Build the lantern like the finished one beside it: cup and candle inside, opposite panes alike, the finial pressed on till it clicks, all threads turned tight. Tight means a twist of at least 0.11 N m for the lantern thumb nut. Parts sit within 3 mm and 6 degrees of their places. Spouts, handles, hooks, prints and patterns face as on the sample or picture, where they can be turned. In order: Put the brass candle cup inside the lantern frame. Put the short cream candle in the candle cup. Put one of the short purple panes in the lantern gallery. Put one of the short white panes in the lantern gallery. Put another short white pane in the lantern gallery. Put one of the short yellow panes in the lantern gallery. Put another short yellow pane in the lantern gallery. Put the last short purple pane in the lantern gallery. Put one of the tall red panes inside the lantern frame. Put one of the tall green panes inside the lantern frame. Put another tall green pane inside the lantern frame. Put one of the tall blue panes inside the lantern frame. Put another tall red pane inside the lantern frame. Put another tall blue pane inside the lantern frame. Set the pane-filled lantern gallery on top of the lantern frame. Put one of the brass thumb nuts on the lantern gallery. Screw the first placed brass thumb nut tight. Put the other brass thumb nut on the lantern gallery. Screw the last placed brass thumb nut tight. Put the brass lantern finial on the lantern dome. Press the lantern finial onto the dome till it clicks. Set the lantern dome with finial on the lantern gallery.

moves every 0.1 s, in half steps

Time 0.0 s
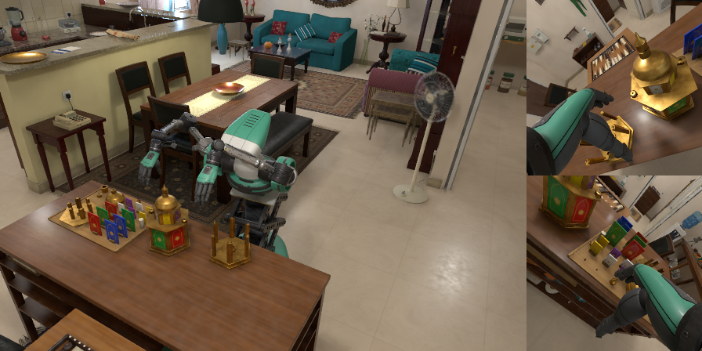C531 R366771686500600500462500408096t515488623i521606624m504606625r487607622l472604602e394736790 L444741605501600500538500592096t515512623i521394624m504394625r487393622l472396602e529730639

hold
R502494501 L501494503
R501484503e491500503 L501482503e494500498
R501470504497500501500e483494507 L503468505e490494499
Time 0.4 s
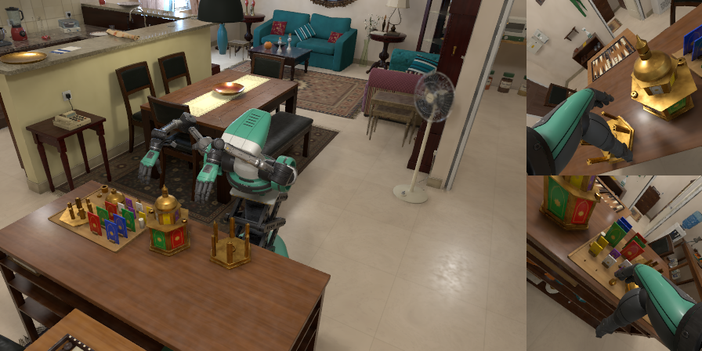C531 R366768686500600500462500408096t515488623i521606624m504606625r487607622l472604602e394736790 L444738605501600500538500592096t515512623i521394624m504394625r487393622l472396602e529730639

R501458504e481478509 L503456505497500501500e491482503
R503452505e480468504 L503450505e491472510
R501446503e479466500 L502446501e487466515
R500444500e482466498 L500448500e484464516
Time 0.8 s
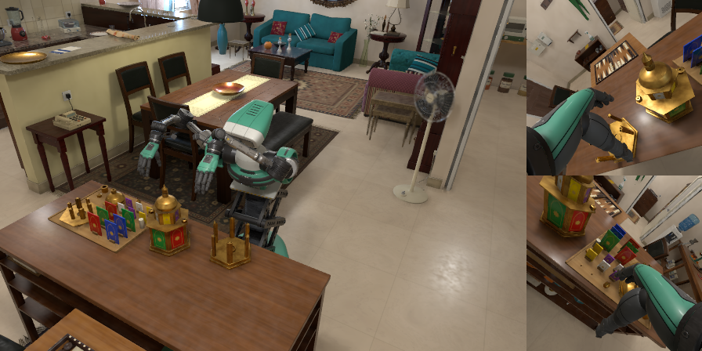C531 R366759687500600499461499408096t515488623i521606624m504606625r487607622l472604602e390730791 L445728606500600499539501592096t515512623i521394624m504394625r487393622l472396602e526725641

R501452498e485466500 L500454500e489464515
R501460498e487466500 L500462500e494466513
R500460500e489466501 L501462498e494466513
R500460500e491466501 L501462498e494466513
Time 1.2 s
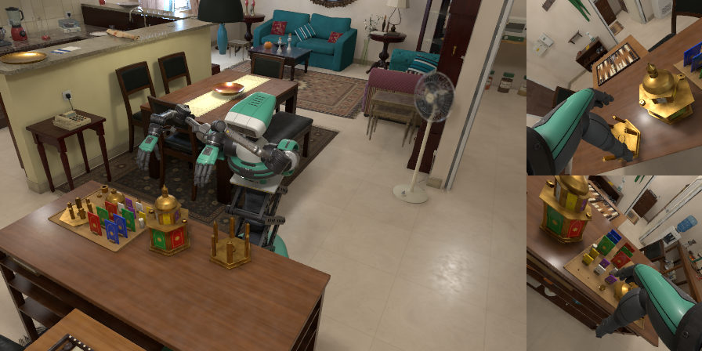C531 R366749687500600499461499408096t515488623i521606624m504606625r487607622l472604602e387723791 L445719606500600499539501592096t515512623i521394624m504394625r487393622l472396602e524717644

R500464500e491468501 L500464500e494466513
R500462500e490470499 L500462500e493466515
R500460500e490472499 L500462500e493466515
R500464500e490472499 L501464498e494466513
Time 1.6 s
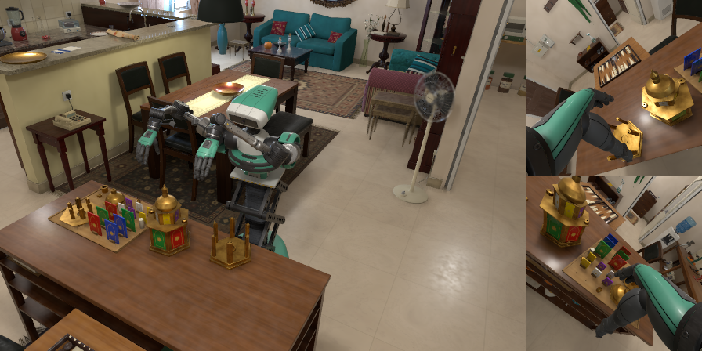C531 R366740687500600499461499408096t515488623i521606624m504606625r487607622l472604602e385717790 L445710606500600499539501592096t515512623i521394624m504394625r487393622l472396602e523710647

R501460498e490470497 L500462500e493464515
R501462498e490470497 L500464500e493464515
R500462500e490472497 L501464498e491466514
R500458500e491472495 L501460498502500501500e489462515
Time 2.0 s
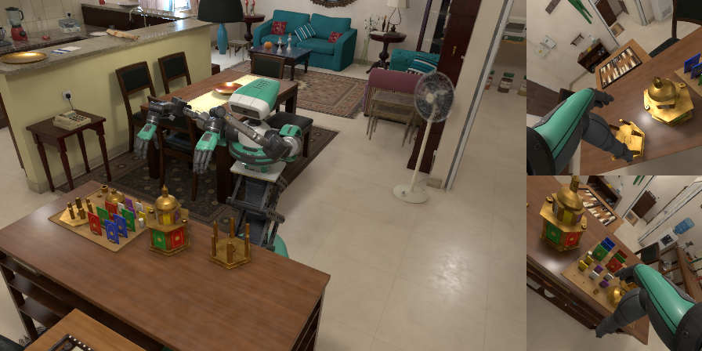C531 R366732686500600499462499408096t515488623i521606624m504606625r487607622l472604602e383711790 L445701606500600499539501592096t515512623i521394624m504394625r487393622l472396602e522702650

R501462498e491474495 L501466498e489466515
R501468498e492476493 L501468498e489470513
R501468498e492478493 L499470497500500500500e489472513
R499472497e495474496 L499476497e489476509
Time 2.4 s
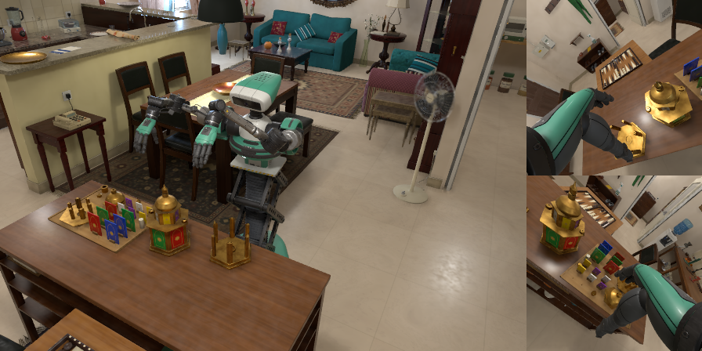C531 R366725686500600500462499408096t515488623i521606624m504606625r487607622l472604602e381706789 L444695605500600500539500592096t515512623i521394624m504394625r487393622l472396602e519696652

R498484499503500499500e496476499 L499486497501498498500e492488506
Re498488499 L501496498e492500504
R501500498500500500500
L501504498
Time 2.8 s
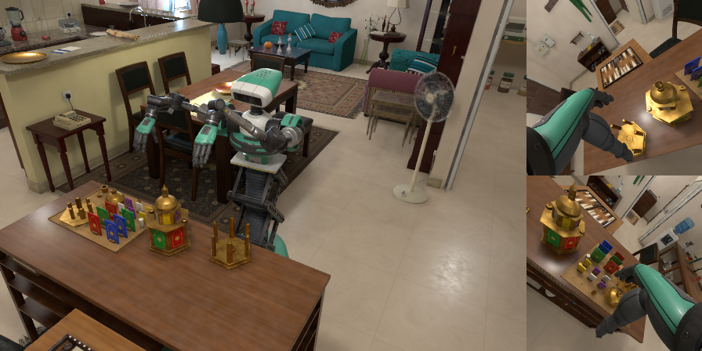C531 R366724686500600501461501408096t515488623i521606624m504606625r487607622l472604602e381703788 L444694605501600500538499592096t515512623i521394624m504394625r487393622l472396602e518695653

hold
hold
hold
B504501499
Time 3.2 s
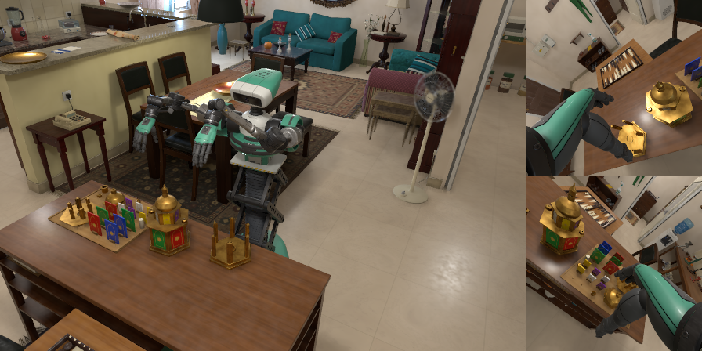C531 R366724686500600500461500408096t515488623i521606624m504606625r487607622l472604602e381703788 L444694605501600500538500592096t515512623i521394624m504394625r487393622l472396602e518695653

B510501497
B517502496
B522503495
B528504493
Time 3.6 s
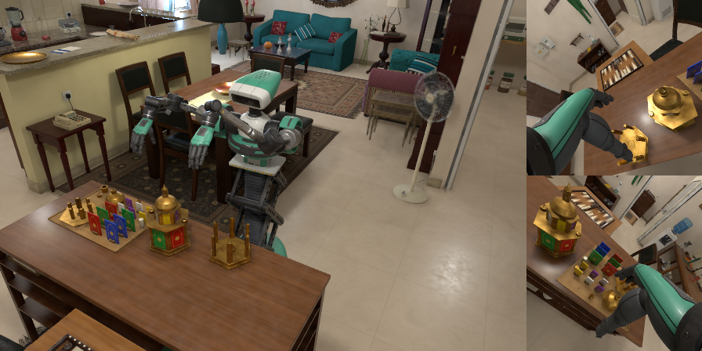C531 R363724680500600500460500408096t515488623i521606624m504606625r487607622l472604602e379703783 L440694598501600500539500592096t515512623i521394624m504394625r487393622l472396602e515695647

B532504492
R500498500 B536504491
B538505491
B540505490
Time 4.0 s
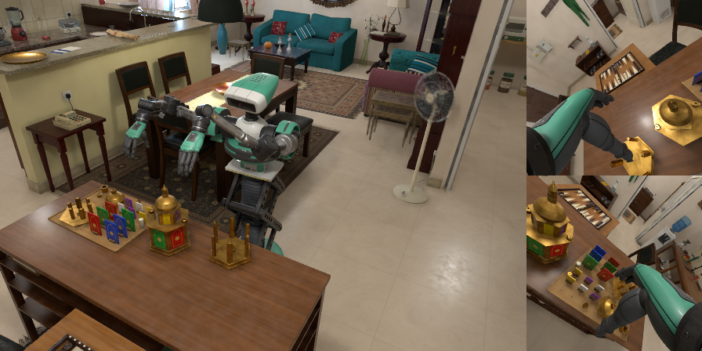C531 R357724669500600500458500409096t515488623i521606624m504606625r487607622l472604602e376703772 L432694585501600500542500591096t515512623i521394624m504394625r487393622l472396602e509695632

B540505490
B539505490
B537505490
B535504491
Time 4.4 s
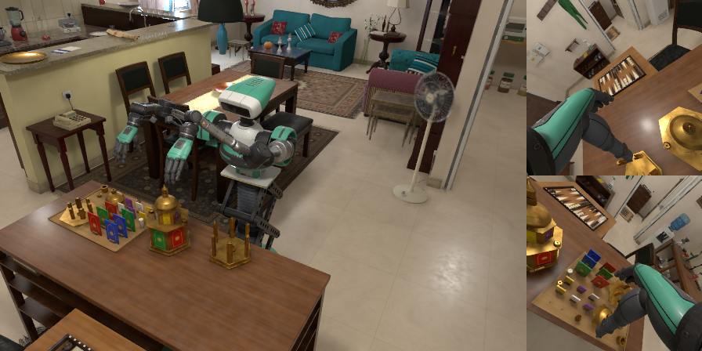C531 R351724657500600500455500411096t515488623i521606624m504606625r487607622l472604602e373703760 L423694571501600500544499590096t515512623i521394624m504394625r487393622l472396602e501694616

B532504492
B527503494
B521503495
B515502496
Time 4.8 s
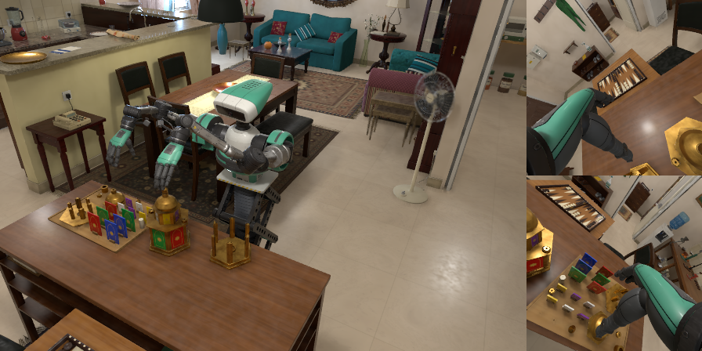C531 R346724649500600501454501411096t515488623i521606624m504606625r487607622l472604602e370703751 L417694561501600500546499589096t515512623i521394624m504394625r487393622l472396602e495694605

B510501497
hold
hold
hold
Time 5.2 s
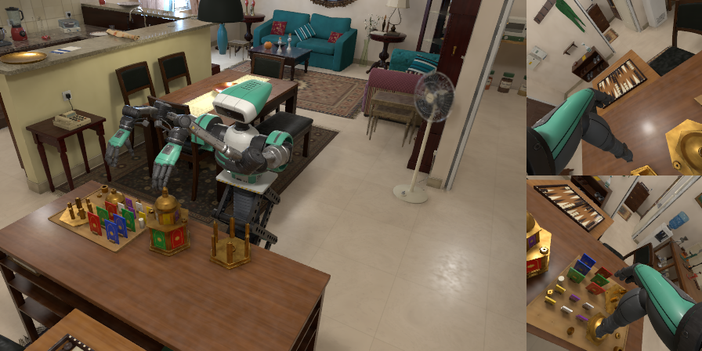C531 R345724649500600500453500412096t515488623i521606624m504606625r487607622l472604602e369703749 L416694561501600500546500589096t515512623i521394624m504394625r487393622l472396602e494694603

hold
hold
hold
hold
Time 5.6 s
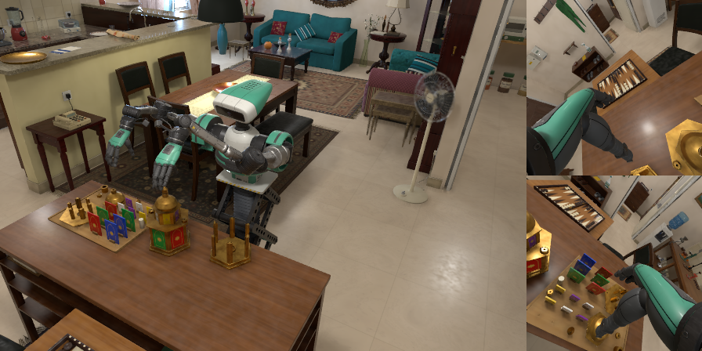C531 R345724648500600500453500412096t515488623i521606624m504606625r487607622l472604602e369703749 L416694561501600500546500589096t515512623i521394624m504394625r487393622l472396602e494694603

hold
hold
hold
Rr500497501
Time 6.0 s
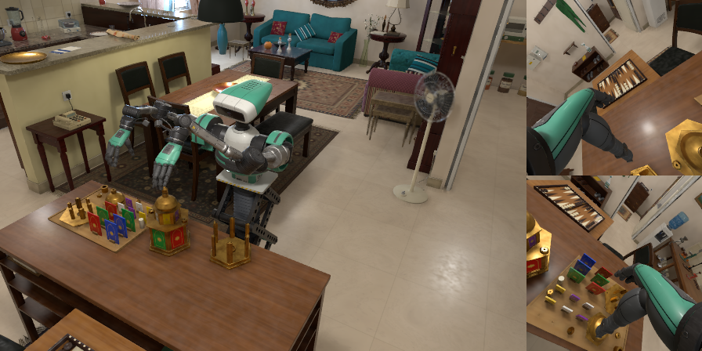C531 R345723649500600500453500412096t515488623i521606624m504606625r487607622l472604602e369703749 L416694561501600500546500589096t515512623i521394624m504394625r487393622l472396602e494694603

Ri501500500m501500500r500476499l501488505
Ri502500500m502500500r501442481l505457504
Ri502500500r502441455l507438480
Rr503463450l505451456
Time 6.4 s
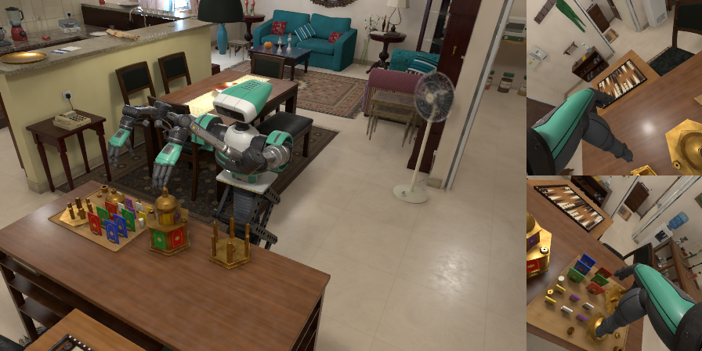C531 R345724649500600500453500412096t515488623i523605624m506606625r489543590l477547595e369703749 L416694561501600500546500589096t515512623i521394624m504394625r487393622l472396602e494694603

Rl503479459
Rr501499489l501498478
Rl500501492
R500496500t500501500m500499500r500500498
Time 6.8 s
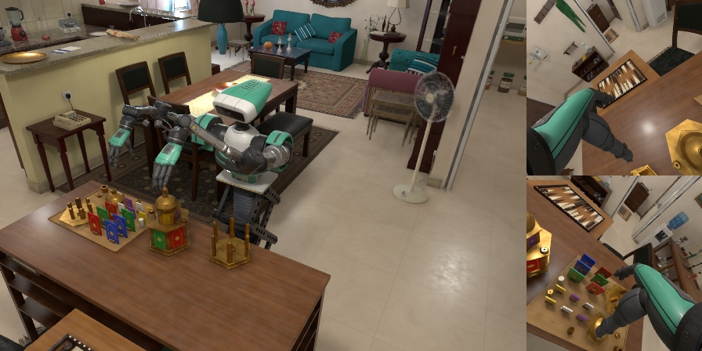C531 R345724649500600500453500412096t515488623i523606624m506606625r490540570l479539562e369703749 L416694561501600500546500589096t515512623i521394624m504394625r487393622l472396602e494694603

R500484500r500501496l500501497
R500470500
R502454501r500500498
R499446502e458580426
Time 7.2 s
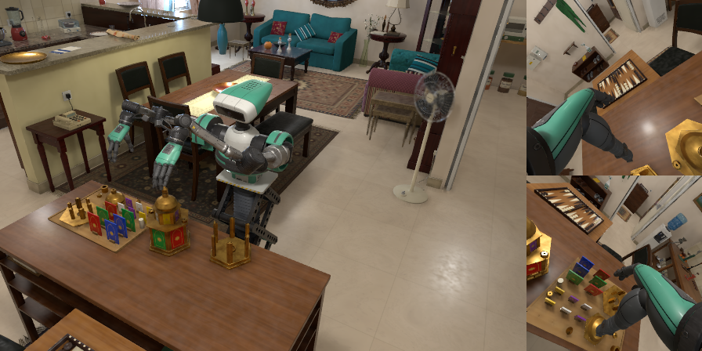C531 R345716649500600500453500412096t515489623i523606624m506606625r490540566l479540559e366708744 L416694561501600500546500589096t515512623i521394624m504394625r487393622l472396602e494694603

R497448501
R500452500
R504466499
R504476499
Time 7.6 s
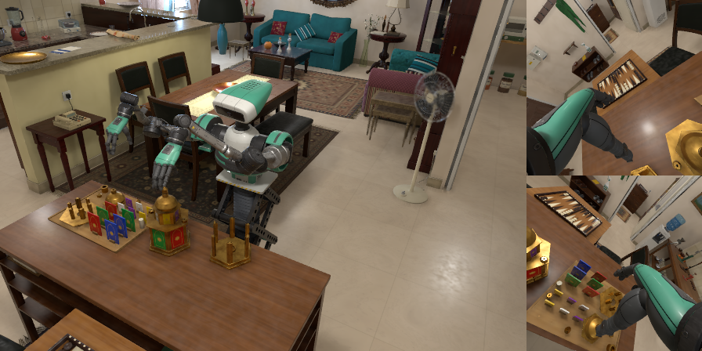C531 R345708648501600500453500412096t515489623i523606624m506606625r490540566l479540559e361718730 L416694561501600500546500589096t515512623i521394624m504394625r487393622l472396602e494694603

R502488501
hold
hold
hold
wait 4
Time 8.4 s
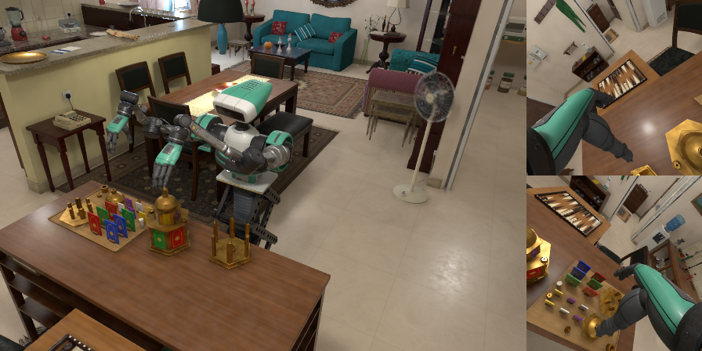C531 R345707648500600500453500412096t515489623i523606624m506606625r490540566l479540559e361718728 L416694561501600500546500589096t515512623i521394624m504394625r487393622l472396602e494694603

R497502503500502500500
R487506508501508496500
R474514517503514490500
R460522527504522487500
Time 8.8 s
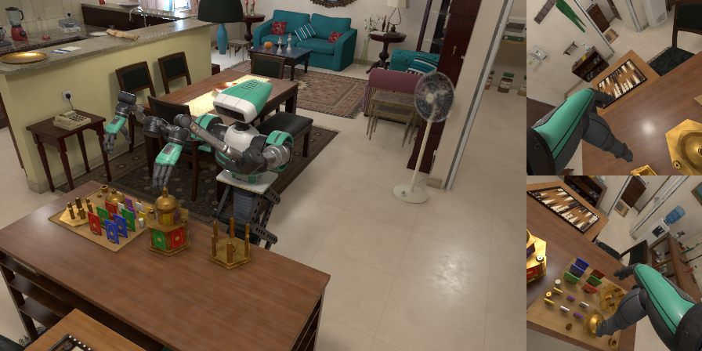C531 R343708650503600501449503414096t515489623i523606624m506606625r490540566l479540559e361718730 L416694561501600500546500589096t515512623i521394624m504394625r487393622l472396602e494694603

R448528538507532485500e507494525
R438530552508540482500e509492530
R430534562510546480500e512484535
R427532573512552483500e515470540
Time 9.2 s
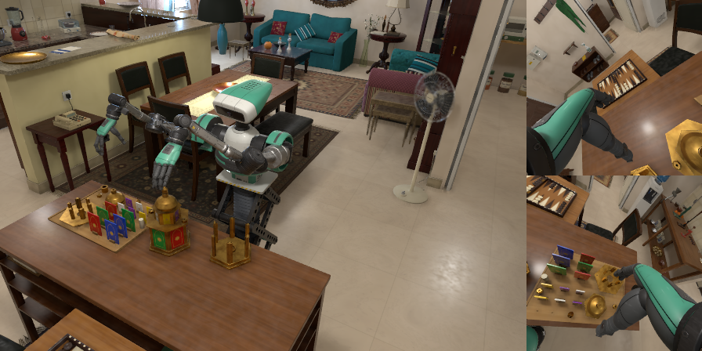C531 R328716662519598505426518436096t515489623i523606624m506606625r490540566l479540559e363716737 L416694561501600500546500589096t515512623i521394624m504394625r487393622l472396602e494694603

R424528583512558483500e516464541
R423520591513562485500e521456534
R424508594514564490500e520446529
R429496593516566497500e519436521
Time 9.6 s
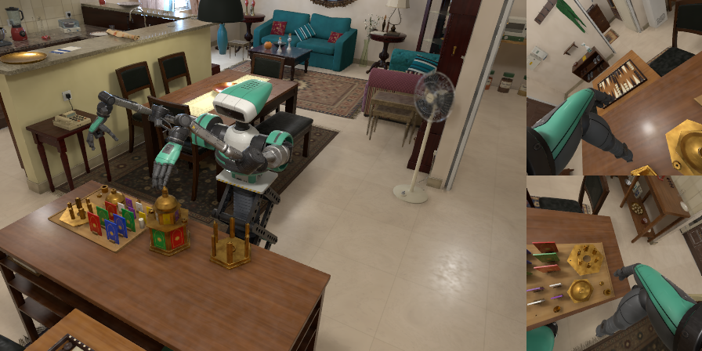C531 R314719679530595502409529471096t515489623i523606624m506606625r490540566l479540559e366706745 L416693561501600500546500589096t515512623i521394624m504394625r487393622l472396602e494694603

R437486585517568499500e518434508
R446474577516570501500e514426494
R459478565517574499500e513428479
R469476551516576501500e512428468
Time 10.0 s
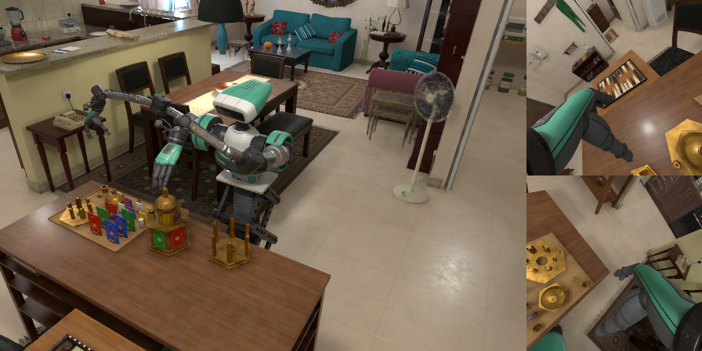C531 R301715696531595497410530530096t515489623i523606624m506606625r490540566l479540559e370692744 L416694561501600500546500589096t515512623i521394624m504394625r487393622l472396602e494695603

R477476535518578504500e510434455
R481474519517574507500e505440443
R486472506515568513500e504450440
R489472494515560517500e504460440
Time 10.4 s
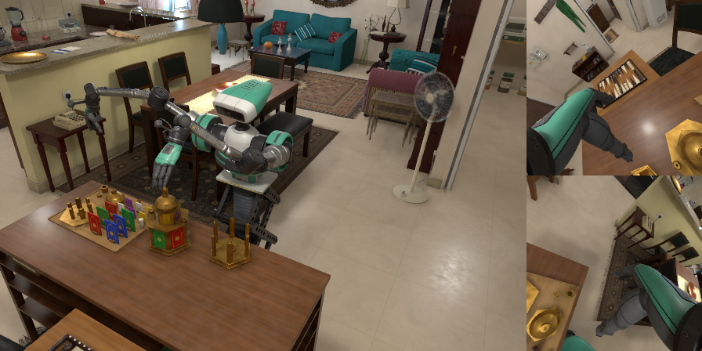C531 R297710700523597494432521571096t515489623i523606624m506606625r490540566l479540559e371679733 L416694561501600500546500589096t515512623i521394624m504394625r487393622l472396602e494694603

R490474484514554517500e502468434
R493478477511546518500e501474435
R494482473511538518500
R496486474510530516500
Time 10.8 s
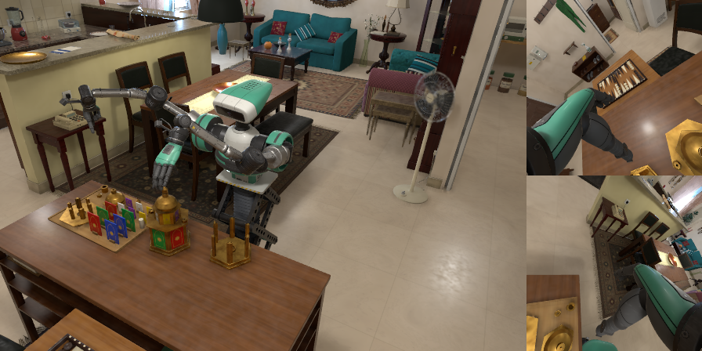C531 R295705695506600498462505592096t515489623i523606624m506606625r490540566l479540559e372674720 L416694561501600500546500589096t515512623i521394624m504394625r487393622l472396602e494695603

R499490477507524513500
R499494483503516509500
R499496489502510507500
hold
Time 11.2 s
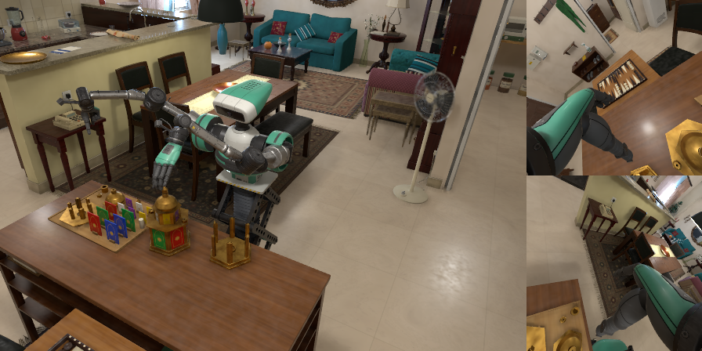C531 R295704691500600500472500596096t515489623i523606624m506606625r490540566l479540559e372673713 L416694561501600500546500589096t515512623i521394624m504394625r487393622l472396602e494694603

hold
hold
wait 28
B501496494
B503486479
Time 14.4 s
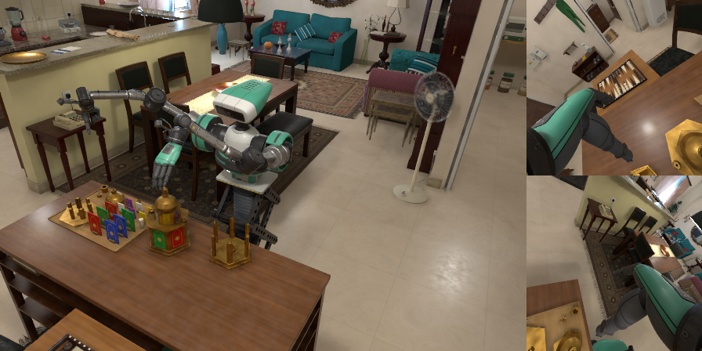C531 R295704692500600500472500596096t515489623i523606624m506606625r490540566l479540559e372673714 L415694561501600500547500588096t515512623i521394624m504394625r487393622l472396602e493694603

B506473462
R487508507 B507466452
B506468454
B504478467
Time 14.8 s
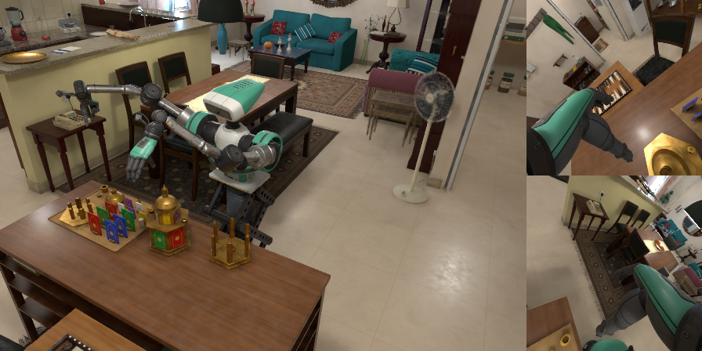C531 R282705720500600500484500599096t515489623i523606624m506605625r490540566l479540559e363673731 L386694575501600500557499582096t515512623i521394624m504394625r487393622l472396602e469695606

hold
hold
hold
hold
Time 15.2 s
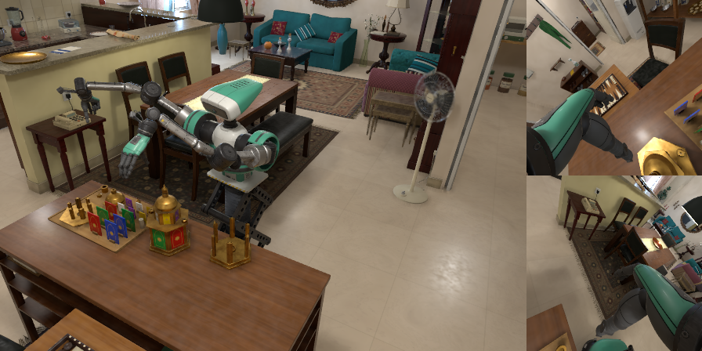C531 R282704725500600500487500599096t515489623i523606624m506605625r490540566l479540559e362673735 L382694578501600500559500581096t515512623i521394624m504394625r487393622l472396602e465694607

hold
hold
hold
hold
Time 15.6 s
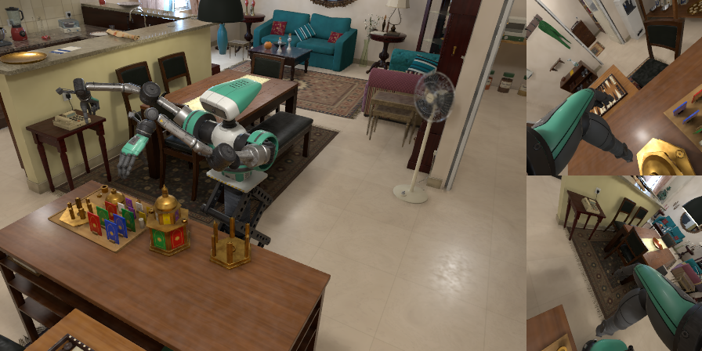C531 R281705725500600500487500599096t515489623i523606624m506605625r490540566l479540559e362673735 L381694578501600500559500581096t515512623i521394624m504394625r487393622l472396602e465694607

hold
hold
hold
hold
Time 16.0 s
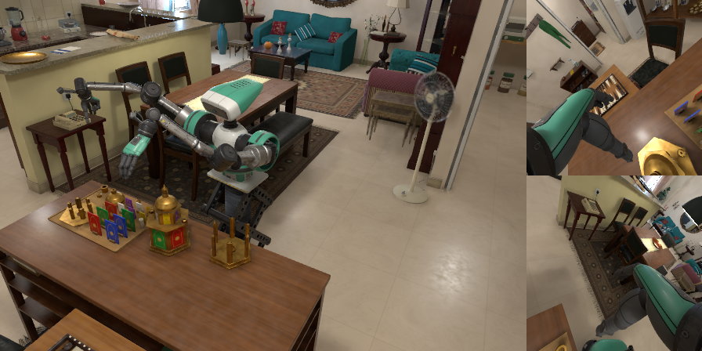C531 R282704724500600500486500599096t515489623i523606624m506605625r490540566l479540559e362673735 L383694577501600500559500581096t515512623i521394624m504394625r487393622l472396602e465694607

hold
hold
hold
hold
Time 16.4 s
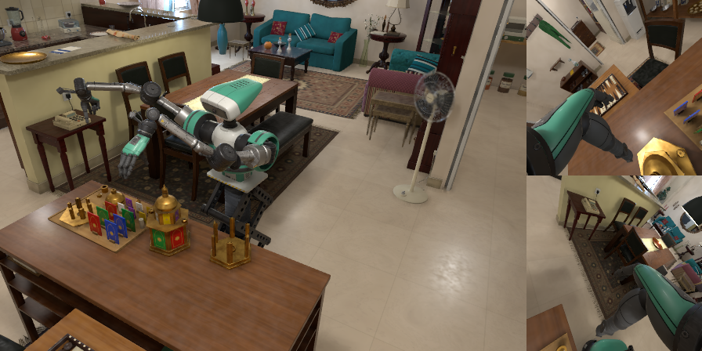C531 R282704725500600500487500599096t515489623i523606624m506605625r490540566l479540559e362673735 L382694578501600500559500581096t515512623i521394624m504394625r487393622l472396602e465694607

hold
hold
hold
hold
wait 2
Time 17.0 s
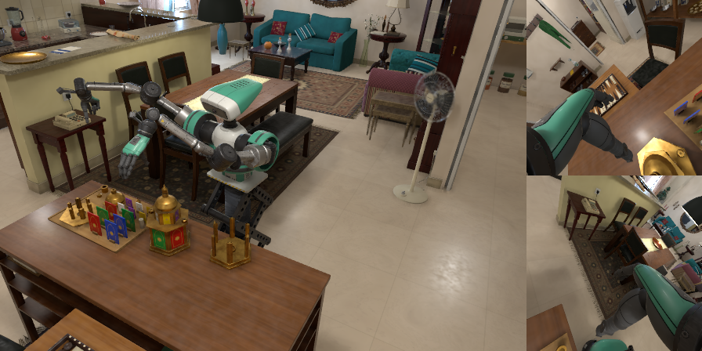C531 R282704725500600500487500599096t515489623i523606624m506605625r490540566l479540559e362673735 L382694578501600500559500581096t515512623i521394624m504394625r487393622l472396602e465694607

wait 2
R501498503
R500498506
R500496513500498500500
R498494518500496500500
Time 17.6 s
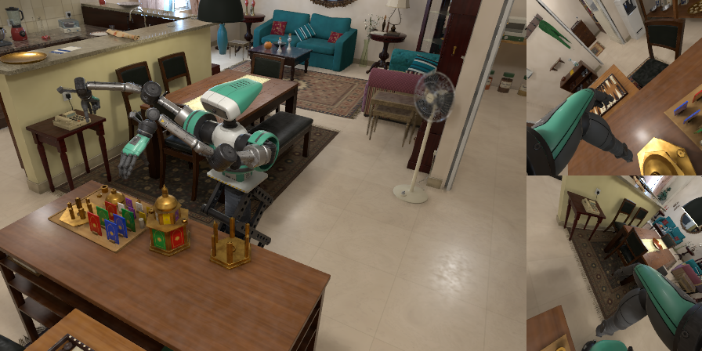C531 R282704726500600500486500599096t515489623i523606624m506605625r490540566l479540559e362673736 L382694578501600500559500581096t515512623i521394624m504394625r487393622l472396602e465694607

R499494525497494501500
R499494531497494501500
R499494535497494501500
R500494540500492500500
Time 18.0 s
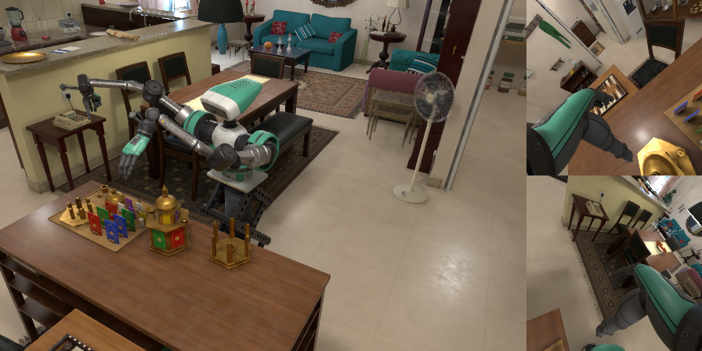C531 R281702732499600498482501598096t515489623i523606624m506605625r490540566l479540559e363673741 L382694578501600500559500581096t515512623i521394624m504394625r487393622l472396602e465694607

R499496542500490500500
R499500544497488501500
R500504546497486501500
R500506548498484499500
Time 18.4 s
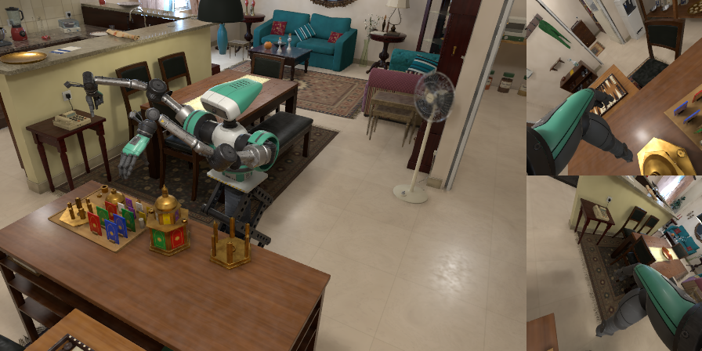C531 R281703743499600497472503596096t515489623i523606624m506605625r490540566l479540559e365674750 L382694578501600500559500581096t515512623i521394624m504394625r487393622l472396602e465694607

R498510546498480499500
R498516541498478499500
R497520535497476501500
R495524528497474501500
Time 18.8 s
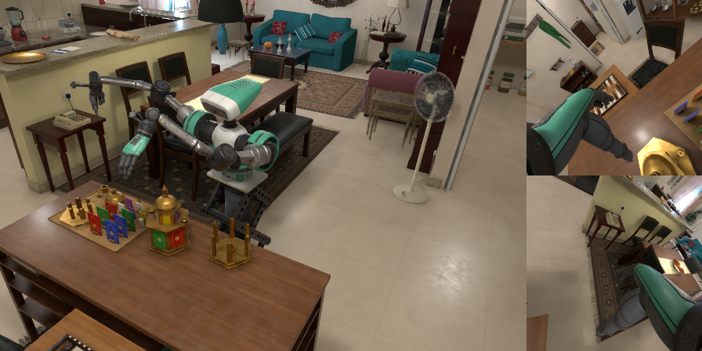C531 R280706751500600495456505590096t515489623i523606624m506605625r490540566l479540559e368679761 L382694578501600500559500581096t515512623i521394624m504394625r487393622l472396602e465694607

R494526519497472501500
R493530508497468501500
R491530495499466504500e505542537
R489528482500462506500e501548532
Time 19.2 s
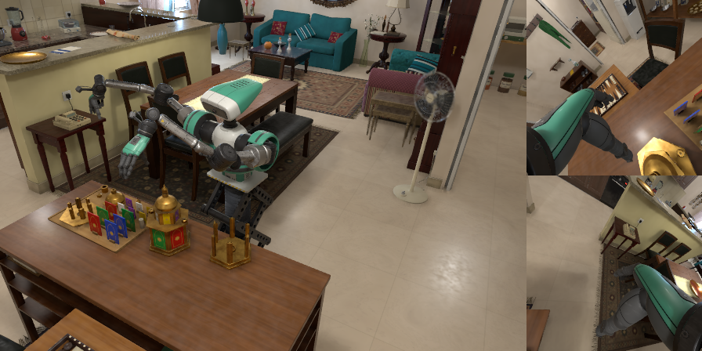C531 R278713752500600493436505577096t515489623i523606624m506605625r490540566l479540559e369686770 L382694578501600500559500581096t515512623i521394624m504394625r487393622l472396602e465694607

R487524467500460506500e497552524
R487518454501456509500e496554520
R488508439502454513500e490550512
R489502427502454515500e488550505
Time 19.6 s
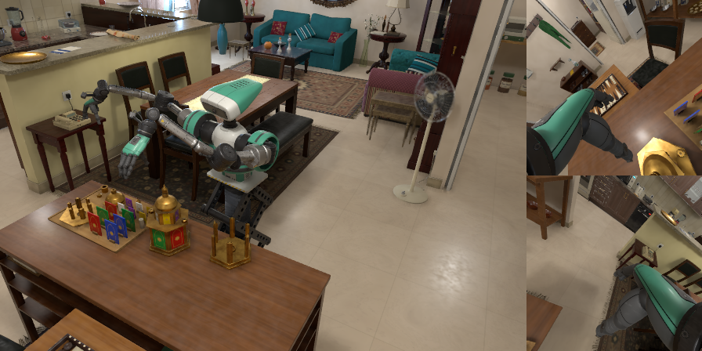C531 R275716741494600494415499552096t515489623i523606624m506605625r490540566l479540559e368697774 L382694578501600500559500581096t515512623i521394624m504394625r487393622l472396602e465694607

R491494415503456518500e486546498
R494486406502456520500e480546490
R500478401502458520500e476542482
R505476397502462520500e476534478
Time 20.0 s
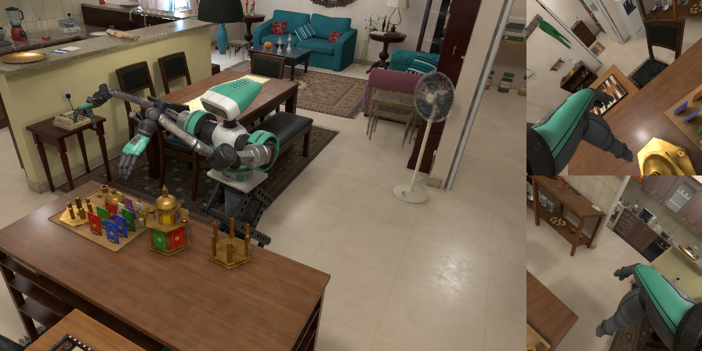C531 R274713721483598492404485523096t515489623i523606624m506605625r490540566l479540559e364707771 L382694578501600500559500581096t515512623i521394624m504394625r487393622l472396602e465694607

R510480396500468515500e476526471
R515488400498474508500
R518498403496482501500
R522510410494490494500
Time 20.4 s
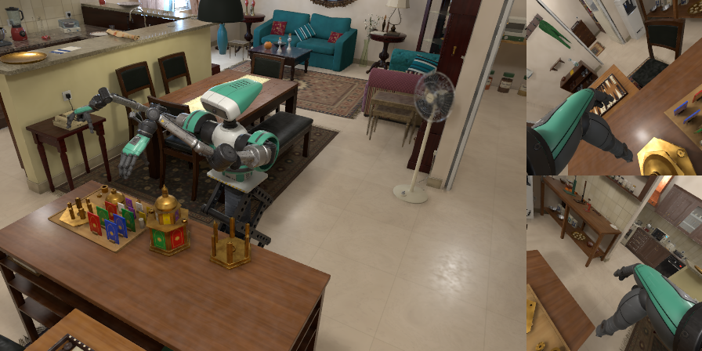C531 R278711699481597487402481506096t515489623i523606624m506605625r490540566l479540559e358712764 L382694578501600500559500581096t515512623i521394624m504394625r487393622l472396602e465694607

R524518417494498486500
R525520426497504482500
R527518435500508481500e478492451
R529514448502512482500
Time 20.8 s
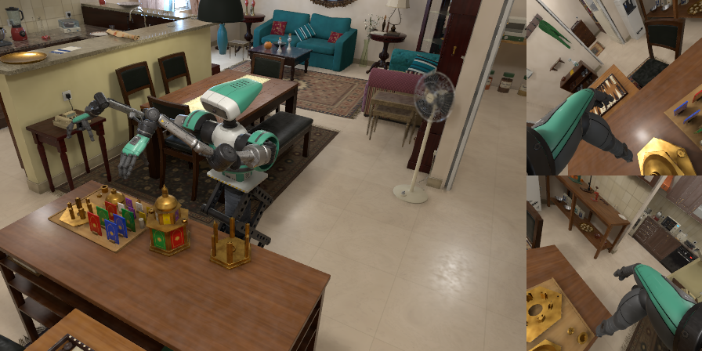C531 R284716684493599486401494510096t515489623i523606624m506605625r490540566l479540559e352714751 L382694577501600500559500581096t515512623i521394624m504394625r487393622l472396602e465694607

R528506463503516484500
R526506470505518485500
R520496483504522489500
R519492493506524489500e495466482
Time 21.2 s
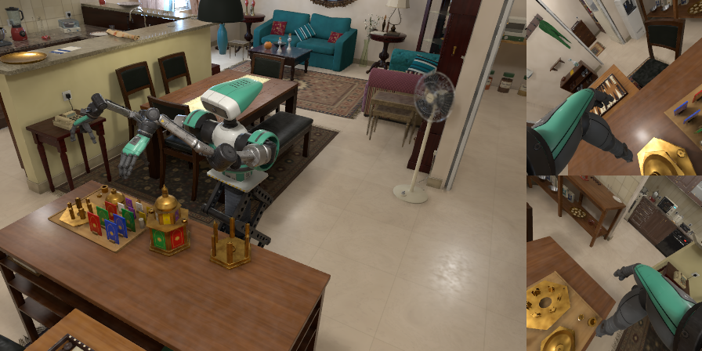C531 R290716679501599489403503524096t515489623i523606624m506605625r490540566l479540559e350713742 L382694577501600500559500581096t515512623i521394624m504394625r487393622l472396602e465694607

R518486504507526492500
R517480514508528494500
R514482515508528496500e529386522 Le498500499
R510480520507528498500e534376532
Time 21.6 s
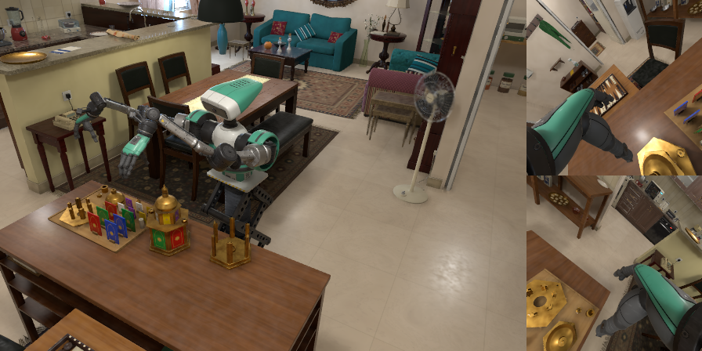C531 R293713679503600494408505538096t515489623i523606624m506605625r490540566l479540559e350705739 L382694578501600500559500581096t515512623i521394624m504394625r487393622l472396602e465694607

R506474540505534497500e536384532
R506470561505542497500e533406527
R505466563504542499500e529430520
R506472546504530501500e517462507
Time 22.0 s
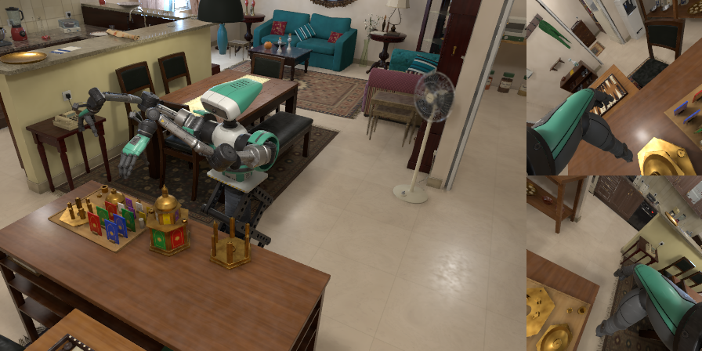C531 R294707687502600497419503559096t515489623i523606624m506605625r490540566l479540559e355688743 L382694578501600500559500581096t515512623i521394624m504394625r487393622l472396602e465694607

R505482525504520501500e509480499
R503484518504516501500e507482498
R504486514504512501500e507484498
R505488512502508501500e504488499
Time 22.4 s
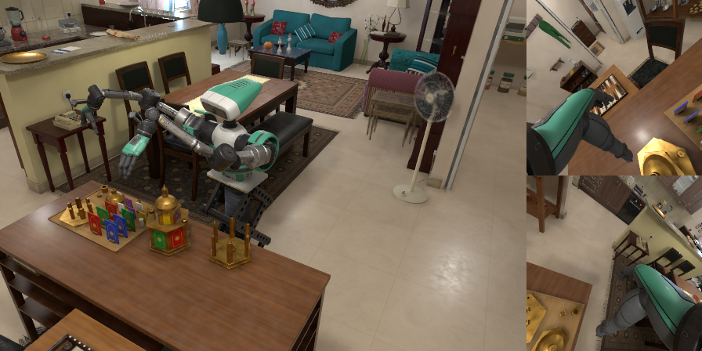C531 R295705691500600499426501567096t515489623i523606624m506605625r490540566l479540559e357685743 L382694577501600500559500581096t515512623i521394624m504394625r487393622l472396602e465694607

R503492509502506501500
hold
hold
hold
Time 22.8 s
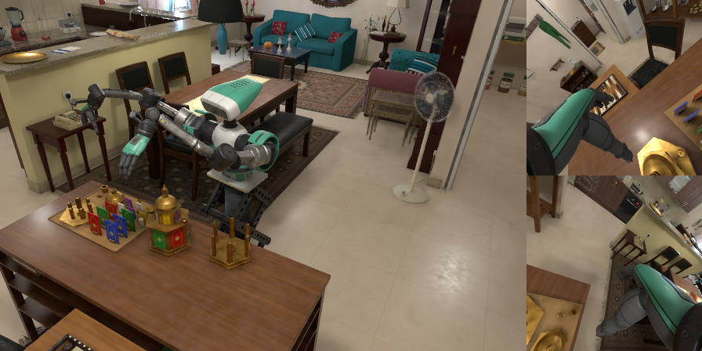C531 R295704692500600500428500569096t515489623i523606624m506605625r490540566l479540559e357684743 L382694578501600500559500581096t515512623i521394624m504394625r487393622l472396602e465694607

hold
hold
hold
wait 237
R500514500t500510501i500492501m500495500 L518500497
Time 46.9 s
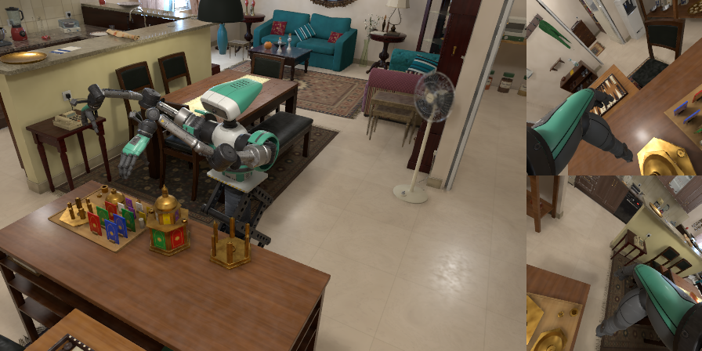C531 R295704692500600500427500569096t515489623i523605624m506605625r490540566l479540559e357684743 L382694578501600500559500581096t515512623i521394624m504394625r487393622l472396602e465694607

R500532500t500515501i500486501m500489500 L535500494500498500500e539502470
R502544501t500515501i501486501m500488500 L560502490500496500500e567500454
R502548501t500513500i501489500m500488500e489532513 L580504485500494500500e585498449
R502550501t500514500i500489500m500488500 L600506483500494500500e592508447
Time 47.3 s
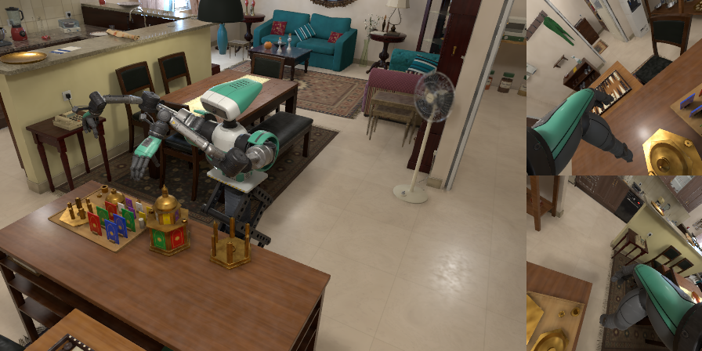C531 R295712692500600500427500569070t515506624i524589626m506592625r490540566l479540559e356689745 L393695576501600499557500582096t515512623i521394624m504394625r487393622l472396602e477695599

R500552500t500507500i500489500m501488500 L610506482500494500500e601516452
R500554500t500505500i500496500m501489500 L613508481500494500500e613504462
R500552500t500503500i500495500m500495500 L614508479501494498500e615496473
R502550501 L615506482503494499500e614498484
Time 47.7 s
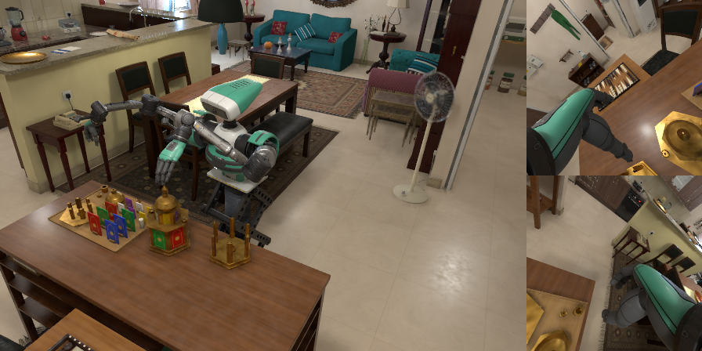C531 R295725692500600500427500569049t515515624i524579626m506579625r490540566l479540559e354694747 L420697572501600499553500585096t515512623i521394624m504394625r487393622l472396602e500696591

R502552501t501517497i499489498m499493498r500501498l500500498 L615506482502494501500e607502492
R500552500t500501500i500498500m500498500r499500500l500499500 L613506481500494500500e601512498
R500552500i500502500 L613508481501494498500e595518505
R500552500r500500501l500500501 L613508481501494498500
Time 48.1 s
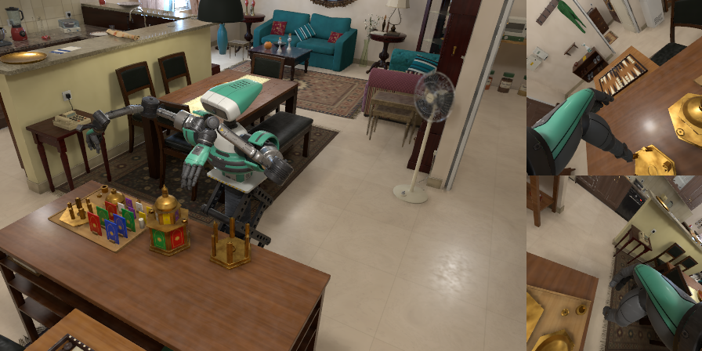C531 R295736692500600500427500569043t515518624i524576625m506577625r490540566l478539559e354698749 L444699568501600500549500587096t515512623i521394624m504394625r487393622l472396602e523699591

R500552500 L614506479500494500500
R500552500498500499500 L613508481500494500500
R500552500 L613508481501494498500
R500552500 L613508481501494498500
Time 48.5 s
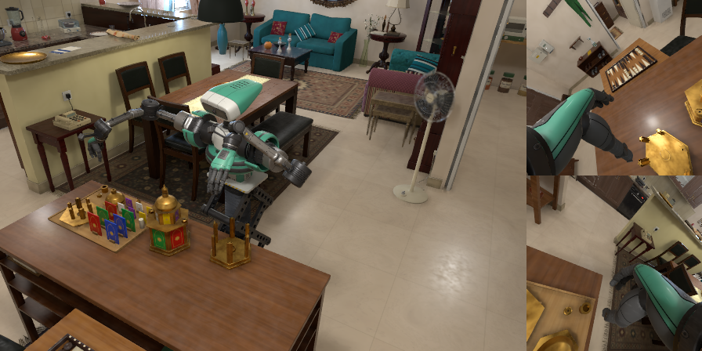C531 R295747692501600499427501569045t515517624i524577625m506577625r490540566l478539559e353702751 L468701565500600499545500589096t515512623i521394624m504394625r487393622l472396602e543704596

R500552500 L611508480501492498500e584516545
R500552500e497518503 L611510480501492498500
R500552500e496518499 L612508483500494500500
R499554502e496518499 L612510483500494500500
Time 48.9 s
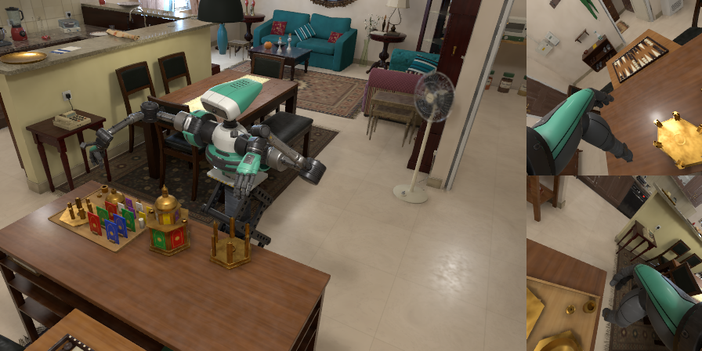C531 R295757692501600499427501569045t515517624i524577625m506577625r490540566l478539559e353705751 L488703561500600500541500591096t515512623i521394624m504394625r487393622l472396602e560708607

R500550500500500500500 L611508480500494500500
R500552500 L611508480501494498500
R500552500 L613508481501494498500
R500552500 L613508481500492500500
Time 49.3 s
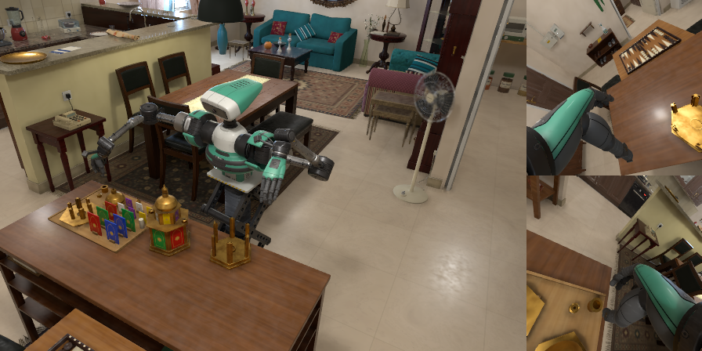C531 R295770692501600500428501569045t515517624i524577625m506577625r490540566l478539559e352708750 L515705557500600500536500593096t515512623i521394624m504394625r487393622l472396602e571711620

R500552500 L610508482500494500500
R500552500 L612508483500494500500
R500550500e498516493 L611508480500494500500
R500540500e497518495 L607510481501494498500
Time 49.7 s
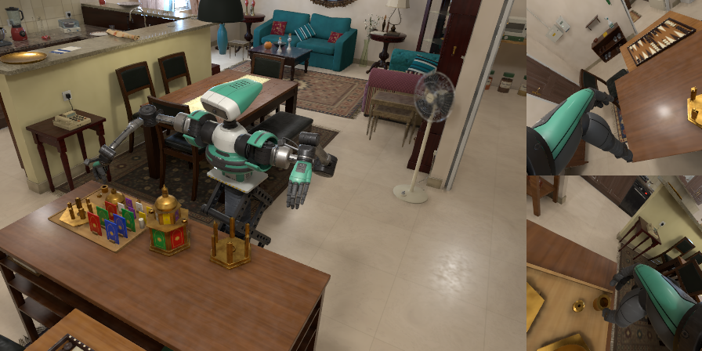C531 R295781692501600500428501569045t515517624i524577625m506577625r490540566l478539559e352710748 L539707554500600500532500595096t515512623i521394624m504394625r487393622l472396602e577713631

R500528500e499514496 L598510483501494498500
R498512499e499504497 L584506487500494500500
R500504500e501500498 L568504490
L548504494498496499500
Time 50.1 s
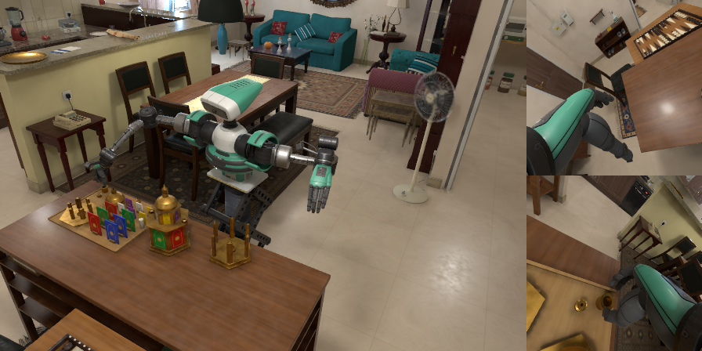C531 R295783692501600500427501569045t515517624i524577625m506577625r490540566l478539559e351712748 L556708551499600500529500596096t515512623i521394624m504394625r487393622l472396602e579714635

L531500495
L513502498
L504500499501500498500
hold
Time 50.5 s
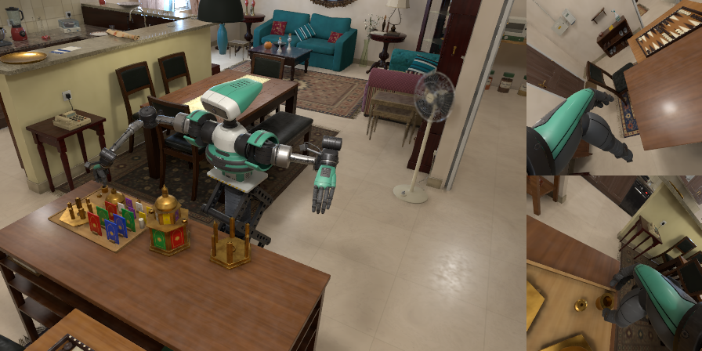C531 R295784692501600500427501569045t515517624i524577625m506577625r490540566l478539559e351712748 L558708551500600500528500596096t515512623i521394624m504394625r487393622l472396602e580714636

hold
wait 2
L498500499
L498498499
hold
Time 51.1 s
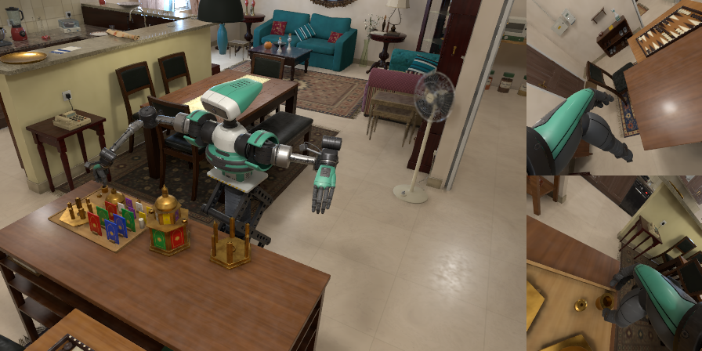C531 R295784692501600500427501569045t515517624i524577625m506577625r490540566l478539559e351712748 L558708551500600500528500596096t515512623i521394624m504394625r487393622l472396602e579714636

hold
hold
R503510503
R506522508
R508536509502502501500
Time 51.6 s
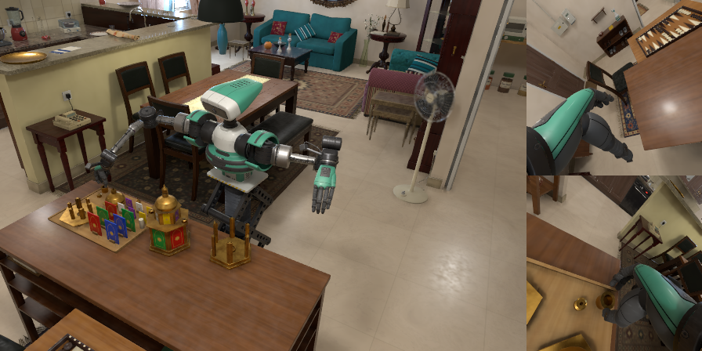C531 R296786693501600500427501569045t515517624i524577625m506577625r490540566l478539559e351712748 L558708551500600500528500596096t515512623i521394624m504394625r487393622l472396602e579714636

R505540506t500504500i500498500m500497500
R502534501t500506500i500495500m500495500
R500524500m500495500
R500512500t500504500i500495500m500495500 L500500500
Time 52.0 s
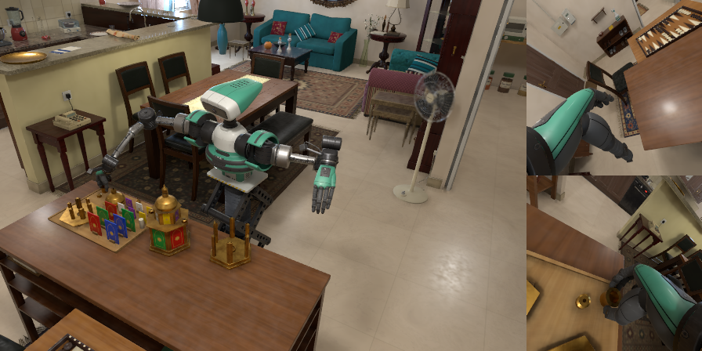C531 R296793693500600500428500569035t515522624i523573625m506572625r490540566l478539559e351714747 L558708551500600500528500596096t515512623i521394624m504394625r487393622l472396602e579714636

Rt500504500i500496500m500495500
Ri500496500m500495500
Rt500504500i500496500m500495500
Rt500499500i500495500m500500499
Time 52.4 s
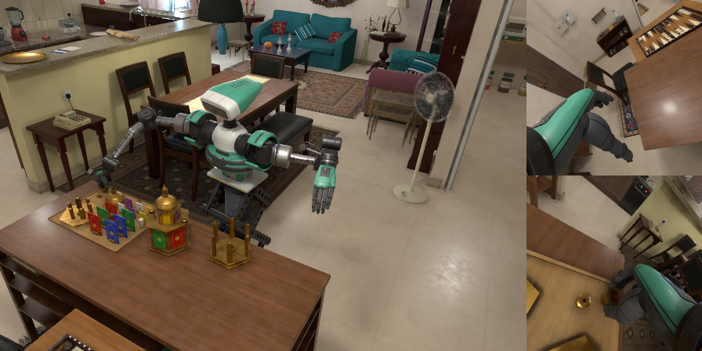C531 R296793694500600500428500569030t515523625i524568625m506568626r490540566l478539559e351714747 L558708551500600500528500596096t515512623i521394624m504394625r487393622l472396602e579714636

Rt500502499i500499500m500499499
Rt500508498i500499499m500496498r500500499l501500499
Rt501514497i499497499m500494498r500500497l501500497
Rt501511498m500494499
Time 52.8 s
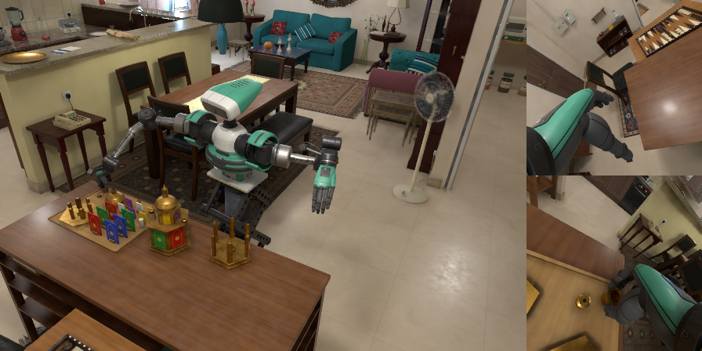C531 R296793694500600500428500569028t516525624i524568625m506568625r490540564l479539558e351714747 L558708551500600500528500596096t515512623i521394624m504394625r487393622l472396602e579714636

Rr500500497l501500497
Ri500496499m500493498r500500497l501500498
Rt500510498r500500497l500500498
Rr500500497l500500498
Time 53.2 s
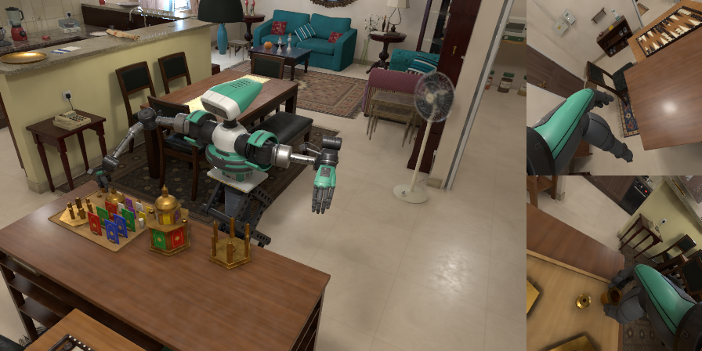C531 R296793694500600500428500569027t516525624i524568625m506568625r490540561l479539555e351714747 L558708551500600500528500596096t515512623i521394624m504394625r487393622l472396602e579714636

Rt500511498i499496499r500500497l500500498
Rl500501498
Rt500512497r500501498l500501498
hold
Ri500495499m500493498r499501498l500501499
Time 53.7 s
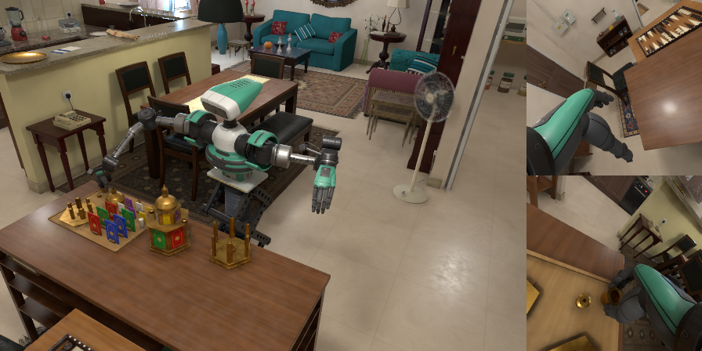C531 R296793694500600500428500569027t516525624i523568625m506568625r491541558l479540552e351714747 L558708551500600500528500596096t515512623i521394624m504394625r487393622l472396602e579714636

Rr499501499l500501499
hold
Rt500513497m499492497r500502499
Ri499495499
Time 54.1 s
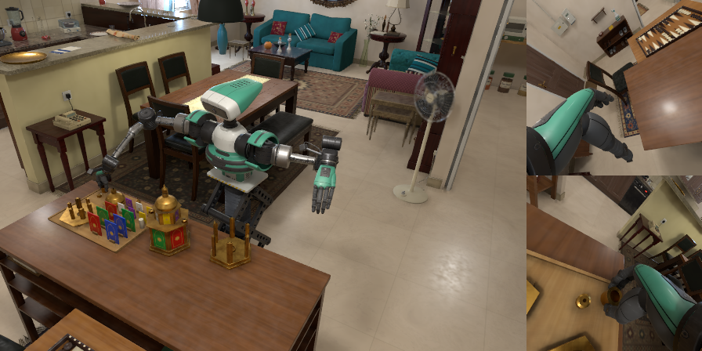C531 R296793694500600500428500569027t516526624i524567625m506568625r490542556l478541551e351714747 L558708551500600500528500596096t515512623i521394624m504394625r487393622l472396602e579714636

hold
R500498500m500492497
R500488500
R500478500
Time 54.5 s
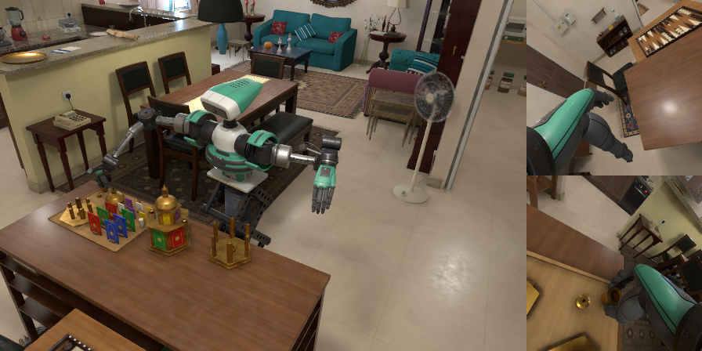C531 R296792694500600500428500569027t516525624i524567625m506567625r490543556l478541551e351714747 L558708551500600500528500596096t515512623i521394624m504394625r487393622l472396602e579714636

R500474500
R502478501
R500486500
hold
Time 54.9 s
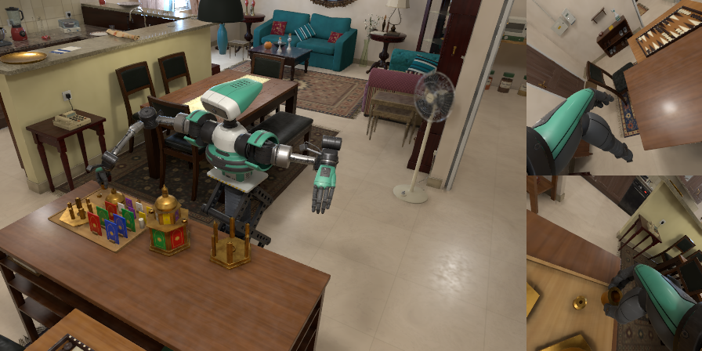C531 R296788694500600500428500569026t516526624i524566625m506567625r490543556l478541551e351713748 L558708551500600500528500596096t515512623i521394624m504394625r487393622l472396602e579714636

hold
hold
R508486494500496500500
R515470486500494500500
R527452473500490500500
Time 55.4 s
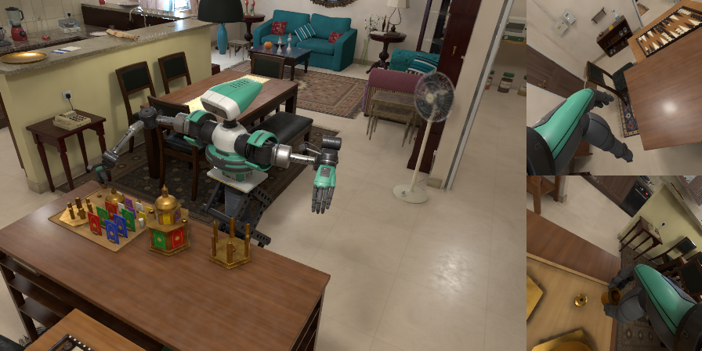C531 R298785692500600500426500568026t516526624i524566625m506567625r490543556l478541551e352713749 L558708551500600500528500596096t515512623i521394624m504394625r487393622l472396602e579714636

R539438462500484500500
R547426452500480500500 L500500500
R552420447502478501500t499513497
R553418443502478501500e498474487 Le499500502
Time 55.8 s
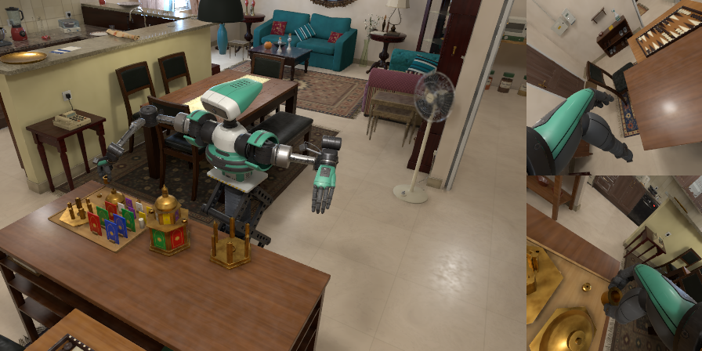C531 R307771683500600501418499557026t516526624i524566625m506567625r490543556l478541551e352710749 L558708551500600500528500596096t515512623i521394624m504394625r487393622l472396602e579714636

R553416443501478498500
R553416445501478498500
R555416446501478498500
R553418445500478500500
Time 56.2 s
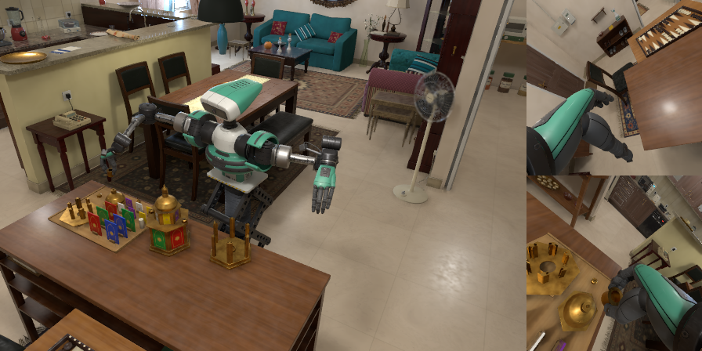C531 R319753671500600501410500543026t515526624i524566625m506568625r490543556l478541551e351705745 L558708551500600500528500596096t515512623i521394624m504394625r487393622l472396602e579714636

R553418445500478500500
R553418445500478500500e501458465
R553416445500476500500
R555416444500476500500
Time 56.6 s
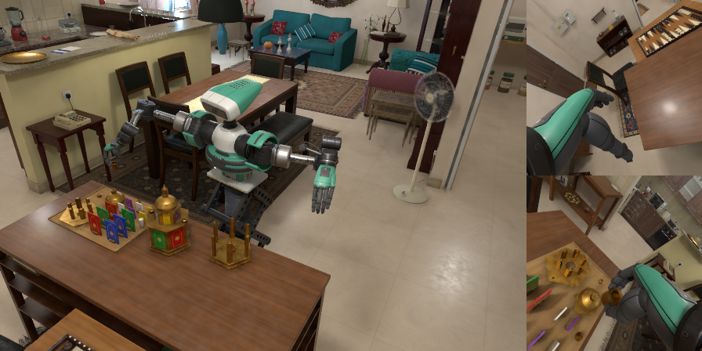C531 R330736659499600501404499528026t515526624i524566625m506568625r490543556l478541551e351696737 L558708551500600500528500596096t515512623i521394624m504394625r487393622l472396602e579713636

R557420445501476498500
R560424443501476498500e516442457
R562428442500474500500e529422461 Le499504496
R567432441500474500500e537418463
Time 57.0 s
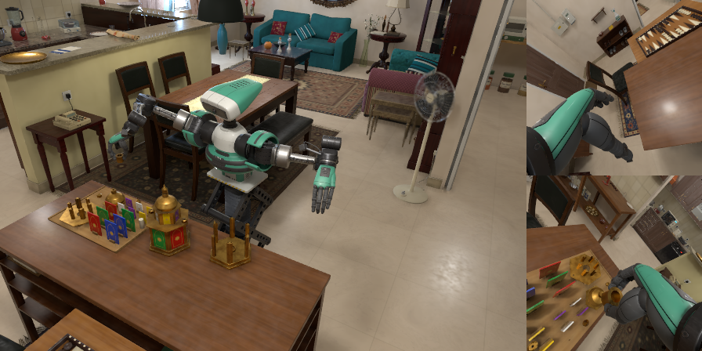C531 R343720647500600501400500510026t515526624i524566625m506568625r490543556l478541551e355684728 L558708551500600500528500596096t515512623i521394624m504394625r487393622l472396602e579714636

R571436441500472500500e536434459
R576444440500470500500e529454455
R579452437500468500500e526466452
R582462438500468500500e526472452
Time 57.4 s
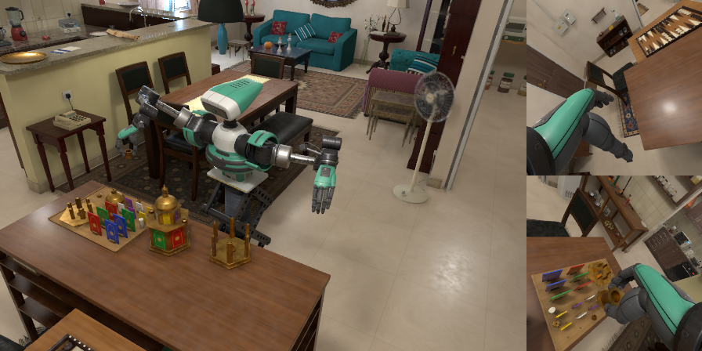C531 R359707635499600502401499488026t515526624i524566625m506568625r490543556l478541551e362673718 L558708551500600500528500596096t515512623i521394624m504394625r487393622l472396602e579714636

R589470438498466499500e528476452
R593482439498464499500e528480452
R587490444500466500500e525484453
R554496467500480500500
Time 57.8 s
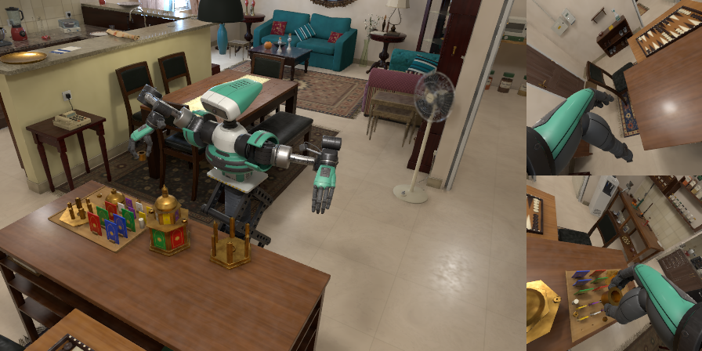C531 R376703623499600501406499467026t515526624i524566625m506568625r490543556l478541551e368668708 L558708551500600500528500596096t515512623i521394624m504394625r487393622l472396602e579714636

R520498490
hold
hold
R497500501
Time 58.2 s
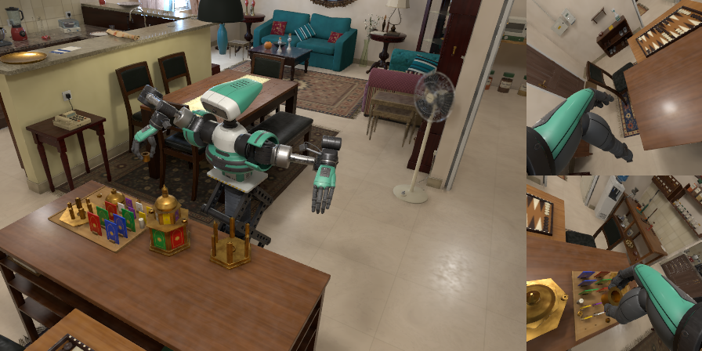C531 R381703621499600501408499461026t515526624i524566625m506568625r490543556l478541551e369668707 L558708551500600500528500596096t515512623i521394624m504394625r487393622l472396602e579714636

hold
R521504486500492500500
R559510466500478500500
R588520452500468500500
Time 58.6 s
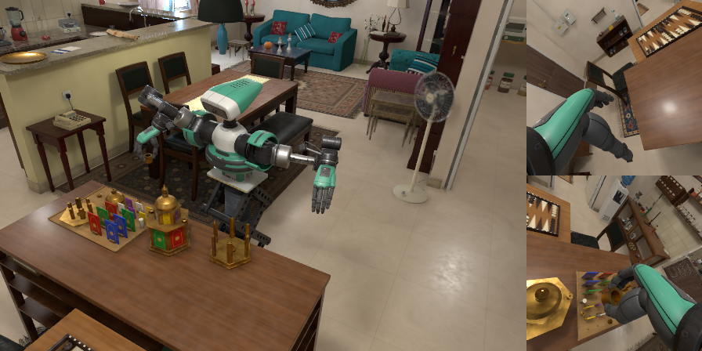C531 R384704619499600501410499457026t515526624i524566625m506568625r490543556l478541551e370668704 L558708551500600500528500596096t515512623i521394624m504394625r487393622l472396602e579714636

R598528449500464500500e526498452
R595536450500464500500e528500452
R592544456500466500500e526504452
R590550459501466498500e524512451
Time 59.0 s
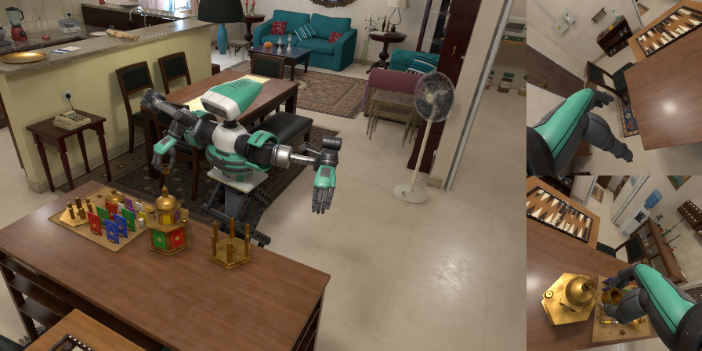C531 R406712607498600501425499434026t515526624i524566625m506568625r490543556l478541551e376668693 L558708551500600500528500596096t515512623i521394624m504394625r487393622l472396602e579714636

R590556461501468498500e524514451
R587562463498470499500e524518451
R585564464498470499500e526520452
R584568468501470498500e528526450
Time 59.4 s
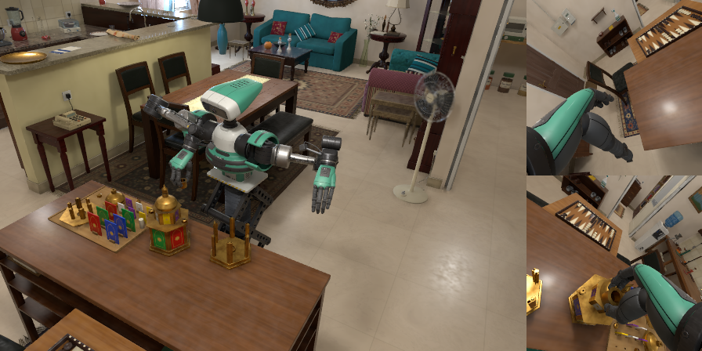C531 R425724600498600501442499418026t515526624i524566625m506568625r490543556l478541551e382672683 L558708551500600500528500596096t515512623i521394624m504394625r487393622l472396602e579714636

R584566468501470498500e531528449
R582566465498470499500e535528450
R582566465498470499500e537534451
R584568466500470500500e530560444
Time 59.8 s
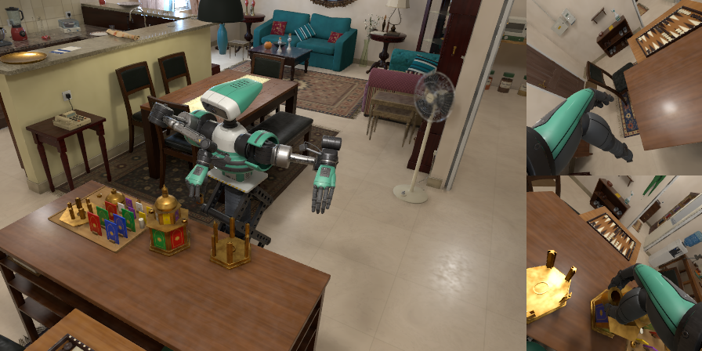C531 R443739593498600501462500408026t515526624i524566625m506568625r490543556l478541551e389678672 L558708551500600500528500596096t515512623i521394624m504394625r487393622l472396602e579714636

R584566466500470500500e526588439
R584564466498470499500e526598443
R582566465498470499500e534606452
R580568466498470499500t501513497i499496499m500491497e540604458
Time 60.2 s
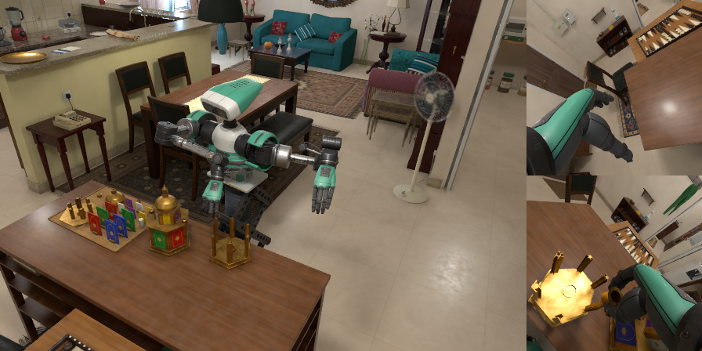C531 R462752586498600501483500401026t515526624i524566625m506568625r490543556l478541551e396697660 L558708551500600500528500596096t515512623i521394624m504394625r487393622l472396602e579714636

R575576469499472497500e546588468
R561584473499478497500e543588478
R542590480498486499500e533598489
R523590488498492499500e521602498
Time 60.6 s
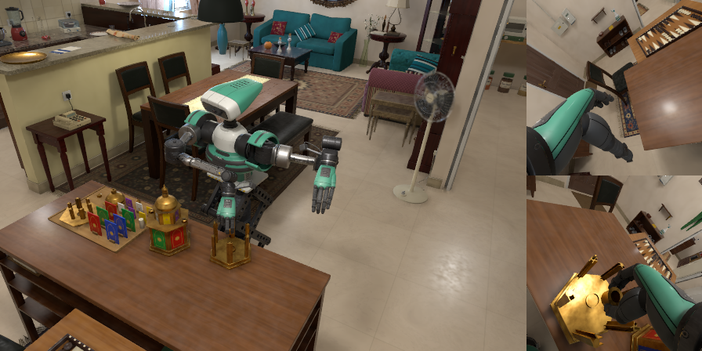C531 R475770581498600501499500400026t515526624i524566625m506567625r490543556l478541551e406717655 L558708551500600500528500596096t515512623i521394624m504394625r487393622l472396602e579714636

R506578495e511580506
R498560499e506558508
R497542501e504540508
R498524499e503524503
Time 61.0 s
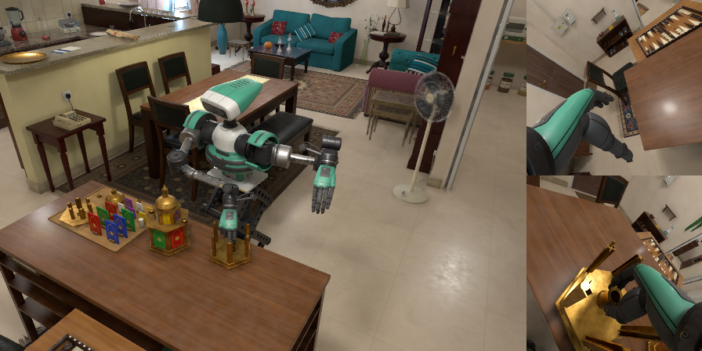C531 R476783581499600500501500400026t515526624i524566625m506567625r490543556l478541551e408730656 L558708551500600500528500596096t515512623i521394624m504394625r487393622l472396602e579714636

R498510499e499510502
hold
hold
hold
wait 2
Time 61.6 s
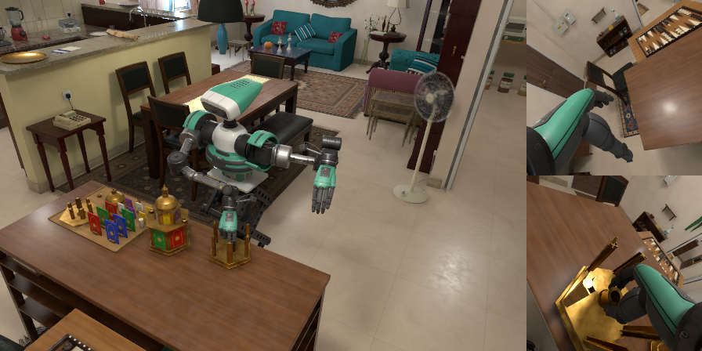C531 R476785580499600500501500400026t515526624i524566625m506567625r490543556l478541551e408732657 L558708551500600500528500596096t515512623i521394624m504394625r487393622l472396602e579714636

hold
R497498501
hold
hold
hold
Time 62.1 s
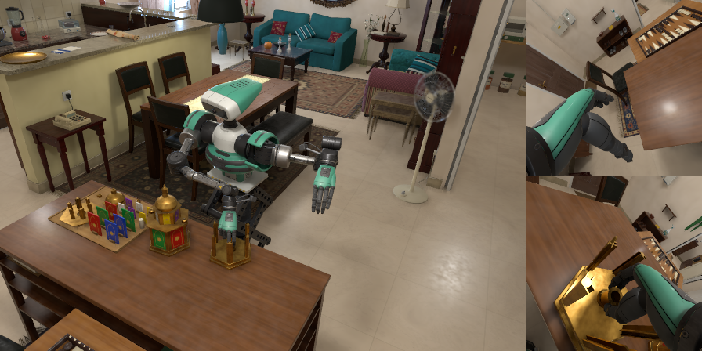C531 R476784581499600500501500400026t515526624i524566625m506567625r490543556l478541551e407732657 L558708551500600500528500596096t515512623i521394624m504394625r487393622l472396602e579714636

R500506494502498501500
R499514489
R498518493
R499514497
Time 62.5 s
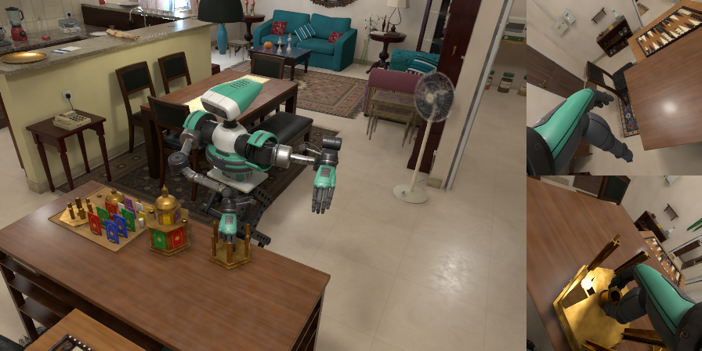C531 R476787579498600501502501400026t515526624i524566625m506567625r490543556l478541551e409733657 L558708551500600500528500596096t515512623i521394624m504394625r487393622l472396602e579714636

R500512500
R502510501e506514502
R499506502e503514503
Rt499513497m500491496
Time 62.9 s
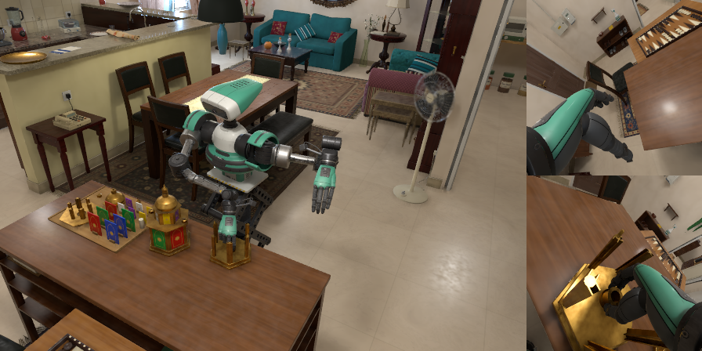C531 R476789579498600501501501400026t515526624i524566625m506567625r490543556l478541551e409735657 L558708551500600500528500596096t515512623i521394624m504394625r487393622l472396602e579714636

hold
R500500500
Rt500510498i499497499m500493498
Rt500503500i500499500m500498500
R500498500t501500500i500501500m500501500
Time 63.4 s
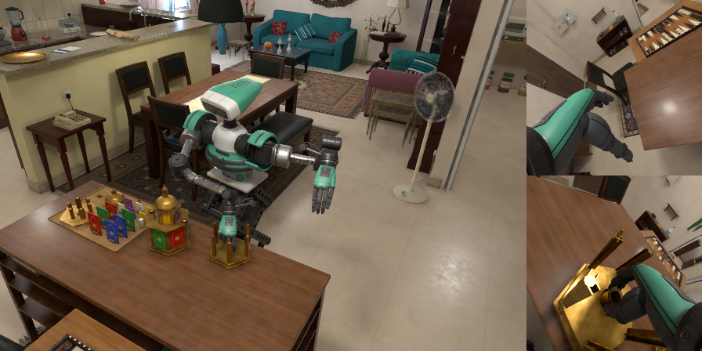C531 R476789579498600501501501400027t515525624i523566625m506567625r490543556l478541551e409735657 L558708551500600500528500596096t515512623i521394624m504394625r487393622l472396602e579714636

R500496500t500499500i500502500m500501500
R500494500t500499500i500502500m500502500
R500484500t500498500i500503500m500502500
R499470502t500501500i501500500m500499500
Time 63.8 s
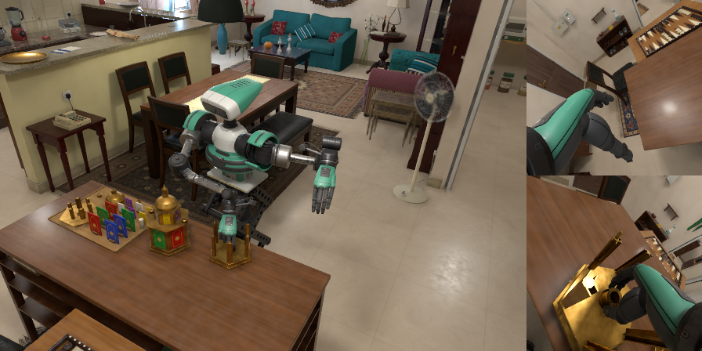C531 R476788579498600501502501400032t515523625i524569625m506570625r490543556l478541551e409734657 L558708551500600500528500596096t515512623i521394624m504394625r487393622l472396602e579714636

R497446503i500499500m500499500
R492424504499496502500
R479408508501492503500i499500500r500498502l500499502e468446496
R462404515502486501500i500501500r500497504l500498505e445420502
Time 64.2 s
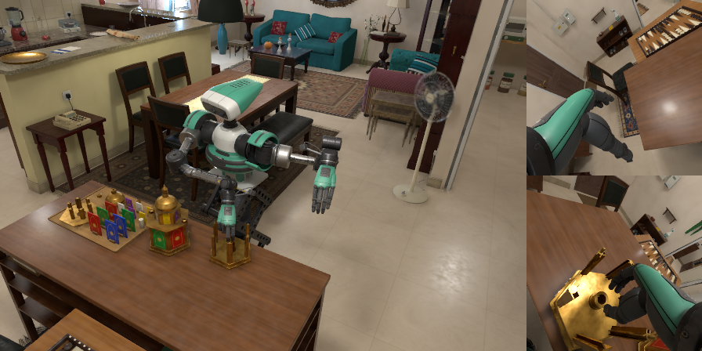C531 R474773580498600500504501400030t515524625i524568625m506569625r490542556l478541551e405728656 L558708551500600500528500596096t515512623i521394624m504394625r487393622l472396602e579714636

R445410520500480500500r500498506l500499504e426416514
R431418526500476500500i500501500m500501500e418422529
R424424528503474499500l501500502e419432537
R423424530503474499500r500500502e424450543
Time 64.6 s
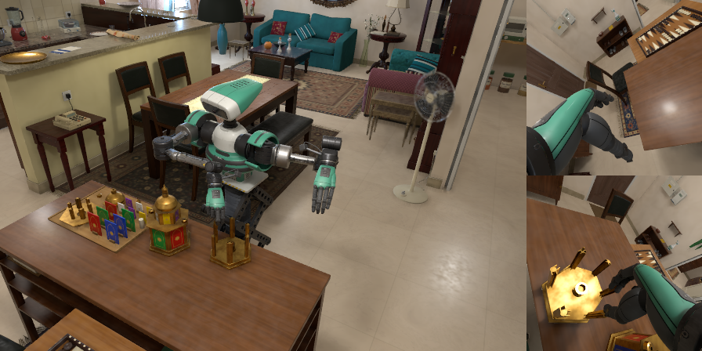C531 R460755584498600500520500402031t515524625i523569625m506570625r490540562l478540556e389711661 L558708551500600500528500596096t515512623i521394624m504394625r487393622l472396602e579714636

R424424528503474499500r500500502e431468545
R424424528502474501500r500500502l500500502
R422424528502472501500r500500502
R421426530502472501500r500500502l500500502
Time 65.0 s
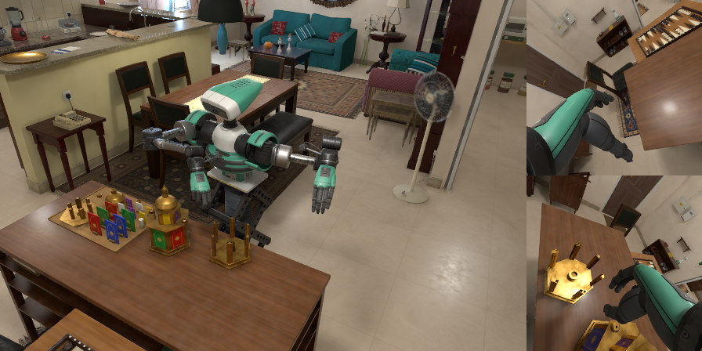C531 R444739590498600500538501408031t515524625i523569625m506570625r490540565l478540558e375706670 L558708551500600500528500596096t515512623i521394624m504394625r487393622l472396602e579714636

R421428530503472499500
R421430530503474499500
R418432529502472501500
R415436530500470500500
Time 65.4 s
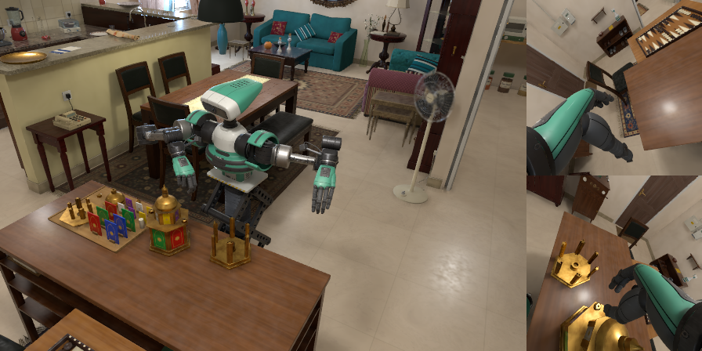C531 R427724596498600500556501417031t515524625i523569625m506570625r490540566l478540559e367705679 L558708551500600500528500596096t515512623i521394624m504394625r487393622l472396602e579714636

R410444532500470500500
R408454534502468501500e478496531
R403468534502466501500e481498528
R401486536502466501500e481508526
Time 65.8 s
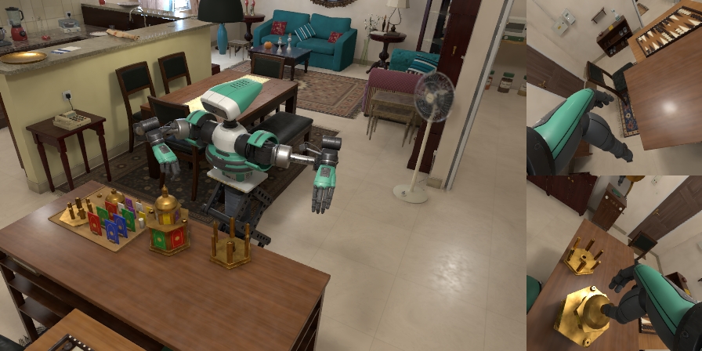C531 R408715603498600499574501433031t515524625i523569625m506570625r490540566l478540559e362705685 L558708551500600500528500596096t515512623i521394624m504394625r487393622l472396602e579714636

R403512536502466501500e480522529
R408540534502468501500e480528525
R418562527502472501500e481532526
R430580522502476501500
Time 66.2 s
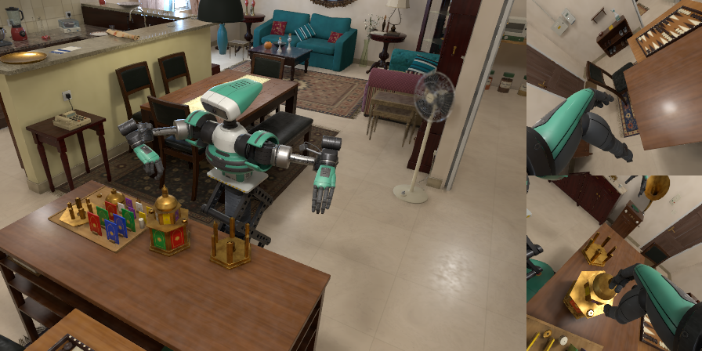C531 R390719609498600499586501449031t515524625i523569625m506570625r490540566l478540559e357711691 L558708551500600500528500596096t515512623i521394624m504394625r487393622l472396602e579714636

R441586519500480500500
R450596520500482500500
R452596518500482500500
R453596517500484500500
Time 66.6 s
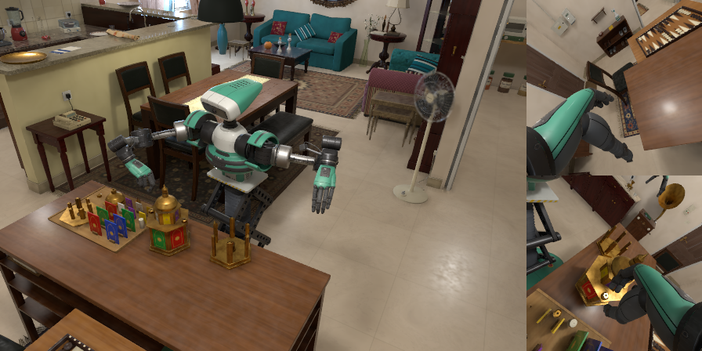C531 R377741613499600499593501464031t515524625i523569625m506570625r490540566l478540559e355721697 L558708551500600500528500596096t515512623i521394624m504394625r487393622l472396602e579714636

R453598515502486501500e497532516
R458598514502486501500e500530515
R467594511500488500500e501532509
R477592507500492500500e504534508
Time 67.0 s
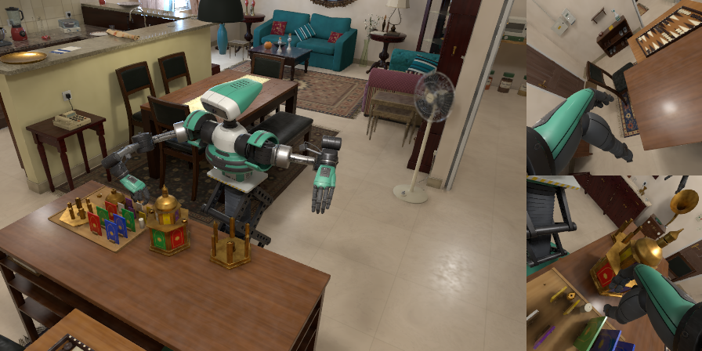C531 R368762616499600500597500474031t515524625i523569625m506570625r490540566l478540559e354728700 L558708551500600500528500596096t515512623i521394624m504394625r487393622l472396602e579714636

R486580504499496502500e505528506
R493566502499498502500
R499546502500498500500
R500530500
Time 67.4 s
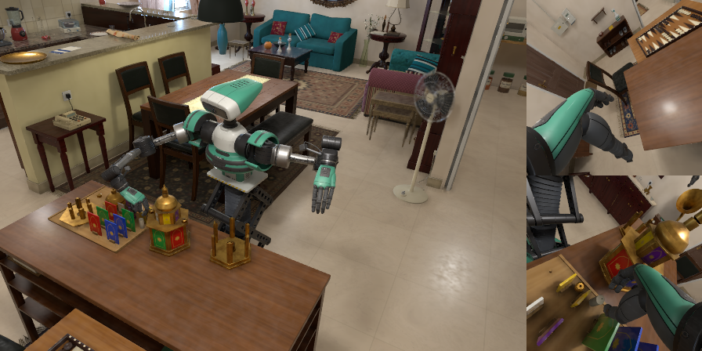C531 R366776617499600500597501476031t515524625i523569625m506570625r490540566l478540559e355733700 L558708551500600500528500596096t515512623i521394624m504394625r487393622l472396602e579714636

R500514500
R500504500
hold
hold
R501510503
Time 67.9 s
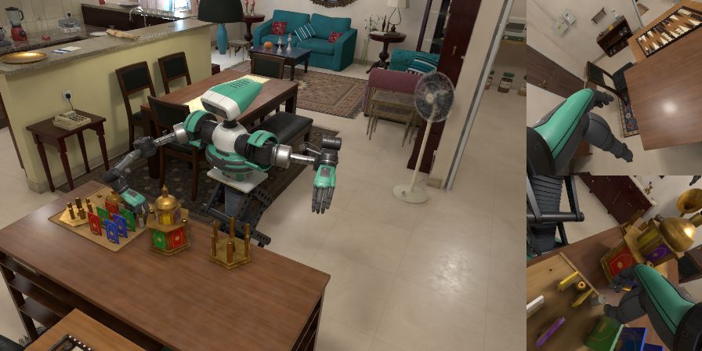C531 R366778617499600499597501476031t515524625i523569625m506570625r490540566l478540559e356734700 L558708551500600500528500596096t515512623i521394624m504394625r487393622l472396602e579714636

R501524504501502498500
R500536506
R499540504t500504500i500499500m500497500
R499534502t500506500i500496500m500495500
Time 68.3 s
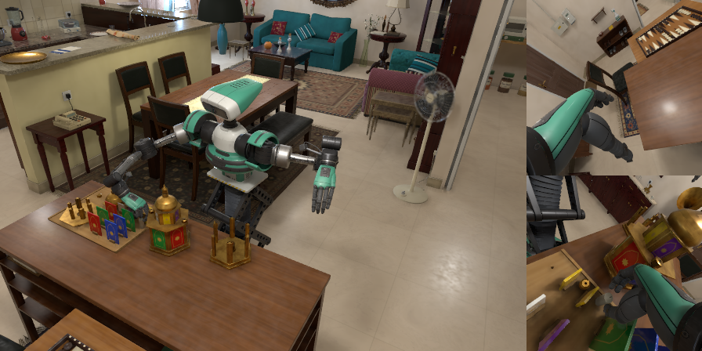C531 R366785618500600500597500475030t515525625i523569625m506570625r490540566l478540559e356737701 L558708551500600500528500596096t515512623i521394624m504394625r487393622l472396602e579714636

R500522500t500506500
R501510498t500505500i500496500m500495500
Rt500505500i500496500m500495500
Rt500505500i500496500m500495500
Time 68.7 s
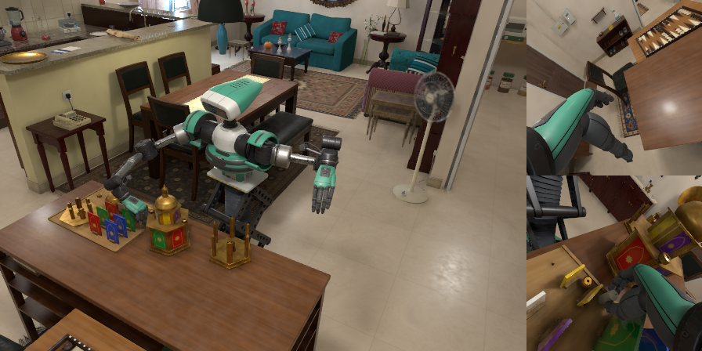C531 R366788618500600500597500476018t515531625i523565625m506563625r490540566l478540559e357738701 L558708551500600500528500596096t515512623i521394624m504394625r487393622l472396602e579714636

Rt500500499i500501500m500495500
Rt500504499i500499500m500499500
Rt500509497i500497499m500498498r500500499l501500499
Rt500511497m500498498r500500497l501500497
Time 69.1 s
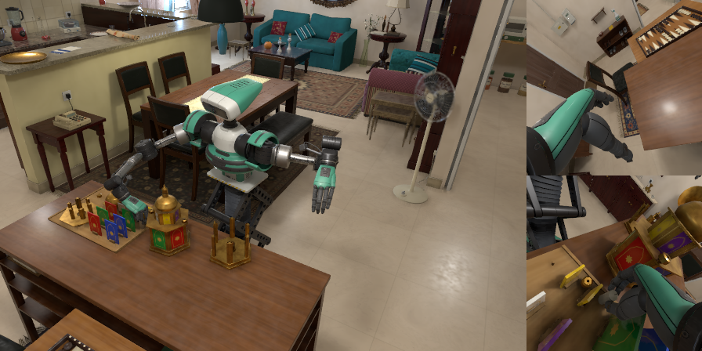C531 R366788618500600500597500476016t515532625i524564625m506562626r490540566l479540559e357738701 L558708551500600500528500596096t515512623i521394624m504394625r487393622l472396602e579714636

Rm500496498
Rt501508498i499496499r500500497
Rr500500497l500500498
R500496500l500500498
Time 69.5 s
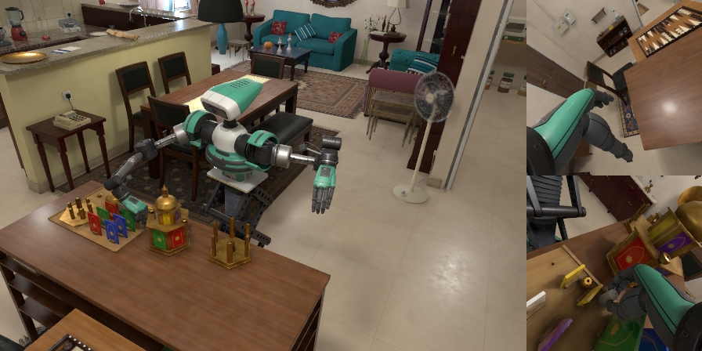C531 R366788618500600500597500475015t515533624i524564625m506562625r490540562l479540556e357738701 L558708551500600500528500596096t515512623i521394624m504394625r487393622l472396602e579714636

R499484502r500500497l500500498
R499466502r500500497l500501498
R502444501
R504424499e490466497
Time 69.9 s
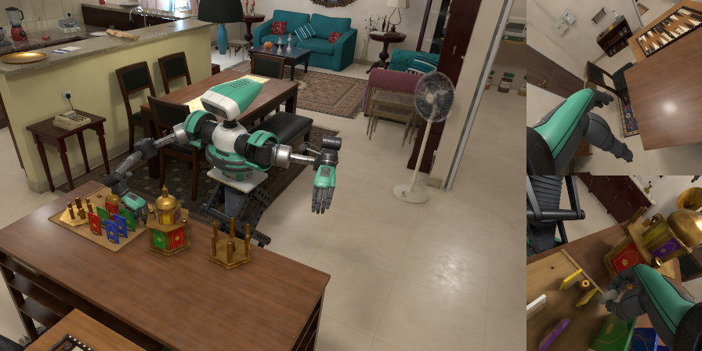C531 R366784618500600500597500475015t515533624i524564625m506562625r490540559l479540553e356736701 L558708551500600500528500596096t515512623i521394624m504394625r487393622l472396602e579714636

R509406497r500501499l500501498e491460495
R518396495503502499500e493458489
R528398492503504499500
R535400488500506500500r499501499
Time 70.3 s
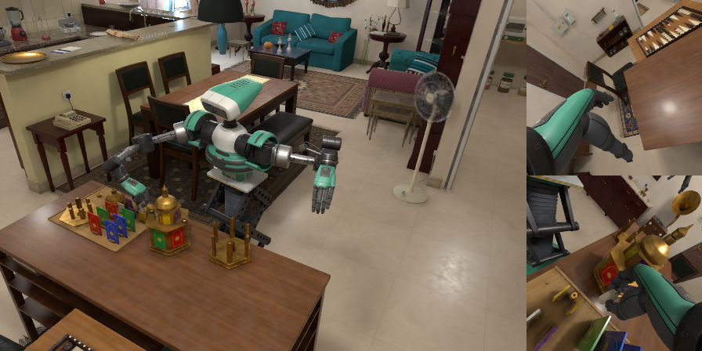C531 R370761617500600500597500474015t515533624i524564625m506562625r490541558l478541551e354728700 L558708551500600500528500596096t515512623i521394624m504394625r487393622l472396602e579714636

R540400485500506500500
R544400487500506500500
R544402487500506500500r500502499
R545402485500506500500e510456474
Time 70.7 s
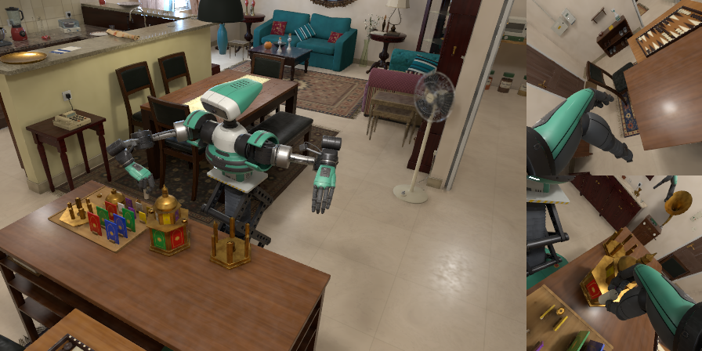C531 R379740614500600500595500470015t515533624i524564625m506562625r490542557l478542551e356720695 L558708551500600500528500596096t515512623i521394624m504394625r487393622l472396602e579714636

R545404483500506500500e514450469
R550406482501506498500e518452468
R559414479501508498500e522454463
R570426476500510500500e525456462
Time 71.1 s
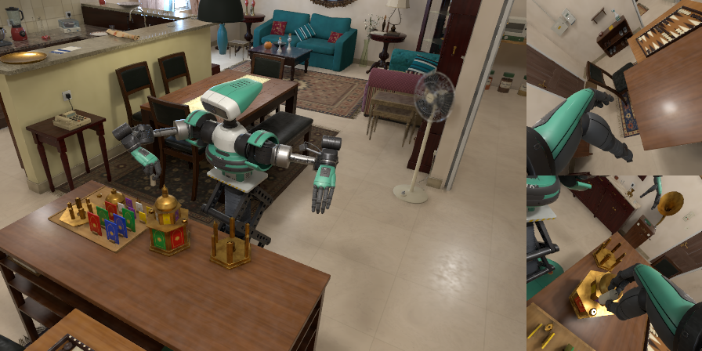C531 R390720610501600501594500465015t515533624i524564625m506562625r490543556l478542551e359710688 L558708551500600500528500596096t515512623i521394624m504394625r487393622l472396602e579714636

R583446470500512500500
R592466466498514499500
R597492464498514499500
R599512466500514500500t501509498i499495499m500495498
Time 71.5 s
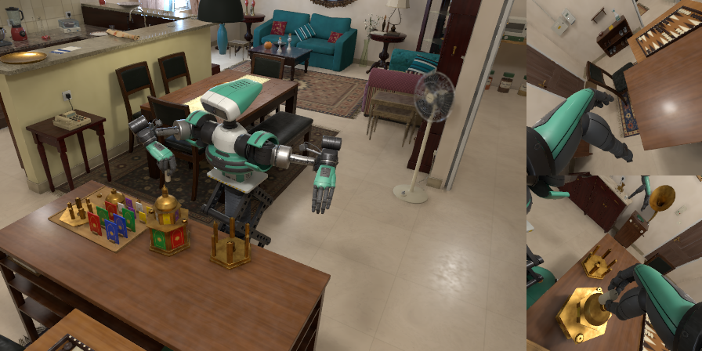C531 R409713603500600500590500456015t515533624i524564625m506562625r490543556l478542551e366705680 L558708551500600500528500596096t515512623i521394624m504394625r487393622l472396602e579714635

R595532465500514500500t501510497i499494498e526502470
R591546466498512499500t501511497m500494498e523508474
R586554468498512499500e523514474
R583564470499512497500e524522472
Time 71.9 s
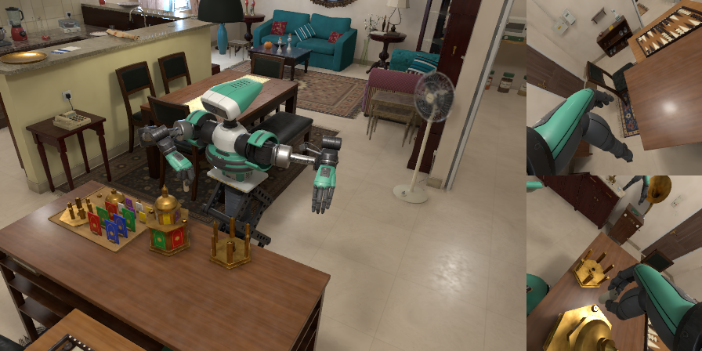C531 R428721596500600501585501448015t516533624i524564625m506561625r490543556l478542551e371706674 L558708551500600500528500596096t515512623i521394624m504394625r487393622l472396602e579714636

R579566470499512497500
R577570470498512499500
R576570472498510499500
R576570472500510500500
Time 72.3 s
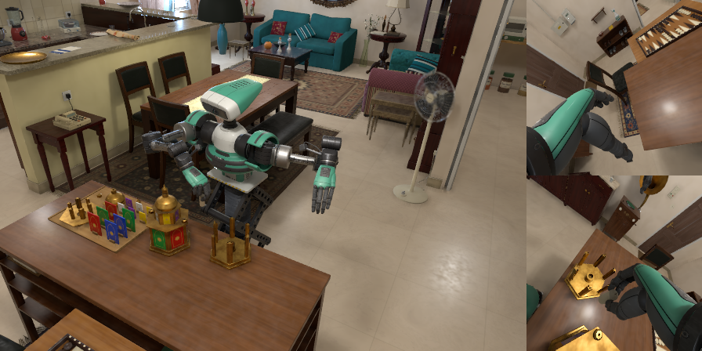C531 R443734591500600500581500442015t516533624i524564625m506561625r490543556l478542551e378711668 L558708551500600500528500596096t515512623i521394624m504394625r487393622l472396602e579714636

R576570472500512500500
R576570472498512499500e543514471
R574570471498510499500e546506473
R572570470498510499500e553510471
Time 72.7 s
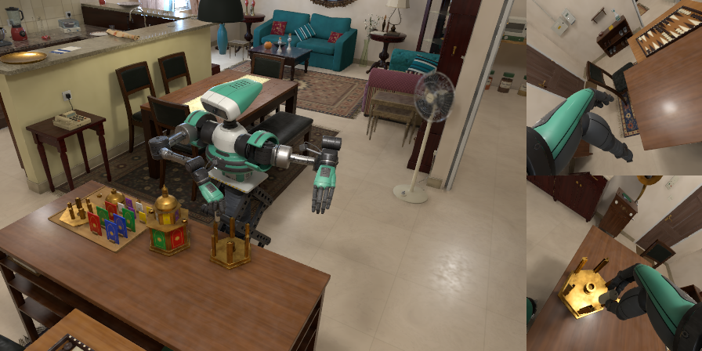C531 R460749585501600501577500436015t516533624i524564625m506561625r490543556l478542551e388714661 L558708551500600500528500596096t515512623i521394624m504394625r487393622l472396602e579714636

R567572473498510499500e551520476
R555574478498510499500e546526481
R536568484
R519560491
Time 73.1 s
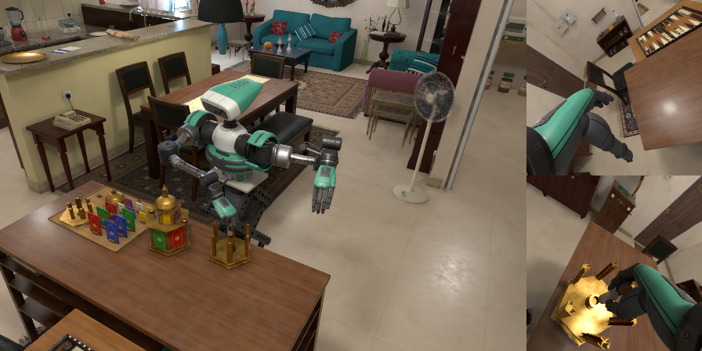C531 R474765580501600500572500431015t516533624i524564625m506561625r490543556l478542551e398719657 L558708551500600500528500596096t515512623i521394624m504394625r487393622l472396602e579714636

R508546496500502500500
R503530499
R500514500
hold
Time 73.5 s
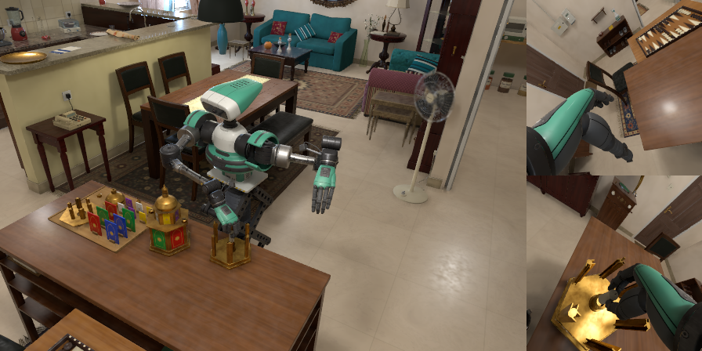C531 R475772580501600501571500430015t516533624i524564625m506561625r490543556l478542551e399722657 L558708551500600500528500596096t515512623i521394624m504394625r487393622l472396602e579714636

hold
R496506499496500501500
R492512498494500500500
R494516498
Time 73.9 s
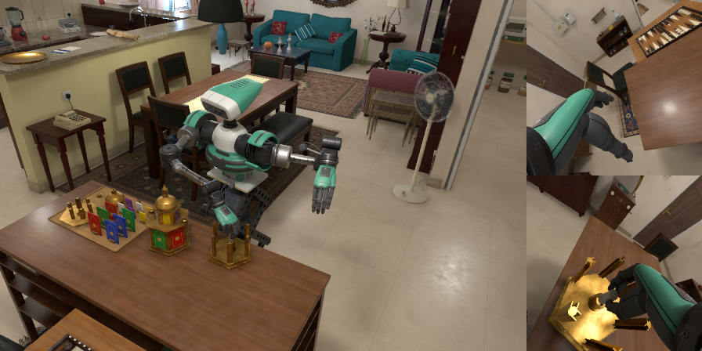C531 R474774579501600498571498430015t516533624i524564625m506561625r490543556l478542551e398723657 L558708551500600500528500596096t515512623i521394624m504394625r487393622l472396602e579714636

R498518499
R500522500
R500522500
R500522500
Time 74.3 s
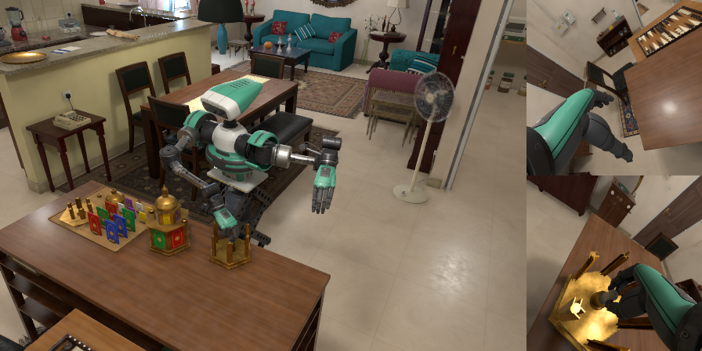C531 R474778579501600498571498430015t516533624i524564625m506561625r490543556l478542551e399725658 L558708551500600500528500596096t515512623i521394624m504394625r487393622l472396602e579714636

R500518500
R499510502
hold
hold
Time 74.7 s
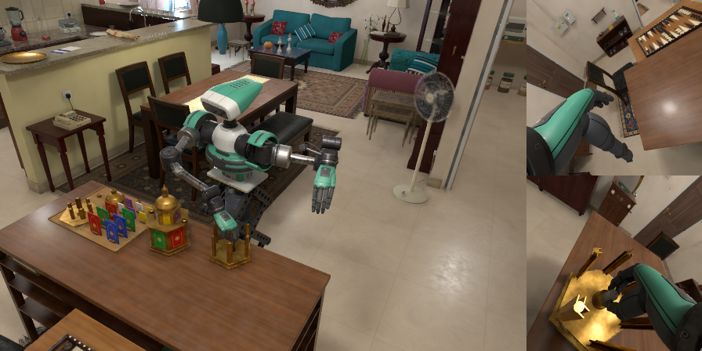C531 R474781579501600498571498430015t516533624i524564625m506561625r490543556l478542551e399727658 L558708551500600500528500596096t515512623i521394624m504394625r487393622l472396602e579714636

R498502499
hold
Rt501508498i499496499m500496498
R500500500t500503500i500499500m500499500
Rt500499500i500501500m500501500
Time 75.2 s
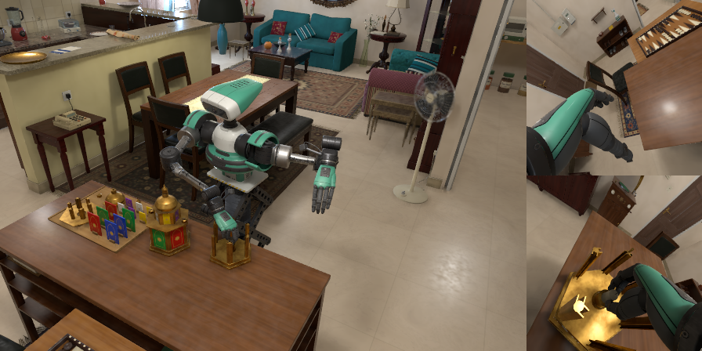C531 R474781579501600498571498430016t516532625i524564625m506562625r490543556l478542551e399727658 L558708551500600500528500596096t515512623i521394624m504394625r487393622l472396602e579714636

R500498500t500499500i500501500m500501500
R500496500t500498500i500502500m500502500
R500486500t500498500i500502500m500503500
R499472502t500494500i500505500m500505500r500499501l500499501e497480497
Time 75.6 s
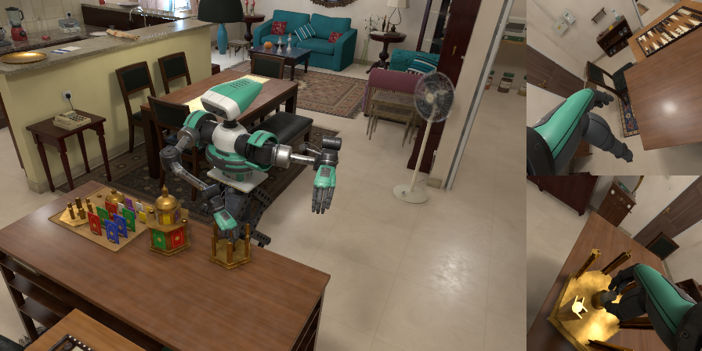C531 R474779579501600498571498430021t516530625i524567625m506565625r490543556l478542551e399726658 L558708551500600500528500596096t515512623i521394624m504394625r487393622l472396602e579714636

R499452502i500503500r500500503l500499504
R499434502i500501500m500503500r500498506l500499503
R500422500i500499500r500499503l501499505
R500420500r500497504l501499504
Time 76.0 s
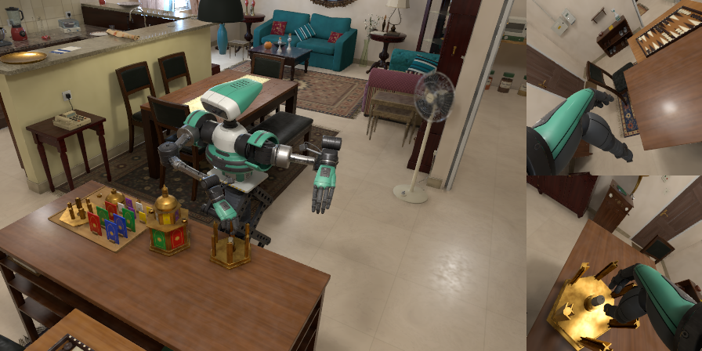C531 R474767579501600497571498430029t515525625i524569625m506568625r490541561l478540555e398720657 L558708551500600500528500596096t515512623i521394624m504394625r487393622l472396602e579714636

R501430503r500498503l501499504e501462498
R499442502r500499503l500500502e503458497
R500458500r500500502l500500502e502462501
R500472500l500500501e502472501
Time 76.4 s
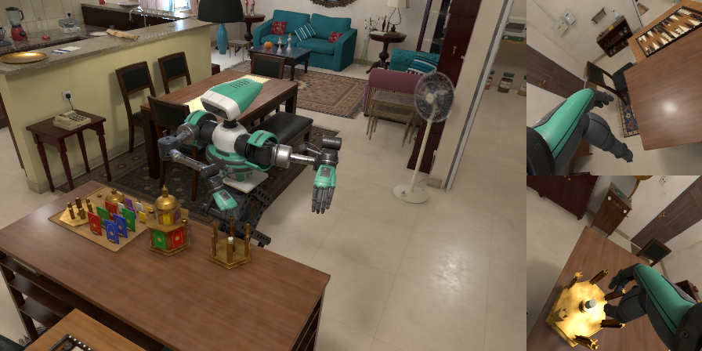C531 R474754579501600498571498430029t515525625i524569625m506568625r490540565l478539559e398712657 L558708551500600500528500596096t515512623i521394624m504394625r487393622l472396602e579714636

R500488500r500501502
R500496500
hold
hold
B500499500
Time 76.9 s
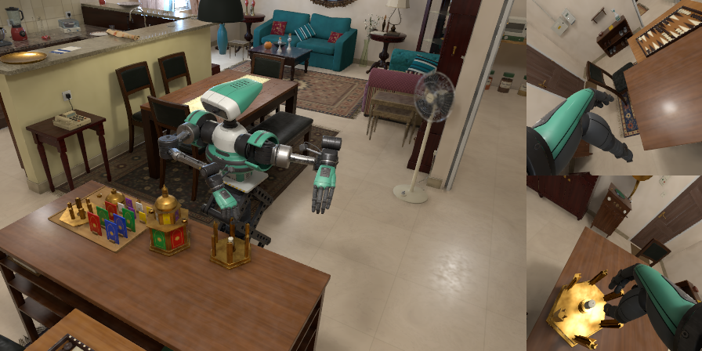C531 R474753579501600498571498430029t515525625i524569625m506568625r490540566l478539560e398710657 L558708551500600500528500596096t515512623i521394624m504394625r487393622l472396602e579714636

B500491500
B499477500
B498462500
B498454500
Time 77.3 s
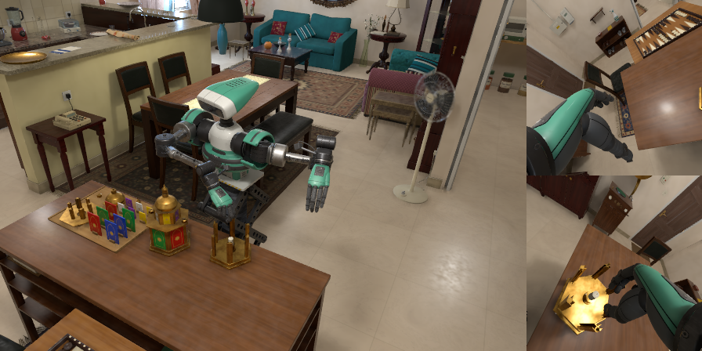C531 R467753585500600498571499430029t515525625i524569625m506568625r490540566l478539560e392710663 L551709557500600500528500596096t515512623i521394624m504394625r487393622l472396602e573714641

B498453500
B498459500
B499472500
hold
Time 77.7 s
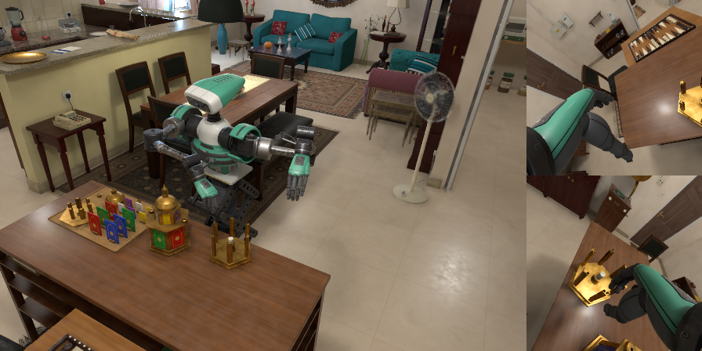C531 R453752596501600497571497430029t515525625i524569625m506568625r490540566l478539560e378710673 L536707568501600499528500596096t515512623i521394624m504394625r487393622l472396602e559714652

hold
hold
hold
hold
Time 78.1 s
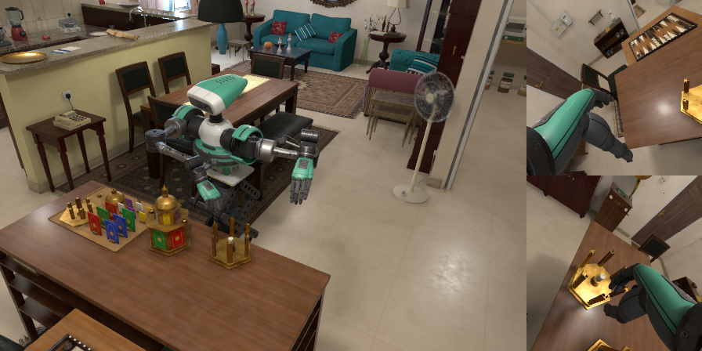C531 R455753595500600498571498430029t515525625i524569625m506568625r490540566l478539560e378710673 L539709566500600500528500596096t515512623i521394624m504394625r487393622l472396602e560714652

hold
hold
hold
hold
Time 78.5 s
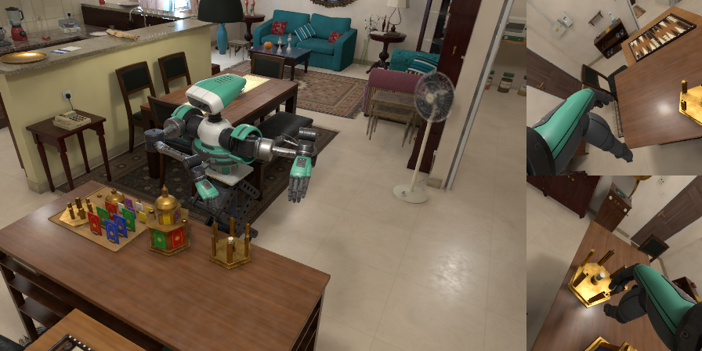C531 R454753595501600498571498430029t515525625i524569625m506568625r490540566l478539560e378710673 L538708567500600500528500596096t515512623i521394624m504394625r487393622l472396602e559714652

hold
R497498503t500502500m500499500 L501498503
R485492508500504500500 L510498509500496500500
R472486514500510500500t500507499i500498500m500497499r500500499l500500499 L526500517500492500500
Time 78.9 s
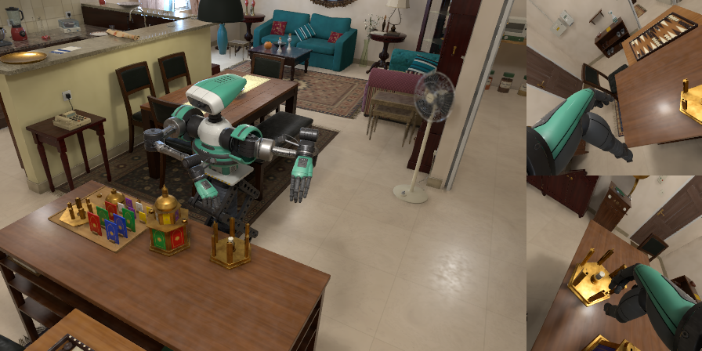C531 R452752596501600498570498429026t516527625i524568625m506568625r490540566l478539560e377710674 L540708568500600500526500597096t515512623i521394624m504394625r487393622l472396602e560714653

R456476526500516500500t499502500m500498500l501500500 L546502527500488500500
R439468535500520500500t500502499i500499500m500499500 L559504533500484500500
R422464542501524498500t500505499i500498500m500497500r500500499l500500499e427470544 L559502533500484500500
R413462548503528499500t500501500i500501500m500499500r500500501l500500501 L549502530500486500500
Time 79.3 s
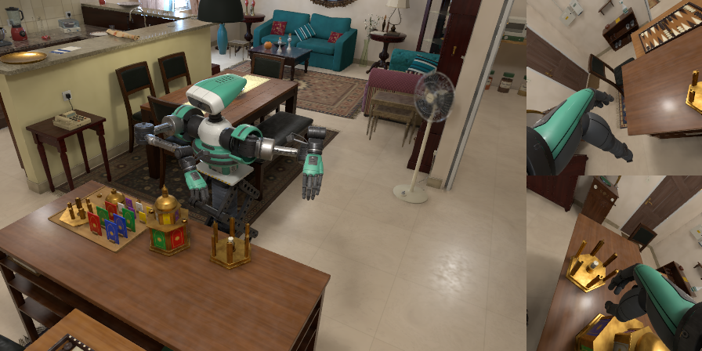C531 R438745603501600497558497418019t515532624i524566625m506565625r490540565l479539559e364705680 L551709574500600500516500599096t515512623i521394624m504394625r487393622l472396602e562715660

R409464549502530501500t500504499i500498499m500498499r500500499l500500499 L537502522500490500500
R409468549502530501500t500497500i500499500m500501500r500500501l500500501 L525502514500492500500
R407472548502530501500e437478568 L513500506
R407474550503530499500t500496501i500499501m500501501e441476574
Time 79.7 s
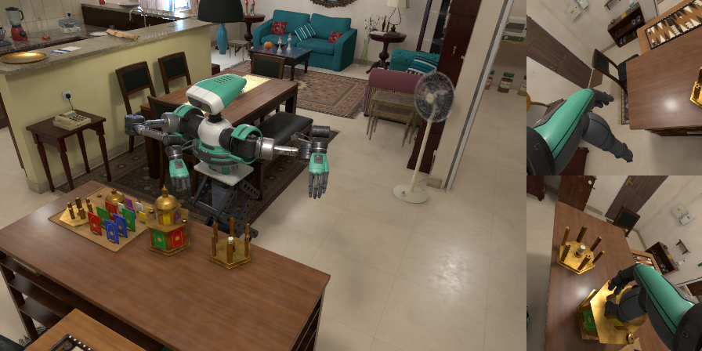C531 R419739613501600497538497408020t515530624i524565625m506565625r490540566l478539560e349700693 L556710577500600500511500599096t515512623i521394624m504394625r487393622l472396602e563716664

R404480552503530499500
R404484552502532501500
R404492552504532501500
R404496552502532501500
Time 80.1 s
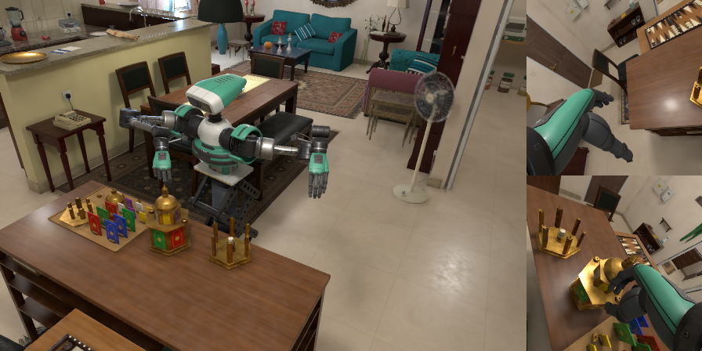C531 R399736624501600498516498401021t515529624i524565626m506565626r490540566l478539560e338698710 L556709577500600500511500599096t515512623i521394624m504394625r487393622l472396602e563716664

R404504552502532501500e466504582
R404510552502532501500e473506580
R406518552502530501500e476512583
R408528551502530501500e481516580
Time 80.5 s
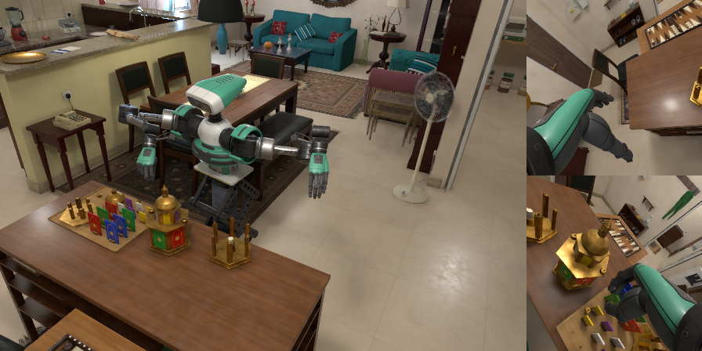C531 R378739635501600498493498400021t515529624i524565626m506565626r490540566l478539560e331700727 L556709577500600500511500599096t515512623i521394624m504394625r487393622l472396602e563716664

R413538550502530501500
R416544547502528501500
R419554544502526501500
R424562543502526501500
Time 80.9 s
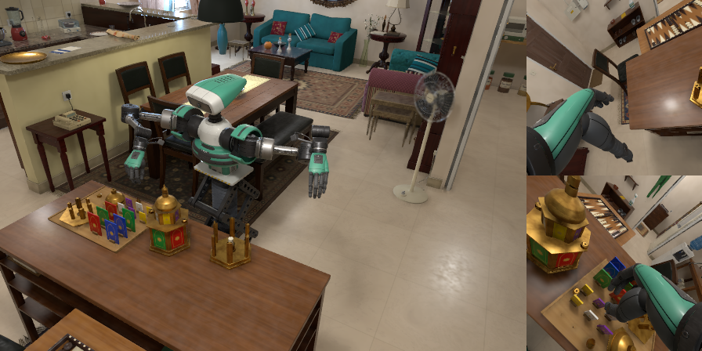C531 R360749644500600499473499404021t515529624i524565626m506565626r490540566l478539560e329706743 L556709577500600500511500599096t515512623i521394624m504394625r487393622l472396602e563716664

R429570540502524501500
R434574538500522500500
R441576534500520500500
R449574530502518501500
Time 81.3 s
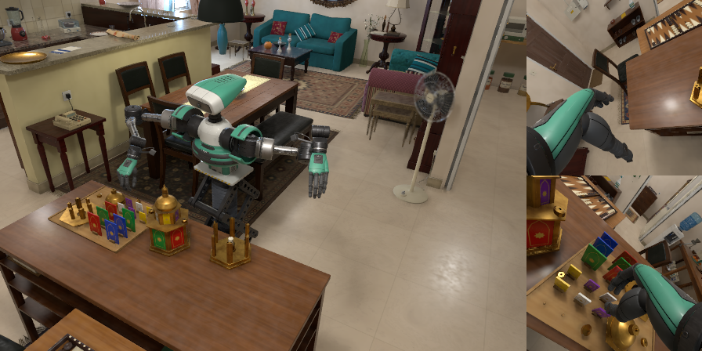C531 R347765652501600500458500409021t515529624i524565626m506565626r490540566l478539560e329713755 L556709577500600500511500599096t515512623i521394624m504394625r487393622l472396602e563716664

R459566523502514501500
R469554518500510500500e504510520
R479538512500506500500e503502511
R487524508500504500500
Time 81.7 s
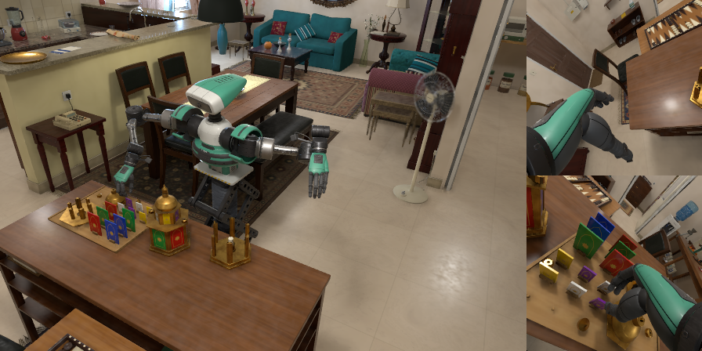C531 R341776655501600500452500412021t515529624i524565626m506565626r490540566l478539560e330715759 L556709577500600500511500599096t515512623i521394624m504394625r487393622l472396602e563716664

R494512505
hold
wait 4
R501500498
hold
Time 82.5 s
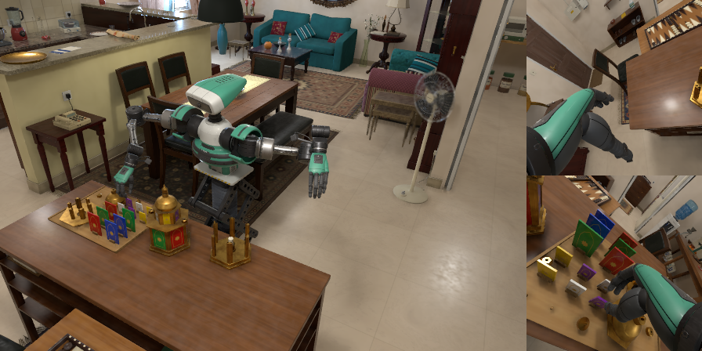C531 R340776656501600500452500412021t515529624i524565626m506565626r490540566l478539560e330715759 L556709577500600500511500599096t515512623i521394624m504394625r487393622l472396602e563716664

hold
hold
R501510503
R501522504500502500500
R500532506
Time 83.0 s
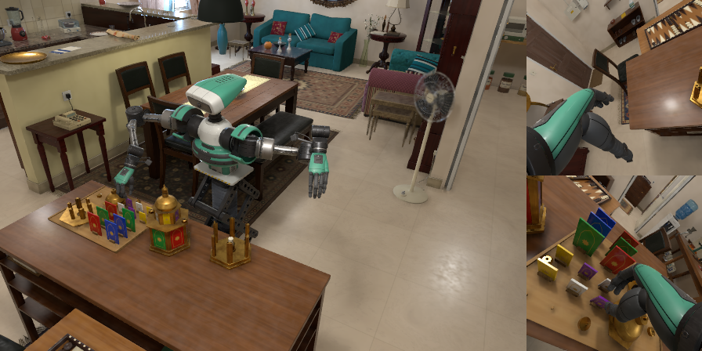C531 R341779656501600500451500413021t515529624i524565626m506565626r490540566l478539560e330716759 L556709577500600500511500599096t515512623i521394624m504394625r487393622l472396602e563716664

R501534504t500503500i500496500m500497500
R499530502t500505500i500494500m500495500
R500520500t500505500i500494500m500494500
R500510500t500505500i500494500m500494500
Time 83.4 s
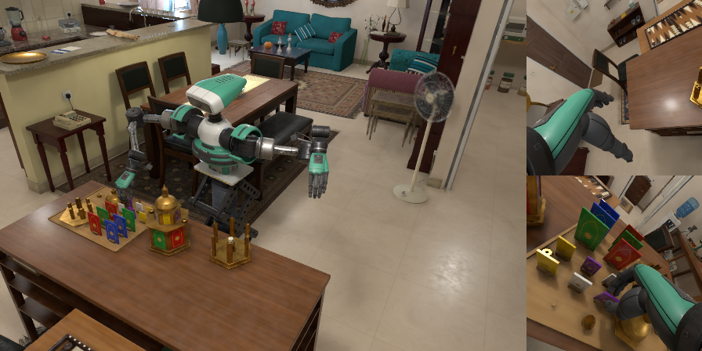C531 R341785656501600500451500413012t515533624i524559626m506561626r490540566l478539560e330718759 L556709577500600500511500599096t515512623i521394624m504394625r487393622l472396602e563716664

Rt500504500i500494500m500494500
Rt500505500i500493500m500494500
Rt500505500m500494500
Rt500501499m500499499
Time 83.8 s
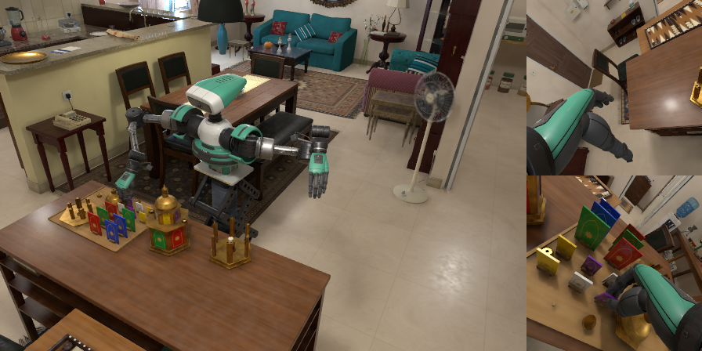C531 R341785656500600500451500413003t515536625i524553627m506554626r490540566l478539560e330718759 L556709577500600500511500599096t515512623i521394624m504394625r487393622l472396602e563716664

Rt500506498i499496498m500498498r500500499l500500499
Rt501511496i498494497m500496497r500500497l501500497
Rt501514495i498493497m500495497
Rr500500497l501501497
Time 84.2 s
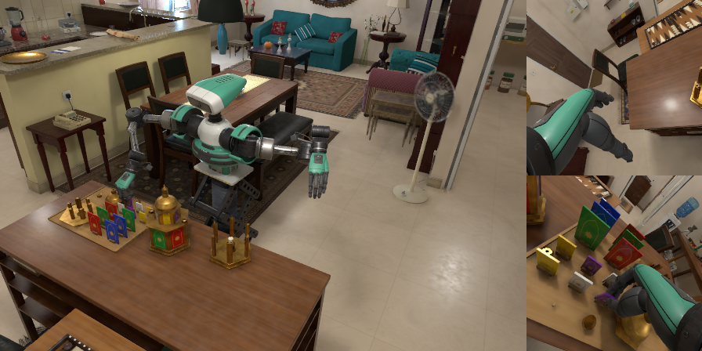C531 R341785656500600500451500413001t515537624i524553626m507553625r490540564l479539558e330718759 L556709577500600500511500599096t515512623i521394624m504394625r487393622l472396602e563716664

Rt501513496m499495498r500500497l501500497
R500496500i498492497r500500497l500500498
R500484500r500500497l500500498
R498468499
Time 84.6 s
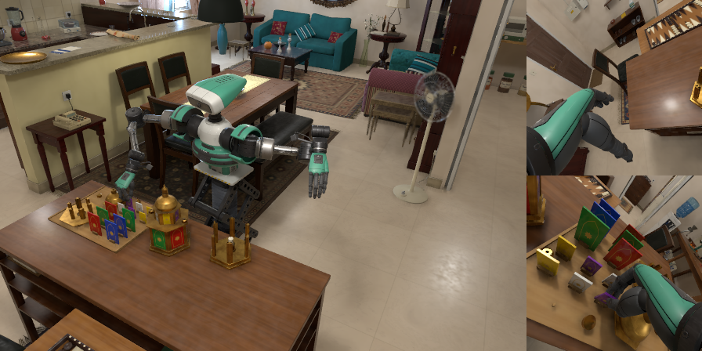C531 R341784656501600500451500413001t515538624i524553626m506554625r490540560l479540555e330718759 L556709577500600500511500599096t515512623i521394624m504394625r487393622l472396602e563716664

R492456500499504502500r500501497l500501498
R484452499500512500500
R470452497500522500500
R458454493500528500500r499501498l500501498
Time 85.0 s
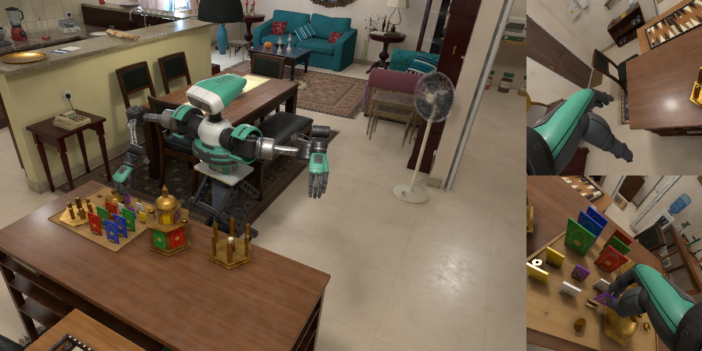C531 R337775656500600500444500417000t515538624i524552626m506554625r490541558l479541553e330716759 L556709577500600500511500599096t515512623i521394624m504394625r487393622l472396602e563716664

R451454491500534500500
R447456489500536500500
R444462491500538500500t502513495r500502499e495482475
R444474491500540500500
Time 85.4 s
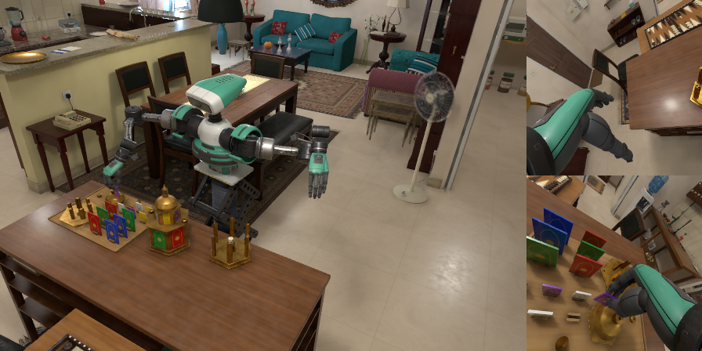C531 R326766654500600500425500434000t515538624i524552626m506554625r490542556l478541551e329713755 L556709577500600500511500599096t515512623i521394624m504394625r487393622l472396602e563716664

R444482491500540500500
R444488491500538500500
R444490491500538500500
R444494491500538500500
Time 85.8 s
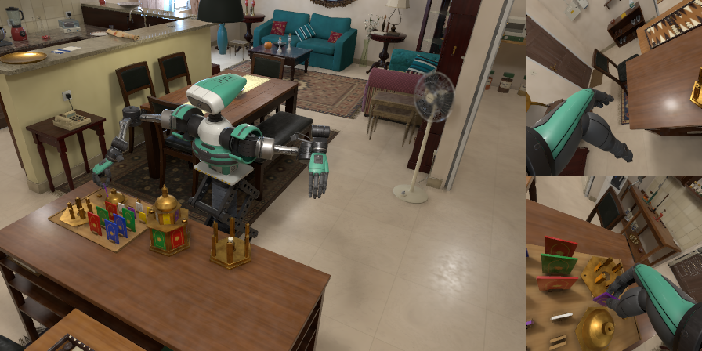C531 R314763652501600499409501459000t515538624i524552626m506554625r490543556l478541551e328712748 L556709577500600500511500599096t515512623i521394624m504394625r487393622l472396602e563716664

R444496491502538501500
R444498491502540501500
R444498491500540500500e501490458
R444500491500538500500e502490454
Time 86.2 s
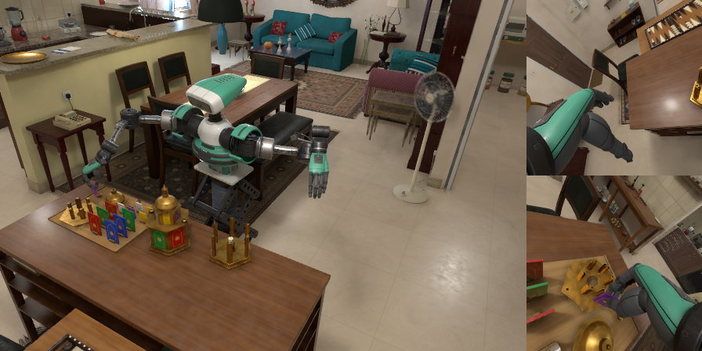C531 R302762649501600500401501486000t515538624i524552626m506554625r490543556l478541551e328711739 L556709577500600500511500599096t515512623i521394624m504394625r487393622l472396602e563716664

R444500491500538500500
R444502491500538500500
R444502491499538502500
R444502491499540502500
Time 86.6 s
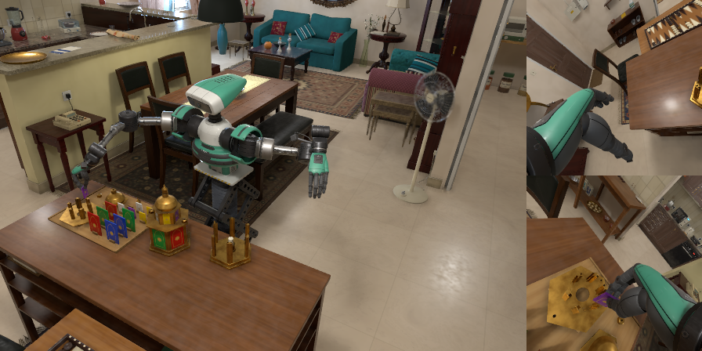C531 R292763648502600500401502511000t515538624i524552626m506554625r490543556l478541551e329711729 L556709577500600500511500599096t515512623i521394624m504394625r487393622l472396602e563716664

R447502489500538500500
R451504491500534500500
R458504493500530500500
R466504495499524502500
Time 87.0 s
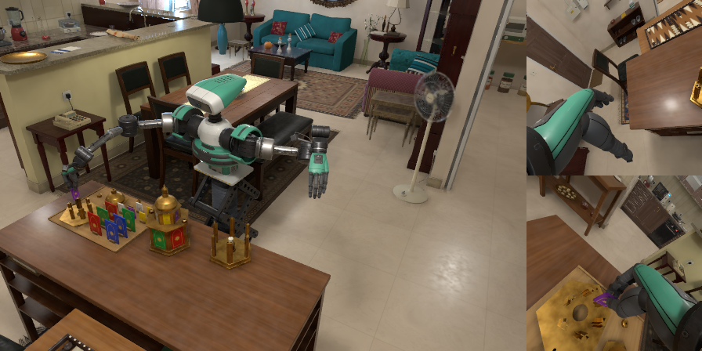C531 R280764645502600499408502539000t515538624i524552626m506554625r490543556l478541551e333712716 L556709577500600500511500599096t515512623i521394624m504394625r487393622l472396602e563716664

R474502496499518502500
R484500499499512502500
hold
R498500499
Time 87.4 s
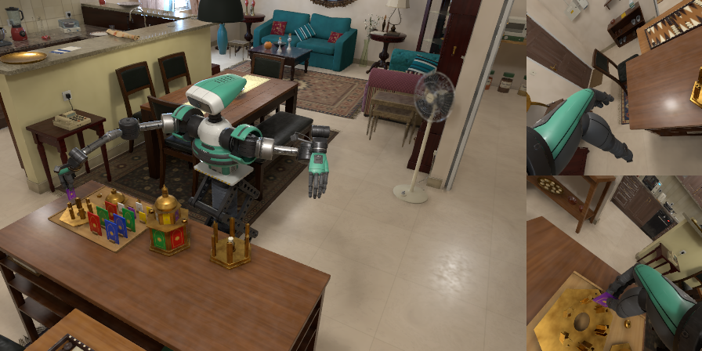C531 R276764645501600499412502548000t515538624i524552626m506554625r490543556l478541551e335713710 L556709577500600500511500599096t515512623i521394624m504394625r487393622l472396602e563716664

hold
Rt503512496
hold
R499502502501504503500
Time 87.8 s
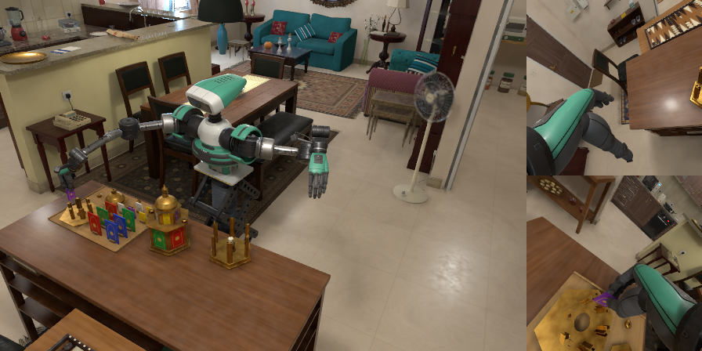C531 R276764644501600499412501548000t516538624i524552626m506554625r490543556l478541551e336713710 L556709577500600500511500599096t515512623i521394624m504394625r487393622l472396602e563716664

R499506502505508506500
R502510501506508506500
R503510499505508506500
R500512500503506503500
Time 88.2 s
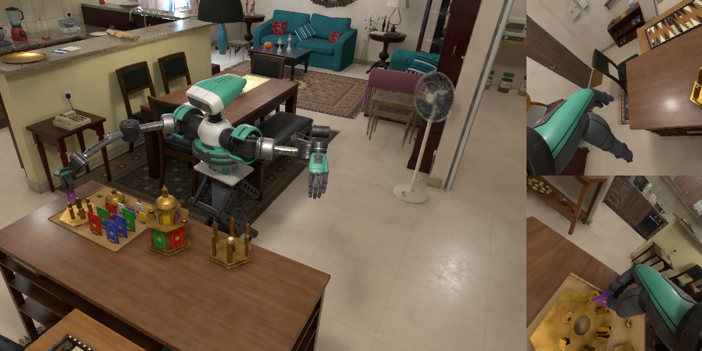C531 R276766645497600502415496553000t516538624i524552626m506554625r490543556l478541551e337714708 L556709577500600500511500599096t515512623i521394624m504394625r487393622l472396602e563716664

R500514500
R500518500
R499524502
R500536500
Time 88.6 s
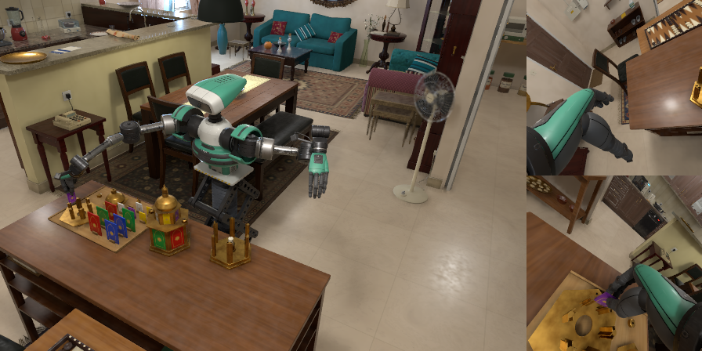C531 R276771645497600503415496553000t516538624i524552626m506554625r490543556l478541551e338716706 L556709577500600500511500599096t515512623i521394624m504394625r487393622l472396602e563716664

R500546500
R500548500
R500544500
R500534500
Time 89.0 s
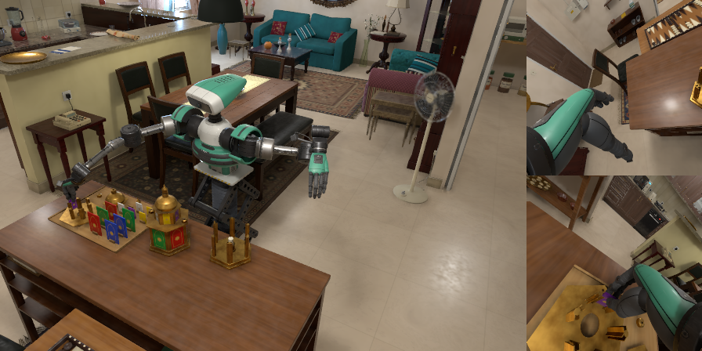C531 R276781645497600503415496553000t516538624i524552626m506554625r490543556l478541551e338720706 L556709577500600500511500599096t515512623i521394624m504394625r487393622l472396602e563716664

R500522500e503504497
R502512501
hold
R500500500
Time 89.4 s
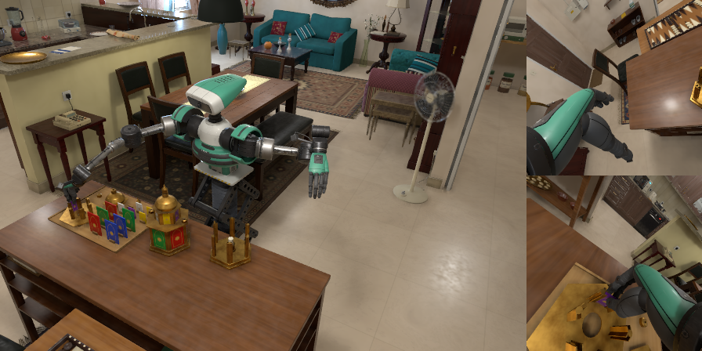C531 R276783645496600503415495553000t516538624i524552626m506554625r490543556l478541551e339721705 L556709577500600500511500599096t515512623i521394624m504394625r487393622l472396602e563716664

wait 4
R500502500
hold
hold
R499500502t501506498i499496498m500497499
Rt500501500i500499500m500499500
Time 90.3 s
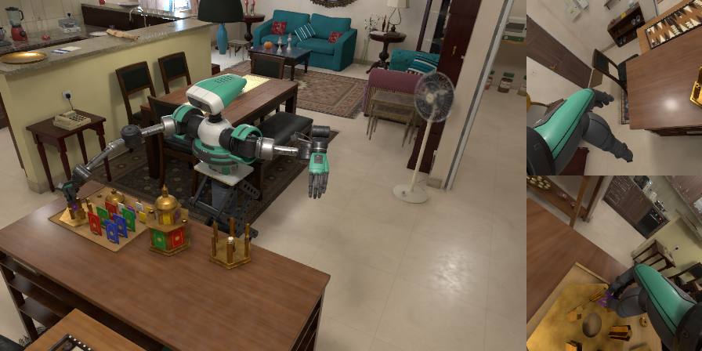C531 R276783645497600503415496553001t516537624i524553626m506554625r490543556l478541551e339721705 L556709577500600500511500599096t515512623i521394624m504394625r487393622l472396602e563716664

Rt500499500i500501500m500501500
R500496500t500499500i500502500m500502500
R500484500t500498500i500503500m500503500
R500470500t500501500i500499500m500499500
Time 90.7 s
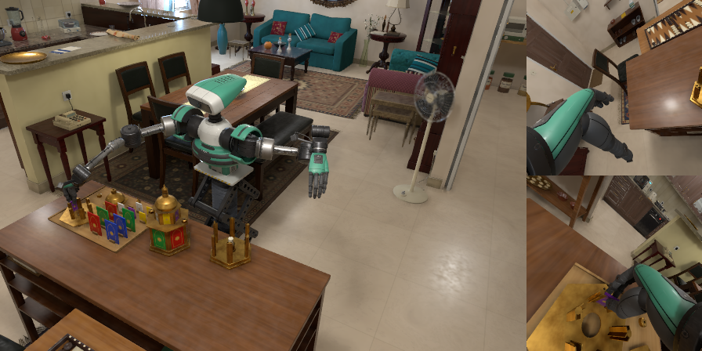C531 R276781645497600503415496553005t515535624i524555626m506556625r490543556l478541551e338720705 L556709577500600500511500599096t515512623i521394624m504394625r487393622l472396602e563716664

R502460501500498500500t500496500i500505500m500505500r500499501l500500501
R508460500500494500500t500493500i499510500m500509500r500498504l500500503
R516472501500486500500t500494500r500499503l500499503
R525484500501478498500i500506500r500498506l501498505
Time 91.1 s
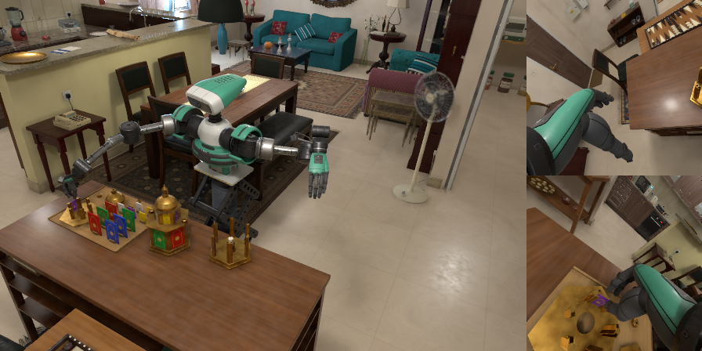C531 R278774645496600503413495549019t515530624i524563626m506564625r490542559l478541553e336717709 L556709577500600500511500599096t515512623i521394624m504394625r487393622l472396602e563716664

R535492501501472498500r500499504l500499503
R544492501501466498500r500500504l500500503
R547490502501462498500r500500502l500500502e481484555
R548488500501462498500r500500502
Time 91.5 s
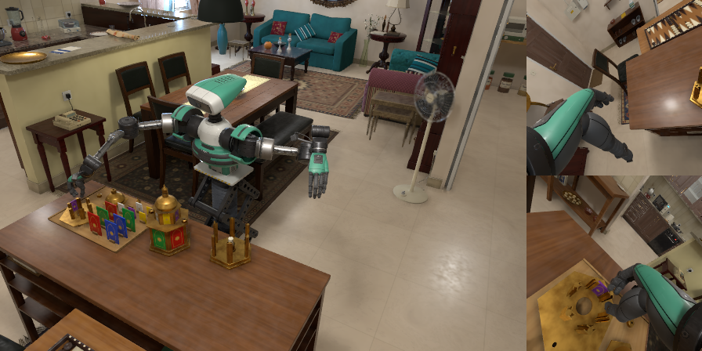C531 R287772645497600502404496527021t515529624i524565626m506565626r490541564l478540557e331715720 L556709577500600500511500599096t515512623i521394624m504394625r487393622l472396602e562716664

R548490500501462498500r500500502l501500501
R548490500501462498500r500500502l501500501
R548492500501462496500
R548490500501460496500
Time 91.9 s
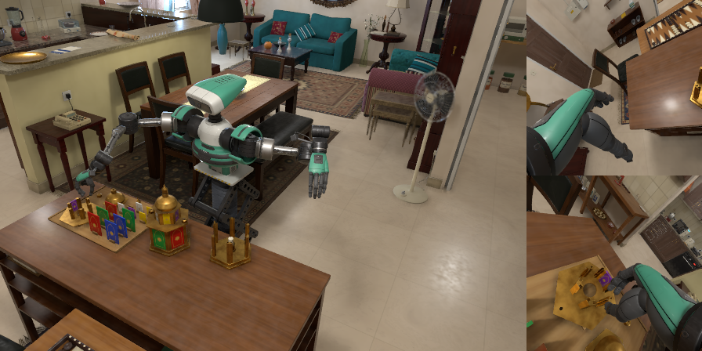C531 R297770645497600502400497499021t515529624i524565626m506565626r490541566l479540559e329713730 L556709577500600500511500599096t515512623i521394624m504394625r487393622l472396602e562716664

R548490500499460497500l500499501
R548492500499462497500
R548494500501462498500e498492533
R548494500501462498500
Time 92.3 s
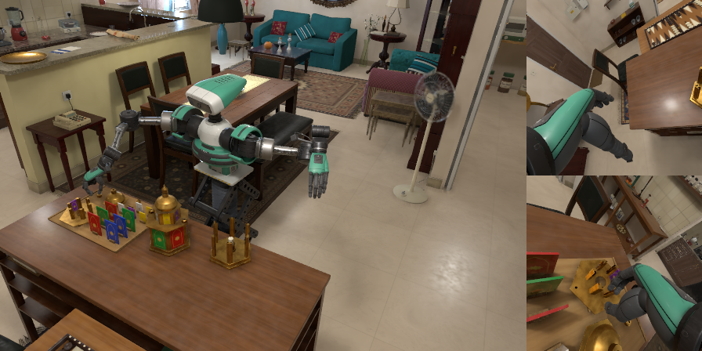C531 R307769645498600502404499471021t515529624i524565626m506565626r490541566l479539560e328712738 L556709577500600500511500599096t515512623i521394624m504394625r487393622l472396602e562716664

R548496500501462498500
R548498500501462498500
R548502500501460498500
R546504500499460497500
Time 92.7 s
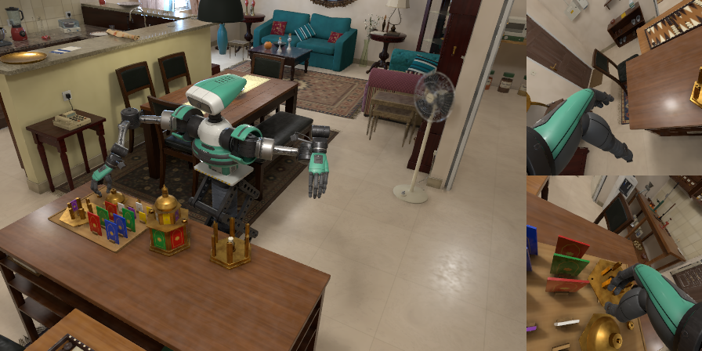C531 R316768646498600502415499448021t515529624i524565626m506565626r490541566l479539560e328712744 L556709577500600500511500599096t515512623i521394624m504394625r487393622l472396602e562716664

R548508500499462497500
R548512500501462498500
R546516500501464498500
R544518499498466499500e502500513
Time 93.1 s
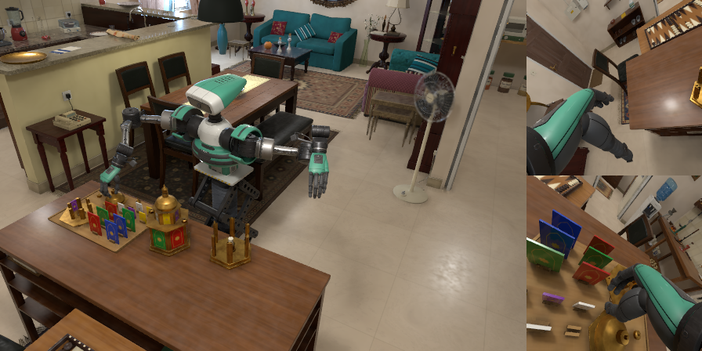C531 R326770646499600501433500426021t515529624i524565626m506565626r490541566l479539560e328714748 L556709577500600500511500599096t515512623i521394624m504394625r487393622l472396602e562716664

R537520501498470499500
R529520501499476497500
R519522500501484498500
R511520499500490500500
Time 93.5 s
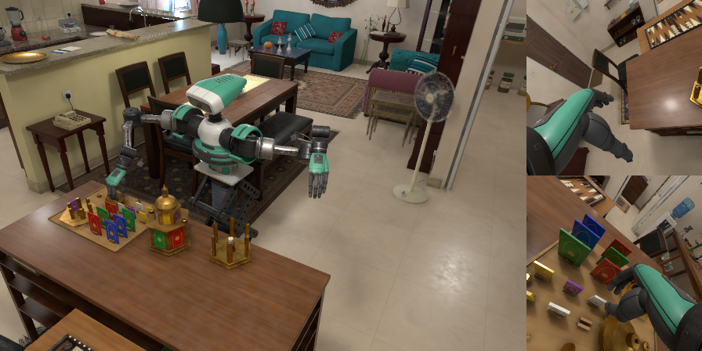C531 R334775646500600500450500414021t515529624i524565626m506565626r490541566l479539560e328714750 L556709577500600500511500599096t515512623i521394624m504394625r487393622l472396602e563716664

R504514499
hold
hold
hold
hold
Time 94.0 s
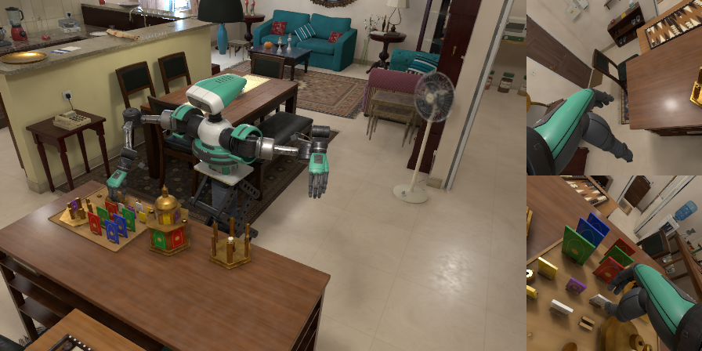C531 R335777646500600500451500413021t515529624i524565626m506565626r490541566l479539560e328715750 L556709577500600500511500599096t515512623i521394624m504394625r487393622l472396602e563716664

R500510500
R499520497501500498500
R499530497
R501534498t500503500i500495500m500497500
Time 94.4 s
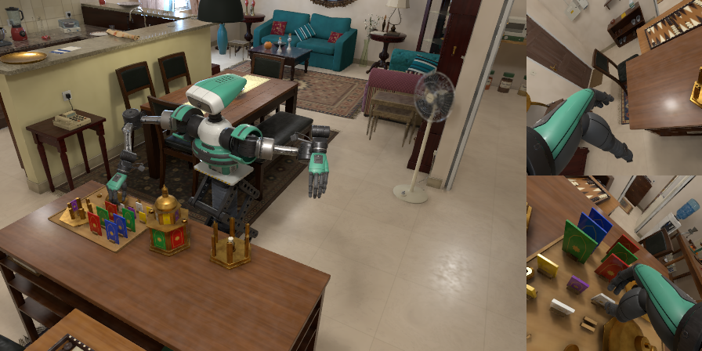C531 R334780645500600501452501413021t515529624i524565626m506565626r490541566l479539560e328716749 L556709577500600500511500599096t515512623i521394624m504394625r487393622l472396602e563716664

R500530500t500505500i500493500m500494500
R500522500i499493500
Rt500505500i499493499m500494499
Rt500504500i500493500m500494500
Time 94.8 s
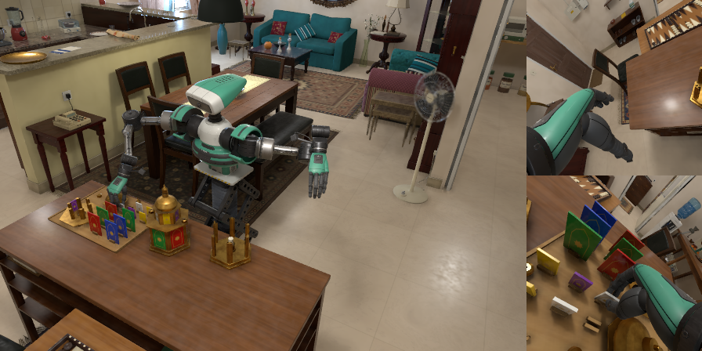C531 R335785645500600501452501413007t515535624i523556626m506558625r490541566l479539560e328718748 L556709577500600500511500599096t515512623i521394624m504394625r487393622l472396602e563716664

Rt500504500i500494500m500495500
Rt500505500m500495500
Rt500503499i499496498m500499499
Rt500507497i499495498m500498498r500500498l500500499
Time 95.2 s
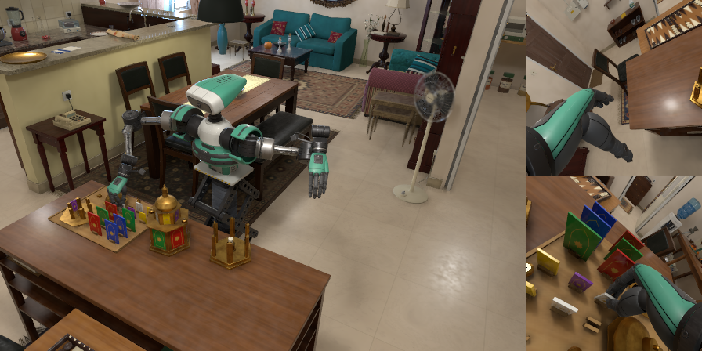C531 R335785645500600500451501413002t515536625i524553626m506554625r490541566l479539560e328718748 L556709577500600500511500599096t515512623i521394624m504394625r487393622l472396602e563716664

Rt501512495i498493497m499496497r500500497l501500497
Rt501513495i498492497
Rm500495498r500500497l501501497
Rt501512496r500500497l501501497
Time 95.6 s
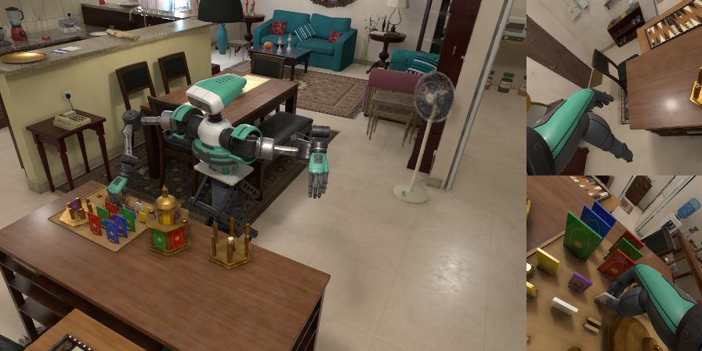C531 R335785645500600500451501413001t515537624i524553626m506553625r490541562l479539556e328718748 L556709577500600500511500599096t515512623i521394624m504394625r487393622l472396602e563716664

R499498502
R499486502r500500497l500500498
R498470499
R490452499500502500500m499496498r500501497l500500498
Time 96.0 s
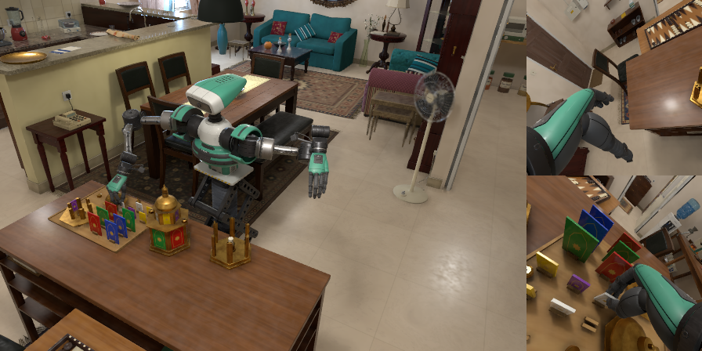C531 R334781645500600500451501413000t515537624i524552626m507554625r490541559l479540554e328717749 L556709577500600500511500599096t515512623i521394624m504394625r487393622l472396602e563716664

R480438496500506500500
R457434491500512500500e499476496
R435438486500518500500t502512496r499501498l500501499e499476491
R417448484501522498500e499482483
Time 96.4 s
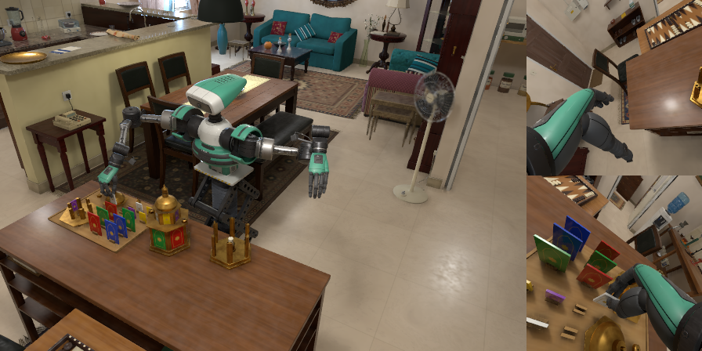C531 R324768643501600500443500418000t515537624i524552626m506554625r490542557l479540552e328713749 L556709577500600500511500599096t515512623i521394624m504394625r487393622l472396602e563716664

R409460482501524498500e499484477
R404470480500526500500r500501499l500501499e499488470
R401482481499526502500
R400490479499526502500
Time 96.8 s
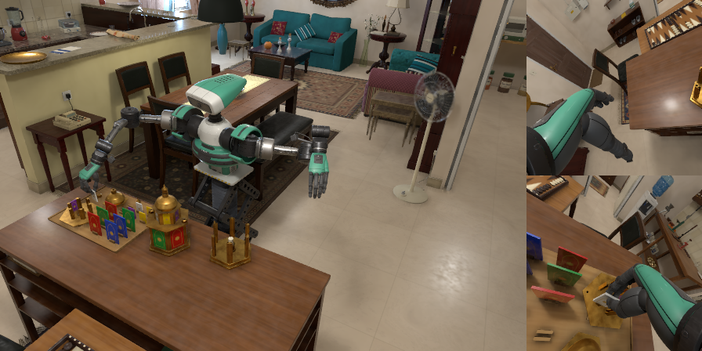C531 R303763639501600500429501430000t515537624i524552626m506554625r490543556l478542551e328711742 L556709577500600500511500599096t515512623i521394624m504394625r487393622l472396602e563716664

R400496479500526500500
R405500481500526500500
R415502484499524502500
R429502486499520502500
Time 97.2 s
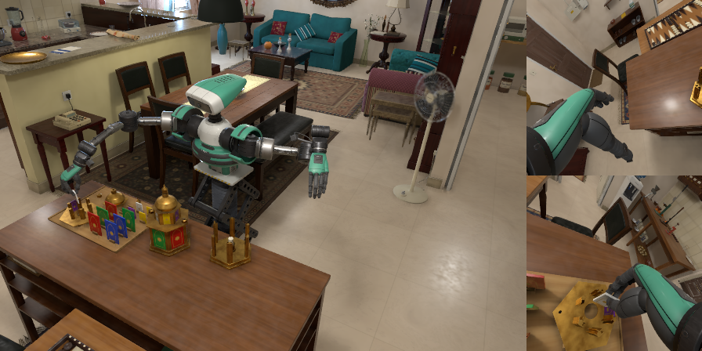C531 R284763634502600500417502444000t515537624i524552626m506554625r490543556l478542551e329711731 L556709577500600500511500599096t515512623i521394624m504394625r487393622l472396602e563716664

R443504488499516502500
R461508492499510502500
R474510496501506503500
R488506498499504502500
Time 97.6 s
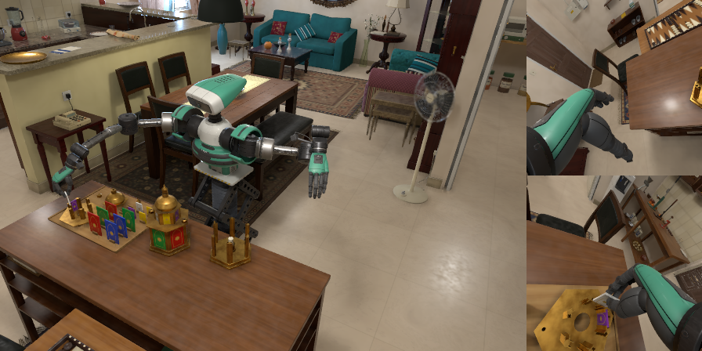C531 R277764633502600501414502450000t515537624i524552626m506554625r490543556l478542551e330712724 L556709577500600500511500599096t515512623i521394624m504394625r487393622l472396602e563716664

hold
hold
hold
R502506501500506506500
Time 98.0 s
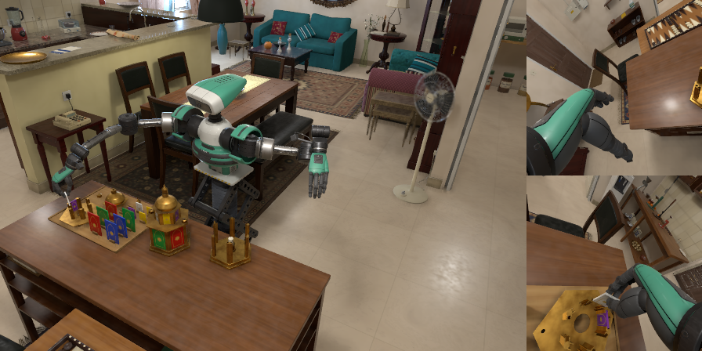C531 R276764633501600500413501451000t515537624i524552626m506554625r490543556l478542551e330712724 L556709577500600500511500599096t515512623i521394624m504394625r487393622l472396602e563716664

R502512501498510512500
R502516501499508510500e500496506
R501516503
R500518500
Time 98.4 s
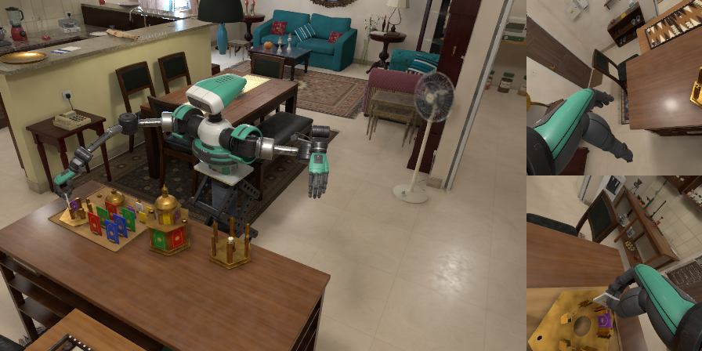C531 R277767633495600499411495455000t515537624i524552626m506554625r490543556l478542551e330712725 L556709577500600500511500599096t515512623i521394624m504394625r487393622l472396602e563716664

R500524500
R500536500
R500546500
R500550500
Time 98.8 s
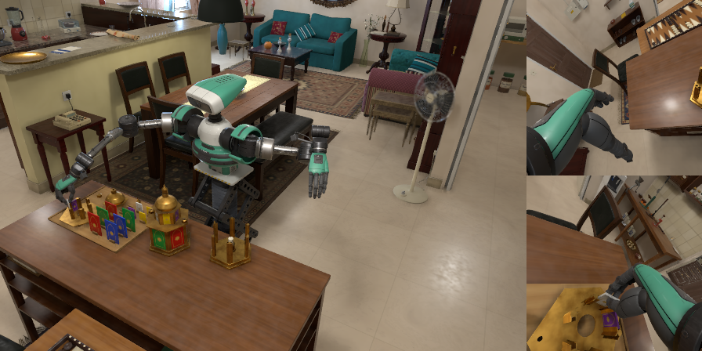C531 R277776633495600499411495455000t515537624i524552626m506554625r490543556l478542551e330715724 L556709577500600500511500599096t515512623i521394624m504394625r487393622l472396602e563716664

R500544500
R500534500
R500522500
R500510500t503512496i498492497
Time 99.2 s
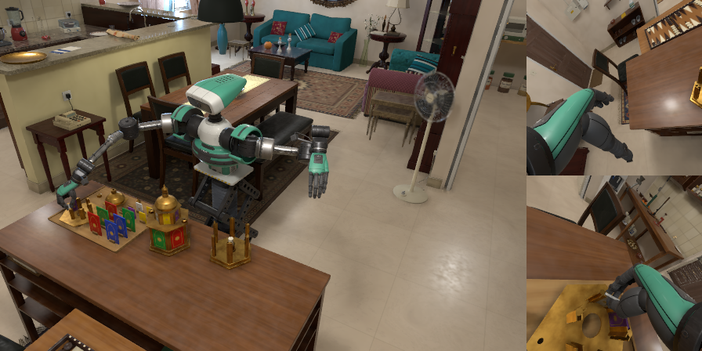C531 R277782633495600499411495455000t515537624i524552626m506554625r490543556l478542551e331718723 L556709577500600500511500599096t515512623i521394624m504394625r487393622l472396602e563716664

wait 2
Rt502509497i498494497m500496498
R500498500t501503499i499498499m500499499
Rt500499500i500501500m500501500
R500494500t500499500i500501500m500501500
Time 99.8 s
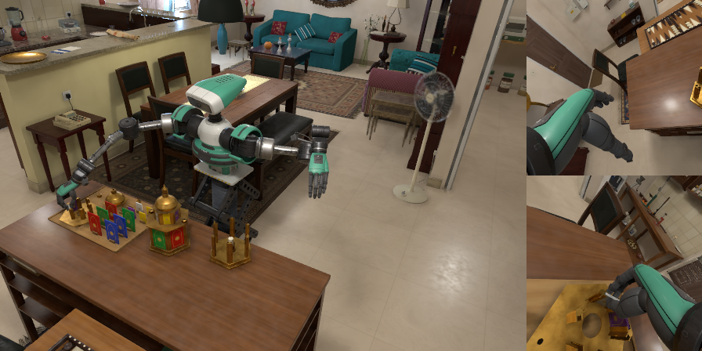C531 R277782633495600499411495455002t515536624i524553626m507555625r490543556l478542551e331719723 L556709577500600500511500599096t515512623i521394624m504394625r487393622l472396602e563716664

R499484502t500498500i500502500m500502500
R501472503t500501500i499500500m499500500
R508462502t500497500i500503500m500503500
R516458503500496500500t500492500i500511500m500509500r500500503l500499503
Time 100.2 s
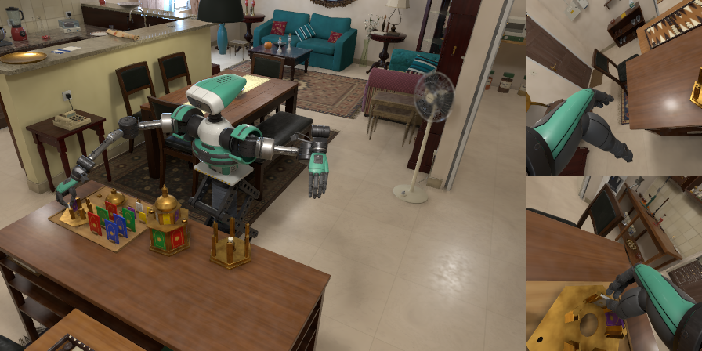C531 R277777633495600499411495455005t515535624i524554626m506556625r490543556l478542551e330717725 L556709577500600500511500599096t515512623i521394624m504394625r487393622l472396602e563716664

R537466508500492500500t500493500r500499504e492478525
R560478510501486498500t500497500r500498507l501498506
R581484515501482498500
R595482517501480498500r500501503l500500503
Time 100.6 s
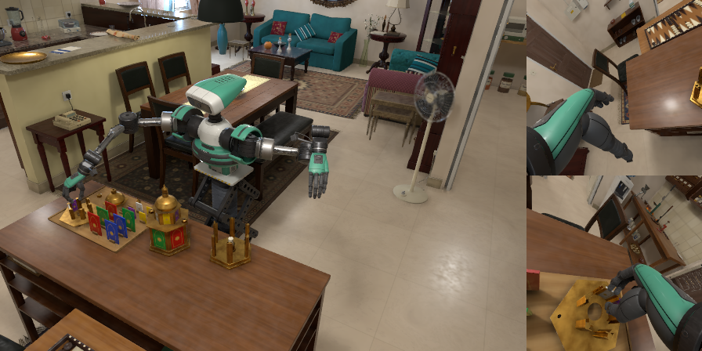C531 R289772635495600499415496447021t515529624i524565626m506565625r490541562l479539557e329713733 L556709577500600500511500599096t515512623i521394624m504394625r487393622l472396602e562716664

R601480519503478499500r500500502l500500502
R603480518503478497500r500500502
R603484518503478497500t500499500r500499503
R603490518501478496500r500499501l501500501e501492532
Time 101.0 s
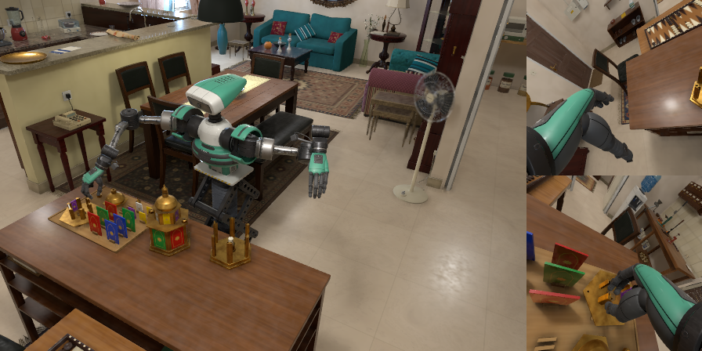C531 R310768639496600500425497434021t515529624i524565626m506565625r490541565l478539558e328712742 L556709577500600500511500599096t515512623i521394624m504394625r487393622l472396602e562716664

R603496518501478496500r500499501e501494523
R603502518501478496500e501498517
R603510520503478497500e500500513
R601516517503478497500e500502506
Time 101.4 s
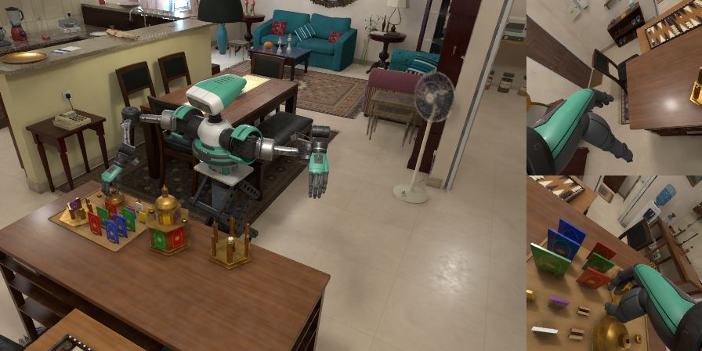C531 R332768644498600500436498423022t515528624i524565626m506565625r490540566l479539559e328712746 L556709577500600500511500599096t515512623i521394624m504394625r487393622l472396602e562716663

R594524515501478498500e501506504
R586528514501480498500 Le501498498
R571528514501484496500
R555528511501488496500
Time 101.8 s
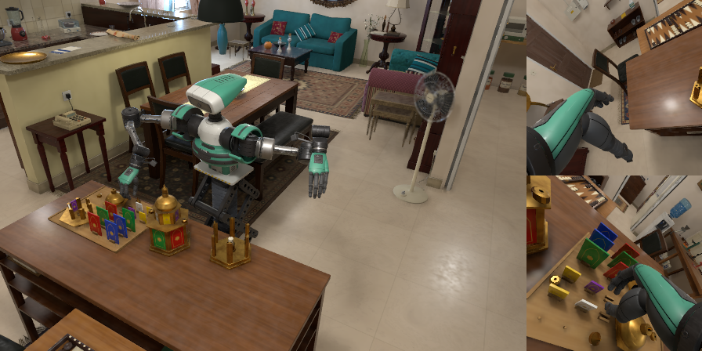C531 R350774647499600500447500415022t515528624i524565626m506565625r490540566l479539559e328713746 L556709577500600500511500599096t515512623i521394624m504394625r487393622l472396602e562716663

R536518505501492498500
R526512504500494500500
R512506502
R504502501
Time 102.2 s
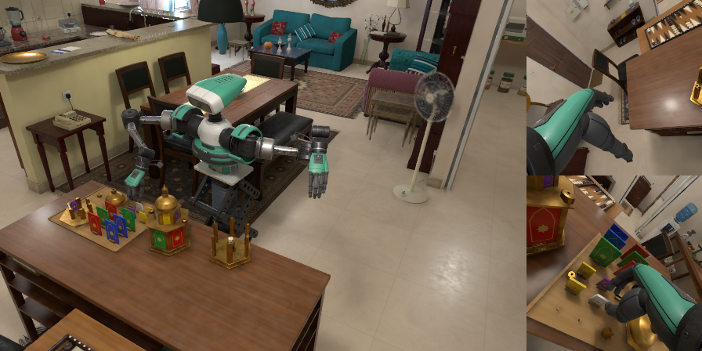C531 R356776648499600500451500413022t515528624i524565626m506565625r490540566l479539559e328715745 L556709577500600500511500599096t515512623i521394624m504394625r487393622l472396602e562716663

hold
hold
R501510498501500498500
R501522496
R501532496
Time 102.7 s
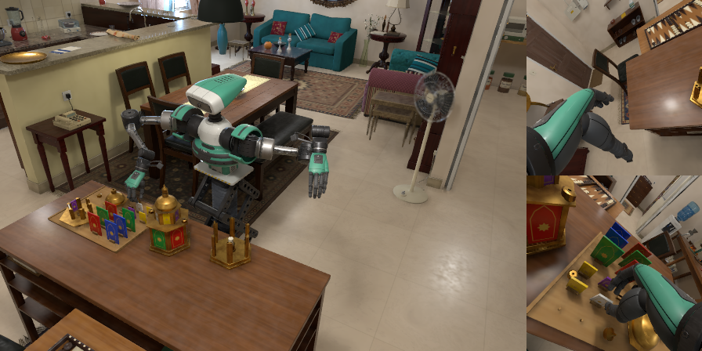C531 R356779648500600500451501413022t515528624i524565626m506565625r490540566l479539559e328715744 L556709577500600500511500599096t515512623i521394624m504394625r487393622l472396602e562716663

R499536497t500502500i500496499m500498500
R498530499t500504500i500494499m500496500e500504494
R499520502t500504500m500496500
R500508500t500504500i499496500m500496500
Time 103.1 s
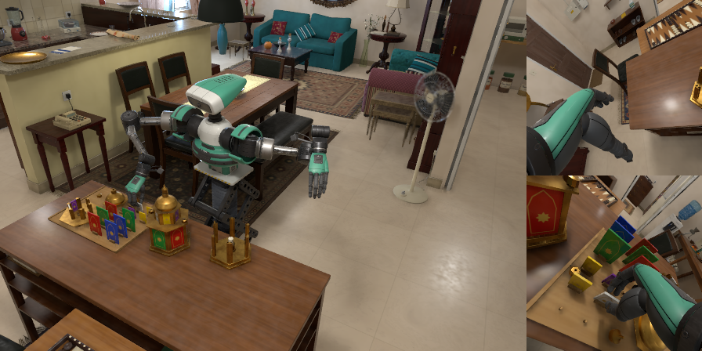C531 R356785648500600500451501413014t515532624i524560625m506561625r490540566l479539559e328717743 L556709577500600500511500599096t515512623i521394624m504394625r487393622l472396602e562716663

Rt500504500i499497500m500496500
Ri500496500m500496500
Rt500504500i500496500m500495500
Rt500504500i500496500m500495500
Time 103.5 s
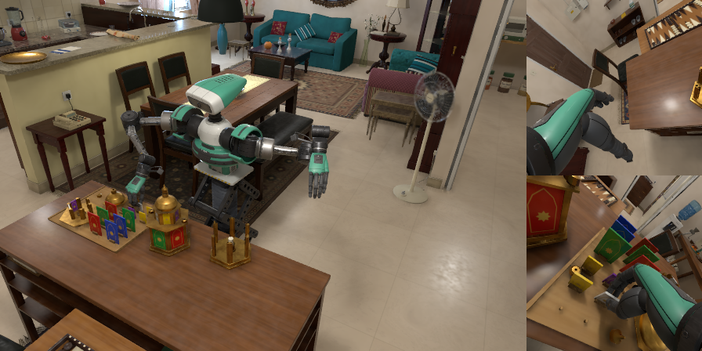C531 R356785648500600500451500413005t515536624i524556625m506556625r490540566l479539559e328717743 L556709577500600500511500599096t515512623i521394624m504394625r487393622l472396602e562716663

Rt500504500i500496500m500495500
Rt500499500m500499500
Rt500505498i499499499m500499498
Rt501510496i499498498m500497497r500500497l500500498
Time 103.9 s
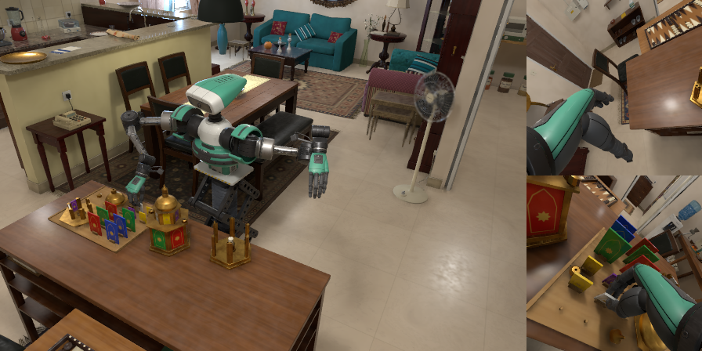C531 R356785648500600500451500413003t515536625i524553625m506554625r490540566l479539559e328717743 L556709577500600500511500599096t515512623i521394624m504394625r487393622l472396602e562716663

Rt501514495i499496498m499495497
R500498500t501512496i499495498r500500497l501500497
R500486500r500500497
R497472501r500500497l501501498
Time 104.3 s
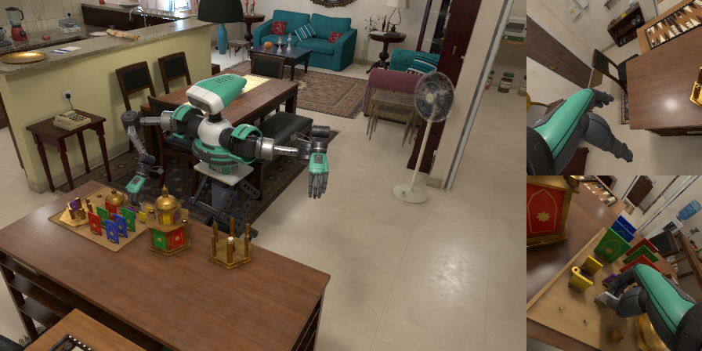C531 R356784648500600500451501413001t515538624i524554625m506554624r490540562l479539556e328717743 L556709577500600500511500599096t515512623i521394624m504394625r487393622l472396602e562716663

R489460501500504500500i499494498r500500497l500500498
R475458500500508500500
R453460498500512500500r500500497l500500498
R430464497500518500500
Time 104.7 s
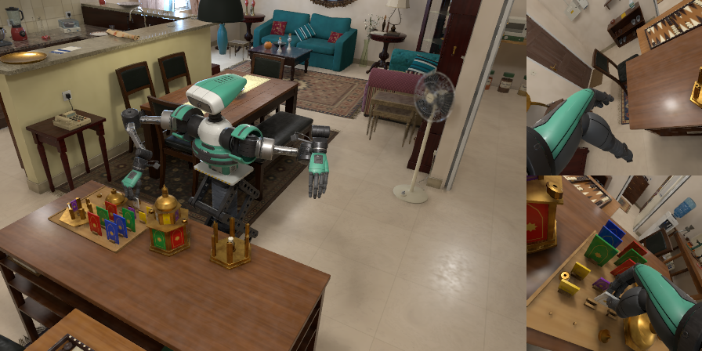C531 R351776647500600500447500415001t515538624i524554625m506554624r490540559l479540554e328714746 L556709577500600500511500599096t515512623i521394624m504394625r487393622l472396602e562716663

R413466496500522500500
R404468497500524500500r500501498l500501498
R401470496500526500500e501484504
R399474495500526500500
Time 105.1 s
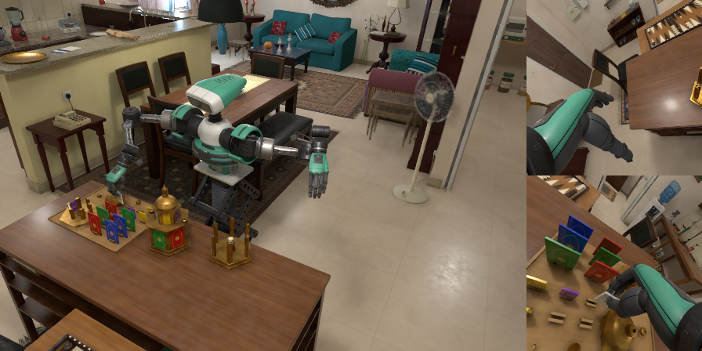C531 R331770646501600500433501426001t515538624i524554625m506554624r491540557l479541551e328712748 L556709577500600500511500599096t515512623i521394624m504394625r487393622l472396602e562716663

R399478495500526500500m500495498r499502499l500501499
R401480496500526500500
R405480495500526500500
R413482496500524500500
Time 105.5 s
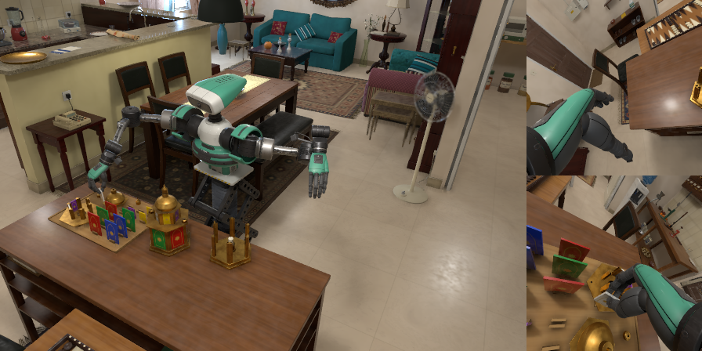C531 R310765645502600500420502440001t515538624i524554625m506554625r490542556l478542551e328711746 L556709577500600500511500599096t515512623i521394624m504394625r487393622l472396602e562716663

R427486498499520502500
R442492498499514502500
R458500499500510500500
R475506499500506500500
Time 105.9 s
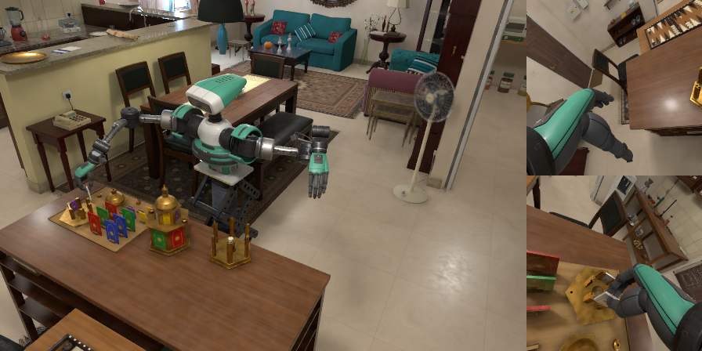C531 R297764644502600500414502449001t515538624i524554625m506554625r490542556l478542551e328711742 L556709577500600500511500599096t515512623i521394624m504394625r487393622l472396602e562716663

R490506499499504502500
hold
hold
hold
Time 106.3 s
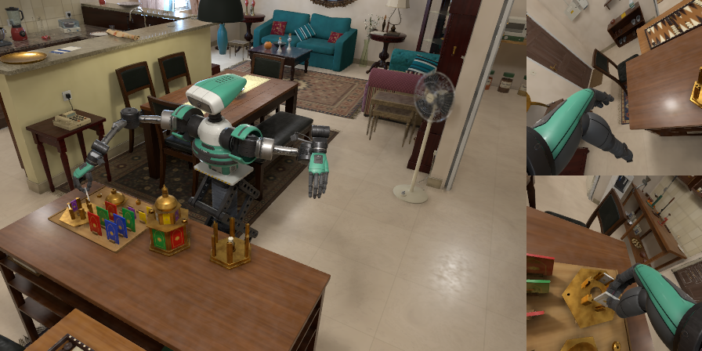C531 R296764644501600500413501451001t515538624i524554625m506554625r490542556l478542551e328711742 L556709577500600500511500599096t515512623i521394624m504394625r487393622l472396602e562716663

R501506503497496503500
R503512503496494507500
R503516505496496507500
R501516503
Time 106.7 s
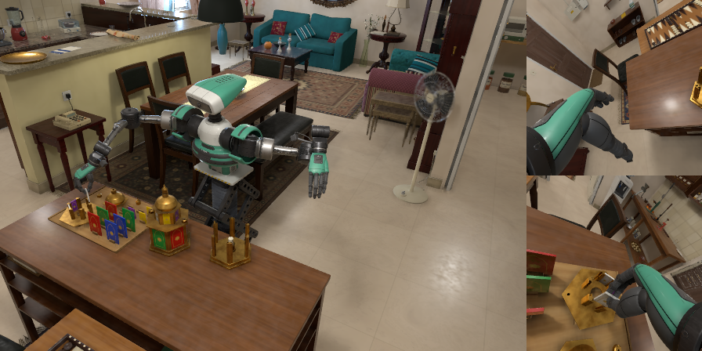C531 R296766644497600498414497448001t515538624i524554625m506554625r490542556l478542551e328712744 L556709577500600500511500599096t515512623i521394624m504394625r487393622l472396602e562716663

R500520500500500500500e500500500
R500524500e499502496
R500534500e499506496
R500546500
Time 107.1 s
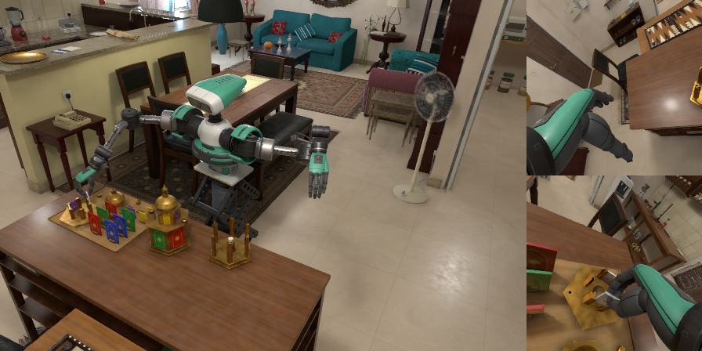C531 R296772645497600498414497448001t515538624i524554625m506554625r490542556l478542551e328713743 L556710577500600500511500599096t515512623i521394624m504394625r487393622l472396602e562717663

R500548500
R500546500
R500534500
R500522500
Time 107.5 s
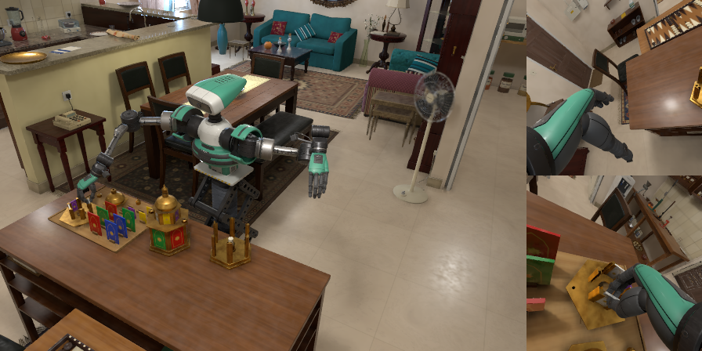C531 R296781645497600498414497448001t515538624i524554625m506554625r490542556l478542551e328716742 L556709577500600500511500599096t515512623i521394624m504394625r487393622l472396602e562717663

R500510500
R500504500t501510497i498493497r500501500
hold
hold
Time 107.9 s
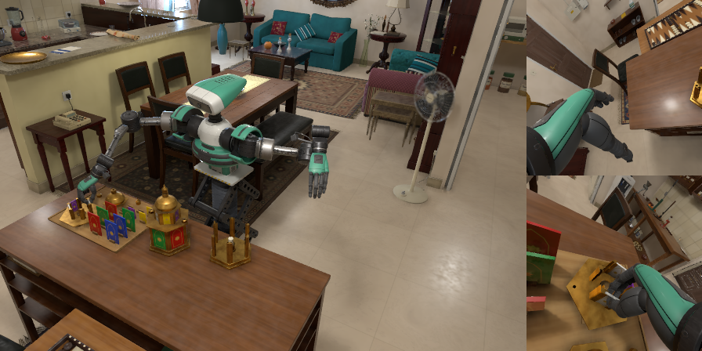C531 R296783645497600497414496448001t515538624i524553625m506554625r490542556l478542551e328717742 L556709577500600500511500599096t515512623i521394624m504394625r487393622l472396602e562717663

R500500500t501506498i499497499m500498499
R500498500t500501500i501500500m500501500r500499500
Rt500499500i500501500
R500496500t500498500i500502500m500502500
R500484500t500498500i500502500m500502500
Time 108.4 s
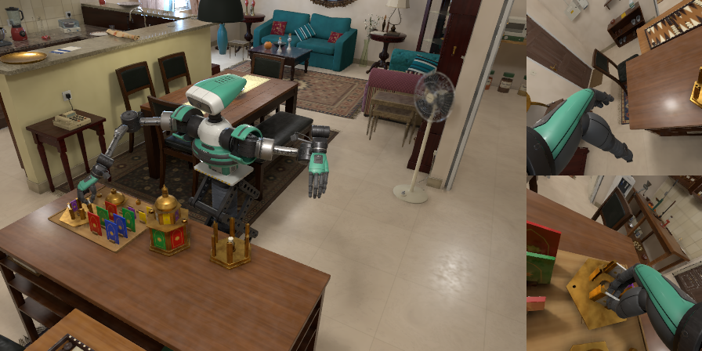C531 R296782645497600498414497448004t515536624i524555625m506556625r490542556l478542551e328717742 L556709577500600500511500599096t515512623i521394624m504394625r487393622l472396602e562717663

R500470500t500501500i500499500m500499500
R509460499500498500500t500495500i500506500m500506500r500499502l500499501
R523456499500496500500t500494500i500508500m500508500r500499506l500499503
R547460498500492500500t500494500i500508500l501497504
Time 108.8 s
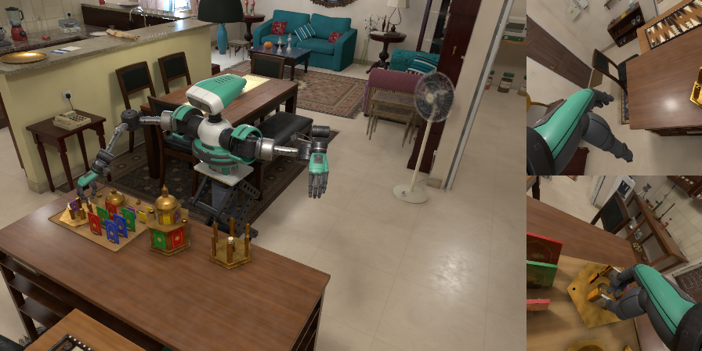C531 R298775644497600497415496447013t515532624i524560625m506561625r490541558l478541552e328715744 L556709577500600500511500599096t515512623i521394624m504394625r487393622l472396602e562717663

R571468495503486499500l501499505e501486511
R590474493503482499500r500500502e501484504
R601474492503480499500t500499500i500501500r500500502l500500502e501484504
R605480491503478499500r500500502l500500502
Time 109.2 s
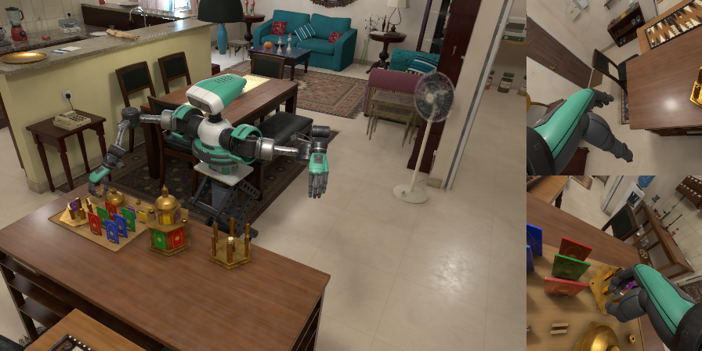C531 R316769643498600498422497438020t515530624i524564625m506564625r490541563l479540557e328712745 L556709577500600500511500599096t515512623i521394624m504394625r487393622l472396602e562716663

R608488490503478499500r500500502
R608502490503478499500r500500502l500500502
R607510492503478499500
R607516492501478498500e501498471
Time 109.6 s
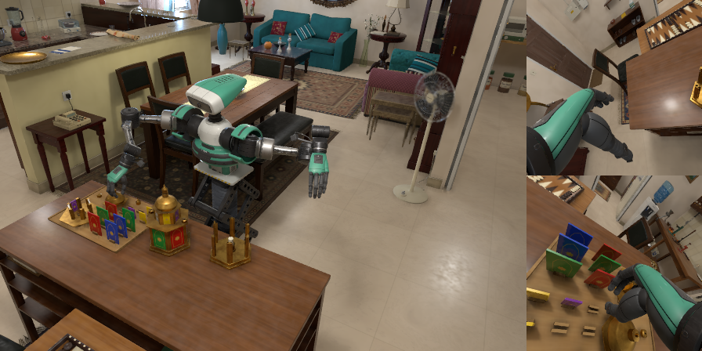C531 R339768642498600499433498426020t515529624i524565625m506564625r490541565l478539559e328712742 L556709577500600500511500599096t515512623i521394624m504394625r487393622l472396602e562716663

R605520491501480498500
R601522492501480498500
R595526492503480499500
R578524493503484499500
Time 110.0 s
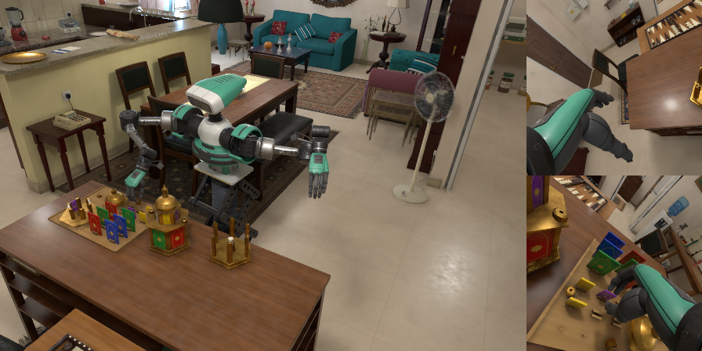C531 R360773641499600500445499417020t515529624i524565625m506564625r490541565l478539559e329713733 L556709577500600500511500599096t515512623i521394624m504394625r487393622l472396602e563716663

R561520494501488498500e505504466
R543514497501492498500e504500474
R530510499501494498500
R515504500
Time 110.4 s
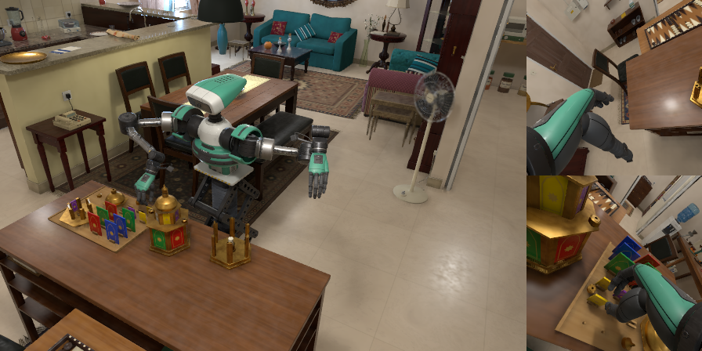C531 R371776640500600501451500413020t515529624i524565625m506564625r490541565l478539559e330713727 L556709577500600500511500599096t515512623i521394624m504394625r487393622l472396602e562716663

hold
hold
R499510497499500502500
R499524496
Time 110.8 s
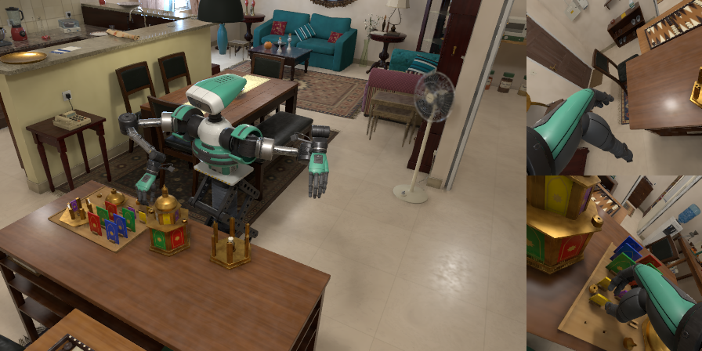C531 R371777640500600500451500413020t515529624i524565625m506564625r490541565l478539559e330714727 L556709577500600500511500599096t515512623i521394624m504394625r487393622l472396602e562716663

R499534496
R499536496t500502500i500499500m500498500
R501530498t500504500i500496500m500496500
R500520500m500496500
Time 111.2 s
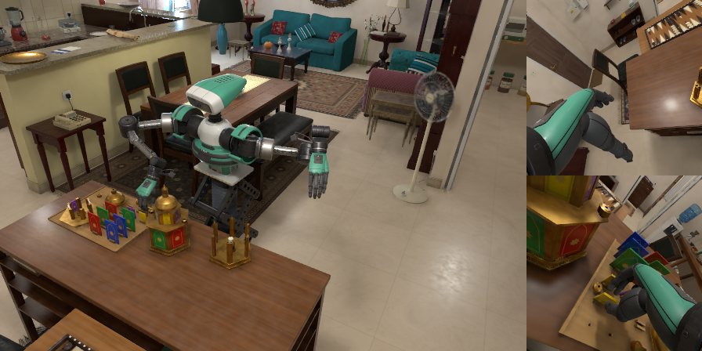C531 R371784639499600500451500413017t515531624i524563625m506563625r490541565l478539559e330717725 L556709577500600500511500599096t515512623i521394624m504394625r487393622l472396602e562716663

R499510502t500504500i500496500m500496500
Rt500503500i500496500m500496500
Rt500503500i500496500m500496500
Rt500503500i500496500m500496500
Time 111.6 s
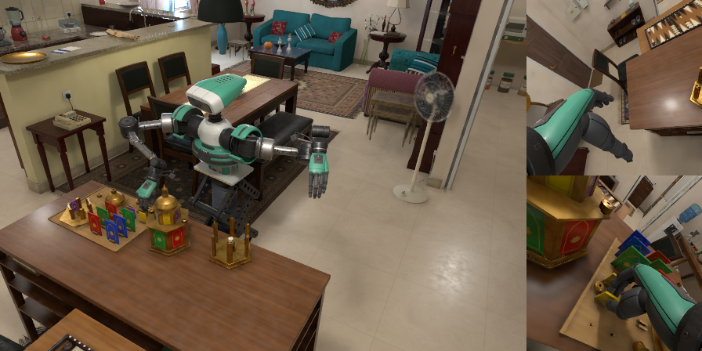C531 R371786639499600500451500413009t515535624i524559625m506558625r490541565l478539559e330718726 L556709577500600500511500599096t515512623i521394624m504394625r487393622l472396602e562716663

Rt500504500i500496500m500495500
Ri500496500m500495500
R500500500t500500501i500495500m500498500
Rt500501500i499500500
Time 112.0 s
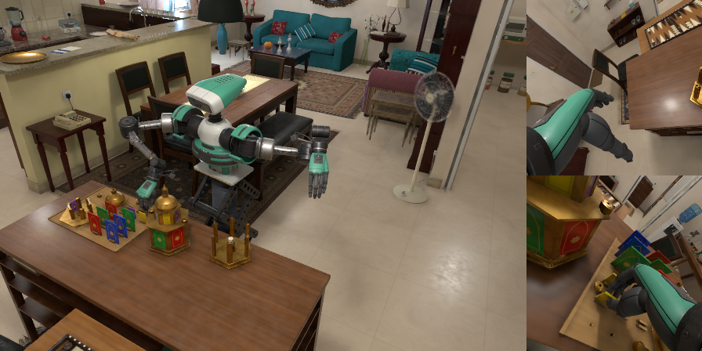C531 R371786639499600500451500413003t515536625i524554626m506554626r490541565l478539559e330718726 L556709577500600500511500599096t515512623i521394624m504394625r487393622l472396602e562716663

Rt501507497i499499499m500498498l501500500
Rt501513495i499498498m500496497r500500497l501500497
R500498500t501514495i499495498m500494497
R500484500t501512496i499494498r500500497
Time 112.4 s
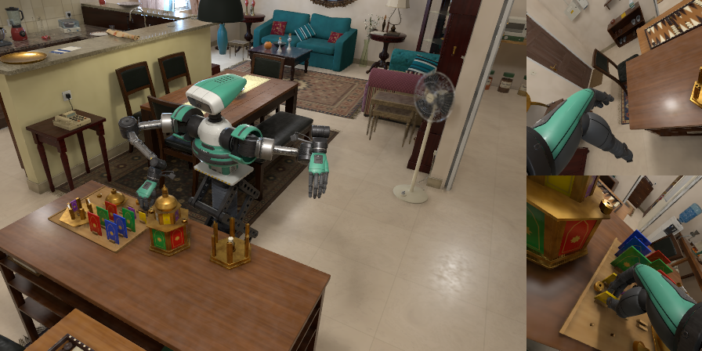C531 R371786639499600500451500413001t515538624i524555625m507554625r490541563l479539557e330718725 L556709577500600500511500599096t515512623i521394624m504394625r487393622l472396602e562716663

R498466499r500500497l501501498
R485452500500496500500l501501498e498472514
R469444499500492500500m499494497r500500497l500501498
R445438493500490500500
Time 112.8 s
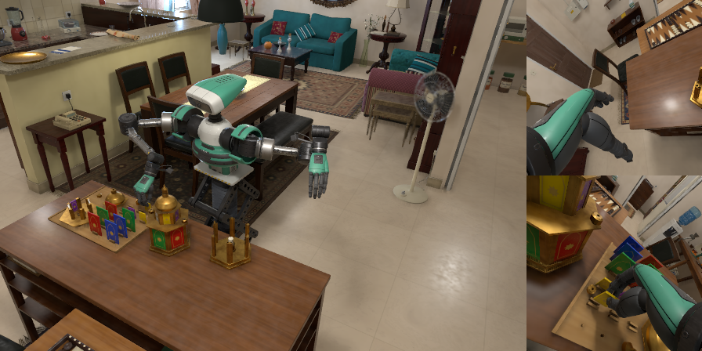C531 R368777639499600500453500412001t515538624i524554625m507554625r490541560l479540554e329713729 L556709577500600500511500599096t515512623i521394624m504394625r487393622l472396602e562716663

R428434490500486500500r500501497l500500498
R418430489500484500500
R415430490500484500500r500501498l500501498
R411436489500484500500
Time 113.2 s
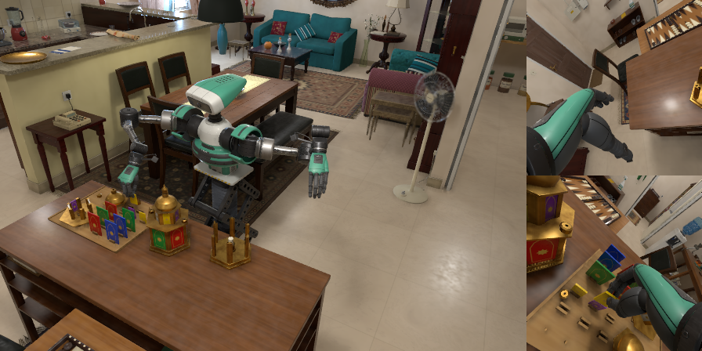C531 R352763636499600500463500407000t515538624i524554625m507554625r490542557l479541552e328709738 L556709577500600500511500599096t515512623i521394624m504394625r487393622l472396602e562716663

R406442487500484500500r499501498l500501499
R399456487500482500500e501490511
R395472486500480500500e501492504
R391490487499478502500
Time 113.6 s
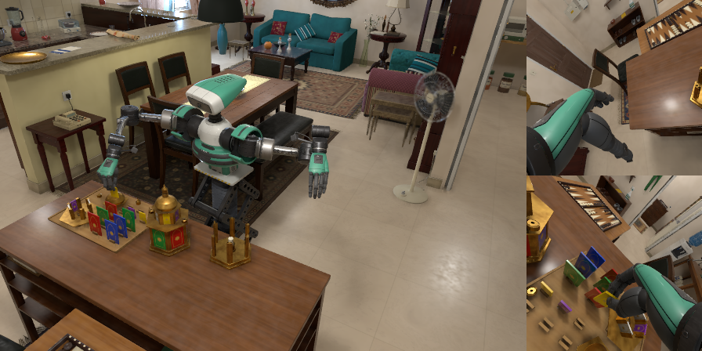C531 R331753633500600500475500403000t515538624i524554625m507554625r490542556l478542551e328707741 L556709577500600500511500599096t515512623i521394624m504394625r487393622l472396602e562716663

R392502485499478502500
R392516485502480501500
R393522485499480502500
R399530487499480502500
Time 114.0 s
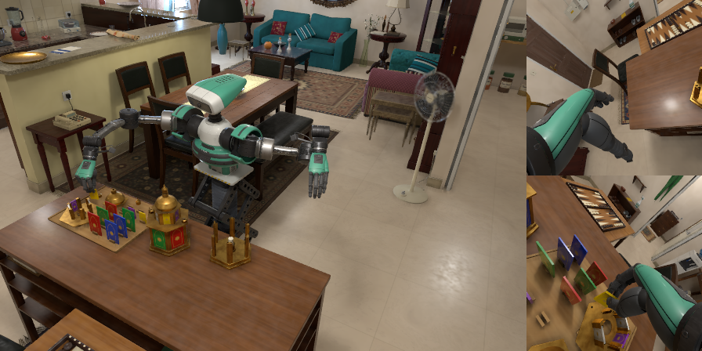C531 R308755629500600501490501400000t515538624i524554625m507554625r490542556l478542551e329710735 L556709577500600500511500599096t515512623i521394624m504394625r487393622l472396602e562716663

R406532487499482502500
R421530490499486502500
R435526492499490502500
R456520494499492502500
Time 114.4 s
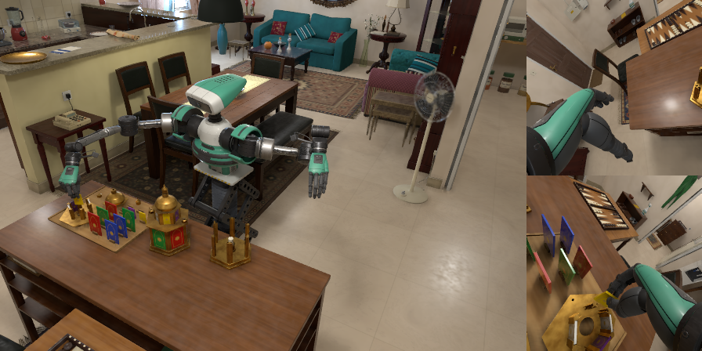C531 R291762627500600500501500400000t515538624i524554625m507554625r490542556l478542551e331715722 L556709577500600500511500599096t515512623i521394624m504394625r487393622l472396602e562716663

R471512497499494502500
R485506500
hold
hold
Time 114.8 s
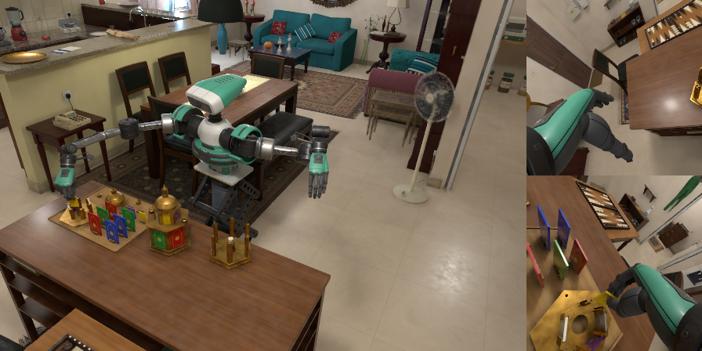C531 R287764626499600500504500400000t515538624i524554625m507554625r490542556l478542551e332716718 L556709577500600500511500599096t515512623i521394624m504394625r487393622l472396602e562716663

hold
R498510506496500501500
R497518510494498500500
R497522510
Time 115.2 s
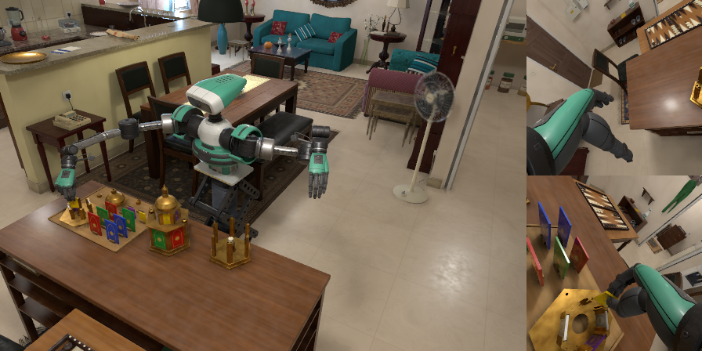C531 R287766627499600498505498400000t515538624i524554625m507554625r490542556l478542551e332717720 L556709577500600500511500599096t515512623i521394624m504394625r487393622l472396602e562716663

R499518502
R500518500498500499500
R503524499
R500536500
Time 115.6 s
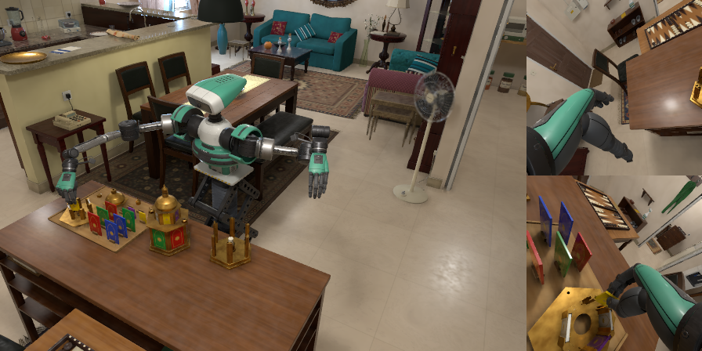C531 R287771627499600497505497400000t515538624i524554625m507554625r490542556l478542551e332720721 L556709577500600500511500599096t515512623i521394624m504394625r487393622l472396602e562716663

R500546500e501512496
R499550502
R500544500
R500534500
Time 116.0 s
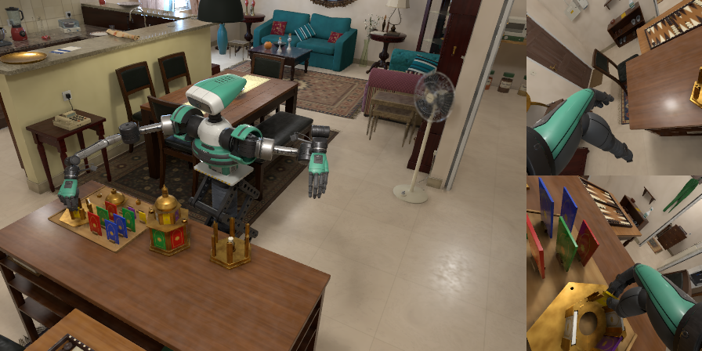C531 R287781627499600497505497400000t515538624i524554625m507554625r490542556l478542551e332723720 L556709577500600500511500599096t515512623i521394624m504394625r487393622l472396602e562717663

R500522500
R500510500
hold
hold
Rt501508498i499496499m499495498r500501500
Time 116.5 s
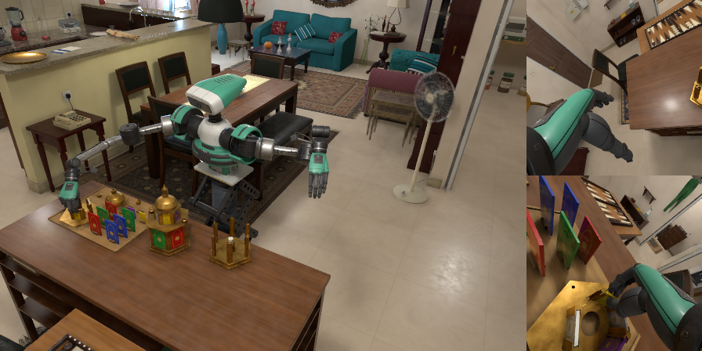C531 R287783627499600497505497400000t515538624i524554625m507554625r490542556l478542551e332725719 L556709577500600500511500599096t515512623i521394624m504394625r487393622l472396602e562717663

R500498500t500503499i500499499m500498499r500501500
R499496502t500499500i500501500m500501500r500499500
R499494502m500502500r500499500
R500484500t500499500i500502500m500502500
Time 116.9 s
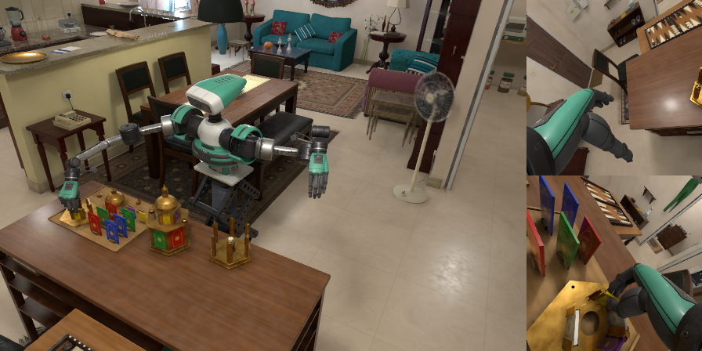C531 R287782628499600497505497400004t515536624i524555625m507555625r490542556l478542551e332724720 L556709577500600500511500599096t515512623i521394624m504394625r487393622l472396602e562717663

R502472501t500501500i500500499m500499500
R508458500500502500500t500497500i500503500m500502500
R521452500500504500500t500492500i500508501m500509500r500500503l500499501
R546454500502508501500t500493500i500508501r500499504l501498505
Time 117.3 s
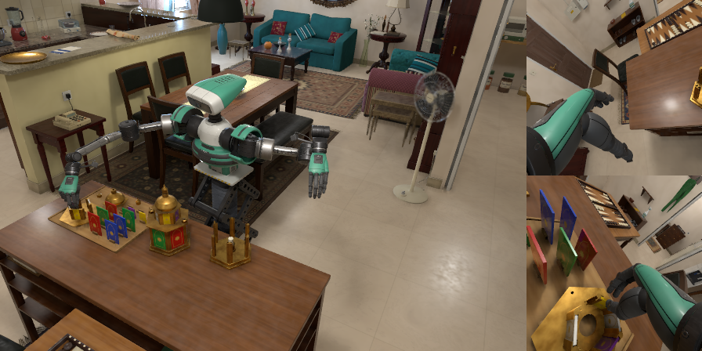C531 R290774627499600497503497400014t515532624i524561625m507561625r490542558l478541552e331721723 L556709577500600500511500599096t515512623i521394624m504394625r487393622l472396602e562717663

R569460501503514499500i500506500r500499507l500499504
R589464503501518498500l500499503e488464553
R598462502501520498500r500499504l500500502
R602460501501520498500r500500502
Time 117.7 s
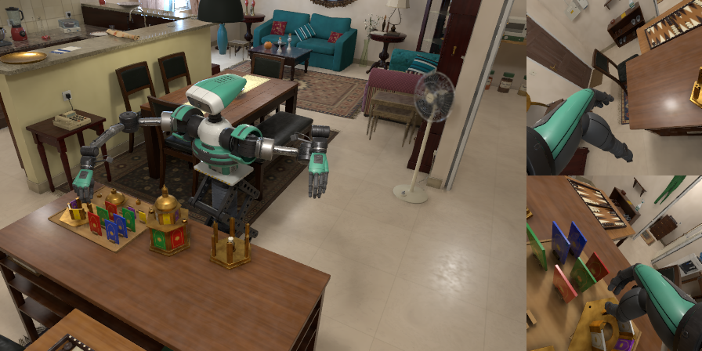C531 R309766628499600498490498401020t515529624i524565625m507565625r490540564l478540556e328714734 L556709577500600500511500599096t515512623i521394624m504394625r487393622l472396602e562716663

R603462499503522499500r500500502l501500502
R605466500503522497500
R605472500503522497500l500500502
R607482500503522499500r500500501
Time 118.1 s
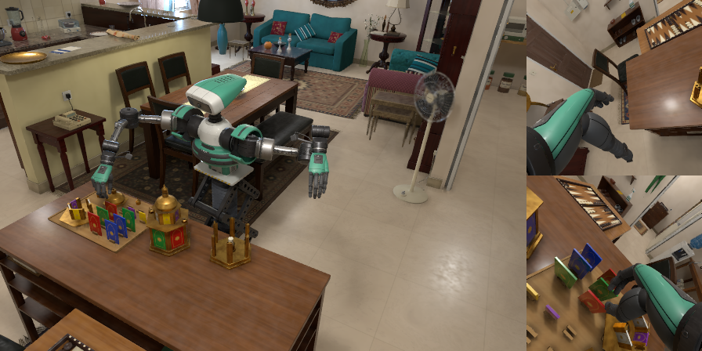C531 R328760628499600499476499403021t515529624i524565625m507565625r490540566l479540558e328709737 L556709577500600500511500599096t515512623i521394624m504394625r487393622l472396602e562716663

R607494500503522499500e504478482
R605514500501522498500
R599530498501522498500l501499501
R588552500503518497500
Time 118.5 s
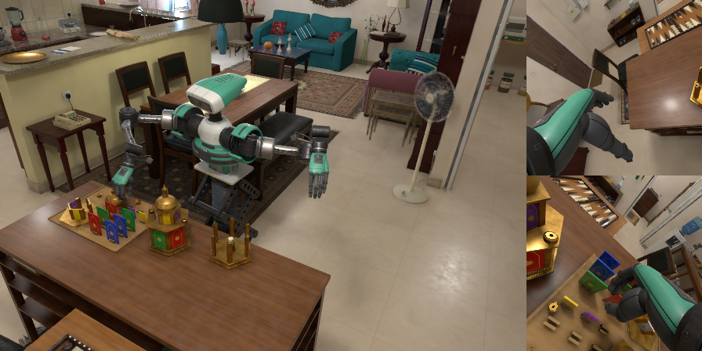C531 R352763629499600500459500409021t515529624i524565625m507565625r490540566l479539560e329707732 L556710577500600500511500599096t515512623i521394624m504394625r487393622l472396602e563716664

R574558498503516499500
R557558499503512499500
R544546499500510500500
R529534501e505508477
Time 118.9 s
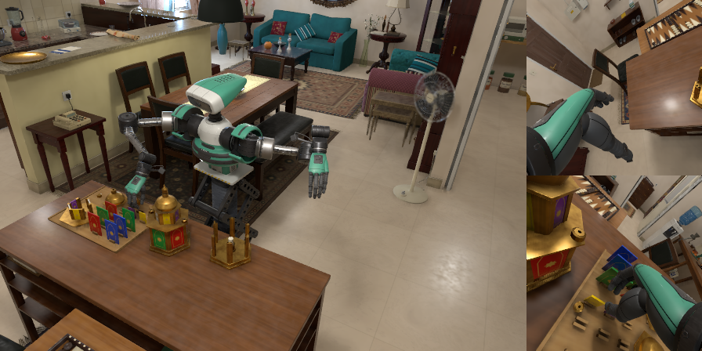C531 R364774629500600501452501412021t515529624i524565625m507565625r490540566l479539560e331711723 L556709577500600500511500599096t515512623i521394624m504394625r487393622l472396602e563716664

R516524501
R506512500501502498500
hold
R497500501500500500500
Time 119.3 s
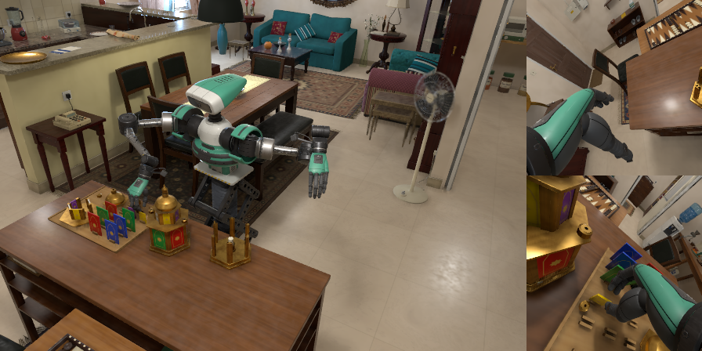C531 R365776629500600501451501413021t515529624i524565625m507565625r490540566l479539560e331712721 L556709577500600500511500599096t515512623i521394624m504394625r487393622l472396602e562716663

hold
R500502500
R501512498
R501522498499500502500
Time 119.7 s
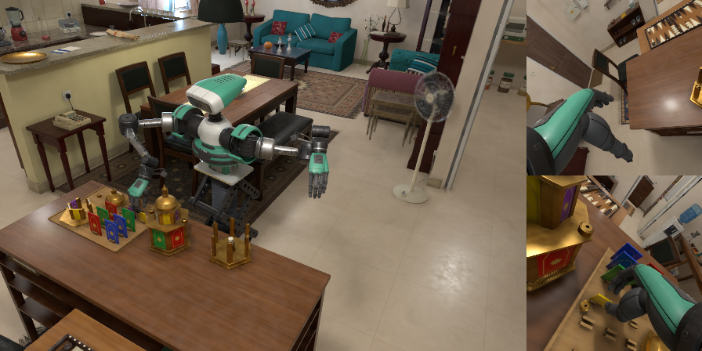C531 R365777629500600501451501413021t515529624i524565625m507565625r490540566l479539560e331712721 L556709577500600500511500599096t515512623i521394624m504394625r487393622l472396602e562716663

R499532497
R499536497499498502500t500502500i500498500m500497500
R501532498t500504500i500496500m500495500
R500522500t500504500i500495500m500495500
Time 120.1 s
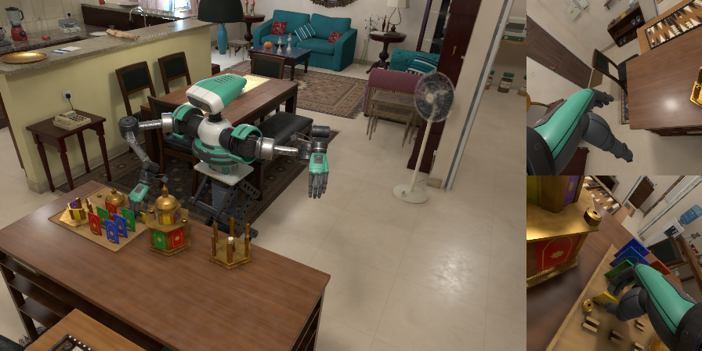C531 R365784628499600501452500412017t515531624i524563625m507562625r490540566l479539560e332715720 L556709577500600500511500599096t515512623i521394624m504394625r487393622l472396602e562716663

Rt500504500i500495500m500495500
R500502500t500504500i500495500m500495500
Rt500504500i500495500m500495500
Rt500504500i500495500m500494500
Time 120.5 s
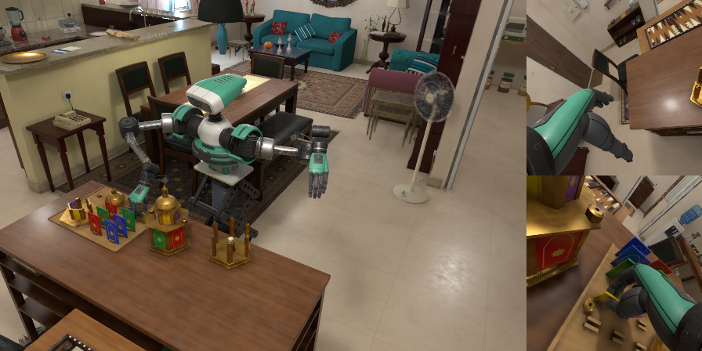C531 R365786628499600501452500412004t515536624i524556625m507555626r490540566l479539560e332716720 L556709577500600500511500599096t515512623i521394624m504394625r487393622l472396602e562716663

Rt500504500i499495500m500495500
Rt500501500i499497500m499499500
Rt500506498i499498499m499498498r500500499l500500499
Rt501511496i499497498m499496497r500500497l500500497
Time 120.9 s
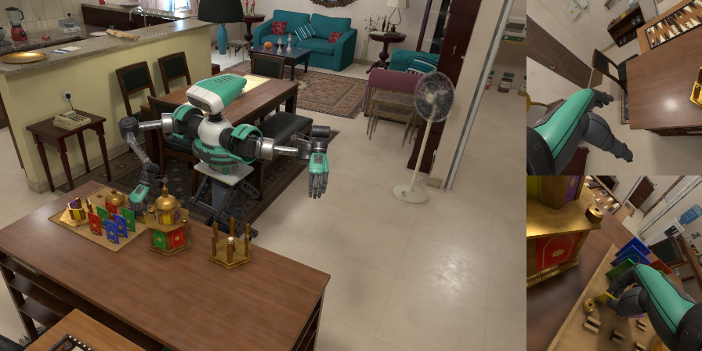C531 R365786628499600501452500412002t515537624i524554626m506554626r490540566l479539559e332716720 L556709577500600500511500599096t515512623i521394624m504394625r487393622l472396602e562716663

Rt501514495i499496498m500494497l501500497
Rt501512496i499495498r500500497
R499498502t501512496i499493498m499493497r500500497l501501497
R499486502
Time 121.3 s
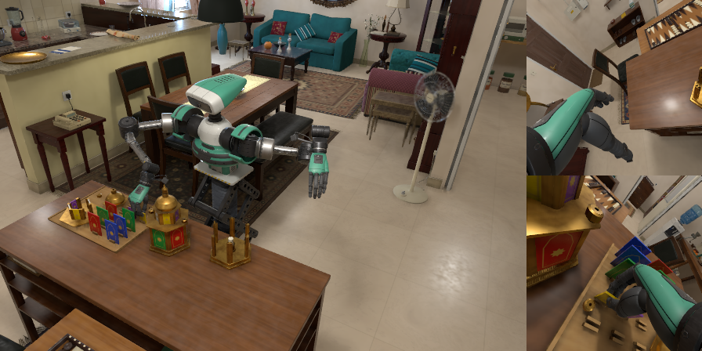C531 R365785628499600501452500412001t515538624i524554625m506553625r490540562l479539555e332716720 L556709577500600500511500599096t515512623i521394624m504394625r487393622l472396602e562716663

R500468500r500500497l500500498e499480502
R496446501i498494498r500500497l500500498e498472508
R488430505500498500500e496468518
R465428512500492500500r500501497l500501498e492470539
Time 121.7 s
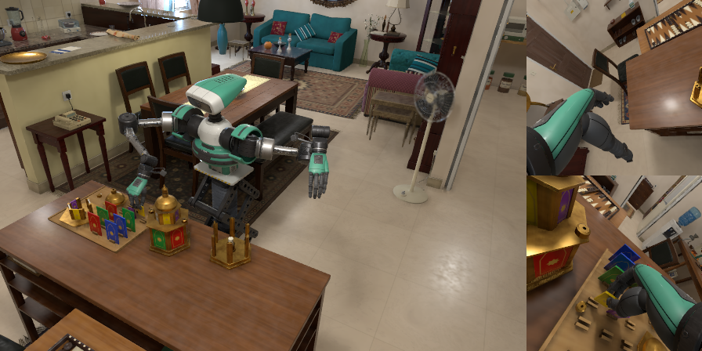C531 R363773629499600501453500412000t515538624i523554626m506553625r490540559l479540553e331711722 L556709577500600500511500599096t515512623i521394624m504394625r487393622l472396602e562716663

R442432517500488500500
R421450523500484500500
R408462526500482500500i499494497r500501499l500501499
R401480529503480499500
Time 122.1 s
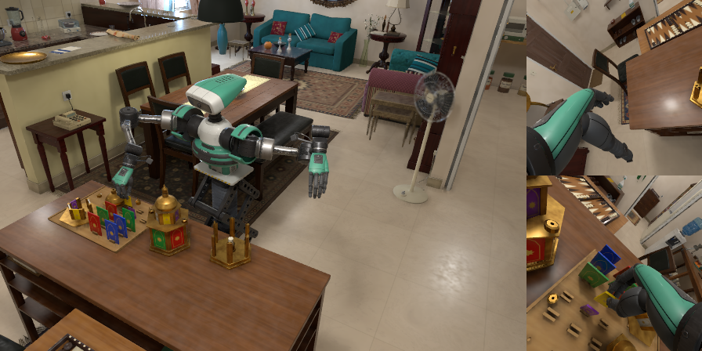C531 R346764633499600501464500407000t515538624i524554625m506553625r490541557l478541552e329708736 L556709577500600500511500599096t515512623i521394624m504394625r487393622l472396602e562716663

R401486529500480500500
R401490528500480500500t501512496r499501499l500501499e500500552
R401494528500480500500
R399496529500480500500
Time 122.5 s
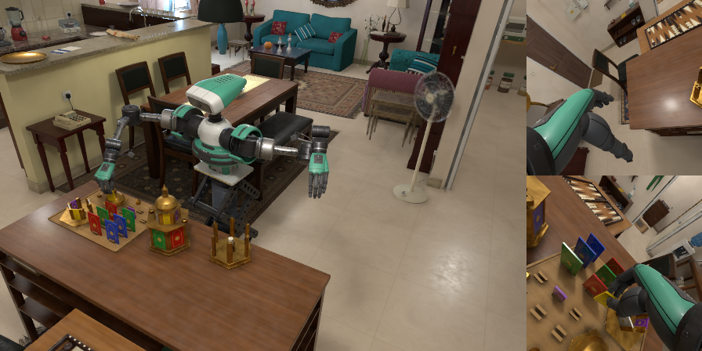C531 R325762639499600501478500403000t515538624i524554625m506553625r490542556l478542551e328709746 L556709577500600500511500599096t515512623i521394624m504394625r487393622l472396602e562716663

R399500529500478500500
R399500529499478502500
R401500529501480503500
R406500527501480503500
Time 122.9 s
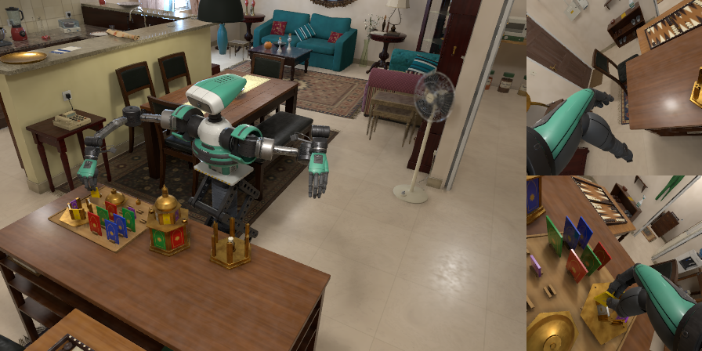C531 R303762645499600501492501400000t515538624i524554625m506553625r490542556l478542551e328712749 L556709577500600500511500599096t515512623i521394624m504394625r487393622l472396602e562716663

R413500523500480500500
R426502521500484500500
R443504515499488502500e498500479
R461506511499492502500
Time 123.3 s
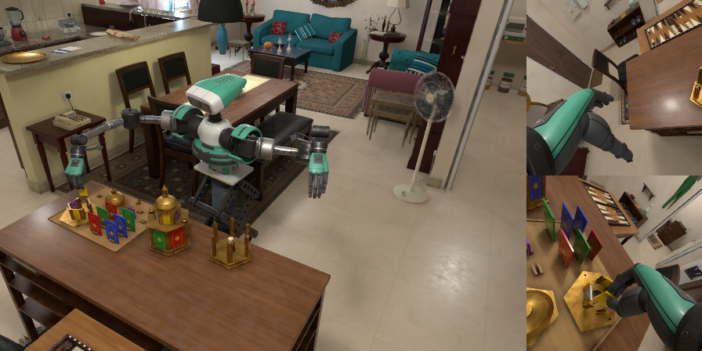C531 R288763649499600500503500400000t515538624i524554625m506553625r490542556l478542551e328713745 L556709577500600500511500599096t515512623i521394624m504394625r487393622l472396602e562716663

R477506507
R490506505502498501500
hold
hold
hold
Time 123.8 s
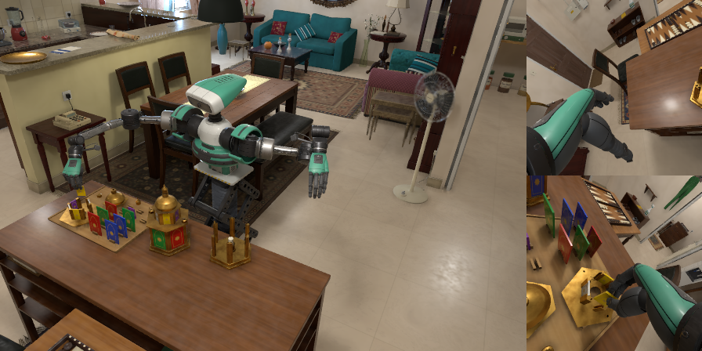C531 R286764649499600501504501400000t515538624i524554625m506553625r490542556l478542551e328713743 L556709577500600500511500599096t515512623i521394624m504394625r487393622l472396602e562716663

R499508502496498501500t500512496r500501500
R499518504494496500500
R499522504496496501500
R501520503
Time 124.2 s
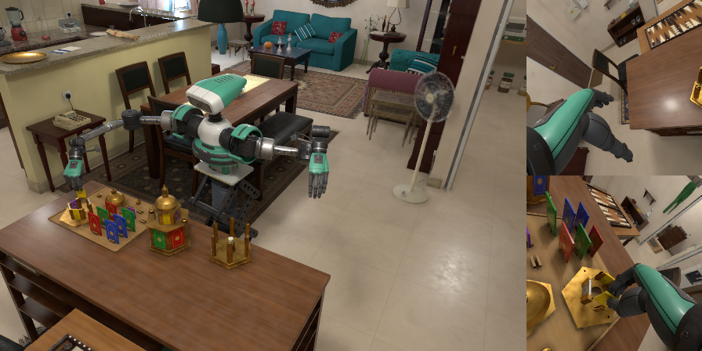C531 R286767650498600498507498400000t515538624i524554625m506553625r490543556l478542550e328715744 L556709577500600500511500599096t515512623i521394624m504394625r487393622l472396602e562716663

R502518501
R500524500
R500536500
R501546498
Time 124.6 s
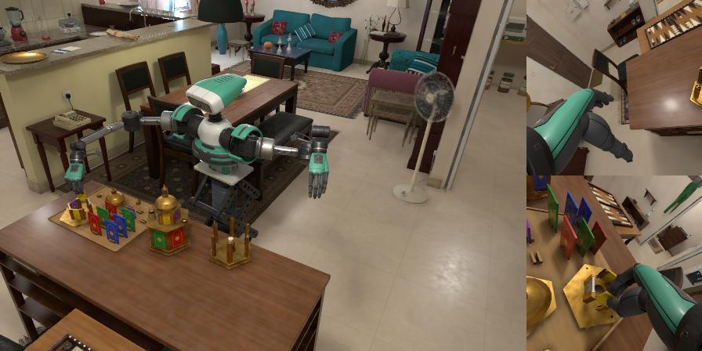C531 R286772650498600498507498400000t515538624i524554625m506553625r490543556l478542550e328717744 L556709577500600500511500599096t515512623i521394624m504394625r487393622l472396602e562716663

R500548500498500499500
R500544500
R500534500
R500524500
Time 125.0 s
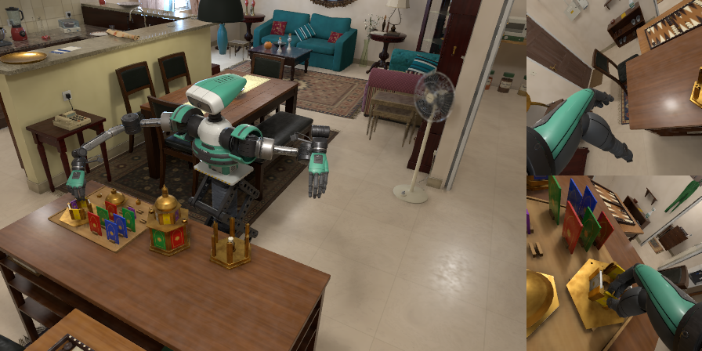C531 R286781650499600497507497400000t515538624i524554625m506553625r490543556l478542550e328721744 L556709577500600500511500599096t515512623i521394624m504394625r487393622l472396602e562716663

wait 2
R500500500
hold
Rt500509497i499496499m500495498
Rt500503499i500499499m500498499
R500498500t500499500i500501500m500501500
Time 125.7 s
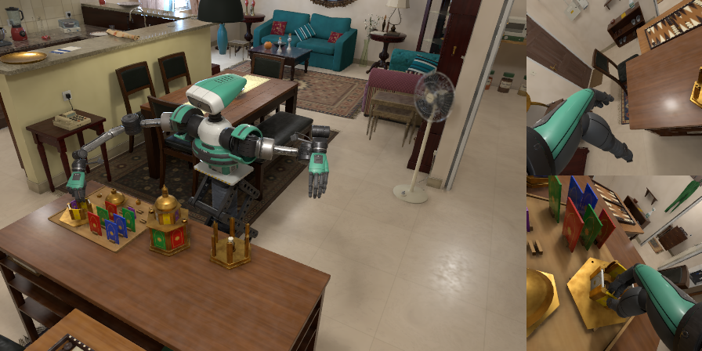C531 R286783650498600497507497400002t515537624i524554625m506554626r490543556l478542550e328721743 L556709577500600500511500599096t515512623i521394624m504394625r487393622l472396602e562716663

Rt500499500i500501500m500501500
R500494500t500498500i500502500m500502500
R500482500t500498500i500502500m500502500
R502470501e497482503
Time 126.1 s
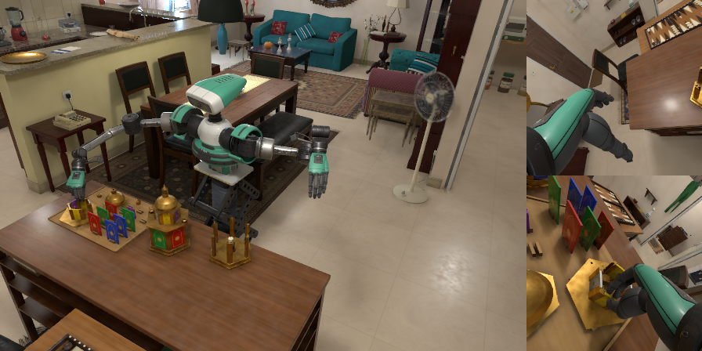C531 R286780650498600497507497400006t514535624i524557625m506556626r490543556l478542550e328721743 L556709577500600500511500599096t515512623i521394624m504394625r487393622l472396602e562716663

R511458499500502500500t500493500i500507500m500509500r500499502l500499501
R525452495500506500500t500494500i500508500r500500504l501498505
R551458491503514499500r500499504l500498504
R576470486503520499500r500498506l501498505
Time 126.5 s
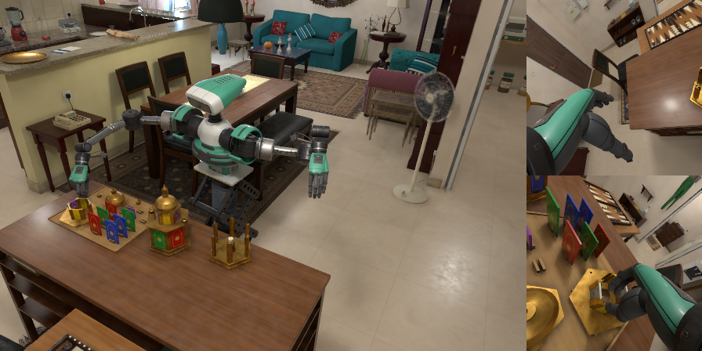C531 R294772648499600498500498400020t514529624i524564625m506564626r490542560l478540555e328716748 L556709577500600500511500599096t515512623i521394624m504394625r487393622l472396602e562717663

R595472479501524498500r500498505l500500503
R603472478501528498500t501500500r500499504l500500503
R608474477501530498500l500500502
R610478476501530498500r500500502e501478498
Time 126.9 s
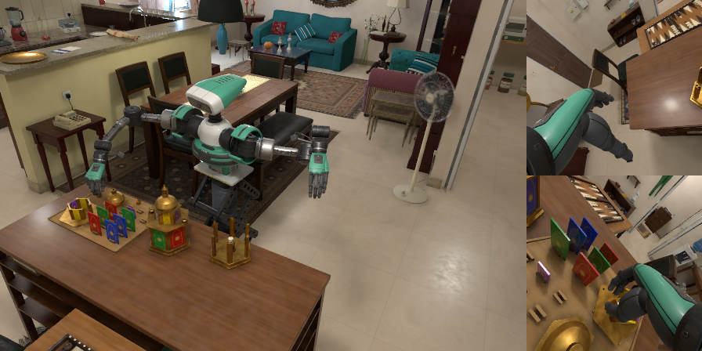C531 R316766644499600498480498402021t515529624i524565625m506565626r490540565l478539558e329713753 L556709577500600500511500599096t515512623i521394624m504394625r487393622l472396602e562717663

R610486476503530497500l501500501
R608498475503528497500l501500501
R601520477501528498500
R593536479501526498500
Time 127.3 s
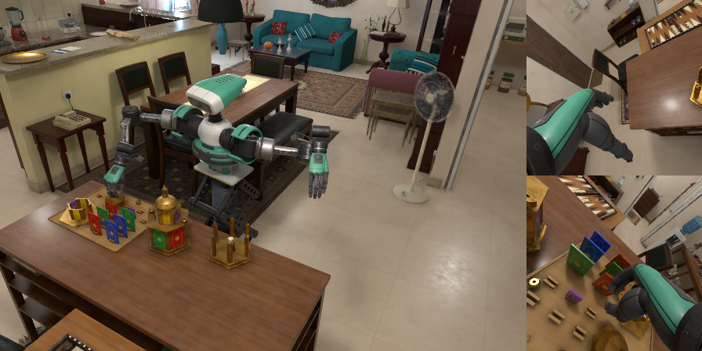C531 R336767640499600500463500407021t515529624i524565625m506565626r490540566l479539559e328710747 L556709577500600500511500599096t515512623i521394624m504394625r487393622l472396602e562716663

R574542484501520498500
R557540486501514498500
R536532492500510500500
R520524496500506500500e500500479
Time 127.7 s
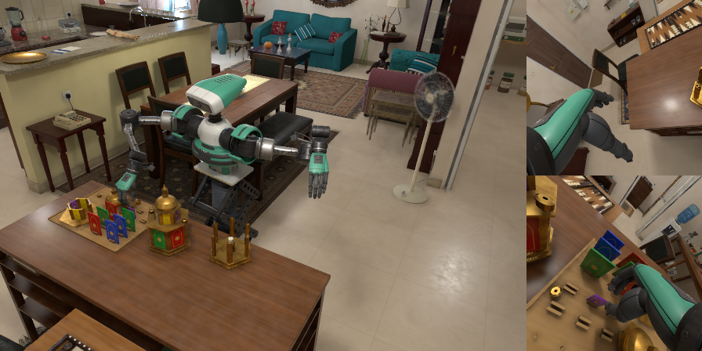C531 R349776637500600500452500412021t515529624i524565625m506565626r490540566l479539559e328713738 L556709577500600500511500599096t515512623i521394624m504394625r487393622l472396602e562716663

R509512499e501496490
hold
hold
hold
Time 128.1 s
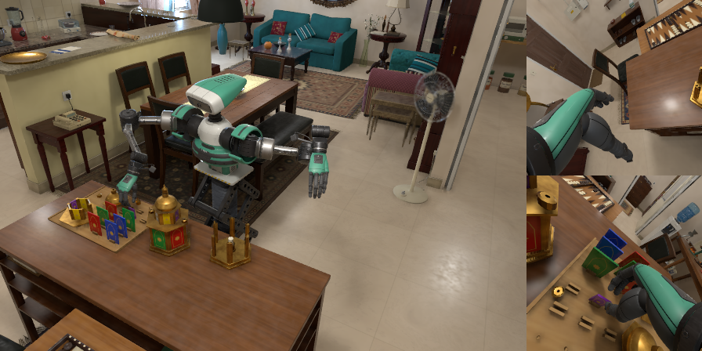C531 R350777637500600500451500413021t515529624i524565625m506565626r490540566l479539559e328712736 L556709577500600500511500599096t515512623i521394624m504394625r487393622l472396602e562716663

R500512500
R501522498
R501534498
R500536500t500502500i500498500m501496499
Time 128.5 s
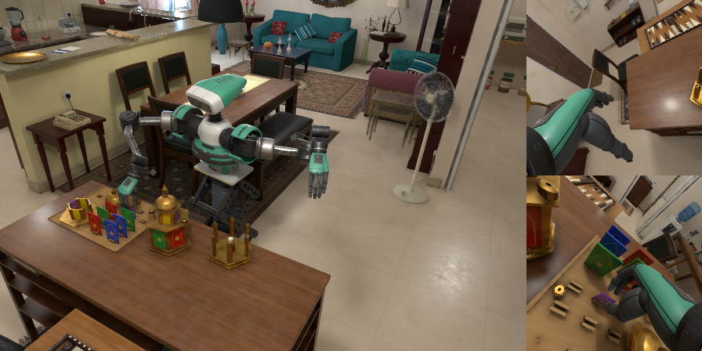C531 R350782637500600501452500413021t515529624i524565625m506565626r490540566l479539559e328714736 L556709577500600500511500599096t515512623i521394624m504394625r487393622l472396602e562716663

R500530500500502500500t500505500i500496500m501494499
R500520500i500496500
R500510500t500504500i500495500m500495500
Rt500504500i500495500m500496500
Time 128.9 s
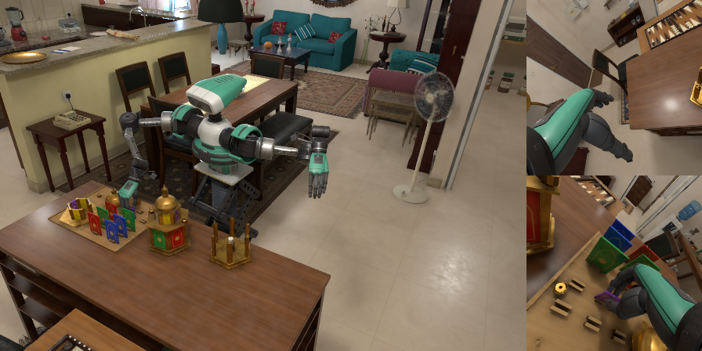C531 R350786637500600501451500413009t515534624i524559625m507558625r490540566l479539559e328716735 L556709577500600500511500599096t515512623i521394624m504394625r487393622l472396602e562716663

Rt500504500i500495500m500496500
Rt500504500i500495500m500495500
Rt500504500i500495500m500495500
Rt500499500i500495500m499500500
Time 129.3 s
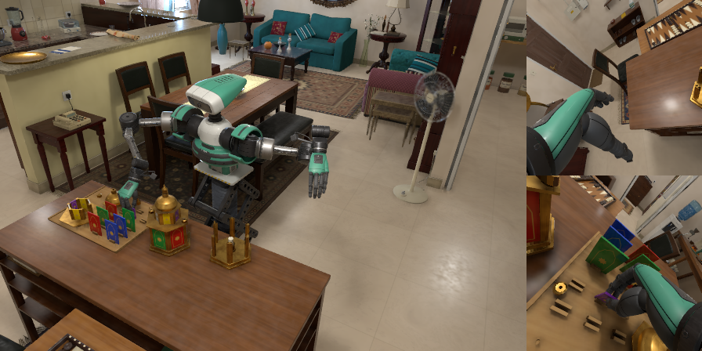C531 R350786637500600501451500413003t515536625i524554626m507554626r490540566l479539559e328716735 L556709577500600500511500599096t515512623i521394624m504394625r487393622l472396602e562716663

Rt500505498i499499499m499499499r500500499
Rt501511496i499498498m499497497r500500497l500500498
Rt501515495i498496498m500494497
Rt501513496i499495498r500500497l501500497
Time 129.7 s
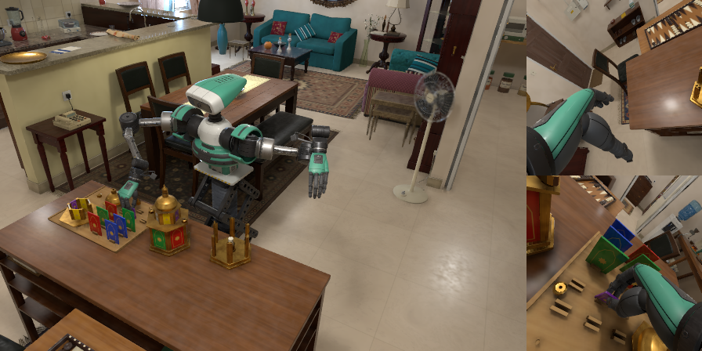C531 R350786637500600501451500413001t515539624i524555625m506554625r490540564l479539557e328716735 L556709577500600500511500599096t515512623i521394624m504394625r487393622l472396602e562716663

R500498500t501511496r500500497
R500484500i499494497r500500497l501501498
R498466499r500500497l500500498
R491450501500506500500
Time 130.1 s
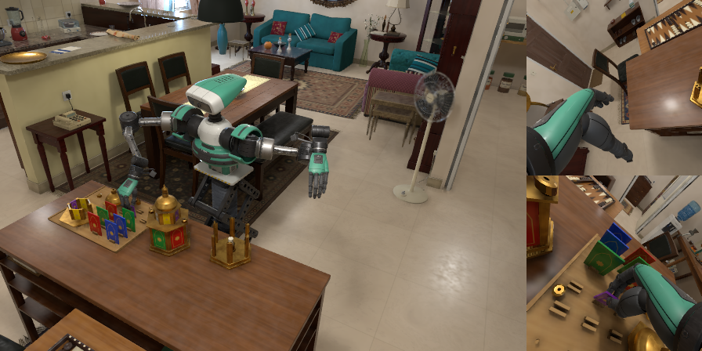C531 R349781637500600501450500413001t515538624i524554625m507554625r490540560l479540555e328715735 L556709577500600500511500599096t515512623i521394624m504394625r487393622l472396602e562716663

R483440501500514500500i498495498r500501497l500500498e501476504
R473430500500524500500e500472500
R463424499500530500500e501470496
R458428499501536498500r500501498l500501498e503474490
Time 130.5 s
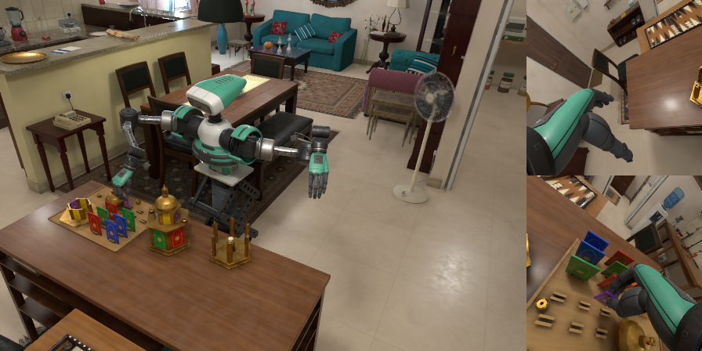C531 R343767637500600500435500424001t515539624i523554625m507554625r490541558l479540553e328710736 L556710577500600500511500599096t515512623i521394624m504394625r487393622l472396602e562717663

R455424496500538500500e504470487
R454442498500538500500e505474485
R454458498500538500500m499494497r499501499l500501499
R455470496500538500500
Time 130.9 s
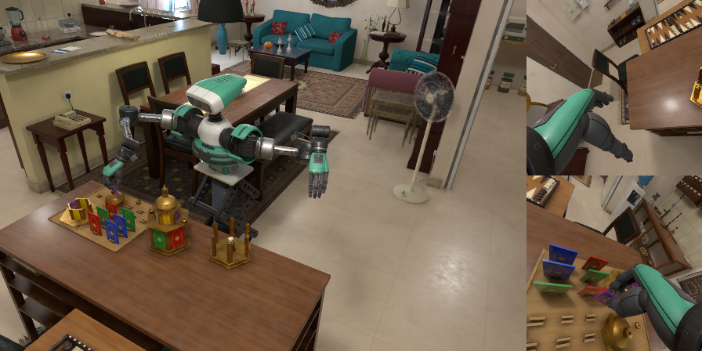C531 R333755636501600500417500445001t515539624i523554625m506554625r490542556l478541551e329704733 L556709577500600500511500599096t515512623i521394624m504394625r487393622l472396602e562716663

R454486498500538500500
R453490496500538500500
R453496496500538500500
R454504498500538500500
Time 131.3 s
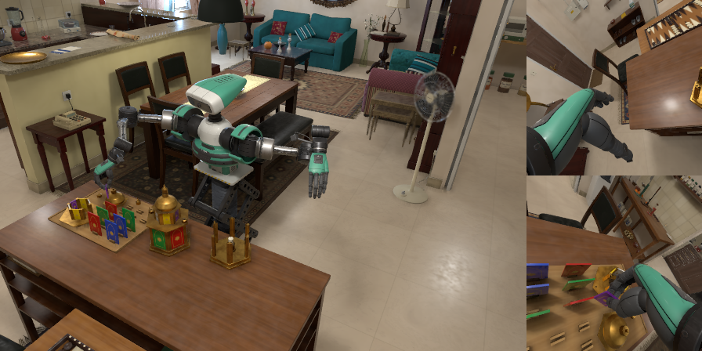C531 R324754635501600500405501470001t515539624i523554625m506554625r490542556l478542551e330704728 L556709577500600500511500599096t515512623i521394624m504394625r487393622l472396602e562716663

R454508498501540503500
R454510498501540503500
R457514497500538500500e508500467
R454516498500538500500
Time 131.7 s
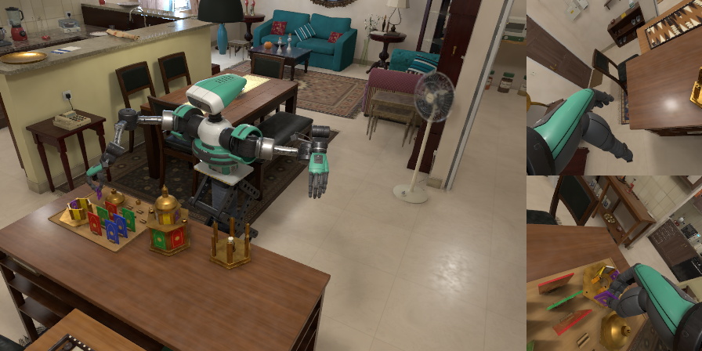C531 R315756635501600500400501495001t515539624i523554625m506554625r490542556l478542551e332705722 L556709577500600500511500599096t515512623i521394624m504394625r487393622l472396602e562716663

R454516498500538500500
R455516496500538500500
R455516496500538500500
R456518499499536502500
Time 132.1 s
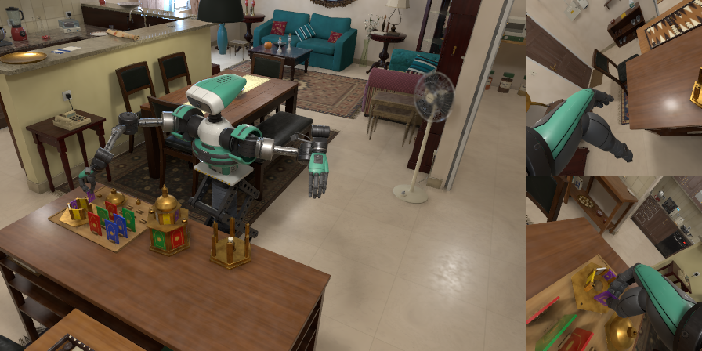C531 R304760634501600500404501526001t515539624i523554625m506554625r490542556l478542551e334707714 L556709577500600500511500599096t515512623i521394624m504394625r487393622l472396602e562716663

R459516498499534502500
R465516497500528500500
R473514500500524500500
R481514500500516500500
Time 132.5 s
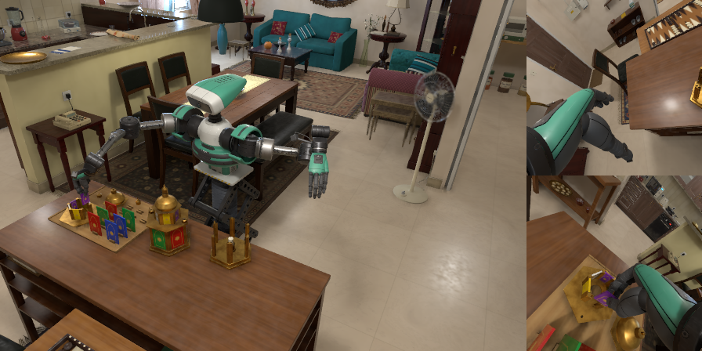C531 R298764634501600500411501545001t515539624i523554625m506554625r490542556l478542551e338709706 L556709577500600500511500599096t515512623i521394624m504394625r487393622l472396602e562716663

R487512500499510502500
R494508500
hold
R500500500500500500500
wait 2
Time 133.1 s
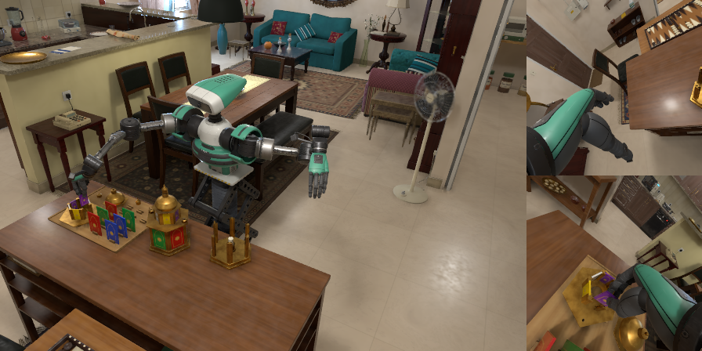C531 R296765633500600500412501548001t515539624i523554625m506554625r490542556l478542551e339711705 L556709577500600500511500599096t515512623i521394624m504394625r487393622l472396602e562716663

R503504499502494501500
R503510499506490502500
R502514501
R500516500502496501500
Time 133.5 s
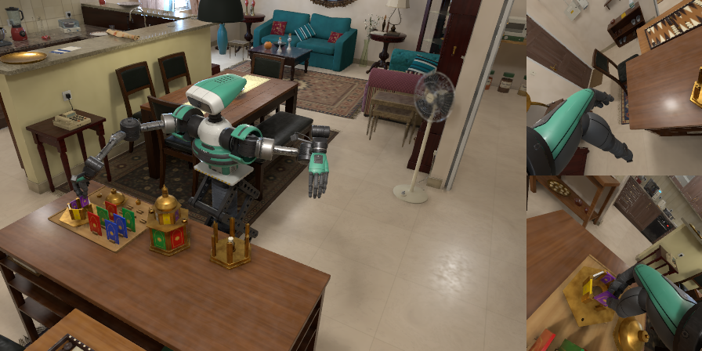C531 R297767633500600502410499544001t515539624i523554625m506554625r490542556l478542551e339711705 L556709577500600500511500599096t515512623i521394624m504394625r487393622l472396602e562716663

R500518500t500511497i500495499r500501500e500500500
R500522500500500500500
R500534500
R500546500
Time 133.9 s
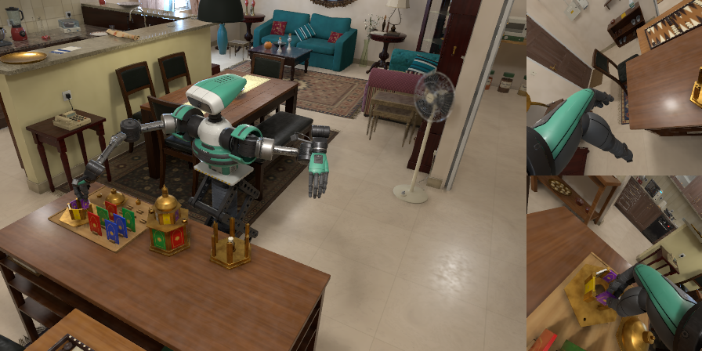C531 R297772633500600503410499543001t515539624i524555626m506554625r490543556l478542551e339713704 L556709577500600500511500599096t515512623i521394624m504394625r487393622l472396602e562716663

R500548500
R500546500
R500534500
R500522500
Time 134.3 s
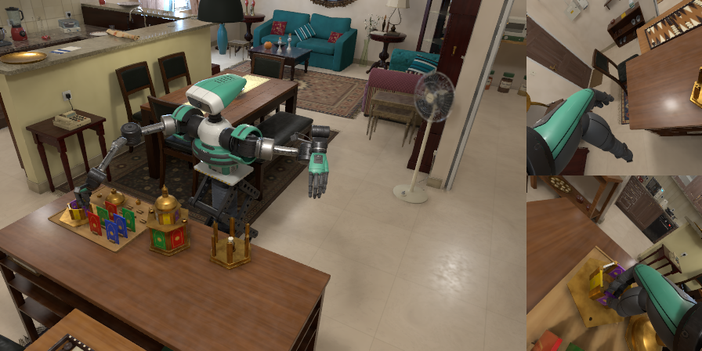C531 R297781633500600503410499543001t515539624i524555626m506554625r490543556l478542551e340717703 L556709577500600500511500599096t515512623i521394624m504394625r487393622l472396602e562716663

R502510501
R502504501
hold
hold
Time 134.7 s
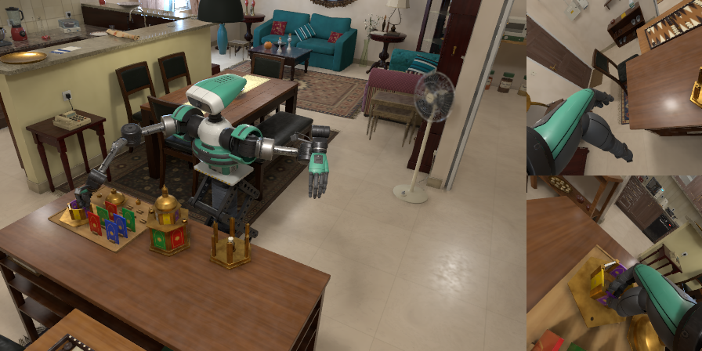C531 R297783633499600502410499543001t515539624i524555626m506554625r490543556l478542551e340718703 L556709577500600500511500599096t515512623i521394624m504394625r487393622l472396602e562716663

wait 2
Rt500505498i499497499m500497499
R498498499t501500500i500499500m500499500
Rt500499500i500501500m500501500
R501496498t500499500i500502500m500502500
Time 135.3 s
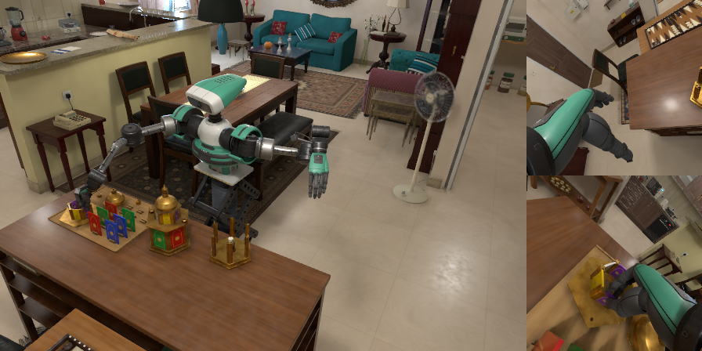C531 R297783633500600502410499543004t516537625i524555626m506555625r490543556l478542551e340718703 L556709577500600500511500599096t515512623i521394624m504394625r487393622l472396602e562716663

R500484500t500498500i500503500m500503500
R500468500t500498500i500503500m500503500
R499446502t500496500i500506500m500505500r500498503l500499503
R502430501i500504500r500499503e496464505
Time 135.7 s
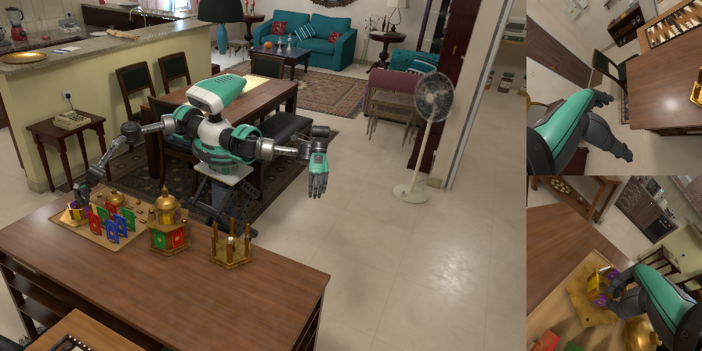C531 R297774633499600502410499543011t515534625i524560626m506560625r490542558l478541552e339715704 L556709577500600500511500599096t515512623i521394624m504394625r487393622l472396602e562716663

R501426503m500503500r500498507l501498506e498460508
R499434502l501499504
R499452502r500500504l500500503
R500470500r500500502l500500502
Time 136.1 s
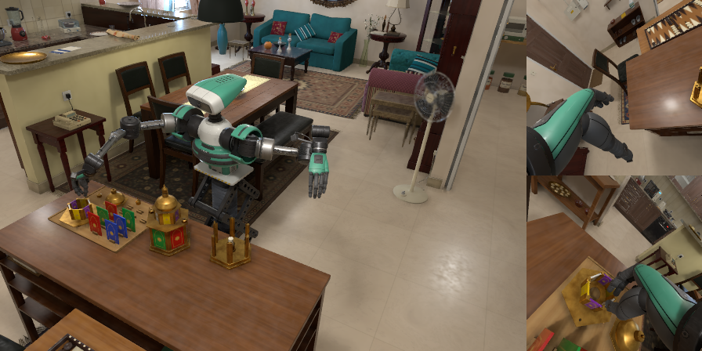C531 R297762634500600502410499543014t515532624i524562626m506561625r490541564l478540557e339709705 L556709577500600500511500599096t515512623i521394624m504394625r487393622l472396602e562716663

R500486500r500500502
R498494499
Rl501500501
Rr500499501
hold
B500505499
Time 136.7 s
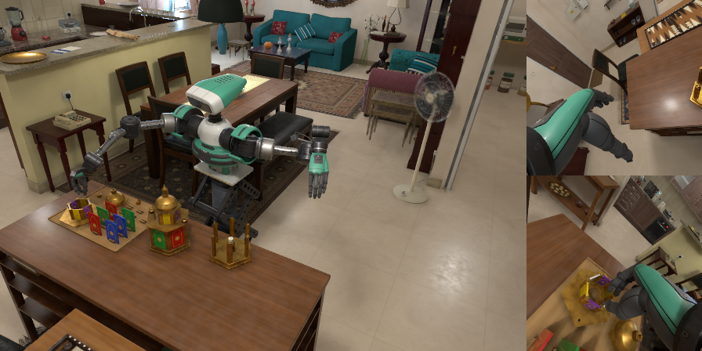C531 R297761633500600502410499543014t515532624i524562626m506561625r490540566l479539559e339708705 L556709577500600500511500599096t515512623i521394624m504394625r487393622l472396602e562716663

B500514498
B500524496
B501533494
B501541493
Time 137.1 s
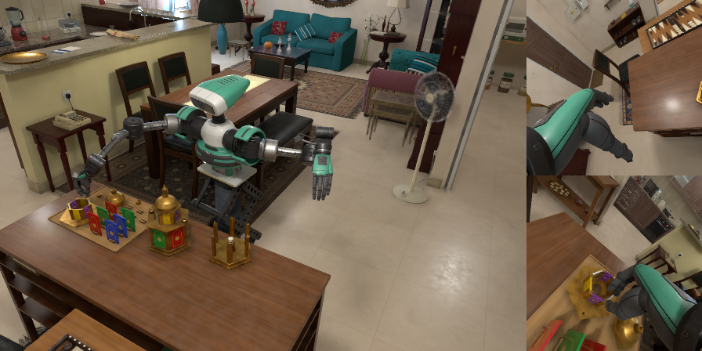C531 R302761630500600502410499544014t515532624i524562626m506561625r490540566l479539559e346708701 L561709571500600500512500599096t515512623i521394624m504394625r487393622l472396602e569716657

B501547492
B500551492
B501552491
B501551491
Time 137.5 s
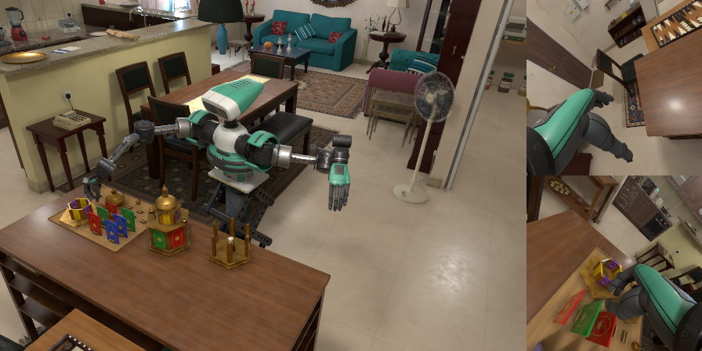C531 R315761622500600502411499546014t515532624i524562626m506561625r490540566l479539559e362708690 L573709557500600500514500599096t515512623i521394624m504394625r487393622l472396602e584716641

B501548492
B500544493
B500538494
B500530495
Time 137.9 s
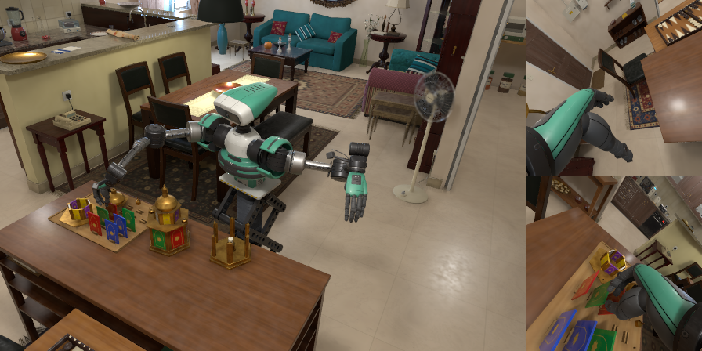C531 R331761612500600503412498548014t515532624i524562626m506561625r490540566l479539559e377708681 L586710540500600500517500599096t515512623i521394624m504394625r487393622l472396602e597716627

B501520496
B500509498
hold
hold
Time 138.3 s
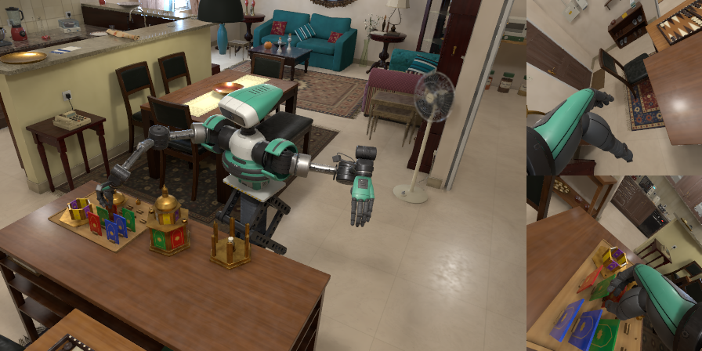C531 R334761609500600503413498549014t515532624i524562626m506561625r490540566l479539559e381708678 L589710536500600500518500598096t515512623i521394624m504394625r487393622l472396602e601716622

hold
hold
hold
hold
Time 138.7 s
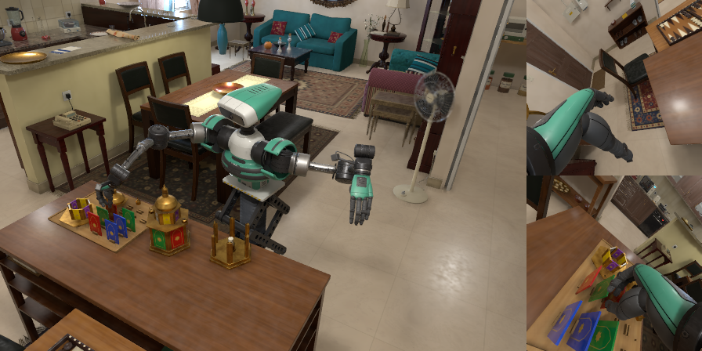C531 R334761610500600502413499549014t515532624i524562626m506561625r490540566l479539559e380708679 L589710537500600500517500598096t515512623i521394624m504394625r487393622l472396602e601716623

hold
hold
R499500504500494500500t500496500i500503500m500503500
R501500504500488500500
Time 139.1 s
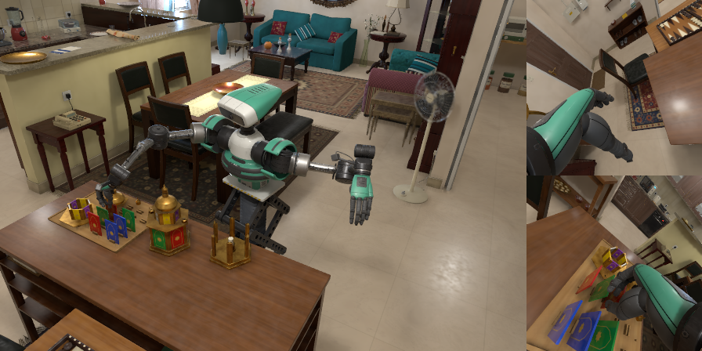C531 R334761610500600502413499549014t515532624i524562626m506562625r490540566l479539559e380708679 L589709537500600500517500598096t515512623i521394624m504394625r487393622l472396602e601716623

R500500508500482500500m500503500
R498500512498476499500
R496500513498470499500
R495500515498466499500
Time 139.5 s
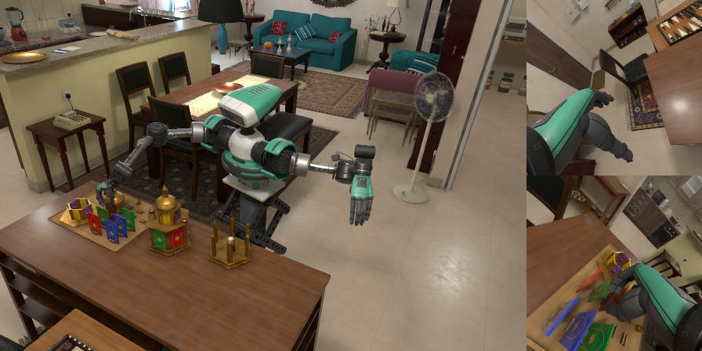C531 R333761612499600502405499532021t515529624i524564626m506565625r490540566l479539559e377708687 L589709537500600500518500598096t515512623i521394624m504394625r487393622l472396602e601716623

R497502516497464501500
R499502516497462501500
R497500516500464500500
R497500516500464500500e493494550
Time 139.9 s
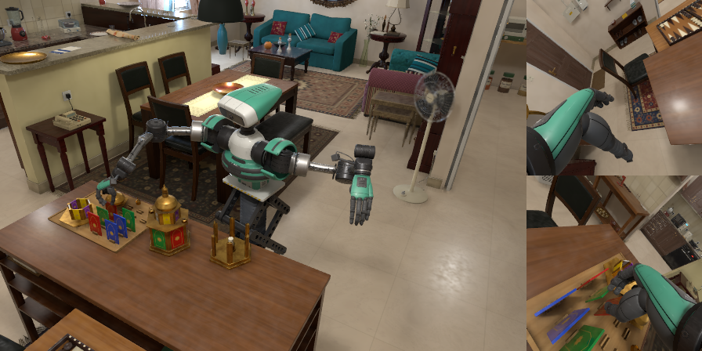C531 R333762615499600501400499506021t515529624i524564626m506565625r490540566l479539559e374708698 L589709537500600500518500598096t515512623i521394624m504394625r487393622l472396602e601716623

R497502516497464501500
R496502518497464501500
R495502517500464500500
R495502515500464500500
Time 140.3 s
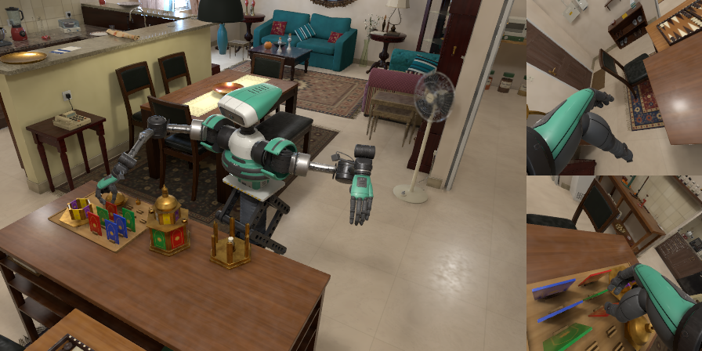C531 R332762619498600499402498479021t515529624i524564626m506565625r490540566l479539559e372708709 L589709537500600500518500598096t515512623i521394624m504394625r487393622l472396602e601716623

R497502516497464501500
R497502516497464501500
R497502516499464502500
R497502516499464502500
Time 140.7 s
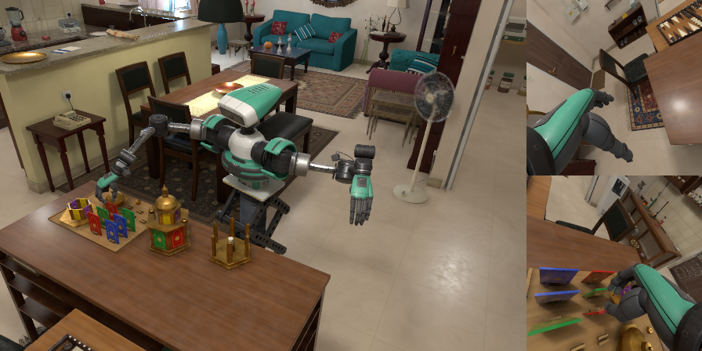C531 R331763622497600498411497454021t515529624i524564626m506565625r490540566l479539559e372710718 L589709537500600500517500598096t515512623i521394624m504394625r487393622l472396602e601716623

R497502516497464501500
R495502515497464501500
R495504515499464502500
R495504515499464502500
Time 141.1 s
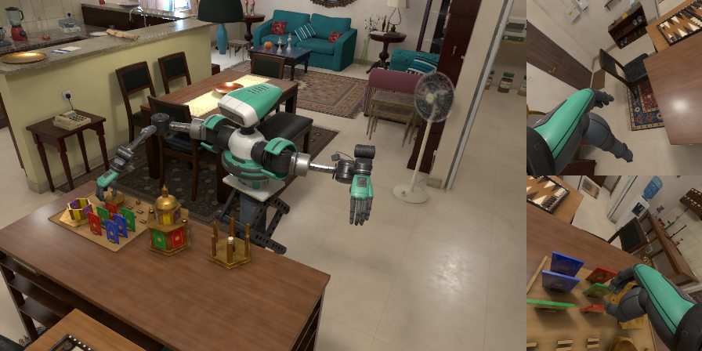C531 R330763625497600496424495435021t515529624i524564626m506565625r490540566l479539559e373711725 L589709537500600500517500598096t515512623i521394624m504394625r487393622l472396602e601716623

R497502516499466502500
R498502514500468500500
R498504512500474500500
R497504510499478502500
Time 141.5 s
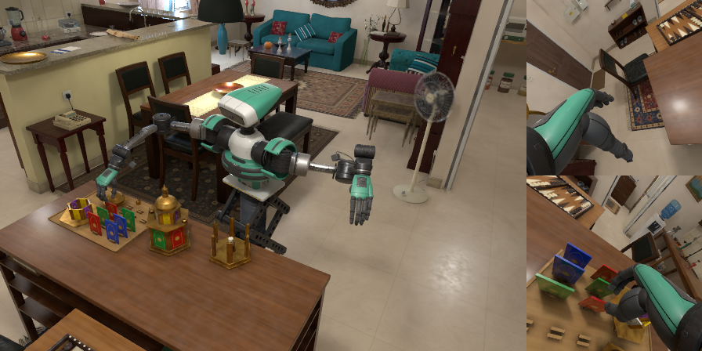C531 R330764628497600496444495417021t515529624i524564626m506565625r490540566l479539559e374713729 L589709537500600500518500598096t515512623i521394624m504394625r487393622l472396602e601716623

R498502508499484502500
R499500504500490500500
hold
hold
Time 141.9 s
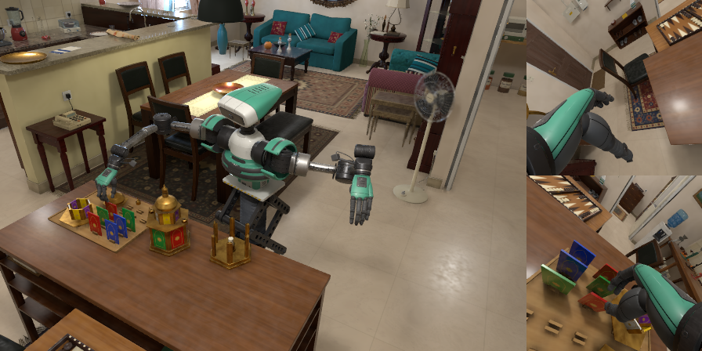C531 R329764629497600495451494413021t515529624i524564626m506565625r490540566l479539559e374713730 L589709537500600500518500598096t515512623i521394624m504394625r487393622l472396602e601716623

R500500500500500500500
hold
R502502501e499492497
R501510503
R502520501
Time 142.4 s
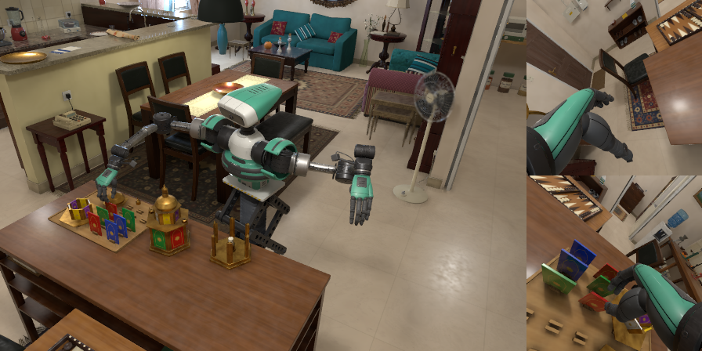C531 R329765629497600495451494413021t515529624i524564626m506565625r490540566l479539559e374712730 L589709537500600500517500598096t515512623i521394624m504394625r487393622l472396602e601716623

R502532501
R500538500500498500500t500504500i500496500m500497500
R500532500t500506500i500494500m500495500
R500522500i499493500m500495500
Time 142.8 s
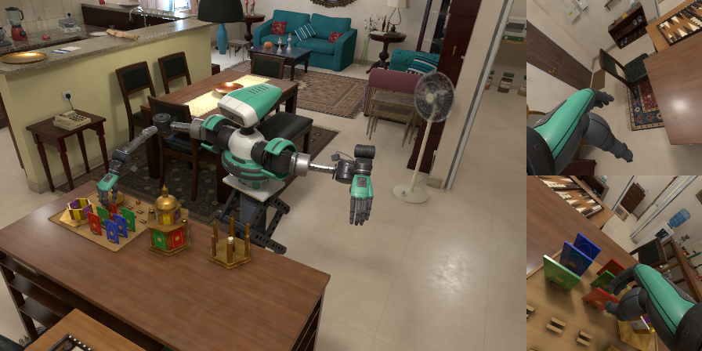C531 R329772629497600495452494413015t515532625i524561626m506562625r490540566l479539559e374714730 L589709537500600500518500598096t515512623i521394624m504394625r487393622l472396602e601716623

R500510500t500505500i499493500m500495500
Rt500505500i500493500m500495500
Rt500505500i500493499m500495500
R500500500t500505500i500495499m500494500
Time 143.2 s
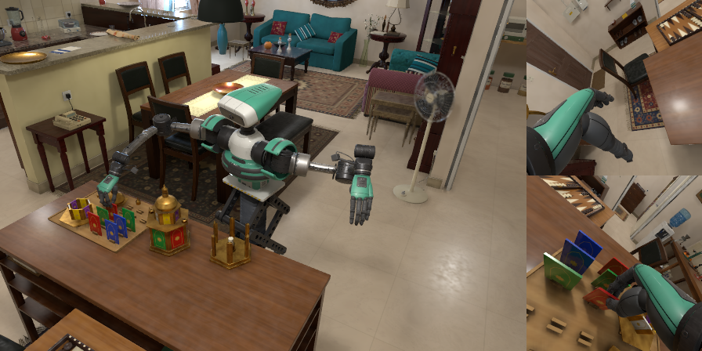C531 R329774629497600495452494413004t515536625i524554626m506556626r490540566l479539559e374714730 L589709537500600500518500598096t515512623i521394624m504394625r487393622l472396602e601716623

R500500500t500500499i500498499m500494500
Rt500505498i499496499m500499499
Rt500511496i498494498m500498498r500501498l500500499
Rt501517495i498492497m499497497r500500497l500500497
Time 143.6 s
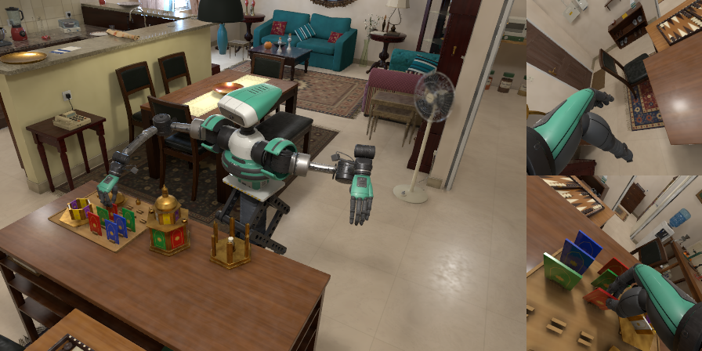C531 R329774629497600495452494413002t515536625i524553626m506553626r490540566l479539559e374714730 L589709537500600500518500598096t515512623i521394624m504394625r487393622l472396602e601716623

Rt501515495r500500497
Rm499495497r500500497l501501498
R500496500i497491497r500500497l501501498
R500482500r500500497l501501498
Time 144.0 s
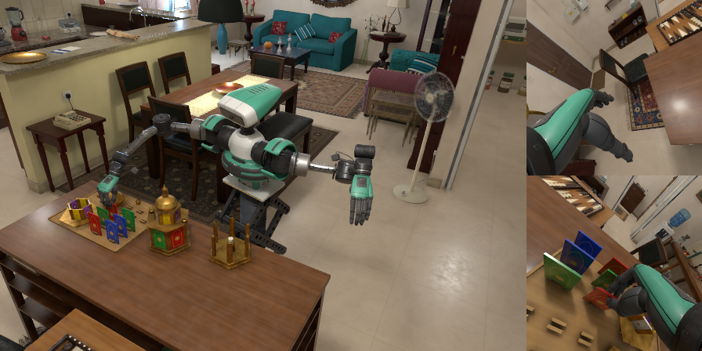C531 R329774629497600495452494413000t515538624i524553626m506554625r490540562l479540556e374714730 L589709537500600500517500598096t515512623i521394624m504394625r487393622l472396602e601716623

R500464500
R499438502r500501497l500500498
R502416501
R509400499500498500500r500501497l500500498
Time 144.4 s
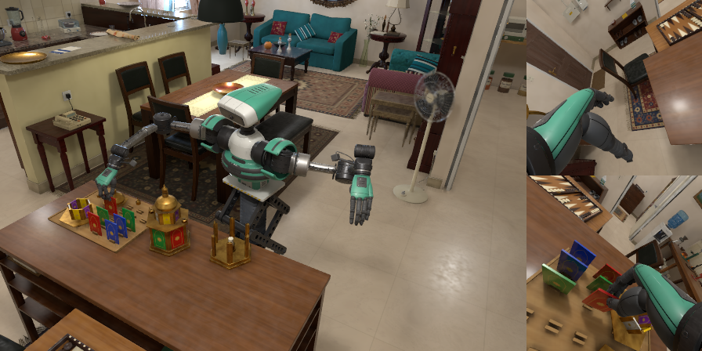C531 R329762629497600495452494413000t515538624i524552626m506554625r490541559l479541553e374712731 L589709537500600500517500598096t515512623i521394624m504394625r487393622l472396602e601716623

R519394493500496500500e499472496
R538400485500492500500e500470494
R560410477502486501500r500501499l500501499
R574422471503482499500
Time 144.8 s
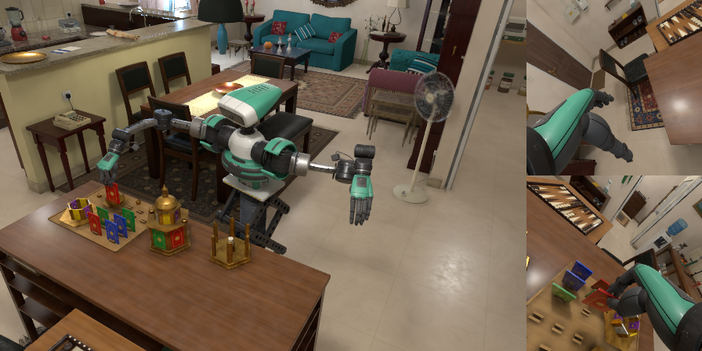C531 R337741626497600495457494410000t514538624i524552626m506554625r490541557l478541552e375707730 L589709537500600500517500598096t515512623i521394624m504394625r487393622l472396602e601716623

R581428469503482499500
R584432466502480501500t502513496r499501499
R584432466502480501500
R584432466502480501500e500466466
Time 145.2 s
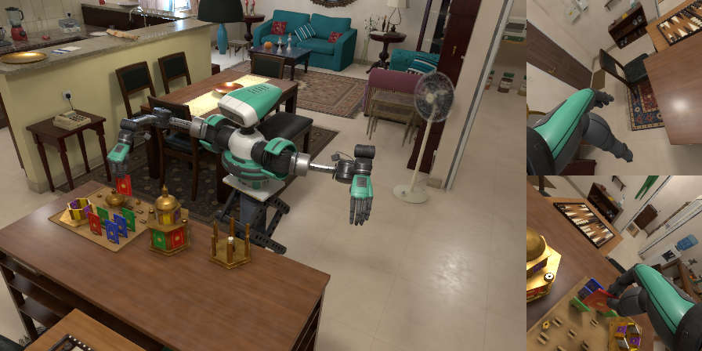C531 R355726619497600496470495405000t514538624i524552626m506554625r490542556l478542551e374702725 L589709537500600500517500598096t515512623i521394624m504394625r487393622l472396602e601716623

R584434468503480499500e501464463
R584432466503480499500e502466459
R584434466500480500500e504466459
R586436466500480500500
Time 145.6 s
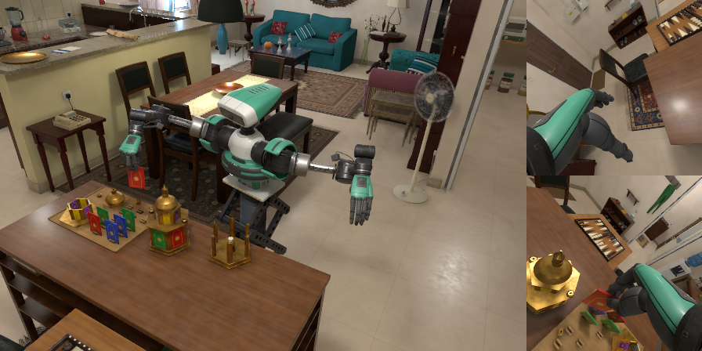C531 R373712612498600497484496401000t514538625i524552626m506554625r490543556l478542551e375695717 L589709537500600500517500598096t515512623i521394624m504394625r487393622l472396602e601716623

R588440467503480499500
R592446468503480499500
R596450467500478500500
R598458468500478500500e517466453
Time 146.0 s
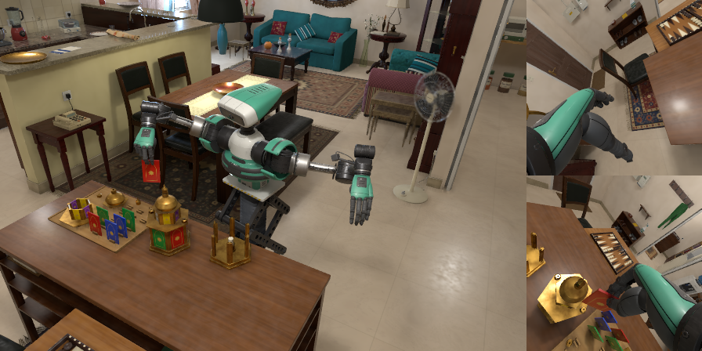C531 R392700606498600497500497400000t514538625i524552626m506554625r490543556l478542551e377688706 L589709537500600500518500598096t515512623i521394624m504394625r487393622l472396602e601716623

R602468469503478499500e521464452
R605480472503476499500
R607494473500476500500
R606510477500478500500
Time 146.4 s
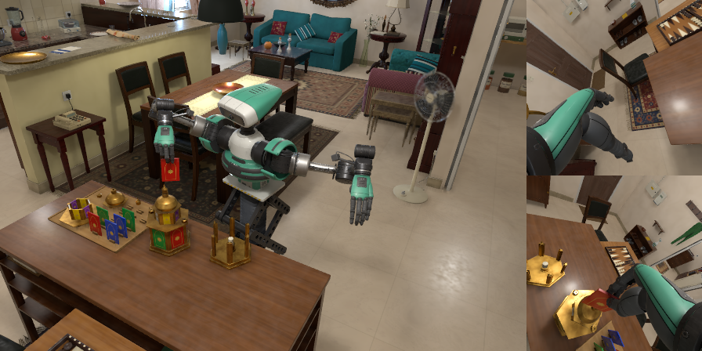C531 R415696600498600498517499401000t514538625i524552626m506554625r490543556l478542551e382682696 L589709537500600500517500598096t515512623i521394624m504394625r487393622l472396602e601716623

R605526481501478498500
R601544486501478498500t503514495m500495498e511500464
R593556490501480498500e510502469
R588566494501482498500
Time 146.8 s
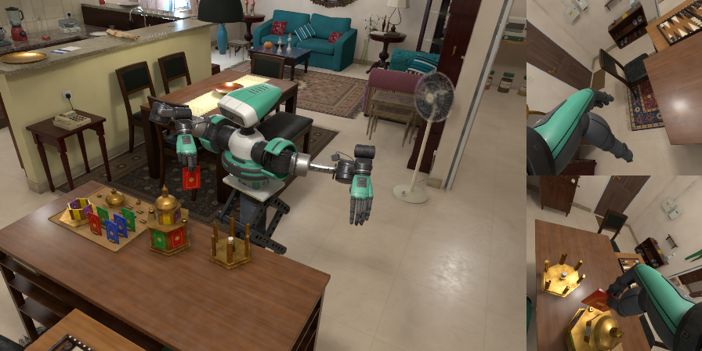C531 R436704597499600499532499405000t515538624i524552626m506554625r490543556l478542551e385682688 L589709537500600500518500598096t515512623i521394624m504394625r487393622l472396602e601716623

R585572495501484498500
R583576497500484500500
R581576496500482500500
R576574497501484498500e515514461
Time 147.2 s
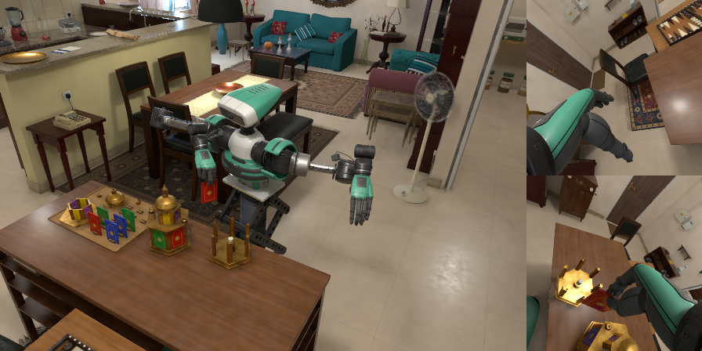C531 R454720596499600499543500410000t515538624i524553626m506555625r490543556l478542551e387685680 L589709537500600500518500598096t515512623i521394624m504394625r487393622l472396602e601716623

R568572496501486498500e516512463
R549568497500490500500
R532560498500494500500
R515544500
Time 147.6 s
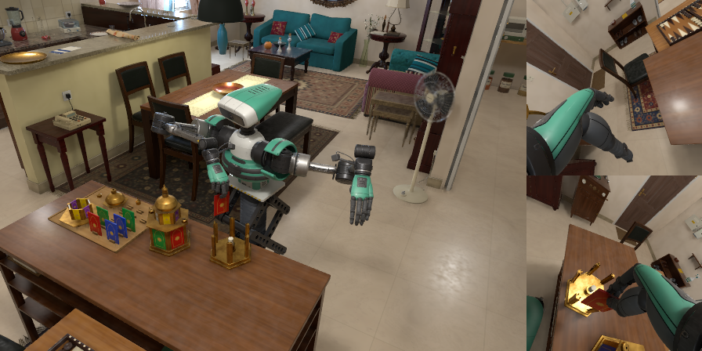C531 R466734596499600500550500414000t515538624i524553626m506555625r490543556l478542551e389688673 L589709537500600500517500598096t515512623i521394624m504394625r487393622l472396602e601717622

R506530502
R502514501
hold
hold
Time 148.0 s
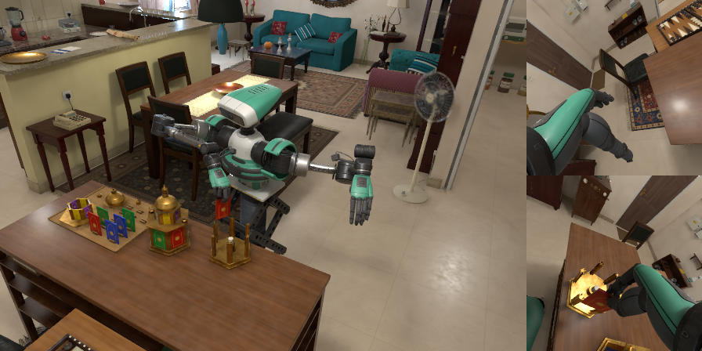C531 R466739596500600500550500414000t515538624i524553626m506555625r490543556l478542551e389690672 L589709537500600500518500598096t515512623i521394624m504394625r487393622l472396602e601717622

hold
hold
R496500499497502497500
R497502497495506496500
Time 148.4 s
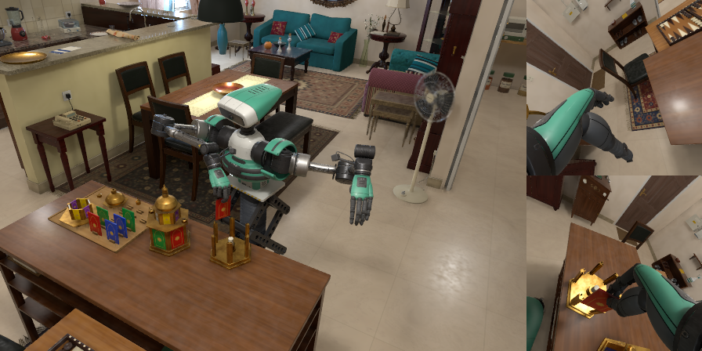C531 R466739595500600499550499413000t515538624i524553626m506555625r490543556l478542551e389690672 L589709537500600500518500598096t515512623i521394624m504394625r487393622l472396602e601717622

R497504495493510496500
R499504496493510496500
R499508497
R498514499
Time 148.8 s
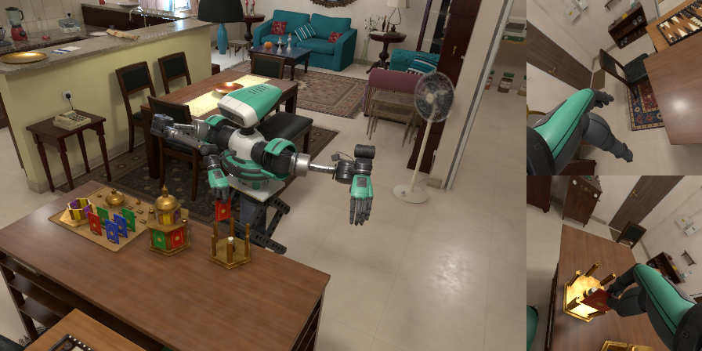C531 R466740594503600495545494411000t515538624i524553626m506555625r490543556l478542551e388691673 L589709537500600500518500598096t515512623i521394624m504394625r487393622l472396602e601717622

R498524499
R500532500e499506497
R500548500e499508496
R500560500
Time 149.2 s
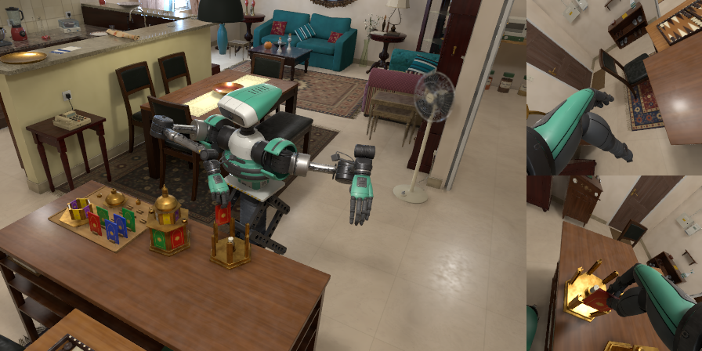C531 R466745594503600495545494411000t515538624i524553626m506555625r490543556l478542551e388692673 L589709537500600500518500598096t515512623i521394624m504394625r487393622l472396602e601716623

R500568500
R500568500
R500566500
R500558500t503513496i498490496
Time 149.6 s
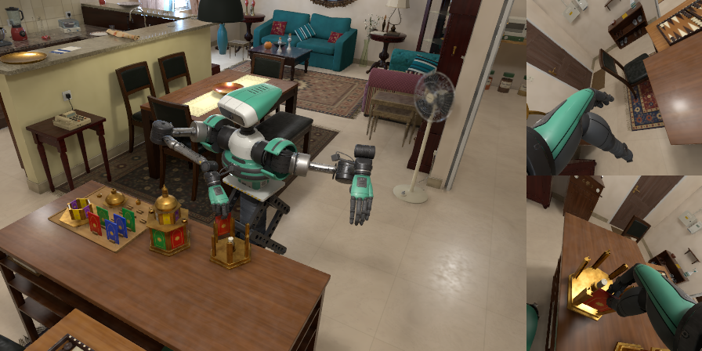C531 R466762594503600495545494411000t515538624i524553626m506554625r490543556l478542551e387699670 L589709537500600500517500598096t515512623i521394624m504394625r487393622l472396602e601716623

R500544500
R500528500e502512494
R500514500e501502498
Re500498500
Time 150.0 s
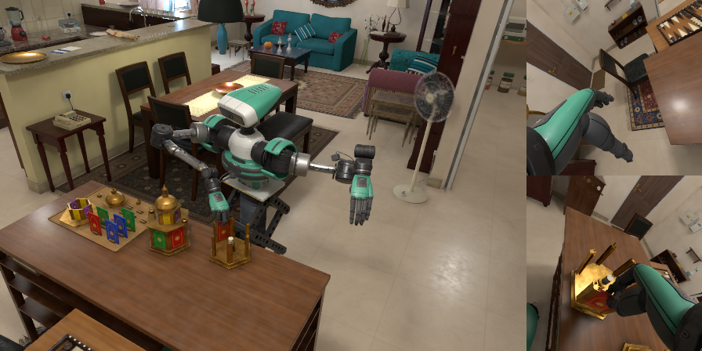C531 R466769594503600495545494411000t515538625i524552626m506554625r490543556l478542551e387702669 L589709537500600500518500598096t515512623i521394624m504394625r487393622l472396602e601716623

hold
hold
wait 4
R501498498t501507498i499496498m500498499
R501496498t500501500i500499500m500499500
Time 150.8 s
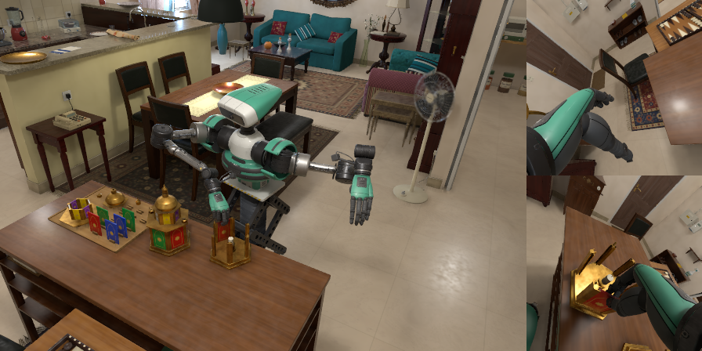C531 R466769594503600495545494411001t515537625i525552626m506554625r490543556l478542551e388702669 L589709537500600500517500598096t515512623i521394624m504394625r487393622l472396602e601716623

Rt500499500i500501500m500501500
R500494500t500499500i500501500m500502500
R500484500t500498500i499502500m500503500
R499468502500502500500t500501500i500499500m500499500
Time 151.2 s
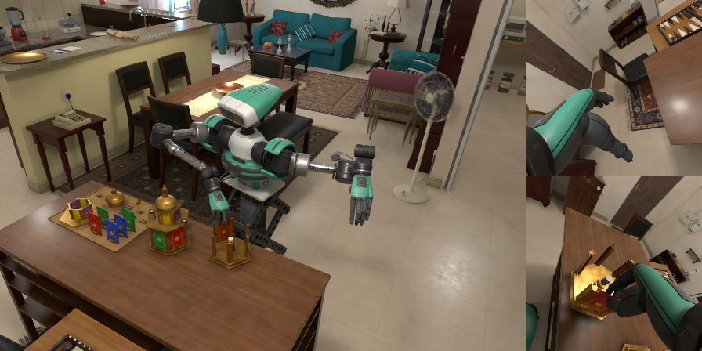C531 R466767594503600495545494411005t515535625i525554626m506556625r490543556l478542551e388701669 L589709537500600500518500598096t515512623i521394624m504394625r487393622l472396602e601716623

R493444502t500496500i500505500m500504500r500500501
R485424502500504500500t500492499i500512499m500509499r500497503l500500503
R466412500500508500500t500494499r500498506l500499504e492458533
R448408498500512500500i499507499m500505500r500499504l501498506e486460544
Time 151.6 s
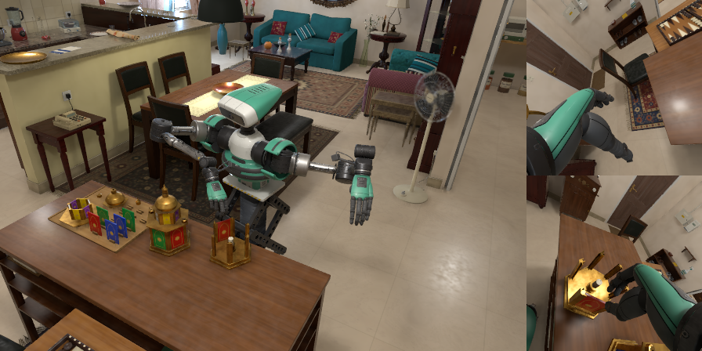C531 R462753594503600495541494409019t515529624i524563625m506564625r490540559l478541554e386695674 L589709537500600500518500598096t515512623i521394624m504394625r487393622l472396602e601716623

R438408497500514500500r500500503e488464544
R435410499502514501500r500500502l500500502
R434408496502514501500r500500502l500500502
R436410497500514500500r500500502
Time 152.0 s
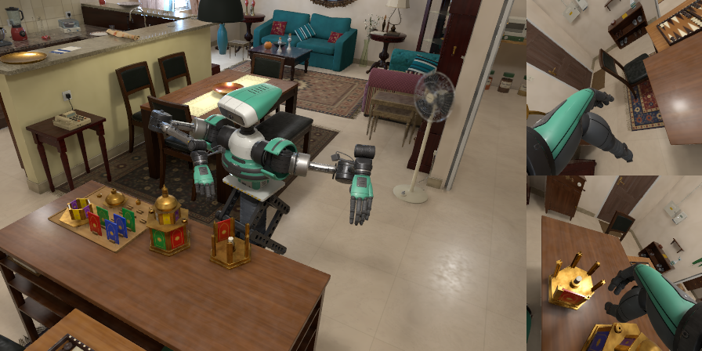C531 R449733593502600495532494405021t515529624i523565625m506565625r490540563l478540558e384689683 L589709537500600500518500598096t515512623i521394624m504394625r487393622l472396602e601716623

R434412496500516500500r500500502l501499502
R432412497500516500500r500500502e501472532
R426418502500518500500r500500502e501476530
R417428503499520502500e499482529
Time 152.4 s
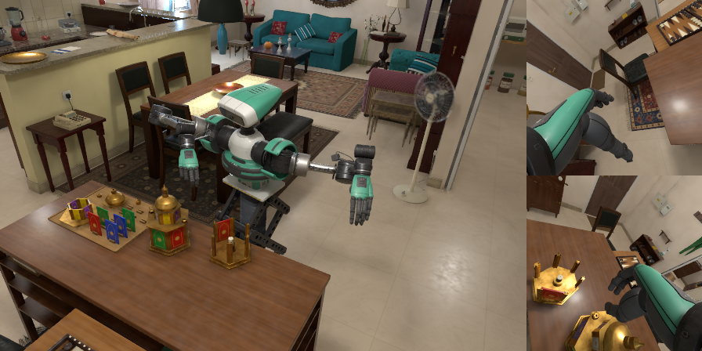C531 R434715592502600494520494402021t515528624i523565625m506565625r490540565l479539560e383684689 L589709537500600500517500598096t515512623i521394624m504394625r487393622l472396602e601717623

R407446508499522502500
R400462512500524500500
R395490519500526500500
R396512524499526502500
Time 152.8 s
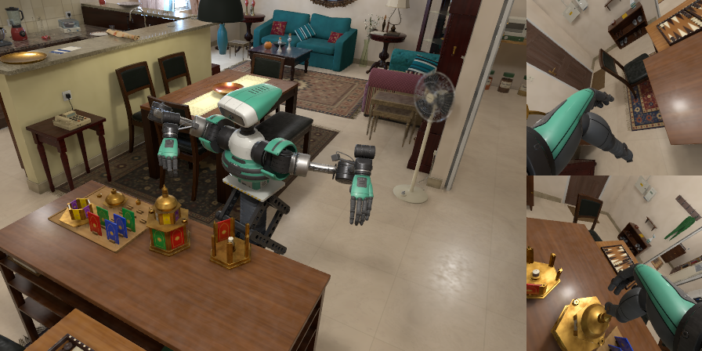C531 R413707595501600494503494400021t515528624i523565625m506565625r490540566l479539560e380684697 L589709537500600500518500598096t515512623i521394624m504394625r487393622l472396602e601716623

R402536526499524502500e482522549
R408550526500524500500e484522550
R414562527500522500500
R420570527499522502500
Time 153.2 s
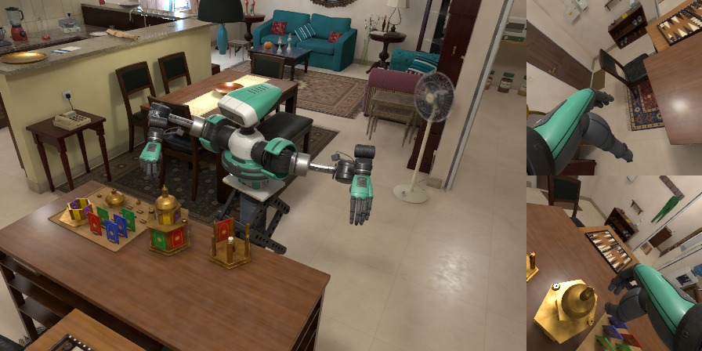C531 R393717600499600493486493401021t515528624i523565625m506565625r490540566l479539560e376690707 L589709537500600500518500598096t515512623i521394624m504394625r487393622l472396602e601716623

R424578528499520502500
R428578528500518500500
R430580528500518500500
R430580528499520502500e496528539
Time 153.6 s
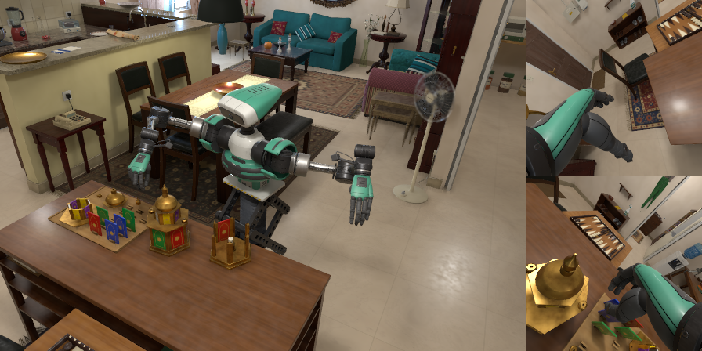C531 R378734606498600494472493404021t515528624i523565625m506565625r490540566l479539560e374698716 L589709537500600500517500598096t515512623i521394624m504394625r487393622l472396602e601716623

R430580528497520501500
R433578527498518499500
R433578525500518500500
R438574524499516502500
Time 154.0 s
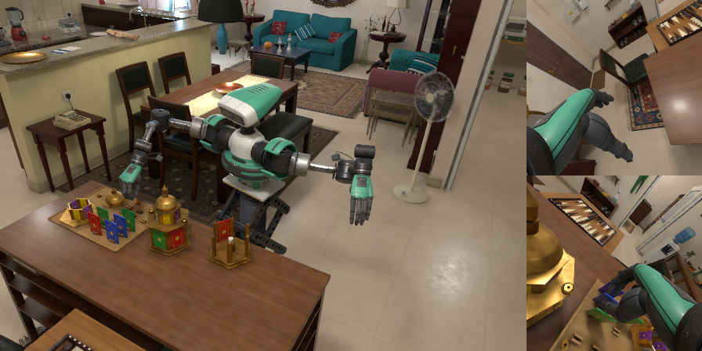C531 R363750611497600493459493409021t515528624i523565625m506565625r490540566l479539560e373704722 L589709537500600500518500598096t515512623i521394624m504394625r487393622l472396602e601716623

R447564521499514502500
R461552517500512500500
R476538509
R488526505498504499500
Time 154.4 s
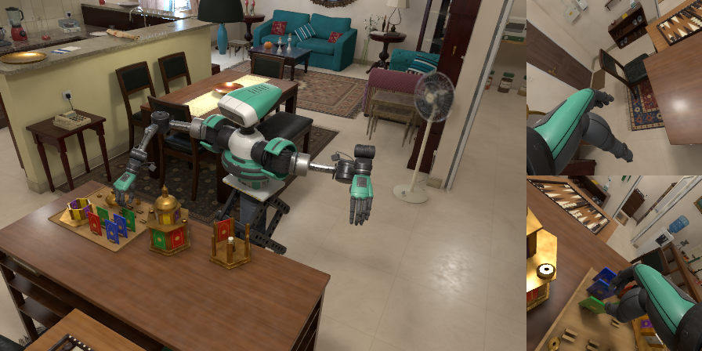C531 R354762615497600493452492413021t515528624i523565625m506565625r490540566l479539560e373709724 L589709537500600500518500598096t515512623i521394624m504394625r487393622l472396602e601716623

R495512503
R499504502
R500500500
hold
R500502500
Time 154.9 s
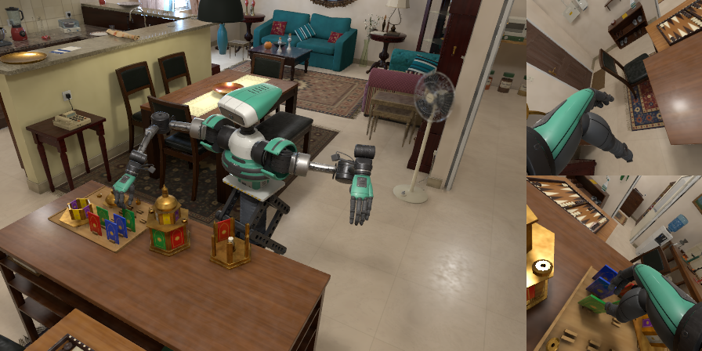C531 R353764615497600493451492413021t515528624i523565625m506565625r490540566l479539560e373709725 L589709537500600500518500598096t515512623i521394624m504394625r487393622l472396602e601716623

R501510503501500503500
R502522507501498503500e500500500
R503534505e500500500
R499540502t500502500i500499500m500498500
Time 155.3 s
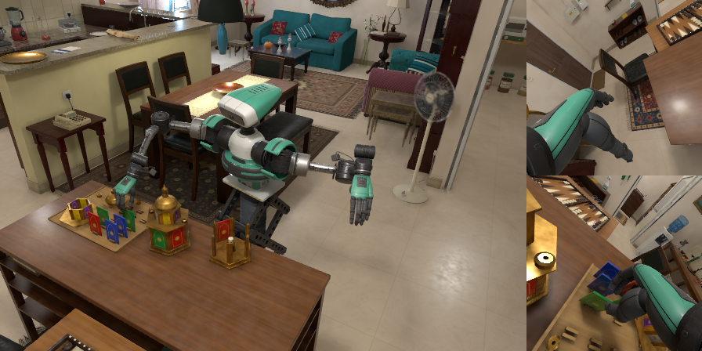C531 R354767616495600493452492413021t515528624i523565625m506565625r490540566l479539560e373709725 L589709537500600500517500598096t515512623i521394624m504394625r487393622l472396602e601716623

R500536500t500505500i500496500m500495500
R500524500
R501510498499500502500t500504500i500496500m500495500
R500504500t500504500i500496500m500495500
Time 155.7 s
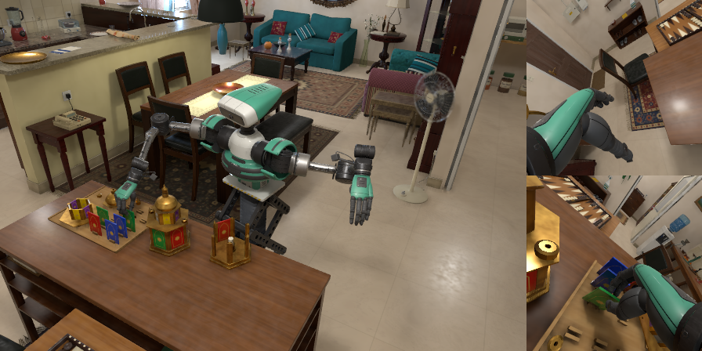C531 R354774616495600493452492413013t515533624i523561625m506560625r490540566l479539560e373711724 L589709537500600500518500598096t515512623i521394624m504394625r487393622l472396602e601716623

R500500500t500504500i500496500m500495500
Rt500504500i500496500m500495500
Rt500504500i500496500m500495500
Rt500502500i500496500m500499500
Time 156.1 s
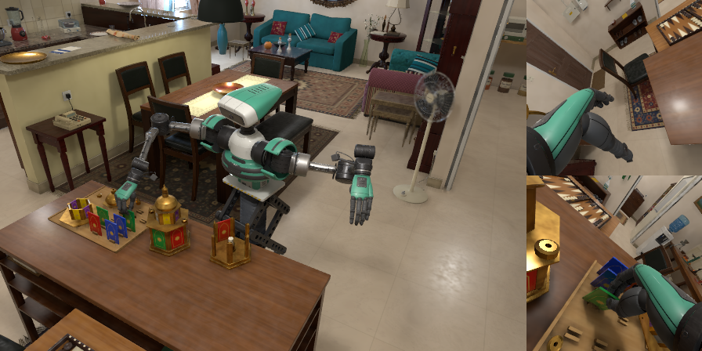C531 R354774616495600493452491413004t515537625i524556625m506554626r490540566l479539560e373711724 L589709537500600500518500598096t515512623i521394624m504394625r487393622l472396602e601716623

Rt500499500i500496500m500500499
Ri500495500
Rt500506498i500499499m500496498
Rt501513496i499498498m500494498r500500497l500500498
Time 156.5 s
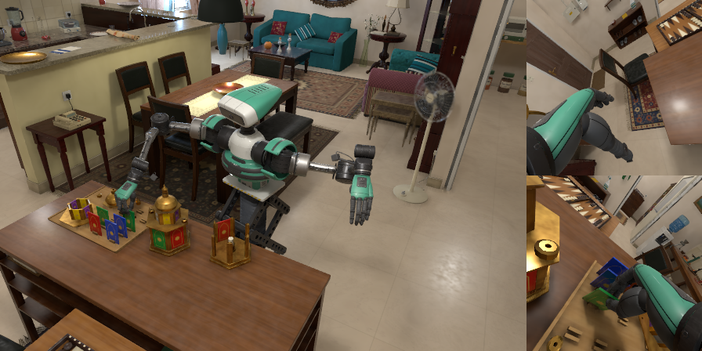C531 R354774616495600493452491413003t515536625i524553626m506554625r490540566l479539560e373711724 L589709537500600500517500598096t515512623i521394624m504394625r487393622l472396602e601716623

R500498500t501517495i498497498m499493498l501500497
R500484500t501514495i498495498r500500497
R502466501t501513496m499493497r500500497l501501497
R509444497m500492496
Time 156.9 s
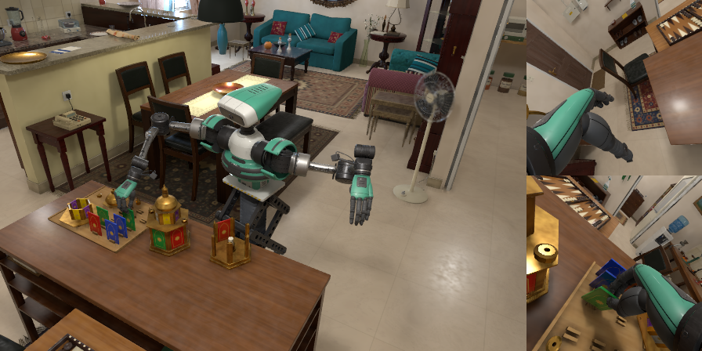C531 R354771616495600493452491413000t515539624i523555625m506554626r490540562l479539556e373710725 L589709537500600500517500598096t515512623i521394624m504394625r487393622l472396602e601716623

R521426492r500500497l500500498
R533410483r500501497l500500498
R540404479e501466484 Le500498500
R545402478503500499500r500501497l500501498e501462475
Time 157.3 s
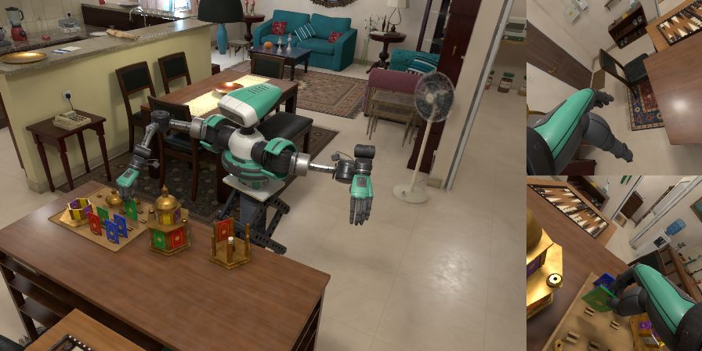C531 R360753613495600493452491413000t515538624i523555625m507553625r490541559l479540554e373705723 L589709537500600500518500598096t515512623i521394624m504394625r487393622l472396602e601716623

R545402478e502464473
R545404478e503464470
R545402478r500501499l500501498e506458468
R545402478501500498500e508456467
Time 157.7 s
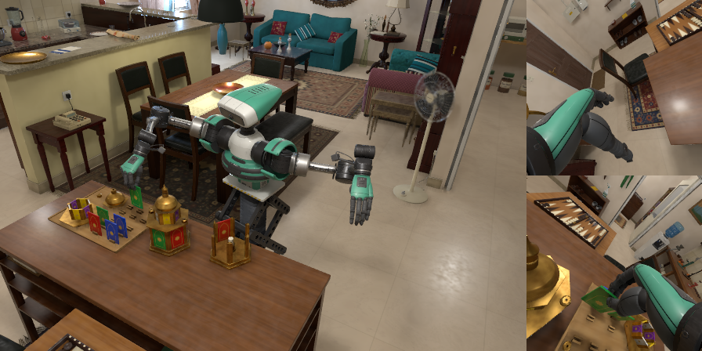C531 R368735609495600494451492413000t515538624i523555625m507553625r490541557l478541552e374697717 L589709537500600500517500598096t515512623i521394624m504394625r487393622l472396602e601716623

R543402478e511454464
R543404478r500502499
R543402478502500501500
R545402478
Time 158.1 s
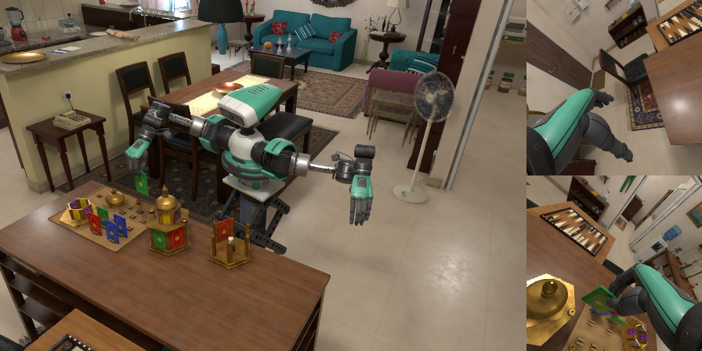C531 R378712604496600494451493413000t515538624i523555625m507553625r490543556l478542551e377688709 L589709537500600500517500598096t515512623i521394624m504394625r487393622l472396602e601716623

R546402479
R548404480501500498500e530448457
R551406478e535446456
R555408478e540448454
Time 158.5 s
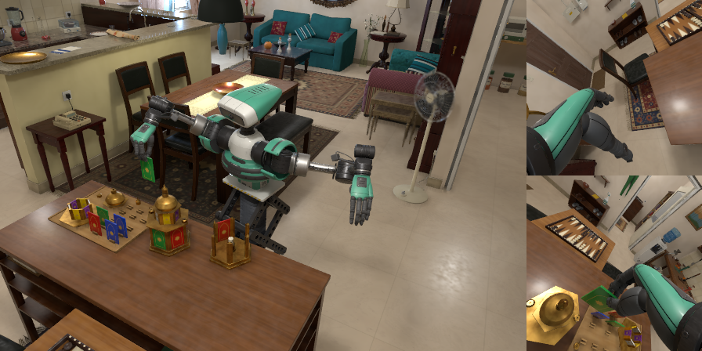C531 R389692599497600495451494413000t515538624i523555625m507553625r490544556l478542551e383677700 L589709537500600500518500598096t515512623i521394624m504394625r487393622l472396602e601716623

R562414477500502500500
R568422477502502501500
R576426478
R586442479501500498500
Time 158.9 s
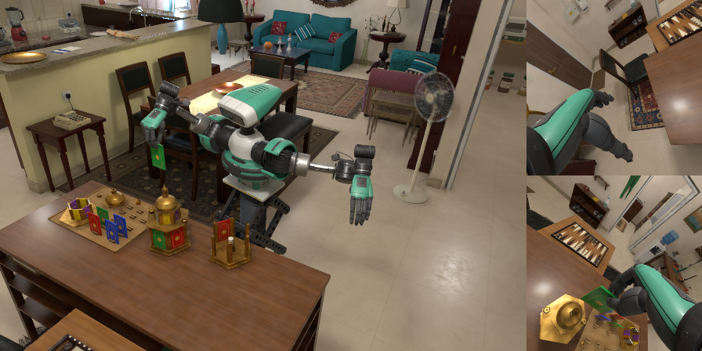C531 R403675595497600496451495413000t515538624i523555625m507553625r490544556l478542551e394668690 L589709537500600500517500598096t515512623i521394624m504394625r487393622l472396602e601716623

R596462480501500498500e554464462
R602488484503500499500
R602512488
R599536493
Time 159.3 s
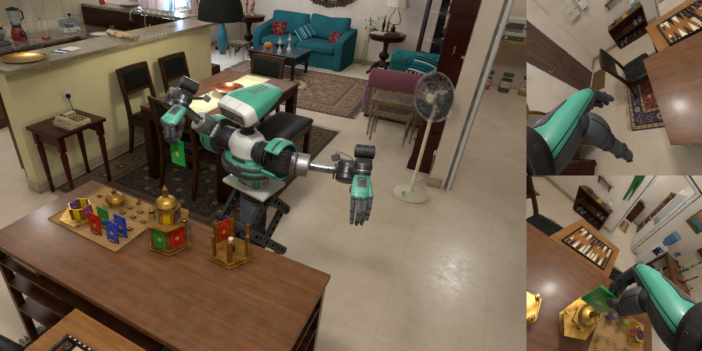C531 R424671591498600497451496413000t515538624i523555625m507553625r490544556l478542551e404662683 L589709537500600500517500598096t515512623i521394624m504394625r487393622l472396602e601716623

R591552497501500498500
R582566499t500512496i500495498m499492496e512498487
R575576501
R572580504503502499500
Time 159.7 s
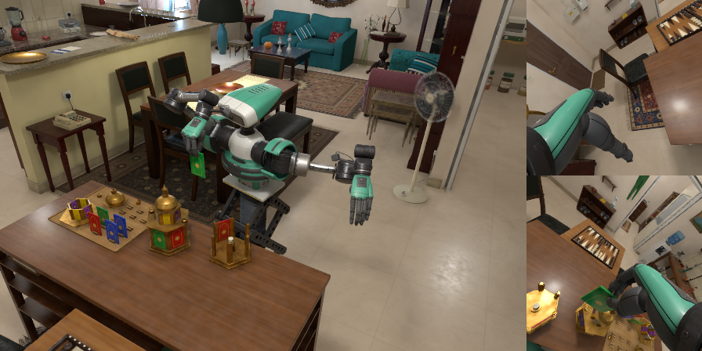C531 R442684591498600497451497413000t515538624i524554625m506553625r490544556l478542551e406662680 L589709537500600500518500598096t515512623i521394624m504394625r487393622l472396602e601716623

R570582505
R566584504e511506478
R566586504e515504478
R565586506501500498500e522506471
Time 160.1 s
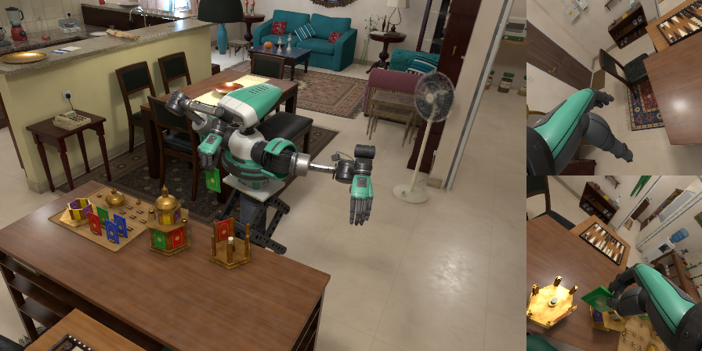C531 R457702592498600498450498414000t515538624i524554625m506553625r490544556l478542551e409663675 L589709537500600500518500598096t515512623i521394624m504394625r487393622l472396602e601716623

R567584507e525508466
R566584504503500499500e530510463
R566582504e535510461
R563580505e535512461
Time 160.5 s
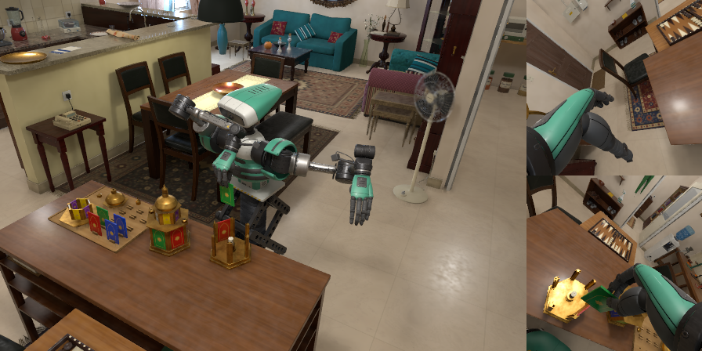C531 R471720594499600500450499414000t515538624i524554625m506553625r490544556l478542551e416665667 L589709537500600500517500598096t515512623i521394624m504394625r487393622l472396602e601716623

R560574504e537512463
R549566505501500498500e533514468
R537552503e520524469
R523536501m499491495e507528473
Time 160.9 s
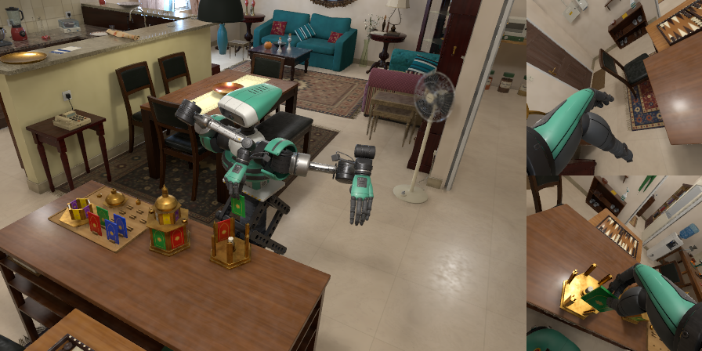C531 R482735595500600500450500414000t515538624i524554625m506553625r490544556l478542551e423669660 L589710537500600500517500598096t515512623i521394624m504394625r487393622l472396602e601716623

R513524500e502524480
R506512502e499514489
Re501504496
hold
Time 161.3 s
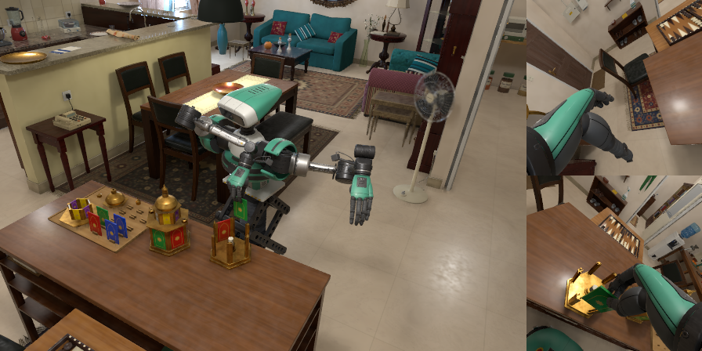C531 R484738595500600500450500414000t515538624i524554625m506553625r490544556l478542551e423672657 L589709537500600500518500598096t515512623i521394624m504394625r487393622l472396602e601716623

hold
R501504498499494502500
R499506496499488502500
R499508497499486502500
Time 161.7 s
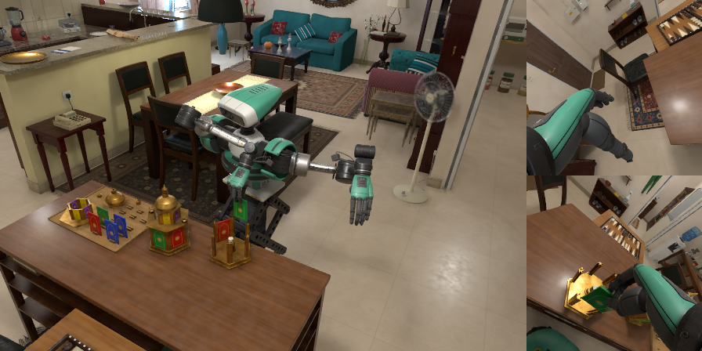C531 R484739595499600500453499412000t515538624i524554625m506553625r490544556l478542551e422672657 L589709537500600500518500598096t515512623i521394624m504394625r487393622l472396602e601716623

R501508498499486502500e487516494
R500512500e487522489
R500516500497498501500e492524487
R500524500e495520488
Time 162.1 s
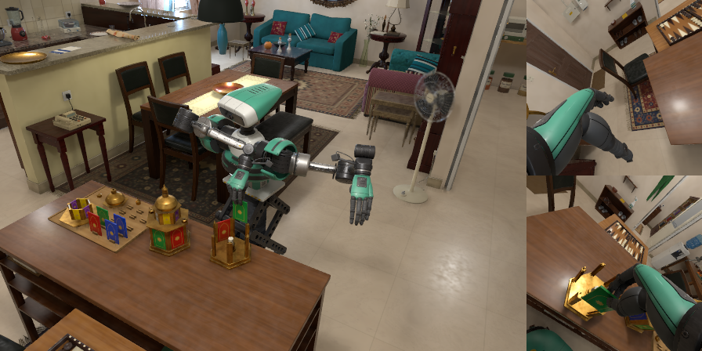C531 R484741594498600499459498409000t515538624i524554625m506553625r490544556l478542551e420676655 L589709537500600500517500598096t515512623i521394624m504394625r487393622l472396602e601716623

R500532500500500500500e495530484
R500546500e489550476
R500560500e484570470
R500568500e486578470
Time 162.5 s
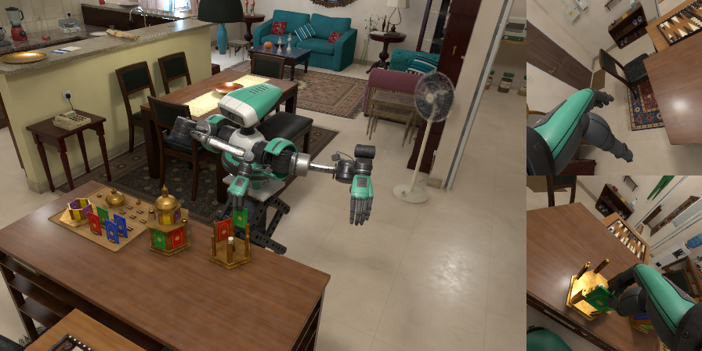C531 R484751594498600499459498409000t515538624i524554625m506553625r490544556l478542551e418686651 L589709537500600500517500598096t515512623i521394624m504394625r487393622l472396602e601716623

R500570500e487580475
R500566500e489576482
R500558500e492568487
R500544500e494552492
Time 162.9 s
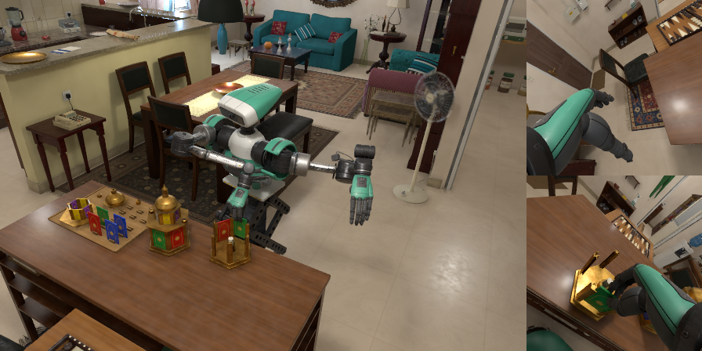C531 R484765594498600499459498409000t515538625i524554625m506553625r490544556l478542551e416702646 L589709537500600500517500598096t515512623i521394624m504394625r487393622l472396602e601716623

R500528500e495532496
R500514500
hold
hold
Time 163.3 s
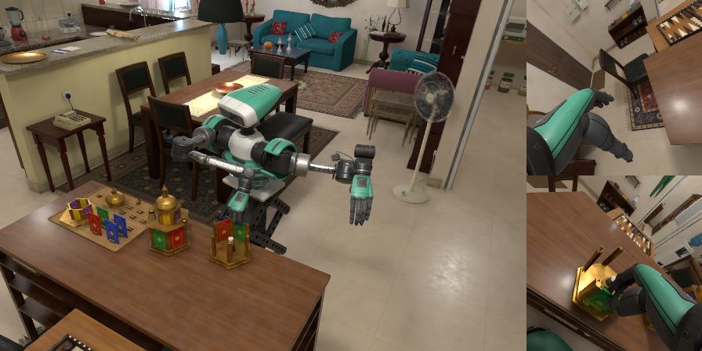C531 R484769594498600499459498409000t515538625i524554625m506552625r490544556l478542551e416706646 L589709537500600500518500598096t515512623i521394624m504394625r487393622l472396602e601716623

hold
Rt500509497i499496499m500494497e496510501
R500498500t500503499i500499500m500498499
R500496500t500499500i500501500m500501500e498518499
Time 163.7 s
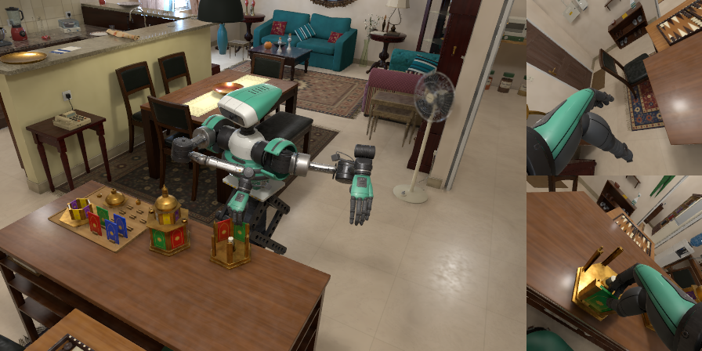C531 R484769594498600499459498409001t515537625i524555625m506553625r490544556l478542551e416707646 L589709537500600500518500598096t515512623i521394624m504394625r487393622l472396602e601716623

R500494500t500499500m500501500e498522499
R499484502t500499500i500502500m500502500e496524501
R497468501t500501500i500500499m500499500e493520502
R494444500t500498500i500503500m500503500
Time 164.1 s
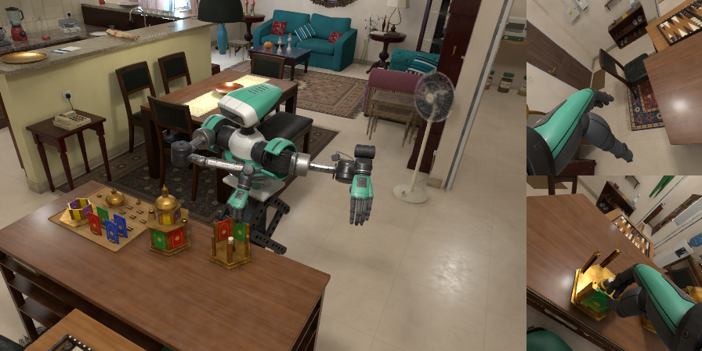C531 R484764594498600499459498409004t515536625i524556625m506554625r490544556l478542551e415712646 L589710537500600500517500598096t515512623i521394624m504394625r487393622l472396602e601716623

R485424500t500492500i500509500m500509500r500498504l500499503e489460509
R465414497t500493500i500508501m500510500r500499503e478418522
R445414495r500498507l501498506e464396541 Le500500500
R428418494r500499504l501499503e454414553
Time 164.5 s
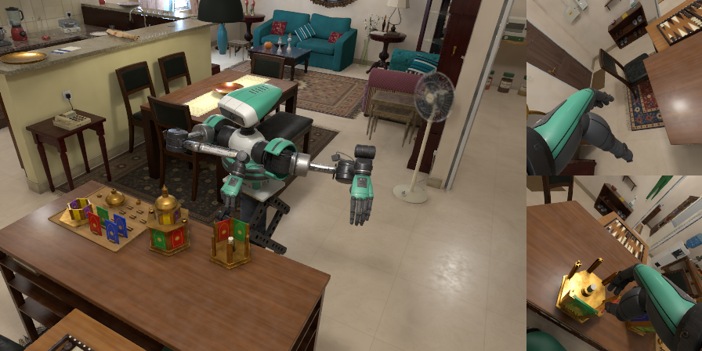C531 R475746593497600499459498409020t515529625i524564626m506564625r490541561l478540555e410698650 L589709537500600500517500598096t515512623i521394624m504394625r487393622l472396602e601716623

R418422493498502499500r499500504e450448553
R416428494r500500502l500500502e451474549
R414426492r500500502e456482547
R416428492r500500502e460484546
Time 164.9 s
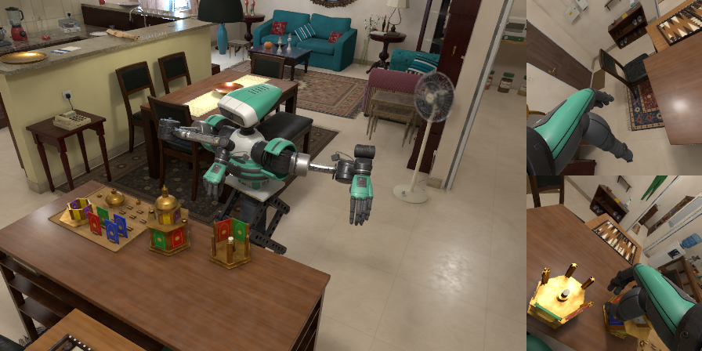C531 R460733592498600498458497409020t515529625i524564626m506564625r490541564l478539557e399690661 L589709537500600500518500598096t515512623i521394624m504394625r487393622l472396602e601716623

R416428492r500500502l500500502e464484547
R412432493499502502500r500499501
R409438495r500499501
R404446499500502500500
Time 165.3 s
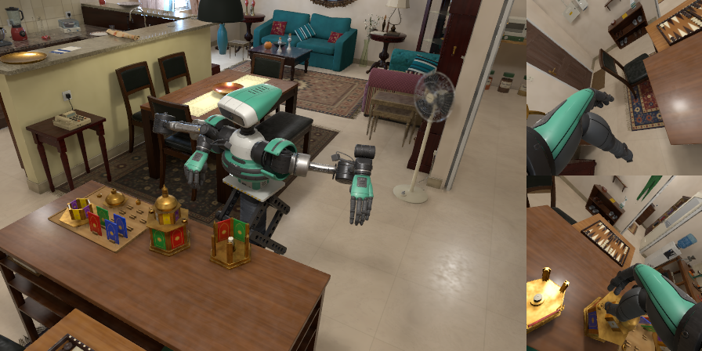C531 R441718590497600498457497410020t515529625i524564626m506564625r490541566l478539559e391687671 L589709537500600500517500598096t515512623i521394624m504394625r487393622l472396602e601717623

R398456504500502500500l501500500
R395468507
R394478511497502501500
R393492514
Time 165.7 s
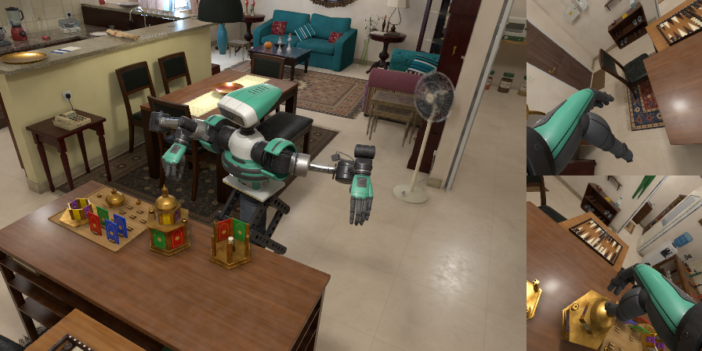C531 R416711591497600497456496410020t515529625i524564626m506564625r490540566l479539559e384690681 L589709537500600500518500598096t515512623i521394624m504394625r487393622l472396602e601717623

R391504518
R393514521500502500500
R394524523
R398532524499502502500
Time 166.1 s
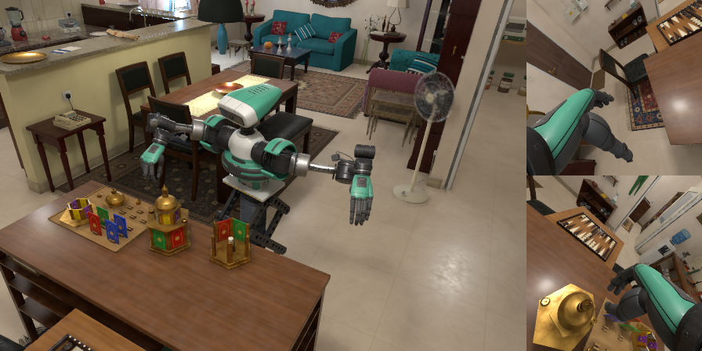C531 R394715595497600497455496411020t515529625i524564626m506564625r490540566l479539559e377696692 L589709537500600500518500598096t515512623i521394624m504394625r487393622l472396602e601717623

R399538527
R403544528498502499500
R407550529498502499500e488526553
R409554530
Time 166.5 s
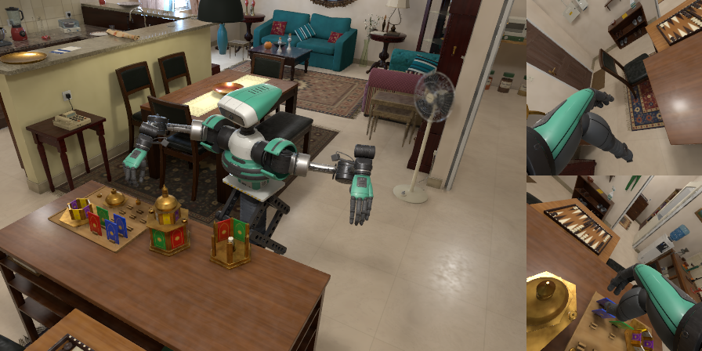C531 R373725601497600496454495411020t515529625i524564626m506564625r490540566l479539559e373703703 L589709537500600500518500598096t515512623i521394624m504394625r487393622l472396602e601716623

R411554531499502502500
R411560531
R411558531498502499500
R411558531498502499500
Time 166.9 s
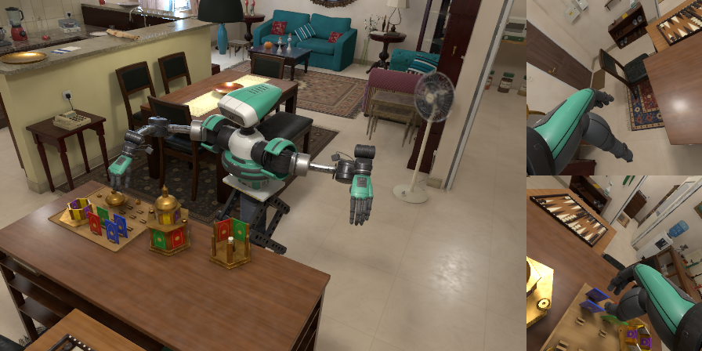C531 R354737607497600495453495412020t515529625i524564626m506564625r490540566l479539559e372710712 L589709537500600500517500598096t515512623i521394624m504394625r487393622l472396602e601716623

R411558531
R413558531
R413556529499502502500e501514517
R418556529e501512511
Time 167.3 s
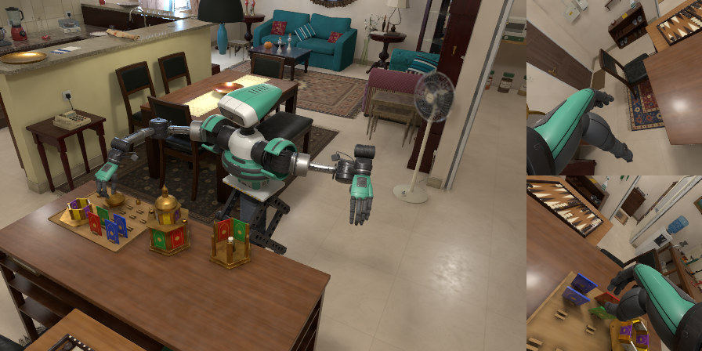C531 R335750613497600495452494412020t515529625i524564626m506564625r490540566l479539559e372714717 L589709537500600500517500598096t515512623i521394624m504394625r487393622l472396602e601716623

R425556527498502499500e499516502
R441554521e500518500
R458550514e501518498
R479540506e501514498
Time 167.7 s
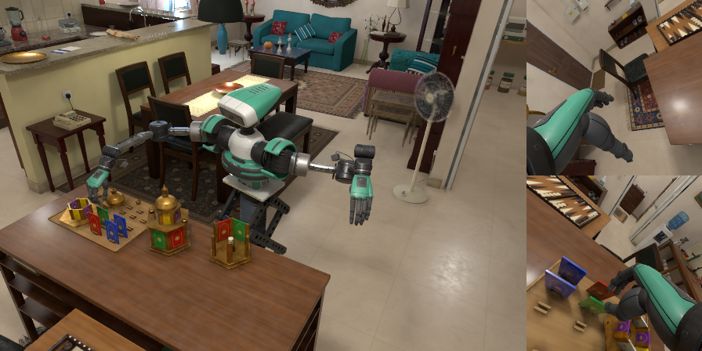C531 R324761617497600495452494413020t515529625i524564626m506564625r490540566l479539559e372718717 L589709537500600500517500598096t515512623i521394624m504394625r487393622l472396602e601716623

R491528501e500506500
hold
R500504500
hold
hold
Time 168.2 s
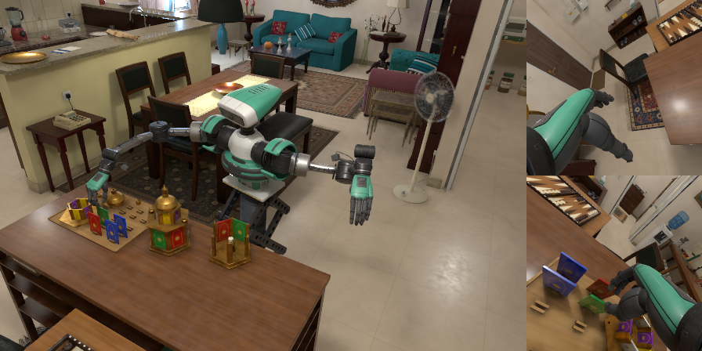C531 R323764617497600495452494413020t515529625i524564626m506564625r490540566l479539559e372719717 L589709537500600500518500598096t515512623i521394624m504394625r487393622l472396602e601716623

R501510504500502500500
R502524507
R502538507
R499540504t500504500i500496500m500497500
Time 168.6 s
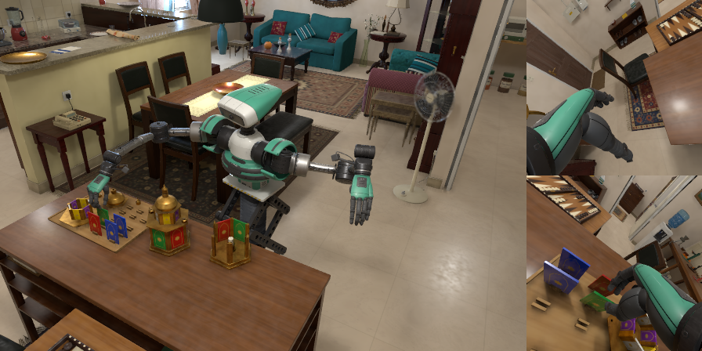C531 R324768618497600495451494413020t515529625i524564626m506564625r490540566l479539559e372720718 L589709537500600500518500598096t515512623i521394624m504394625r487393622l472396602e601716623

R497534501t500507500i500494500m500495500
R498524499i500493500
R500512500t500506500i499493500m500495500
Rt500506500i499493500m500495500
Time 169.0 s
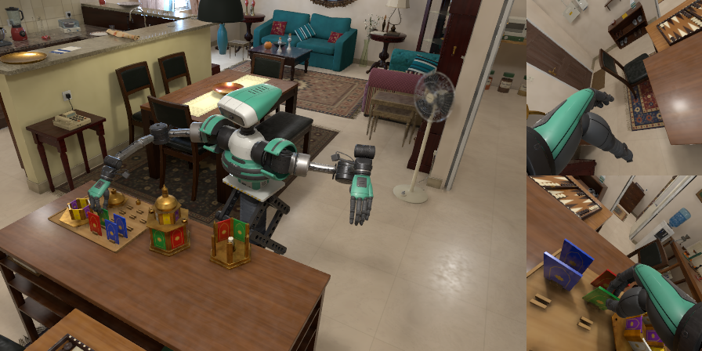C531 R323774618497600495451494413007t515536625i524557626m506559625r490540566l479539559e372722718 L589709537500600500517500598096t515512623i521394624m504394625r487393622l472396602e601716623

Rt500506499i500493499m500495500
Rt500501499i500498499m500495500
Rm500495500
Rt500508498i499495499m500499499
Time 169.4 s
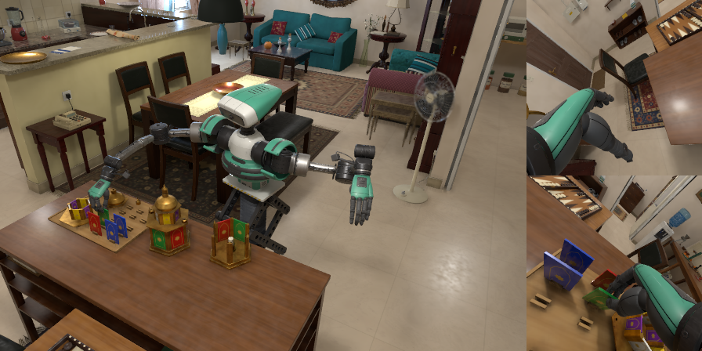C531 R323774618497600495451494413003t515536625i524554626m506554626r490540566l479539559e372722718 L589709537500600500517500598096t515512623i521394624m504394625r487393622l472396602e601716623

Rt501514496i499493498m500499498r500500498l500500498
Rt501518494i498492497m500496497r500500497
Ri497491497r500500497l501500497
Rt501516495r500500497
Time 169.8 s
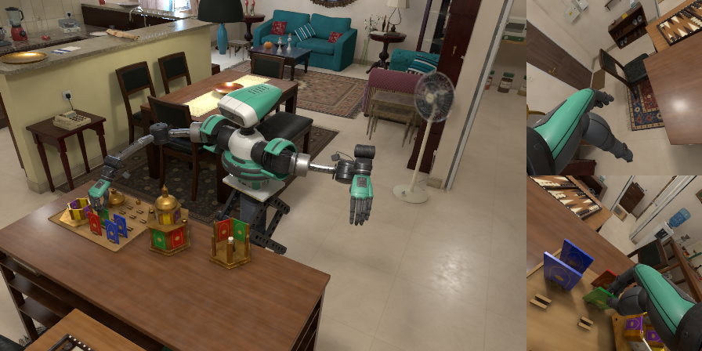C531 R323774618497600495451494413000t515539625i524554626m507555625r490540563l479539557e372722718 L589709537500600500517500598096t515512623i521394624m504394625r487393622l472396602e601716623

R500496500t501515495m499494497r500500497l501500498
R502482501r500500497l500500498
R500464500
R500438500t502515495r500500497l500500498
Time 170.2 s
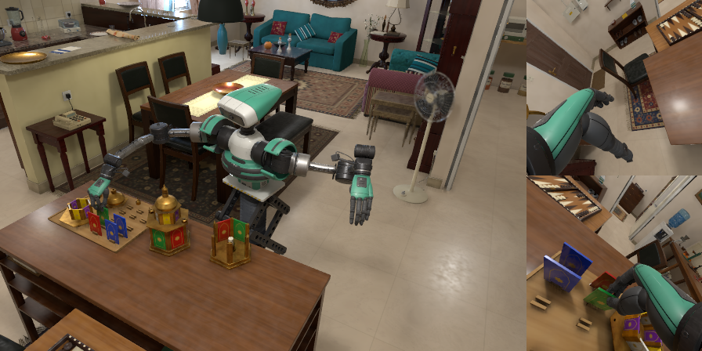C531 R323770618497600495451494413000t515539625i524554627m506555625r490540560l479540555e372721718 L589709537500600500517500598096t515512623i521394624m504394625r487393622l472396602e601716623

R504418499
R516400497502500501500r500501497l500501498
R530396491e499464496
R550402480e500464494
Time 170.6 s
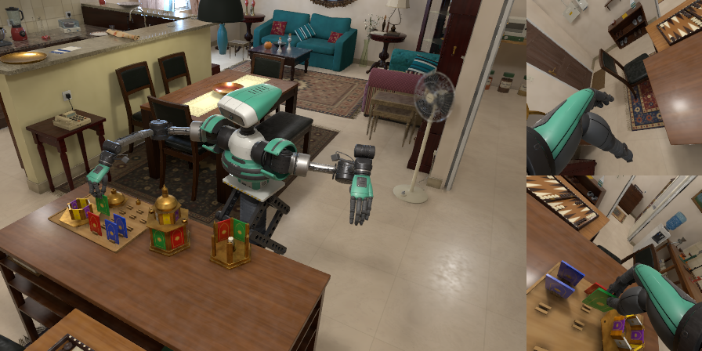C531 R325754617497600495451494413000t515539625i524553626m506555625r490540558l479540552e372715718 L589709537500600500517500598096t515512623i521394624m504394625r487393622l472396602e601716623

R565414474r499501499l500501499
R575424469
R579424468
R581426469r500502499
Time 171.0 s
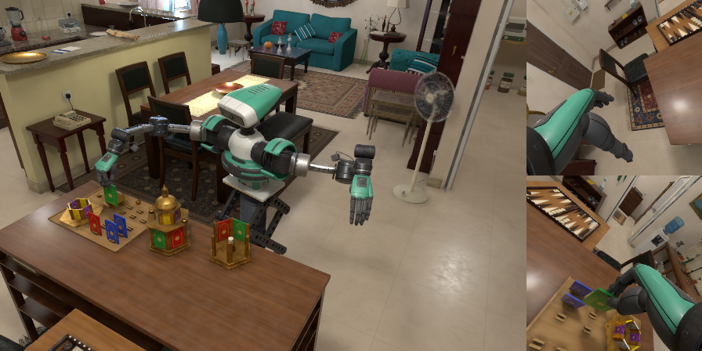C531 R341734611496600495451494413000t515539625i524553626m506555625r490541556l478541551e372710715 L589709537500600500517500598096t515512623i521394624m504394625r487393622l472396602e601717623

R581426469503500499500
R579426468
R581426469e505462458
R582430467501500498500e511454457
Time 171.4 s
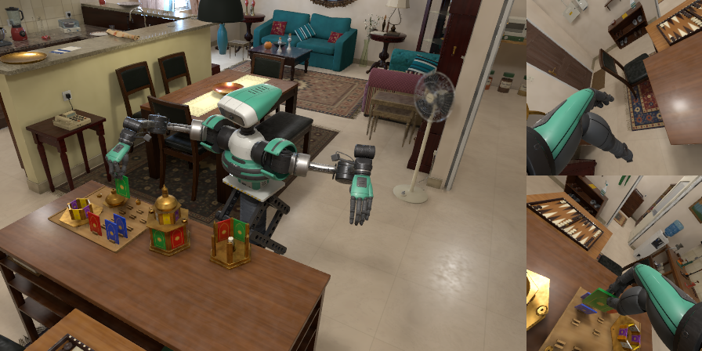C531 R359718605497600496451495413000t515539625i524553626m506555625r490543556l478541551e373703707 L589709537500600500518500598096t515512623i521394624m504394625r487393622l472396602e601716623

R584432466e513458452
R589442465e516460449
R591446464503500499500e520464443
R596456463e524462443
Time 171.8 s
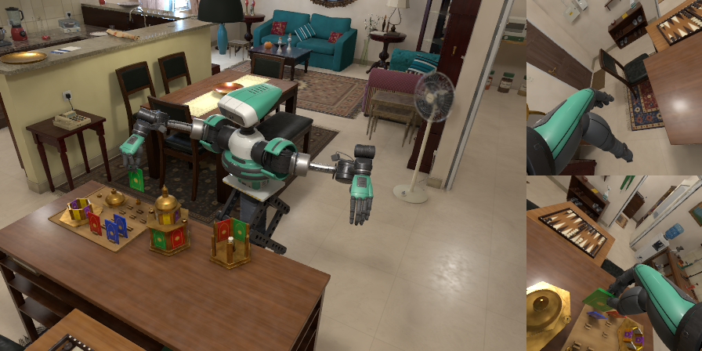C531 R377705598498600497451496413000t515539625i524553626m506555625r490543556l478541551e377694696 L589709537500600500517500598096t515512623i521394624m504394625r487393622l472396602e601716623

R601464460
R603478459
R603490459501500498500
R603502459
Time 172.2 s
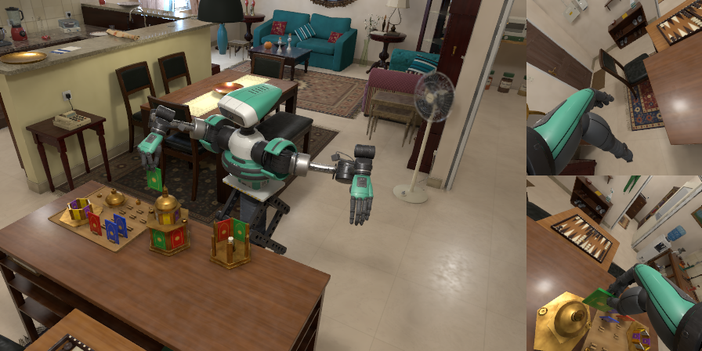C531 R396700590498600498451497413000t515539625i524553626m506555625r490543556l478541551e383688684 L589709537500600500517500598096t515512623i521394624m504394625r487393622l472396602e601716623

R601514459e536480446
R599528460e536488446
R596538461501500498500e536498444
R594548462e539502443
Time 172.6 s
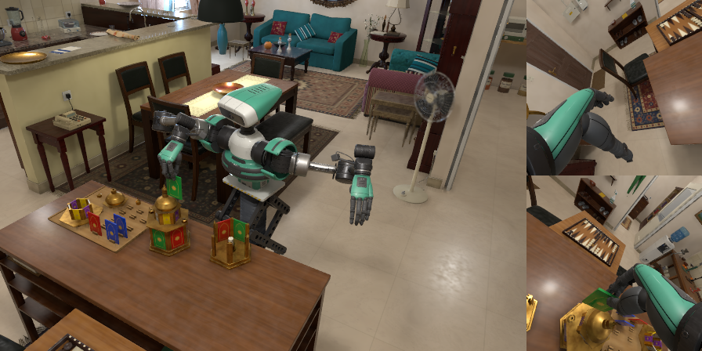C531 R421705581499600498450498413000t515539625i524553626m506555625r490543556l478541551e391686672 L589709537500600500517500598096t515512623i521394624m504394625r487393622l472396602e601716623

R591554464
R589560465500500500500
R587562464
R587562464501500498500
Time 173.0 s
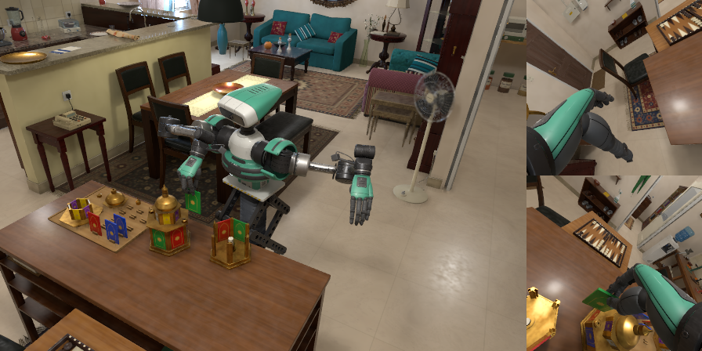C531 R440718574499600499450499413000t515539625i524553626m506555625r490543556l478541551e400688661 L589709537500600500517500598096t515512623i521394624m504394625r487393622l472396602e601716623

R586560466
R584558468e558502457
R579556470500500500500e562492463
R565548474e554500469
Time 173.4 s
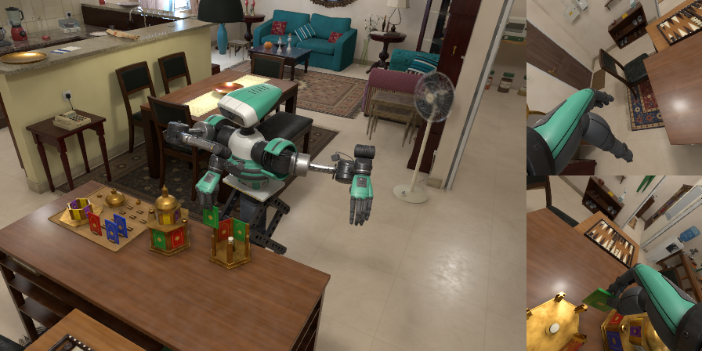C531 R458731567500600500450500413000t515539625i524553626m506555625r490543556l478541551e412690652 L589709537500600500517500598096t515512623i521394624m504394625r487393622l472396602e601716623

R551540478501500498500e544510472
R534532486
R519522493
R507512498
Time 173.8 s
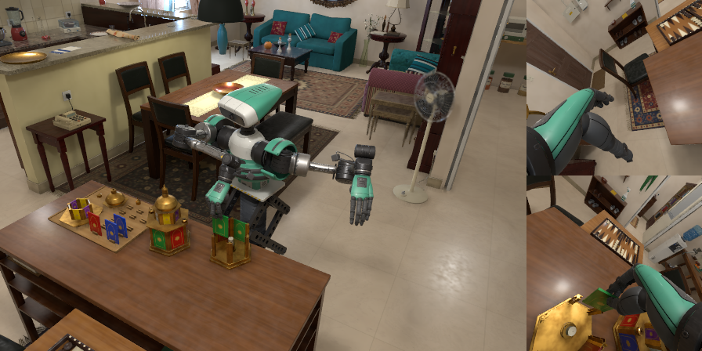C531 R466738564500600501450501413000t515539625i524553626m506555625r490543556l478541551e419692648 L589710537500600500518500598096t515512623i521394624m504394625r487393622l472396602e601716623

hold
hold
hold
R498500499496504501500
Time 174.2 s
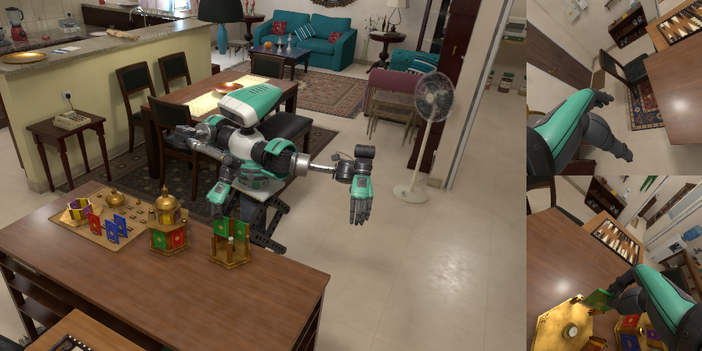C531 R466738564500600500450500413000t515539625i524553626m506555625r490543556l478541551e419692648 L589709537500600500518500598096t515512623i521394624m504394625r487393622l472396602e601716623

R499504497494508500500
R499506497492508500500
R499506497492508498500
R496510499496506499500
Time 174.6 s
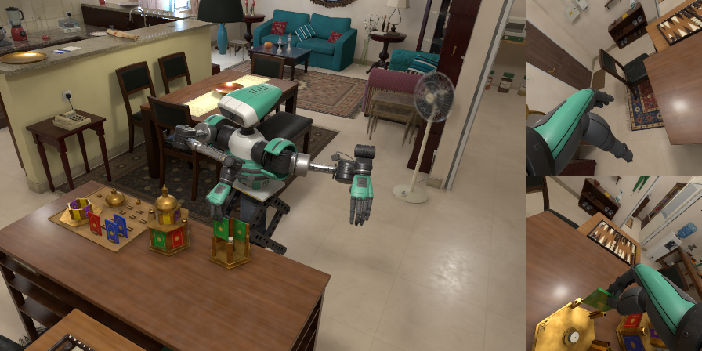C531 R466739563501600495445496416000t515539625i524553626m506555625r490543556l478541551e419693648 L589709537500600500517500598096t515512623i521394624m504394625r487393622l472396602e601716623

R498516499
R500524500
R502532501
R500548500t504515495i498491496e492534491
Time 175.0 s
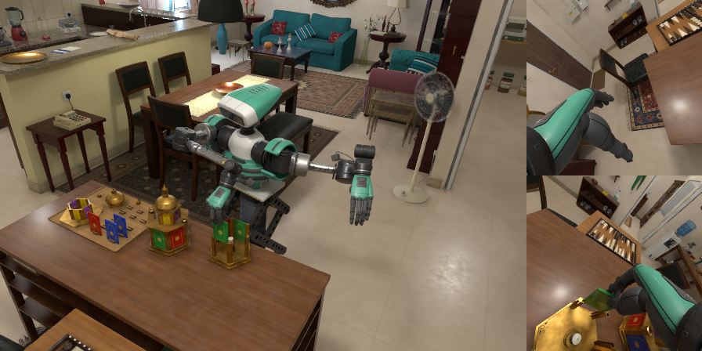C531 R466745563501600495444496417000t515539625i524553626m506555625r490543556l478541551e418695647 L589709537500600500517500598096t515512623i521394624m504394625r487393622l472396602e601716623

R500560500e492548491
R500568500e490566491
R501566498e494568492
R500568500e495568494
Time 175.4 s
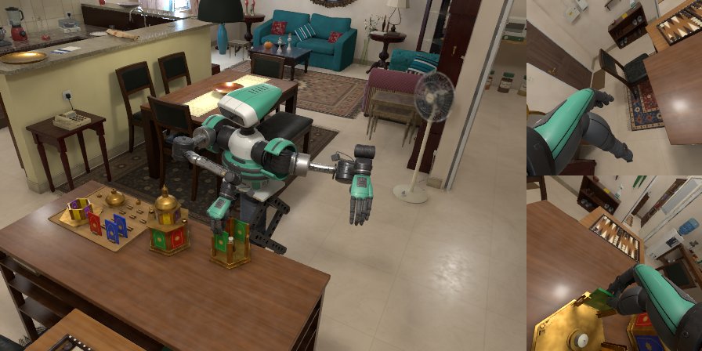C531 R466758563501600495444496417000t515539625i524553626m506555625r490543556l478541551e417707645 L589709537500600500518500598096t515512623i521394624m504394625r487393622l472396602e601716623

R500558500e499548497
R500544500e497534501
R500528500e500526500
R500514500
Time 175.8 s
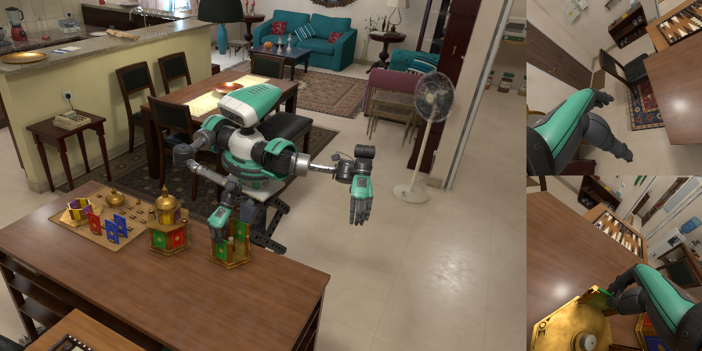C531 R466768563501600495444496417000t515539625i524553626m506555625r490543556l478541551e417716645 L589709537500600500518500598096t515512623i521394624m504394625r487393622l472396602e601716623

hold
hold
hold
R500498500t501508498i499495499m500497499
R500496500t500499500i500499500m500499500
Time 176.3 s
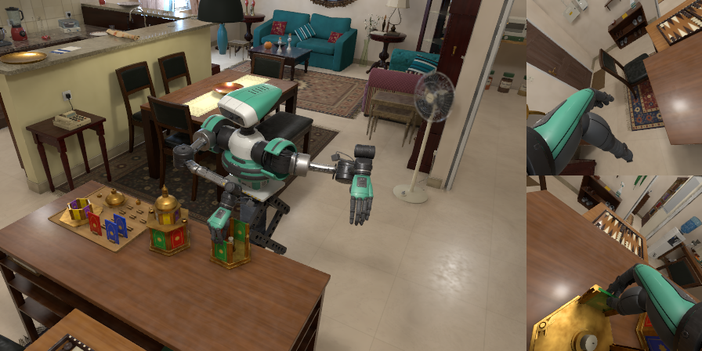C531 R466769562501600495444496417001t515538625i524554627m506555626r490543556l478541551e417716645 L589709537500600500517500598096t515512623i521394624m504394625r487393622l472396602e601716623

Ri500501500m500501500
R499494502t500499500i500502500m500502500
R499484502t500499500i500503500m500503500
R499468502t500501500i500499500m500499500
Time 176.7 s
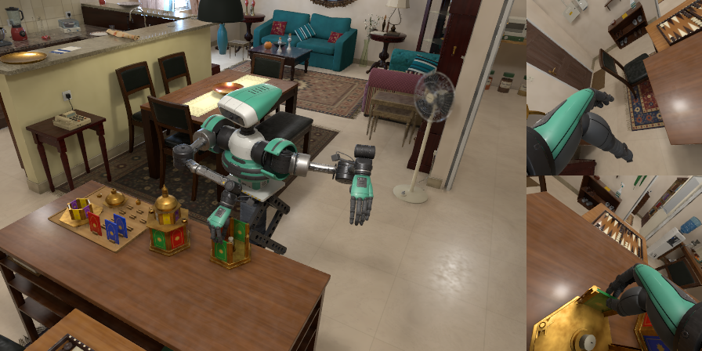C531 R466766563501600495444496417005t515536625i524556626m506558626r490543556l478541551e417716645 L589709537500600500517500598096t515512623i521394624m504394625r487393622l472396602e601716623

R495444503t500496499i500505499m500504499
R488424505t500491499i499510499m500509499r500499502l500499504
R467416513t500492499i499510499m500508500r500498506l500499503e474456515
R445416520i500506500r500499504l501497504e457434530
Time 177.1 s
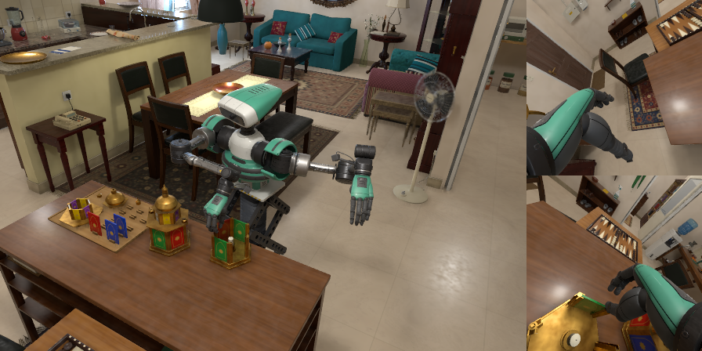C531 R461751564501600495444496417021t514529624i523565625m506565625r490541560l478540554e414709646 L589710537500600500518500598096t515512623i521394624m504394625r487393622l472396602e601716623

R430418528500498500500i500501500r500499506l501499504e446442539
R423424530r500499505l501499504e441458546
R421428530501498503500
R420426527l500500502
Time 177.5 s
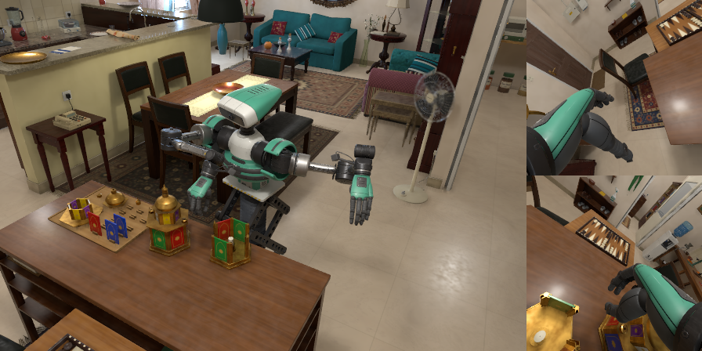C531 R445735570500600494445495416022t515528624i523565625m506565625r490540565l479539559e402699655 L589709537500600500518500598096t515512623i521394624m504394625r487393622l472396602e601717622

R421428530r500500501
R421430532500498500500
R418436533
R412442533501498503500e462482553
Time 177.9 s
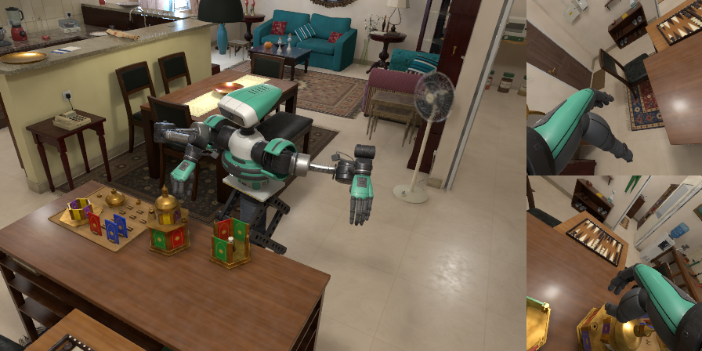C531 R428721576500600494446495416022t515528624i523565625m506565625r490540566l478539559e392696665 L589709537500600500518500598096t515512623i521394624m504394625r487393622l472396602e601717622

R408452534e462492555
R403462534e463506551
R401482536500498500500e459520558
R398496537e462518559
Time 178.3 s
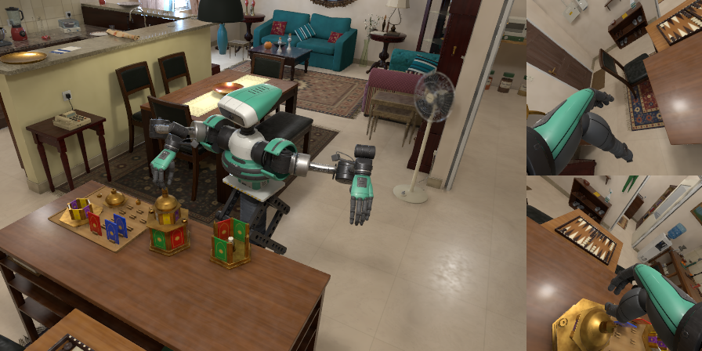C531 R407714583499600494448495415022t515528624i523565625m506565625r490540566l478539559e384696677 L589709537500600500518500598096t515512623i521394624m504394625r487393622l472396602e601717623

R398514537499498502500
R401530536501498503500
R406542533
R410554532500498500500
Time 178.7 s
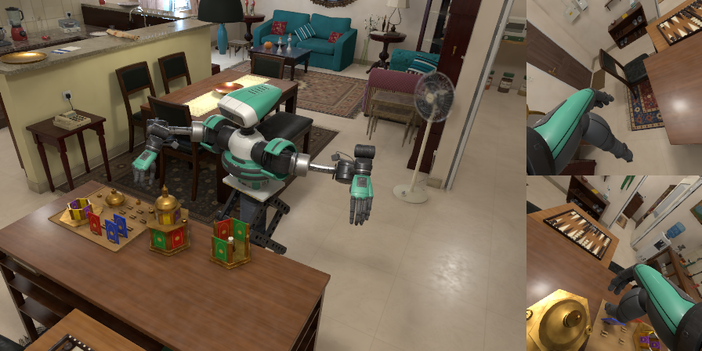C531 R386721590498600495449494414022t515528624i523565625m506565625r490540566l478539559e377702690 L589709537500600500518500598096t515512623i521394624m504394625r487393622l472396602e601717622

R417564530500498500500
R421570530e486530552
R424574528499498502500
R424574528
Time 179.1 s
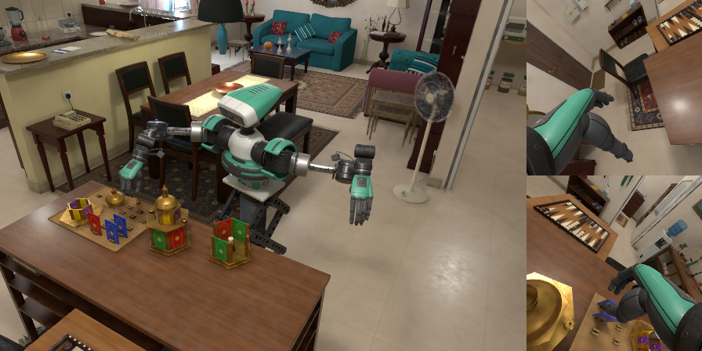C531 R369736596498600494450494413022t515528624i523565625m506565625r490540566l478539559e373710701 L589709537500600500518500598096t515512623i521394624m504394625r487393622l472396602e601716623

R425576527
R425574527
R429572526501498503500
R434570523
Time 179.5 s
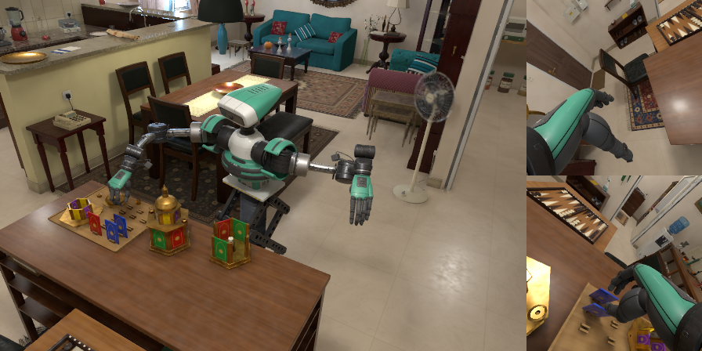C531 R353752602497600495451494413022t515528624i523565625m506565625r490540566l478539559e372717709 L589709537500600500517500598096t515512623i521394624m504394625r487393622l472396602e601716623

R450562518
R467554513
R483542507
R493530502e501502504
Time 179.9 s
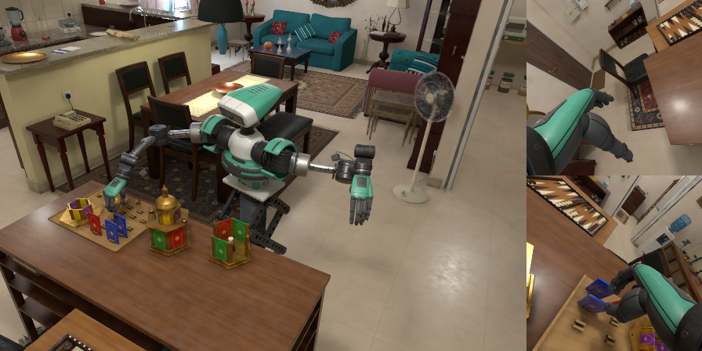C531 R347762604497600495451494413022t515528624i523565625m506565625r490540566l478539559e372721712 L589709537500600500517500598096t515512623i521394624m504394625r487393622l472396602e601716623

R498514499
hold
hold
hold
R501510503
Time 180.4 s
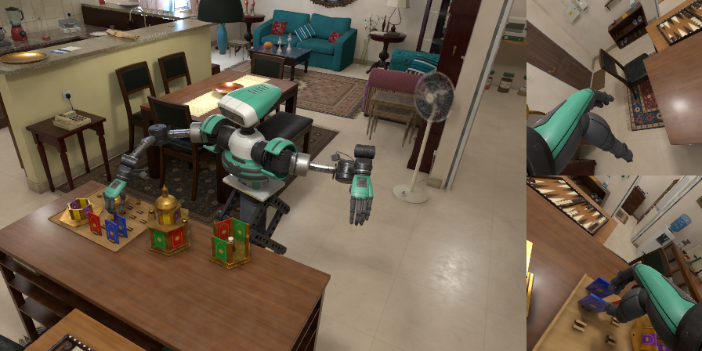C531 R347764604496600495451494413022t515528624i523565625m506565625r490540566l478539559e372721712 L589709537500600500517500598096t515512623i521394624m504394625r487393622l472396602e601716623

R503524505
R503536505
R502538501t500502500i500497500m500497500
R501532498t500504500i500495500m500495500
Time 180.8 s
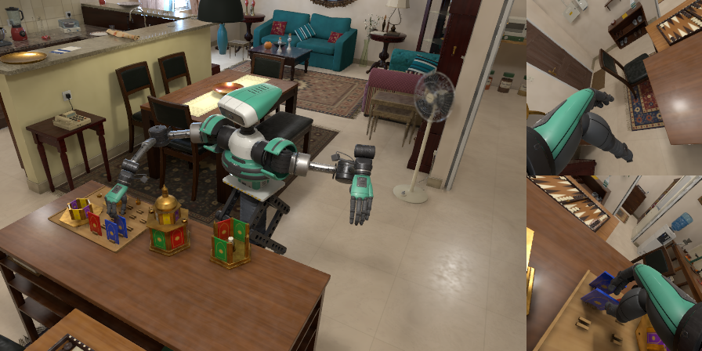C531 R347772605497600495451494413019t515529624i523563626m506564625r490540566l478539559e372723713 L589709537500600500517500598096t515512623i521394624m504394625r487393622l472396602e601716623

R501522498t500504500i500495500m500495500
R500512500t500504500i500495500m500495500
Rt500504500i500495500m500495500
Ri500494500m500495500
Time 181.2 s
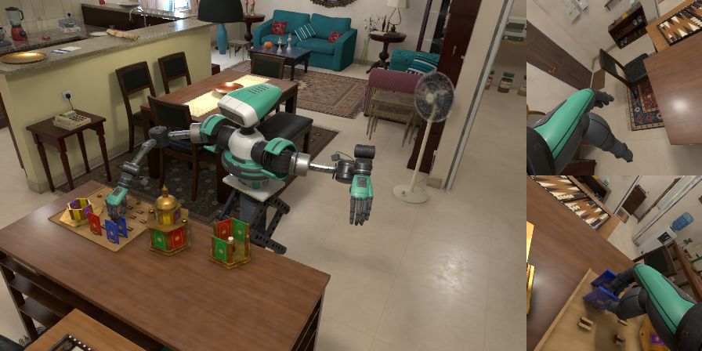C531 R347774604497600495451494413008t515534624i524557626m506557626r490540566l478539559e373724712 L589709537500600500517500598096t515512623i521394624m504394625r487393622l472396602e601716623

Rt500504500i500494500m500495500
Rt500504501i500494500m500495500
Rt500502500m500495499
Rt501504498i499497498m500498498
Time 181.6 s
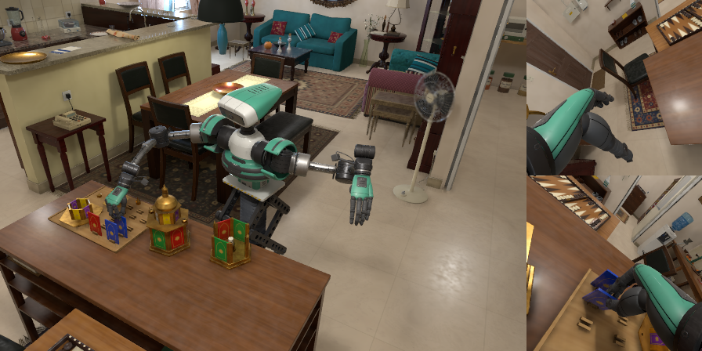C531 R347774604496600495451494413002t515535625i524552626m506553626r490540566l478539559e373724712 L589709537500600500518500598096t515512623i521394624m504394625r487393622l472396602e601716623

Rt501510496i498496497m500497497r500500497l501501498
Rt502514495i498495497m500497497
Rr500500497l501500497
R502496501i499493498m499495498r500500497l500500498
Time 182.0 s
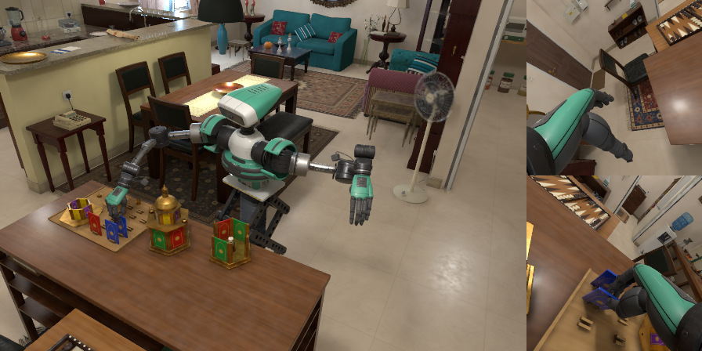C531 R347774605497600495451494413001t515537624i523553625m507553624r490540563l479539557e373724712 L589709537500600500517500598096t515512623i521394624m504394625r487393622l472396602e601716623

R502484501t501511496l500500498
R500466500500498500500r500500497l500500498
R504440499
R511422499500496500500r500501497l500501498
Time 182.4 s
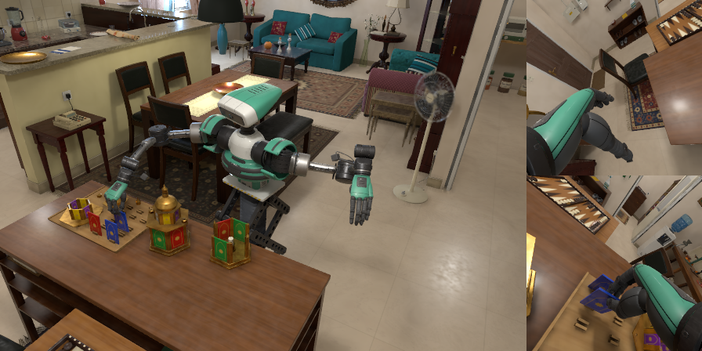C531 R348765604497600495452494413000t515537624i524552626m506553625r490540560l479540554e372722713 L589709537500600500517500598096t515512623i521394624m504394625r487393622l472396602e601716623

R522406496500490500500
R533402496502486501500r500501498l500501498e498464493
R544398493502482501500
R551402491502480501500r499501498l500501498
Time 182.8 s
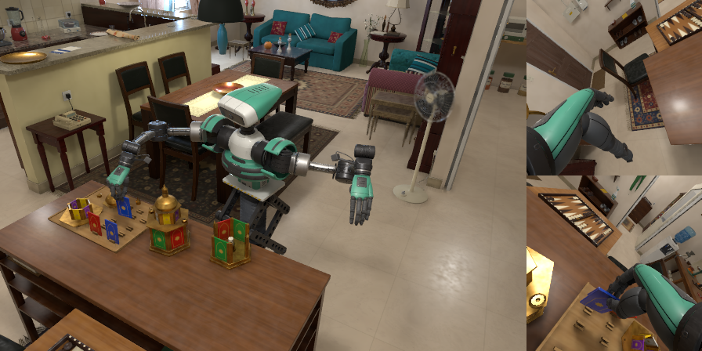C531 R355744603497600495462494408000t515537624i524552626m506553625r490541557l478541552e372715711 L589709537500600500518500598096t515512623i521394624m504394625r487393622l472396602e601716623

R551404491503480499500
R551402491503480499500
R551402491500478500500
R551404491500478500500e505458470
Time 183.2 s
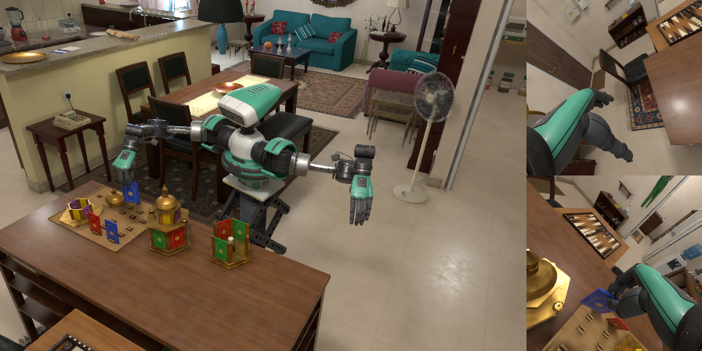C531 R365726602497600495475495403000t515537624i524552626m506553625r490542556l478542551e372709706 L589709537500600500517500598096t515512623i521394624m504394625r487393622l472396602e601716623

R553406492502478501500
R557406491502478501500
R564412489502474501500
R571420487502470501500
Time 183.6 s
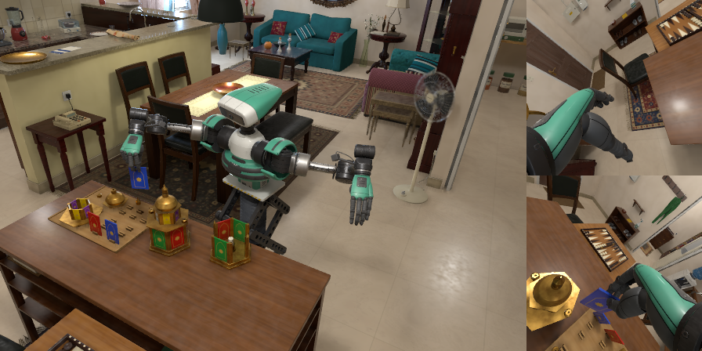C531 R379705599498600496494496400000t515537624i524552626m506553625r490542556l478542551e375701699 L589709537500600500517500598096t515512623i521394624m504394625r487393622l472396602e601716623

R580432485502466501500
R589446484502464501500
R591462483502464501500e519474460
R591474483502464501500
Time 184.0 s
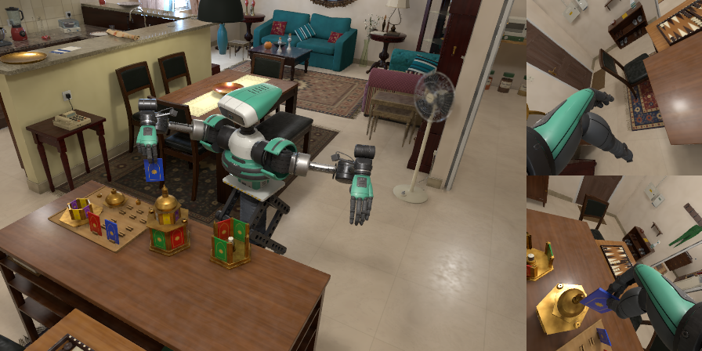C531 R398694596498600497520497402000t515537624i524552626m506553625r490542556l478542551e379694689 L589709537500600500517500598096t515512623i521394624m504394625r487393622l472396602e601716623

R591488483502462501500
R591498483502462501500
R591510483503462499500
R591518485503462499500
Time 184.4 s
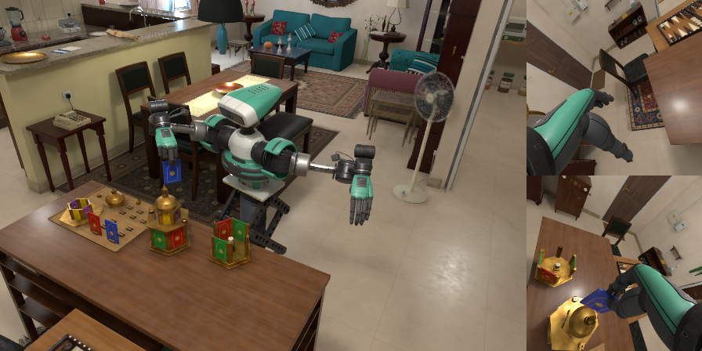C531 R417695593498600498547499412000t515537624i524552626m506553625r490542556l478542551e383693680 L589709537500600500517500598096t515512623i521394624m504394625r487393622l472396602e601716623

R591526485500462500500e516512461
R591532483500462500500e521510460 Le500502500
R591538483503464499500
R591546483503464499500
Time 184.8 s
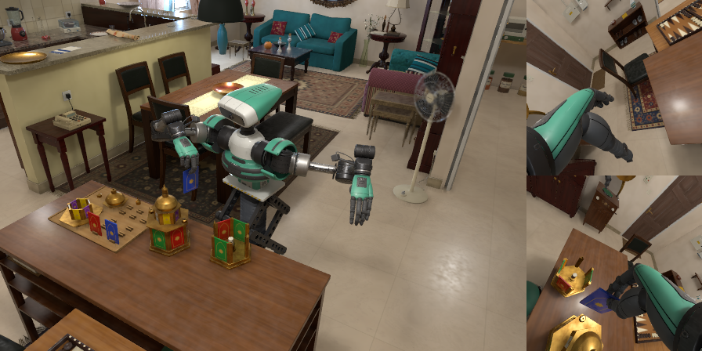C531 R437702590499600499569500428000t515537624i524552626m506553625r490542556l478542551e387696671 L589709537500600500517500598096t515512623i521394624m504394625r487393622l472396602e601717623

R592544481500462500500
R591550483500462500500
R591550483501462498500
R591550483503464499500e542518454
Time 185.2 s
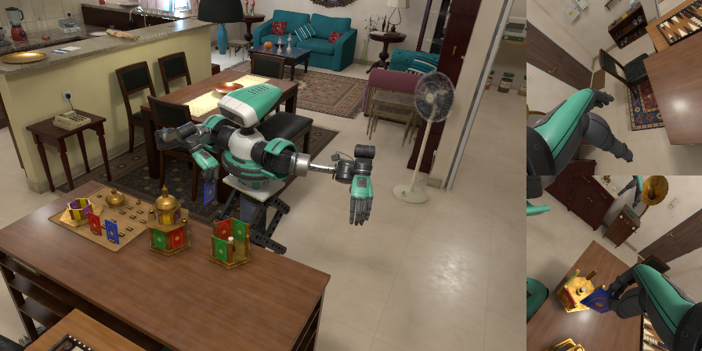C531 R457712586499600499586500450000t515537624i524552626m506553625r490542556l478542551e395701661 L589709537500600500518500598096t515512623i521394624m504394625r487393622l472396602e601716623

R591550483502464501500
R591550483500462500500
R593552483500462500500e554506461
R591550485501464498500e557482466
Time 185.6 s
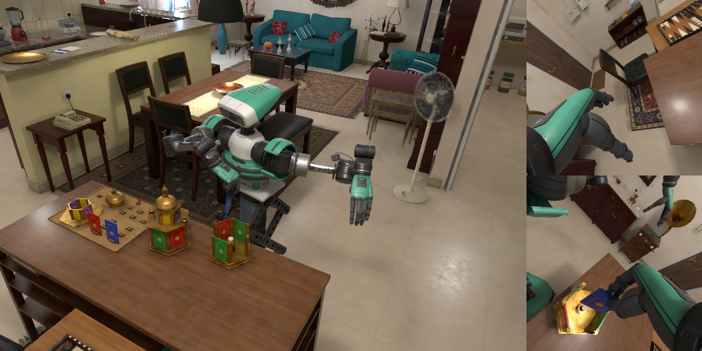C531 R477724583499600499597501475000t515537624i524552626m506553625r490542556l478542551e407704651 L589710537500600500517500598096t515512623i521394624m504394625r487393622l472396602e601716623

R586548485501464498500t502512496i498493497m500496498r500501500e562472469
R580548485500468500500e565474472
R563548486500474500500e557482478
R545544491500482500500e540490485
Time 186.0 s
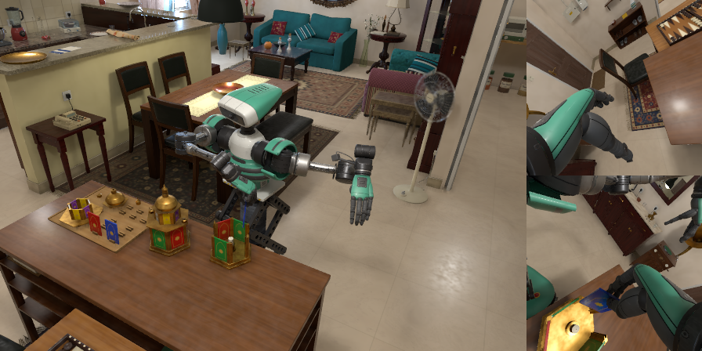C531 R492734580499600500600501497000t515537624i524552625m506553625r490543556l478542551e420699645 L589710537500600500517500598096t515512623i521394624m504394625r487393622l472396602e601716623

R525534495499490497500e519496491
R509524499e505498497
R500514500500498500500
hold
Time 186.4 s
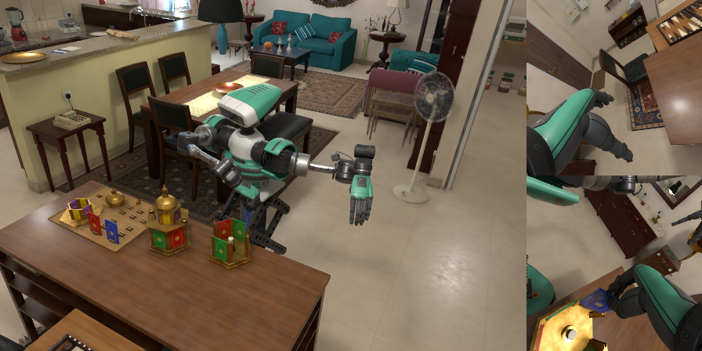C531 R494739580500600500600500500000t515537624i524552625m506553625r490543556l478542551e423698644 L589709537500600500518500598096t515512623i521394624m504394625r487393622l472396602e601716623

R502500501500500500500
hold
hold
R496500499497504495500
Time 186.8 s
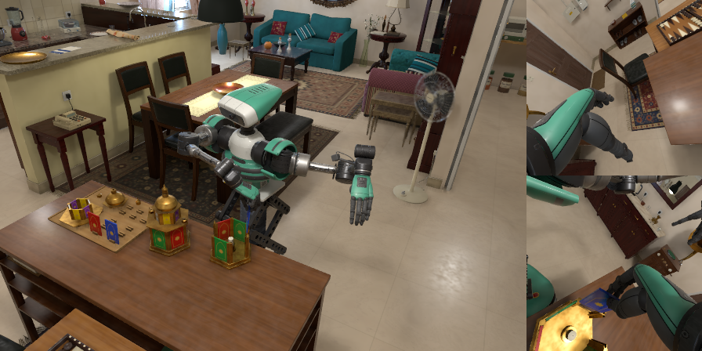C531 R495739580500600500600500500000t515537624i524552625m506553625r490543556l478542551e423698644 L589709537500600500517500598096t515512623i521394624m504394625r487393622l472396602e601716623

R494502498497508489500
R494504498498508487500
R496506499497506489500
R499510497498504493500
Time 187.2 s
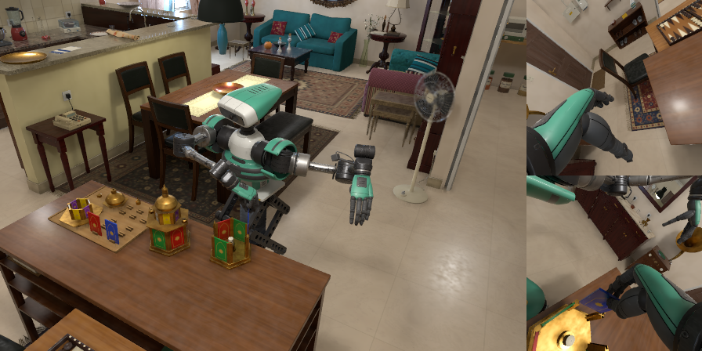C531 R494740579508600498600492495000t515537624i524552625m506553625r490543556l478542551e418701645 L589709537500600500517500598096t515512623i521394624m504394625r487393622l472396602e601716623

R498516499
R500524500
R500532500
R500546500
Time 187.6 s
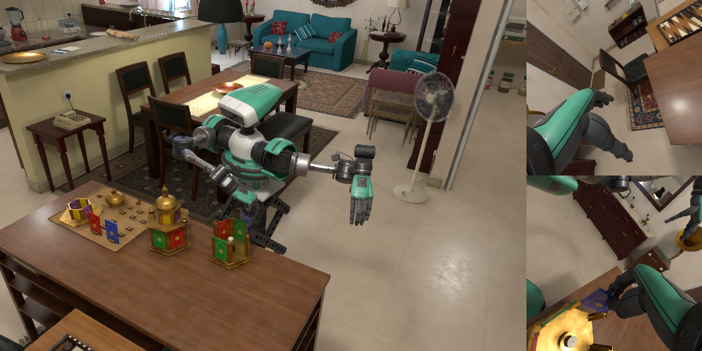C531 R494746579509600498599491494000t515537624i524552625m506553625r490543556l478542551e417704645 L589709537500600500517500598096t515512623i521394624m504394625r487393622l472396602e601716623

R500560500e493522502
R500568500
R500568500
R500566500
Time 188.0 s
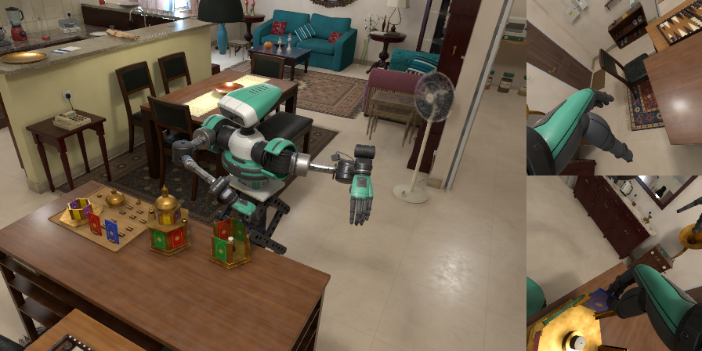C531 R494760579509600498599491494000t515537624i524552625m506553625r490543556l478542551e416710645 L589709537500600500517500598096t515512623i521394624m504394625r487393622l472396602e601716623

R500558500
R500544500
R500528500e499528502
hold
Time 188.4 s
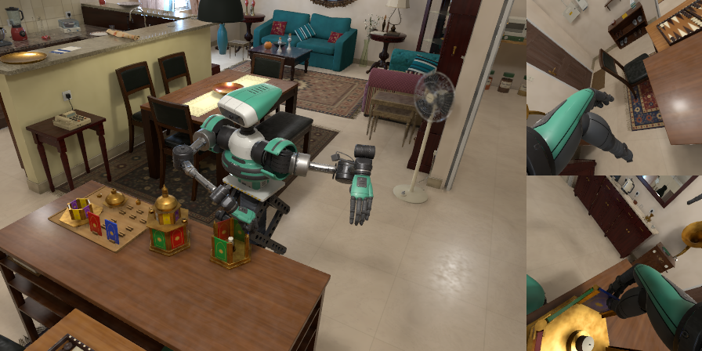C531 R494769579509600498599491494000t515537624i524552625m506553625r490543556l478542551e416717645 L589709537500600500518500598096t515512623i521394624m504394625r487393622l472396602e601716623

R500504500
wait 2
R500498500t502509497i499495498m500497499
R500496500t501503499i500498499m500499499
Rt500499500i500501500m500501500
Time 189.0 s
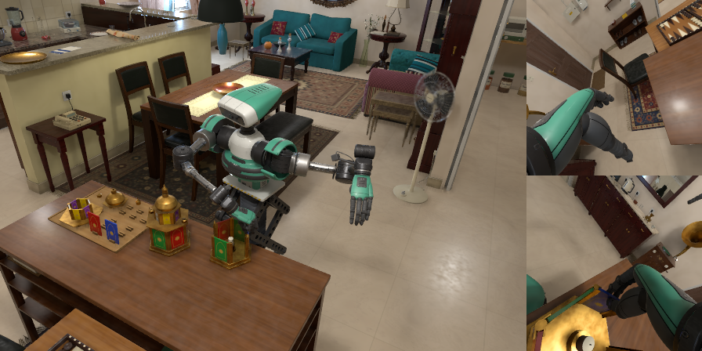C531 R494769579509600497599491494001t515537624i524552625m506554625r490543556l478542551e416718645 L589709537500600500517500598096t515512623i521394624m504394625r487393622l472396602e601716623

R500494500t500499500m500501500
R500484500t500498500i499502500m500502500
R499468502t500501500i499500500m500500499
R495446503500502500500t500498500i500503500m500503500
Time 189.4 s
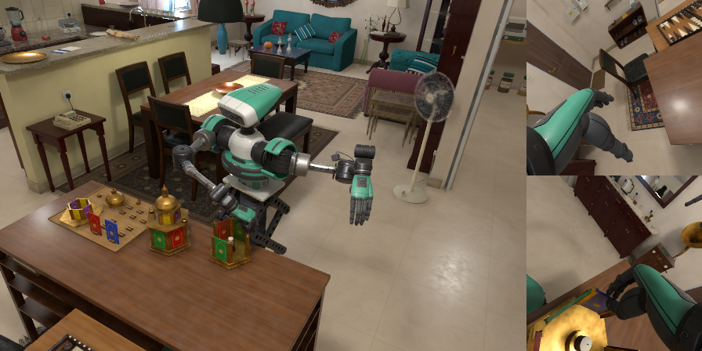C531 R494765579509600497599491494005t515535624i523554625m506555625r490543556l478542551e416716645 L589709537500600500517500598096t515512623i521394624m504394625r487393622l472396602e601716623

R486428504500506500500t500493500i500511500m500509500r500499502l501498502
R462422509500512500500r500498506l501497503e465456518
R438426512502520501500t500496500r500500505l500499504e445454535
R420436515502526501500r500499503l500499503e435456547
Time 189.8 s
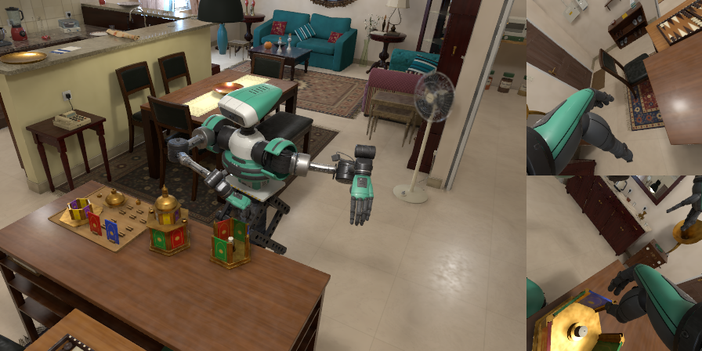C531 R487750580508600497599491486020t515529624i523564625m506564625r490541561l478539554e409708649 L589710537500600500518500598096t515512623i521394624m504394625r487393622l472396602e601716623

R411442516502530501500r500500502e436460551
R407446517502530501500r500500502l501500502e439468554
R406448519504530501500r500500502l501500502e444470558
R407448517504530501500r500500502e449470562
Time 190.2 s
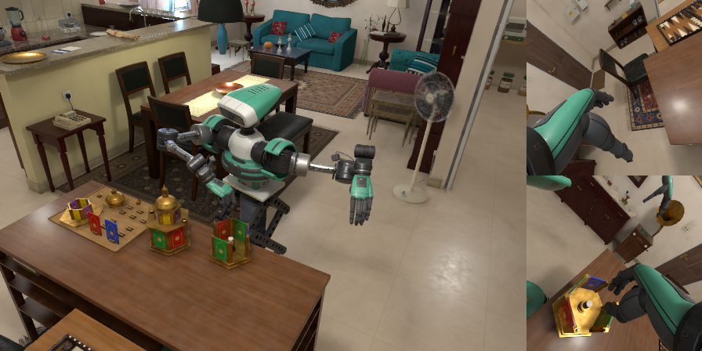C531 R467738583507600496593492464021t515529624i523565626m506564625r490541563l479539557e395701660 L589709537500600500518500598096t515512623i521394624m504394625r487393622l472396602e601716623

R407448517502530501500r500500502l500500502e458466560
R407448517502530501500r500500502
R407448517502532501500l500500502
R405452516502532501500r500499501
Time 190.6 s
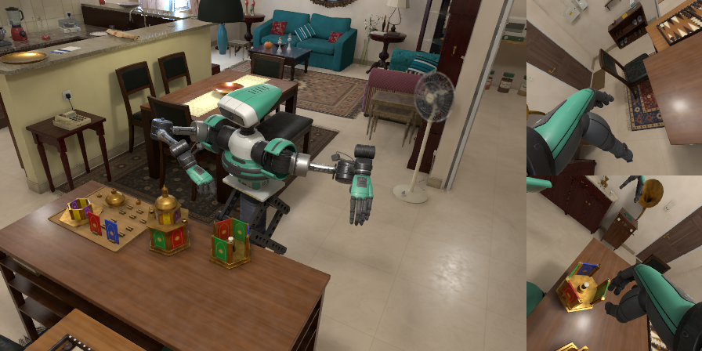C531 R447727586506600496582493444021t515529624i523565626m506564625r490541565l478539559e387695673 L589709537500600500518500598096t515512623i521394624m504394625r487393622l472396602e601716623

R404456518502532501500
R400462517502532501500e479482554
R398468518501534503500e483478553
R396476517501534503500e484488551
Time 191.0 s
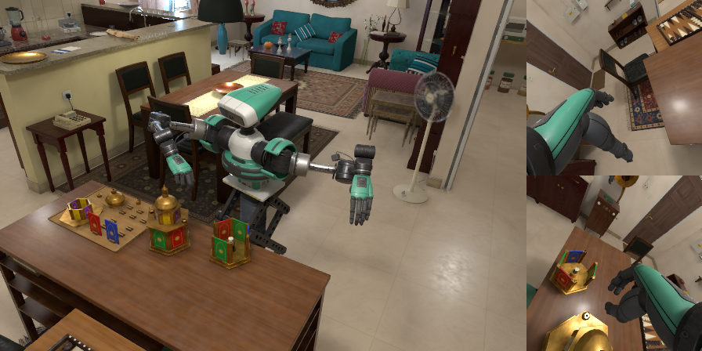C531 R426719589505600496567494426021t515529624i523565626m506564625r490540566l478539560e381691685 L589709537500600500518500598096t515512623i521394624m504394625r487393622l472396602e601716623

R395484519502534501500e484496550
R395490519502534501500e486498550
R394496517501534503500e488502544
R394506517501536503500e489506541
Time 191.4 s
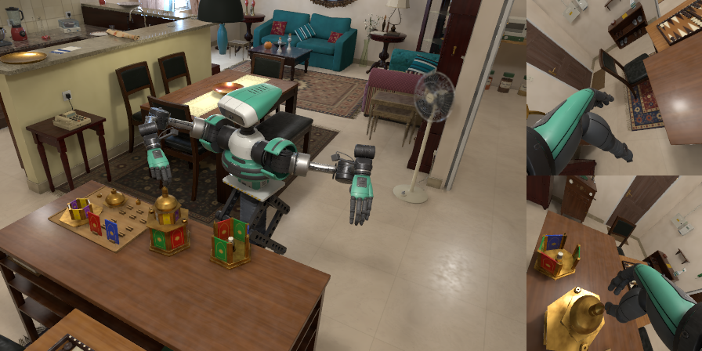C531 R403717593503600496546495411021t515529624i523565626m506564625r490540566l478539560e378691695 L589709537500600500518500598096t515512623i521394624m504394625r487393622l472396602e601716623

R394514517499536502500e490508539
R396522517499534502500e490512537
R398528518500534500500e492510531
R400536517500534500500
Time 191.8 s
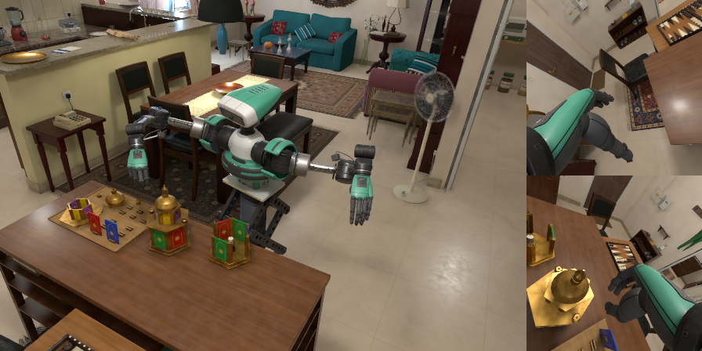C531 R381722596501600496522495402021t515529624i523565626m506564625r490540566l478539560e376693703 L589709537500600500517500598096t515512623i521394624m504394625r487393622l472396602e601716623

R403540515499532502500
R407548517499530502500
R407550517499532502500
R407554515499530502500e496512511
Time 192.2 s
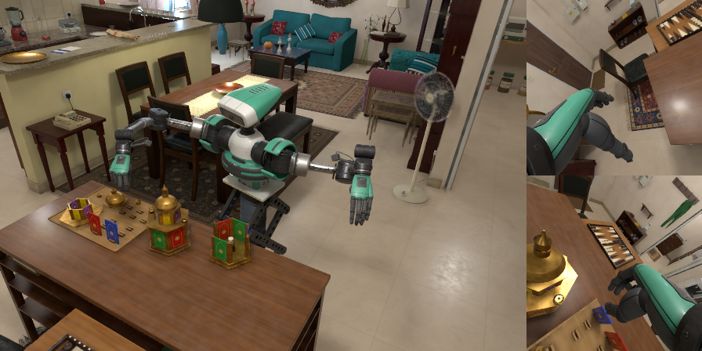C531 R361731600500600495498495400021t515529624i523565626m506564625r490540566l478539560e374697708 L589709537500600500518500598096t515512623i521394624m504394625r487393622l472396602e601716623

R407554515500530500500
R409554515500530500500
R409556515499530502500
R409556515497530501500
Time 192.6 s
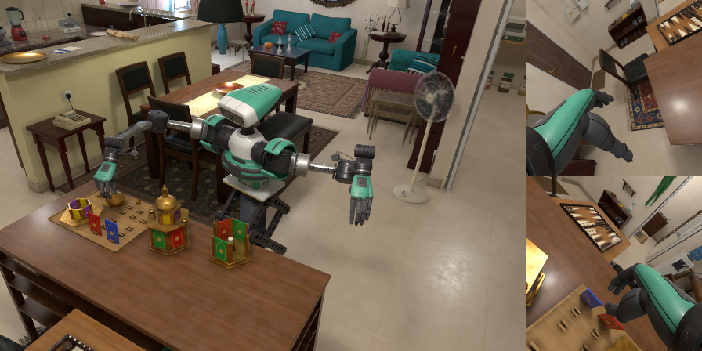C531 R341743602499600495477495403021t515529624i523565626m506564625r490540566l478539560e373701708 L589709537500600500517500598096t515512623i521394624m504394625r487393622l472396602e601716623

R410556513497530501500
R414554513499530502500
R425554512499526502500e500516481
R443552509497520501500e498516480
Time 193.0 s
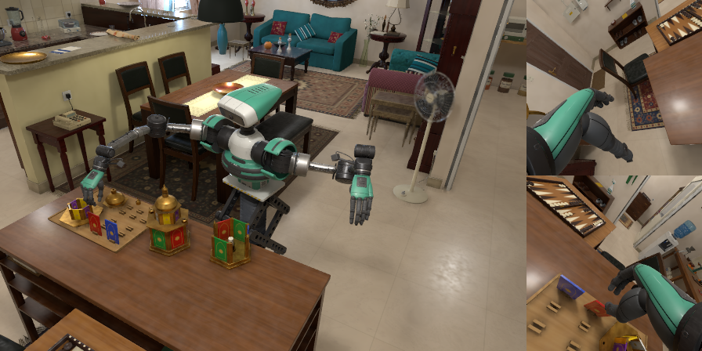C531 R323755605497600495457494410021t515529624i523565626m506564625r490540566l478539560e373705704 L589709537500600500517500598096t515512623i521394624m504394625r487393622l472396602e601716623

R460546506497514501500e498514485
R478536504499508502500
R491528501
R498514499
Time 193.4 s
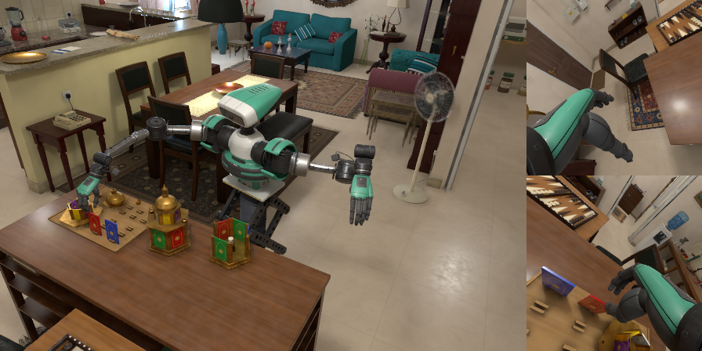C531 R317763606497600495451494413021t515529624i523565626m506564625r490540566l478539560e373708702 L589709537500600500518500598096t515512623i521394624m504394625r487393622l472396602e601716623

R500504500500500500500
hold
hold
R503510503
R502522507
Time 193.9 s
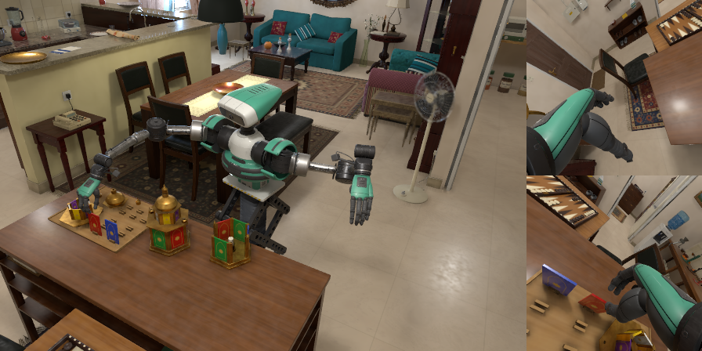C531 R317766606497600495451494413021t515529624i523565626m506564625r490540566l478539560e373709702 L589709537500600500517500598096t515512623i521394624m504394625r487393622l472396602e601716623

R502534507
R499538502t500502500i500497500m500498500
R500534500t500504500i500495500m500496500
R500522500i500495500m500496500
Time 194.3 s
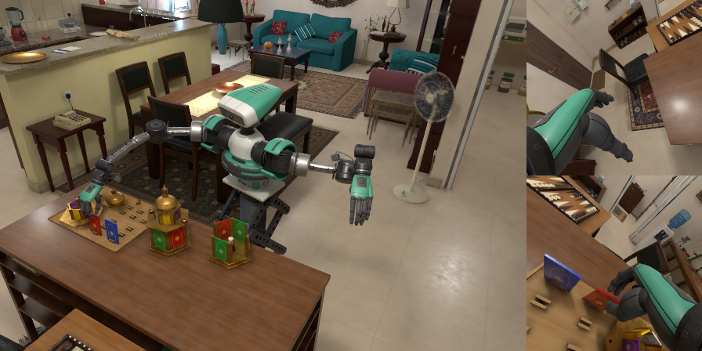C531 R317773607497600495451494413015t515531624i523561626m506562625r490540566l478539560e373712702 L589709537500600500517500598096t515512623i521394624m504394625r487393622l472396602e601716623

R500510500t500503500i500494499m500496500
Rt500503500i500494499m500496500
Rt500503500i500495500m500496500
Rt500503500m500495500
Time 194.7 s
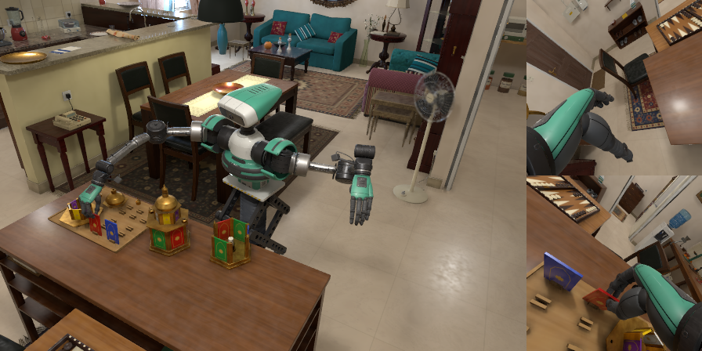C531 R317774607496600495451494413007t515534624i523555625m506557625r490540566l478539560e373712702 L589709537500600500517500598096t515512623i521394624m504394625r487393622l472396602e601716623

Rt500503500i500496500m500495500
Rt500504500i500495500m500495500
Rt500501500i500499500m500500499
Rt501506498i499498499m500499499r500500499l501500499
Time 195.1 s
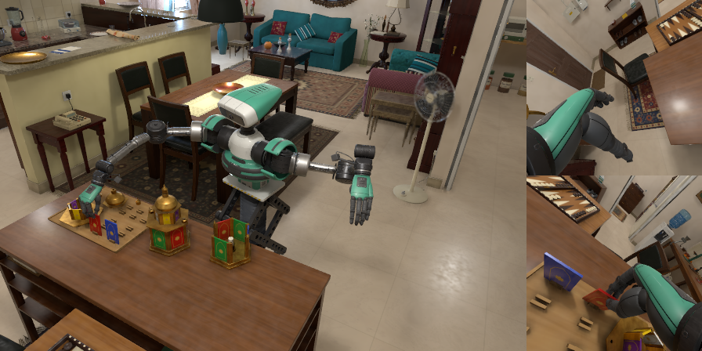C531 R317773607496600495451494413003t515535625i524553626m506554625r490540566l478539560e373712702 L589709537500600500518500598096t515512623i521394624m504394625r487393622l472396602e601716623

Rt501511496i499497498m500497498r500500497l501500497
Rt501512496i499495498m500495498
R500496500i499494497r500500497l501500497
R500484500t501511496i498493497m499494497r500500497l501501497
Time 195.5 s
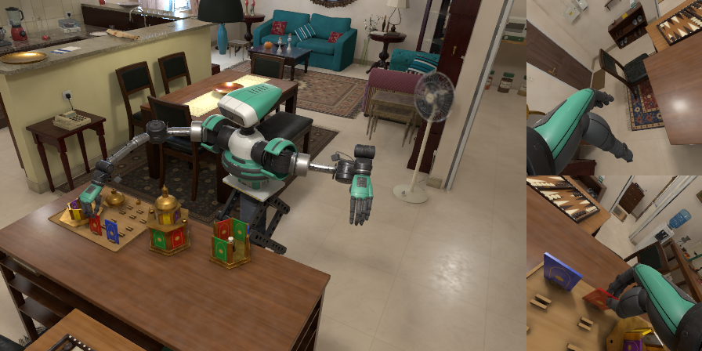C531 R317773607497600495451494413001t515537624i524553625m507553625r490540563l479539556e373712702 L589709537500600500517500598096t515512623i521394624m504394625r487393622l472396602e601716623

R500466500
R502442501r500500497l500500498
R504420501m500495498l500500498e501466504
R513404498500498500500r500501497l500500498e503458505
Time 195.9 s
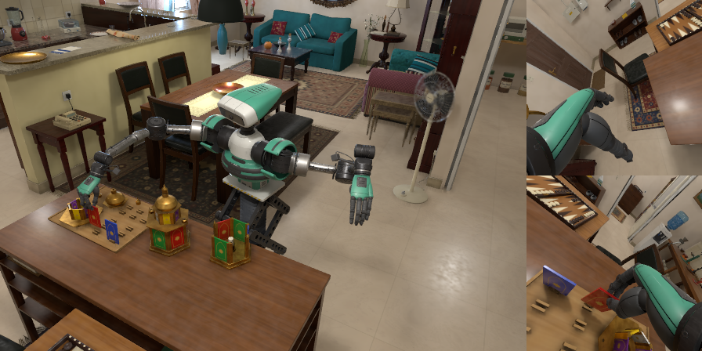C531 R318760607496600494451493413001t515538624i523553625m506553625r490540559l479540553e373708704 L589709537500600500518500598096t515512623i521394624m504394625r487393622l472396602e601716623

R525398493500494500500
R543402489502492501500
R557410486503490499500r500501498l500501499
R566416483503488499500
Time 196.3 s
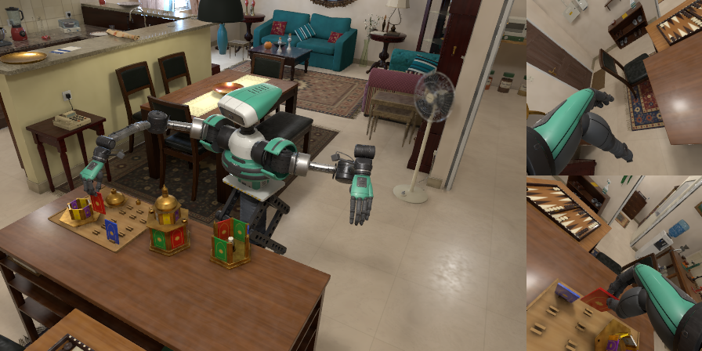C531 R327740605497600495457494410001t515538624i523553625m507553625r490541557l479540552e374700705 L589709537500600500517500598096t515512623i521394624m504394625r487393622l472396602e601716623

R571420481502488501500e510462503
R574420479502486501500i499494498m499494497r499501499l500501499
R574420479500486500500
R576424480501486498500
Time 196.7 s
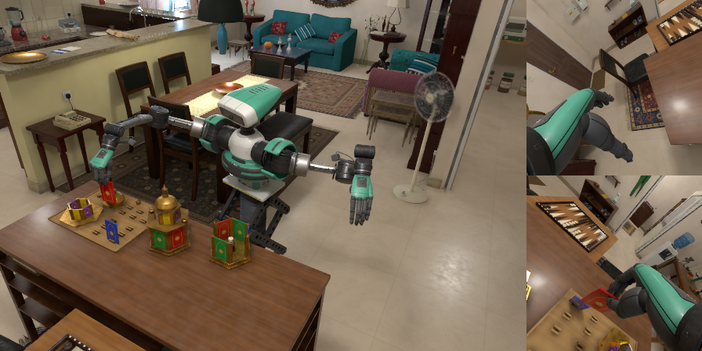C531 R343723600497600495465494406000t515538624i523553625m506553625r490542556l478541551e376693705 L589709537500600500517500598096t515512623i521394624m504394625r487393622l472396602e601716623

R580430479503486499500
R587440477502484501500e513468485
R592448474502484501500e515468486
R599460472503484499500e514474481
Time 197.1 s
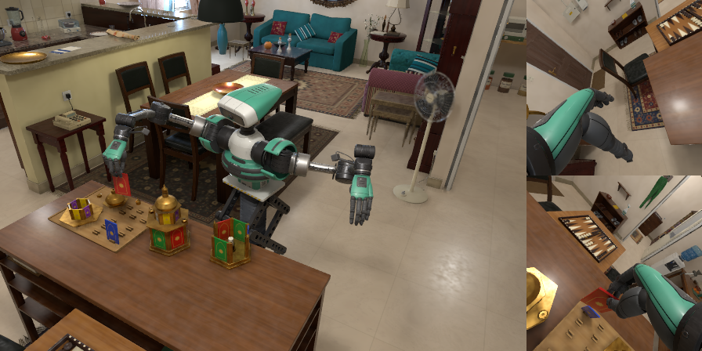C531 R362711596497600496476496403000t515538624i523553625m506553625r490542556l478541551e378687702 L589709537500600500518500598096t515512623i521394624m504394625r487393622l472396602e601716623

R601470471501482498500e511482478
R601482471501482498500e511484478
R601488471502482501500e514482475
R603496472502482501500e514484475
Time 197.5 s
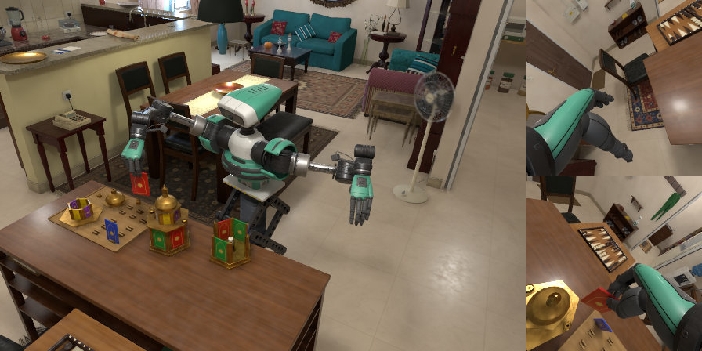C531 R383707590497600497489497401000t515538624i523553625m506553625r490542556l478541551e381683697 L589709537500600500517500598096t515512623i521394624m504394625r487393622l472396602e601716623

R606502470501480498500e513488471
R606508470501480498500
R603514472502482501500
R601518471502482501500
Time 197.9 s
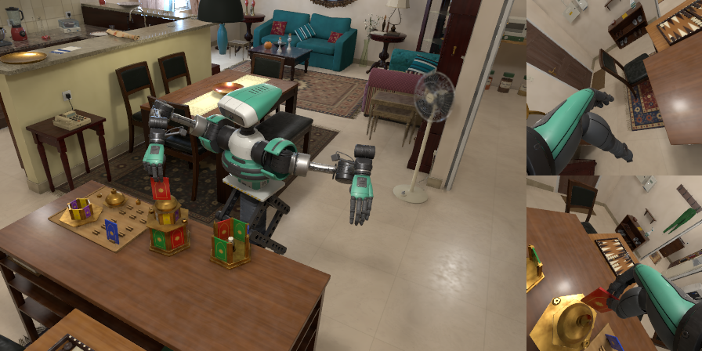C531 R406710584498600498503498400000t515538624i523553625m506553625r490542556l478541551e384680690 L589709537500600500518500598096t515512623i521394624m504394625r487393622l472396602e601716623

R601520471501482498500e520494458
R601526471501482498500e521494459
R601528473500482500500e525496455
R601530473500482500500e528498452
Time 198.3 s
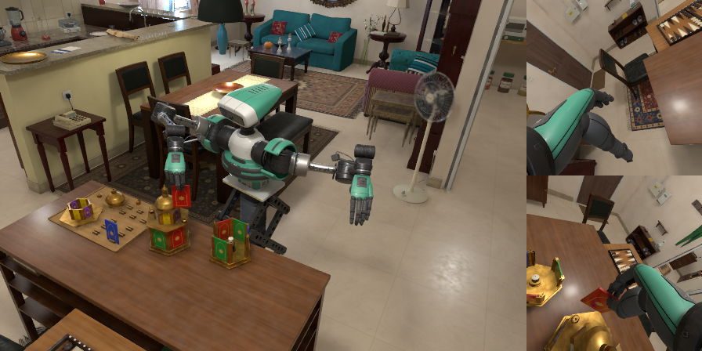C531 R428715578498600498516498401000t515538624i523553625m506553625r490542556l478541551e389679681 L589709537500600500517500598096t515512623i521394624m504394625r487393622l472396602e601716623

R599530472501482498500e531500447
R599530472501482498500
R599530471501482498500
R601532473500482500500
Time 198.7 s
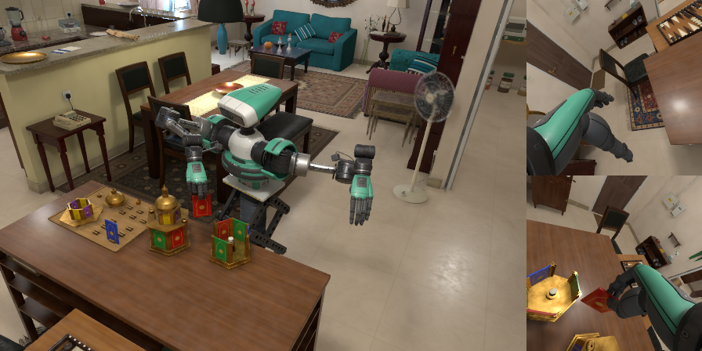C531 R446721573499600499528499404000t515538624i523553625m506553625r490542556l478541551e397680670 L589709537500600500518500598096t515512623i521394624m504394625r487393622l472396602e601716623

R601530473500482500500e547508445
R601530473501482498500e550510447
R599532472501484498500e555514446
R594532473500484500500e552528447
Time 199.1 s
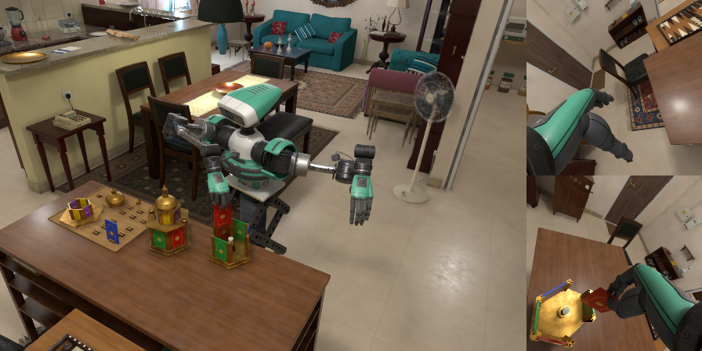C531 R471728567500600500541500409000t515538624i523553625m506553625r490542556l478541551e408683658 L589709537500600500517500598096t515512623i521394624m504394625r487393622l472396602e601716623

R586530475500484500500e549536451
R569532480501488498500e540536460
R551532485499492497500
R530530493498494499500
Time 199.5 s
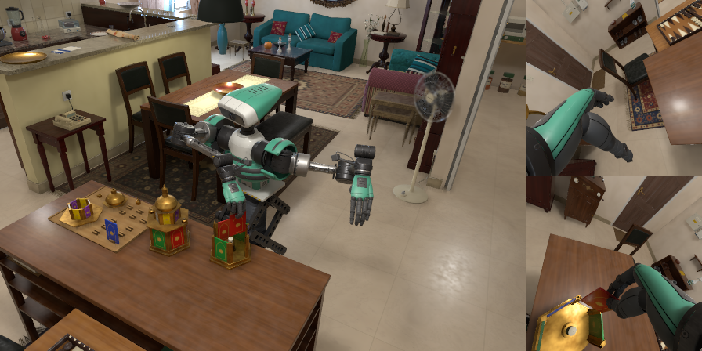C531 R484735563500600500549500413000t515538624i523553625m506553625r490542556l478541551e417689649 L589710537500600500518500598096t515512623i521394624m504394625r487393622l472396602e601716623

R513524498
hold
R499504502
hold
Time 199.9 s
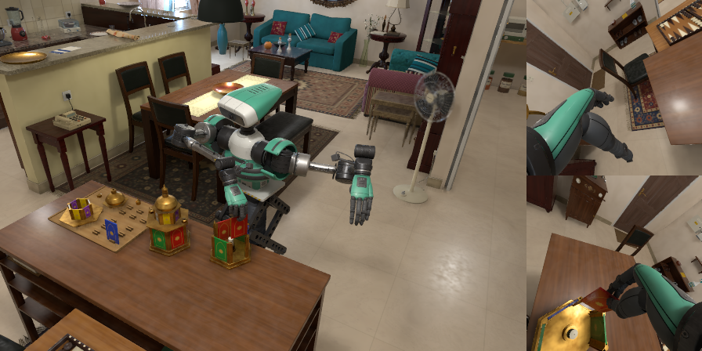C531 R485738563500600500549500413000t515538624i523553625m506553625r490542556l478541551e418691649 L589709537500600500517500598096t515512623i521394624m504394625r487393622l472396602e601716623

hold
R498502499496500499500
R497504497494498498500
R496506499492498498500
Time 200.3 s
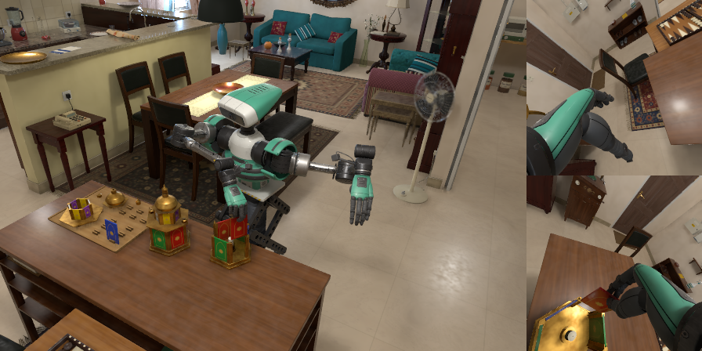C531 R485739563501600497550497413000t515538624i523553625m506553625r490542556l478541551e417691649 L589709537500600500517500598096t515512623i521394624m504394625r487393622l472396602e601716623

R498506499492498500500
R498512499496498501500
R500516500
R500524500e494530492
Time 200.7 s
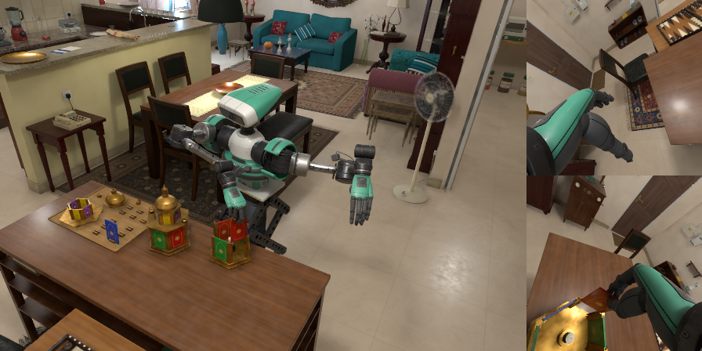C531 R485741563501600494551495414000t515538624i523553625m506553625r490542556l478541551e415692649 L589709537500600500517500598096t515512623i521394624m504394625r487393622l472396602e601716623

R500532500
R498546499e489544494
R498560499e489550494
R500568500e492558493
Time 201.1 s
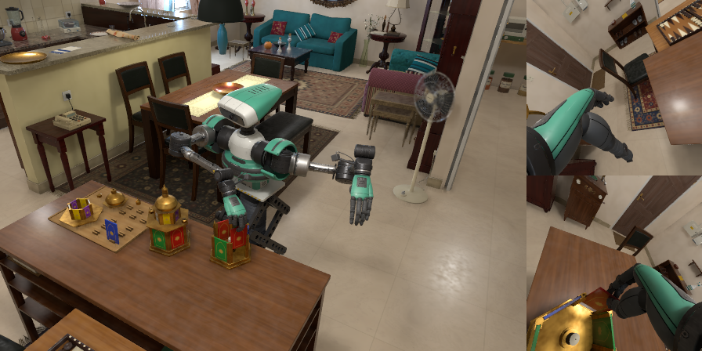C531 R485753562501600494551495414000t515538624i523553625m506553625r490542556l478541551e413702648 L589709537500600500517500598096t515512623i521394624m504394625r487393622l472396602e601716623

R500568500e496558492
R502566501e497558495
R502558501e499552497
R500544500
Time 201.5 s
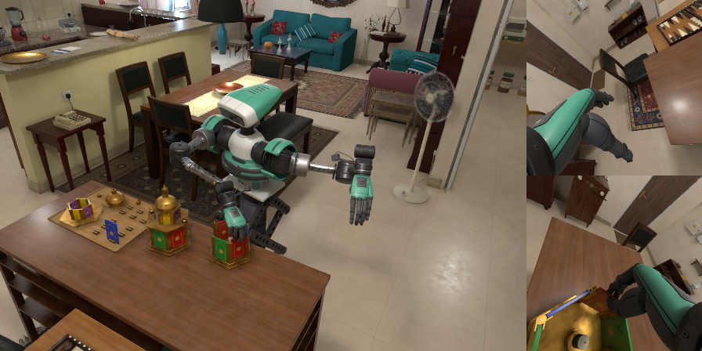C531 R485766563501600495551495414001t515538624i523553625m506553625r490542556l478541551e413713647 L589709537500600500518500598096t515512623i521394624m504394625r487393622l472396602e601716623

R498530499
R500514500
hold
hold
hold
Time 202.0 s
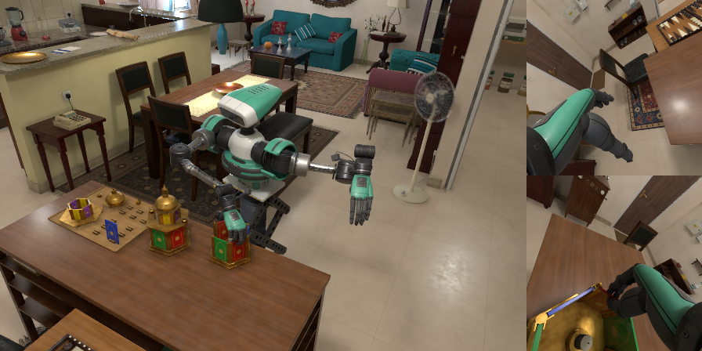C531 R485769563501600494551495414001t515537624i523553625m506553625r490542556l478541551e413716647 L589709537500600500518500598096t515512623i521394624m504394625r487393622l472396602e601716623

R500498500t501506499i499497499m500498499
Rt500501500i500500501m500499500
R500496500t500499500i500501500m500501500
R500494500t500499500i500502500m500502500
R500484500t500498499i500502499m500502499
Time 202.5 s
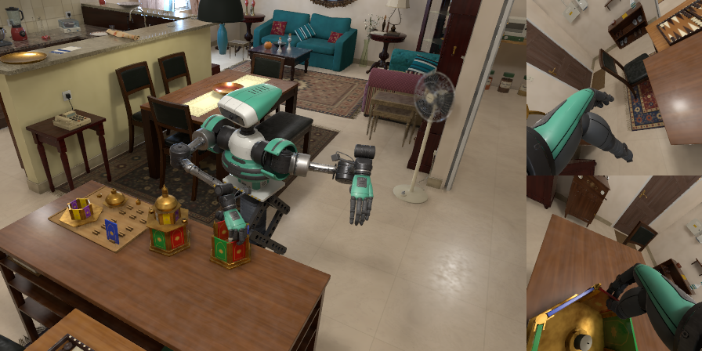C531 R485768562501600495551495414005t515535624i523555626m506555625r490542556l478541551e413716646 L589709537500600500517500598096t515512623i521394624m504394625r487393622l472396602e601716623

R498470499t500502500i500499500m500499500
R491456503500502500500t500496500i500505500m500505500
R477450505500504500500t500493500i500509500m500509500r500498503l501498503
R452452512501510498500t500494500i500509500m500509500r500498506l501498505
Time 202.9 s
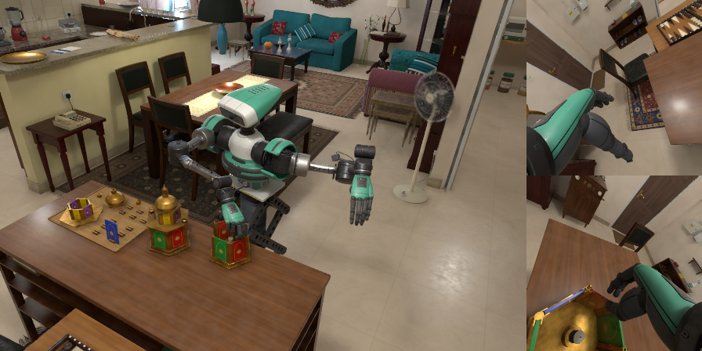C531 R482759563501600494549495413015t515531624i523561625m506561625r490541558l478540552e411712647 L589709537500600500517500598096t515512623i521394624m504394625r487393622l472396602e601716623

R428458517501516498500r500499505l500499504
R411458522500518500500r500500503l500500502e442472543
R402454524500520500500r500500502l500500502e443470547
R400454523500520500500r500500502e447476548
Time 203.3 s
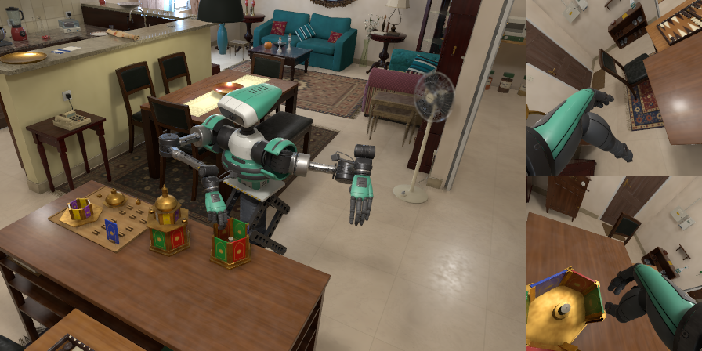C531 R462749567501600494536494407020t515529624i523564626m506564625r490540562l478539556e399707656 L589709537500600500518500598096t515512623i521394624m504394625r487393622l472396602e601716623

R400454523502520501500r500500502e450480551
R400454523502522501500r500500502l501500502e457480549
R400452523500522500500r500500502e461480551
R400454523501520498500r500500502e462482555
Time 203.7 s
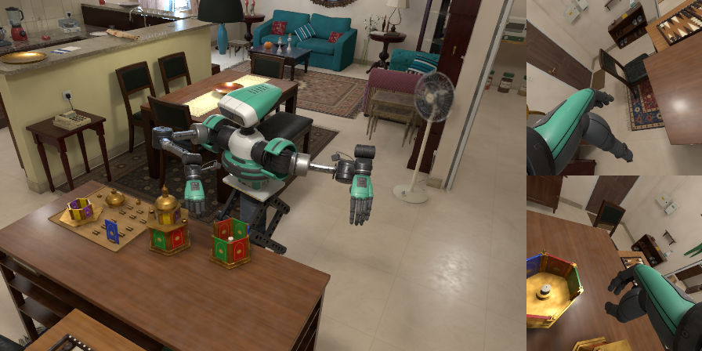C531 R441740572500600494521494403020t515529624i523564626m506564625r490541565l479539558e389703667 L589709537500600500518500598096t515512623i521394624m504394625r487393622l472396602e601716623

R400454525501520498500l500500501
R398460524502522501500
R397460522501522503500
R396472524502522501500
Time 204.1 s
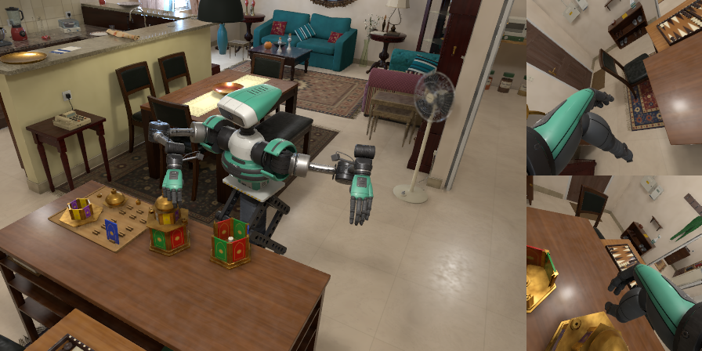C531 R419731576499600494506494400020t515529624i523564626m506564625r490540566l478539559e382701677 L589709537500600500518500598096t515512623i521394624m504394625r487393622l472396602e601717622

R394478525500522500500e479496548
R392488525500522500500e481496548
R389498526500522500500e483498547
R391512526500524500500e484512539
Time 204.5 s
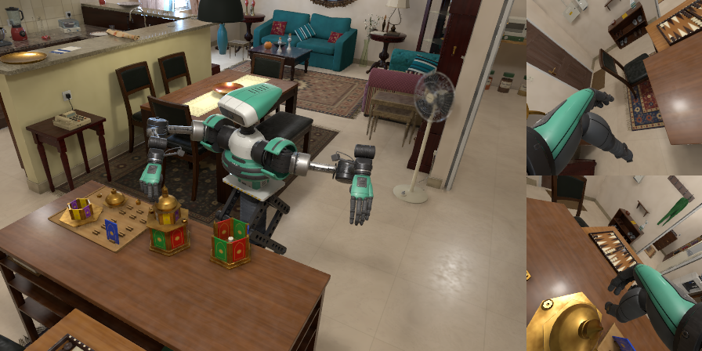C531 R396730581499600494489494401020t515529624i523564626m506564625r490540566l478539559e378700687 L589709537500600500517500598096t515512623i521394624m504394625r487393622l472396602e601716623

R394516525500524500500e485514539
R396530524500522500500e487518534
R397532520500520500500
R401548521500520500500
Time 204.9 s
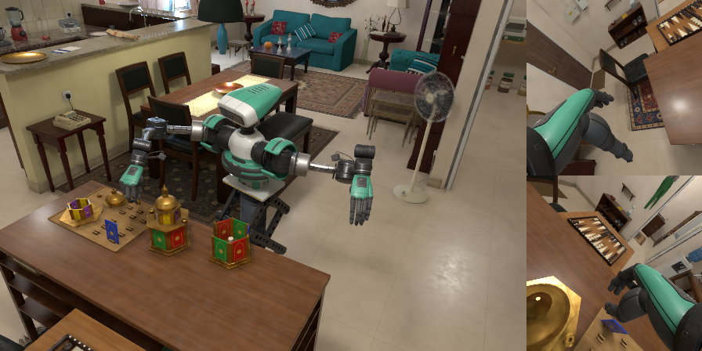C531 R374736586499600495474495404020t515529624i523564626m506564625r490540566l478539559e375704695 L589709537500600500518500598096t515512623i521394624m504394625r487393622l472396602e601716623

R405554522500520500500
R407560521500520500500
R412566518500520500500
R419570516497518501500e496522513
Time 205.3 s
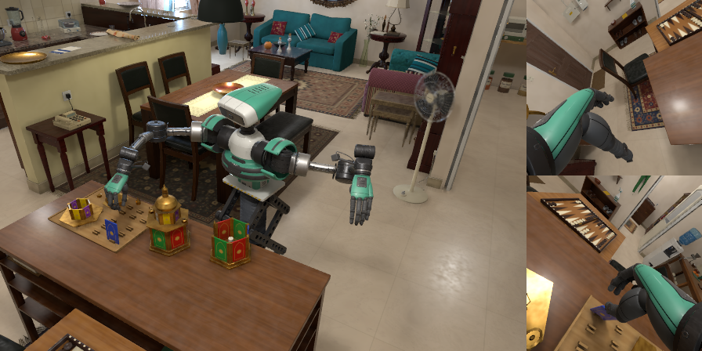C531 R355750590498600495460495409020t515529624i523564626m506564625r490540566l478539559e373710699 L589709537500600500517500598096t515512623i521394624m504394625r487393622l472396602e601716623

R428568515497516501500
R441560515499512502500
R455548511500510500500
R468536507
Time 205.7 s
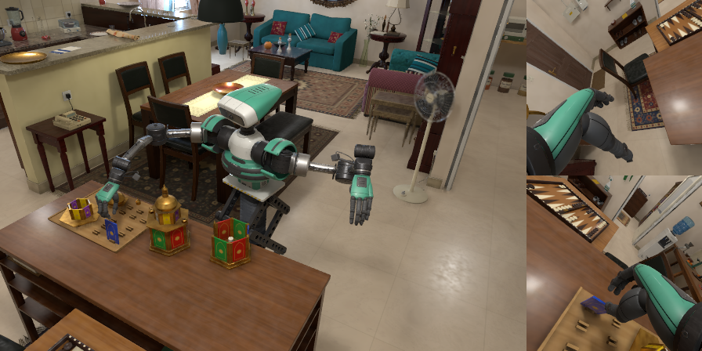C531 R343762592498600495452494412020t515529624i523564626m506564625r490540566l478539559e373714700 L589709537500600500518500598096t515512623i521394624m504394625r487393622l472396602e601716623

R480524504500504500500
R491510503
R497502501
hold
hold
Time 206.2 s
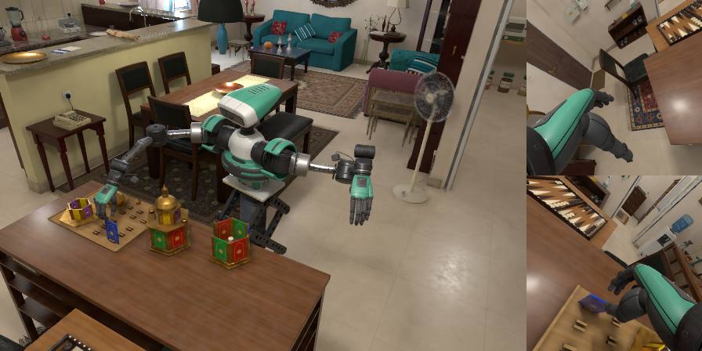C531 R341764593497600495451494413020t515529624i523564626m506564625r490540566l478539559e373716699 L589709537500600500518500598096t515512623i521394624m504394625r487393622l472396602e601716623

R501512503
R503524505499500502500
R503536505
R499538502t500502500i500496499m500498500
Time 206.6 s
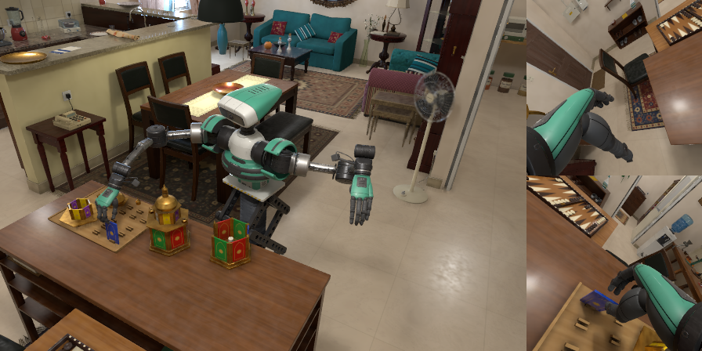C531 R341770594497600495451494413020t515529624i523564626m506564625r490540566l478539559e373717700 L589709537500600500517500598096t515512623i521394624m504394625r487393622l472396602e601716623

R500534500t500504500i500494499m500496500
R501522498i500495500m500496500
R501510498t500504500i500496500m500496500
R500504500500502500500t500503500i500496500m500496500
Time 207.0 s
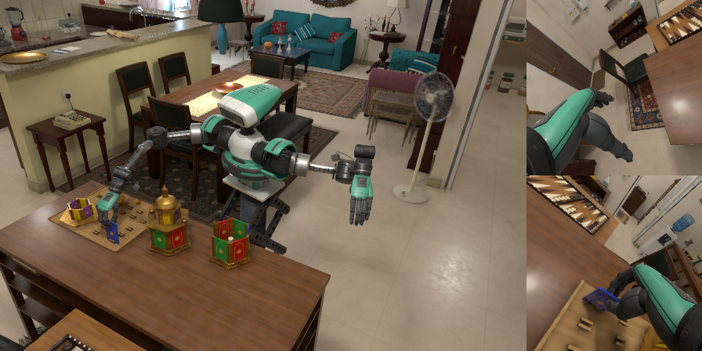C531 R341774593497600495451494413010t515534624i523558625m506559625r490540566l478539559e373719700 L589709537500600500517500598096t515512623i521394624m504394625r487393622l472396602e601716623

Rt500503500i500495500m500496500
Rt500504500i500496500m500495500
Ri500495500m500495500
Rt500504500i500497500m500495500
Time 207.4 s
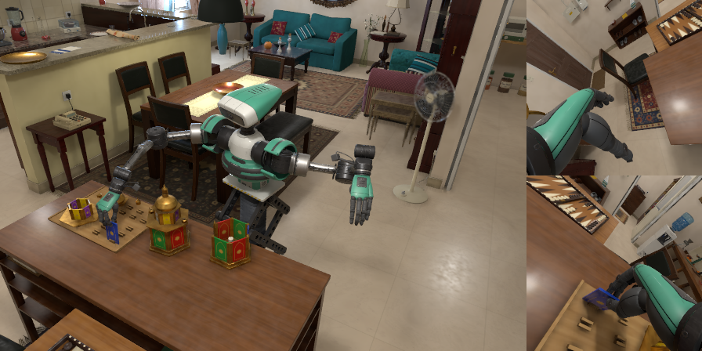C531 R341774593497600495451494413003t515536625i524553626m506554625r490540566l478539559e373719700 L589709537500600500517500598096t515512623i521394624m504394625r487393622l472396602e601716623

Rt500502500i500499500m500500499
Rt501507498i499498499m500499499r500500499l501500499
Rt501512496i499495498m500497498r500500497l501500497
Rt501513495i498494497m499495497
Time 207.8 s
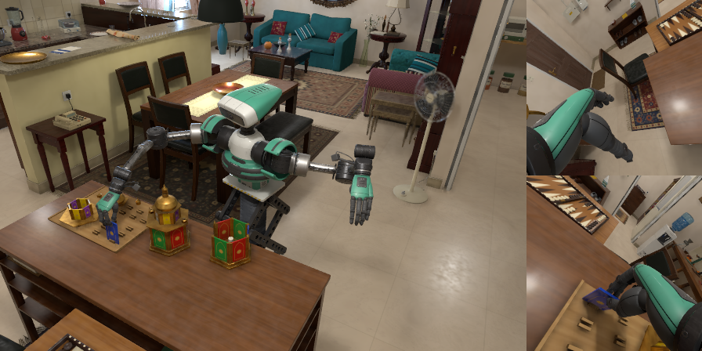C531 R341774593497600495451494413001t515538624i524553626m507554625r490540564l479539557e373719700 L589709537500600500518500598096t515512623i521394624m504394625r487393622l472396602e601716623

R500496500t501513495i498492497m499493497r500500497l501500497
R500484500t501512496r500500497l501500498e501488504
R502466501500498500500m500494498l500500498e499480502
R513446500500492500500r500500497l500500498
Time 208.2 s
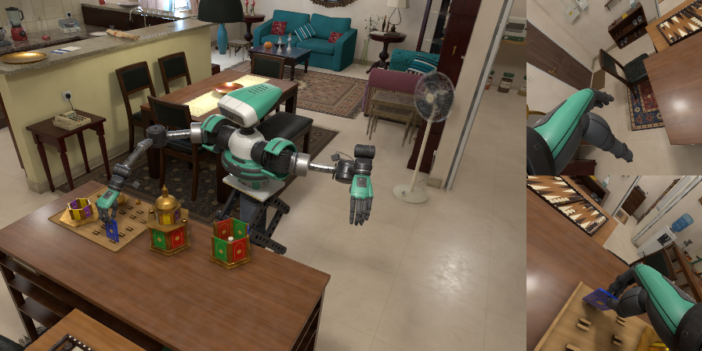C531 R341769594497600495452494413000t515538624i523553625m506553625r490540561l479539555e373717700 L589709537500600500517500598096t515512623i521394624m504394625r487393622l472396602e601716623

R526432498502486501500
R544420495502478501500r500501497l500501498
R557414493502472501500
R562410490501468503500
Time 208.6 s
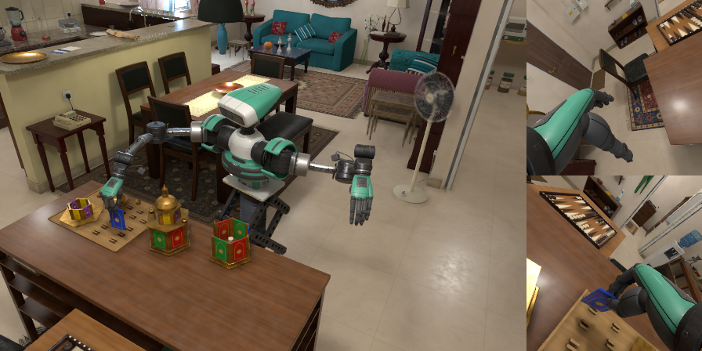C531 R351753592497600495467494406000t515538624i523553625m506553625r490541558l478540552e373713701 L589709537500600500517500598096t515512623i521394624m504394625r487393622l472396602e601716623

R563412493502468501500r500501498l500501499e502470494
R563412493502468501500e504464489
R563412493502466501500
R562410490502466501500r499502499l500501499
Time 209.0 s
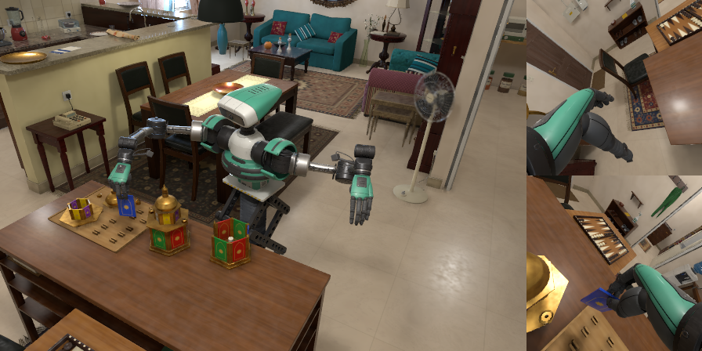C531 R364734591497600495491495401000t515538624i523553625m506553625r490542556l478541551e374706700 L589709537500600500518500598096t515512623i521394624m504394625r487393622l472396602e601716623

R561414492503468499500
R566412491502468501500
R568416492502466501500
R569422493502464501500
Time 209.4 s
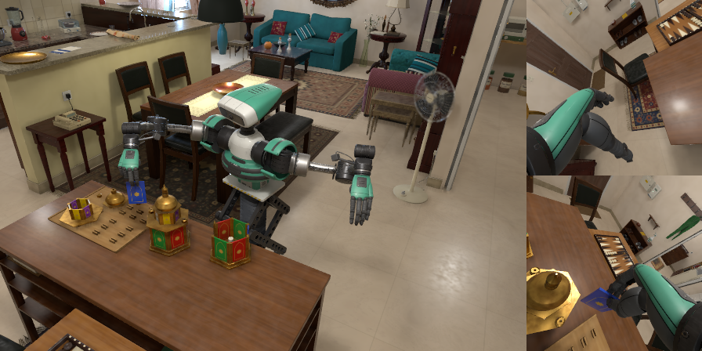C531 R377718589497600496512496401000t515538624i523553625m506553625r489543556l478542551e376700693 L589709537500600500518500598096t515512623i521394624m504394625r487393622l472396602e601716623

R570430491502464501500e519468460
R570440491502464501500e520470462
R570450491502462501500e521474459
R570460491503462499500e523478461
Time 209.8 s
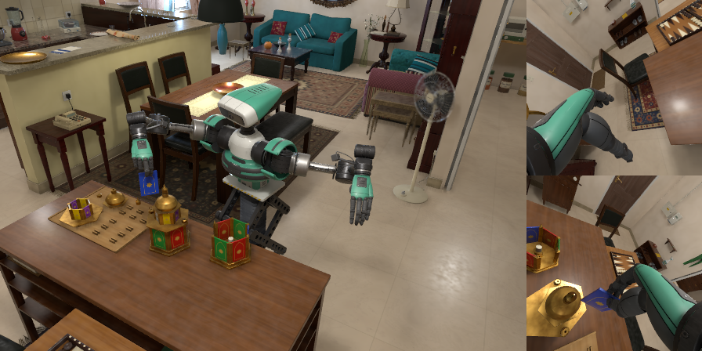C531 R393704587498600496542498409000t515538624i523553625m506553625r489543556l478542551e380694685 L589709537500600500517500598096t515512623i521394624m504394625r487393622l472396602e601716623

R572470491503464499500e522484463
R572484491502464501500
R571492489502462501500
R571504489502462501500
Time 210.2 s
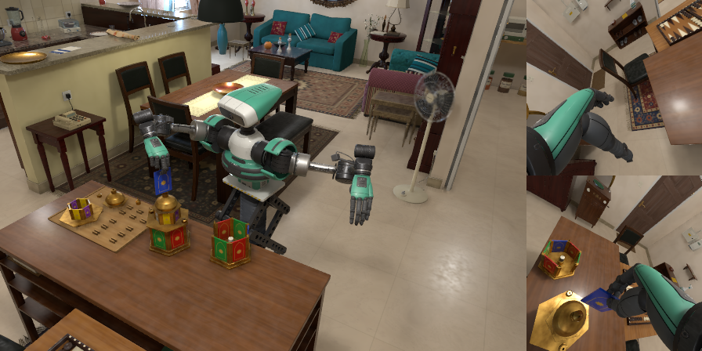C531 R409701585498600497565499424000t515538624i523553625m506553625r489543556l478542551e385692677 L589709537500600500518500598096t515512623i521394624m504394625r487393622l472396602e601716623

R571512489502464501500
R572524491503464499500
R570534491501464498500
R570544491501462498500
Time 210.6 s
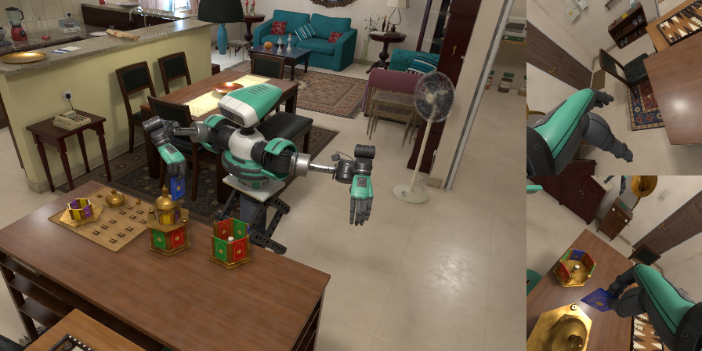C531 R424707584499600498583499444000t515538624i523553625m506553625r489543556l478542551e389695669 L589709537500600500518500598096t515512623i521394624m504394625r487393622l472396602e601716623

R573552489502462501500e519520466
R573558489502464501500
R573558489500464500500
R570558491501464498500
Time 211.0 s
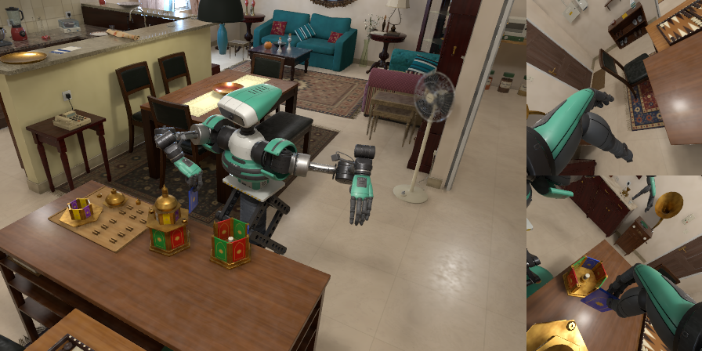C531 R439719582500600498595500468000t515538624i523553625m506553625r489543556l478542551e394700662 L589709537500600500517500598096t515512623i521394624m504394625r487393622l472396602e601717623

R568558490501464498500
R566558489500464500500
R562556490500468500500
R550552493500474500500
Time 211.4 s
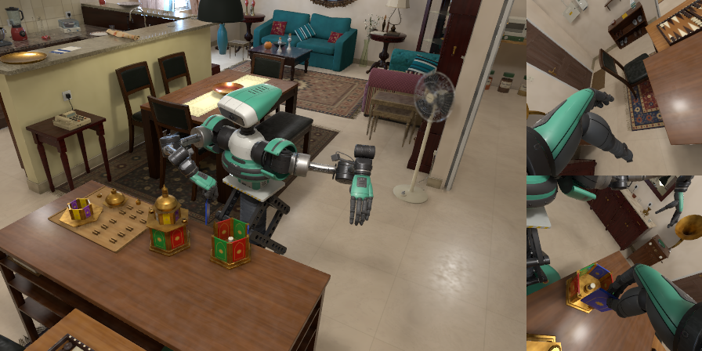C531 R453731580500600499600500493000t515538624i523553625m506553625r489543556l478542551e402707654 L589709537500600500518500598096t515512623i521394624m504394625r487393622l472396602e601717623

R537548495500482500500e520516483
R521538498500490500500
R508526500500496500500
R502514501
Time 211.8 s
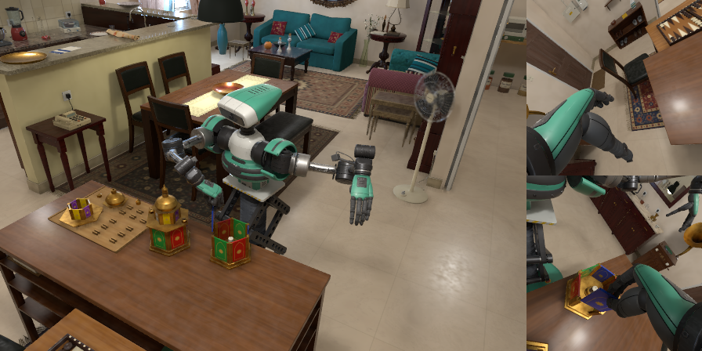C531 R457738579500600499600500500000t515538624i523553625m506553625r489543556l478542551e404710651 L589709537500600500518500598096t515512623i521394624m504394625r487393622l472396602e601717622

hold
hold
hold
R497502497502500494500
R495508494501500490500
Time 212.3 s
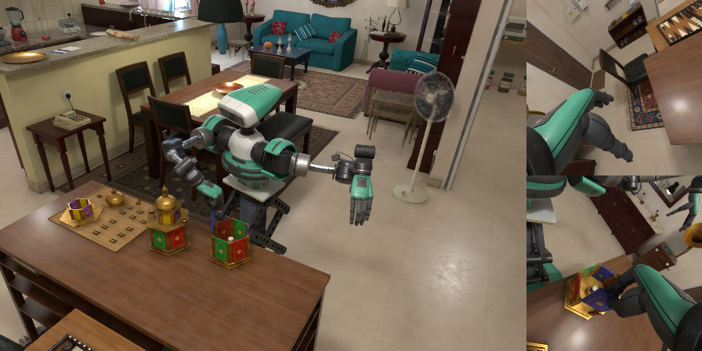C531 R457739579502600499600498500000t515538624i523553625m506553625r489543556l478542551e405711651 L589709537500600500518500598096t515512623i521394624m504394625r487393622l472396602e601717622

R495514496
R498516499
R500522500
R500532500
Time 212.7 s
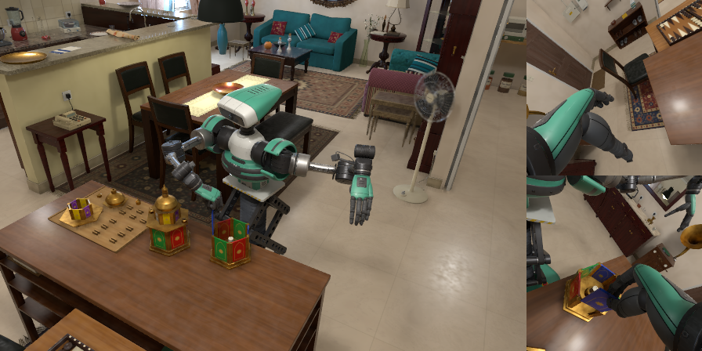C531 R457742579505600500600495500000t515538624i523553625m506553625r489543556l478542551e404714651 L589709537500600500518500598096t515512623i521394624m504394625r487393622l472396602e601717622

R500548500
R500560500
R500566500e496528505
R500568500e496526505
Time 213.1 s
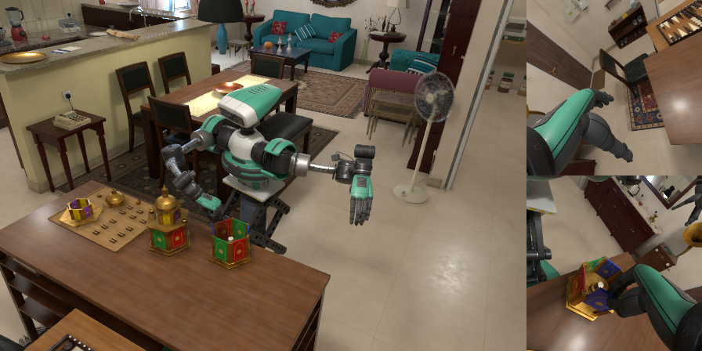C531 R457755578505600500600495499000t515538624i523553625m506553625r489543556l478542551e403720652 L589709537500600500518500598096t515512623i521394624m504394625r487393622l472396602e601716623

R500566500
R500560500
R501544498
R499530497
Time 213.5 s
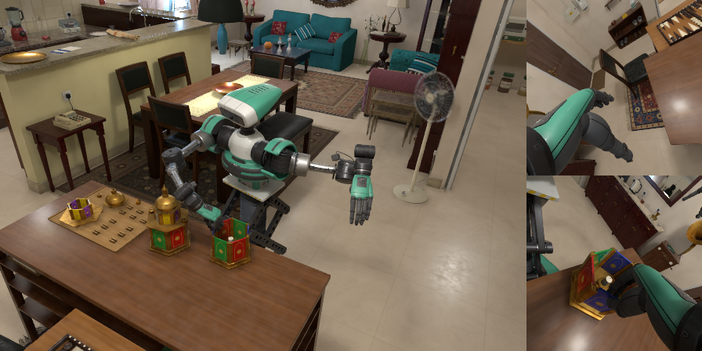C531 R457766579505600500600495499000t515538624i523553626m506553625r489543556l478542551e403725653 L589709537500600500517500598096t515512623i521394624m504394625r487393622l472396602e601716623

R501514498
hold
hold
R499498497t501510497i499495498m500496498
Rt500503499i500498499m500498499
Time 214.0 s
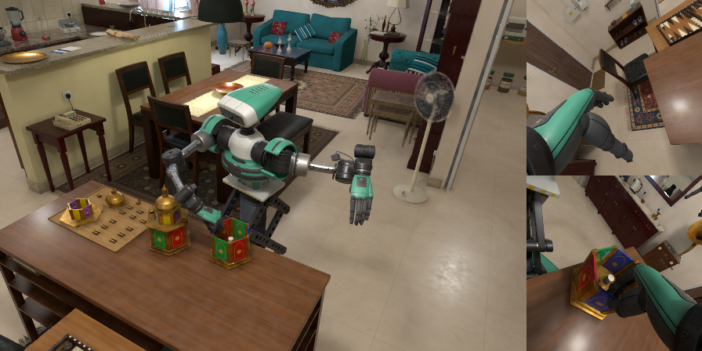C531 R457769579505600499600495500001t515538624i523553626m506553625r489543556l478542551e403726653 L589709537500600500518500598096t515512623i521394624m504394625r487393622l472396602e601716623

R501496498t500499500i500501500m500501500
R501492498t500499500i500501500m500501500
R500482500t500498500i499502500m500502500
R497468501t500501500i499500500m500500499
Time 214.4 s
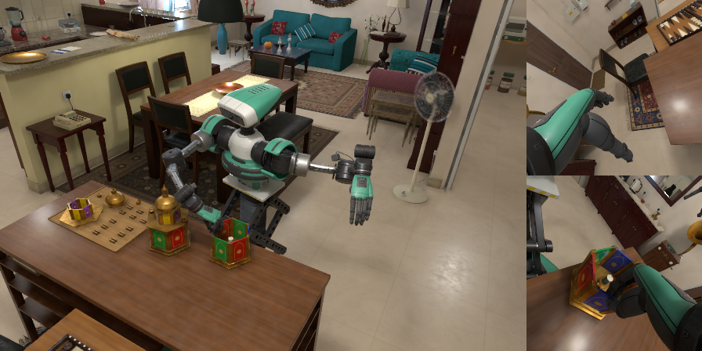C531 R457767578505600499600495499004t515535624i523555626m507555625r489543556l478542551e403726653 L589709537500600500517500598096t515512623i521394624m504394625r487393622l472396602e601716623

R490446505500504500500t500498500i500503500m500503500
R478428510502510501500t500492500i500510500m500509500r500498504l501498503e479464512
R459420516503518499500t500486500i501515500m500515501r500499503l500499503e465462525
R443416522503524499500t500483500i500518500m500518500r500498507l501497504e454460538
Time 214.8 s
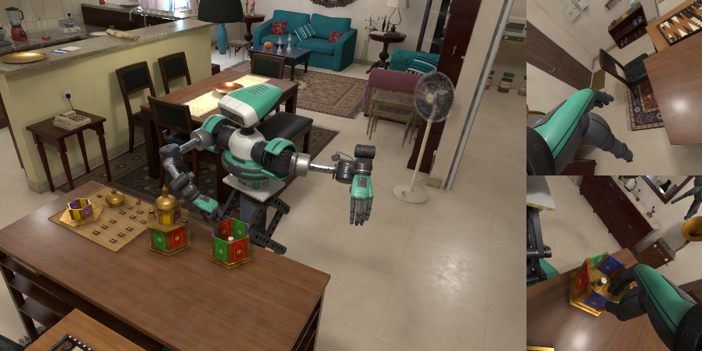C531 R452754580505600500600495492020t515528625i523564626m507564625r490542558l478541553e399719656 L589709537500600500518500598096t515512623i521394624m504394625r487393622l472396602e601716623

R435414526502528501500t500482500i500518500m500518500r500500504l501499505
R433412525502530501500t500482500i500518500m500518500r500500504l500500503
R433410525502530501500t500482500i500517500m500517500r500500502l500500503
R433412527502530501500t500482500i500517500m500517500r500500502
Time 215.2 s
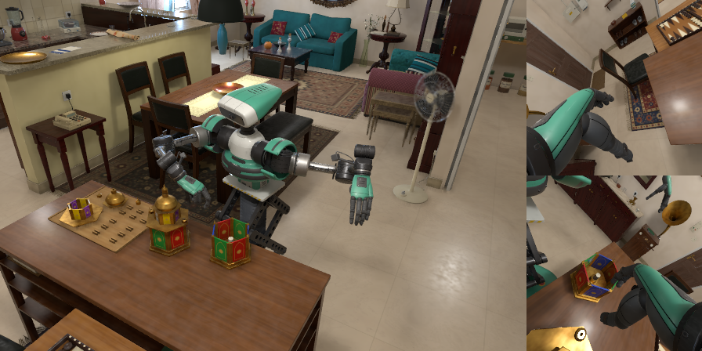C531 R438735585504600500596496471066t515506625i523587626m507587626r490541563l478540557e389712665 L589709537500600500518500598096t515512623i521394624m504394625r487393622l472396602e601716623

R433414527502530501500t500482498i500516499m500517499e471458545
R428420528502530501500i500511499m500514500r500500501l501500501e474458548
R421434532502534501500i500508499r500499501l501500501
R414448532502538501500
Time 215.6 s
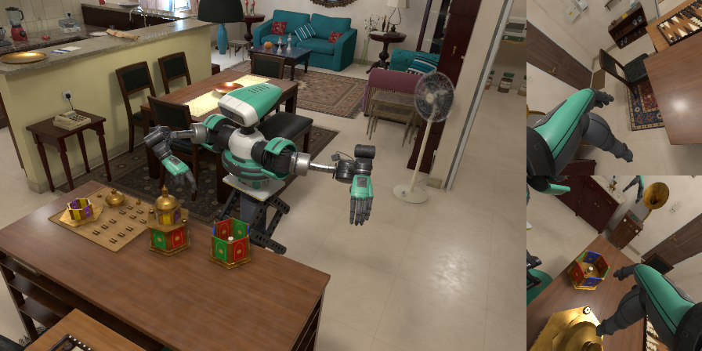C531 R425720590504600500588496453096t515489623i524603625m507604625r490541565l478539559e383703675 L589709537500600500517500598096t515512623i521394624m504394625r487393622l472396602e601716623

R412466533502538501500r500499501
R412476533502538501500
R412490533502538501500e477492560
R410498532502538501500
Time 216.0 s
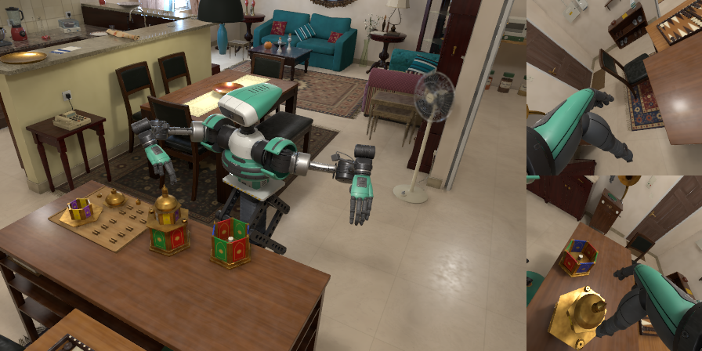C531 R404713597504600500569497427096t515488623i523604625m507606626r490540566l479539559e378702687 L589709537500600500517500598096t515512623i521394624m504394625r487393622l472396602e601716623

R412508533502538501500
R412512533502538501500
R412522533502540501500
R413526531502540501500
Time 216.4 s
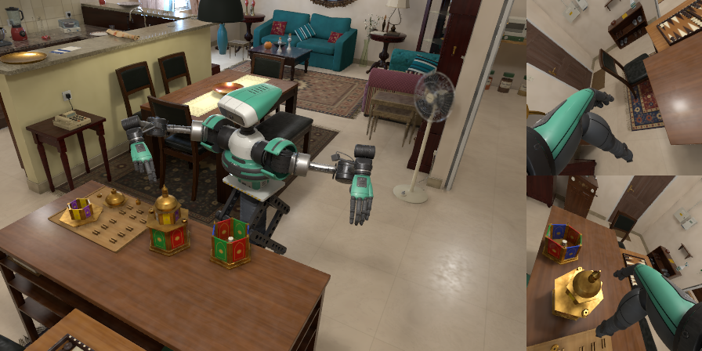C531 R385716604504600500545498411096t515488623i523604625m507606626r490540566l479539559e374704699 L589709537500600500518500598096t515512623i521394624m504394625r487393622l472396602e601716623

R413530531501538503500e493508550
R413534531501538503500e495504549
R412536533500538500500
R412540533500538500500
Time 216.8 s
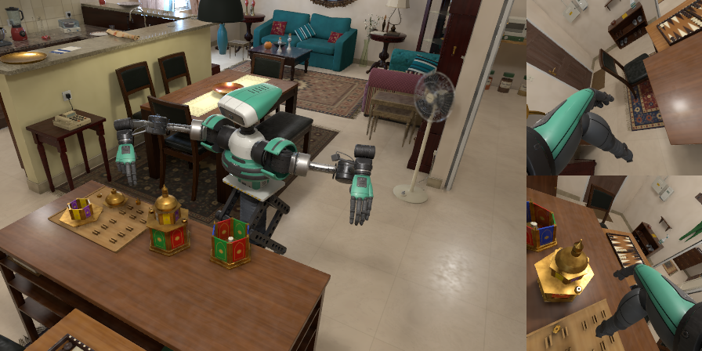C531 R366723610504600500518499402096t515488623i523604625m507606626r490540566l479539559e373706710 L589709537500600500518500598096t515512623i521394624m504394625r487393622l472396602e601716623

R412544533501538503500
R413546531501538503500
R413550531502540501500
R412550533500540500500
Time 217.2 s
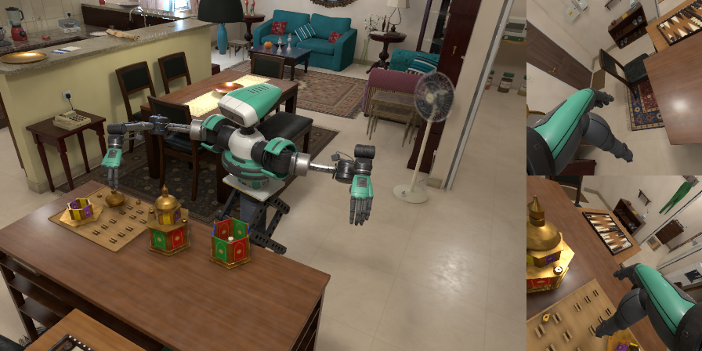C531 R347733617503600500490500401096t515488623i523604625m507606626r490540566l479539559e372709717 L589709537500600500517500598096t515512623i521394624m504394625r487393622l472396602e601716623

R412554533499538502500
R412556533501538503500e502508520
R412558533501538503500
R413556531499538502500
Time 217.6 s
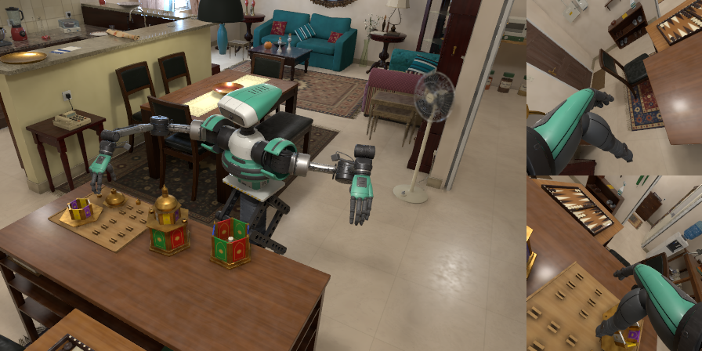C531 R328745624502600500462501407096t515488623i523604625m507606626r490540566l479539559e372712720 L589709537500600500518500598096t515512623i521394624m504394625r487393622l472396602e601717623

R413558531499540502500
R413560531502540501500
R413560531502538501500
R413558531499538502500
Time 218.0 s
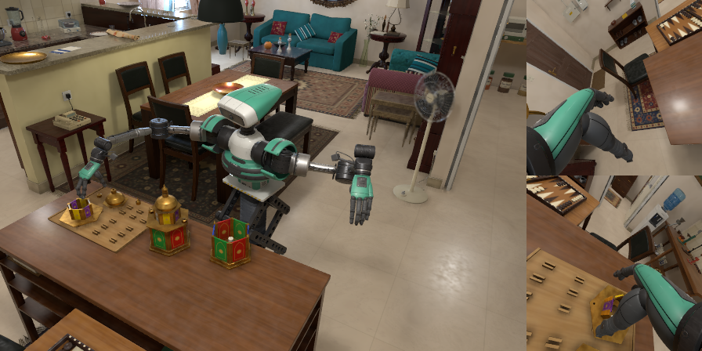C531 R310758630502600500438502422096t515488623i523604625m507606626r490540566l479539559e372715718 L589709537500600500518500598096t515512623i521394624m504394625r487393622l472396602e601717623

R415558530499538502500
R420554527499536502500e498510460
R432546523501530503500
R446536519501524503500
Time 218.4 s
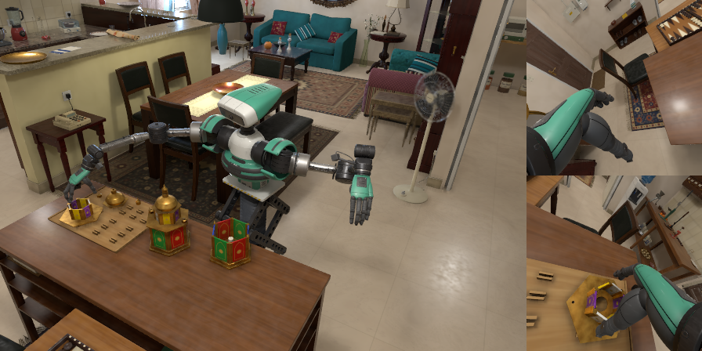C531 R294768636502600500421501438096t515488623i523604625m507606626r490540566l479539559e372718710 L589709537500600500517500598096t515512623i521394624m504394625r487393622l472396602e601716623

R462528513499518502500
R475516507499512502500
R489508503
hold
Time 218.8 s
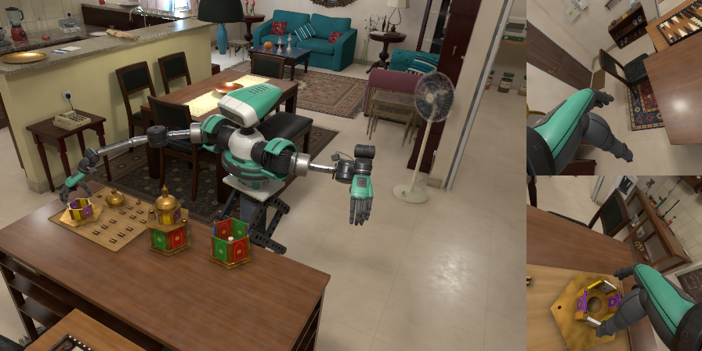C531 R287773638501600500415500448096t515488623i523604625m507606626r490540566l479539559e373720705 L589709537500600500517500598096t515512623i521394624m504394625r487393622l472396602e601716623

hold
R500498500
hold
hold
R500500500
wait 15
R502510501
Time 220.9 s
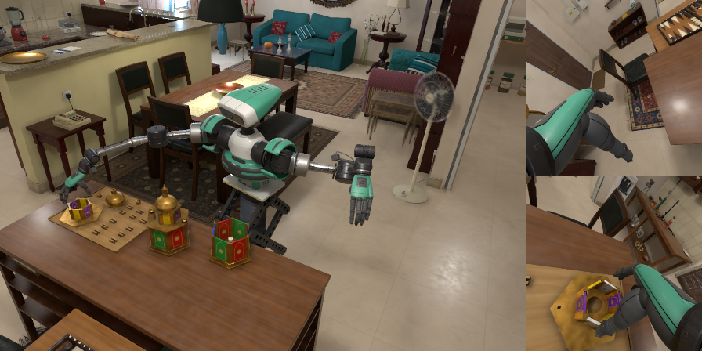C531 R287773638501600500415500448096t515488623i523604625m507606626r490540566l479539559e373720705 L589709537500600500517500598096t515512623i521394624m504394625r487393622l472396602e601716623

R501524503502500501500
R501534503
R500536500502500501500t500508502i500497501m500498500
R500532500t500510502i500495501m500495500
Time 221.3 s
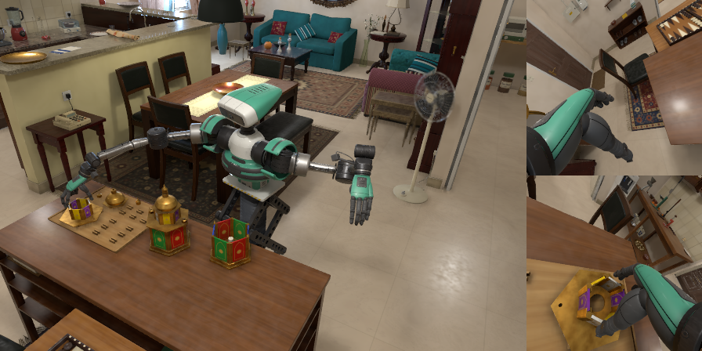C531 R287780639500600501415501448096t515490623i523604625m507606626r490540566l479539559e373722704 L589709537500600500518500598096t515512623i521394624m504394625r487393622l472396602e601716623

R500522500t500509501i500496500
R500510500t500501500i500501499m500496499
Ri500503499m500496500
Rm500495500
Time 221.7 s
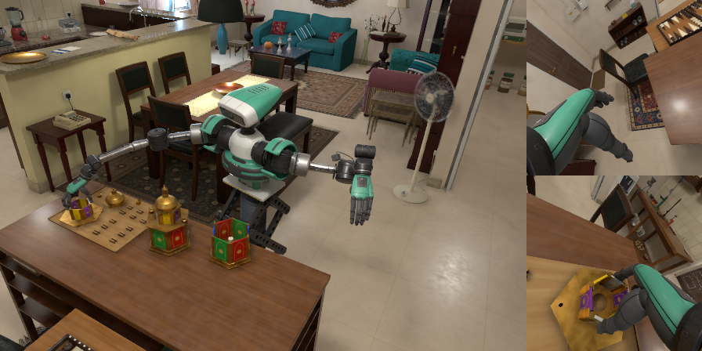C531 R287782639500600501415500448093t515492624i523601626m507600625r490540566l479539559e373723703 L589709537500600500517500598096t515512623i521394624m504394625r487393622l472396602e601716623

Rm500495500
Rt500507502i500501500m500499500
Rt500516503i500497501m500496501r500500498l500500498
Rt500525502i500492502m499491500r500500497
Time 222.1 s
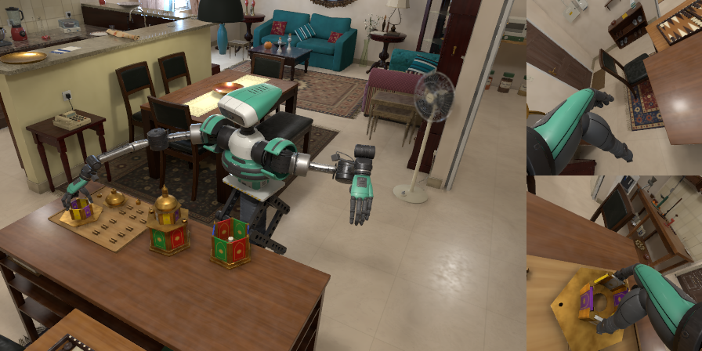C531 R287782639500600501415501448092t515493624i523602626m507599625r490540565l479539559e373723703 L589709537500600500517500598096t515512623i521394624m504394625r487393622l472396602e601716623

Rt500529502i500488503m499486500l501500497
Rt500526501i500487503r500500497l501501497
Rm500485500r500500497
Rt501526501r500500497l500500498
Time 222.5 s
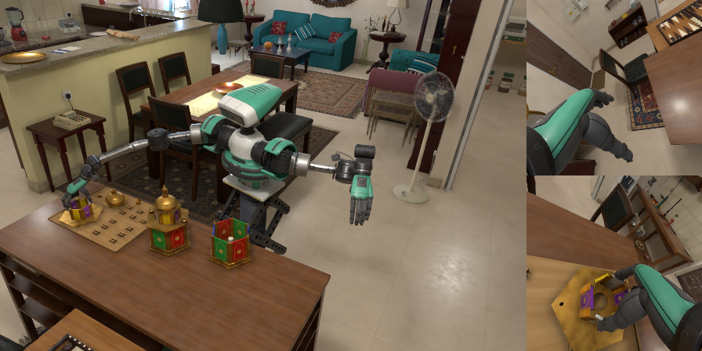C531 R287782639500600501415500448090t515496624i523601626m506599625r490540561l479540555e373723703 L589709537500600500518500598096t515512623i521394624m504394625r487393622l472396602e601716623

Rr500501497l500500498
Rl500501498
Rr500501497l500501498
R500492500l500501498
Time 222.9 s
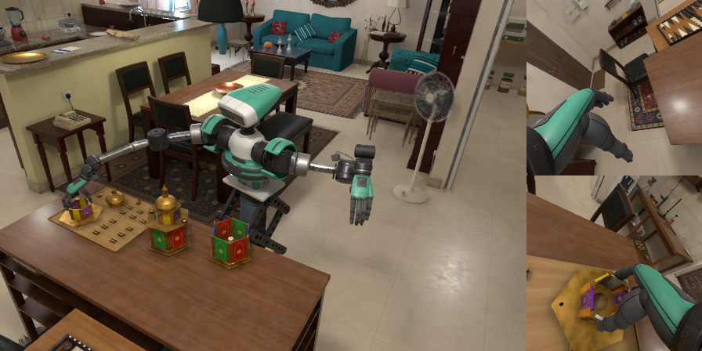C531 R287782639500600501415500448090t515496624i524601626m507599625r490541558l478541553e373723704 L589709537500600500517500598096t515512623i521394624m504394625r487393622l472396602e601716623

R502476501r500501498l500501498
R512458495
R530442491r500501499
R553434485r500501499e495466549
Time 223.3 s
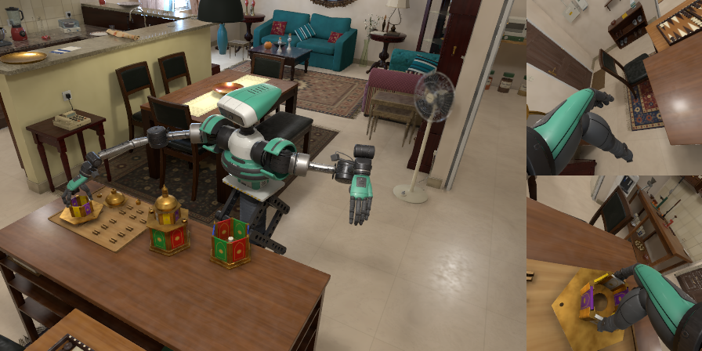C531 R290776638500600501415501448090t515495624i524601626m507599625r490542556l478542551e372721708 L588709537500600500518500598096t515512623i521394624m504394625r487393622l472396602e601716623

R571432481
R581432475i499488503
R582430471
R582428471
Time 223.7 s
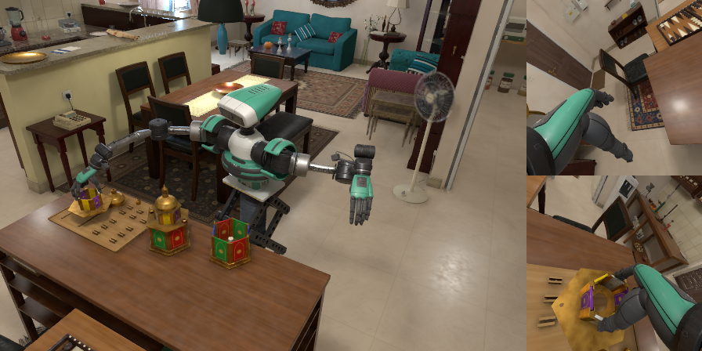C531 R305762633500600501415500448090t515495624i523601626m507599625r490543556l478542551e372715718 L589709537500600500517500598096t515512623i521394624m504394625r487393622l472396602e601717622

R584428472
R586428473m500487500
R584428472
R584430472500502500500e500472492
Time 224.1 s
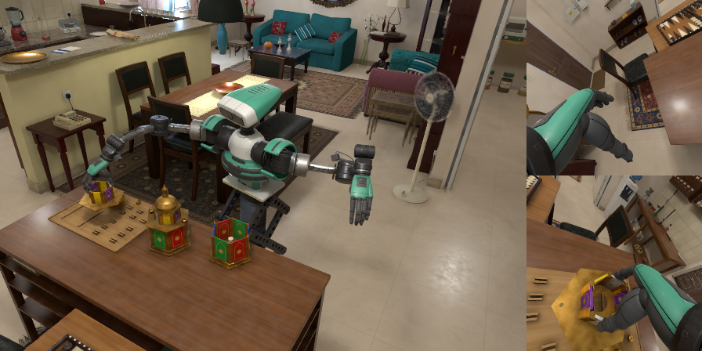C531 R323748628500600501415500448090t515495624i523601626m507598626r490543556l478542551e372711720 L589709537500600500518500598096t515512623i521394624m504394625r487393622l472396602e601717622

R584430472
R584428472
R584430472
R584428472
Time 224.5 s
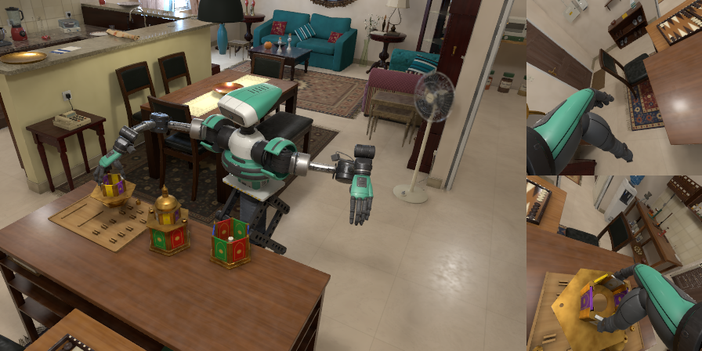C531 R341734622499600500414500449090t515495624i523601626m507598626r490543556l478542551e373706717 L589709537500600500517500598096t515512623i521394624m504394625r487393622l472396602e601716623

R584430472
R584432474501500498500e506462462
R584432472
R586432473
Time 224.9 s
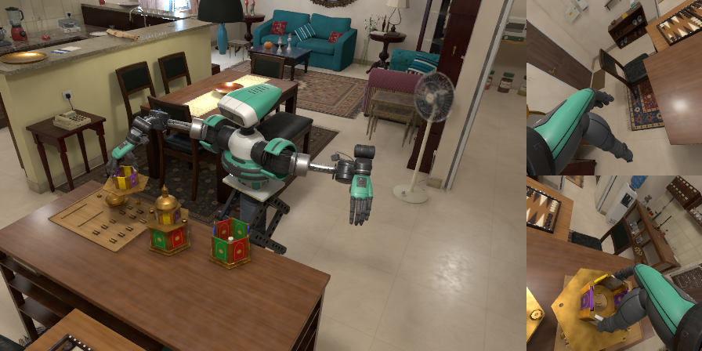C531 R358720616500600501414500449090t515495624i523601626m507598626r490543556l478542551e374699710 L589709537500600500518500598096t515512623i521394624m504394625r487393622l472396602e601717623

R586434473
R588438473
R589442471e521456448
R591444470t502527502
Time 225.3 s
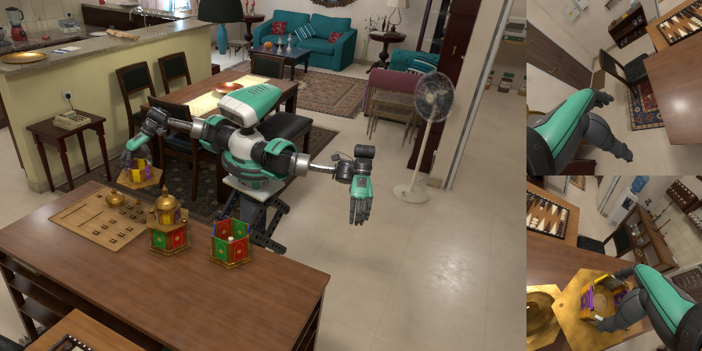C531 R377707611500600501414500449090t515495624i523601626m507598626r490543556l478542551e377691700 L589709537500600500518500598096t515512623i521394624m504394625r487393622l472396602e601716623

R593448471e533446450
R596454469e542432459
R596456469e549428463
R598462468t501527501e556432463
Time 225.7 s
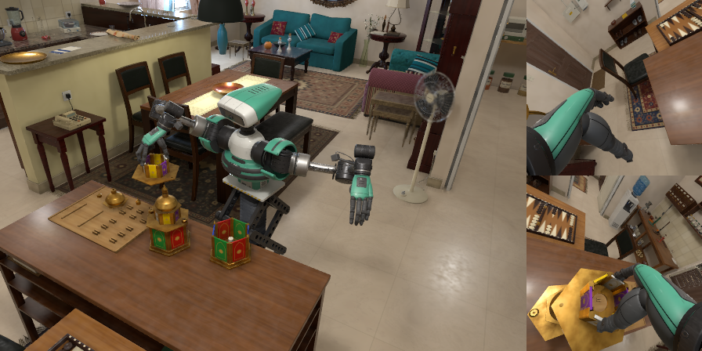C531 R397698604500600501414501449090t516494624i523600626m507598626r490543556l478542551e386678691 L589709537500600500518500598096t515512623i521394624m504394625r487393622l472396602e601716623

R601470467e562436463
R603482467e563446459
R603490467500502500500e559464454
R601504467e555476450
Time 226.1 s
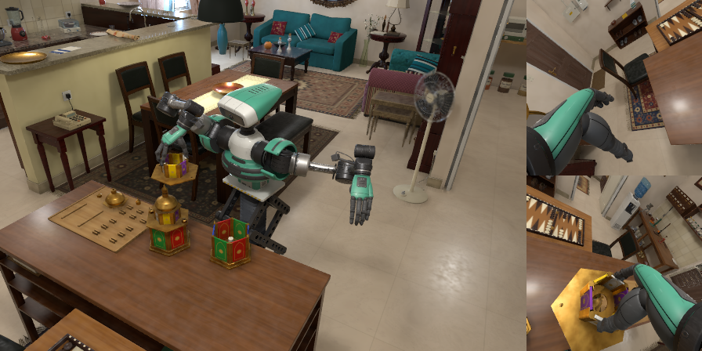C531 R419694598500600501414500449090t516495624i523600626m507598626r490543556l478542551e399667682 L589709537500600500518500598096t515512623i521394624m504394625r487393622l472396602e601716623

R599518466t500527502e559476458
R594534469e557482459
R589548471498500499500e547496456
R581562475e539508456
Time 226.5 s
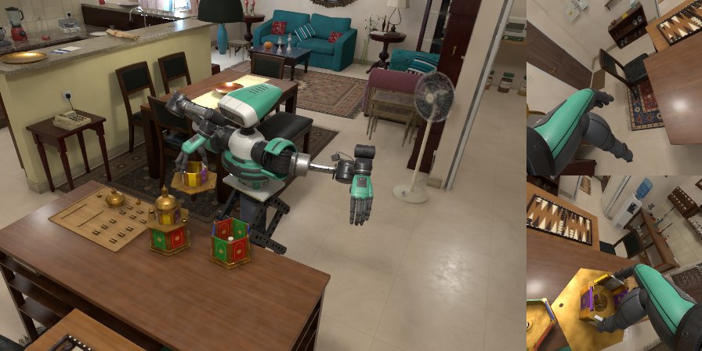C531 R439701591500600501414500450090t515494624i523600626m507598626r490543556l478542551e411664672 L589709537500600500517500598096t515512623i521394624m504394625r487393622l472396602e601716623

R572574477
R568578477
R566578477
R565580479
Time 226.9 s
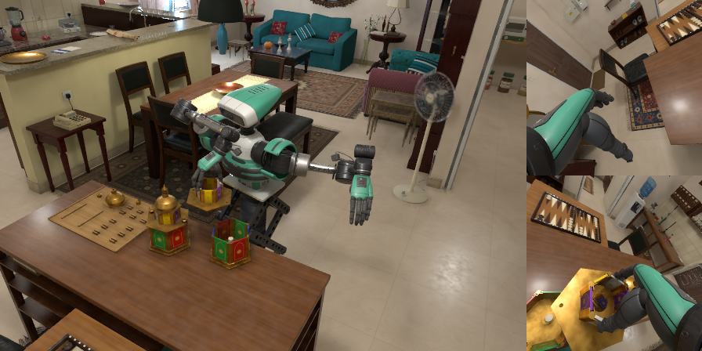C531 R454718586500600500414500449090t515494624i523600626m507598626r490543556l478542551e418668662 L589709537500600500517500598096t515512623i521394624m504394625r487393622l472396602e601716623

R565580479
R563578480e533550448
R560574481e531558449
R552564483t501528501e528556457
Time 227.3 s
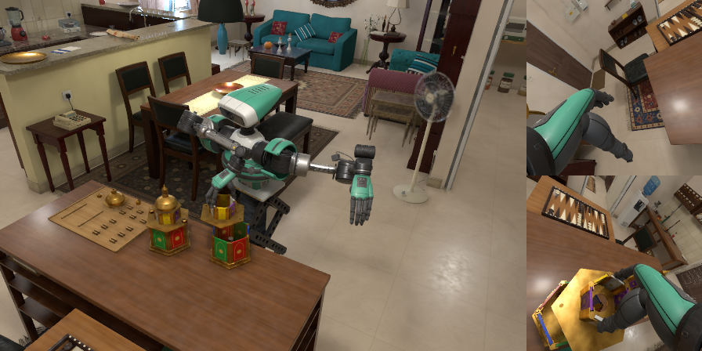C531 R468735582500600501414500450090t515494624i523600626m507598626r490543556l478542551e426678652 L589709537500600500517500598096t515512623i521394624m504394625r487393622l472396602e601716623

R542554486e525548466
R530540493e520534477
R518528497e512520487
R507514498
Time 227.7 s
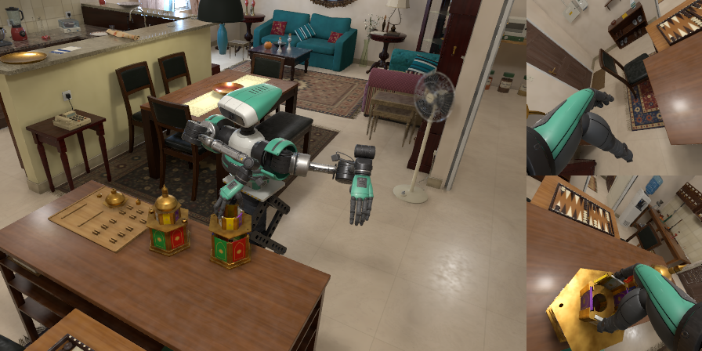C531 R475745580500600501414500450090t515495624i523600626m507598626r490543556l478542551e431686646 L589710537500600500517500598096t515512623i521394624m504394625r487393622l472396602e601716623

R500504500
Rt502527502
hold
hold
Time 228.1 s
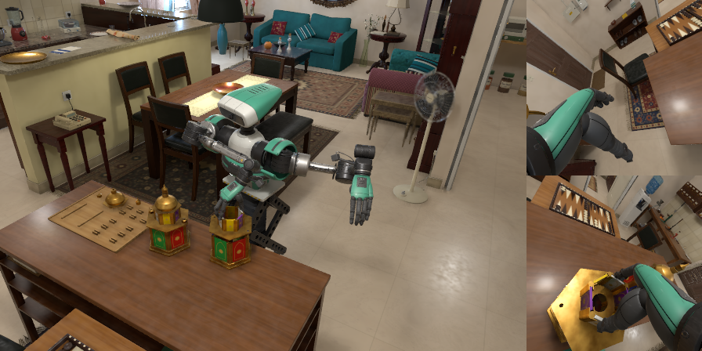C531 R475746580500600500414500449090t515494624i523600626m507598626r490543556l478542551e431686646 L589709537500600500518500598096t515512623i521394624m504394625r487393622l472396602e601716623

R502496501
hold
Rt501527501
hold
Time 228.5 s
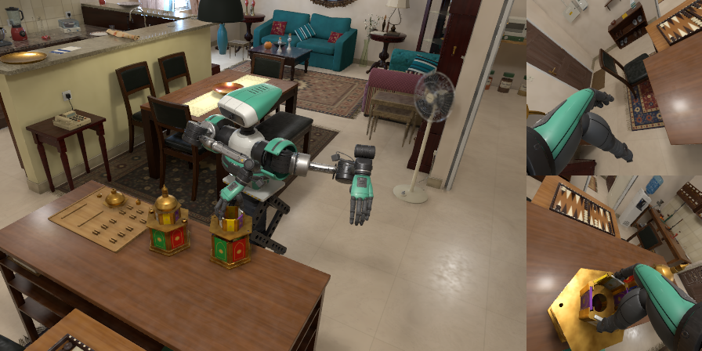C531 R475746580500600500414500449090t516494624i523600626m507598626r490543556l478542551e431686646 L589709537500600500517500598096t515512623i521394624m504394625r487393622l472396602e601716623

hold
hold
Rt500527502
hold
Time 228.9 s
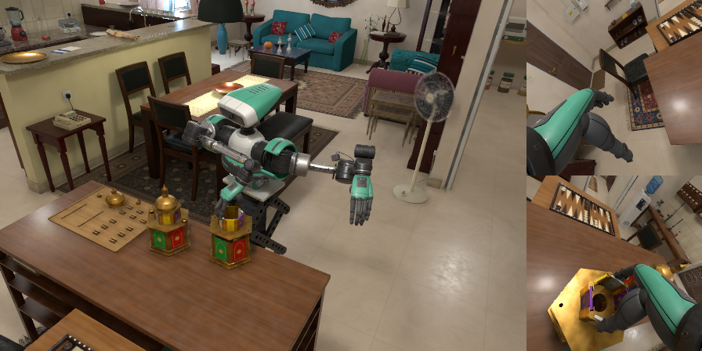C531 R475745580500600500414500449090t516494624i523600626m507598626r490543556l478542551e431686646 L589709537500600500517500598096t515512623i521394624m504394625r487393622l472396602e601716623

hold
hold
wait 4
R499502497498500499500
R497506495496500499500e493514496
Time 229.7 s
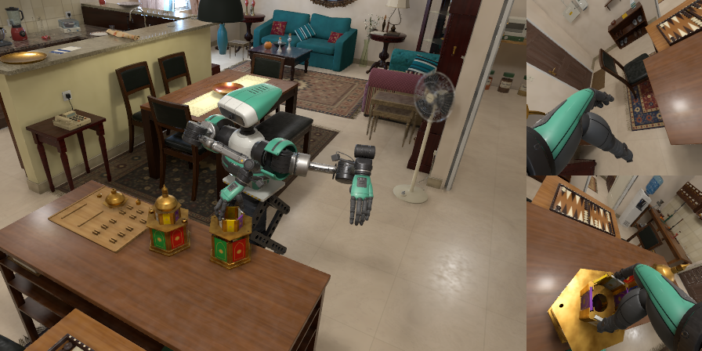C531 R475746579500600499414500449090t515494624i523600626m507598626r490543556l478542551e431687646 L589709537500600500518500598096t515512623i521394624m504394625r487393622l472396602e601716623

R497510495496500499500e490524493
R498512499e492522493
R500514500
R499514502
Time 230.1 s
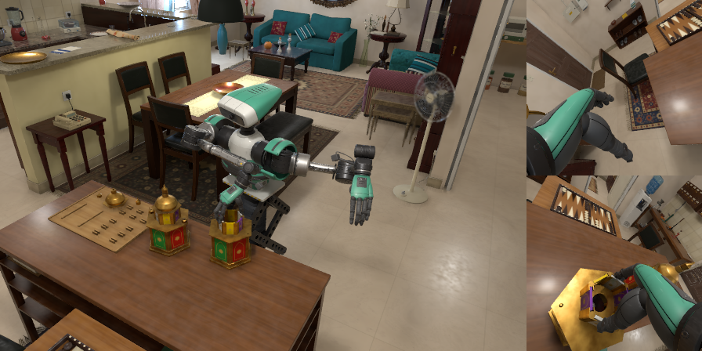C531 R475750579501600498414500449090t515494624i523600626m507598626r490543556l478542551e429691645 L589709537500600500517500598096t515512623i521394624m504394625r487393622l472396602e601716623

R500514500t501527501
R500512500e500516494
Re497516495
R499500502t501527502
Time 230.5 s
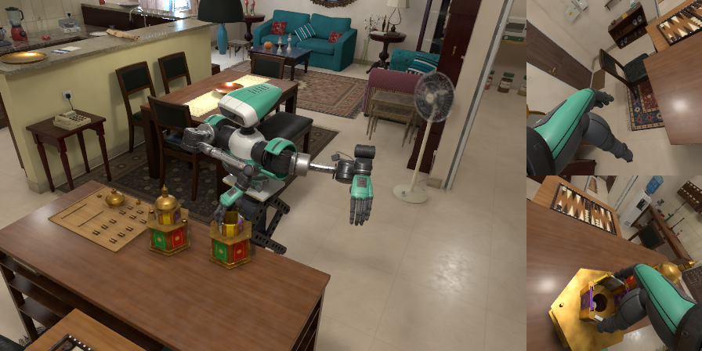C531 R475752579501600498414500450090t515494624i523600626m507598626r490543556l478542551e429693644 L589709537500600500518500598096t515512623i521394624m504394625r487393622l472396602e601716623

hold
hold
hold
hold
hold
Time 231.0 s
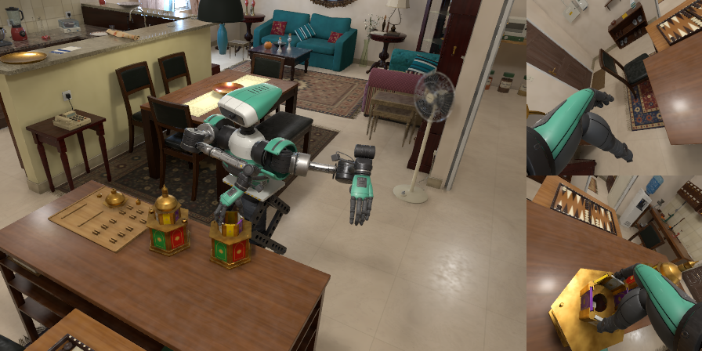C531 R475752579501600498414500449090t515494624i523600626m507598626r490543556l478542551e429694644 L589709537500600500517500598096t515512623i521394624m504394625r487393622l472396602e601716623

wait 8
Rt502527501
Rt502527502
hold
hold
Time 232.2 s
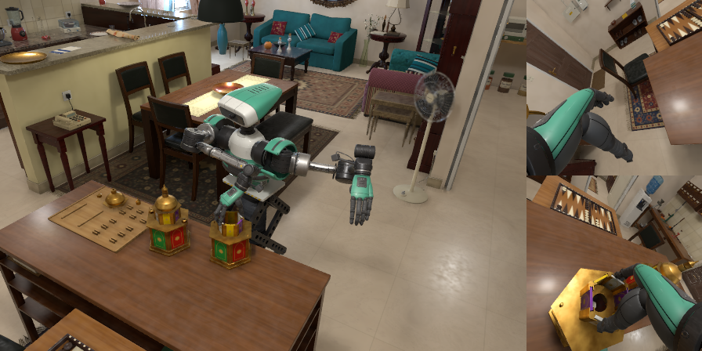C531 R475752579501600498414500449090t515494624i523600626m507598626r490543556l478542551e429694644 L589709537500600500518500598096t515512623i521394624m504394625r487393622l472396602e601716623

hold
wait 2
Ri499488502
hold
hold
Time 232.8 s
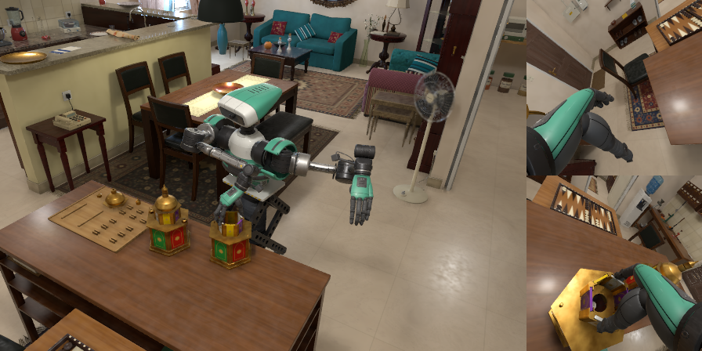C531 R475752579501600498414500449090t515494624i523600626m507598626r490543556l478542551e429694644 L589709537500600500518500598096t515512623i521394624m504394625r487393622l472396602e601716623

hold
Ri499489502
hold
hold
hold
hold
hold
hold
hold
Rm499489499
hold
hold
Rt501528502
Rm500489500
Rt500528502
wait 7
Rt500528502
hold
hold
Rt499528502
hold
hold
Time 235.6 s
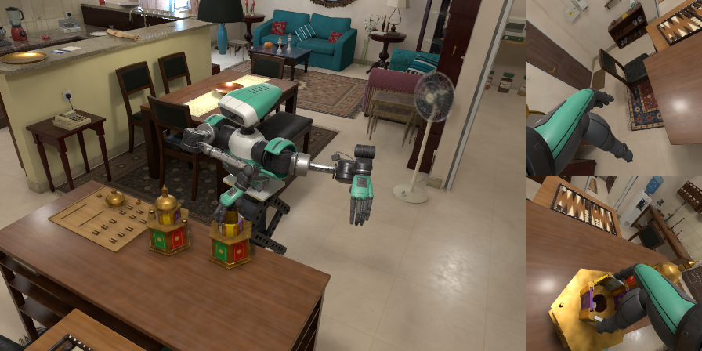C531 R475752579501600498414500450090t515493624i523599626m506597626r490543556l478542551e429694644 L589709537500600500517500598096t515512623i521394624m504394625r487393622l472396602e601716623

hold
hold
R499500502500500500500
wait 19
Rt499528502
hold
hold
hold
Ri500489502
hold
hold
hold
hold
hold
hold
R500498500t499522502i500491502m500491500
Rt499508501i500497501m500497500
R500496500t500499500i500501500m500501500
R500494500t500499500i500502499m500501500
R499488502t500499500m500502500
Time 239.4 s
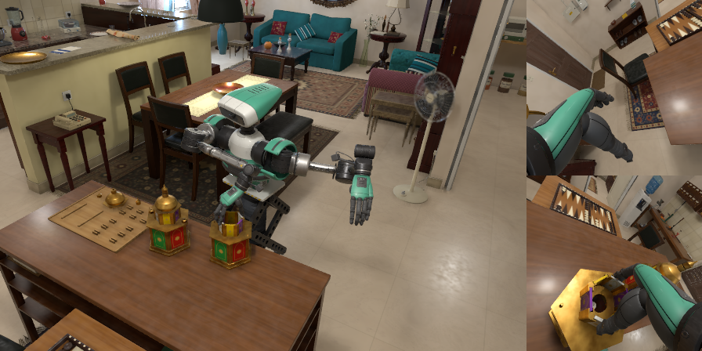C531 R475751579501600498414500450094t515491624i523600626m507599626r490543556l478542551e429693644 L589709537500600500518500598096t515512623i521394624m504394625r487393622l472396602e601716623

R499482502t500499500m500502500
R499474502t500496499i500503499m500506500r500500501l500500501
R500468500i501506498m500506500r500500503l500499504
R500472500t500498500i501507498r500499504l500499503
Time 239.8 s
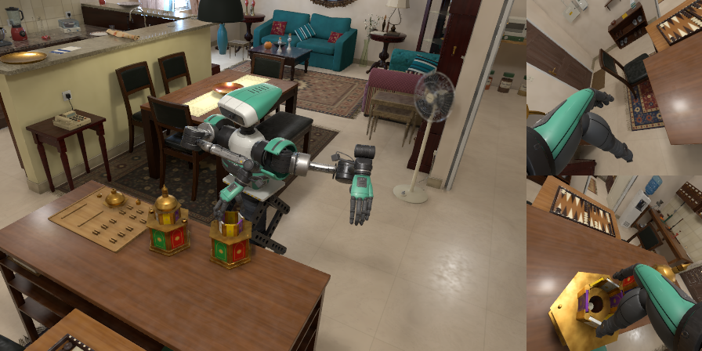C531 R475745579501600498414500450096t515487623i523600626m507605626r490542558l478541553e429692645 L589709537500600500518500598096t515512623i521394624m504394625r487393622l472396602e601716623

R500480500r500498507l501498505
Rl500500503
Ri500502499r500501503l500500503
Rr500500502l500500502
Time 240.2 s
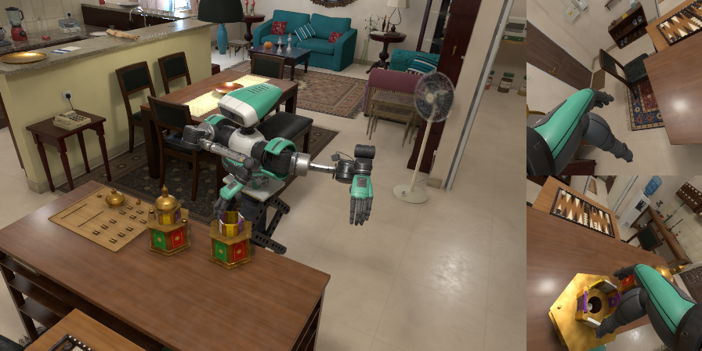C531 R475744579501600498414500450096t515487623i524604625m507606626r490541564l478540557e429691645 L589709537500600500518500598096t515512623i521394624m504394625r487393622l472396602e601716623

Rr500500502
R499496502t500505501i500499500m500498499r500499502l501499502
R497482501t500510502i500494500m500492500
R491468503t500515502i500492500m500489500
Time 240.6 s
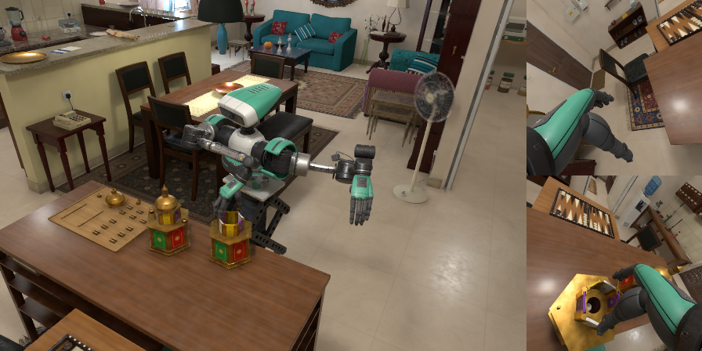C531 R474741579501600498414500450090t515494624i523597627m507600625r490540566l479539559e429690645 L589709537500600500517500598096t515512623i521394624m504394625r487393622l472396602e601716623

R468456507t500512501i500493499m500488500e474470521
R444452512498498499500i500492499m500488500e459450535
R419450516i500491499m500488500e437456545
R404452520498498499500t500502498i500489500m500488500e426470550
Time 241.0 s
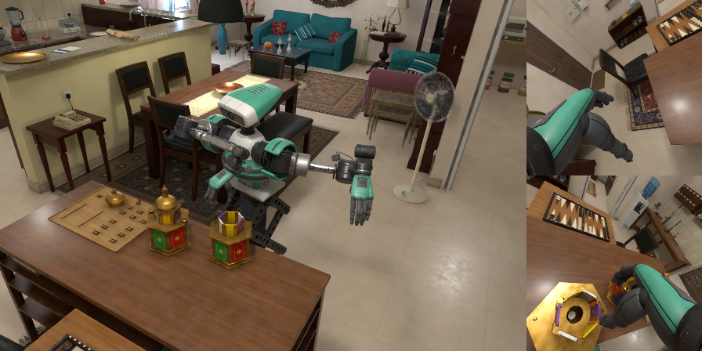C531 R461731581501600497414499449066t515504625i523585625m507585625r490540566l479539560e421682651 L589709537500600500518500598096t515512623i521394624m504394625r487393622l472396602e601716623

R397454522498496499500t500507499i500488500m500488500
R397456522498496499500t500510500i500488500m500488500
R399454521t500511500i500495500m500495500
R402454519498498499500t500511500i500495500m500496500
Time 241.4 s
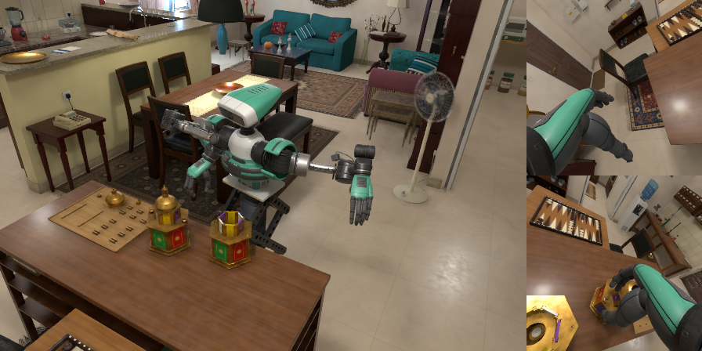C531 R440722585502600495415499447043t515515625i523574625m506573625r490540566l479539560e404680663 L589709537500600500518500598096t515512623i521394624m504394625r487393622l472396602e601716623

R402454519498496499500t500501500i500499500e445492562
R399454521498496499500t501504499i500494499m500495499r500500499l500500499e451494562
R398456524t500502500i500499500m500499500r499500500l501500500e453500563
R397462526498498499500t500504500i500499500m500498500l501500500e457504562
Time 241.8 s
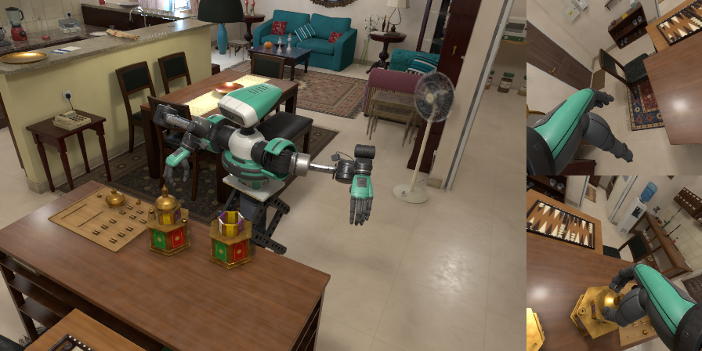C531 R421714589503600494417499445035t515519624i523570625m506570625r490540566l479539559e393679676 L589709537500600500518500598096t515512623i521394624m504394625r487393622l472396602e601716623

R396470530498496499500t501512498i500495499m500495498r500500498l500500499
R397480535498496499500t500501500i501500500m500501500r501500500l500500501
R397490541498496499500t500499500i500502500r500500501l500500501
R398498545498496499500t499496501l500500501
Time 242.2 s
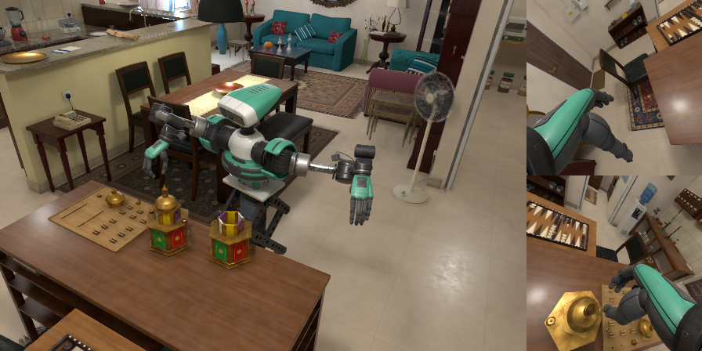C531 R396709597504600492418499442032t515523624i524570625m507570625r490540566l479539560e383683690 L589709537500600500518500598096t515512623i521394624m504394625r487393622l472396602e601716623

R399506548496498501500
R402514551496498501500
R405524554498496499500
R407528557498496499500
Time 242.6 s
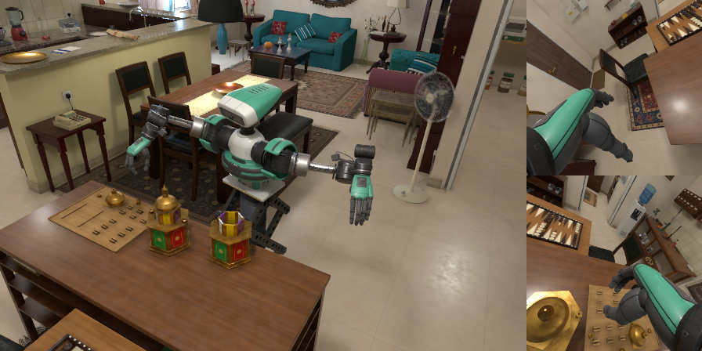C531 R375713607505599490420498440034t515522624i523571625m507571625r490540566l479539560e376691705 L589709537500600500518500598096t515512623i521394624m504394625r487393622l472396602e601716623

R410536558498498499500
R414540559498498499500e493536575
R418544560498496499500e498534573
R420548561498496499500e502536572
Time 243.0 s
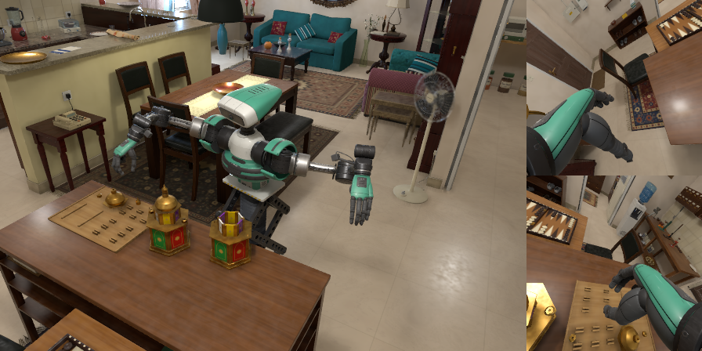C531 R357722619506599489421497438034t515522624i523571625m507571625r490540566l478539560e374699720 L589709537500600500518500598096t515512623i521394624m504394625r487393622l472396602e601717623

R422552561496498499500e506534567
R424556562498498499500
R426556561497496501500
R430560562
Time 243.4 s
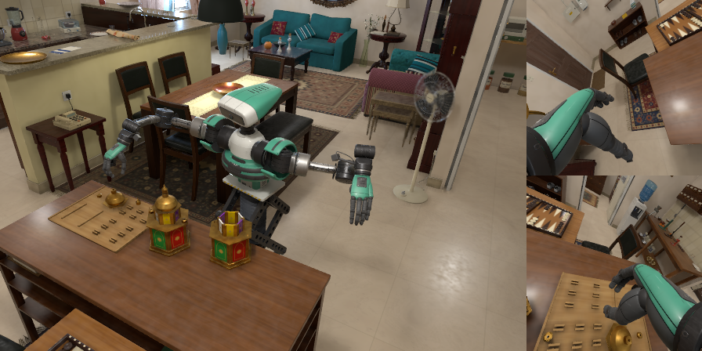C531 R341734632506599487423496436034t515522624i523571625m507571625r490540566l478539560e376706734 L589709537500600500517500598096t515512623i521394624m504394625r487393622l472396602e601716623

R432562562498498499500
R434564563496498499500
R436566564496498499500
R438568564498498499500
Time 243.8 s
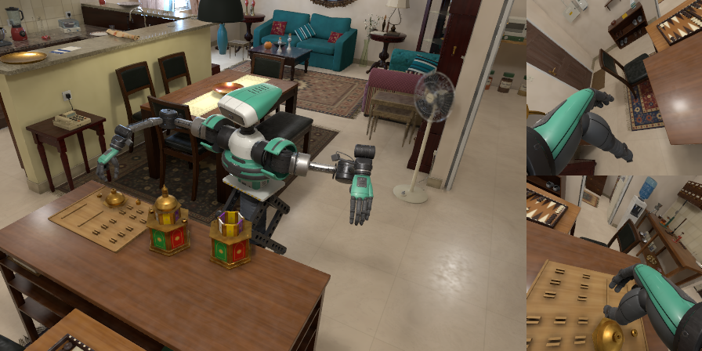C531 R327748645507599485424496435034t515522624i523571625m507571625r490540566l478539560e379712743 L589709537500600500517500598096t515512623i521394624m504394625r487393622l472396602e601716623

R438570562498498499500
R438570562497496501500
R440570563497496501500
R440570563498498499500
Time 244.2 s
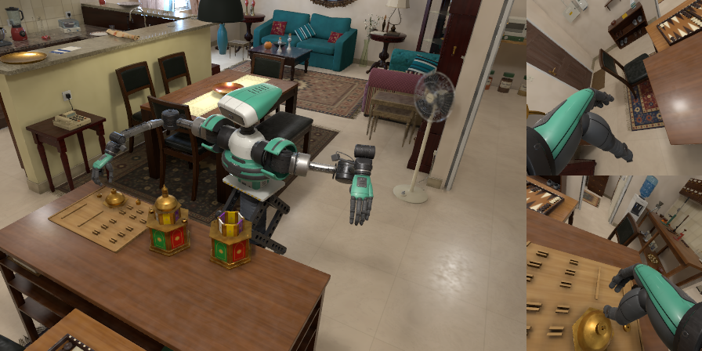C531 R314763659507598484426495433034t515522624i523571625m507571625r490540566l478539560e381714748 L589709537500600500518500598096t515512623i521394624m504394625r487393622l472396602e601716623

R440572563498498499500
R440572563
R443568560497498501500
R447564555
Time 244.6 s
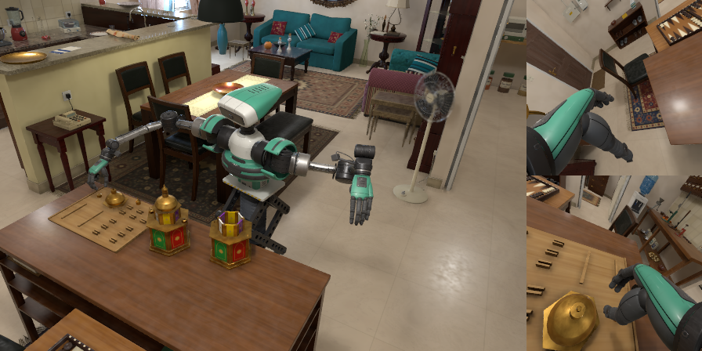C531 R301778671508598482427494432034t515522624i523571625m507571625r490540566l478539560e381717747 L589709537500600500518500598096t515512623i521394624m504394625r487393622l472396602e601716623

R455554549498498499500
R465544539
R475530528499498502500
R482518517
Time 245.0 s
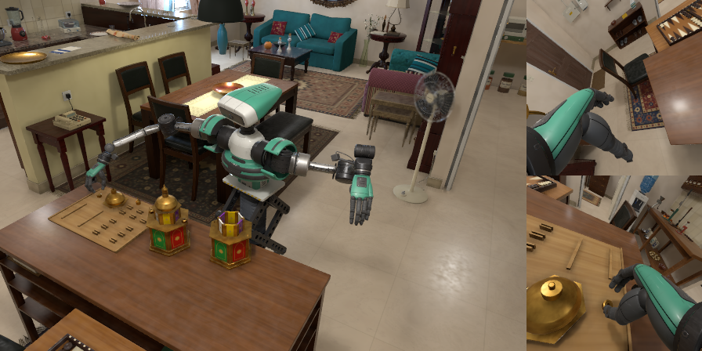C531 R294786679508598482427493432034t515522624i523571625m507571625r490540566l478539560e379720742 L589709537500600500518500598096t515512623i521394624m504394625r487393622l472396602e601716623

R491508510e496496492
hold
hold
hold
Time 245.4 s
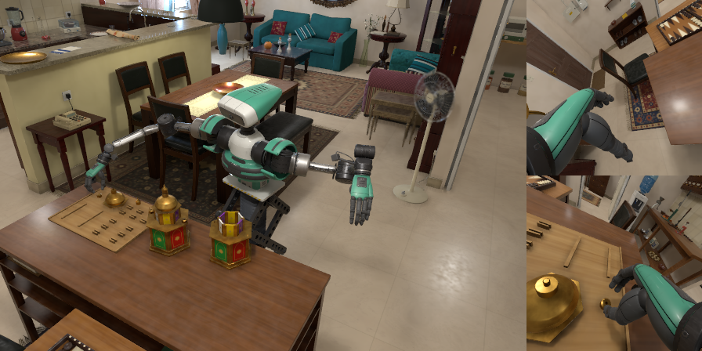C531 R293787680508598482427493431034t515522624i523571625m507571625r490540566l478539560e378719741 L589709537500600500517500598096t515512623i521394624m504394625r487393622l472396602e601716623

R501510503
R503522505501500498500
R501534504
R499536502t500504500i500498500m500497500
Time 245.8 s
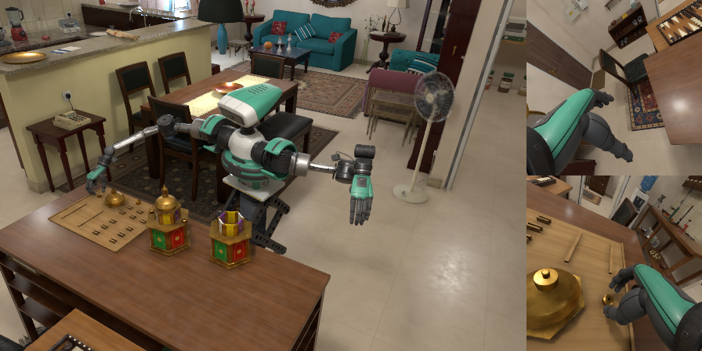C531 R293792681509598482427494431033t515522624i523571625m507571625r490540566l478539560e378720740 L589709537500600500518500598096t515512623i521394624m504394625r487393622l472396602e601716623

R500530500t500506500i500496500m500495500
R502520501t500506500m500495500
R502510501t500505500i500496500m500495500
R500502500t500504500i500496500m500495500
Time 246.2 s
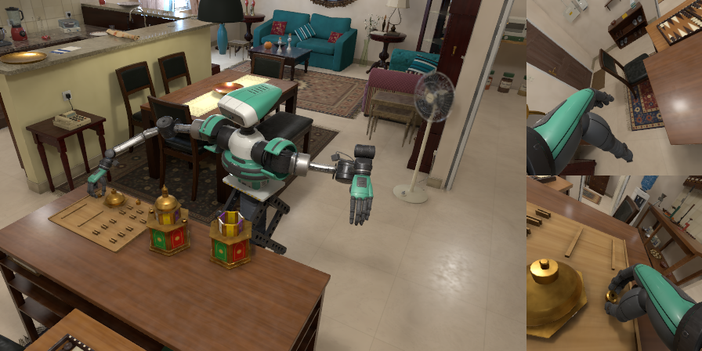C531 R294796681509598482427494432021t515529625i523566625m506564625r490540566l478539560e377722739 L589709537500600500518500598096t515512623i521394624m504394625r487393622l472396602e601716623

Rt500504500m500495500
Rt500499500i500496500m499500500
Rt500501499i500501500m500499499
Rt501507498i500499499m500496498r500500499l500500499
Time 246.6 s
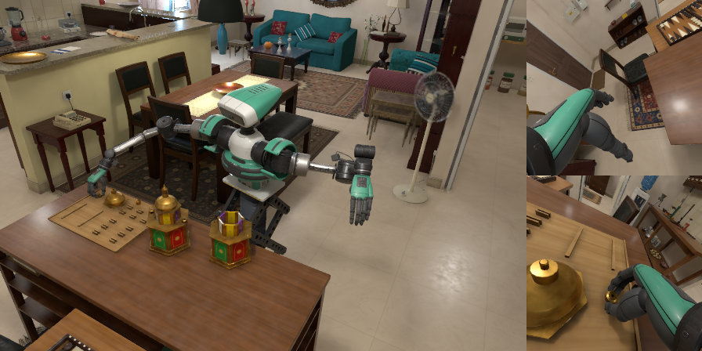C531 R294796680509598482427494431020t515529624i523565625m506563625r490540566l478539560e377722739 L589709537500600500518500598096t515512623i521394624m504394625r487393622l472396602e601716623

Rt501513497i500497499m500494498r500500497l501500497
Rt501514497i499494499m500493498
R500498500r500500497l501501497
R500486500i499494498r500500497l501500497
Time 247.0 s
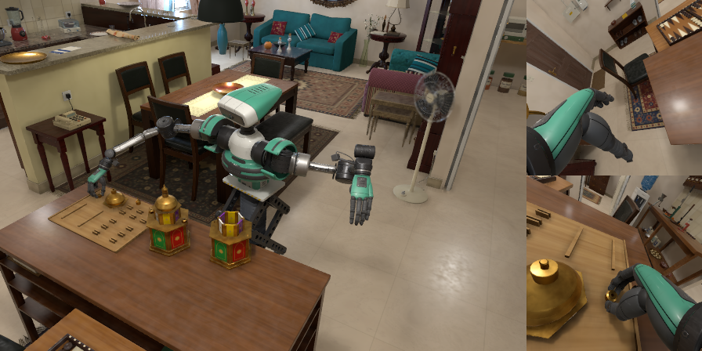C531 R294796681509598482427494431017t515531624i523564625m507562625r490540563l479540556e377722739 L589709537500600500517500598096t515512623i521394624m504394625r487393622l472396602e601716623

R500470500t501512496m499493497l501500498
R500450500t501513496r500500497l500500498
R499434502l500500498
R499422502r500501497l500500498
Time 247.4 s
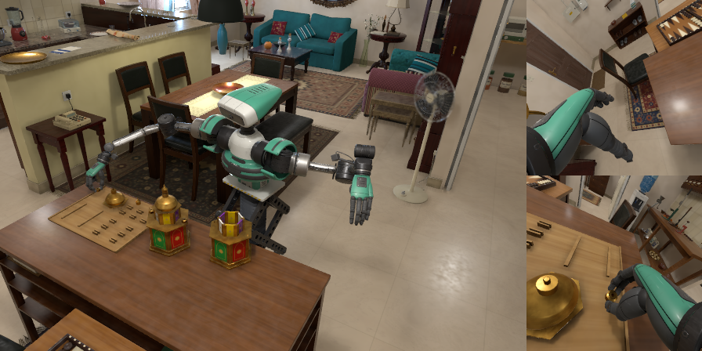C531 R293784681508598482427494432017t515531624i523564625m506562625r490540559l479540554e378719742 L589709537500600500517500598096t515512623i521394624m504394625r487393622l472396602e601716623

R502422501i499494499l500501498
R502430501r500501498
R500444500
R497460501
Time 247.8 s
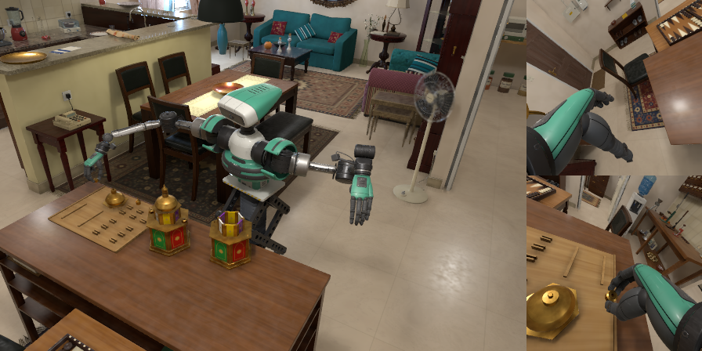C531 R294772681508598482427494432017t515531624i523564625m506562625r490541557l478541552e380716745 L589709537500600500517500598096t515512623i521394624m504394625r487393622l472396602e601716623

R500474500t500513496i499493498r500501499l500501499
R500486500
hold
Rr499501499
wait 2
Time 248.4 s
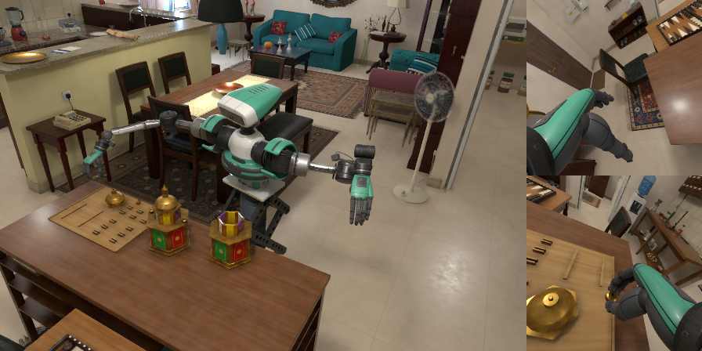C531 R293768681509598482427494431017t515531624i523564625m506562625r490542556l478542551e380716745 L589709537500600500517500598096t515512623i521394624m504394625r487393622l472396602e601716623

B498505499
B495513497
B492522495
B489530493
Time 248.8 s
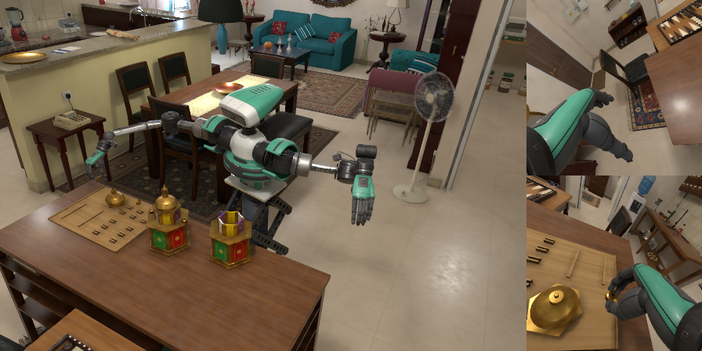C531 R297769681509598482427494432017t515531624i523564625m506562625r490542556l478542551e385716744 L591709535501600500518500598096t515512623i521394624m504394625r487393622l472396602e605716620

B486536491
B484541490
B484543490
B484543490
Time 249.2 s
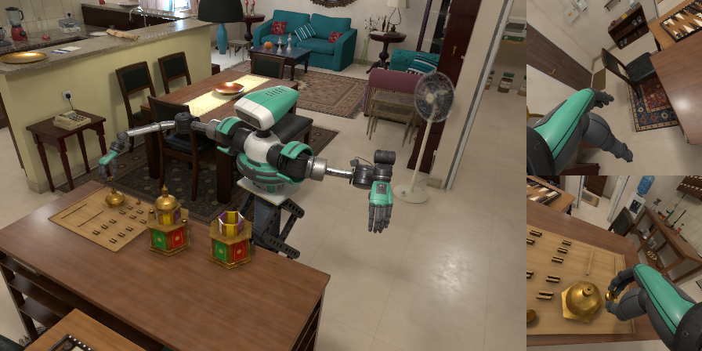C531 R315768680508598482425494434017t515531624i523564625m506562625r490542556l478542551e404716741 L605709526500600500521500598096t515512623i521394624m504394625r487393622l472396602e620716611

B485540490
B486537491
B488531493
B491523494
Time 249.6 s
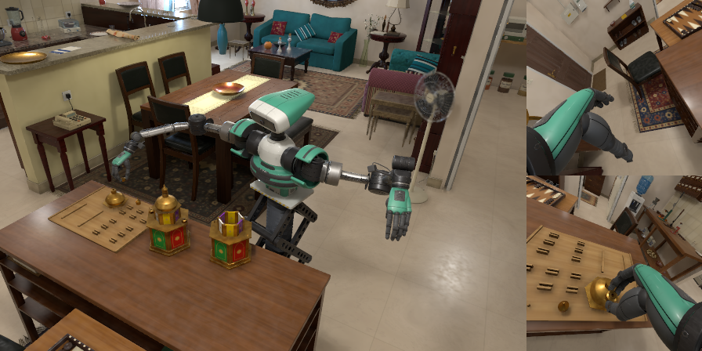C531 R330768679507598482423494436017t515531624i523564625m506562625r490542556l478542551e421716738 L616710518500600500523500597096t515512623i521394624m504394625r487393622l472396602e634716602

B495514496
hold
hold
hold
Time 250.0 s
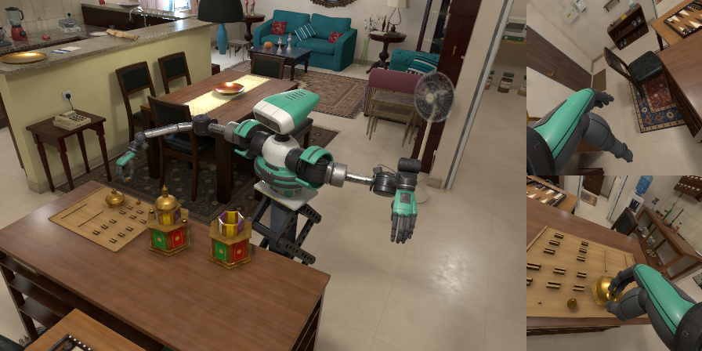C531 R335768679507598482423494437017t515531624i523564625m506562625r490542556l478542551e425716737 L619710515500600500524500597096t515512623i521394624m504394625r487393622l472396602e637716600

hold
hold
hold
hold
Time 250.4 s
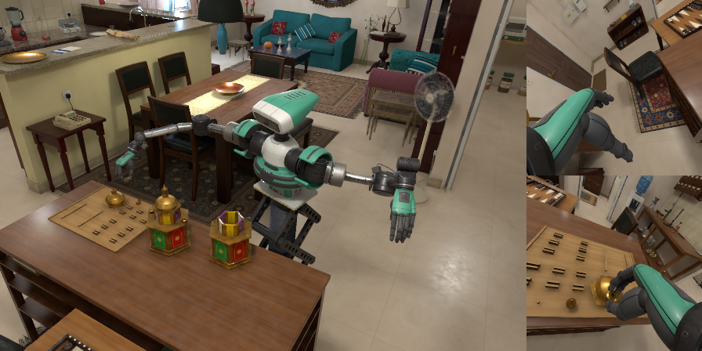C531 R335768679507598482423494437017t515531624i523564625m506562625r490542556l478542551e425716737 L619709515500600500524500597096t515512623i521394624m504394625r487393622l472396602e637716600

hold
R500500500
R511494491500498500500
R526486479500496500500
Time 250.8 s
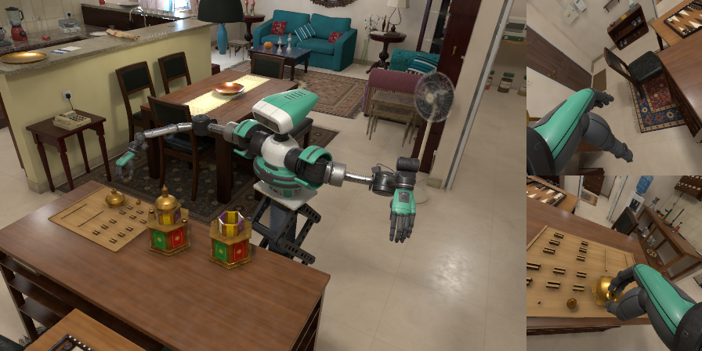C531 R335768679508598482423494437017t515531624i523564625m506562625r490542556l478542551e425716738 L619709515500600500524500597096t515512623i521394624m504394625r487393622l472396602e637716600

R543476463500492500500
R559470452500490500500
R571466441502488501500
R577462436502486501500
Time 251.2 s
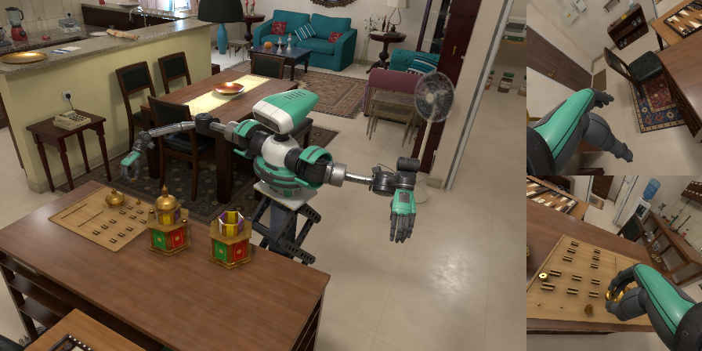C531 R347762669508598483428494431017t515531624i523564625m506562625r490542556l478542551e428715742 L619709515500600500524500597096t515512623i521394624m504394625r487393622l472396602e637716600

R580462433500484500500
R582462432500484500500
R582464432501486498500
R582464434501486498500
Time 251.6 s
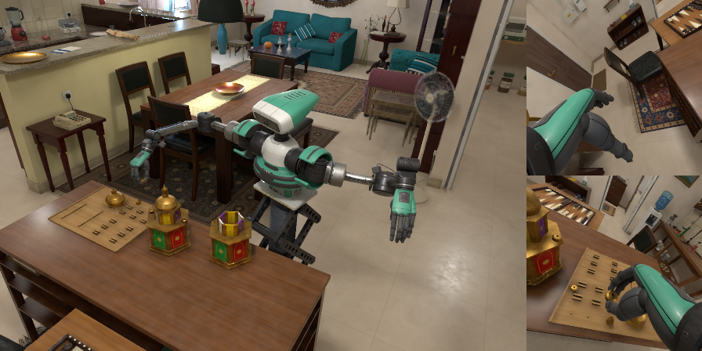C531 R364755654510598484436494424017t515531624i523564625m506562625r490542556l478542551e430714744 L619709515500600500524500597096t515512623i521394624m504394625r487393622l472396602e637716600

R582464432501486498500
R582466432500484500500
R582468432500484500500
R582468432499486497500
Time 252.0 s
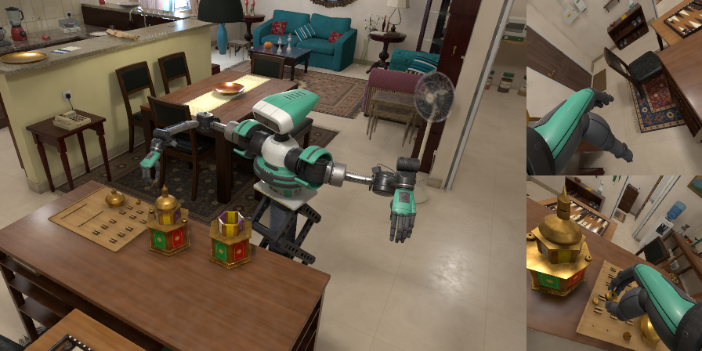C531 R382747640511598486444494417017t515531624i523564625m506562625r490542556l478542551e428714742 L619709515500600500524500597096t515512623i521394624m504394625r487393622l472396602e637716600

R582468434499486497500
R584472432500484500500e478488470
R586474433500484500500e476484463
R586474433500486500500e477484459
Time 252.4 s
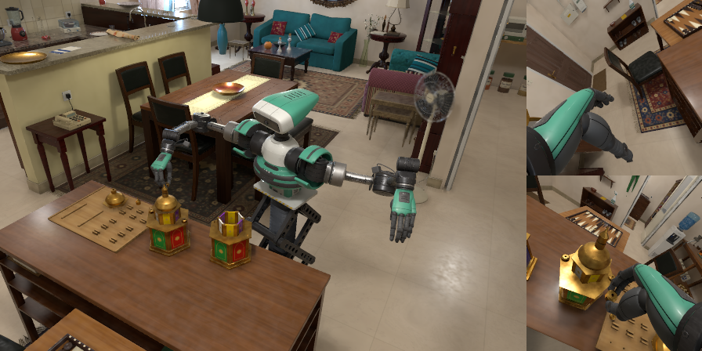C531 R400741626513598487453494412017t515531624i523564625m506562625r490542556l478542551e424711735 L619709515500600500524500597096t515512623i521394624m504394625r487393622l472396602e637716600

R586480433501486498500
R586480433499484497500
R588486433498484499500
R590492434498484499500
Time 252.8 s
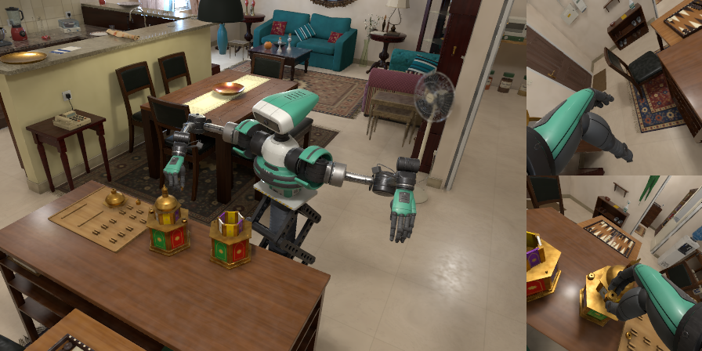C531 R419737612515598488463494407017t515531624i523564625m506562625r490542556l478542551e419709724 L619709515500600500524500597096t515512623i521394624m504394625r487393622l472396602e637716600

R591502437499486497500e481488440
R590514440499486497500e485490434
R591526445500486500500e488496433
R588538448500486500500e490502432
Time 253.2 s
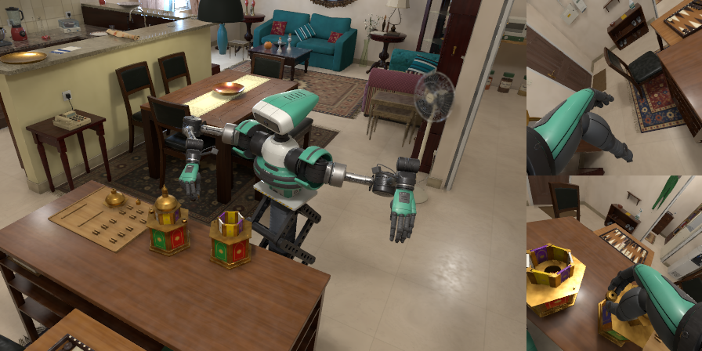C531 R439740600517598490473495404017t515531624i523564625m506562625r490542556l478542551e416707710 L619710515500600500524500597096t515512623i521394624m504394625r487393622l472396602e637717600

R582544452498488499500e493500441
R574552458498488499500
R553554471498492499500
R531556482498496499500
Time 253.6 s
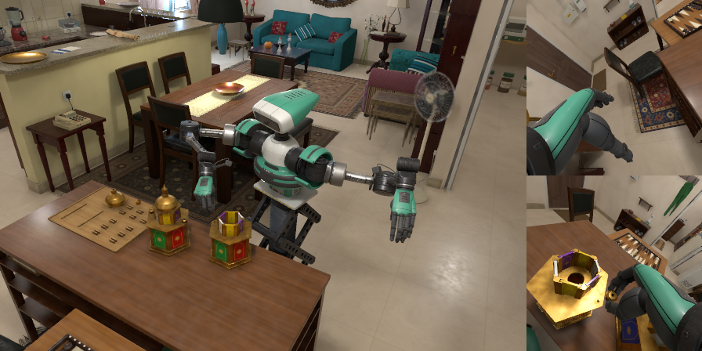C531 R454751591518598491481494402017t515531624i523564625m506562625r490542556l478542551e415709698 L619710515500600500524500597096t515512623i521394624m504394625r487393622l472396602e637716600

R513544492
R503528497
R500514500
hold
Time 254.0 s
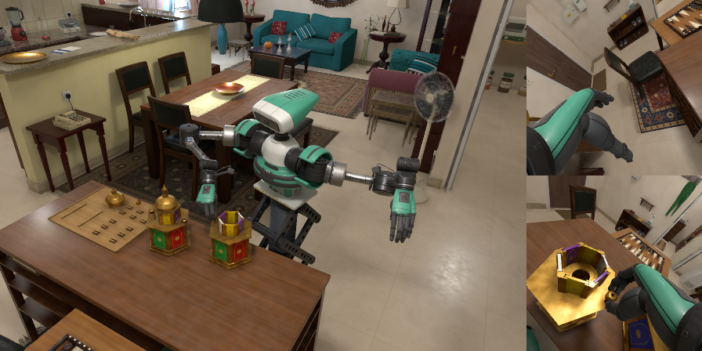C531 R456758590518598490482494402017t515531624i523564625m506562625r490542556l478542551e415712696 L619709515500600500524500597096t515512623i521394624m504394625r487393622l472396602e637716600

hold
hold
R500502500
R501508498501498503500
R501514498
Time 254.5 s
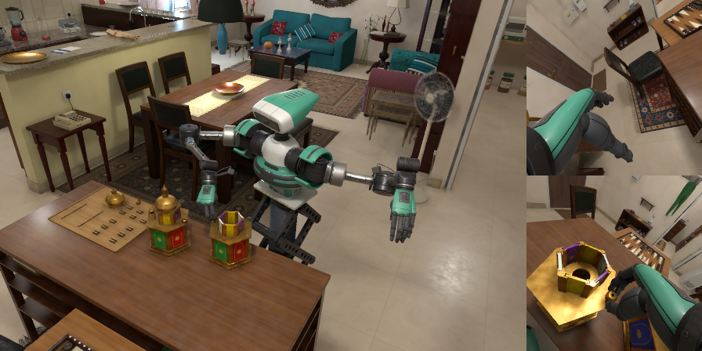C531 R456758590518598490482494402017t515531624i523564625m506562625r490542556l478542551e415712696 L619709515500600500524500597096t515512623i521394624m504394625r487393622l472396602e637716600

R500516500500500500500
R500514500
R500512500
R500508500
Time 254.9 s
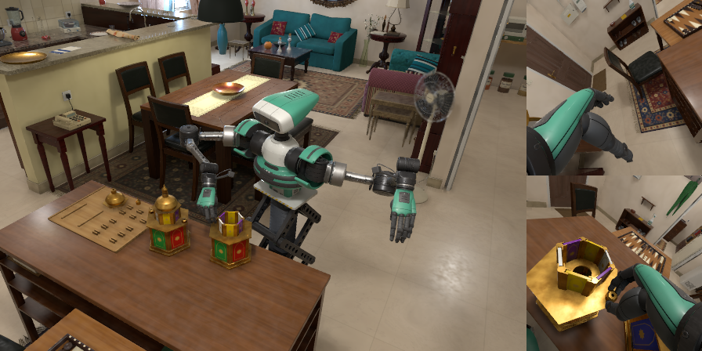C531 R456762590518598491483494402017t515531624i523564625m506562625r490542556l478542551e415714696 L619709515500600500524500597096t515512623i521394624m504394625r487393622l472396602e637716600

hold
hold
R499502502497500497500
R499500502495504494500
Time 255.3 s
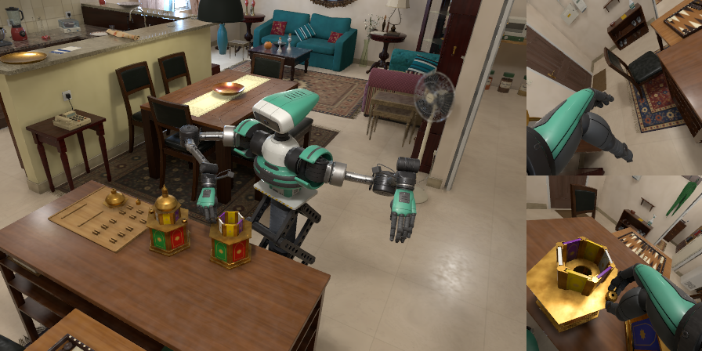C531 R456762590519598489482493402016t515531624i523564625m506562625r490542556l478542551e415714696 L619709515500600500524500597096t515512623i521394624m504394625r487393622l472396602e637716600

R499500502500518494500
R500500500507540492500e498492485
R500502500514568490500
R500502500520592490500
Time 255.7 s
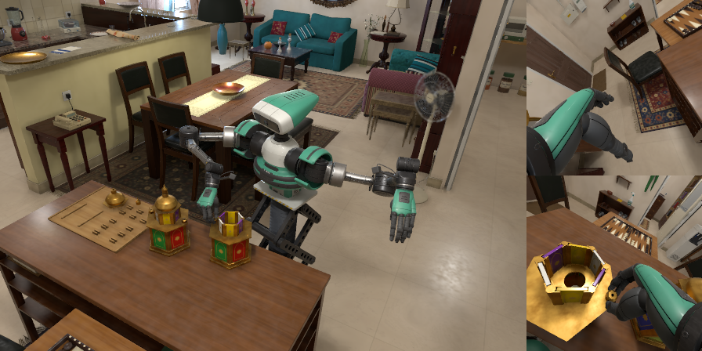C531 R456762590521597488456499410016t514531624i523564625m506562625r490542556l478542551e415713693 L619710515500600500524500597096t515512623i521394624m504394625r487393622l472396602e637717600

R500500500523602488500e516480409
R498500499523606488500
R498500499523606488500
R500500500523606486500e533498408
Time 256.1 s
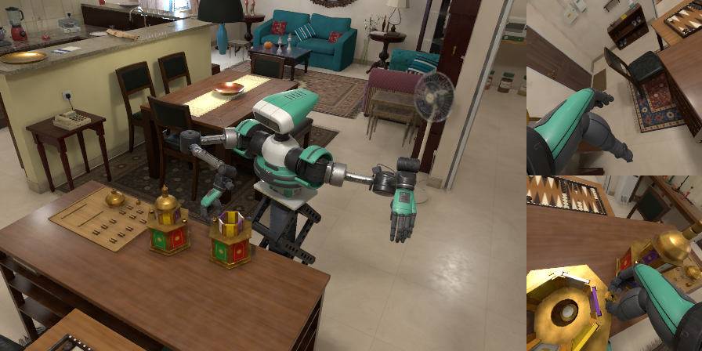C531 R456762590521597488405517475017t514530625i523562625m506561624r490542556l478542551e420711674 L619709515500600500524500597096t515512623i521394624m504394625r487393622l472396602e637716600

R500500500523604486500m500495499r500501500e539472418
R500500500523600486500e543442430
R500498500518582491500e538436451
R499498502513558493500e528454471
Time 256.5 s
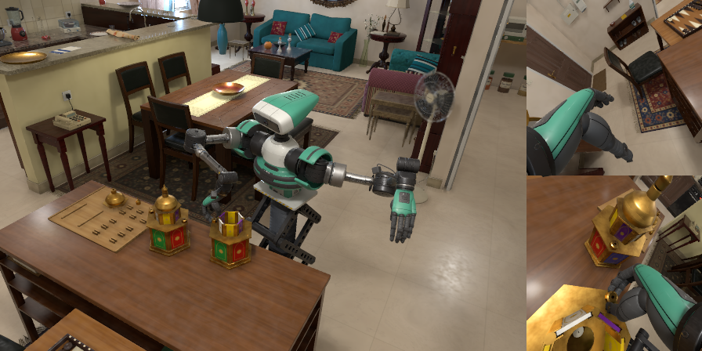C531 R456762590520597488411523541017t513530625i523562625m506561625r490543556l478542551e428702660 L619710515500600500524500597096t515512623i521394624m504394625r487393622l472396602e637717600

R497498501506530495500
hold
R497498501
R497498501501500498500
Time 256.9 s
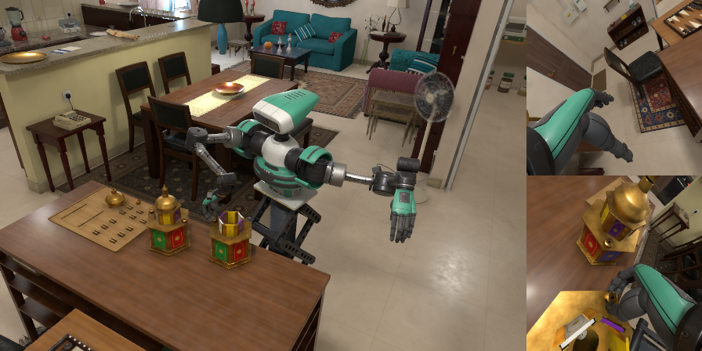C531 R456762590520597488416523548017t513529625i523562625m506560625r490543556l478542551e430699658 L619709515500600500524500597096t515512623i521394624m504394625r487393622l472396602e637716600

Rt504515495m500496498
Rt503512497i500497499m500497499e502490501
R498498499498494499500t501504500i500499500m500499500
R498498499498490499500t499500500i500501500m500501500e498486506
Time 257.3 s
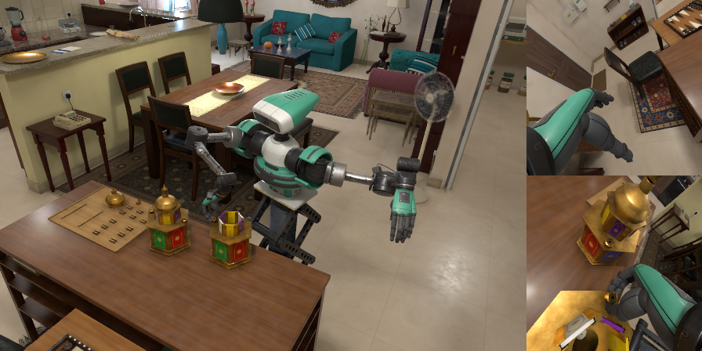C531 R456762590520597489415523547018t514528625i523562625m506561625r490543556l478542551e430698658 L619709515500600500524500597096t515512623i521394624m504394625r487393622l472396602e637716600

R498498499496484501500t499499500i500501500m500501500e501476509
R501498498495478503500t500499499i500502500m500502500
R501498498490458505500t500498499i500503500m500503500
R500500500487438507500t500495499i500506500m500508500r500499501l500499501
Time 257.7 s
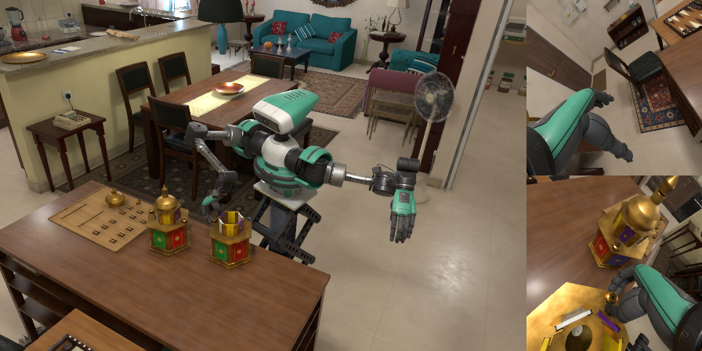C531 R456762589520597488406523524024t513526624i523565625m506564625r490543556l478542551e430695661 L619710515500600500524500597096t515512623i521394624m504394625r487393622l472396602e637716600

R499500502482416509500t501496500i500506500m500508500r500500503l500499504
R499500502479400512500i500503500r500498506l500499503
R501498503477394514500t502500500m500502500r500499503l501499505
R502498501477392514500t501501500i500500501m500499500r500497504l501499504e465516592
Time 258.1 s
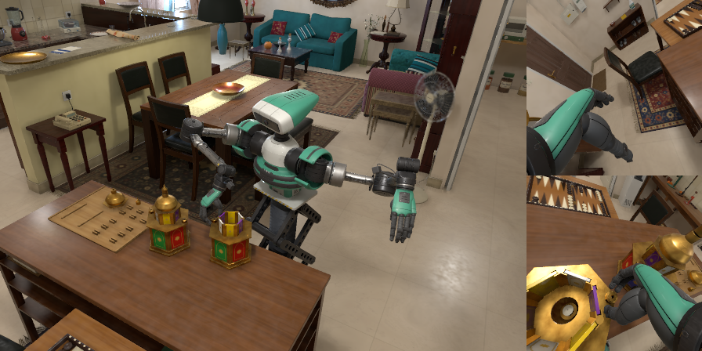C531 R456762590521597489413513453032t515523624i523570625m506571625r490541561l478540556e422696675 L619709515500600500524500597096t515512623i521394624m504394625r487393622l472396602e637716600

R500500500477392514500r500498504l501499504
R500500500477394512500
R499500502480410510500e483524572
R497500501485430508500t500503500i500496500m501498500r500501502l500500501
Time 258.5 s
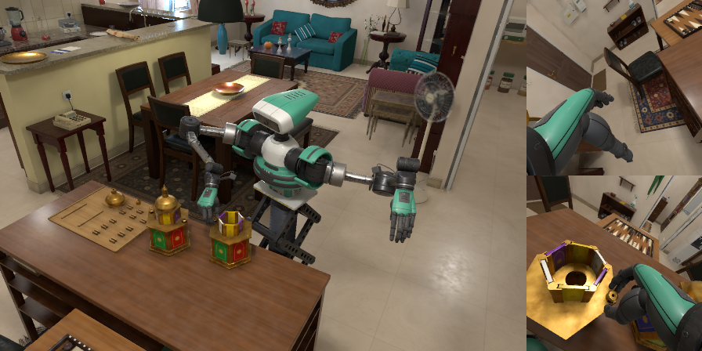C531 R456762590520597489465496407031t515524624i523570626m506569625r490539565l479539559e416701692 L619709515500600500524500597096t515512623i521394624m504394625r487393622l472396602e637716600

R498500499490452505500t500508500i500494500m501495500
R501500498493472502500t500505500i500494500m500495500
R500500500496488501500t500504500i500494500m500495500
R500500500500500500500t500499500i500495500m500495500
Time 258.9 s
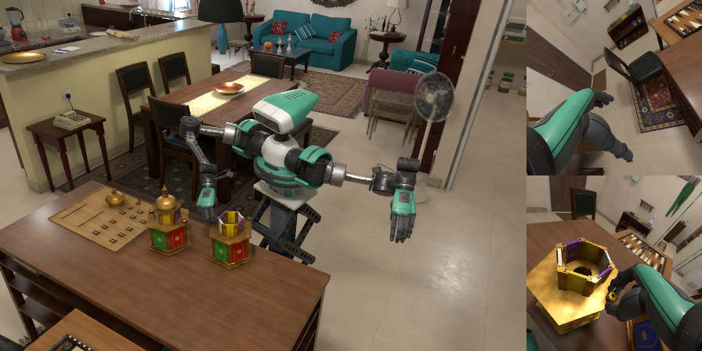C531 R456762590520597488482492402020t515529625i524563626m506564625r490540566l478539560e416702696 L619709515500600500524500597096t515512623i521394624m504394625r487393622l472396602e637716600

R500500500503518497500t500502499i500498499m500499499
R500500500508540494500t501508498i499496498m500497498r500500498l501500499e504488480
R499500502516568490500t502515496i499494498m499495498r500500497l501500497
R500498500521592488500t502516496i499492498m499493498
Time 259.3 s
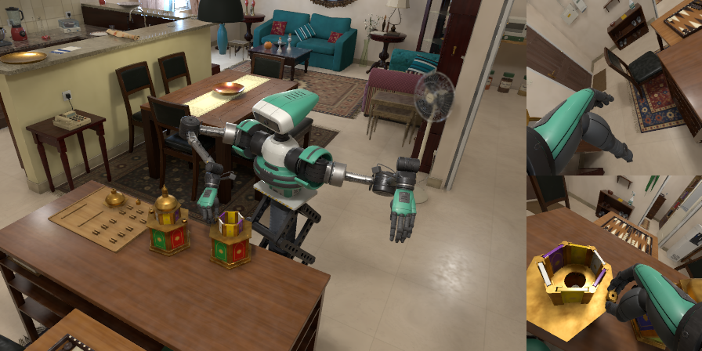C531 R456762590521597489448502414017t515531624i524562626m506563625r490540564l479539558e417700692 L619709515500600500524500597096t515512623i521394624m504394625r487393622l472396602e637716600

R500498500521604488500r500500497l501500497e521476414
R498500499521606488500i498491497r500500497
R498500499523604488500l501500498e536478405
R499498502523604486500t502514496i498494498m500496498r500500497l500500498
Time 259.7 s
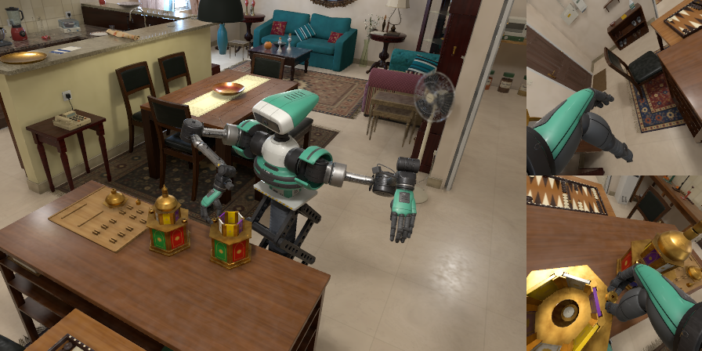C531 R456762589521597488405517475016t514530625i524560625m506562624r490540561l479539555e422696674 L619710515500600500524500597096t515512623i521394624m504394625r487393622l472396602e637716600

R499498502523606486500t502512496i499496499m501498499l500500498
R499498502523602486500r500501497l500500498e537506428
R499500502518580489500t503514496i499495499m500497499l500501498
R499498502513554493500t503515495i499494498m500496498r500501498e523496467
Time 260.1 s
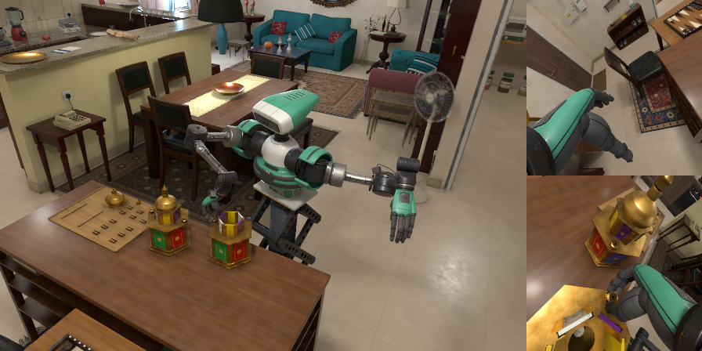C531 R456762589521597488412524541017t514530624i524561625m506563625r490541558l479540553e429697660 L619710515500600500524500597096t515512623i521394624m504394625r487393622l472396602e637716600

R499500502506528495500t503516495i499493498m500495498r500501498l500501499
R499500502503510499500l500501499
Ri498493498r500501499
Rr499501499l500501499
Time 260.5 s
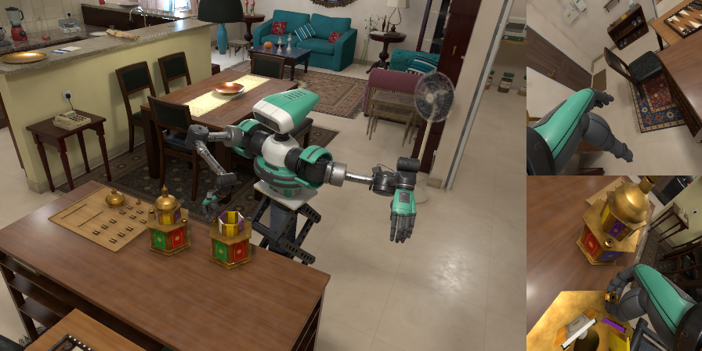C531 R456762590520597489416523548017t515530624i524561625m506562624r490542556l478541551e431696657 L619710515500600500524500597096t515512623i521394624m504394625r487393622l472396602e637716600

Rt502512497i498495499m500496499
R499498502498496499500t501504499i500498500m500499500r500499500
R499500502498492499500t500499500i501500500m500501500l500499501
R499500502496484501500t500499500i500501500m500502500
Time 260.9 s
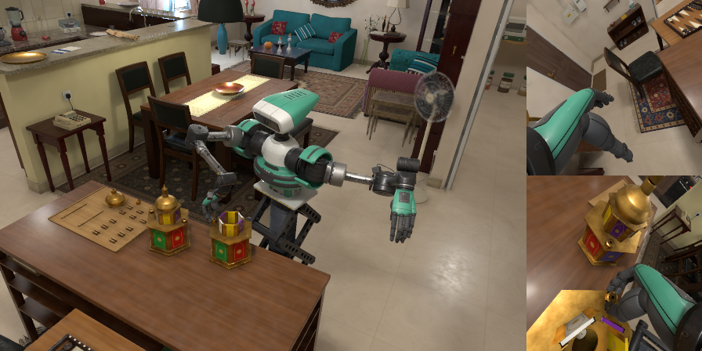C531 R456762590520597489414523545020t515528625i525562626m506563624r490541556l478541551e431696658 L619709515500600500524500597096t515512623i521394624m504394625r487393622l472396602e637716600

R500500500495476503500t500499500i500502500m500502500
R500498500490458505500t500498500i500503500m500503500e488488524
R500498500487438507500t500496500i500507500m500505500r500500501l501500501
R499498502482418509500m500505501r500500504
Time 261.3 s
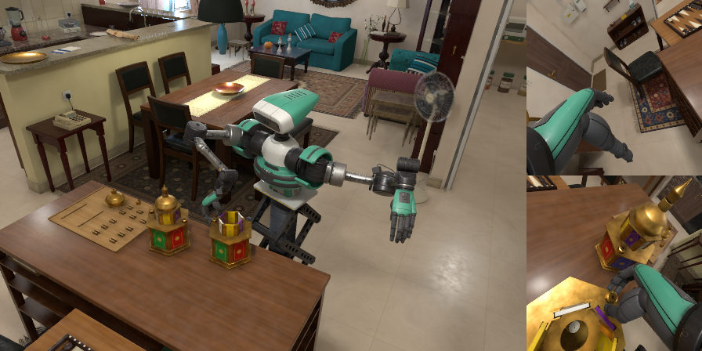C531 R456762589521597489403522509028t515525625i525567626m506568625r490541557l478541552e428694663 L619710515500600500524500597096t515512623i521394624m504394625r487393622l472396602e637716600

R499500502479402512500i499504500r500499507l501499505e464498573
R499500502477394514500l500499504
R500500500477392514500r500500504e464512594
R500498500477392514500r500500502l500500502
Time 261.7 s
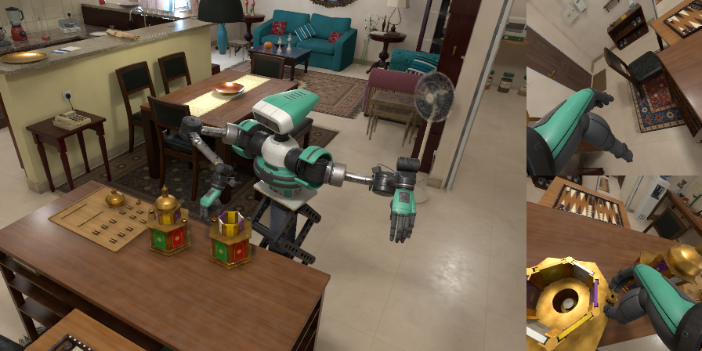C531 R456762590520597489424509436031t515523625i524570626m506570626r490540564l478540556e420696679 L619709515500600500524500597096t515512623i521394624m504394625r487393622l472396602e637716600

R500498500477394512500r500500502
R499500502480408510500r500500502l500500502e485522573
R498500499483428507500t500504500i500496500m500497500l501500502
R498498499488454505500t500506500i500494500m500494500
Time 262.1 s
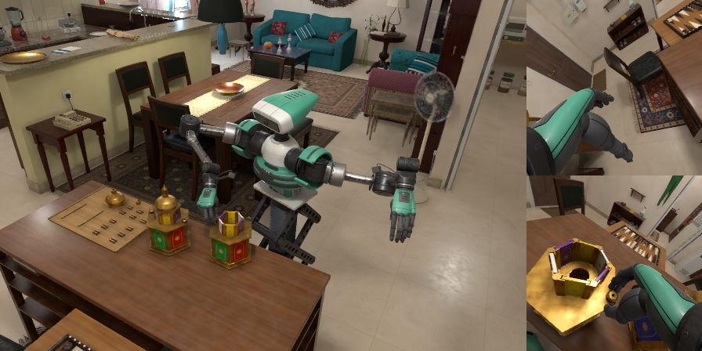C531 R456762590521597489474494404028t515525625i524568626m506568626r490540566l479539559e417700694 L619709515500600500524500597096t515512623i521394624m504394625r487393622l472396602e637716600

R498500499493474502500t500506500i500494500
R500500500497488501500t500505500i500494500m500494500
R500500500500500500500t500502500m500495500
R500500500503518497500t500505499i499497499m500498499r500500499
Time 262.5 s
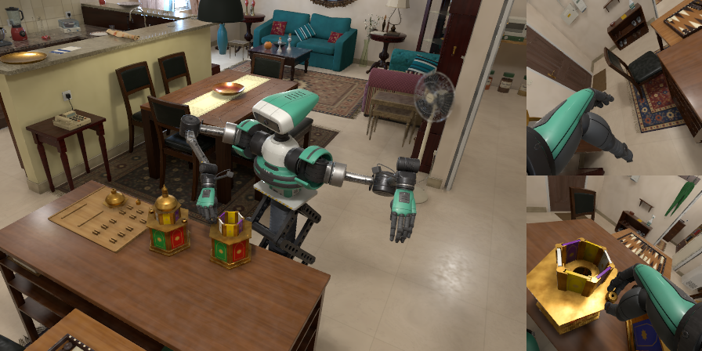C531 R456762590520597488482492402019t515529625i524563626m506563626r490540566l479540559e416701696 L619709515500600500524500597096t515512623i521394624m504394625r487393622l472396602e637716600

R500500500508540494500t501511497i499495498m500496498r500500497l500500498
R500500500516568490500t501515495i499494497m500494496e507482458
R500500500521592488500r500500497l500500497
R498500499523604488500t502514496i499492498m499492497r500500497e523468413
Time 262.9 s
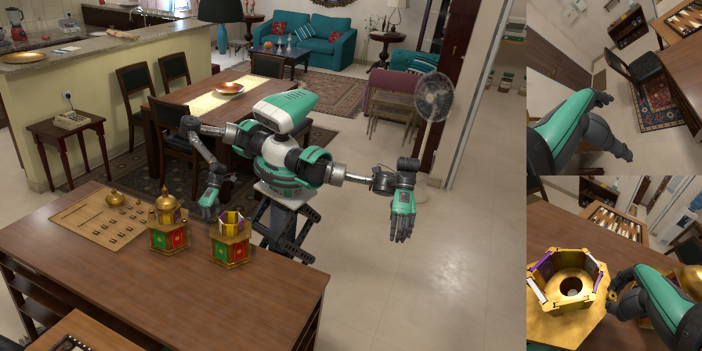C531 R456762590522597489433506426017t515531624i524562625m507563625r490540563l479540557e418698688 L619709515500600500524500597096t515512623i521394624m504394625r487393622l472396602e637716600

R498498499523606488500t502516495m499491497r500500497l501500498
R497498501523604488500r500500497l501501498
R499500502523604488500r500500497l500501498e535492415
R499498502523606488500l500500498
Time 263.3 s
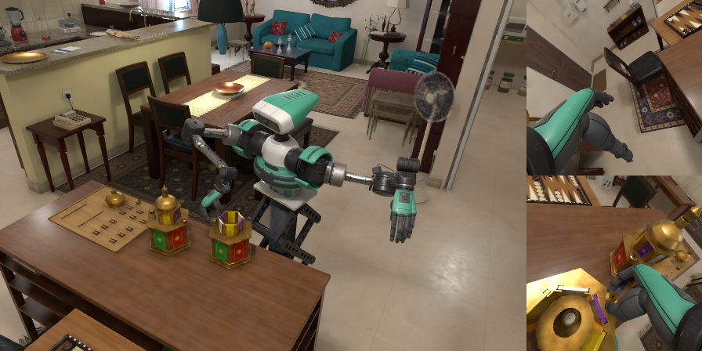C531 R456762589521597488402520495017t515530625i524560625m506562625r491540559l479540554e425694669 L619710515500600500524500597096t515512623i521394624m504394625r487393622l472396602e637716600

R499498502521602488500m500493498r500501498l500500498e536504432
R499498502518580489500
R499498502513556492500
R499498502506528495500m499492497r499501499l500501499
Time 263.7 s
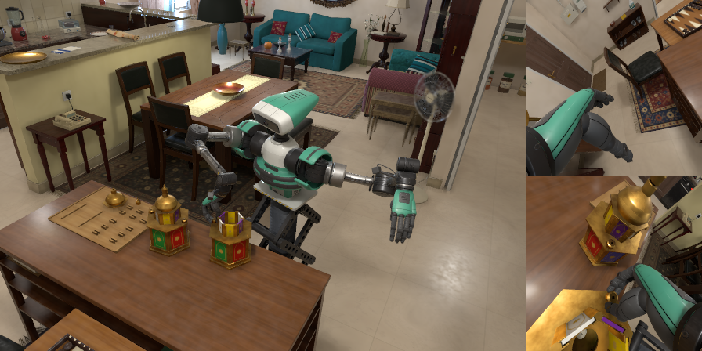C531 R456762589520597489415523547017t515530625i524560625m507563625r491541558l479540552e431696658 L619710515500600500524500597096t515512623i521394624m504394625r487393622l472396602e637717600

hold
R501500503501500498500
Rr500501499l500501499
hold
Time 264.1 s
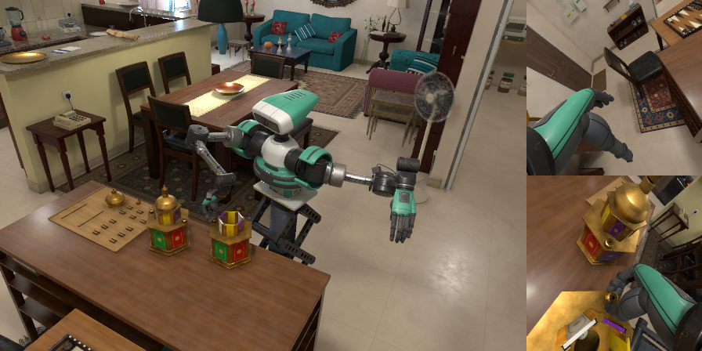C531 R456762589520597489416523548017t515529625i524560625m506562625r490542556l478542551e431696657 L619709515500600500524500597096t515512623i521394624m504394625r487393622l472396602e637717600

Rt501513496i499496499m500494498
R501498503498496499500t500505499i500499500m500498500l500499500
R501498503497492501500t500499500i500501500m500501500r500499501l500499501
R501500503496484501500t500499500i500501500m500501500
R499500502495476503500t500498500i500502500m500502500
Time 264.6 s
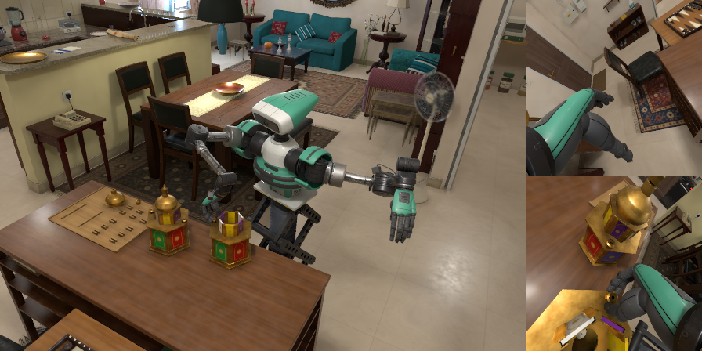C531 R456762590520597489413523543020t516528625i525562625m506564625r490541557l478541552e431696658 L619709515500600500524500597096t515512623i521394624m504394625r487393622l472396602e637717600

R499500502491458503500t499498500i500502500m500503500
R500500500487438507500t499495500i500507500m500506500r500500501l501500501e479488540
R500500500482416511500i499507500r500499504l500500503
R500500500479400512500t500498499i499505500m500505500l501498505e464494575
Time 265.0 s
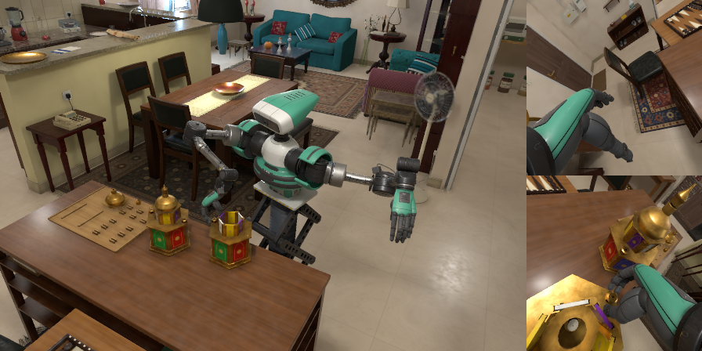C531 R456762589521597489402521500030t515523625i524568625m506569625r490541559l478541553e426694666 L619709515500600500524500597096t515512623i521394624m504394625r487393622l472396602e637716600

R499498502477394514500m500502500r500499506
R499498502477392514500t500501500l500500502e464514594
R499500502477392512500m500499500r500501503l500500502
R500500500477394512500r500500502e475526593
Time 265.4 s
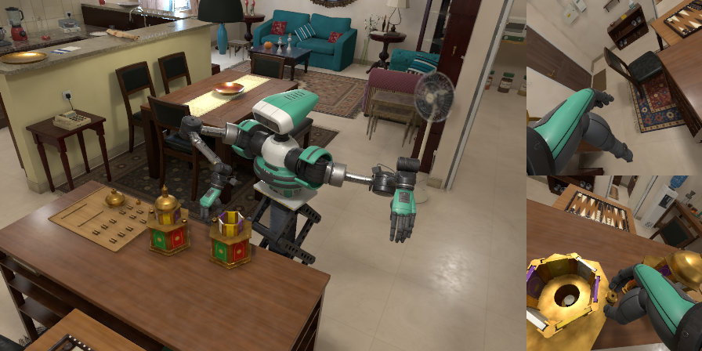C531 R456762590521597489430507429032t515523624i524570625m506570625r490540564l478540557e419697684 L619710515500600500524500597096t515512623i521394624m504394625r487393622l472396602e637717600

R498498499480410510500r500500502l501499502
R498498499482428509500t500503500i500497500m500498500
R500500500488452505500t500506500i500495500m500492500
R498500499493472502500i500495500m500495500
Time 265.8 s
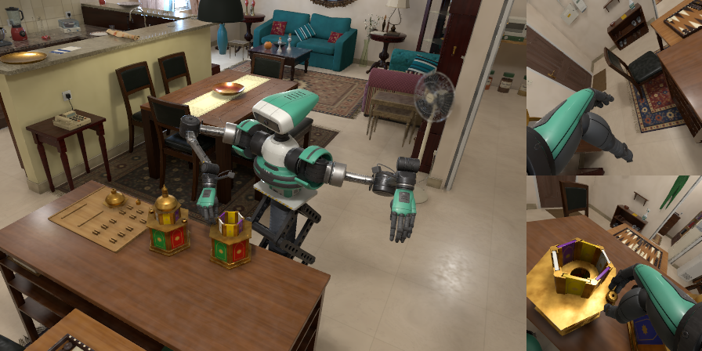C531 R456762590520597488477493403026t515526625i524567625m506567625r490540566l479539559e416701695 L619709515500600500524500597096t515512623i521394624m504394625r487393622l472396602e637716600

Rt500505500i500495500m500495500
R500500500500500500500t500505500i500495500m500496500
R500498500503520497500t500504499i500499500m500499500
R500498500508540494500t500509497i499497498m500497498r500501498l500501498e504486480
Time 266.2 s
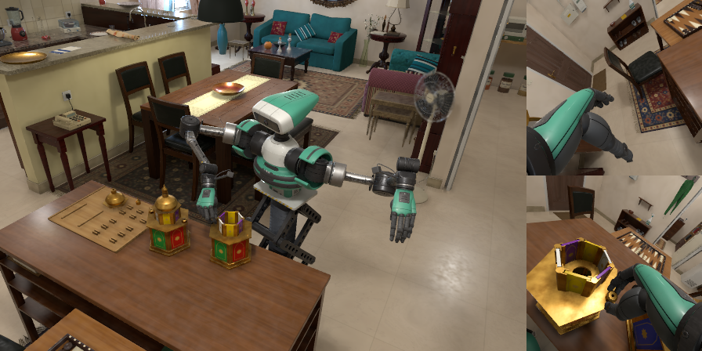C531 R456762590521597488477493403019t515529625i524564626m506563626r490540566l479539559e416701696 L619709515500600500524500597096t515512623i521394624m504394625r487393622l472396602e637716600

R500500500515568492500t501514495i499495497m500495497r500500497l500500497
R501500498520592490500t502513496i499494498m500494497r500500497
R501498498521604488500t502513496m499494498r500500497l501500498e520472418
R498498499521606488500t503514496i499494499m499494498r500500497l501501498
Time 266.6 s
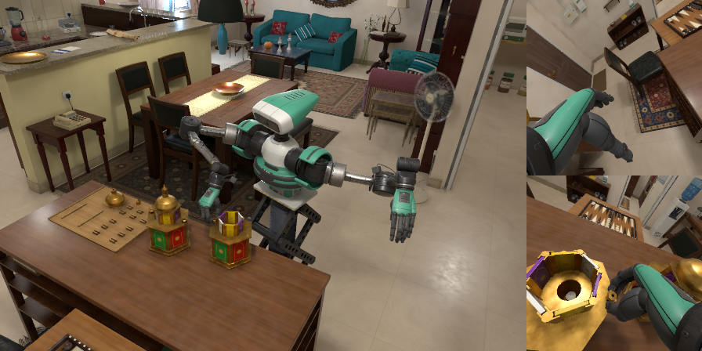C531 R456762590521597489433506426017t514531624i524563625m507563624r490540563l479539557e419697683 L619709515500600500524500597096t515512623i521394624m504394625r487393622l472396602e637716600

R498498499523604488500r500500497l501501498e536478406
R498498499523604486500r500500497l500500498
R498498499523606486500t503515495r500500497l500500498
R498498499523602486500e537504430
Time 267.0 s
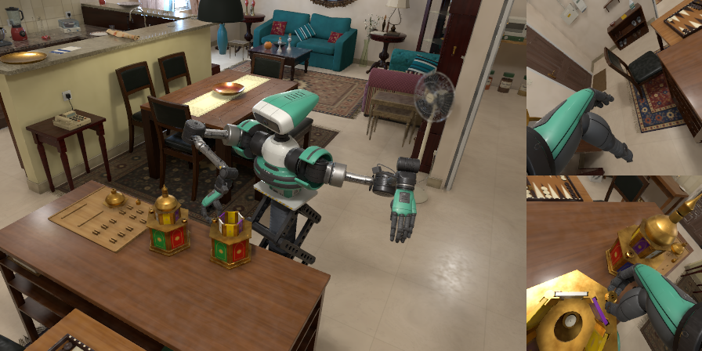C531 R456762590521597488402521504017t514530624i524562625m506561624r491540559l479540554e426695666 L619709515500600500524500597096t515512623i521394624m504394625r487393622l472396602e637717600

R500498500518582489500t503516495m500496499r500501498l500501498
R500498500513558492500
R498498499506530494500
Rr499501499l500501499
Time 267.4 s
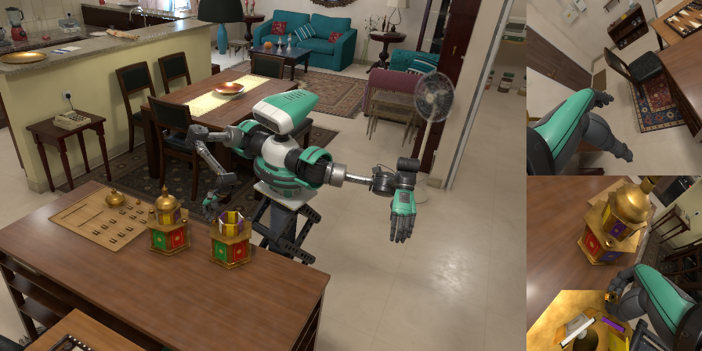C531 R456762590520597488415523547017t514530624i524562625m506561625r491541557l479541552e431696658 L619709515500600500524500597096t515512623i521394624m504394625r487393622l472396602e637717600

hold
R498498499500500500500
Rt504516495r500501499
hold
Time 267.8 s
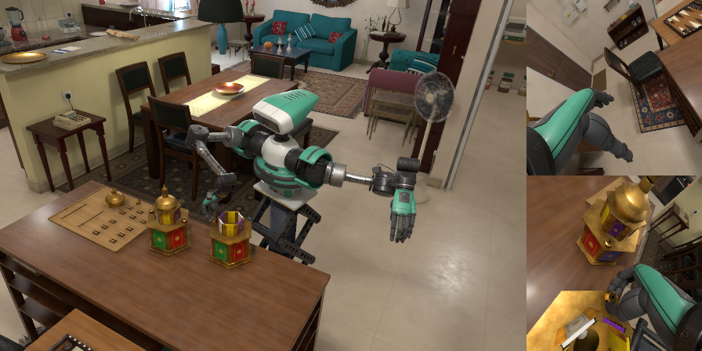C531 R456762590520597488416523548017t514530624i524562625m506561625r490542556l478542551e431696657 L619709515500600500524500597096t515512623i521394624m504394625r487393622l472396602e637717600

Rt503512497i499496499m500497499
R498498499498496499500t501504499i500499500m500499500
R498498499498492499500t500499500i500501500m500501500r500499501
R500498500498484499500t500499500i500501500
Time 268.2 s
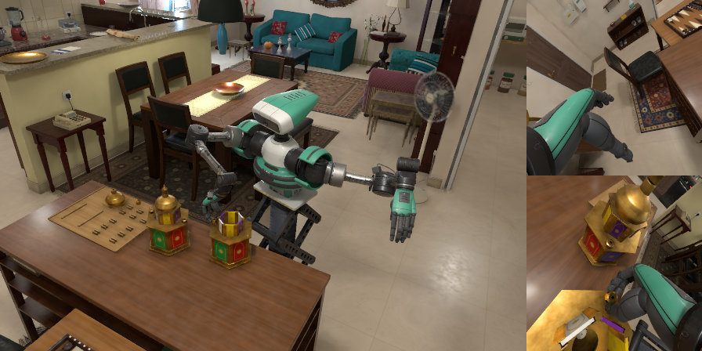C531 R456762590520597488414523545020t514528625i524563625m506562625r490542557l478542551e431696658 L619709515500600500524500597096t515512623i521394624m504394625r487393622l472396602e637717600

R500500500496476501500t500499500i500502500m500502500
R500500500490458505500t500498500i500502500m500503500
R499500502487438508500t500495500i500505500m500506500r500500501l500499501e480490538
R499500502482418509500t501496500m500506500r500499504
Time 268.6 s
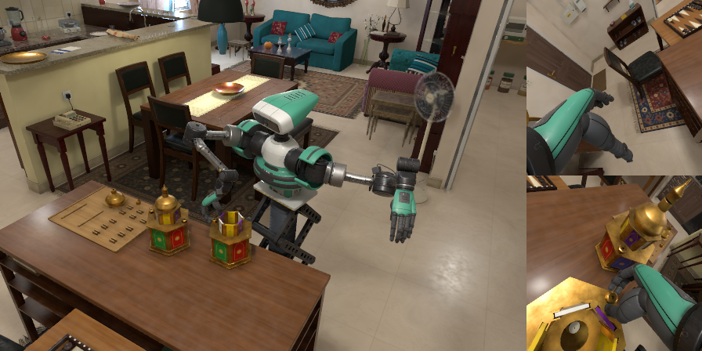C531 R456762589520597488404522517025t514526625i524566625m506566625r490541557l478541551e428695663 L619710515500600500524500597096t515512623i521394624m504394625r487393622l472396602e637717600

R499500502479402512500t501498500l500498505e464496575
R499500502477394514500r500499506l500499504
R500498500477392514500i500501500e464512594
R502500501477392512500r500501503l501499503
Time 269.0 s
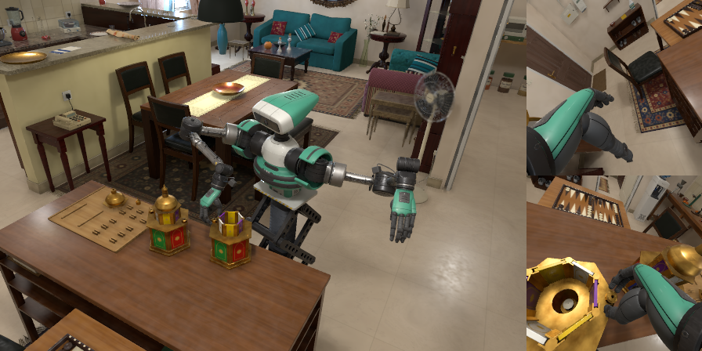C531 R456762589521597489424509436031t515523625i524569625m506570625r490540564l478540556e420696679 L619709515500600500524500597096t515512623i521394624m504394625r487393622l472396602e637716600

R502498501477394512500r500500502l501499503e478522590
R499500502480408510500r500500502
R498498499482428509500t500504500i500498500m501498500l500500502
R498500499490454505500t500506500i500492500m501492500
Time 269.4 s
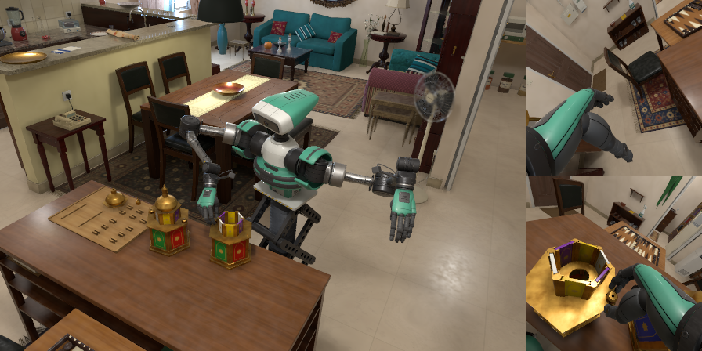C531 R456762590520597488474494404028t515525625i524569625m506569625r490540566l479539559e416701694 L619709515500600500524500597096t515512623i521394624m504394625r487393622l472396602e637717600

R498500499495474503500t500506500i500490500m500490500
R500500500497488501500t500505500i500495500m500495500
R500500500498498499500t500502500i500501500m500501500
R499500502503518497500t501506498i499498499m500498499r500500499
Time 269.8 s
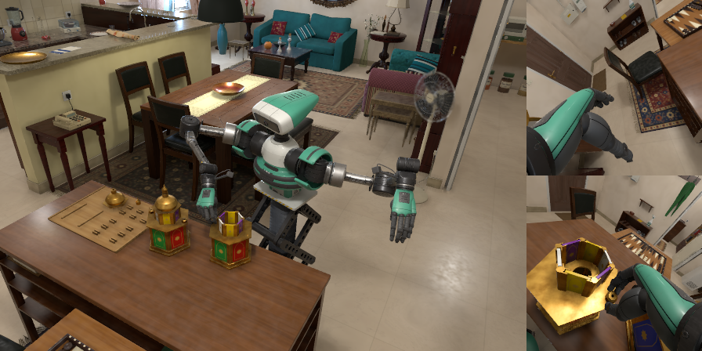C531 R456762589520597488482492402020t515529625i524563626m506564625r490540566l479539559e416701696 L619709515500600500524500597096t515512623i521394624m504394625r487393622l472396602e637717600

R499500502508540494500t501512496i499494498m500494497r500500497l501501498e505486478
R500500500516570490500t501515495i499491497m499491496
R501500498521592488500m499492497r500500497l501500497
R501500498521602488500r500500497l500500497e521478414
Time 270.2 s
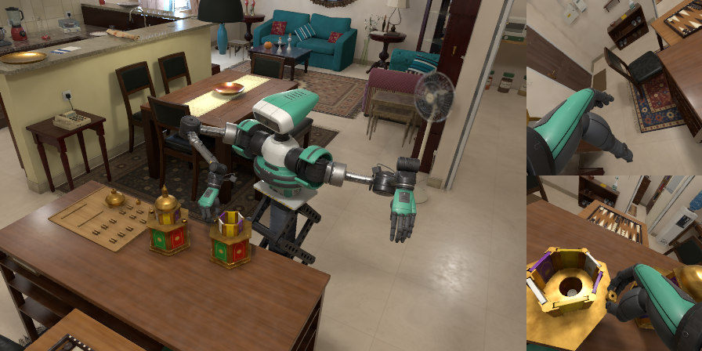C531 R456762590521597489433506426016t514531624i524562625m506562624r490540563l479539557e418699688 L619709515500600500524500597096t515512623i521394624m504394625r487393622l472396602e637716600

R500498500521606488500t502514496r500500497
R500498500523606488500t503515496r500500497l500500498e536478405
R500498500523604486500i498494499m500495499r500500497l500501498
R499498502523604486500e540494418
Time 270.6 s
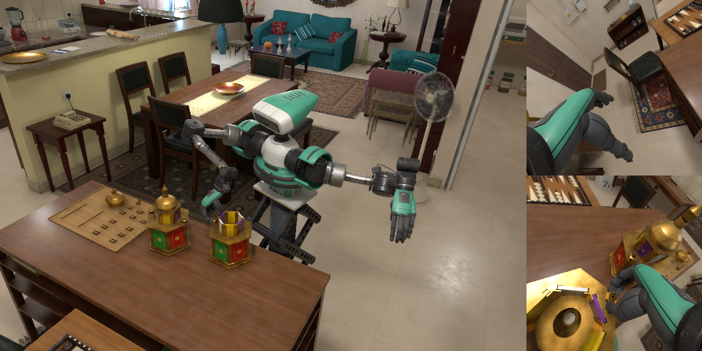C531 R456762589521597488402520494016t514530624i524561625m506561624r491540559l479540554e424695669 L619710515500600500524500597096t515512623i521394624m504394625r487393622l472396602e637717600

R499498502523602486500t504516495r500501498l500501498
R500498500518582489500
R500500500513556492500
R499500502506528495500r499501499l500501499
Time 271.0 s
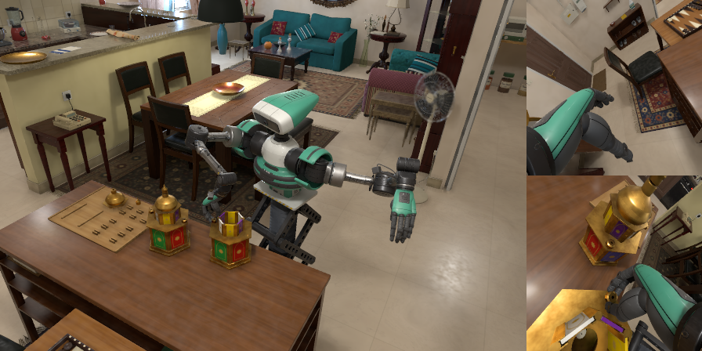C531 R456762590520597489415523547017t514530624i524561625m506561625r491541557l479541552e431697658 L619709515500600500524500597096t515512623i521394624m504394625r487393622l472396602e637716600

hold
hold
Rt502516495r500501499l500500499
Rt502514496m501496499
Rt501511497i499496499m501498499r500502499
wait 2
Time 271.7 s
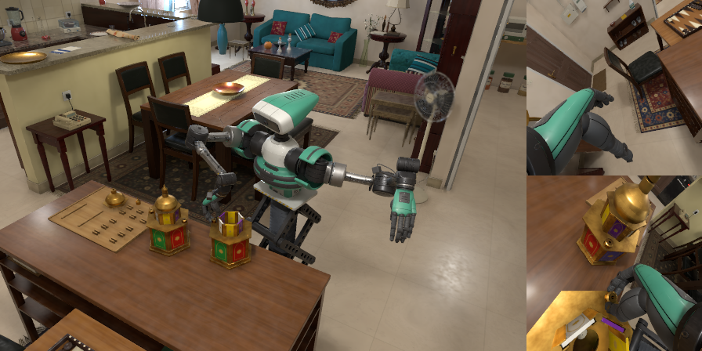C531 R456762590520597488415523548017t515529625i524561625m506562625r490543556l478542551e431697658 L619709515500600500524500597096t515512623i521394624m504394625r487393622l472396602e637716600

R499500502498498499500t501506498i499498499m500498499
R499500502498492499500t500501500i500499500m500499500r500499500
R499500502497484501500t500499500i500501500m500501500
R500500500495476503500t500499500i500502500m500502500
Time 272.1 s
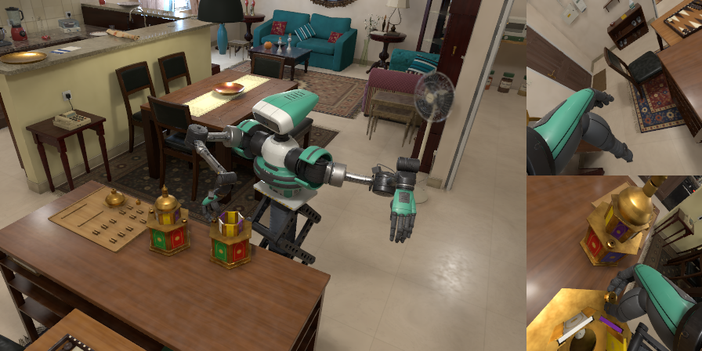C531 R456762590520597489412523540020t515527625i524563625m506562625r490542556l478542551e430697659 L619709515500600500524500597096t515512623i521394624m504394625r487393622l472396602e637716600

R500500500491460503500t500499500i500502500m500503500
R500498500487440507500t500498500i500503500m500503500e482486536
R498498499482416511500t500495499i500506500m500507500r500500503l500499503
R499500502479400512500t500496499r500499503
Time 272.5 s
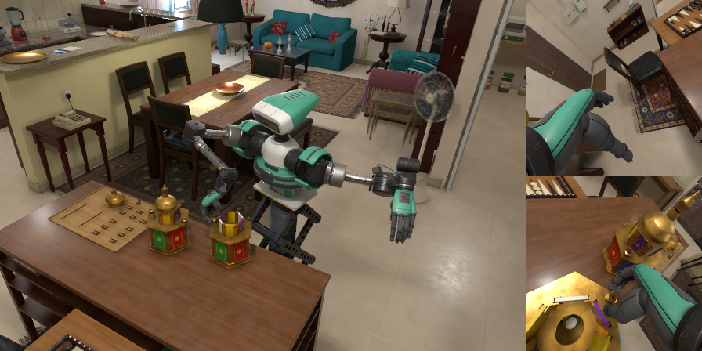C531 R456762590521597488402520491029t515524624i524568625m506568625r490542557l478541552e426695666 L619710515500600500524500597096t515512623i521394624m504394625r487393622l472396602e637717600

R499498502477394514500t500498499r500498507l501498506e462506587
R499500502477392514500l501500504
R500500500477392514500t500501500r500500504e470518595
R502500501477394512500r500500502l500500502
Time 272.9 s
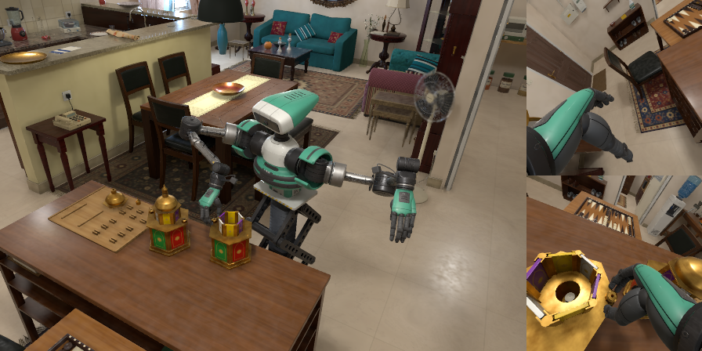C531 R456762590520597489430506429032t515523624i524570625m506570625r490540563l479540557e418697684 L619709515500600500524500597096t515512623i521394624m504394625r487393622l472396602e637716600

R500498500480410510500r500500502
R497500501485430508500t500501500i500498500m500498500r500500502l500499502
R498500499490452505500t500507500i500492500m500493500r500500502
R498500499493472502500t500503500i500497500m500498500e498502514
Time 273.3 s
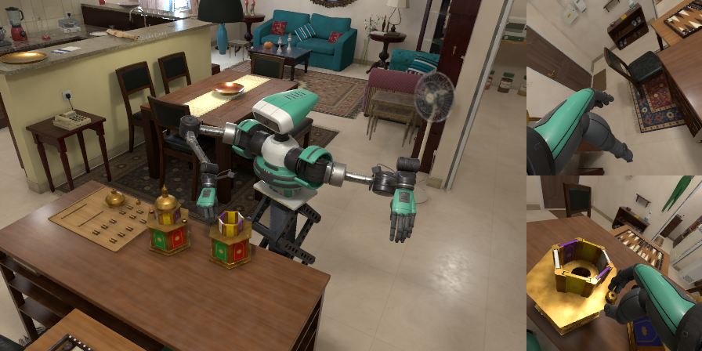C531 R456762590520597489479493402024t515527624i524565625m506566625r490540566l478539559e416702695 L619709515500600500524500597096t515512623i521394624m504394625r487393622l472396602e637716600

Rt500505500i499498500m500499500r500500499l501500500
Rt500500501i500498500m500499500r499500500l501500500
R500500500503518497500t500503500i500496500m500496500r500500501
R500500500508540494500t500504500i500495500r500500501
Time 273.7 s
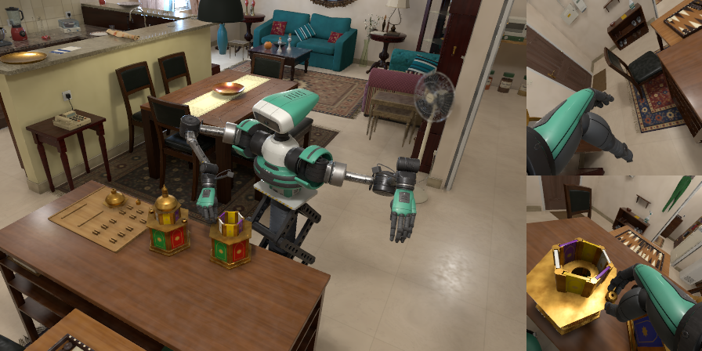C531 R456762590521597488473494404020t515529624i524563626m506565625r490540566l479539559e416701696 L619709515500600500524500597096t515512623i521394624m504394625r487393622l472396602e637716600

R500500500515570492500t500505500i499500500m500496501e508482456
R500500500520592490500t500502499i499498499m500499499
R500500500521602488500t501508497i499495498m500496498r500500498l500500499
R500498500521604488500t501513496i499491498m500494497r500500497l500500497e529472408
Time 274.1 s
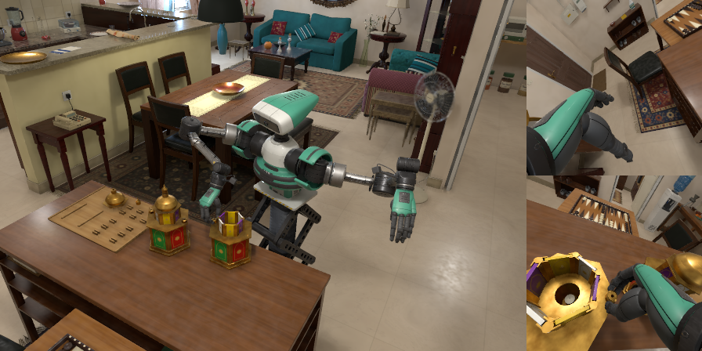C531 R456762590521597488426508433019t515530624i524563625m506564625r490540566l479539559e419698684 L619709515500600500524500597096t515512623i521394624m504394625r487393622l472396602e637717600

R498500499523606488500t502515496i499491498m500493498r500500497
R498498499523606486500r500500497l501500497
R499498502523606486500i499494498m499496499r500500497e538498420
R499498502523600486500t503517495m499496498r500500497l501501498
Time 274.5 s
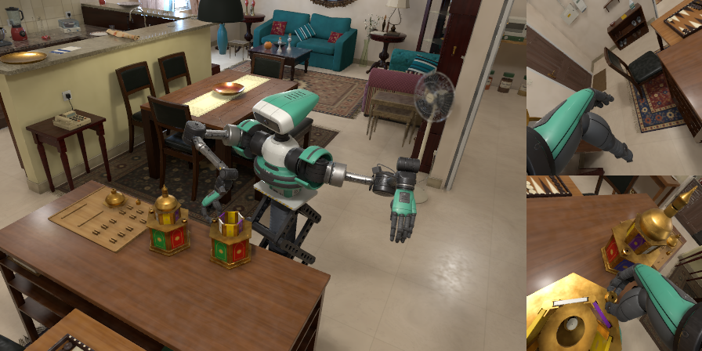C531 R456762590521597488404522514017t514530624i524561625m506562625r490540561l479539555e426695666 L619709515500600500524500597096t515512623i521394624m504394625r487393622l472396602e637716600

R499498502518580489500t503515496m500497499r500500497l500500498
R499500502513556493500t503516495i498494498l500500498
R499498502506530495500t503514496i498495499r500501497l500500498
Rt503513496i498496499m500498499l500501498
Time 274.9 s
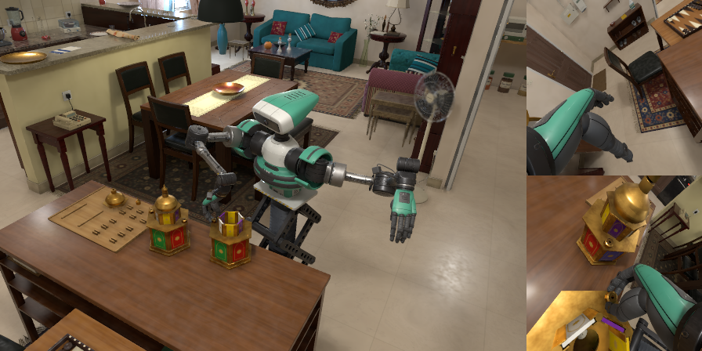C531 R456762590520597488415523548017t514530624i524561625m506562625r490540559l479540553e431697658 L619710515500600500524500597096t515512623i521394624m504394625r487393622l472396602e637716600

hold
Rt503514496i499494498m500497499r499501499l500501499
R499500502500498500500t502511497i499495499m500498499r500501499
R499500502500496500500t501504499i500499500m500499500
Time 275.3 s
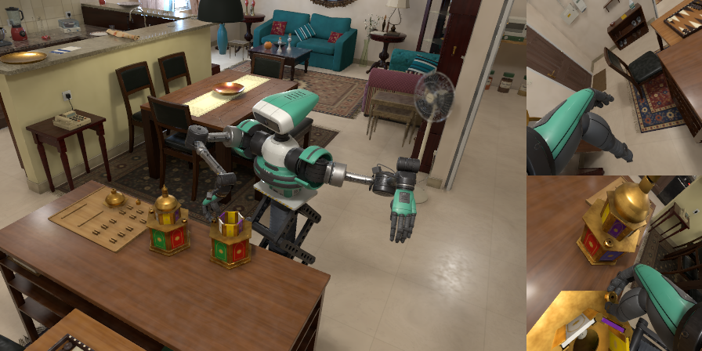C531 R456762590520597488415523548018t515529625i524562625m506562625r490542557l478541551e431697658 L619709515500600500524500597096t515512623i521394624m504394625r487393622l472396602e637716600

R499500502498492499500t500499500i500501500m500501500r500499501l500499501
R497500501496486501500t500499500i500501500m500502500r500499501
R498498499495476503500t499498500i500502500m500503500
R500498500492458506500t500498500i500503500m500503500e488488524
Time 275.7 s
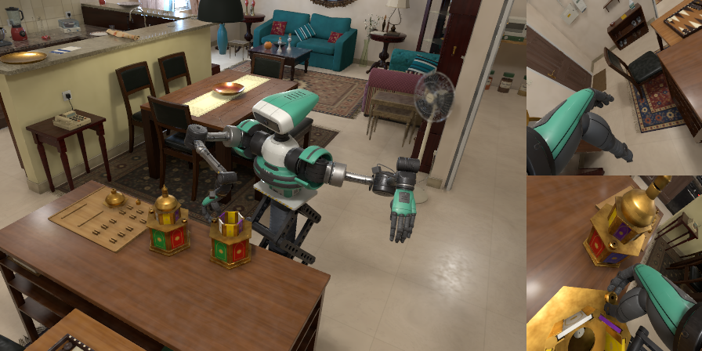C531 R456762590521597489409523535023t515526625i524564625m506564625r490541558l478540552e430697659 L619709515500600500524500597096t515512623i521394624m504394625r487393622l472396602e637716600

R500498500487438508500t500496499i500506500m500505500r500500501l501500501
R499500502482416509500r500500504l501499502
R499500502479402512500t500498500r500499504l501499505e463494576
R499500502477394514500m500502500r500498503
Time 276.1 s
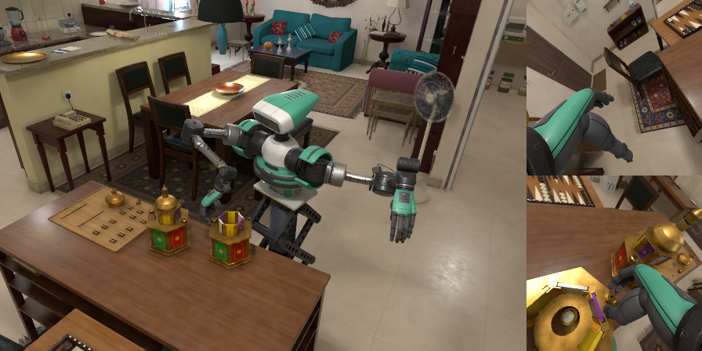C531 R456762590521597488406517471031t515523624i524569625m506569625r490540562l479539556e424695670 L619709515500600500524500597096t515512623i521394624m504394625r487393622l472396602e637716600

R502498501477392514500t500501500r500500502l500500503
R502500501477392512500m500501501r500500502l500500502e470522595
R500498500477394512500l500500502
R499498502480410510500r500500502
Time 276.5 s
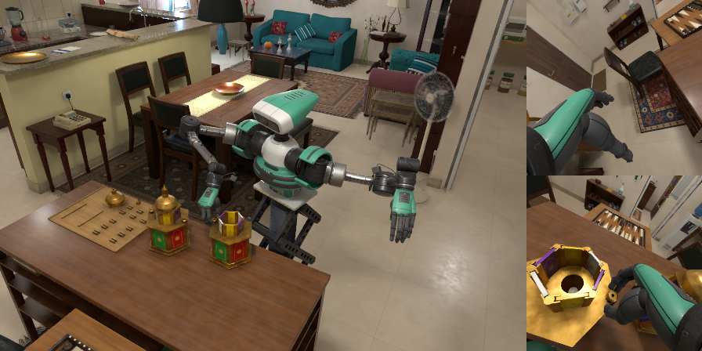C531 R456762590520597489453500412031t515524624i524569625m506570626r491539564l479539559e417699689 L619709515500600500524500597096t515512623i521394624m504394625r487393622l472396602e637716600

R498498499482430509500t500502500i500497500m500497500r499501502l500500501e491518549
R498500499488452505500t500508500i500495500m500494500
R498500499493472502500t500509500i500495500
R500500500497488501500t500504500i499495500m500494500r500500501
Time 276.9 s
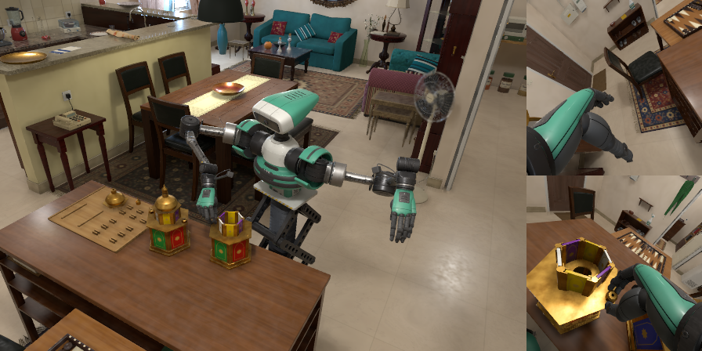C531 R456762590521597488481492402021t515530624i524565625m506565626r490540566l478539559e416702696 L619709515500600500524500597096t515512623i521394624m504394625r487393622l472396602e637716600

R500500500500500500500t500499500i499499500m500499500
R498500499503518497500t501505498i499497499m500497498r500500499
R500500500508540494500t501512496i499495498m500495497r500500497l501500497e502490482
R500500500516568490500t501515496i499493498m500493497
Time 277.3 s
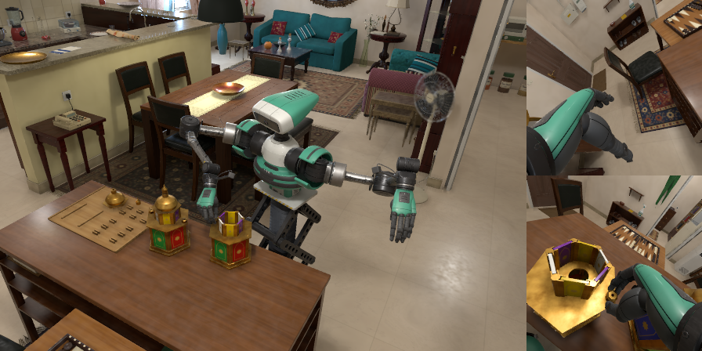C531 R456762590521597488469495405018t515530624i523564625m506564625r490540565l479539559e416701695 L619709515500600500524500597096t515512623i521394624m504394625r487393622l472396602e637716600

R500498500520592490500t501514496r500500497e513476431
R498498499523604488500i499493498r500500497l501501497
R498500499523606488500t501514496e529470407
R498498499521606488500r500500497
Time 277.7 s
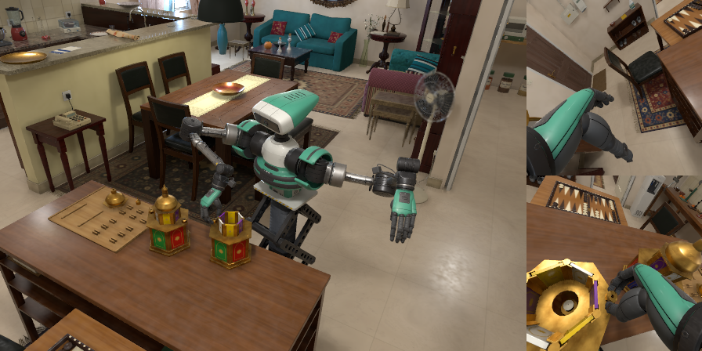C531 R456762590521597488411514457018t514530624i523562625m507563624r490540561l479540555e420696679 L619709515500600500524500597096t515512623i521394624m504394625r487393622l472396602e637717600

R497498501523604488500t502516495r500501497l500500498
R497498501523604486500e538498420
R499498502521600486500t503516495i500496499r500501497l500500498
R499498502518582489500t502514496i500497499m499496499l500501498
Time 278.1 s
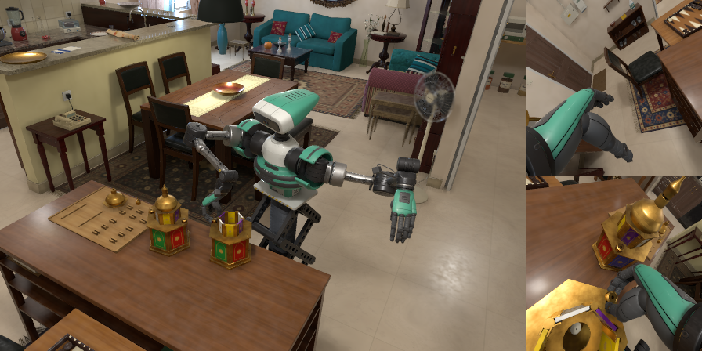C531 R456762590521597488408523530018t515529624i524561625m507563625r490541558l479540552e428695662 L619710515500600500524500597096t515512623i521394624m504394625r487393622l472396602e637716600

R499500504513556493500t502517495i499496499m499494498r500501498
R499500502506528495500t502514496i499497500m500496499l500501499
Rt501513496i499498500r500502499l500501499
Rt501514496i499497499
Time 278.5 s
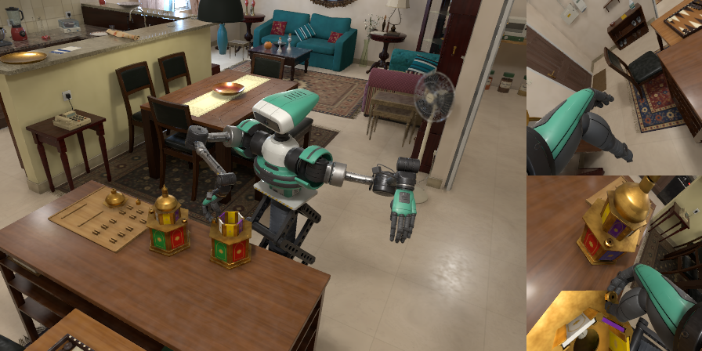C531 R456762590521597488416524548018t515529624i524562625m506563625r490542556l478541551e431697658 L619709515500600500524500597096t515512623i521394624m504394625r487393622l472396602e637716600

R497500501500500500500t501512497m500497499
Rt501513496m499496499
Rt501515495i500496499m499495498r499500500
Rt501512496i500497499m500496498
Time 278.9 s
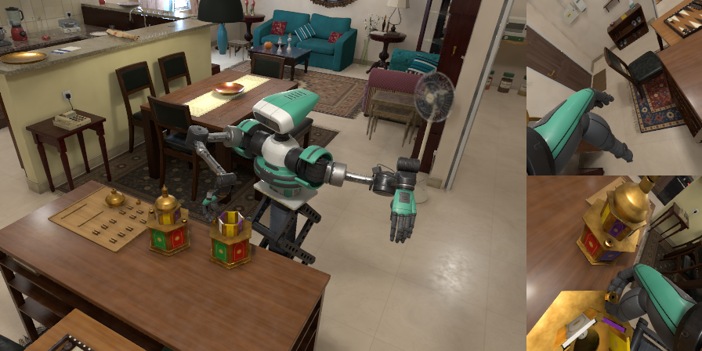C531 R456762590520597489416523548018t515529624i524562625m506563625r490543556l478542551e431697657 L619710515500600500524500597096t515512623i521394624m504394625r487393622l472396602e637716600

R499498504498496499500t500504499i500499500m501499500r500501500
R499498504498492499500t500499500i499501500m501501500r501500500
R497498501497484501500t500499500i499502500m500502500
R499498502495476503500t499499500i500502500m500503500
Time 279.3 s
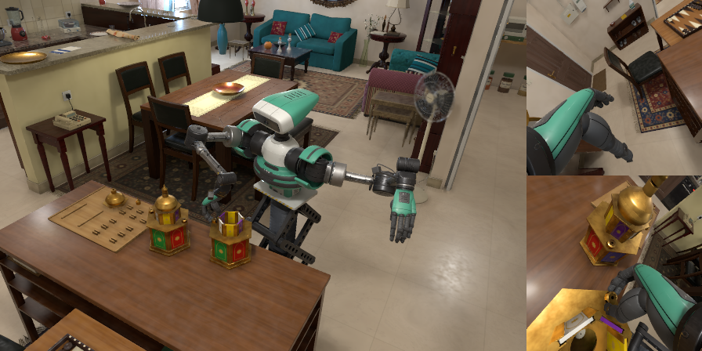C531 R456762590521597489412523541022t515526625i523563625m507564625r491543556l478542550e430697658 L619709515500600500524500597096t515512623i521394624m504394625r487393622l472396602e637716600

R499500502490458505500t500499500i500503500m500503500e488488524
R500500500487438508500t500496499i500505500m500505500r500499501l500499501
R500500500482416509500r500497503l500499503
R500498500479400512500t500498500r499498506l501498506e464496575
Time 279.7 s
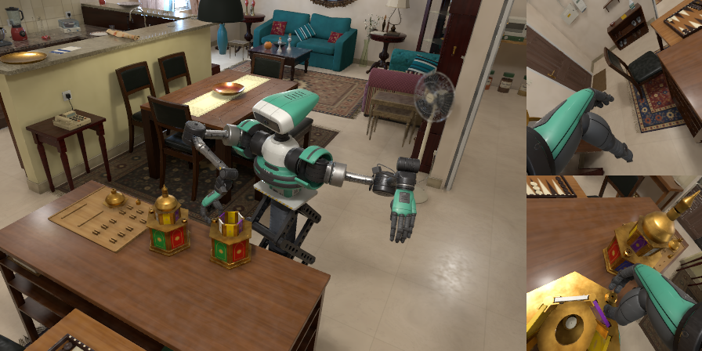C531 R456762590521597489402520491031t515523624i523568625m507569625r491541558l478541552e426696666 L619710515500600500524500597096t515512623i521394624m504394625r487393622l472396602e637716600

R499500502477394514500i500502501r499499504
R501498503477392514500r500500503l500499502
R501500503477392512500t500501500r500500502l500500502e469522597
R500500500477394512500r500500502
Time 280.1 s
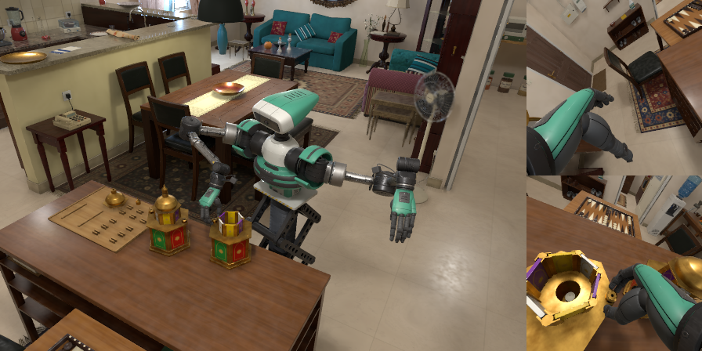C531 R456762590521597489437505422032t515523624i523570626m507570625r490540562l478539557e418698684 L619709515500600500524500597096t515512623i521394624m504394625r487393622l472396602e637716600

R500498500480408510500r500500502
R498500499483428507500t500503500i500496500m500498501r500500503l500500502
R498498499488454505500t500508500i500494500m500493501e495506528
R498500499493474502500t500510500i500494499
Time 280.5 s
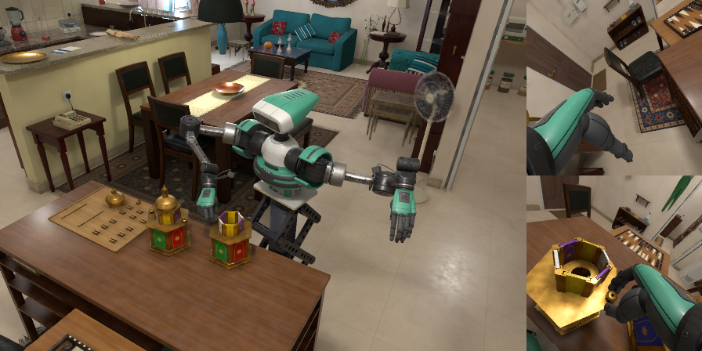C531 R456762590520597488479493403022t515528624i523566626m507565626r490540566l478539559e416702696 L619709515500600500524500597096t515512623i521394624m504394625r487393622l472396602e637716600

R500500500497488501500t500504500i500493500m500494500
R500500500500498500500t500499500i500498500m500498500
R500500500503518497500t500505498i500496499m500496498r500500499
R500500500508540494500t501512496i499494497m499494497r500500497l501500498
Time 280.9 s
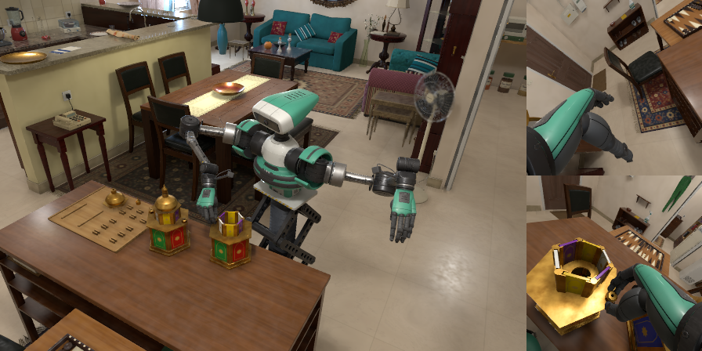C531 R456762590521597488473494404018t515530624i524563626m507563626r490540565l478539559e416702696 L619709515500600500524500597096t515512623i521394624m504394625r487393622l472396602e637716600

R500500500515570492500t501516495i499492497m499493496e505486458
R500500500520592490500r500500497l501501497e513472433
R500498500521602488500m500493498r500500497
R498498499521606488500t502515496m500494498l500500498e526478410
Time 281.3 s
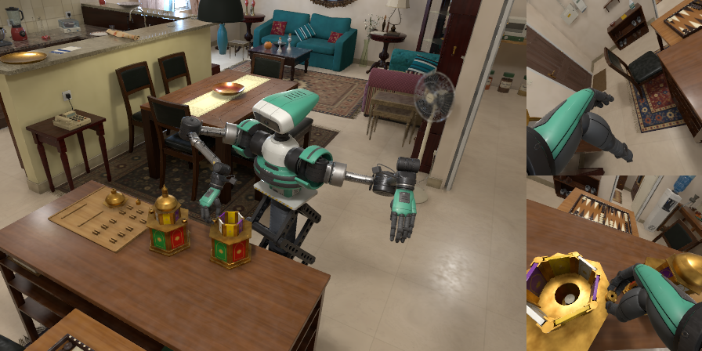C531 R456762590521597488420510440017t514531624i524562625m506562625r490540561l479540556e419698684 L619709515500600500524500597096t515512623i521394624m504394625r487393622l472396602e637716600

R498498499523606488500r500500497l500500498
R500498500523606486500t503516495l500500498e539486410
R499498502523604486500r500501497l500501498
R499498502521600486500
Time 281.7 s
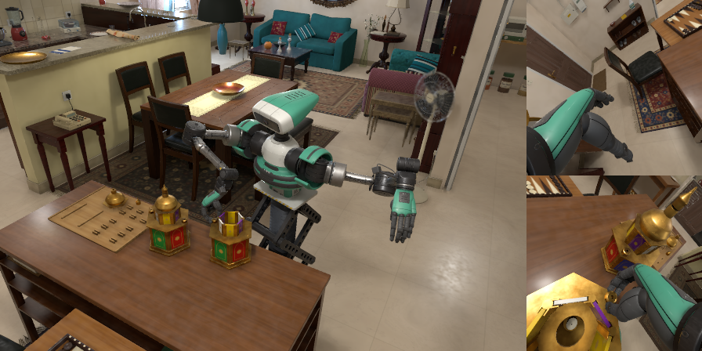C531 R456762590520597488403522514017t514530624i524562625m506561624r490541558l479541553e426695665 L619709515500600500524500597096t515512623i521394624m504394625r487393622l472396602e637716600

R500498500518582489500m500495499l500501498
R498498499513556493500t504516495r499501498
R497498501506528495500e509500484
R497498501501510496500
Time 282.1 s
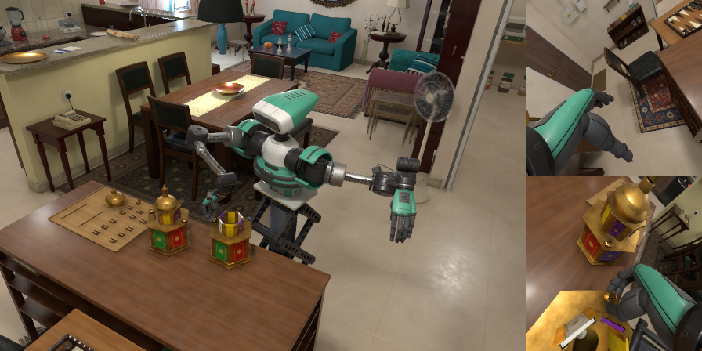C531 R456762590520597489415523548017t514529624i524562625m506561625r490542556l478541552e431698658 L619709515500600500524500597096t515512623i521394624m504394625r487393622l472396602e637716600

Rr500502499l500501499
hold
Rt503513496i499496499m500497498r500501500
R498498499500496500500t501504499i500499500m500499500r500499500l500499500
R498498499497492501500t500499500i500501500m500501500l500499501
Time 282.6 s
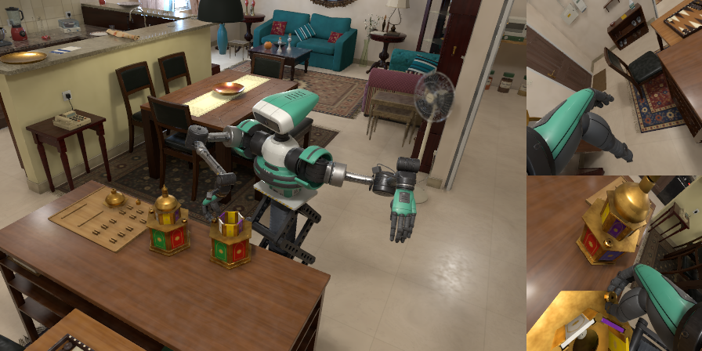C531 R456762590521597489415523548018t514529624i524562625m506561625r490543556l478542551e431697658 L619709515500600500524500597096t515512623i521394624m504394625r487393622l472396602e637716600

R500498500496484501500t500499500i500501500m500501500r500499500
R500500500495476503500t500499500i500502500m500502500
R500500500492458506500t500498500i500502500m500503500
R500500500487438507500t500495500i500506500m500508500r500499502l501500501
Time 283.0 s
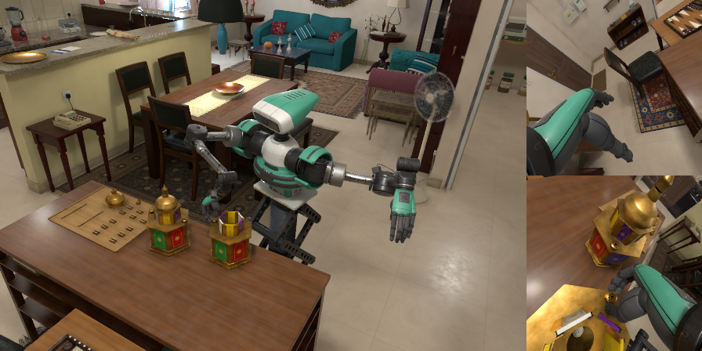C531 R456762590520597489407523530022t514527625i524564625m506563625r490542556l478541552e429697660 L619709515500600500524500597096t515512623i521394624m504394625r487393622l472396602e637716600

R499500502482416509500t501496500r500500504e471488558
R499500502479402512500t501498500r500499503l501498503
R499500502477394514500r500499506l500499503
R499498502477392512500l501497504e464516595
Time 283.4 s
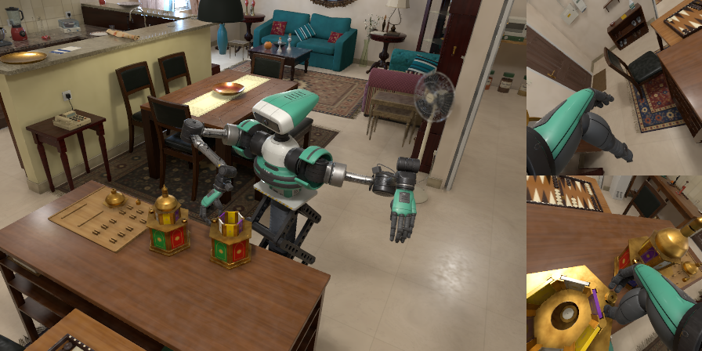C531 R456762590521597489409515462032t515523625i524570625m506570625r490540560l478540554e422696675 L619709515500600500524500597096t515512623i521394624m504394625r487393622l472396602e637716600

R501500503477392512500t500501500r500500504l501498503
R502500501477394512500r500500502l501499503e477522591
R500500500480410510500r500500502
R498498499482430509500t500504500i500499501m500497500l500501502
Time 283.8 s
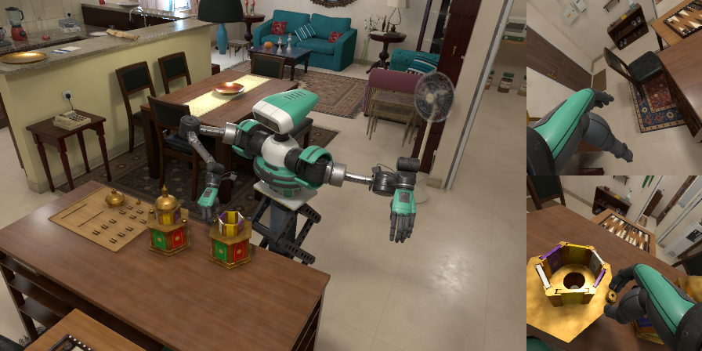C531 R456762590520597489459498409031t515524625i524570625m506570625r490540565l479538558e417700692 L619709515500600500524500597096t515512623i521394624m504394625r487393622l472396602e637716600

R498500499488452505500t500506500i500493501m500492500
R498500499493472502500t500506500i500490500m500490500
R500500500497488501500t500505500i500493500m500495500
R500500500500500500500t500505500i499498500m500501500
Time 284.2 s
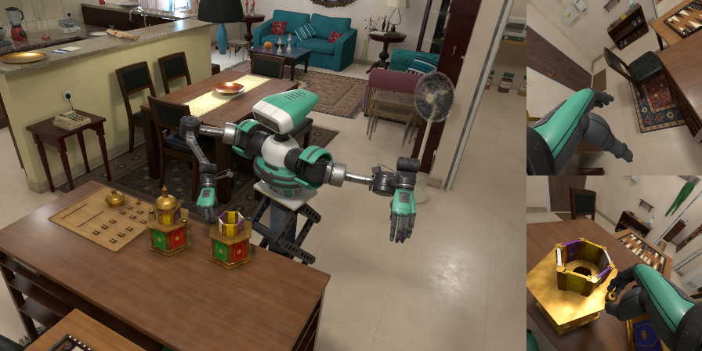C531 R456762590520597488482492402019t515529625i524563626m506563626r490540566l479539559e416702696 L619709515500600500524500597096t515512623i521394624m504394625r487393622l472396602e637716600

R499500502503518497500t500505499i499496499m500497499
R499500502508540494500t501511496i499493497m500494497r500500497l500500498e505488478
R500502500516570490500m500493497l501500497
R500500500521592488500t501510497r500500497
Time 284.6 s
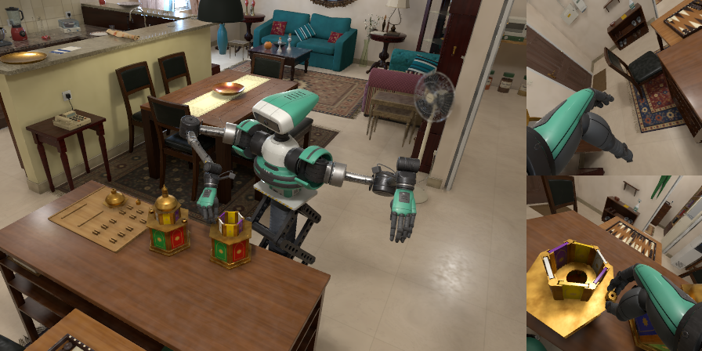C531 R456762590521597489455499411017t515531624i525562625m506563625r490540564l479539558e417700692 L619709515500600500524500597096t515512623i521394624m504394625r487393622l472396602e637716600

R500500500521602488500i498493498r500500497l501501497e520474416
R500498500521604488500t502512496m500494498r500500497
R499498502523606488500t502515495i498493498r500500497l500500498e533478408
R499500502523606486500t503514496i498494499m500495499r500500497l500500498
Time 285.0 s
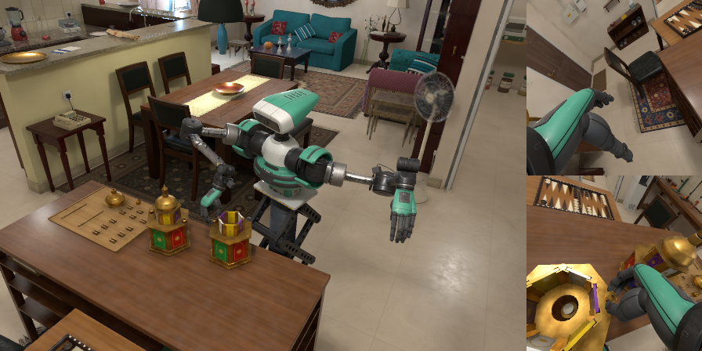C531 R456762590521597488407516466017t514530624i524561625m506562624r490540560l479540555e422696674 L619709515500600500524500597096t515512623i521394624m504394625r487393622l472396602e637716600

R499500502523604486500t502512497i499495499m500496499l500500498e541496416
R499500502523600486500t502511497r500501498l500501498
R499498502518580489500t502513496
R499498502513556493500t502515496i498494498r499501499l500501499e520502469
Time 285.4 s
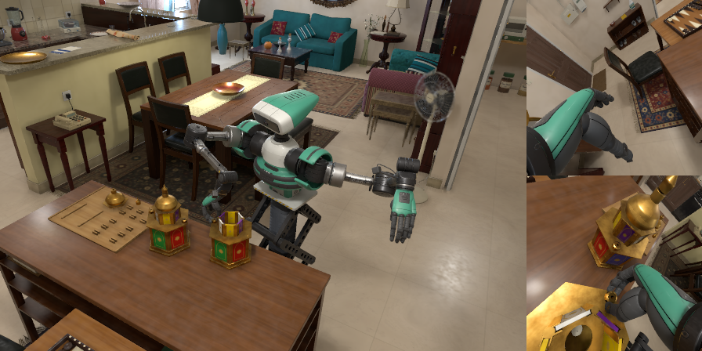C531 R456762590521597488410524536017t515529624i525561625m507562625r491541558l479540552e429697660 L619710515500600500524500597096t515512623i521394624m504394625r487393622l472396602e637717600

R499500502506530495500t502513496i498495498r499501499l500501499
Rm499497499
Rt502512497r500501499l500501499
Rt502513496i499495499r500501499
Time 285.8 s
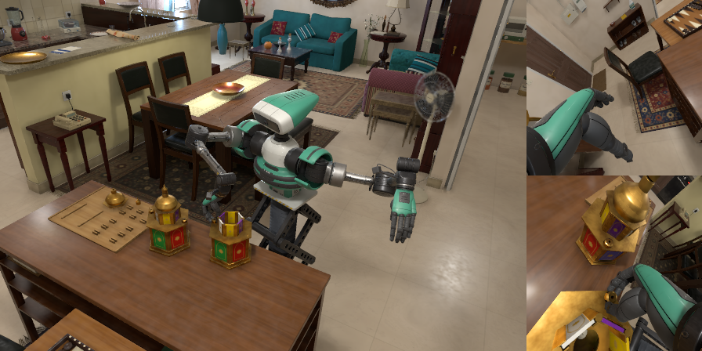C531 R456762590521597488416524549017t515529624i524562625m506561625r490542557l478542551e431697658 L619709515500600500524500597096t515512623i521394624m504394625r487393622l472396602e637716600

R499498502500498500500t501511497i499496499
R499498502500496500500t500504499i500499500m500499500
R499500502497492501500t500499500i500501500m500501500r500499501l500499501
R499500502496484501500t500499500i500501500m500502500
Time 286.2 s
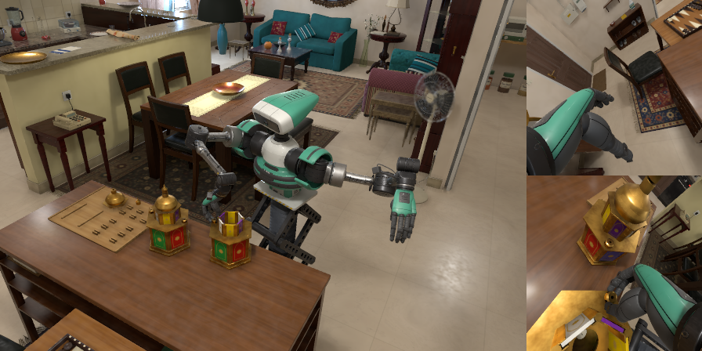C531 R456762590520597488414523546019t515528625i524562625m506562625r490542556l478542551e431696658 L619710515500600500524500597096t515512623i521394624m504394625r487393622l472396602e637716600

R500500500495476503500t500498500i500502500m500503500e493490515
R500498500492458506500t500498500i500502500m500503500
R500498500487438508500t500495500i500505500m500505500r500500501l501500501
R499500502482416509500t500497500i500505500m501505500r500499504l500500503e469494559
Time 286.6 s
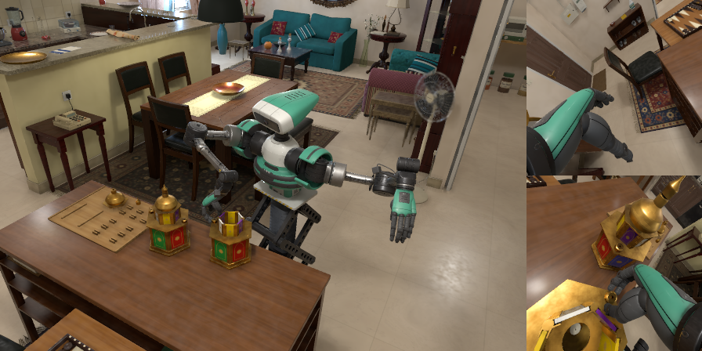C531 R456762590520597489404522517026t515525625i524565625m506566625r490541557l478541552e428695663 L619710515500600500524500597096t515512623i521394624m504394625r487393622l472396602e637716600

R497500501480402510500l500500503
R499500502477394514500r500501505l500500503e462502589
R500498500477392514500i500501500r500500505l501498504
R502498501477392514500
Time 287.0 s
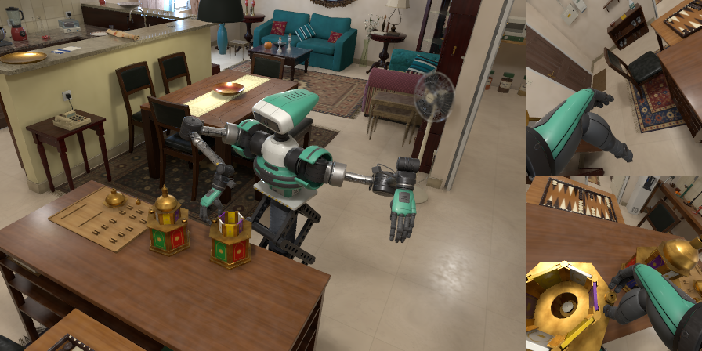C531 R456762590521597489413513453031t515523625i524569625m506569625r490541562l478541556e420695680 L619709515500600500524500597096t515512623i521394624m504394625r487393622l472396602e637716600

R501502503477396512500t500501500r500500502l501499503e476530591
R500500500480410510500r500500501
R498498499483428507500t500504500i499497500m500498501r500500501
R498498499490452505500t500506500i499495500m500493501
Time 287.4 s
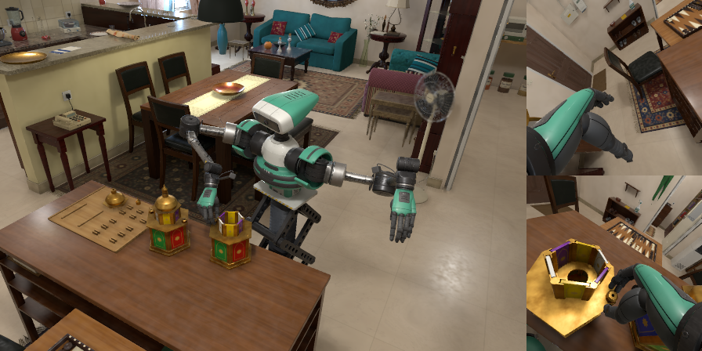C531 R456762590520597489470495405030t515525625i524569625m507569625r490540566l479539559e416700694 L619709515500600500524500597096t515512623i521394624m504394625r487393622l472396602e637716600

R498500499493472502500t500506500i500495500m500496500
Rt500505500i500495500m500494500
R498500499500500500500t499505500i500495500m500495500
R498498499505518497500t500503499i500499500m500498499e504488489
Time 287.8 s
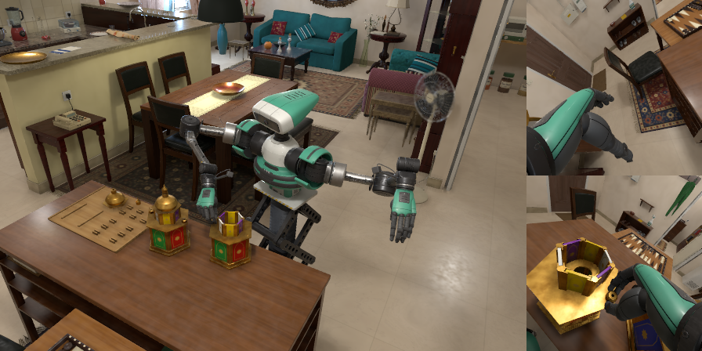C531 R456762590521597488482492402019t516529625i524564626m507564626r490540566l479539559e416701696 L619709515500600500524500597096t515512623i521394624m504394625r487393622l472396602e637716600

R500500500508540494500t500509497i499497499m499497498r500500498l500500499
R500502500513570492500t501515495i499495498m499494497r500500497l500500497
R500500500518592489500t502516495i499493498m499493497e512480435
R498498499523602488500t502513496i499494498m500493497r500500497l501500497
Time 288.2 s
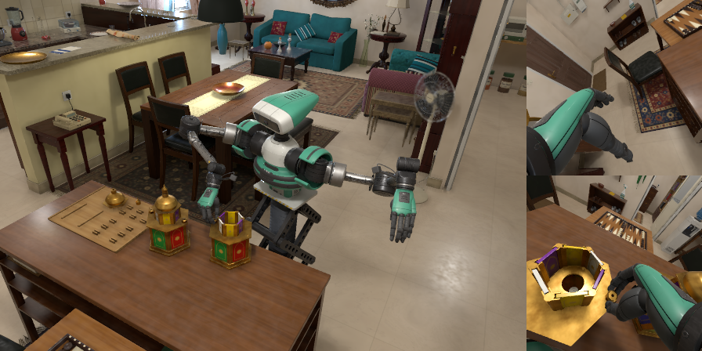C531 R456762590521597488440503420017t515531624i524563625m506563625r490540563l479539557e418698688 L619709515500600500524500597096t515512623i521394624m504394625r487393622l472396602e637716600

R498498499523606486500t501511497i499495499m500494498r500500497e529470408
R497500501523606488500t501510497i499497499m500495498l501501498
R497498501523604488500t501512496i499497499r500500497l500500498
R497498501523604486500t501512497i499498499m500496499l500500498e538500420
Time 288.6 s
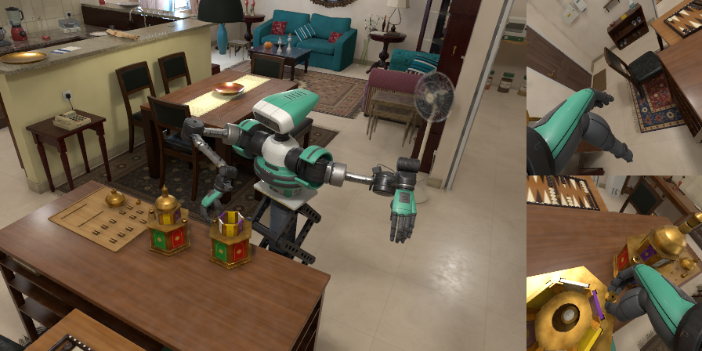C531 R456762590521597488403519485018t515529625i523562625m506563625r490540560l479540554e424695669 L619710515500600500524500597096t515512623i521394624m504394625r487393622l472396602e637716600

R497498501521600486500t501513496r500501497l500500498
R499498502518582491500t501514496i500497499m500495499l500501498
R499498504513556493500t501516495i500496499m500494498
R499500504508528496500t501514496i500497499m500494498r499501499l500501499
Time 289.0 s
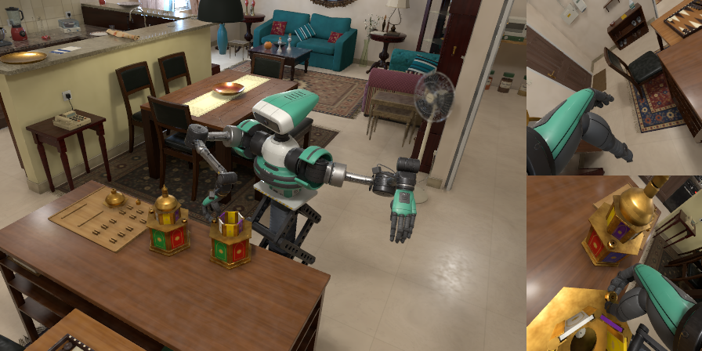C531 R456762589520597488414523544018t515530624i524562625m506563625r490541557l479541552e431696658 L619710515500600500524500597096t515512623i521394624m504394625r487393622l472396602e637716600

R499500504503510499500t501516495i499496499l500501499
Rm499494497r500501499
Rr500501499
Rt501513496i499497499m500495498
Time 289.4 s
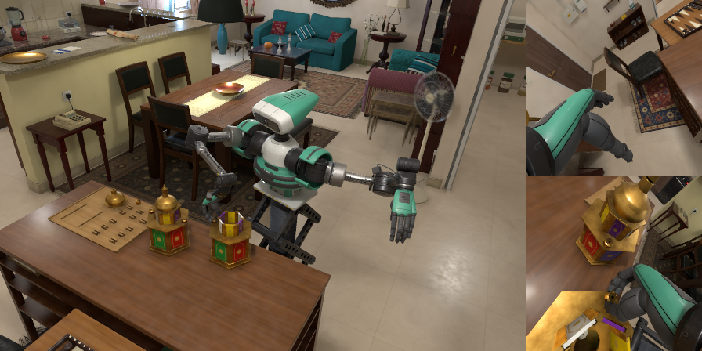C531 R456762590520597489416523549018t516530624i523562625m506563625r490542556l478542551e431697657 L619710515500600500524500597096t515512623i521394624m504394625r487393622l472396602e637716600

R497498501498494499500t500504499i500499500m500499500
R497498501498490499500t500499500i500501500m501501501r500499501
R498498499496484501500t500499500i500502500m500502500e498490508
R500500500495476503500t500499500i500502500m500502500
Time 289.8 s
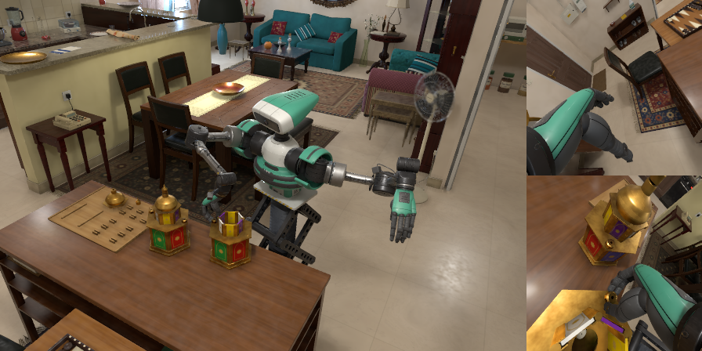C531 R456762590521597489413524544021t516527625i524563625m507564625r490541557l478542551e431696658 L619709515500600500524500597096t515512623i521394624m504394625r487393622l472396602e637716600

R500500500490456505500t500498500i500503500m500503500
R500500500487436508500t499495500i500505500m500505500r500500501l500499501
R498498499482416511500m500505500r500499504
R499500502479402512500t499498500i500503501l500498505e464498573
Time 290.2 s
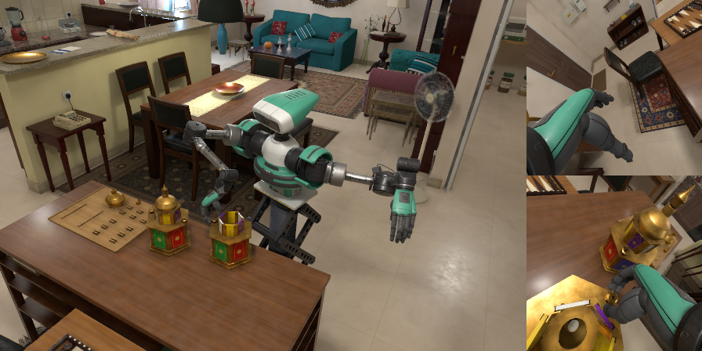C531 R456762589520597489402521500030t516523625i523568625m507569625r490541558l478541552e426695666 L619710515500600500524500597096t515512623i521394624m504394625r487393622l472396602e637716600

R499500502477394512500r500501505l501499504
R500500500477392512500r500500505e464512594
R502498501477392514500i500501500r500500504l501499503
R502498501477394514500e475524593
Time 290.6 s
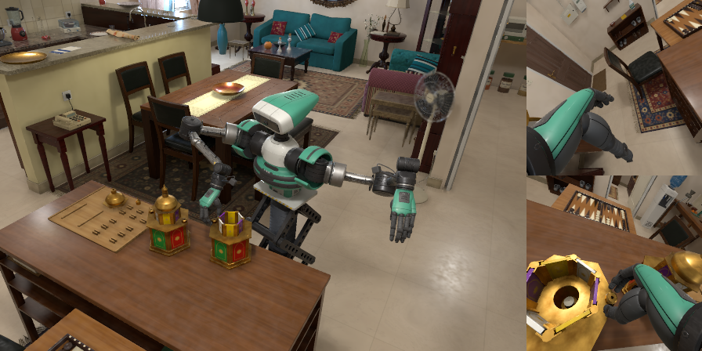C531 R456762589520597489430507429032t515523625i524569626m506570625r490540565l479539556e419697684 L619709515500600500524500597096t515512623i521394624m504394625r487393622l472396602e637716600

R499500502480408510500r500500501l500499502
R498498499483428507500t500504500i500497500m500497500r500500501l500500502
R498500499488452505500t500506500i500495500m500492500
R498500499493474502500t500506500i500495500m500495500e499502516
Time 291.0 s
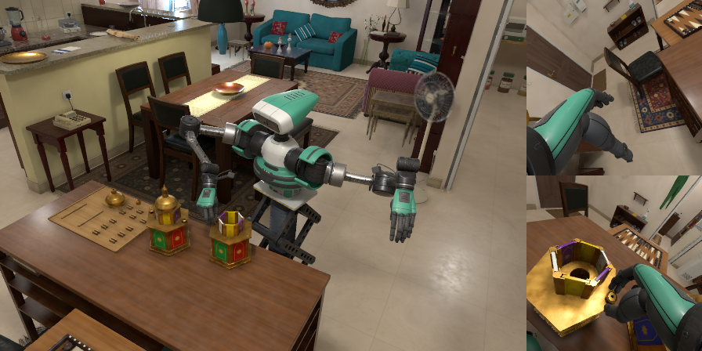C531 R456762589520597488477493403026t515526625i524567626m506567625r490540566l479539559e416701695 L619709515500600500524500597096t515512623i521394624m504394625r487393622l472396602e637717600

R500500500498488499500t500506500i500494500m500495500
R500498500500500500500t500501500i500495500m500496500
R500500500503518497500t500504498i500499499m500499499
R500500500508540494500t501512496i499496498m500496498r500500498l500501499
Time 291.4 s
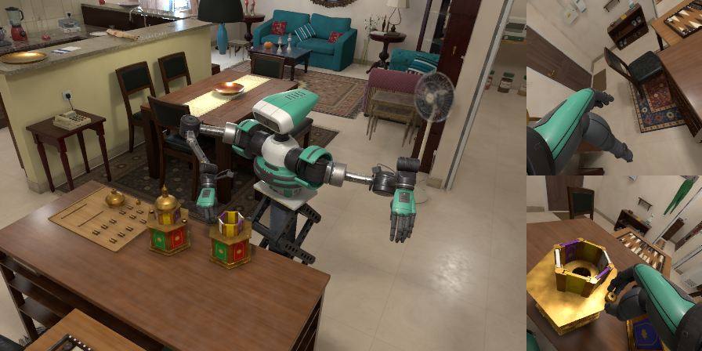C531 R456762589521597488477493403020t515528625i524563626m507563625r490540566l479539559e416701695 L619709515500600500524500597096t515512623i521394624m504394625r487393622l472396602e637716600

R500500500515568492500t502520493i499493497m499493496r500500497l501500497e507482458
R501498498520592490500t503521493i499491497m499491496l501500497
R499498497521604488500r500500497l501501497e520474416
R499498497521606488500m500492497r500500497l501500497
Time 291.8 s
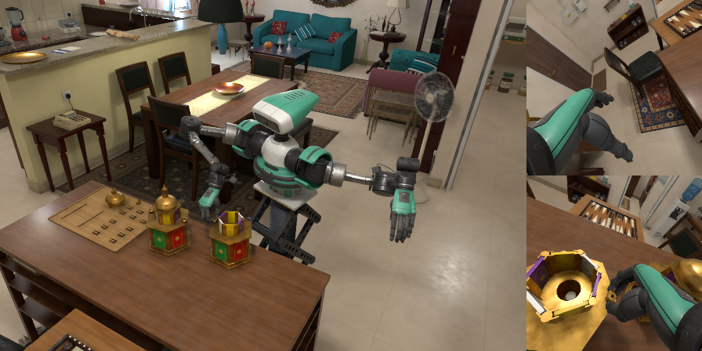C531 R456762590521597488427508433016t514530624i524562624m506561624r490540563l479539556e419697683 L619709515500600500524500597096t515512623i521394624m504394625r487393622l472396602e637716600

R499498497523606488500t504521493m500493498l500500498e536476405
R498498499523606486500r500500497l500500498
R499496497523606486500
R499496497523602486500t506522493r500501497l500501498e537506428
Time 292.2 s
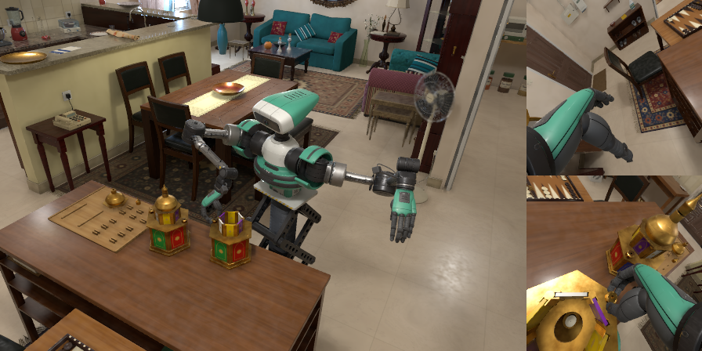C531 R456762590521597488402521504016t512530624i524560624m506561624r491540559l479540553e426695666 L619709515500600500524500597096t515512623i521394624m504394625r487393622l472396602e637716600

R500496500518582489500
R500496500513558492500
R498498499508532496500t508522493r499501498l500501499
hold
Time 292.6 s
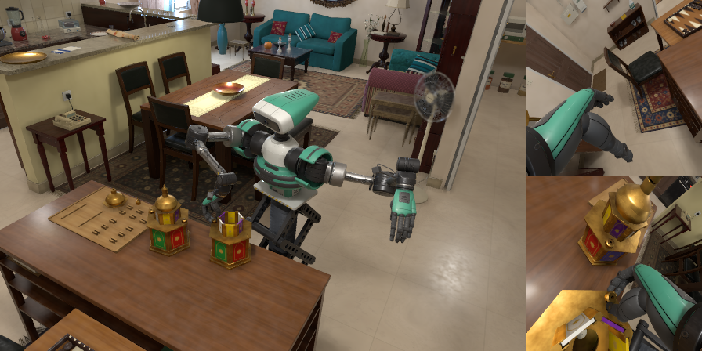C531 R456762590520597488415523546016t512530624i524561624m506561625r491541558l479540552e431697657 L619709515500600500524500597096t515512623i521394624m504394625r487393622l472396602e637716600

R498498499501502498500
hold
Rt506517495i498495499m500494498r500501499
R499498497498496499500t502506499i499498500m500498500r500501500
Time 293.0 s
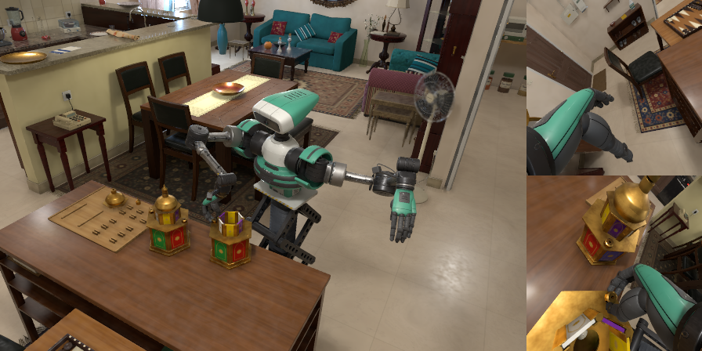C531 R456762590520597488416523548016t513530624i524561624m506561624r490542556l478541551e431697657 L619709515500600500524500597096t515512623i521394624m504394625r487393622l472396602e637716600

R498498499498492499500t500499500i500501500m500501500r500499500
R498498499496486499500t500499500m500501500r500499500
R499498497496476501500t500499500i501502500m500502500
R500498500492458506500t500498500i500502500m500503500e488488524
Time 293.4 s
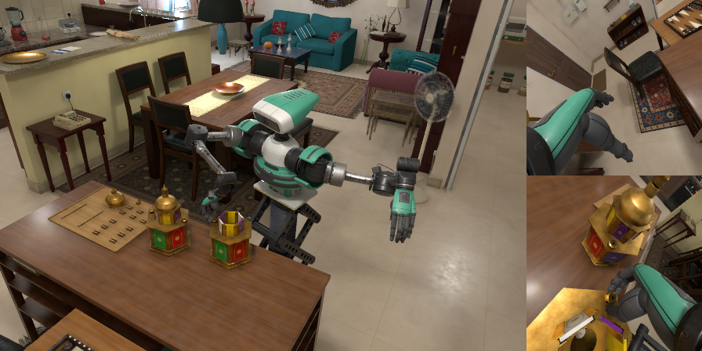C531 R456762589521597488411524539021t512527625i524563624m506563625r490541556l478541551e430696659 L619709515500600500524500597096t515512623i521394624m504394625r487393622l472396602e637716600

R500500500487442508500t501494499i500506500m500506499r500500501l500499501
R499500502485434508500t502496500m500507500r500499504l501498503
R499500502487434507500t502498500i500504501m500504501l500499505
R499498502487436508500r500499506l500499504e478492550
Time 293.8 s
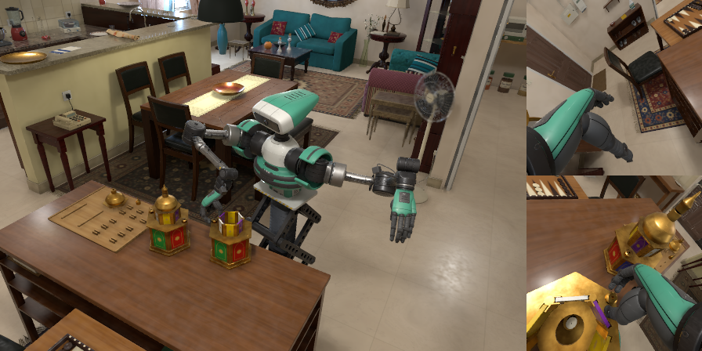C531 R456762589521597488402520493032t514523625i524568625m506570625r490540560l479539554e425695667 L619709515500600500524500597096t515512623i521394624m504394625r487393622l472396602e637716600

R500498500487438508500t501505500i500500501m500498500r500500506l500500505
R502498501490454505500t501507500i500496500m500495500r500500505
R502502501495474503500i500495500m500495500
R500500500497488501500t500506500i500495500m500495500
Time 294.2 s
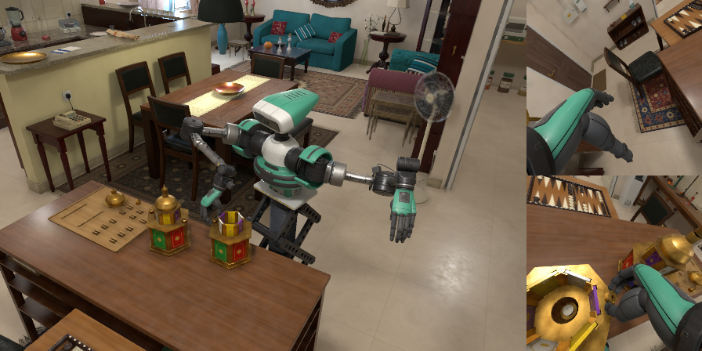C531 R456762590521597489409515461024t515527625i524567625m506567625r490540565l478539559e422695675 L619709515500600500524500597096t515512623i521394624m504394625r487393622l472396602e637716600

R498500499500500500500t500500499i500495500m500495500
R498500499503520497500t500502499i499500500m500499500
R500500500508538494500t501509498i499498499m500498499r500500499
R500500500513558493500t502517495i499495498m500495497r500500497l501500497e521496452
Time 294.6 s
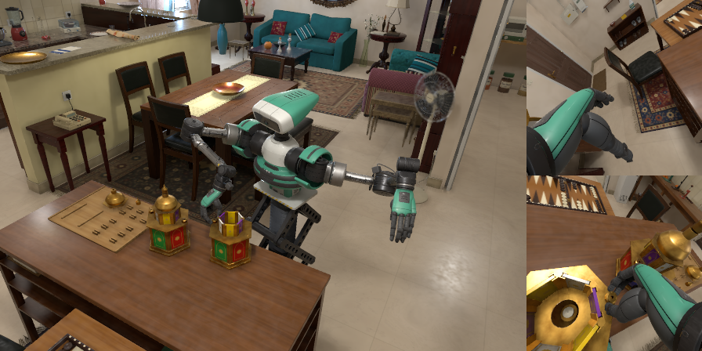C531 R456762590521597488406517471020t514528624i523563625m506563625r490540566l478539559e423695672 L619709515500600500524500597096t515512623i521394624m504394625r487393622l472396602e637716600

R499500497515572492500t503522493i499491497m499492496
R499498497516578490500t504522493m499491496r500500497e531498443
R498498499516578490500t506521493r500500497l501501498
R498498499515568492500t508521493l501501498
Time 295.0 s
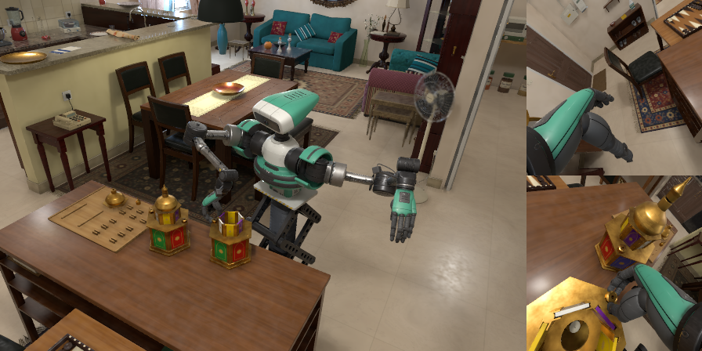C531 R456762589521597488406523525016t510530624i524561625m505562624r490540562l479540556e429695662 L619709515500600500524500597096t515512623i521394624m504394625r487393622l472396602e637716600

R498500499513552493500r500500497l500500498
R497500501508530496500t509520494l500500498
Rr500501497l500500498
hold
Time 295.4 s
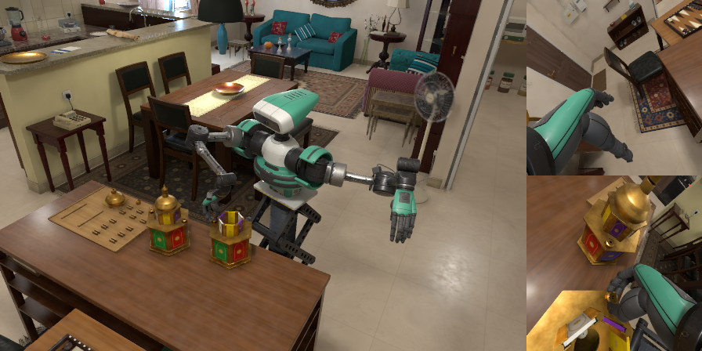C531 R456762589521597489415524548016t511531624i524561624m505562624r490540559l479540553e431697657 L619710515500600500524500597096t515512623i521394624m504394625r487393622l472396602e637716600

Rt510520493r500501498l500501498
R497500501t507515495i498494498m500493497
R497500501498498499500t502505499i499498499m500498499r500500501l500500501
R497500501497492501500t500499500i500501500m500501500
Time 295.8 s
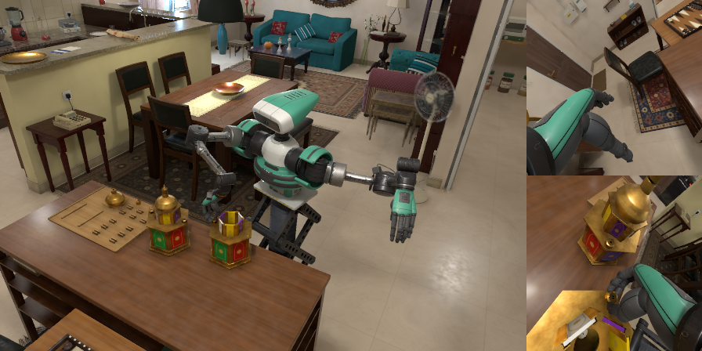C531 R456762589521597488415524547016t511530624i524561624m505563624r490541557l478541552e431697658 L619710515500600500524500597096t515512623i521394624m504394625r487393622l472396602e637716600

R497500501497486501500t500499500i500502500m500501500
R499500502495478503500t500499500i500502500m500502500
R500500500492458506500t500499500i500503500m500503500
R500500500487440508500t501496500i500505500m500506500r500499501l500499501e483488534
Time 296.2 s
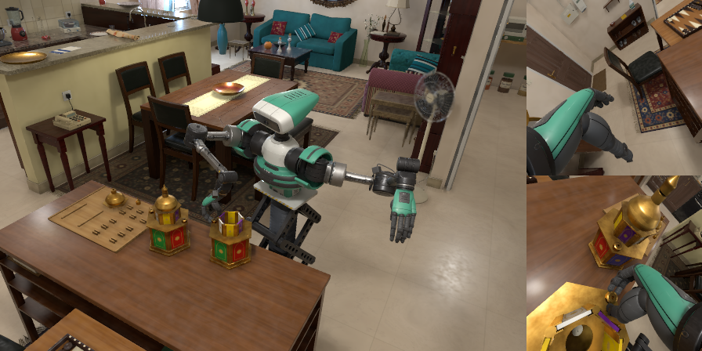C531 R456762589521597489406523524023t511527624i524564624m505566625r490541559l478540553e429696660 L619709515500600500524500597096t515512623i521394624m504394625r487393622l472396602e637716600

R499500502484428510500t503495500i500505501r500500503l501498503
R499500502484422510500t504496500i500504501m501503501r500500504
R500496500482420509500t503499500r500500504l501499503e473500561
R500498500482420509500r500500504l500500502
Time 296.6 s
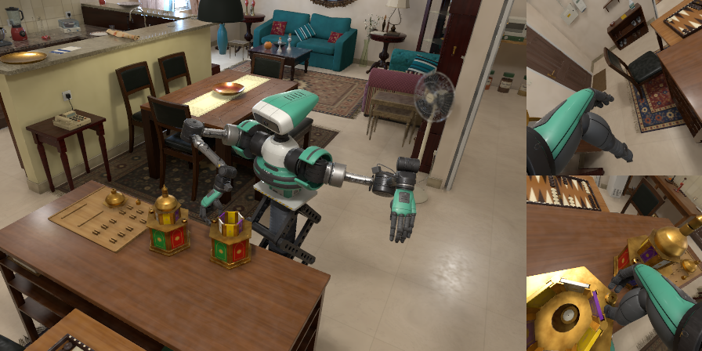C531 R456762589521597488407516467031t514523624i524569625m506570625r491540563l479538557e423695671 L619709515500600500524500597096t515512623i521394624m504394625r487393622l472396602e637717600

R499498502484426510500i499501500r500500502l500500502
R501502503487436508500t500503500i499497500m500497500r499500502l500501502e479510559
R500502500490454505500t500508500i500495500m500495500
R500500500493472502500t500510500i500495500m500495500
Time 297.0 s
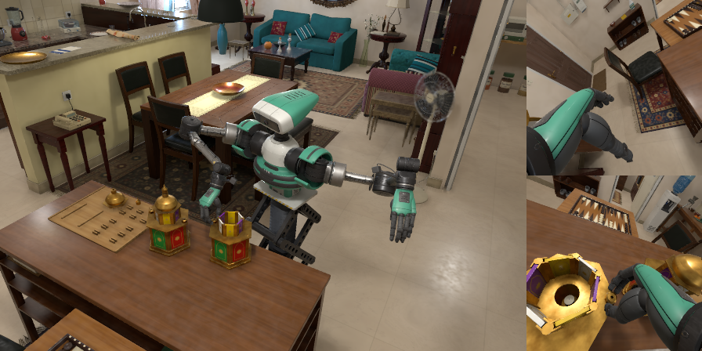C531 R456762589520597488426507433026t515526624i524567625m506567626r490540565l479539559e419697683 L619709515500600500524500597096t515512623i521394624m504394625r487393622l472396602e637716600

R500500500497488501500t500501500i500495500m500494500l500500501
R498498499500500500500t500497500i500495500m500494500
R499500497503520497500t501506498i500497499m500498498
R500500500508540494500t502515496i499495498m500496497r500500497l500500498
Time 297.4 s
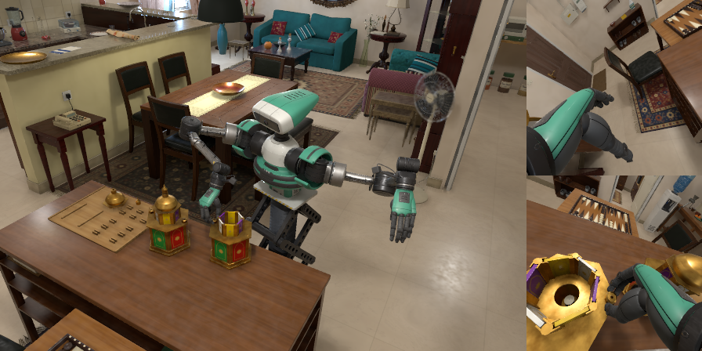C531 R456762589521597488426507433020t514527624i524561625m506562625r490540566l479539560e419697683 L619709515500600500524500597096t515512623i521394624m504394625r487393622l472396602e637716600

R500500500513560492500t503523493i498492497m499493496l501500497e519482447
R500498500516576490500m499492497
R498498499518584491500t504518495r500500497l501501497
R498500499520586490500t506520494i499492497m500490496
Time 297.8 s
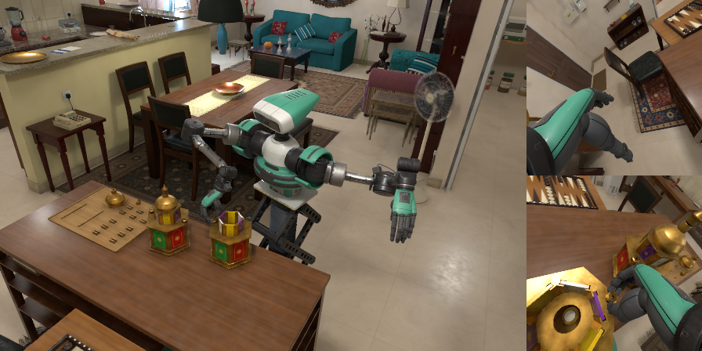C531 R456762589521597488403519486016t510531624i524560625m506562624r490540562l479540556e424695671 L619710515500600500524500597096t515512623i521394624m504394625r487393622l472396602e637716600

R497500501520586490500t508519494r500500497l500500498e533500435
R497500501518582489500r500501497l500500498
R499500502515570492500t511520494l500501498
R499500504511552493500t512520494r500501497l500501498
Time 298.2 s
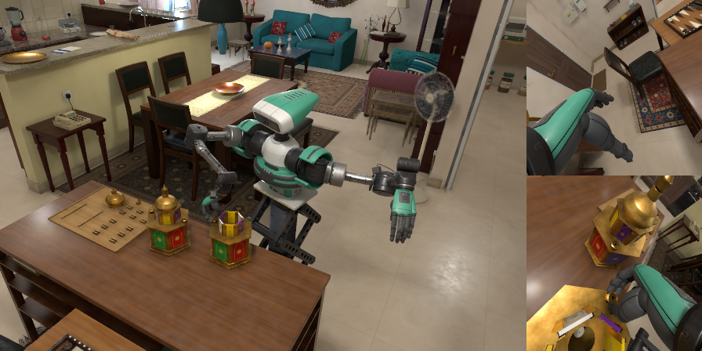C531 R456762589520597489412523541015t508531623i525560624m506562624r490541559l478541553e430696659 L619709515500600500524500597096t515512623i521394624m504394625r487393622l472396602e637716600

R499500502506530495500
Rt514519494r500501498l500501498
hold
Rt515520494r500501499
Rt512515496i498494498m500494498
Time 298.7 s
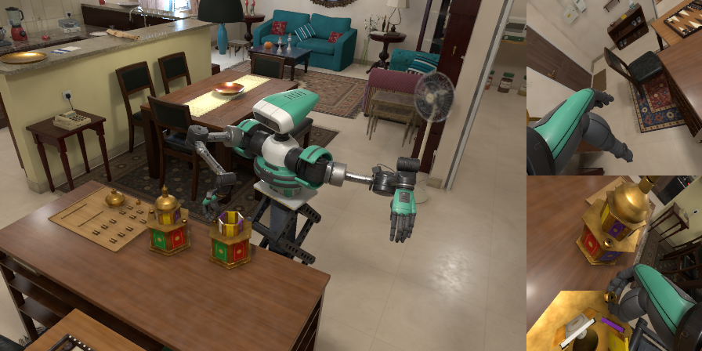C531 R456762590521597489416524548014t509531623i525560624m506561624r490542556l478542551e431697658 L619709515500600500524500597096t515512623i521394624m504394625r487393622l472396602e637716600

R499500497498496499500t504505499i499498499m500498499
R499500497497492501500t500499500i500501500m500501500
R499502497497486503500t500499500m500501500r500499500
R499502497495476503500t500498500i500501500m500502500
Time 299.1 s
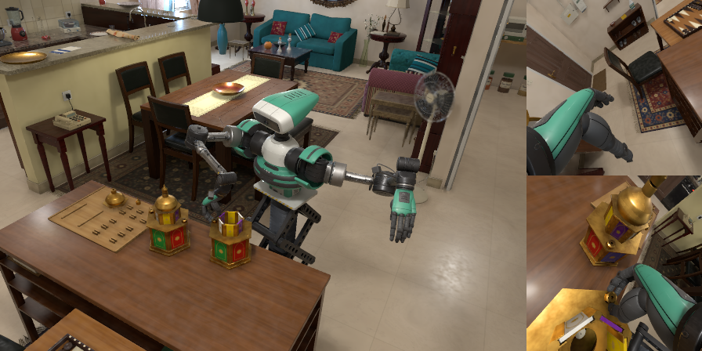C531 R456762590520597489412523541018t508529624i525562624m506563624r490542556l478542551e430697658 L619709515500600500524500597096t515512623i521394624m504394625r487393622l472396602e637716600

R499500497491458503500t501498500i500502500m500502500e488486525
R500500500487440507500t502495500i500506500m500506500r500500502l500499501
R499500502484426510500t505495500m500506500r500499504l500498504
R499500502482420509500t505496501i499505501m500504501r500499503l501497504
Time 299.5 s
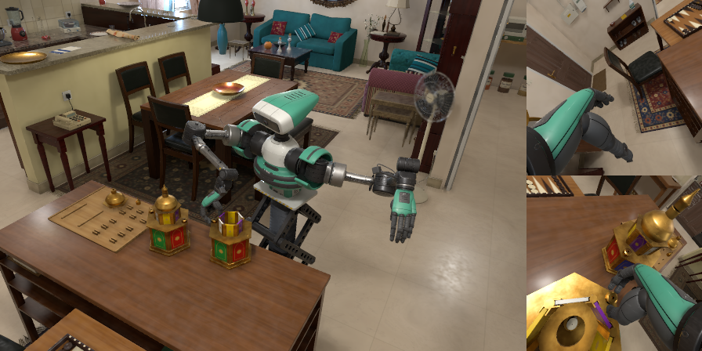C531 R456762589521597489402520496029t511524624i525567625m506569625r490541559l478540553e427695665 L619709515500600500524500597096t515512623i521394624m504394625r487393622l472396602e637716600

R499498502484426510500t504499501r500499506l501499505
R500498500487436508500t503503501i499499501m500498501r500500507l501500505e477502554
R502498501490454505500t502506500i500495500m500495500
R502500501492472504500t501506500i500494500m500495500
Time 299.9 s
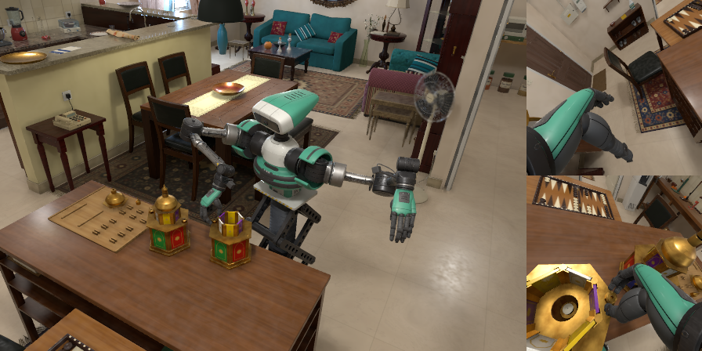C531 R456762590521597489412514455024t515527625i524566626m506566625r490540566l479539559e421696676 L619709515500600500524500597096t515512623i521394624m504394625r487393622l472396602e637716600

R500500500t500506500i500494500m500494500
R498500499500500500500t501500500i500495500m500495500
R498500499505518497500t501505498i500498499m500498499r500500499
R500500500508538494500t501514496i499495498m500496497r500500497l500500498e515490467
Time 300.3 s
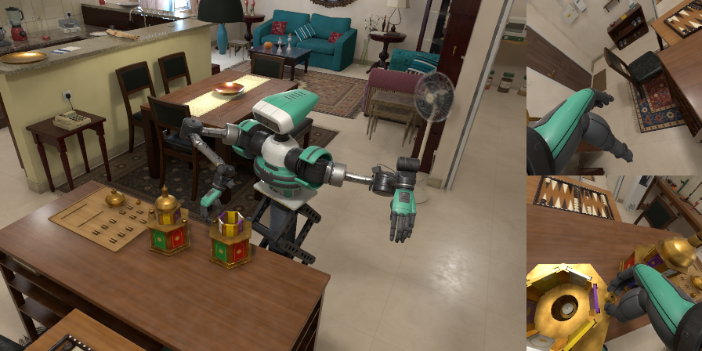C531 R456762590521597489410515460019t515528624i524562625m506563625r490540566l479539559e421696676 L619709515500600500524500597096t515512623i521394624m504394625r487393622l472396602e637716600

R500500500513562492500t502522493i498493497m499493496
R498498499516580490500t503522493i498492497m499492496r500500497l501500497
R498500499518588489500t505522493i498491497m499490496r500500497e534502433
R498498499518586489500m500491497r500500497l501501498
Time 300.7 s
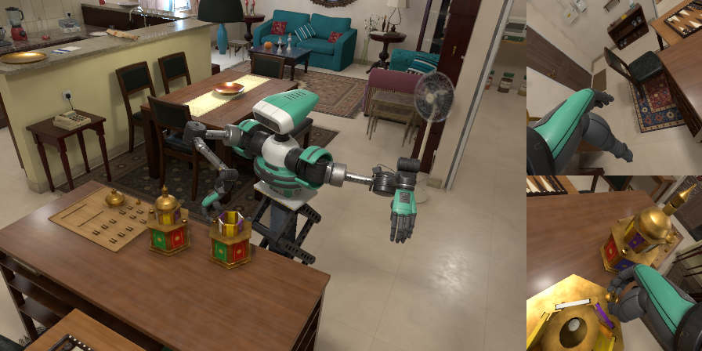C531 R456762589521597488403522509015t510531623i524560625m506563624r490540562l479539556e427695664 L620710515500600500524500597096t515512623i521394624m504394625r487393622l472396602e637716600

R497498501516572490500t510520494r500500497l500500498
R499500504513552493500t512520494i498493498m500489496r500500497l500500498
R501500504508528496500t514520494l500500498
R500500500503510499500t514521493m500491496r500501497l500501498
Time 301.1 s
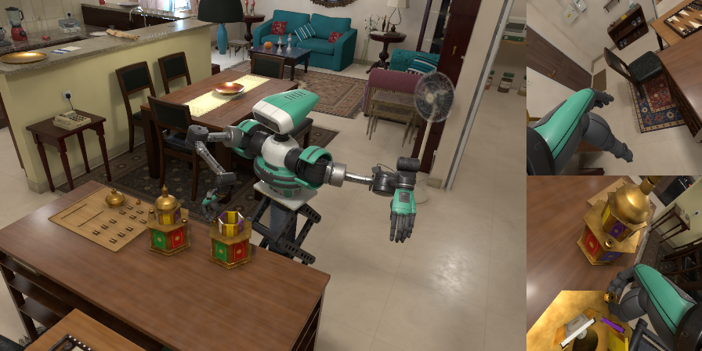C531 R456762590521597489415524547015t508531623i524560625m506562625r491540559l479540554e431697658 L619709515500600500524500597096t515512623i521394624m504394625r487393622l472396602e637716600

hold
hold
Rt507510497i499495498m499496498
R498500499t500499500i500499500m500499500r500499501l500500501
R498498499t500499500i500501500m500501500
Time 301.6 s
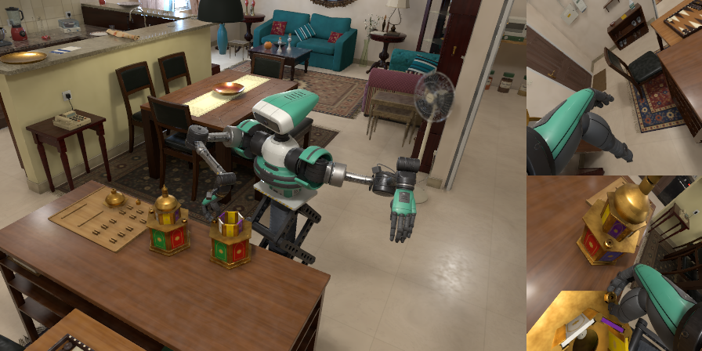C531 R456762590521597489415524548017t508530623i524561625m506562625r491540558l479541553e431697658 L619709515500600500524500597096t515512623i521394624m504394625r487393622l472396602e637716600

R501496498t500499500i500502500m500501500
R501484498t501498500i500503500m500502500e505478504
R500470500t501500500i499500500m500500499e511460504
R497444501t502495500i500506500m500505500r500500501l500499501e513446512
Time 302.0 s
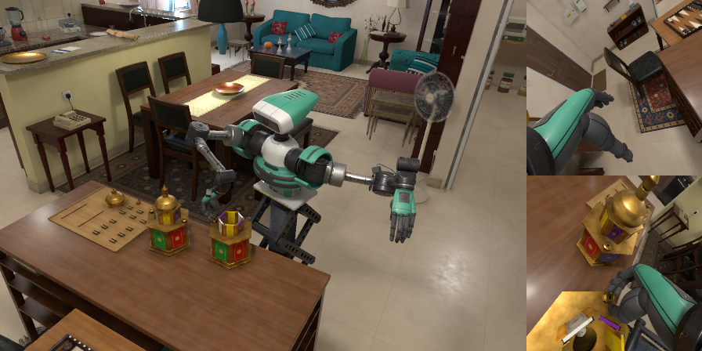C531 R456757589521597489416524548020t509529623i524563625m506564624r491540558l478541553e432693658 L619709515500600500524500597096t515512623i521394624m504394625r487393622l472396602e637716600

R494424505500496500500t504494501i500507500m500506500r500500503l500500502e512442521
R482408511499490502500t505495501m500506501r500499504l500500503e515430532
R470402516499484504500l500500503e511430545
R458402520497476503500t502499500e500448552
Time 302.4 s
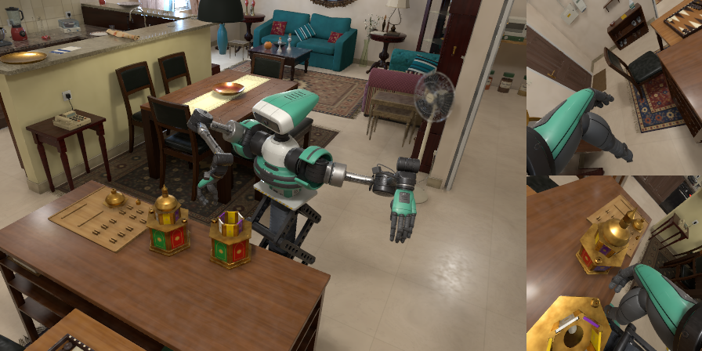C531 R451738591520597489411523540032t514523624i524570625m506570625r491539562l478540556e435679664 L619709515500600500524500597096t515512623i521394624m504394625r487393622l472396602e637716600

R452404525496472505500t501500500r500500502l500500502e492464558
R447408527498470506500t501500500e488476559
R447408527498470506500r499501503l501499502e490478558
R448408526498470506500l501499502
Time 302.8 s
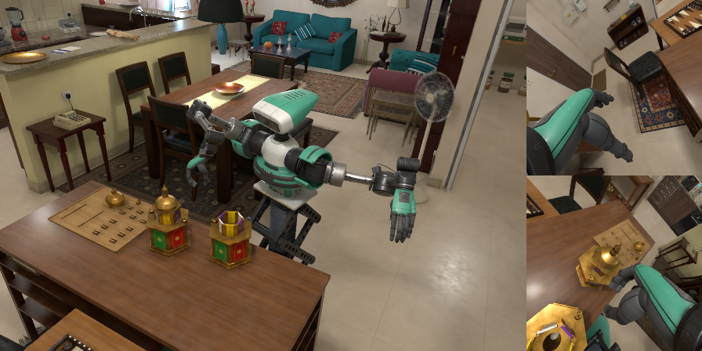C531 R440718597519598491404520519032t514523624i524570625m506571625r490540565l479540559e432673677 L619709515500600500524500597096t515512623i521394624m504394625r487393622l472396602e637716600

R447410527498468506500
R445416529498466506500
R440426529498466506500
R438448531496464505500
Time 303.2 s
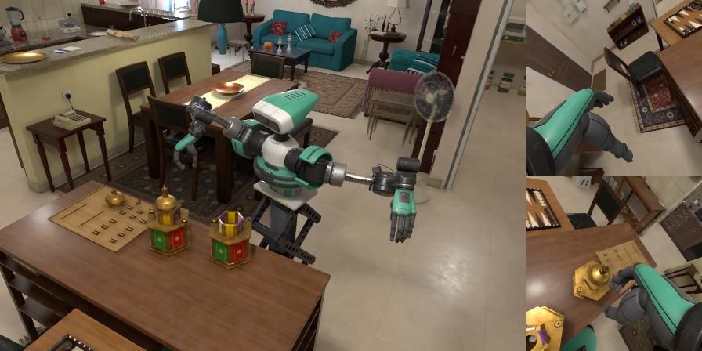C531 R428701603517598494402517495032t515523624i524570625m506571625r490540566l479539560e430672687 L619709515500600500524500597096t515512623i521394624m504394625r487393622l472396602e637716600

R437472533496464505500e483514555
R437498533499464504500e480522557
R437516533499464504500e478532556
R438538531499462504500e474546557
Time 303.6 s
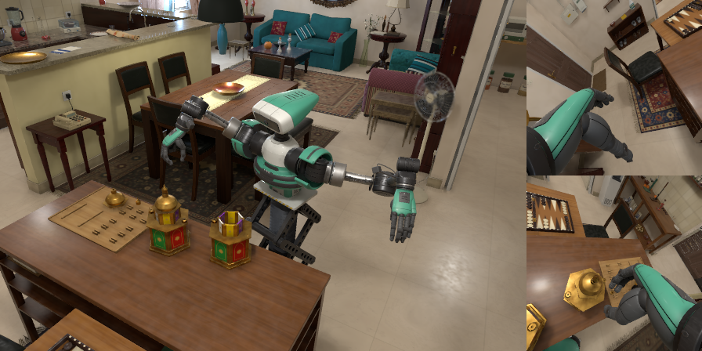C531 R414702610516599497406514468032t515523624i524570625m506571625r490540566l479539560e426676699 L619709515500600500524500597096t515512623i521394624m504394625r487393622l472396602e637716600

R440556531499462504500e471560558
R440570531499464504500e476562557
R442582532499466504500e483560560
R445588529497466503500
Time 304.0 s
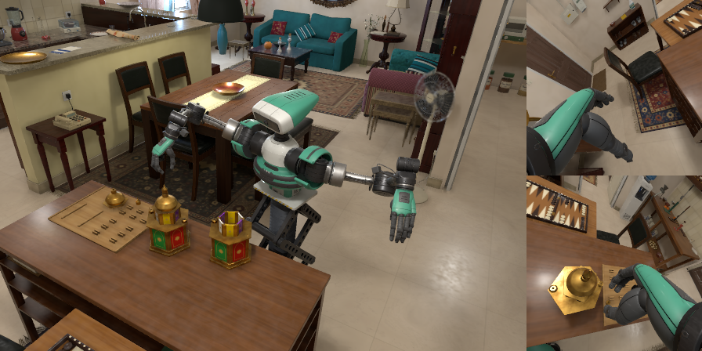C531 R401718616514599500418511445032t515523624i524570625m506571625r490540566l479539560e420689711 L619709515500600500524500597096t515512623i521394624m504394625r487393622l472396602e637716600

R450590526497468503500
R452594525499472502500
R455596524499474502500
R457596522499474502500
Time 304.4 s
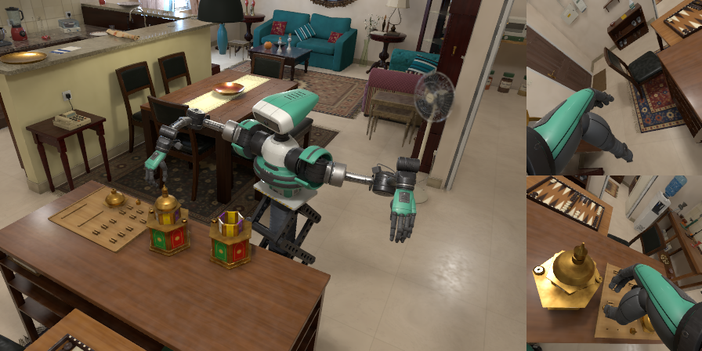C531 R392735621512599501429510430032t515523624i524570625m506571625r490540566l479539560e419700720 L619709515500600500524500597096t515512623i521394624m504394625r487393622l472396602e637716600

R459598523499474502500e503530524
R460598521499476502500
R462598520497478501500
R462600520498478499500
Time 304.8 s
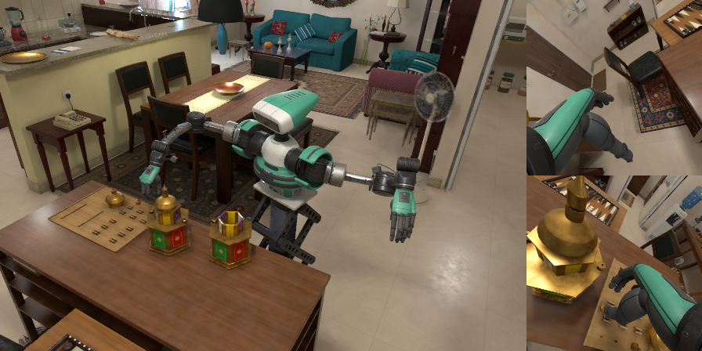C531 R383759626511599503445509417032t515523624i524570625m506571625r490540566l479539560e419707724 L619709515500600500524500597096t515512623i521394624m504394625r487393622l472396602e637716600

R462600520500478500500
R465596518499478502500
R467590517499480502500
R472576514499484502500
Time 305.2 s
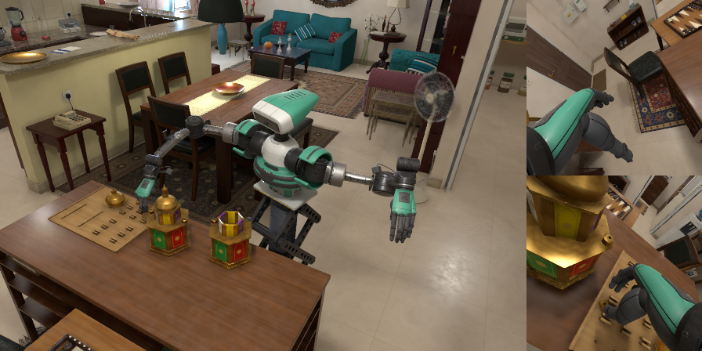C531 R376779629510599505458509410032t515523624i524570625m506571625r490540566l479539560e418713723 L619709515500600500524500597096t515512623i521394624m504394625r487393622l472396602e637716600

R480560510499488502500e495514488
R485542508499492502500e495508488
R490526505500494500500e498506493
R497514503e499500496
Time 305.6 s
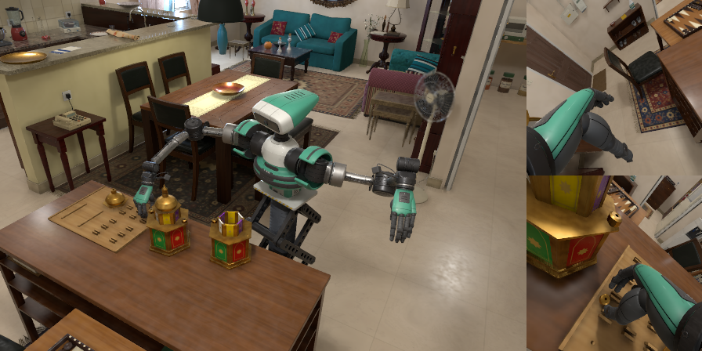C531 R373787631510599506463509407032t515523624i524570625m506571625r490540566l479539560e418715720 L619709515500600500524500597096t515512623i521394624m504394625r487393622l472396602e637716600

hold
R500498500
hold
R500500500
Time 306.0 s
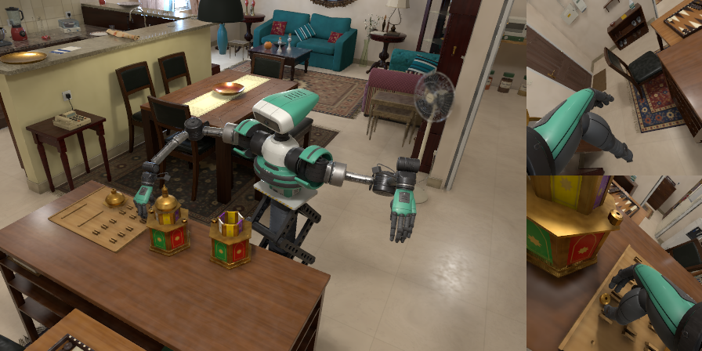C531 R373787631510599505463509407032t515523624i524570625m506571625r490540566l479539560e418715720 L619709515500600500524500597096t515512623i521394624m504394625r487393622l472396602e637716600

R498508499
R500520500500498500500
R501528498
R500532500t500503500i500498500m500497500
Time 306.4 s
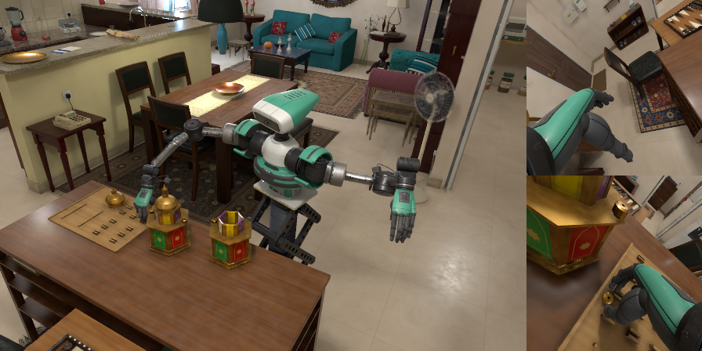C531 R373792631510599506464509407032t515523624i524570625m506571625r490540566l479539560e417716719 L619709515500600500524500597096t515512623i521394624m504394625r487393622l472396602e637716600

R500528500t500505500i500495500m500495500
R500520500m500495500
R501520503t500504500i500495500m500502501
R503518505503500499500t500504500i500495500
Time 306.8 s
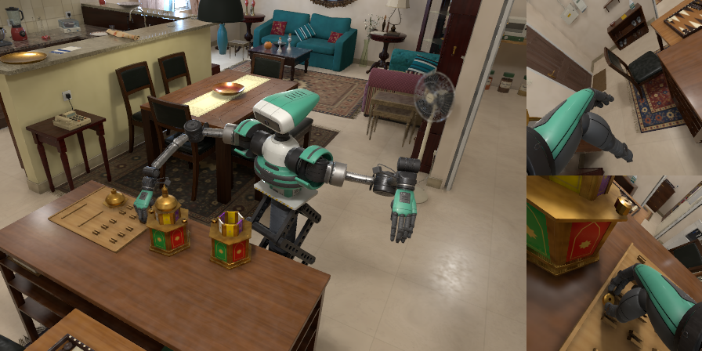C531 R372793630508600504464507407021t515528624i524564625m506564623r490540566l479539560e417717718 L620710515500600500524500597096t515512623i521394624m504394625r487393622l472396602e637716600

Rt500499500i500495500
R502516507i500495500
Ri500495500
Ri500495500
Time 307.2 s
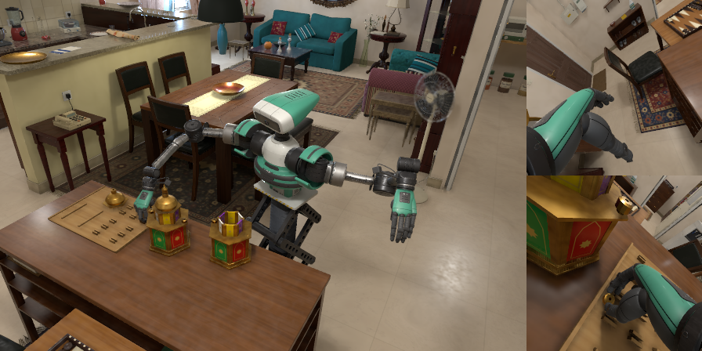C531 R372793630508600504464506407020t515527624i524559626m506565623r490540566l479539560e417717719 L620710515500600500524500597096t515512623i521394624m504394625r487393622l472396602e637716600

Rt501502500i500499500
Rt501508498i499498498m500501501r500501499l500500499
R502514507r500500497l500500497
R502500507i499496499m500500502
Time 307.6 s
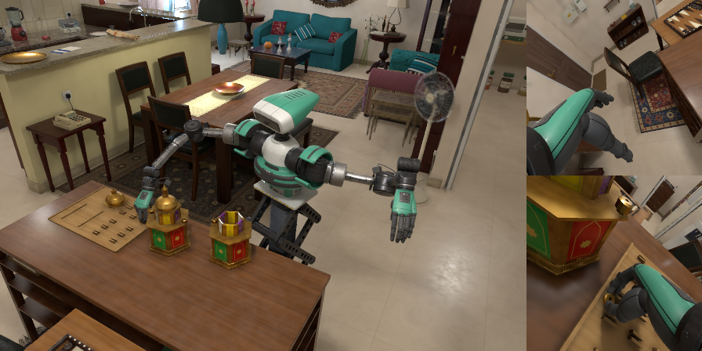C531 R373793630508600504464507407016t515531623i524558625m506566623r490540564l479539558e417717719 L620710515500600500524500597096t515512623i521394624m504394625r487393622l472396602e637716600

R503482505t500504499m500500501r500500497
R506452502503498499500t500504499m500498500r500501498l500501498
R509422497500494500500t500504500m500497499r500501498
R519404491500488500500t501505499i500498499m500497499r500501498l501501498
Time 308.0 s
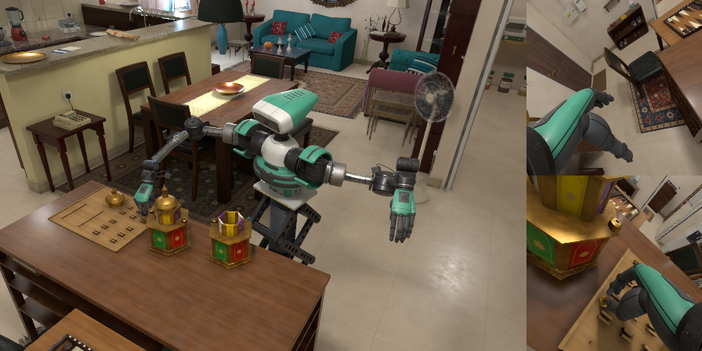C531 R373785630509600505466508406009t515536622i523555624m506565624r490541561l478540556e418715721 L619709515500600500524500597096t515512623i521394624m504394625r487393622l472396602e637716600

R532400485500484500500t500495502i501500501m500500501r500500505l501499504
R538398480498480499500t500498502i501498501m500498501e503472505
R533416483498482499500t499499502m500498501l500499504
R518456489500490500500t500503501i500496500m500496501r500500501
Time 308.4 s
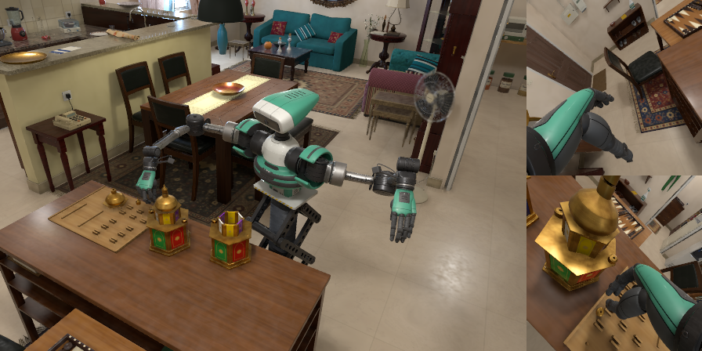C531 R380764627507600505478506403008t515535624i524553625m506563625r490540566l479539559e419710723 L619709515500600500524500597096t515512623i521394624m504394625r487393622l472396602e638716600

R507490498t500504500m500496500
Rt500505500m500495500
R500500500500500500500t500503500i500501500
R497504501500496500500t500493500i500512500m500503500
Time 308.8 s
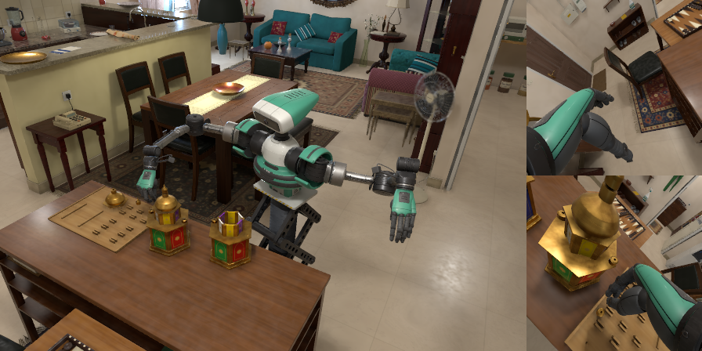C531 R381763627507600506479507402000t515539625i524552625m506557625r490540566l479539560e419709722 L619709515500600500524500597096t515512623i521394624m504394625r487393622l472396602e638716600

R495506503500492500500t500486500i500517500m500510500
R492512504500486500500t500484500i500517500m500513500
R490516505499480502500t500490500
R487518507499478502500
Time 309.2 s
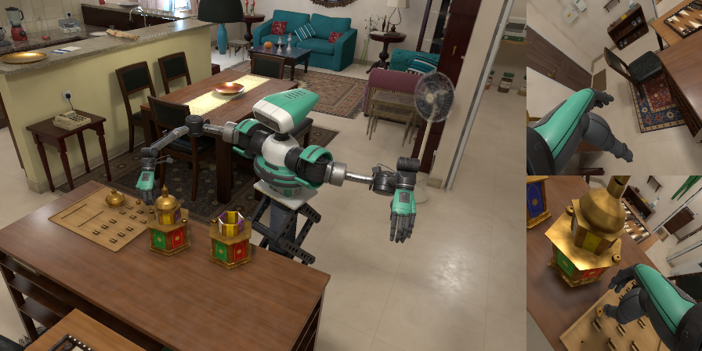C531 R379766628506600506491507401031t515524625i524570625m506570625r490540566l479539560e418710721 L619709515500600500524500597096t515512623i521394624m504394625r487393622l472396602e638716600

R487518507500478500500
R487518507500478500500
R487518507500478500500
R489518507500478500500
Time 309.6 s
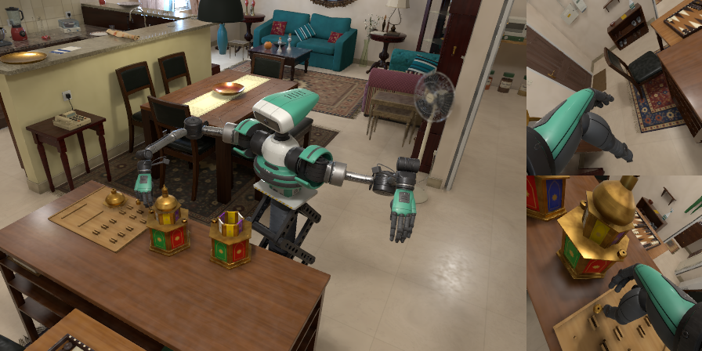C531 R377770629505600507507507400032t515523625i524570625m506571625r490540566l479539560e417712718 L619709515500600500524500597096t515512623i521394624m504394625r487393622l472396602e638716600

R488518505500478500500
R488516505500478500500
R489518507500478500500
R489518507501478503500
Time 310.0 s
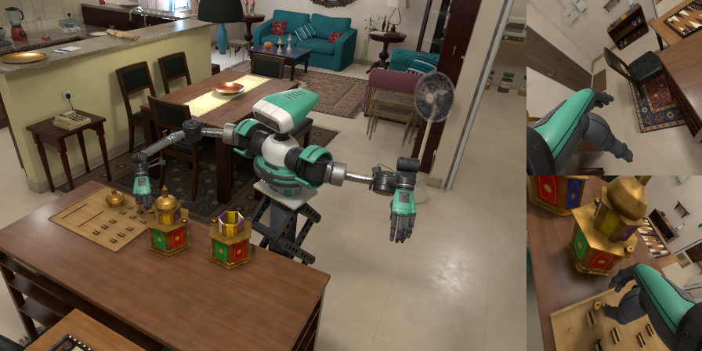C531 R374773630504600508523507403032t515523625i524570625m506571625r490540566l479539560e416714714 L619709515500600500524500597096t515512623i521394624m504394625r487393622l472396602e638716600

R491518503502478501500
R493516502500478500500
R495516503500478500500
R497518503502478501500
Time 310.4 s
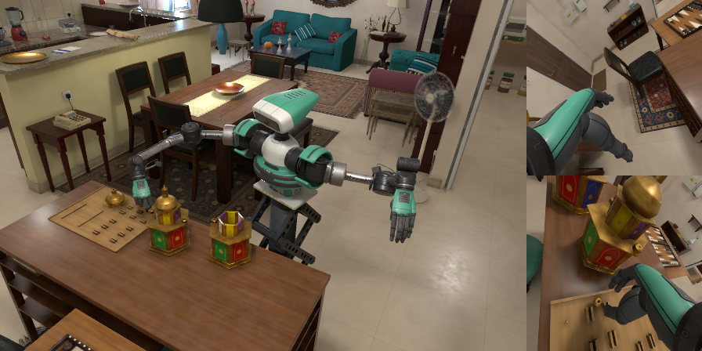C531 R373777631502600509539507408032t515523625i524570625m506571625r490540566l479539560e415716708 L619709515500600500524500597096t515512623i521394624m504394625r487393622l472396602e638716600

R500518500502478501500
R501518498500478500500e498502472
R500516500500478500500
R500516500502478501500
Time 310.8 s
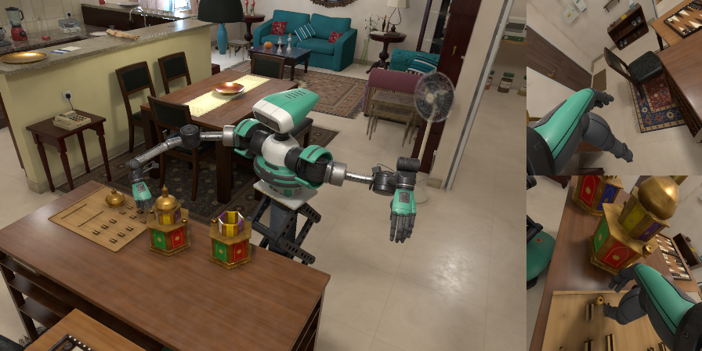C531 R373781631500600509553508416032t515523625i524570625m506571625r490540566l479539560e415717702 L619709515500600500524500597096t515512623i521394624m504394625r487393622l472396602e638716600

R502518501502478501500
R500518500502478501500
R500518500503478499500
R500518500503478499500
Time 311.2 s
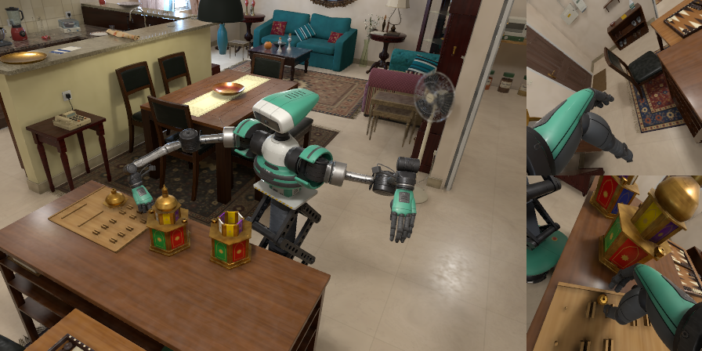C531 R373785631499599511566509426032t515523625i524570625m506571625r490540566l479539560e415720696 L619709515500600500524500597096t515512623i521394624m504394625r487393622l472396602e638716600

R500516500500478500500
R500514500500482500500
R500510500502488501500
R500504500502494501500
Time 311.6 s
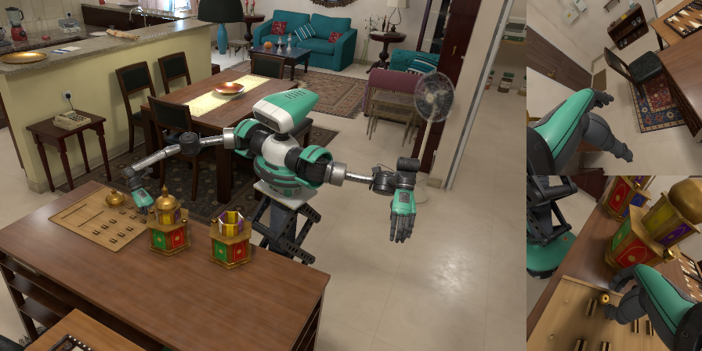C531 R373787631498599511574509434032t515523625i524570625m506571625r490540566l479539560e416722690 L619709515500600500524500597096t515512623i521394624m504394625r487393622l472396602e638716600

hold
R500500500
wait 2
R502506501
R502514501501498498500
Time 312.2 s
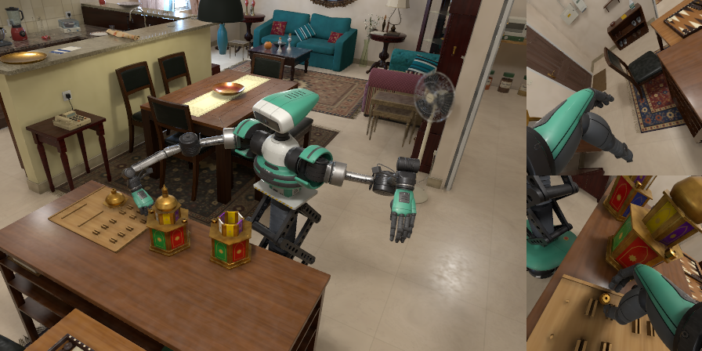C531 R373789631498599511575509434032t515523625i524570625m506571625r490540566l479539560e416722689 L619709515500600500524500597096t515512623i521394624m504394625r487393622l472396602e638716600

R501522503
R499526502 L500500500
R497522501
R496512501498500499500t500502500i500499500
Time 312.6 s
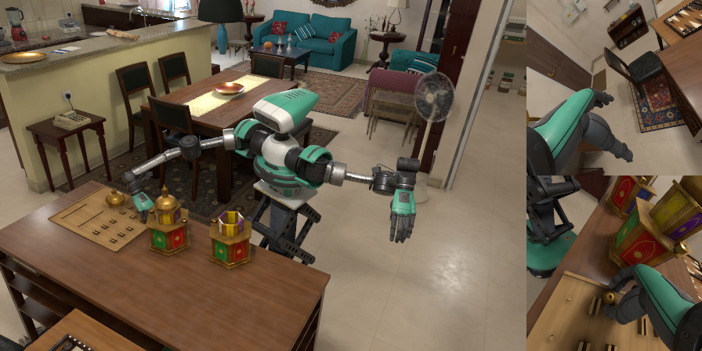C531 R373793631499599511575509435032t515523625i524570625m506571625r490540566l479539560e417725686 L619709515500600500524500597096t515512623i521394624m504394625r487393622l472396602e638716600

R494506505t500504500m500499500
R494502506t500508498i499496499m500497499r500500499l500500499
R494502506t500503500i500499500m500499500r500499500l501500500
R494502505t500498500m500499500r500500501
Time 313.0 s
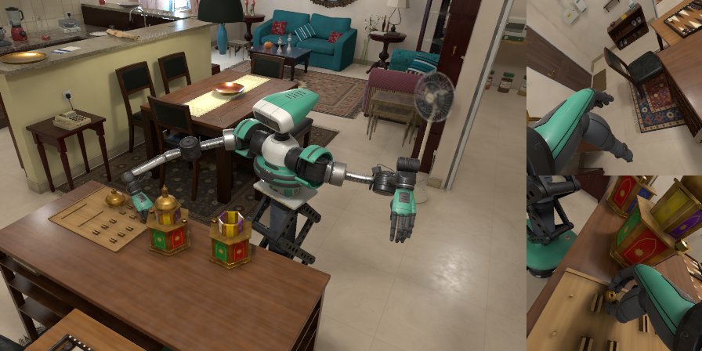C531 R372794632499599511575508435025t515529624i524568625m506569625r490540566l479539559e417725685 L619709515500600500524500597096t515512623i521394624m504394625r487393622l472396602e638716600

R494506505r500500501
R497510503t500499500
R497508501t500504500i500495500m500496500
R500504500
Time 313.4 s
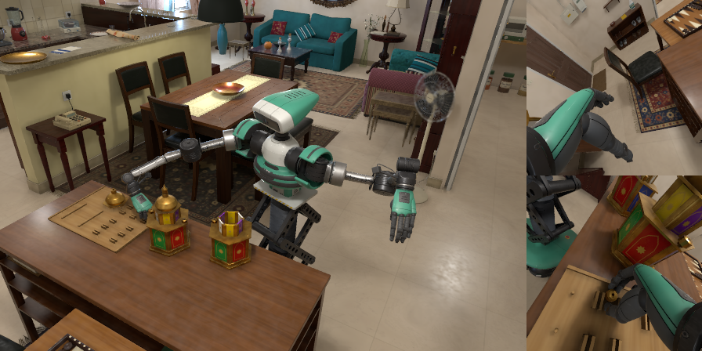C531 R371795633499599511575508435024t515528624i524566626m506567625r490540566l479539560e418727683 L619709515500600500524500597096t515512623i521394624m504394625r487393622l472396602e638716600

R500502500t500504500i500494500m500495500
Rt500503500i500494500m500495500
Rt500499500i500499500m500495500
Rt500504499i499498499m500500499r500500499l500500499
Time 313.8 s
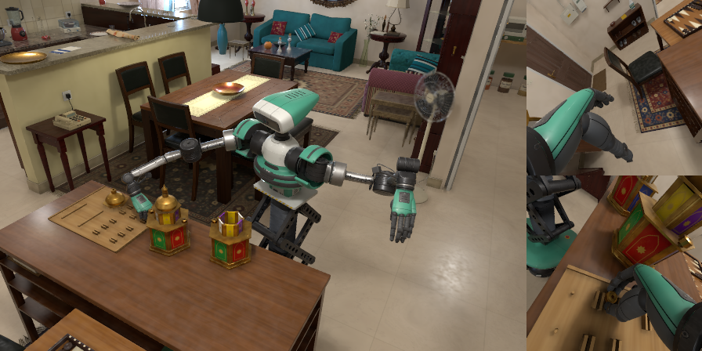C531 R371796633499599511575508435019t515529625i524562626m506563626r490540566l479539560e418727683 L619709515500600500524500597096t515512623i521394624m504394625r487393622l472396602e638716600

Rt501511497i499497498m500499498r500500497l500500498
Rt501514496i499495498m500498498l500500497
Rt501512497m500496499r500500497
Ri499493498m500494498r500500497l501500497
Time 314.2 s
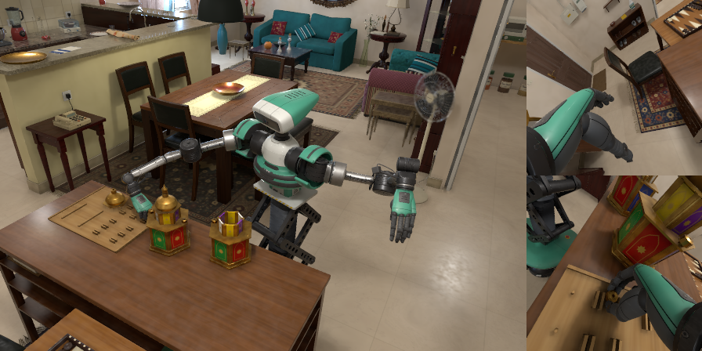C531 R371796633499599511575508435017t515532624i524563625m506565625r490540563l479539557e418727683 L619709515500600500524500597096t515512623i521394624m504394625r487393622l472396602e638716600

Rr500500497
R500490500t501511497r500500497l501501498
R500474500r500500497l500500498
R502448501t501512496l500500498
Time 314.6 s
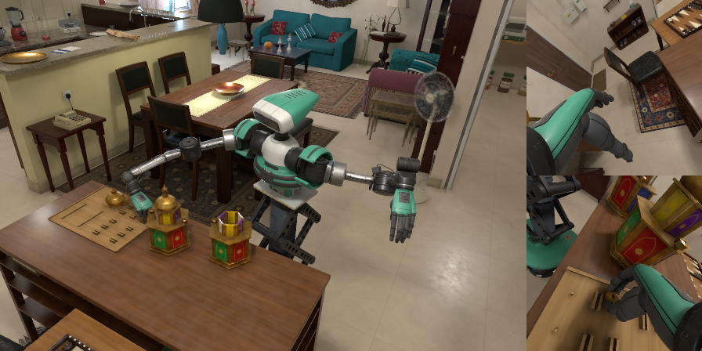C531 R371792633499599511575508435017t515531624i524562625m506564625r490540559l479540554e418726684 L619709515500600500524500597096t515512623i521394624m504394625r487393622l472396602e638716600

R503424499r500501497l500500498
R509406497500498500500l500501498e488450530
R519396491500496500500
R531396487501492498500
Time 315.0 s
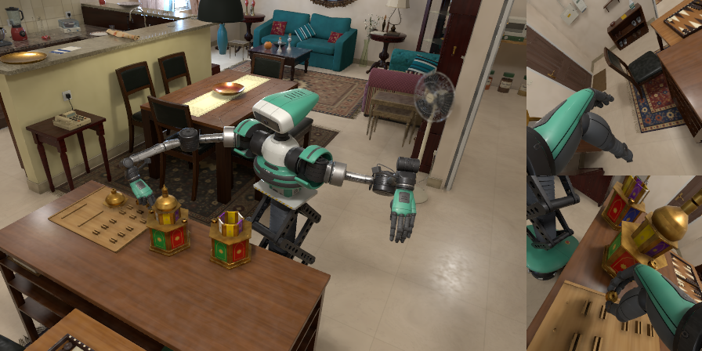C531 R374772631498599511577508436017t515531624i524562625m506564625r491541557l479540552e415716691 L619709515500600500524500597096t515512623i521394624m504394625r487393622l472396602e638716600

R540398479501490498500r499501499l500501499
R545400476501490498500
R550402476500490500500e501456509
R550402474500488500500t502512497r500502500
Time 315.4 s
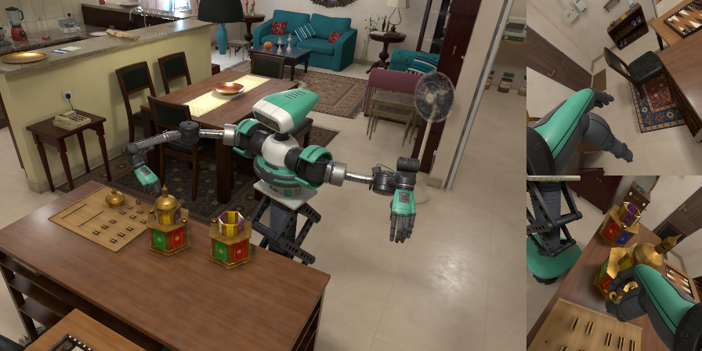C531 R383751626498599511581508442017t515531624i524562625m506564625r490542556l478541551e415708695 L619709515500600500524500597096t515512623i521394624m504394625r487393622l472396602e638716600

R552402474501488498500
R553408473499488497500
R556410469499486497500
R563416465501486498500e510464476
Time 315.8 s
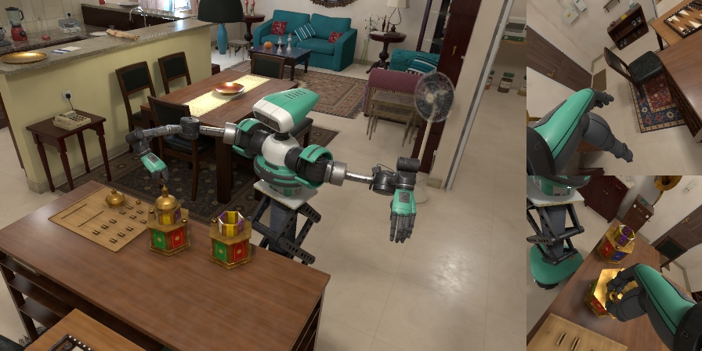C531 R395732620498599510587507451017t515531624i524562625m506564625r490543556l478541551e417701692 L619710515500600500524500597096t515512623i521394624m504394625r487393622l472396602e638716601

R573424462500484500500e510460474
R580438458500482500500
R588452454501480498500
R593466450499478497500
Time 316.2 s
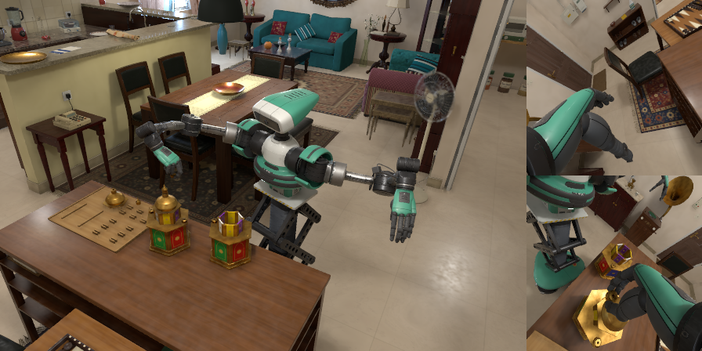C531 R413719611497599510593507463017t515531624i524562625m506564625r490543556l478541551e419694686 L619709515500600500524500597096t515512623i521394624m504394625r487393622l472396602e638716600

R596482448499478497500e512488462
R598496447499478497500e513488458
R598508447500478500500
R596518448500476500500
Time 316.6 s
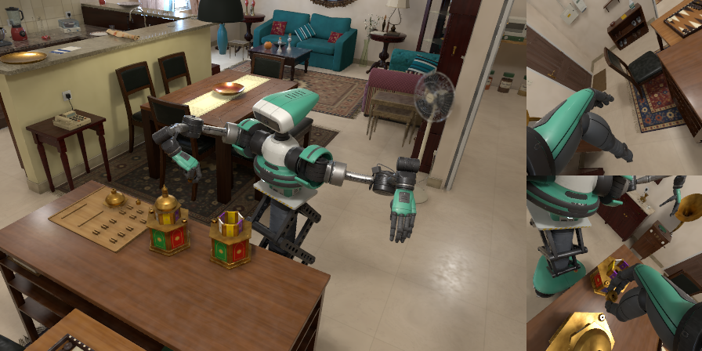C531 R431719602496600509597506477017t515531624i524562625m506564625r490543556l478541551e422692677 L619709515500600500524500597096t515512623i521394624m504394625r487393622l472396602e638716600

R593526450499478497500
R593532450499478497500e521506448
R592538449498478499500e525504447
R591540451498480499500e527512441
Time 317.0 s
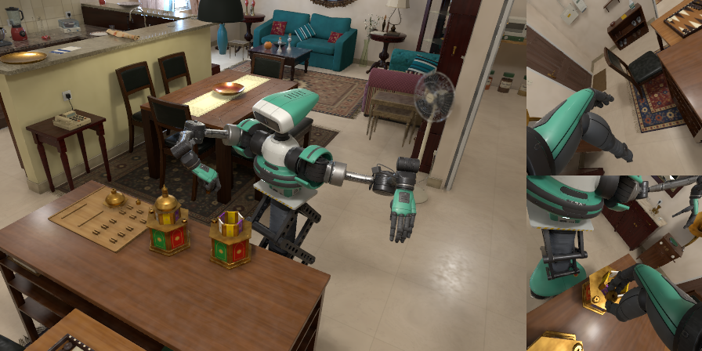C531 R453727590495600508600506495017t515531624i524562625m506564625r490543556l478541551e427694666 L619709515500600500524500597096t515512623i521394624m504394625r487393622l472396602e638716600

R591542451501480498500e534514439
R591542451500480500500
R591542451498478499500
R591542451498478499500
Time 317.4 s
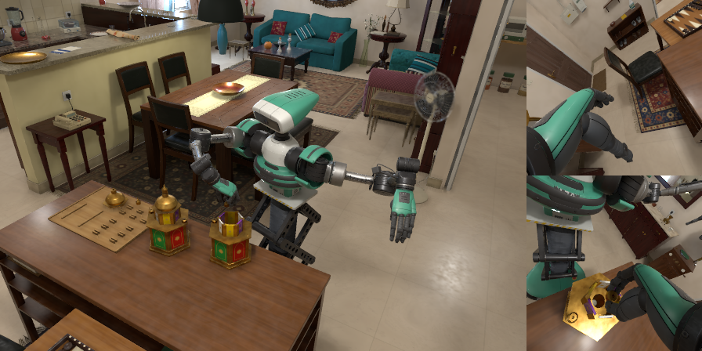C531 R473736580494600507599505511017t515531624i524562625m506564625r490543556l478541551e435697652 L619710515500600500524500597096t515512623i521394624m504394625r487393622l472396602e638716600

R590542453498480499500e561514433
R583548455500482500500
R575554461500482500500
R558562470498486499500
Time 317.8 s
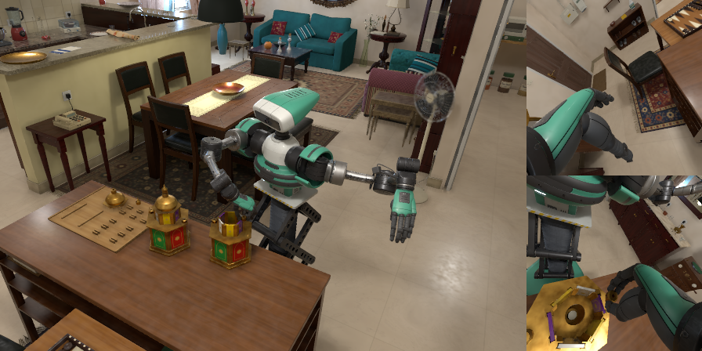C531 R490747571493600506597505524017t515531624i524562625m506564625r490543556l478541551e449702639 L619710515500600500524500597096t515512623i521394624m504394625r487393622l472396602e638715601

R533560481498492499500
R513550492
R505536497
R502520501
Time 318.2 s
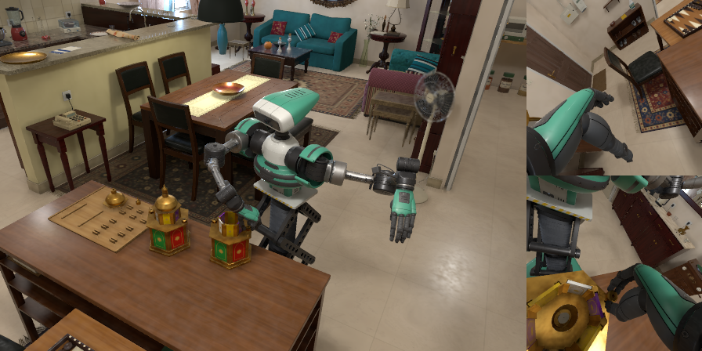C531 R494756569493600506596505526017t515531624i524562625m506564625r490543556l478541551e453708636 L619709515500600500524500597096t515512623i521394624m504394625r487393622l472396602e638715601

hold
hold
hold
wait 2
R497504497496498499500e494512500 Le495510490
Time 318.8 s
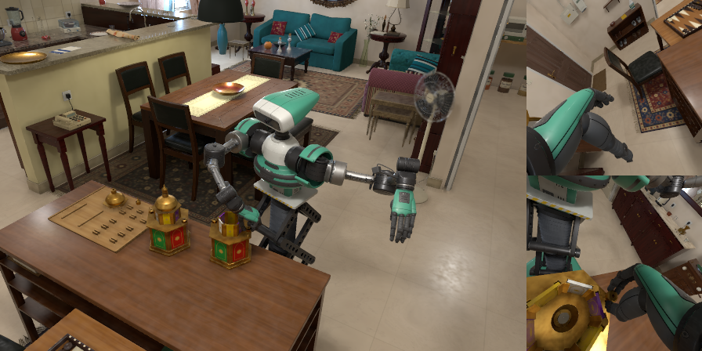C531 R494757569493600506596505526017t515531624i524562625m506564625r490543556l478541551e453708636 L619710515500600500524500597096t515512623i521394624m504394625r487393622l472396602e638715601

R494510494494498498500
R495516494496500499500
R497512497
R499518502
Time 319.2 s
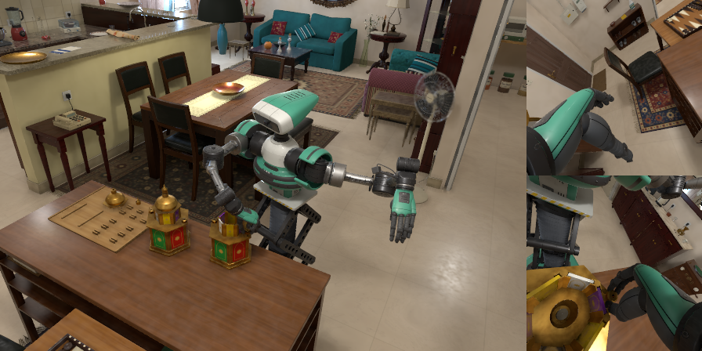C531 R493760568494600503596505527017t515531624i524562625m506564625r490543556l478541551e452711636 L619709515500600500524500597096t515512623i521394624m504394625r487393622l472396602e637717600

R499514502
R500512500
R500510500
hold
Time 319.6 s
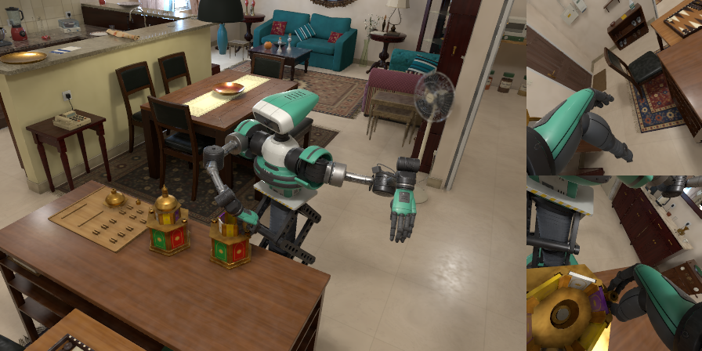C531 R493761568494600503596505526016t516531624i524561625m506563624r490543556l478541551e452712636 L619709515500600500524500597096t515512623i521394624m504394625r487393622l472396602e637717600

hold
R500500500
R500494500
R500490500
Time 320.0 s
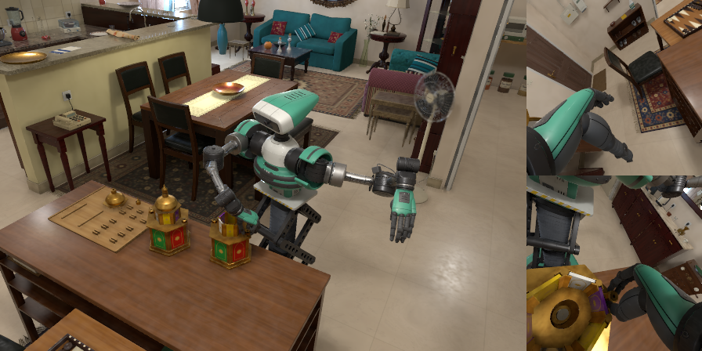C531 R493760568494600503596505526017t516531624i524562625m506564624r490543556l478541551e452712636 L619710515500600500524500597096t515512623i521394624m504394625r487393622l472396602e637717600

R500488500
hold
R499496502
hold
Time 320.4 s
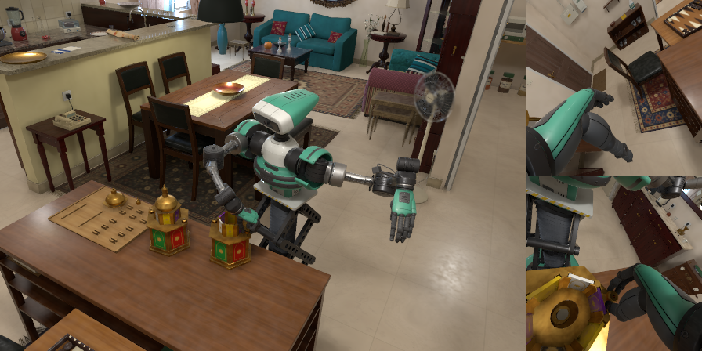C531 R493759568494600503596505526017t516531624i524562625m506564624r490543556l478541551e452711636 L619709515500600500524500597096t515512623i521394624m504394625r487393622l472396602e637717600

R500498500
hold
R501498503498500499500t500513496i499495499
R501500504496500499500
R501506503496500499500
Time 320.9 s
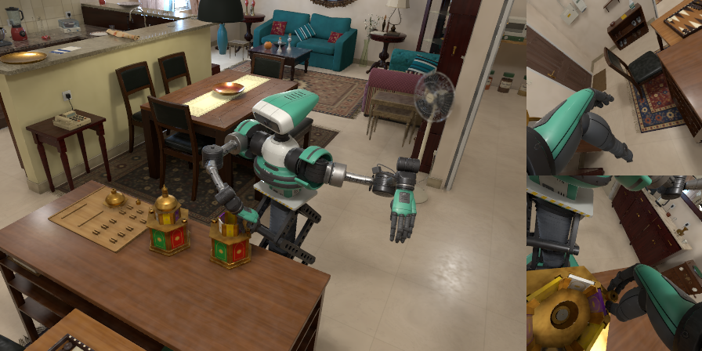C531 R493759568495600502596505526017t515532624i524562625m506564625r490543556l478541551e451711637 L619710515500600500524500597096t515512623i521394624m504394625r487393622l472396602e637717600

R500514500
R500516500
R500514500
R500508500
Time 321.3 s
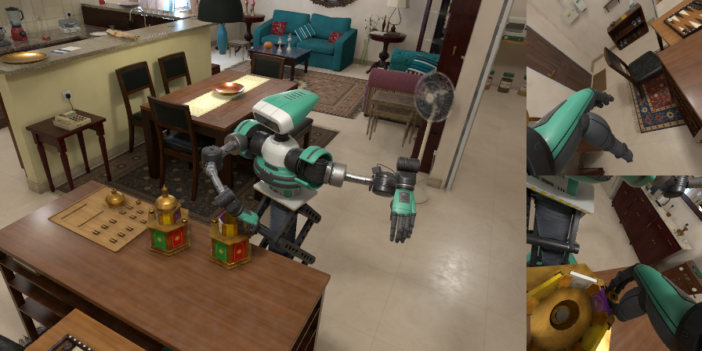C531 R493762568495600501596505526017t515532624i524562625m506564625r490543556l478541551e450713637 L619710515500600500524500597096t515512623i521394624m504394625r487393622l472396602e637717600

hold
hold
R502500501505500510500
R503500499513500519500
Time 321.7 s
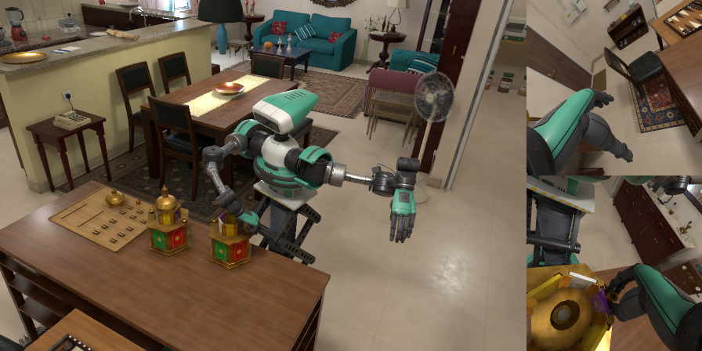C531 R493762568491600503596508527017t515532624i524562625m506564625r490543556l478541551e451712636 L619709515500600500524500597096t515512623i521394624m504394625r487393622l472396602e637717600

R505498497516500522500
R505498497514504521500e543484482
R503500499505520516500
R500500500494540511500e463494518
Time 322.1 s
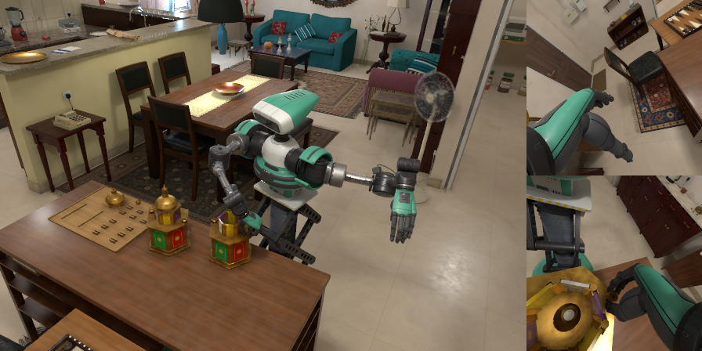C531 R494762568479597512597519518017t515531624i524562625m506564624r490543556l478541551e459710633 L619710515500600500524500597096t515512623i521394624m504394625r487393622l472396602e637717600

R497498501484566510500
R497498501480586510500
R498498499477594512500
R498500499477598512500e450442551
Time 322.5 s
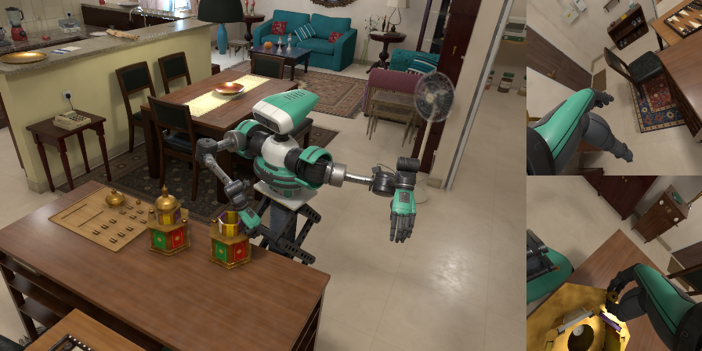C531 R494762568479597512587525457017t515531624i524562625m506564624r490543556l478541551e444706642 L619709515500600500524500597096t515512623i521394624m504394625r487393622l472396602e637717600

R498500499477598512500
R498500499477598512500t502514496
R498500499479596512500
R496500499479594512500e546418500
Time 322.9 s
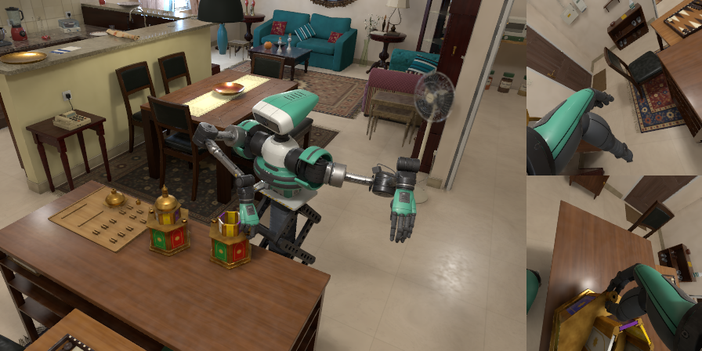C531 R494762568479597512536519409017t515531624i524562625m506564625r490543556l478541551e442690649 L619709515500600500524500597096t515512623i521394624m504394625r487393622l472396602e637717599

R496502499479596512500e555442486
R496502499479596512500e542488473
R496502499482580511500e521532467
R496500499487558508500e512544468
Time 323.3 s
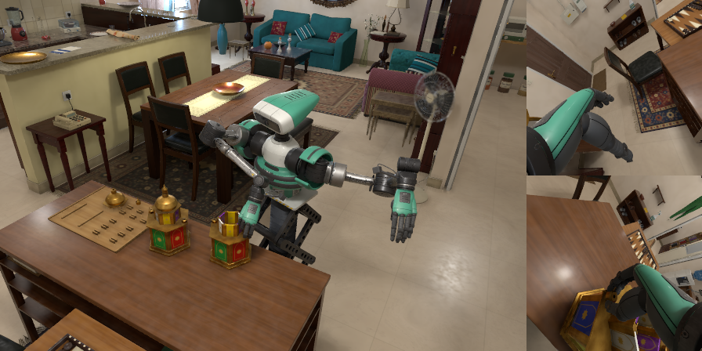C531 R494762568479597511476506403017t516531624i525562625m506564625r490543556l478541551e450685644 L620710515500600500524500597096t515512623i521394624m504394625r487393622l472396602e637717600

R496500499492534504500
hold
hold
R496500499502496501500t501510497m499496499e494512498
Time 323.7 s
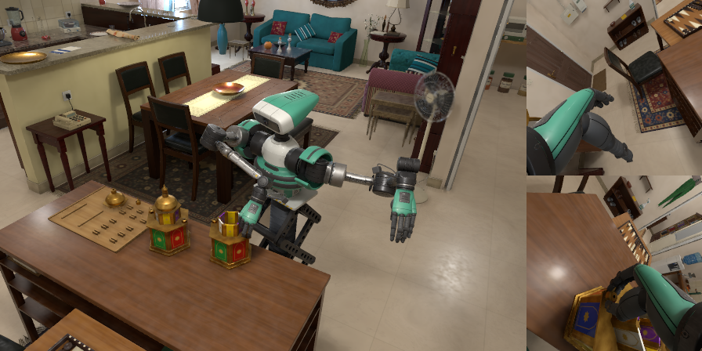C531 R494762568479597511466503406017t516531624i525562625m506564625r490543556l478541551e451689642 L619709515500600500524500597096t515512623i521394624m504394625r487393622l472396602e637717600

R496500499503492499500t500504499i499498500m500498500e485520502
R496500499505486497500t500499500i500501500m500501500e478528504
R499500497508478496500t500499500i500501500e470536507
R498500499510458495500t499499500i500502500m500503500e460542513
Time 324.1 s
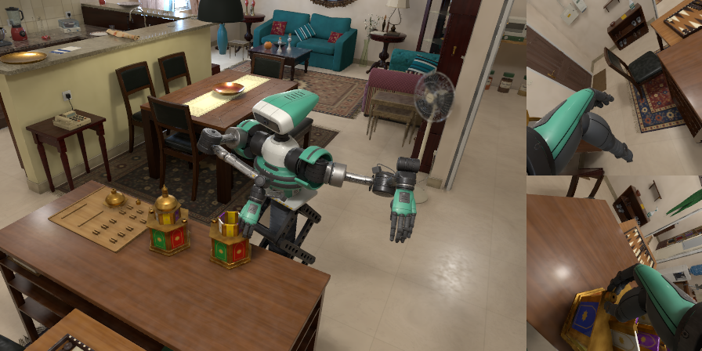C531 R494762568479597512476506403020t517529624i524563626m506564625r490543556l478541551e447694643 L619709515500600500524500597096t515512623i521394624m504394625r487393622l472396602e637717600

R498500499513438492500t499499500i500503500m500503500
R500500500518420489500t499496500i500506500m500505500r500500501l500500501
R500500500523408488500t499496500m500503500r500498503l500499503
R500500500523402486500r500499503l501497504
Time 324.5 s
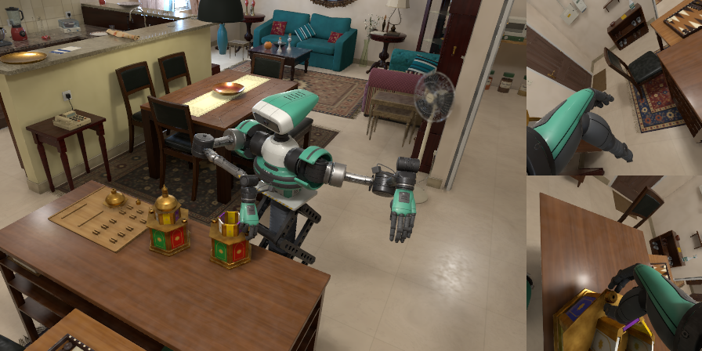C531 R494762568478597512538520410030t516525625i524569626m506569625r490542558l478541553e439702647 L619709515500600500524500597096t515512623i521394624m504394625r487393622l472396602e637717600

R500498500521400486500r500498506l501498505
R500498500521400486500i499500500r500499504
R500498500521400486500r500500503l500500503
R500500500521400486500r500500502e552522454
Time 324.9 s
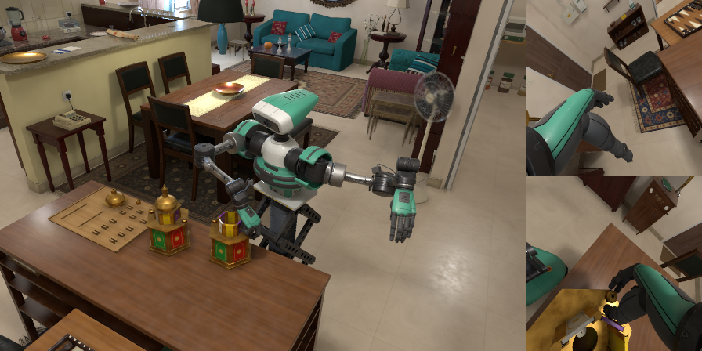C531 R494762568479597512589524461031t516524625i524570626m506569625r490541563l479539557e441712644 L619709515500600500524500597096t515512623i521394624m504394625r487393622l472396602e637717600

R501500498521402488500r500500502l500500502
R503498499518414489500r500500502
R502500501515430492500t499504500i500496500m500498500r500499502
R500500500510452495500t499506500i500494500m500492500l500500501
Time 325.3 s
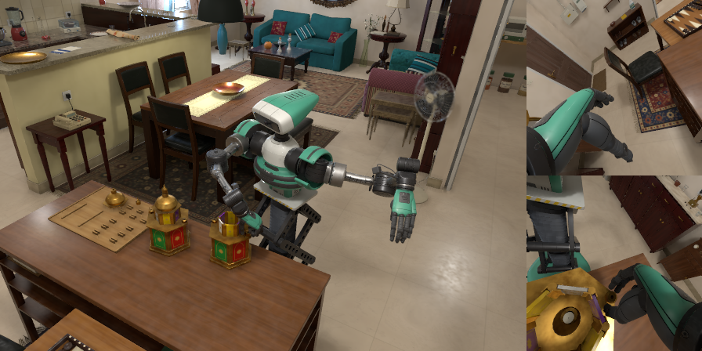C531 R494762568479597512596518519027t515525625i523567626m506568625r490540566l478539559e456715634 L619710515500600500524500597096t515512623i521394624m504394625r487393622l472396602e637717600

R499500502505472497500i500494500m500496500
R497500501503488499500t500505500i500494500m500495500
R498498499500500500500t500502499i500499499m500499500
R500500500497520503500t501507498i500496499m500496499r500500499l501500499
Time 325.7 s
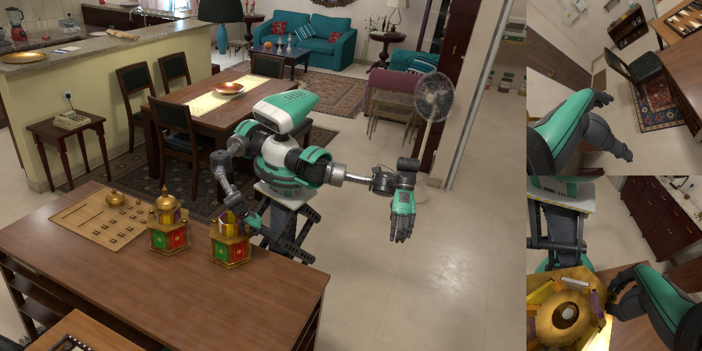C531 R494762568479597512595517525020t515528625i524563626m506564625r490540566l478539560e461715632 L619709515500600500524500597096t515512623i521394624m504394625r487393622l472396602e637717600

R500500500491540508500t501513496i499494498m500494497r500500497l501500497e451494522
R497500501484566510500t502516495i499493498m500493497
R497500501480586510500m500495498r500500497l501500497e414482553
R499498502478596510500t502516495i498492497m500494498r500500497l501501497
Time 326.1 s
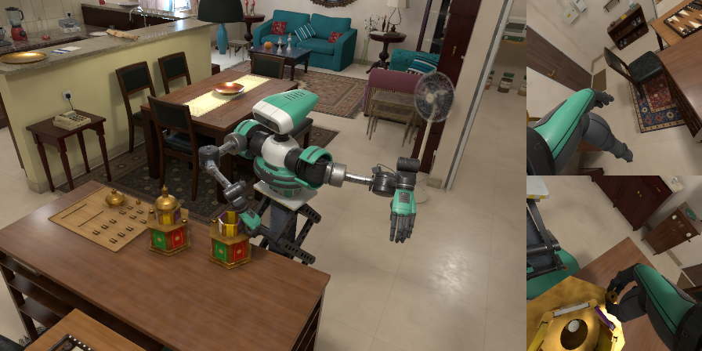C531 R494762568478597512593524474017t514530624i524562625m506562624r490540563l479539556e447713639 L619710515500600500524500597096t515512623i521394624m504394625r487393622l472396602e637717600

R500500500477598512500r500500497
R500500500477598512500t503515496r500500497l500500498e462448540
R500498500477598512500i499492498r500500497l500500498
R500500500477598512500
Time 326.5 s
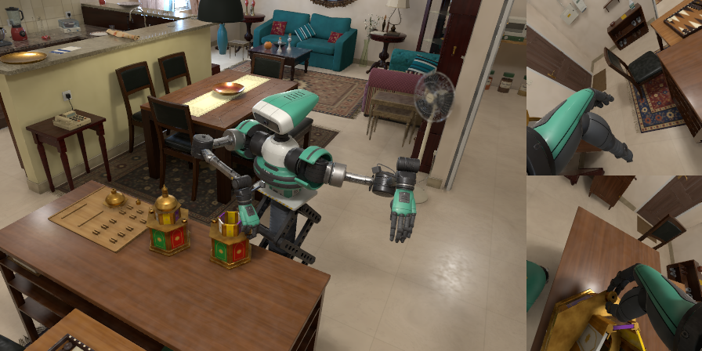C531 R494762568479597512550521416017t514530624i524562625m507562625r491540559l479540553e438703647 L619709515500600500524500597096t515512623i521394624m504394625r487393622l472396602e637717600

R500500500479598512500
R500500500479598512500r499501498l500501499
R500500500480594510500
R500500500482578509500e541490471
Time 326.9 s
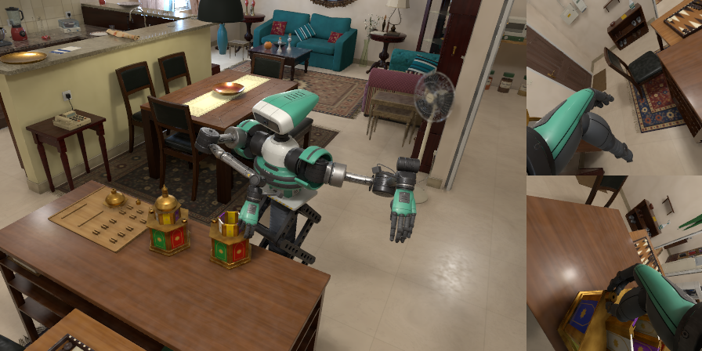C531 R494762568479597512485509402016t514531624i525562625m507562625r490540557l479541552e445694645 L619710515500600500524500597096t515512623i521394624m504394625r487393622l472396602e637717600

R500500500487556508500t504515496r500502499l500501499e528520471
R501500498492530504500
R498500499497512501500
hold
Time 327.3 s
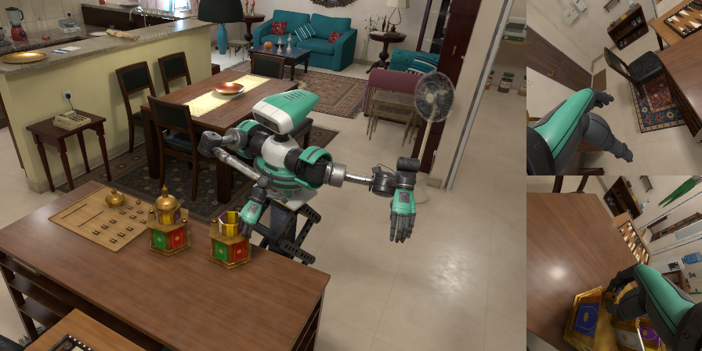C531 R494762568479597511465503406016t514531624i525562625m507562625r490542556l478541551e448696641 L619709515500600500524500597096t515512623i521394624m504394625r487393622l472396602e637717599

hold
R501500498502496501500t503511497i498494498m499495498e496508499
R501500498503490499500t501504499i499498499m500498499e489520503
R500500500503484497500t500499500i500501500m500501500e481526507
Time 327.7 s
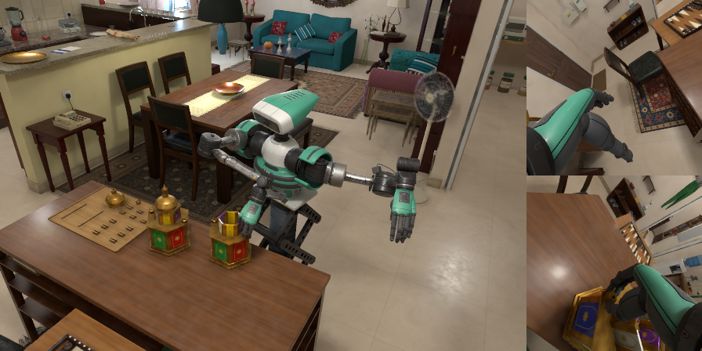C531 R494762568479597512470505405018t515530624i524563625m506562625r490542556l478541551e447698641 L619709515500600500524500597096t515512623i521394624m504394625r487393622l472396602e637717600

R500500500505476497500t500499500i500501500m501502500
R500500500510458495500t500499500i500502500m500502500
R500500500513440492500t500498500i500502500m500503500
R500500500518422491500t500495500i500506500m500506500r500499501l500499501
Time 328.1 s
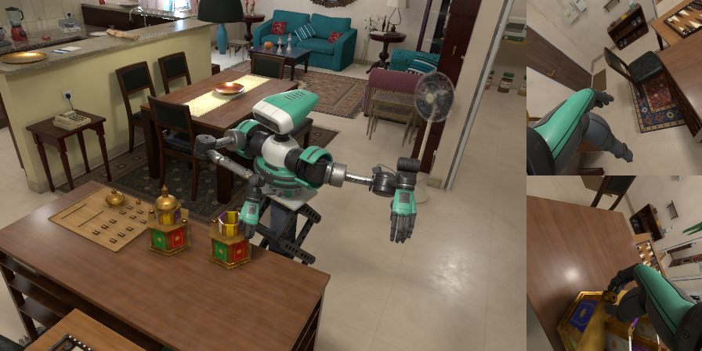C531 R494762568479597512504513401023t515527624i525565625m506566625r490542556l478541551e442702644 L619710515500600500524500597096t515512623i521394624m504394625r487393622l472396602e637717600

R497500501520408490500t500495500m500505500r500499504l501498503
R498498499521402486500t500497500l501498505
R498498499521400486500i499501500r500499507
R501498498521400486500
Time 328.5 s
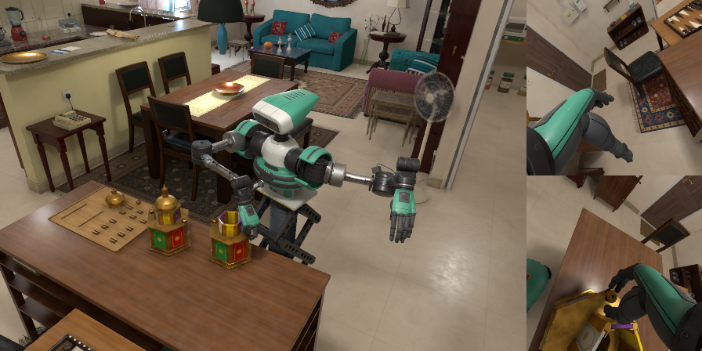C531 R493762568478597512568524431031t515523624i524570625m506570625r490540563l479539556e438710647 L619709515500600500524500597096t515512623i521394624m504394625r487393622l472396602e637717600

R502500501521400488500r500500504l500500502
R500500500521402488500r500500502e552514456
R500500500521404488500l500500502
R500498500518414489500r500500501e574496450
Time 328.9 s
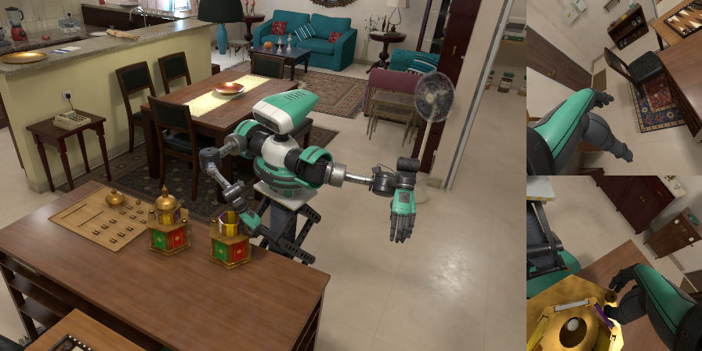C531 R494762568479597512597523487031t515523624i524570625m506570625r490540565l479539558e448715638 L619709515500600500524500597096t515512623i521394624m504394625r487393622l472396602e637717600

R502500501515428492500t500503500i500498500m500497500l500500502
R500498500510452495500t500509500i500492500m500495500
R500500500505472497500t500505500i500491500m500495500
R497500501503488499500t500502500i500495500m500495500
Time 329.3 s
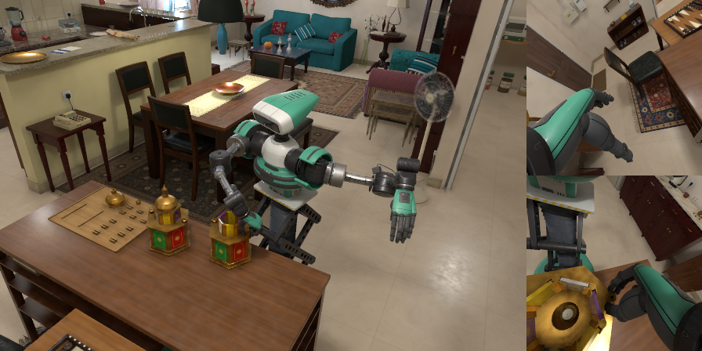C531 R494762568479597512595517526022t515528625i524563625m506565625r490540566l478539560e460715632 L619710515500600500524500597096t515512623i521394624m504394625r487393622l472396602e637717599

R498500499500500500500t500499500m500495500
R498500499497518503500t501504499i500498499m500499499
R498500499491540508500t501511497i499495498m500498498r500500498l501500498e450494524
R497500501484566510500t501513497i499494498m500497498r500500497
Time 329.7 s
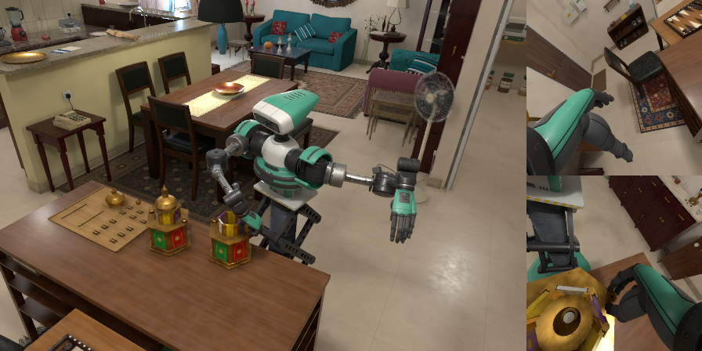C531 R494762568478597512597521508018t514529624i524562625m506563624r490540565l479539559e456714634 L619710515500600500524500597096t515512623i521394624m504394625r487393622l472396602e637717600

R497498501480586510500l501501497
R499498502478596510500t502511497m499496499r500500497e424474556
R500500500478598510500t503512497i499492498m499495498r500500497l501500498
R500500500477598512500t504514496m500494498r500500497l500500498
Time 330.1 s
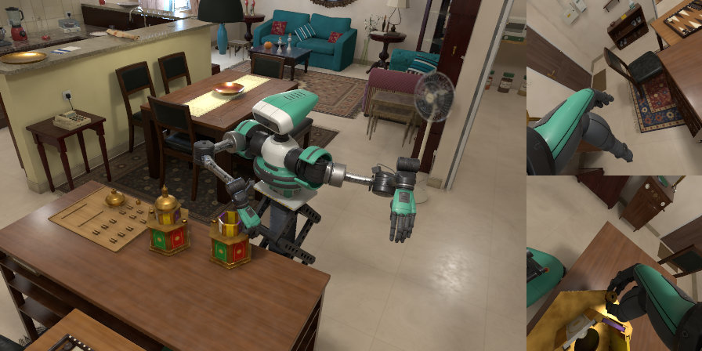C531 R494762568479597512577524441017t513530624i524562625m506562624r490540561l479540556e441709644 L619709515500600500524500597096t515512623i521394624m504394625r487393622l472396602e637717599

R500500500477598512500t504515496i498491498r500500497l500500498
R501500503477598512500l500500498e502434513
R502502501479598512500r500501497l500501498
R502502501479598512500
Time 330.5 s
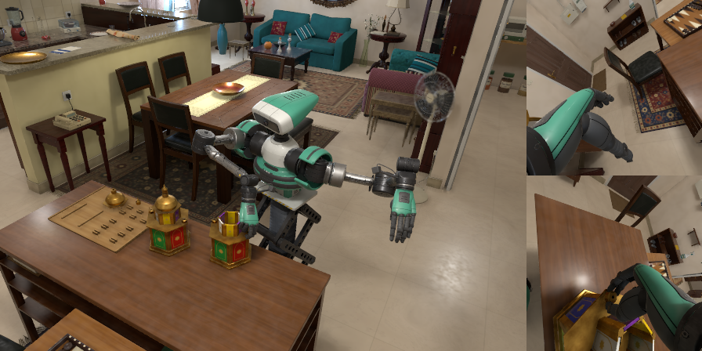C531 R494762568479597512518516403017t514530624i524562625m507561625r490541558l479540553e440697647 L619709515500600500524500597096t515512623i521394624m504394625r487393622l472396602e637717599

R500500500479596512500
R500500500482578509500r499501498l500501498e542496467
R500500500487556508500e528520471
R500500500494530505500
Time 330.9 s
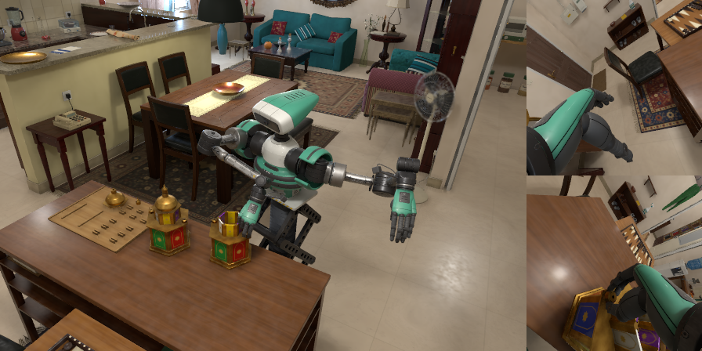C531 R494762568479597511468504405017t513530624i524562626m507562625r490542556l478542551e447695642 L619710515500600500524500597096t515512623i521394624m504394625r487393622l472396602e637717600

R501500498499512502500t505514496r500502499
R501500498
Rt505513496i499492497m499497498r500501500
Rt503510497i499494498m499497499
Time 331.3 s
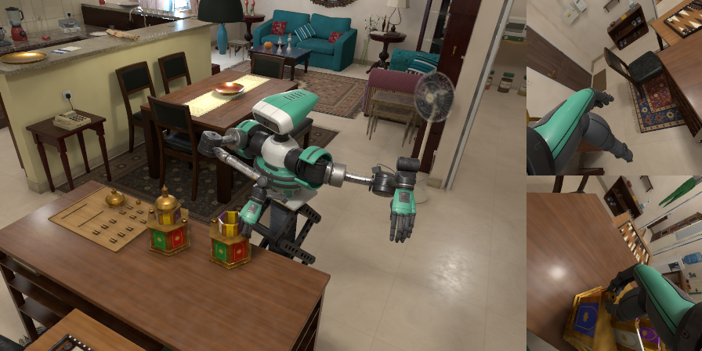C531 R494762568479597511466504406017t514530624i524562626m506562625r490543556l478542551e448696641 L619709515500600500524500597096t515512623i521394624m504394625r487393622l472396602e637717599

R500500500502496501500t501503499i500498499m500499499e494512500
R500500500502492501500t500499500i500501500m501500500e489520503
R500500500503486499500t500499500i500501500m501501500e484528503
R500500500505476497500t500498500i499502500m500502500
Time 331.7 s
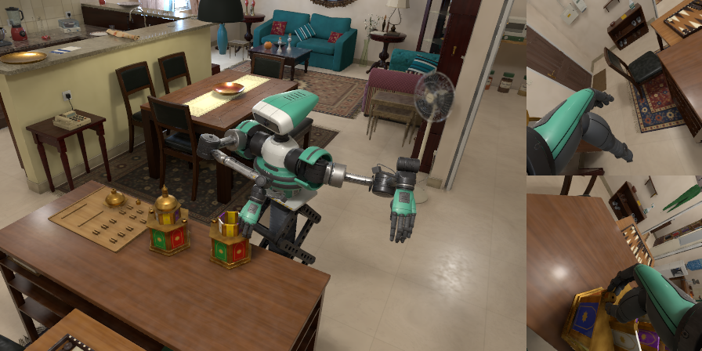C531 R494762568479597511473505404020t514528624i524564626m507563625r490543556l478542551e446700642 L619710515500600500524500597096t515512623i521394624m504394625r487393622l472396602e637717599

R500502500510458495500t500498500i500502500m500503500
R500498500513440492500t500495500i500506500m500506500r500499501l500499501
R499500502518422489500t501496500r500500503
R499500502521408488500t501498500m500504501r500499505l501498505
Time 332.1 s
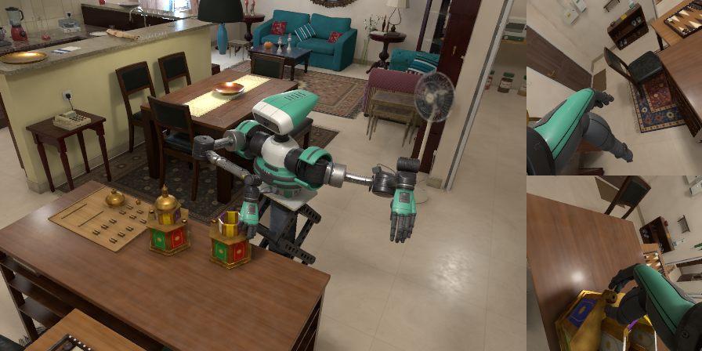C531 R494762568479597512521517404030t514524624i524569626m507568625r490542558l478541552e440704646 L619709515500600500524500597096t515512623i521394624m504394625r487393622l472396602e637717599

R498500499521402488500r500499503l501499504
R499498497521402488500r500498506l501498504
R501498498521402488500l500499504e519536479
R500500500523400488500r500499505l500500504
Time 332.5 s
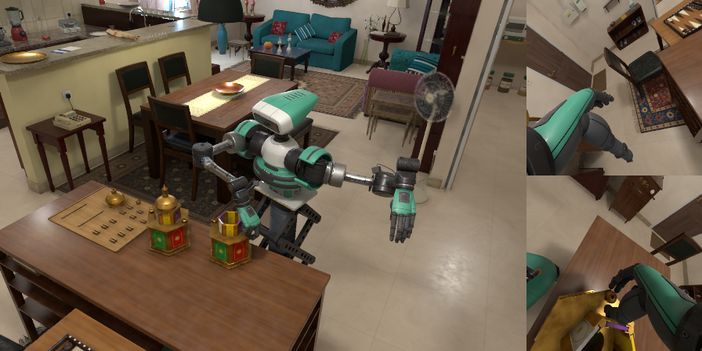C531 R494762568479597512580524445031t514524624i524570626m507570626r490540564l479538558e439712645 L619709515500600500524500597096t515512623i521394624m504394625r487393622l472396602e637717599

R500500500523400488500r500500502e554516456
R502502501521402488500r500500501
R500498500518414489500e574496452
R500498500516430490500t501502500i500496500m500497500
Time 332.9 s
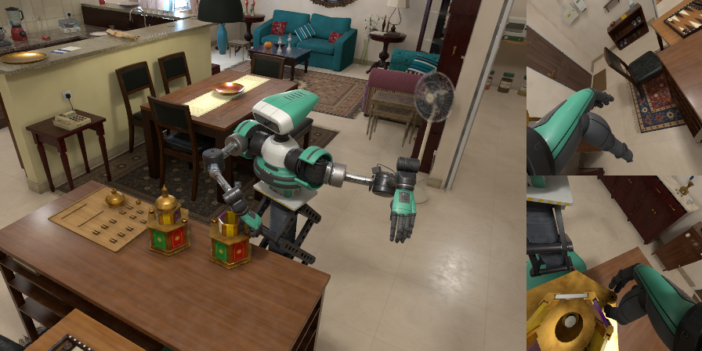C531 R494762568479597512598521502031t514524624i524570626m507570626r490540566l478539559e452715636 L619710515500600500524500597096t515512623i521394624m504394625r487393622l472396602e637717600

R498498499510452495500t501508500i500494500m500494500
R499500502505472497500t500510500i500494500
R497500501503488499500t500504500i500494500m500494500
R500500500500500500500t500501499i500499499m500499499
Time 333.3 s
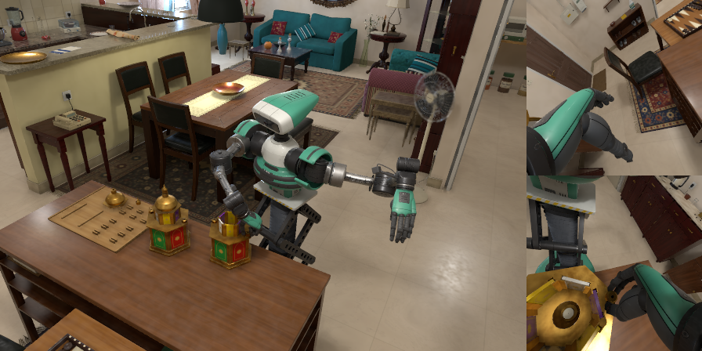C531 R494762568480597512595516527020t515528625i524563626m507564626r490540566l478539559e461715632 L619709515500600500524500597096t515512623i521394624m504394625r487393622l472396602e637717600

R500500500495518503500t501506498i499497499m499497498r500500499l500500499
R500500500492540506500t501514496i499495498m499495497r500500497l501500497
R498500499486566510500t501516496m499494498e429490538
R500500500480586510500i499494498m500493498r500500497l501501497
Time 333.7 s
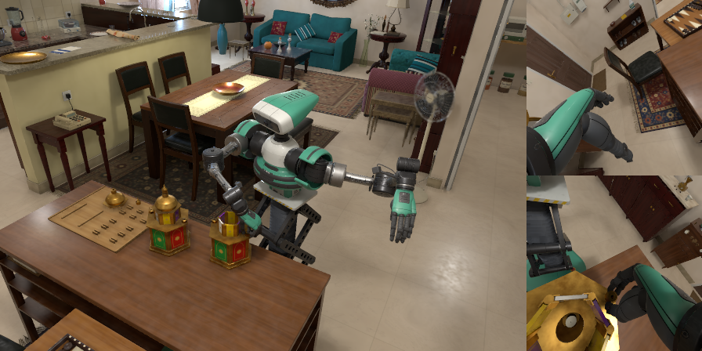C531 R494762568478597512598522500018t515529624i524562625m506563624r490540563l479539557e452714636 L619710515500600500524500597096t515512623i521394624m504394625r487393622l472396602e637717600

R499498502477596512500t501510497i499496499m500496499r500500497l501500498
R500500500477598512500l500500498e439464552
R500500500477598512500t502512497m500495498r500500497l500500498
R500500500478598510500t502514497i499495499m500494498l500500498
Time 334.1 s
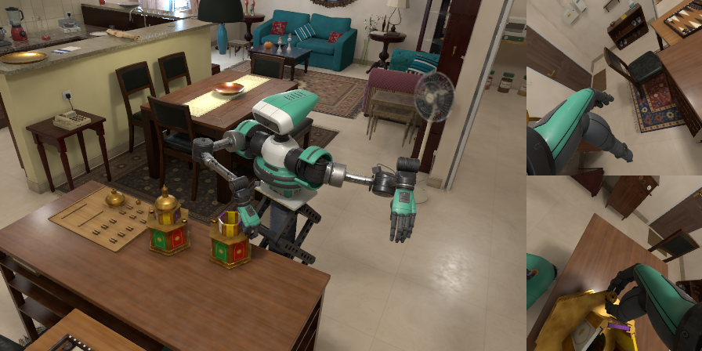C531 R494762568478597512565523427018t515529624i524562625m506563625r490540560l479540554e439707646 L619709515500600500524500597096t515512623i521394624m504394625r487393622l472396602e637717599

R500500500478598510500t502515495i499494498m500493497r500501497l500501498e503440511
R500500500479598512500l500501498
R500502500479598512500
R501502498477594512500t501513496i499493498r499501499l500501499
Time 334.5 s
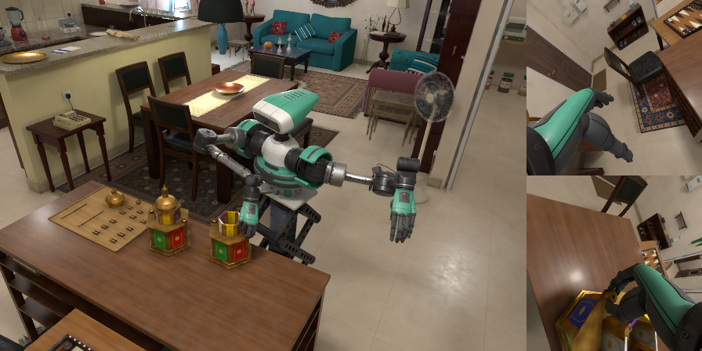C531 R494762568479597512500512401017t514531623i524562625m506563625r490541557l478541552e442696646 L619709515500600500524500597096t515512623i521394624m504394625r487393622l472396602e637717600

R499500497482578509500e542496467
R499498497487556507500e528520471
R498498499492532504500t503513497r500501499
R498500499497512501500
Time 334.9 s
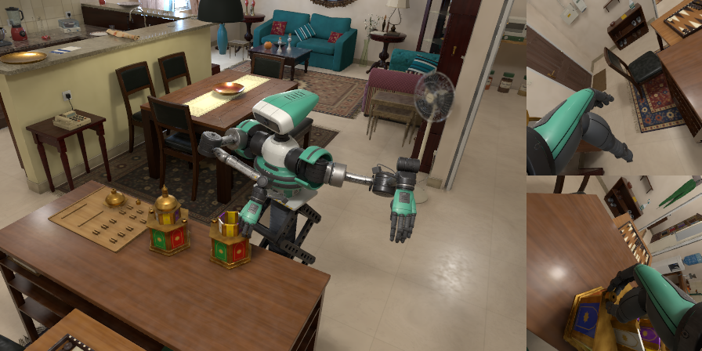C531 R494762568479597511466503406017t514530624i524561625m506563625r490542557l478542551e448697641 L619710515500600500524500597096t515512623i521394624m504394625r487393622l472396602e637717600

hold
hold
R498500499503496499500t502510497i499496499m500495498e493512502
R498500499503492499500t501503499i500499499m500498499e489518503
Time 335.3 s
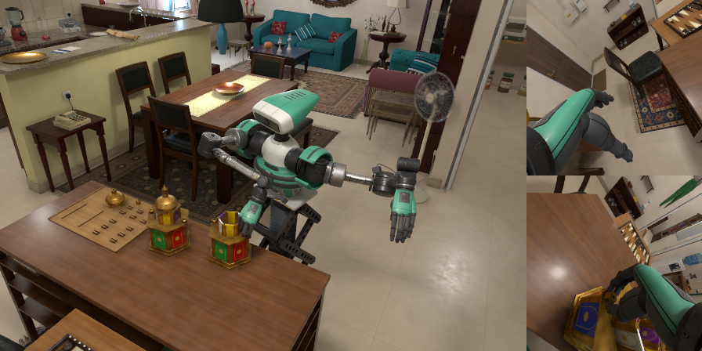C531 R494762568479597512467504406017t514530624i524562625m506563625r490542556l478542551e448698641 L619709515500600500524500597096t515512623i521394624m504394625r487393622l472396602e637717600

R498500499503484499500t500499500i500501500m500501500e484524505
R500500500505476497500t500499500i500501500
R500500500510458495500t499499500i500502500m500502500
R500500500515440492500t499498500i500502500m500503500
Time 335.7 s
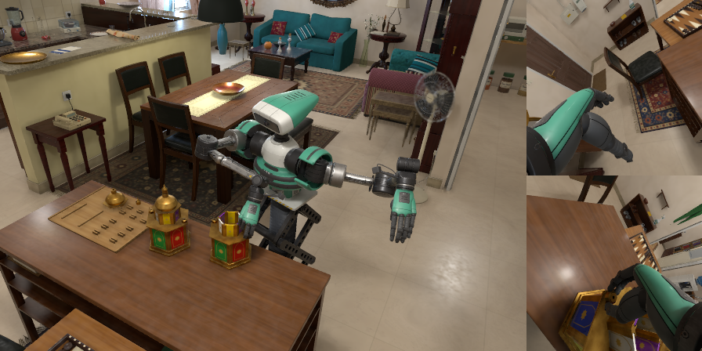C531 R494762568479597512485509402021t515528624i524563625m506564625r490542556l478542551e444702643 L619710515500600500524500597096t515512623i521394624m504394625r487393622l472396602e637717599

R497500501518422489500t499496500i500504500m500504500
R498498499521408488500
R498498499521402488500t500498500m500503500r500500501l500500501
R500500500521400488500i500502500r500500503
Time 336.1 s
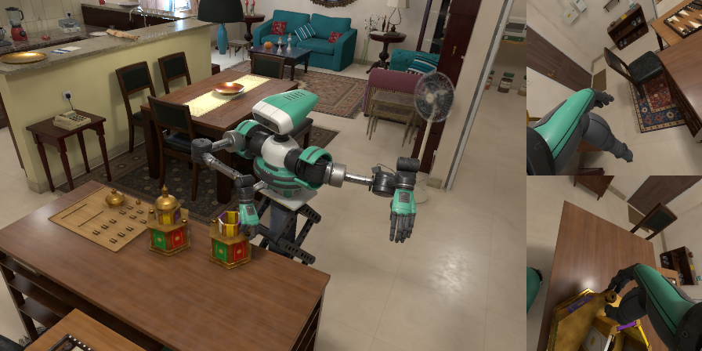C531 R493762568478597512554522419029t514524624i524567625m506569625r490542557l478542552e438708647 L619709515500600500524500597096t515512623i521394624m504394625r487393622l472396602e637717599

R500500500521400486500t501500500r500499503l501498505
R501500498521400486500i500502500r500498507l500499504e536532467
R500500500521402488500e551514457
R502498501520404490500l500500502
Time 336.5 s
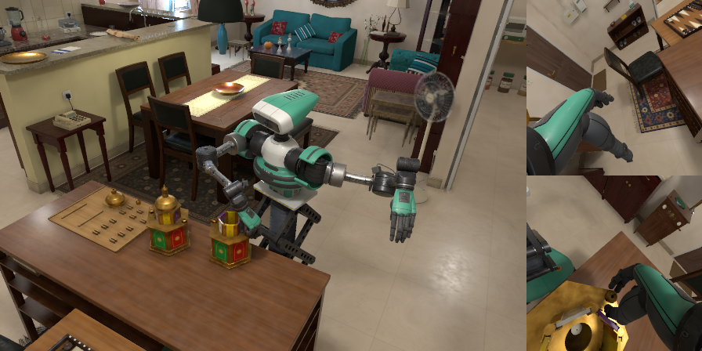C531 R494762568479597512595523478030t514524624i524569625m506570625r490540564l478540556e444715641 L619709515500600500524500597096t515512623i521394624m504394625r487393622l472396602e637717600

R502500501518414489500r500500502e578498447
R500498500516428490500t501502500i499499500m500498500r500500502l501499503
R498498499510452495500t501507500i499493500m500492500
R500500500505472497500t500501500i500500501m500499500
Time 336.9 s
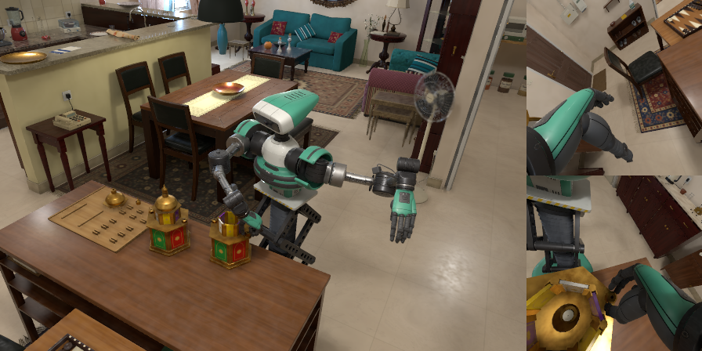C531 R494762568480597512596518522026t515527624i524567625m506567625r490540566l479539559e459715633 L619710515500600500524500597096t515512623i521394624m504394625r487393622l472396602e637717600

Rt500505499i500499500m500498499r500500499l501500500
R498500499500500500500t501511497i499497499m500497498r500500497l500500497
R500500500497518503500t501516496i499493498m499493498l501500497
R500500500492540506500r500500497
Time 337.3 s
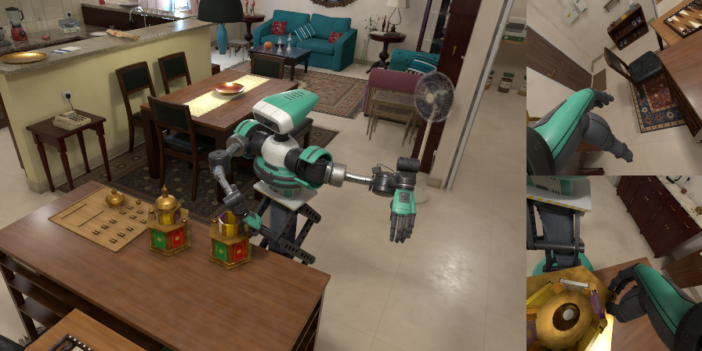C531 R494762568479597512596519518018t515531623i523565625m506563624r490540563l479539557e459715632 L619710515500600500524500597096t515512623i521394624m504394625r487393622l472396602e637717600

R501500503484566510500r500500497l501501498e422492542
R501500503480586510500i499495499m500496499l500500498
R501500503478596510500t502513496i499494499r500500497l500500498
R502500501478598510500i499495499r500500497l500500498e443462549
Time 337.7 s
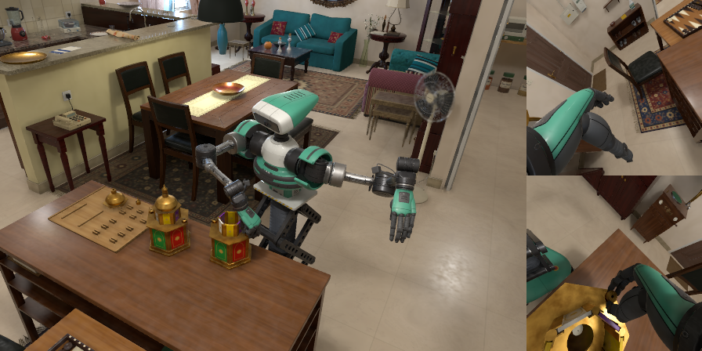C531 R493762568479597512587524456017t514531623i523564625m506562624r490540560l479540554e443712642 L619709515500600500524500597096t515512623i521394624m504394625r487393622l472396602e637717600

R502500501479598512500t503514496i499494499m500495499l500501498
R502500501479598512500
R502500501477598512500t504514496r500501498l500501498
R502502501477598512500
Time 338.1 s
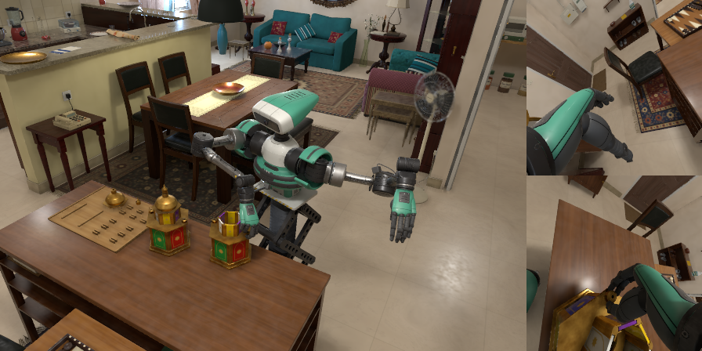C531 R493762568479597512534519408017t514531623i523564625m506562625r490540558l478541552e438701648 L619709515500600500524500597096t515512623i521394624m504394625r487393622l472396602e637717600

R502502501477598512500e540450479
R503502499479594512500m500496498r500501499l500501499
R501500498482578509500e542496467
R501500498487556507500e526526470
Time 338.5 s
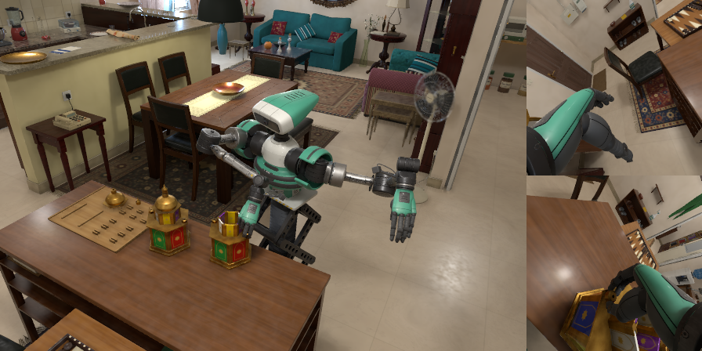C531 R494762568480597511474505403017t514531623i523564625m506562625r490541556l478542551e446694643 L619710515500600500524500597096t515512623i521394624m504394625r487393622l472396602e637717600

R501500498494530505500r499502499 Le501496503
R501500496499512504500e509512490
hold
R501500498
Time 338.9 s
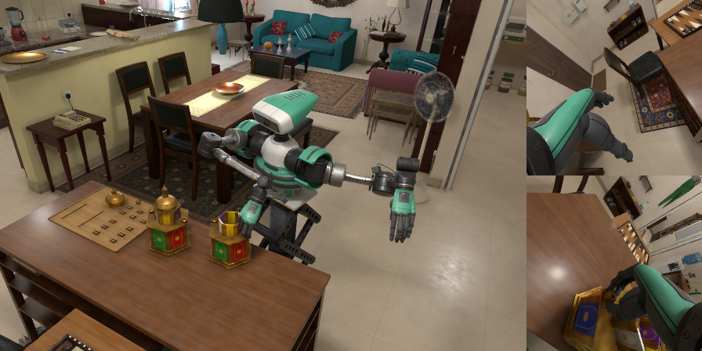C531 R494762568479597511466503406016t514531623i523564625m506562624r490543556l478542551e448698641 L619709515500600500524500597096t515512623i521394624m504394625r487393622l472396602e637717600

R501500498502500501500t504510498i499495499m500497499
R501500498503496499500t501503499i500498499m500499499
R501500498503492499500t500499500i500501500m500501500e491518501
R501500498504486499500t500499500e487530502
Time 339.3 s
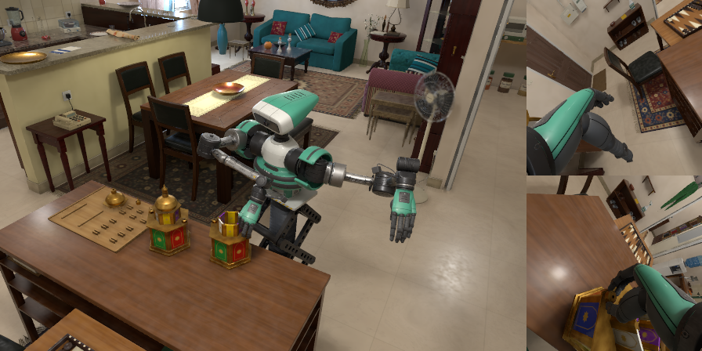C531 R494762568479597511470504405019t513529624i523565625m506563624r490543556l478542551e447699641 L619709515500600500524500597096t515512623i521394624m504394625r487393622l472396602e637717600

R501500498507478498500t500499500i500502500m500502500
R501500498510458495500t500498500i500503500m500503500
R500500500513438492500t500497500i500504500m500504500
R497500501518422491500
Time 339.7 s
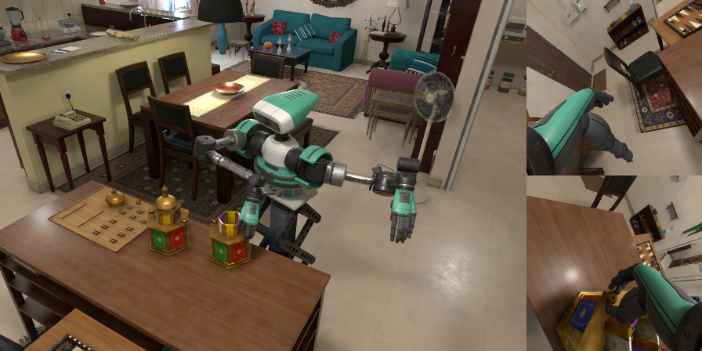C531 R494762568479597512505513401026t513526624i523568625m506566625r490543556l478542551e441703644 L619710515500600500524500597096t515512623i521394624m504394625r487393622l472396602e637716600

R497500501520410490500i500501500
R498500499523402488500t501499500m500502500r500499502l500499501
R500498500523400486500t501499500i500501500r500498506l501498505
R500498500521400486500m500502500r500499505l500498504
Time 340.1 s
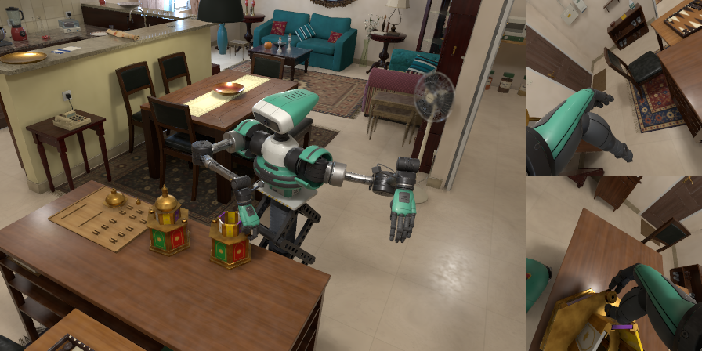C531 R494762568478597512561523425028t514525624i523569625m506568625r490542558l478541552e438711647 L619709515500600500524500597096t515512623i521394624m504394625r487393622l472396602e637716600

R500498500521402488500t501499500r500499503l501498504
R500500500521402488500r500500502l501499504e552514456
R500500500521402488500r500500502l501499504e566496450
R501498498518414489500r500500502l500500503
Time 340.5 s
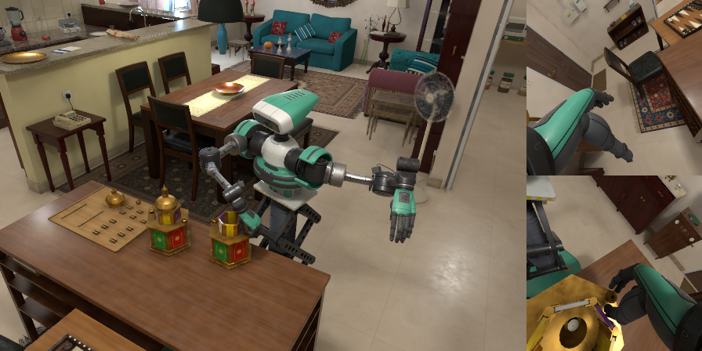C531 R494762568479597512597523487030t515525624i523570625m506569625r490541562l479539558e448715638 L619710515500600500524500597096t515512623i521394624m504394625r487393622l472396602e637717600

R500498500515430492500t500501501i500498501m501499501r500499504l500500502e575492456
R500498500510452495500t500507501i500492501m501493501r500499503
R499498502505472497500t500501500i500499500m501500500
R499500502503488499500t501508498i500495498m500496498r500500499l500500499
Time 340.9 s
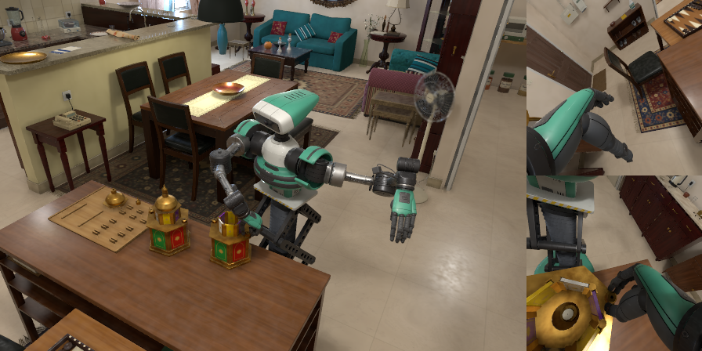C531 R494762568479597512595517527024t515527625i523566626m507566625r490540566l479539560e460714632 L619710515500600500524500597096t515512623i521394624m504394625r487393622l472396602e637716600

R498500499500500500500t501514497i499494498m499494498r500500497l501500497
R500500500497518503500t502517496i499492498m499492498
R502500501492538506500r500500497l501501497
R500500500484566510500t502516495i499493498m500495498r500500497l501501497e424490541
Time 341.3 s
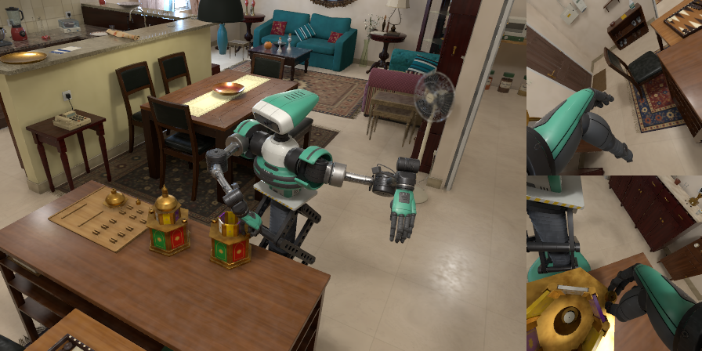C531 R494762568479597512597520514018t515530624i523563625m506563624r490540563l479539557e456714634 L619710515500600500524500597096t515512623i521394624m504394625r487393622l472396602e637716600

R500500500480586510500t501514496i499494499m500496499
R499500502478596510500t501512496i500495499m500497499r500500497l500500498e424470554
R500500500478598510500t501512497l500500498
R502502501477598512500r500501497l500500498
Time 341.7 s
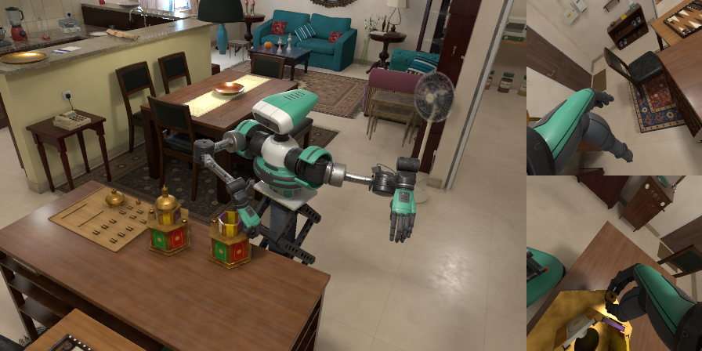C531 R493761568479597512577524441018t514530624i524563625m506563624r490540559l479540553e441708644 L619709515500600500524500597096t515512623i521394624m504394625r487393622l472396602e637717600

R502502501477598512500t502514496i499494498m500495498l500501498
R502502501478598510500t503516495i498494498r500501498e505434510
R500502500480598510500r500501499l500501499
R500502500479598512500r500501499l500501499
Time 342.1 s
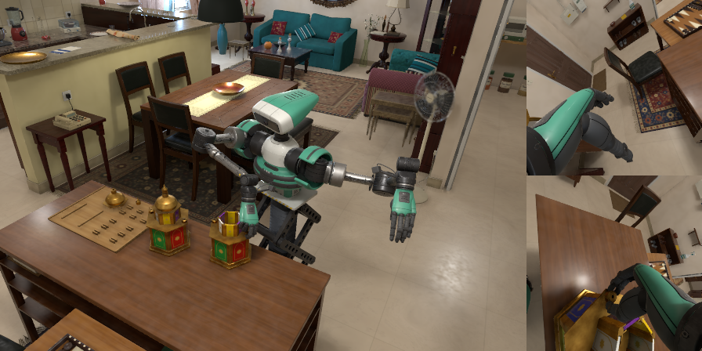C531 R494761568479597512518516403017t514531624i524563625m506563625r490541557l478541552e440695648 L619709515500600500524500597096t515512623i521394624m504394625r487393622l472396602e637716600

R501502498479596512500i499493498m500494498r500501499
R501502498482578511500e538508466
R499502497487556508500e522536469
R499502497492532504500t505514496r499501499
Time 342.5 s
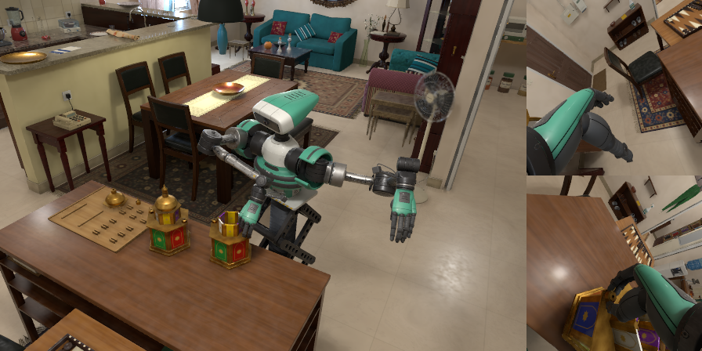C531 R494762568479597511468504405017t513531624i524563625m507563625r490542556l478542551e448695642 L619710515500600500524500597096t515512623i521394624m504394625r487393622l472396602e637717600

hold
hold
hold
R501500498503496499500t503511497i499495499m499496498e497512497
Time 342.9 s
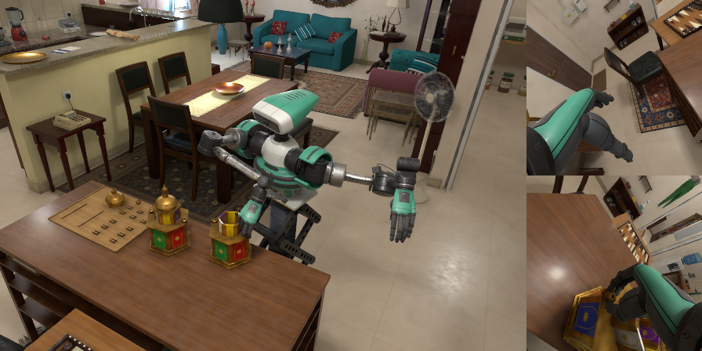C531 R494762568479597511466503406017t514531624i524563625m507562625r490543556l478542551e448696641 L619709515500600500524500597096t515512623i521394624m504394625r487393622l472396602e637717600

R501500498504492499500t501504499i500498499m500499499e492522500
R501500498505486497500t500499500i500501500m500501500e487526502
R499500497507478498500t500499500i500501500
R501502498510458495500t500499500i500502500m500502500
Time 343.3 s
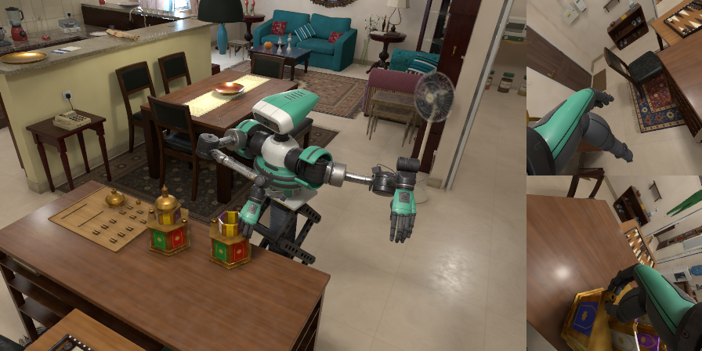C531 R494762568479597512480507402020t514528624i524564625m506563625r490543556l478542551e445700642 L619710515500600500524500597096t515512623i521394624m504394625r487393622l472396602e637716600

R500500500513440492500t500498500i500503500m500503500
R497500501518422491500t500496500i500504500m500505500
R497500501520408490500
R500498500523402488500m500503500r500499502l500499501
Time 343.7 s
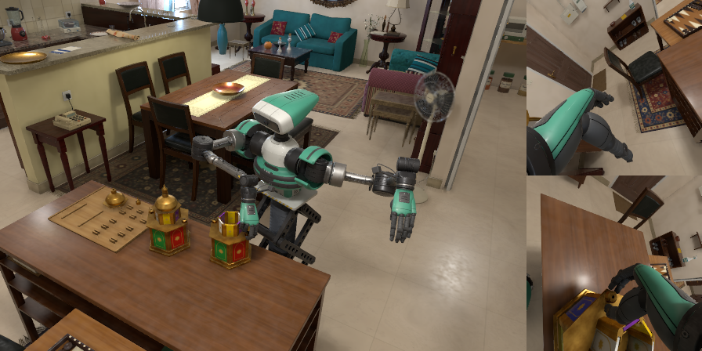C531 R494762568478597512530518406028t514525624i524568625m506568625r490543556l478542551e438705647 L619709515500600500524500597096t515512623i521394624m504394625r487393622l472396602e637716600

R500498500523402486500t501499500i500501500r500498506l501498505
R501500498521400486500i500501500r500499504l500499504
R501500498521400486500r501498504l500499503
R500500500521400488500r500499505l500500502e552518456
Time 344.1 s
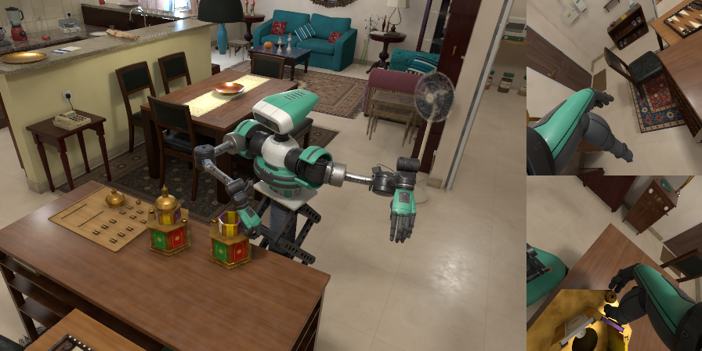C531 R494762568479597512589524461030t515524624i524569625m506569625r490540561l478540555e441714643 L619709515500600500524500597096t515512623i521394624m504394625r487393622l472396602e637717600

R500500500521402488500
R500498500518414489500l501500502e577496449
R502498501515430492500t500502500i500498500m500498500r500501502l501499503
R500498500509452497500t500508500i500493500m500493500
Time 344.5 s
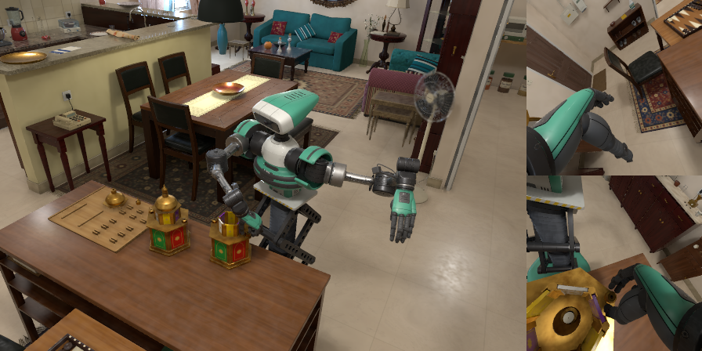C531 R494762568479597512596518519028t515525624i524568625m506568625r490540566l479539558e456714634 L619710515500600500524500597096t515512623i521394624m504394625r487393622l472396602e637716600

R499500502505472497500t500502500i499500500m500500501
R497500501503488499500t500506499i499499500m500499500r500500499l500500499
R498500499500500500500t501511497i499497499m500498498r500500497l500500497
R500500500497518503500t501514496i499494499m500494498l501500497
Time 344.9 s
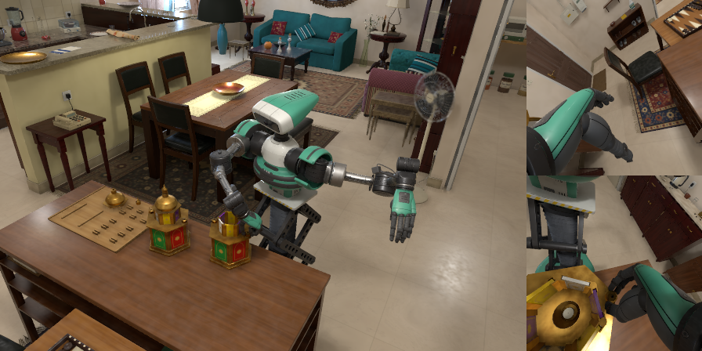C531 R493762568479597512595517525020t515530624i523565625m506565624r490540564l479539557e461715632 L619709515500600500524500597096t515512623i521394624m504394625r487393622l472396602e637716600

R502500501492540506500r500500497l501501497e451494522
R502500501485566508500t501513497i500495499m499494499r500500497
R500500500480586510500t501514496l500501498
R500500500477596512500i500495499r500500497l500500498e424474556
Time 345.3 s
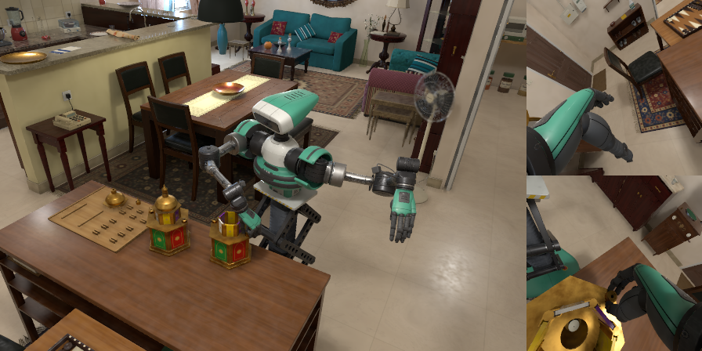C531 R493762568478597512593524474018t515530624i524563625m506564625r490540561l479540554e447713639 L619709515500600500524500597096t515512623i521394624m504394625r487393622l472396602e637716600

R502500501477598512500t502515496i499494499m500494498l500500498
R502500501478598510500r500501497l500501498
R502502501478598510500
R502502501480598510500e503438511
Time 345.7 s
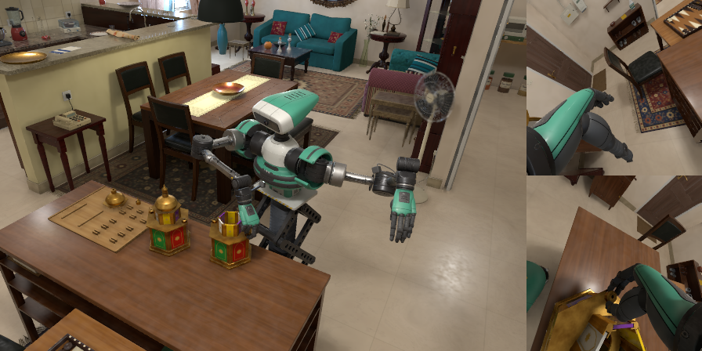C531 R494762568479597512558522422017t514531624i524563625m506563625r490541558l479541552e438704647 L619709515500600500524500597096t515512623i521394624m504394625r487393622l472396602e637716600

R500502500479598512500r500501498l500501499
R501502498479598512500
R501502498479596512500
R499502497482578511500r499501499e542496467
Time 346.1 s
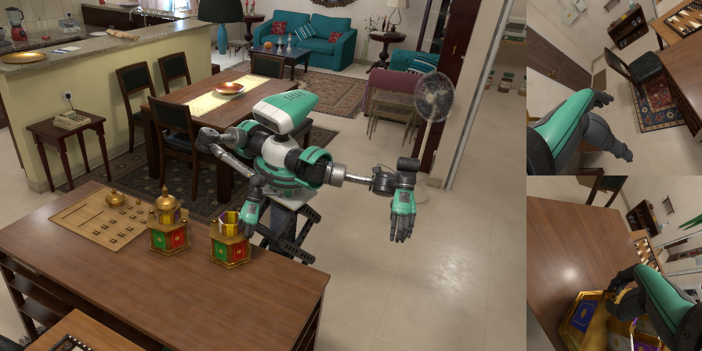C531 R494762568479597512485508402017t514531624i524563625m506563625r490542556l478542551e445694645 L619709515500600500524500597096t515512623i521394624m504394625r487393622l472396602e637717600

R499500497487556508500e528520471
R499500497492532504500
hold
Rt505515495
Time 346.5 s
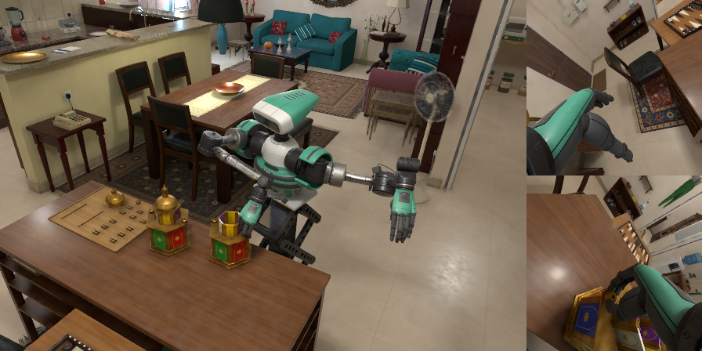C531 R494762568479597511466503406017t514531624i524562625m506563625r489543556l478542551e448696641 L619709515500600500524500597096t515512623i521394624m504394625r487393622l472396602e637717600

hold
R499500497502500501500t503511497i499496499m500495498
R499500497502496501500t500504499i500498499m500498499e497512497
R499500497503492499500t499499500i500501500m500501500e489524501
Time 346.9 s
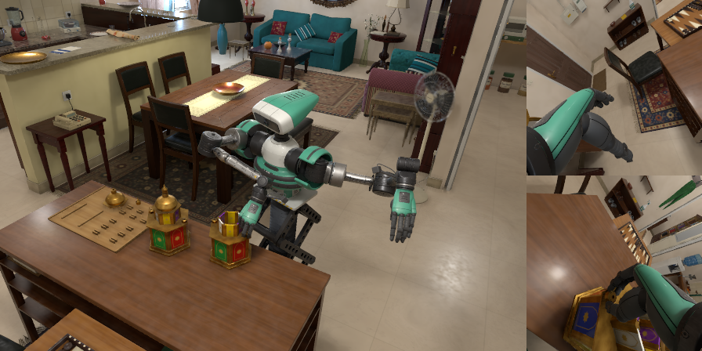C531 R494762568479597511468503405018t514530624i524563625m506564625r489543556l478542551e448697641 L619709515500600500524500597096t515512623i521394624m504394625r487393622l472396602e637717600

R499500497505486497500t499499500m500502500e484528503
R498500499507478498500t500499500i500502500m500502500
R497502501510460495500t500499500i500503500m500503500
R500498500513440492500t500496500i500505500m500504500r500499501l500499501
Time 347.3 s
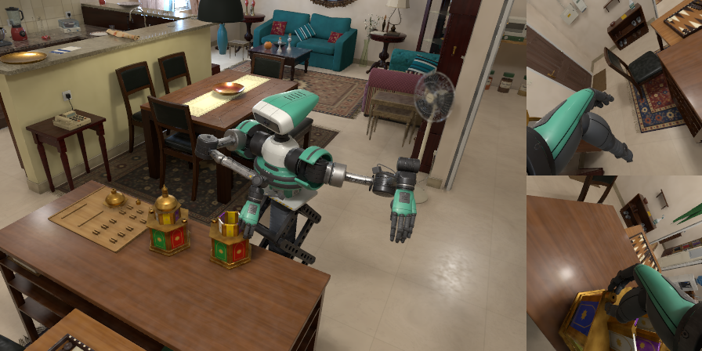C531 R494762568479597512490510401024t515527624i524565625m506567625r489543556l478542551e444701643 L619710515500600500524500597096t515512623i521394624m504394625r487393622l472396602e637717600

R498498499518420489500t500495500i500505500r500499504l500500503
R497500501521408488500l501498505
R498500499521402488500t501499500m500501500r500499507l500499503
R500498500521400488500l501498504
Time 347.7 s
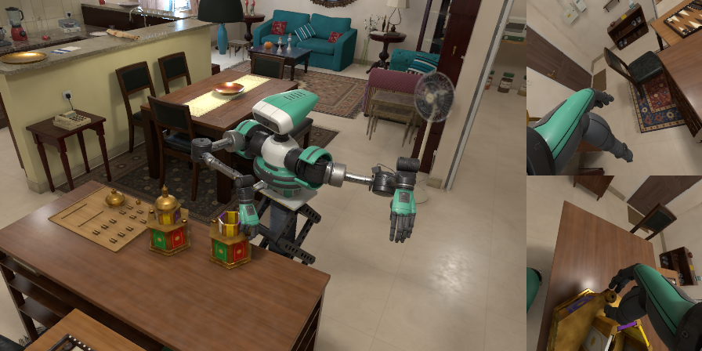C531 R493762568478597512554522419031t515523624i524570625m506569625r490541562l478540556e437708647 L619709515500600500524500597096t515512623i521394624m504394625r487393622l472396602e637717600

R503498499523400488500r500499505l501499504
R502500501523402488500r500500502l501499503
R500500500523402486500e554516456
R498500499521402488500l500500501
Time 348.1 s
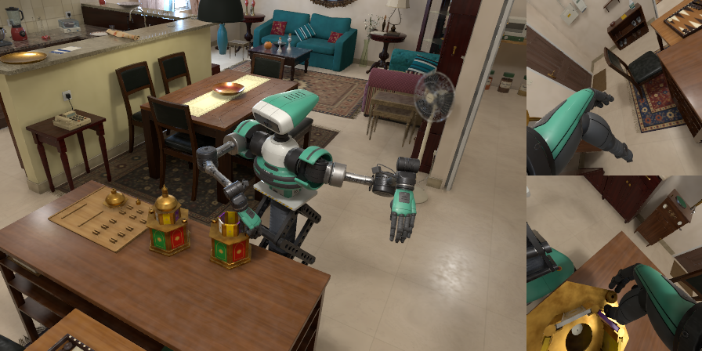C531 R494762568479597512595523478031t515524624i524570625m506569625r490540566l479539559e444715641 L619709515500600500524500597096t515512623i521394624m504394625r487393622l472396602e637717600

R500498500516414488500e572496451
R502500501516430490500t500502500i500498500m500498500
R500498500510452495500t500508500i500493500m500492500
R500498500505472497500t500502500i499500500m501500500
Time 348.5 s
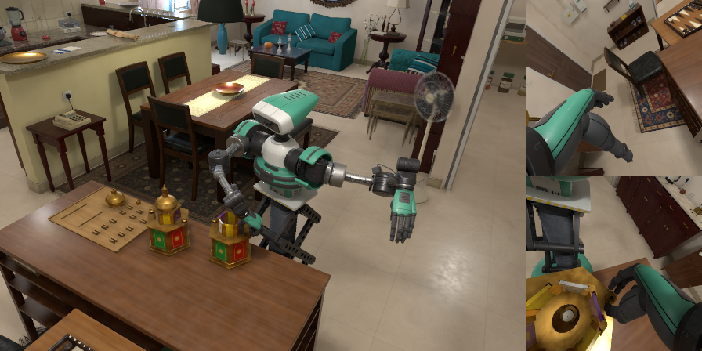C531 R494762568480597512596517524023t515528624i524566625m506565625r490540566l478539560e459715633 L619710515500600500524500597096t515512623i521394624m504394625r487393622l472396602e637717600

R497500501502488501500t500507498i499498499m500498499r500500499l501500499
R498500499500500500500t501511497i499496499m500497498r500500497l501500497
R500500500497518503500t501515496i499492499m500493498
R500500500492540506500i500494499r500500497l501500497e450494524
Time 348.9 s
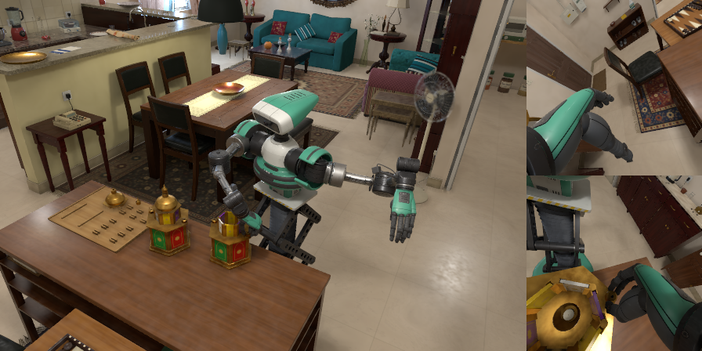C531 R494762568479597512596519518018t515531623i523564625m506563624r490540563l479539557e459715632 L619710515500600500524500597096t515512623i521394624m504394625r487393622l472396602e637717600

R500500500484566510500t501513496r500500497l501501497
R500500500480586510500t502514496i499494498m500495499
R499500502478596510500r500500497l500500498e424476556
R500500500478598510500r500501497l500500498
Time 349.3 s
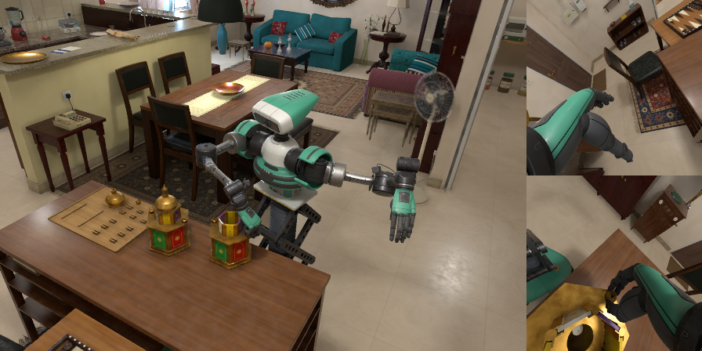C531 R493762568478597512587525456017t514531623i523564625m507563625r490540560l479539554e443711642 L619709515500600500524500597096t515512623i521394624m504394625r487393622l472396602e637717600

R502502501477598512500l500500498
R502502501477598512500
R502502501480598510500t503514496r500501498l500501499e503438511
R502502501480598510500
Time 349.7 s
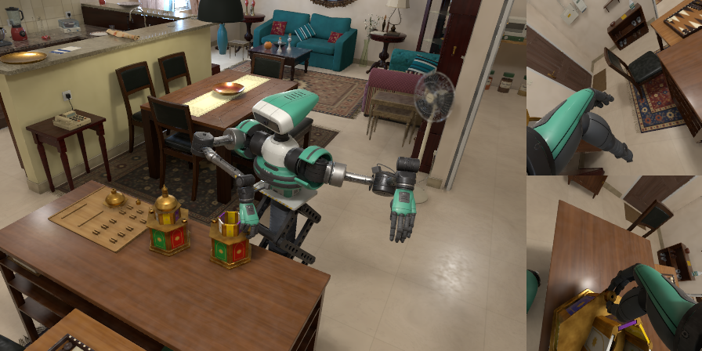C531 R494761568479597512542520412017t514531623i523564624m507563625r490541558l479540552e439700648 L619709515500600500524500597096t515512623i521394624m504394625r487393622l472396602e637717600

R502502501479598512500
R501502498479594512500t505513497m499495498r500501499l500501499
R501502498482578511500e542496467
R501502498487556508500e529524469
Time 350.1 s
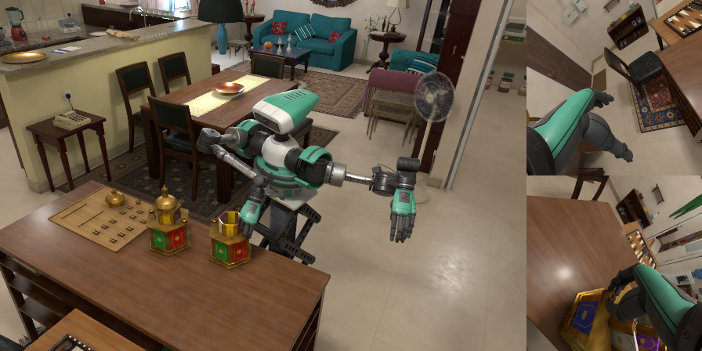C531 R494761568479597511474506403017t514532624i523564625m506563625r490542556l478541551e446694643 L619709515500600500524500597096t515512623i521394624m504394625r487393622l472396602e637716600

R499502497492532504500
hold
Rt505514496
hold
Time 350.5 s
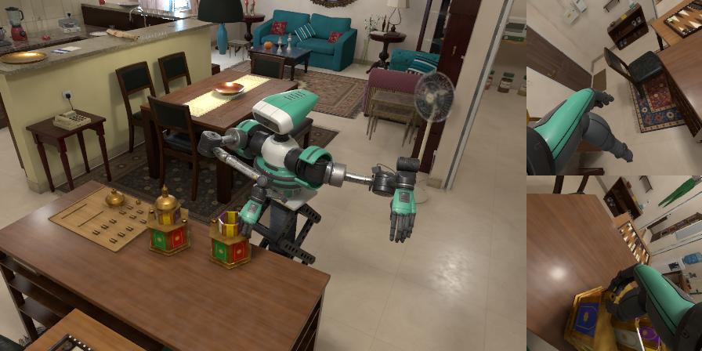C531 R494762568480597511466503406017t514531624i523564625m506562625r490543556l478541551e448697641 L619709515500600500524500597096t515512623i521394624m504394625r487393622l472396602e637717600

Rt504511497i499495499m500497499
R501502498502496501500t501504499i500498499m500499499e498514499
R501502498504492501500t500499500i500501500m500501500e492522500
R499502497504486499500t500499500i500501500m500501500e487528502
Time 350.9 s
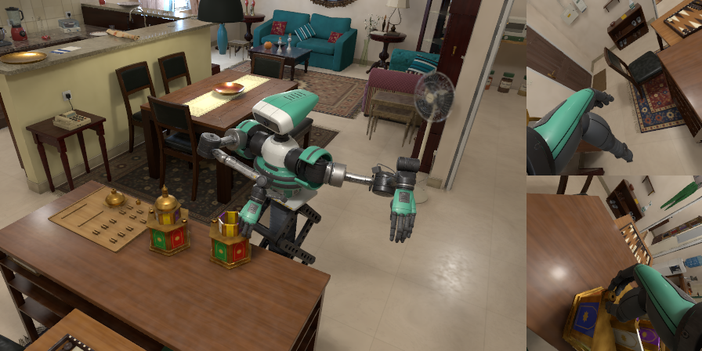C531 R494762568479597511470504405019t514529624i523565625m506563625r490543556l478541551e447699641 L619709515500600500524500597096t515512623i521394624m504394625r487393622l472396602e637717600

R499500497507478498500t500498500i500502500m500502500
R500500500510458495500t500498500i500503500m500503500
R500500500515438492500t500497500i500503500m500504500
R499500502518420489500i500501500
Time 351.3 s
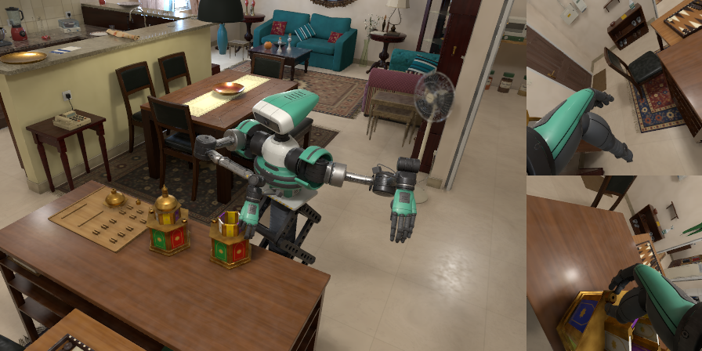C531 R494762568478597512505513401026t514526624i523568625m506566625r490543556l478541551e442703644 L619710515500600500524500597096t515512623i521394624m504394625r487393622l472396602e637716600

R497500501521410488500t500497500i500501500m500503500r500498502l500499502
R498498499521404488500r500498506l501498505
R501498498521402488500t501499500i500502501m500502501l500499504
R500500500521400488500t501499500
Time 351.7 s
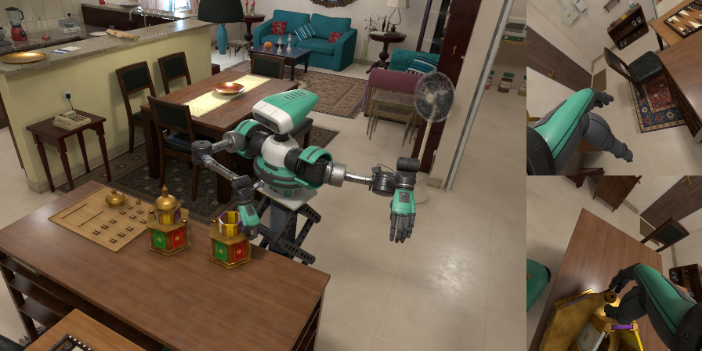C531 R494762568479597512568524430030t515524624i523569625m506569625r490540562l478540555e438710647 L619709515500600500524500597096t515512623i521394624m504394625r487393622l472396602e637717600

R500500500523400488500r500500502l500500502
R500500500523400488500m501500500r500500502e554514454
R500500500521402488500r500500502
R500498500518414489500r500500502l500500502e574494452
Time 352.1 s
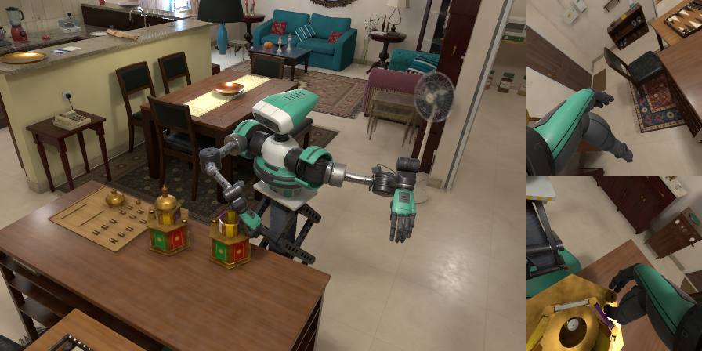C531 R494762568479597512598522496031t515524624i523570626m507570625r490540564l478540557e448715638 L619710515500600500524500597096t515512623i521394624m504394625r487393622l472396602e637717600

R502498501516430490500t500502500i500497500m500497500r500500503l501499503
R500498500510452495500t500508500i500494500m500495500r500500502
R500500500505472497500t500510500m500495500
R498500499503488499500t500499500i500494500m500494500
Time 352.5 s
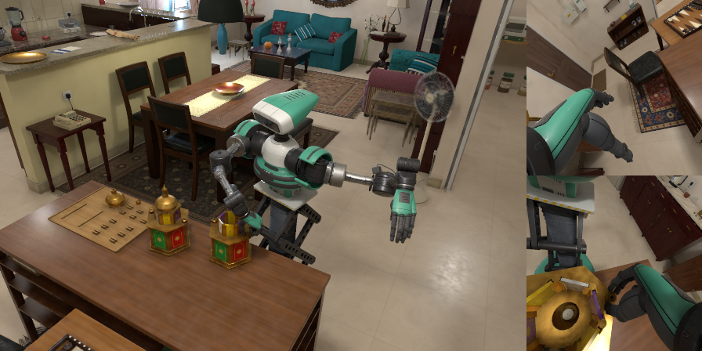C531 R494762568479597512595517527021t515528625i523564626m507565625r490540566l479539560e460715632 L619710515500600500524500597096t515512623i521394624m504394625r487393622l472396602e637717600

R498500499500500500500t500501500i500497500m500497500
R500500500495518503500t500506498i500498499m500498499r500500499l500500499
R498500499491540508500t501514497i500496498m499497498r500500497l500500498
R497500501484566510500t501518495i499494498m499495497l501500497e424492541
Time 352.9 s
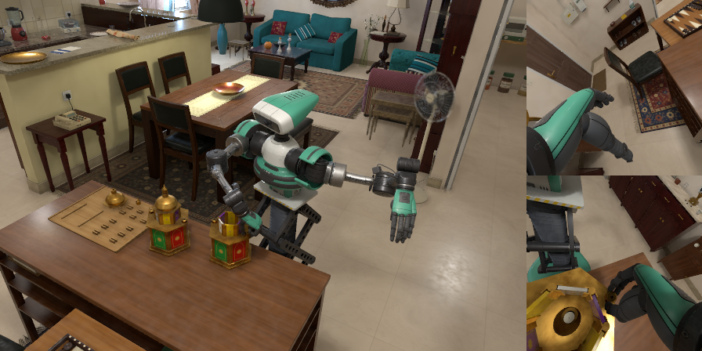C531 R494762568478597512597521508019t515529624i524562625m506563625r490540564l479539558e456715634 L619710515500600500524500597096t515512623i521394624m504394625r487393622l472396602e637717600

R499500502480586510500t502516495m499494497r500500497
R499500502478596510500t502516495i499493498m500493497r500500497l501501497e424472554
R500500500478598510500i499492498r500500497
R500500500477598512500t502515496r500500497l500500498
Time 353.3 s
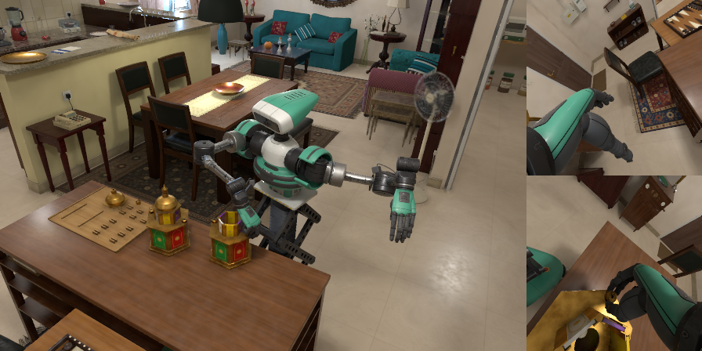C531 R494762568478597512577524441017t515531624i524562625m506563625r490540561l479540555e441709644 L619709515500600500524500597096t515512623i521394624m504394625r487393622l472396602e637716600

R500502500477598512500r500500497l500500498
R500502500478598510500e503440509
R500502500478598510500r500501497l500501498
R500502500479598512500
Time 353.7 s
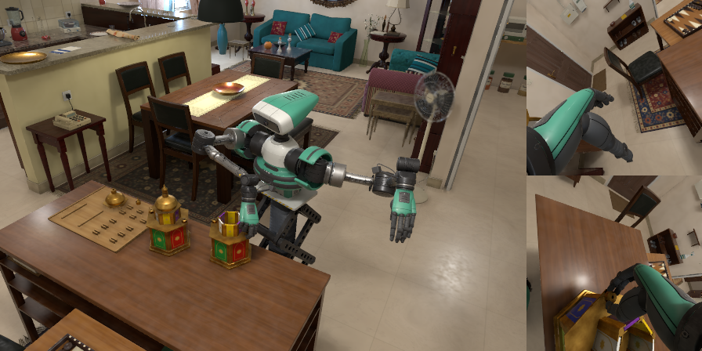C531 R494761568479597511518515403017t514531624i524562625m506563625r491541558l479540552e440698647 L619709515500600500524500597096t515512623i521394624m504394625r487393622l472396602e637717600

R498502499479596512500
R498502499482578509500t504515496r499501499l500501499e542496467
R498502499487556507500e526524470
R498502499494532505500
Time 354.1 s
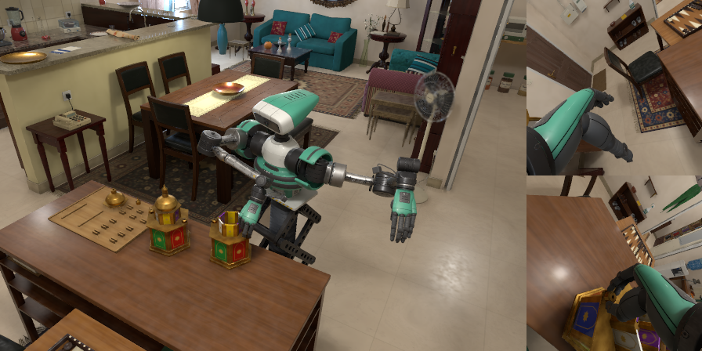C531 R494762568479597511468504405016t514531624i524562625m506563625r490542556l478541551e447696642 L619710515500600500524500597096t515512623i521394624m504394625r487393622l472396602e637717600

Rr500502499l500501499
hold
hold
R498502499502498501500t502507498i499496499m500496499r500499500e496516499
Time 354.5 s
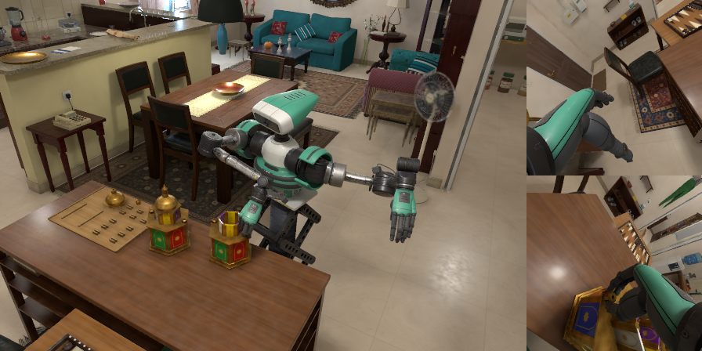C531 R494762568479597511466504406017t515531624i524562625m506563625r490543556l478542550e448697641 L619709515500600500524500597096t515512623i521394624m504394625r487393622l472396602e637717600

R500502500503492499500t500499500i500499500m500499500l500499501e489524501
R500502500503484499500i500501500m500501500e484526505
R502502501505476497500t500499500i500502500m500502500
R500500500510460495500t500498500i500503500m500503500
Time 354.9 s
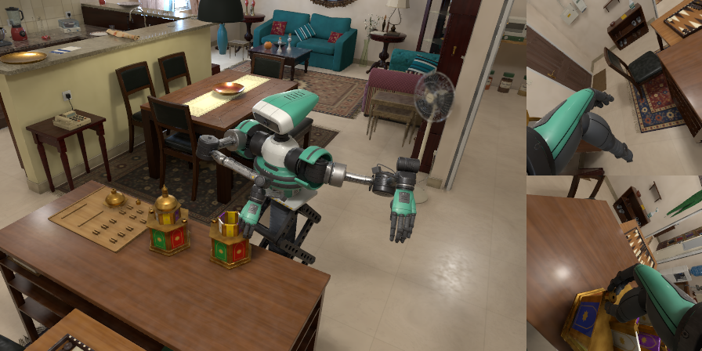C531 R494762568479597511476506403020t515529624i524563625m506564625r490542556l478541551e445701642 L619710515500600500524500597096t515512623i521394624m504394625r487393622l472396602e637717600

R500500500515440492500t500498500i500503500m500503500
R499500502518420489500t500495500i500506500m500504500r500498502l501499502
R499498502521408488500r500498506l501499505
R498498499521402488500t500498500m500502500r500499505l501499505
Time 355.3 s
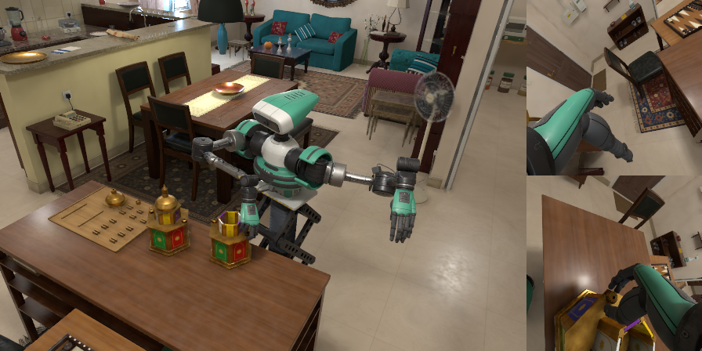C531 R494762568478597512538520410030t515524624i524569625m506569625r490540560l478540555e438706647 L619709515500600500524500597096t515512623i521394624m504394625r487393622l472396602e637717600

R499498497521402488500m500501500l500499503
R501498498521402486500r500500502l500500502
R500500500521400486500r500500502l500500502
R500500500521400488500r500500502e552514456
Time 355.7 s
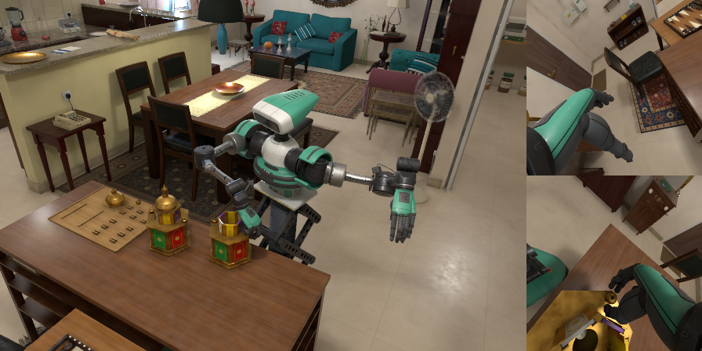C531 R494762568479597512589524461031t515524624i524570625m506570625r490540563l478539558e441715643 L619709515500600500524500597096t515512623i521394624m504394625r487393622l472396602e637717600

R500500500520402490500r500500502l501500502e569494448
R500498500518414491500r500500502
R500498500516430490500t500503500i500497500m500497500r500500502
R500500500511452493500t500505500i500495500m500495500e558494470
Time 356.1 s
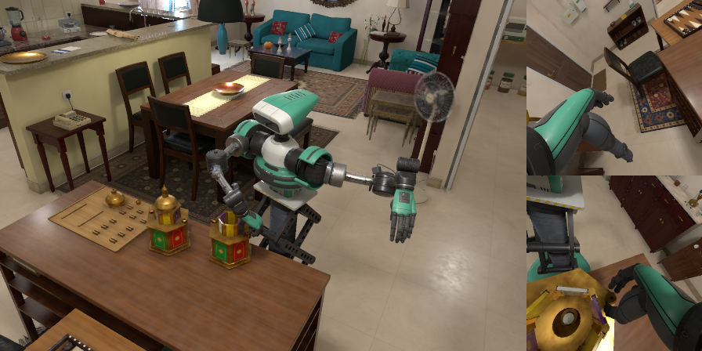C531 R494762568480597512597518519028t515525624i524568625m506568625r490540565l479539559e456715634 L619710515500600500524500597096t515512623i521394624m504394625r487393622l472396602e637717600

R500500500505472497500i500495500m500495500
R497498501502488501500t500499500i500494500m500495500
R500500500500500500500i500494500m500495500
R500500500495518503500t500506499i499498499m500498499e476488509
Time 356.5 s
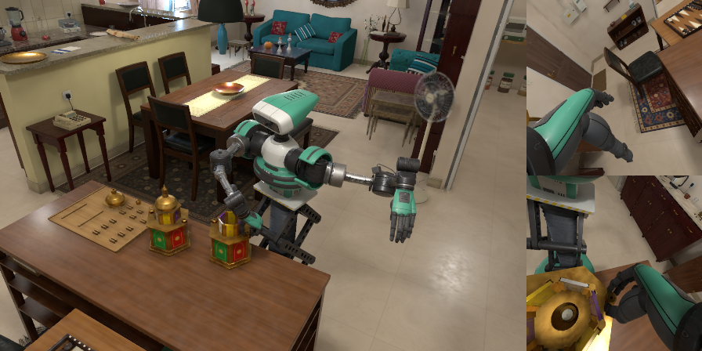C531 R494762568479597512595517525021t515525624i524561626m506562626r490540566l479539559e461714632 L619709515500600500524500597096t515512623i521394624m504394625r487393622l472396602e637717600

R498500499492540506500t501515496i499496498m500495497r500500498l500500498
R497500501487566508500t501514497r500500497
R499500502480586510500i499495498l501500497
R499500502477596512500t502514496i499494498m499495498r500500497
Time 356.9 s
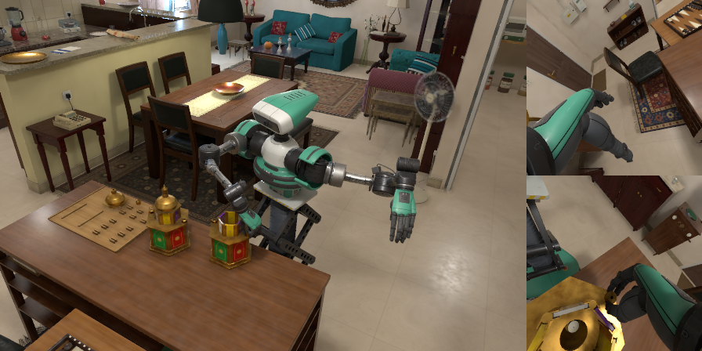C531 R494762568478597512596524483018t514529624i524562625m507561624r490540563l479540557e447711639 L619710515500600500524500597096t515512623i521394624m504394625r487393622l472396602e637717600

R501500503477598512500t503516496i498493498m499494498r500500497l501500498
R502500501477598512500t504517495i498492498m499493497l500500498
R502500501477598512500t506519494i498491497m500492497r500500497l500500498e488434525
R500502500477598512500l500500498
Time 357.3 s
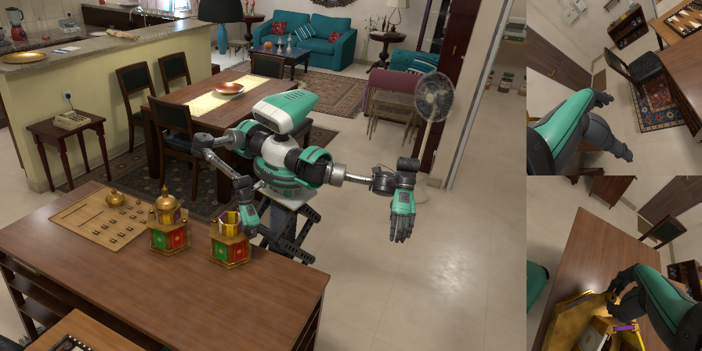C531 R494762568479597512550522416016t511530624i523561624m506562625r490540560l479540554e439701647 L619709515500600500524500597096t515512623i521394624m504394625r487393622l472396602e637717600

R500502500477598512500r500501497l500501498
R500502500477598512500t508518494m500491496l500501498e543444484
R500502500479594512500e549470471
R500502500482578511500t512518494r499501499l500501499e538510466
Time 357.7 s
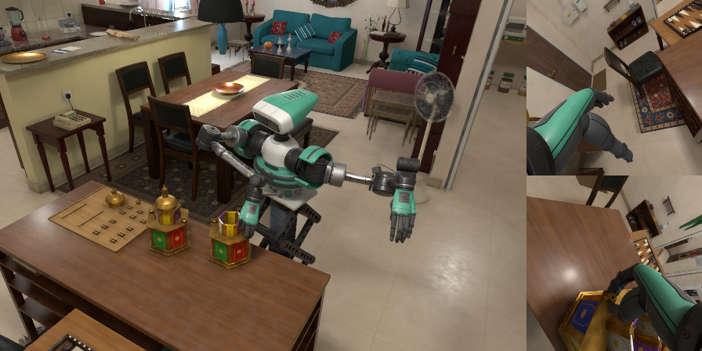C531 R494762568480597512492511401015t509531623i523561624m507562625r491541557l479541552e446691645 L619709515500600500524500597096t515512623i521394624m504394625r487393622l472396602e637716600

R502500501487558508500e522532471
R500500500492532506500t514517495m499489495r499501499l500501499
hold
Rt516517495r500502499
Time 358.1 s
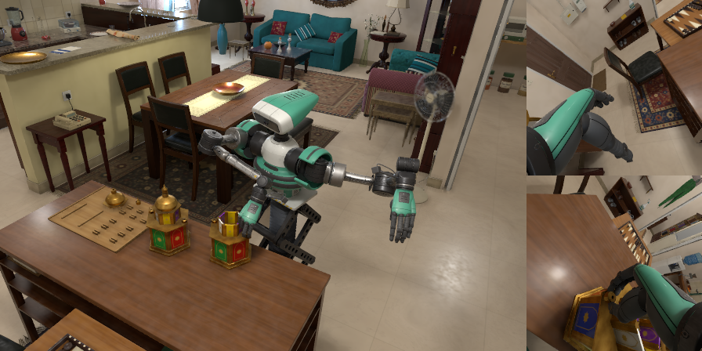C531 R494762568479597511466503406015t509532623i524561624m507562625r490542556l478542551e449694641 L619709515500600500524500597096t515512623i521394624m504394625r487393622l472396602e637717600

R502502501
Rt513513496i499493498m499491496r500501500
R502502501502498501500t504505499i499498499m500497499r500499500e499514496
R502502501503494499500t500499500i500501500m500501500e490522499
R502502501504486499500t500499500i500501500m500501500e484526503
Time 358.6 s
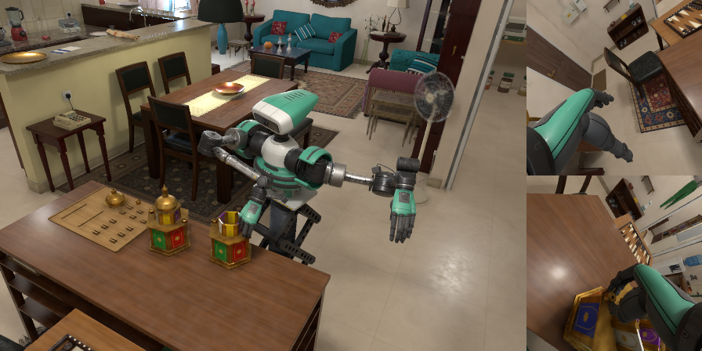C531 R494762568479597511469504405017t508531623i524562624m507563625r490542556l478542551e448697641 L619710515500600500524500597096t515512623i521394624m504394625r487393622l472396602e637717600

R502500501507476498500t501498500i500502500m500502500
R500500500510460495500t501498500i500502500m500502500
R500498500513442493500t502495500i500505500m500505499r500499502l500499501
R498500499513434492500t505495501m500505500r500497503
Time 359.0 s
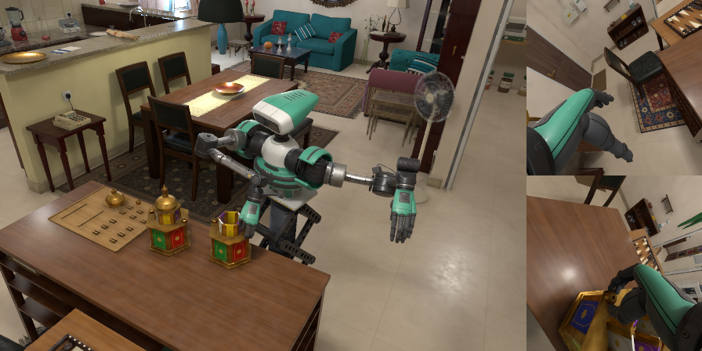C531 R494762568479597512497512401023t508528623i524565624m507567625r490542556l478542551e442700644 L619710515500600500524500597096t515512623i521394624m504394625r487393622l472396602e637717600

R498500499513434492500t505496501i500504501m500503500r500499506l501498505
R498500499515436492500t504498501l501499503
R500498500513438492500t503502501i500499501m499498501r500500507l501499507
R500498500510454495500t502509500i500495500m499492500r500500505
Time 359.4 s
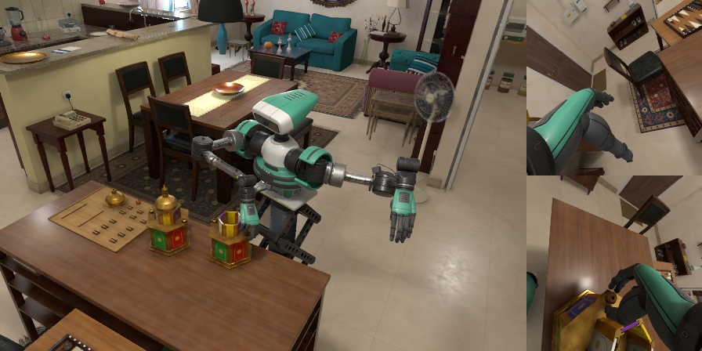C531 R494762568479597512543520412030t514524624i524569626m507569625r490540563l479540556e438706647 L619709515500600500524500597096t515512623i521394624m504394625r487393622l472396602e637717600

R500500500506472495500t501505500i500494500m500495500
Rt501502500i500494500m500494500
R500500500500500500500t500502500i500499500m500499500
R500500500497518503500t501509498i499498499m500497499r500500498l500500499e501480503
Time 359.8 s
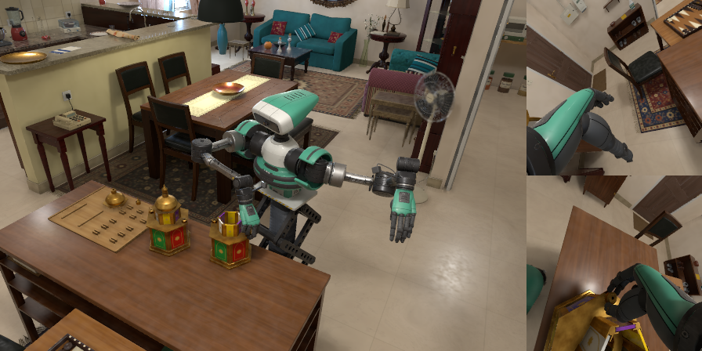C531 R494762568479597512553521418020t515527625i524562626m506563626r490540566l479539560e437708647 L619709515500600500524500597096t515512623i521394624m504394625r487393622l472396602e637717600

R500500500492538506500t501513496i499496498m500496497r500500497l500500497
R500500500487558508500m500495498
R500500500484572510500t502513496m500494497r500500497l501500497
R500500500482578509500t504514496i499495499m499492497r500500497
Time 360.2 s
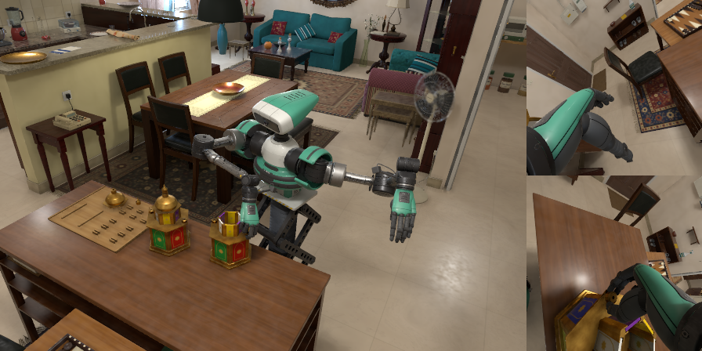C531 R494762568479597512525517405017t513530624i524561625m506564625r490540564l479539557e440702646 L619709515500600500524500597096t515512623i521394624m504394625r487393622l472396602e637717600

R500500500482576509500l501501498
R498500499485566508500t507516496i498494498m499490496r500500497l500500498e534504471
R500500500487552507500t509518495i498492497l500500498e525528474
R503500499492530504500i498491497r500501497l500500498
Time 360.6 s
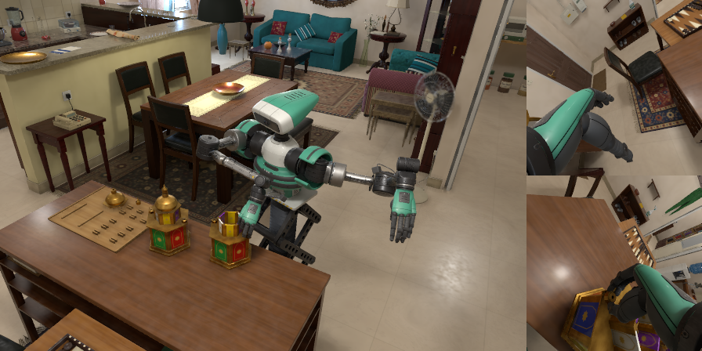C531 R494762568479597511471505405016t509531623i524561625m506562625r490540560l479540554e446702641 L619709515500600500524500597096t515512623i521394624m504394625r487393622l472396602e637716600

Rt511518494r500501497l500501498
Rt513518494l500501498
hold
R503500499500502500500r500501499l500501499
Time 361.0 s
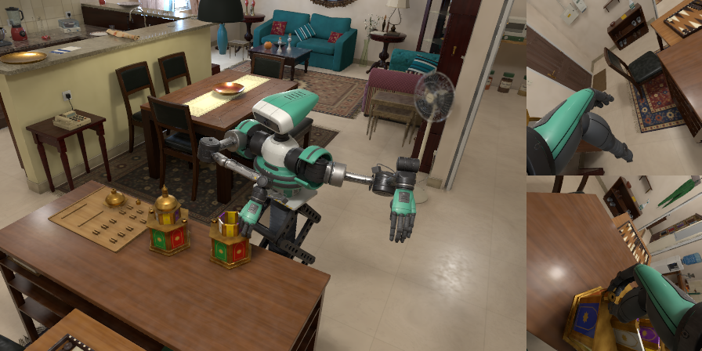C531 R494762568478597511466503406015t509531623i524561625m506562625r490541557l479541552e447703640 L619709515500600500524500597096t515512623i521394624m504394625r487393622l472396602e637716600

R503500499498514499500t514519494e507518492
R503500499496526501500e516530484
R504502499494534505500t514519494r499501499
R504502499492534504500
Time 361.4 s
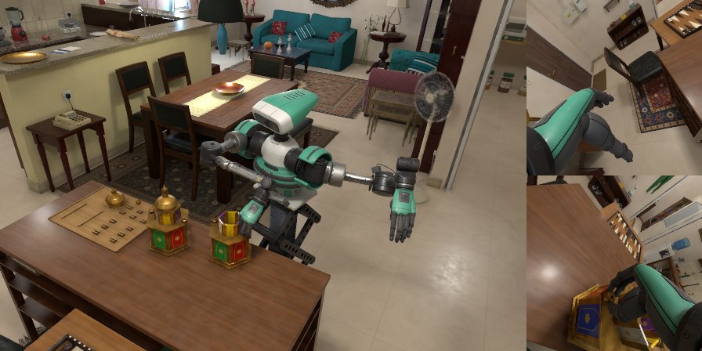C531 R494762568479597511452500412015t509531623i524561625m505560624r490542556l478542551e449707638 L619709515500600500524500597096t515512623i521394624m504394625r487393622l472396602e637717600

R504502499495522503500t516519494m500494498
hold
Rt508518494i498490496m500493497r500501500
hold
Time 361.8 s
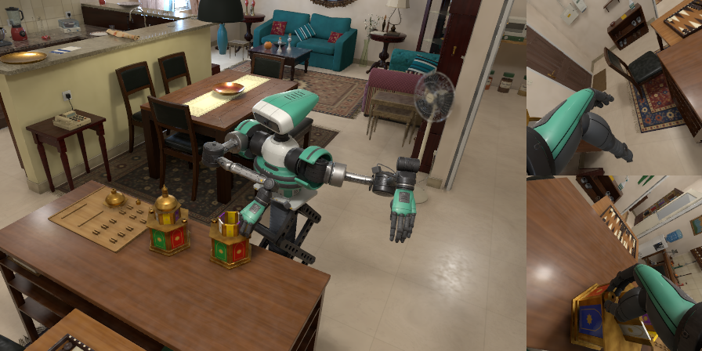C531 R494762568478597511444497417015t517531624i524561625m505561624r490543556l478542551e452707637 L619709515500600500524500597096t515512623i521394624m504394625r487393622l472396602e637717600

Rt504514496i498493498m500494498
R501502498503498499500t502505499i499498500m500498500r500499500
R500502500503494499500t500499500i500501500m500501500
R500502500503486497500t501499500i500502500m500501500
R500502500506476495500t501499500i500502500m500502500
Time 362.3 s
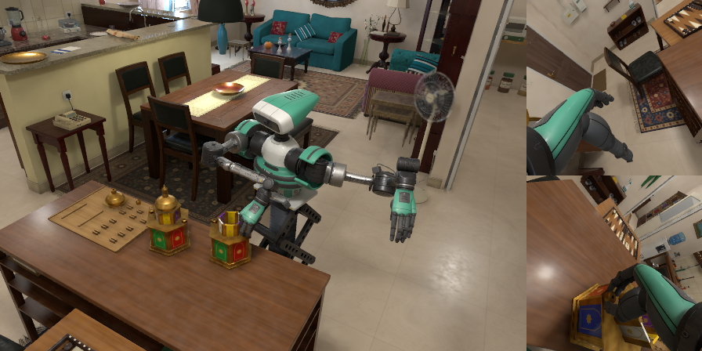C531 R494762568479597511448499414019t516529624i524563625m505563625r490542556l478542551e450707637 L619709515500600500524500597096t515512623i521394624m504394625r487393622l472396602e637717600

R500500500510458495500t501498500i500503500m500502500
R500500500513442493500t500495500i500505500m500505500r500500501l500499501
R500500500513438492500t499495500i500505500m501506500r500498503
R499500502513442492500r500499506l501498505
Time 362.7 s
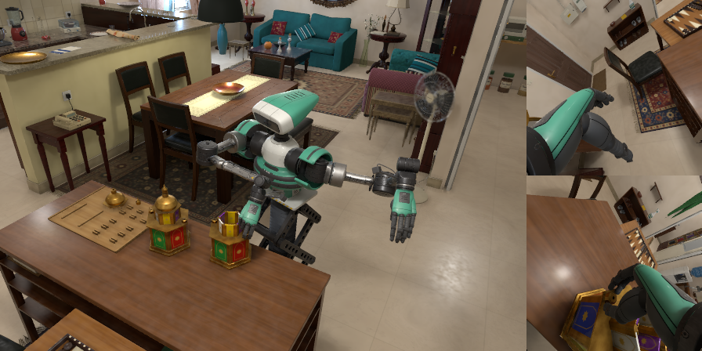C531 R494762568479597512483508402028t517525624i524568625m505568625r490541557l478541552e443709642 L619710515500600500524500597096t515512623i521394624m504394625r487393622l472396602e637717600

R499498502513444493500t499499500i500502500r500499504l501499504
R500498500513444493500t499500500r500500503l501498504e477506520
R500500500513442492500r500500502l501499503
R498498499513442492500t499503500i500498500m501498500r500500504l500500504
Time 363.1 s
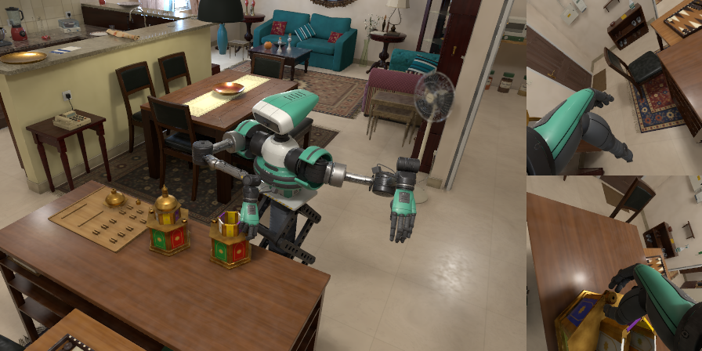C531 R494762568479597512524517405031t516524624i524570625m506570625r490540562l479538557e438711646 L619710515500600500524500597096t515512623i521394624m504394625r487393622l472396602e637717600

R498498499508454494500t499508500i500492500m501492500
R500500500506472495500t500501500i499500500m501500500
R500500500503488499500t501508498i499497499m500497499r500500499l500500499
R500500500500498500500t501514496i499495498m499496498r500500497l501500497
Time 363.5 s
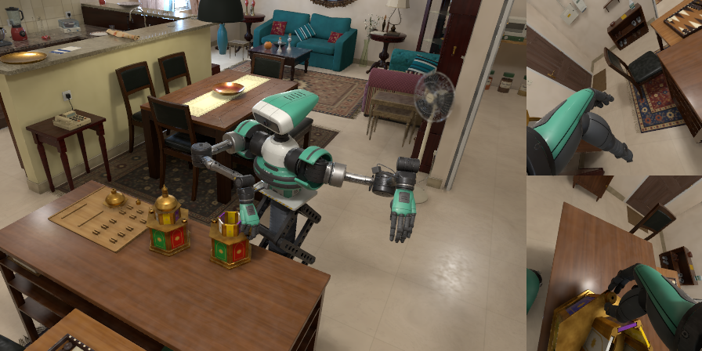C531 R494762568479597512546520414024t515528624i523566625m507567625r490540565l478539559e437713647 L619709515500600500524500597096t515512623i521394624m504394625r487393622l472396602e637717600

R500500500495518503500t502520494i499491498m499491497
R500500500492540506500r500500497l501501497
R501500498487568508500t502519494i499493498m500493498r500500497
R501500498480590510500l500500498e531470474
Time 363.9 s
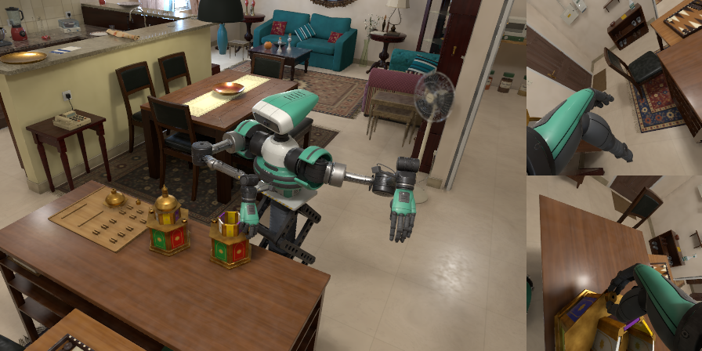C531 R494762568479597512521517404016t513531623i523562624m506564624r490540561l479540556e438711646 L619709515500600500524500597096t515512623i521394624m504394625r487393622l472396602e637717600

R501502498477602514500t505518494i499493498m500491497r500500497l500500498
R499500497477600514500t509519494l500500498
R497500497482582511500t513518494m499490496r500501497l500501498
R501500498487558508500e545494470
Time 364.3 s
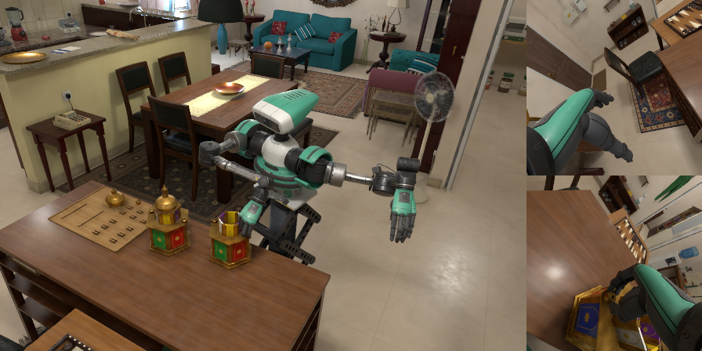C531 R494762568479597512455501411014t507533623i524561624m507563624r490540558l479540553e448708639 L619709515500600500524500597096t515512623i521394624m504394625r487393622l472396602e637716600

R502502501492530504500t515518494i498493498m499492497l500501498
R503502499497512501500t516518494i498492497m500496498r500501499
hold
Rt509516496i498493498r499501499l500501499
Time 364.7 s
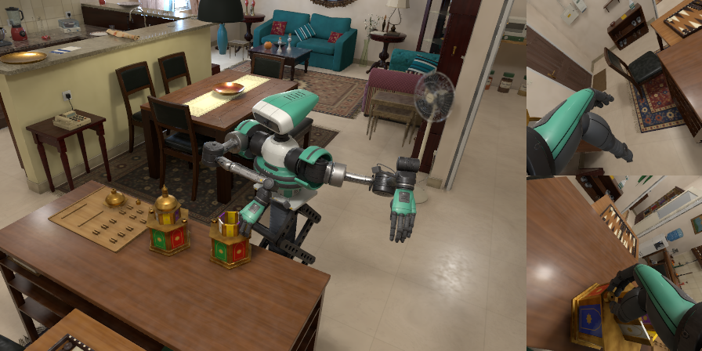C531 R494761568479597511443497418012t507534622i524562624m506561623r490542557l478541551e451707637 L619709515500600500524500597096t515512623i521394624m504394625r487393622l472396602e637717600

hold
R503502499t509509498i498496499m500498500r500500501l500500501
R503500499t509496501i499503500m500504501r500499503l501499503
R501498498t508488503i499507501m501508502r500498508l501497506
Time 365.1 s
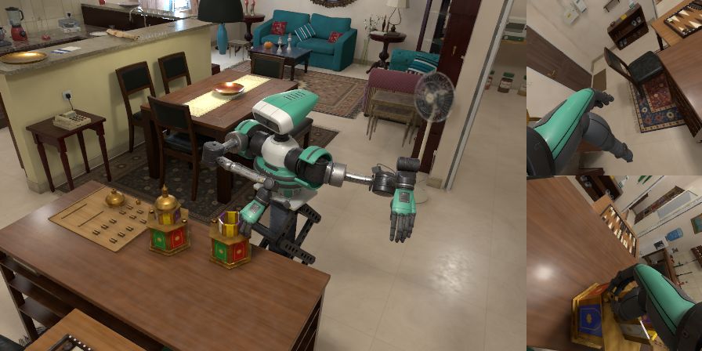C531 R494761568479597512443498418011t507536622i524563625m506562624r490542558l478541552e452707637 L619709515500600500524500597096t515512623i521394624m504394625r487393622l472396602e637717600

R501498498t508487503i500507501m501509502r500499505l501498507
R500488500t506488502i500505500
R499472502t502496500i500501499m500501500r500500502l500500502
R497446503t500498500i500502500m500502500r500500502l500500501
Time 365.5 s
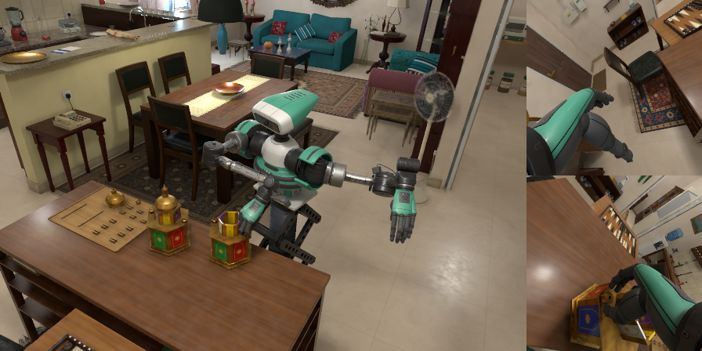C531 R494759568479597512443498418032t516523625i524570625m507570626r490540563l479539559e452706637 L619710515500600500524500597096t515512623i521394624m504394625r487393622l472396602e637717600

R492426504500502500500r500500502e501450509
R477418514497508501500r500500502e495428522
R456422526496516501500e482422536
R431440539494524500500e466438548
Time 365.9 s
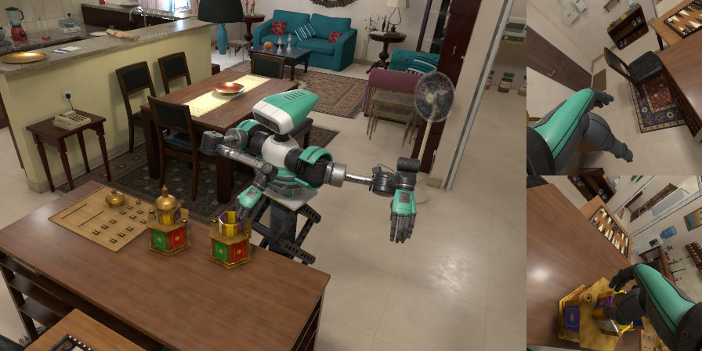C531 R489742571479597511438496421035t516522625i524572626m507572626r490540566l478539559e450693641 L619710515500600500524500597096t515512623i521394624m504394625r487393622l472396602e637717600

R414458546492532500500e459448556
R404470552492536500500e454462561
R404474552494536500500e459462565
R404476552494536500500e467460565
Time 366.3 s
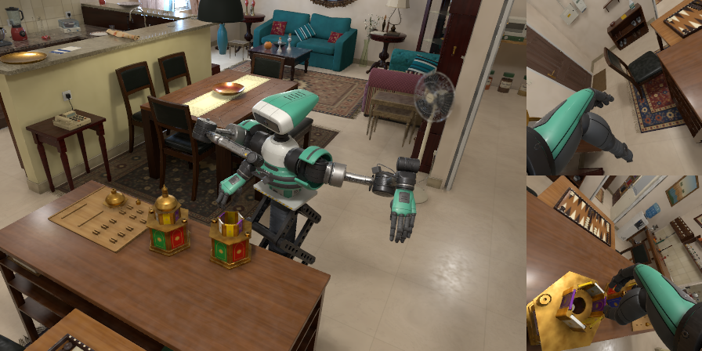C531 R470735581483598510421492439035t516522625i524572626m507572626r490540566l479539559e440684654 L619709515500600500524500597096t515512623i521394624m504394625r487393622l472396602e637717600

R404476552494536500500e474456569
R403476553494536500500e471468571
R405482554494536500500e471484566
R405490556494536500500e477482566
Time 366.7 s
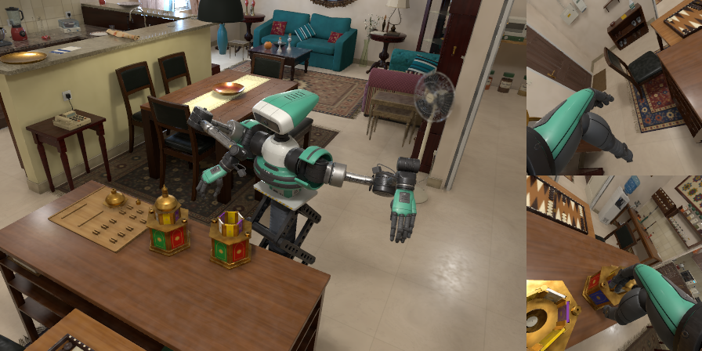C531 R450731591485599508408490462035t516522625i524572626m507572626r490540566l479539559e433677669 L619710515500600500524500597096t515512623i521394624m504394625r487393622l472396602e637717600

R404496558494536498500e480486565
R406500558494536498500e475502559
R408508559494536500500e472514556
R409516562494536500500e472522554
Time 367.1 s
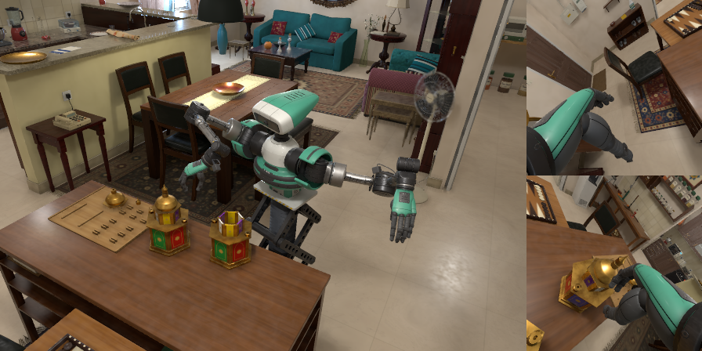C531 R432731602489599507402490485035t516522625i524572626m507572626r490540566l479539559e428677682 L619709515500600500524500597096t515512623i521394624m504394625r487393622l472396602e637717600

R409522562494536498500e476522555
R411528562496536499500e477526552
R414530561496534499500e481526548
R418536562496534499500e483526547
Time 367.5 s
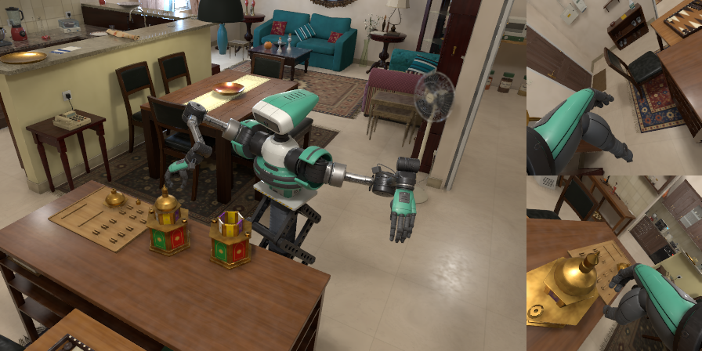C531 R411737616492600506401491515035t516522625i524572626m507572626r490540566l479539559e423682693 L619709515500600500524500597096t515512623i521394624m504394625r487393622l472396602e637717600

R418540562496534499500e485528548
R419542563496532499500e487530542
R422546561496532499500e488532538
R424550562496532499500e489534534
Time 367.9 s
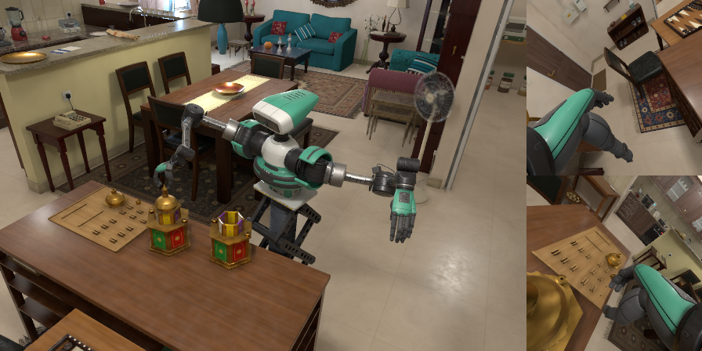C531 R393746629495600504408494538035t516522625i524572626m507572626r490540566l479539559e420689703 L619709515500600500524500597096t515512623i521394624m504394625r487393622l472396602e637717600

R424552562496532499500e490538532
R426554561496530499500
R426556561496530499500
R426554561498530499500
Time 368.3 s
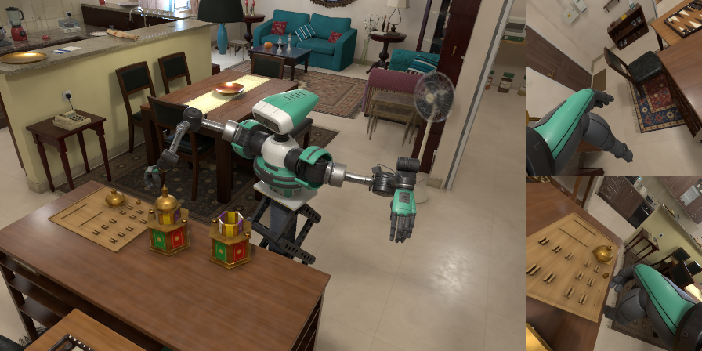C531 R377757642497600502419496558035t516522625i524572626m507572626r490540566l479539559e418697709 L619709515500600500524500597096t515512623i521394624m504394625r487393622l472396602e637717600

R428554561499530497500
R426554561497530497500e496522505
R426554561496530499500e494520494
R429554557498530499500e494522492
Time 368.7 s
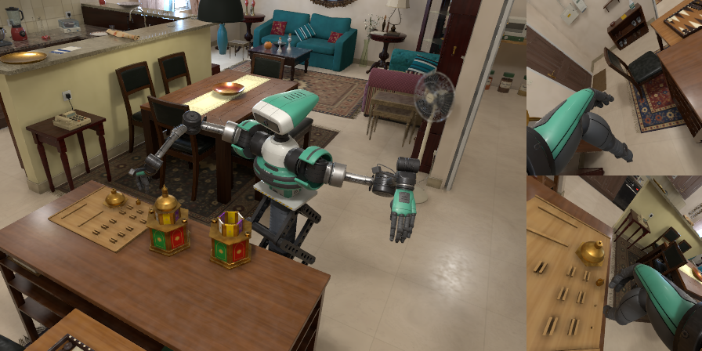C531 R362769655500600501434499575035t516522625i524572626m507572626r490540566l479539559e417702710 L619709515500600500524500597096t515512623i521394624m504394625r487393622l472396602e637717600

R437550554499528497500e495524484
R448548544499522497500e495520482
R460542534500516500500e495522482
R475532519499510502500
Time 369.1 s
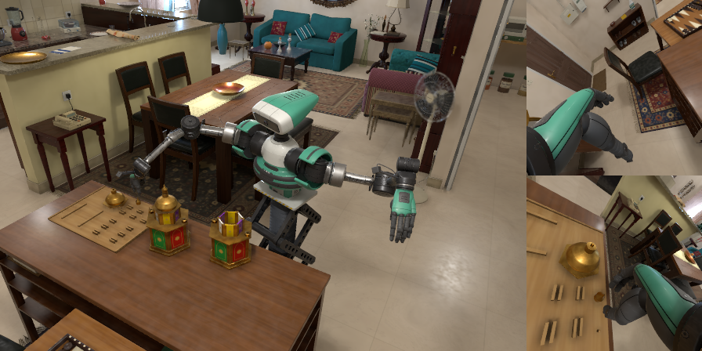C531 R351778664502600500446501584035t516522625i524572626m507572626r490540566l479539559e415707706 L619709515500600500524500597096t515512623i521394624m504394625r487393622l472396602e637717600

R489524509
R497514503
R500504500500500500500
hold
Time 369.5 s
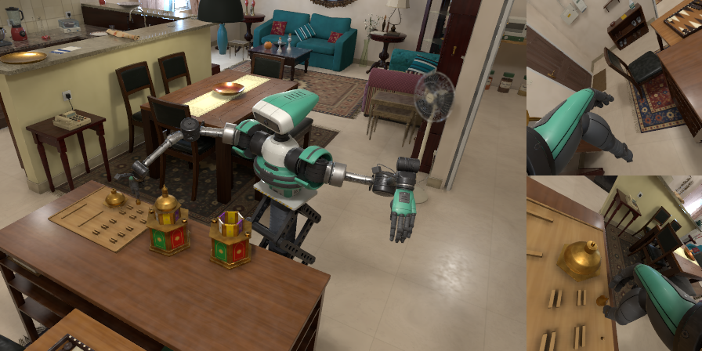C531 R348783666501600500449501586035t516522625i524572626m507572626r490540566l479539559e415709705 L619709515500600500524500597096t515512623i521394624m504394625r487393622l472396602e637716600

hold
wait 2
R501514503
R503528505
R502544507499500502500
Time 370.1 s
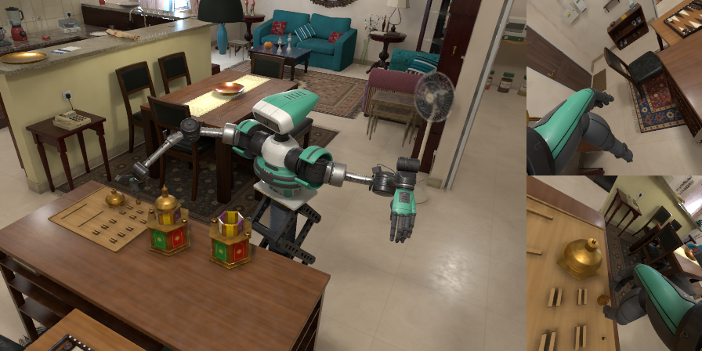C531 R349786666501600500449501586035t516522625i524572626m507572626r490540566l479539559e415710705 L619710515500600500524500597096t515512623i521394624m504394625r487393622l472396602e637716600

R501548504t499504500i500496500m500497500
R499542502t499506500i500494500m500494500
R500528500t500506500i500494500
Rt500505500i500494500m500494500
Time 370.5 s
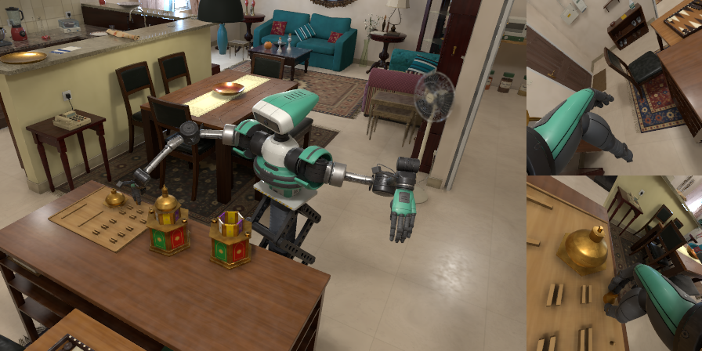C531 R349794667500600500449500586025t515527625i524566626m507567626r490540566l479539559e415713704 L619709515500600500524500597096t515512623i521394624m504394625r487393622l472396602e637716600

Rt500505500i500494500m500494500
Rt500505500i500494500m500494500
R500500500t500503499i500498499m500498499
Rt501509497i499496498m499497498r500500499l500500499
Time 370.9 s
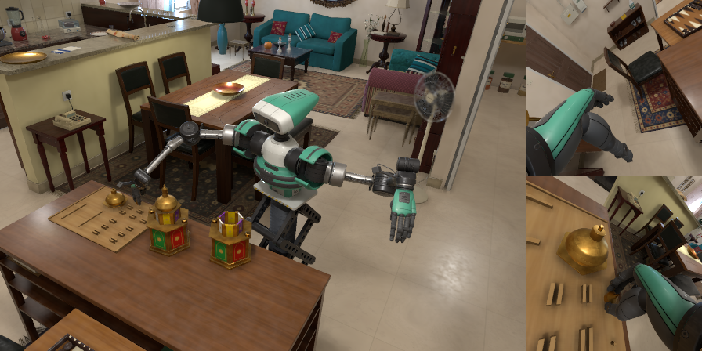C531 R349795667500600500449500586019t515528625i524562626m507563626r490540566l479539559e415713704 L619709515500600500524500597096t515512623i521394624m504394625r487393622l472396602e637716600

Rt502515495i499494498m499494497r500500497l501500497
Rt502517495i498493498m499493497
Ri498491498m500492497r500500497l501501497
R502496501t501515496i498491497r500500497l501501498
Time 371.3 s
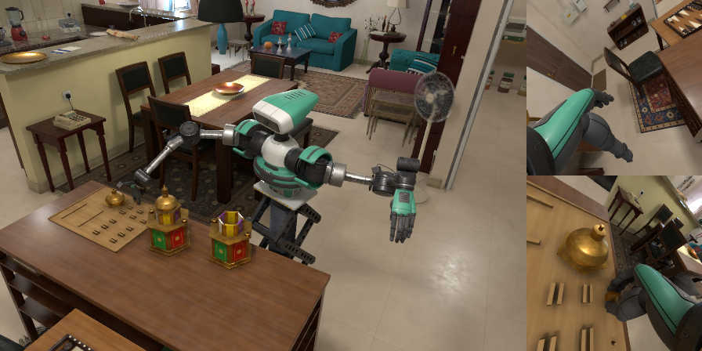C531 R349795667500600500449500586017t515531624i524562626m506563625r490540563l479539556e415714703 L619709515500600500524500597096t515512623i521394624m504394625r487393622l472396602e637716600

R500484500l500500498
R498470499r500500497l500500498
R493462502500494500500
R487458502500486500500r500501497l500501498
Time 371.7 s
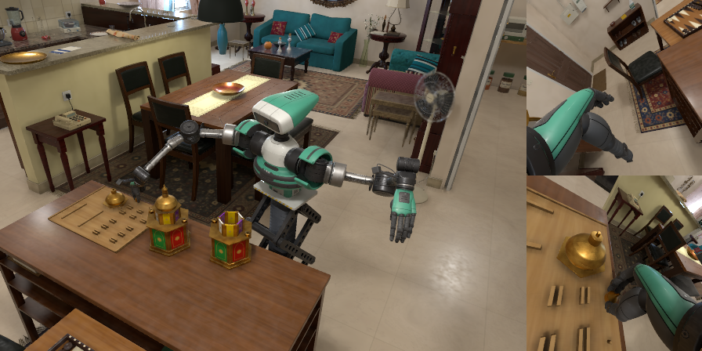C531 R349791666500600500448500586017t515530624i523562625m506562625r490540560l479540554e415712705 L619709515500600500524500597096t515512623i521394624m504394625r487393622l472396602e637716600

R476456503500478500500
R468452502500472500500
R461448503500468500500r500501498l500501498
R460446502500466500500
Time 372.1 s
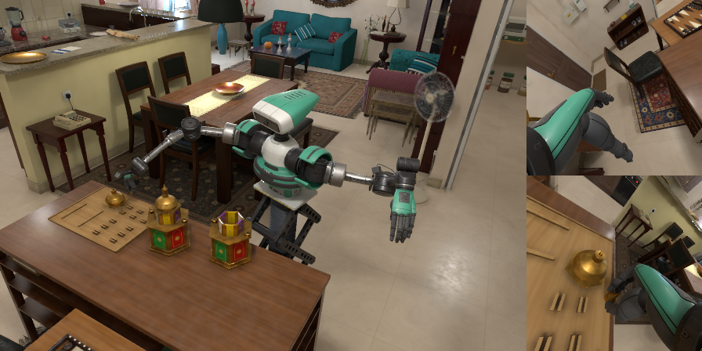C531 R342780667501600500432501573017t515530624i523562625m506562625r490541557l478541552e416709709 L619709515500600500524500597096t515512623i521394624m504394625r487393622l472396602e637716600

R459450504499464502500e502484515
R460458506501464503500t500516495r499502499e502484513
R459466504499464502500
R460472502500464500500
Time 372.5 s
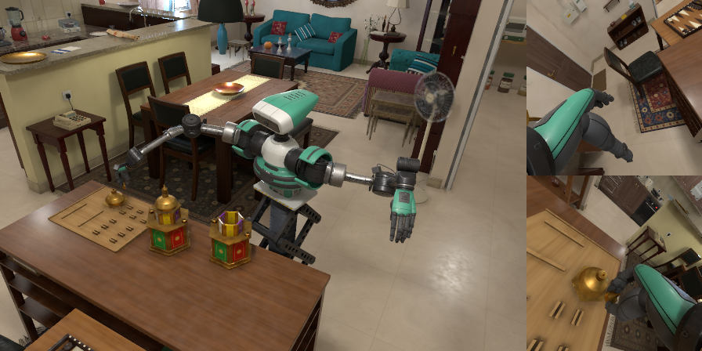C531 R333771667501600500415500553017t514530624i523562625m506563625r490543556l478542551e416706712 L619710515500600500524500597096t515512623i521394624m504394625r487393622l472396602e637717600

R460480502500464500500
R460488502499464502500
R461494503499466502500
R465498504499470502500
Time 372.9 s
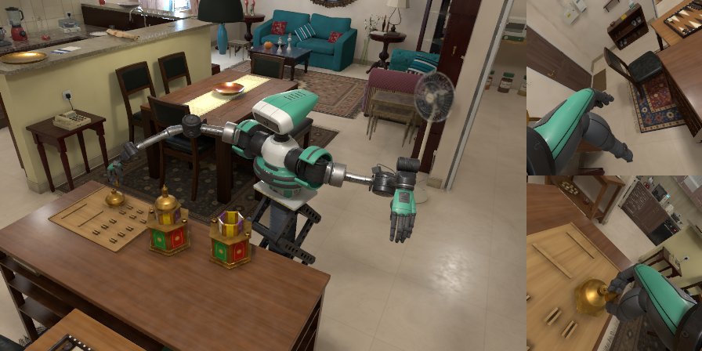C531 R325768668501600501404500530017t514530624i523561625m506563625r490543556l478542551e416707712 L619709515500600500524500597096t515512623i521394624m504394625r487393622l472396602e637717600

R470500501500474500500
R477502501500480500500
R483504501499486502500
R489508501499490502500
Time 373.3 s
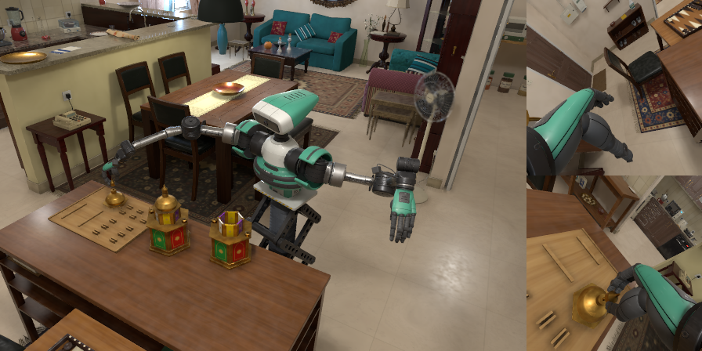C531 R320768668501600500401501515017t514530624i523561625m506563625r490543556l478542551e416709710 L619709515500600500524500597096t515512623i521394624m504394625r487393622l472396602e637717600

hold
hold
hold
R500506500502500501500
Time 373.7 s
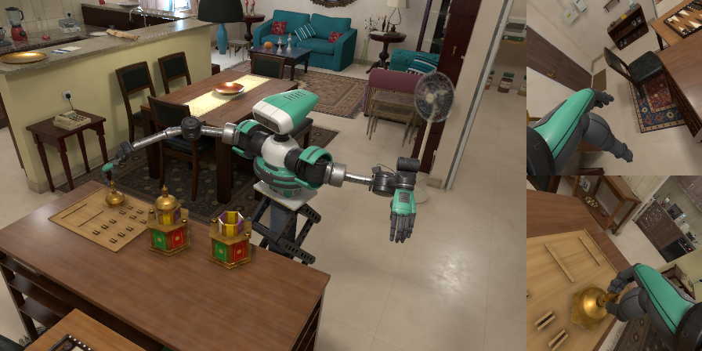C531 R319769668500600500401500512017t514530624i523561625m506563625r490543556l478542551e416709710 L619709515500600500524500597096t515512623i521394624m504394625r487393622l472396602e637717600

R502512501504500499500
R502516501
R500518500
R500520500t502515496
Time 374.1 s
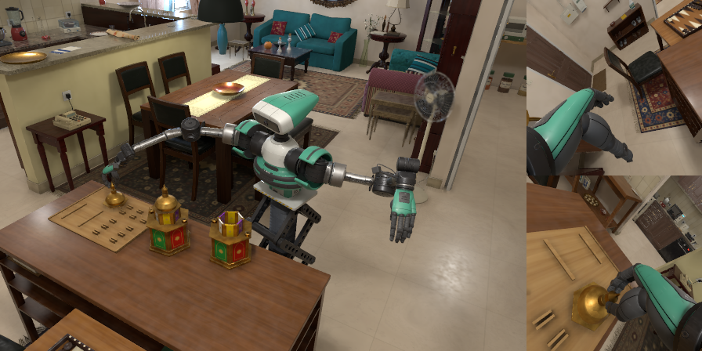C531 R319773668500600502401500512017t514530624i523561625m506563625r490543556l478542551e415710709 L619709515500600500524500597096t515512623i521394624m504394625r487393622l472396602e637717600

R500518500
R500510500
hold
hold
hold
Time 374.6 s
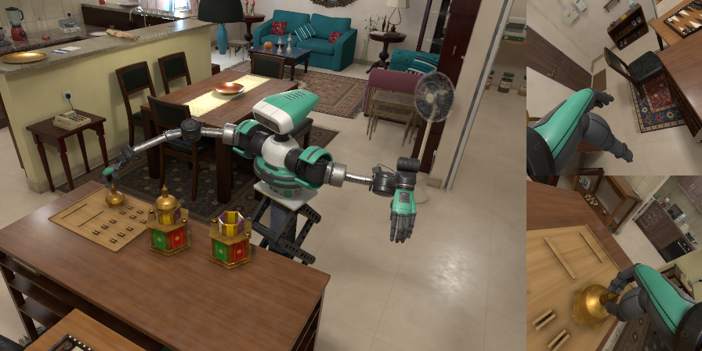C531 R319775668500600502401500512017t514530624i524561625m506562625r490543556l478542551e415711708 L619710515500600500524500597096t515512623i521394624m504394625r487393622l472396602e637717600

Rt501508498i500496499m500496499
R500500500t500501500i500500501m500499500
R500498500t500499500i500501500m500501500
R500496500t500498500i499501500m500502500
R500488500i500502499m500502499
R500476500t500498500i500503500m500503500
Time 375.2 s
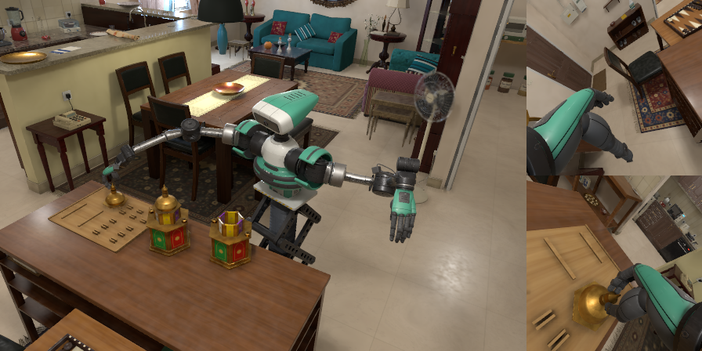C531 R319774668500600502401500512021t514528625i523563626m506565626r490543556l478542551e415711709 L619709515500600500524500597096t515512623i521394624m504394625r487393622l472396602e637717600

R500472500t500494500i500507500m500506500r500498504l500499503
R501474503t501495500r500499504e500482500
R499484502r500498507l501498506e499488497
R500494500i500502500r500500504l500499504
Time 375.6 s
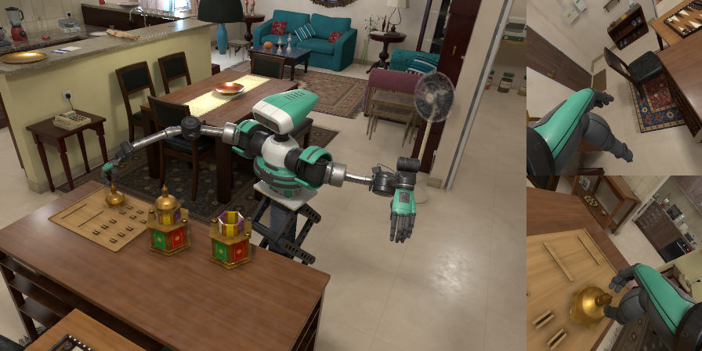C531 R319769668500600502401500512032t515523625i523570626m506570626r490542559l478541553e416708709 L619709515500600500524500597096t515512623i521394624m504394625r487393622l472396602e637717600

Rr500500503l500500503
R500500500r500500502l500500502
Ri500501500
Rt515506500i501510501m500505501r500500502
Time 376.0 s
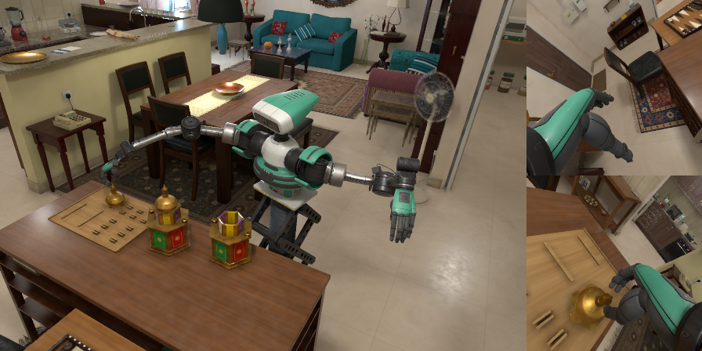C531 R319769668500600502401500512034t516522625i524572626m506571626r490541564l478539558e416708709 L619709515500600500524500597096t515512623i521394624m504394625r487393622l472396602e637717600

Rt539525493i502535497m500526504r500498517l501499504
Rt550545477i503559482m500550499r497524549l497506530
Rt536559462i502556474m499562485r493575549l488542545
Rt502560455i500531480m498549479r493598518l476574526
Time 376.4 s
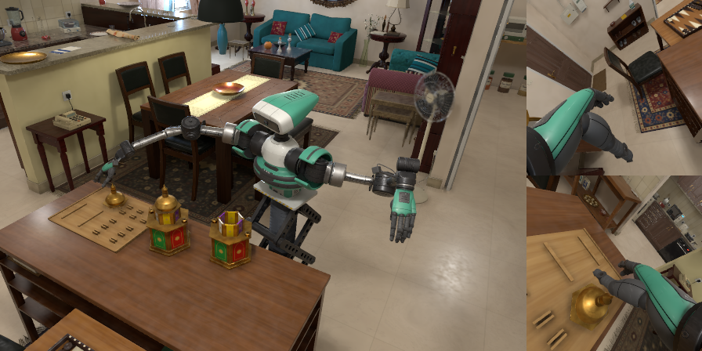C531 R319769668500600502401500512043t573575596i527634607m506631620r485588622l468559601e416708709 L619709515500600500524500597096t515512623i521394624m504394625r487393622l472396602e637717600

Rt488539470i500511490m498527483r496579483l482572499
Rt487518487i500506493m499511491l496541485
Rt493505497i501506494m500508492l501514488
R500500500t496502500i500504496m500506493r500503496l503505495
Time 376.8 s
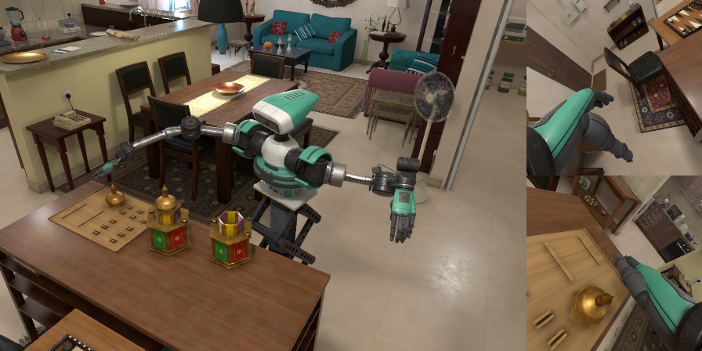C531 R319769668500600502401500512028t558603575i527642598m504650606r483644599l459618590e416708709 L619709515500600500524500597096t515512623i521394624m504394625r487393622l472396602e637717600

R496504499501500504500l502505495
R490508497499496510500l501503497
R485514495498494518500
R480518496499492523500t501500500
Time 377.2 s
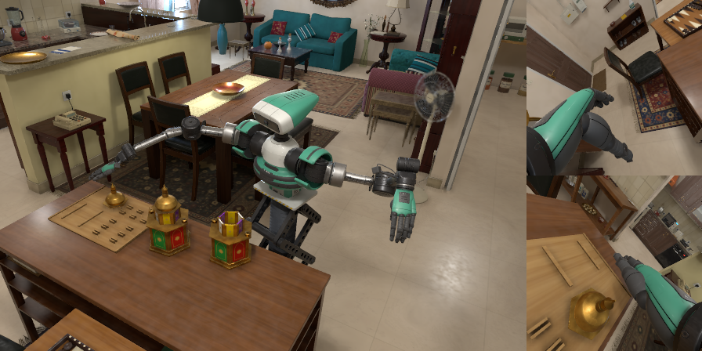C531 R316771667491600502401491509030t556604575i527643597m504653602r483645597l460623585e416709710 L619709515500600500524500597096t515512623i521394624m504394625r487393622l472396602e637717600

R477520493500490527500
R475520492499490529500t499500500
R477520493499490529500t497501500
R477518493499490529500
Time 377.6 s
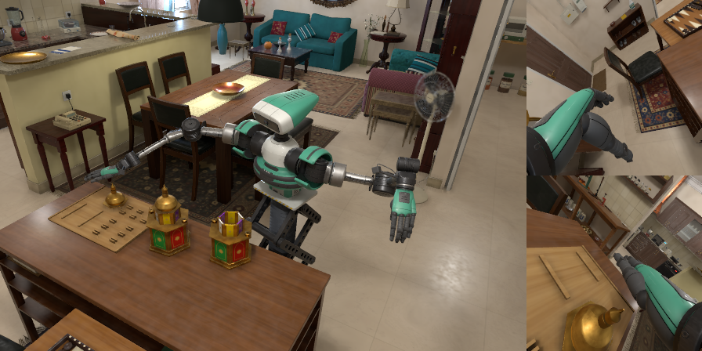C531 R311775666471596500404471502029t555604575i526643597m504653602r483645597l460623585e416712712 L619709515500600500524500597096t515512623i521394624m504394625r487393622l472396602e637717600

R479518493500492527500t499501500e501522503
R482518492500492525500t501500500e499526497
R485526493500494519500
R489532494500494515500t499500500
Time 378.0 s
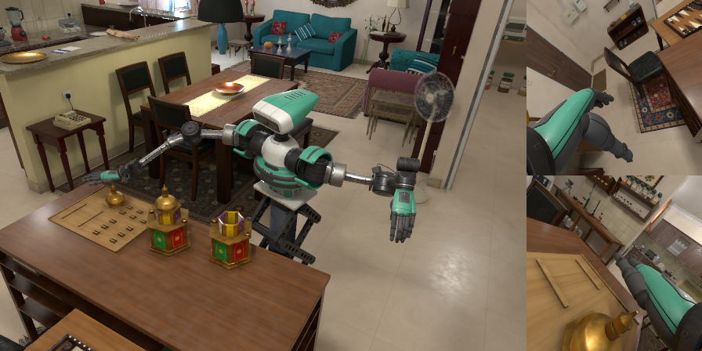C531 R307779664457590498410457497029t555604575i526643597m504653602r483645597l460623585e416717711 L619709515500600500524500597096t515512623i521394624m504394625r487393622l472396602e637716600

R494532498t500500499
R498526499501500504500t501500500
hold
R500504500500500500500
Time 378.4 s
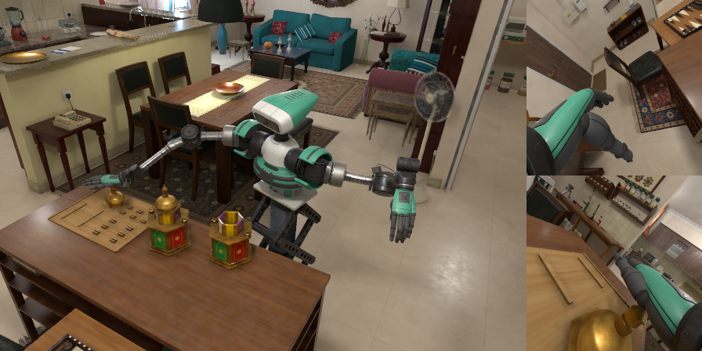C531 R306784664453588498412453496030t556604574i526643597m504653602r483645597l460623585e416720709 L619709515500600500524500597096t515512623i521394624m504394625r487393622l472396602e637717600

hold
hold
R501506503
R501514504502500501500
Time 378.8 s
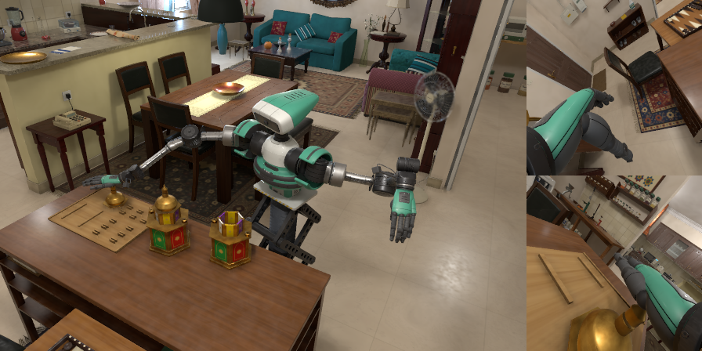C531 R306785664454589498412454496030t556604574i526643597m504653602r483645597l460623585e416720709 L619709515500600500524500597096t515512623i521394624m504394625r487393622l472396602e637717600

R501518504
R500520500
R498518499
R498520499
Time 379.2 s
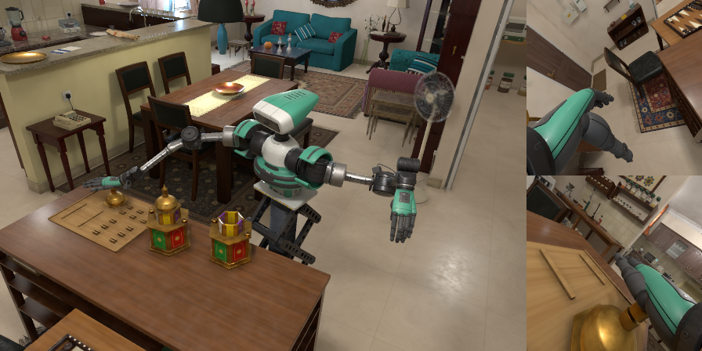C531 R306788664453588498412453496030t556604574i526643597m504653602r483645597l460623585e416722708 L619709515500600500524500597096t515512623i521394624m504394625r487393622l472396602e637716600

R498526499
R496534499
R493540502
R492540504
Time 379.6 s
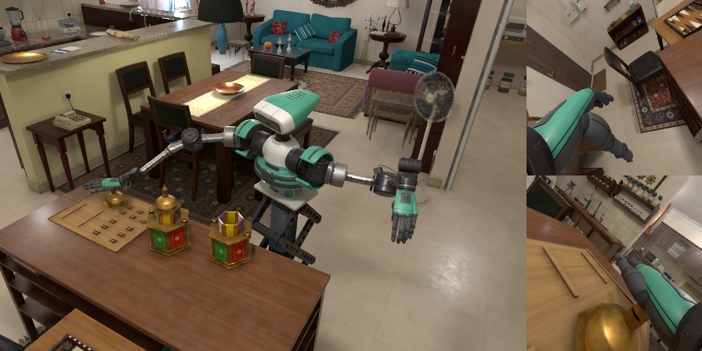C531 R306789663455589499411455495030t556604574i526643597m504653602r483645597l460623585e415723706 L621710515500600500524500597096t515512623i521394624m504394625r487393622l472396602e637716600

R492538506
hold
hold
hold
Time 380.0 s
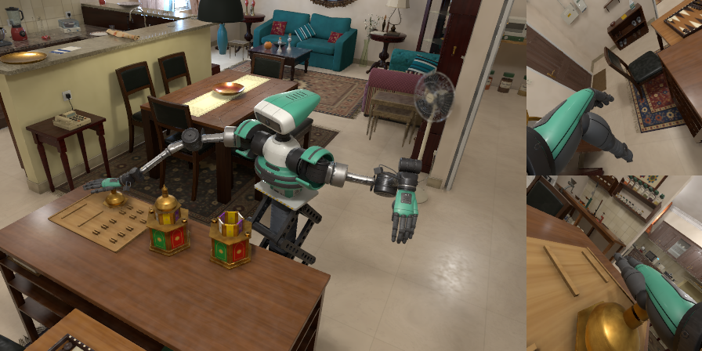C531 R307789664456590500410456495030t556604574i526643597m504653602r483645597l460623585e415723705 L621710515500600500524500597096t515512623i521394624m504394625r487393622l472396602e637717600

R490540505495498509500
R489544507
R489548507494498511500
R489552507
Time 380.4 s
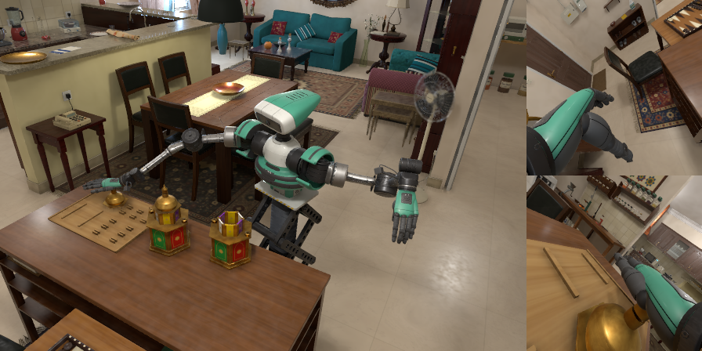C531 R306789663454589498411454495030t556604574i526643597m504653602r483645597l460623585e415724705 L621710515499600500524500597096t515512623i521394624m504394625r487393622l472396602e637716600

R491552508496498507500
hold
R491554510
hold
hold
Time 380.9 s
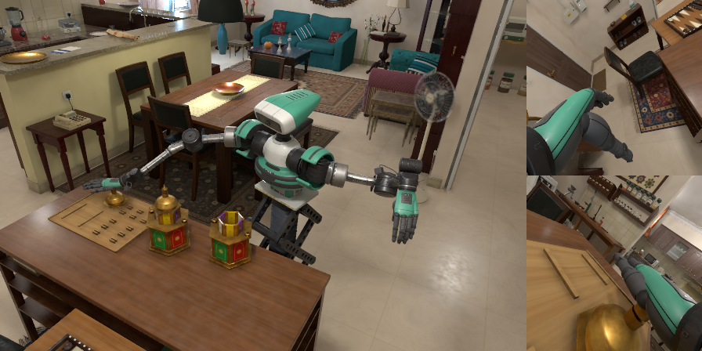C531 R306789663453588498412453494030t556604574i526643597m504653602r483645597l460623585e416724705 L621710515499600500524500597096t515512623i521394624m504394625r487393622l472396602e637717600

R493542508
R495528509
R493512508
R495494509e502492520
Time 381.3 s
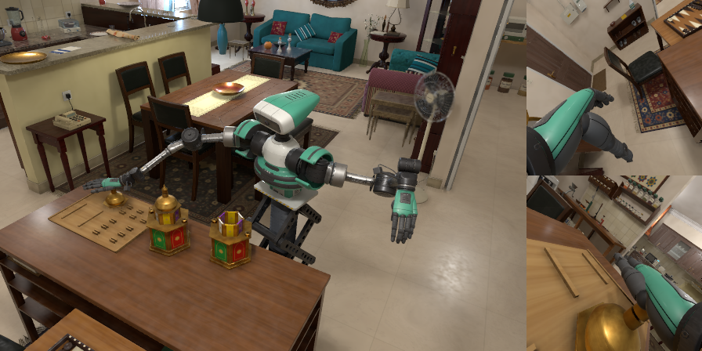C531 R306789663455589498411455494030t556604574i526643597m504653602r483645597l460623585e416723707 L620710515500600500524500597096t515512623i521394624m504394625r487393622l472396602e637717600

R495476509
R500458506494500505500
R506438502497500495500
R510426501498500487500
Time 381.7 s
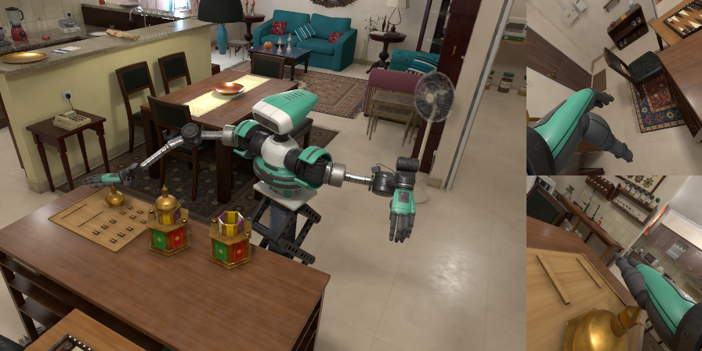C531 R306781665454589497411454495030t556604574i526643597m504653602r483645597l460623585e416718712 L619709515500600500524500597096t515512623i521394624m504394625r487393622l472396602e637717600

R515422500500500481500
R515426500501500477500
R512436502500500479500e501462504
R510446501500500481500e502472501
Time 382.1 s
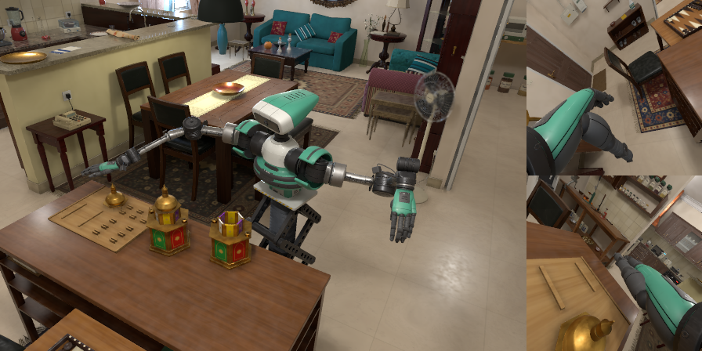C531 R309766665467595497406467496030t556604574i526643597m504653602r483645597l460623585e417710716 L619709515500600500524500597096t515512623i521394624m504394625r487393622l472396602e637717600

R509458499500500487500e502482501
R507474498500500492500
R502486501
R500496500501500498500
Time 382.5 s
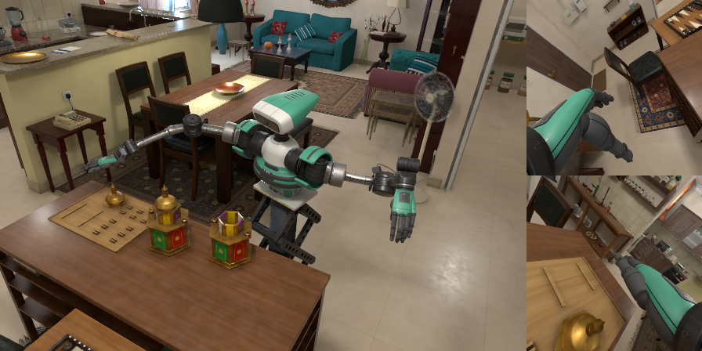C531 R311760665474597497404474496030t556604574i526643597m504653602r483645597l460623585e417708716 L619709515500600500524500597096t515512623i521394624m504394625r487393622l472396602e637717600

hold
hold
hold
Rt510493504i500495505m500498503r500499502
Rt522468519i499484515m501487511r500480516l500492508
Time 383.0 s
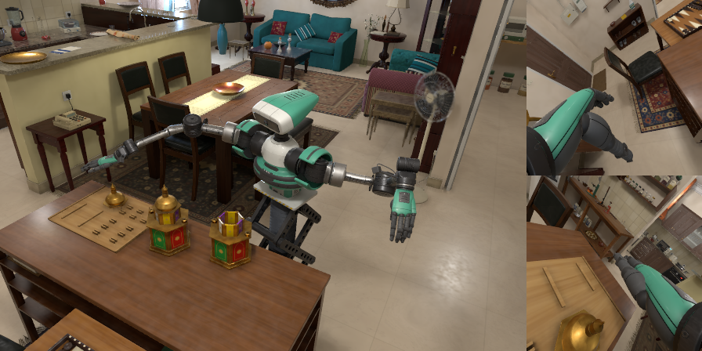C531 R311760665474597498403474496030t558603575i526642598m504653602r483645597l460623585e417708715 L619709515500600500524500597096t515512623i521394624m504394625r487393622l472396602e637717600

Rt514439538i498476520m502474518r504427519l506459520
Rt481416544i497468521m502467518r507402484l515425501
Rt441415531i498478513m501471512r506425454l517430471
Rt445441512i499489506m500482506r504469455l505460459
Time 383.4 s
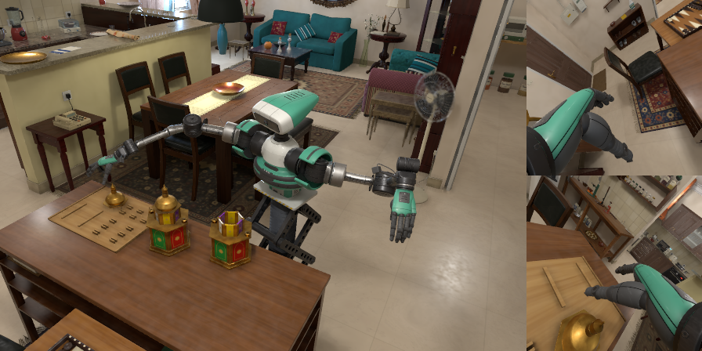C531 R311760665474597498403474496081t550518624i524610622m506618623r489545590l472549589e417708715 L619709515500600500524500597096t515512623i521394624m504394625r487393622l472396602e637717600

Rt470472500i500496502m500488502l506490474
Rt489489497r500499493l504499490
Rt495502500i500497501m500494500r500500495l502500495
R503500503501498496500t496510500i500492501m500491500
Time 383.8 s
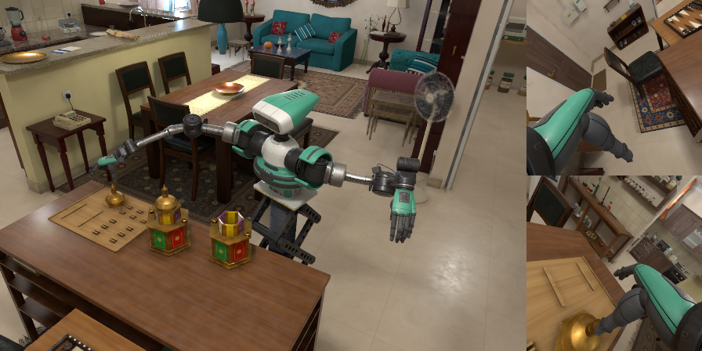C531 R311760665474597498403474496096t518489624i524606624m506607625r490540569l478538562e417708715 L619709515500600500524500597096t515512623i521394624m504394625r487393622l472396602e637717600

R507500504500496492500t498514501i500487501m500488500
R512500508502496486500t499512500i500487500m500488500
R516502509504494482500t500511500i500489500m500488500
R520504510503492478500t500511500i500488500m500488500
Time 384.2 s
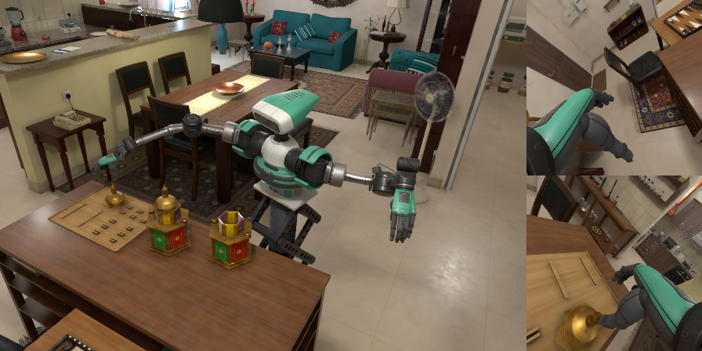C531 R313760666481598499402481493073t515504625i523591625m506593625r490540566l479539560e417707716 L619709515500600500524500597096t515512623i521394624m504394625r487393622l472396602e637717600

R520504510503492478500t500512500i500488500m500488500
R518504510504494480500t500511500i500488500m500488500
R515504507503496484500t500500499i500499500m500499500
R511504506501496490500t500505499i500497500m500497499r500500499l500500499
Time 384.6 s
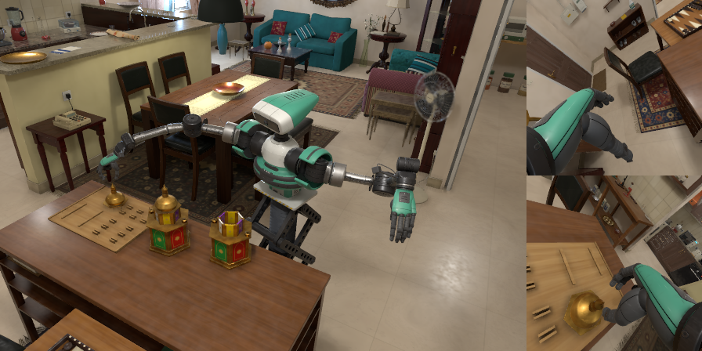C531 R318761668497600501401497487044t515518624i523577625m506578625r490540566l479539560e417707715 L619709515500600500524500597096t515512623i521394624m504394625r487393622l472396602e637717600

R507502504500496494500t500502500i500497500m500496500r499500500l501500500
R503500503499498496500m500495500r500500501l500500501
Ri500499500m500500501r500500501l500500501
Rt500507499i500496499m500497499r500500499l500500499
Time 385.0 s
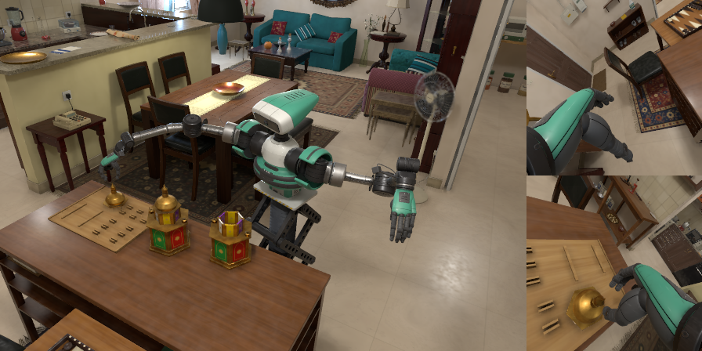C531 R319761669501600500401501486040t515520624i523574625m506575625r490540566l479539560e417707714 L619709515500600500524500597096t515512623i521394624m504394625r487393622l472396602e637717600

Rt500501500i500499500m500498500r500500499l500500499
R500504500t500504499i500497499m500496499
R500518500500502500500t500497500i500501500m500500501r500500501
R498534499m500501500
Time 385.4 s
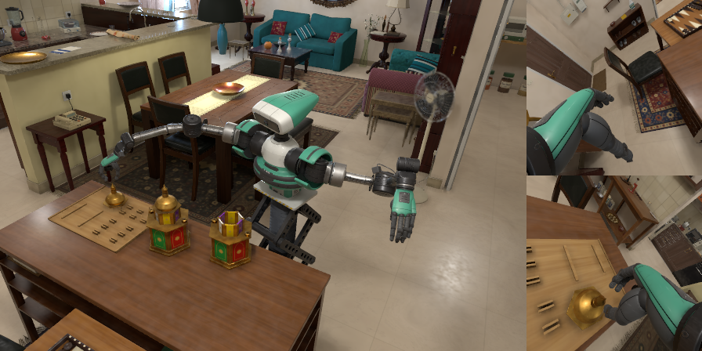C531 R319763669501600501401501486034t515523624i523571625m506572625r490540566l478539559e416708714 L619709515500600500524500597096t515512623i521394624m504394625r487393622l472396602e637717600

R498548499
R500556500t500501501i500499501m500497500
R500548500t500504500i500497500m500495500
R500532500i500496500
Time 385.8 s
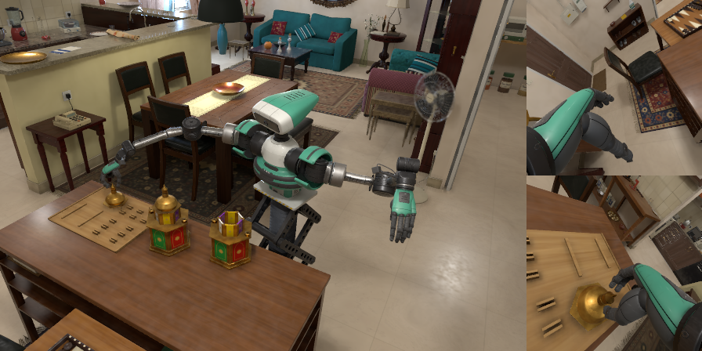C531 R319773669501600501401501486034t515522624i523571625m506571625r490540566l478539559e416712713 L619709515500600500524500597096t515512623i521394624m504394625r487393622l472396602e637717600

R500514500t500505500i500495500m500495500
Ri500496500m500495500
Rt500503500i500495500m500495500
R500500500t500504500i500495500m500495500
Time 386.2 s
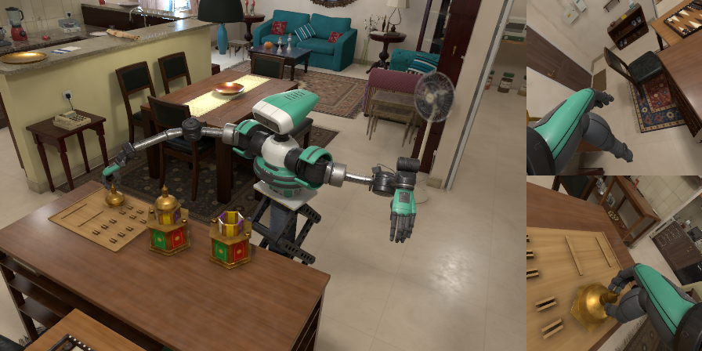C531 R319775669501600501401501486023t515527624i523566625m506564625r490540566l478539559e416712713 L619709515500600500524500597096t515512623i521394624m504394625r487393622l472396602e637717600

Rt500504500i500495500m500495500
Rt500504500i500495500m500495500
Rt500501500i500499500m500499500
Rt500508498i499497499m500496498r500500498
Rt501515495i499494497m500493496r500500497l501500497
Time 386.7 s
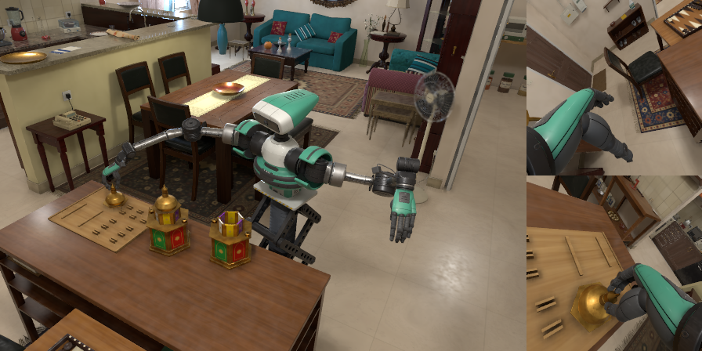C531 R319775669501600501401501486018t515529625i524562626m506562626r490540566l478539559e416712713 L619709515500600500524500597096t515512623i521394624m504394625r487393622l472396602e637717600

Rt502519494i499491497m500491496
R500498500r500500497
R500488500m499491496r500500497l501501498
R500476500t501518494i498491497l501501498
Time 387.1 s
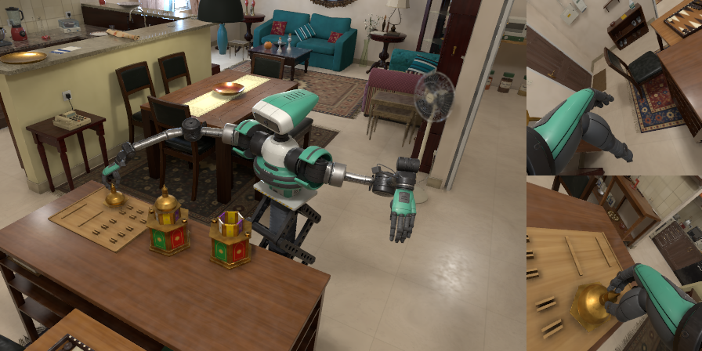C531 R319774669501600501401501486016t516530624i524561625m506561625r490540562l479540555e416712713 L619709515500600500524500597096t515512623i521394624m504394625r487393622l472396602e637717600

R500472500r500500497l500501498
R502474501
Rr500501497l500500498e500488500
hold
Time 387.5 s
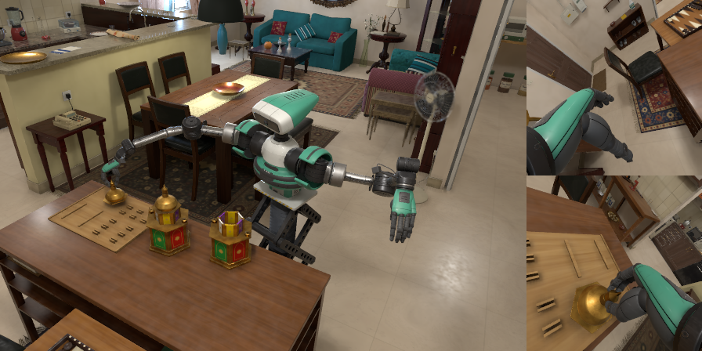C531 R319770669501600501401501486014t515531624i524561625m506560625r490540559l479540553e416710714 L619709515500600500524500597096t515512623i521394624m504394625r487393622l472396602e637717600

Rr500501498l500501498
R500498500
hold
Rr500501499l500501499
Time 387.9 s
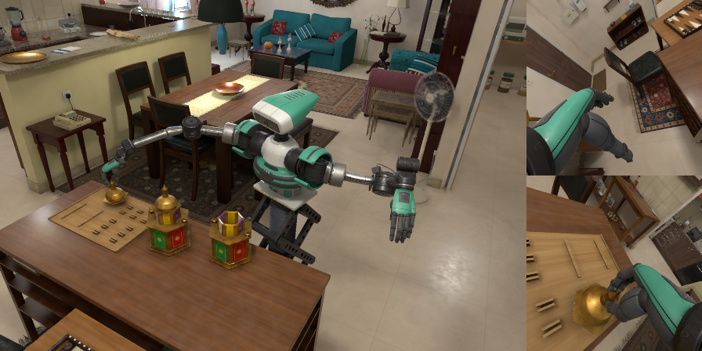C531 R319770669501600501401501486014t515531624i524561625m506560625r490541557l478541552e416710713 L619709515500600500524500597096t515512623i521394624m504394625r487393622l472396602e637717600

R503496499
R511486493
R521472486r499501499
R538456474499496502500
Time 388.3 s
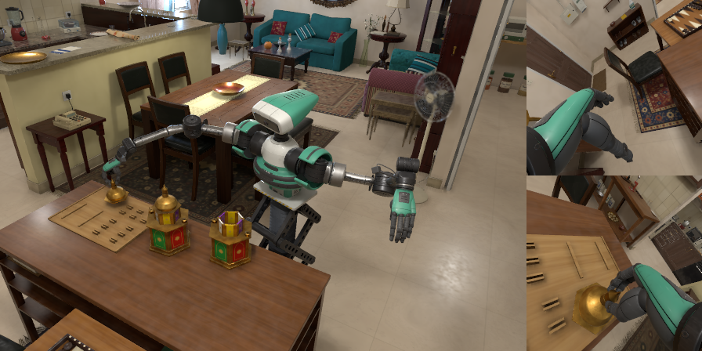C531 R321768667501600500401501487014t515531624i524561625m506560625r490542556l478542551e417709715 L619709515500600500524500597096t515512623i521394624m504394625r487393622l472396602e637717600

R554446462500494500500
R564436455500494500500
R573432449500494500500
R575430448500492500500
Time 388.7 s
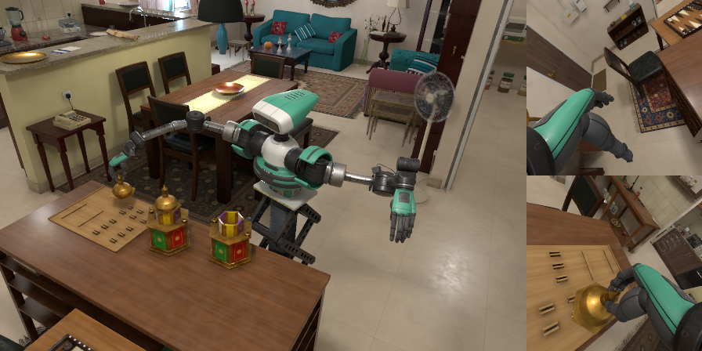C531 R336754657499600500402499482014t515531624i524561625m506560625r490542556l478542551e419705723 L619709515500600500524500597096t515512623i521394624m504394625r487393622l472396602e637717600

R576428446498492499500e508478513
R573428448499494497500
R575428448501494498500
R576428446501492498500
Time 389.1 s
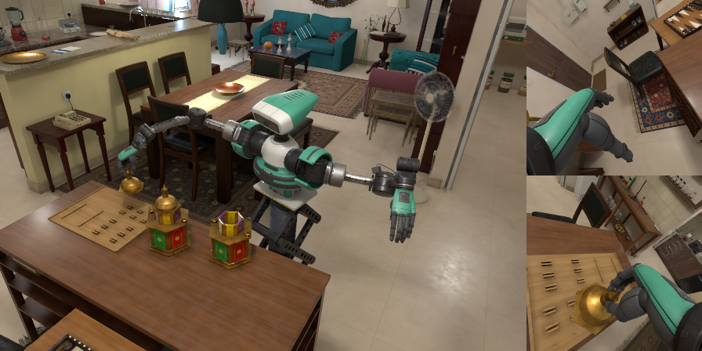C531 R351739646499600499403499477014t515531624i524561625m506560625r490542556l478542551e420701725 L619709515500600500524500597096t515512623i521394624m504394625r487393622l472396602e637717600

R576428446498492499500
R574430446498492499500
R573430448501492498500e502466480
R575430448501492498500e502460473
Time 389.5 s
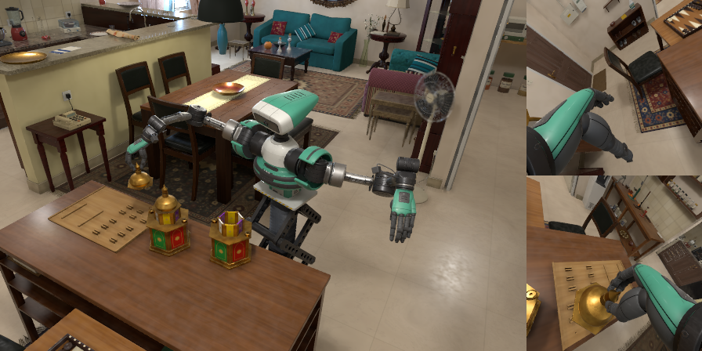C531 R367725635500600499404499471014t515531624i524561625m506560625r490542556l478542551e421696722 L619709515500600500524500597096t515512623i521394624m504394625r487393622l472396602e637717600

R576430446498494499500e503462471
R578432447498494499500e503464470
R578436447500492500500e505462466
R579438447500492500500e508460463
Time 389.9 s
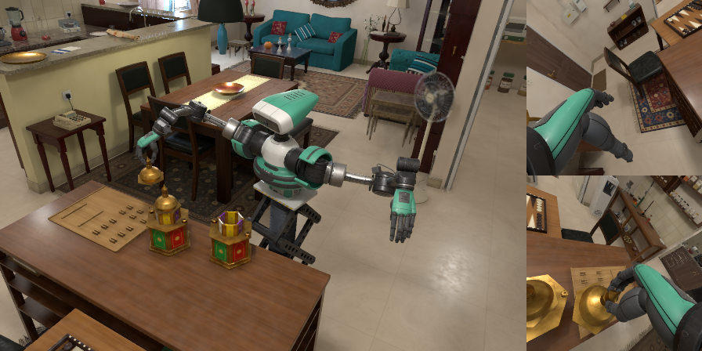C531 R383711624499600498406499467014t515531624i524561625m506560625r490542556l478542551e422688716 L619709515500600500524500597096t515512623i521394624m504394625r487393622l472396602e637717600

R580440446498492499500e509460459
R582444446498492499500e511462457
R585446445498492499500e514458454
R588454446500492500500
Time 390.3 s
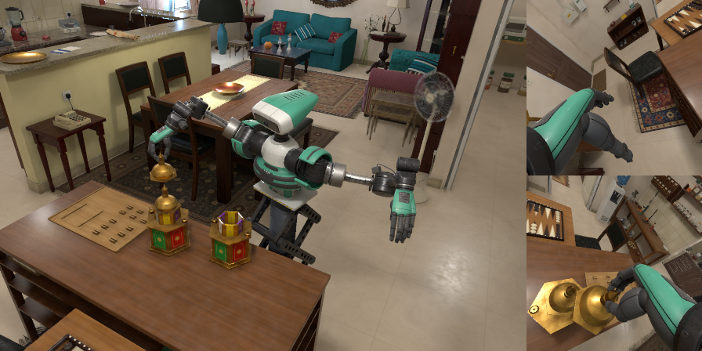C531 R401700613500600497408498461014t515531624i524561625m506560624r490542556l478542551e424680707 L619709515500600500524500597096t515512623i521394624m504394625r487393622l472396602e637717600

R590458447500492500500t501516495i498490497m500493498r500501500
R593468445498492499500
R595474446498492499500e522468450
R597486447498492499500e525468453
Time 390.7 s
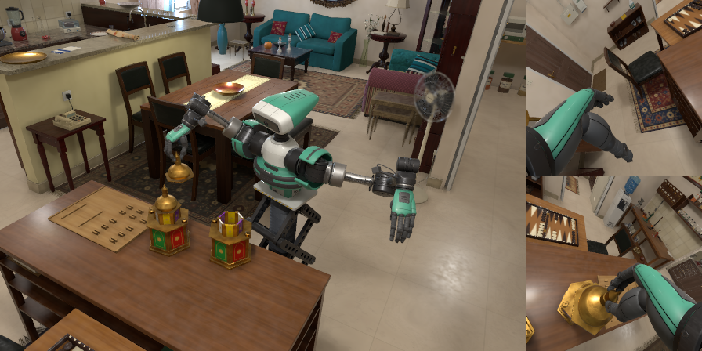C531 R421693601499600496410498456014t515531624i524561625m505560625r490543556l478542551e428673696 L619709515500600500524500597096t515512623i521394624m504394625r487393622l472396602e637717600

R598498449497492501500e525472453
R599516452498490499500e521482454
R597530457500490500500
R594546462500492500500
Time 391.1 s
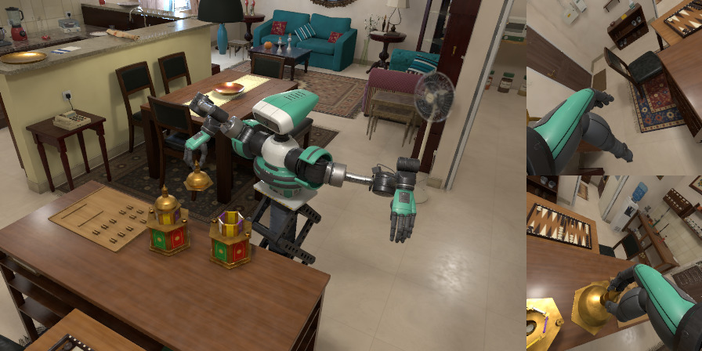C531 R442698592499600495413497450014t515531624i524561625m505560625r490543556l478542551e433668686 L619710515500600500524500597096t515512623i521394624m504394625r487393622l472396602e637717600

R588556467498494499500
R586562468498494499500e516498457
R585564470498492499500e521498454
R582562471498492499500e522500450
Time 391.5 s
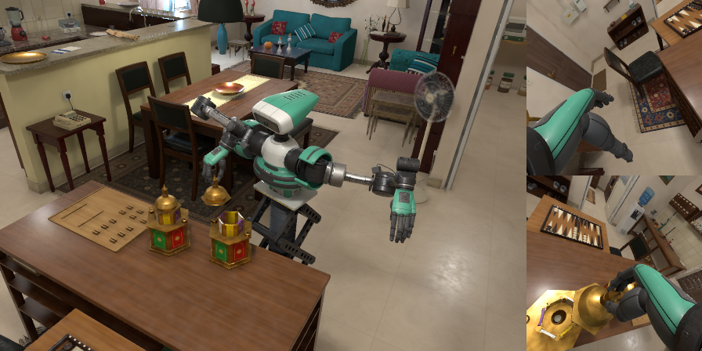C531 R461711585499600494416496446014t515531624i524561625m505560625r490543556l478542551e437668676 L619710515500600500524500597096t515512623i521394624m504394625r487393622l472396602e637717600

R577560474498494499500e523504448
R564552476500496500500e523502455
R552544483500496500500
R533530489
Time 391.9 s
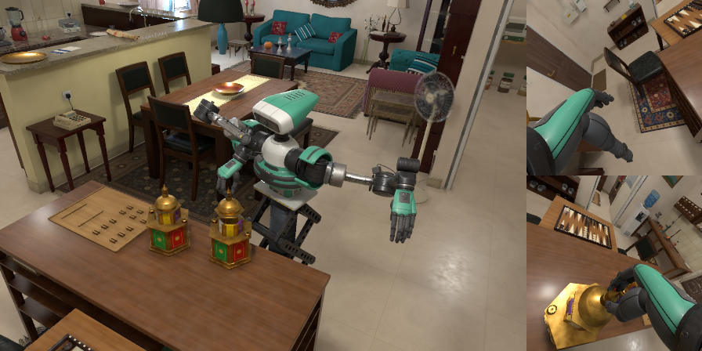C531 R474722581499600494418496444014t515531624i524561625m505560625r490543556l478542551e442668667 L619710515500600500524500597096t515512623i521394624m504394625r487393622l472396602e637717600

R518522495498498499500
R507512498
hold
hold
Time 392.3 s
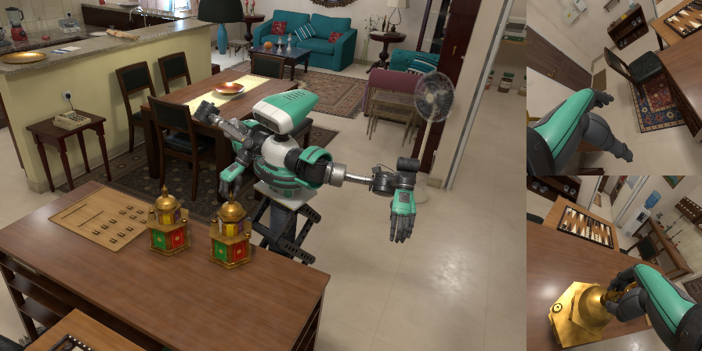C531 R475725580499600493418496443014t515531624i524561625m505560625r490543556l478542551e443669665 L619709515500600500524500597096t515512623i521394624m504394625r487393622l472396602e637717600

hold
hold
hold
hold
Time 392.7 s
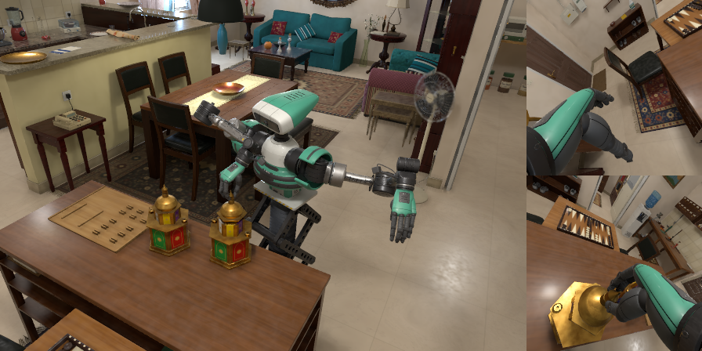C531 R475725580499600493418496443014t515531624i524561625m505560625r490543556l478542551e443669665 L619710515500600500524500597096t515512623i521394624m504394625r487393622l472396602e637717600

hold
R499504496501498503500
R496510492501498504500
R498514493
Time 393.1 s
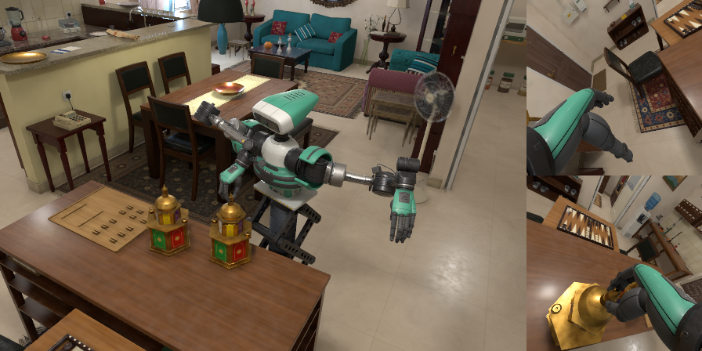C531 R475726579498600494418494442014t515531624i524561625m505560625r490543556l478542551e443670664 L619710515500600500524500597096t515512623i521394624m504394625r487393622l472396602e637717600

R499514497499500502500
R500516500
R499514502
R499508502t500516495i498489496m501493496
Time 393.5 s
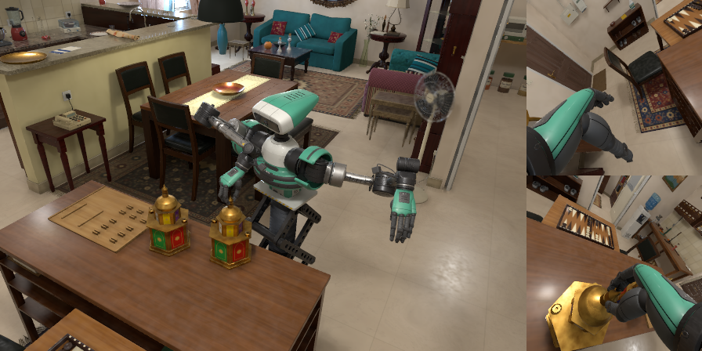C531 R475729579497600494419494442014t515531624i524561625m505560625r490543556l478542551e443671663 L619710515500600500524500597096t515512623i521394624m504394625r487393622l472396602e637717600

R500502500
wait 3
Rt501512497i498492497m500494498
Rt500504499i499497499m500498499
R499496502t500499500i500501500m500501500
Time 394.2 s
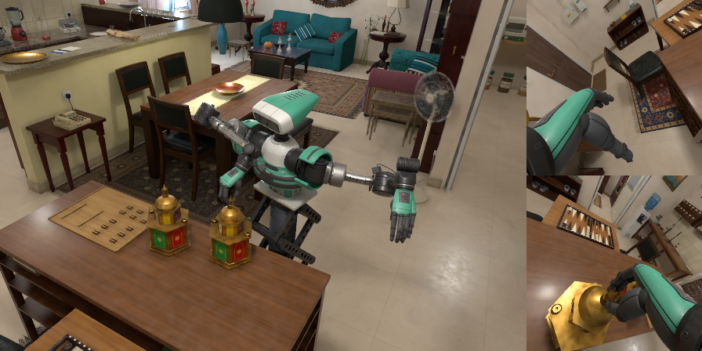C531 R475730579497600494418494442015t515531624i524561625m507560625r490543556l478542551e443671663 L619710515500600500524500597096t515512623i521394624m504394625r487393622l472396602e637717600

R499494502t500499500i500501500m500501500
R500484500t500498500i500502500m500502500
R500470500t500501500i500499500m500500499
R499448502t500499500i500502500m500502500
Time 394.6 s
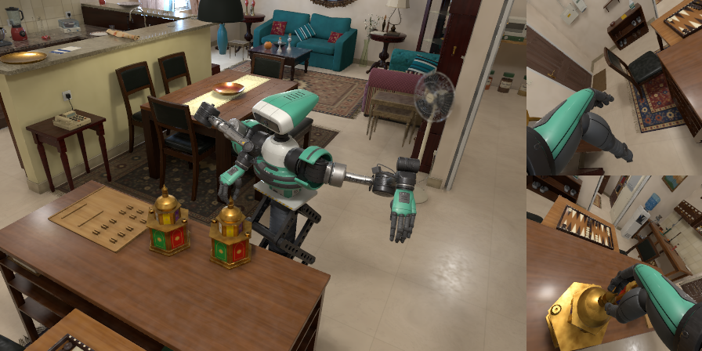C531 R475726579497600493419494442021t514527624i524564625m507563625r490543556l478542551e443670663 L619710515500600500524500597096t515512623i521394624m504394625r487393622l472396602e637717600

R501430504t501493500i500509500m500510500r500498503l501498502e512476516
R502422515t500488500i500513500m500514500r500499503l500499502e511472524
R504426526t500491500m500511500r500498506l501498506e507474530
R502436532t500495500r500500504l500500504
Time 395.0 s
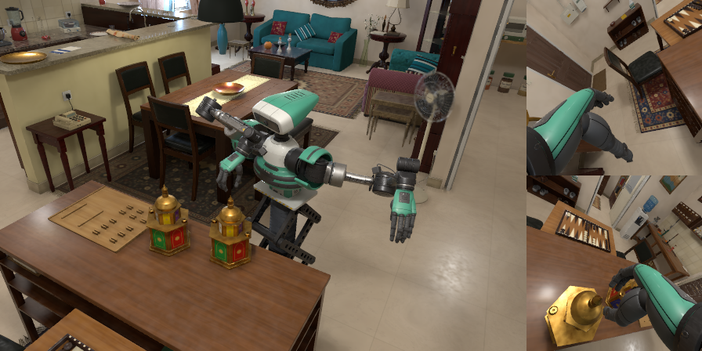C531 R475711582497600493419494442042t514518624i524575625m507575625r490541560l478540554e445665668 L619710515500600500524500597096t515512623i521394624m504394625r487393622l472396602e637717600

R504446528i500502500r500500503l500499502
R502462521r500500502l500500502
R502476513r500500502
R500488506r500500502
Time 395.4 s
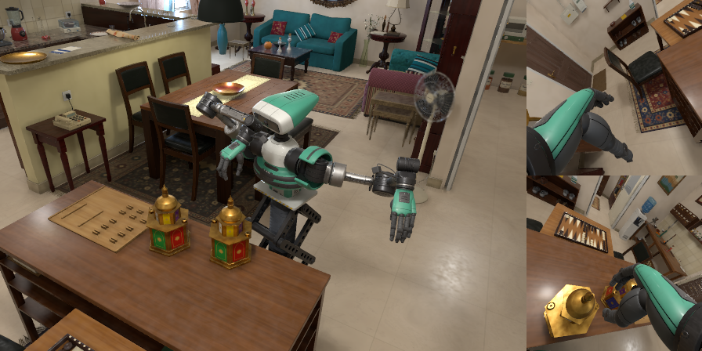C531 R475703587497600493419494442045t515517624i524577625m507576625r490541563l478540557e445663672 L619709515500600500524500597096t515512623i521394624m504394625r487393622l472396602e637717600

Rr500500502l501500502
hold
Rr500499501
R500502500t500503500i500497500m500497500r500499501l500499501
R500510494503500499500i500498500m500499500l500499500
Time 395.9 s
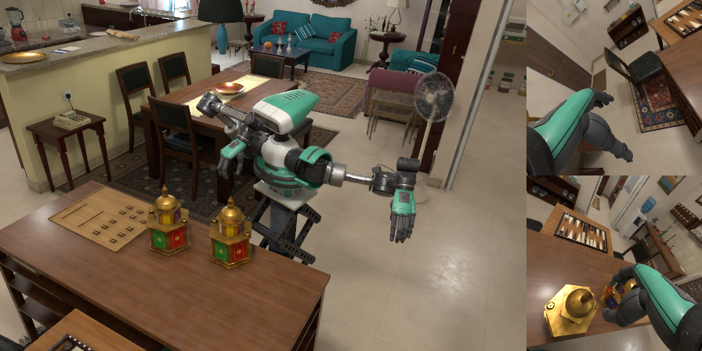C531 R475702587497600493419494442044t515517624i524576625m507576625r490540566l479539560e445663672 L619709515500600500524500597096t515512623i521394624m504394625r487393622l472396602e637717600

R498522487t501507499i499496499m500497499r500500499l500500499
R498536480505500497500t501500500i500499500m499500500r501500500l501500500
R497546476505500497500t500503500i500498500m500498500r500500499l501500500
R498550472505500497500t500500501r500500501
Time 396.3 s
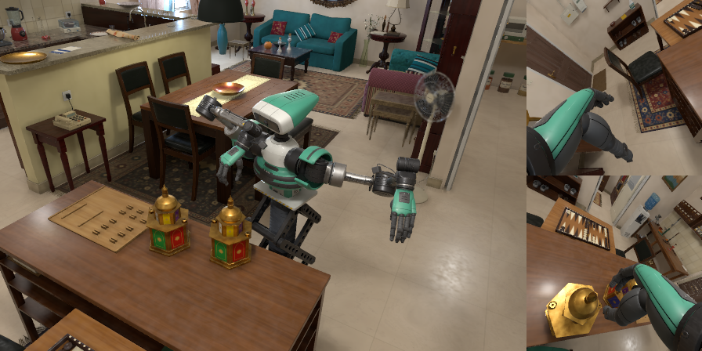C531 R475709583499600497418497442038t515521624i524573625m506574625r491540566l479539559e445665668 L619709515500600500524500597096t515512623i521394624m504394625r487393622l472396602e637717600

R498550474505500497500t500503500m500499500e504514474
R498550480505500497500t500507499i500496500m500497500r500500498l500501498
R498552487t500499500i500500501m500500501r499500500l499500500
R500552494i500501500r500500501l500500501
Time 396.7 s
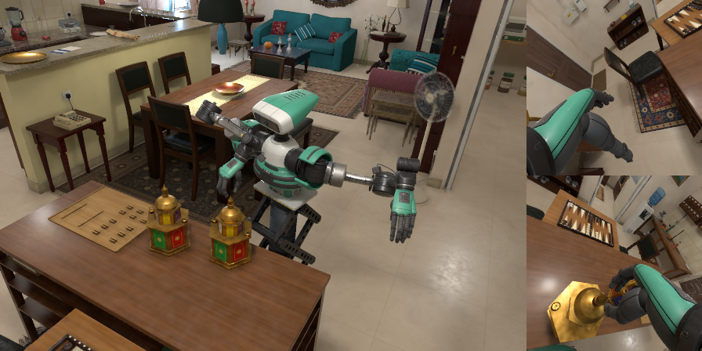C531 R475720579500600500418500442031t515525624i524570626m506571625r490540565l479539558e445669663 L619710515500600500524500597096t515512623i521394624m504394625r487393622l472396602e637717600

R500546500t500501500i500497500m500498500
R499534502t500504500i500493500m500494500
R500524500t500505500i500495500
R500512500t500504500i500494500m500495500
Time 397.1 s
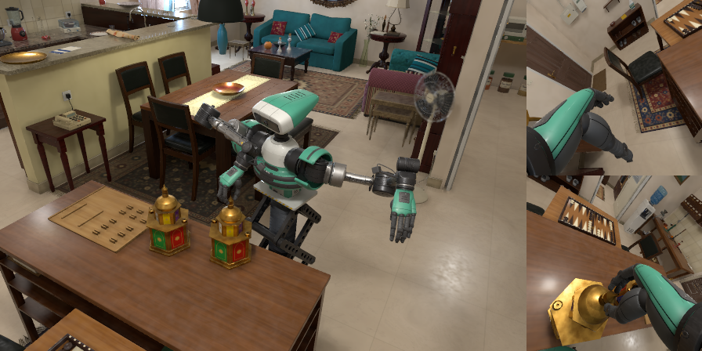C531 R475728579500600500418500442025t515526624i524566626m506567626r490540566l479539560e443671661 L619709515500600500524500597096t515512623i521394624m504394625r487393622l472396602e637717600

Rt500504500i500494500m500494500
Rt500504500i500494500m500494500
Rt500501500i500498500m500494500
Rt500502499i499497499m500498499r500500499
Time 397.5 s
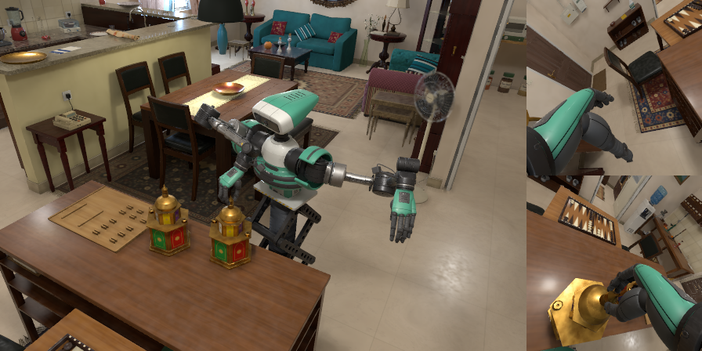C531 R475729579500600500418500442019t515528625i524562626m506562626r490540566l479539560e443672661 L619709515500600500524500597096t515512623i521394624m504394625r487393622l472396602e637717600

Rt500507498i499495498m500497498r500500498l500500498
Rt500509498r500500497
Rr500500497l501500497
Rt500509498i499495499m500496499r500500497
Rm500496498r500500497l501501497
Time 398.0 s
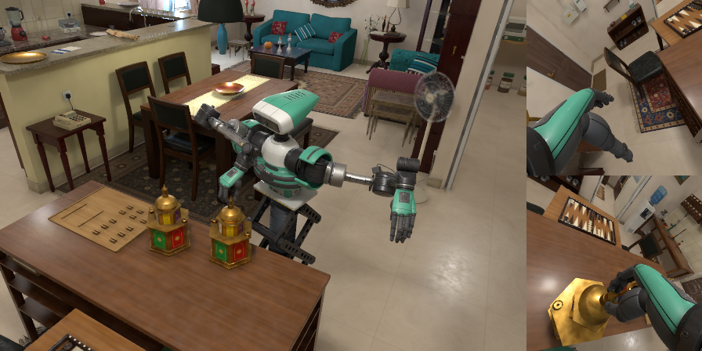C531 R475729579500600500418500442017t515529624i524561626m507562626r490540562l479539557e443672661 L619709515500600500524500597096t515512623i521394624m504394625r487393622l472396602e637717600

Rt501509498r500500497
R500498500500506500500r500500497l500500498
R500498500500512500500t501510497r500500497l500500498
R500498500500514500500l500500498
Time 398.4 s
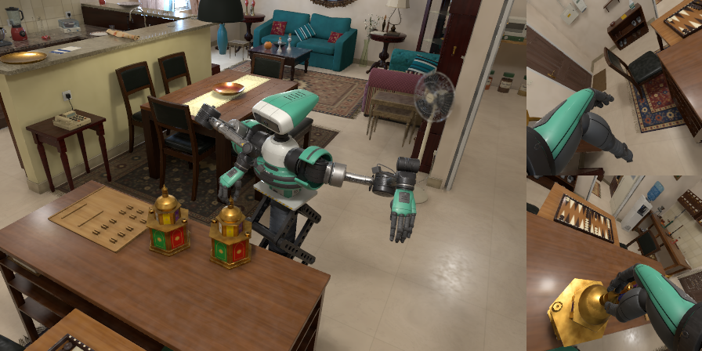C531 R475729579500600500415500447017t515529624i524561626m507562625r490540559l479540554e444671660 L619709515500600500524500597096t515512623i521394624m504394625r487393622l472396602e637717600

R500498500500512500500r500501498l500501498
R500498500i499494498m499495498l500501498
Rr499501499
Rt501510497r499501499l500501499
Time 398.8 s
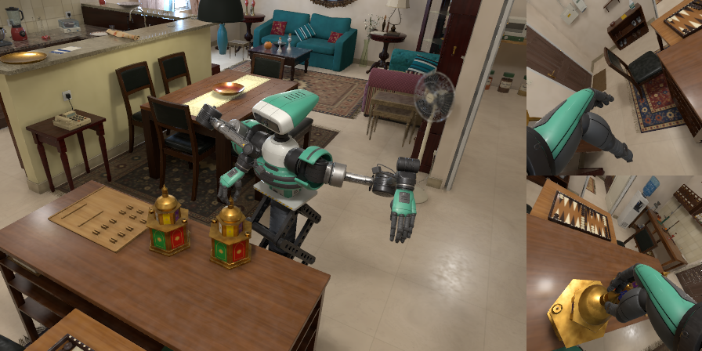C531 R475729579500600500413500450017t515529624i524561626m506562625r490541557l479541552e445671659 L619710515500600500524500597096t515512623i521394624m504394625r487393622l472396602e637717600

hold
Rt501511497r500501499
Ri499494498r500501499
hold
R500496500r500501499
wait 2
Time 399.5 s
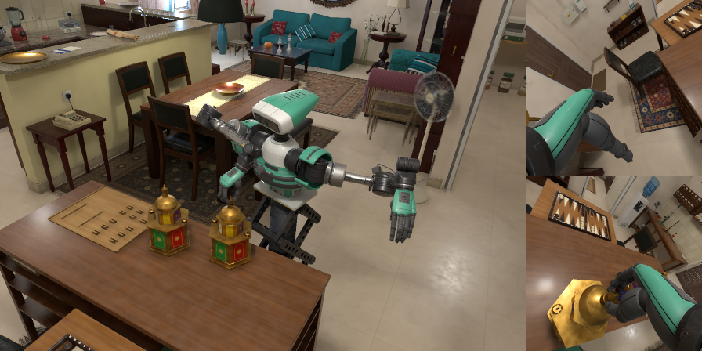C531 R475729578500600500413500450017t515529624i524561626m506562625r490543556l478542551e445671659 L619709515500600500524500597096t515512623i521394624m504394625r487393622l472396602e637717600

hold
hold
Rt500506499i499497499m500497499
Rt501500500i500499500m500499500
Rt500499500i500501500m500501500
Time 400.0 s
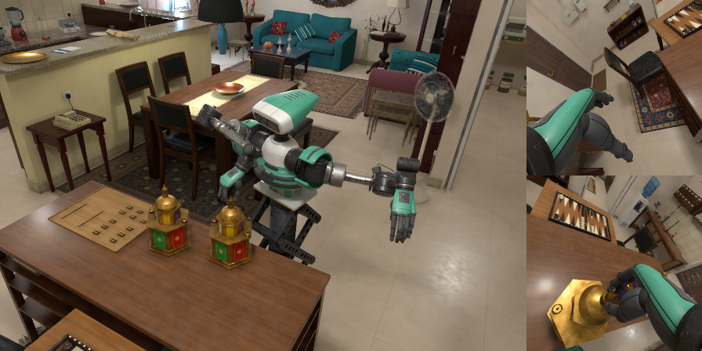C531 R475729578500600500413500450019t516528624i524561626m506562626r490543556l478542551e445671659 L619710515500600500524500597096t515512623i521394624m504394625r487393622l472396602e637717600

Rt500499500i500502500m500502500
Rt500499500i500502500m500503500
Rt500498500i500503500m500503500
Rt500491500i500510500m500509500r500499504l500500502
Rt500487500i500515500m500513500l500499503
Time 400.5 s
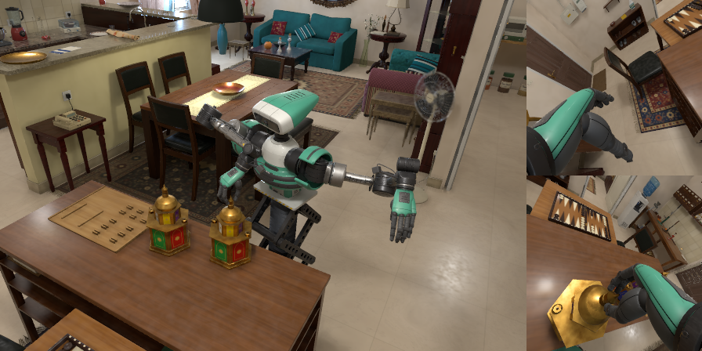C531 R475728578500600500413500450027t515524624i524566626m506567626r490543557l478542551e445671659 L619709515500600500524500597096t515512623i521394624m504394625r487393622l472396602e637717600

Ri500513500m500512500r500498507l501498506
Rt500495500
Rr500500503l500500503
Rr500500502l500500502
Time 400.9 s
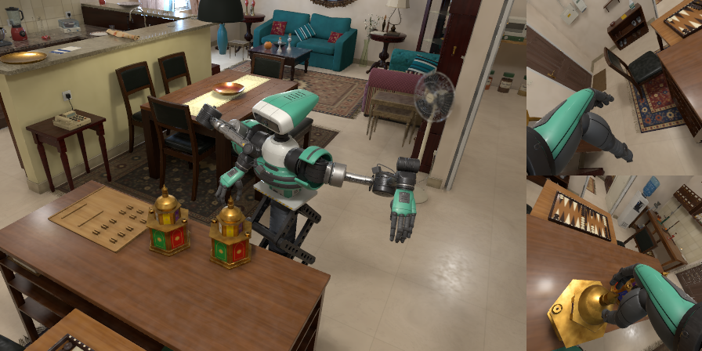C531 R475728578500600500413500450050t515514624i524579626m506579626r490541564l478540558e445671659 L619709515500600500524500597096t515512623i521394624m504394625r487393622l472396602e637717600

Rr500500502l500500502
hold
Rr500500502
Rl500499501
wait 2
R502490501e505492504
R502476501e508486507
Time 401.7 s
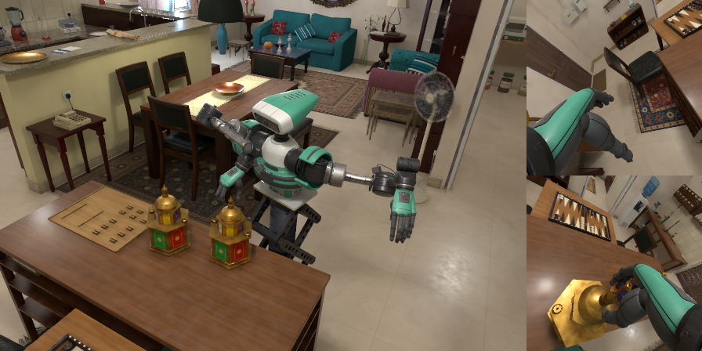C531 R475727578500600500413500450050t515514624i524579626m506579626r490541566l478539560e446671660 L619710515500600500524500597096t515512623i521394624m504394625r487393622l472396602e637717600

R499456502
R501440504
R501430509
R502428515
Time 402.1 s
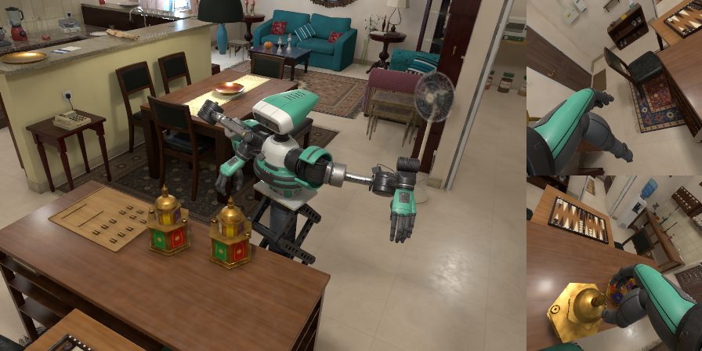C531 R475716579500600500413500450050t515514624i524579626m506579626r490541566l478539560e447667662 L619709515500600500524500597096t515512623i521394624m504394625r487393622l472396602e637717600

R501432523
R504440528e507478525
R502452526e507480523
R502464521
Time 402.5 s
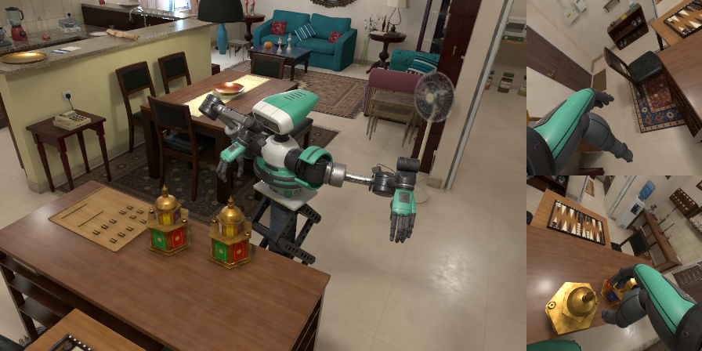C531 R476703585500600500413500450050t515514624i524579626m506579626r490541566l478539560e448663667 L619709515500600500524500597096t515512623i521394624m504394625r487393622l472396602e637717600

R500478513
hold
hold
hold
hold
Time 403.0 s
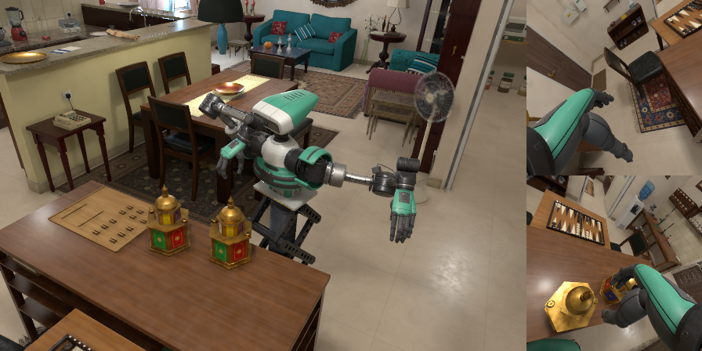C531 R476701586500600500413500450050t515514624i524579626m506579626r490541566l478539560e448662668 L619709515500600500524500597096t515512623i521394624m504394625r487393622l472396602e637717600

hold
hold
R500502500
hold
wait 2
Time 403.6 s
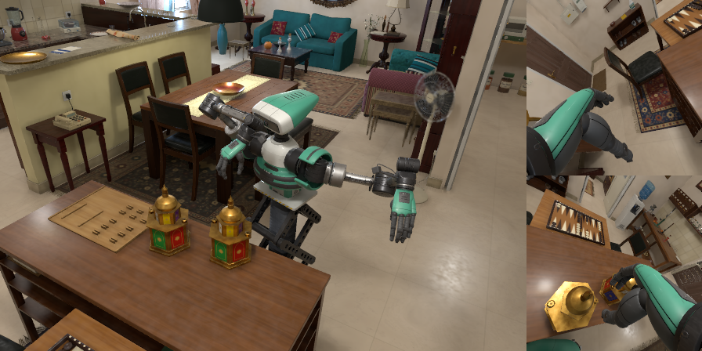C531 R476701586500600500413500450050t515514624i524579626m506579626r490541566l478539560e448662668 L619710515500600500524500597096t515512623i521394624m504394625r487393622l472396602e637717600

hold
hold
hold
hold
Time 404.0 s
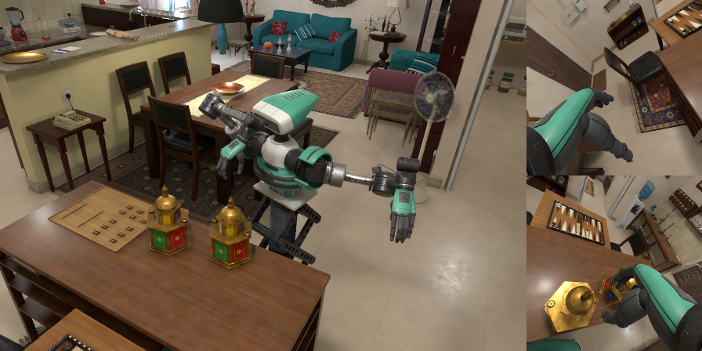C531 R476701586500600500413500450050t515514624i524579626m506579626r490541566l478539560e448662668 L619709515500600500524500597096t515512623i521394624m504394625r487393622l472396602e637717600

hold
hold
hold
hold
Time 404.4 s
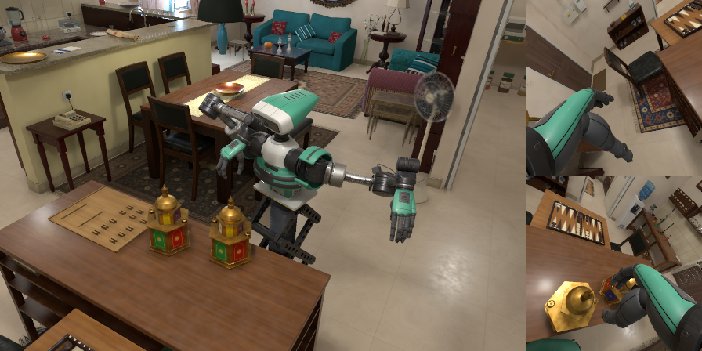C531 R476701586500600500413500450050t515514624i524579626m506579626r490541566l478539560e448662668 L619709515500600500524500597096t515512623i521394624m504394625r487393622l472396602e637717600

done
